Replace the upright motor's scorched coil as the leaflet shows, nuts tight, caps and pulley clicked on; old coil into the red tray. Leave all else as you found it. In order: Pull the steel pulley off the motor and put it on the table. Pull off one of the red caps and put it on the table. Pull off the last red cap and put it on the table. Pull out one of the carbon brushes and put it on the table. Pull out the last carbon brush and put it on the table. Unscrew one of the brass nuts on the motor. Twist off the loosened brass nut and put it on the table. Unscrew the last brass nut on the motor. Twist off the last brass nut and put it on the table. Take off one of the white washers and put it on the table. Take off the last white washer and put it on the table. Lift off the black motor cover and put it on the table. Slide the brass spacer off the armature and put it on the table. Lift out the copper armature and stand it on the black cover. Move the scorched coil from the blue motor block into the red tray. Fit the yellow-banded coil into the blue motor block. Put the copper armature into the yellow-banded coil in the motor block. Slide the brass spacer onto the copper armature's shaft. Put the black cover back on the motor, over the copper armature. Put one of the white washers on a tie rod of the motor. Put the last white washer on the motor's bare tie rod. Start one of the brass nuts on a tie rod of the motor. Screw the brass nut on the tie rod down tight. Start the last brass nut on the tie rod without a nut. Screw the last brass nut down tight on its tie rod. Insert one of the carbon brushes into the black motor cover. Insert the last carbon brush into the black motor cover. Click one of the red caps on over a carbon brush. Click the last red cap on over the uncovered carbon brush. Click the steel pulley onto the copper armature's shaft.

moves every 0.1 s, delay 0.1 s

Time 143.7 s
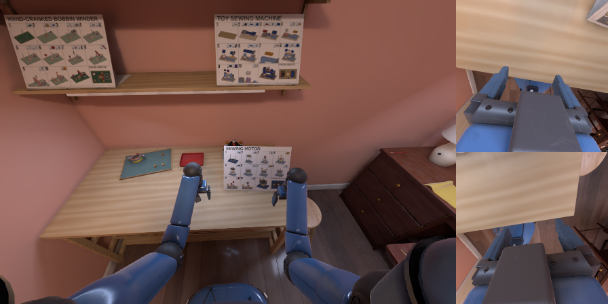C545 R572690345500600500600500506094e558655270 L462690353500600500600500506094e451650276

hold
R500497500 L500497500
R500491500e500491500 L500491500e500491500
R500485500e500484500 L500485500e500484499
R500485499e500483499 L500485499e500483499
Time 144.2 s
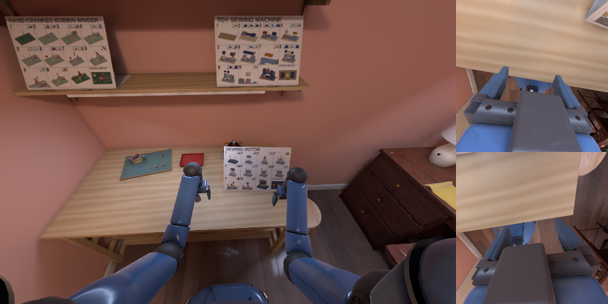C545 R573689345500600500600500506094e558656270 L462689353500600500600500506094e451651276

R500491499e500490499 L500491499e500490499
hold
hold
hold
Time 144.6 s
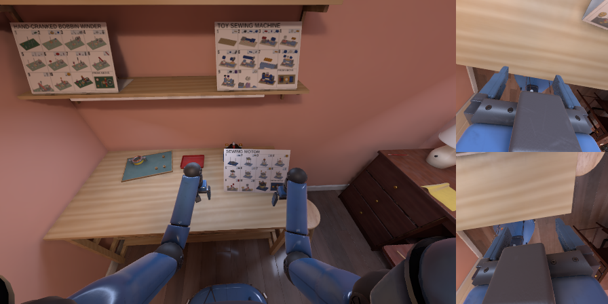C545 R573690345500600500600500506094e558655270 L462690353500600500600500506094e451650276

hold
L499499499
R499496497502500500500 L493496497500499500500
R498493493503500499500 L484493496500498500460
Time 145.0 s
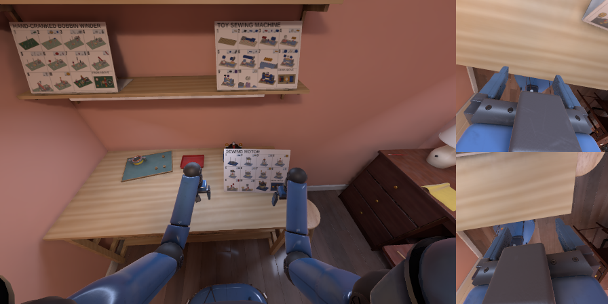C545 R572690345500600500600500506094e558655270 L461690352500600500600500506094e451650275

R495491481505500499500 L471492493500496500460
R491491468507500499500 L460493490500494500460
R488492458506500499500 L453494489501492500500
R486494453504500499500 L451496488502492500460
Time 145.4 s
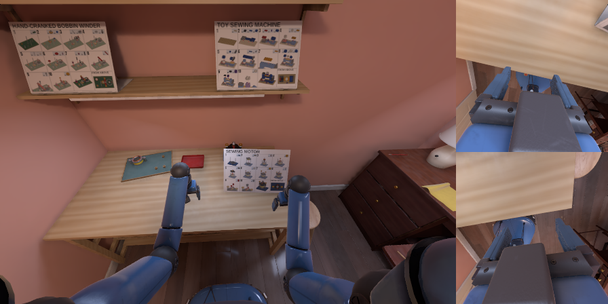C545 R570686334502600509600498506094e556657259 L447687349500600500599500514078e446651273

R486496451502500500500 L450497488503491501500
R487498451 L450497489502490501500
R487499451499500501500 L450498489501490501500
R487500450497500501500 L449499489500490501500
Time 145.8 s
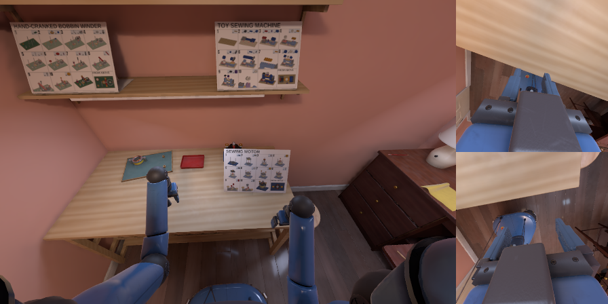C545 R564684313502599512600497506094e552659237 L425685345500600504596499528046e440653269

R486501450496500501500 L449499488500490501500
R486501450495500501500 L448499488499490500500
R487502452493500501500 L450499488499490500500
R488503456492500501500 L451500488498490500500
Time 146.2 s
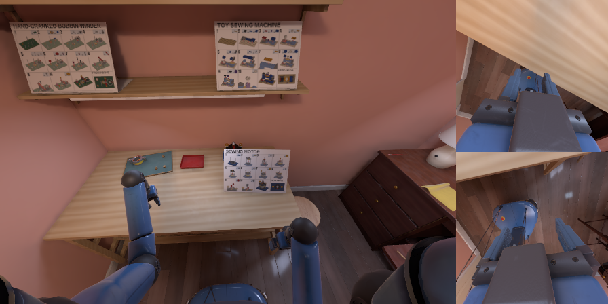C545 R558685291500600506600499506094e550655216 L402685339500600503591499542046e433653268

R491505467 L451501488498490500500
R495505478 L450500488498490500500
R498503489 L450501488498491500500
R499501497 L450501489499492500500
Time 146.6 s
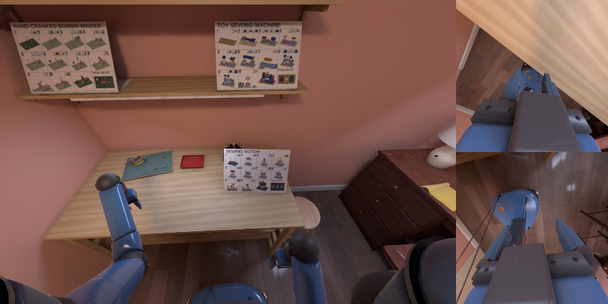C545 R554687278500600500600500506094e551649202 L380685334500600500583500555046e424650270

L452502489500492501500
L457503490500493501500
L469504493500496500500
L482504496500498500500
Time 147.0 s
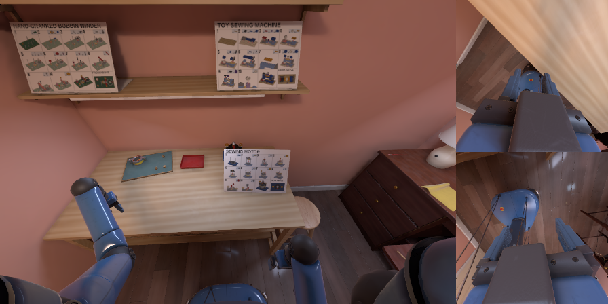C545 R554687278500600500600500506094e551649201 L360687329501600500577500564046e414646271

L493503498500499501500
hold
hold
hold
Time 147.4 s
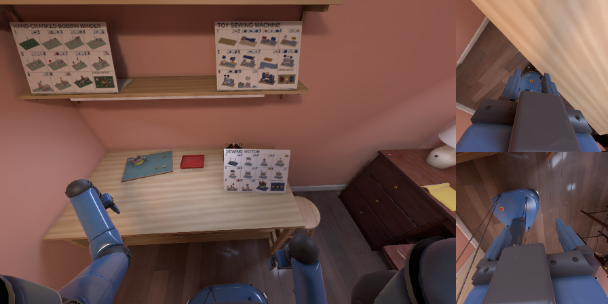C545 R554687278500600500600500506094e551649201 L357688328500600500576500565046e411645272

hold
B502501495
B505502486
B509504477
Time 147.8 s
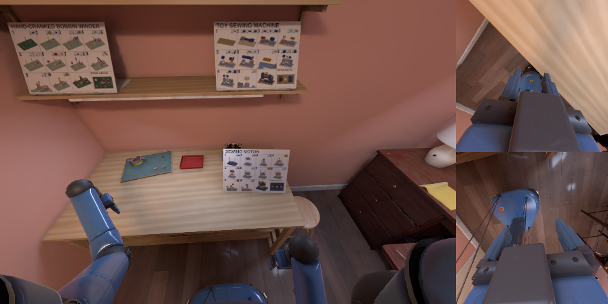C545 R554687278500600500600500506094e551649201 L357688329500600500576500565046e411645272

B513505468
B517506459
B520507450
B523508443
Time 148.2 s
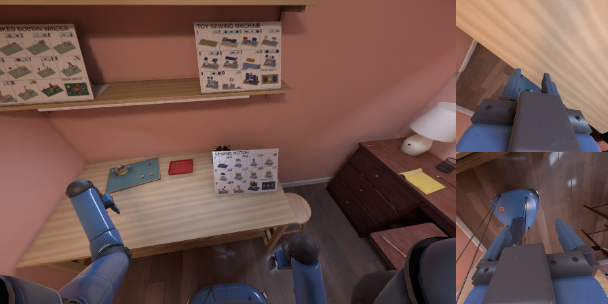C545 R554687278500600500600500506094e552649201 L357688329500600500576500565046e411645269

B526509437
B528510431
B529510426
L500500501 B531510423
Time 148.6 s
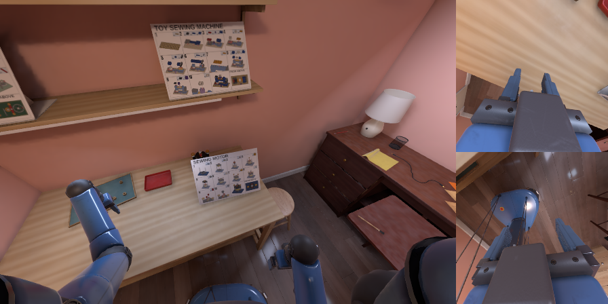C545 R554687278500600500600500506094e553649201 L357688329500600500576500565046e411645268

B532511422
B532511421
B532511421
B531511422
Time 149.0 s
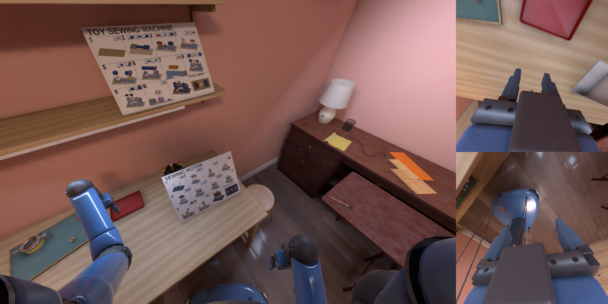C545 R554687278500600500600500506094e553649201 L357688328500600500576500565046e411644267

B530510425
B528509430
B526509434
B524509440
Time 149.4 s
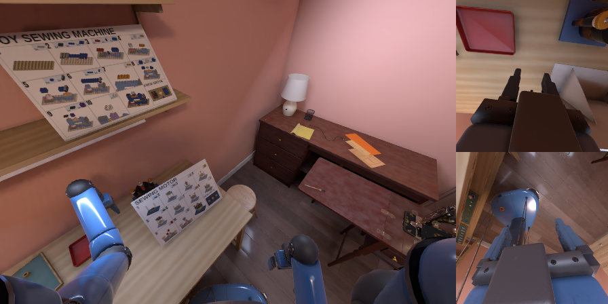C545 R554687278500600500600500506094e552649200 L357688328500600499576500565046e411644268

B521508447
B518507455
B514505464
B511504473
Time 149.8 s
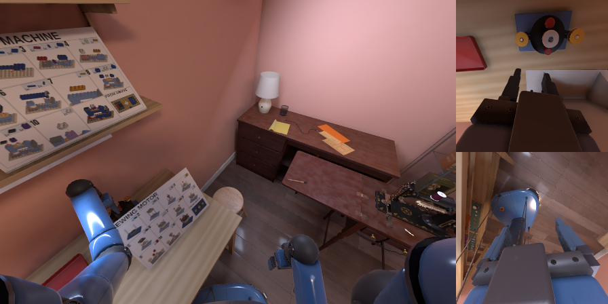C545 R554687278500600500600500506094e552649200 L357688328500600499576500565046e411644269

B507503482
B503502492
hold
hold
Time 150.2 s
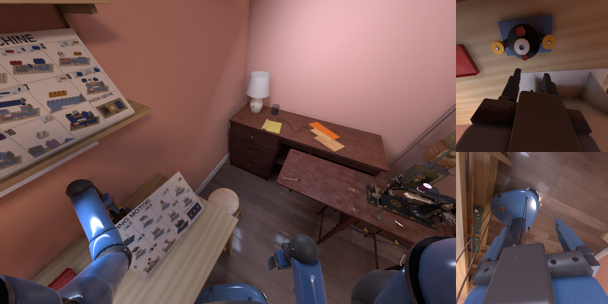C545 R554687278500600500600500506094e551649200 L357688328500600499576501565046e411644271

hold
hold
hold
L497495502500499500500
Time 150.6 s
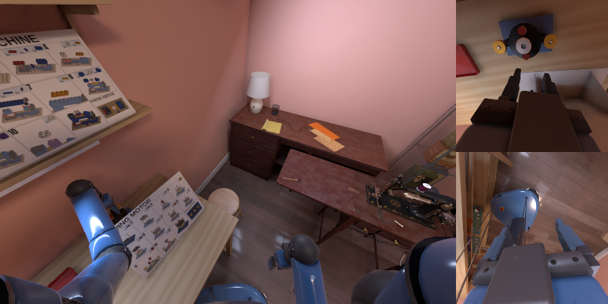C545 R554687278500600500600500506094e551649201 L357688329500600500576500565046e411645272

L493490503500498500500
L484490507500497500500
L476493510500495500500
L475499511500495500500
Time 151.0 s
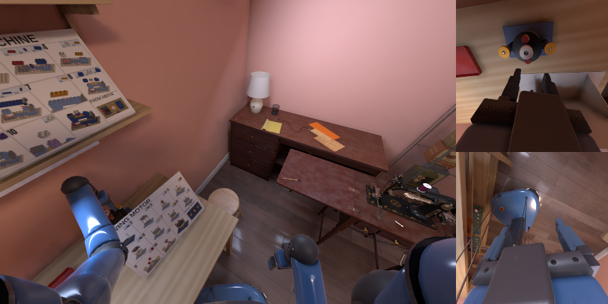C545 R554687278500600500600500506094e551649201 L352684331500600500574500568046e408642274

L480504509500497500500
L488505505500498500500
L495504502
L499503500
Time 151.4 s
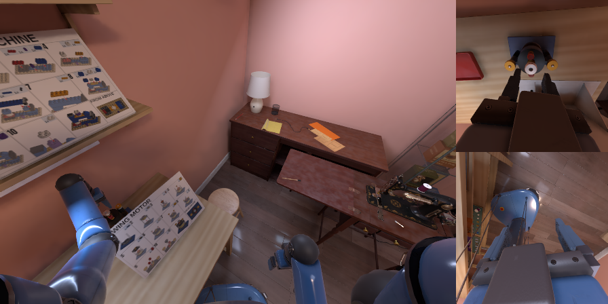C545 R554687278500600500600500506094e551649201 L345686334501600499570500571046e402636279

hold
hold
hold
hold
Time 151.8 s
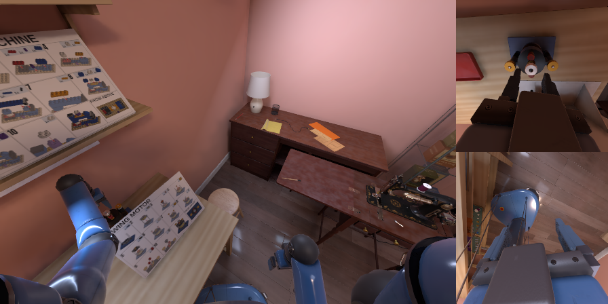C545 R554687278500600500600500506094e551649201 L345687334500600499570500571046e401636279

hold
L501500500
hold
hold
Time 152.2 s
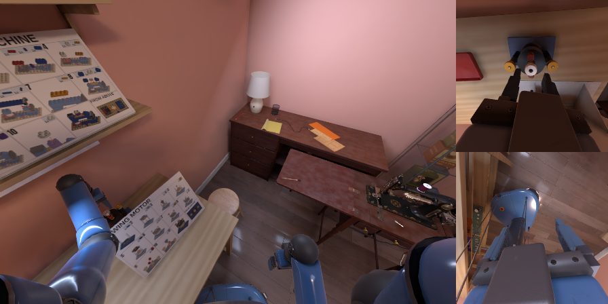C545 R554687278500600500600500506094e551649201 L345687334500600499570500571046e402636279

hold
L499505500500499500500
L498512500
L498516499
L499518499501500500500
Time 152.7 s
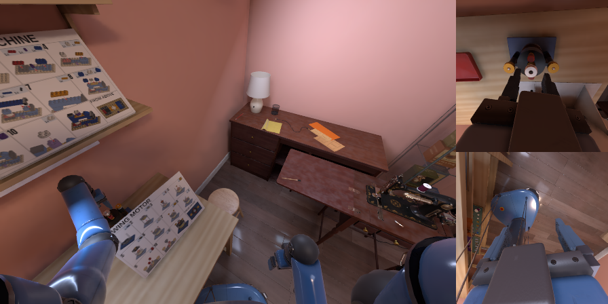C545 R554687278500600500600500506094e551649201 L344689334500600499570500572046e401636279

L500514500
L500508500
L500503500
L500501500
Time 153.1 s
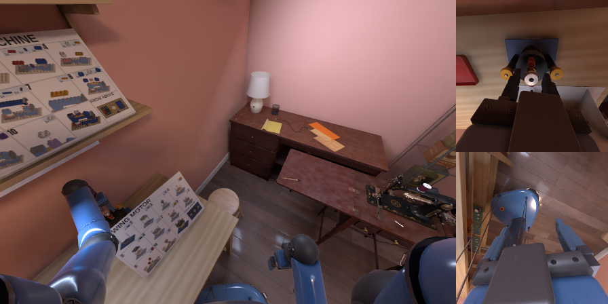C545 R554687278500600500600500506094e551649201 L344695334500600500570500572046e402636278

hold
L500500500500500501460
L500499500500500501460
L500499500500500500460
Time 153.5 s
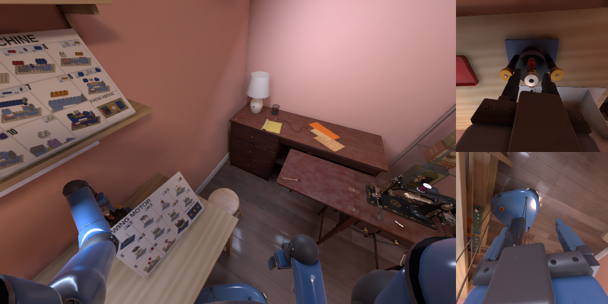C545 R554687278500600500600500506094e551649201 L344696334500600500570500572046e402636278

hold
L500500500500500500467
hold
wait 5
L500493500
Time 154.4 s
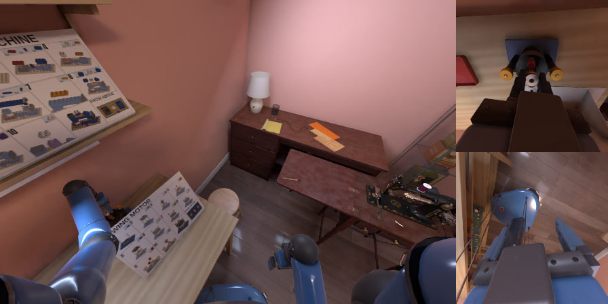C545 R554687278500600500600500506094e551649201 L344696334500600500570500572028e402636278

L500485499
L500476500
L502477497
L503482489
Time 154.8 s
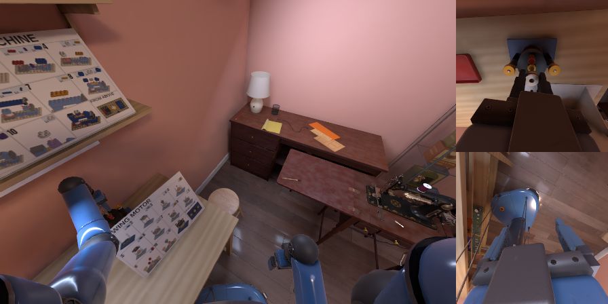C545 R554687278500600500600500506094e551649201 L344689334499600500570500572028e402636278

L505488478500499499500
L507492465
L509494455499499500500
L510496449499498500500
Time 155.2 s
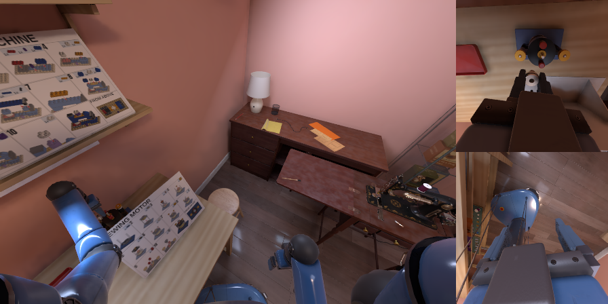C545 R554687278500600500600500506094e551649201 L347684322500600501569500572028e405641272

L511497449500498500500
L510498452502498503500
L508500456503498505500
L508508458
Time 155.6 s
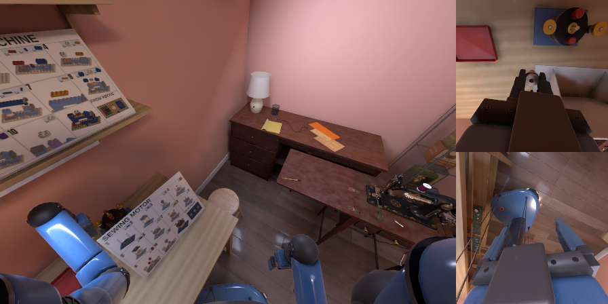C545 R554687278500600500600500506094e551649201 L351683301496600503567500575028e414650259

L508517461498499499500
L507526467497498496500
L506535474497498496500
L505543481498498497500
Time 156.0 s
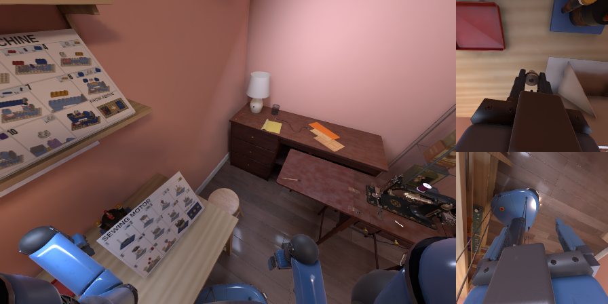C545 R554687278500600500600500506094e551649201 L354691285499600501565500576028e422655249

L503548486
L502550490500499500500
L502550494500498501500
L501544497
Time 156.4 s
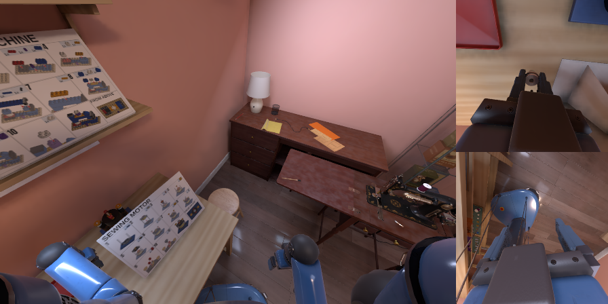C545 R554687278500600500600500506094e551649201 L355713279501600500563500578028e427657245

L500535499
L500523500
L500513500500500500518
L500506500
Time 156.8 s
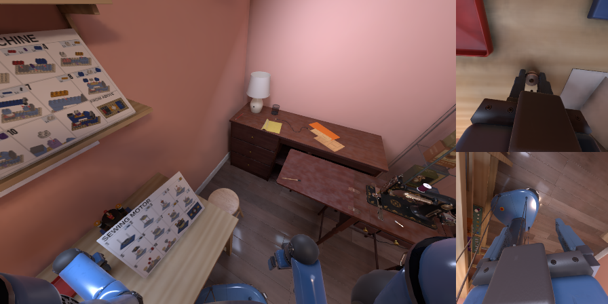C545 R554687278500600500600500506094e551649201 L356727278500600500562500578028e427657245

L500501500
hold
hold
hold
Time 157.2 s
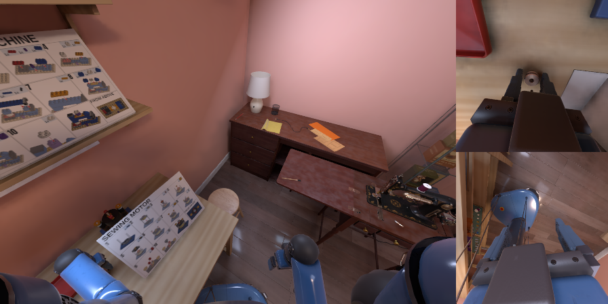C545 R554687278500600500600500506094e551649201 L355728278500600500562500578045e427657245

hold
hold
L500492500
L500482501500500501486
L498470503500499501500
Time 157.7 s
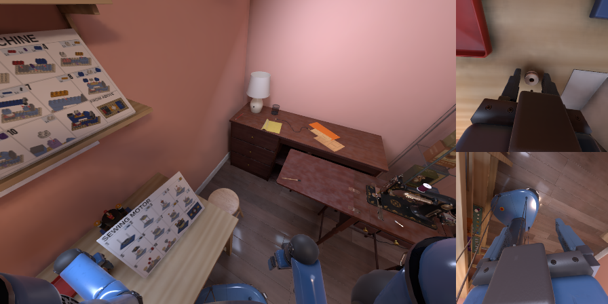C545 R554687278500600500600500506094e551649201 L356726278500600500562500578046e427657245

L496461505500498500500
L491457511
L487458519500498499500
L484462527
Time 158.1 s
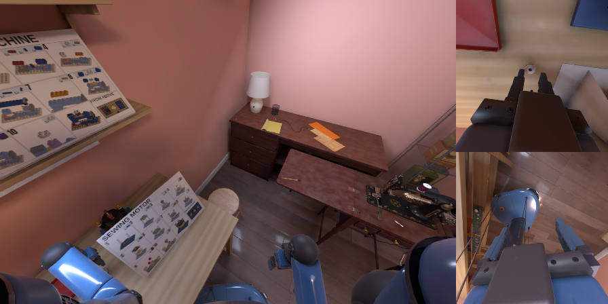C545 R554687278500600500600500506094e551649201 L353711281499600500561500579032e425656246

L483467533500498500500
L484473538500498500500
L487479543500498500500
L492484546500498500500
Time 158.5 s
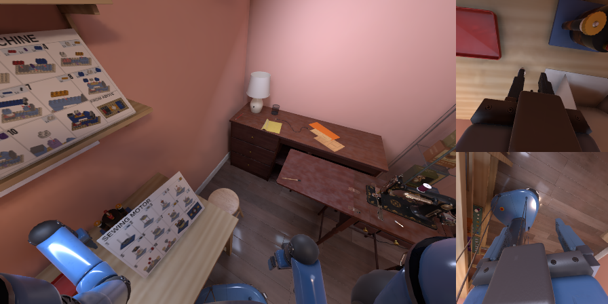C545 R554687278500600500600500506094e551649201 L347696295500600500558500581032e414651255

L498488548500498500500
L503492548501498500500
L507496547501498500500
L509499539
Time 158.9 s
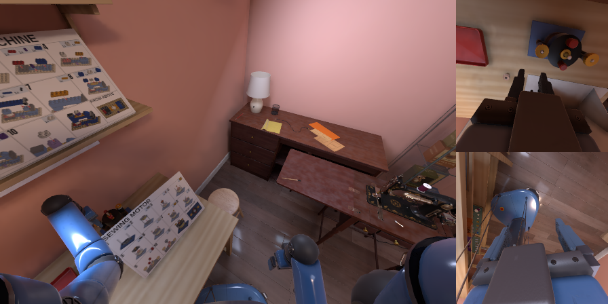C545 R554687278500600500600500506094e551649201 L345691316500600500556500583032e407645267

L510500529500499500500
L507501518
L504501510
L501502503501500500500
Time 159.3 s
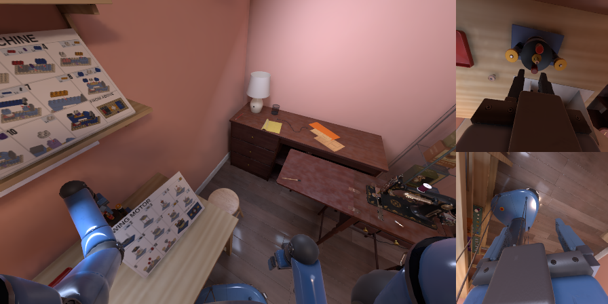C545 R554687278500600500600500506094e551649201 L349691329500600499554501584032e406641274

L500501501
L500501500
hold
hold
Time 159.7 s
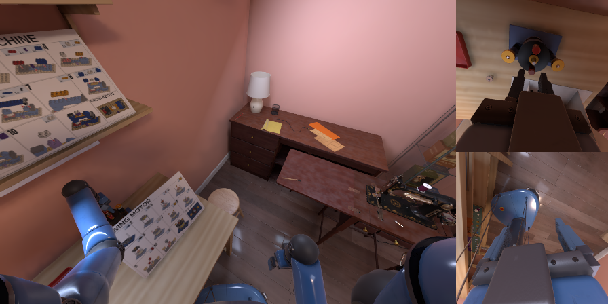C545 R554687278500600500600500506094e551649201 L349692331500600500554500584032e406640275

hold
L500504499
L500509499
L500513500
L500514500
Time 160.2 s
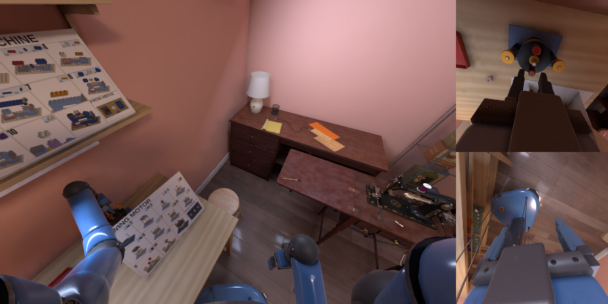C545 R554687278500600500600500506094e551649201 L349694330500600500554500584032e406641275

L501511500
L501507500
L500503500
hold
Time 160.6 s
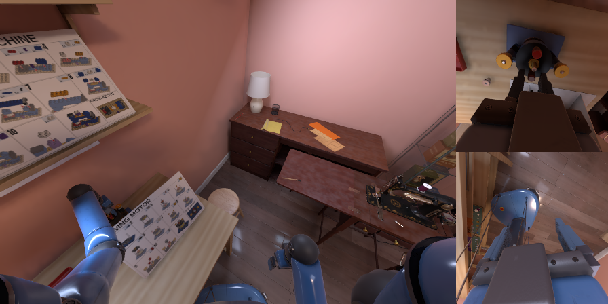C545 R554687278500600500600500506094e551649201 L349698331500600500554500584032e406641274

hold
L500500500500500500468
hold
hold
hold
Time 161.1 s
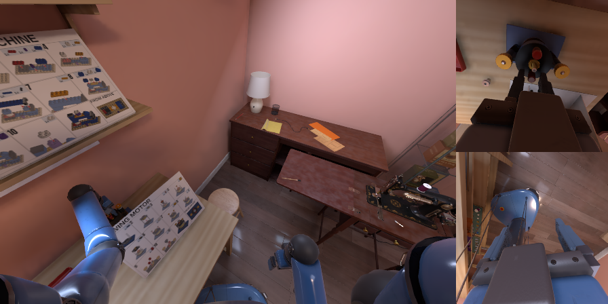C545 R554687278500600500600500506094e551649201 L349699331500600500554500584031e406641275

hold
hold
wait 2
L500491500
L500482499
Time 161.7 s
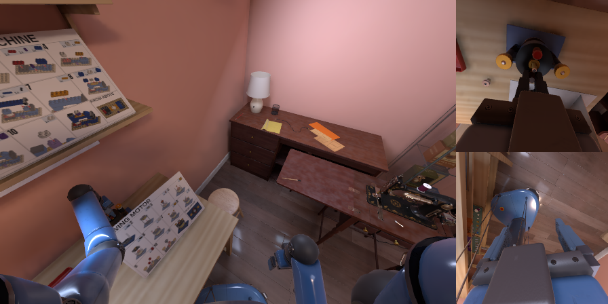C545 R554687278500600500600500506094e551649201 L349699331500600500554500584015e406641275

L500475496
L499475492
L497483484
L495493475
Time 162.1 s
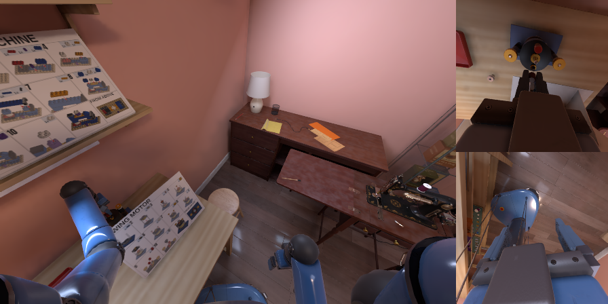C545 R554687278500600500600500506094e551649201 L349689329500600500554500584015e406641274

L494500463
L495503453
L500506448
L505508447
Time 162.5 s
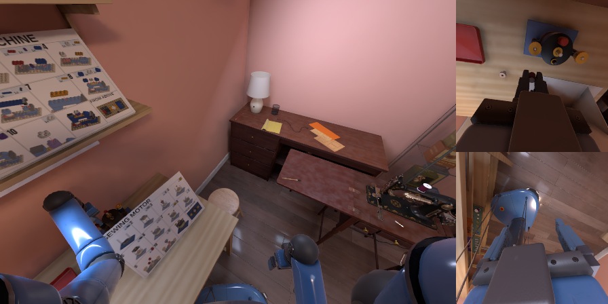C545 R554687278500600500600500506094e551649201 L347688313500600500554500584015e408646265

L511512449
L515516451
L519521455
L522526459
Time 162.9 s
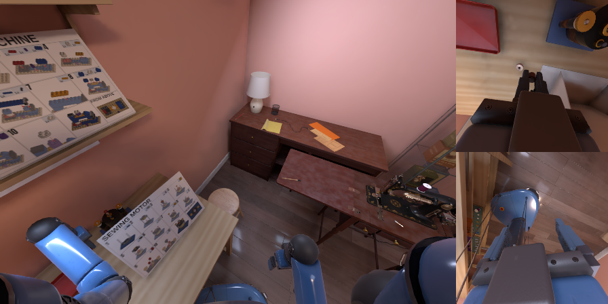C545 R554687278500600500600500506094e551649201 L351694291500600501554500584015e418653252

L523532465
L523537470
L520543477
L515547484
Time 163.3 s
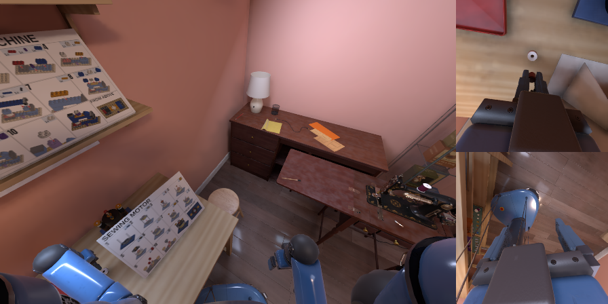C545 R554687278500600500600500506094e551649201 L361707275500600500554500584015e433658242

L509544491
L504537496
L501525498
L500514499500500500517
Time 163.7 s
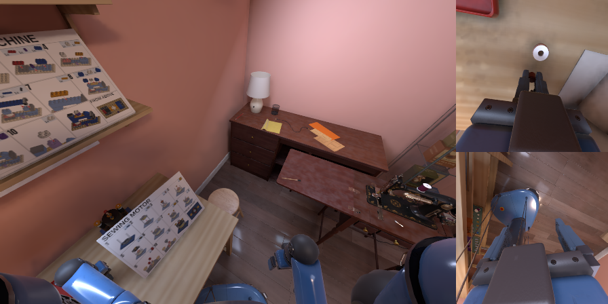C545 R554687278500600500600500506094e551649201 L365726270500600500554500584015e438659239

L500506500
hold
hold
hold
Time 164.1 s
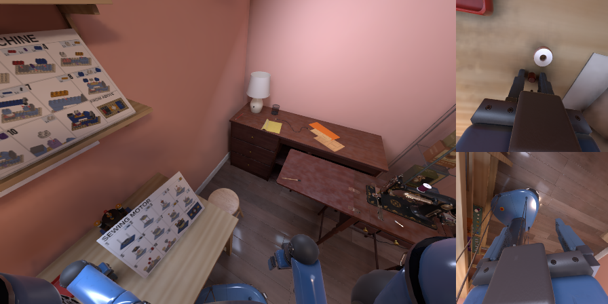C545 R554687278500600500600500506094e551649201 L365730270500600500554500584032e438659240

hold
L500491500
L500480501
L496467503500500501500
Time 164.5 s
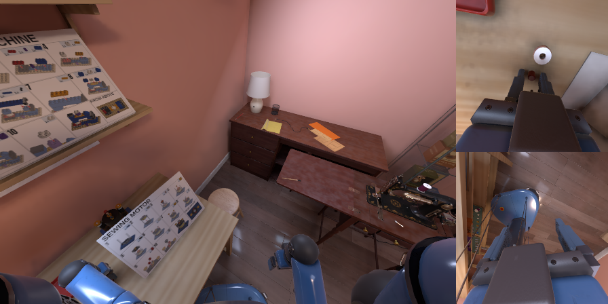C545 R554687278500600500600500506094e551649201 L365727270500600500554500584032e438659239

L492458507
L485455513
L478457520
L472463527
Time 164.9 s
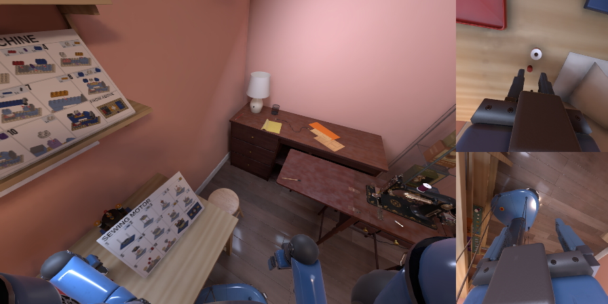C545 R554687278500600500600500506094e551649201 L360709274499600500554500584032e435658241

L470469532
L471475536
L472479540
L476483544
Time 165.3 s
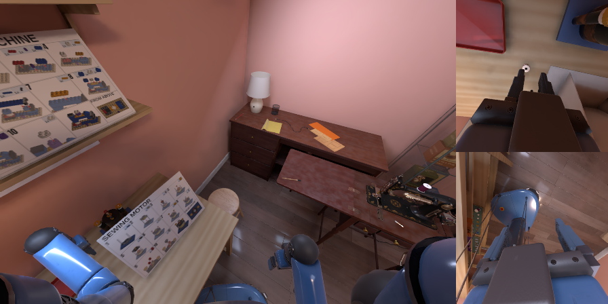C545 R554687278500600500600500506094e551649201 L348697289500600500554500584032e419654250

L479486548
L484490550
L488492552
L493495553
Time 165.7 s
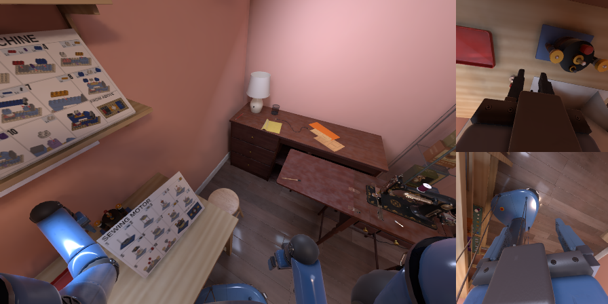C545 R554687278500600500600500506094e551649201 L339691310500600499554501584032e405645264

L497497552
L500499546
L502500537
L503501525
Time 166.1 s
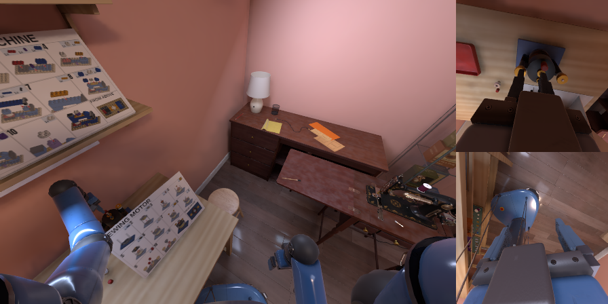C545 R554687278500600500600500506094e551649201 L338690332500600499554501584032e398634277

L502502513
L501502505
L500501501
L500501500
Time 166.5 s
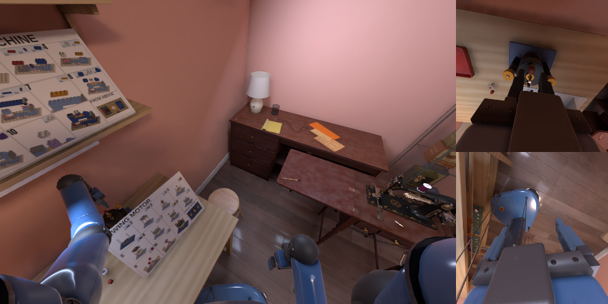C545 R554687278500600500600500506094e551649201 L339691337500600500554501584032e397630282

hold
hold
L500504500
L500510499
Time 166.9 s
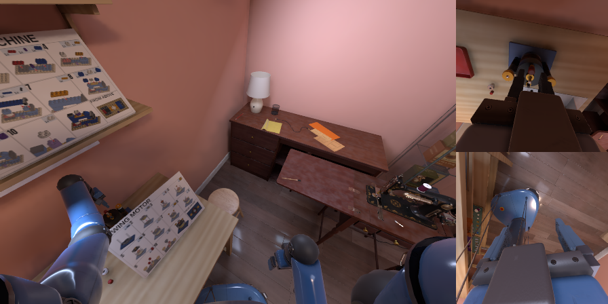C545 R554687278500600500600500506094e551649201 L339692337500600500554500584032e397630282

L500513499
L500514499
L500511500
L500507500
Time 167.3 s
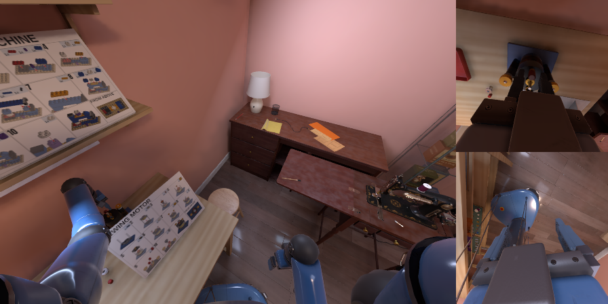C545 R554687278500600500600500506094e551649201 L339698337500600500554500584032e397630282

hold
hold
L500500500500500500468
hold
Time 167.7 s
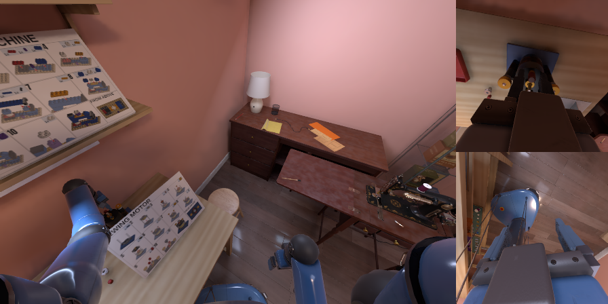C545 R554687278500600500600500506094e551649201 L339699337500600500554500584032e396629283

hold
hold
hold
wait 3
L500491500
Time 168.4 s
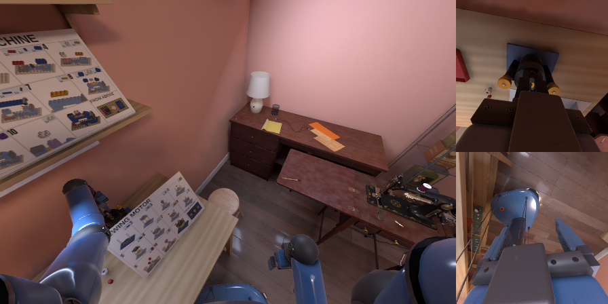C545 R554687278500600500600500506094e551649201 L339699337500600500554500584015e396629283

L500483499
L501479495500500499500
L502481488
L503489477
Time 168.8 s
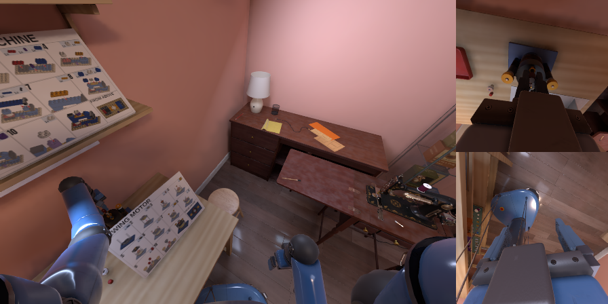C545 R554687278500600500600500506094e551649201 L339693336500600500554500584015e397631281

L504498466
L505502455
L506504448
L506506445
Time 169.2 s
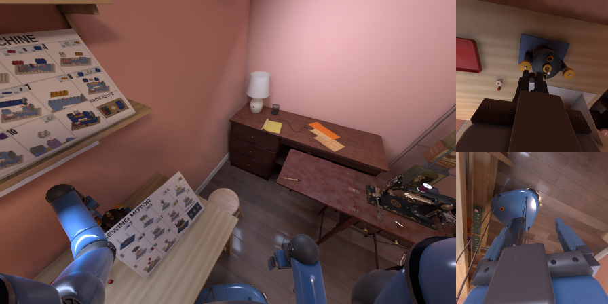C545 R554687278500600500600500506094e551649201 L340690322500600500554500584015e402640272

L506508444
L507510445
L506513447
L506518448
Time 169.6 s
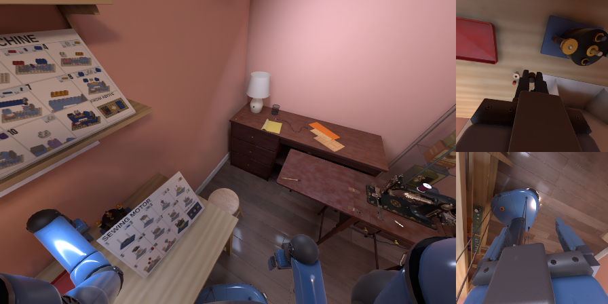C545 R554687278500600500600500506094e551649201 L343694298500600500554499584015e410649257

L505522450
L505527453
L505533457
L504540465
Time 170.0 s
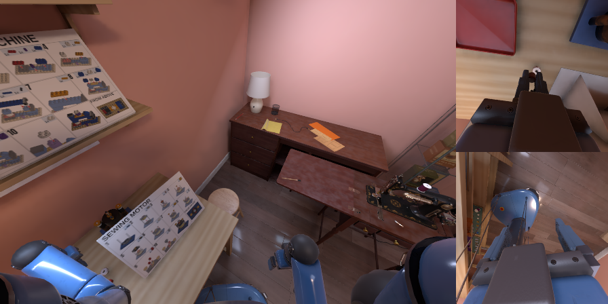C545 R554687278500600500600500506094e551649201 L345703276501600500554499584015e419654247

L503545473
L502544484
L501539493
L500527498
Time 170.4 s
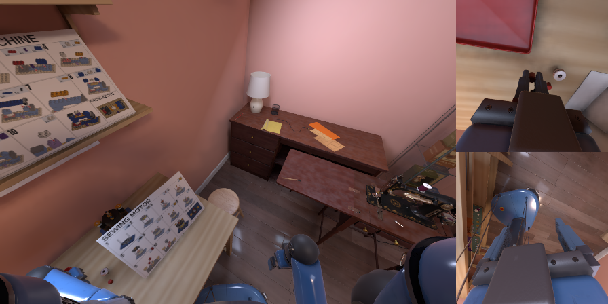C545 R554687278500600500600500506094e551649201 L347722264501600500554499584015e423656243

L500515499500500501517
hold
L501501500
hold
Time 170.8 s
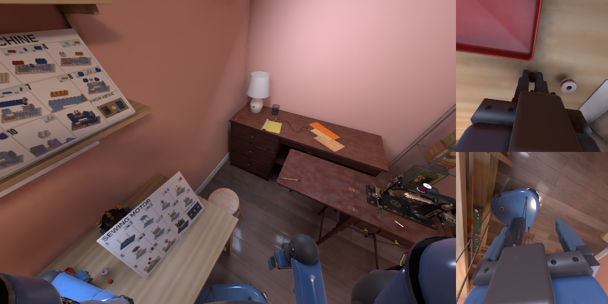C545 R554687278500600500600500506094e551649201 L347730263500600500554500584024e423656242

hold
hold
L500492500
L500482501500500500492
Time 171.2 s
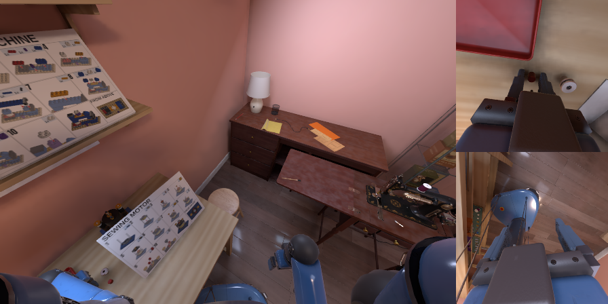C545 R554687278500600500600500506094e551649201 L347730263500600500554500584032e423656243

L500470503
L500460507
L500456515
L500457523
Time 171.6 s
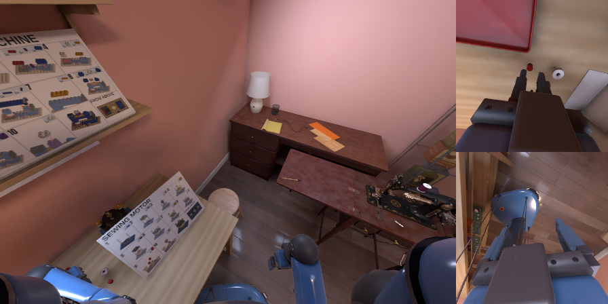C545 R554687278500600500600500506094e551649201 L347715266500600500554500584024e424656243

L500462531
L501467538
L501472543
L501477545
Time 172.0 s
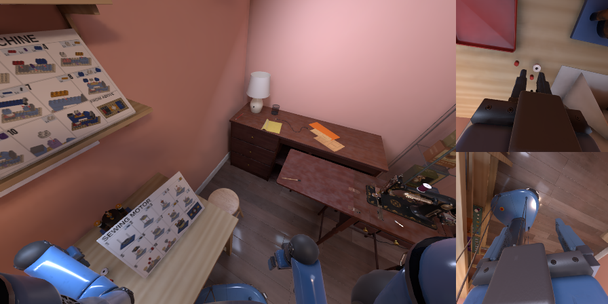C545 R554687278500600500600500506094e551649201 L348699280500600500554500584024e420655247

L502482547
L502486549
L502489550
L501492550
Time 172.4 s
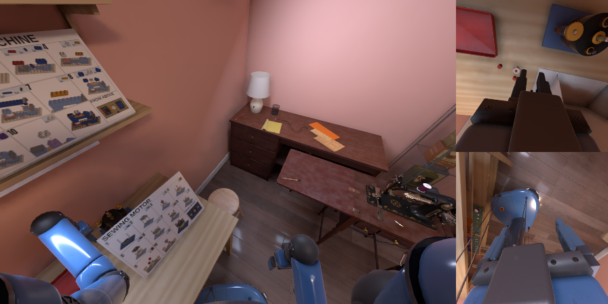C545 R554687278500600500600500506094e551649201 L348692301500600499554501584024e414651257

L501495550
L502496548
L502498541
L501501532501500500500
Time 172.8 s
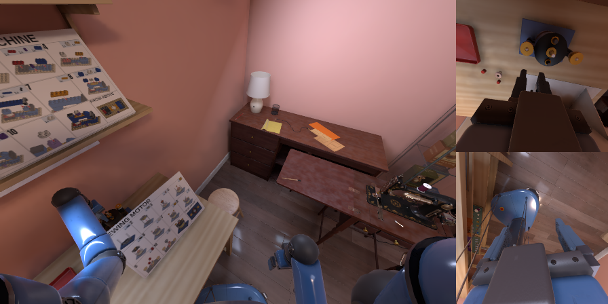C545 R554687278500600500600500506094e551649201 L349690323500600499554501584024e408644269

L500502520
L500502510
L500502503
L500502501
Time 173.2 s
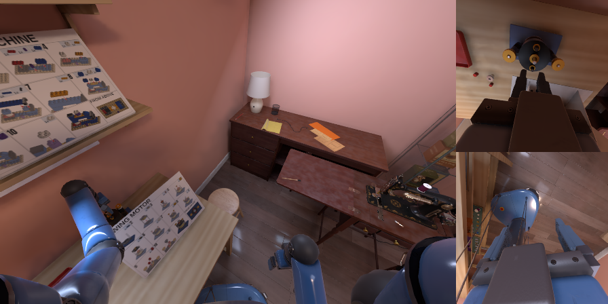C545 R554687278500600500600500506094e551649201 L349691330500600500554500584024e406640275

hold
hold
hold
L500505499
L501510499
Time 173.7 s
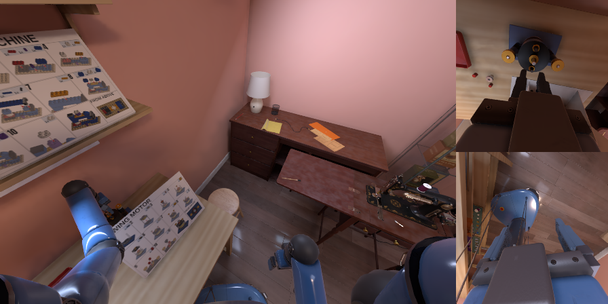C545 R554687278500600500600500506094e551649201 L349692331500600500554500584024e406640275

L501513499
L500515500
L500512500
L500507500
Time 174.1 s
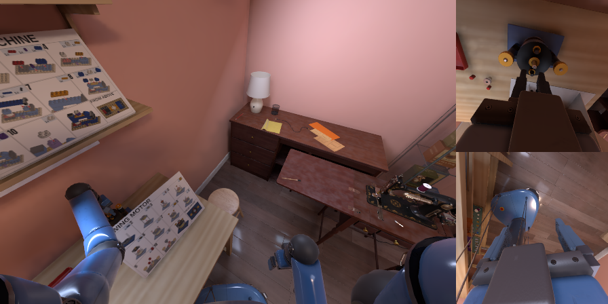C545 R554687278500600500600500506094e551649201 L349697330500600500554500584024e406641275

L500503500
hold
hold
L500500500500500500483
hold
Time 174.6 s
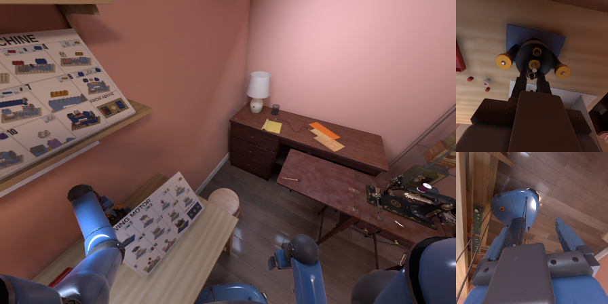C545 R554687278500600500600500506094e551649201 L349699330500600500554500584024e406641275

hold
L500499500
hold
hold
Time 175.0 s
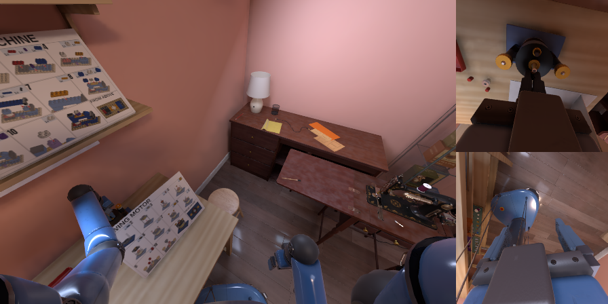C545 R554687278500600500600500506094e551649201 L349699330500600500554500584007e406641274

hold
L500500500500500500497
hold
hold
L500491500
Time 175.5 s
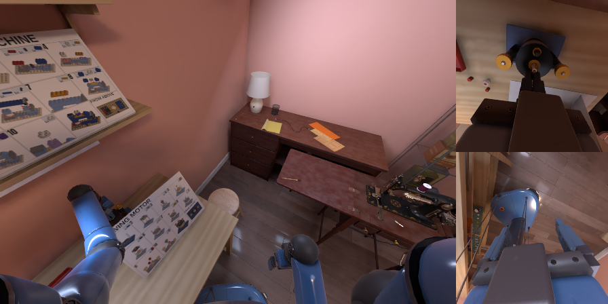C545 R554687278500600500600500506094e551649201 L349699331500600500554500584007e406641275

L501482500
L501477499
L501475497
L501478487
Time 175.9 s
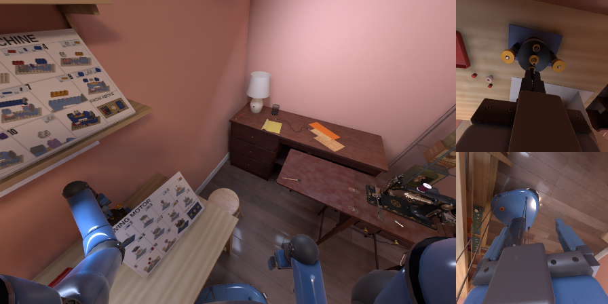C545 R554687278500600500600500506094e551649201 L349691330500600500554500584007e406641275

L503484475
L505492461
L506497451
L507503446
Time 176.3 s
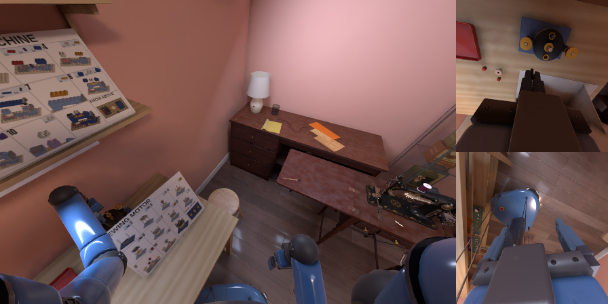C545 R554687278500600500600500506094e551649201 L351685317500600500554500584007e409645268

L507506445
L507510446
L507513447
L507518448
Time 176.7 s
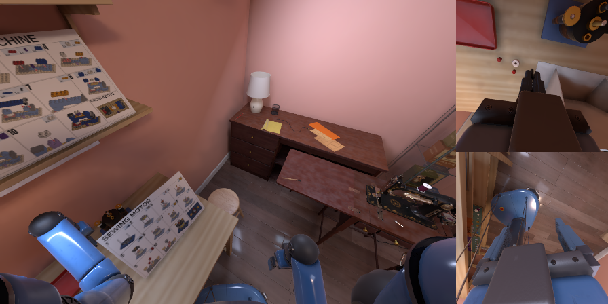C545 R554687278500600500600500506094e551649201 L354688294500600501554499584007e417653255

L507522450
L506527454
L505533459
L505541466
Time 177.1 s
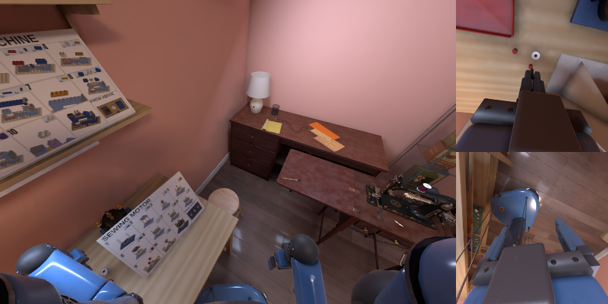C545 R554687278500600500600500506094e551649201 L357699273500600501554499584007e428657244

L504545475
L502544485
L501538493
L501526497
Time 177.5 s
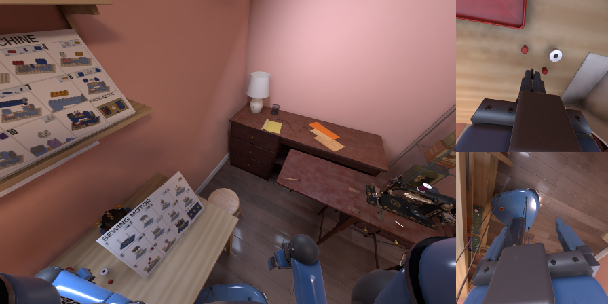C545 R554687278500600500600500506094e551649201 L358718263501600500554499584007e434658240

L500515499500500501518
hold
L500501500
hold
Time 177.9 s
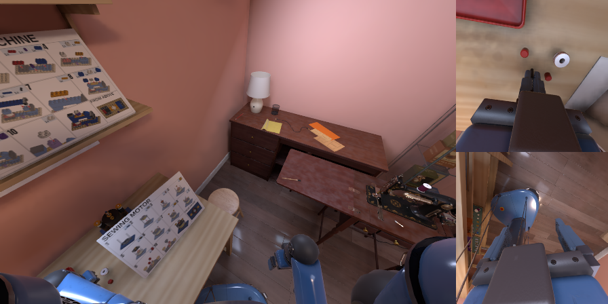C545 R554687278500600500600500506094e551649201 L358724262500600500554500584007e434658240

hold
hold
hold
hold
L500491500
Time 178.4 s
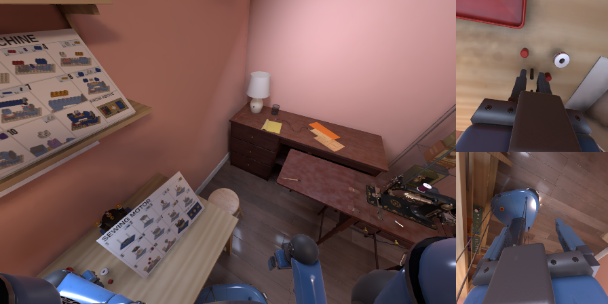C545 R554687278500600500600500506094e551649201 L358724262500600500554500584025e435658240

L500481502
L498469507
L496460513
L494458523
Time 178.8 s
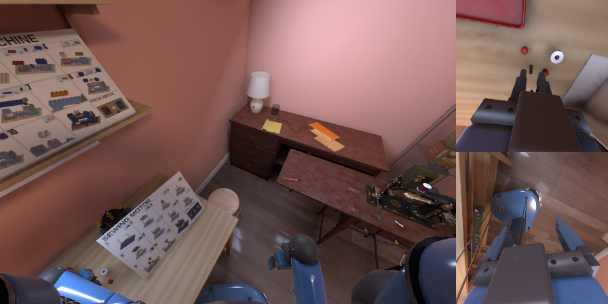C545 R554687278500600500600500506094e551649201 L358716264500600500554500584025e434658240

L492462532
L489468539
L488474544500500499500
L488479547
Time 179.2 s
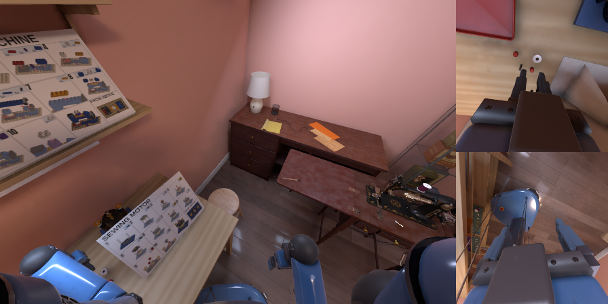C545 R554687278500600500600500506094e551649201 L354699277499600500554500584025e426656245

L487483549
L487487550
L487490550
L487493551
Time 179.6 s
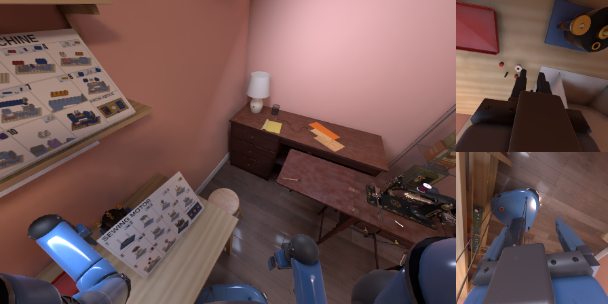C545 R554687278500600500600500506094e551649201 L349692298500600500554500584025e414651256

L487495551
L487497551
L487499549
L488501543
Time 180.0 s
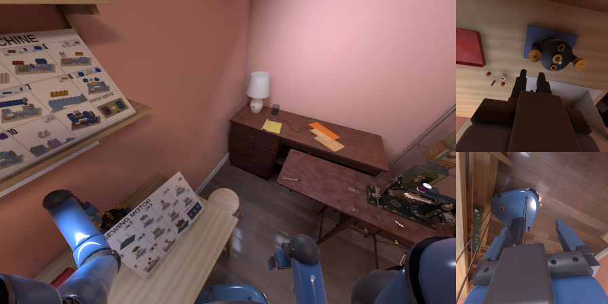C545 R554687278500600500600500506094e551649201 L343690321501600499554500584025e404641271

L491502535
L494503522
L497503511
L498503504
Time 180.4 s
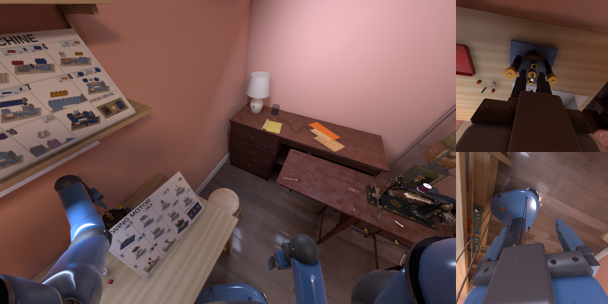C545 R554687278500600500600500506094e551649201 L339691336501600499554500584025e397630281

L499502501
hold
hold
L500505499
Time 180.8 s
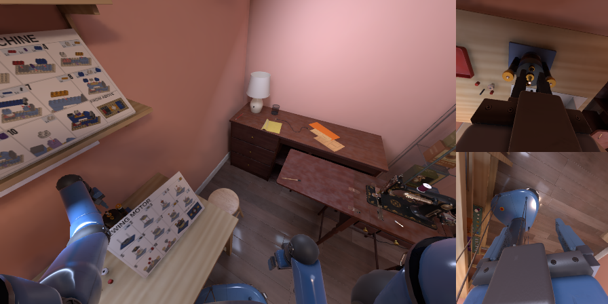C545 R554687278500600500600500506094e551649201 L339692338500600500554500584025e396629283

L500511499
L500515500
L500514500
L501511500
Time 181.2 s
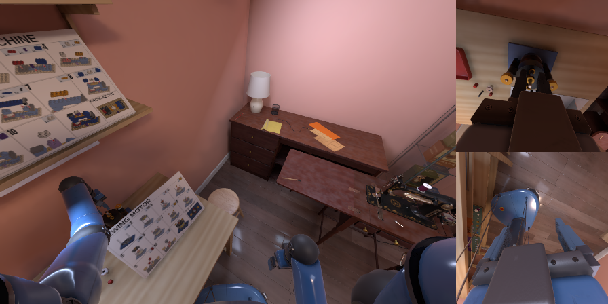C545 R554687278500600500600500506094e551649201 L338696337500600500554500584025e396629283

L500507500
L500503500
hold
hold
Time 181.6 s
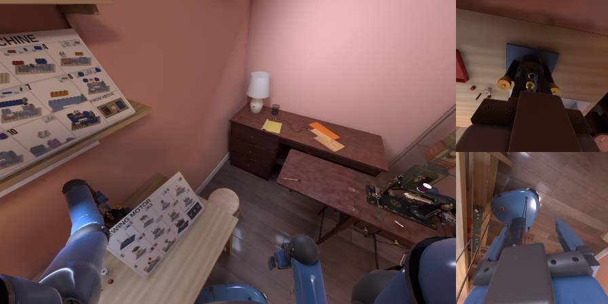C545 R554687278500600500600500506094e551649201 L339699337500600500554500584025e396629283

L500500500500500500483
hold
hold
L500499500
L500499500500500500497
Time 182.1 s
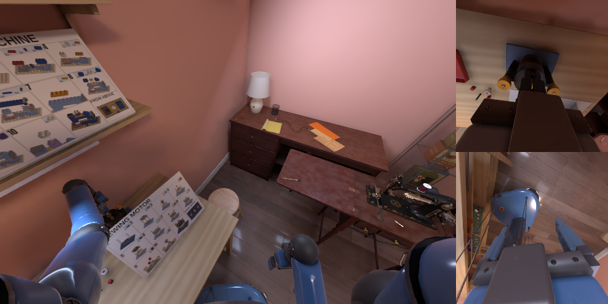C545 R554687278500600500600500506094e551649201 L339700337500600500554500584008e396629283

hold
hold
hold
L500492500
L500483500
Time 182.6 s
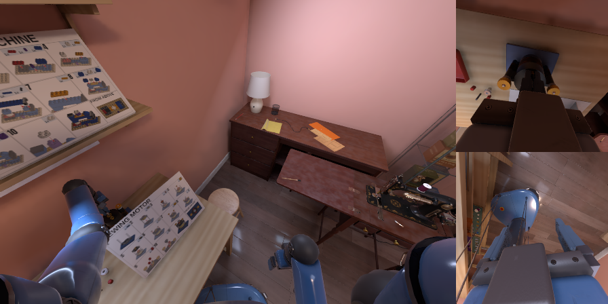C545 R554687278500600500600500506094e551649201 L339699337500600500554500584007e396628283

L501476499
L501473498
L500479494500501500500
L498488487500503500500
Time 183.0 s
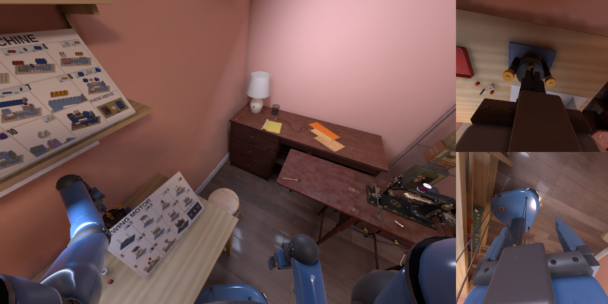C545 R554687278500600500600500506094e551649201 L339690337500600500554500584007e397630282

L497494473500505500500
L497497461500508500500
L499499452499511500500
L502500448499512500500
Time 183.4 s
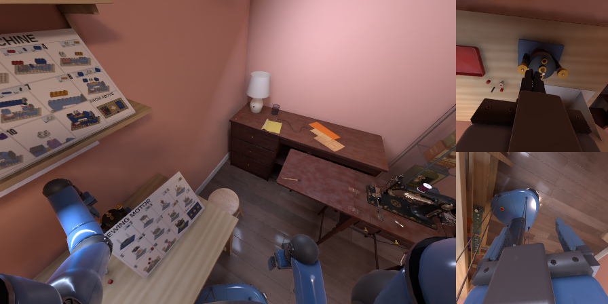C545 R554687278500600500600500506094e551649201 L338686326500600501561500579007e399636275

L507502447500513500500
L510504448500514500500
L514507449499515500500
L518509451499515499500
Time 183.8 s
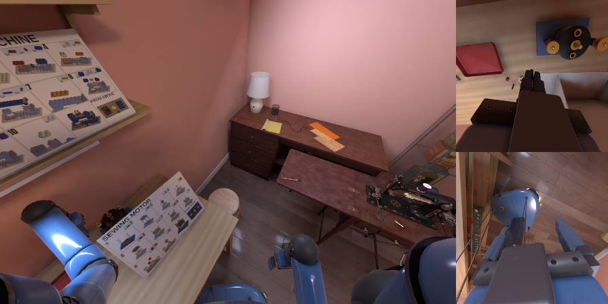C545 R554687278500600500600500506094e551649201 L340687303499600501575500566007e406646261

L522512453499515499500
L525514456499515500500
L529517459500515500500
L530521462500514500500
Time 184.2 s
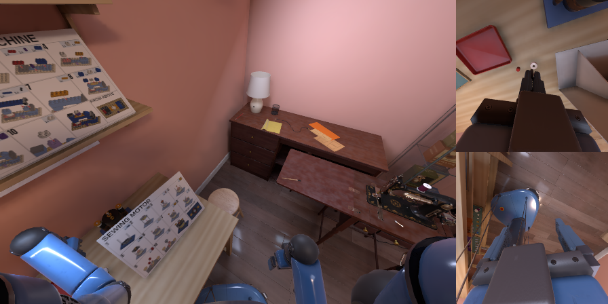C545 R554687278500600500600500506094e551649201 L349692283500600500588500547007e419654249

L530527467499514500500
L530532471499514500500
L526538476500513500500
L521542482500511500500
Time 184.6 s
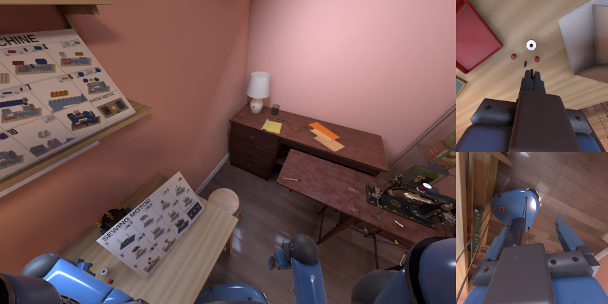C545 R554687278500600500600500506094e551649201 L363703268500600500596500526007e436658240

L513540490499509500500
L506535495499507500500
L502524498
L501514500500501500518
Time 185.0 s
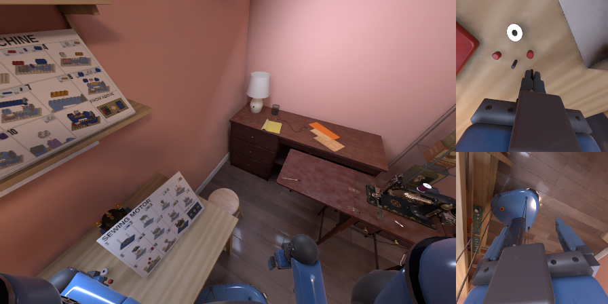C545 R554687278500600500600500506094e551649201 L369720262500600500599500512007e444659237

L500506500
hold
hold
hold
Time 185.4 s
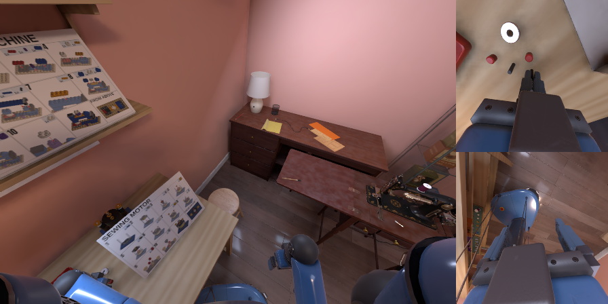C545 R554687278500600500600500506094e551649201 L369724262500600500599500511007e444659237

hold
hold
hold
hold
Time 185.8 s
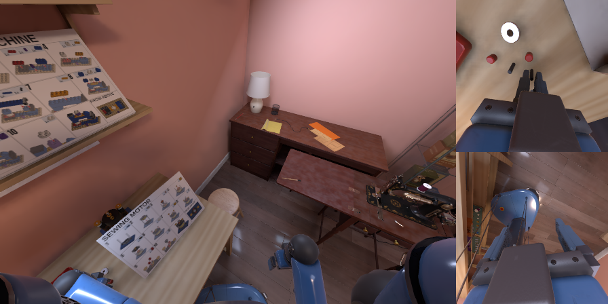C545 R554687278500600500600500506094e551649201 L369724262500600500599500511021e444659237

hold
hold
hold
L500492500500501500520
L499482501500502500500
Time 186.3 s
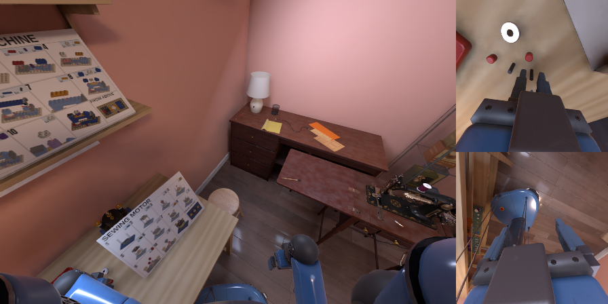C545 R554687278500600500600500506094e551649201 L369724262500600500599500511025e444659237

L495471503500505500500
L490463507500509500500
L482460513500512500500
L474463518500514500500
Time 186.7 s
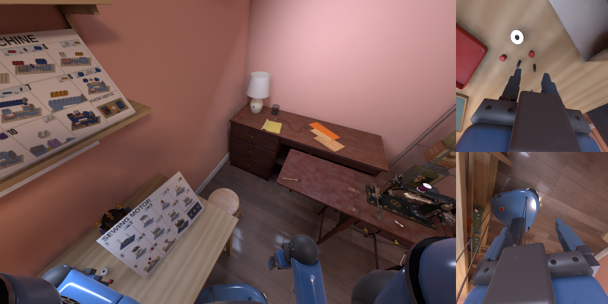C545 R554687278500600500600500506094e551649201 L366710264500600500600500501045e442659237

L469469524500516499500
L468474529500516499500
L468479533500516500500
L470483536500517500500
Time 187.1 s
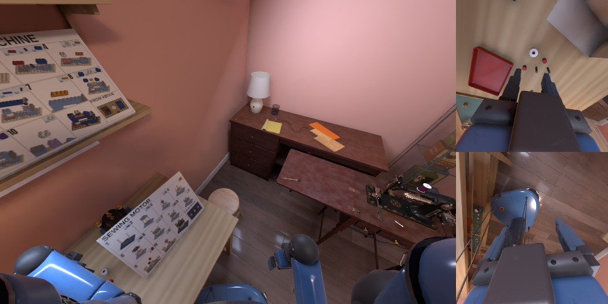C545 R554687278500600500600500506094e551649201 L353697276500600500597500477045e427657244

L473486540500517500500
L476489543500516500500
L480492546501516500500
L484494547501516501500
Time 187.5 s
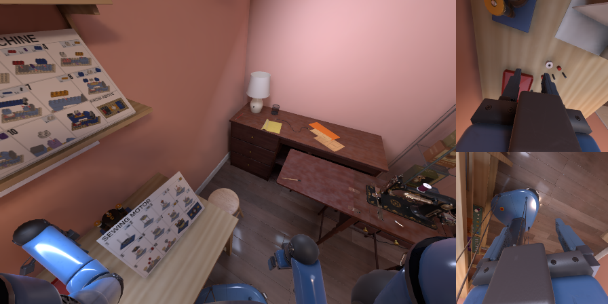C545 R554687278500600500600500506094e551649201 L341692294501600499588499453045e411650255

L489497548501514501500
L493498548500513500500
L497499541500511500500
L499500532501508501500
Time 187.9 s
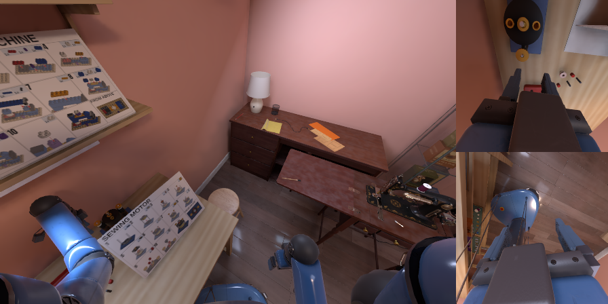C545 R554687278500600500600500506094e551649201 L336690315501600499576499435045e401642267

L500502520501504501500
L500502510501502500500
L500501504
L500502501
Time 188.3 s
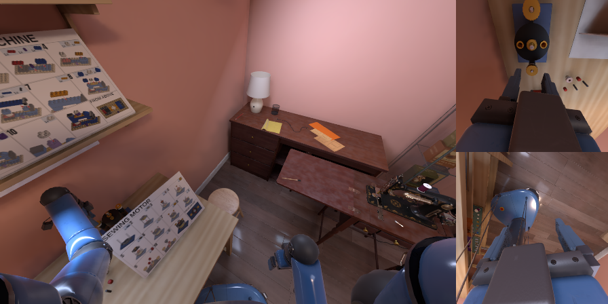C545 R554687278500600500600500506094e551649201 L336691322500600500572500430045e399637273

hold
hold
hold
L501504499
L501510499
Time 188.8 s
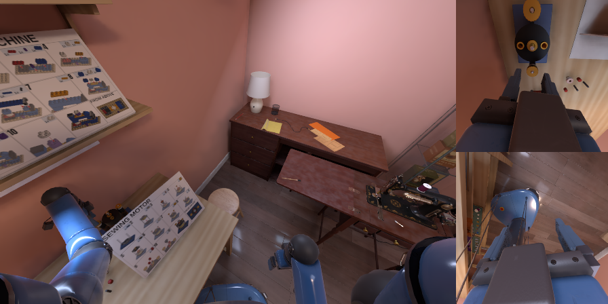C545 R554687278500600500600500506094e551649201 L336692323500600500572500431045e399637273

L501514499
L500515500
L500512500
L500507500
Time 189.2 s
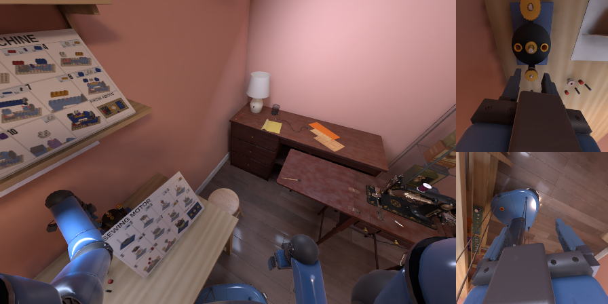C545 R554687278500600500600500506094e551649201 L337697323500600500572500431045e399638273

L500503500
hold
hold
L500500500499500500460
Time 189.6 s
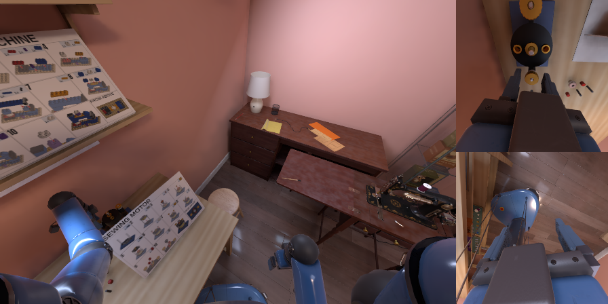C545 R554687278500600500600500506094e551649201 L337699323500600500572500431045e399637273

L500500500499500500460
L500500500500500500460
L501500500500500500461
hold
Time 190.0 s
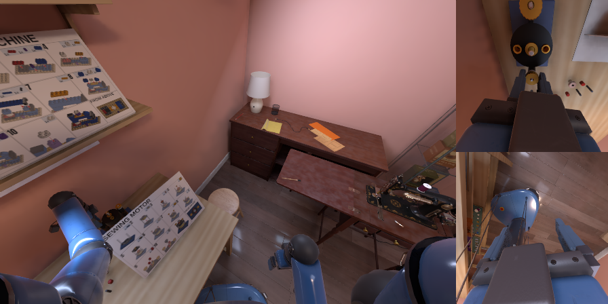C545 R554687278500600500600500506094e551649201 L337699323500600500572500431027e399637273

hold
hold
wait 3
L500500500500477500500
L500500500500455500500
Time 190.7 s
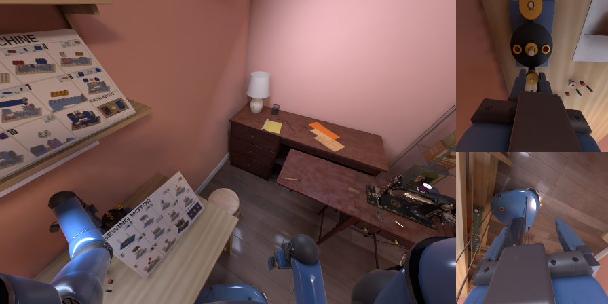C545 R554687278500600500600500506094e551649201 L337699323500600499575499434026e399637273

L500500500500447500500
L500499500500446501500
L500499500500446501500
L500499500500446500500
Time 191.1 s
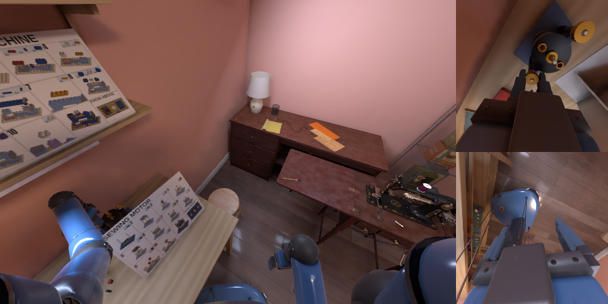C545 R554687278500600500600500506094e551649201 L337699323500600500600500508026e399637273

L500499500500446500500
L500499500500446500500
L500499500500446500500
L500499500500446501500
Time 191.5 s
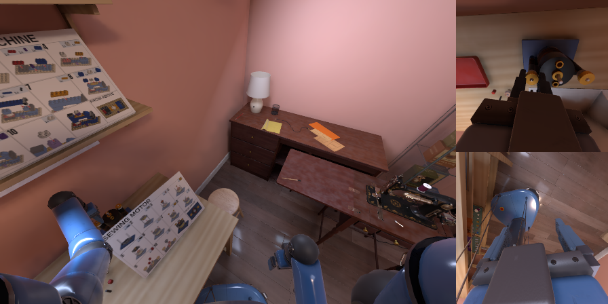C545 R554687278500600500600500506094e551649201 L337699323500600500562500579026e399637273

L500499500500446501500
L500499500500446500500
L500499500500447500500
L500499500500447500500
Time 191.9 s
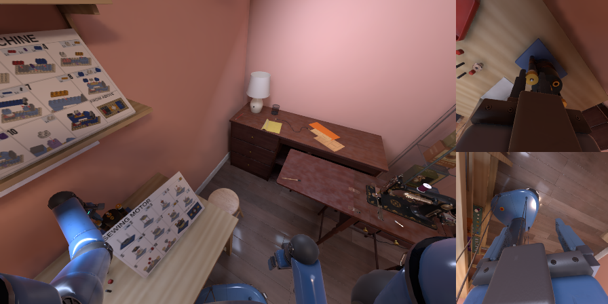C545 R554687278500600500600500506094e551649201 L337699323500600500484500599026e399637273

L500499500500446500500
L500499500500446500500
L500499500500446500500
L500499500500446500500
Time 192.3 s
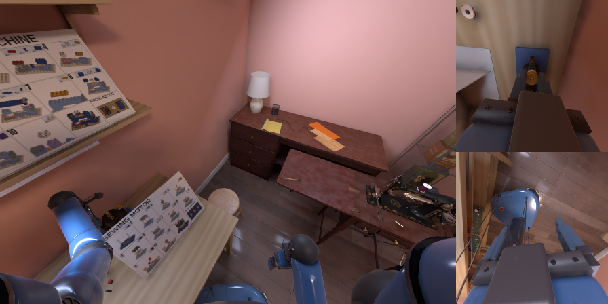C545 R554687278500600500600500506094e551649201 L337699323500600500417500556026e399637273

L500499500500446500500
L500499500500446500500
L500499500500446500500
L500499500500449500510
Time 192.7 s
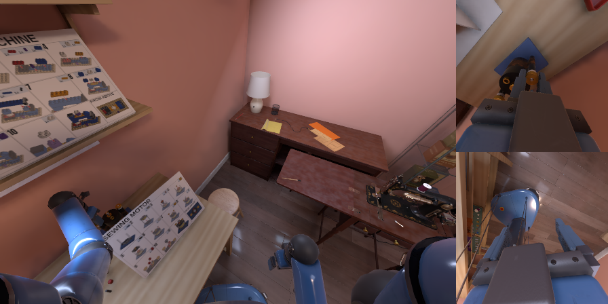C545 R554687278500600500600500506094e551649201 L337699323500600500403500478026e399637273

L500499500500463500500
L500499500500479500500
L500499500500491500500
hold
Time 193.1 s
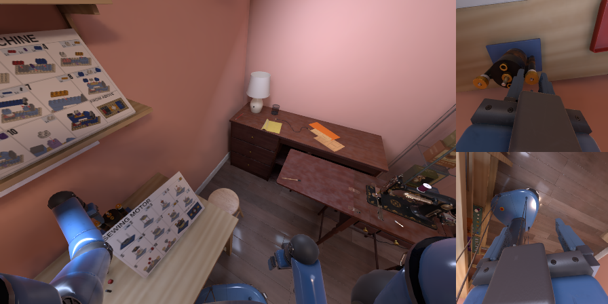C545 R554687278500600500600500506094e551649201 L337699323500600500424500435036e399637273

hold
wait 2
L501500499500523500500
L501500499500546500500
L500500500500554500500
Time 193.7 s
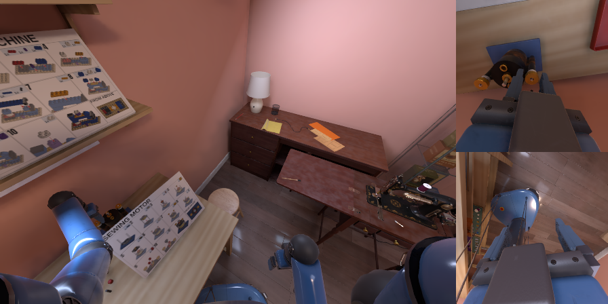C545 R554687278500600500600500506094e551649201 L337699323500600500416500446036e399637273

L500500500500554500500
L500500500500554500500
L500500500500554500500
L500500500500555500500
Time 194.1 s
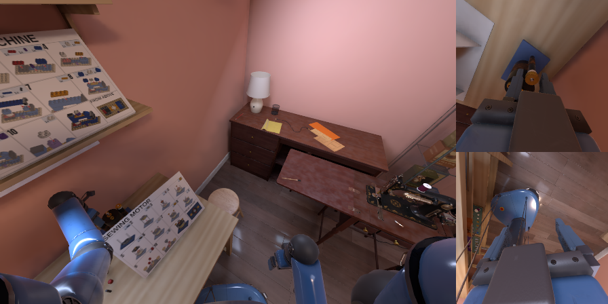C545 R554687278500600500600500506094e551649201 L337699322500600500403500525036e399638273

L500499500500555500500
L500499500500554500500
L500500500500554500500
L500500500500554500500
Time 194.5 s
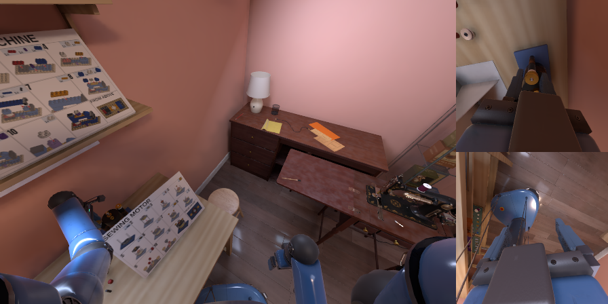C545 R554687278500600500600500506094e551649201 L337699323500600500453500588036e399638273

L500500500500554500500
L500500499500554500500
L500500499499554500500
L501499500499554500500
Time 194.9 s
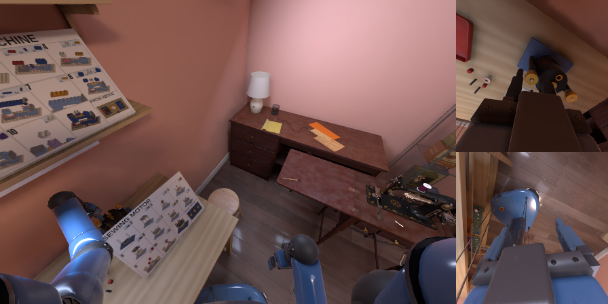C545 R554687278500600500600500506094e551649201 L337699322500600500533500594036e399638273

L501499501500555500500
L500500500500555500500
L500500499500554500500
L500499500500554500500
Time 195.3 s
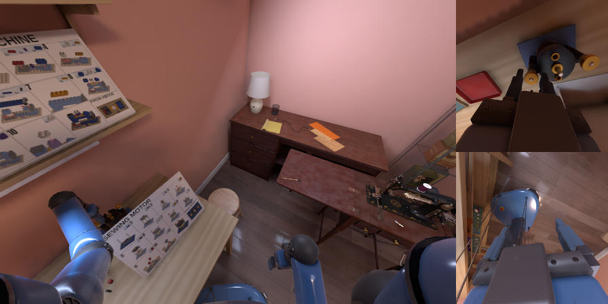C545 R554687278500600500600500506094e551649201 L337699323500600500592500539036e399638273

L500500500500554500500
L500500500500554500500
L500500500500554500500
L500499500500554500500
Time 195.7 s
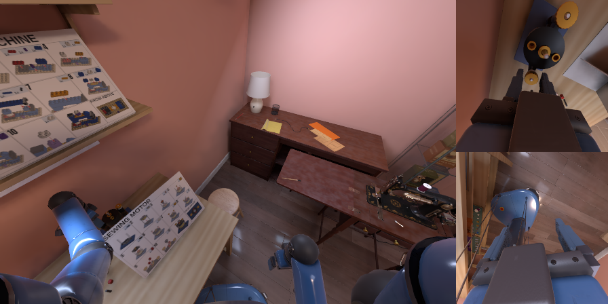C545 R554687278500600500600500506094e551649201 L337699323500600500591500459036e399638273

L500499500500554500500
L500500500500555500500
L500500500500555500500
L500500500500554500500
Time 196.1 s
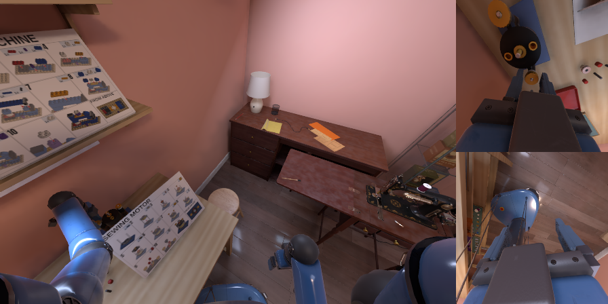C545 R554687278500600500600500506094e551649201 L337699323500600500531500405036e399637273

L500499500500551500464
L500499500500537500500
L500500500500520500500
L500500500500509500500
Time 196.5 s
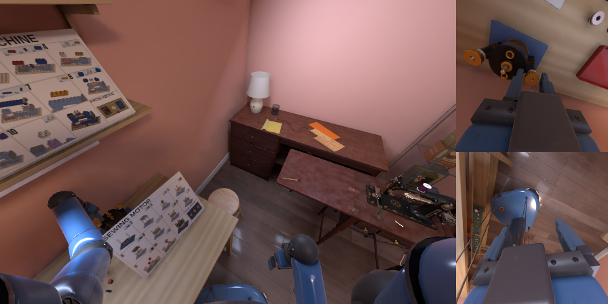C545 R554687278500600500600500506094e551649201 L337699323500600500461500408036e399637273

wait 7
L500499500
hold
hold
L500498500500477501500
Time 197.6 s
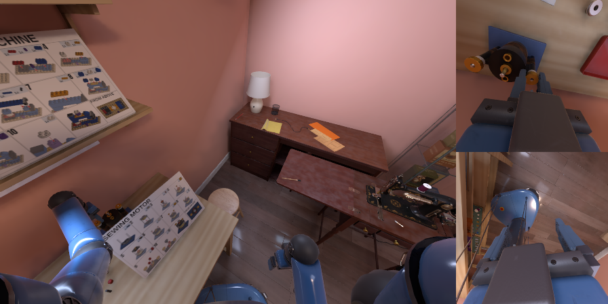C545 R554687278500600500600500506094e551649201 L337699323500600500454500411026e399637273

L500498500500455501500
L500498500500448500500
L500498500500447500500
L500498500500446500500
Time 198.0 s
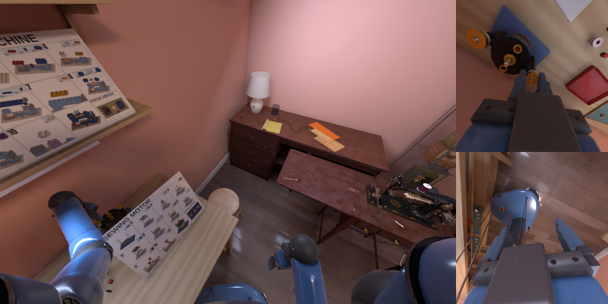C545 R554687278500600500600500506094e551649201 L337699322500600500505500400026e399637273

L500498500500447500500
L501498500500447500500
L501498500500446500500
L501498500500446500500
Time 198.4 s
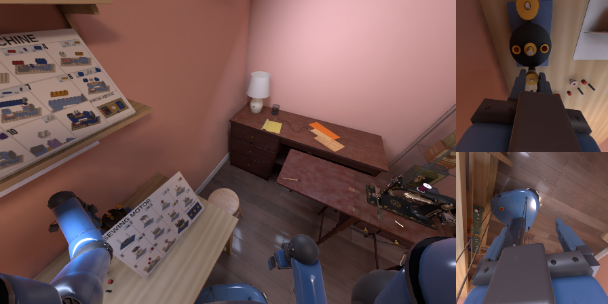C545 R554687278500600500600500506094e551649201 L337699322500600500576500435026e399637273

L500498500500447500500
L500498500500447500500
L501498500500446500500
L501498500500447500500
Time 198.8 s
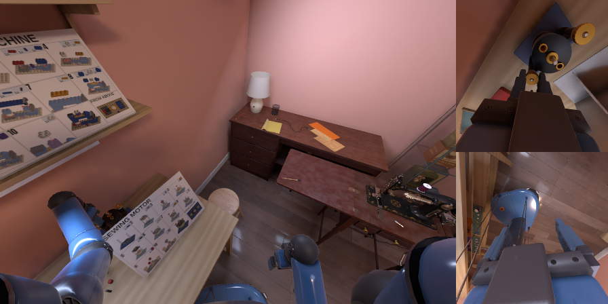C545 R554687278500600500600500506094e551649201 L337699323500600500599500511026e399637273

L501498500500447500500
L501498500500446500500
L501498500500446500500
L501498500500447500500
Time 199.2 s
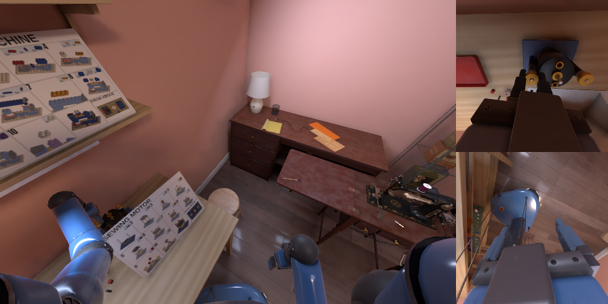C545 R554687278500600500600500506094e551649201 L337699323500600500560500580026e400638273

L501498500500447500500
L501498500500447500500
L501498500500447500500
L501498500500446500500
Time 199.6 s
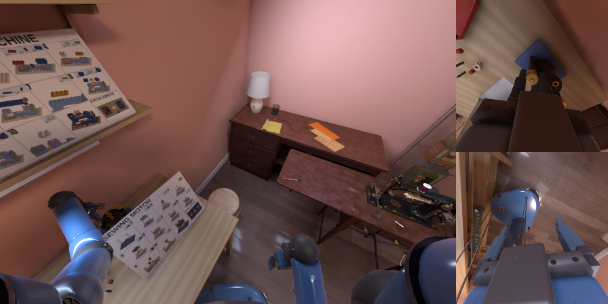C545 R554687278500600500600500506094e551649201 L337699323500600500483500599026e400638273

L501498500500446500500
L501498500500447500500
L501498500500447500500
L501498500500446500500
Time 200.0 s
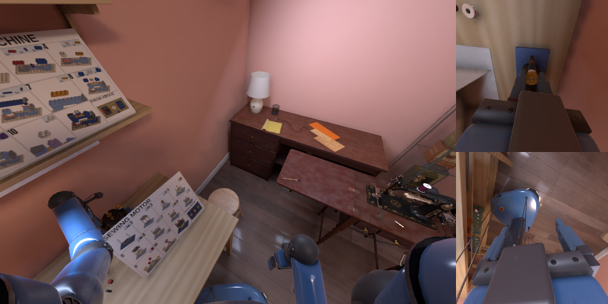C545 R554687278500600500600500506094e551649201 L337699323500600500417500556026e400638273

L501498500500446500500
L501498500500447500500
L501498500500450500510
L501498500500464500500
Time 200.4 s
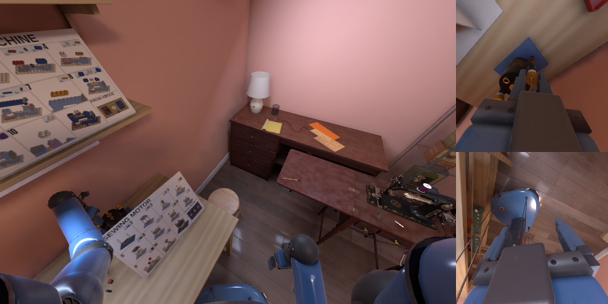C545 R554687278500600500600500506094e551649201 L337699322500600500403500477026e400638273

L501498500500479500500
L501498500500491500500
hold
hold
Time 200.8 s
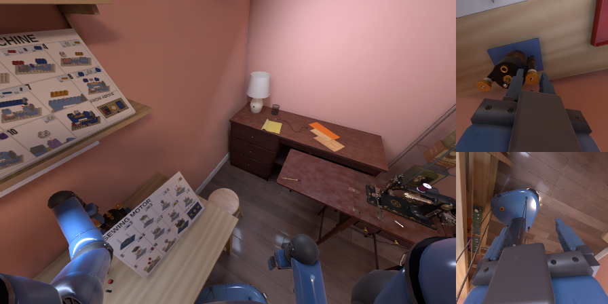C545 R554687278500600500600500506094e551649201 L337698323500600500418500443036e399638273

L499500500500500500500
hold
L500500499
hold
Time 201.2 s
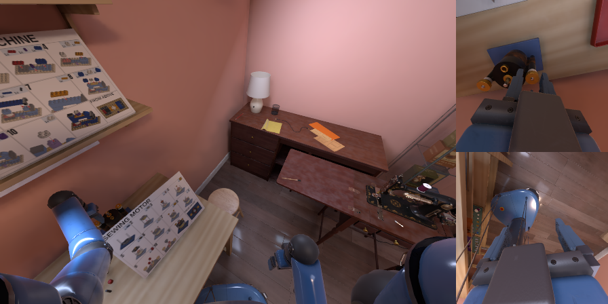C545 R554687278500600500600500506094e551649201 L337698323500600500418500443036e399637273

hold
hold
L500500500500523500500
L500500500500545500500
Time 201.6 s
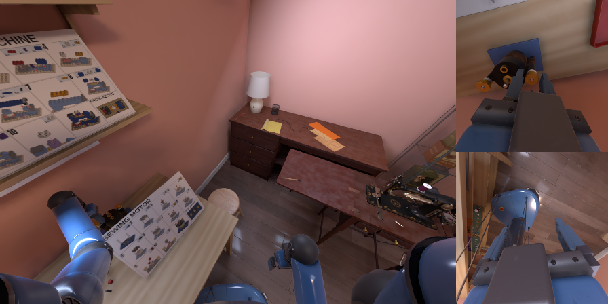C545 R554687278500600500600500506094e551649201 L337698322500600500418500443036e399638273

L500500500500552500500
L500500500500553500500
L500499500500554500500
L500499500500554500500
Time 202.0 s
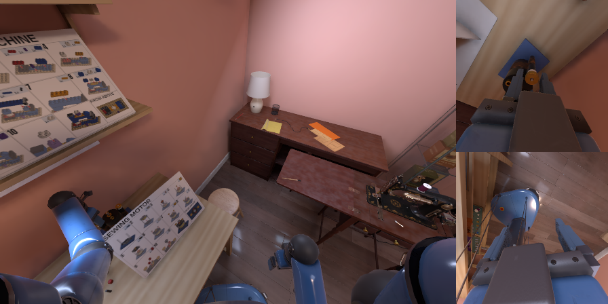C545 R554687278500600500600500506094e551649201 L337699322500600500401500513036e399638273

L500500500500553500500
L500500500500553500500
L500500500500553500500
L500500500500553500500
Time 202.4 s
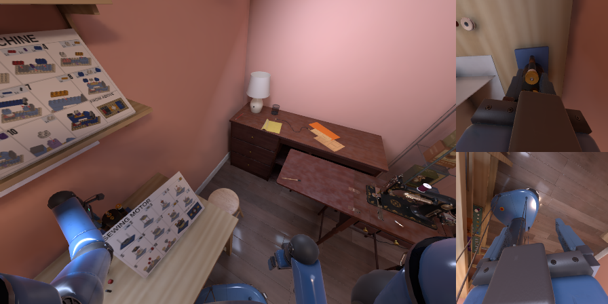C545 R554687278500600500600500506094e551649201 L337699323500600500442500581036e399638273

L500499500500554500500
L500499500500553500500
L500500500500553500500
L500500500499553500500
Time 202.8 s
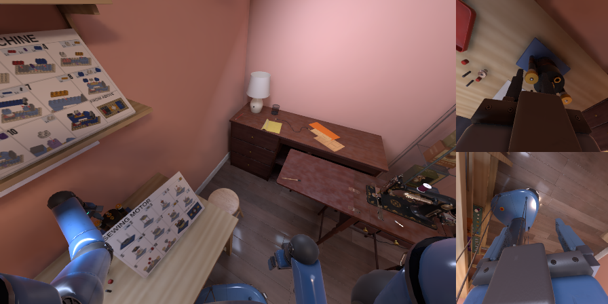C545 R554687278500600500600500506094e551649201 L337698323500600500519500598036e399638273

L500499500499553500500
L501499500500553500500
L501500499500554500500
L500500499500554500500
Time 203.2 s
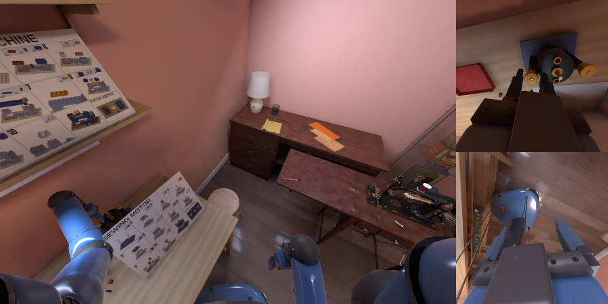C545 R554687278500600500600500506094e551649201 L337698323500600500584500554036e399638273

L500500500500553500500
L500500500500553500500
L500500500500553500500
L500499500500553500500
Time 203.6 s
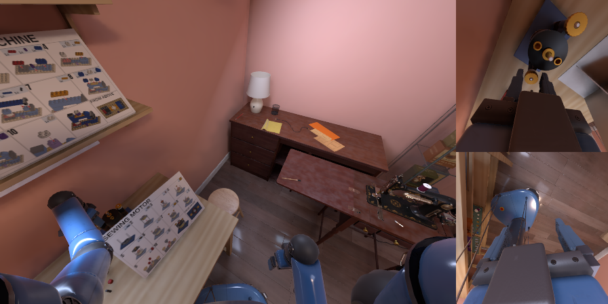C545 R554687278500600500600500506094e551649201 L337699323500600500597500475036e399638273

L500499500500553500500
L500500500500554500500
L500500500500554500500
L500500500500553500500
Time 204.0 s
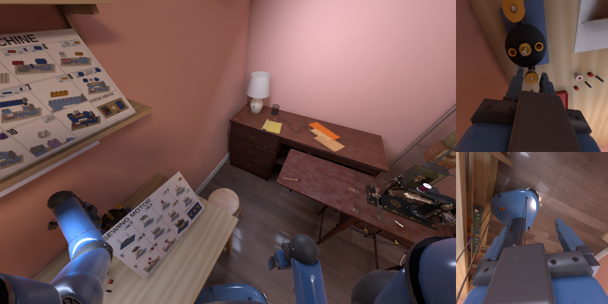C545 R554687278500600500600500506094e551649201 L337699323500600500548500412036e399637273

L500500500500553500500
L500499500500550500464
L500499500500536500500
L500500500501520500500
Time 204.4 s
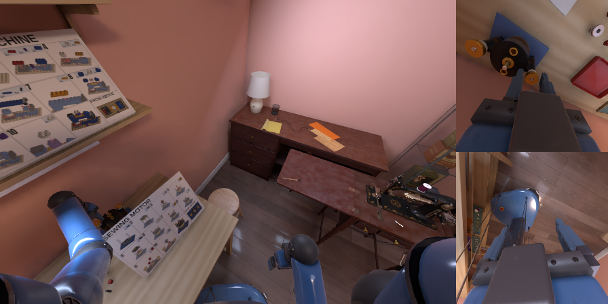C545 R554687278500600500600500506094e551649201 L337699323500600500471500404036e399637273

L500500500501509500500
hold
hold
hold
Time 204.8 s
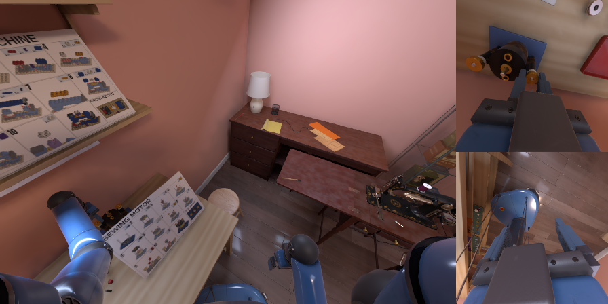C545 R554687278500600500600500506094e551649201 L337699323500600500454500411026e399638273

hold
L500499500500477500500
L500499500500454500500
L500499500500447500500
L500499500500447500500
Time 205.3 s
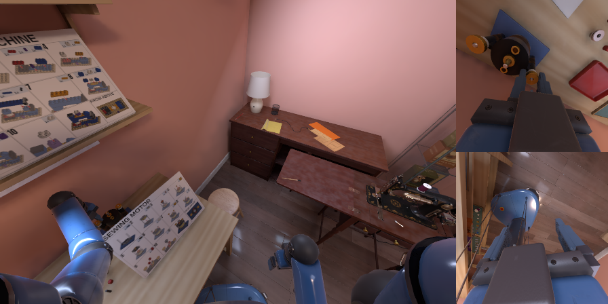C545 R554687278500600500600500506094e551649201 L337699323500600500496500400026e399638273

L500499500500447500500
L500499500500447500500
L500499500500447500500
L500499500500447500500
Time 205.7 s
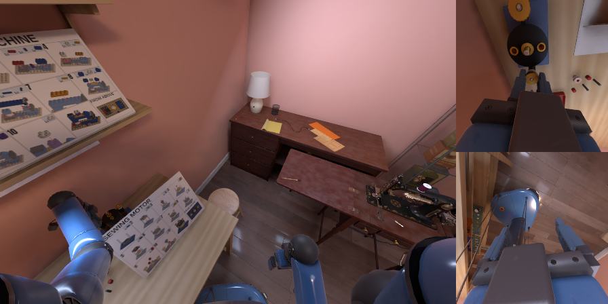C545 R554687278500600500600500506094e551649201 L337699323500600500570500428026e399638273

L500499500500446500500
L500499500500446500500
L500499500500447500500
L501499500500447500500
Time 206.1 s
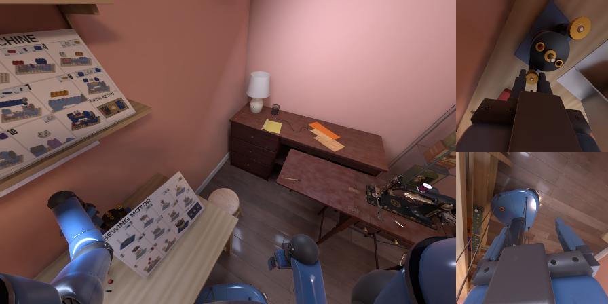C545 R554687278500600500600500506094e551649201 L337699323500600500600500502026e399638273

L501499500500446500500
L501499500501446500500
L501499500501447500500
L501499500500447500500
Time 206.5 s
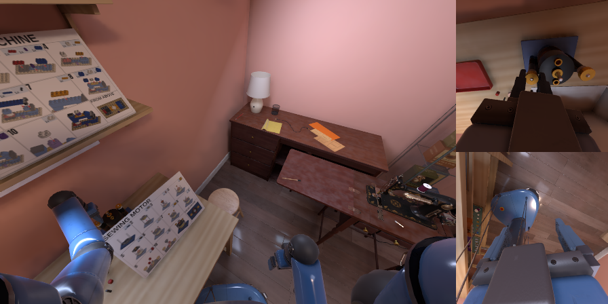C545 R554687278500600500600500506094e551649201 L337698323499600500568500574026e400638273

L501499500500446499500
L501499500501446499500
L501499500501447500500
L501499500501447500500
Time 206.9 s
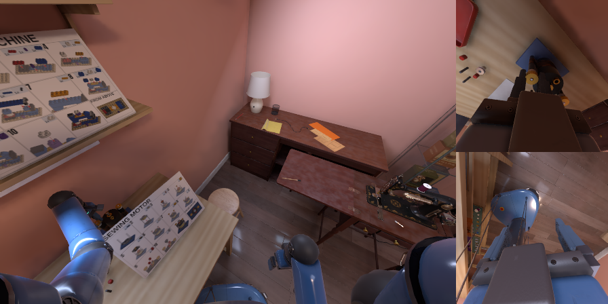C545 R554687278500600500600500506094e551649201 L337698323500600500493500600026e400638273

L501499500501447500500
L501499500501447500500
L501499500501446500500
L501499500501446500500
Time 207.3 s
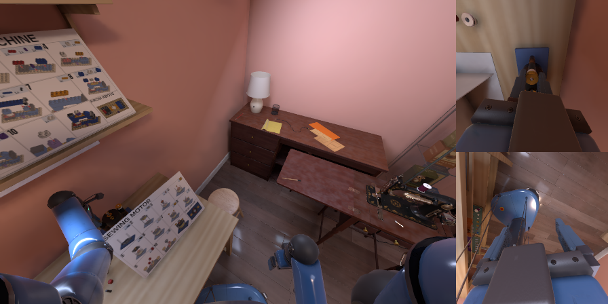C545 R554687278500600500600500506094e551649201 L337698322500600500423500564026e400638273

L501499500501446500500
L501499500500447500500
L501499500500447500500
L500499500500449500510
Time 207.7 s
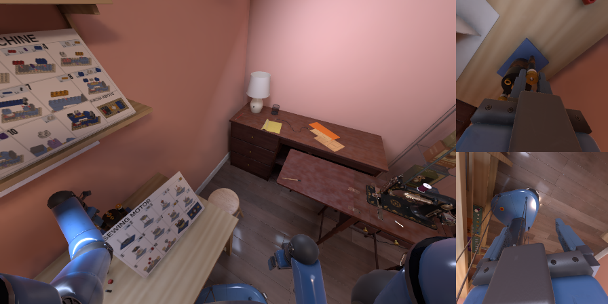C545 R554687278500600500600500506094e551649201 L337698323500600500401500487026e399637273

L500499500500463500500
L500499500500480500500
L500499500500492500500
hold
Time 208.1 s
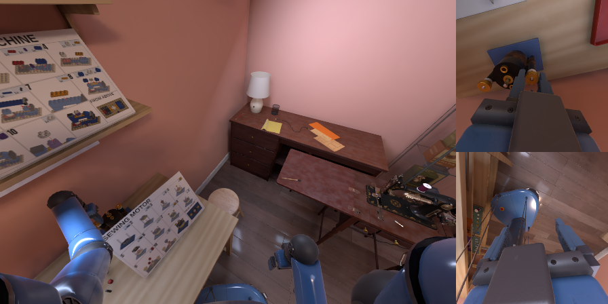C545 R554687278500600500600500506094e551649201 L337698323500600500417500444036e399637273

L501500500
L501500500500500500500
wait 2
L500500500500522500500
L500500500500545500500
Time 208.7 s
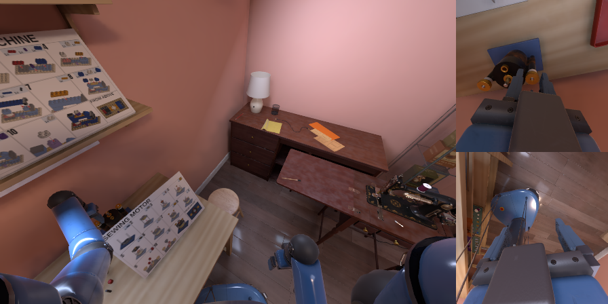C545 R554687278500600500600500506094e551649201 L337698323500600500415500447036e399637273

L500499500500553500500
L500499500500553500500
L500500500500554500500
L500500500500554500500
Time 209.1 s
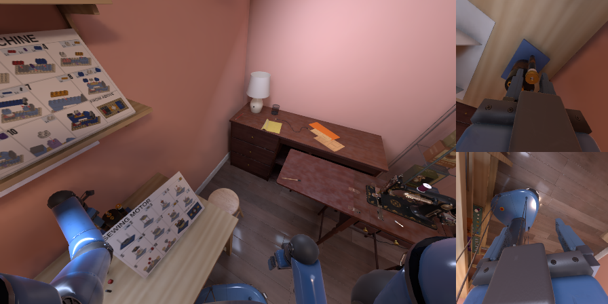C545 R554687278500600500600500506094e551649201 L337698323500600500403500524036e399637273

L500500500500553500500
L500499500500553500500
L500499499500553500500
L500500499500553500500
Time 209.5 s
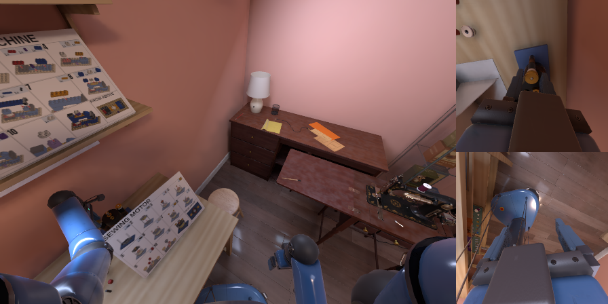C545 R554687278500600500600500506094e551649201 L337698323500600500451500587036e399638273

L500500500500553500500
L500500500500553500500
L500499500500553500500
L500500500500554500500
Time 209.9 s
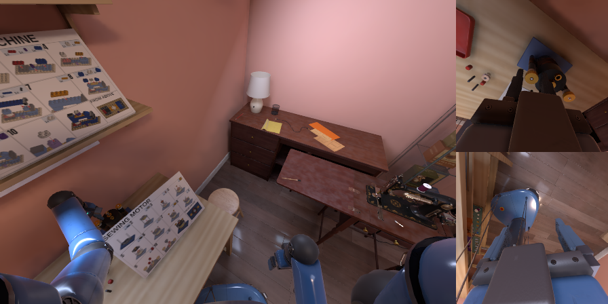C545 R554687278500600500600500506094e551649201 L337698323500600500529500596036e399638273

L500500500500554500500
L500499500500553500500
L500499500500553500500
L500500500500553500500
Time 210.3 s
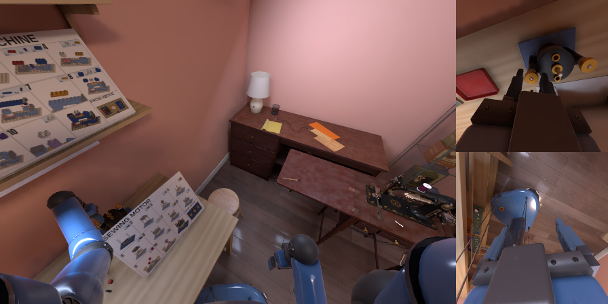C545 R554687278500600500600500506094e551649201 L337698323500600500589500545036e399638273

L500500500500553500500
L500500500500553501500
L500500500500554501500
L501500500500554500500
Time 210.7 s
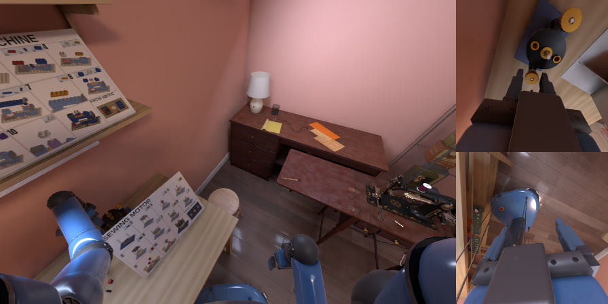C545 R554687278500600500600500506094e551649201 L337698323500600500594500466036e399638273

L500499500500553500500
L500499499500553500500
L500500499500553501500
L500500500500553501500
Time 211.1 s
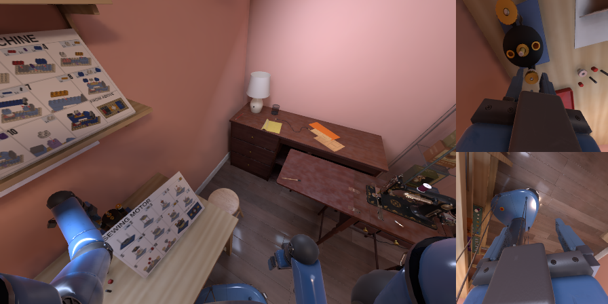C545 R554687278500600500600500506094e551649201 L337698323500600500539500408036e399638273

L500500500500553500500
L500499500500551500464
L500500500500537500500
L500500500500520500500
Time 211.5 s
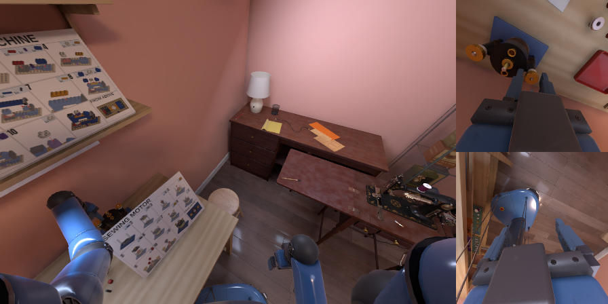C545 R554687278500600500600500506094e551649201 L337698323500600500465500406036e399638273

L500499500500508500500
hold
hold
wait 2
L500499500500478500500
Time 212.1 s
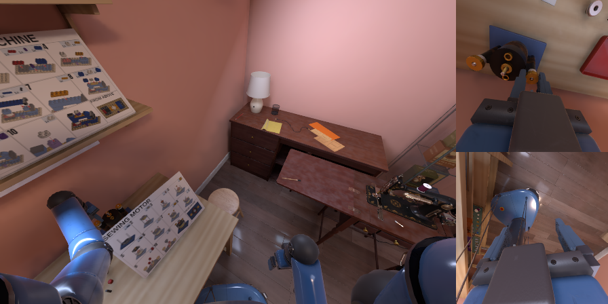C545 R554687278500600500600500506094e551649201 L337698323500600500454500411026e399638273

L500499500500455500500
L500499500500447500500
L500499500500447500500
L500499500500447500500
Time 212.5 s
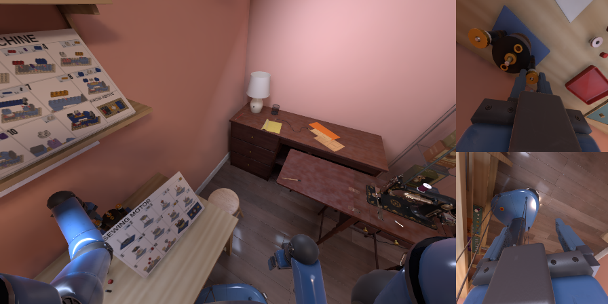C545 R554687278500600500600500506094e551649201 L337698323500600500506500400026e399638273

L500499500500446500500
L500499500500446500500
L500499500500447500500
L500499500500447500500
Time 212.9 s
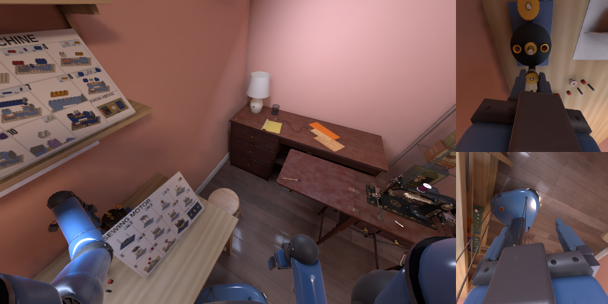C545 R554687278500600500600500506094e551649201 L337698323500600500577500436026e399638273

L500499500500447500500
L500499500500447500500
L500499500500447500500
L500499500501446500500
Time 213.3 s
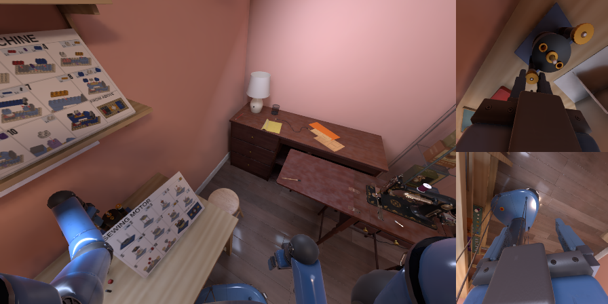C545 R554687278500600500600500506094e551649201 L337698323500600500599500511026e399638273

L500499500501446500500
L500499500500447500500
L500499500500447500500
L500499500501446500500
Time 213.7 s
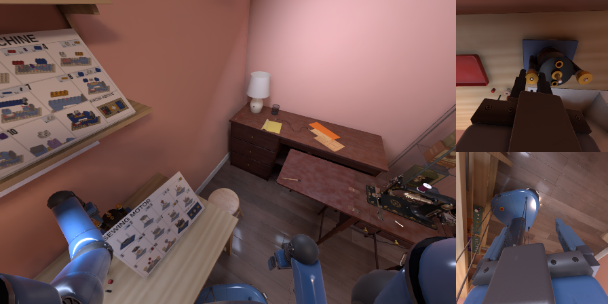C545 R554687278500600500600500506094e551649201 L337698323500600500560500580026e399638273

L500499500501446500500
L500499500500447500500
L500499500500447500500
L500499500501446500500
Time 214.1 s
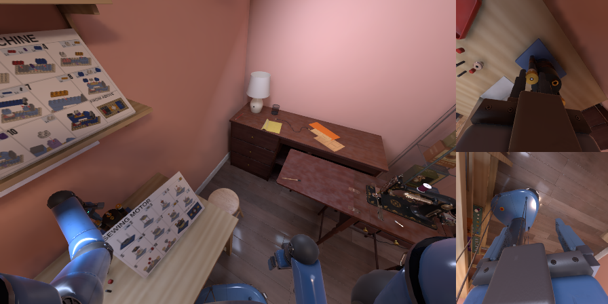C545 R554687278500600500600500506094e551649201 L337698323500600500483500599026e399637273

L500499500501446500500
L500499500500447500500
L500499500500447500500
L500499500501447500500
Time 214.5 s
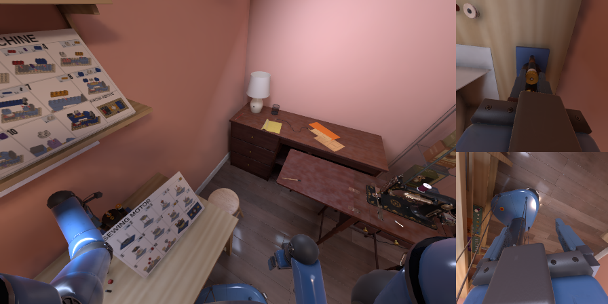C545 R554687278500600500600500506094e551649201 L337698323500600500417500555026e399637273

L500499500500446500500
L500499500500446500500
L500499500500449500510
L500499500500464500500
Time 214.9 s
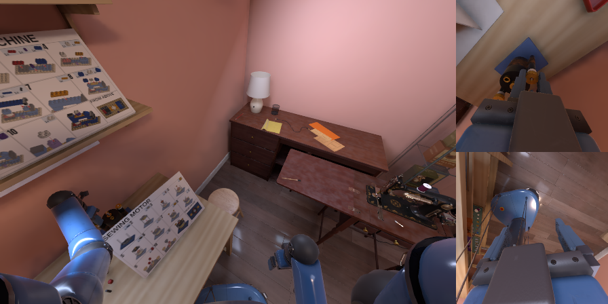C545 R554687278500600500600500506094e551649201 L337698323500600500403500477026e399637273

L500499500500480501500
L500499500500491500500
hold
L500500500500500500500
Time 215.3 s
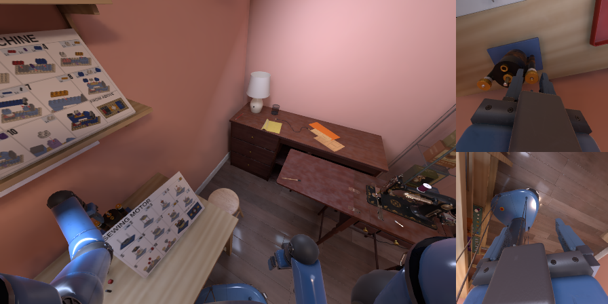C545 R554687278500600500600500506094e551649201 L337698323500600500418500443036e399638273

hold
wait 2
L501499500500523500500
L501499500500545500500
L500500500500553500500
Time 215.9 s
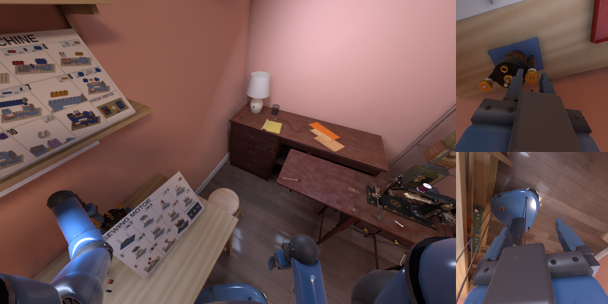C545 R554687278500600500600500506094e551649201 L337698323500600500411500455036e399638273

L500500500500553500500
L500500499500554500500
L500500499500553500500
L500500500500553500500
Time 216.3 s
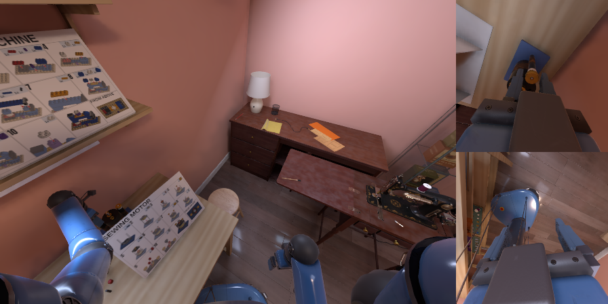C545 R554687278500600500600500506094e551649201 L337698323500600500406500534036e399638273

L500499500500554500500
L500499500500553500500
L500500500500553500500
L500500500500553500500
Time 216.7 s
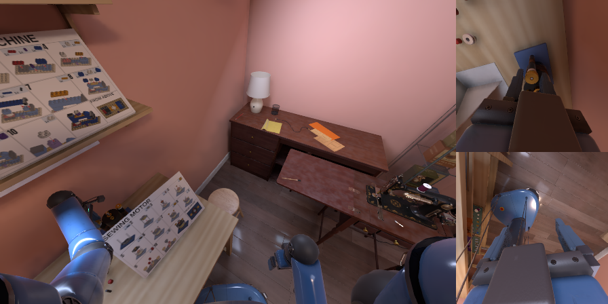C545 R554687278500600500600500506094e551649201 L337698323500600500459500591036e399638273

L500499500500554500500
L500499500500553500500
L500500500500553500500
L500500500500554500500
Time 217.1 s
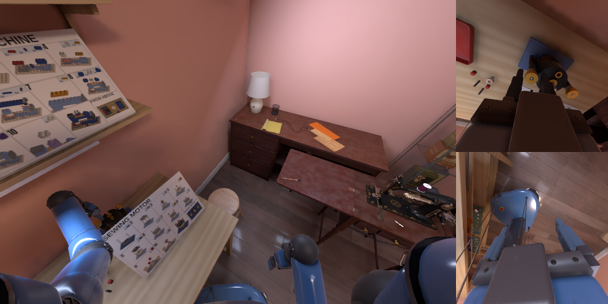C545 R554687278500600500600500506094e551649201 L337698323500600500538500592036e399638273

L500500500500554501500
L500500500500553501500
L500500500500553500500
L500499500500553500500
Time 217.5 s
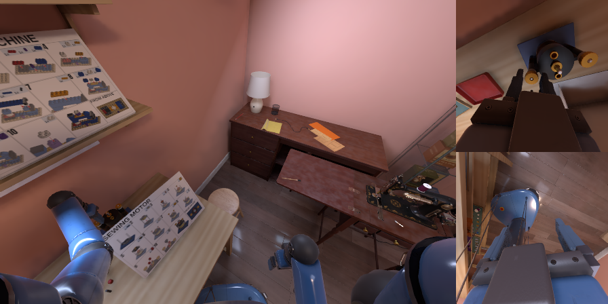C545 R554687278500600500600500506094e551649201 L337698323500600500594500535036e399638273

L500499499499553500500
L500500499499553500500
L500500500500553500500
L501500500500554500500
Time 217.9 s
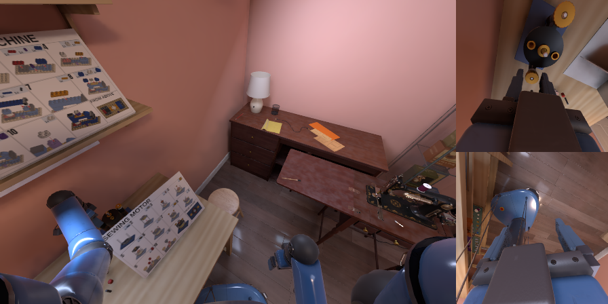C545 R554687278500600500600500506094e551649201 L337698323500600500590500456036e399637273

L501500500500554500500
L500500500500553500500
L500499500500553500500
L500499500500554500500
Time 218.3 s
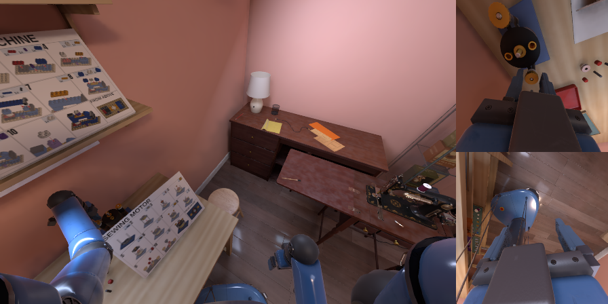C545 R554687278500600500600500506094e551649201 L337698323500600500530500405036e399637273

L500500500500551500464
L500500500500536500500
L500500500501520500500
L500500500501509500500
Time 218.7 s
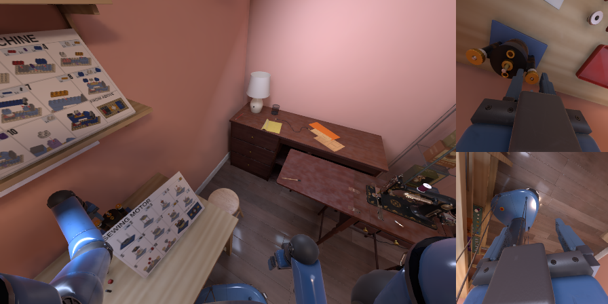C545 R554687278500600500600500506094e551649201 L337698323500600500461500408036e399637273

hold
hold
hold
hold
L501499500500477500500
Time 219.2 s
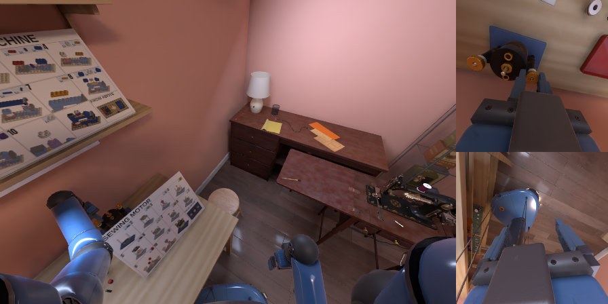C545 R554687278500600500600500506094e551649201 L337698323500600500453500412026e399638273

L501499500500455500500
L501499500500448500500
L500499500500447500500
L500499500500447500500
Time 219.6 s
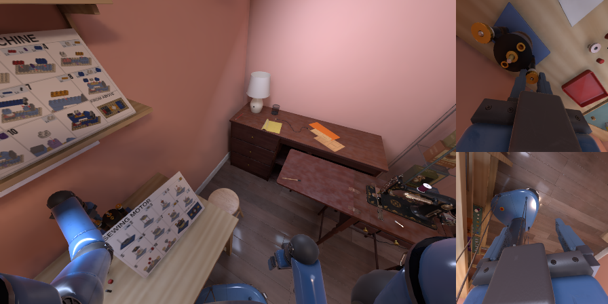C545 R554687278500600500600500506094e551649201 L337698323500600500515500401026e400638273

L500499500500447500500
L501499500500447500500
L501499500500447500500
L501499500500447500500
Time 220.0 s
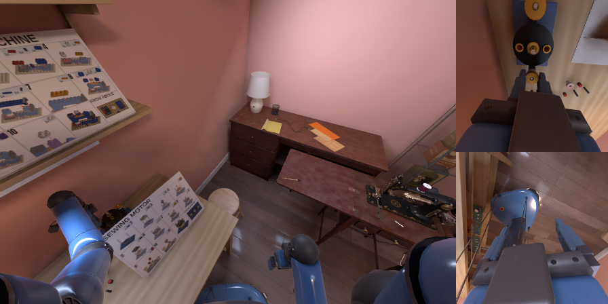C545 R554687278500600500600500506094e551649201 L337698323500600500582500442026e400638273

L501499500500448500500
L500499500500448500500
L500499500500447500500
L500499500501447500500
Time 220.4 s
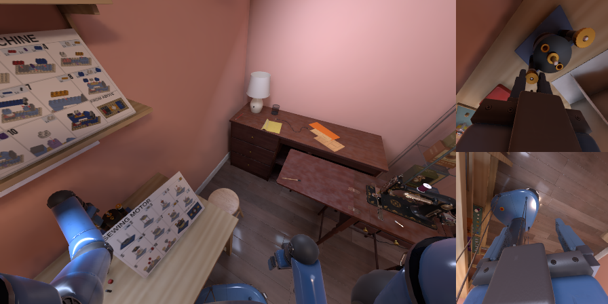C545 R554687278500600500600500506094e551649201 L337698323500600500598500518026e399638273

L500499500501447500500
L500499500500447500500
L501499500500447500500
L501499500500448500500
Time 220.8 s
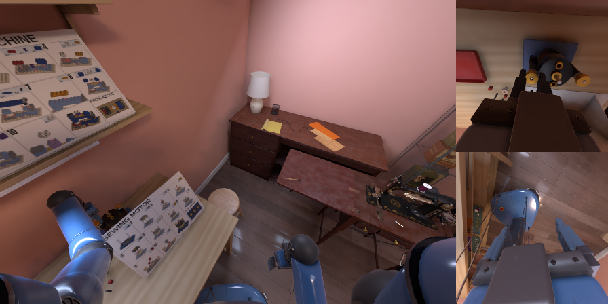C545 R554687278500600500600500506094e551649201 L337698323500600500555500584026e399637273

L500499500500447500500
L500499500501447500500
L501499500501447500500
L501499500500447500500
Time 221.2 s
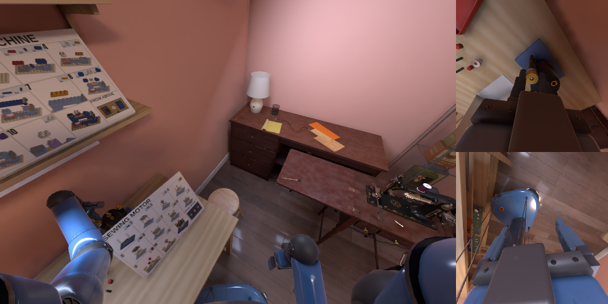C545 R554687278500600500600500506094e551649201 L337698323500600500478500597026e399638273

L500500500500450500500
L500500500500464500500
L500499500500480500500
L500497500500492500500
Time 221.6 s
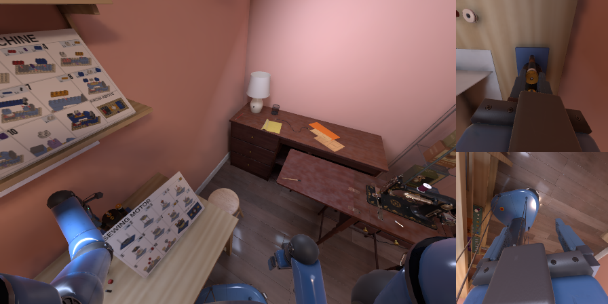C545 R554687278500600500600500506094e551649201 L337698323500600500424500566026e400638273

L500496500
hold
L500499500500500500500
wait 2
L501493499
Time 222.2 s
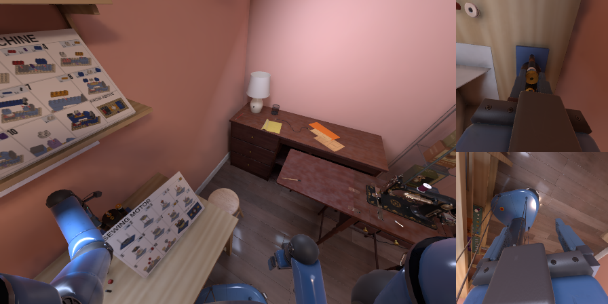C545 R554687278500600500600500506094e551649201 L337697323500600500422500562026e399638273

L501485499
L503483496500501500500
L507484490500503499500
L515487479500506499500
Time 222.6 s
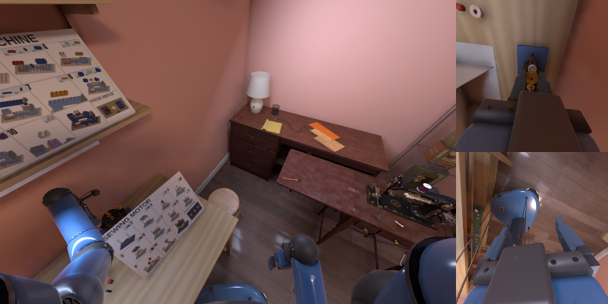C545 R554687278500600500600500506094e551649201 L337692322499600500422499563026e400638272

L523489469500508500500
L529491462500510500500
L531493459499511500500
L529496461500512502500
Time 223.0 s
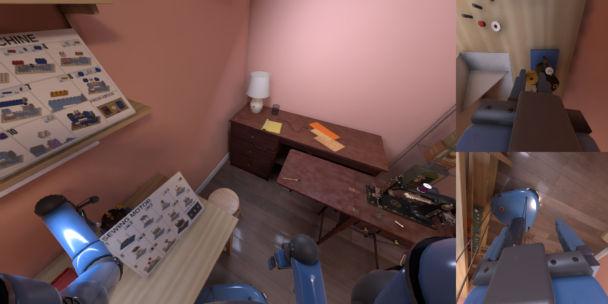C545 R554687278500600500600500506094e551649201 L346687310499600501430499571026e409647263

L527498463502512504500
L528498462502513505500
L529498460501514505500
L529500459500514504500
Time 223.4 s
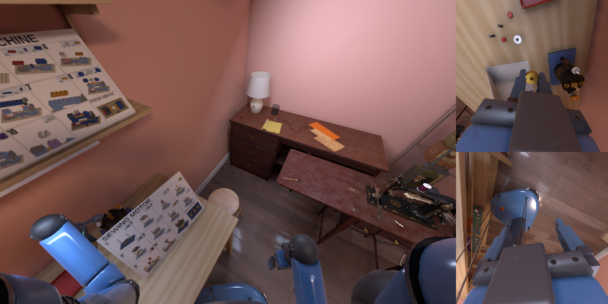C545 R554687278500600500600500506094e551649201 L359685293494600504445494583026e424656250

L529503460499513502500
L527511464497513498500
L524521469496512495500
L519530476496511494500
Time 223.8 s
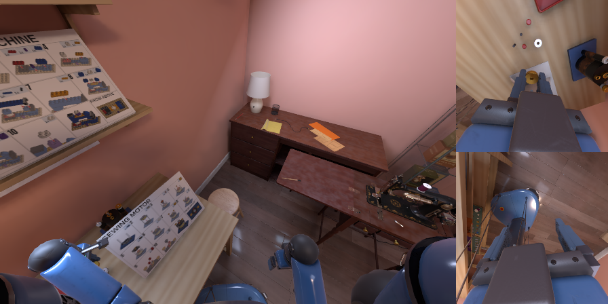C545 R554687278500600500600500506094e551649201 L371687276492600504463493593026e441659239

L514536482496511495500
L510542486497512497500
L508547490499512499500
L506549493500512500500
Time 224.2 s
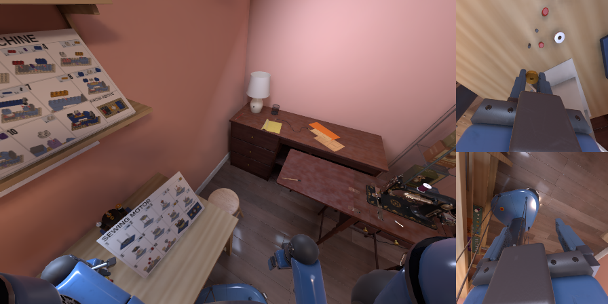C545 R554687278500600500600500506094e551649201 L378703267500600500480500598026e449659234

L504549495500511500500
L502543497501508501500
L500534499501506501500
L500523500
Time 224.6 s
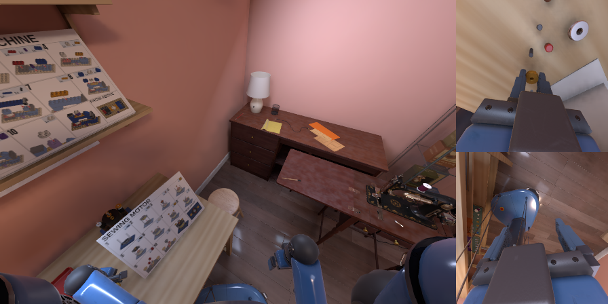C545 R554687278500600500600500506094e551649201 L379724265500600500495500600026e452659233

L500513501500501500518
L500505500
hold
hold
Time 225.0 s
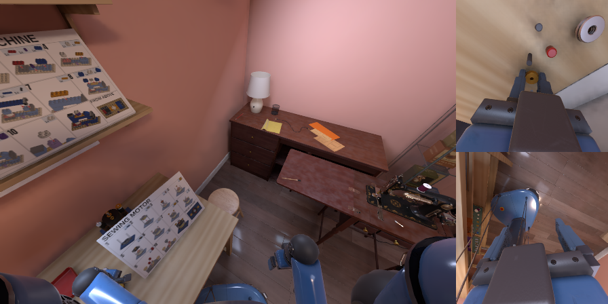C545 R554687278500600500600500506094e551649201 L379730265500600500499500600035e452659234

hold
hold
hold
L500491500
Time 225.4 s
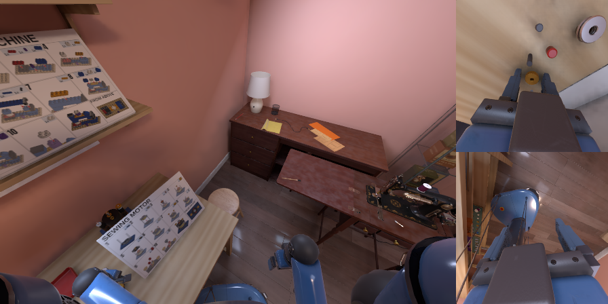C545 R554687278500600500600500506094e551649201 L380731265500600500498500600044e452659233

L499482501500501500500
L494471502500504500500
L486463504500507500500
L476461508500508500500
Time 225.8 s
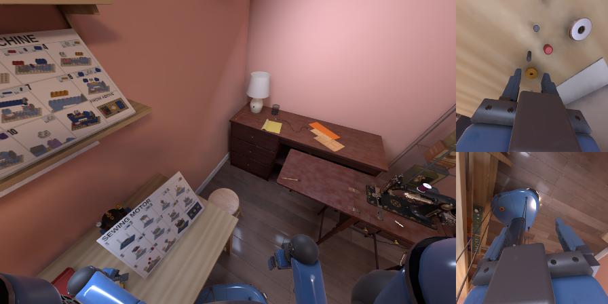C545 R554687278500600500600500506094e551649201 L378723265500600500501500600044e452659234

L468463512499509500500
L463468515499510500500
L460473518500511500500
L460477521500511499500
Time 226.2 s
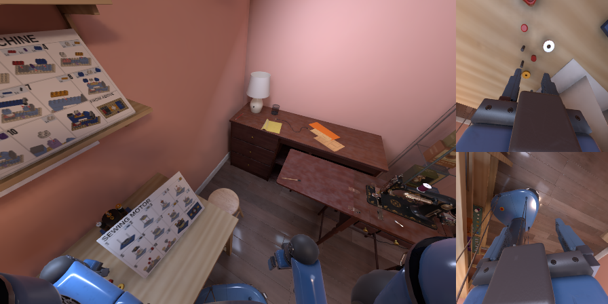C545 R554687278500600500600500506094e551649201 L365707270499600500515500599044e439659239

L460479524500512500500
L461481528500512500500
L464483532500512500500
L469486538500512500500
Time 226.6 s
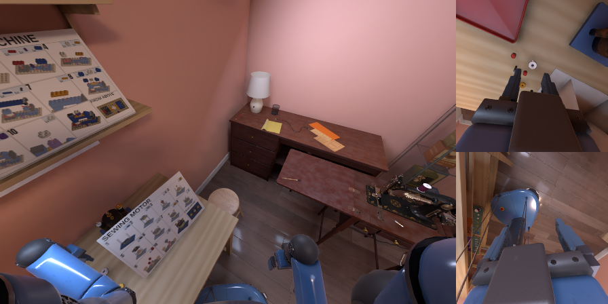C545 R554687278500600500600500506094e551649201 L348698281500600500532500595044e419654248

L475488543500512501500
L483490546501512501500
L490492548501512500500
L499494550500511500500
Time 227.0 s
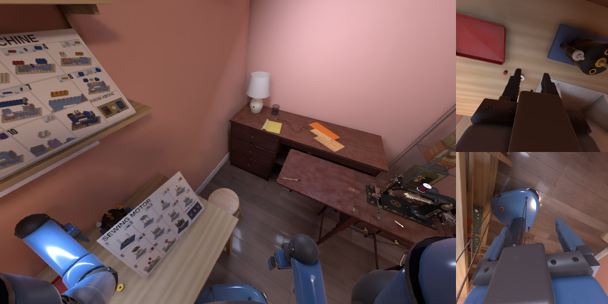C545 R554687278500600500600500506094e551649201 L337693299500600500549500587044e405646260

L506495551500511501500
L512496550501511501500
L517497548501511500500
L521499546500510500500
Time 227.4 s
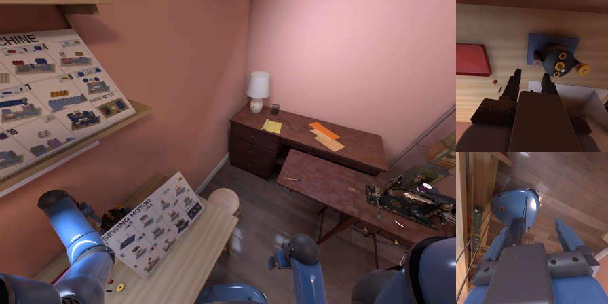C545 R554687278500600500600500506094e551649201 L339691321500600499564501577044e401639272

L522500544500509500500
L521500537501507500500
L518501528501506500500
L512501518
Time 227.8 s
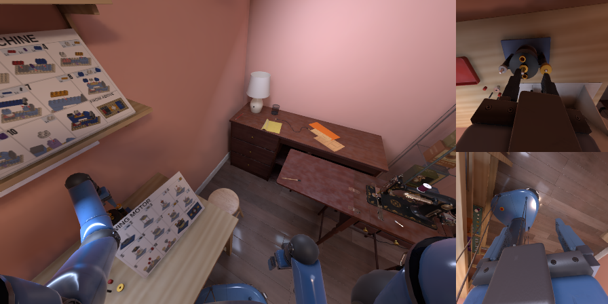C545 R554687278500600500600500506094e551649201 L348691340500600499574501568044e402634282

L506501509500502500500
L503501503
L500501501
L500501500
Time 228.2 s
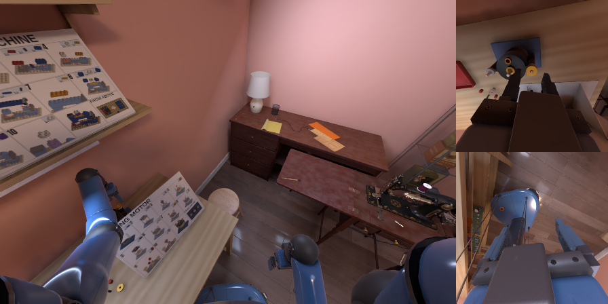C545 R554687278500600500600500506094e551649201 L351691345500600499576501564044e404633285

hold
hold
hold
L499505499
L499510499
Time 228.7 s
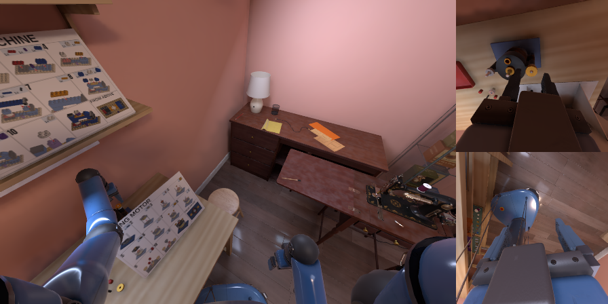C545 R554687278500600500600500506094e551649201 L351692345500600500576501565044e404633285

L500514500
L500515500
L500512500
L500507500
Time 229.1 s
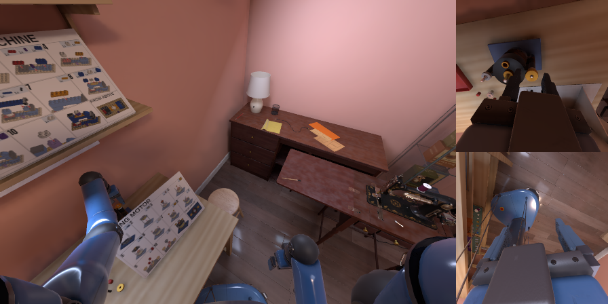C545 R554687278500600500600500506094e551649201 L351697345500600499576500565044e403632285

L500503500501500500500
hold
hold
L500499500500500500460
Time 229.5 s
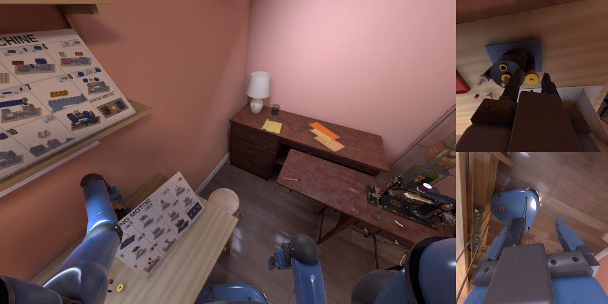C545 R554687278500600500600500506094e551649201 L351699345500600500576500565044e403633285

L500500500500500500460
L500500500500500500460
hold
L500499500500500500470
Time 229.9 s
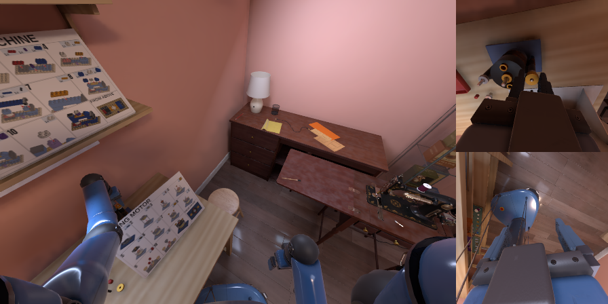C545 R554687278500600500600500506094e551649201 L351699345500600500576500565027e403632285

hold
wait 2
L500499500500477500500
L500499500500454500500
L500499500500447500500
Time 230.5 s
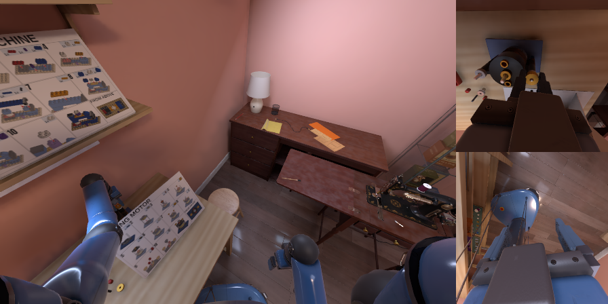C545 R554687278500600500600500506094e551649201 L351699345500600500559500581026e403632285

L500499500500447500500
L500499500500446500500
L500499500500446500500
L500499500500447500500
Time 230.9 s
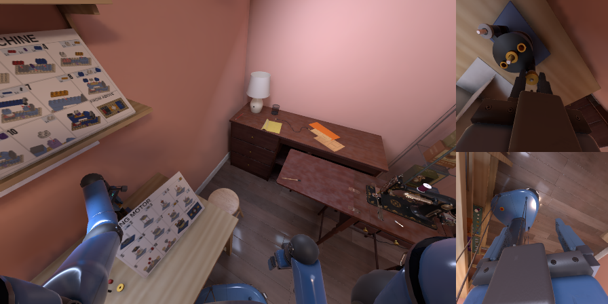C545 R554687278500600500600500506094e551649201 L351699345500600500481500598026e403632285

L500499500500447500500
L500499500500446500500
L500499500500446500500
L500499500500446500500
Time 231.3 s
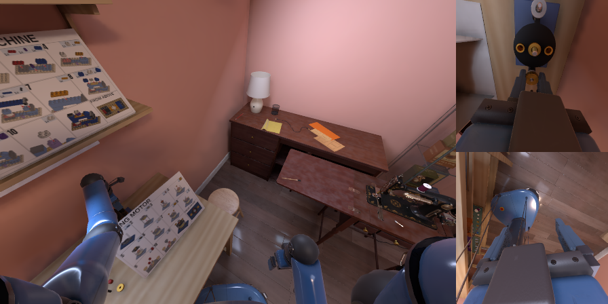C545 R554687278500600500600500506094e551649201 L351699345500600500416500554026e403632285

L500499500500446500500
L500499500500447500500
L500499500500450500510
L500499500500464500500
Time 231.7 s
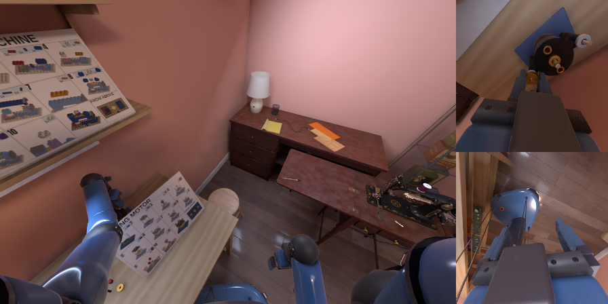C545 R554687278500600500600500506094e551649201 L351699345500600500403500476026e403632285

L500499500500479500500
L500499500500491500500
hold
hold
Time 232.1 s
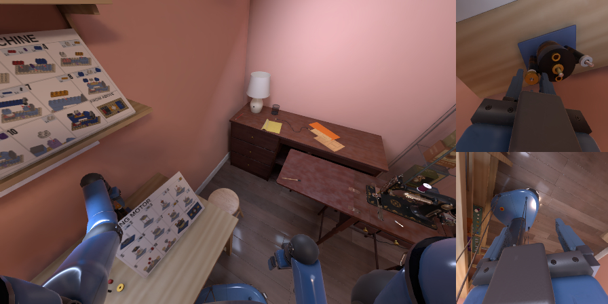C545 R554687278500600500600500506094e551649201 L351699345500600500413500450036e403632285

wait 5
L500500499
hold
hold
L500500500
hold
L500500500500503500500
L500500500500522500500
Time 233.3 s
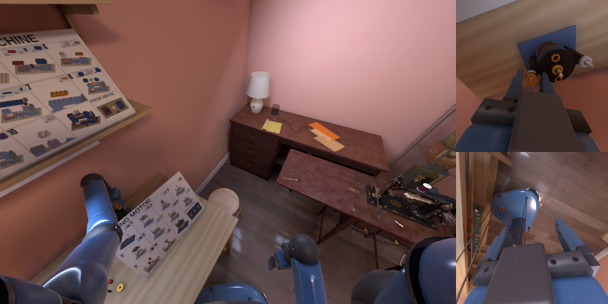C545 R554687278500600500600500506094e551649201 L351699345500600500413500450036e403632285

L500499500500544500500
L500499500501553500500
L501500500500554500500
L500500500500554500500
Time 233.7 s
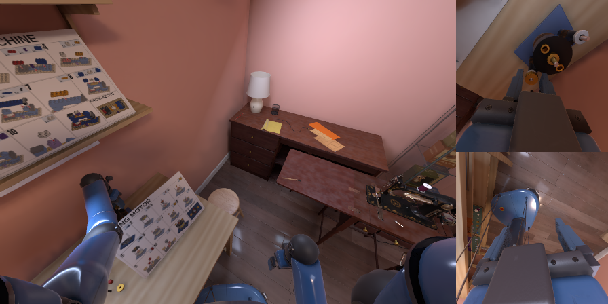C545 R554687278500600500600500506094e551649201 L351699345500600500400500503036e403633285

L500499500500554500500
L500500500500554500500
L500500500500555500500
L500499500500554500500
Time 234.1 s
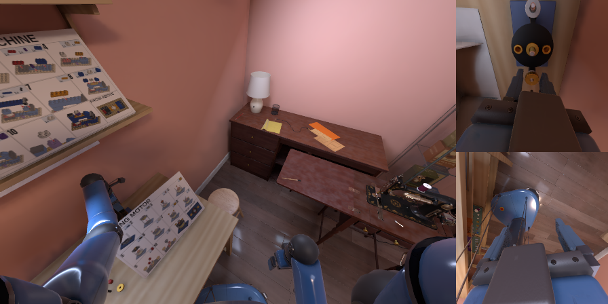C545 R554687278500600500600500506094e551649201 L351699345500600500434500575036e403633285

L500500499500554500500
L500500499500554500500
L500499500500554500500
L500499500500554500500
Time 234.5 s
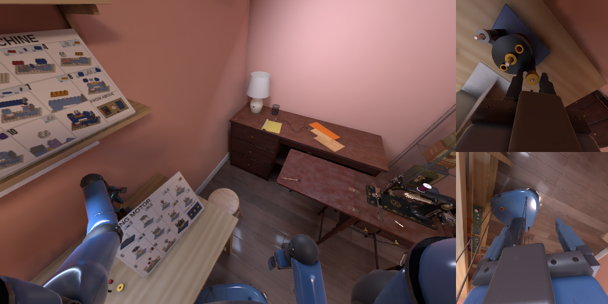C545 R554687278500600500600500506094e551649201 L351699345500600500511500599036e403633285

L500500500500555500500
L500500500500554500500
L500500500500554500500
L500500500500554500500
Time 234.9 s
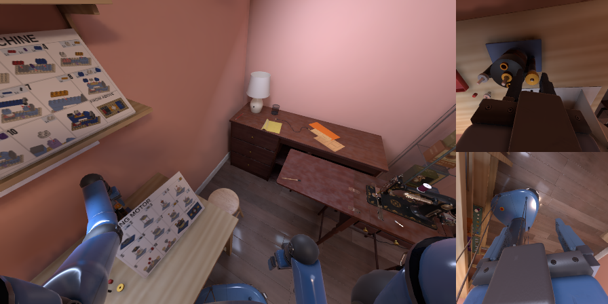C545 R554687278500600500600500506094e551649201 L351699345500600500581500559036e403633285

L500499500500555500500
L500499500500554500500
L501500500500554500500
L501500500500554500500
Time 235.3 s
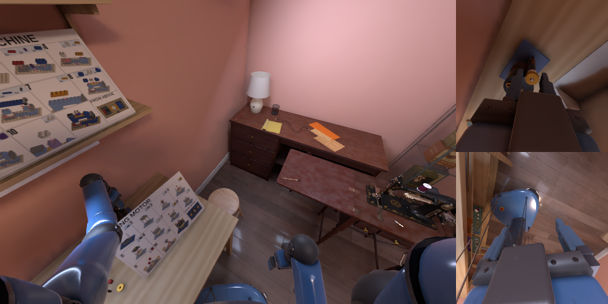C545 R554687278500600500600500506094e551649201 L351699345500600500598500480036e403632285

L500500500500554501500
L500500500500554501500
L500500499500555500500
L500499500500555500500
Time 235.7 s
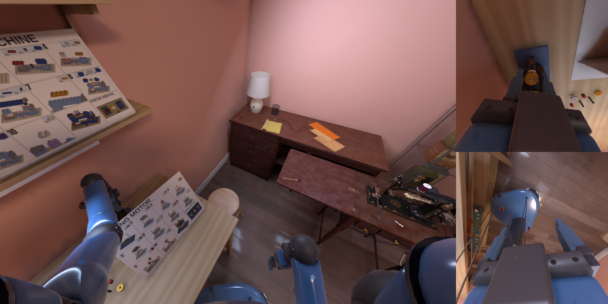C545 R554687278500600500600500506094e551649201 L351700345500600500552500415036e403633285

L500499500500554500500
L500500500500554500500
L500500500500551500464
L500500500500537500500
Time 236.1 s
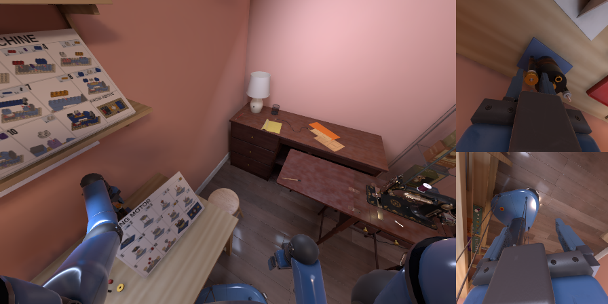C545 R554687278500600500600500506094e551649201 L351699345500600500472500404036e403632285

L500499500500520500500
L500499500500508500500
hold
hold
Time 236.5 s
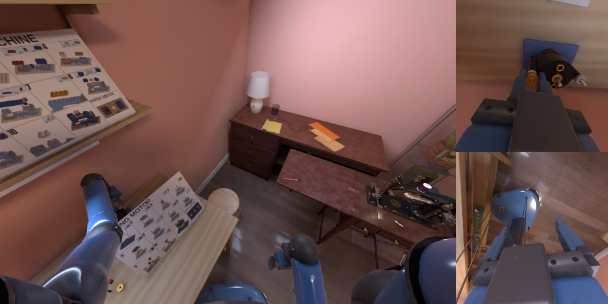C545 R554687278500600500600500506094e551649201 L351699345500600500439500421027e403632285

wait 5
L500498500
hold
hold
L500498500500478500500
L500498500500455500500
L500498500500446500500
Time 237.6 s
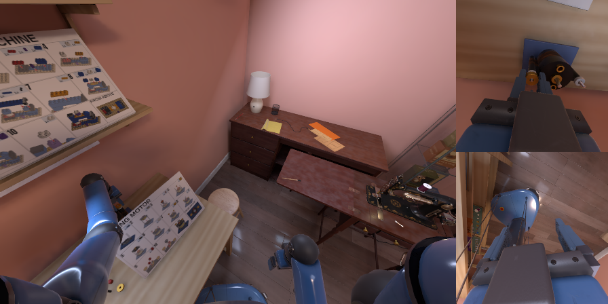C545 R554687278500600500600500506094e551649201 L351699345500600500450500413027e403632285

L500498500500446500500
L500498500500446500500
L500498500500445500500
L500498500500445500500
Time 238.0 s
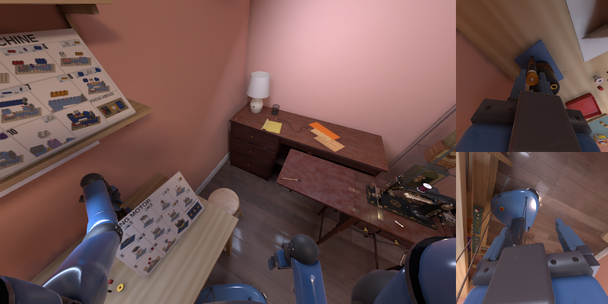C545 R554687278500600500600500506094e551649201 L351699345500600500529500404027e403632285

L500498500500446500500
L500498500500446500500
L500498500500446500500
L500498500500446500500
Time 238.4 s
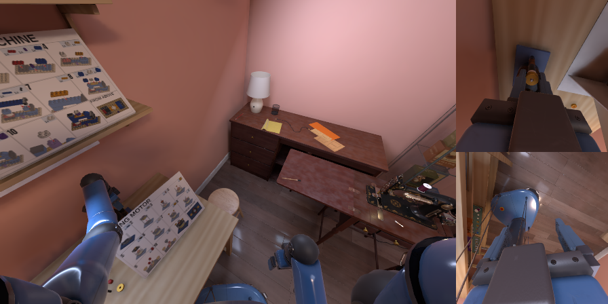C545 R554687278500600500600500506094e551649201 L351699345500600500590500457027e403632285

L500498500500445500500
L500498500500445500500
L500498500500446500500
L500498500500446500500
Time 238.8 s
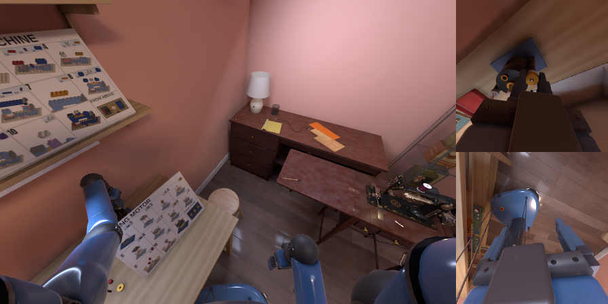C545 R554687278500600500600500506094e551649201 L351699345500600500592500538027e403632285

L500498500500445500500
L500498500500446500500
L500498500500446500500
L500498500500446500500
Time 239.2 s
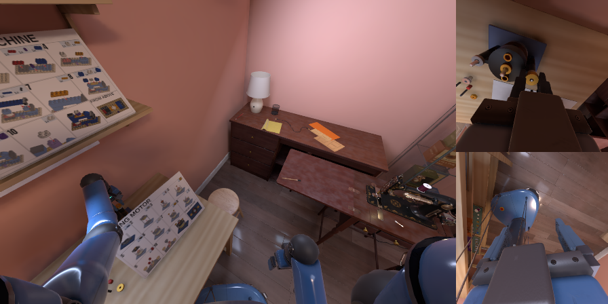C545 R554687278500600500600500506094e551649201 L351699345500600500535500594027e403632285

L500498500500445500500
L500498500500445500500
L500498500500446500500
L500498500500446500500
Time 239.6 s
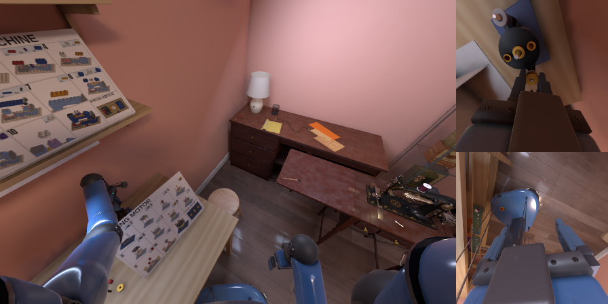C545 R554687278500600500600500506094e551649201 L351699345500600500454500589027e403633285

L500498500500446500500
L500498500500446500500
L500498500500446500500
L500498500500445500500
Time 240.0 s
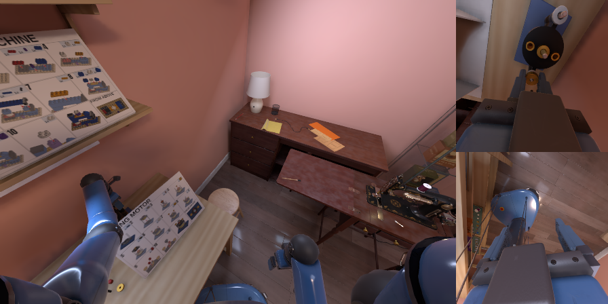C545 R554687278500600500600500506094e551649201 L351699345500600500404500527027e403633285

L500498500500448500510
L500498500500463500500
L500498500500480500500
L501499499500491499500
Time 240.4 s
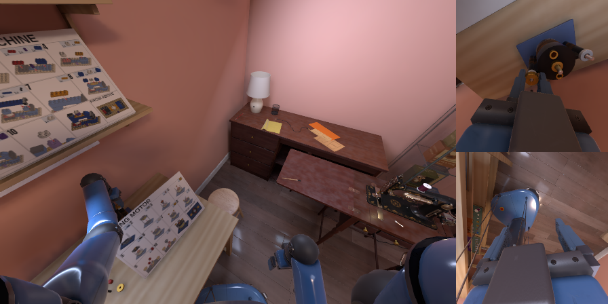C545 R554687278500600500600500506094e551649201 L351699345500600500410500457035e403632285

hold
L500501500500500500500
hold
hold
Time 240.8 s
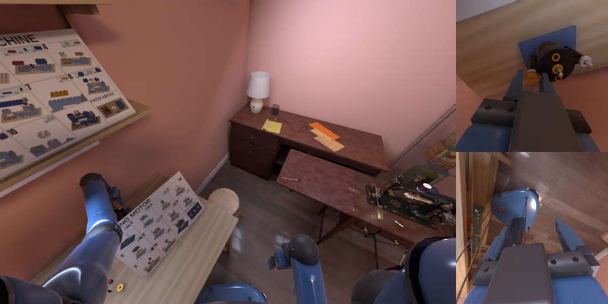C545 R554687278500600500600500506094e551649201 L351699345500600500414500449037e403632285

hold
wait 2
L501500499
hold
hold
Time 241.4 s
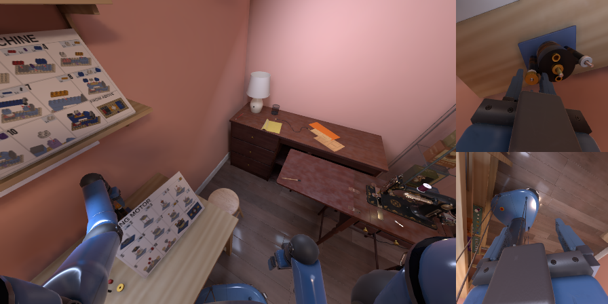C545 R554687278500600500600500506094e551649201 L351699345500600500414500450037e403632285

hold
L500500500500523500500
L500500500500546500500
L500499500500553500500
L500499500500554500500
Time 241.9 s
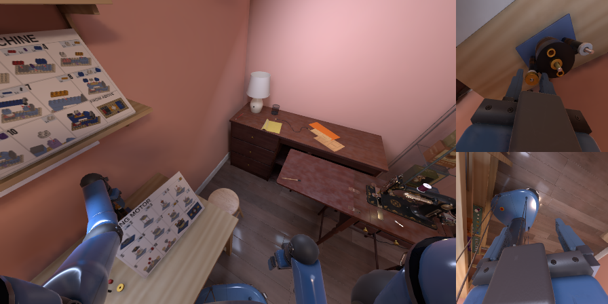C545 R554687278500600500600500506094e551649201 L351699345500600500402500482037e403633285

L500500500500555500500
L500500500500555500500
L500499500500554500500
L500499500500554500500
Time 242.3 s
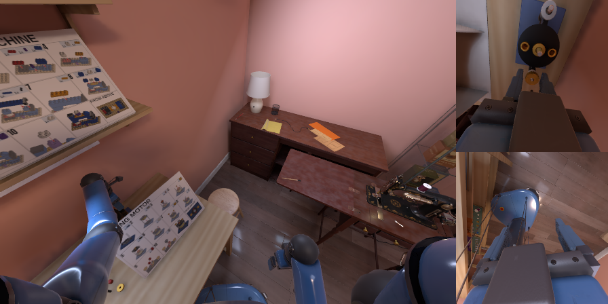C545 R554687278500600500600500506094e551649201 L351699345500600500420500560037e403632285

L500500500500554500500
L500500500500554500500
L500500500500554500500
L500500500500554500500
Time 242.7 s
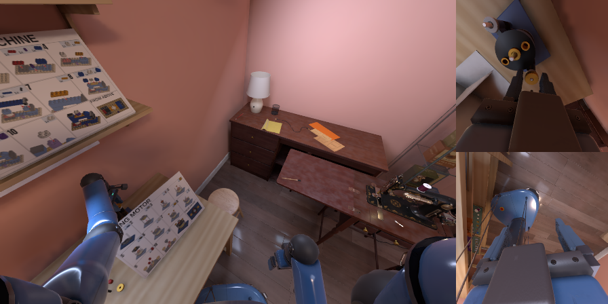C545 R554687278500600500600500506094e551649201 L351699345500600500490500600037e403633285

L500500499500554500500
L500500499500554500500
L500499500500555500500
L500499500500555500500
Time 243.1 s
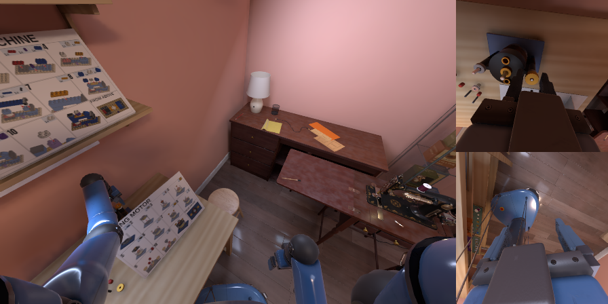C545 R554687278500600500600500506094e551649201 L351699345500600500567500575037e403633285

L500499500500554500500
L500500500500554500500
L500500500500554500500
L500500500500554500500
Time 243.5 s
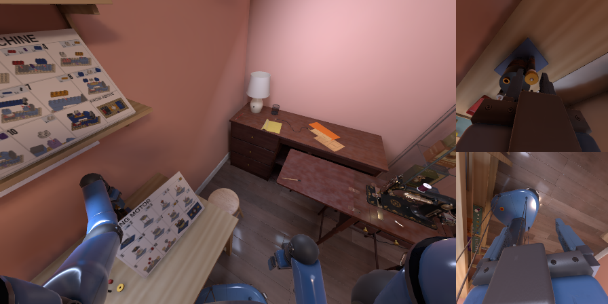C545 R554687278500600500600500506094e551649201 L351699345500600500600500501037e403633285

L500499500500555500500
L500499500500554500500
L500500500500554501500
L501500500500554501500
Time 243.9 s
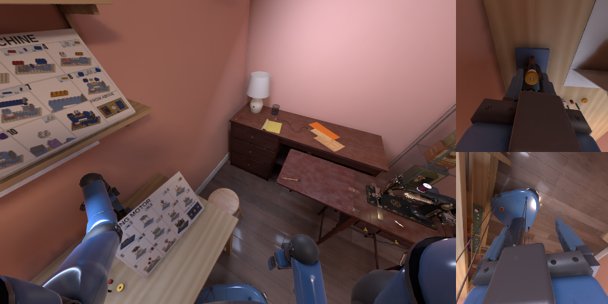C545 R554687278500600500600500506094e551649201 L351699345501600500568500427037e403632285

L501500500500554500500
L500500500500555500500
L500500499500554500500
L500500499500551500464
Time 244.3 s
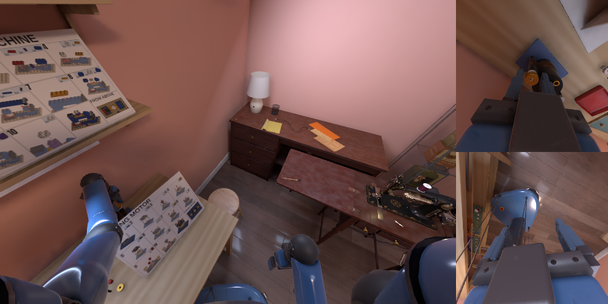C545 R554687278500600500600500506094e551649201 L351699345500600500492500400037e403632285

L500499500500537500500
L500499501500521500500
L500499501500509500500
L500500500
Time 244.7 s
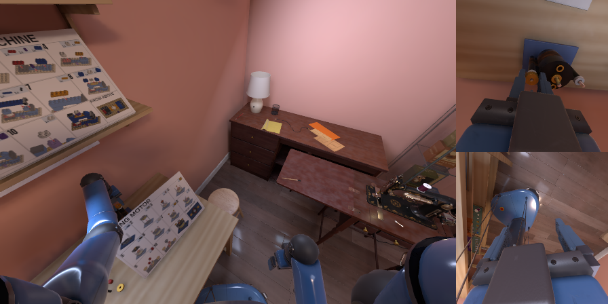C545 R554687278500600500600500506094e551649201 L351699345500600500440500420027e403632285

hold
hold
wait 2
L500500500501477500500
L500500501500454500500
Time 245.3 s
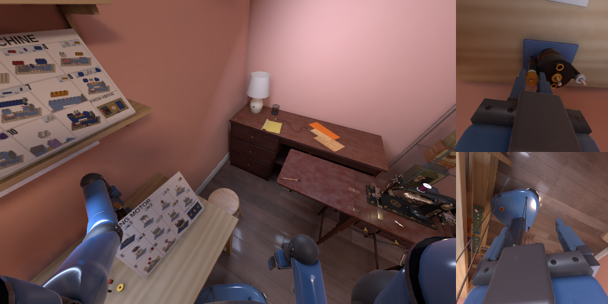C545 R554687278500600500600500506094e551649201 L351699345500600500438500421026e403632285

L500500500500446500500
L500500500500446500500
L500500500500446500500
L500500500500446500500
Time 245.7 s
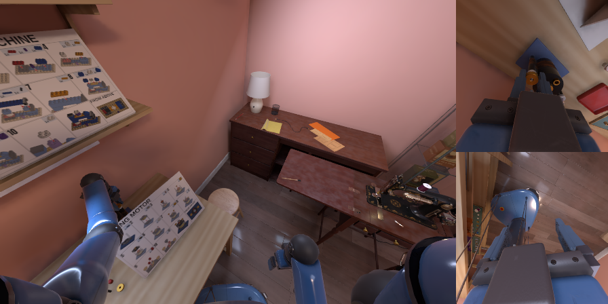C545 R554687278500600500600500506094e551649201 L351699345500600500509500400026e403633285

L500500500500446500500
L500500500500445500500
L500500500500445500500
L500500500500446500500
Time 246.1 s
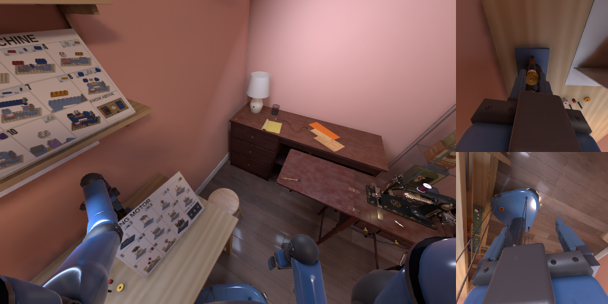C545 R554687278500600500600500506094e551649201 L351699345500600500580500440026e403632285

L500500500500446500500
L500499500500446500500
L500499500500446500500
L500499499500445500500
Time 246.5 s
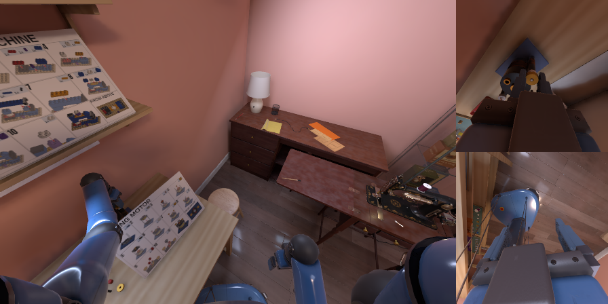C545 R554687278500600500600500506094e551649201 L351699345500600500599500517026e403632285

L500499500500445500500
L501499500500445500500
L501499500500446500500
L501499500500446500500
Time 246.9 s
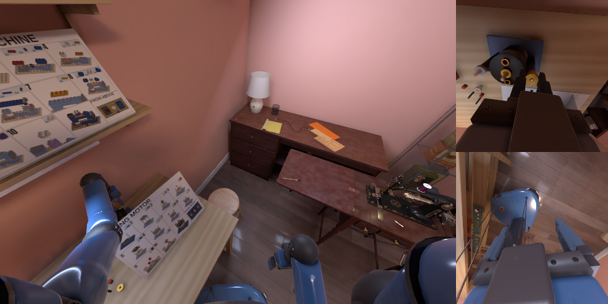C545 R554687278500600500600500506094e551649201 L351699345500600500553500585026e403632285

L501499500500446500500
L501499500500446500500
L501499500500445500500
L501499500500446500500
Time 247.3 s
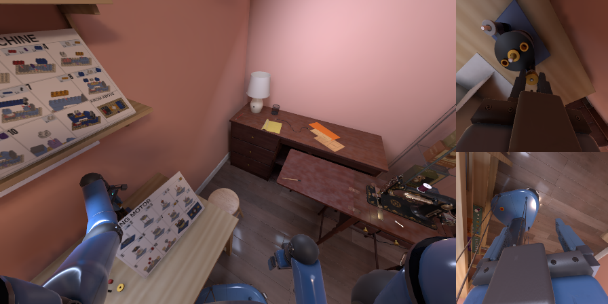C545 R554687278500600500600500506094e551649201 L351699345500600500474500597026e403632285

L501499500500446500500
L501499500500446500500
L501499500500446500500
L501499501500445500500
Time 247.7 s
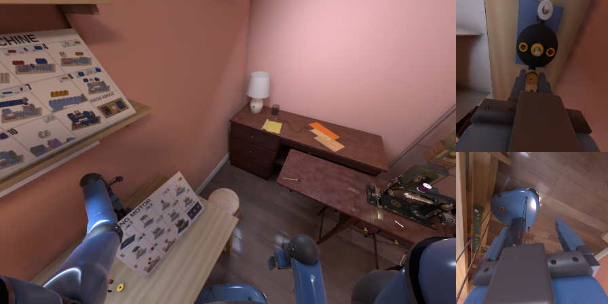C545 R554687278500600500600500506094e551649201 L351699345500600500411500546026e404633285

L500499501500445500500
L500499501500449500510
L500499501500463500500
L500499501500479500500
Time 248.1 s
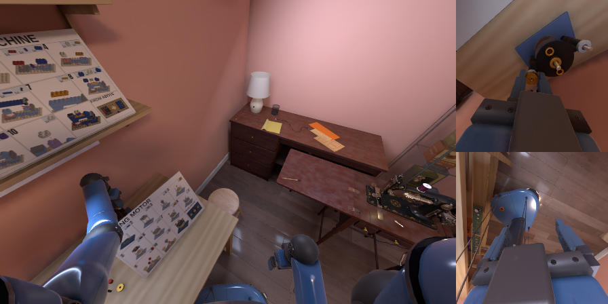C545 R554687278500600500600500506094e551649201 L351699345500600500405500467026e403633285

L500499501500491500500
hold
hold
L500500499
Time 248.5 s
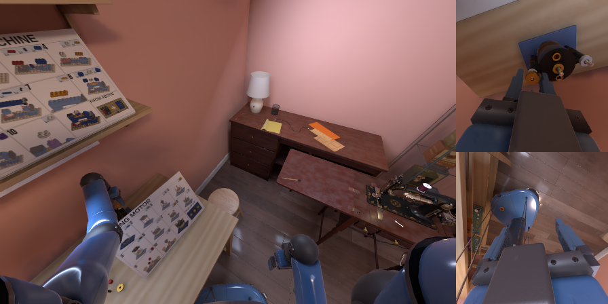C545 R554687278500600500600500506094e551649201 L351699345500600500414500450036e403632285

hold
hold
hold
L500500500500523500500
L500500500500546500500
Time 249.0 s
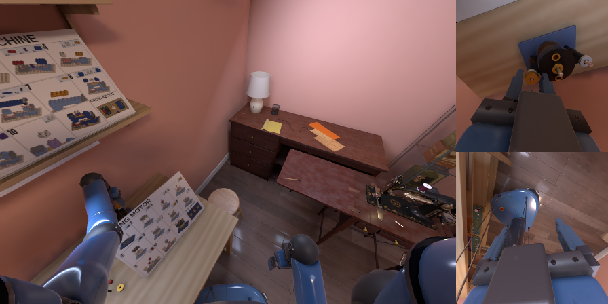C545 R554687278500600500600500506094e551649201 L351699345500600500411500454036e403632285

L500499500500554500500
L500499500500555500500
L500500500500554500500
L500500500500554500500
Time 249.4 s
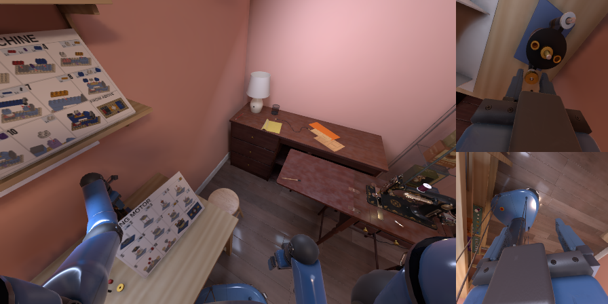C545 R554687278500600500600500506094e551649201 L351699345500600500406500533036e403632285

L500500500500554500500
L501500499500555500500
L501500499500555500500
L500499500500554500500
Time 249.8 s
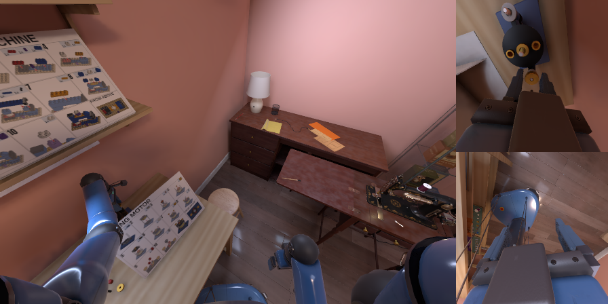C545 R554687278500600500600500506094e551649201 L351699345500600500461500592036e403633285

L500499500500554500500
L500500500500554500500
L500500500500554500500
L500499500500554500500
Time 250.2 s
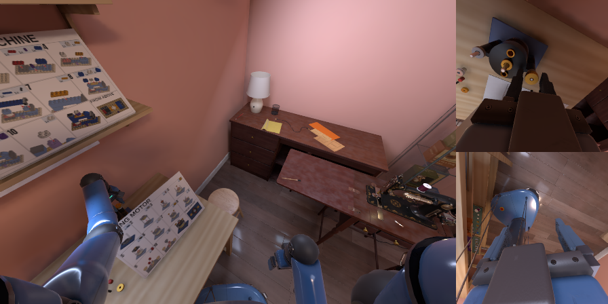C545 R554687278500600500600500506094e551649201 L351699345500600500541500591036e403633285

L500499500500554500500
L500500500500555500500
L500500500500555500500
L500499500500554500500
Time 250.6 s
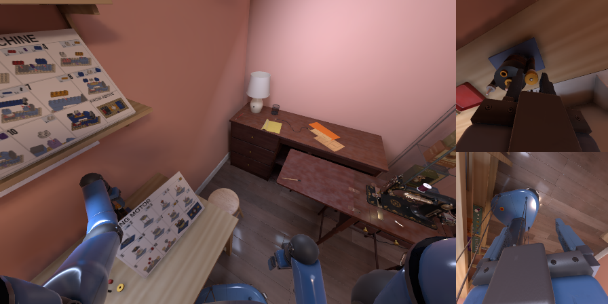C545 R554687278500600500600500506094e551649201 L351699345500600500595500531036e403633285

L500499500500554500500
L500500500500554501500
L500500500500554501500
L500500500500555500500
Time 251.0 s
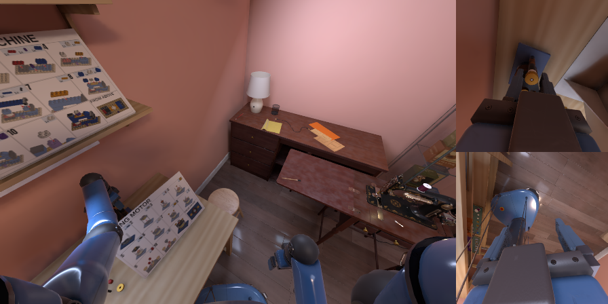C545 R554687278500600500600500506094e551649201 L351699345500600500587500452036e403632285

L500500500500555500500
L500500499500554500500
L500500499500554500500
L500499500500554500500
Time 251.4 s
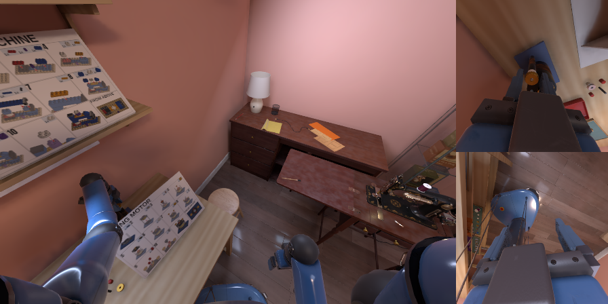C545 R554687278500600500600500506094e551649201 L351699345500600500523500403036e403632285

L500499500500554500500
L500500500500552500464
L500500500500537500500
L500500500501520500500
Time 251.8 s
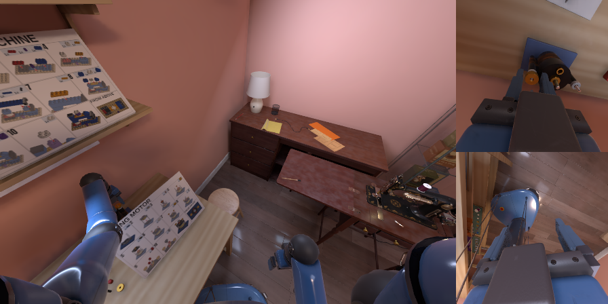C545 R554687278500600500600500506094e551649201 L351699345500600500448500415036e403632285

L500500500501508500500
L500500500500502500500
L500499500
hold
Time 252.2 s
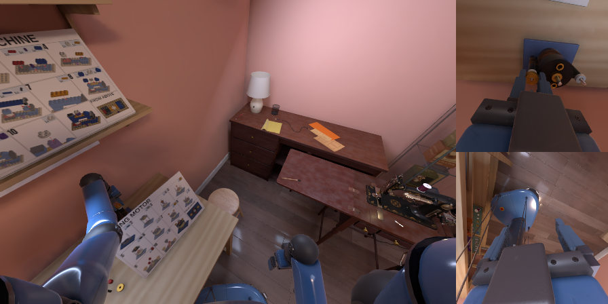C545 R554687278500600500600500506094e551649201 L351699345500600500438500421027e403632285

hold
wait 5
L500498501500477500500
L500498501500454500500
L500498500500447500500
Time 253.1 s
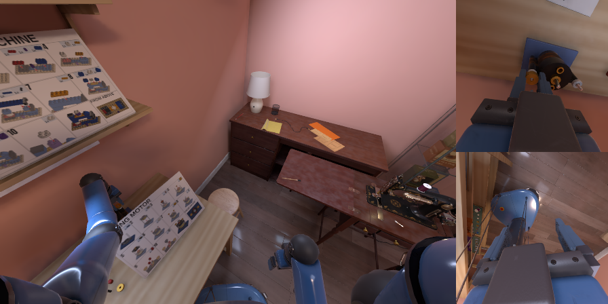C545 R554687278500600500600500506094e551649201 L351699345500600500459500409027e403632285

L500498500500446500500
L500498500500445500500
L500498501500445500500
L500498501500446500500
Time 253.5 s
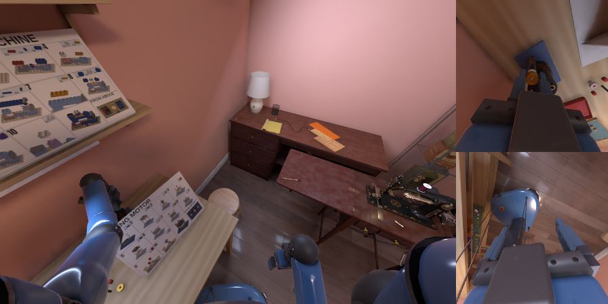C545 R554687278500600500600500506094e551649201 L351699345500600500539500408027e403633285

L500498501500446500500
L500498501500446500500
L500498501500445500500
L500498501500446499500
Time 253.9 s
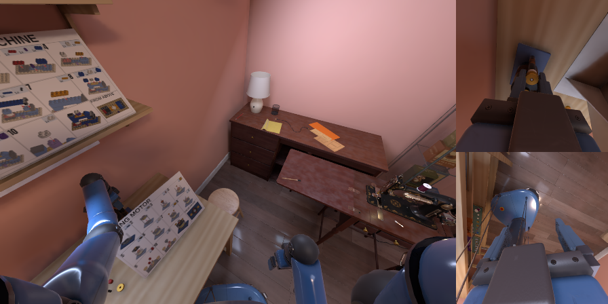C545 R554687278500600500600500506094e551649201 L351699345500600500594500466027e404633285

L500498501500446499500
L500498501500446500500
L500498501500446500500
L500498501500446500500
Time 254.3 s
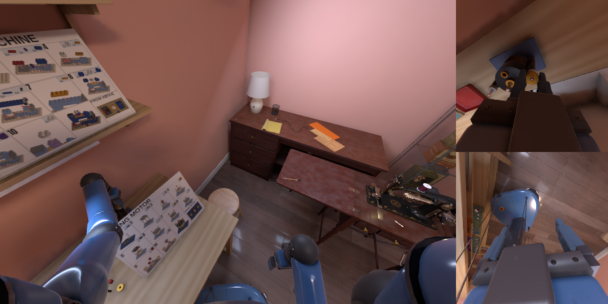C545 R554687278500600500600500506094e551649201 L351699345500600500589500546027e403632285

L500498501501445500500
L500498501501445500500
L500498501500446500500
L500498501500446500500
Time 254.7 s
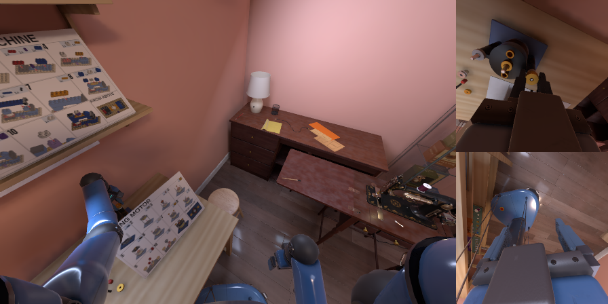C545 R554687278500600500600500506094e551649201 L351699345500600500525500597027e403633285

L500498501501446500500
L500498501501446500500
L500498501500445500500
L500498501500445500500
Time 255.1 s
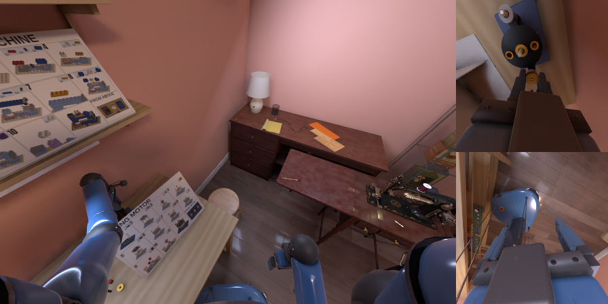C545 R554687278500600500600500506094e551649201 L351699345500600500446500584027e403632285

L500498501501446500500
L500498500500446500500
L500498500500446500500
L500498501500445500500
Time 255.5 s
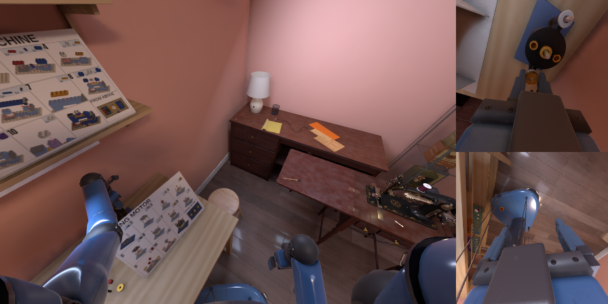C545 R554687278500600500600500506094e551649201 L351699345500600500401500517027e403632285

L500498501500448500510
L500498501501463500500
L500498501501480500500
L500498500500492500500
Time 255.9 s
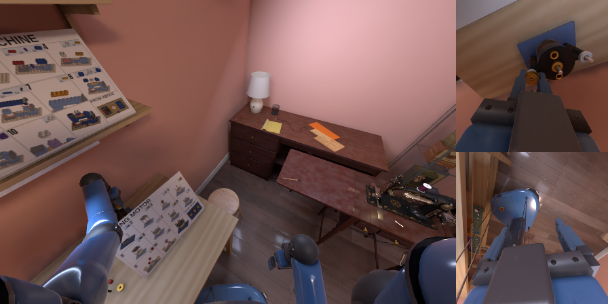C545 R554687278500600500600500506094e551649201 L351699345500600500411500454028e403632285

hold
hold
L500500500500500500500
L500500500
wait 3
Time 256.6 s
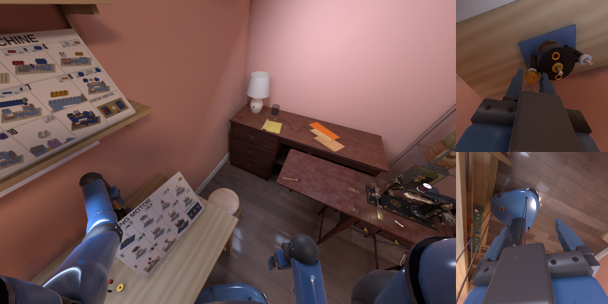C545 R554687278500600500600500506094e551649201 L351698346500600500413500450037e403632285

L500500500500523500500
L500500500500546500500
L500500500500553500500
L500500499500554500500
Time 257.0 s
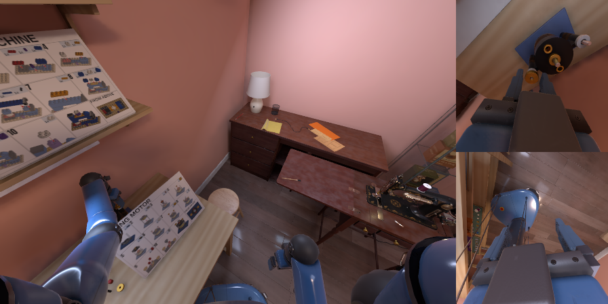C545 R554687278500600500600500506094e551649201 L351698346500600500400500492037e403632285

L500499499500555500500
L500499500500554500500
L500500500500554500500
L500500500500554500500
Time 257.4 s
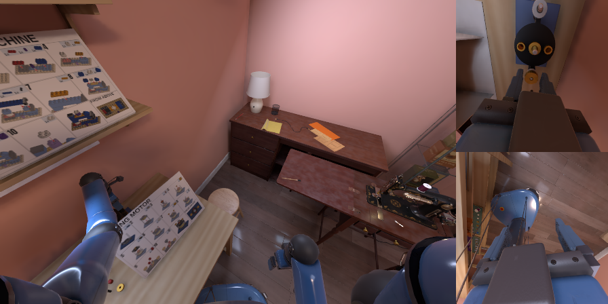C545 R554687278500600500600500506094e551649201 L351698345500600500427500568037e403632285

L501500500500554500500
L500500500500555500500
L500500500500555500500
L500499500500554500500
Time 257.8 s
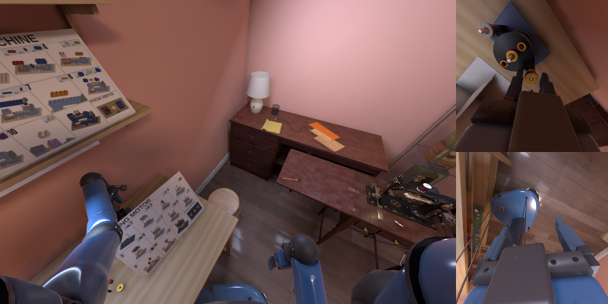C545 R554687278500600500600500506094e551649201 L351698345500600500501500600037e403632285

L500499500500554500500
L500500499500554500500
L500500499500554500500
L500499500500554500500
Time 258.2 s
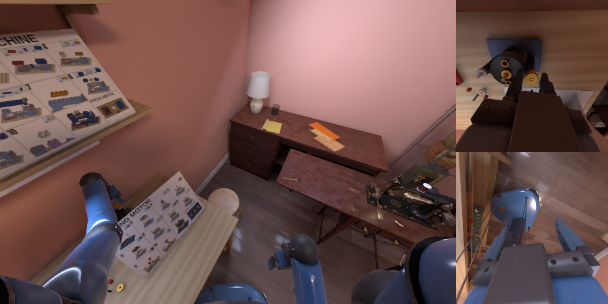C545 R554687278500600500600500506094e551649201 L351698345500600500574500567037e403632285

L500499500500555500500
L500500500500555500500
L500500500500554500500
L500499500500554500500
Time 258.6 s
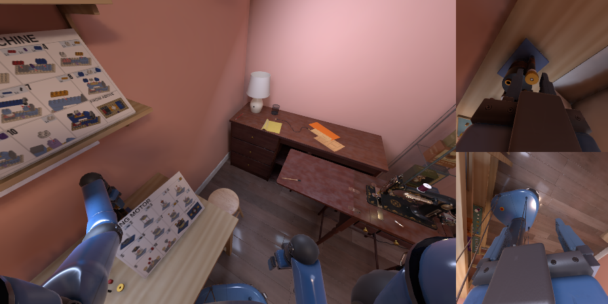C545 R554687278500600500600500506094e551649201 L351698345500600500600500490037e403632285

L501500500500554500500
L500500500501554500500
L500500500501555500500
L500499500500554501500
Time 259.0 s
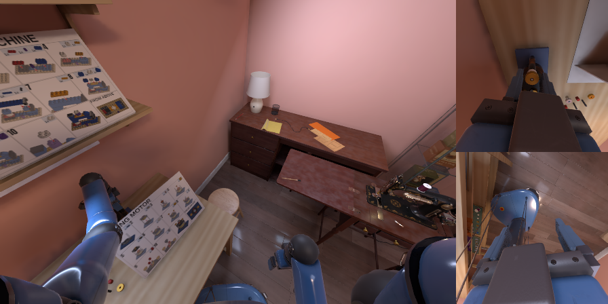C545 R554687278500600500600500506094e551649201 L351698345501600500560500420037e403632285

L500499500500554501500
L500500500500554500500
L500500500500555500500
L500499500500552500463
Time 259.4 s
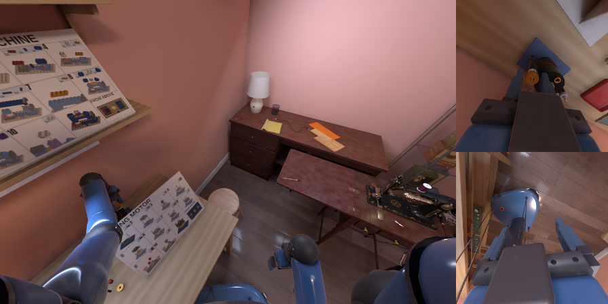C545 R554687278500600500600500506094e551649201 L351698345500600500482500402037e403632285

L500500499500537500500
L500500499500520500500
L501500499500509500500
hold
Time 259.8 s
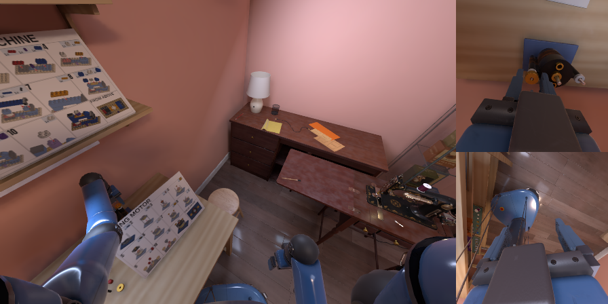C545 R554687278500600500600500506094e551649201 L351698345500600500439500421033e403632285

hold
hold
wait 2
L500499500500477500500
L500499500500454500500
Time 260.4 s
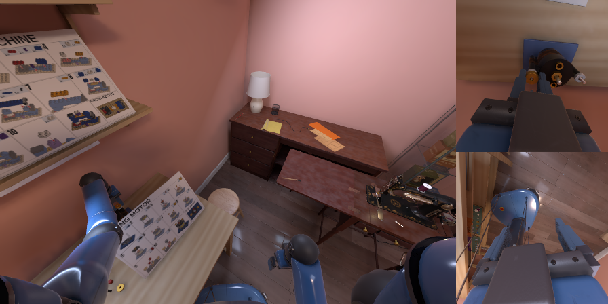C545 R554687278500600500600500506094e551649201 L351698345500600500442500419027e403632285

L500499500500446500500
L500499500500446500500
L500499500500446500500
L500499500500446500500
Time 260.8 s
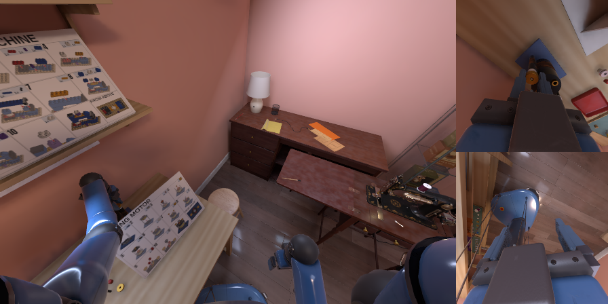C545 R554687278500600500600500506094e551649201 L351698345500600500518500402027e403633285

L500499500500446500500
L500499500500446500500
L500499500500446500500
L500499500500446500500
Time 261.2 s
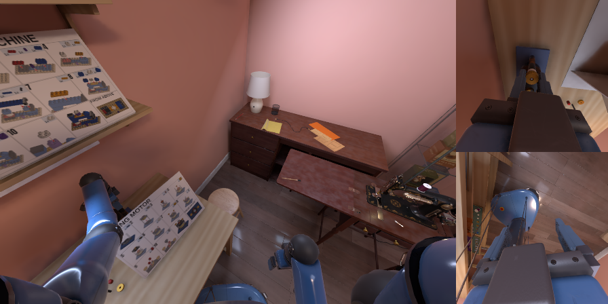C545 R554687278500600500600500506094e551649201 L351698345500600500585500447027e403633285

L500499500500446500500
L500499500500446500500
L500499500500446500500
L500499500500446500500
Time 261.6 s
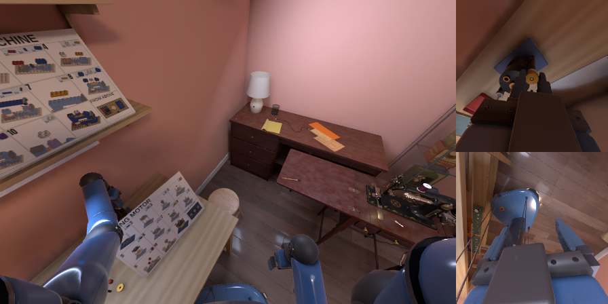C545 R554687278500600500600500506094e551649201 L351698345500600500596500526027e403633285

L500499500500446500500
L500499500500445500500
L500499500500446500500
L500499500500446500500
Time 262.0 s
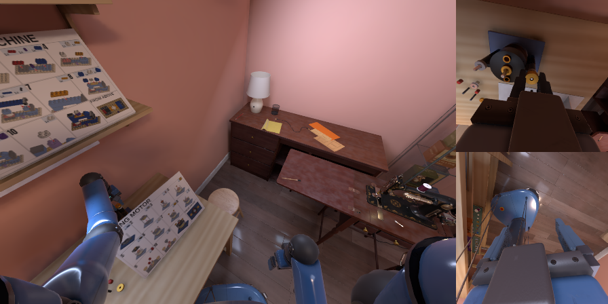C545 R554687278500600500600500506094e551649201 L351698345500600500546500589027e403633285

L500499500501446500500
L500499500501446500500
L500499500500445500500
L500499500500446500500
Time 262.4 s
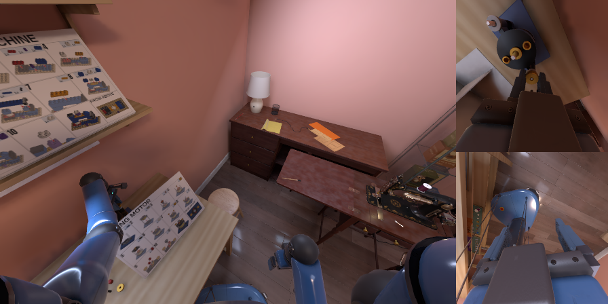C545 R554687278500600500600500506094e551649201 L351698345500600500466500594027e403633285

L500499500501446500500
L500499500501446500500
L500499500500446500500
L500499500500446500500
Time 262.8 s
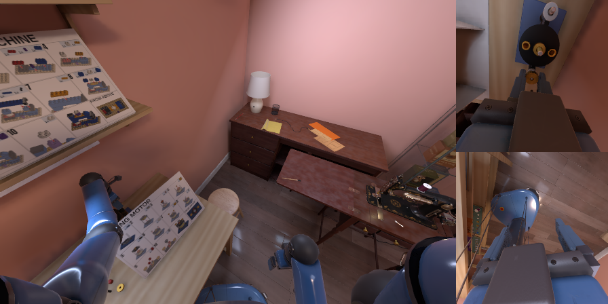C545 R554687278500600500600500506094e551649201 L351698345500600500408500539027e403633285

L501500500500446500500
L501500500500449500500
L500499500500463500500
L500499500500480500500
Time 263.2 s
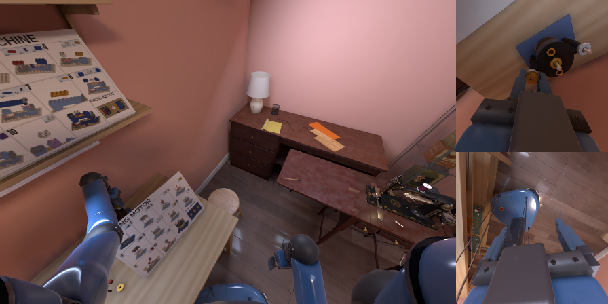C545 R554687278500600500600500506094e551649201 L351698345500600500407500464027e403633285

L500498500500491500500
L500497500
L500497500
hold
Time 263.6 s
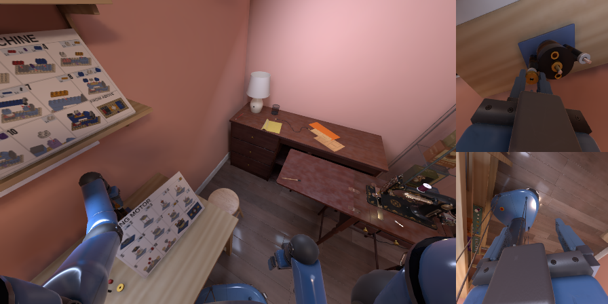C545 R554687278500600500600500506094e551649201 L351697345500600500412500452027e403632285

hold
L500492499
L500485498500501500500
L500481491500503500500
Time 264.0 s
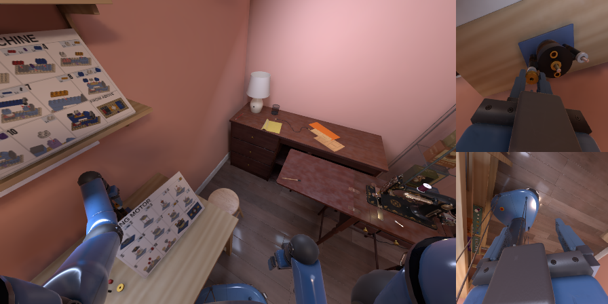C545 R554687278500600500600500506094e551649201 L351695345500600500412500453027e403633285

L500481480500505500500
L500485466500507500500
L499491456500509500500
L499497449499510500500
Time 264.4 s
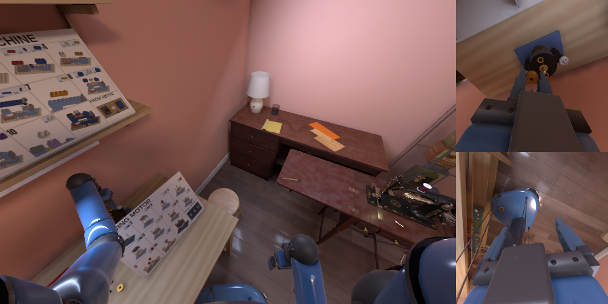C545 R554687278500600500600500506094e551649201 L351687334499600501408500460027e406638278

L499501448499510500500
L498504448499511499500
L498506448499512499500
L499507449500513500500
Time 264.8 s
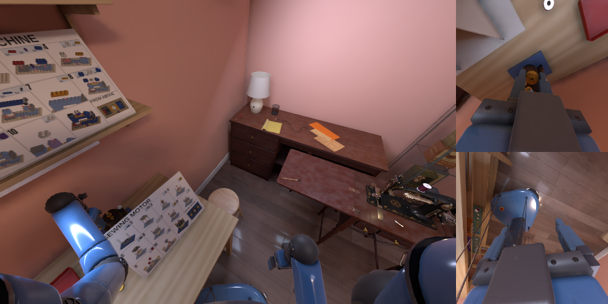C545 R554687278500600500600500506094e551649201 L350688312500600500403500476027e411647265

L499509449500513500500
L499510449499512500500
L498512449499512500500
L498514450499513500500
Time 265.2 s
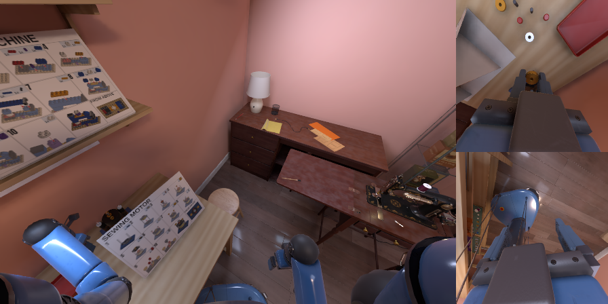C545 R554687278500600500600500506094e551649201 L350692289500600500400500495027e417653253

L499517452500513500500
L499521454500512500500
L499525455499512500500
L499529459499511501500
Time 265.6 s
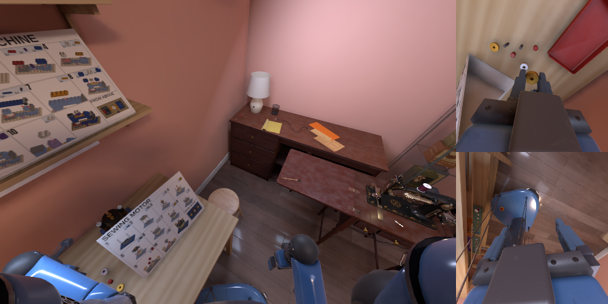C545 R554687278500600500600500506094e551649201 L349701268500600501401500514027e423656244

L499534463500511501500
L499540470500510500500
L499544478499509500500
L499541488499508501500
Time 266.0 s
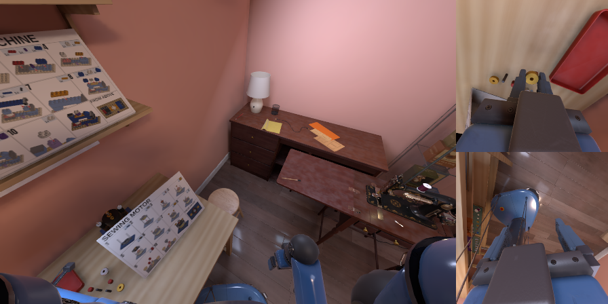C545 R554687278500600500600500506094e551649201 L348717253501600501405500530027e427657240

L500534495500506501500
L500522499
L500512500500501500517
L500505501500500500500
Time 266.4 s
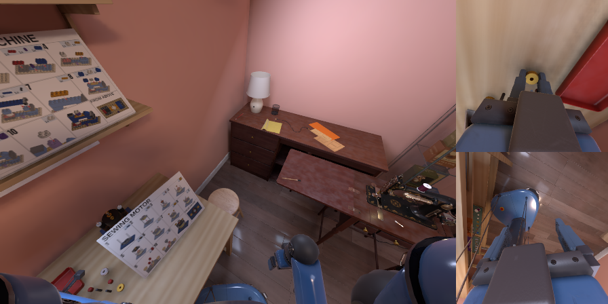C545 R554687278500600500600500506094e551649201 L349730251500600500407500537027e427657239

hold
hold
hold
hold
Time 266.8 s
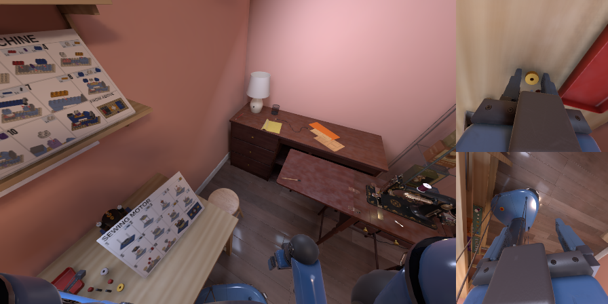C545 R554687278500600500600500506094e551649201 L348731251500600500407500537044e426657239

hold
hold
L500491499
L500480500500502500493
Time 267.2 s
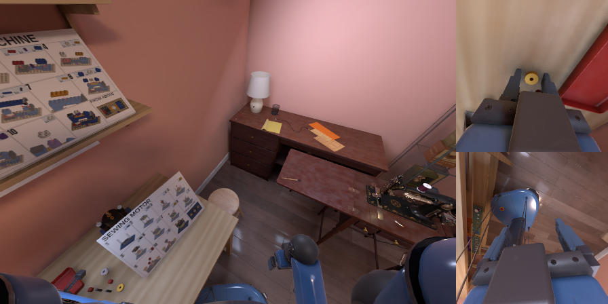C545 R554687278500600500600500506094e551649201 L348730251500600500407500537044e426657239

L499468504500505500500
L498459509500508500500
L497455518500511500500
L496457526500513500500
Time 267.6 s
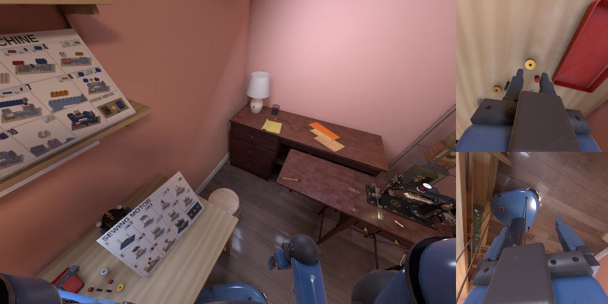C545 R554687278500600500600500506094e551649201 L348715254500600500411499545037e427657239

L495461534500514500500
L493467540500514499500
L492473545500514499500
L492478548500515500500
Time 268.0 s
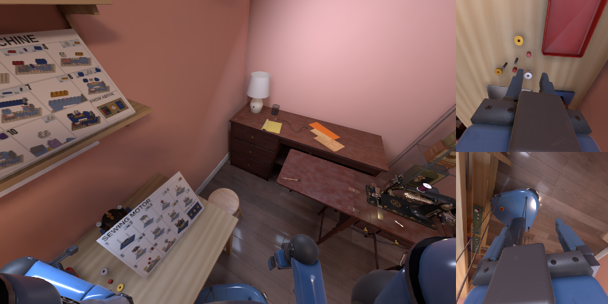C545 R554687278500600500600500506094e551649201 L345699269500600500422500563037e421655244

L492483549500515500500
L492487550500514500500
L492490551500514500500
L492492551500514500500
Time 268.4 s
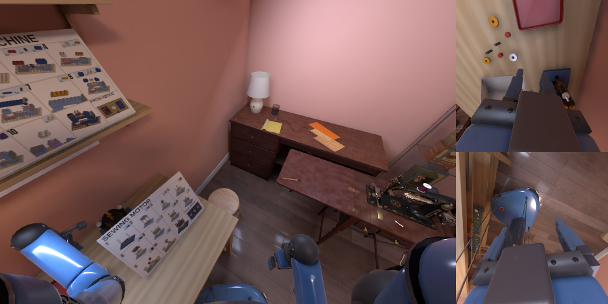C545 R554687278500600500600500506094e551649201 L342692291500600499438500579037e412651253

L492494551501513500500
L491497550501512500500
L493499544501510500500
L495500535501508500500
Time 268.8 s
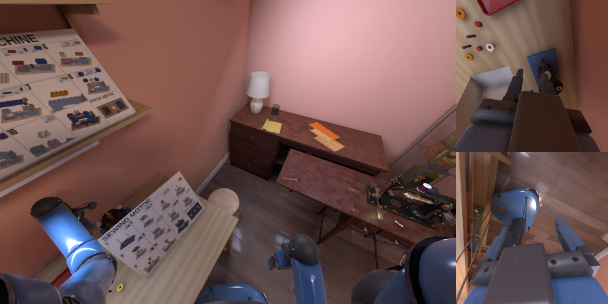C545 R554687278500600500600500506094e551649201 L338690313500600499454500589037e403643266

L496501523
L497501513500502500500
L499501505
L500501500
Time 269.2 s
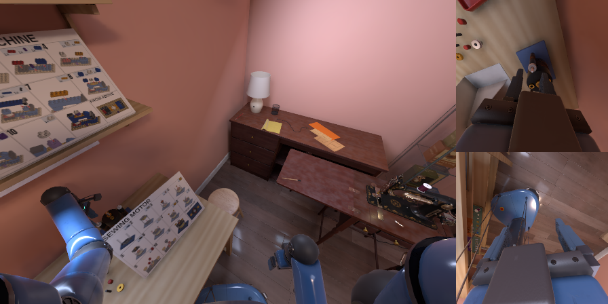C545 R554687278500600500600500506094e551649201 L337691323500600499460501592037e399637273

L500501499
hold
hold
L500506500
L500513499
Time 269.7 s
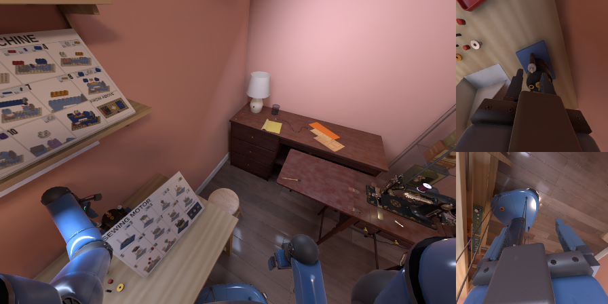C545 R554687278500600500600500506094e551649201 L337691323500600500460500592037e399637273

L500518499
L500520500
L500516500
L500509500
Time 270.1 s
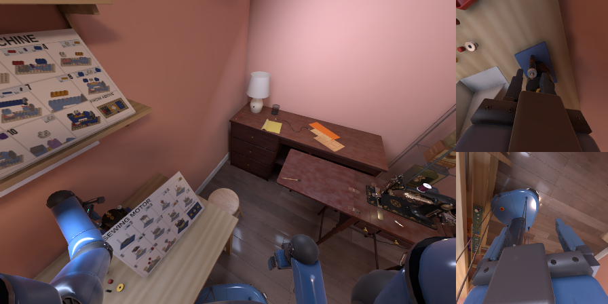C545 R554687278500600500600500506094e551649201 L337699323500600500460501592037e399637273

L500504500
hold
hold
L500499500501500500463
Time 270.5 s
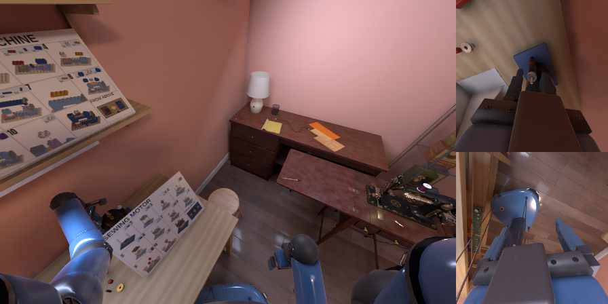C545 R554687278500600500600500506094e551649201 L337701323500600500460500592037e399637273

hold
hold
hold
hold
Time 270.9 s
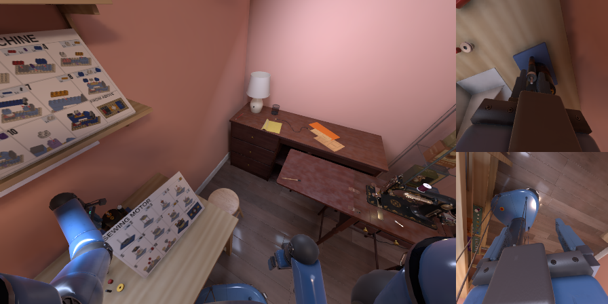C545 R554687278500600500600500506094e551649201 L337701323500600501460500592020e399637273

hold
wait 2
L500492500
L500483500
L501477499
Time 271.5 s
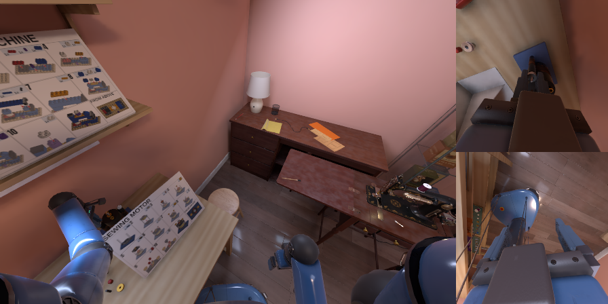C545 R554687278500600500600500506094e551649201 L337699323500600501460499592019e399638273

L502476497499500500500
L505480488
L509485477
L514490463
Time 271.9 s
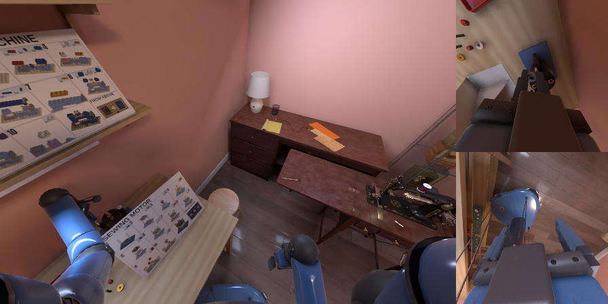C545 R554687278500600500600500506094e551649201 L338690319500600500460500592019e400639271

L518494454
L520498449
L520501448
L520505448
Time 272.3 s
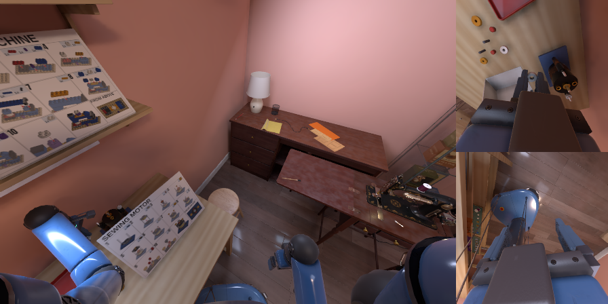C545 R554687278500600500600500506094e551649201 L346687299500600500460499592019e410649259

L520509449
L520514450
L519517451
L518522452
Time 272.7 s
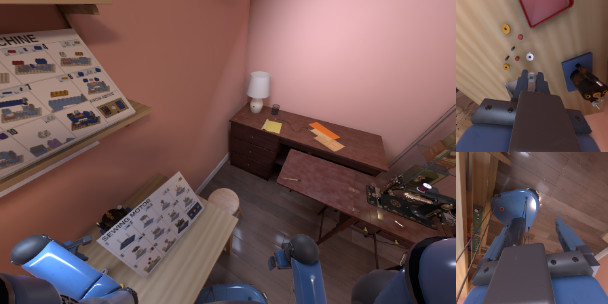C545 R554687278500600500600500506094e551649201 L355692277500600500460500592019e423656247

L518526455
L516533460
L514539465
L511545472
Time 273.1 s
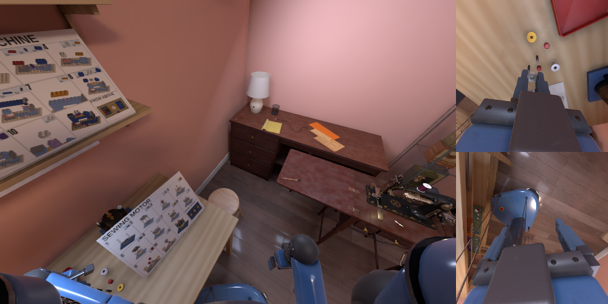C545 R554687278500600500600500506094e551649201 L362705258500600500460500592019e436659239

L508547480
L504545488
L502539494
L500526498
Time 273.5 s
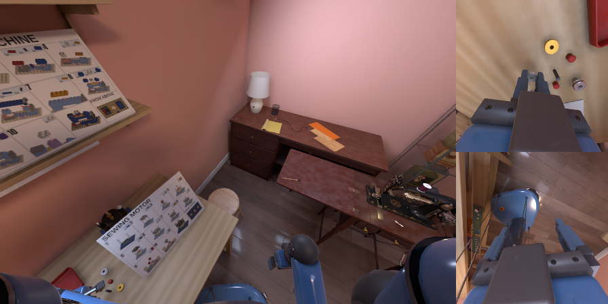C545 R554687278500600500600500506094e551649201 L365725250501600500460500592019e443659237

L500514500500500501518
L500506500
hold
hold
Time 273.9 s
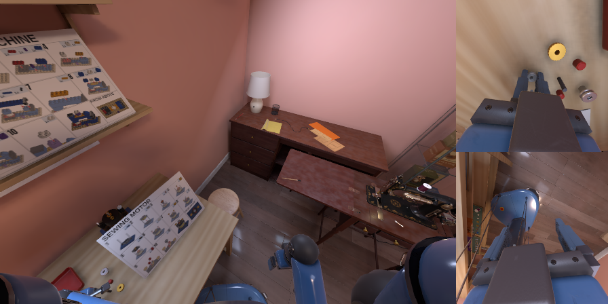C545 R554687278500600500600500506094e551649201 L365731250500600500460500592019e443659237

hold
hold
hold
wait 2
L500491500
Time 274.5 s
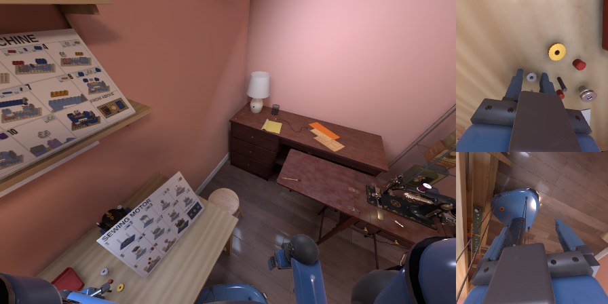C545 R554687278500600500600500506094e551649201 L365731250500600500460500592037e443659237

L500481501
L499468506
L499458511
L497454519
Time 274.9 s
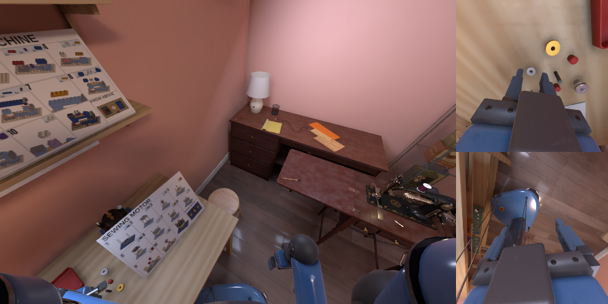C545 R554687278500600500600500506094e551649201 L365723251499600500460500592037e444659237

L496455526
L495460534
L494466540
L493471545
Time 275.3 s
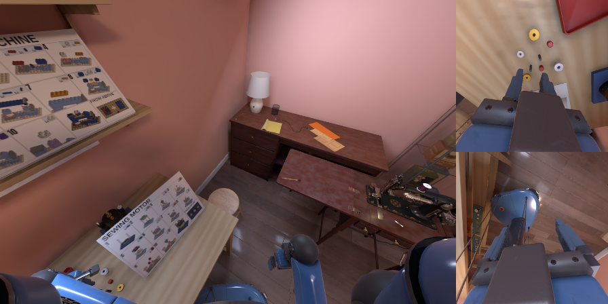C545 R554687278500600500600500506094e551649201 L363703262499600500460500592037e439659238

L493475548
L493480549
L493483550
L493486552
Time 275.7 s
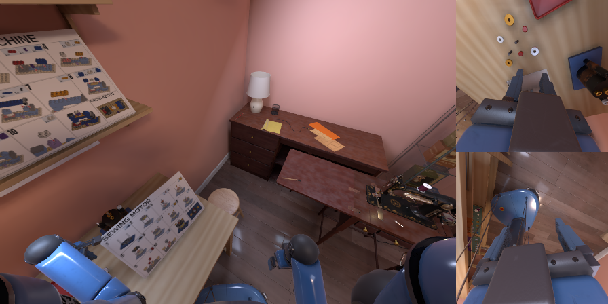C545 R554687278500600500600500506094e551649201 L360692282499600499460500592037e428657246

L493489552
L492492552
L492494553
L493497553501501500500
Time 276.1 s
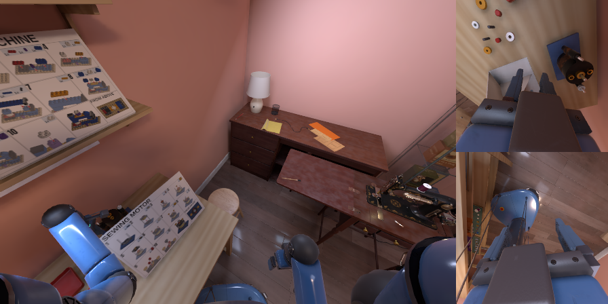C545 R554687278500600500600500506094e551649201 L357687305500600499460501592037e417652258

L493499553
L492501553501500500500
L492503551
L493506545
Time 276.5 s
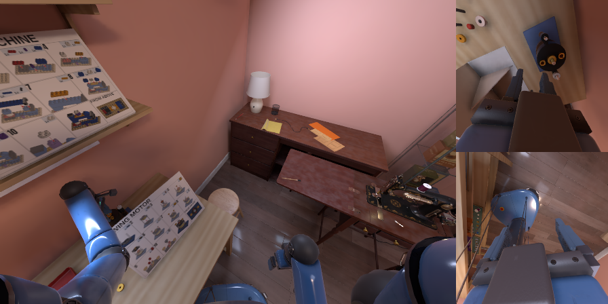C545 R554687278500600500600500506094e551649201 L354687329500600499461501592037e409643273

L495508536
L497508522
L498507510
L498505502
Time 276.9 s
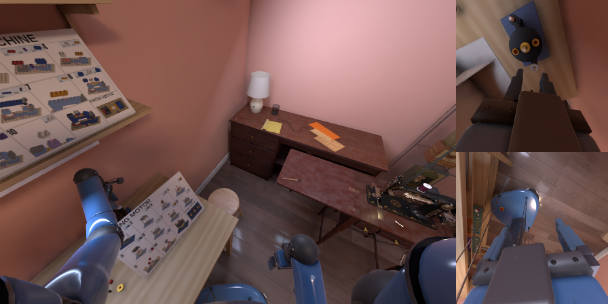C545 R554687278500600500600500506094e551649201 L352690344500600499460501592037e404633284

L499503500
hold
hold
hold
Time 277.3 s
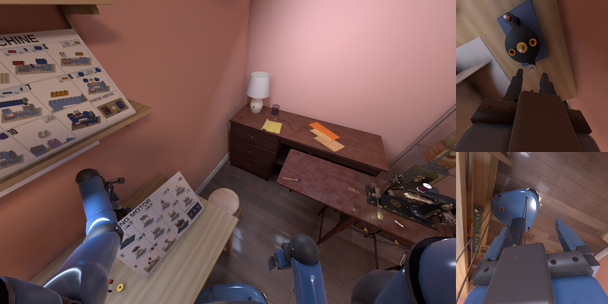C545 R554687278500600500600500506094e551649201 L351692345500600500460500592037e404633285

hold
L500506500
L500513499
L500518499
L500520500
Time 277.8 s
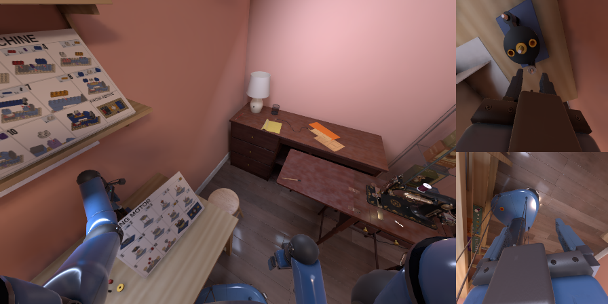C545 R554687278500600500600500506094e551649201 L351694345500600500461500592037e404633285

L500515500
L500509500
hold
hold
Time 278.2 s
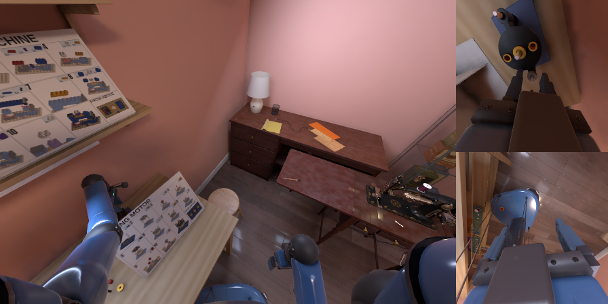C545 R554687278500600500600500506094e551649201 L351701345500600500461500592037e403632285

L500500500500500500463
hold
hold
hold
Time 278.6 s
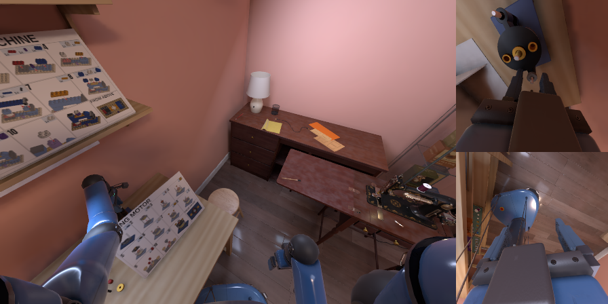C545 R554687278500600500600500506094e551649201 L351702345500600500461500592037e403632285

hold
hold
hold
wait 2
L500491500
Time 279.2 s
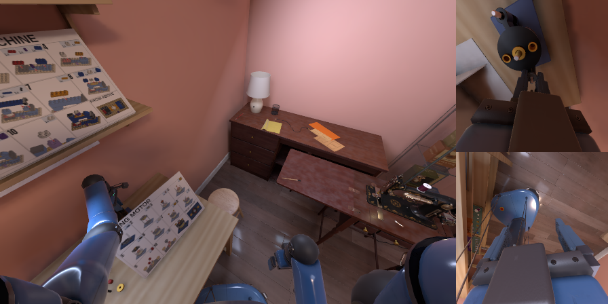C545 R554687278500600500600500506094e551649201 L351702345500600500461500592019e403632285

L500483500
L500479500
L500479497
L499485488
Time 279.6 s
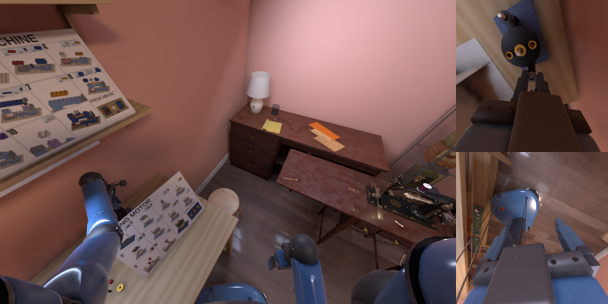C545 R554687278500600500600500506094e551649201 L351696345500600500461500592019e404633285

L497492477
L495496463
L494498453
L493500448
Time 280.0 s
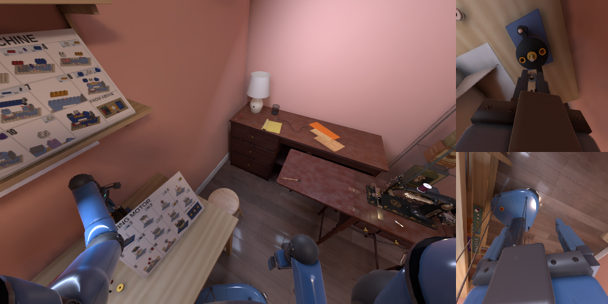C545 R554687278500600500600500506094e551649201 L350691335500600500461500592019e405639277

L493501447
L493502446
L493504446
L493505447
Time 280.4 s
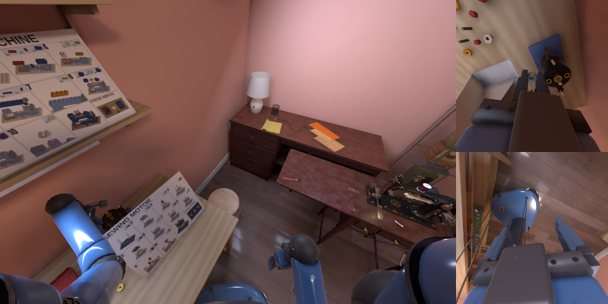C545 R554687278500600500600500506094e551649201 L347691312500600501461499592019e409647264

L493506447
L493508448
L493510448
L494512448
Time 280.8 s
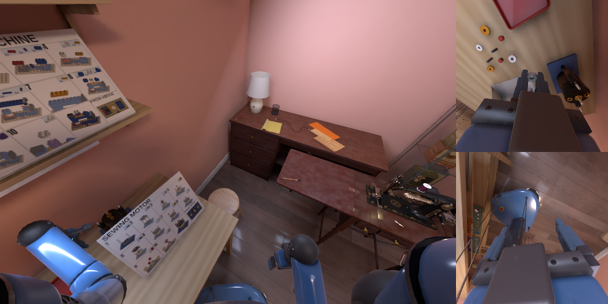C545 R554687278500600500600500506094e551649201 L344694289500600500461500592019e413652253

L494514448
L493517450
L494521452
L494526454
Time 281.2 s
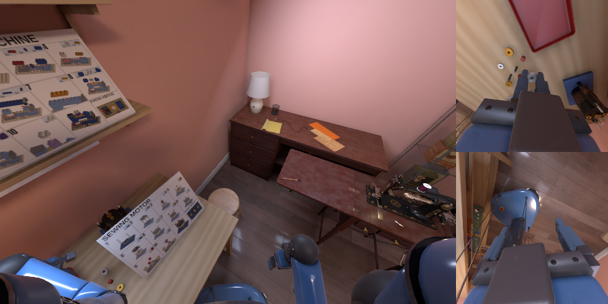C545 R554687278500600500600500506094e551649201 L341700266500600501461500592019e417654244

L494531457
L495537464
L496542472
L498541483
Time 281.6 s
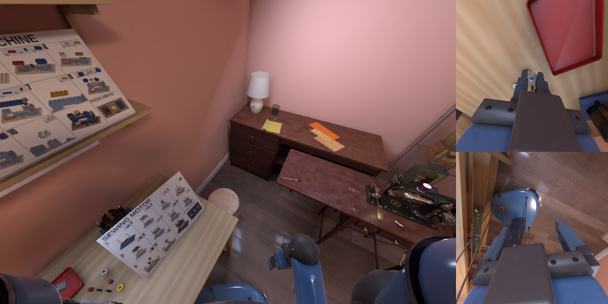C545 R554687278500600500600500506094e551649201 L338714247501600500460500592019e418655239

L499535492
L499525498
L500514500500500500518
L500505501
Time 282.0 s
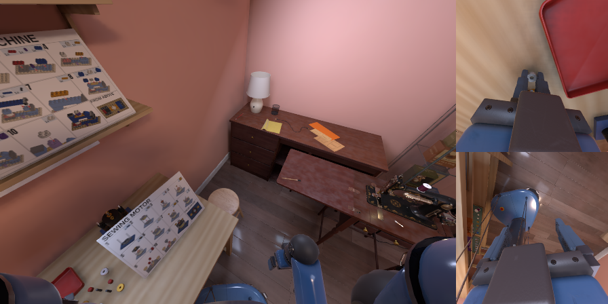C545 R554687278500600500600500506094e551649201 L338730242500600500461500592019e416654238

hold
L500500500
hold
hold
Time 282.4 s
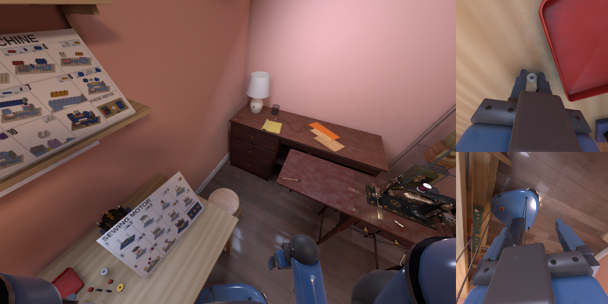C545 R554687278500600500600500506094e551649201 L338731242500600500461500592032e415654238

hold
hold
L500490501500500500540
L500479502500500500540
L500467507500500501540
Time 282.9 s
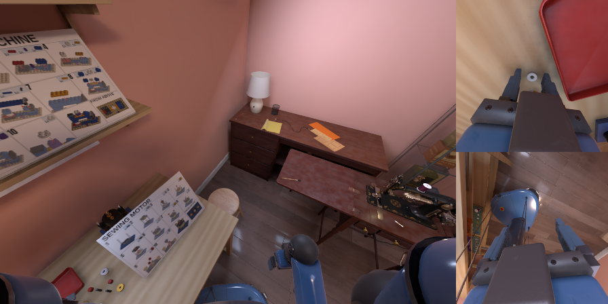C545 R554687278500600500600500506094e551649201 L338729243500600500461500592052e416654238

L501459514500500500528
L502456523
L502458532
L503464540
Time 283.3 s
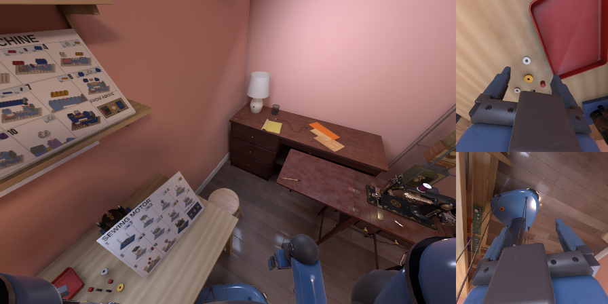C545 R554687278500600500600500506094e551649201 L338713249500600500461500592093e418655240

L502470546
L503476549
L503480551
L503483552
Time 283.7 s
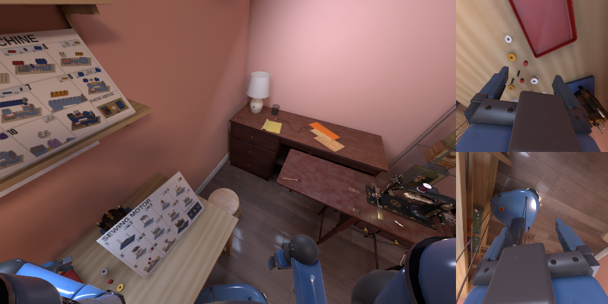C545 R554687278500600500600500506094e551649201 L340699268500600500461500592094e415653245

L504486553
L504490554
L503492554
L503493554
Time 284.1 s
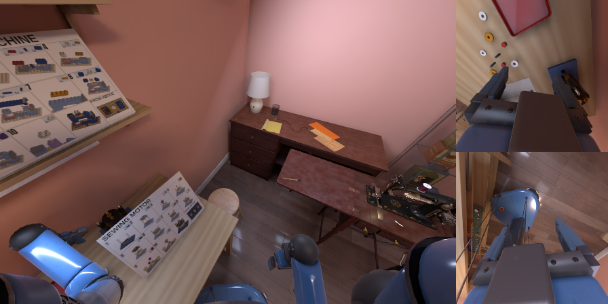C545 R554687278500600500600500506094e551649201 L341693291500600499460501592094e410650255

L504494554
L504496554
L503498553
L503499547
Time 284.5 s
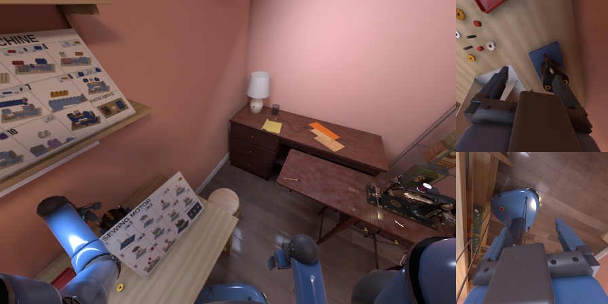C545 R554687278500600500600500506094e551649201 L343691315500600499460501592094e405644267

L503500539
L502501526
L501501514
L500501506
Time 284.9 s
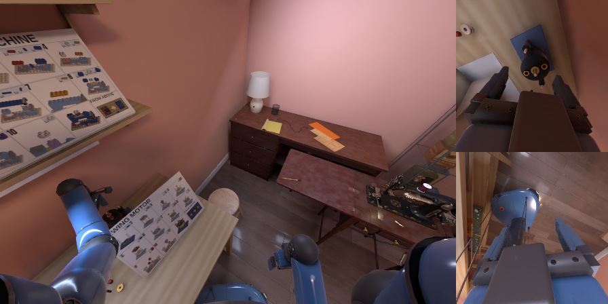C545 R554687278500600500600500506094e551649201 L344691332500600499460501592094e402636277

L499501501
hold
L500501500
hold
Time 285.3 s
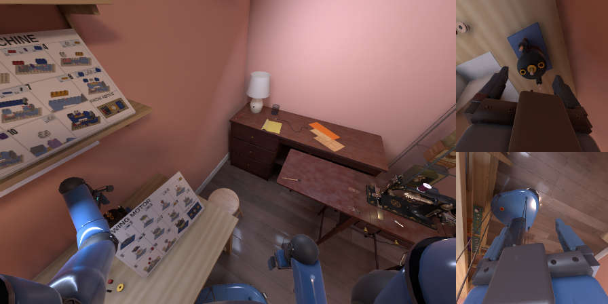C545 R554687278500600500600500506094e551649201 L344692334500600500461500592094e401636279

hold
L500505499
L501513499
L501522499
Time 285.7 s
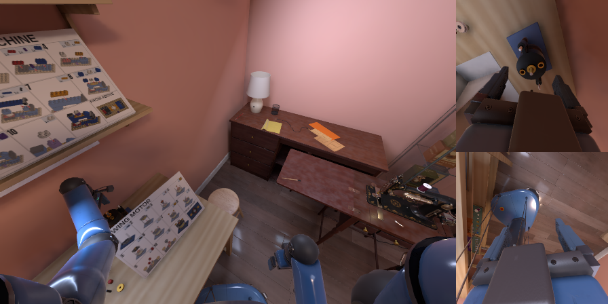C545 R554687278500600500600500506094e551649201 L344693334500600500461500592094e401636278

L500528500
L499528500
L500523500
L500515500
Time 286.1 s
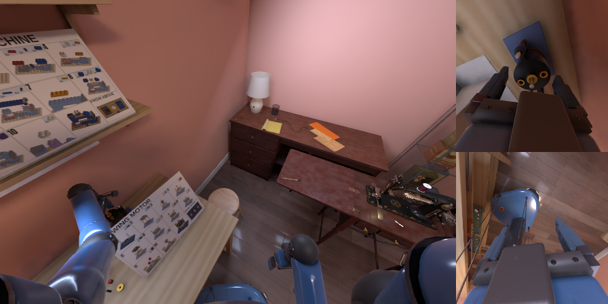C545 R554687278500600500600500506094e551649201 L344704334500600500461500592094e401635279

L500508500
L500503500
hold
hold
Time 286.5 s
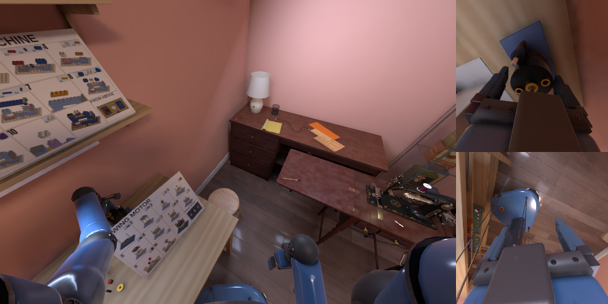C545 R554687278500600500600500506094e551649201 L344709334500600500461500592094e400634279

L500500500500499500464
hold
hold
hold
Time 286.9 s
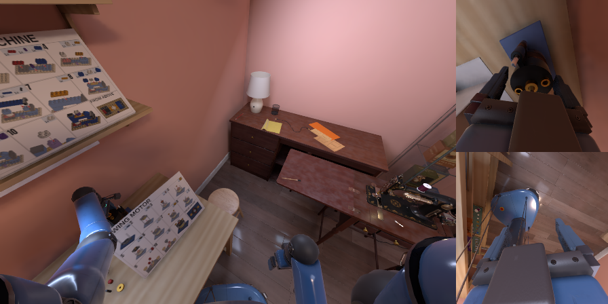C545 R554687278500600500600500506094e551649201 L344709334500600500460500592094e400634279

hold
hold
hold
hold
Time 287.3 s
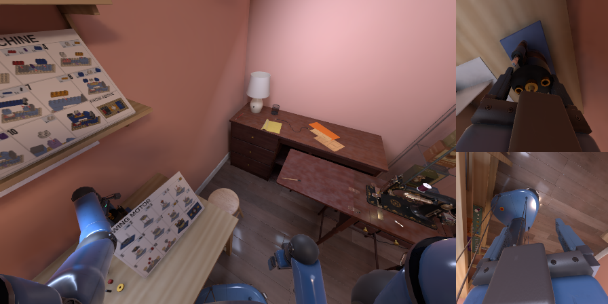C545 R554687278500600500600500506094e551649201 L344708334500600500460500592075e400634280

L500493500
L500483500
L500473500
L500466499
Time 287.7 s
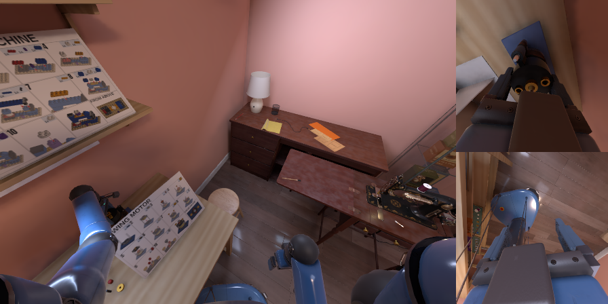C545 R554687278500600500600500506094e551649201 L344704334500600500460500592075e401635279

L500463499
L500465499
L500473496
L498482489
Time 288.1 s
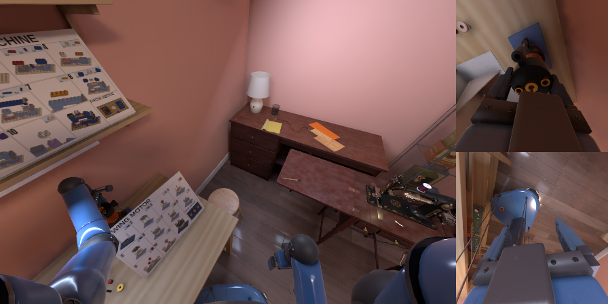C545 R554687278500600500600500506094e551649201 L344689333500600500460500592075e402636278

L496493476
L494500464
L493508455
L493513451
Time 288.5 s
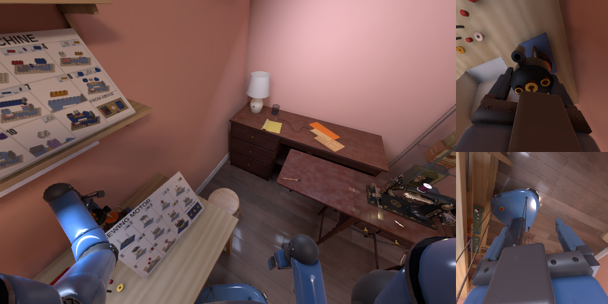C545 R554687278500600500600500506094e551649201 L342687321500600500460500592075e403640272

L493521451
L493528455
L495536463
L496542470
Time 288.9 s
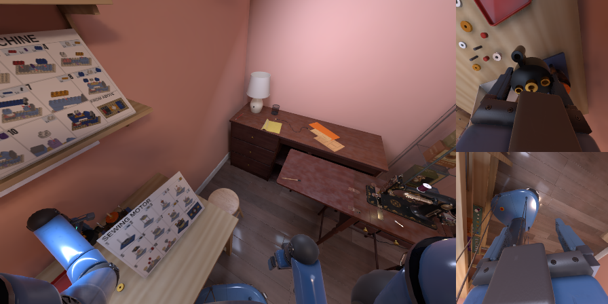C545 R554687278500600500600500506094e551649201 L339698301500600500460500592075e406646261

L497547478499501501500
L497549485
L499545492
L500537497
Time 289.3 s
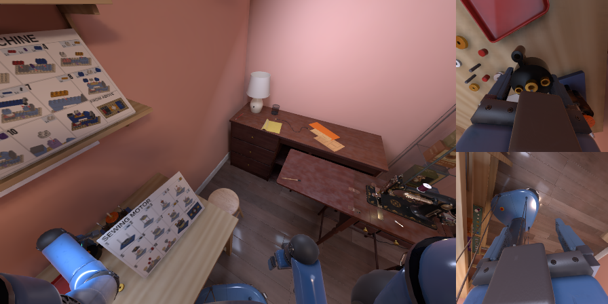C545 R554687278500600500600500506094e551649201 L337719292500600499461501592075e408648256

L500524500
L500513500501500500519
L500505500
L500501500
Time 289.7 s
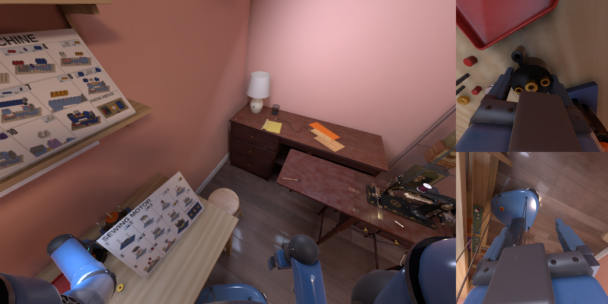C545 R554687278500600500600500506094e551649201 L337729291500600500461500592078e406647256

hold
hold
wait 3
L500501500
hold
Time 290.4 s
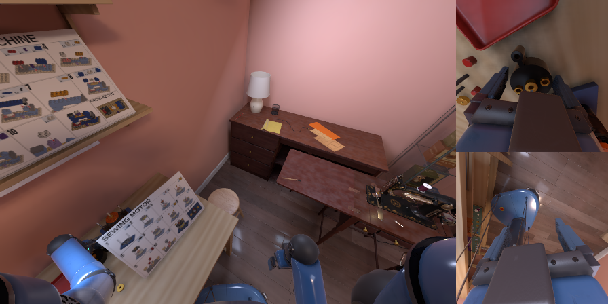C545 R554687278500600500600500506094e551649201 L337729292500600500461500592094e405647257

hold
hold
L500491500
L500481500
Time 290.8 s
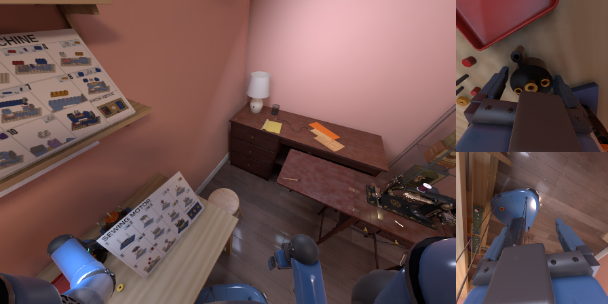C545 R554687278500600500600500506094e551649201 L337729292500600500461500592094e405647257

L501468501
L501457502499500500460
L501452507499500500460
L502452514500500500460
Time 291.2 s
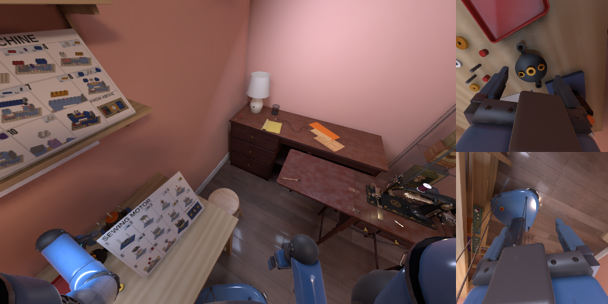C545 R554687278500600500600500506094e551649201 L337713293500600500461500592094e408649256

L504456524
L505462534500500499460
L506470542500500499464
L507477547
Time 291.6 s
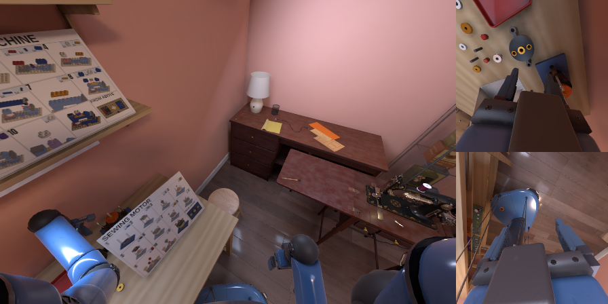C545 R554687278500600500600500506094e551649201 L339695305500600500460500592048e407647260

L508485549
L508491549
L507497543500500500500
L506502534
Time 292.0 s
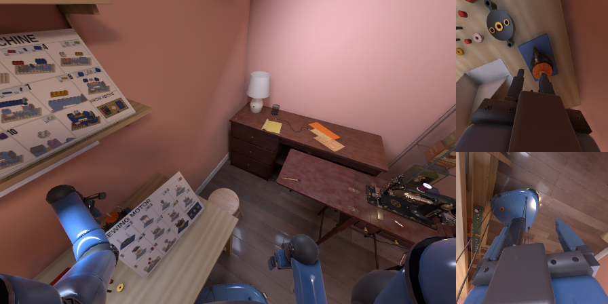C545 R554687278500600500600500506094e551649201 L343689326500600500461500592034e403640272

L504505521
L502505510
L500503503
L500502501
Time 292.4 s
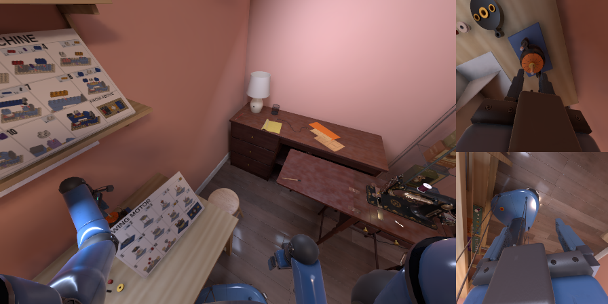C545 R554687278500600500600500506094e551649201 L344691334500600499460501592034e401636278

hold
hold
L500500499
hold
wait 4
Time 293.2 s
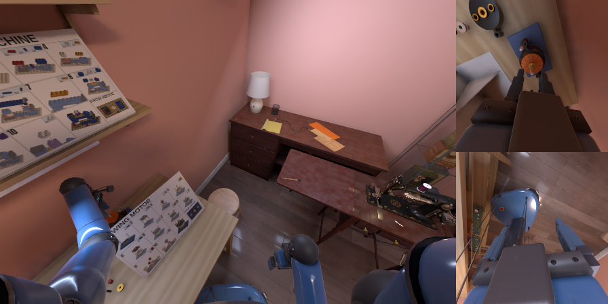C545 R554687278500600500600500506094e551649201 L344692334500600500460500592034e402636279

hold
L500508500
L499517499
L500526499
L500529500
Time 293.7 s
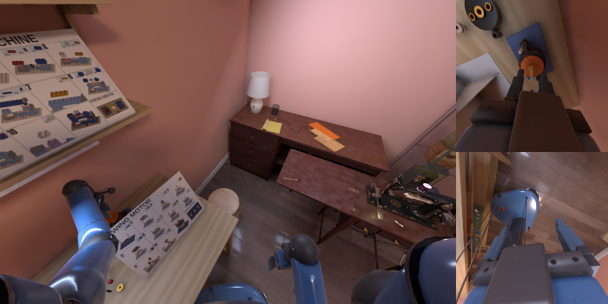C545 R554687278500600500600500506094e551649201 L344697334500600500460500592034e401636278

L500523500
L500513500
L500505500
L500501500
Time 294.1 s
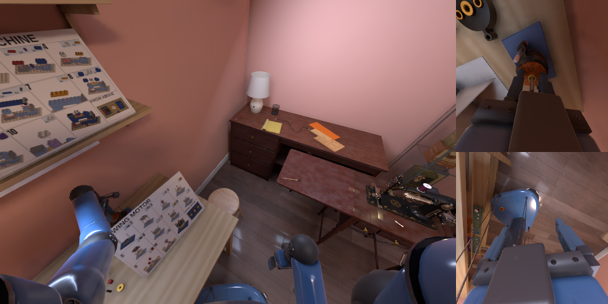C545 R554687278500600500600500506094e551649201 L344706334500600500460501592034e401635279

hold
L500499500500500500466
hold
hold
hold
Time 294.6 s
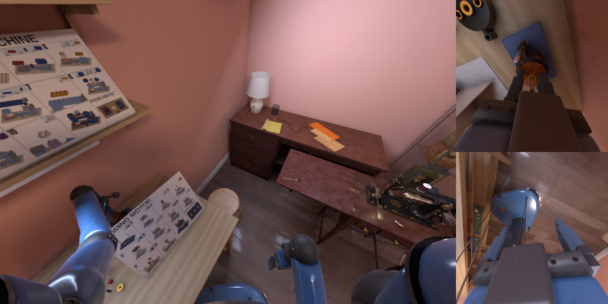C545 R554687278500600500600500506094e551649201 L344706334500600500460500592033e401635279

hold
hold
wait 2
L500492500
L500483500
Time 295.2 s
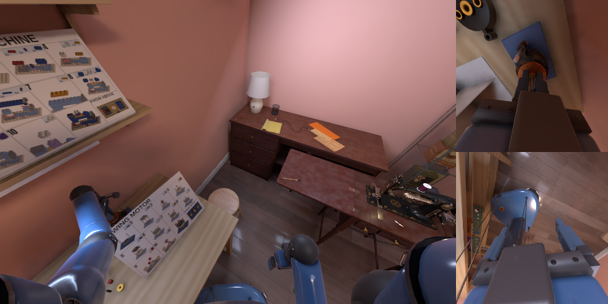C545 R554687278500600500600500506094e551649201 L344706334500600500460500592017e401635279

L500473500
L501466499
L501467499
L501475498
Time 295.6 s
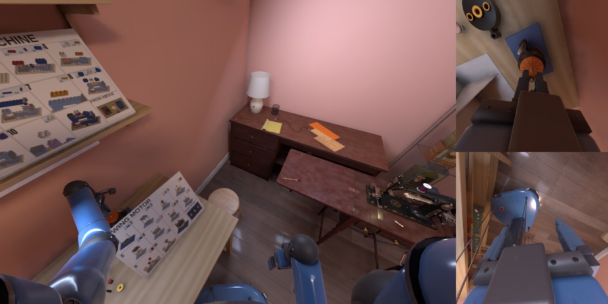C545 R554687278500600500600500506094e551649201 L344695334500600500460500592017e402636278

L501484490
L503492478
L505497465
L508499455
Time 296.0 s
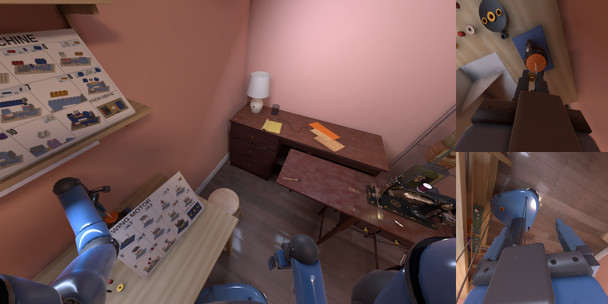C545 R554687278500600500600500506094e551649201 L345687329500600500460500592017e403639275

L508499449
L509501448
L509503448
L508505449
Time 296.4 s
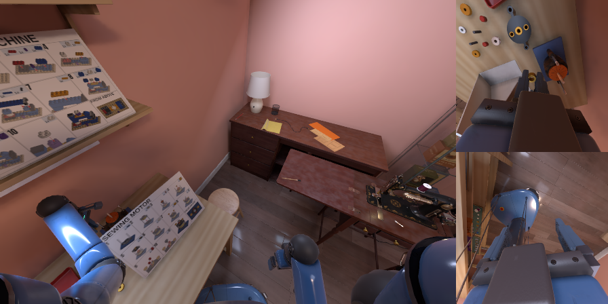C545 R554687278500600500600500506094e551649201 L348687308500600500460500592017e410648262

L508507449
L508508449
L508510449
L508512449
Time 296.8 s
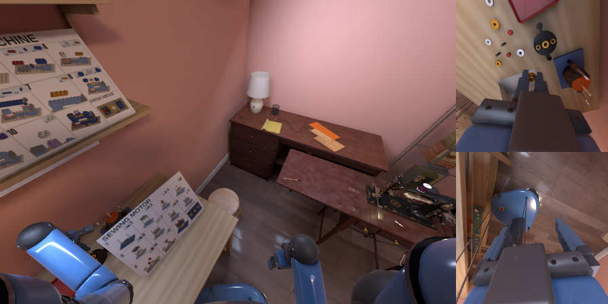C545 R554687278500600500600500506094e551649201 L352689285500600500460500592017e419654250

L508515451
L507518452
L507522453
L507525456
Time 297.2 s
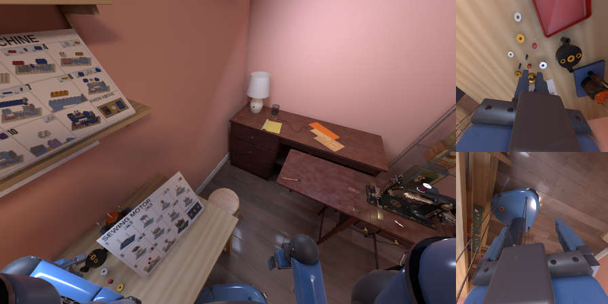C545 R554687278500600500600500506094e551649201 L355696263500600500460500592017e429657241

L507531459
L506536464
L504541472
L503545479
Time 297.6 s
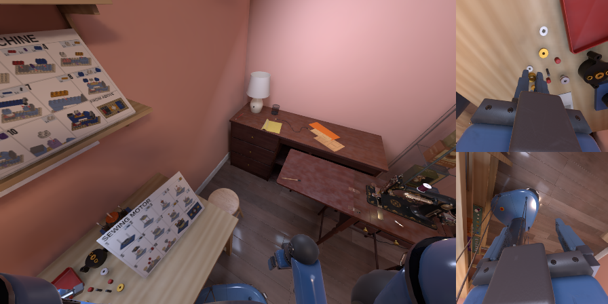C545 R554687278500600500600500506094e551649201 L358709245500600500460500592017e437659237

L502542487
L501535494
L500523499
L500513500500500501518
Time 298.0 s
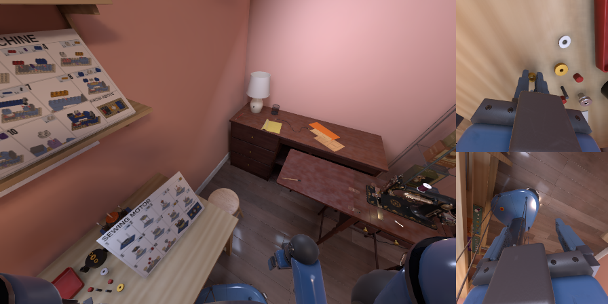C545 R554687278500600500600500506094e551649201 L359727239501600500461500592017e438659237

L500506500
hold
hold
hold
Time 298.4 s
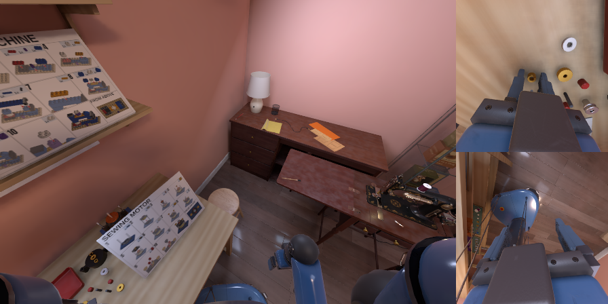C545 R554687278500600500600500506094e551649201 L359731239500600500461500592035e438659237

hold
L500491501
L500481501500500500490
L499468505
L498458511
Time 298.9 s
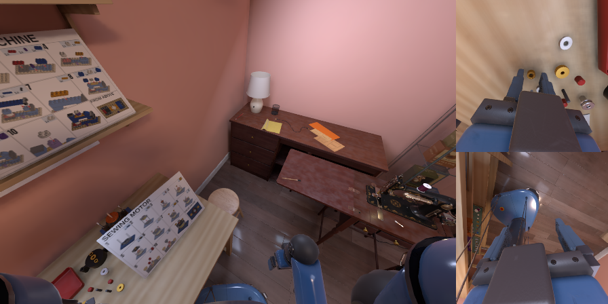C545 R554687278500600500600500506094e551649201 L359727239499600500461500592035e439659237

L497455519
L496457528
L494462536
L492467541
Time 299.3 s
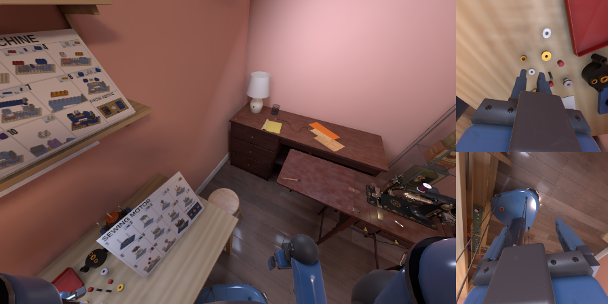C545 R554687278500600500600500506094e551649201 L358708247499600500461500592025e437659238

L492473545
L492477548
L492481549
L492484550
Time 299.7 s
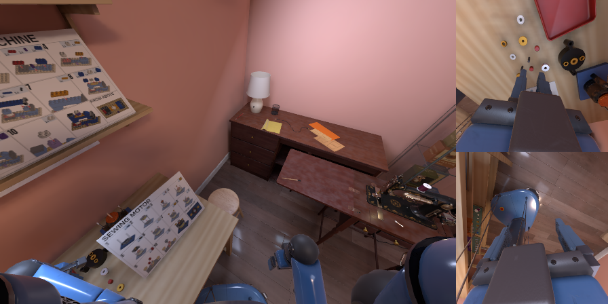C545 R554687278500600500600500506094e551649201 L354695267499600499460500592025e428657242

L492486552
L492489552
L492491552
L491492552
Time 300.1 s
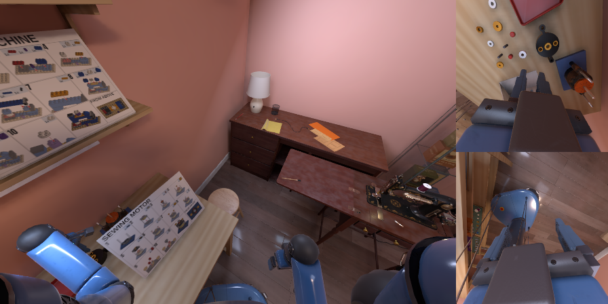C545 R554687278500600500600500506094e551649201 L351689289500600499460501592025e418653252

L491494552
L492495552
L492497552501499500500
L492500551
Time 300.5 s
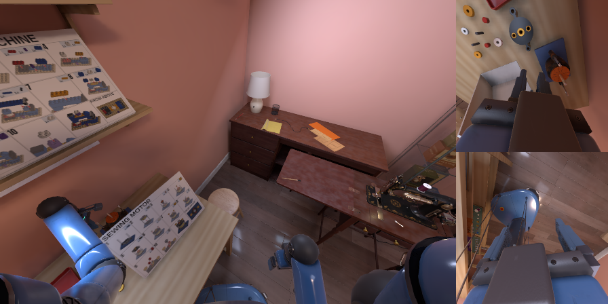C545 R554687278500600500600500506094e551649201 L347687312500600499460501592025e409646265

L493505544501500500500
L494508534
L496509520
L498508509
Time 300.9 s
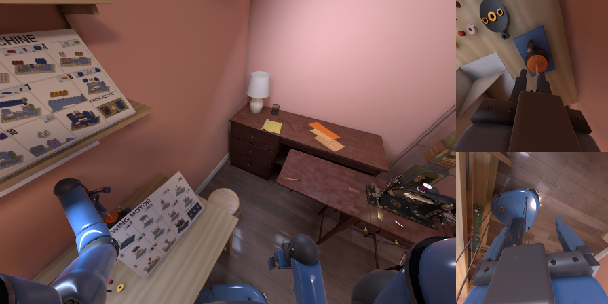C545 R554687278500600500600500506094e551649201 L344689331500600499460501592025e402637277

L499506502
L500503499
L500502499
hold
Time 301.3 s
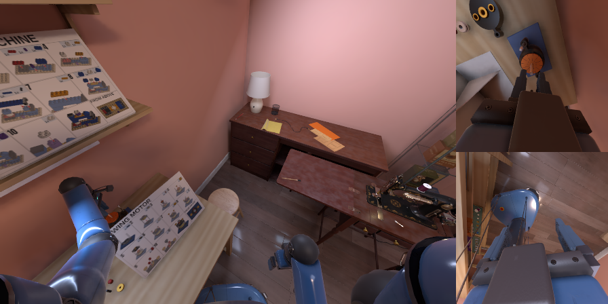C545 R554687278500600500600500506094e551649201 L344691334500600500460500592025e401636279

hold
hold
L500508499
L501517499
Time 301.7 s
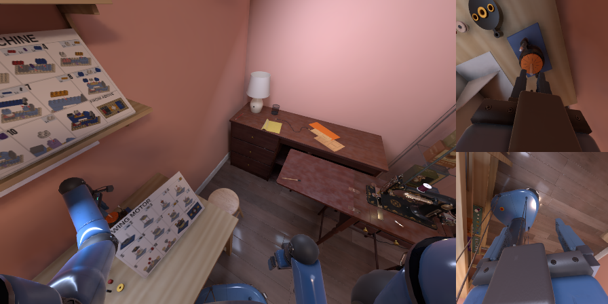C545 R554687278500600500600500506094e551649201 L344692334500600500460500592025e401636278

L501525500
L500528500
L500523500
L500513500
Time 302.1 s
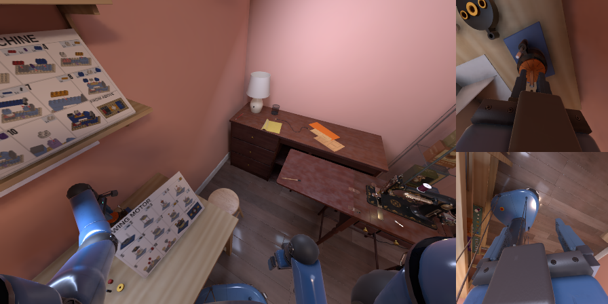C545 R554687278500600500600500506094e551649201 L344703334500600500460500592025e401635279

L500505500
hold
hold
L500500500500501500476
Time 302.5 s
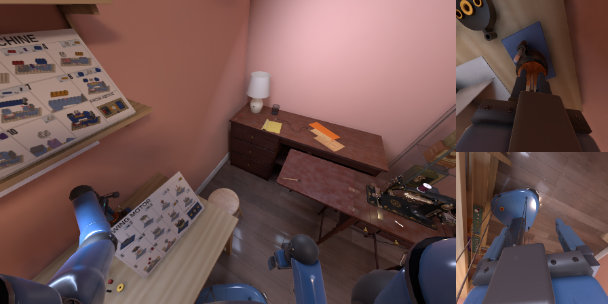C545 R554687278500600500600500506094e551649201 L344705334500600500460500592025e401635279

L500500500
L500500500500500500500
hold
L500499500
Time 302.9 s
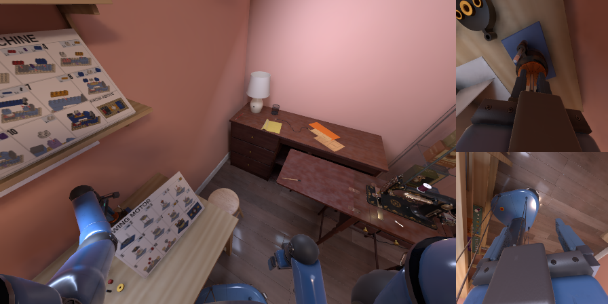C545 R554687278500600500600500506094e551649201 L344706334500600500460500592017e401635279

L500499500
hold
hold
L500491500
L500483500
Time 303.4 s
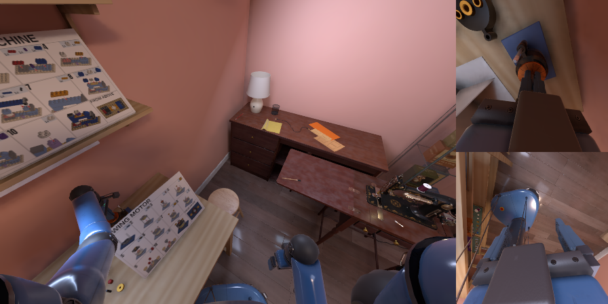C545 R554687278500600500600500506094e551649201 L344705334500600500460500592008e401635279

L500472500
L501466500
L501461500
L500461499
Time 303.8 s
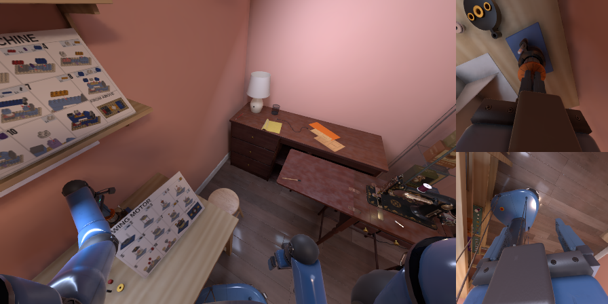C545 R554687278500600500600500506094e551649201 L344694334500600500460500592008e402636278

L500464498
L499469495
L497475484
L495480470
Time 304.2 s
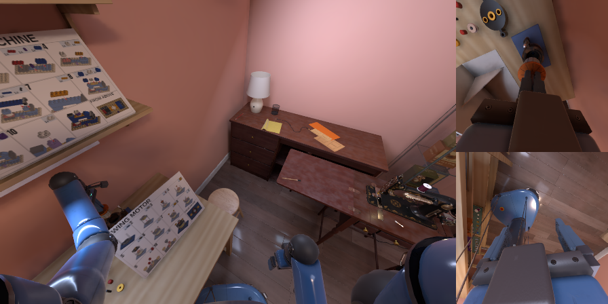C545 R554687278500600500600500506094e551649201 L344680332500600500460500592008e401635278

L494489458
L493497451
L493505448
L493511449
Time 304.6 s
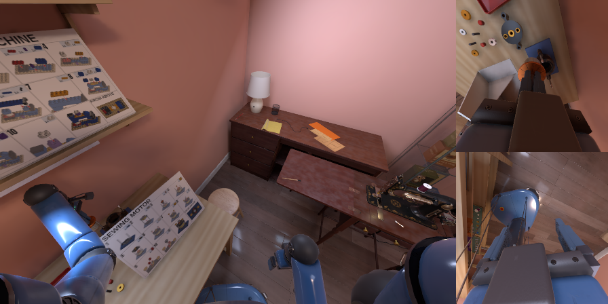C545 R554687278500600500600500506094e551649201 L341677313500600500460500592008e402641269

L493520454
L494526461
L496529472
L498527484
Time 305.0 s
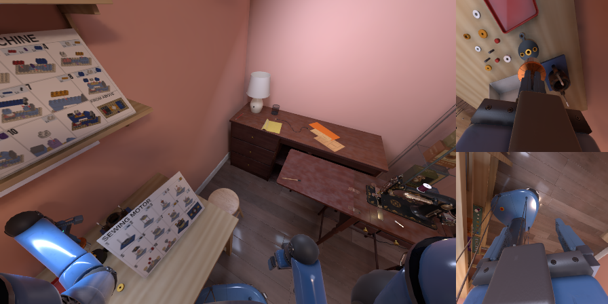C545 R554687278500600500600500506094e551649201 L338688294500600500460500592008e406647258

L500520493
L500511498
L501504500
L501500500
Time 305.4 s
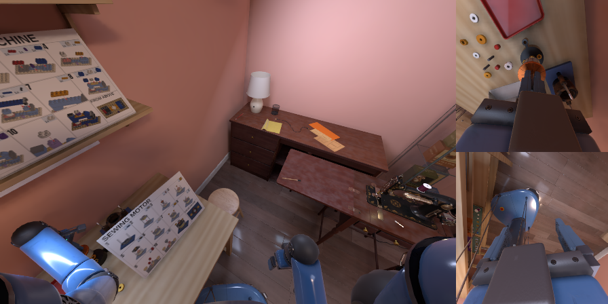C545 R554687278500600500600500506094e551649201 L337696291500600500460500592008e408648255

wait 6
L501497500
hold
hold
L501502500
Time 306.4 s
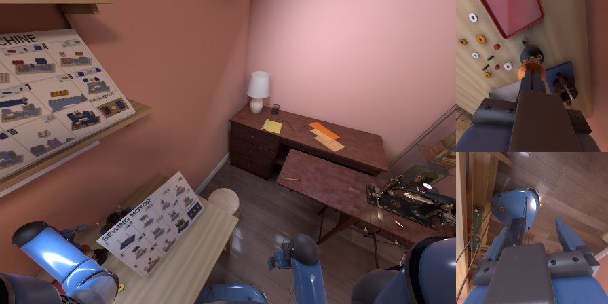C545 R554687278500600500600500506094e551649201 L337697292500600500460500592008e408649255

L500506500
L501507499
L501506499499500500500
L501507500
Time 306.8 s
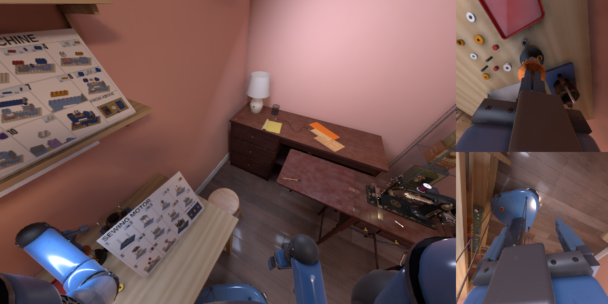C545 R554687278500600500600500506094e551649201 L337699292500600500460500592008e408649255

L500507500
L500503499
hold
hold
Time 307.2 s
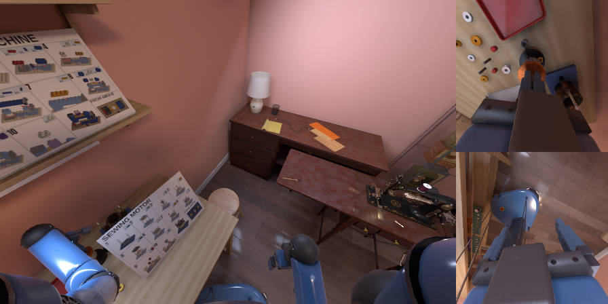C545 R554687278500600500600500506094e551649201 L337703291500600499460501592008e408649255

L501499500500500500516
hold
hold
hold
L500499500
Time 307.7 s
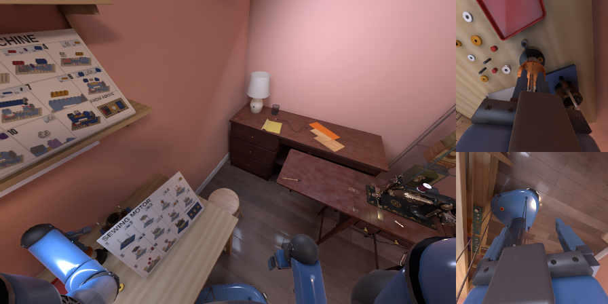C545 R554687278500600500600500506094e551649201 L337703292500600499460501592024e408649256

L500493500
L500484500
L500476500501500500500
L500472501501500500540
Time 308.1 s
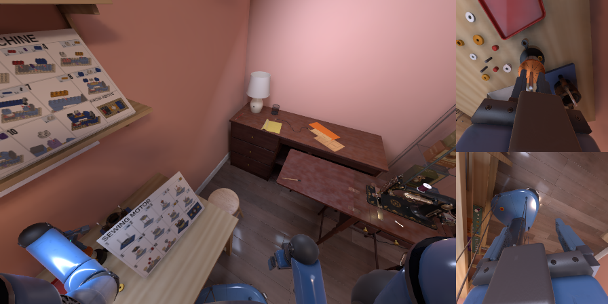C545 R554687278500600500600500506094e551649201 L337699292500600499460501592024e408649256

L501477505500500500540
L502485513500500500540
L504491527500500500540
L506496540500500500540
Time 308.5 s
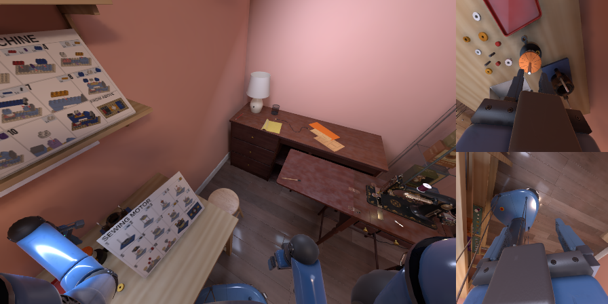C545 R554687278500600500600500506094e551649201 L337690295500600500460500592041e406648257

L508500547500500500539
L508501549
L508502549
L508503548
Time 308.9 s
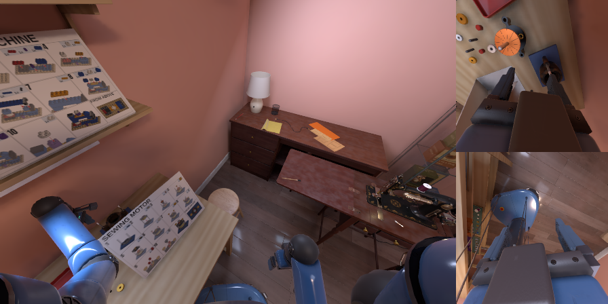C545 R554687278500600500600500506094e551649201 L341689314500600500460500592077e404643267

L507504541
L505505531
L503506519
L502505509
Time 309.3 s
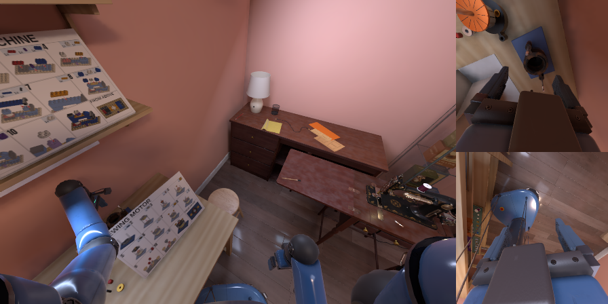C545 R554687278500600500600500506094e551649201 L344691332500600500460500592094e402637277

L500503502
L500502500
hold
L500500500
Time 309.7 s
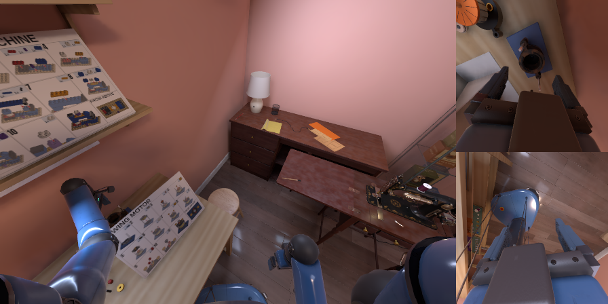C545 R554687278500600500600500506094e551649201 L344693334500600500460500592094e402636279

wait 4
L500500499
hold
hold
hold
L500507500
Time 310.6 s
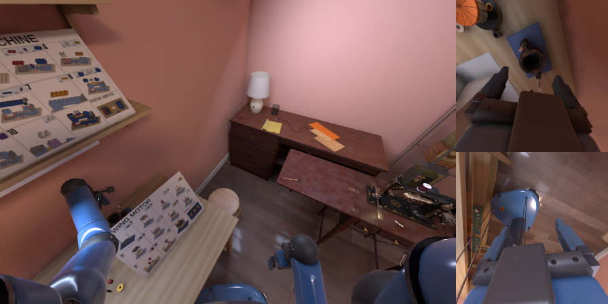C545 R554687278500600500600500506094e551649201 L344693334500600500460500592094e402636278

L500516500
L500527500
L499535500
L500535500
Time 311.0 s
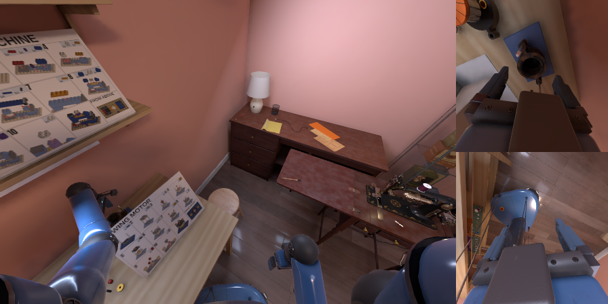C545 R554687278500600500600500506094e551649201 L344702334500600500460500592094e401636279

L500530500500500500500
L500520500
L500511500
L500504500
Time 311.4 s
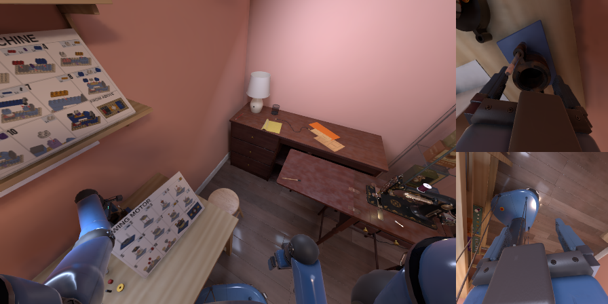C545 R554687278500600500600500506094e551649201 L344714334500600500460500592094e399633281

hold
L500499500500500500464
L500499500
hold
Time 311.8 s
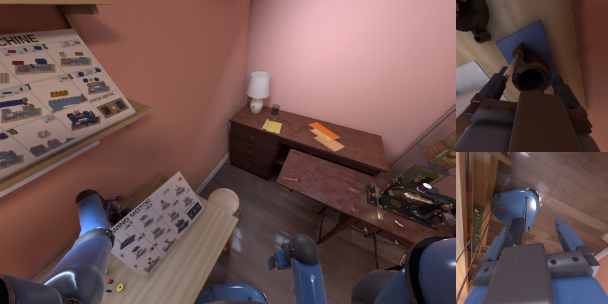C545 R554687278500600500600500506094e551649201 L344715334500600500460500592094e399632281

hold
hold
hold
L500500500
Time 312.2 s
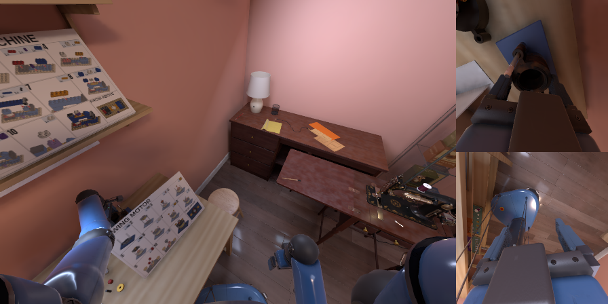C545 R554687278500600500600500506094e551649201 L344715334500600500460500592075e399632281

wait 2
L500492500
L500482500
L499470501
L500463500
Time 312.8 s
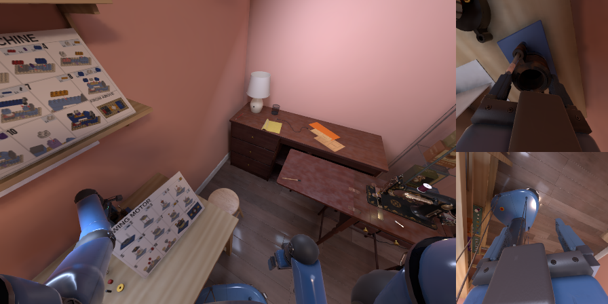C545 R554687278500600500600500506094e552649200 L344712334500600500460501592075e400634280

L500458500
L500458500
L500460500
L500462499
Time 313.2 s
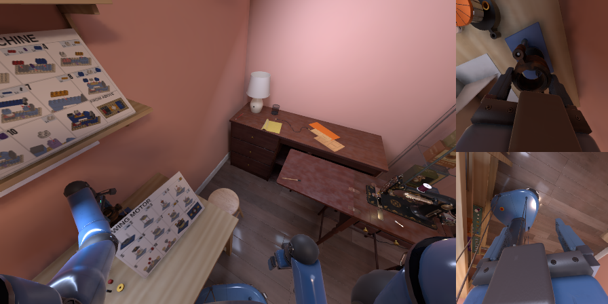C545 R554687278500600500600500506094e551649201 L344696334500600500460500592075e401636278

L497467494
L494473485500501500500
L489479470500502500500
L485485458500503500500
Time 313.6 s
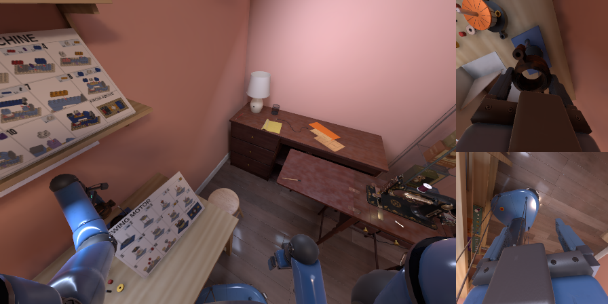C545 R554687278500600500600500506094e551649200 L343683330500600500461500592075e401636277

L481492451500503500500
L480498448500503500500
L480501448500504500500
L481502449500504500500
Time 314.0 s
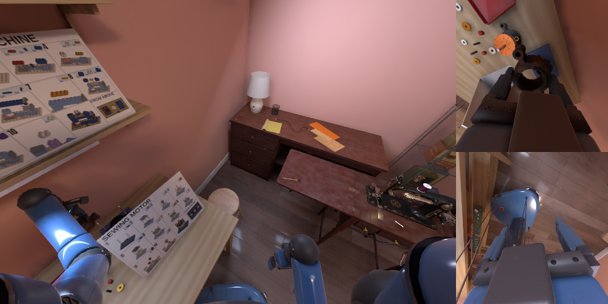C545 R554687278500600500600500506094e551649201 L335680311500600500465500594075e399640267

L481503450500504501500
L481505449500504501500
L481507449500504500500
L481509449500504500500
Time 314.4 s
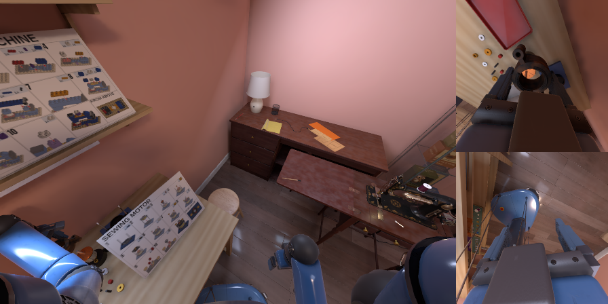C545 R554687278500600500600500506094e551649201 L326683288500600500471500596075e398642257

L482513451499503500500
L483518454499503500500
L484525459500503500500
L487529466500503501500
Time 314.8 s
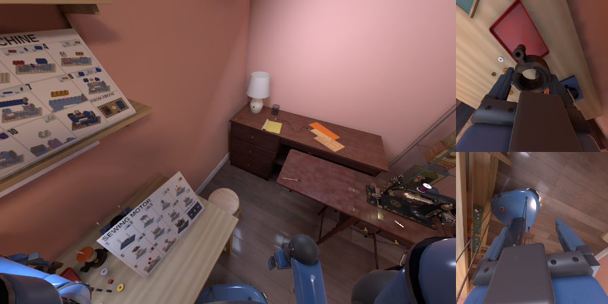C545 R554687278500600500600500506094e551649201 L318690267501600500477500597075e395642249

L492527478500502501500
L497522490
L499513498500501500500
L500505500
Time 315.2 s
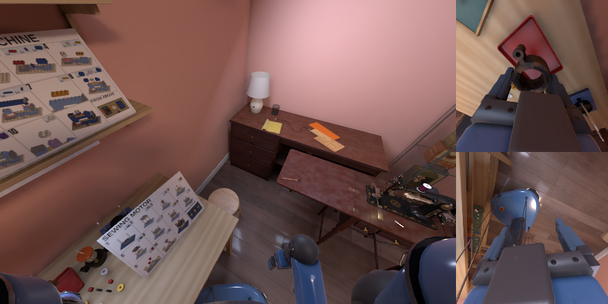C545 R554687278500600500600500506094e552649201 L314703256500600500480500598075e393642244

hold
hold
hold
hold
hold
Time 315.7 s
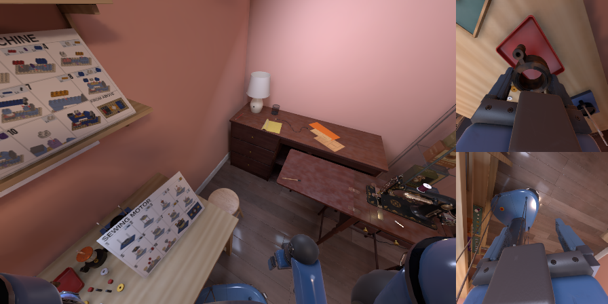C545 R554687278500600500600500506094e551649201 L313705256500600500481500598075e392641244

L501497501
hold
hold
hold
L501504501
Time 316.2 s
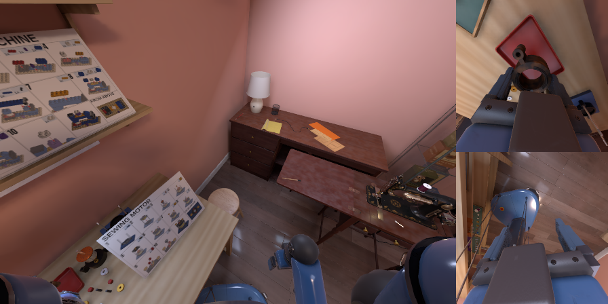C545 R554687278500600500600500506094e551649201 L313705256501600500481500598075e392641244

L501514502
L501525502
L501531501
L501529500
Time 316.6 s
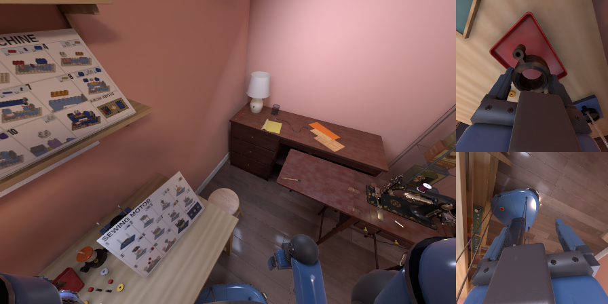C545 R554687278500600500600500506094e551649201 L313714257501600500481500598075e391640245

L500520500
L500511500
L500506500500500501516
hold
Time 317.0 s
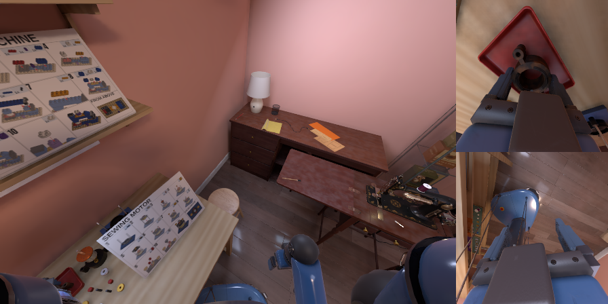C545 R554687278500600500600500506094e552649201 L314724257500600500481500598075e388638245

L502499500
hold
hold
hold
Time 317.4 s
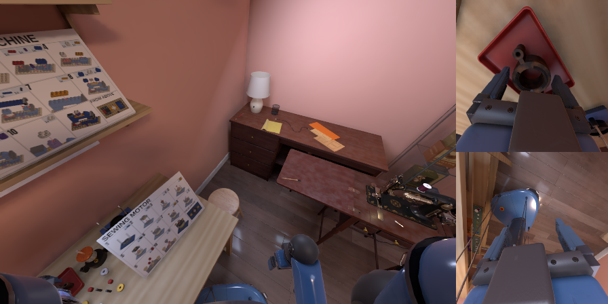C545 R554687278500600500600500506094e551649201 L313724257500600500481500598091e388638245

hold
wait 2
L500500500
L499500500
L499500500
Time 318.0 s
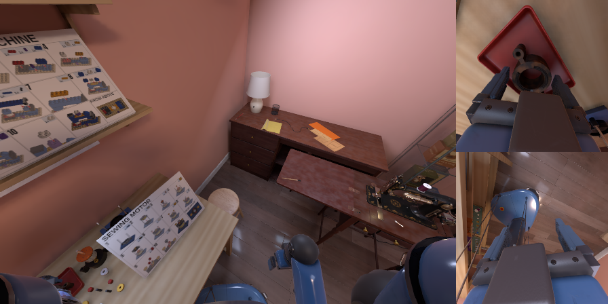C545 R554687278500600500600500506094e551649201 L313724257500600500481500598091e388638245

hold
hold
L500491500500500500504
L501481501
L502475506500498500500
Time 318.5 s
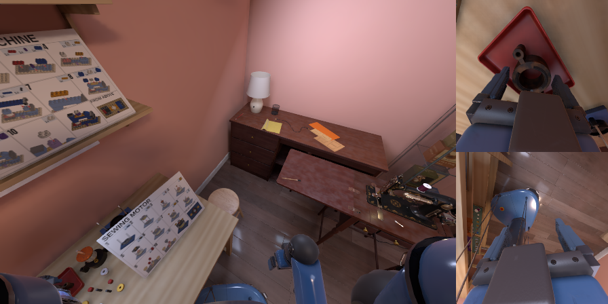C545 R554687278500600500600500506094e551649201 L313723257500600500481500598091e388638245

L503473513500497500500
L504479524500496500500
L505488532500495499500
L505498528500496499500
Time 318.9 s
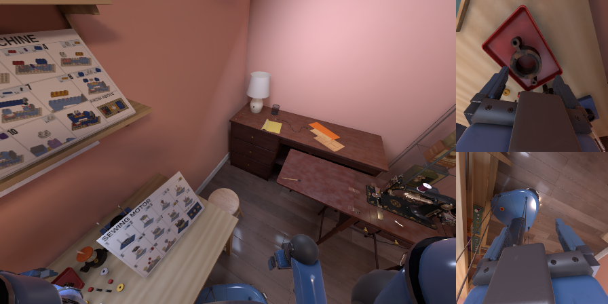C545 R554687278500600500600500506094e551649201 L314712263499600500477500597094e392641247

L503503518
L501503508
hold
hold
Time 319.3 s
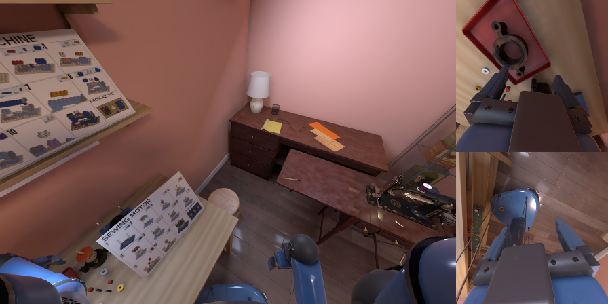C545 R554687278500600500600500506094e551649201 L316712271500600500473500596094e392640251

hold
hold
B498501500
B495504500
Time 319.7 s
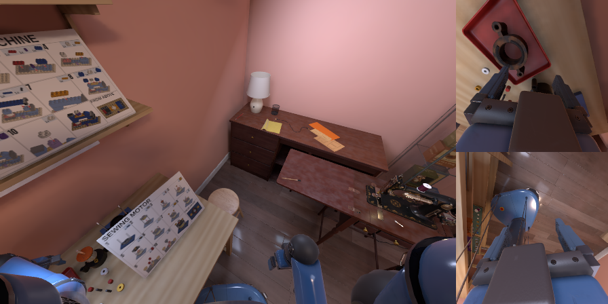C545 R554687278500600500600500506094e551649201 L316712272500600500473500596094e392640251

B491507500
B487509500
B484511500
B481514500
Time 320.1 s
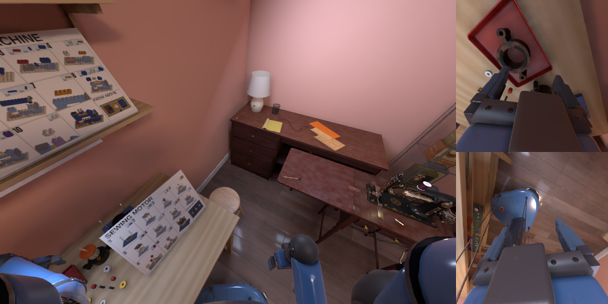C545 R554687278500600500600500506094e551649200 L315712271500600500473500596094e391640250

B477516500
B474518500
B472520501
B470522501
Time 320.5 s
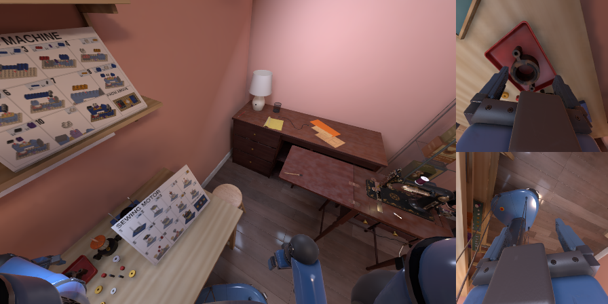C545 R554687278500600500600500506094e551649200 L316712271500600500473500596094e391640250

B467524500
B464525500
B463526501
B462527501
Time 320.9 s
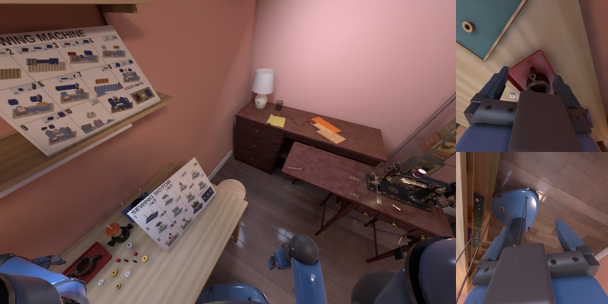C545 R554687278500600500600500506094e551649200 L316712271500600500473500596094e392640250

B460528500
B459529500
B460529500
B460529500
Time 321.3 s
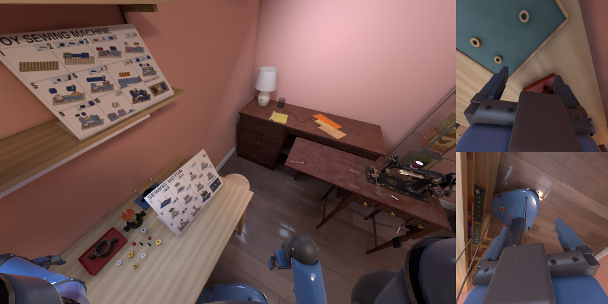C545 R554687278500600500600500506094e551649201 L316712271500600500473500596094e391640251

B459529501
B459529501
B461528500
B462527500
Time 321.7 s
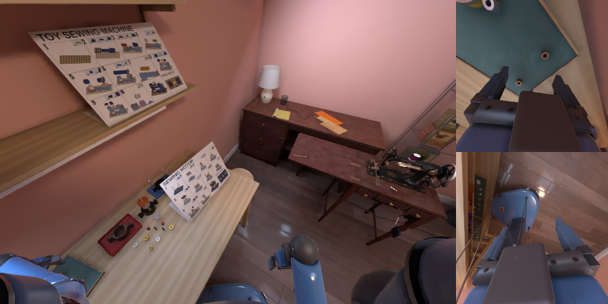C545 R554687278500600500600500506094e551649201 L316712271500600500473500596094e392640251

B464526501
B466524501
B468523500
B470521500
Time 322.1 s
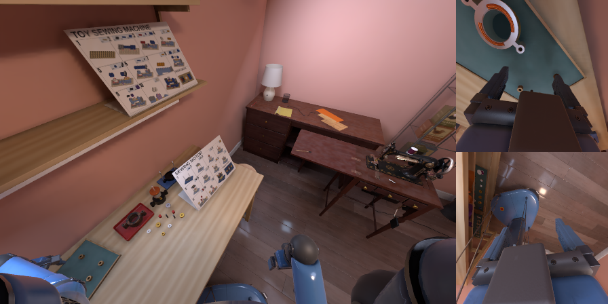C545 R554687278500600500600500506094e551649201 L316712272500600500473500596094e392640251

B472520500
B475517500
B478515500
B482513501
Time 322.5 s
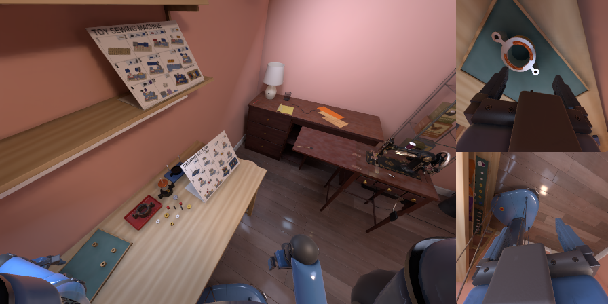C545 R554687278500600500600500506094e551649201 L316712272500600500473500596094e392640251

B485511500
B489508500
B492506500
hold
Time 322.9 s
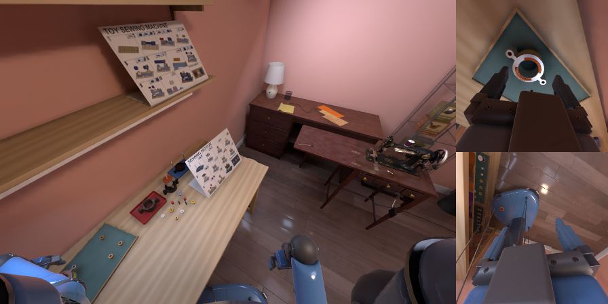C545 R554687278500600500600500506094e551649201 L316712272500600500473500596094e392640251

hold
hold
hold
hold
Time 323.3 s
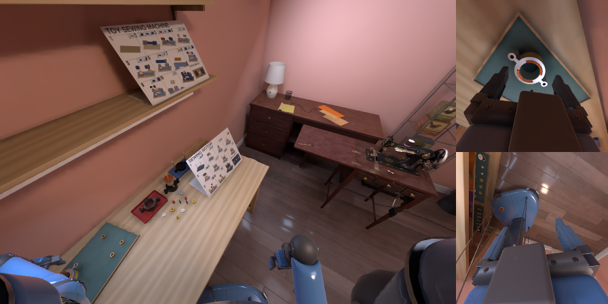C545 R554687278500600500600500506094e551649201 L316712271500600500473500596094e392640251

hold
hold
L501497498
L502495497
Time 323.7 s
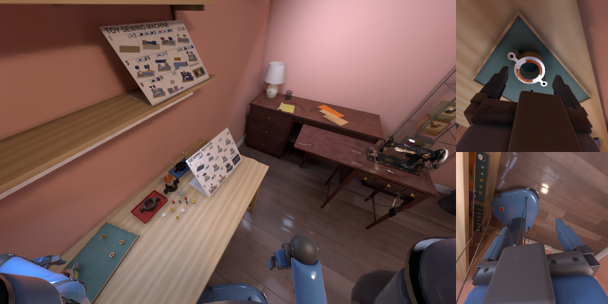C545 R554687278500600500600500506094e551649201 L316712272500600500473500596094e392640251

L501498497
L501502498
L500503499
L500503500
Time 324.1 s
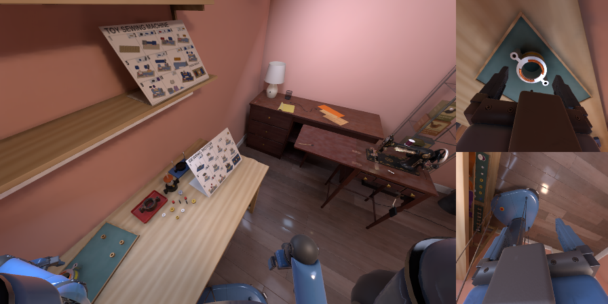C545 R554687278500600500600500506094e551649201 L316711270500600500473500596094e392641250

hold
hold
hold
hold
hold
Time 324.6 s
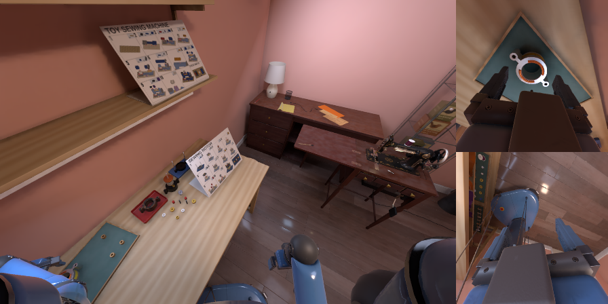C545 R554687278500600500600500506094e551649201 L316712270500600500473500596094e392641250

hold
L503505501
L505511501
L504513501
L501513500
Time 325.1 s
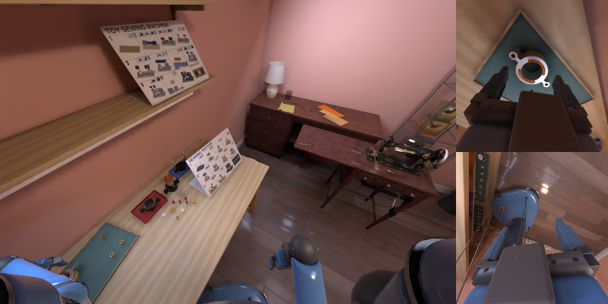C545 R554687278500600500600500506094e551649201 L317715271500600500473500596094e393641250

L500514500
L500514500
L500511500
L500508500
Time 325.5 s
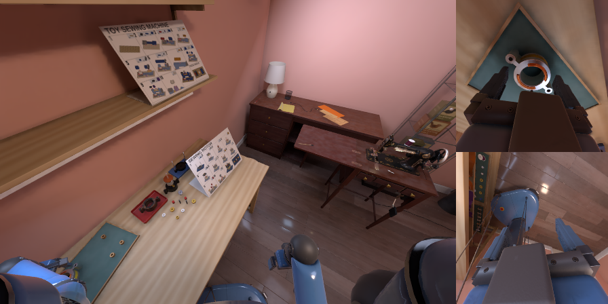C545 R554687278500600500600500506094e551649201 L318721271501600500473500596094e391640251

L500504500
hold
hold
L501500500500500500464
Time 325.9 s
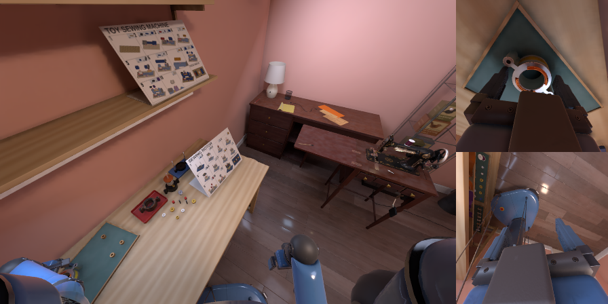C545 R554687278500600500600500506094e551649201 L317723271500600500473500596094e391639251

hold
L500500500
hold
hold
hold
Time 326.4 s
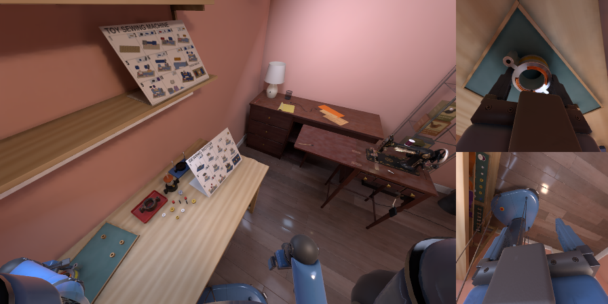C545 R554687278500600500600500506094e551649201 L318723271500600500473500596075e391639251

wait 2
L500492500
L500484500
L499473500
L500464500
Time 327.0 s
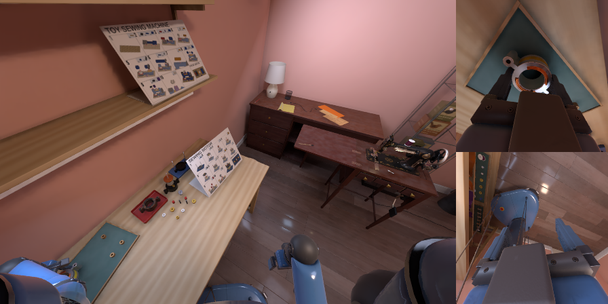C545 R554687278500600500600500506094e552649201 L318721271501600500473500596075e393640250

L500462500
L500463500
L500464500
L500465500
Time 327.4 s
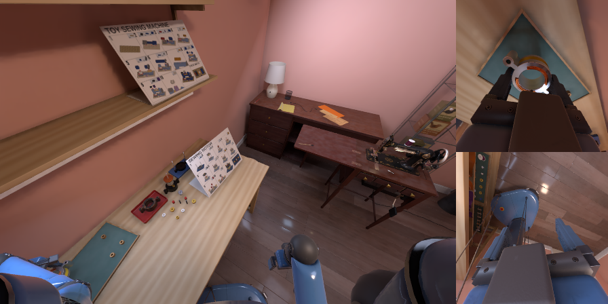C545 R554687278500600500600500506094e551649201 L318706271500600500473500596075e395642250

L500472500
L500479500
L500487500
hold
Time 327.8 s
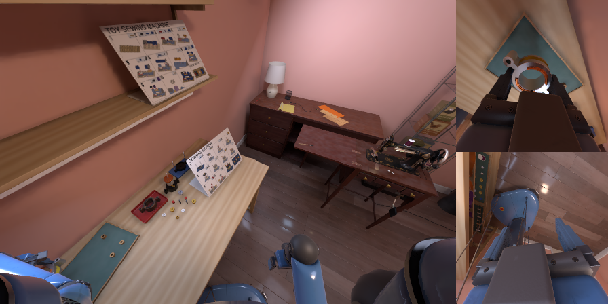C545 R554687278500600500600500506094e552649201 L318695271500600500473500596075e395642250

hold
hold
B502498500
B506496500
B511492500
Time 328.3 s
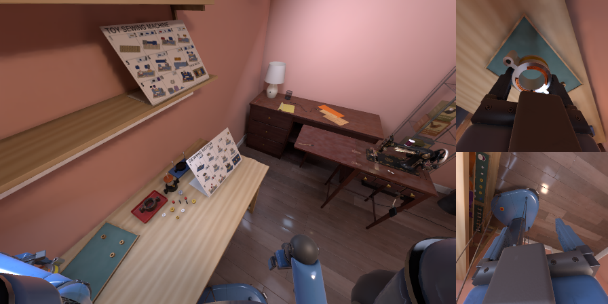C545 R554687278500600500600500506094e552649201 L318694271500600500473500596075e395642250

L502496502499500501500 B515489500
B519486500
B523484500
L502497500 B527481500
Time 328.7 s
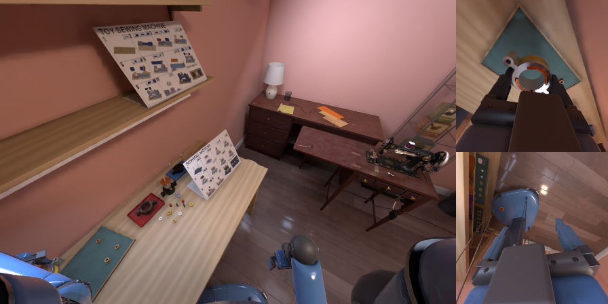C545 R554687278500600500600500506094e552649201 L318694271500600500473500596075e395642251

B530479500
L501497500 B533476500
B536474500
B538472500
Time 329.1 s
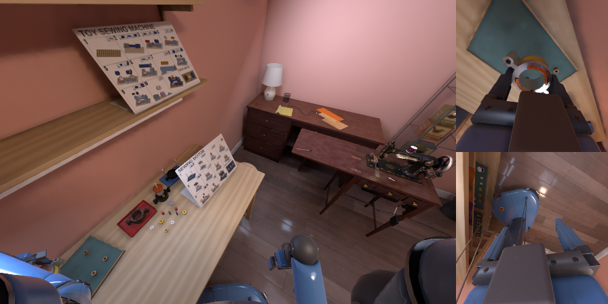C545 R555687278500600500600500506094e552649201 L318694271500600500473500596075e395642250

B540471500
B542470500
B544469501
B544469501
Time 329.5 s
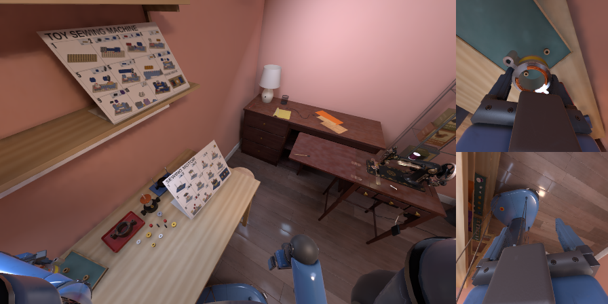C545 R554687278500600500600500506094e551649201 L318694271500600500473500596075e395642250

B544468500
B544468500
B544468500
B543469500
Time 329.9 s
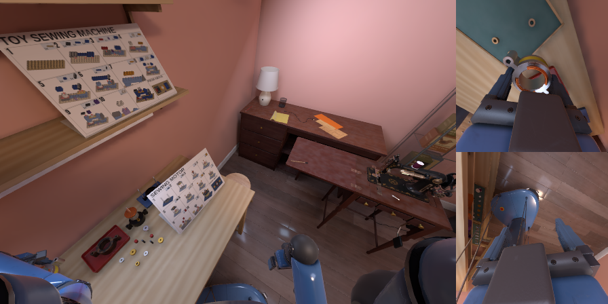C545 R554687278500600500600500506094e552649201 L318694271500600500473500596075e395642250

B541470500
B540472500
B538473500
B535475500
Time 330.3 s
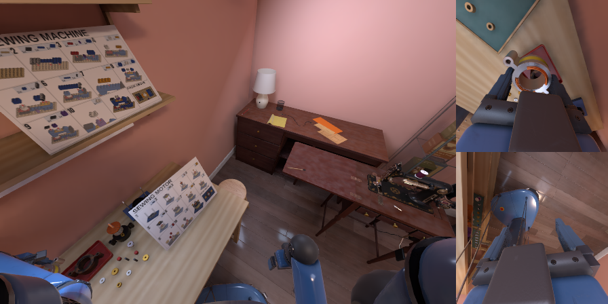C545 R554687278500600500600500506094e551649200 L318694271500600499473500596075e395642250

B531477500
B529479500
B525482501
B521485500
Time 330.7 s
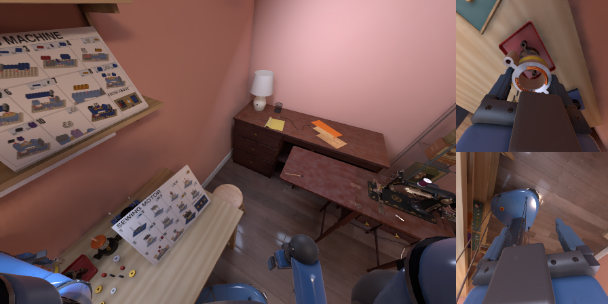C545 R554687278500600500600500506094e551649200 L318694271500600499473500596075e395642250

B518487500
B514490500
B509494500
B505497500
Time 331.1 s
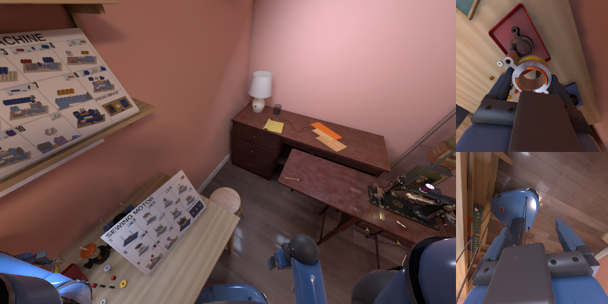C545 R554687278500600500600500506094e551649200 L318694270500600499473501596075e395642249

hold
hold
hold
hold
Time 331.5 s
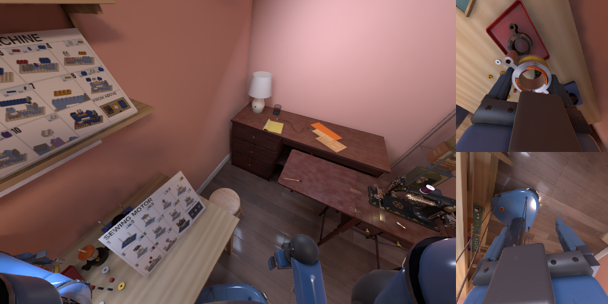C545 R554687278500600500600500506094e551649201 L318694271500600500473500596075e395642250

hold
hold
L502490502
L503483506500501500500
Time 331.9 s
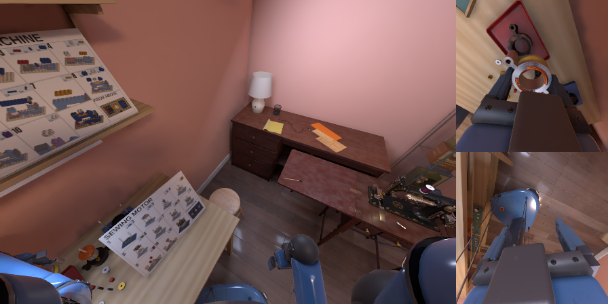C545 R554687278500600500600500506094e551649201 L318694271500600500473500596075e395642250

L508478516500503500500
L513476528500504500500
L517479538500504500500
L520483544500505500500
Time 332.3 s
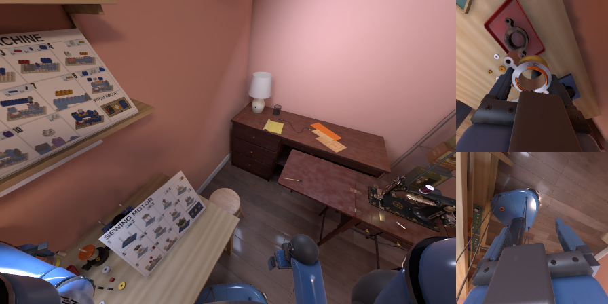C545 R554687278500600500600500506094e552649201 L321686278500600500477500597075e396642253

L521488546500505500500
L520491546501505500500
L520493545501506500500
L520494545500506500500
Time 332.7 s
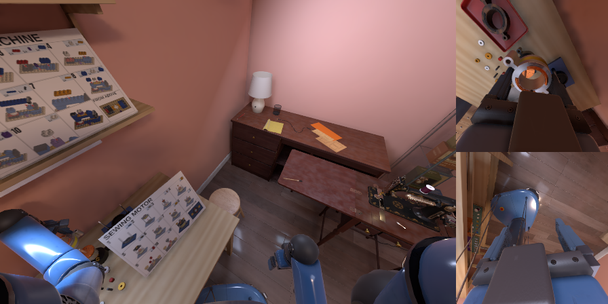C545 R554687278500600500600500506094e551649200 L329682297500600500484500599075e398642261

L521497546500506500500
L521499546501505500500
L520500545501505500500
L519502543500505500500
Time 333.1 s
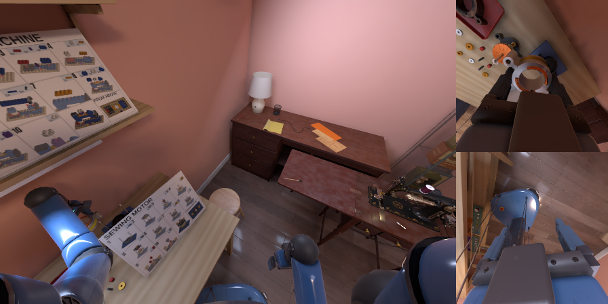C545 R554687278500600500600500506094e551649201 L338682318500600500493500600075e401639271

L516505536500504500500
L512507526
L507506514501501500500
L503504505
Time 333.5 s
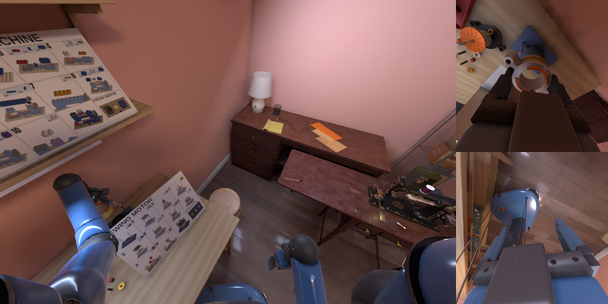C545 R554687278500600500600500506094e551649200 L345685334500600499498501600075e402636278

L502501501500501500500
L501499499
hold
hold
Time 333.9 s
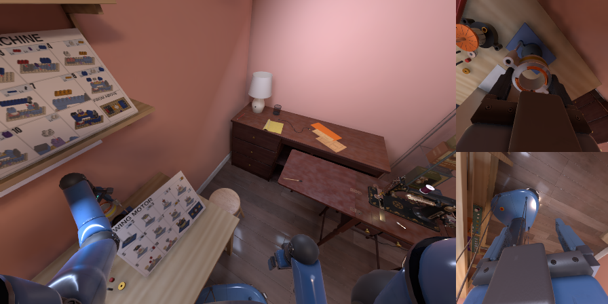C545 R554687278500600500600500506094e551649201 L346687336500600500499500600075e402635280

hold
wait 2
L501496499
hold
L501496499
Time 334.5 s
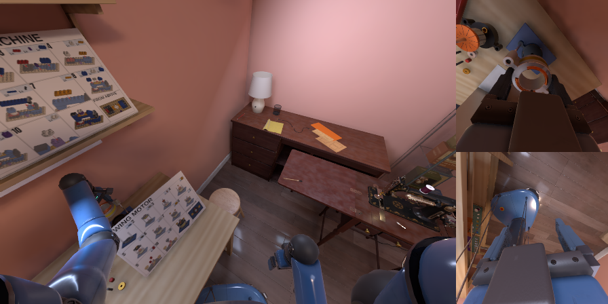C545 R554687278500600500600500506094e551649201 L346687336500600500499500600075e402635279

hold
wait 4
L501501499
L501505499
L501507499
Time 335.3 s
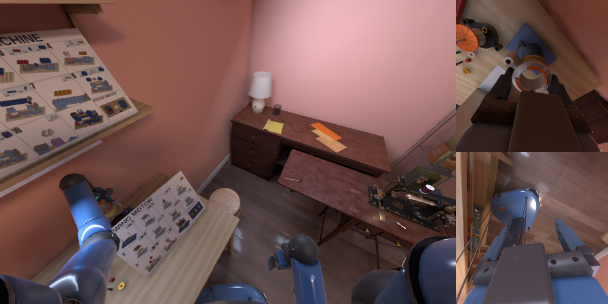C545 R554687278500600500600500506094e551649201 L346688335500600500499500600075e402635279

L500508500
L501516499
L501523500
L501528499
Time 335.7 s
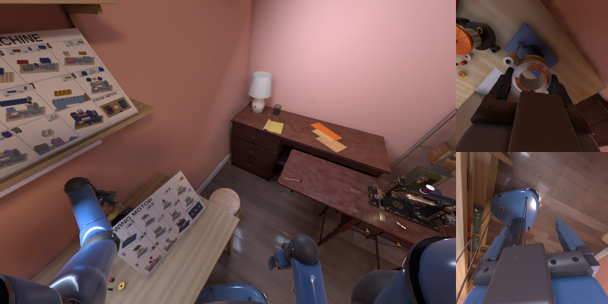C545 R554687278500600500600500506094e551649201 L346696335500600500499500600075e403636279

L501528500
L501528499
L501526499
L501518499
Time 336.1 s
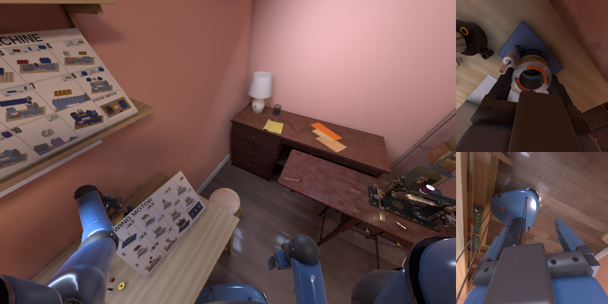C545 R554687278500600500600500506094e551649201 L346710335500600500499500600075e402635280

L501509500
L501502500
hold
hold
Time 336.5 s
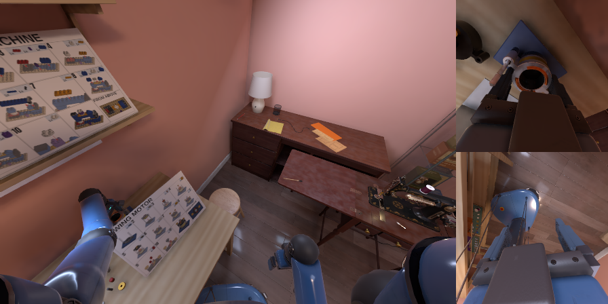C545 R554687278500600500600500506094e551649201 L346715335500600500499500600075e400633281

L501498499501500500520
hold
L501498499500500500500
hold
hold
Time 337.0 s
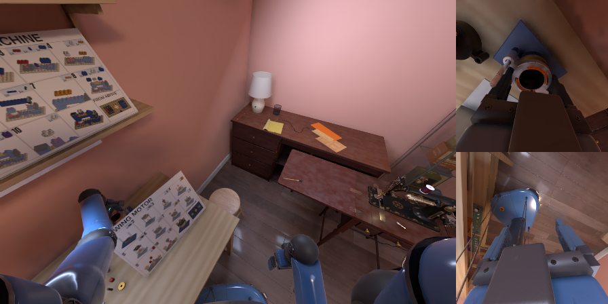C545 R554687278500600500600500506094e551649201 L346715335500600500499500600075e400633281

hold
L500499500
L500492500
L500482499
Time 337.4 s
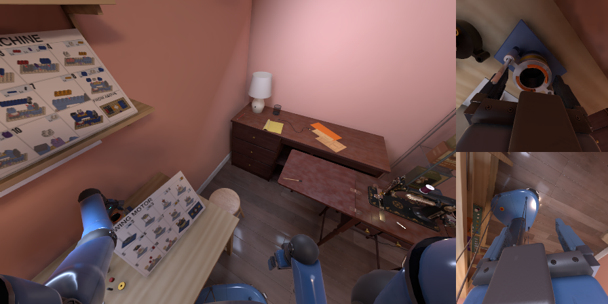C545 R554687278500600500600500506094e551649201 L346714336500600500499500600094e400633281

L500470495500497500500
L498460490500493500460
L497459478500490500460
L495463467499489500460
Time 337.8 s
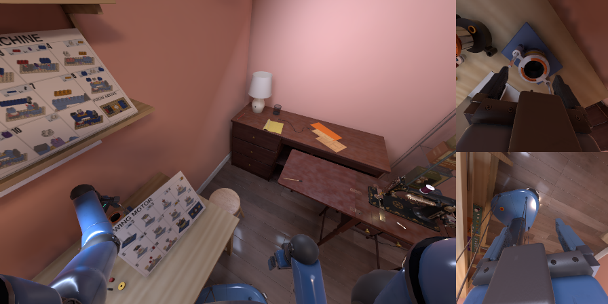C545 R554687278500600500600500506094e551649201 L345702333500600500494500600094e403637277

L493472458499488499460
L491480452500488499460
L491488448500488499460
L491493449499488500500
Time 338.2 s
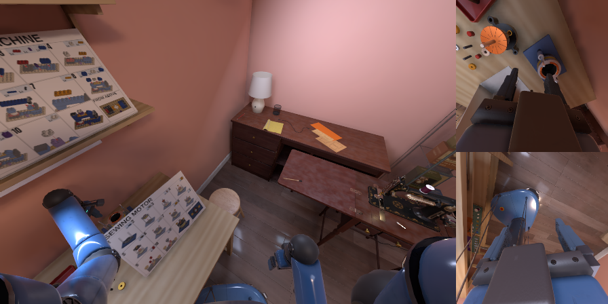C545 R554687278500600500600500506094e551649201 L342688316500600501477499597050e405643268

L492497455499490500500
L494499463499493500500
L496501476499496500500
L498503487
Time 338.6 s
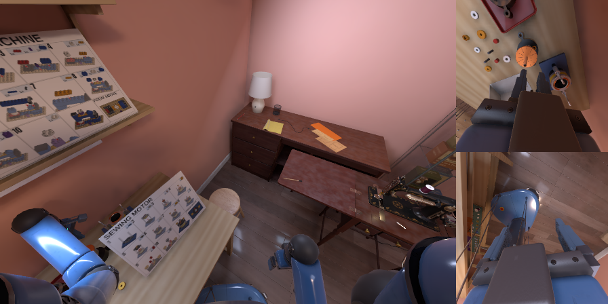C545 R554687278500600500600500506094e551649201 L339686297499600500463499593024e407647259

L499503494500499500500
L500502499
L500501500
hold
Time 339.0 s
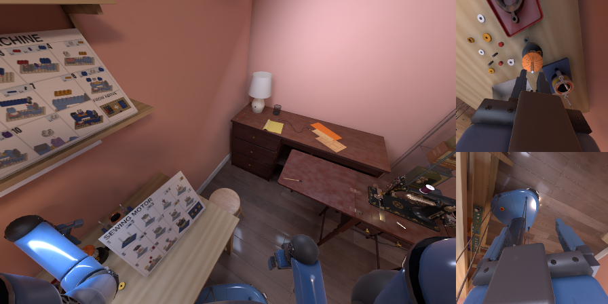C545 R554687278500600500600500506094e551649201 L339688293500600500461500592024e407648257

hold
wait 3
L499500501
hold
L500500501
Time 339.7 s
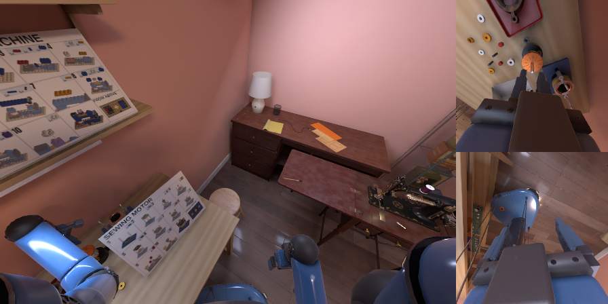C545 R554687278500600500600500506094e551649201 L338688293500600500461500592024e407648257

hold
hold
L500509499
L500519499
L500528499500500499500
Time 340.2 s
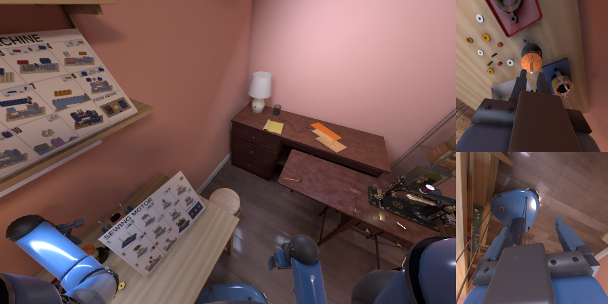C545 R554687278500600500600500506094e551649201 L338689294499600500461500592024e407648257

L500532499
L500525500
L500514500
L500506500
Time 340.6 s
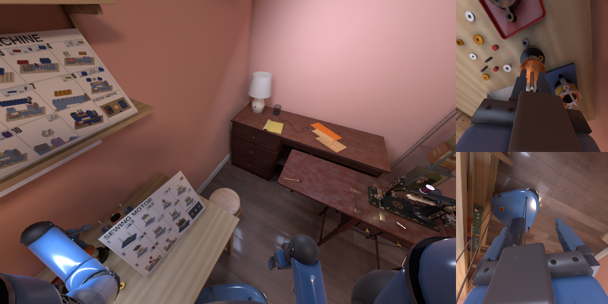C545 R554687278500600500600500506094e551649201 L338701293501600500461500592024e408649256

hold
hold
L500499500500500500476
hold
L500500500
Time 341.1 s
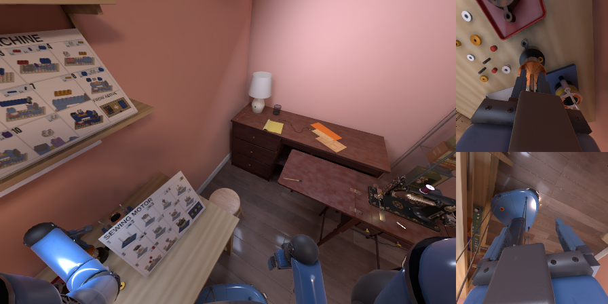C545 R554687278500600500600500506094e551649201 L338703293500600500461500592024e408649256

hold
hold
hold
hold
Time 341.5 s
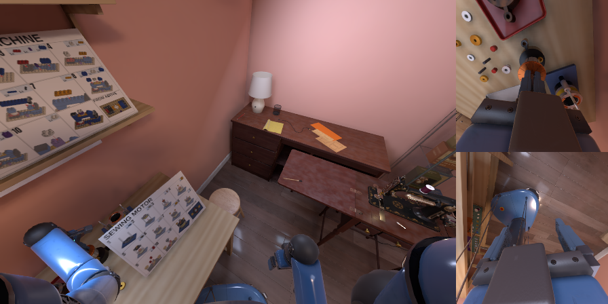C545 R554687278500600500600500506094e551649201 L338703293500600500461500592008e408649256

hold
L500492500
L500483500
L500471501
L501462503
L502458512500500501500
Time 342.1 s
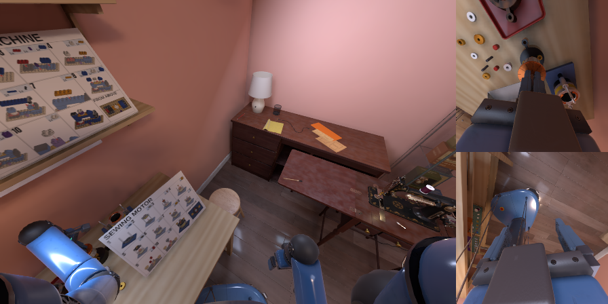C545 R554687278500600500600500506094e552649201 L339697293501600500461500592008e409649256

L504459523
L506464535
L507472544
L509480549
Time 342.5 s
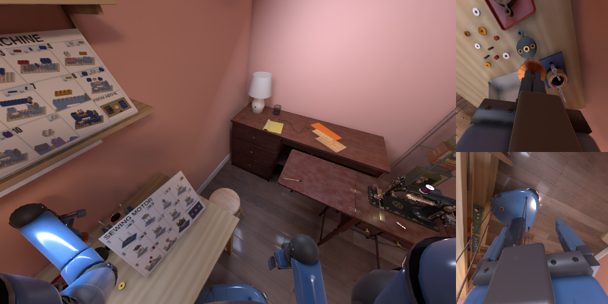C545 R554687278500600500600500506094e551649201 L340681303500600500461500592008e405645262

L509487551
L509496549
L509505545
L507514534
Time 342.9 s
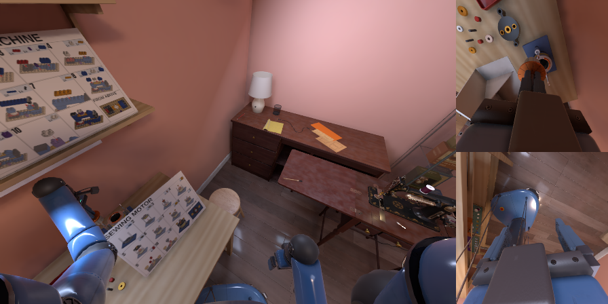C545 R554687278500600500600500506094e551649201 L344676325500600500461500592008e402638274

L504519522
L502516510
L501510502
L500504499
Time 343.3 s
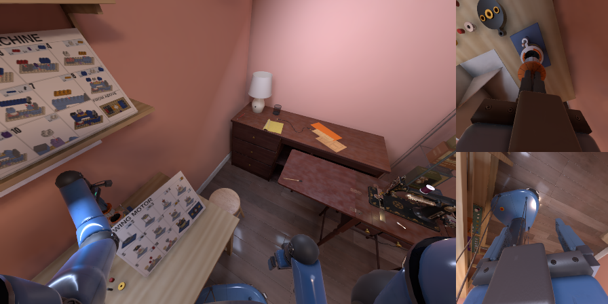C545 R554687278500600500600500506094e551649200 L346684336500600500461500592008e402635279

L500501499
hold
hold
hold
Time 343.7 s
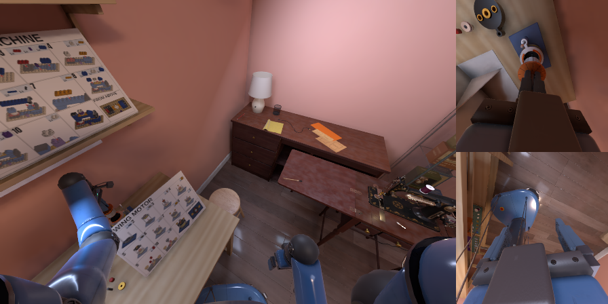C545 R554687278500600500600500506094e551649201 L346686336500600500461500592008e402635280

hold
hold
L501497498
hold
L501497499
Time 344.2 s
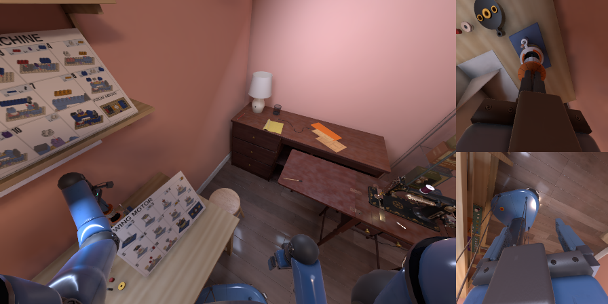C545 R554687278500600500600500506094e551649201 L346686336500600500461500592008e402635279

hold
hold
L501504500
L501512500
L501516499
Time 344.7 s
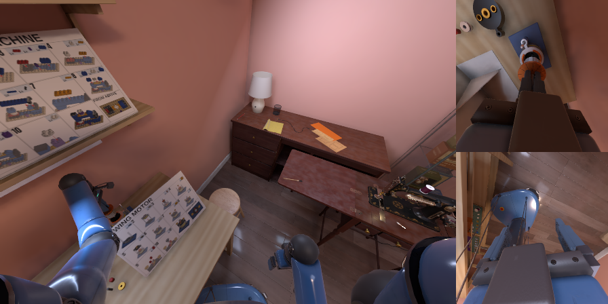C545 R554687278500600500600500506094e551649201 L346688336500600500461500592008e402635279

L500515499
L500510499
L501506500
L501508500
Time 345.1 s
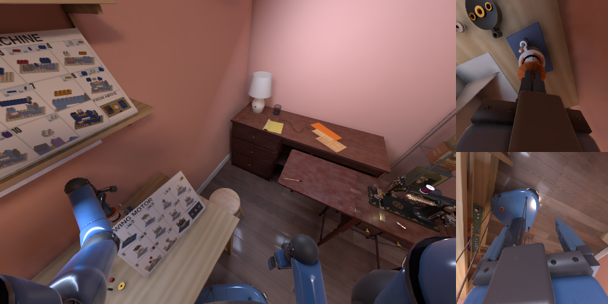C545 R554687278500600500600500506094e551649201 L346695335500600500461500592008e403636279

L501512499
L500511499
L500508500
L501506500
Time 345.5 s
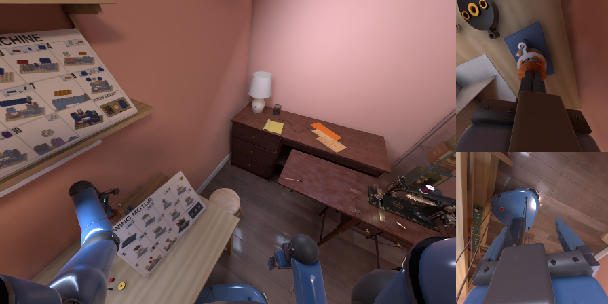C545 R554687278500600500600500506094e551649201 L346701335500600500461500592008e402636279

L501506500
L501506499
L500505499
hold
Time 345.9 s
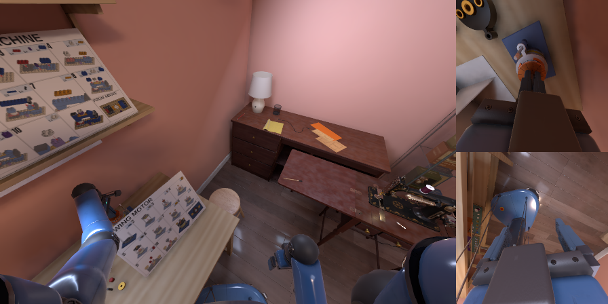C545 R554687278500600500600500506094e551649201 L346705335500600500461500592008e402635279

L501498500
hold
hold
L500499500500500500516
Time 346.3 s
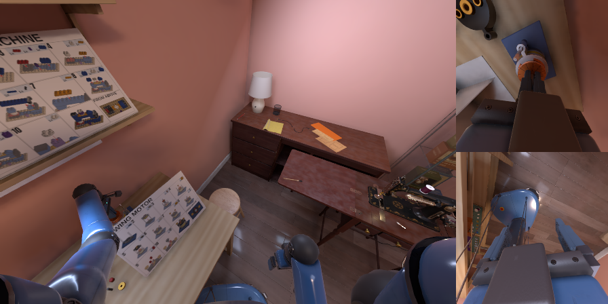C545 R554687278500600500600500506094e551649201 L346705336500600500461500592008e402635279

hold
hold
hold
L501499499
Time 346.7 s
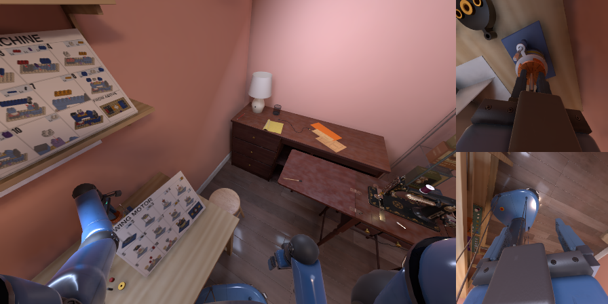C545 R554687278500600500600500506094e551649201 L345705336500600500461500592024e401635280

L500492499
L500483500500500500510
L500473499
L501468497
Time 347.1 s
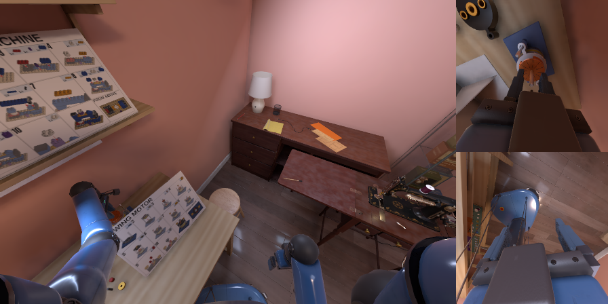C545 R554687278500600500600500506094e551649201 L346700336500600500461500592034e402636279

L502471488
L504477477
L506486463
L507493452
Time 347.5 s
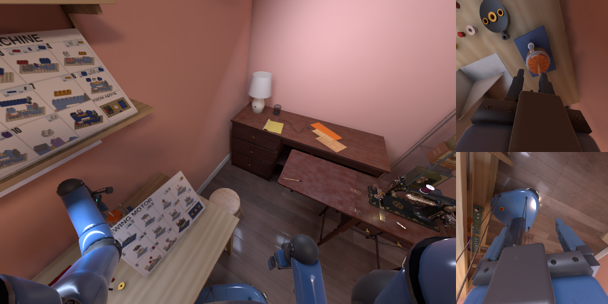C545 R554687278500600500600500506094e551649201 L347688329499600500461499592034e404639275

L508499446
L508502445
L508504445
L508506446
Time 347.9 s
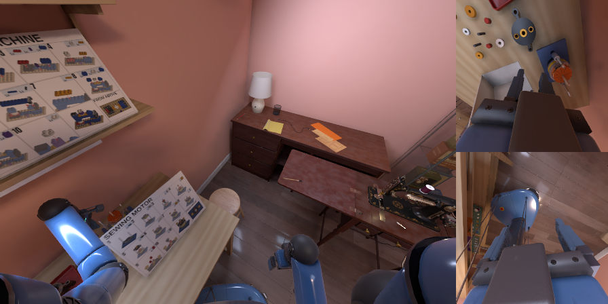C545 R554687278500600500600500506094e551649201 L350687306499600501461499592034e412649262

L508508446
L508509446
L508511446
L508513447
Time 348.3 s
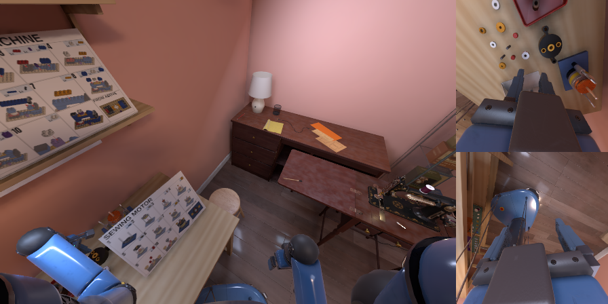C545 R554687278500600500600500506094e551649201 L353691282500600501461499592034e421655249

L508516448
L508519450
L507523452
L507528454
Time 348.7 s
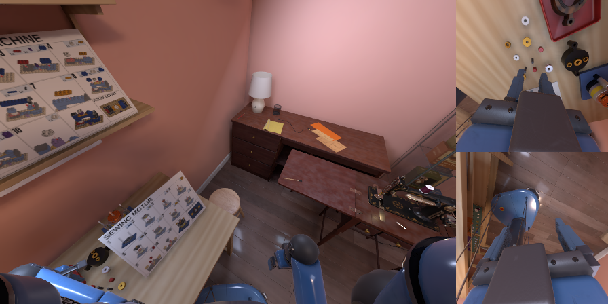C545 R554687278500600500600500506094e551649201 L357698260500600501461499592034e431658240

L506534459
L505539466
L504540476
L502538486
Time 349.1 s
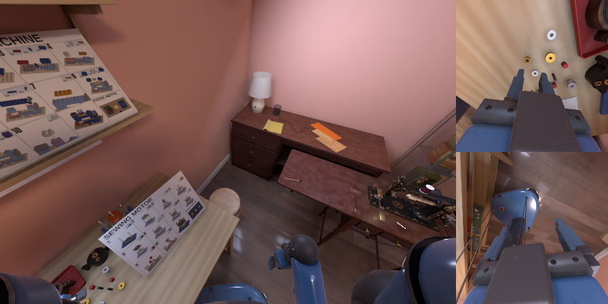C545 R554687278500600500600500506094e551649201 L359714243500600501461500592034e438659237

L501528494
L500516498
L500508499
L500503500
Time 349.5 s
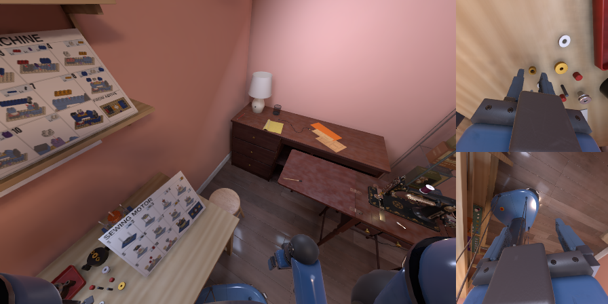C545 R554687278500600500600500506094e551649201 L360724240500600500461500592034e440659237

hold
L500500500
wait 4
L500500500
L500500501
hold
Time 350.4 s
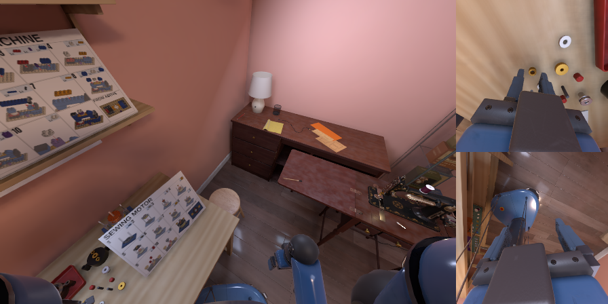C545 R554687278500600500600500506094e551649201 L360725240500600500461500592034e439659237

L500500500
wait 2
L499507500
L499514500
L500513500
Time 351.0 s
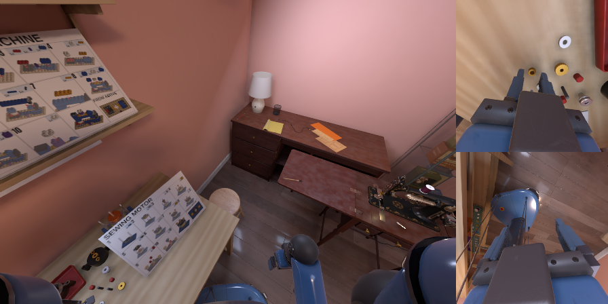C545 R554687278500600500600500506094e551649201 L359726240500600500461500592034e439659237

L500510500
L500505500
hold
L500500500500500500466
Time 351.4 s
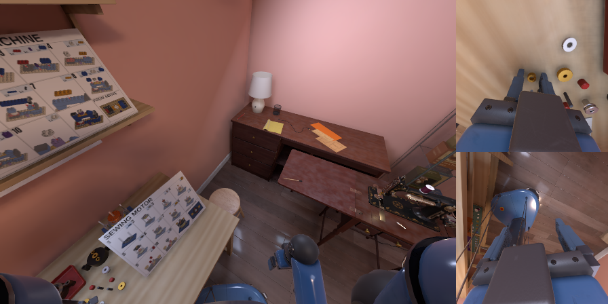C545 R554687278500600500600500506094e551649201 L359731240500600500461500592034e438659237

L500500500
hold
hold
hold
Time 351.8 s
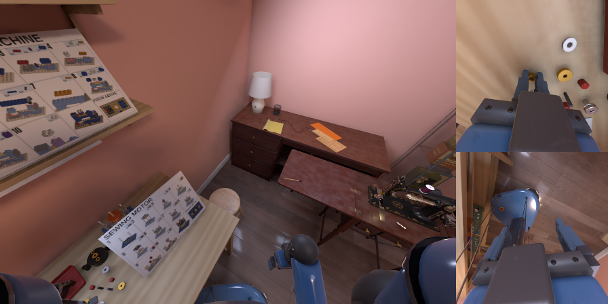C545 R554687278500600500600500506094e551649201 L359731240500600500461500592017e438659237

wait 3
L500492500
L500482501
L500470504
L499461509
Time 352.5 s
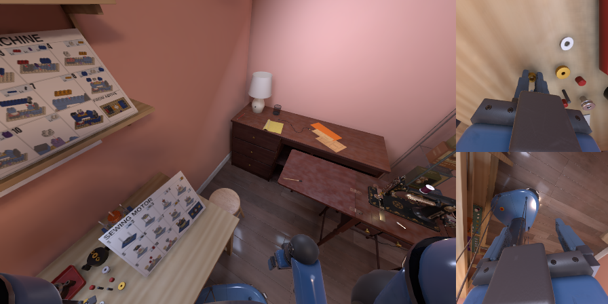C545 R554687278500600500600500506094e551649201 L359727241500600500461500592016e439659237

L497456518
L496456526
L495460534
L493466540
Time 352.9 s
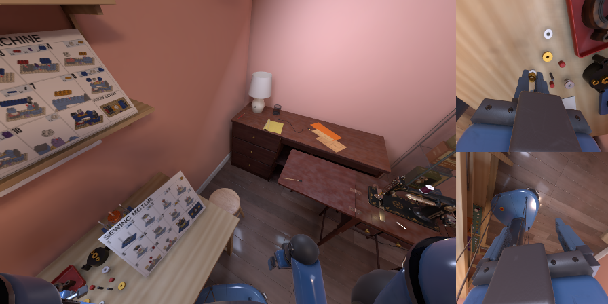C545 R554687278500600500600500506094e551649201 L358709248499600500461500592016e437659238

L492472545
L492476548
L492480550
L493484551
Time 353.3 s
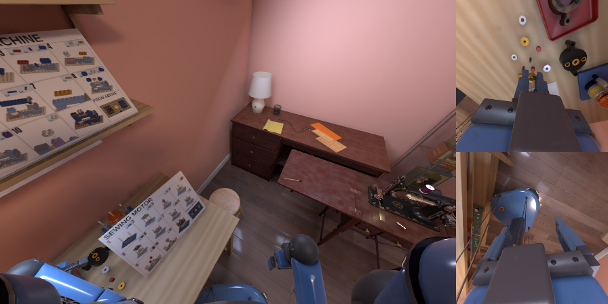C545 R554687278500600500600500506094e551649201 L355696267500600499461500592016e429657242

L493487551
L492489552
L492492553
L492494552
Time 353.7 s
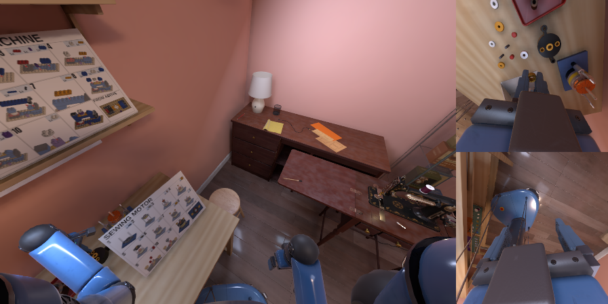C545 R554687278500600500600500506094e551649201 L352690290500600499461501592016e419654252

L492496552
L492497553
L492499553
L492501551
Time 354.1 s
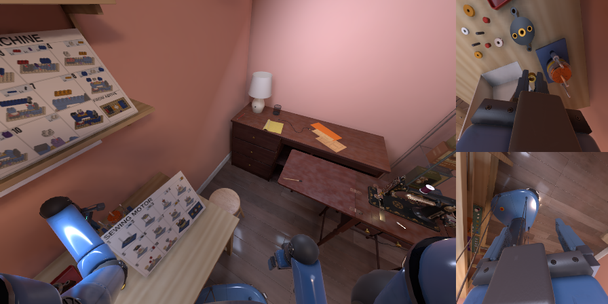C545 R554687278500600500600500506094e551649201 L349688313500600499461501592016e410647265

L493503544
L494505536
L496506523
L498505511
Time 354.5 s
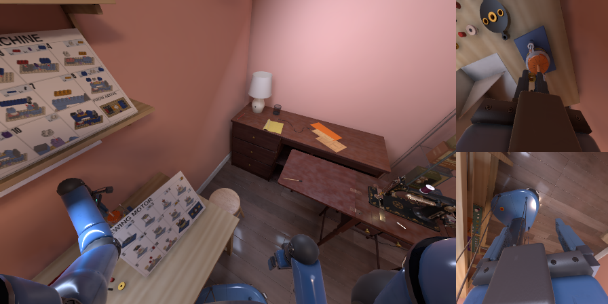C545 R554687278500600500600500506094e551649201 L346690333500600499461501592016e403637277

L499503504
L499502500
hold
hold
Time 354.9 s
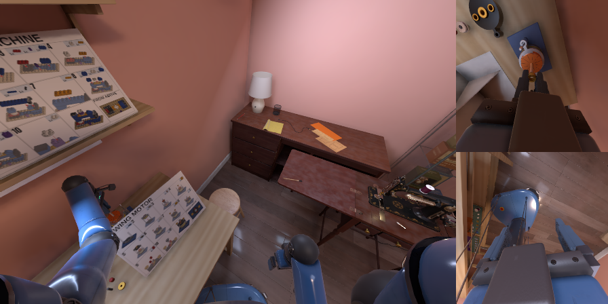C545 R554687278500600500600500506094e551649201 L345691336500600500461500592016e402635280

hold
L501504500
L501507500
L501507500
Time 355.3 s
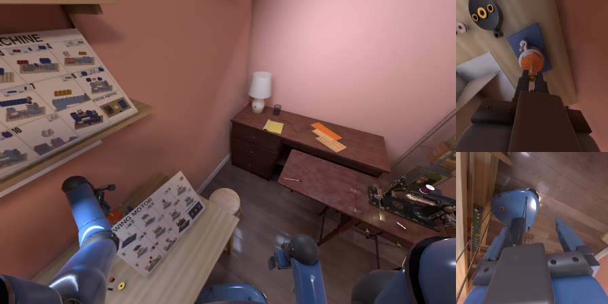C545 R554687278500600500600500506094e551649201 L345692336500600500461500592016e402635279

L500507500
L500512500
L500517500
L500520500
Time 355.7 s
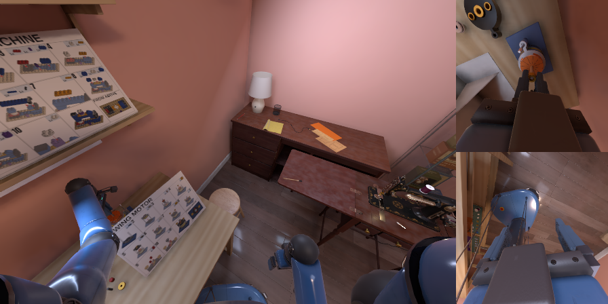C545 R554687278500600500600500506094e551649201 L345696336500600500461500592016e402635279

L500521500500500500500
L500516500
L500509500
L500503500
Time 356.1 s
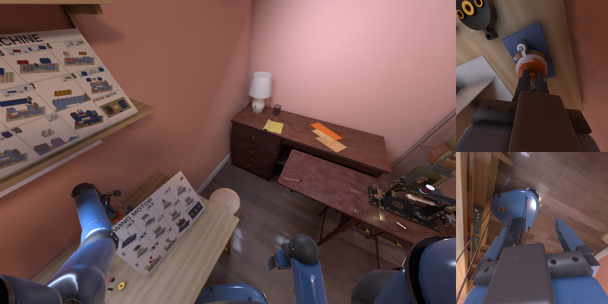C545 R554687278500600500600500506094e551649201 L345705336500600500461501592016e401635280

hold
hold
L500500500500500500518
hold
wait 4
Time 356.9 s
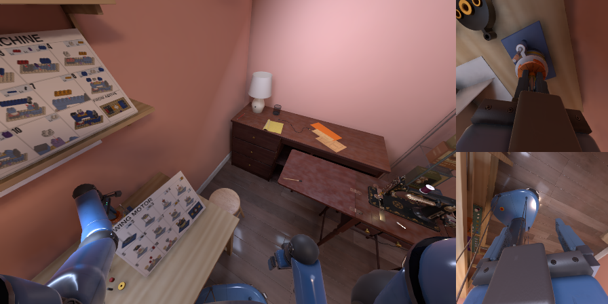C545 R554687278500600500600500506094e551649201 L345706336500600500461500592016e401634280

hold
hold
hold
hold
L500495499
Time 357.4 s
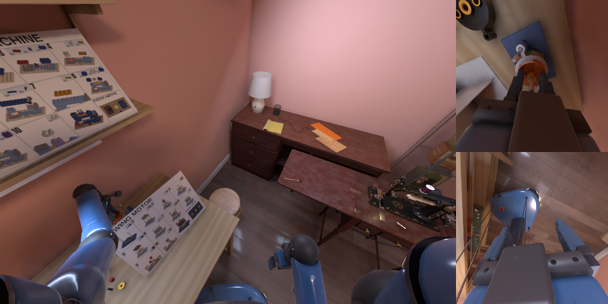C545 R554687278500600500600500506094e551649201 L345706336500600500461500592034e401634280

L500487500
L500478499
L500469497
L499470494
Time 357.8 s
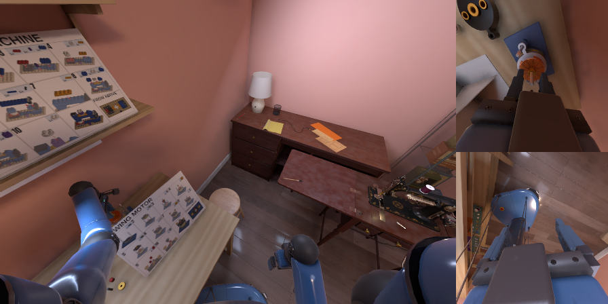C545 R554687278500600500600500506094e551649201 L345699335500600500461500592034e402635279

L498480490
L497491481
L495498470
L493504460
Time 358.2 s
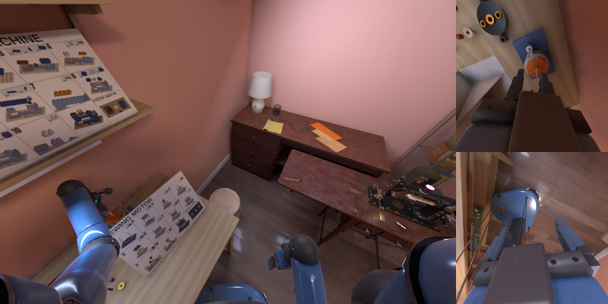C545 R554687278500600500600500506094e551649201 L344691329500600500461500592034e403638276

L492507454
L492512452500501500500
L492517452
L493524457499500500540
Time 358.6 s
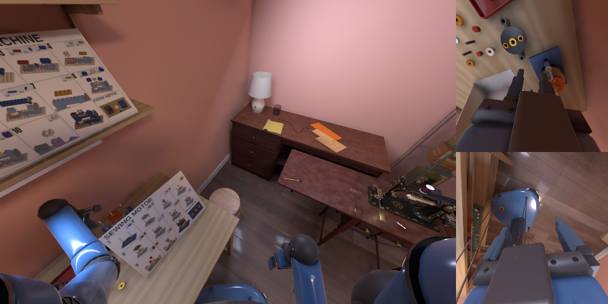C545 R554687278500600500600500506094e551649201 L341695309500600500462500592034e406645265

L494532464499500500540
L496536473500500500540
L498535484500500500540
L499527492500500500540
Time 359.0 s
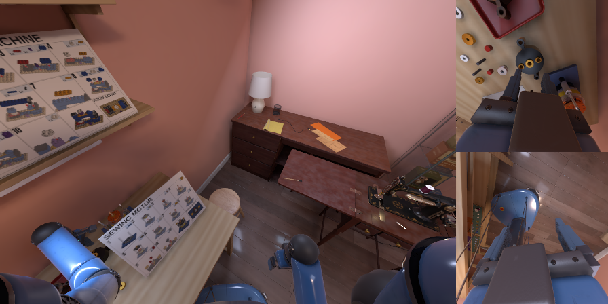C545 R554687278500600500600500506094e551649201 L338709295501600500462500592050e408649257

L500517497500501500537
L500509500
L500504500
hold
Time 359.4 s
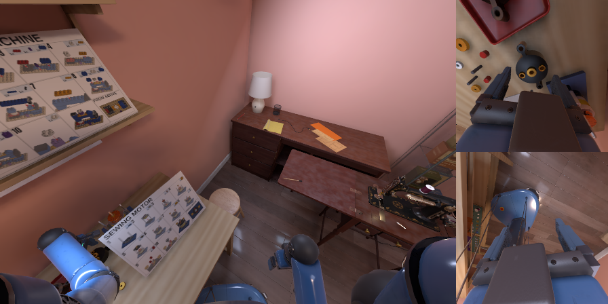C545 R554687278500600500600500506094e551649201 L338716293501600500463500593092e408649256

hold
hold
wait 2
L500508500
L500516500
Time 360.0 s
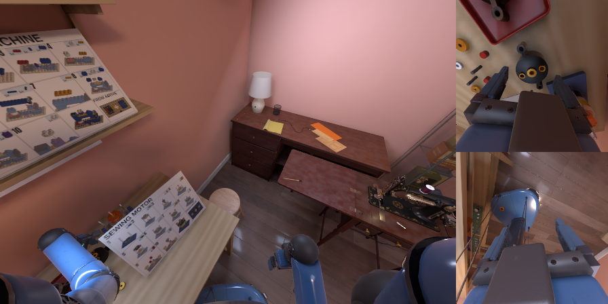C545 R554687278500600500600500506094e551649201 L338717293501600500463500593094e408649256

L500522500500499501500
L500525501
L500520500500500500500
L500511500
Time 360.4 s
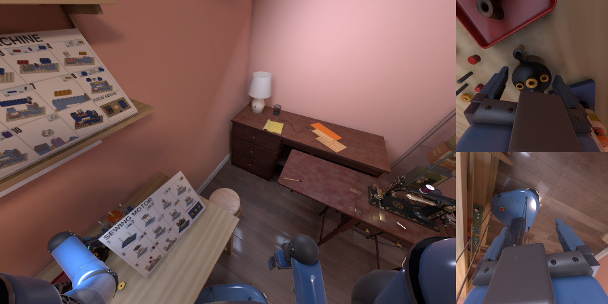C545 R554687278500600500600500506094e551649201 L338727293500600500462500592094e407648257

L500504500
L501501500
hold
L500500500500500500464
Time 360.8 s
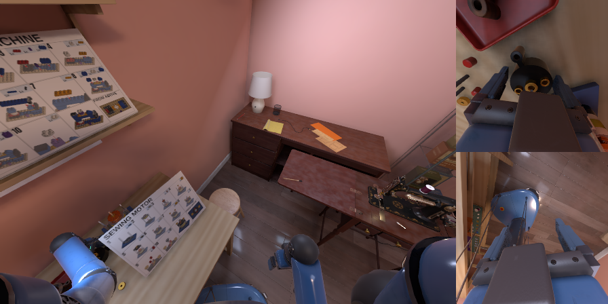C545 R554687278500600500600500506094e551649201 L338729293500600500462500593094e406647257

L500500500
hold
hold
hold
hold
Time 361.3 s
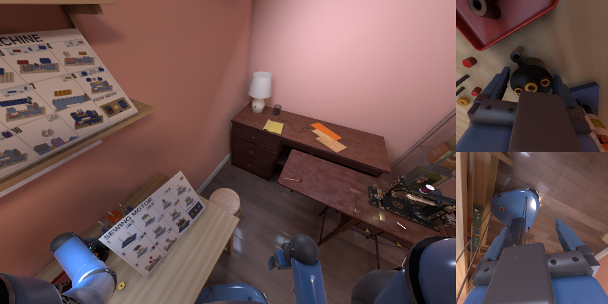C545 R554687278500600500600500506094e551649201 L338729293500600500462500593081e406647257

hold
hold
hold
hold
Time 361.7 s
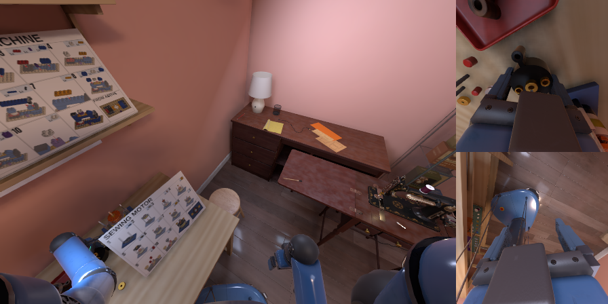C545 R554687278500600500600500506094e551649201 L338729293500600500462500593075e405647257

L500493500
L500483500
L500472502
L501463504
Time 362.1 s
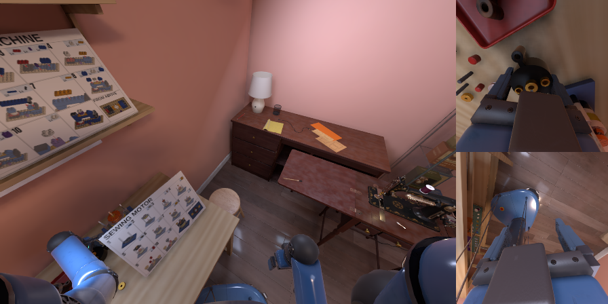C545 R554687278500600500600500506094e551649201 L339724293500600500462500593075e407648257

L502455509
L503451515
L503453524
L504458532500499500500
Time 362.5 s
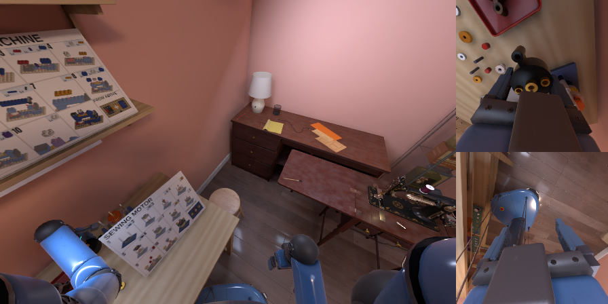C545 R554687278500600500600500506094e551649201 L339705299500600500462500593075e409649258

L506464539
L508472544
L508479548
L508486549
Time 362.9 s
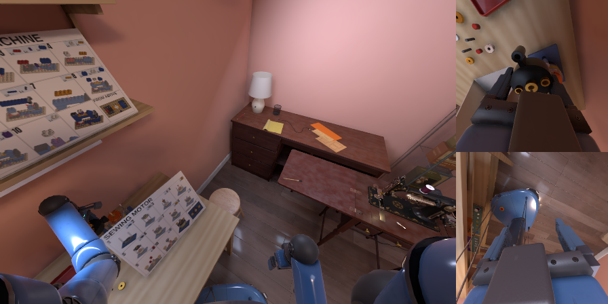C545 R554687278500600500600500506094e551649201 L342691316500600500461500592075e405644266

L507492543
L506497535
L504500523
L503502512500499500500
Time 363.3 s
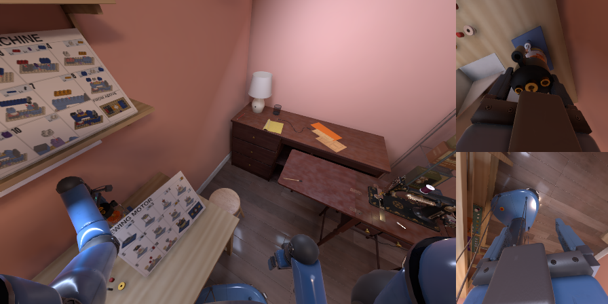C545 R554687278500600500600500506094e551649201 L345688334500600500461500592075e402637277

L501502504
hold
L500500499
hold
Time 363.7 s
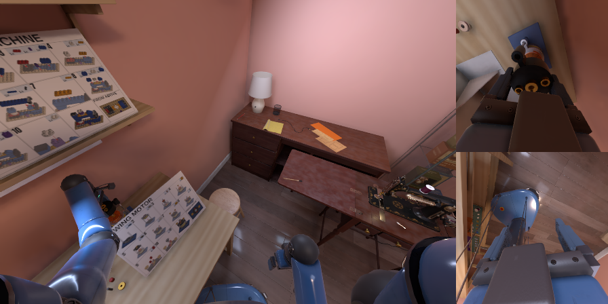C545 R554687278500600500600500506094e551649201 L346689336500600500461500592075e402635280

hold
hold
L500504500
L500509500
L500509500
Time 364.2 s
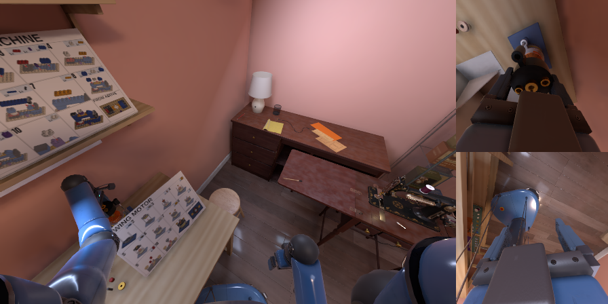C545 R554687278500600500600500506094e551649201 L345691336500600500461500592075e402635279

L500508500
L500510499
L500512500
L500512500
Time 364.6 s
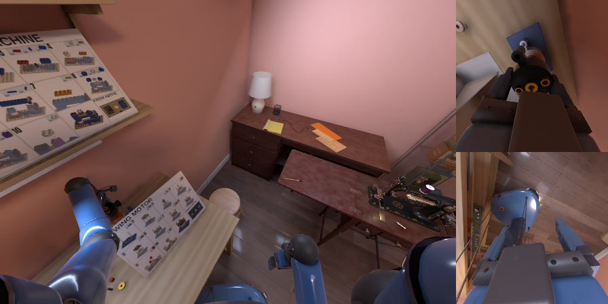C545 R554687278500600500600500506094e551649201 L345695336500600499461500592075e402635280

L500511500
L500510500501500500500
L500509500
L500512500
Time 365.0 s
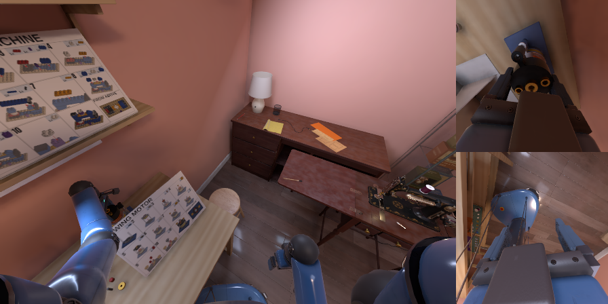C545 R554687278500600500600500506094e551649201 L345701336500600500460500592075e402635279

L501516500
L501514500
L500509500
L500504500
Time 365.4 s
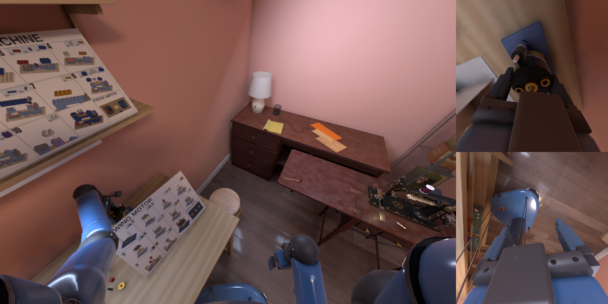C545 R554687278500600500600500506094e551649201 L346707336500600500460500592075e401635280

hold
hold
hold
L500500500500500500519
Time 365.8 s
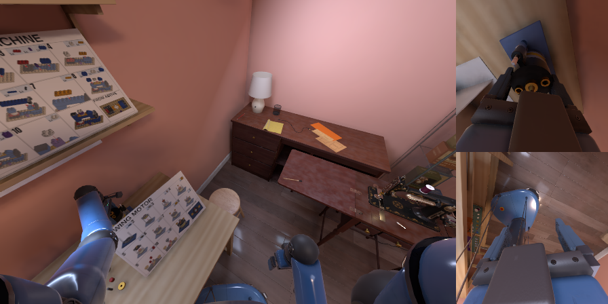C545 R554687278500600500600500506094e551649201 L345708336500600500460500592075e401634280

hold
hold
hold
hold
hold
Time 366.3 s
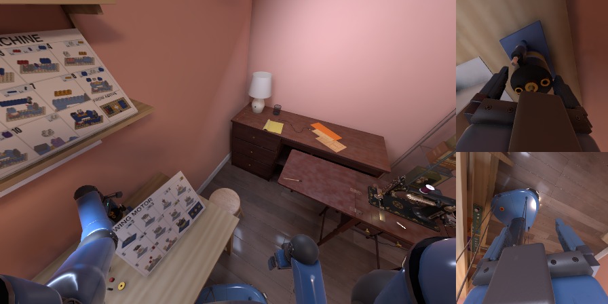C545 R554687278500600500600500506094e551649201 L345708336500600500460500592094e401634280

L500498500
L500491500
L500483499
L500473498
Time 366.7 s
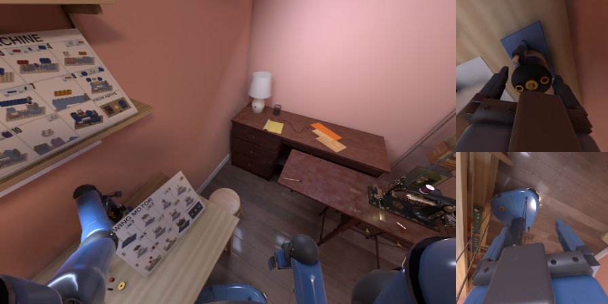C545 R554687278500600500600500506094e551649201 L345706336500600500460500592094e401635280

L500467495500500500460
L499469486499500500460
L498475474499500500460
L497483462
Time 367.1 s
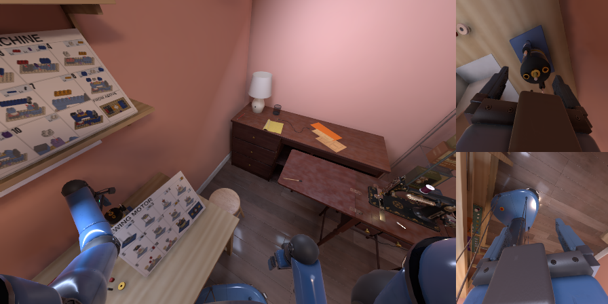C545 R554687278500600500600500506094e551649201 L345693331499600500460500592094e403637277

L496491452500500499460
L496498448500500499465
L496502447
L496505447
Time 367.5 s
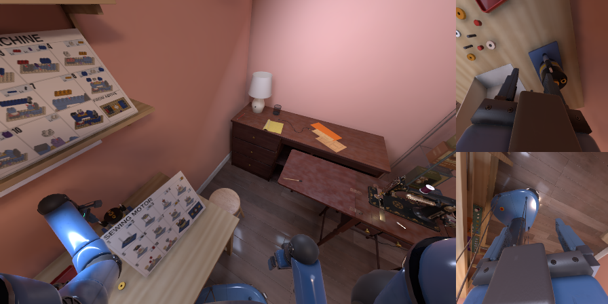C545 R554687278500600500600500506094e551649201 L343689311500600501460499592048e406645266

L496506448
L496508449499501500500
L496509449
L497511449
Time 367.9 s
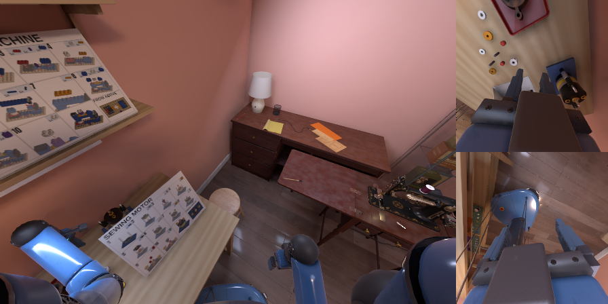C545 R554687278500600500600500506094e551649201 L342692288500600500461500592038e411650254

L496513450
L496516451
L496519452
L497523455
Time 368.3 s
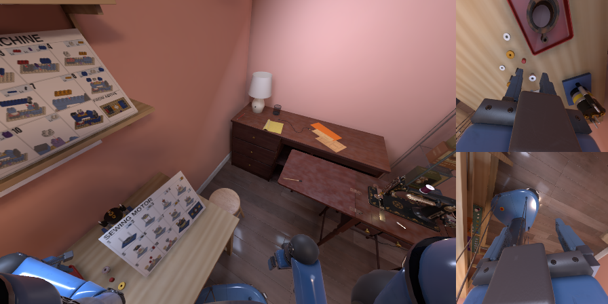C545 R554687278500600500600500506094e551649201 L340699266500600500461500592038e415653246

L497527458
L497534463
L498539470
L499538480
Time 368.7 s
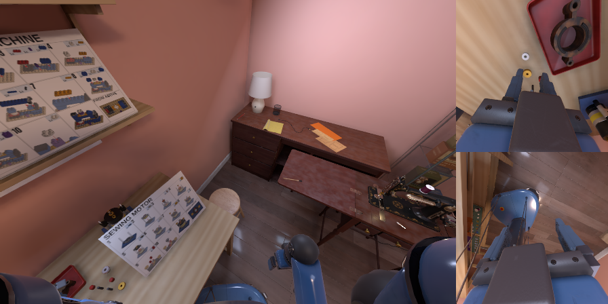C545 R554687278500600500600500506094e551649201 L338712249501600500461500592038e417655240

L499533489
L499522496
L500513499
L500507500
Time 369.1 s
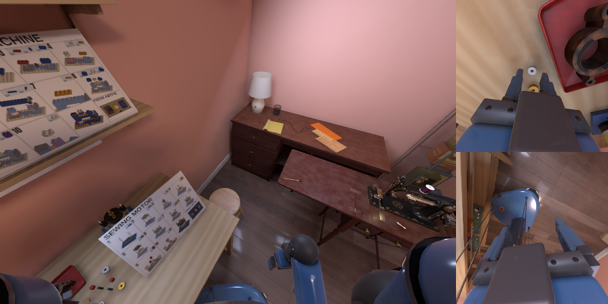C545 R554687278500600500600500506094e551649201 L338725244500600500461500592038e417654238

hold
L500501500
hold
hold
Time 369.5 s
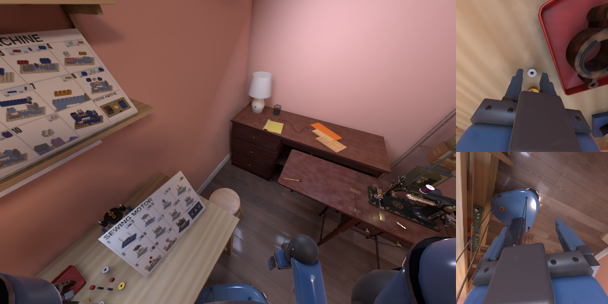C545 R554687278500600500600500506094e551649201 L338726244500600500461500592038e417654238

hold
L500505500
L501510500
L500510500
L500508500
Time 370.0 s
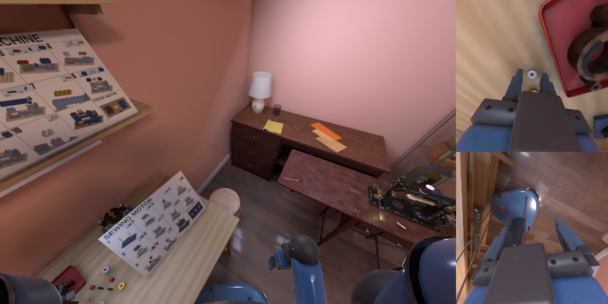C545 R554687278500600500600500506094e551649201 L338729244500600500461500592038e416654238

L500505500
hold
hold
L500499500500500500463
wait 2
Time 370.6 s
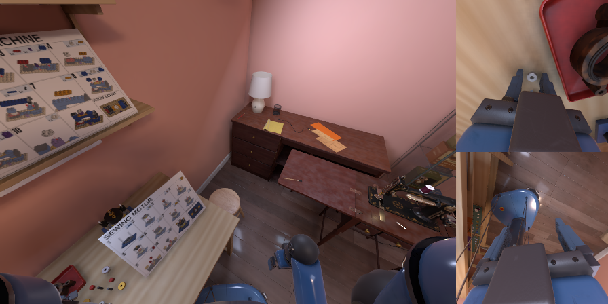C545 R554687278500600500600500506094e551649201 L338731244500600500461500592038e416654238

hold
hold
hold
hold
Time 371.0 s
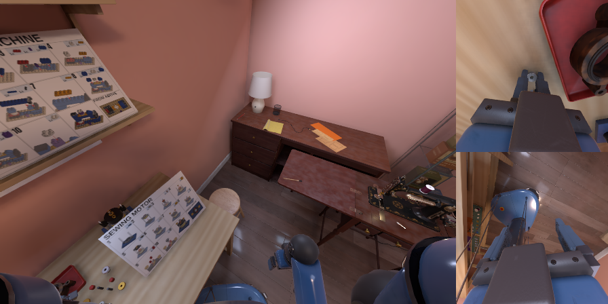C545 R554687278500600500600500506094e551649201 L338731244500600500461500592019e416654239

hold
L500492500
L500482501
L501470506
L502461513
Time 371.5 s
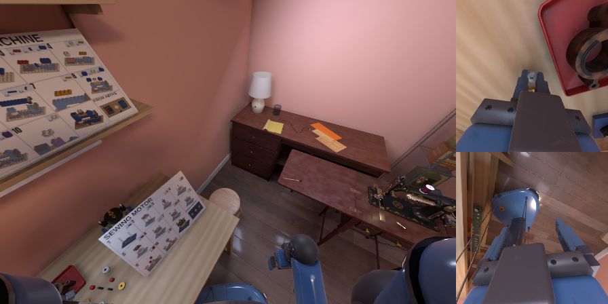C545 R554687278500600500600500506094e551649201 L338725245500600500461500592019e417654239

L504458524
L505460534
L506466541
L506472546
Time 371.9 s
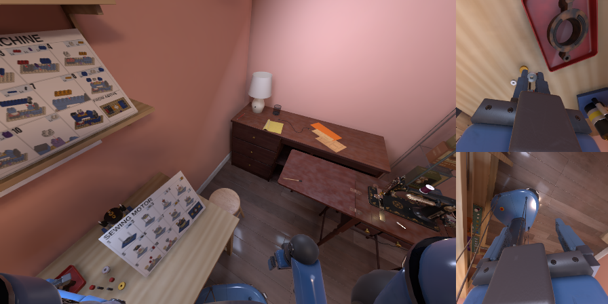C545 R554687278500600500600500506094e551649201 L340708256500600500461500592019e418655241

L506477550
L506480552
L507484552
L507487552
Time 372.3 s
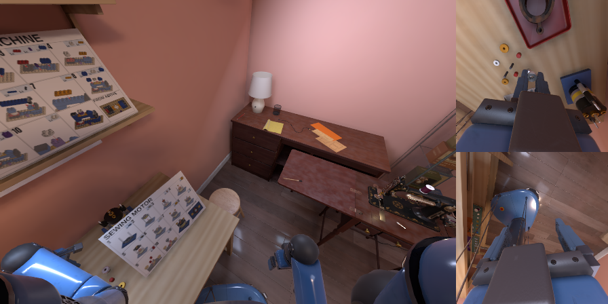C545 R554687278500600500600500506094e551649201 L343698278500600499461501592019e416653247

L508490553
L508491554
L508493554
L507494554
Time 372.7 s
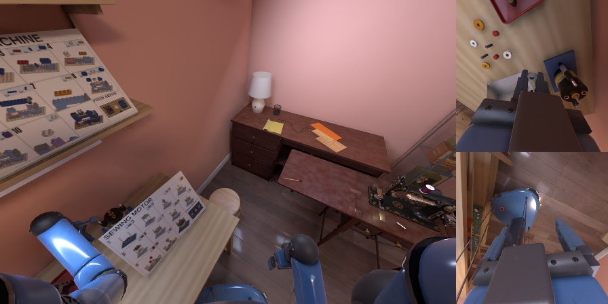C545 R554687278500600500600500506094e551649201 L346694302500600499461501592019e412650257

L507495553
L507496553
L508498554
L508499553
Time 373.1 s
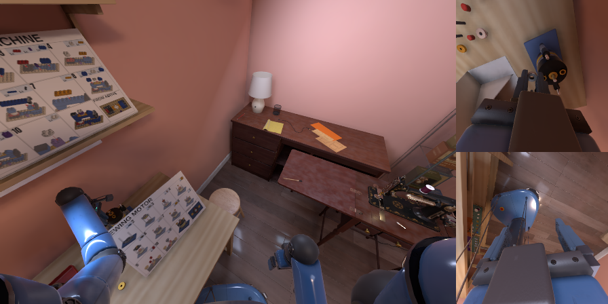C545 R554687278500600500600500506094e551649201 L350692325500600499461501592019e408644270

L507499547
L505500538
L503501525
L502501514
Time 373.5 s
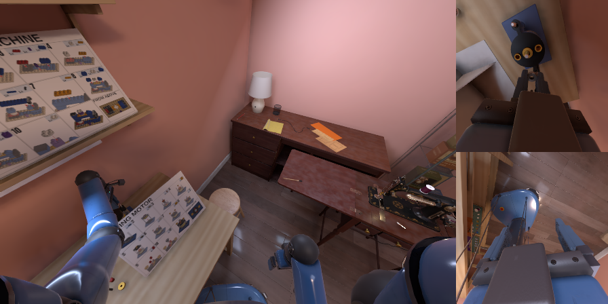C545 R554687278500600500600500506094e551649201 L353692344500600499461501592019e405635283

L501501506
L500501501
hold
hold
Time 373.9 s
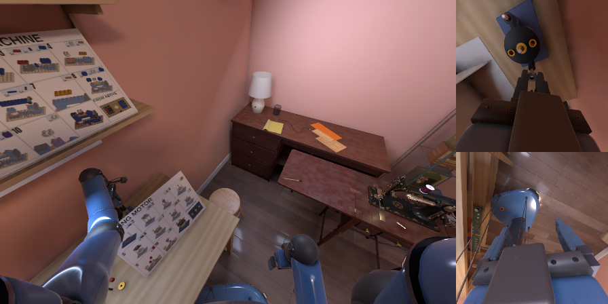C545 R554687278500600500600500506094e551649201 L353693347500600500461500592019e404632286

L500500500
hold
L500501500
L500503500
L501506500
L501507500
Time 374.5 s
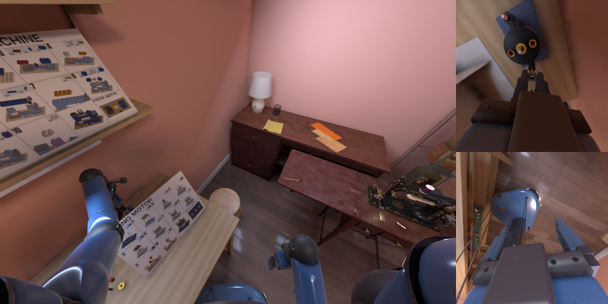C545 R554687278500600500600500506094e551649201 L353694347500600500461500592019e404632286

L501507500
L500510500
L500513500
L500511500
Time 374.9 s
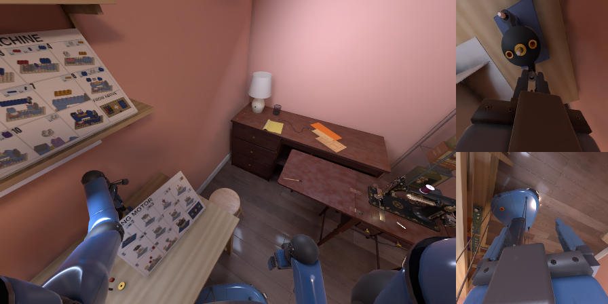C545 R554687278500600500600500506094e551649201 L353698347500600500461500592019e404632286

L500508500
hold
hold
hold
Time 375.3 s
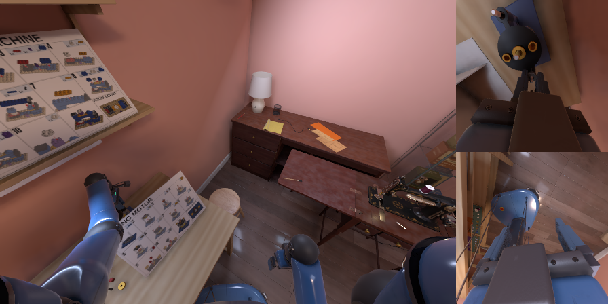C545 R554687278500600500600500506094e551649201 L353701347500600500461500592019e404632286

L500500500500500500518
hold
hold
hold
hold
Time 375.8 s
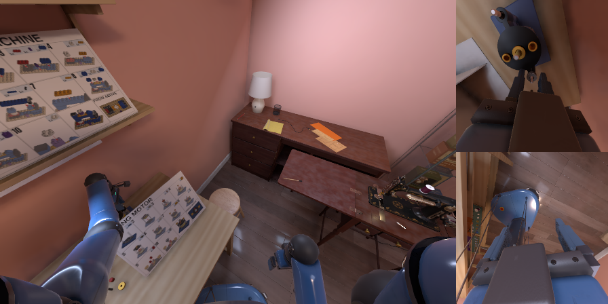C545 R554687278500600500600500506094e551649201 L353701347500600500461500592037e403632286

hold
L500498500
L500491500
L500484499
L501481495
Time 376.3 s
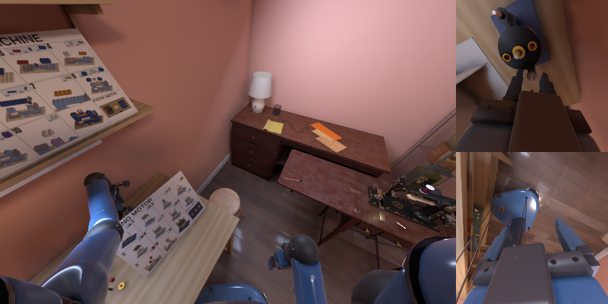C545 R554687278500600500600500506094e551649201 L353700347500600500461500592037e404632286

L502481489
L503483475
L505485461500500500500
L506489453
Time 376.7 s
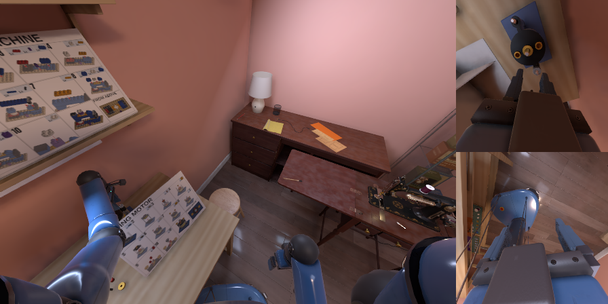C545 R554687278500600500600500506094e551649201 L354692341500600500461500592037e406637281

L507493449
L507497447
L507500447
L507502447
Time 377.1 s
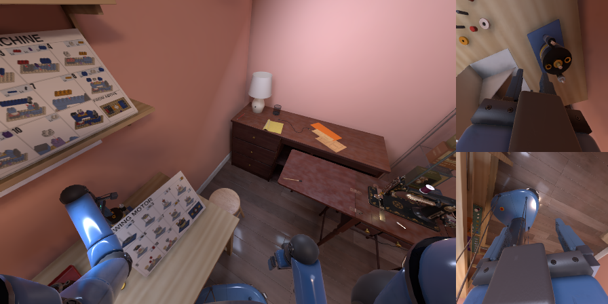C545 R554687278500600500600500506094e551649201 L357688320500600501461499592037e413648266

L507504448
L507507448
L507509448
L507511448
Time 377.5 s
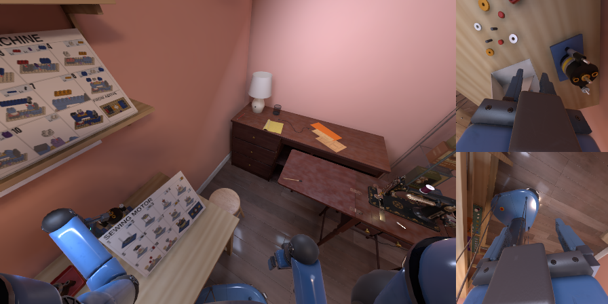C545 R554687278500600500600500506094e551649201 L360689297500600501461499592037e422654253

L506514450
L506517451
L506521453
L506526455
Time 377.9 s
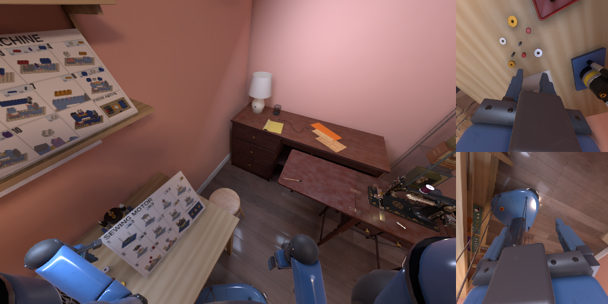C545 R554687278500600500600500506094e551649201 L362695275500600501461499592037e432658242

L506531459
L505537465
L504542472
L503540481
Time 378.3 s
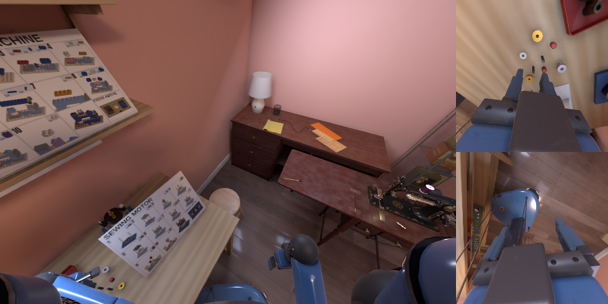C545 R554687278500600500600500506094e551649201 L365709257500600501461499592037e442659237

L501535489
L500525495
L500515499
L500507500
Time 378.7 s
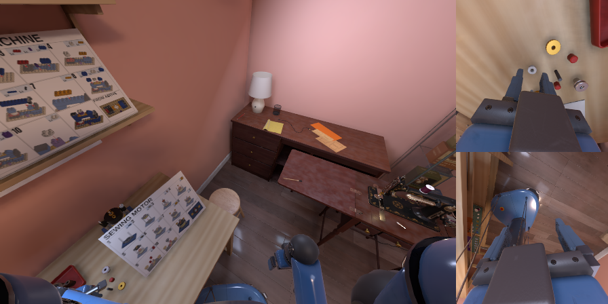C545 R554687278500600500600500506094e551649201 L366724251500600500461500592037e444659237

L500503500
hold
hold
hold
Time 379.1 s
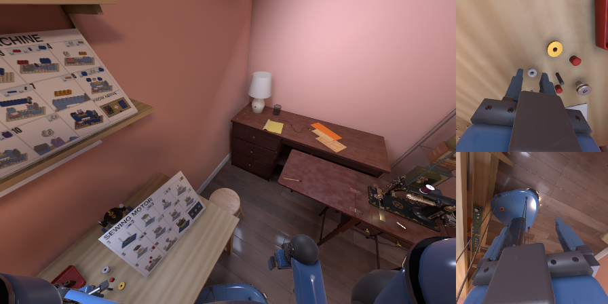C545 R554687278500600500600500506094e551649201 L366726251500600500461500592037e444659237

L500505501
L500511501
L500511500
L500508500
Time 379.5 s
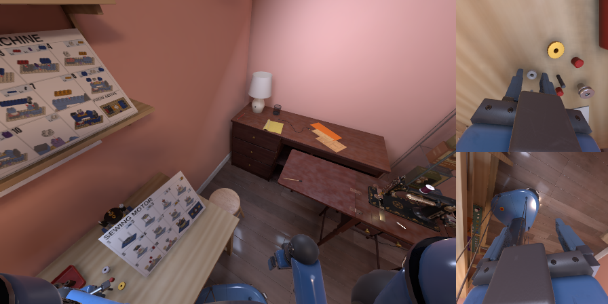C545 R554687278500600500600500506094e551649201 L366729251500600500461500592037e443659237

hold
L500501500
L500500500500500500463
hold
hold
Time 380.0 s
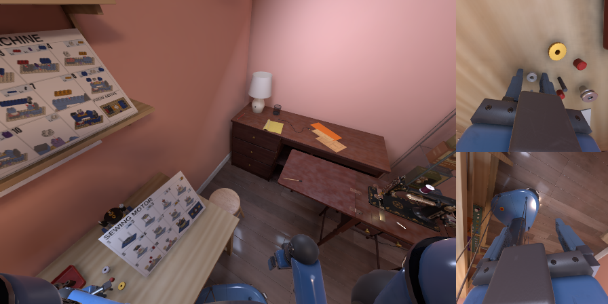C545 R554687278500600500600500506094e551649201 L366731251500600500461500592037e443659237

hold
hold
hold
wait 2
L500492500
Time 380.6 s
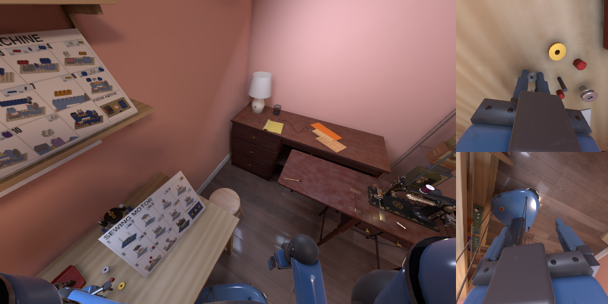C545 R554687278500600500600500506094e551649201 L366731251500600500461500592019e443659237

L500483500
L499471503
L498462506
L495456513
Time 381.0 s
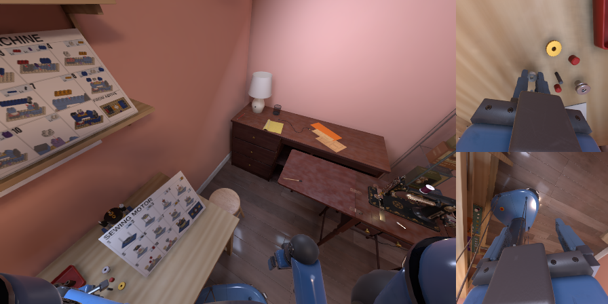C545 R554687278500600500600500506094e551649201 L365724252500600500461500592019e444659237

L492455520
L489458527
L487463533
L485468539
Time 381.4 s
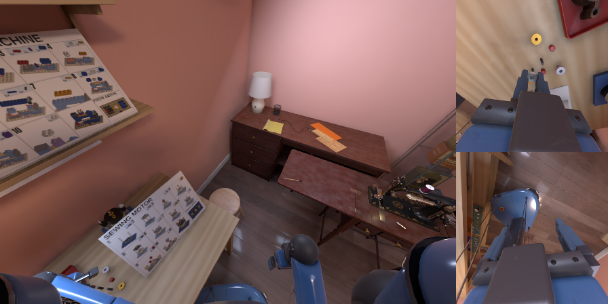C545 R554687278500600500600500506094e551649201 L362705260500600500461500592019e438659238

L484474542
L483479544
L483483546
L483487547
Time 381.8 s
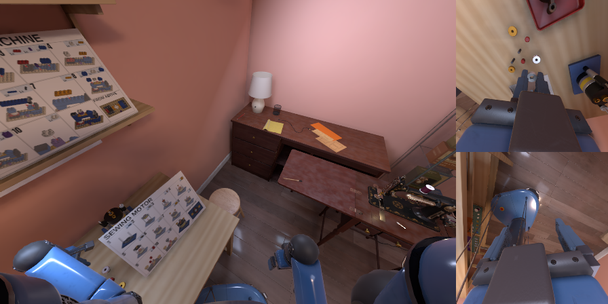C545 R554687278500600500600500506094e551649201 L355693278500600500461500592019e425656246

L482490548
L481493549
L481497549
L482500548
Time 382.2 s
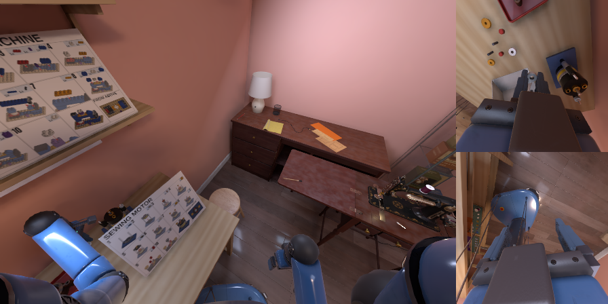C545 R554687278500600500600500506094e551649201 L347688299500600499461501592019e412650258

L482503546
L485506540
L488508531
L493509518
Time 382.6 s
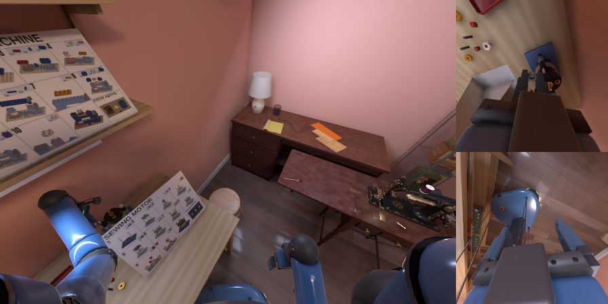C545 R554687278500600500600500506094e551649201 L340690319501600499461501592019e402640270

L497508507
L499505502
L500502500
hold
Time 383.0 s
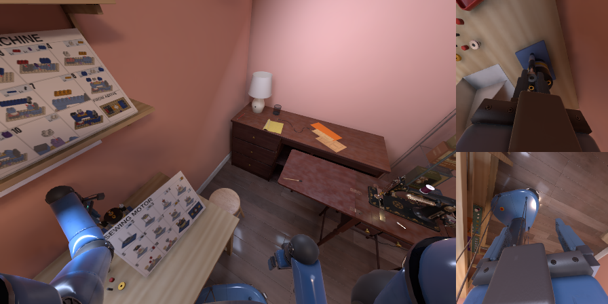C545 R554687278500600500600500506094e551649201 L338693325500600500461500592019e400637274

L500501500
hold
hold
L500503499
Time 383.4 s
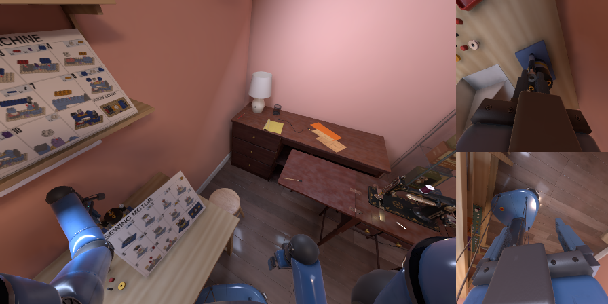C545 R554687278500600500600500506094e551649201 L338693325500600500461500592019e400637274

L501507499
L501507499
L500507500
L500510500
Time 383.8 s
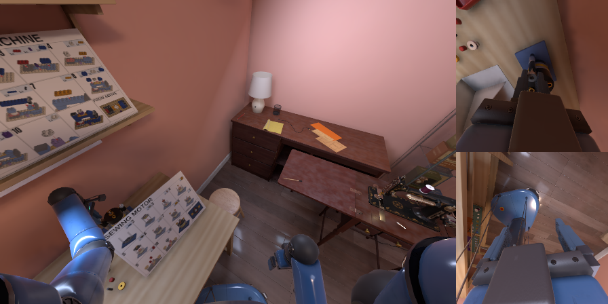C545 R554687278500600500600500506094e551649201 L338695325500600500461500592019e400637274

L500513500
L500511500
L500508500
hold
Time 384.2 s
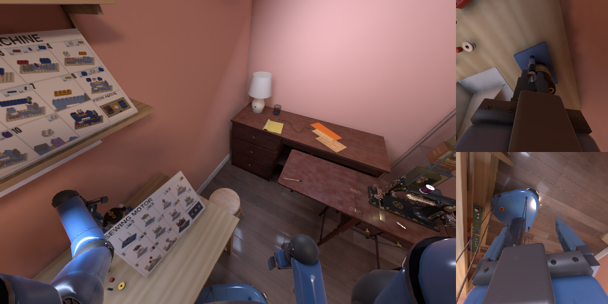C545 R554687278500600500600500506094e551649201 L338700324500600500461500592019e400637274

hold
hold
hold
L500500500500500500518
hold
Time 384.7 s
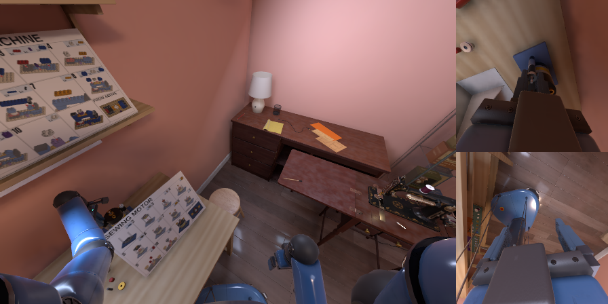C545 R554687278500600500600500506094e551649201 L338701325500600500461500592019e400637274

hold
hold
hold
hold
L500495500500500500507
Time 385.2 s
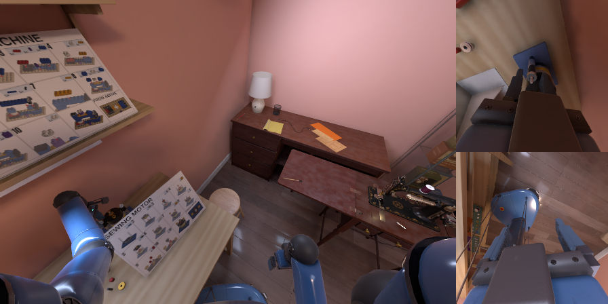C545 R554687278500600500600500506094e551649201 L338701325500600500461500592037e400637274

L500488500500499500500
L501483497500498500500
L502482492500497500500
L503486484500495500500
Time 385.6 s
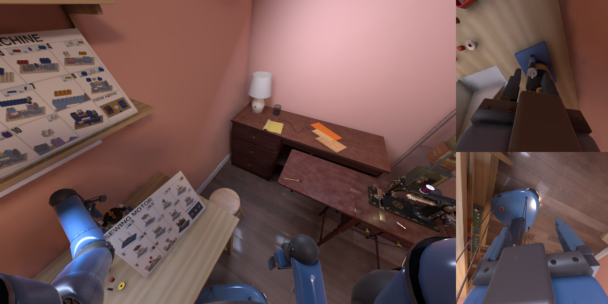C545 R554687278500600500600500506094e551649201 L338696324500600500459500591044e400638273

L504494475500494500500
L505500464500492500500
L506502455500489500500
L507503450499487499500
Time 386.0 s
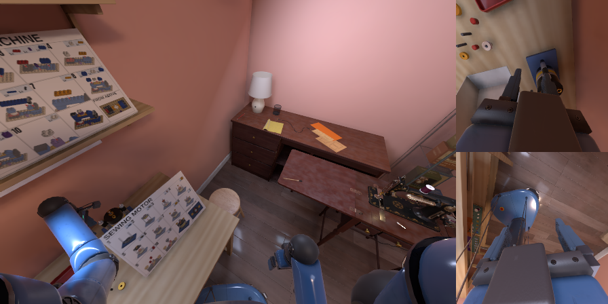C545 R554687278500600500600500506094e551649201 L340694311499600501450499586044e404643266

L508505450499486499500
L508507450500486500500
L508508450500486500500
L507510451499486500500
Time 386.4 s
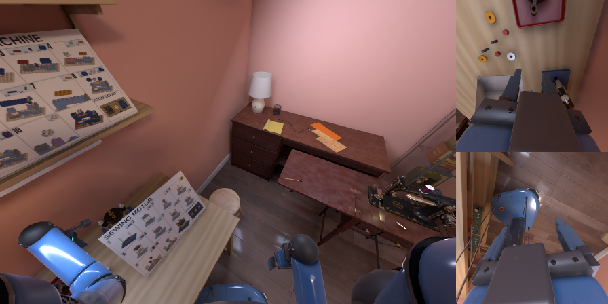C545 R554687278500600500600500506094e551649201 L344696289500600501433499574044e413651254

L507514452499485500500
L507518453499486500500
L507522454500486500500
L507527459500487500500
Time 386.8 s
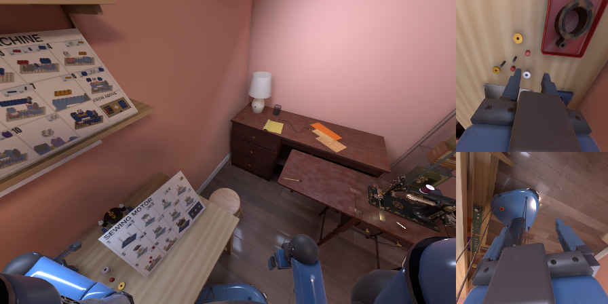C545 R554687278500600500600500506094e551649201 L347703268500600500418500557044e421655245

L505534465499488500500
L504536474499489500500
L503534484500491500500
L501526492500494500500
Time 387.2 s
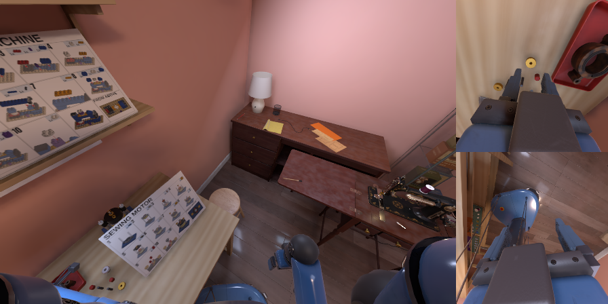C545 R554687278500600500600500506094e551649201 L349717254500600500409500542044e427657240

L500517497
L500509500499499501500
L500504500
hold
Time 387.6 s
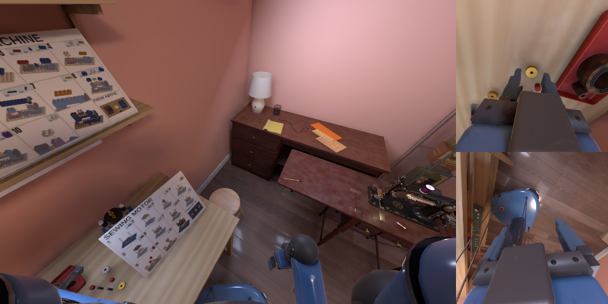C545 R554687278500600500600500506094e551649201 L349724253500600500407500538044e427657239

L500500500
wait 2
L500507500
L500515500
L500515500
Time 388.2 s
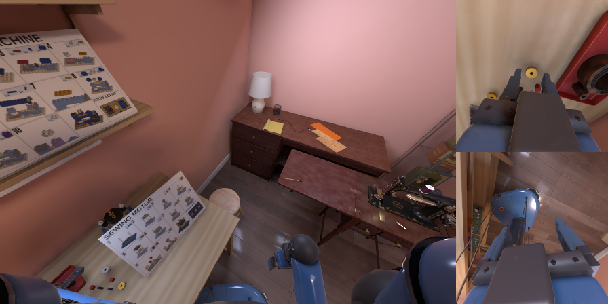C545 R554687278500600500600500506094e551649201 L349726253500600500407500538044e427657239

L500511500
hold
L500501500
hold
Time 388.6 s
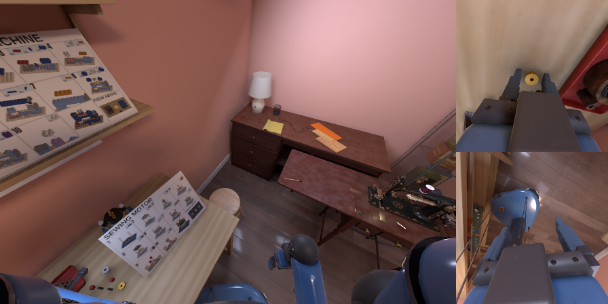C545 R554687278500600500600500506094e551649201 L349731253500600500407500538044e427657240

L500500500501500500460
L500500500501500500460
L500500500500500500460
hold
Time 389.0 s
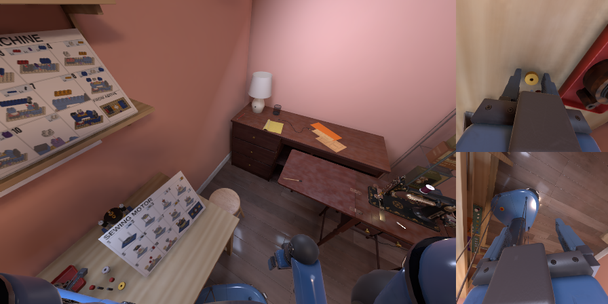C545 R554687278500600500600500506094e551649201 L349731253500600500407500538043e426657239

L500499500500500500464
hold
hold
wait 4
L500492500500499500500
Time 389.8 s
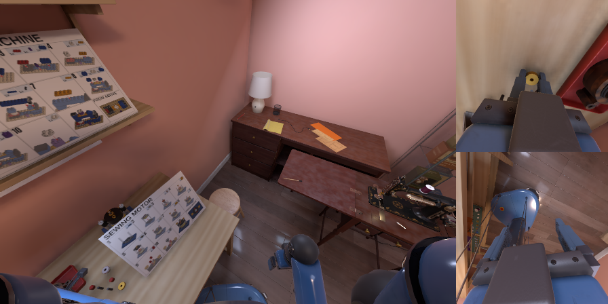C545 R554687278500600500600500506094e551649201 L349731253500600500407500538027e427657239

L500482501500498500500
L500470504500496499500
L501461508500494499500
L501456516500492500500
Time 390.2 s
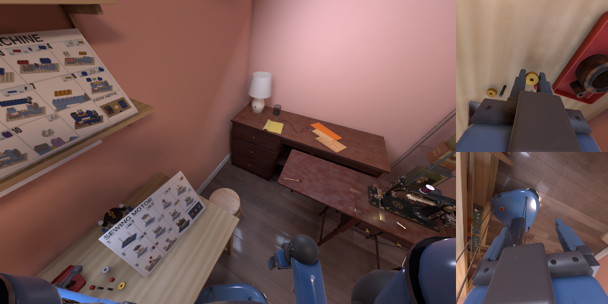C545 R554687278500600500600500506094e551649201 L349721254500600500406500533027e427657240

L501456525500491500500
L501460534500490499500
L501465540500489499500
L501470544500489499500
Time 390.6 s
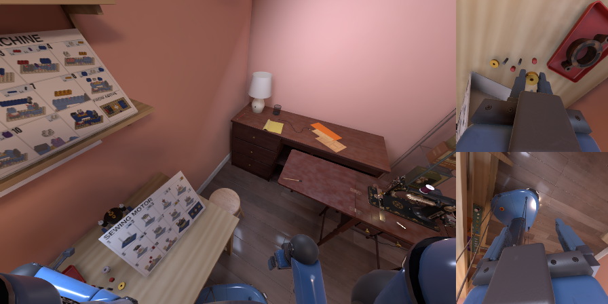C545 R554687278500600500600500506094e551649201 L349703266500600500402500520027e425657242

L501475548500489500500
L502480550500489500500
L502484551501488500500
L502487551501488500500
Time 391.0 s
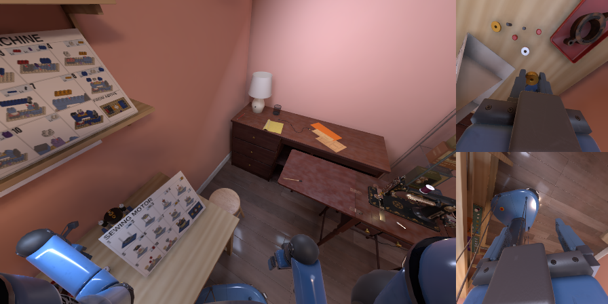C545 R554687278500600500600500506094e551649201 L350693287500600499400500502027e419654249

L502489552500488500500
L502492553500488500500
L502494553501489500500
L502496553501489500500
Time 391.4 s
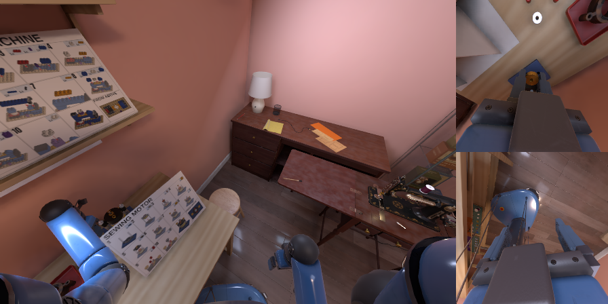C545 R554687278500600500600500506094e551649201 L351689310500600499401500484027e413649261

L502498553501489500500
L502501553501490500500
L502503551501491500500
L502506545500493500500
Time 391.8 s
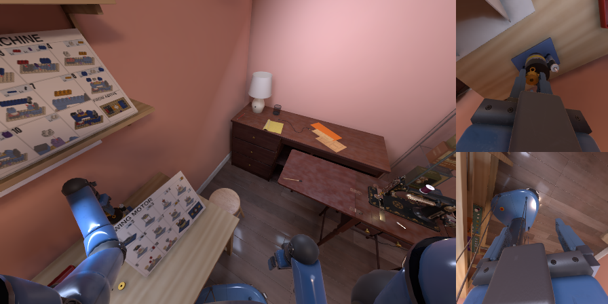C545 R554687278500600500600500506094e551649201 L352689333501600500405501468027e407641275

L501508535500495501500
L500508521501496501500
L500507509
L500504503
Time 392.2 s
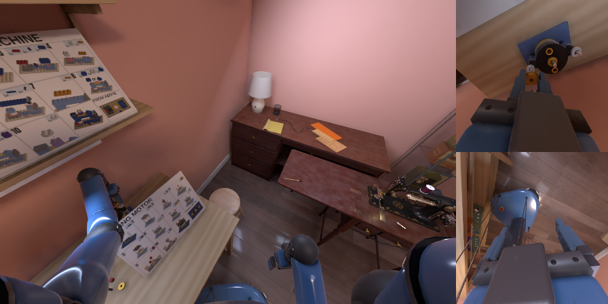C545 R554687278500600500600500506094e551649200 L353692346500600499408500461027e404633285

L500502500
hold
hold
hold
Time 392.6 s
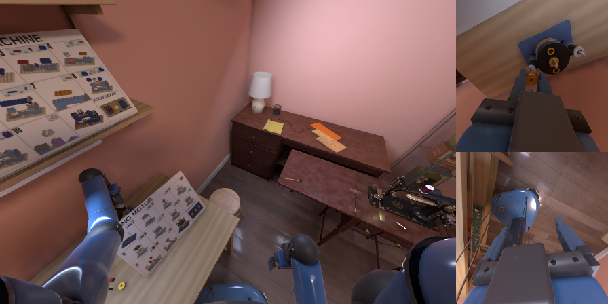C545 R554687278500600500600500506094e551649201 L353693347500600500408500461027e404632286

L500504500
L500507500
L501508500
L500507500
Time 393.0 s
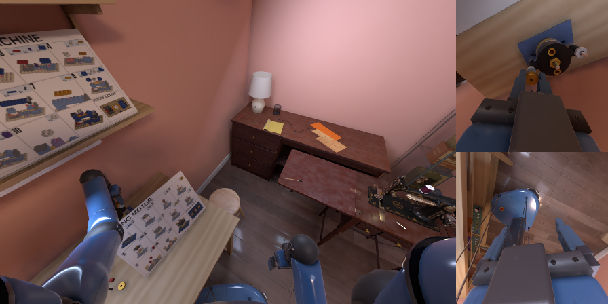C545 R554687278500600500600500506094e551649201 L353695347500600500408500461027e404632286

L500508500
L500508500
L500504500
hold
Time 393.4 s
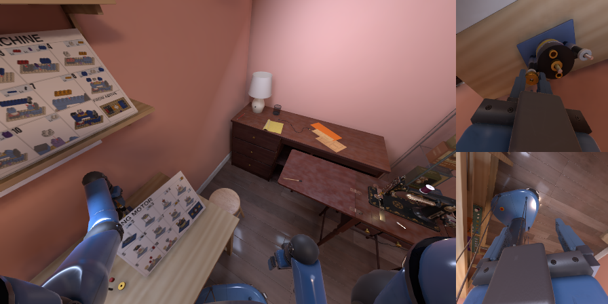C545 R554687278500600500600500506094e551649201 L353699347500600500408500461027e404632286

hold
L500500501500522500500
L500500501500545500500
L500500501501553500500
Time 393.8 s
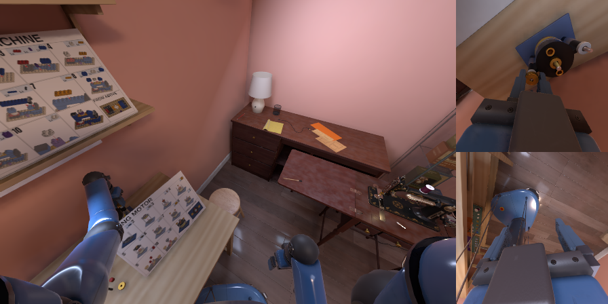C545 R554687278500600500600500506094e551649201 L353699347500600500401500483027e404632286

L500500501500554500500
L500500501500554500500
L500500501501553500500
L500500501500553500500
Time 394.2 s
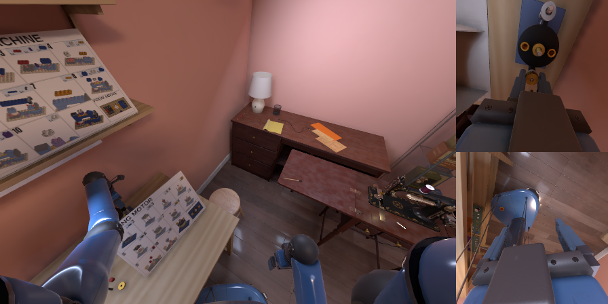C545 R554687278500600500600500506094e551649201 L353699347500600500420500560027e404632286

L500500501500554500500
L500500501501553500500
L500500501500553500500
L500500501500553500500
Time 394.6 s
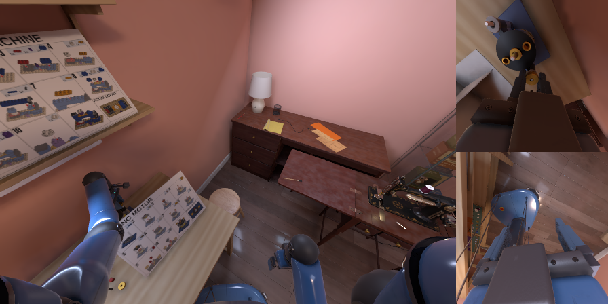C545 R554687278500600500600500506094e551649201 L353699347500600500488500599027e404632286

L500500501500553500500
L500500501500554500500
L500500501500554500500
L500500501500553500500
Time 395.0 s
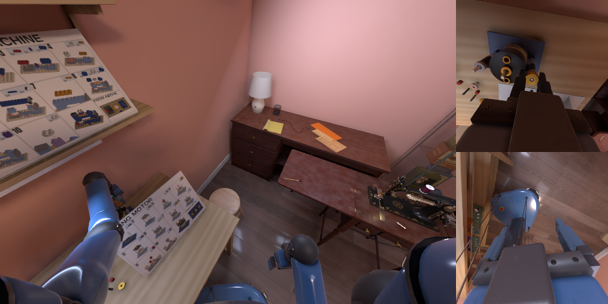C545 R554687278500600500600500506094e551649201 L353699347500600500565500576027e404632286

L500500501500553500500
L500500501500554500500
L500500501500554500500
L500500501500553500500
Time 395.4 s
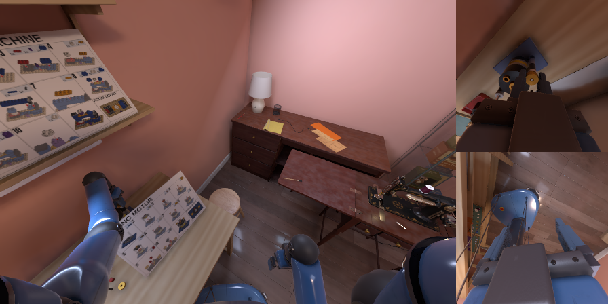C545 R554687278500600500600500506094e551649201 L353699347500600500600500506027e404632286

L500500501500553500500
L500501501500554500500
L500501501500554500500
L500501501500553500500
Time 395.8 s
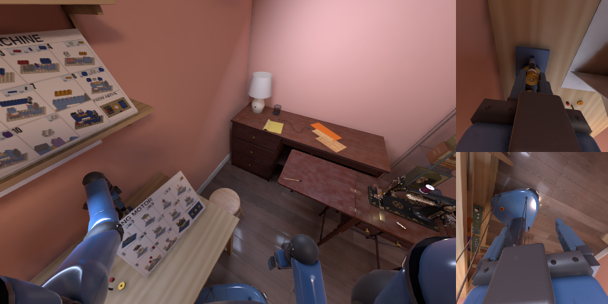C545 R554687278500600500600500506094e551649201 L353699347500600500573500431027e404632286

L500501501500553500500
L500501501500553500500
L500501501500554500500
L500501501500554500500
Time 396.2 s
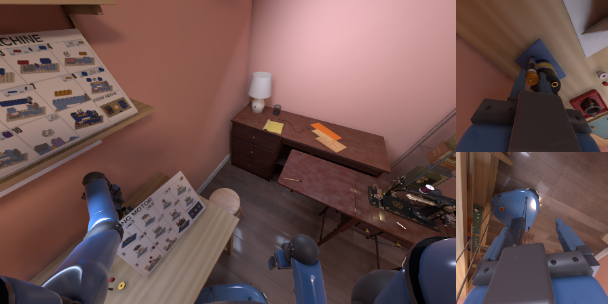C545 R554687278500600500600500506094e551649201 L353699347500600500500500400027e403632286

L500501501500550500510
L500501501500536500509
L500501501500520500500
L500501501500509500500
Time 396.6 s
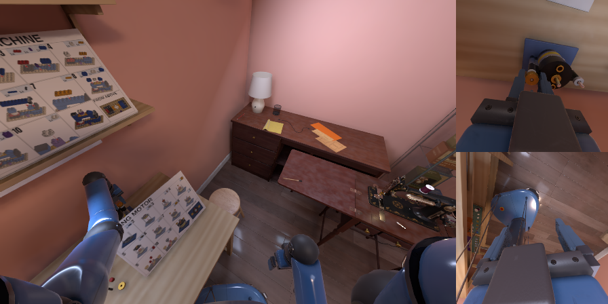C545 R554687278500600500600500506094e551649201 L353699347500600500441500419036e403632286

L500500500
hold
hold
hold
hold
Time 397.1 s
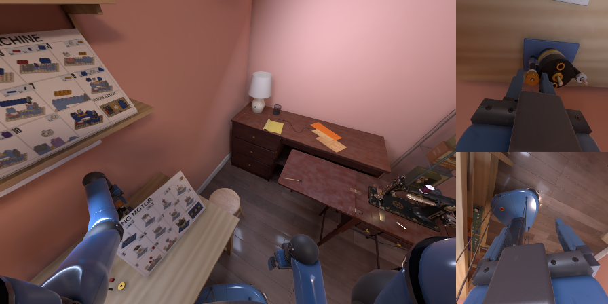C545 R554687278500600500600500506094e551649201 L353699347500600500437500422036e403632286

hold
L500500500500477500500
L500500500500454500500
L500499500500446500500
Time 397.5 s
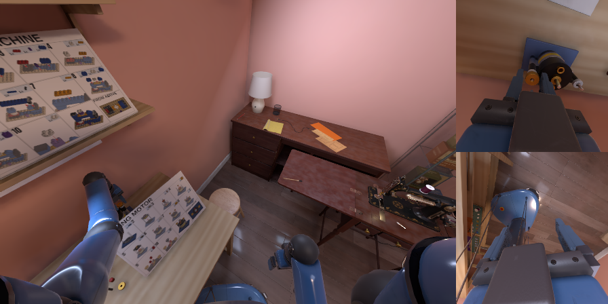C545 R554687278500600500600500506094e551649201 L353699347500600500457500409036e404632286

L500499500500446500500
L500500500500446500500
L500500500500446500500
L500500500500446500500
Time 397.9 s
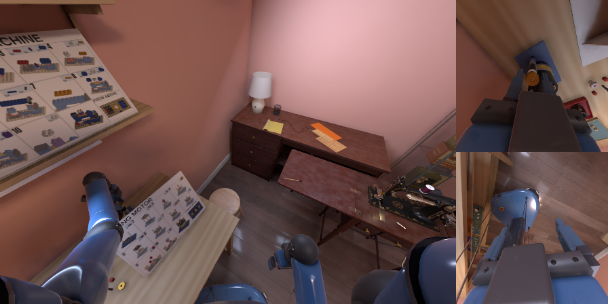C545 R554687278500600500600500506094e551649201 L353699347500600500538500407036e403632286

L500500499500446500500
L500500499500445500500
L500499500500445500500
L500499500500446500500
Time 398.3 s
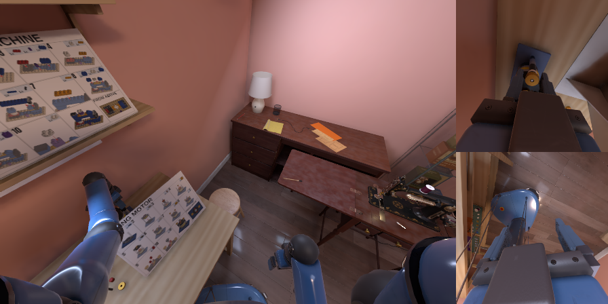C545 R554687278500600500600500506094e551649201 L353699347500600500594500466036e404632286

L501499500500446499500
L501500500500446499500
L500500500500446500500
L500500500500446500500
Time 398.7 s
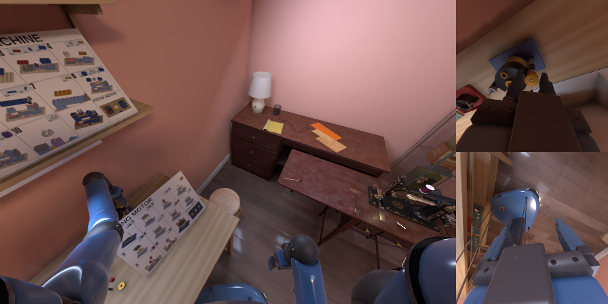C545 R554687278500600500600500506094e551649201 L353699347500600500589500546036e404632286

L500500500500446500500
L500500500500446500500
L500499500500446500500
L500499500500445500500
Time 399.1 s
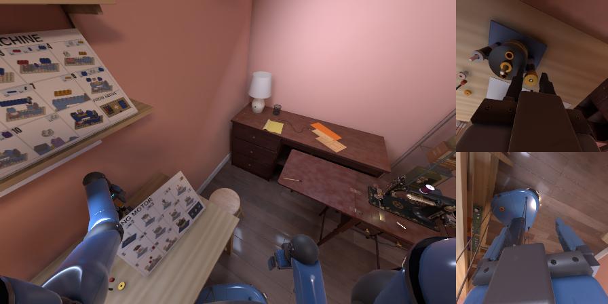C545 R554687278500600500600500506094e551649201 L353699347500600500527500596036e404632286

L500500500500445500500
L500500500500446500500
L500500500500446500500
L500499500500446500500
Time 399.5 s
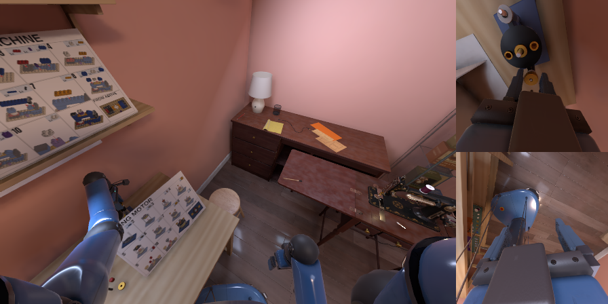C545 R554687278500600500600500506094e551649201 L353699347500600500447500585036e404632286

L500499499500446500500
L500500499500446500500
L500500500500446500500
L500500500500446500500
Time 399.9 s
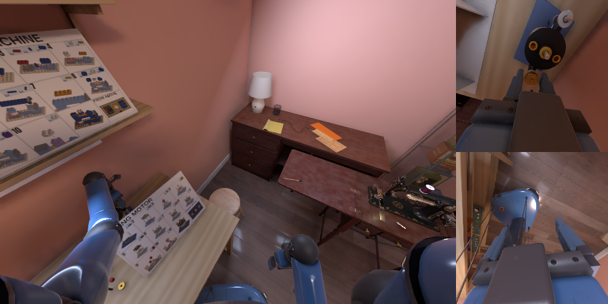C545 R554687278500600500600500506094e551649201 L353699347500600500402500518036e404632286

L500500500500449500464
L501500500500463500500
L501499500500479500500
L500500500500491500500
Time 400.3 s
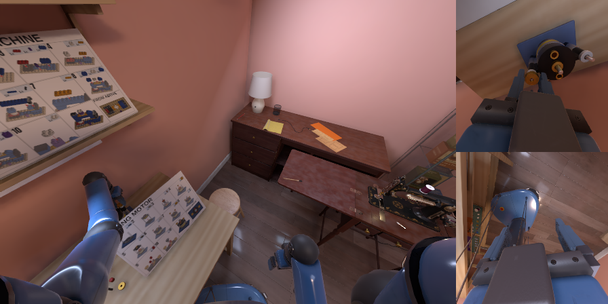C545 R554687278500600500600500506094e551649201 L353699347500600500410500456028e403632286

hold
hold
hold
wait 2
L501500500500523500500
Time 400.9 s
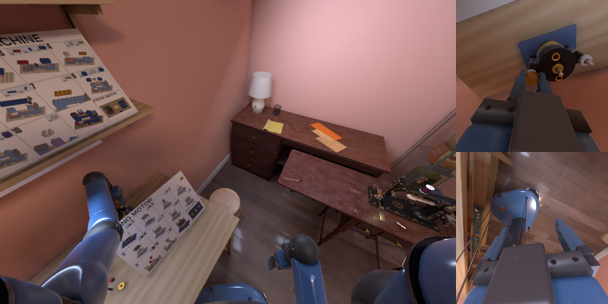C545 R554687278500600500600500506094e551649201 L353699347500600500413500451027e403631286

L501500500500546500500
L500500500500554500500
L500500500500554500500
L500500500501554500500
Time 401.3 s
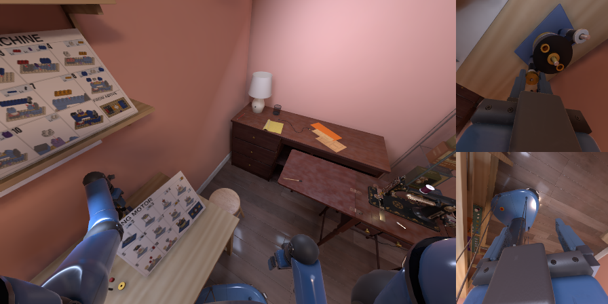C545 R554687278500600500600500506094e551649201 L353699347500600500400500504027e404632286

L500500500501554500500
L500500500500554500500
L499500500500555500500
L499500500500555500500
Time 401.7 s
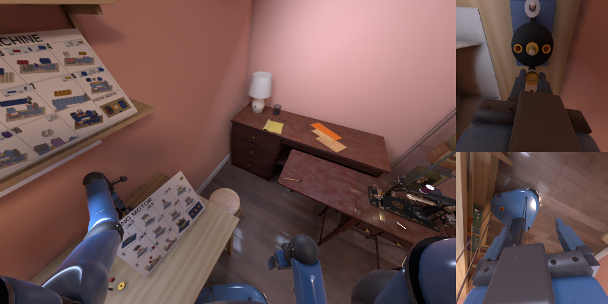C545 R554687278500600500600500506094e551649201 L353699347500600500435500576027e404632286

L499500500500554500500
L499500501500554500500
L499500501501554500500
L499500501501555500500
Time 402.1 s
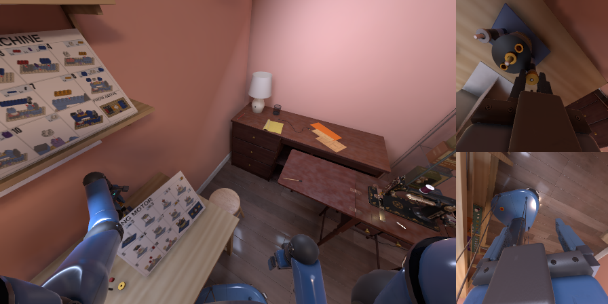C545 R554687278500600500600500506094e551649201 L353699347500600500512500599027e403632286

L499500501500555500500
L499500501500554500500
L499500501501554500500
L499500501501554500500
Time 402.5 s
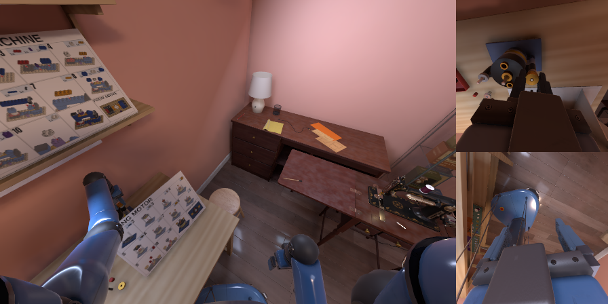C545 R554687278500600500600500506094e551649201 L353699347500600500582500558027e403632286

L499500502500555500500
L500500502500554500500
L500500502501554500500
L500500502501554500500
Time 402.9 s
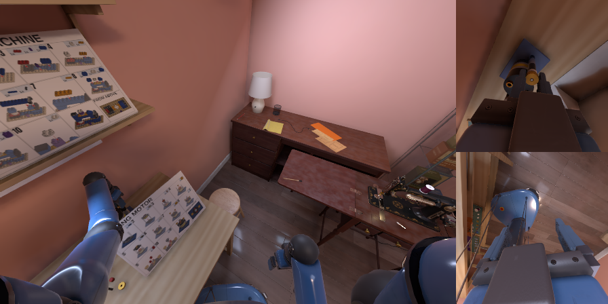C545 R554687278500600500600500506094e551649201 L353699347500600500598500479027e403632286

L500500502500555500500
L500500501500555500500
L501500501501555500500
L501500501500554500500
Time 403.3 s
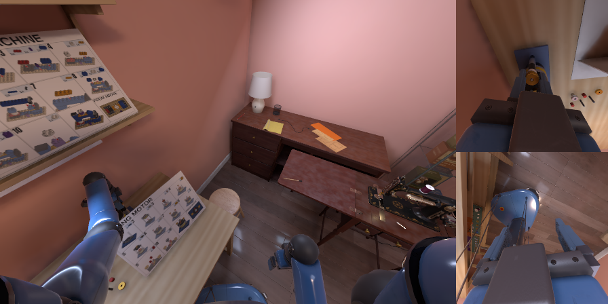C545 R554687278500600500600500506094e551649201 L352699347500600500551500414027e404632286

L501500501500554500500
L501500501500555500500
L501500501500552500510
L501500501500537500509
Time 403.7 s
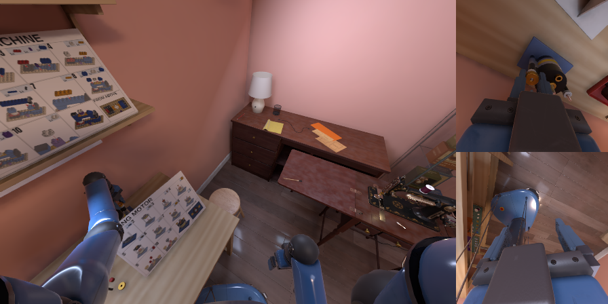C545 R554687278500600500600500506094e551649201 L353699347500600500471500404027e404632286

L501500500500520500500
L501500500500509500500
hold
hold
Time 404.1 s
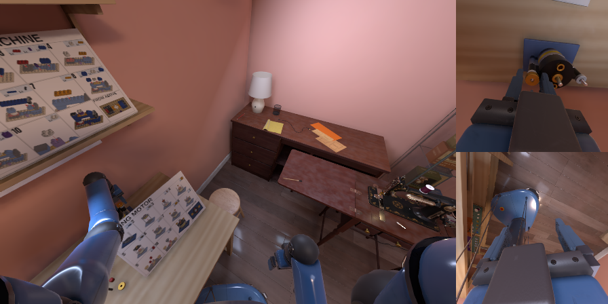C545 R554687278500600500600500506094e551649201 L353699347500600500437500422037e404632286

hold
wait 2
L500500500500477500500
L500500500500454500500
L500500500500446500500
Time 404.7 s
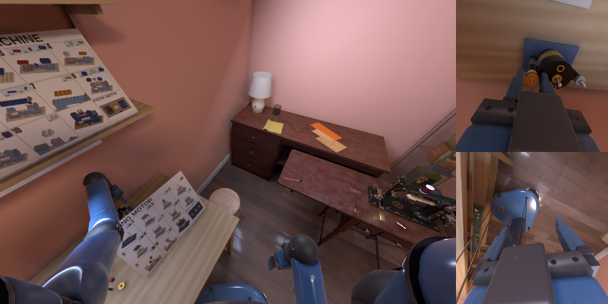C545 R554687278500600500600500506094e551649201 L353699347500600500449500414036e404632286

L500499500500446500500
L500499500500446500500
L500500500500446500500
L500500500500445500500
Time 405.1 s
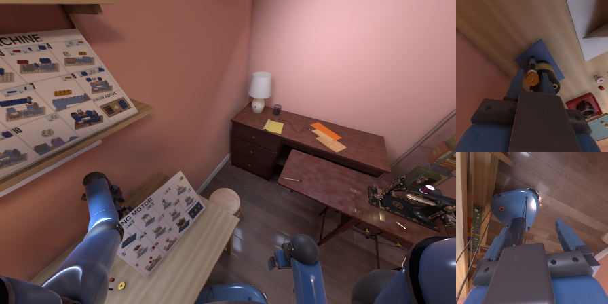C545 R554687278500600500600500506094e551649201 L353699347500600500528500404036e404632286

L500500500500445500500
L500500500500446500500
L500500499500446500500
L500499499500446500500
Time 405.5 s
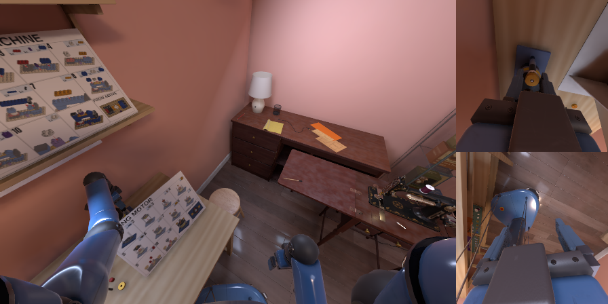C545 R554687278500600500600500506094e551649201 L353700347500600500590500456036e404632286

L501499500500446500500
L501500500500446500500
L500500500500446500500
L500500500500445500500
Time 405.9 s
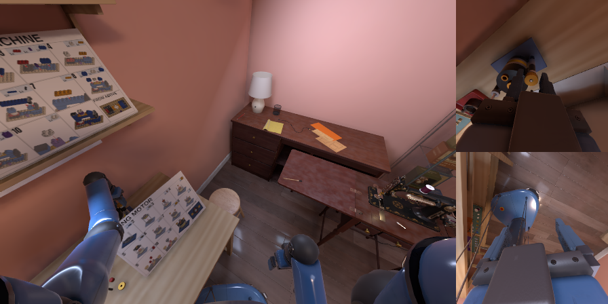C545 R554687278500600500600500506094e551649201 L353699347500600500593500536036e404632286

L500499500501445500500
L500500500501446500500
L500500499500446499500
L500499500500446499500
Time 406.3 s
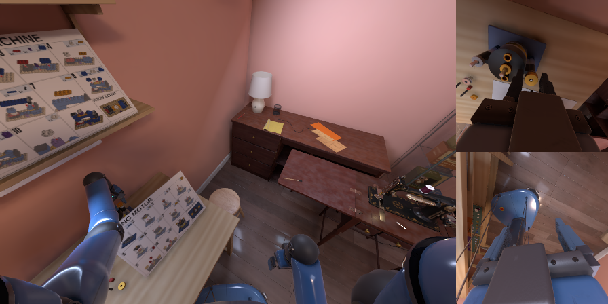C545 R554687278500600500600500506094e551649201 L353700347500600500536500593036e404632286

L500499500500446500500
L500500500500446500500
L500500500500446500500
L500500500500445500500
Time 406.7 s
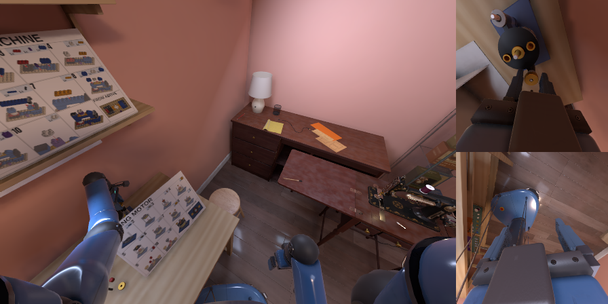C545 R554687278500600500600500506094e551649201 L353699347500600500456500590036e404632286

L500500500500445500500
L500500500500446500500
L500499500500446500500
L500499500500446500500
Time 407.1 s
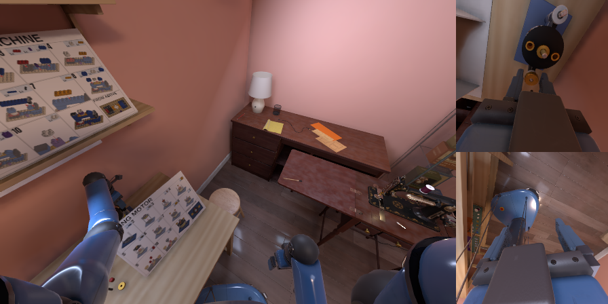C545 R554687278500600500600500506094e551649201 L353700347500600500404500528036e404632286

L501500500500449500464
L501500500500463500500
L500500500500480500500
L500500500500491500500
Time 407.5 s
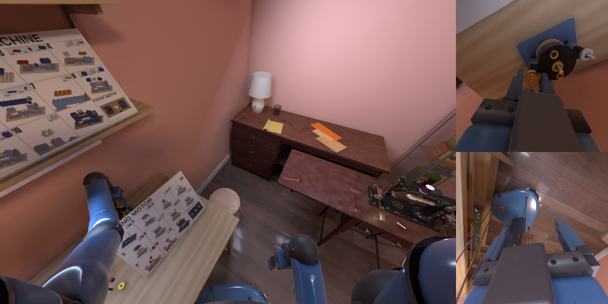C545 R554687278500600500600500506094e551649201 L353699347500600500409500458032e404632286

hold
hold
hold
hold
L501500500500524500500
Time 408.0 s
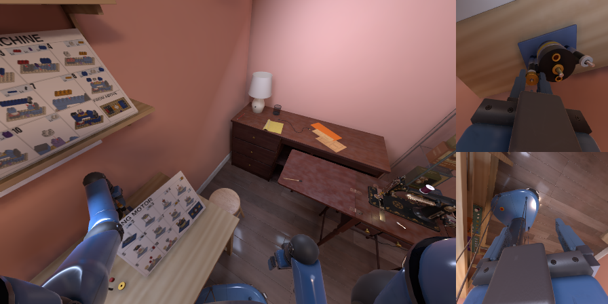C545 R554687278500600500600500506094e551649201 L353699347500600500413500451027e404632286

L501500500500547500500
L501500500500553500500
L500500500500554500500
L500500500500555500500
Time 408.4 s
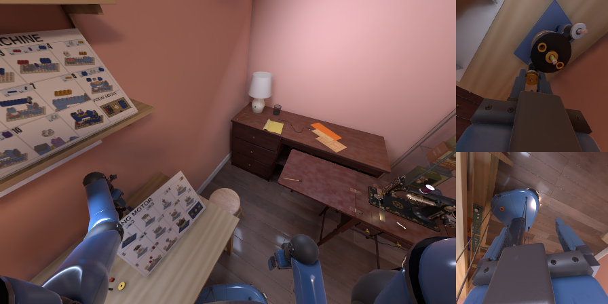C545 R554687278500600500600500506094e551649201 L353700347500600500401500514027e404632286

L500500500500554500500
L500500500500554500500
L500500500500554500500
L500500500500554500500
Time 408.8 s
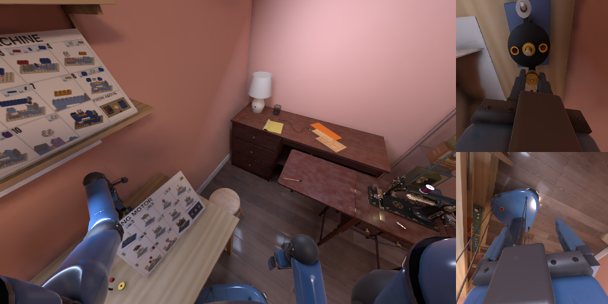C545 R554687278500600500600500506094e551649201 L353700347500600500444500583027e404632286

L500500500500554500500
L500500500500555500500
L500500501500555500500
L500500501500554500500
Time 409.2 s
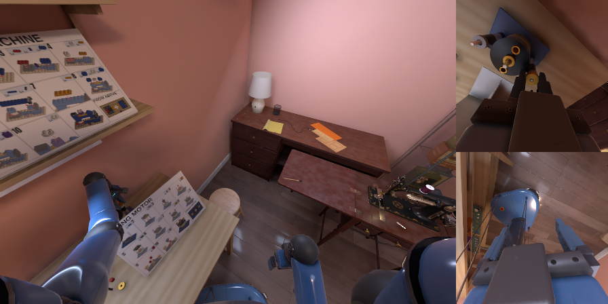C545 R554687278500600500600500506094e551649201 L353700347500600500523500597027e404632286

L500500501500554500500
L500500501501554500500
L500500501501555500500
L500500501500555500500
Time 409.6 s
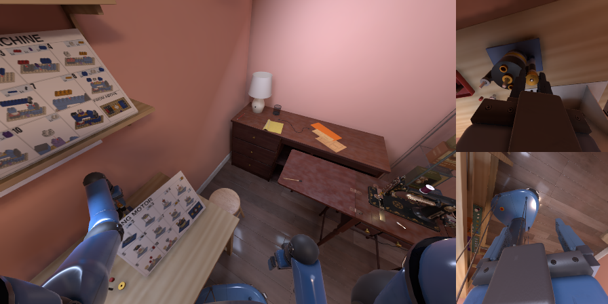C545 R554687278500600500600500506094e551649201 L353700347500600500587500549027e404632286

L500500501500554500500
L500500501500554500500
L500500501500554500500
L500500501500555500500
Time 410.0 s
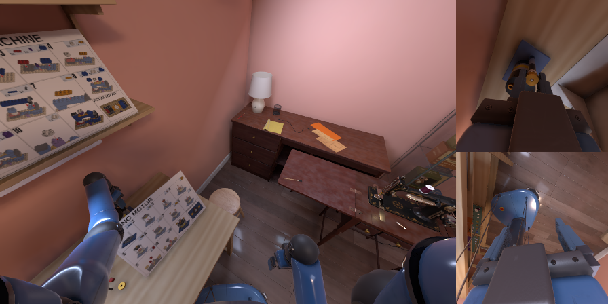C545 R554687278500600500600500506094e551649201 L353700347500600500595500469027e404632286

L501500501500555500500
L501500501500554500500
L501500501500554500500
L501500501500554500500
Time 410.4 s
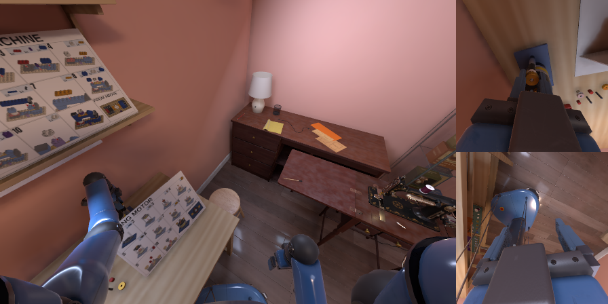C545 R554687278500600500600500506094e551649201 L353700347500600500542500409027e404632286

L501500501500554500500
L501500501500555500500
L501500500500552500510
L501500500500537500509
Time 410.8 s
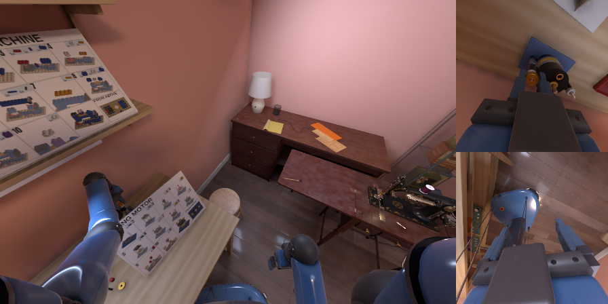C545 R554687278500600500600500506094e551649201 L353700347500600500461500408027e404632286

L501500500500520500500
L501500500500509500500
hold
hold
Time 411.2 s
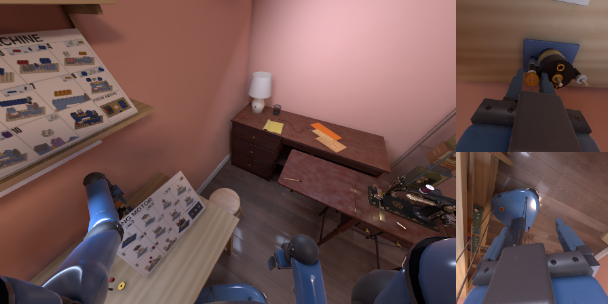C545 R554687278500600500600500506094e551649201 L353700347500600500437500422036e404632286

hold
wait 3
L500500500500477500500
L500500500500454500500
L500499500500446500500
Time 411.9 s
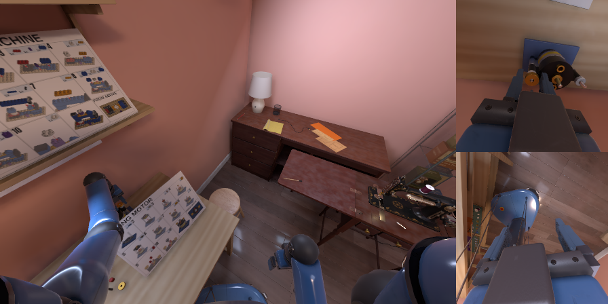C545 R554687278500600500600500506094e551649201 L353700347500600500449500414036e404632286

L500499500500446500500
L500500500500446500500
L500500500500445500500
L500500500500446500500
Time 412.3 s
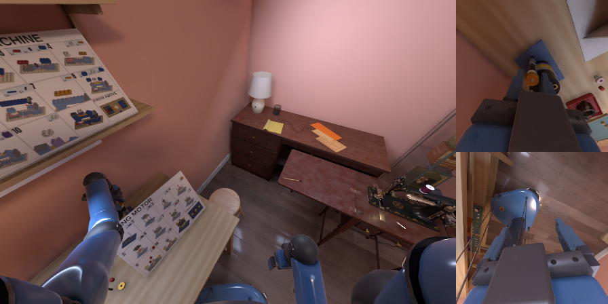C545 R554687278500600500600500506094e551649201 L353700347500600500528500404036e404632286

L501500500500446500500
L501499500500446500500
L500499500500446499500
L500500500500446499500
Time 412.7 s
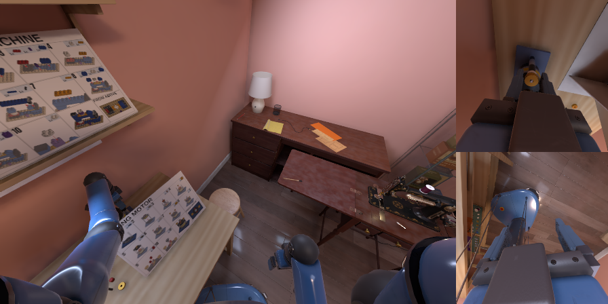C545 R554687278500600500600500506094e551649201 L353700347500600500590500456036e404632286

L500500499500445500500
L500500499500445500500
L500500500500446500500
L500499500500446500500
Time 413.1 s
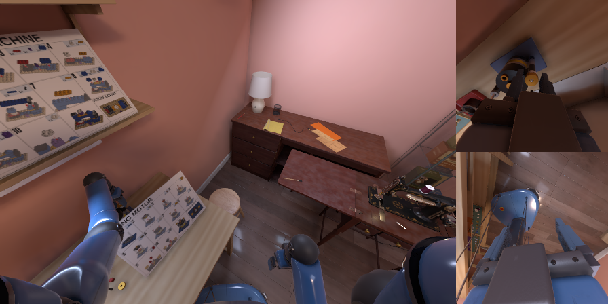C545 R554687278500600500600500506094e551649201 L353700347500600500593500537036e404632286

L500499500500446500500
L500500500500446500500
L500500500500446500500
L500500500500446500500
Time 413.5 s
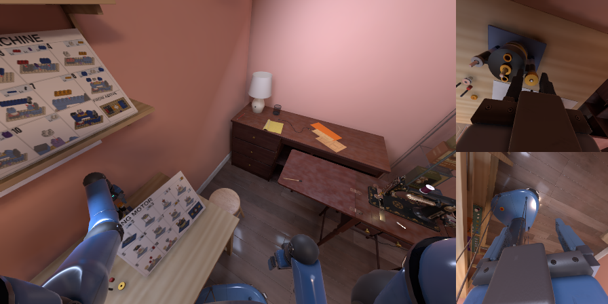C545 R554687278500600500600500506094e551649201 L353700347500600500536500593036e404632286

L500499500500446500500
L500499500500446500500
L500500500500445500500
L500500500500445500500
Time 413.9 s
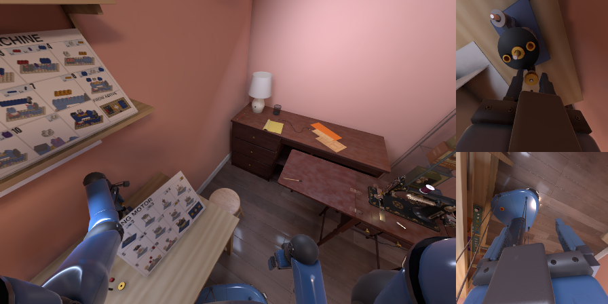C545 R554687278500600500600500506094e551649201 L353700347500600500457500590036e404632286

L500500500500446500500
L500500500500446500500
L500500500500446500500
L501500500500446500500
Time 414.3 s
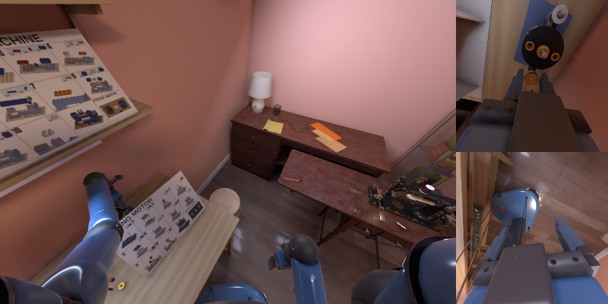C545 R554687278500600500600500506094e551649201 L353700347500600500404500528036e403632286

L501499500500449500464
L500499499500463500500
L500500499500480500500
L500500500500491500500
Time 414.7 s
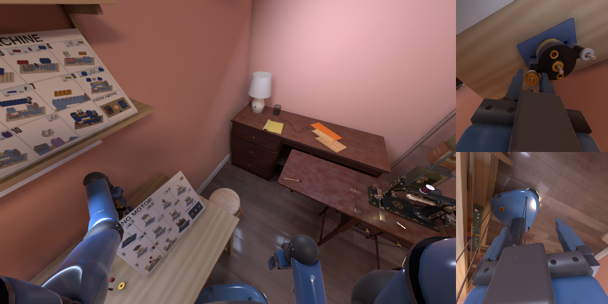C545 R554687278500600500600500506094e551649201 L353700347500600500409500459036e404632286

hold
hold
hold
hold
L500500500500523500500
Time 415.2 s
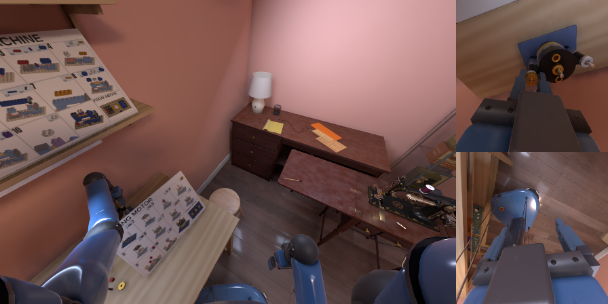C545 R554687278500600500600500506094e551649201 L353700347500600500413500451027e404632286

L500500500500546500500
L501500500500554500500
L501500501501554500500
L501500501501555500500
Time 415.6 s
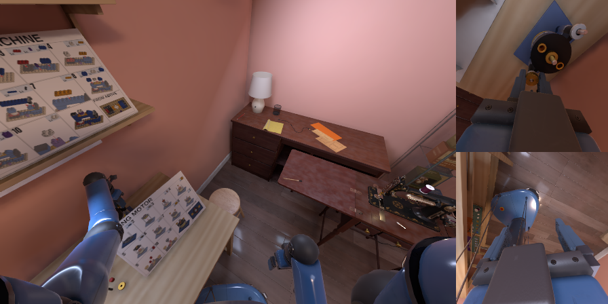C545 R554687278500600500600500506094e551649201 L353700347500600500401500514027e404632286

L500500500500555500500
L500500500500554500500
L500500500500554500500
L501500501500554500500
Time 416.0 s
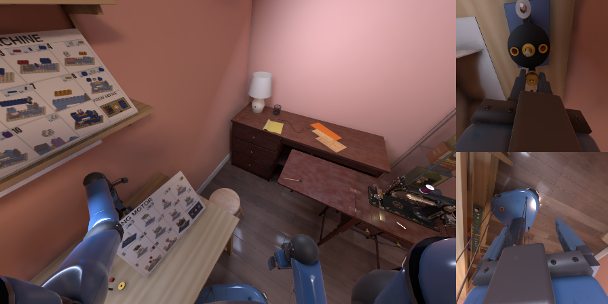C545 R554687278500600500600500506094e551649201 L353700347500600500444500583027e404632286

L501500501500554500500
L501500500500555500500
L500500500500555500500
L501500500500554500500
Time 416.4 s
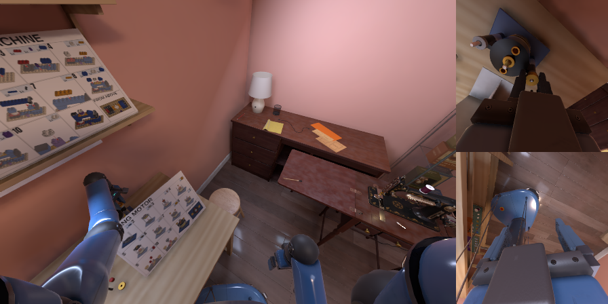C545 R554687278500600500600500506094e551649201 L353700347500600500523500597027e404632286

L501500501500554500500
L501500501500554500500
L501500500500555500500
L500500500500555500500
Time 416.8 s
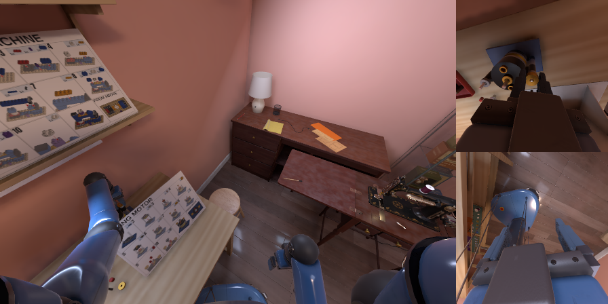C545 R554687278500600500600500506094e551649201 L353700347500600500587500549027e404632286

L501500500500554500500
L501500501500554500500
L501500501500554499500
L501500501500555499500
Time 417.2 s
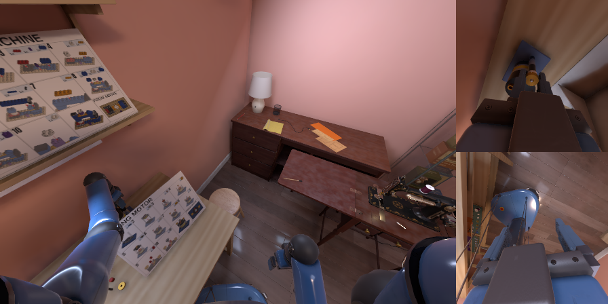C545 R554687278500600500600500506094e551649201 L353700347500600500595500469027e404632286

L501500500500555500500
L501500500500554500500
L501500500500554500500
L501500500500555500500
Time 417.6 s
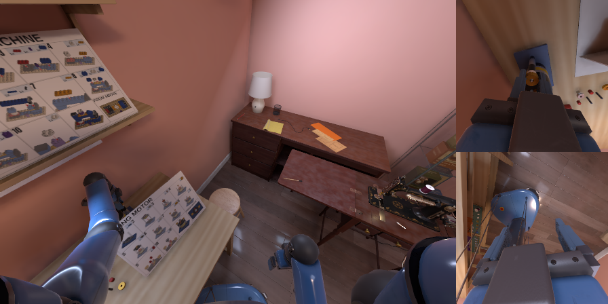C545 R554687278500600500600500506094e551649201 L353700347500600500541500409027e404632286

L501500501500554500500
L501500501500554500500
L501500501500552500510
L501500500500537500500
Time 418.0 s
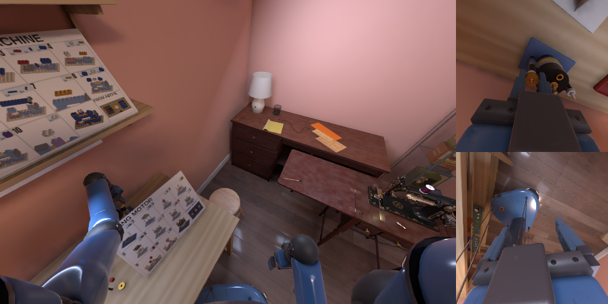C545 R554687278500600500600500506094e551649201 L353700347500600500461500408027e404632286

L501500500500520500500
L501500500500509500500
hold
hold
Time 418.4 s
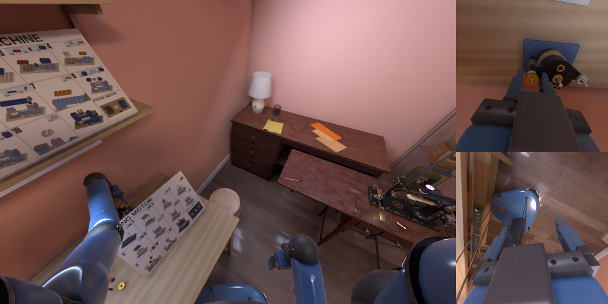C545 R554687278500600500600500506094e551649201 L353700347500600500437500423037e404632286

hold
L499500500
hold
hold
hold
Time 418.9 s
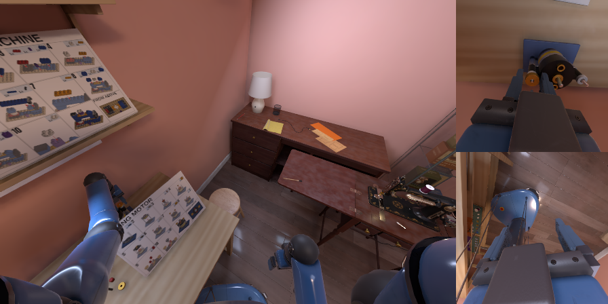C545 R554687278500600500600500506094e551649201 L353700347500600500437500422037e404632286

L500499500500477500500
L500499500500454500500
L500500500500446500500
L500500500500446500500
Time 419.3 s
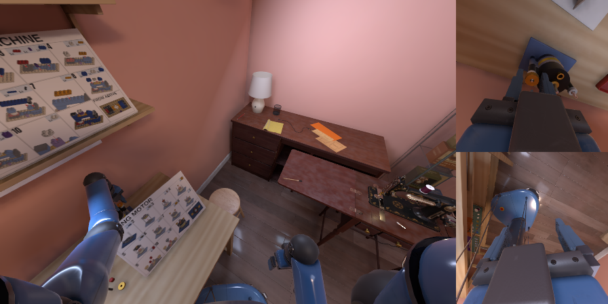C545 R554687278500600500600500506094e551649201 L353700347500600500477500403037e404632286

L500500500500446500500
L501500500500446500500
L501500500500446500500
L500499500500446500500
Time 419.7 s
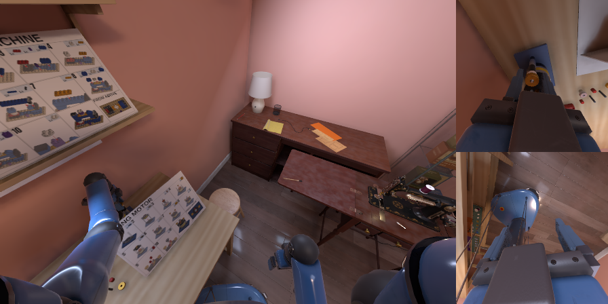C545 R554687278500600500600500506094e551649201 L353700347500600500556500417037e404632286

L500499500500445500500
L500500499500445499500
L500500499500446499500
L500499500500446500500
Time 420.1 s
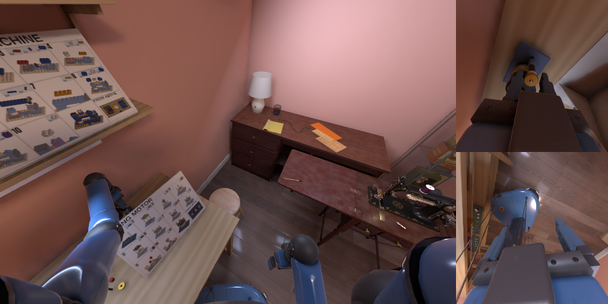C545 R554687278500600500600500506094e551649201 L353700347500600500599500485037e404632286

L500500500500446500500
L500500500500446500500
L500499500500445500500
L500499500500446500500
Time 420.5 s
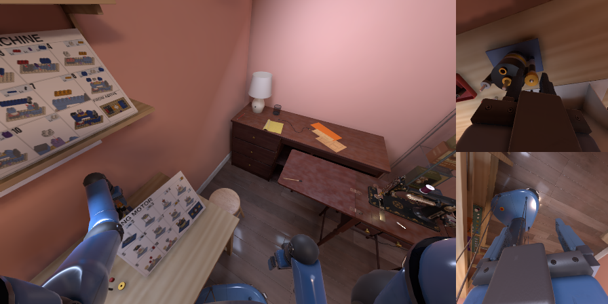C545 R554687278500600500600500506094e551649201 L353700347500600500578500563037e404632286

L500500500500446500500
L500500500500446500500
L500500500500446499500
L500500500500446499500
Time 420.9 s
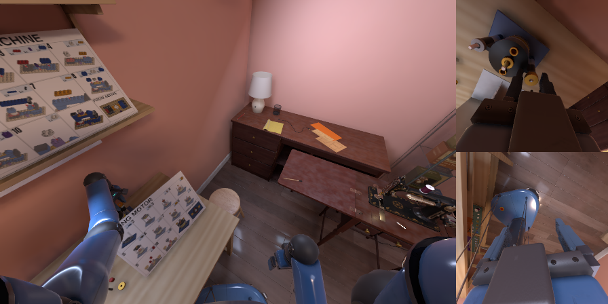C545 R554687278500600500600500506094e551649201 L353700347500600500507500600037e404632286

L500500500500446500500
L501500500500445500500
L501500500500446500500
L500499500500446500500
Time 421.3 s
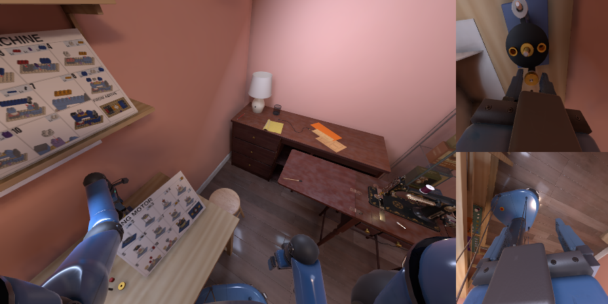C545 R554687278500600500600500506094e551649201 L353700347500600500431500572037e404632286

L500499499500445500500
L500500499500446500500
L500500500500446500500
L500499501500448500464
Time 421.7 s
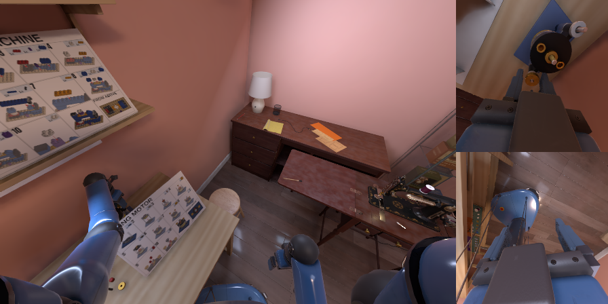C545 R554687278500600500600500506094e551649201 L353700347500600500400500498037e404632286

L500499500500463500500
L500500500500480500500
L500500500500492500500
hold
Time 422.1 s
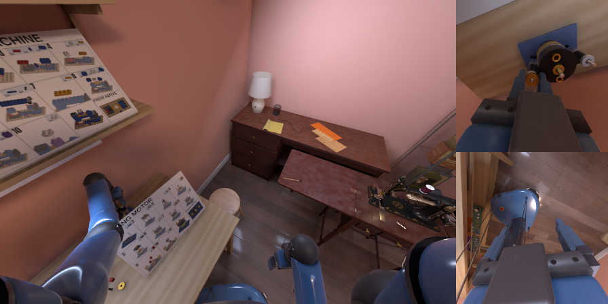C545 R554687278500600500600500506094e551649201 L353700347500600500412500452027e404632286

hold
L501500500500500500500
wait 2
L501500500500522500500
L501500500500545500500
L501500500500553500500
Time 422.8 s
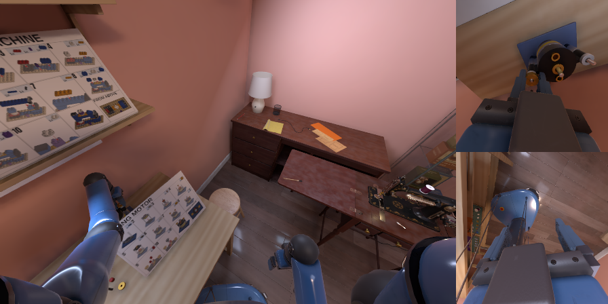C545 R554687278500600500600500506094e551649201 L353700347500600500407500464026e404632286

L501500500500553500500
L501500500500553500500
L501500500500553500500
L501500500500553500500
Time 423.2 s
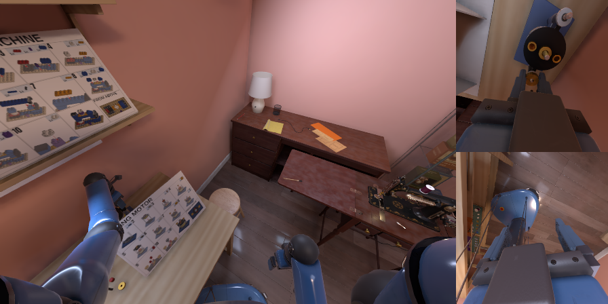C545 R554687278500600500600500506094e551649201 L353700347500600500409500542026e404632286

L501500500500553500500
L500500500500554500500
L500500501500554500500
L500500501500553500500
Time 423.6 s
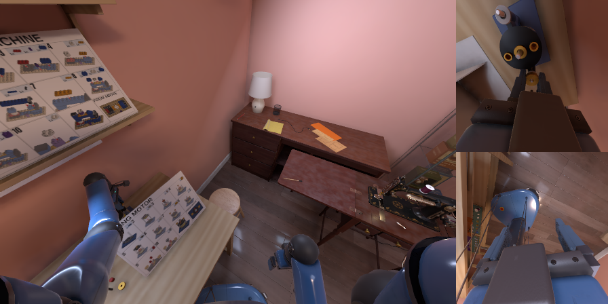C545 R554687278500600500600500506094e551649201 L353700347500600500468500595026e404632286

L500500501500553500500
L500500501500553500500
L500500501500552500500
L500500500500493500500
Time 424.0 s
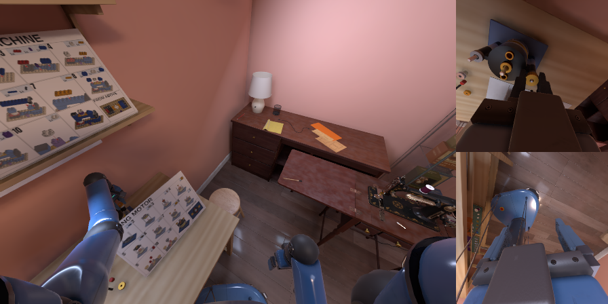C545 R554687278500600500600500506094e551649201 L353700347500600500545500589026e403632286

hold
hold
hold
hold
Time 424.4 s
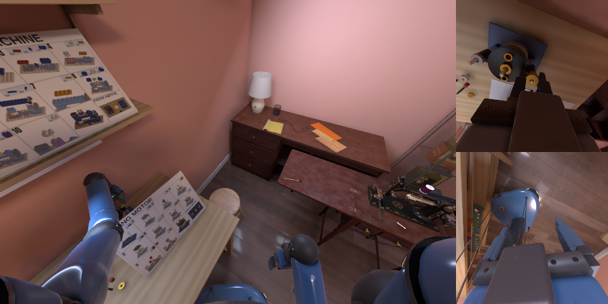C545 R554687278500600500600500506094e551649201 L353700347500600500541500591026e404632286

L501500500500513500500
L501500500500526500500
L500500500500531500500
L500500501500530500500
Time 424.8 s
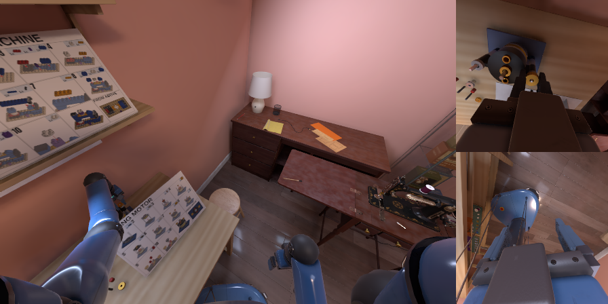C545 R554687278500600500600500506094e551649201 L353700347500600500556500583027e404632286

L500500501500523500500
L500500500500515500517
L500500500500508500500
hold
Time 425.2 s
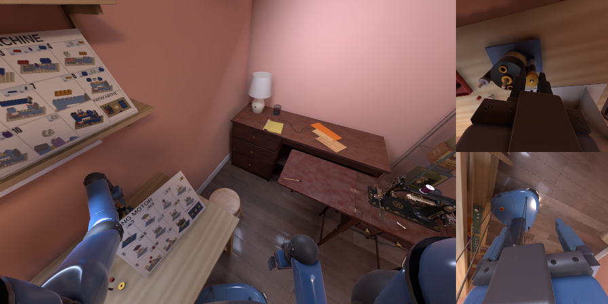C545 R554687278500600500600500506094e551649201 L353700347500600500581500559027e404632286

hold
hold
hold
L500491500
L499482499500499500500
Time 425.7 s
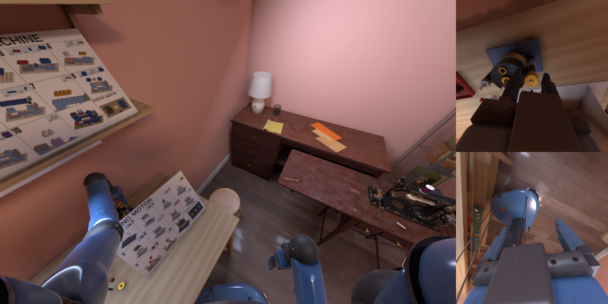C545 R554687278500600500600500506094e551649201 L353700347500600500582500557044e403632286

L496478493500497500500
L490479485500495500500
L482484472500493500500
L477491461500490499500
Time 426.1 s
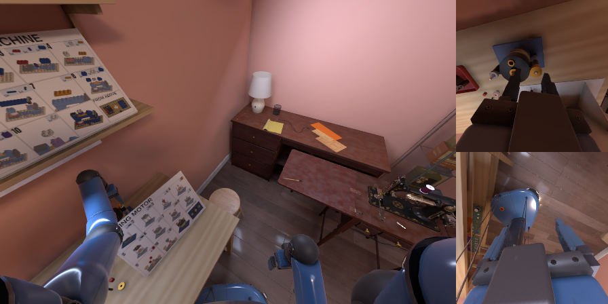C545 R554687278500600500600500506094e551649201 L350692344500600500580500560044e403633284

L476498454500489499500
L477500451500488500500
L482502450500488500500
L488503449499488500500
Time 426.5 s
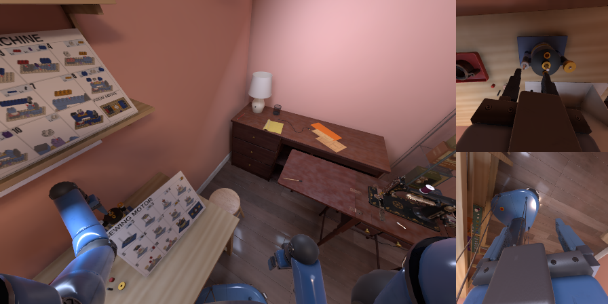C545 R554687278500600500600500506094e551649201 L340690325500600500569499573044e401638273

L495504448499487500500
L502506448500486500500
L511508450500486500500
L519509452499487500500
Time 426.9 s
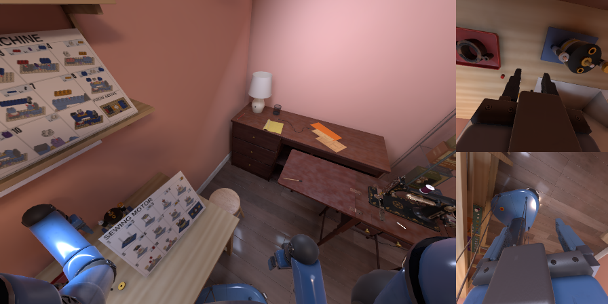C545 R554687278500600500600500506094e551649201 L338692302500600501553499585044e405646261

L527511456499487500500
L533514461499486500500
L538516467499486500500
L541518472500487500500
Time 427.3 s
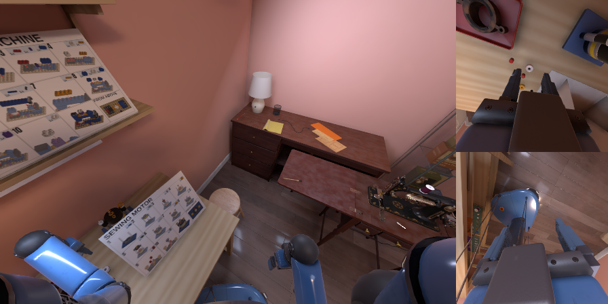C545 R554687278500600500600500506094e551649201 L349697283500600500534500594044e419654249

L543521476500488500500
L542523479500488500500
L540528482499488499500
L537533486499489499500
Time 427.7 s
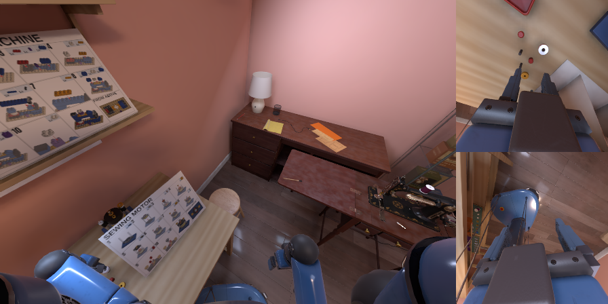C545 R554687278500600500600500506094e551649201 L367706271500600500515500599044e440659239

L528534491500491500500
L518532494500493500500
L509524497500496500500
L503515499500498500500
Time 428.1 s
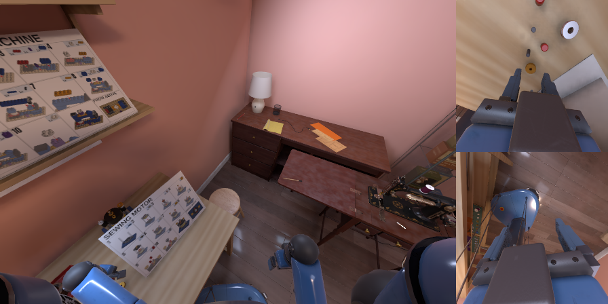C545 R554687278500600500600500506094e551649201 L379720267500600500501500600044e452659233

L501508500
L500503500
hold
hold
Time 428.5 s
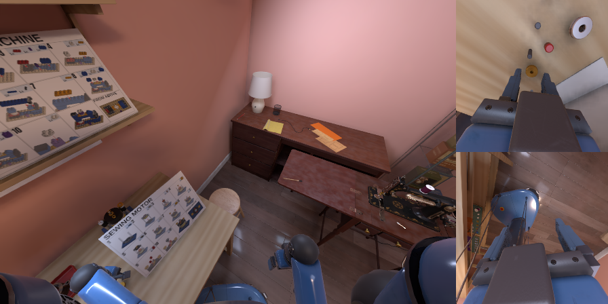C545 R554687278500600500600500506094e551649201 L381725266500600500499500600044e453659233

L500508500
L499515500
L499515500
L500511500
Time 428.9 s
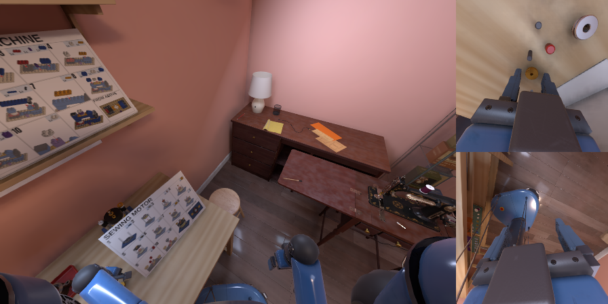C545 R554687278500600500600500506094e551649201 L380728266500600500499500600044e452659233

L500505500
L500501500
hold
L500500500500500500460
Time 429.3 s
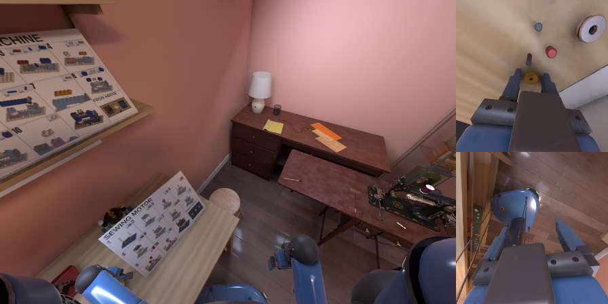C545 R554687278500600500600500506094e551649201 L380731266500600500499500600044e452659233

L500500500500500500460
L500500500500500500460
hold
L500499500500500500462
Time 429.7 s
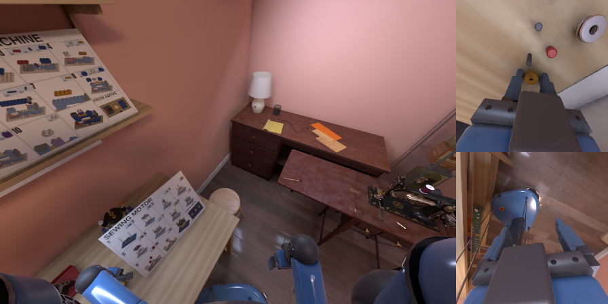C545 R554687278500600500600500506094e551649201 L380731266500600500499500600031e452659233

hold
hold
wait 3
L500492500500499500500
L500483500500498500500
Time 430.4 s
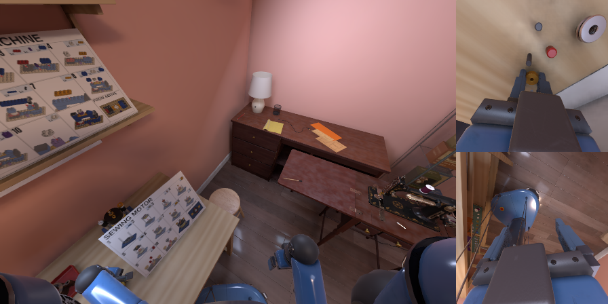C545 R554687278500600500600500506094e551649201 L380731266500600500499500600026e452659233

L500471500500496500500
L499461501500493500500
L498454503500490500500
L496451506500489499500
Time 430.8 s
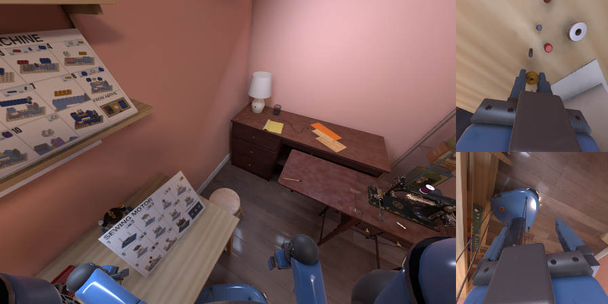C545 R554687278500600500600500506094e551649201 L380719267500600500492500600026e453659233

L493450509500488499500
L491451512500487500500
L487458517502488503500
L483466521504488506500
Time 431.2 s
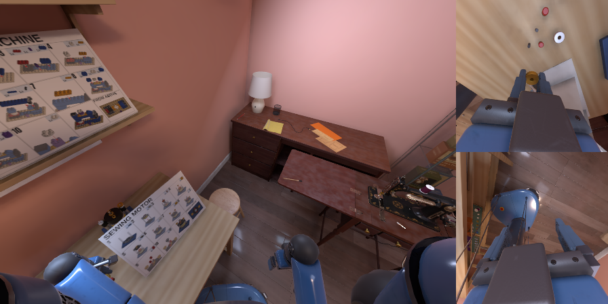C545 R554687278500600500600500506094e551649201 L377697270500600500474500597026e447659236

L479475527504488506500
L476483533504488504500
L473493538502488500500
L471499540500487497500
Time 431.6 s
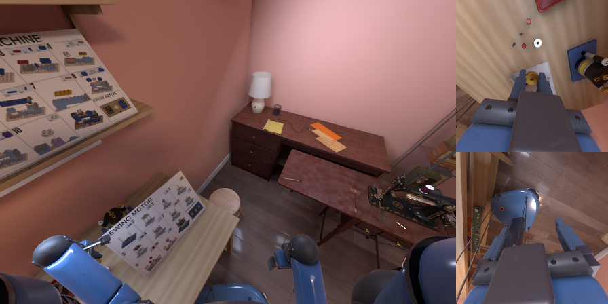C545 R554687278500600500600500506094e551649201 L369686282491600505458492590026e437658242

L471501540499486495500
L472502539498487494500
L473503539498488496500
L473503539499488498500
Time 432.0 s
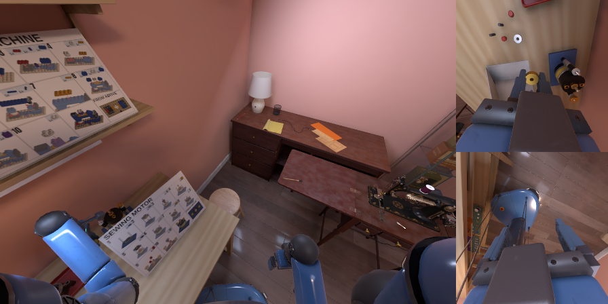C545 R554687278500600500600500506094e551649201 L356686299498600501440498580026e419653255

L472504540500488499500
L472506539500489500500
L476508534500491500500
L481510526501494501500
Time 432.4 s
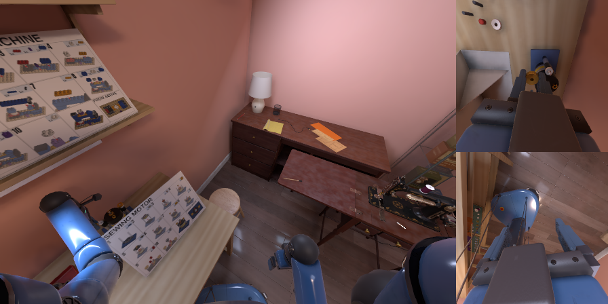C545 R554687278500600500600500506094e551649201 L344688317501600499426501568026e405643268

L488510515501496501500
L495508506
L499504502
L500502500
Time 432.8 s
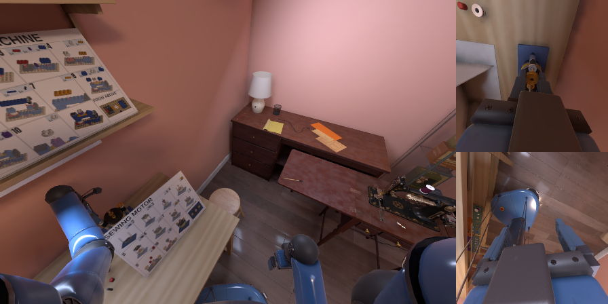C545 R554687278500600500600500506094e551649201 L339692324500600500422501562026e400637274

hold
hold
hold
L500504500
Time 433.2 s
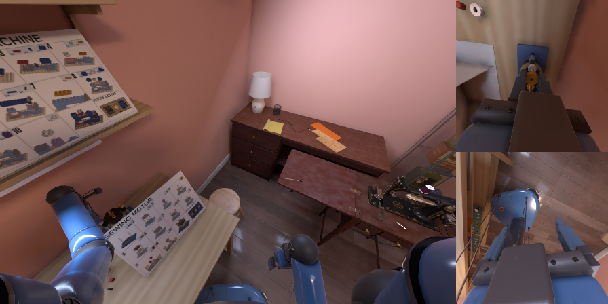C545 R554687278500600500600500506094e551649201 L338693325500600500422500563026e400637274

L500508500
L500508500
L500507500
L501508500
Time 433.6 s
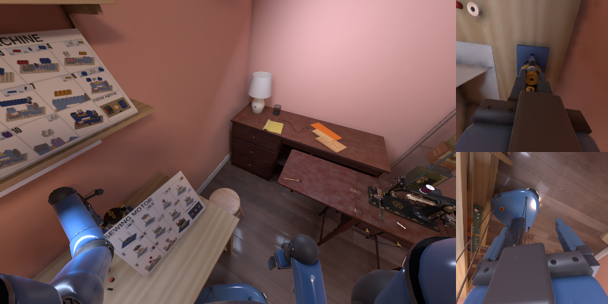C545 R554687278500600500600500506094e551649201 L338696325500600500422500563026e400637274

L501509500
L501505500
L501502501
hold
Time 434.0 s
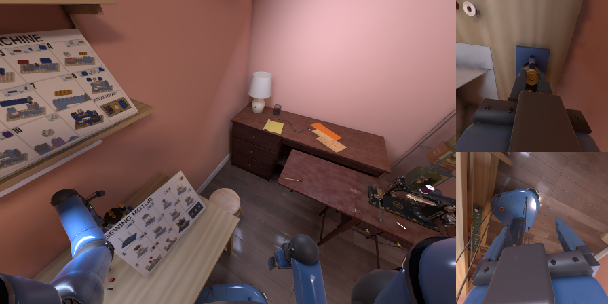C545 R554687278500600500600500506094e551649201 L338699325500600500422500563026e400637274

hold
L501500501500522500500
L501501501500545500500
L501501501500553500500
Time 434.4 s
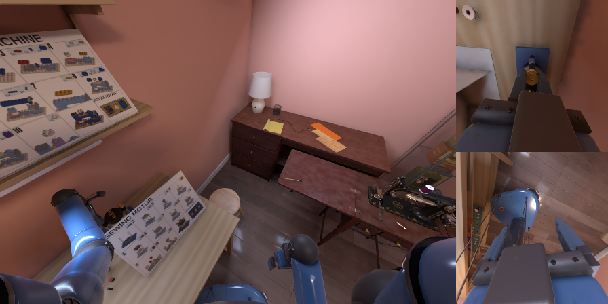C545 R554687278500600500600500506094e551649201 L338699325500600500431500572026e400637274

L501501501501553500500
L501501501501553500500
L501501501500554500500
L501501502500554500500
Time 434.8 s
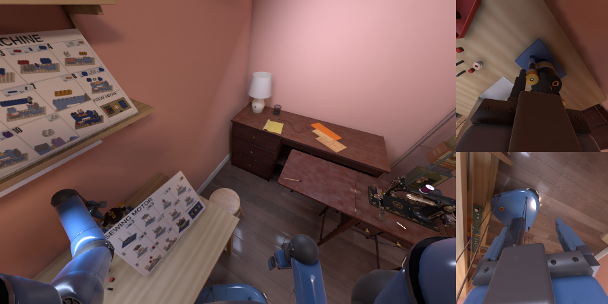C545 R554687278500600500600500506094e551649201 L338699325500600500503500600026e400637274

L501501502500554500500
L501501502500554500500
L501501502500553500500
L501501502500553500500
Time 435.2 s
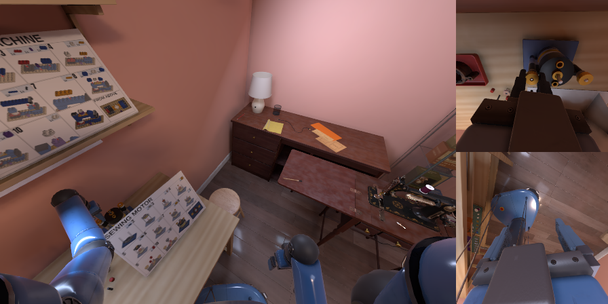C545 R554687278500600500600500506094e551649201 L338699325500600500575500567026e400637274

L501501502500554500500
L501501502500554500500
L501501502500553500500
L502501502500553500500
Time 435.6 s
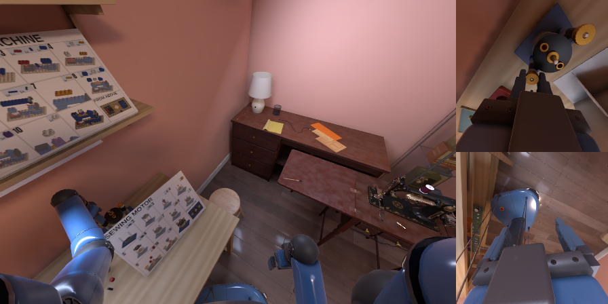C545 R554687278500600500600500506094e551649201 L338699325500600500600500492026e400637274

L502501502500554500500
L502501502500554500500
L502501502500554500500
L502501502500554500500
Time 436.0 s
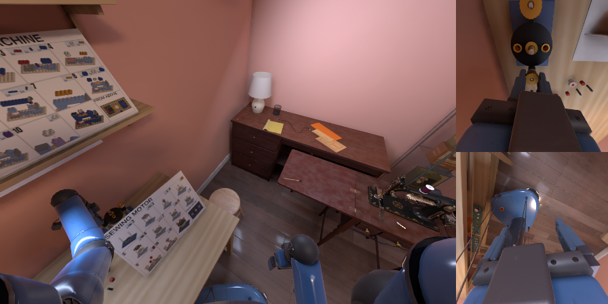C545 R554687278500600500600500506094e551649201 L338699325500600500564500423026e400637274

L502501502500553500500
L502501502500553500500
L502501502500551500510
L502501501500537500500
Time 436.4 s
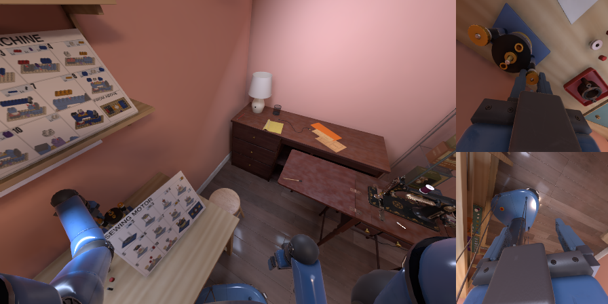C545 R554687278500600500600500506094e551649201 L338699325500600500489500401026e400637274

L502501501500521499500
L502501501500510499500
hold
hold
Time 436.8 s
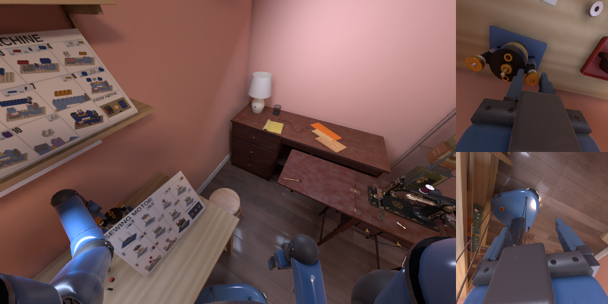C545 R554687278500600500600500506094e551649201 L338699325501600500453500412036e400637274

L500499500
hold
hold
hold
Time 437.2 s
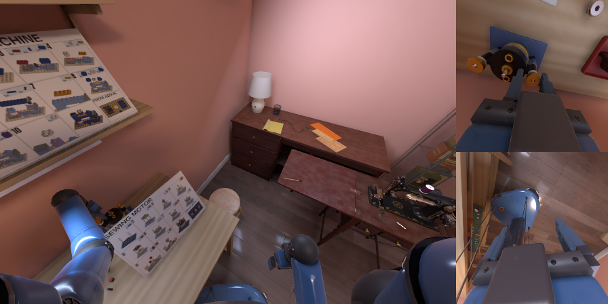C545 R554687278500600500600500506094e551649201 L338699325501600500453500412036e400637274

L500500500500477500500
L500500500500454500500
L500500500500446500500
L500500500500446500500
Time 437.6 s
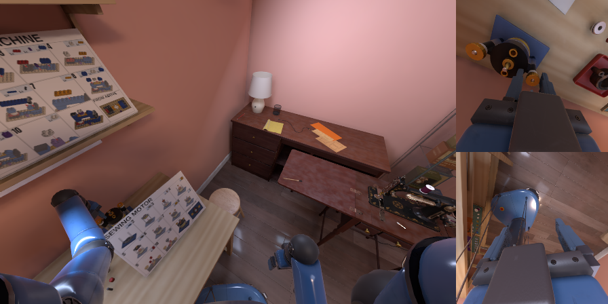C545 R554687278500600500600500506094e551649201 L338699325500600500485500401036e400637274

L500499500500446500500
L500499500500446500500
L501500499499446500500
L501500499499446500500
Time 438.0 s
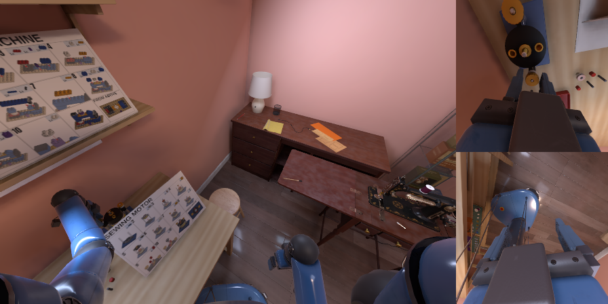C545 R554687278500600500600500506094e551649201 L338699325500600501562500422036e400637274

L500500500500445500500
L500500500500445500500
L500500500500446500500
L500499500500446500500
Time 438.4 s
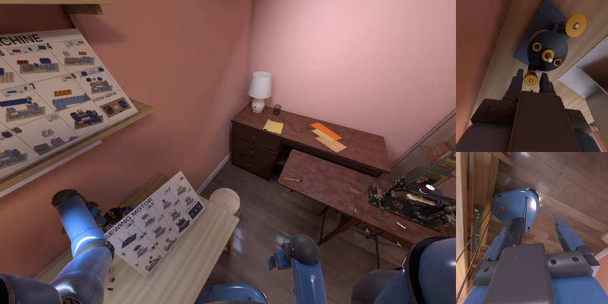C545 R554687278500600500600500506094e551649201 L338699325500600500600500494036e400637274

L500499500500446500500
L500500500500446500500
L500500500500446500500
L500500500500445500500
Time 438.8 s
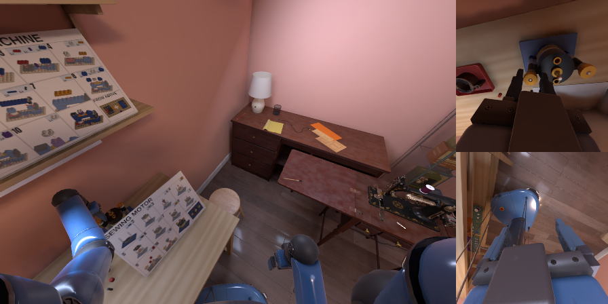C545 R554687278500600500600500506094e551649201 L338699325500600500572500569036e400637274

L500500500501445500500
L500500500501446500500
L500499499500446500500
L500499500500446499500
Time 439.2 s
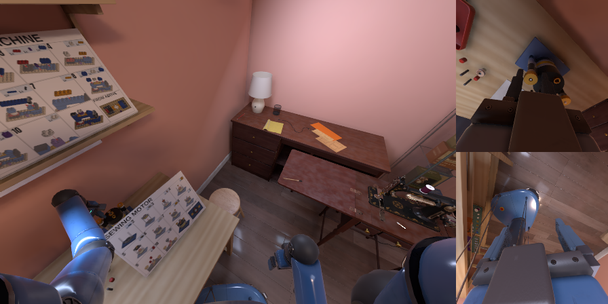C545 R554687278500600500600500506094e551649201 L338699325500600500498500600036e400637274

L500500500500446500500
L500500500500446500500
L501500500500446500500
L500499500500446500500
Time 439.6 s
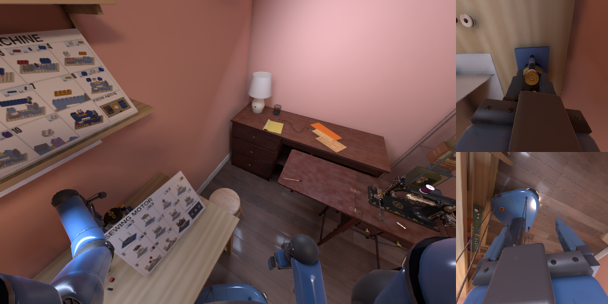C545 R554687278500600500600500506094e551649201 L338699325500600500425500566036e400637274

L500500500500445500500
L500500500500446500500
L500500500500446500500
L500499500500449500464
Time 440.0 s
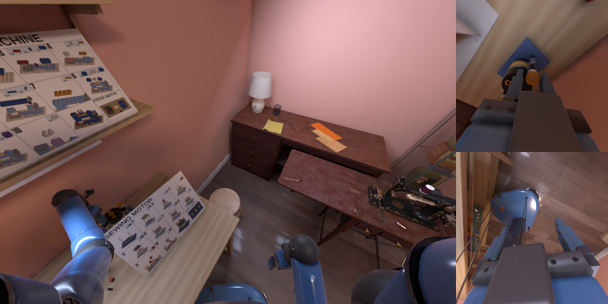C545 R554687278500600500600500506094e551649201 L338699325500600500401500490036e400637274

L500499499500463500500
L500500499500479500500
L500500499500491500500
hold
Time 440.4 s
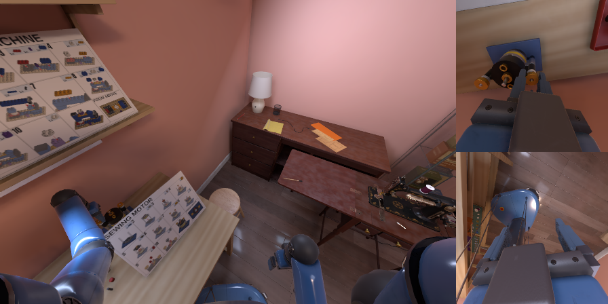C545 R554687278500600500600500506094e551649201 L338699325500600500422500437027e400637274

hold
hold
hold
L501500500500523500500
L501500500500545500500
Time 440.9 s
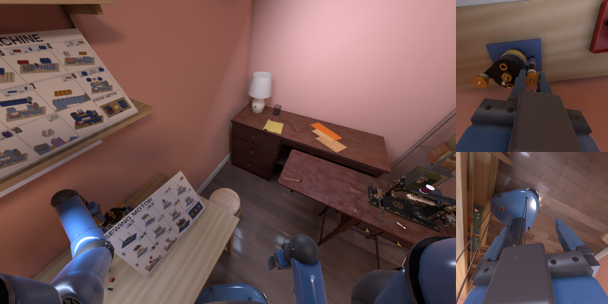C545 R554687278500600500600500506094e551649201 L338699324500600500423500436026e400637274

L501500500500552500500
L501500500500553500500
L501500500500554500500
L501500500500553500500
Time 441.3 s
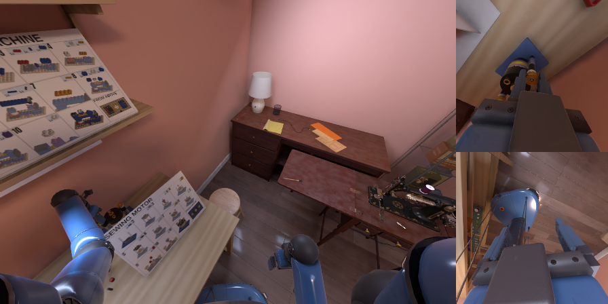C545 R554687278500600500600500506094e551649201 L338699324500600500400500504026e400637274

L501500500500553500500
L501500500500553500500
L501500500500553500500
L501500500500553500500
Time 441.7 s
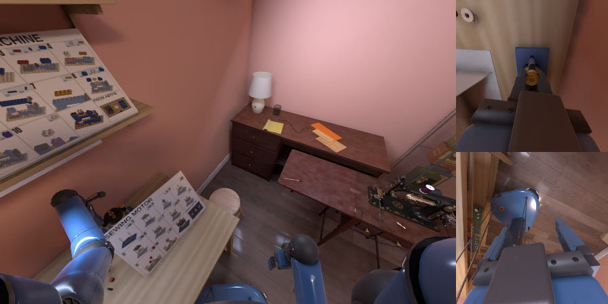C545 R554687278500600500600500506094e551649201 L338699324500600500434500575026e400637274

L501500500500553500500
L501501500500553500500
L501501500500553500500
L501501500500553500500
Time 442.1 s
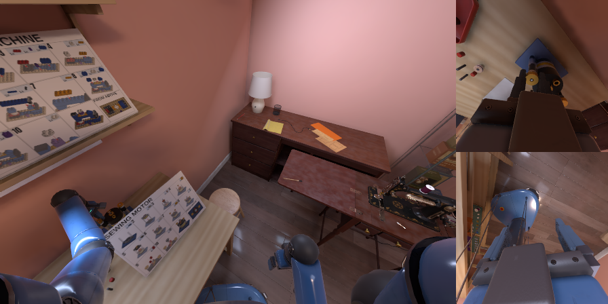C545 R554687278500600500600500506094e551649201 L338699324500600500509500600026e400637274

L501501500500553500500
L501501500500553500500
L501501500500553500500
L501501500500553500500
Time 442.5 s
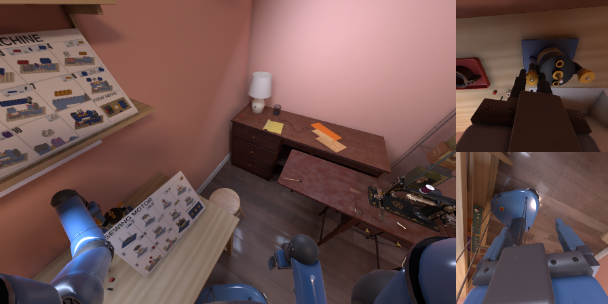C545 R554687278500600500600500506094e551649201 L338699324500600500578500562026e400637274

L501501501500553500500
L501501501500554500500
L501501500500553500500
L501501500500553500500
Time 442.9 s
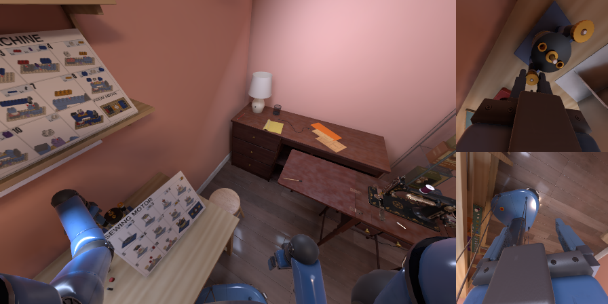C545 R554687278500600500600500506094e551649201 L338699325500600500599500486026e400637274

L501501500500553500500
L501501500500553500500
L501501500500553500500
L501501500500553500500
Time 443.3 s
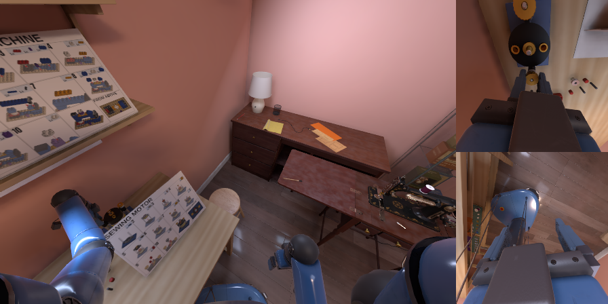C545 R554687278500600500600500506094e551649201 L338699324500600500558500419026e400637274

L501501501500553500500
L501501500500550500510
L501501500500536500500
L501501500500520500500
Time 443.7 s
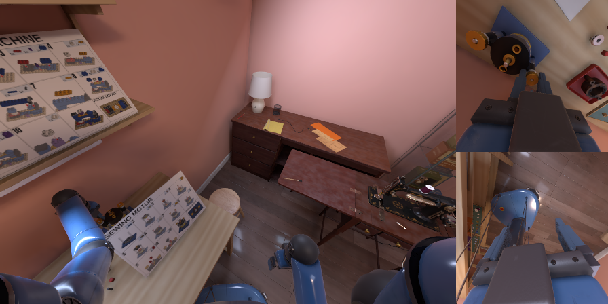C545 R554687278500600500600500506094e551649201 L338699325500600500483500401026e400637274

L501501500500509500500
hold
hold
hold
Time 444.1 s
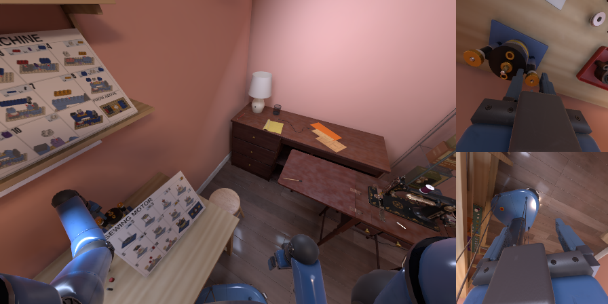C545 R554687278500600500600500506094e551649201 L338700324500600500465500406036e400637274

hold
L500499500500478500500
L500499500500455500500
L500500500500448500500
L500500500500447500500
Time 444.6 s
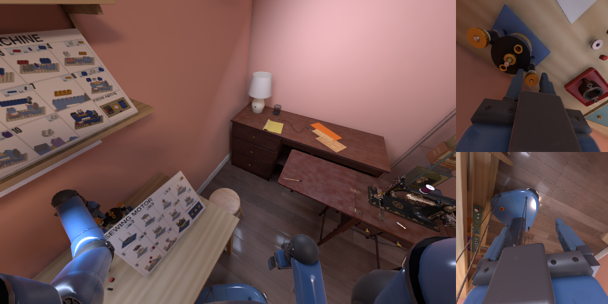C545 R554687278500600500600500506094e551649201 L338699324500600500508500400036e400637274

L500500500500447500500
L500499500500447500500
L500499500500447500500
L500500500500447500500
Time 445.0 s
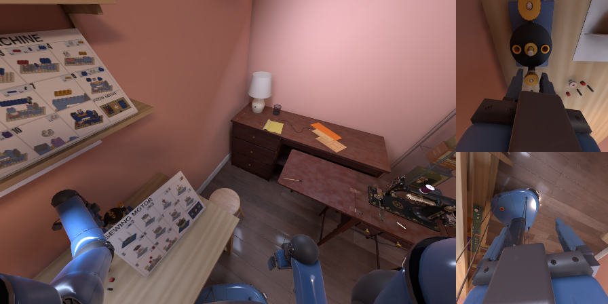C545 R554687278500600500600500506094e551649201 L338699324500600500577500437036e400637274

L500500500500447500500
L500500500500447500500
L500500500500447500500
L500500500500447500500
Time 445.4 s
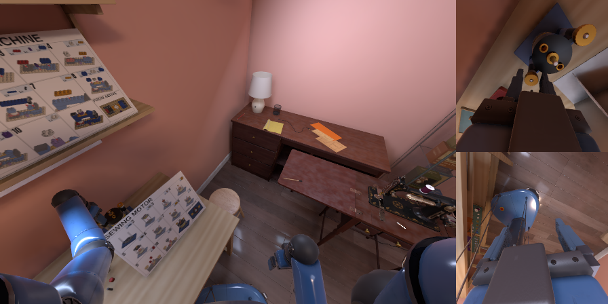C545 R554687278500600500600500506094e551649201 L338699324500600500599500512036e400637274

L500499500500447500500
L500499500500447500500
L500500500500447500500
L500500500500447500500
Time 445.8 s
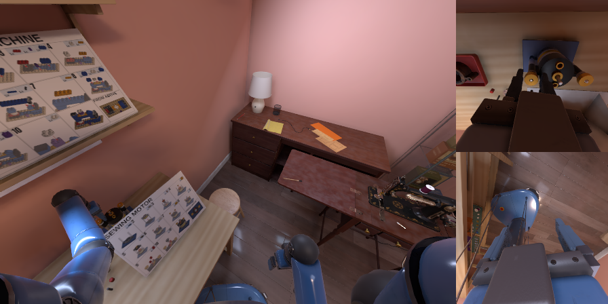C545 R554687278500600500600500506094e551649201 L338699325500600500560500580036e400637274

L500500500501447500500
L500500500501447500500
L501500499500447500500
L501499500500448500500
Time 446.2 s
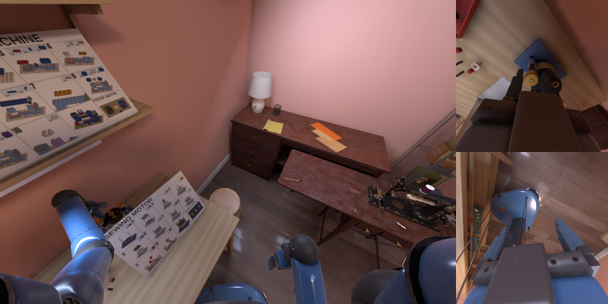C545 R554687278500600500600500506094e551649201 L338700325500600500483500599036e400637274

L500499500500447500500
L500500500500447500500
L500500500500447500500
L500500500500447500500
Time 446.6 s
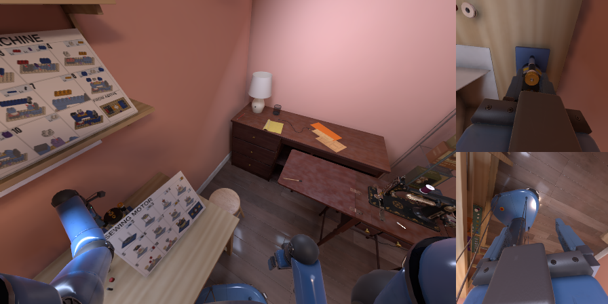C545 R554687278500600500600500506094e551649201 L338699325500600500417500556036e400637274

L500499500500447500500
L500500500500447500500
L500500500500448500500
L500500500500450500464
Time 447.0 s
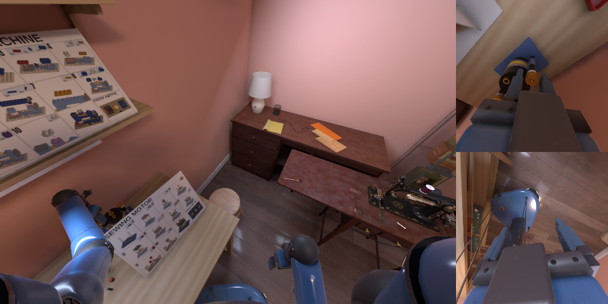C545 R554687278500600500600500506094e551649201 L338700325500600500402500479036e400637274

L500499500500464500500
L500499500500480500500
L500500500500491500500
hold
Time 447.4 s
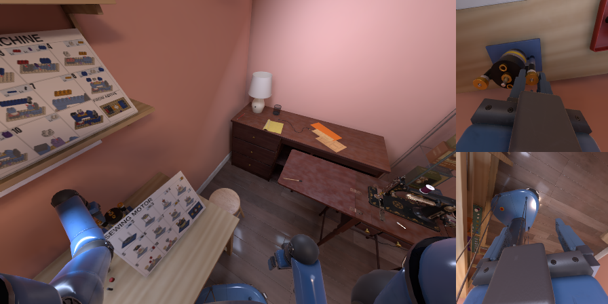C545 R554687278500600500600500506094e551649201 L338699325500600500422500437027e400637274

hold
hold
hold
L501500500500523500500
L501500500500545500500
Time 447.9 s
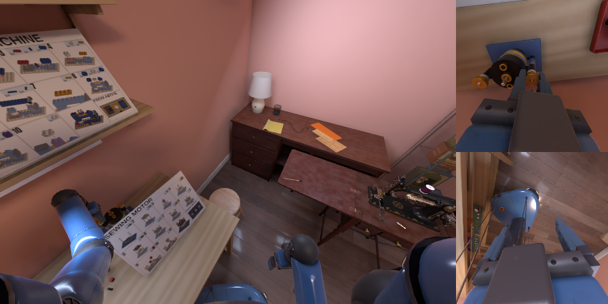C545 R554687278500600500600500506094e551649201 L338699325500600500420500440026e399637274

L501500500500552500500
L500500500500553500500
L500500500500553500500
L500500500500553500500
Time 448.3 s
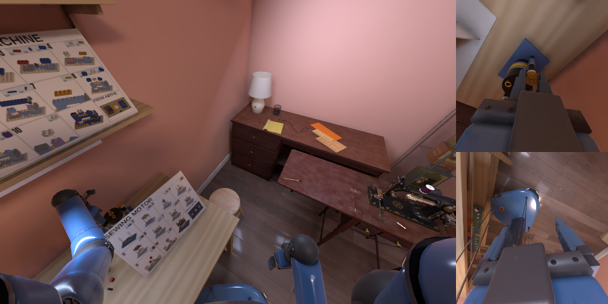C545 R554687278500600500600500506094e551649201 L338699325500600500401500515026e400637274

L500500500500553500500
L500500500500553500500
L500500500500553500500
L500500500500553500500
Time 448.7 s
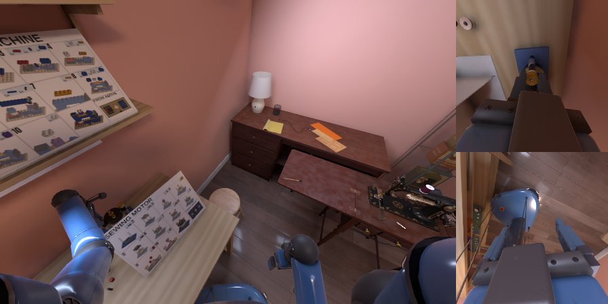C545 R554687278500600500600500506094e551649201 L338699325500600500443500582026e400637274

L500500500500553500500
L500500501500553500500
L500500501500553500500
L500500501500554500500
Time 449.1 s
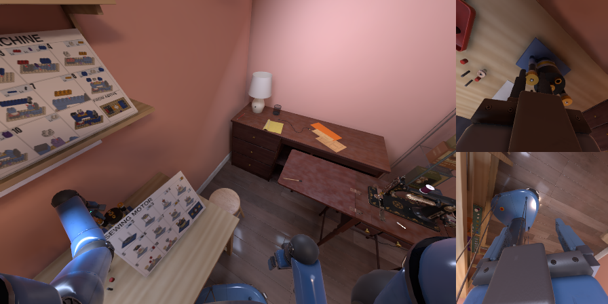C545 R554687278500600500600500506094e551649201 L338699325500600500519500598026e400637274

L500500501500553500500
L500500501500553500500
L500500501500553500500
L500500501500553500500
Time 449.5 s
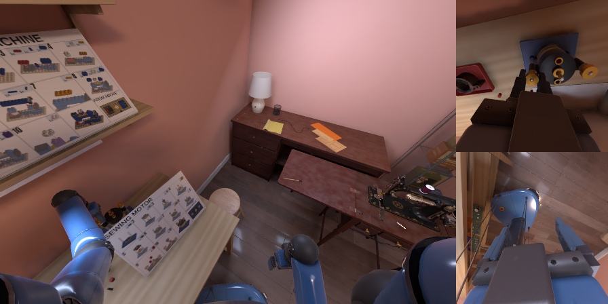C545 R554687278500600500600500506094e551649201 L338699325500600500585500553026e400637274

L500500501500553500500
L500500501500553500500
L500500501500553500500
L500500501500553500500
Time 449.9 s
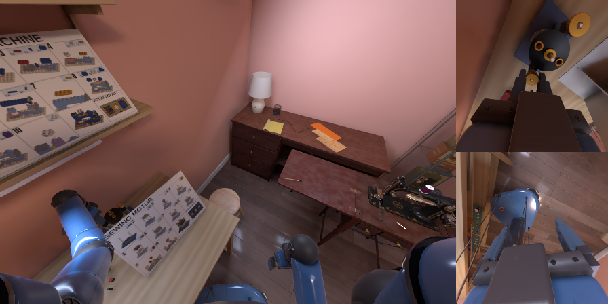C545 R554687278500600500600500506094e551649201 L338700324500600500597500476026e400637274

L500500501500553500500
L501500501500553500500
L501500501500553500500
L501501501500554500500
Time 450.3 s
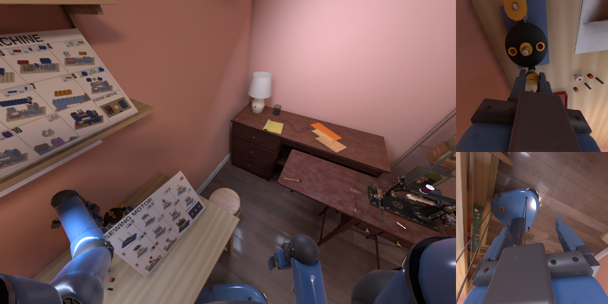C545 R554687278500600500600500506094e551649201 L338700324500600500550500413026e400637274

L501501501500553500500
L501501501500550500510
L501501501500536500500
L501500501500521500500
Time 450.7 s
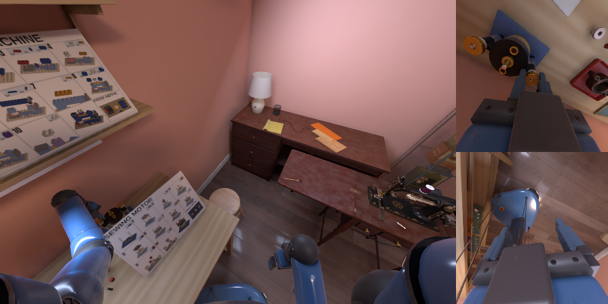C545 R554687278500600500600500506094e551649201 L338700325500600500476500403026e399637274

L501500501500509500500
L500500500
hold
hold
hold
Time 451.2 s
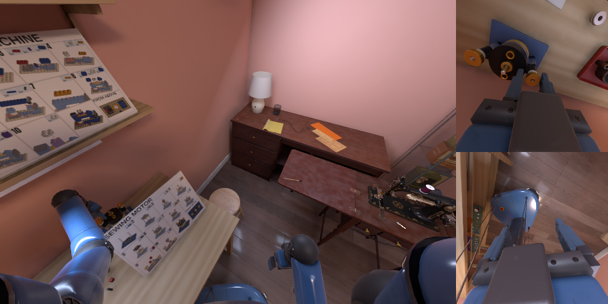C545 R554687278500600500600500506094e551649201 L338700325500600500464500407036e399637274

hold
hold
L500500500500478500500
L500500500500455500500
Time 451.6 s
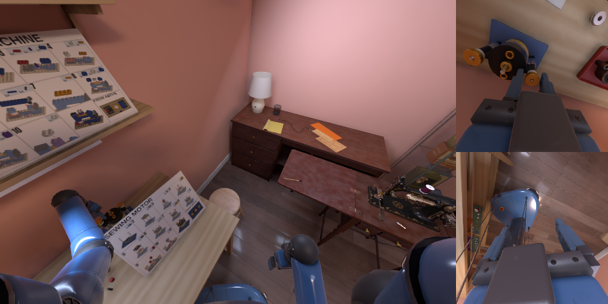C545 R554687278500600500600500506094e551649201 L338700325500600500469500405036e399637274

L500500500500448500500
L500500500500447500500
L501500500500447500500
L501499500500447500500
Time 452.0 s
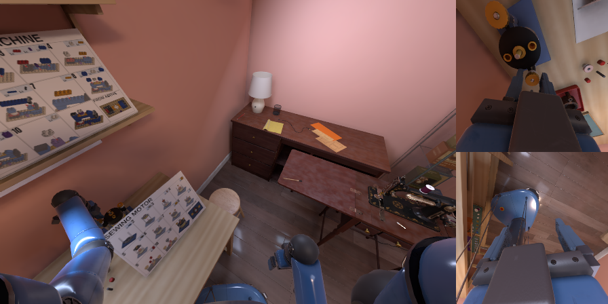C545 R554687278500600500600500506094e551649201 L338700325500600500546500411036e399637274

L500499500500447500500
L500500500500447500500
L500500500500447500500
L500500500500447500500
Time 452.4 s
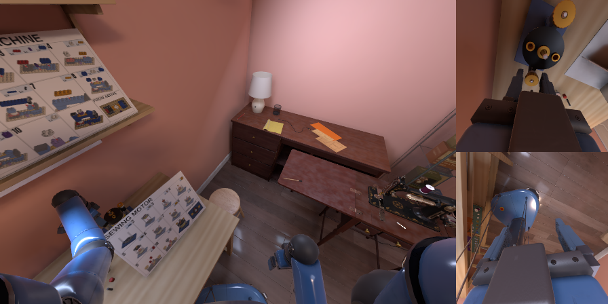C545 R554687278500600500600500506094e551649201 L338700325500600500596500472036e400637274

L500500500500447500500
L500499500500448499500
L500499500500447499500
L500500499500447500500
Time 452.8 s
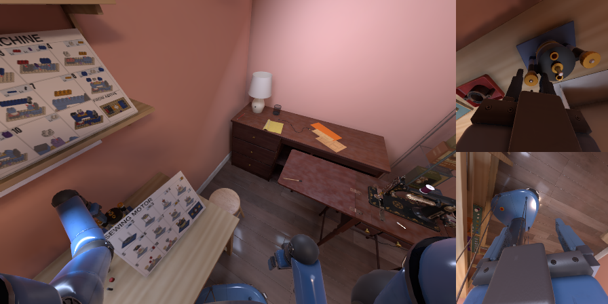C545 R554687278500600500600500506094e551649201 L338700325500600500587500550036e399637274

L500500499500447500500
L500500500500447500500
L500499500500447500500
L500499500500447500500
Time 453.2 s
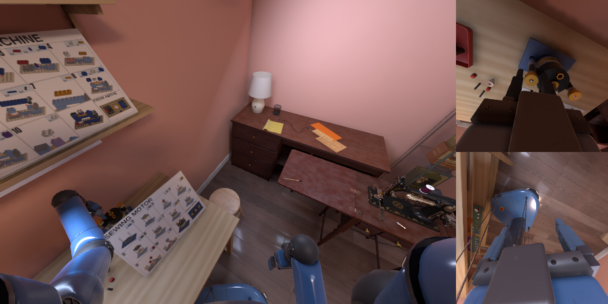C545 R554687278500600500600500506094e551649201 L338700325500600500524500597036e399637274

L500500500500447500500
L500500500500447500500
L500500500500447500500
L500500500500447500500
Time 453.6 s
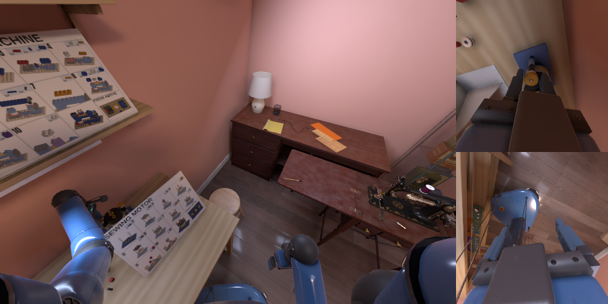C545 R554687278500600500600500506094e551649201 L338700325500600500446500584036e399637274

L500500500500447500500
L501499500500447500500
L501499500500447500500
L500500500500447500500
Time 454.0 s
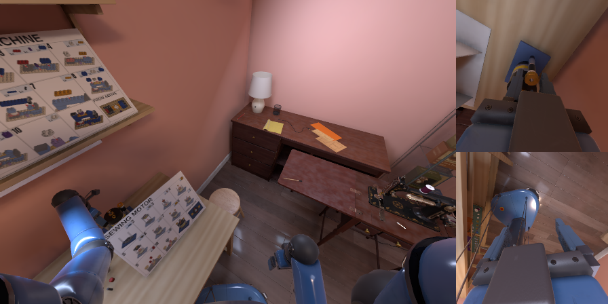C545 R554687278500600500600500506094e551649201 L338700325500600500402500519036e399637274

L500500500500447500500
L500500500500450500464
L500500500500464500500
L500500500500480500500
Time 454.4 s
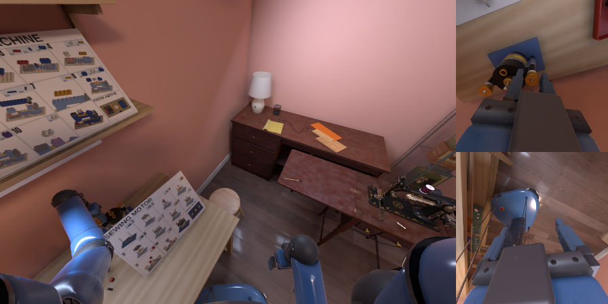C545 R554687278500600500600500506094e551649201 L338700325500600500415500447035e399637274

L501499500500491500500
hold
hold
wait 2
L501499500500523500500
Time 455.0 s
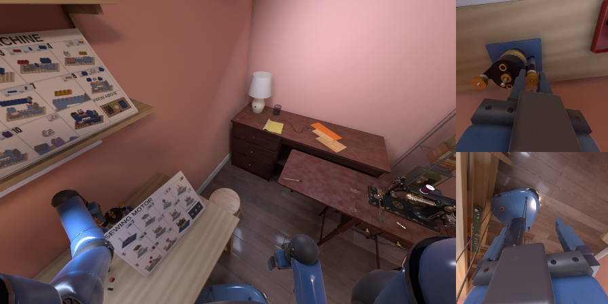C545 R554687278500600500600500506094e551649201 L338700325500600500423500436027e400637274

L501499500500546500500
L501499500500553500500
L501499500500553500500
L501499500500553500500
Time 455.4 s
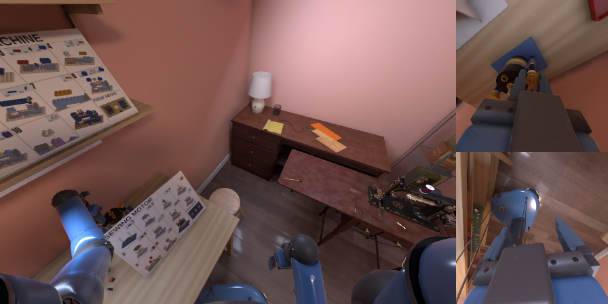C545 R554687278500600500600500506094e551649201 L338700325500600500401500485027e400637274

L500499500500553500500
L500499500500553500500
L500499500500553500500
L500499500500553500500
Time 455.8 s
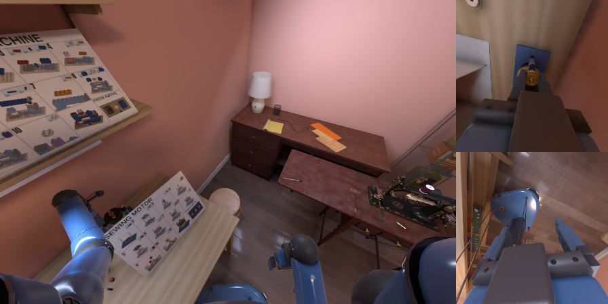C545 R554687278500600500600500506094e551649201 L338700325500600500421500561027e400637274

L500499500500553500500
L500499500500553500500
L500500500500553500500
L500500501500553500500
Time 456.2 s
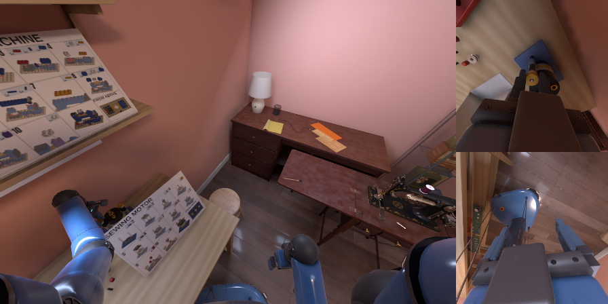C545 R554687278500600500600500506094e551649201 L338700324500600500490500599027e400637274

L500500501500553500500
L500500501500553500500
L500500501500553500500
L500500501500553500500
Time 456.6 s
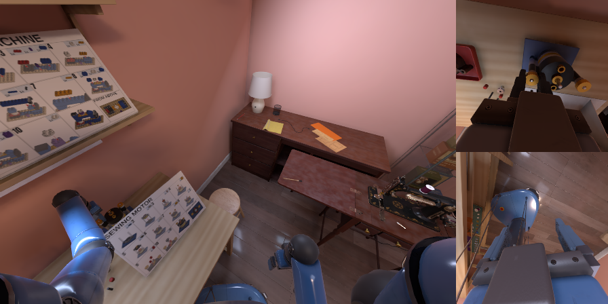C545 R554687278500600500600500506094e551649201 L338700325500600500565500576027e400637274

L500500501500553500500
L500500501500553500500
L500500501500553500500
L500500502500553500500
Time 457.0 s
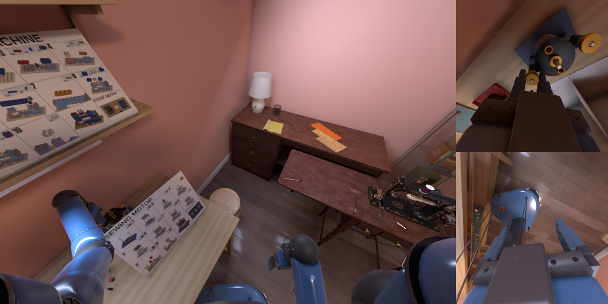C545 R554687278500600500600500506094e551649201 L338700324500600500600500506027e400637274

L501500502500553500500
L501500502500554500500
L501500501500554500500
L501500501500553500500
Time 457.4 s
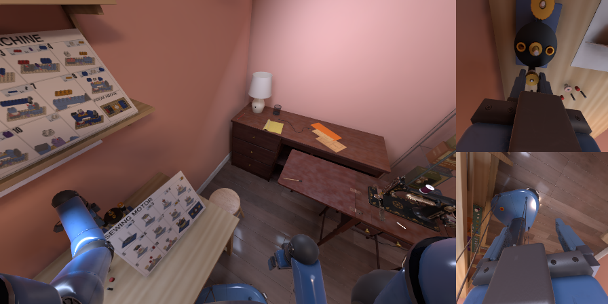C545 R554687278500600500600500506094e551649201 L338700325500600500573500431027e400637274

L501500501500553500500
L501500501500553500500
L501500501500550500510
L501500501500536500500
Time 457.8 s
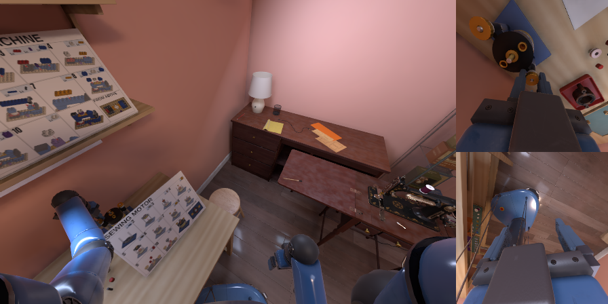C545 R554687278500600500600500506094e551649201 L338700325500600500501500400027e400637274

L501500501500521500500
L501500501500509500500
L501500500
hold
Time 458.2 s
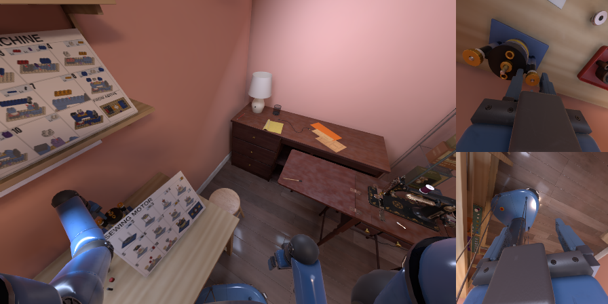C545 R554687278500600500600500506094e551649201 L338700325500600500464500407037e399637274

hold
hold
hold
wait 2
L500499500500478500500
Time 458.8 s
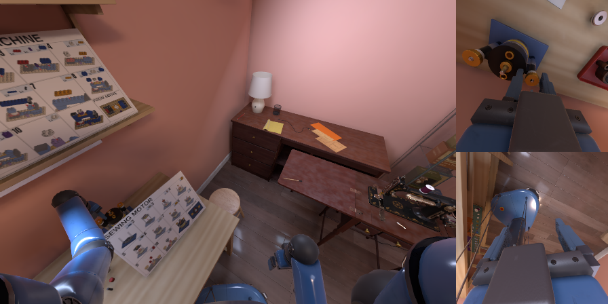C545 R554687278500600500600500506094e551649201 L338700325500600500464500407037e400637274

L500499500500455500500
L500500500500447500500
L500500500500447500500
L500500500500447500500
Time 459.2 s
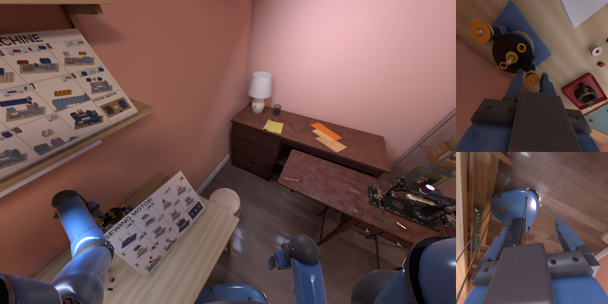C545 R554687278500600500600500506094e551649201 L338700325500600500517500401037e400637274

L501500500500448500500
L501500500500447500500
L500499500500447500500
L500499500500447500500
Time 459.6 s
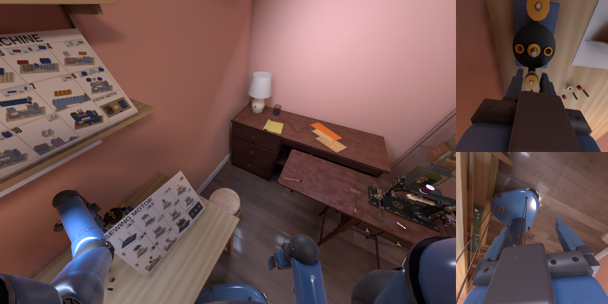C545 R554687278500600500600500506094e551649201 L338700325500600500583500444037e400637274

L500500500500447499500
L500500500500447499500
L500499500500447500500
L500500499500447500500
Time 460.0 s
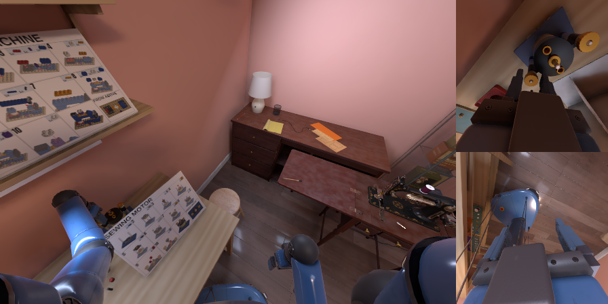C545 R554687278500600500600500506094e551649201 L338700325500600500598500522037e399637274

L500500499500447500500
L500500500500447500500
L500500500500447500500
L500499500500447500500
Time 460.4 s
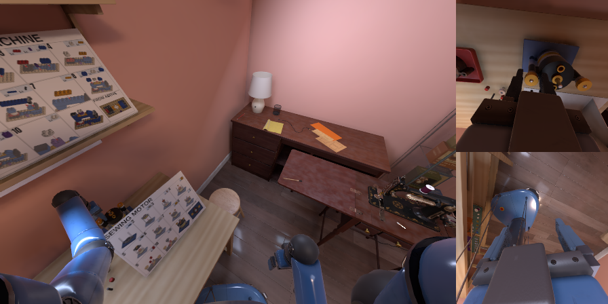C545 R554687278500600500600500506094e551649201 L338700325500600500552500586037e400637274

L500499500500447500500
L500500500500447500500
L500500500500447500500
L500500500500447500500
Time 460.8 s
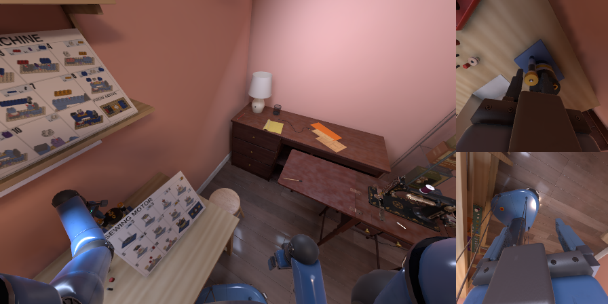C545 R554687278500600500600500506094e551649201 L338700325500600500474500596037e400637274

L500500500501447500500
L500499500501447500500
L500499500500447500500
L500500500500447500500
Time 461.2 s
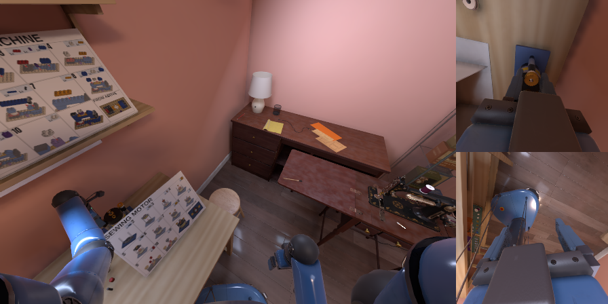C545 R554687278500600500600500506094e551649201 L338700325500600500412500548037e400637274

L501500500500447500500
L501500500500447500500
L500500500500450500463
L500500500500464500500
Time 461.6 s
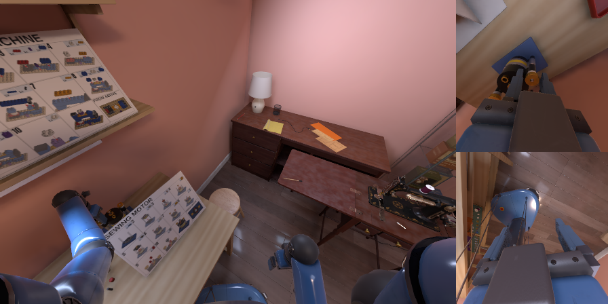C545 R554687278500600500600500506094e551649201 L338700325500600500405500469037e400637274

L500499500500480500500
L500499500500491500500
hold
L501500500
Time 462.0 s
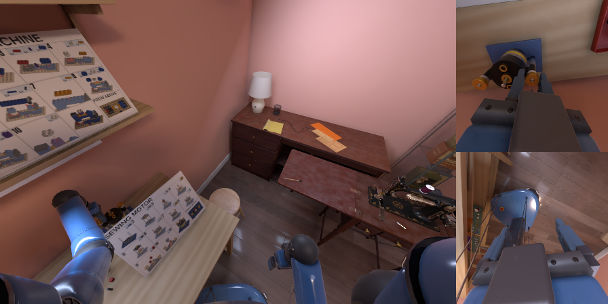C545 R554687278500600500600500506094e551649201 L338700325500600500423500437028e400637274

hold
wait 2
L501500500500523500500
L501500500500546500500
L501500500500554500500
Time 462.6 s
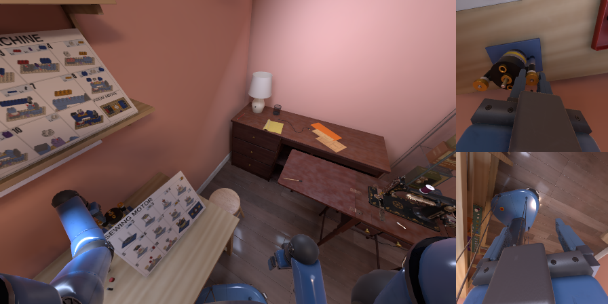C545 R554687278500600500600500506094e551649201 L338700325500600500415500448027e400637274

L501500500500555500500
L501500500500555500500
L501500500500554500500
L501500500500554500500
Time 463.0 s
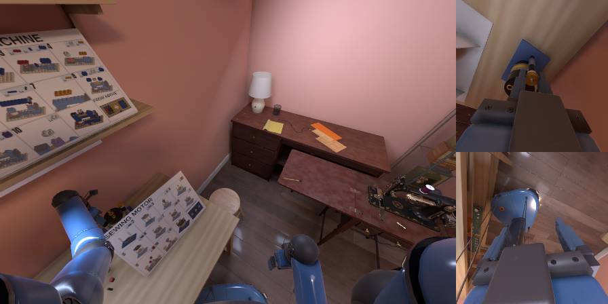C545 R554687278500600500600500506094e551649201 L338700325500600500404500528027e400637274

L500500500500555500500
L500500500500554500500
L500500500500554501500
L500500501500554501500
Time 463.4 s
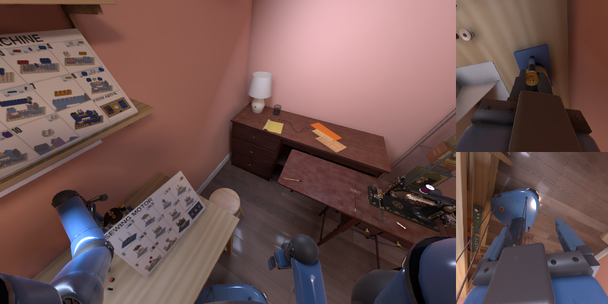C545 R554687278500600500600500506094e551649201 L338700325500600500455500589027e399637274

L500500501500554500500
L500500501500555500500
L500500501500555500500
L500500501500554500500
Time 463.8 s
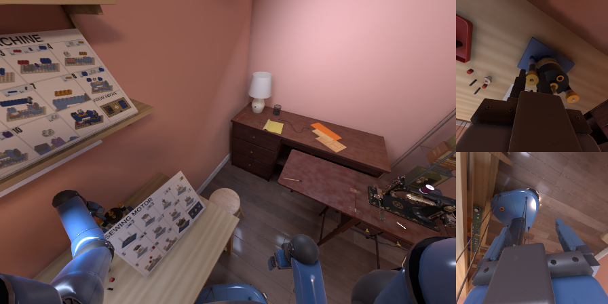C545 R554687278500600500600500506094e551649201 L338700325500600500535500593027e400637274

L500500501500554500500
L500500501500555500500
L500500501500555500500
L500500501500554500500
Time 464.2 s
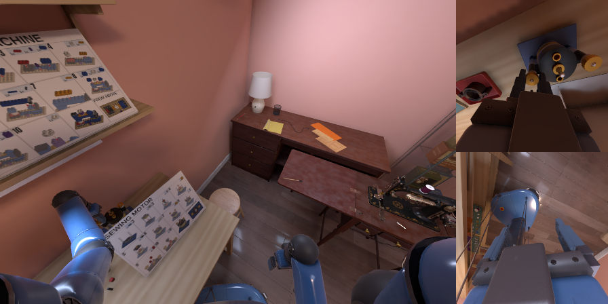C545 R554687278500600500600500506094e551649201 L338700325500600500593500537027e400637274

L501500501500552500500
L501500501500540500500
L500500500500489500500
hold
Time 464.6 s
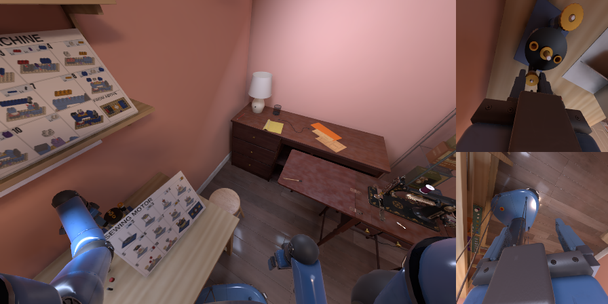C545 R554687278500600500600500506094e551649201 L338700325500600500594500466027e400637274

hold
hold
hold
L500500499500513500500
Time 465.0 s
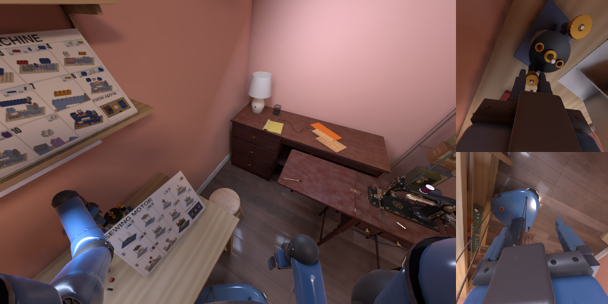C545 R554687278500600500600500506094e551649201 L338700324500600500599500487027e399637274

L500500499500527500500
L500500500500531500500
L500500500500529500500
L500500500500522500500
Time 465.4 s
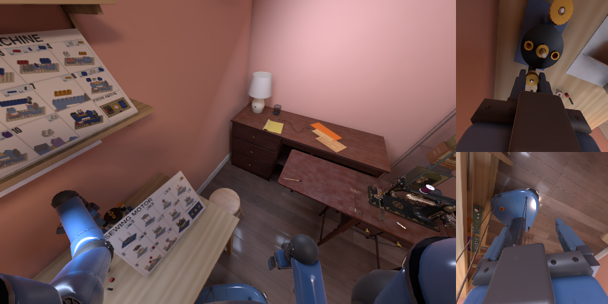C545 R554687278500600500600500506094e551649201 L338700324500600500589500453026e399637274

L500500500500515500518
L500500500500509500500
hold
hold
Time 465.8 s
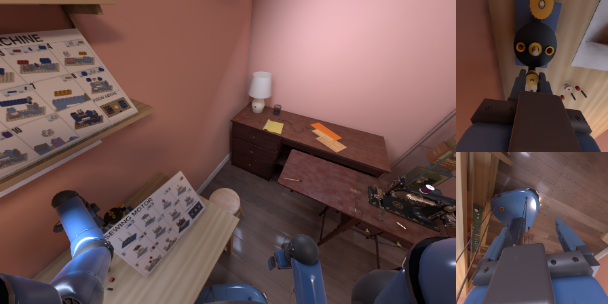C545 R554687278500600500600500506094e551649201 L338700324500600500579500438026e399637274

hold
hold
hold
hold
L501491500
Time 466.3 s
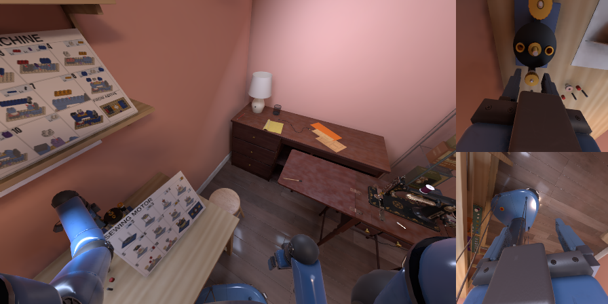C545 R554687278500600500600500506094e551649201 L338700324500600500578500437044e399637274

L500484499500499500480
L500482491500497500500
L500484481500495500500
L501489467500492500500
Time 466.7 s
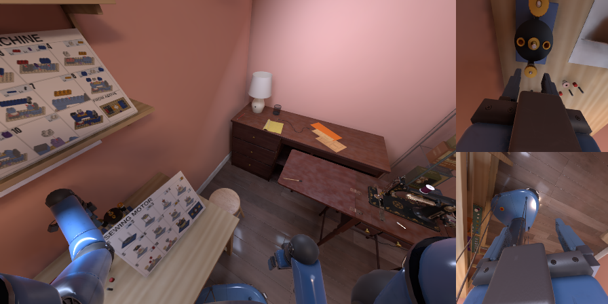C545 R554687278500600500600500506094e551649201 L338694322500600500580500440042e400638272

L503496456499489500500
L507501450499487500500
L511503448500486500500
L516505449500485499500
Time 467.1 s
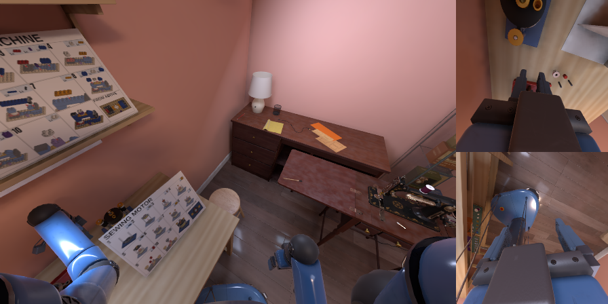C545 R554687278500600500600500506094e551649201 L340692303499600500589501454024e406646262

L521507452500484499500
L525509455499484500500
L529512458499484500500
L532515462499485500500
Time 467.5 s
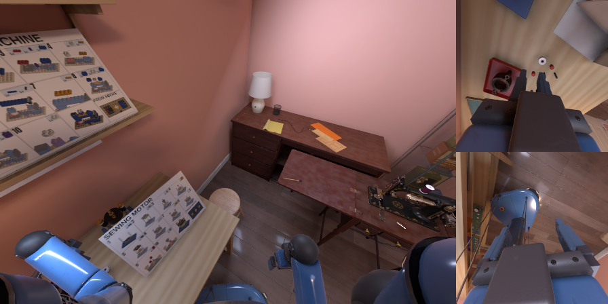C545 R554687278500600500600500506094e551649201 L350696282499600500597501477024e418654250

L534519465500485500500
L534525469500486499500
L531531475500487499500
L523533483499489500500
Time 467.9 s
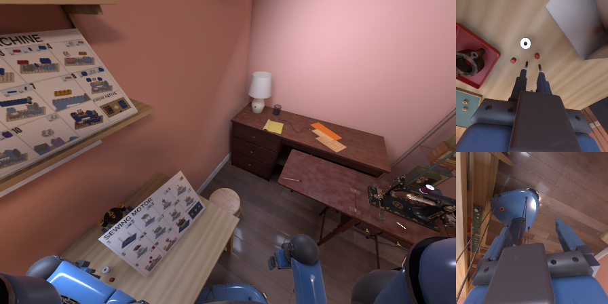C545 R554687278500600500600500506094e551649201 L364705267500600500600500499024e436658240

L515531491499492500500
L507523496500495500500
L502514499500497500500
L500507500
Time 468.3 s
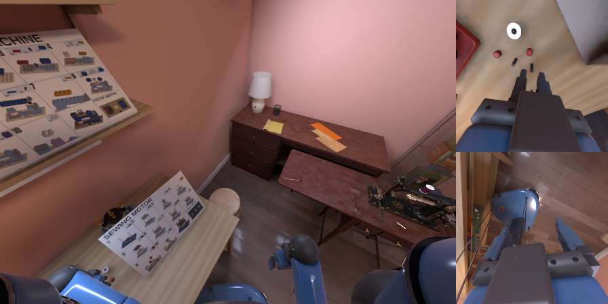C545 R554687278500600500600500506094e551649201 L370717263500600500599500510024e445659236

L500502500
hold
hold
L500507500
L500514500
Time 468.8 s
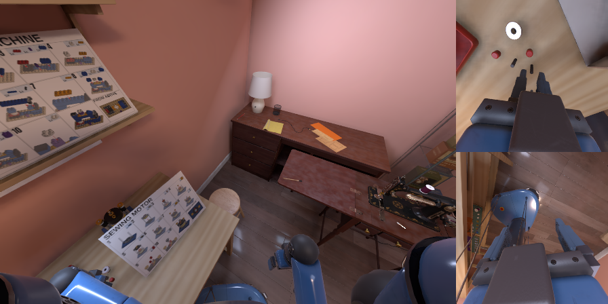C545 R554687278500600500600500506094e551649201 L370718263500600500599500511024e445659236

L499514500
L500510500
L500505500
hold
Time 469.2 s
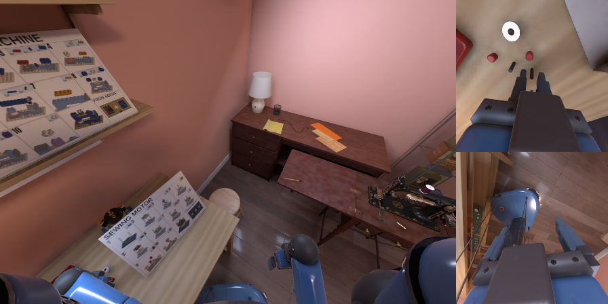C545 R554687278500600500600500506094e551649201 L370724263500600500599500511024e445659236

hold
L500499500500501500483
hold
L500500500
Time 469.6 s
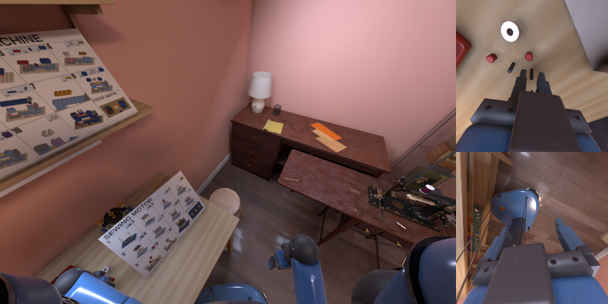C545 R554687278500600500600500506094e551649201 L370724263500600500600500510024e445659237

hold
hold
hold
hold
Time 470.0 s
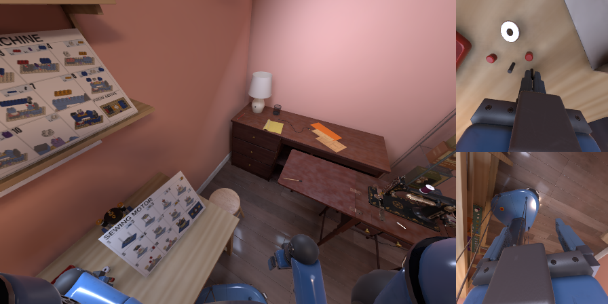C545 R554687278500600500600500506094e551649201 L370724263500600500600500510007e445659237

hold
L500492500500499500497
L499482500500498500500
L496471503500495500500
L491462507500492500500
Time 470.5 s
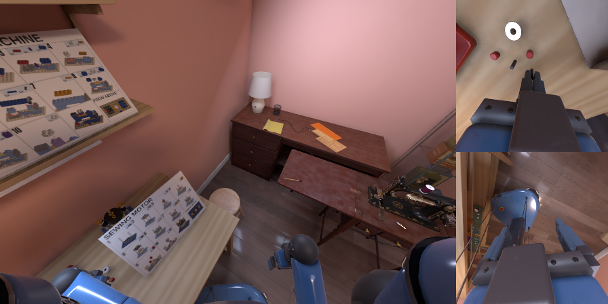C545 R554687278500600500600500506094e551649201 L370719263500600500599500512007e445659236

L484458514500490500500
L477460520500488500500
L472465527500487500500
L470471532500487499500
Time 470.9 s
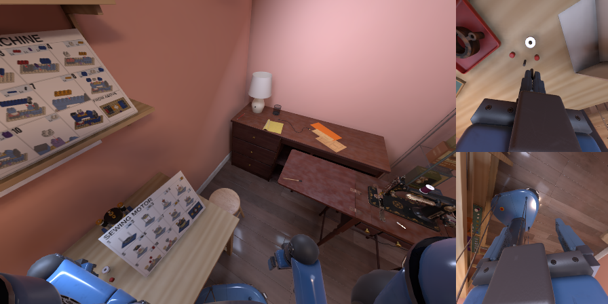C545 R554687278500600500600500506094e551649201 L361701271499600500596501529007e436658240

L470476536500486499500
L471479539500485500500
L474483543500485500500
L476486546501485500500
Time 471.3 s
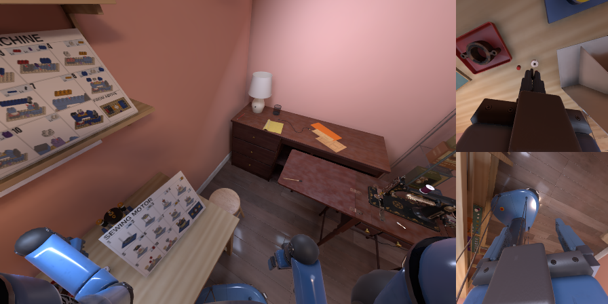C545 R554687278500600500600500506094e551649201 L349691287500600499587500549007e419654250

L480489548501486501500
L484491550500486501500
L489493551500486500500
L492495552501486500500
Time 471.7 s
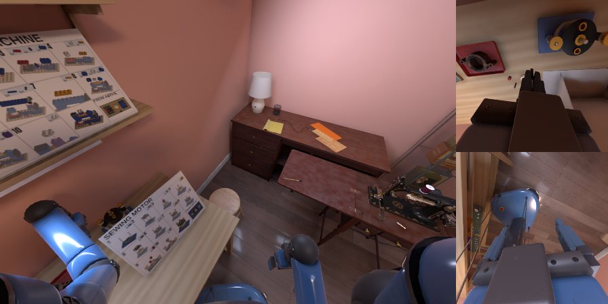C545 R554687278500600500600500506094e551649201 L340687309500600499574501567007e406646263

L496498552501487500500
L500500551501488501500
L503505544501490501500
L504508535501493500500
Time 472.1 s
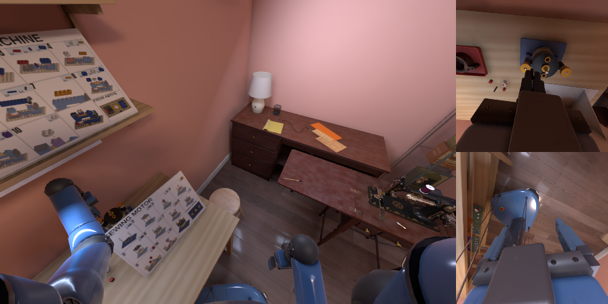C545 R554687278500600500600500506094e551649201 L339686331500600499560500580007e399635277

L503509521501496500500
L501509509501498500500
L500506501500499500500
L500503499
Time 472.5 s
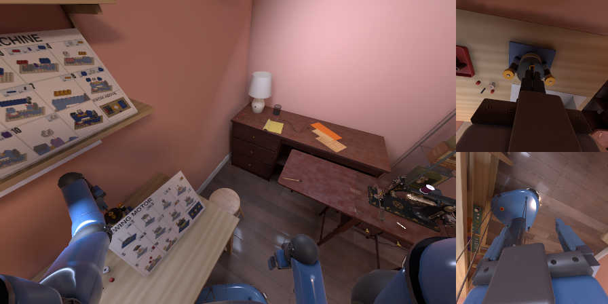C545 R554687278500600500600500506094e551649201 L340690339500600500555500584007e397629283

hold
hold
hold
L500503500
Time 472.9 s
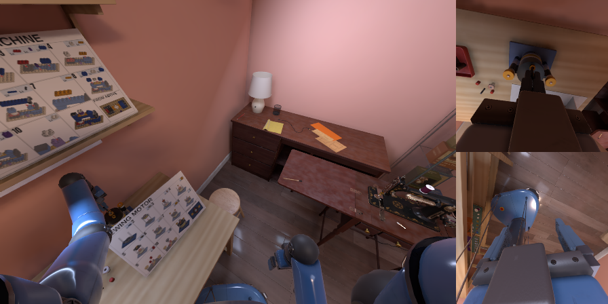C545 R554687278500600500600500506094e551649201 L340691339500600500555500584007e397629283

L500507500
L500507500501500501500
L500507500
L501511500500500500500
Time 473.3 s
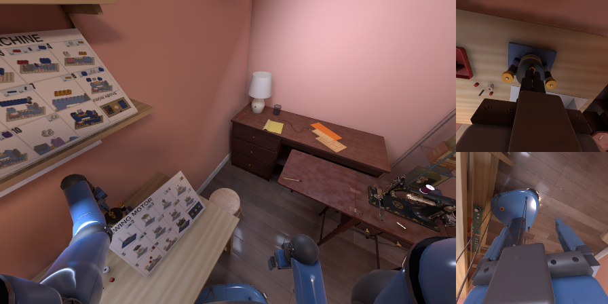C545 R554687278500600500600500506094e551649201 L340693339499600500555500584007e397630283

L500515500
L499512501
L500508500
L500504500
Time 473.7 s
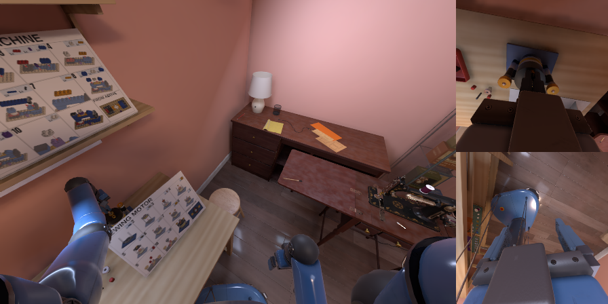C545 R554687278500600500600500506094e551649201 L340699339500600500555500584007e397629284

hold
hold
hold
L500500500500500500518
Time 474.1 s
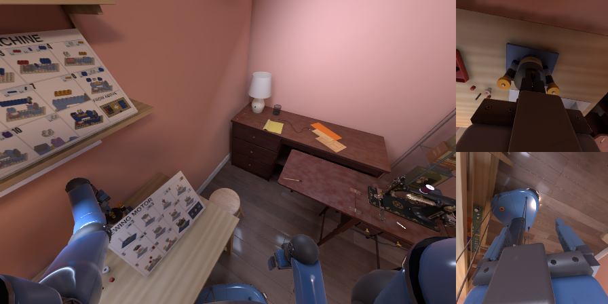C545 R554687278500600500600500506094e551649201 L340699339500600500555500584007e397629284

hold
hold
hold
hold
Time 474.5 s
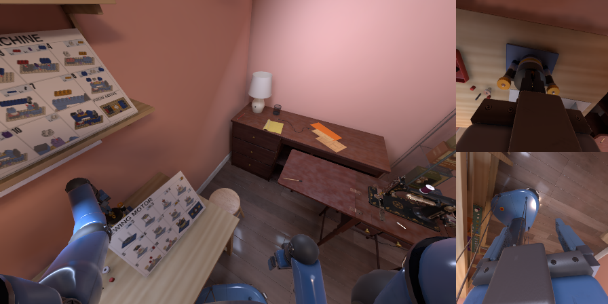C545 R554687278500600500600500506094e551649201 L340699339500600500555500584014e397629284

hold
L500498500
L500491499
L501483497
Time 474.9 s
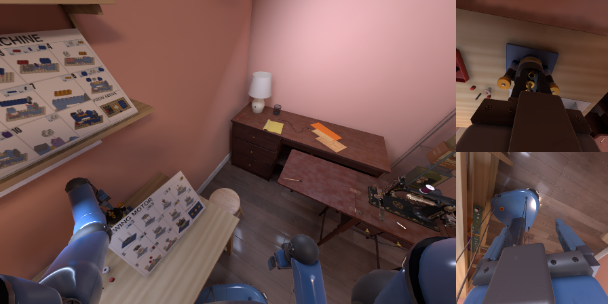C545 R554687278500600500600500506094e551649201 L340699339500600500555500584025e397629284

L503479489
L506481479
L508489466
L511497454
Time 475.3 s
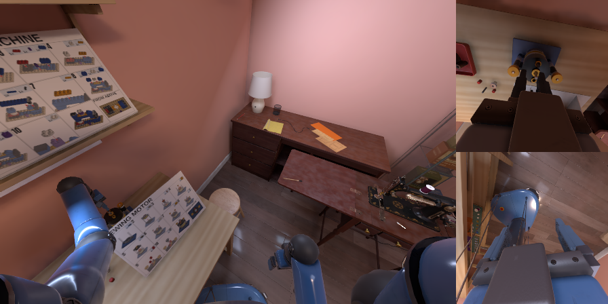C545 R554687278500600500600500506094e551649201 L342690333499600500555500584025e400634279

L513502448
L513504446
L513506446
L514508446
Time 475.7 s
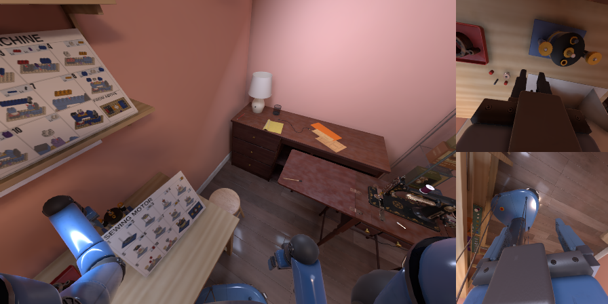C545 R554687278500600500600500506094e551649201 L347691310499600501555500584025e409646265

L514510446
L513512446
L513516448
L512520450
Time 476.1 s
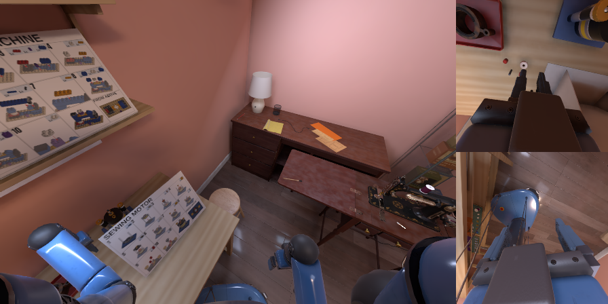C545 R554687278500600500600500506094e551649201 L353696287500600501555500584025e420654251

L511526454
L510532459
L508535470
L505535481
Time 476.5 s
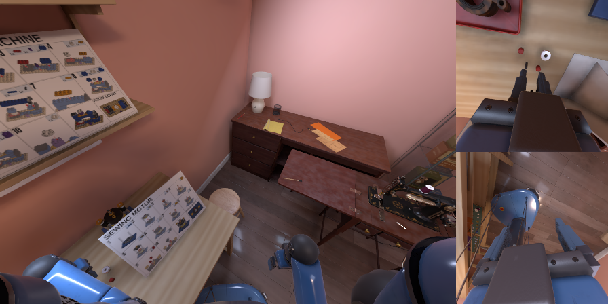C545 R554687278500600500600500506094e551649201 L358708268500600501555500584025e432658242

L502526491
L501516497
L500508500
L500503500
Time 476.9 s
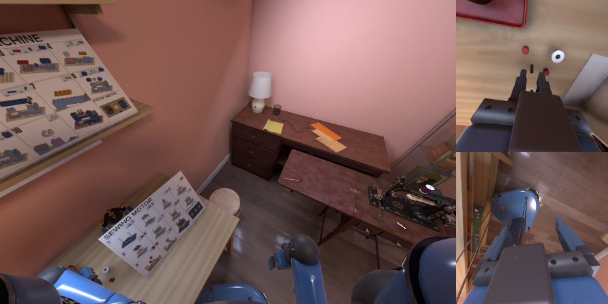C545 R554687278500600500600500506094e551649201 L359718264500600500555500584025e435658240

hold
L500500500
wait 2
L500506500
L500512500
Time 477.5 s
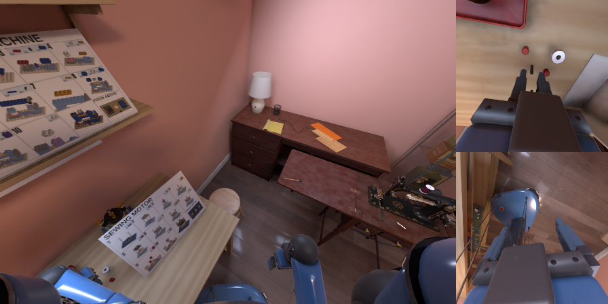C545 R554687278500600500600500506094e551649201 L359719264500600500555500584025e435658240

L500512500
L499509500
L500505500
hold
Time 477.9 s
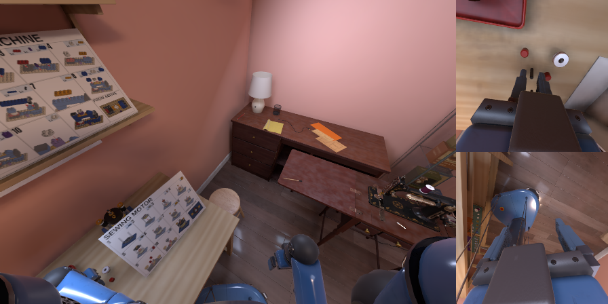C545 R554687278500600500600500506094e551649201 L359724264500600500555500584025e435658240

hold
L500500500500500500483
hold
hold
hold
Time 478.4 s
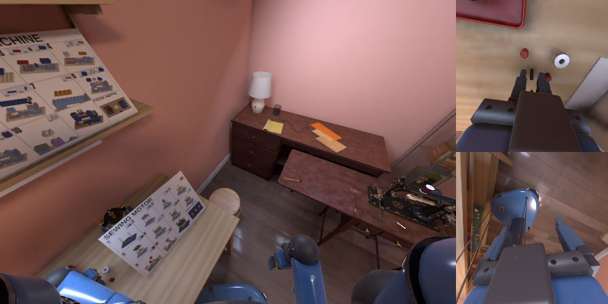C545 R554687278500600500600500506094e551649201 L359724264500600500555500584025e434658240

hold
hold
L500499500500500500497
hold
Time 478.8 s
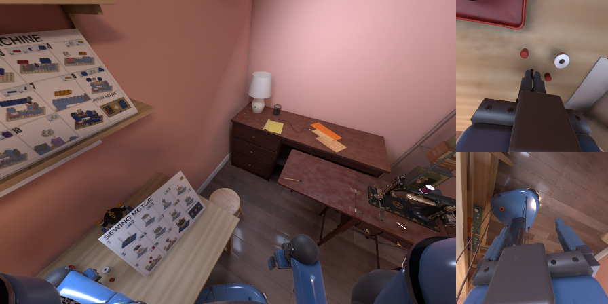C545 R554687278500600500600500506094e551649201 L359724264500600500555500584007e435658240

hold
L500500500
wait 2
L500492500
L500483501
L500471504
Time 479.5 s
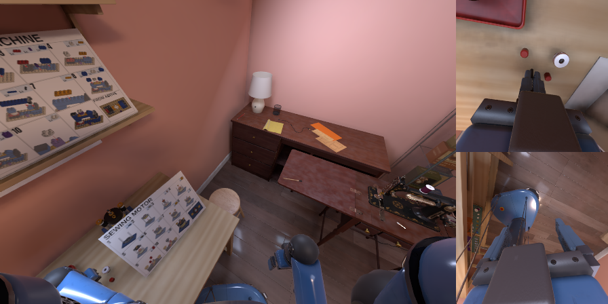C545 R554687278500600500600500506094e551649201 L359723264500600500555500584007e435658240

L499462508
L497457517
L497457525
L496462534
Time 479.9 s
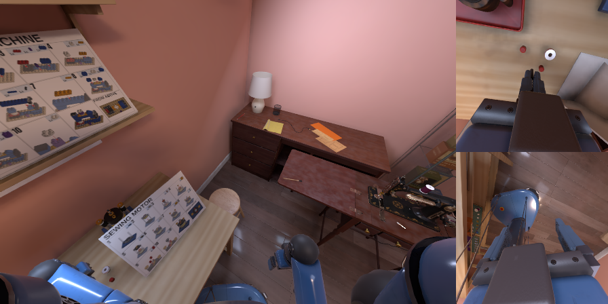C545 R554687278500600500600500506094e551649201 L358707268499600500555500584007e433658241

L495468540
L494474545
L494479548
L494484549
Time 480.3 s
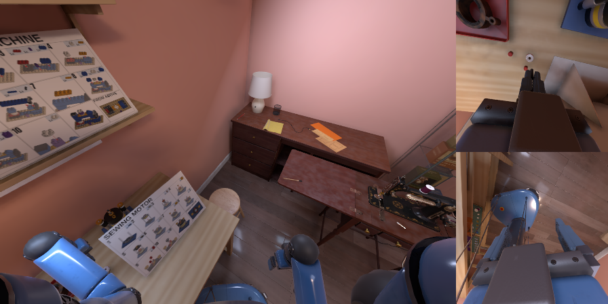C545 R554687278500600500600500506094e551649201 L356693285500600500555500584007e424656248

L494487550
L494490551
L494492552
L494495551
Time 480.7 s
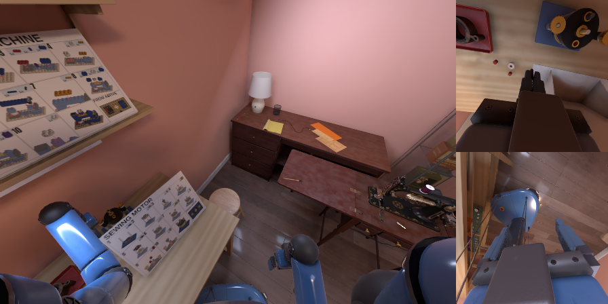C545 R554687278500600500600500506094e551649201 L353687307500600500555500584007e414650261

L494498549
L495504540
L496509529
L498510515
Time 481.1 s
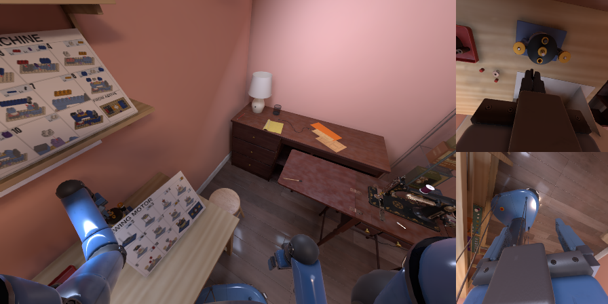C545 R554687278500600500600500506094e551649201 L351686328500600499555501584007e407642273

L499509505
L499506500
L500503499
hold
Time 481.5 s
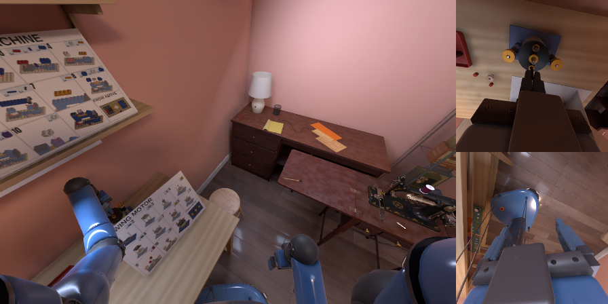C545 R554687278500600500600500506094e551649201 L350690333500600500555500584007e406640276

hold
hold
L500504500
L500507500
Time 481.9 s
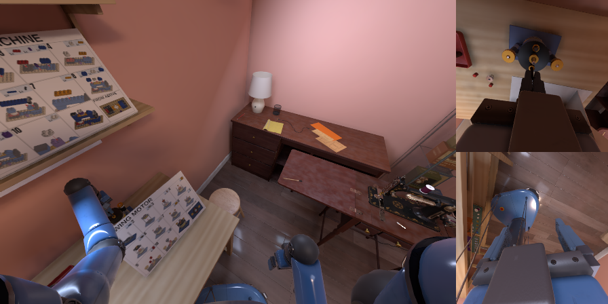C545 R554687278500600500600500506094e551649201 L350691333500600500555500584007e406640276

L501507499
L501507499
L500511500
L500513500
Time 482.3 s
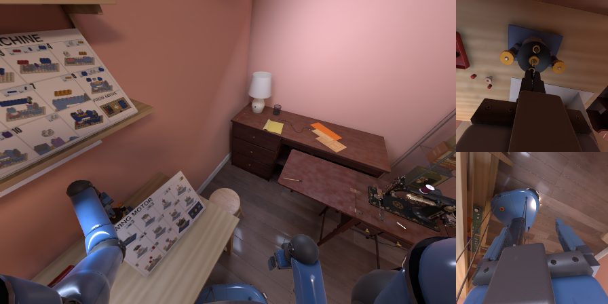C545 R554687278500600500600500506094e551649201 L351695332500600500555500584007e407640276

L500511500
L500508500
L500504500
hold
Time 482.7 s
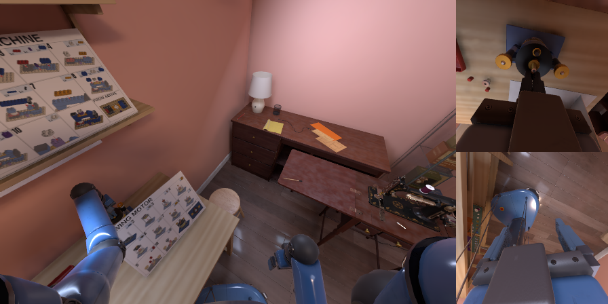C545 R554687278500600500600500506094e551649201 L351699332500600500555500584007e407640275

hold
L500500500500500500518
hold
hold
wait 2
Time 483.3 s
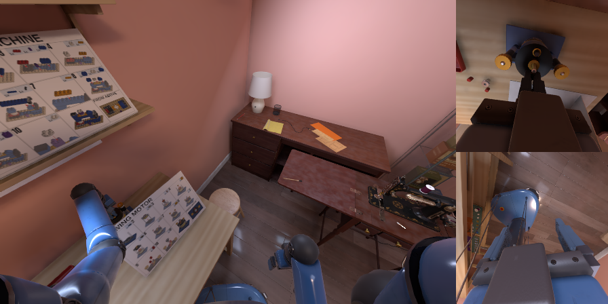C545 R554687278500600500600500506094e551649201 L350699333500600500555500584015e407640276

hold
L500495499500500500508
L500488498
L500484492
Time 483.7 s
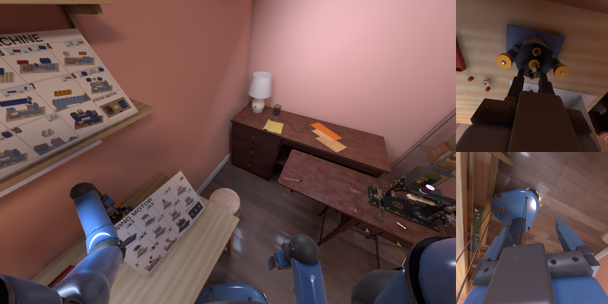C545 R554687278500600500600500506094e551649201 L350698332500600500555500584033e407641275

L500483482
L499486469
L498491457
L498497450
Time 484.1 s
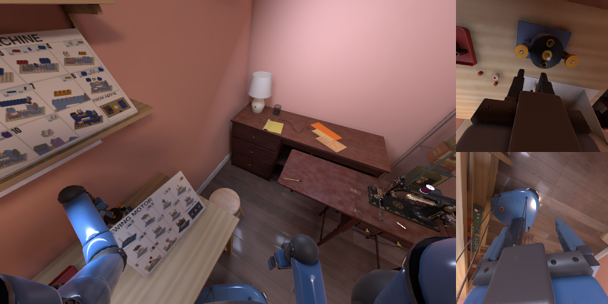C545 R554687278500600500600500506094e551649201 L350691322500600500555500584033e408644270

L498502449
L498507449
L498510450
L498512450
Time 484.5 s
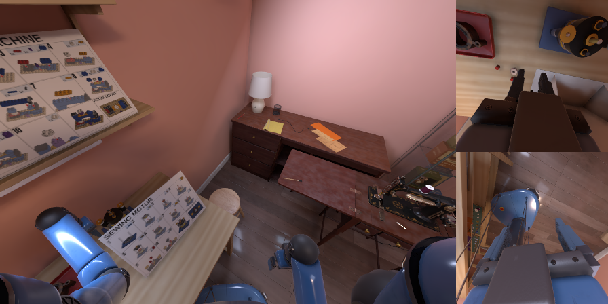C545 R554687278500600500600500506094e551649201 L349693300500600501555500584033e414650258

L498515451
L498520453
L498525456
L499531461
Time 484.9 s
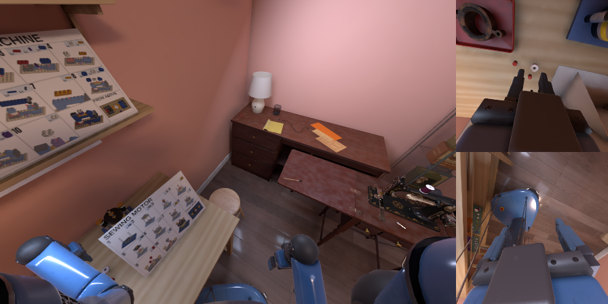C545 R554687278500600500600500506094e551649201 L348700279500600500555500584033e420654248

L499537467
L499538476
L500535486
L500527494
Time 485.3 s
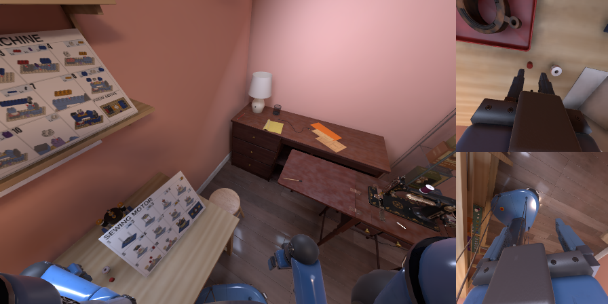C545 R554687278500600500600500506094e551649201 L348716266500600500555500583033e424656243

L500517498
L500509500
L500504500
L500502500
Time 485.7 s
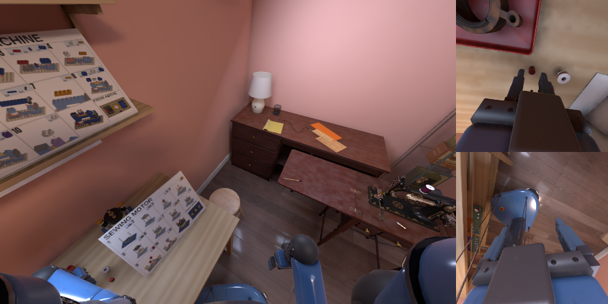C545 R554687278500600500600500506094e551649201 L348723265500600500555500584033e424656242

hold
hold
hold
L500507500
L500515500
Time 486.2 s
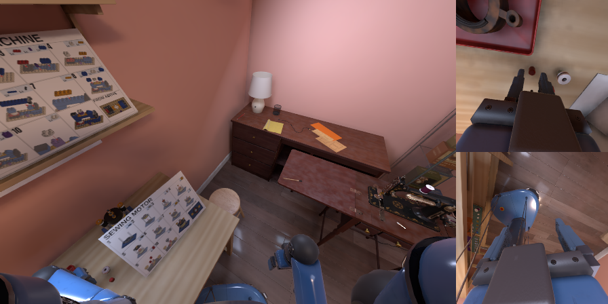C545 R554687278500600500600500506094e551649201 L348724265500600500555500584033e424656243

L500515500
L500512500
hold
hold
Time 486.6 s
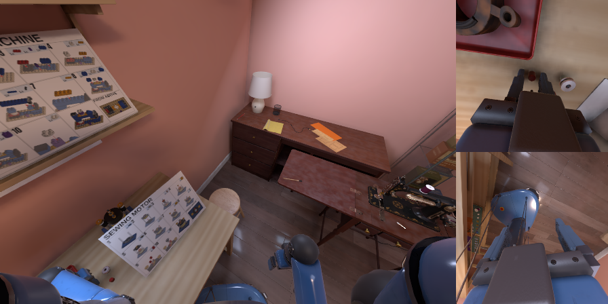C545 R554687278500600500600500506094e551649201 L348730265500600500555500584033e423656243

L500500500
L501500500500500499468
hold
hold
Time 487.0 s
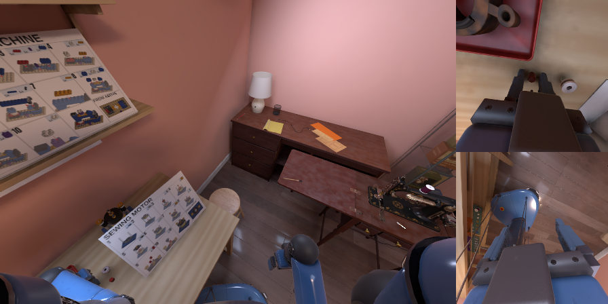C545 R554687278500600500600500506094e551649201 L348730265500600500555500584033e423656243

hold
hold
L500500500
hold
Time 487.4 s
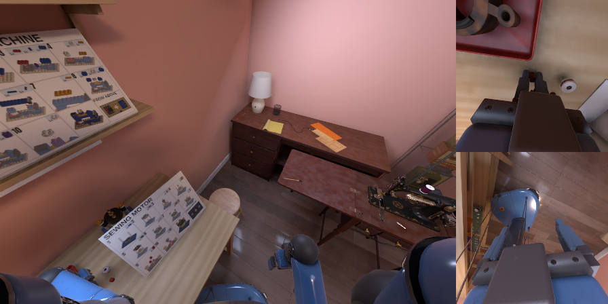C545 R554687278500600500600500506094e551649201 L348730265501600500555500584015e423656243

hold
L500492500
L499482501
L499471504500500501500
L499462510
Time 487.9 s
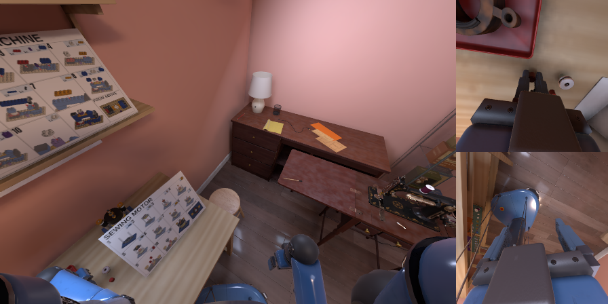C545 R554687278500600500600500506094e551649201 L348727265501600500555500584015e423656243

L499457519
L497457528
L496463537
L495470543
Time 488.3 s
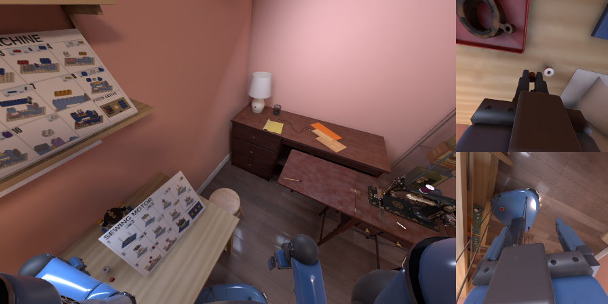C545 R554687278500600500600500506094e551649201 L347709273499600500555500584015e422655245

L495476547
L495480549
L495484550
L495487551
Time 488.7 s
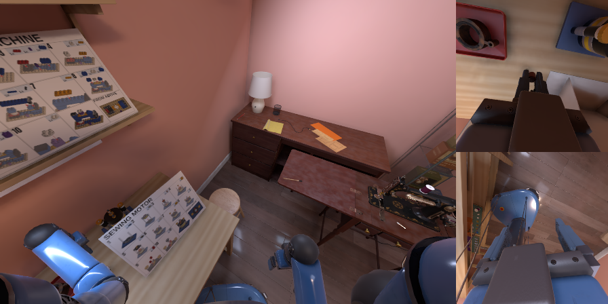C545 R554687278500600500600500506094e551649201 L345698293500600500555501584015e414651254

L495490552
L495492553
L495494553
L495496551
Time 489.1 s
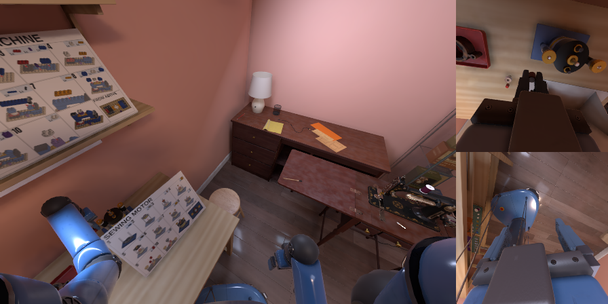C545 R554687278500600500600500506094e551649201 L343693316500600499555500584015e405643268

L496498545
L497500536
L498502523
L498503511
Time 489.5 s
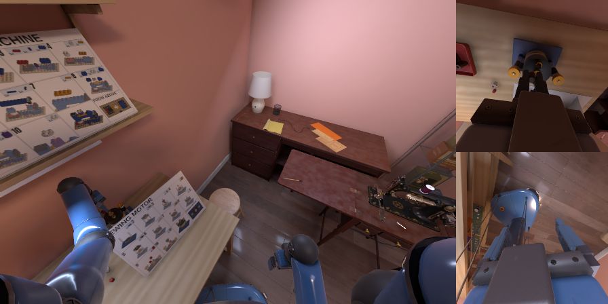C545 R554687278500600500600500506094e551649201 L341692336500600499555500584015e399632281

L499503504
L499502501
hold
hold
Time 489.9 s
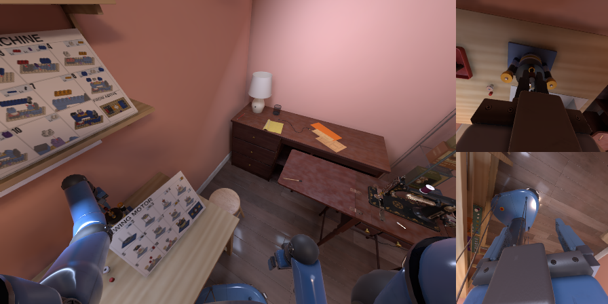C545 R554687278500600500600500506094e551649201 L340694339500600500555500584015e397630283

hold
L501504500
L501508499
L500508499
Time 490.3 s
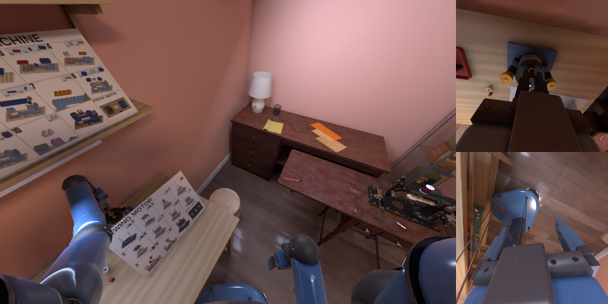C545 R554687278500600500600500506094e551649201 L340695339500600500555500584015e397630283

L500507500
L500507500
L500508500
L500507500
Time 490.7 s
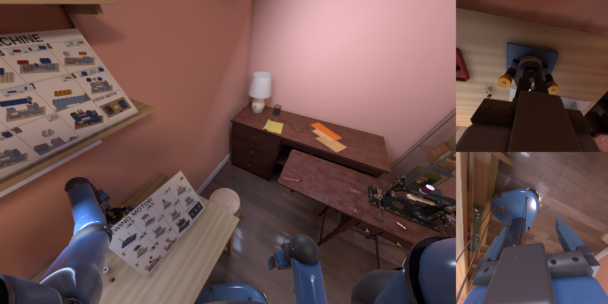C545 R554687278500600500600500506094e551649201 L340699339500600500555500584015e397629283

L500507500
hold
hold
L500504499
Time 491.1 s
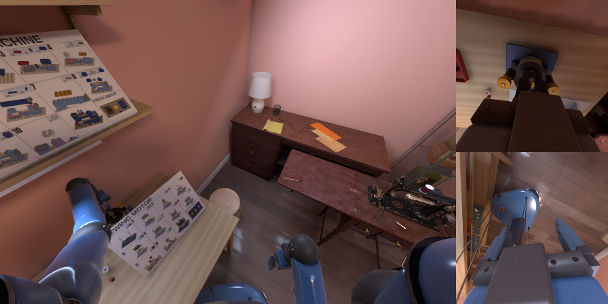C545 R554687278500600500600500506094e550649201 L340699340499600500555500584015e396628285

L500501499
L500499500
L500498500
L500497500
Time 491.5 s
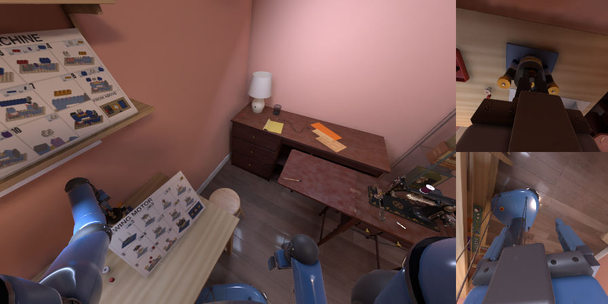C545 R554687278500600500600500506094e551649201 L341699339500600500555500584015e397629283

hold
hold
L500499500
hold
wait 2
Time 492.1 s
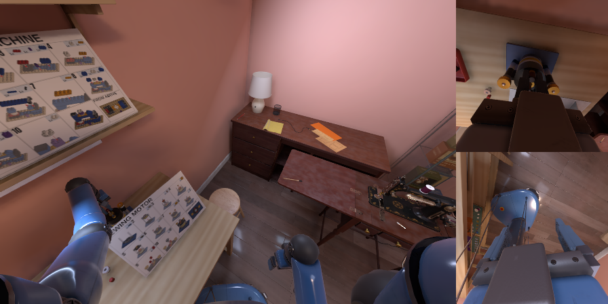C545 R554687278500600500600500506094e551649201 L340699339500600500555500584015e397629284

L500500500
hold
hold
hold
L500500500500500500517
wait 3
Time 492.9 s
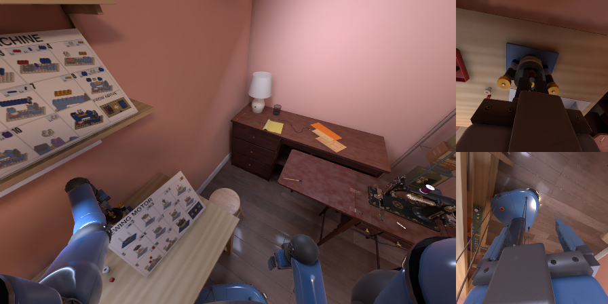C545 R554687278500600500600500506094e551649201 L340699339500600500555500584015e397629284

hold
hold
L500498499
L500490499
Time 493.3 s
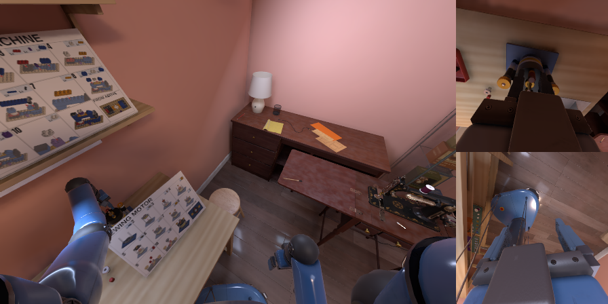C545 R554687278500600500600500506094e551649201 L340699339500600500555500584032e397629284

L500483495
L498482485
L497486473
L497493459
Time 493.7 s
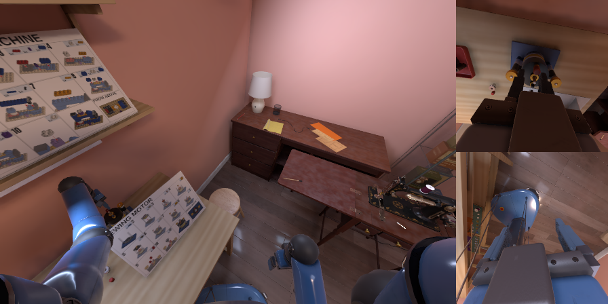C545 R554687278500600500600500506094e551649201 L340692334500600500555500584032e398632281

L499500449
L503504446
L507505446
L513507447
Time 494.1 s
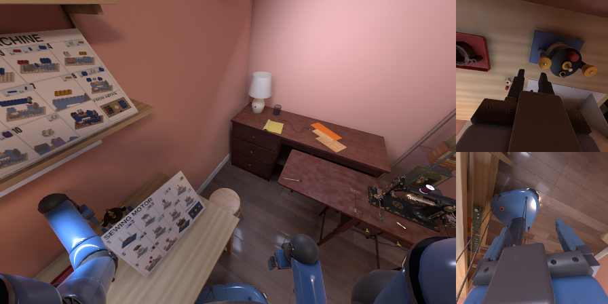C545 R554687278500600500600500506094e551649201 L340692313500600501555500584032e403642268

L518510449
L522513452
L526516454
L529520458
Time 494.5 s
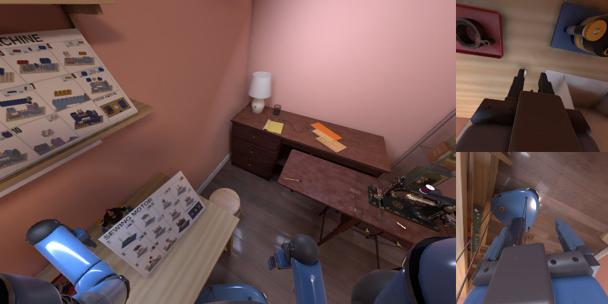C545 R554687278500600500600500506094e551649201 L348697291500600501555500584032e415652254

L530525462
L529532468
L527537475
L520537483
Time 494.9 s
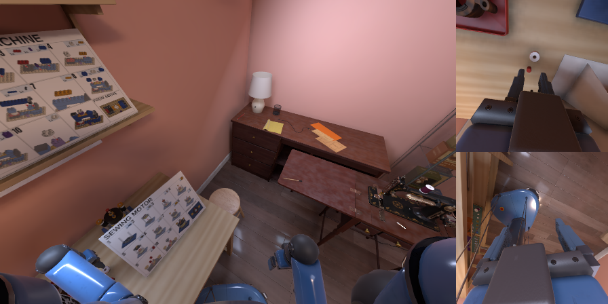C545 R554687278500600500600500506094e551649201 L361709275500600500555500584032e431658243

L512535490
L505526495
L501515498
L500507500
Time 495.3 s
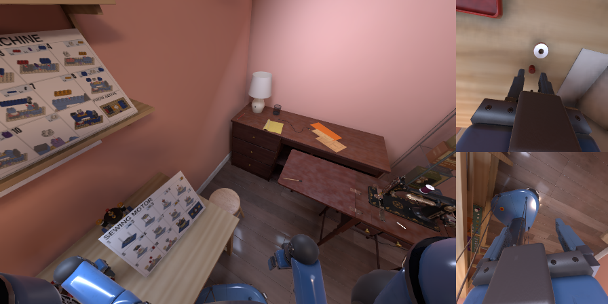C545 R554687278500600500600500506094e551649201 L366722271500600500555500584032e439659239

L501503500
hold
L500500500
hold
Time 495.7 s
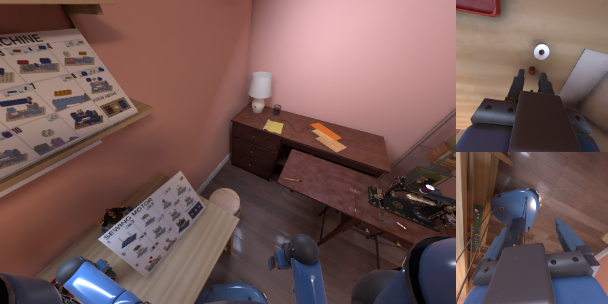C545 R554687278500600500600500506094e551649201 L366724271500600500555500584032e439659239

hold
L500504500
L500509500
L500512500
L500513500
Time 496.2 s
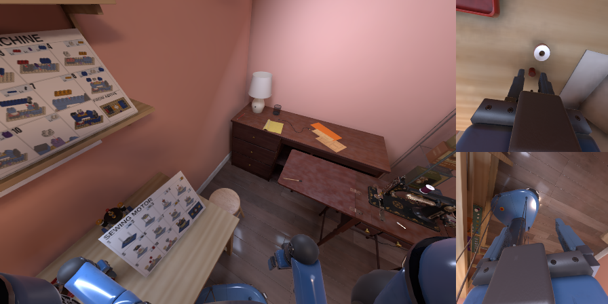C545 R554687278500600500600500506094e551649201 L366726271500600500555500584032e439659239

L500510500
L500506500
hold
hold
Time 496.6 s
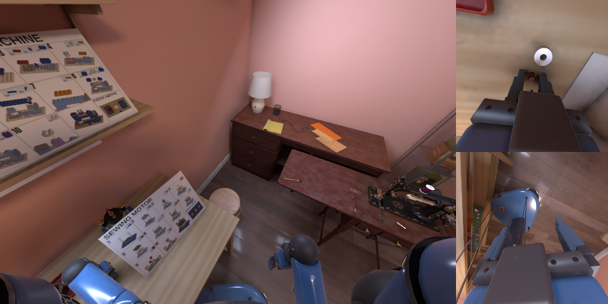C545 R554687278500600500600500506094e551649201 L366730271500600500555500584032e438659240

L500500500500501500468
hold
hold
hold
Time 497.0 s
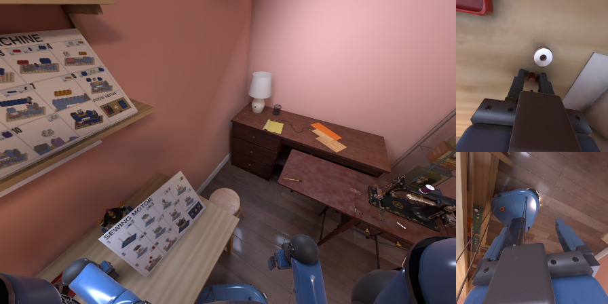C545 R554687278500600500600500506094e551649201 L366730271500600500556500583032e438659240

hold
hold
hold
hold
L500492500
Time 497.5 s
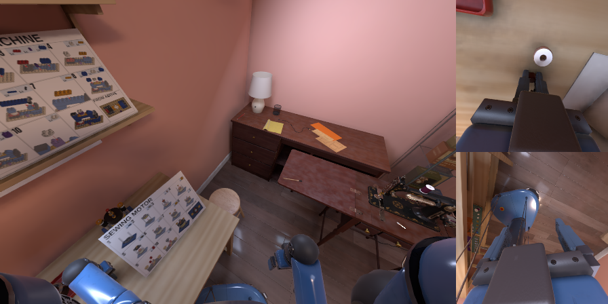C545 R554687278500600500600500506094e551649201 L366730271500600500556500583015e438659240

L500483501
L498472502
L495463505
L490458511
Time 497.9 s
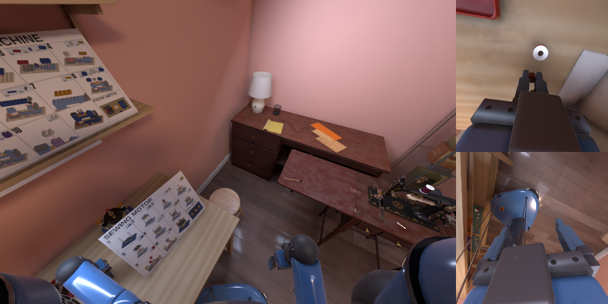C545 R554687278500600500600500506094e551649201 L365721272500600500556500583015e438659239

L485457516
L481460523
L478465529
L478471534
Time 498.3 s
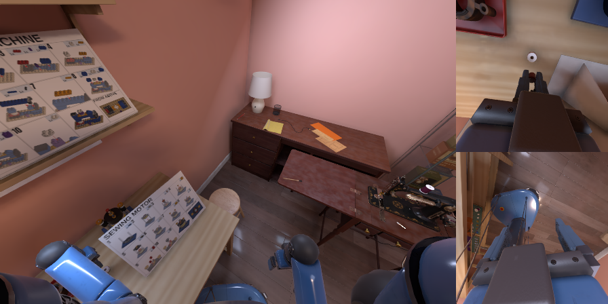C545 R554687278500600500600500506094e551649201 L358703281500600500556500583015e430657244

L479475539
L482480543500499500500
L485485546
L490490549
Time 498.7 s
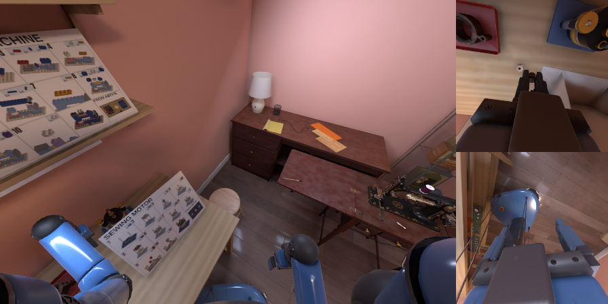C545 R554687278500600500600500506094e551649201 L350693298500600499555500584015e416652254

L494493550
L499497550
L504500548
L507503541
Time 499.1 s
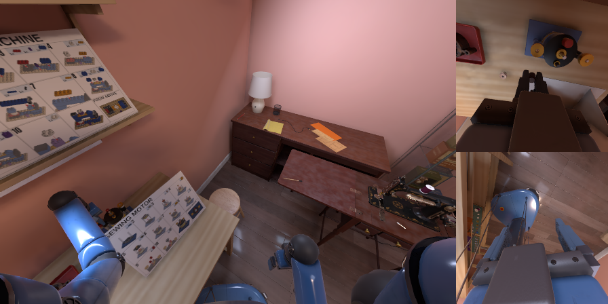C545 R554687278500600500600500506094e551649201 L348691320500600499555501584015e408645267

L507505531
L505506519
L502505509
L501504503
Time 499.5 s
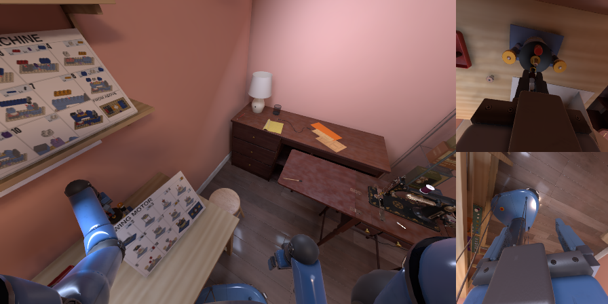C545 R554687278500600500600500506094e551649201 L350693332500600499555501584015e406640275

L500502500
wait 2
L500500500
hold
L500500500
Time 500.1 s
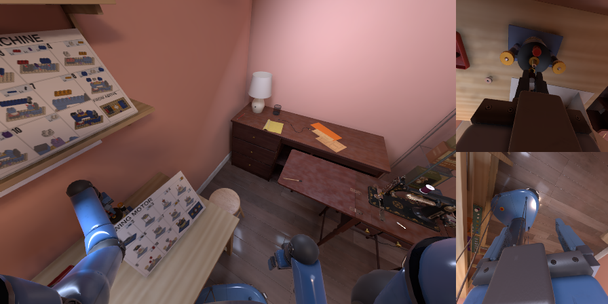C545 R554687278500600500600500506094e551649201 L350694332500600500555500584015e406640276

L500503500
L500506500
L501507499
L501507500
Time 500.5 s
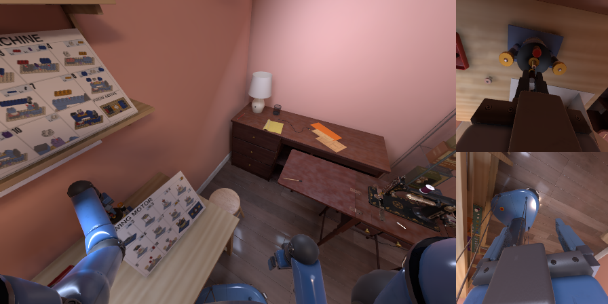C545 R554687278500600500600500506094e551649201 L350696333500600500555500584015e406640276

L500508500
L500508500
L500507500
L500507500
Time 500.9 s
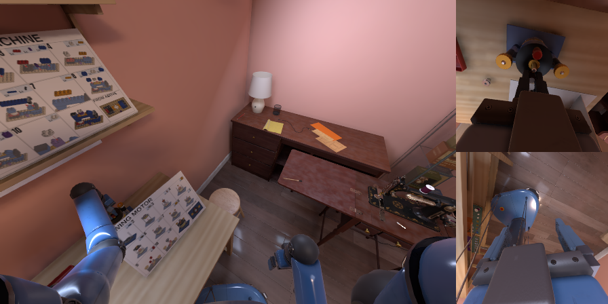C545 R554687278500600500600500506094e551649201 L350699332500600500555500584015e406640276

hold
hold
L500504500
L500501500
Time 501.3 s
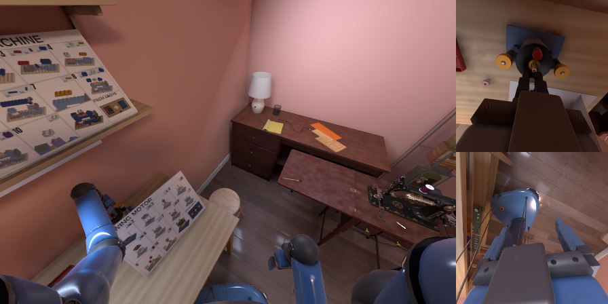C545 R554687278500600500600500506094e550649201 L350699333500600500555500584015e406640276

L500499500
L500497500
hold
hold
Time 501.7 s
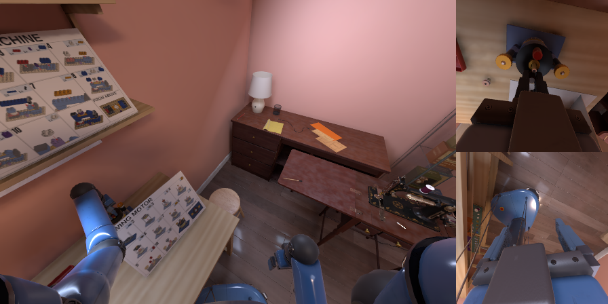C545 R554687278500600500600500506094e551649201 L351699332500600500555500584015e407640275

L501499499
hold
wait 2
L500499500500500500500
hold
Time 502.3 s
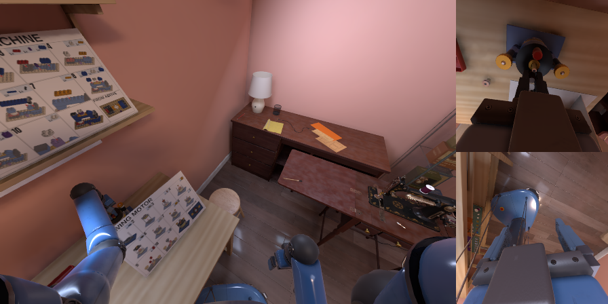C545 R554687278500600500600500506094e551649201 L351699332500600500555500584015e407641275

hold
hold
L500499499500500500517
hold
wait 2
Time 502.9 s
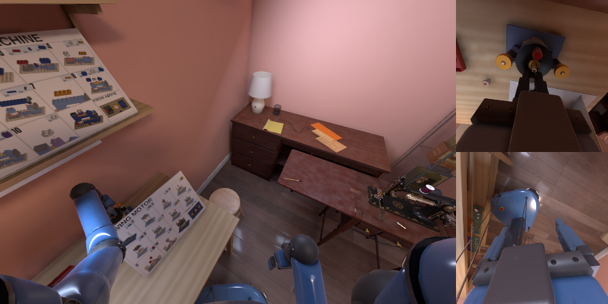C545 R554687278500600500600500506094e551649201 L350699332500600500555500584015e407641275

hold
L501500500
L501500500500500500513
L500496500
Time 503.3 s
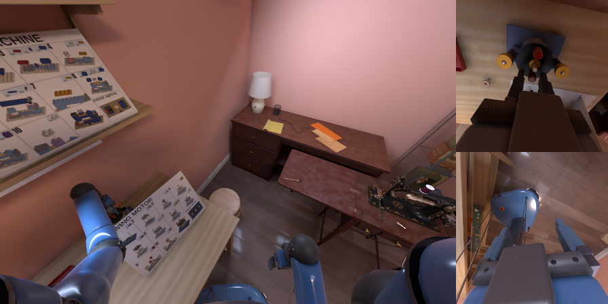C545 R554687278500600500600500506094e551649201 L351699332500600500555500584039e407641275

L499489500
L497485493500501500500
L494485483
L491490471500501499500
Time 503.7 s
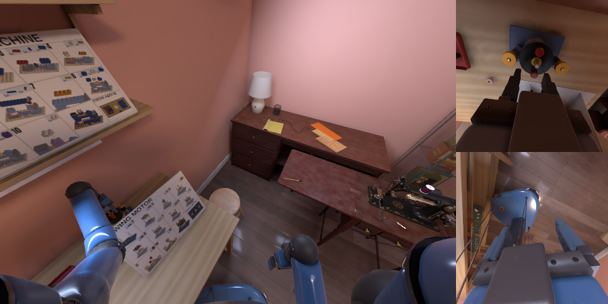C545 R554687278500600500600500506094e551649201 L349694330500600500556500583045e407641274

L489495460500502499500
L491500453500502500500
L496504451499502500500
L502509451499502500500
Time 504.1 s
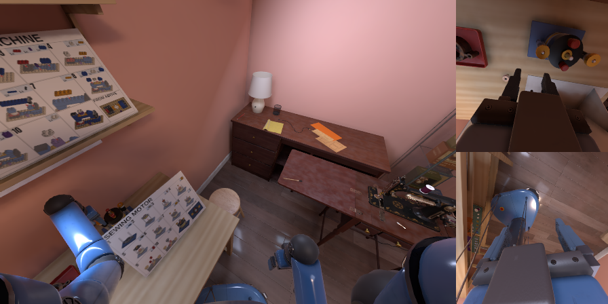C545 R554687278500600500600500506094e551649201 L346692312500600500558499582045e408645266

L507513452500502500500
L512518455500502500500
L516523460499502500500
L517530466499502500500
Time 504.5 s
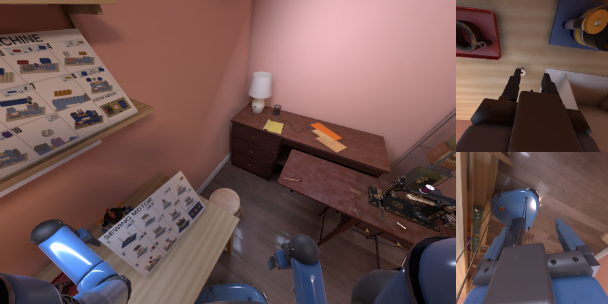C545 R554687278500600500600500506094e551649201 L349699292500600500560499580045e416652254

L517536472500502500500
L513536480500502500500
L508532488
L503524495
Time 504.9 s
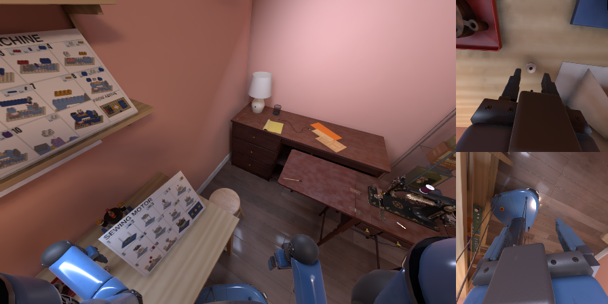C545 R554687278500600500600500506094e551649201 L356714281501600500563499578045e426657246

L501515499
L500508500
L500504500
L500501500
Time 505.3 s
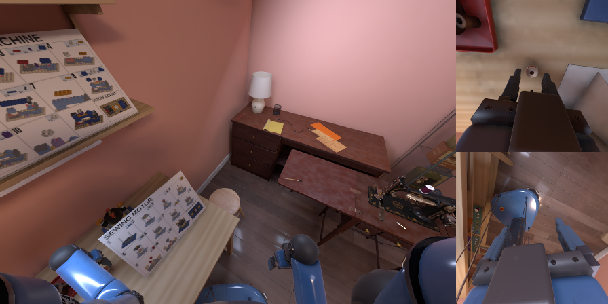C545 R554687278500600500600500506094e551649201 L356720280501600500563500578045e428657245

hold
hold
L500505500500501500500
L500510500
L500513500
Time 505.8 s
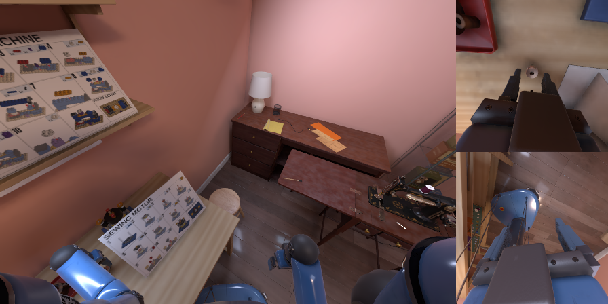C545 R554687278500600500600500506094e551649201 L356721280501600500563500578045e427657245

L500513500500500501500
L500511500
L501507500
L500503500
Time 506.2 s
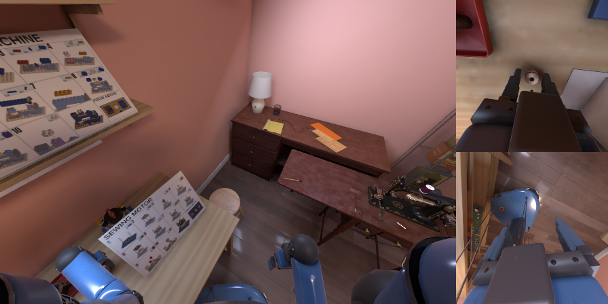C545 R554687278500600500600500506094e551649201 L356727280500600500563500577045e427657245

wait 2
L500499500500500500460
L500500500500500500460
L500500500500500500460
hold
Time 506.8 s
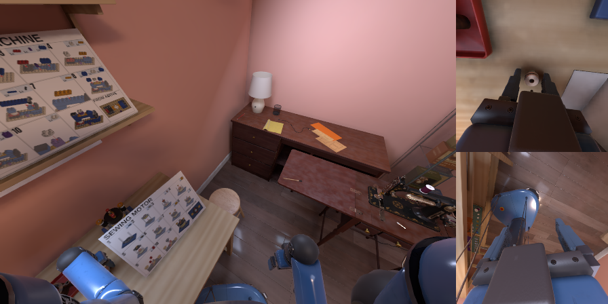C545 R554687278500600500600500506094e551649201 L356728280500600500563500577045e427657245

L500499500500500500465
hold
hold
hold
L500492500
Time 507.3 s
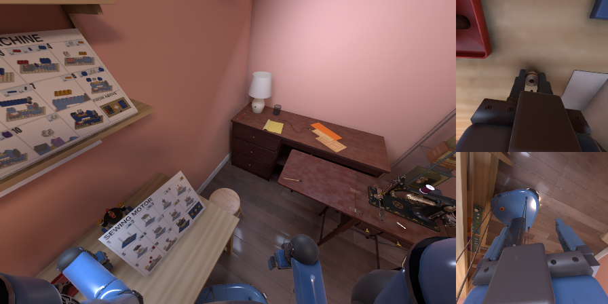C545 R554687278500600500600500506094e551649201 L356728280500600500563500577028e427657245

L500482500
L498470503500501500500
L495460506
L490454512500501499500
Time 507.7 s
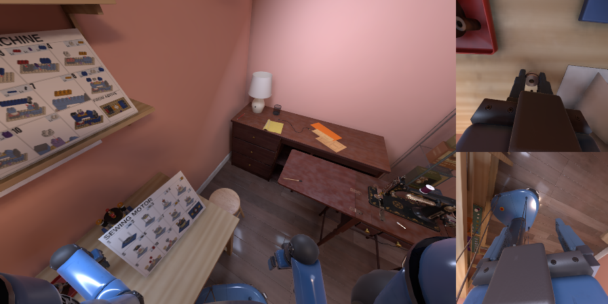C545 R554687278500600500600500506094e551649201 L356718281500600500564500577028e428657245

L486455518500502499500
L482458526500502500500
L480463533500502500500
L480470539500502500500
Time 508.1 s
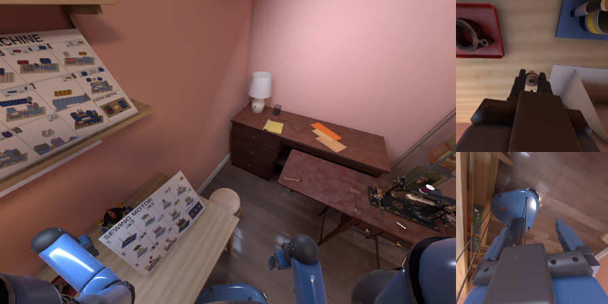C545 R554687278500600500600500506094e551649201 L349699290500600500566500575028e420654250

L482476543500502500500
L487481547500502500500
L492486550500502500500
L498490552501502500500
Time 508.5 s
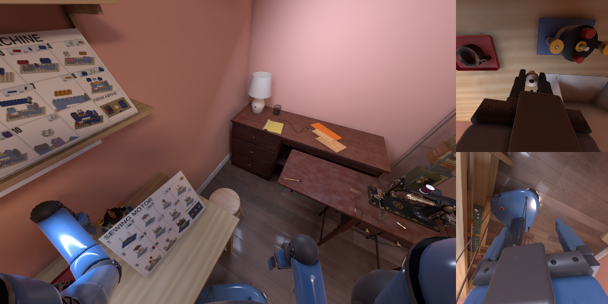C545 R554687278500600500600500506094e551649201 L342689310500600499568500573028e407646263

L503494552501502500500
L507497545
L509499536500501500500
L507501523
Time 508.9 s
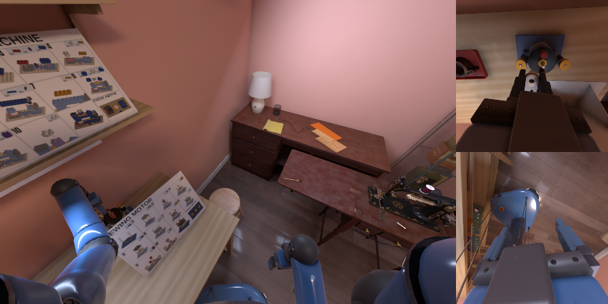C545 R554687278500600500600500506094e551649201 L344687331500600499570500572028e402637276

L504501512
L502502504
hold
hold
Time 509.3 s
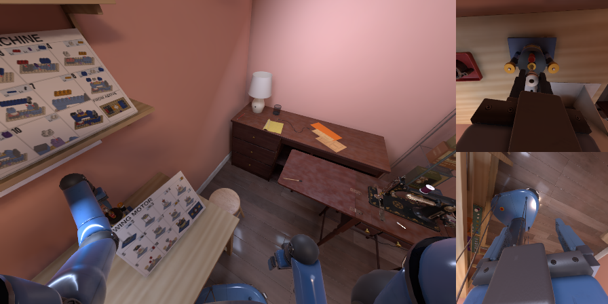C545 R554687278500600500600500506094e551649201 L345688336501600499570500571028e402635280

L500500500
hold
hold
L500503500501501501500
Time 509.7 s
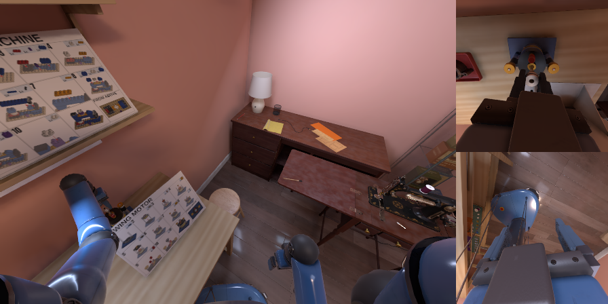C545 R554687278500600500600500506094e551649201 L345688336501600499570500571028e402635280

L499507499
L500508499
L500507500
L500510500
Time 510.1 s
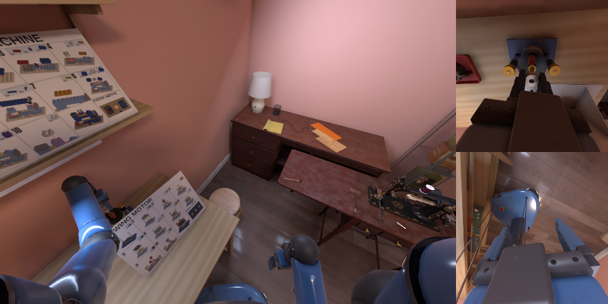C545 R554687278500600500600500506094e551649201 L345691336500600500571500571028e402636279

L500513500
L500511500
L500508500
L501507499
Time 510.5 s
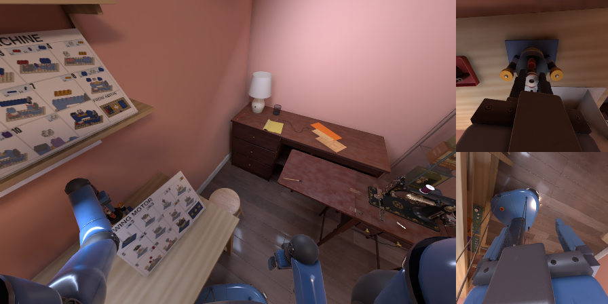C545 R554687278500600500600500506094e551649201 L345696336500600500571500571028e402635279

L501509499
L500510499
L500509499
L500505499
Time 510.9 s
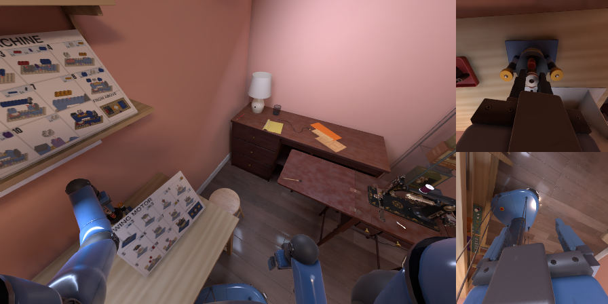C545 R554687278500600500600500506094e550649201 L344696337499600501571500571028e401635280

L501500500
L501498500
L501496499
hold
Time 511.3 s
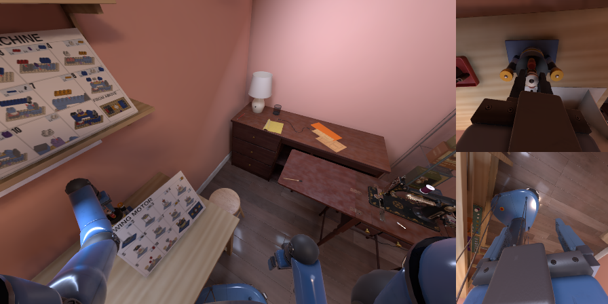C545 R554687278500600500600500506094e551649201 L346696336500600500571500571028e403636279

hold
L500496500
hold
L501499499
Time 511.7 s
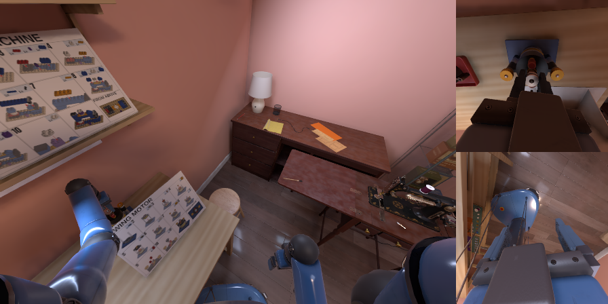C545 R554687278500600500600500506094e551649201 L345696336500600500571500571028e402636279

hold
hold
hold
L500499500500500500500
hold
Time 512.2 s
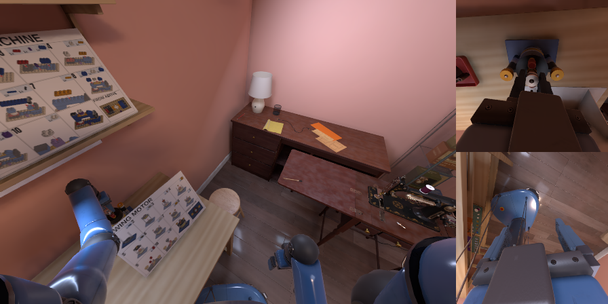C545 R554687278500600500600500506094e551649201 L345696336500600500571500571028e402636279

hold
hold
L501499499500500500518
hold
hold
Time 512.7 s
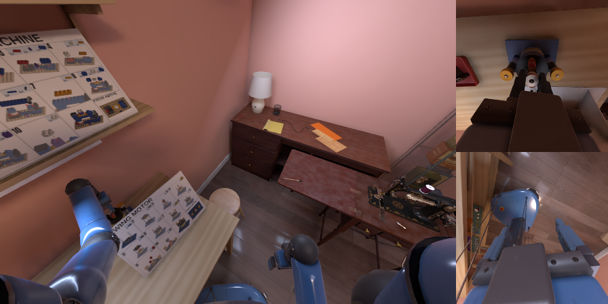C545 R554687278500600500600500506094e551649201 L345696336500600500571500571028e402636279

hold
hold
L500500500
L500500500500500500540
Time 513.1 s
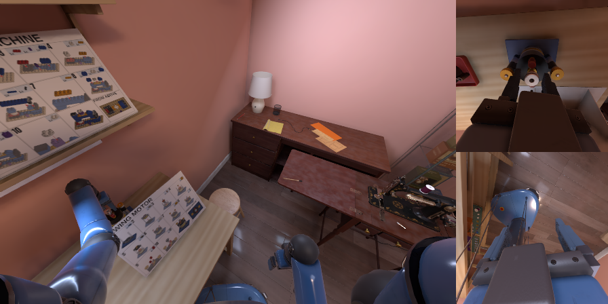C545 R554687278500600500600500506094e551649201 L345696336500600500571500571046e402636279

L499495501500500500540
L499487501500500500534
L502478499
L506472496
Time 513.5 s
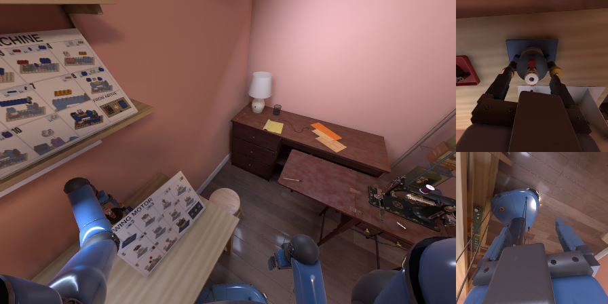C545 R554687278500600500600500506094e551649201 L345693336500600500571500571089e402636279

L513472491
L520477487
L524485483
L525493482499500499500
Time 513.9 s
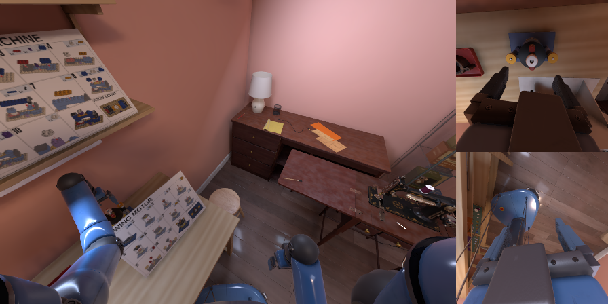C545 R554687278500600500600500506094e551649201 L350682332499600501571500571094e406640276

L521500485
L514504491
L506504496
L502502499
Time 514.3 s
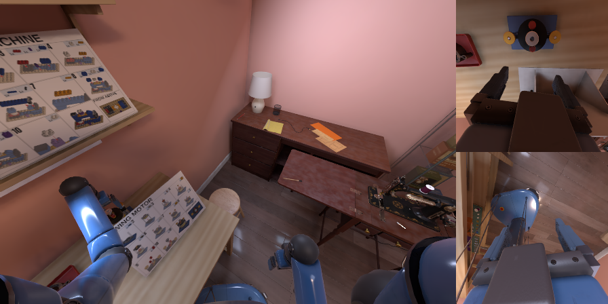C545 R554687278500600500600500506094e551649201 L359680326500600500571500571094e412645271

hold
hold
hold
hold
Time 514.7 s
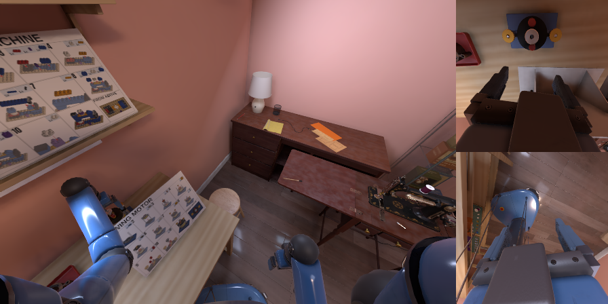C545 R554687278500600500600500506094e551649201 L360681326500600500571500571094e413646271

hold
hold
hold
hold
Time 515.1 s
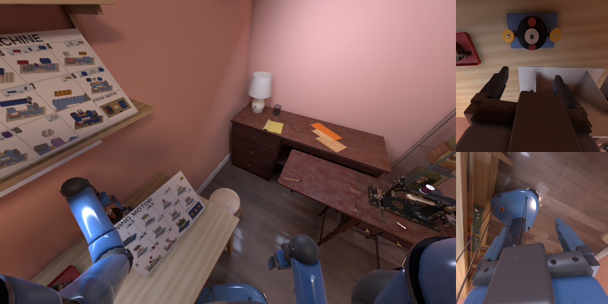C545 R554687278500600500600500506094e551649201 L360681326500600500571500571094e412646271

hold
hold
hold
hold
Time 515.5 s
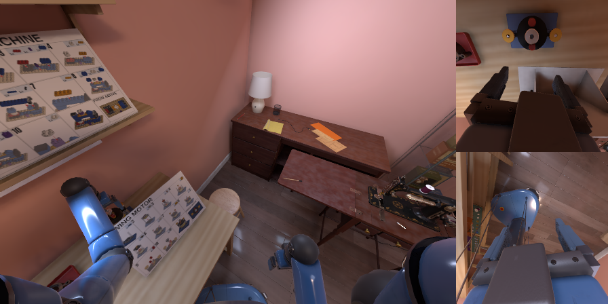C545 R554687278500600500600500506094e551649201 L360681326500600500571500571094e412646271

done
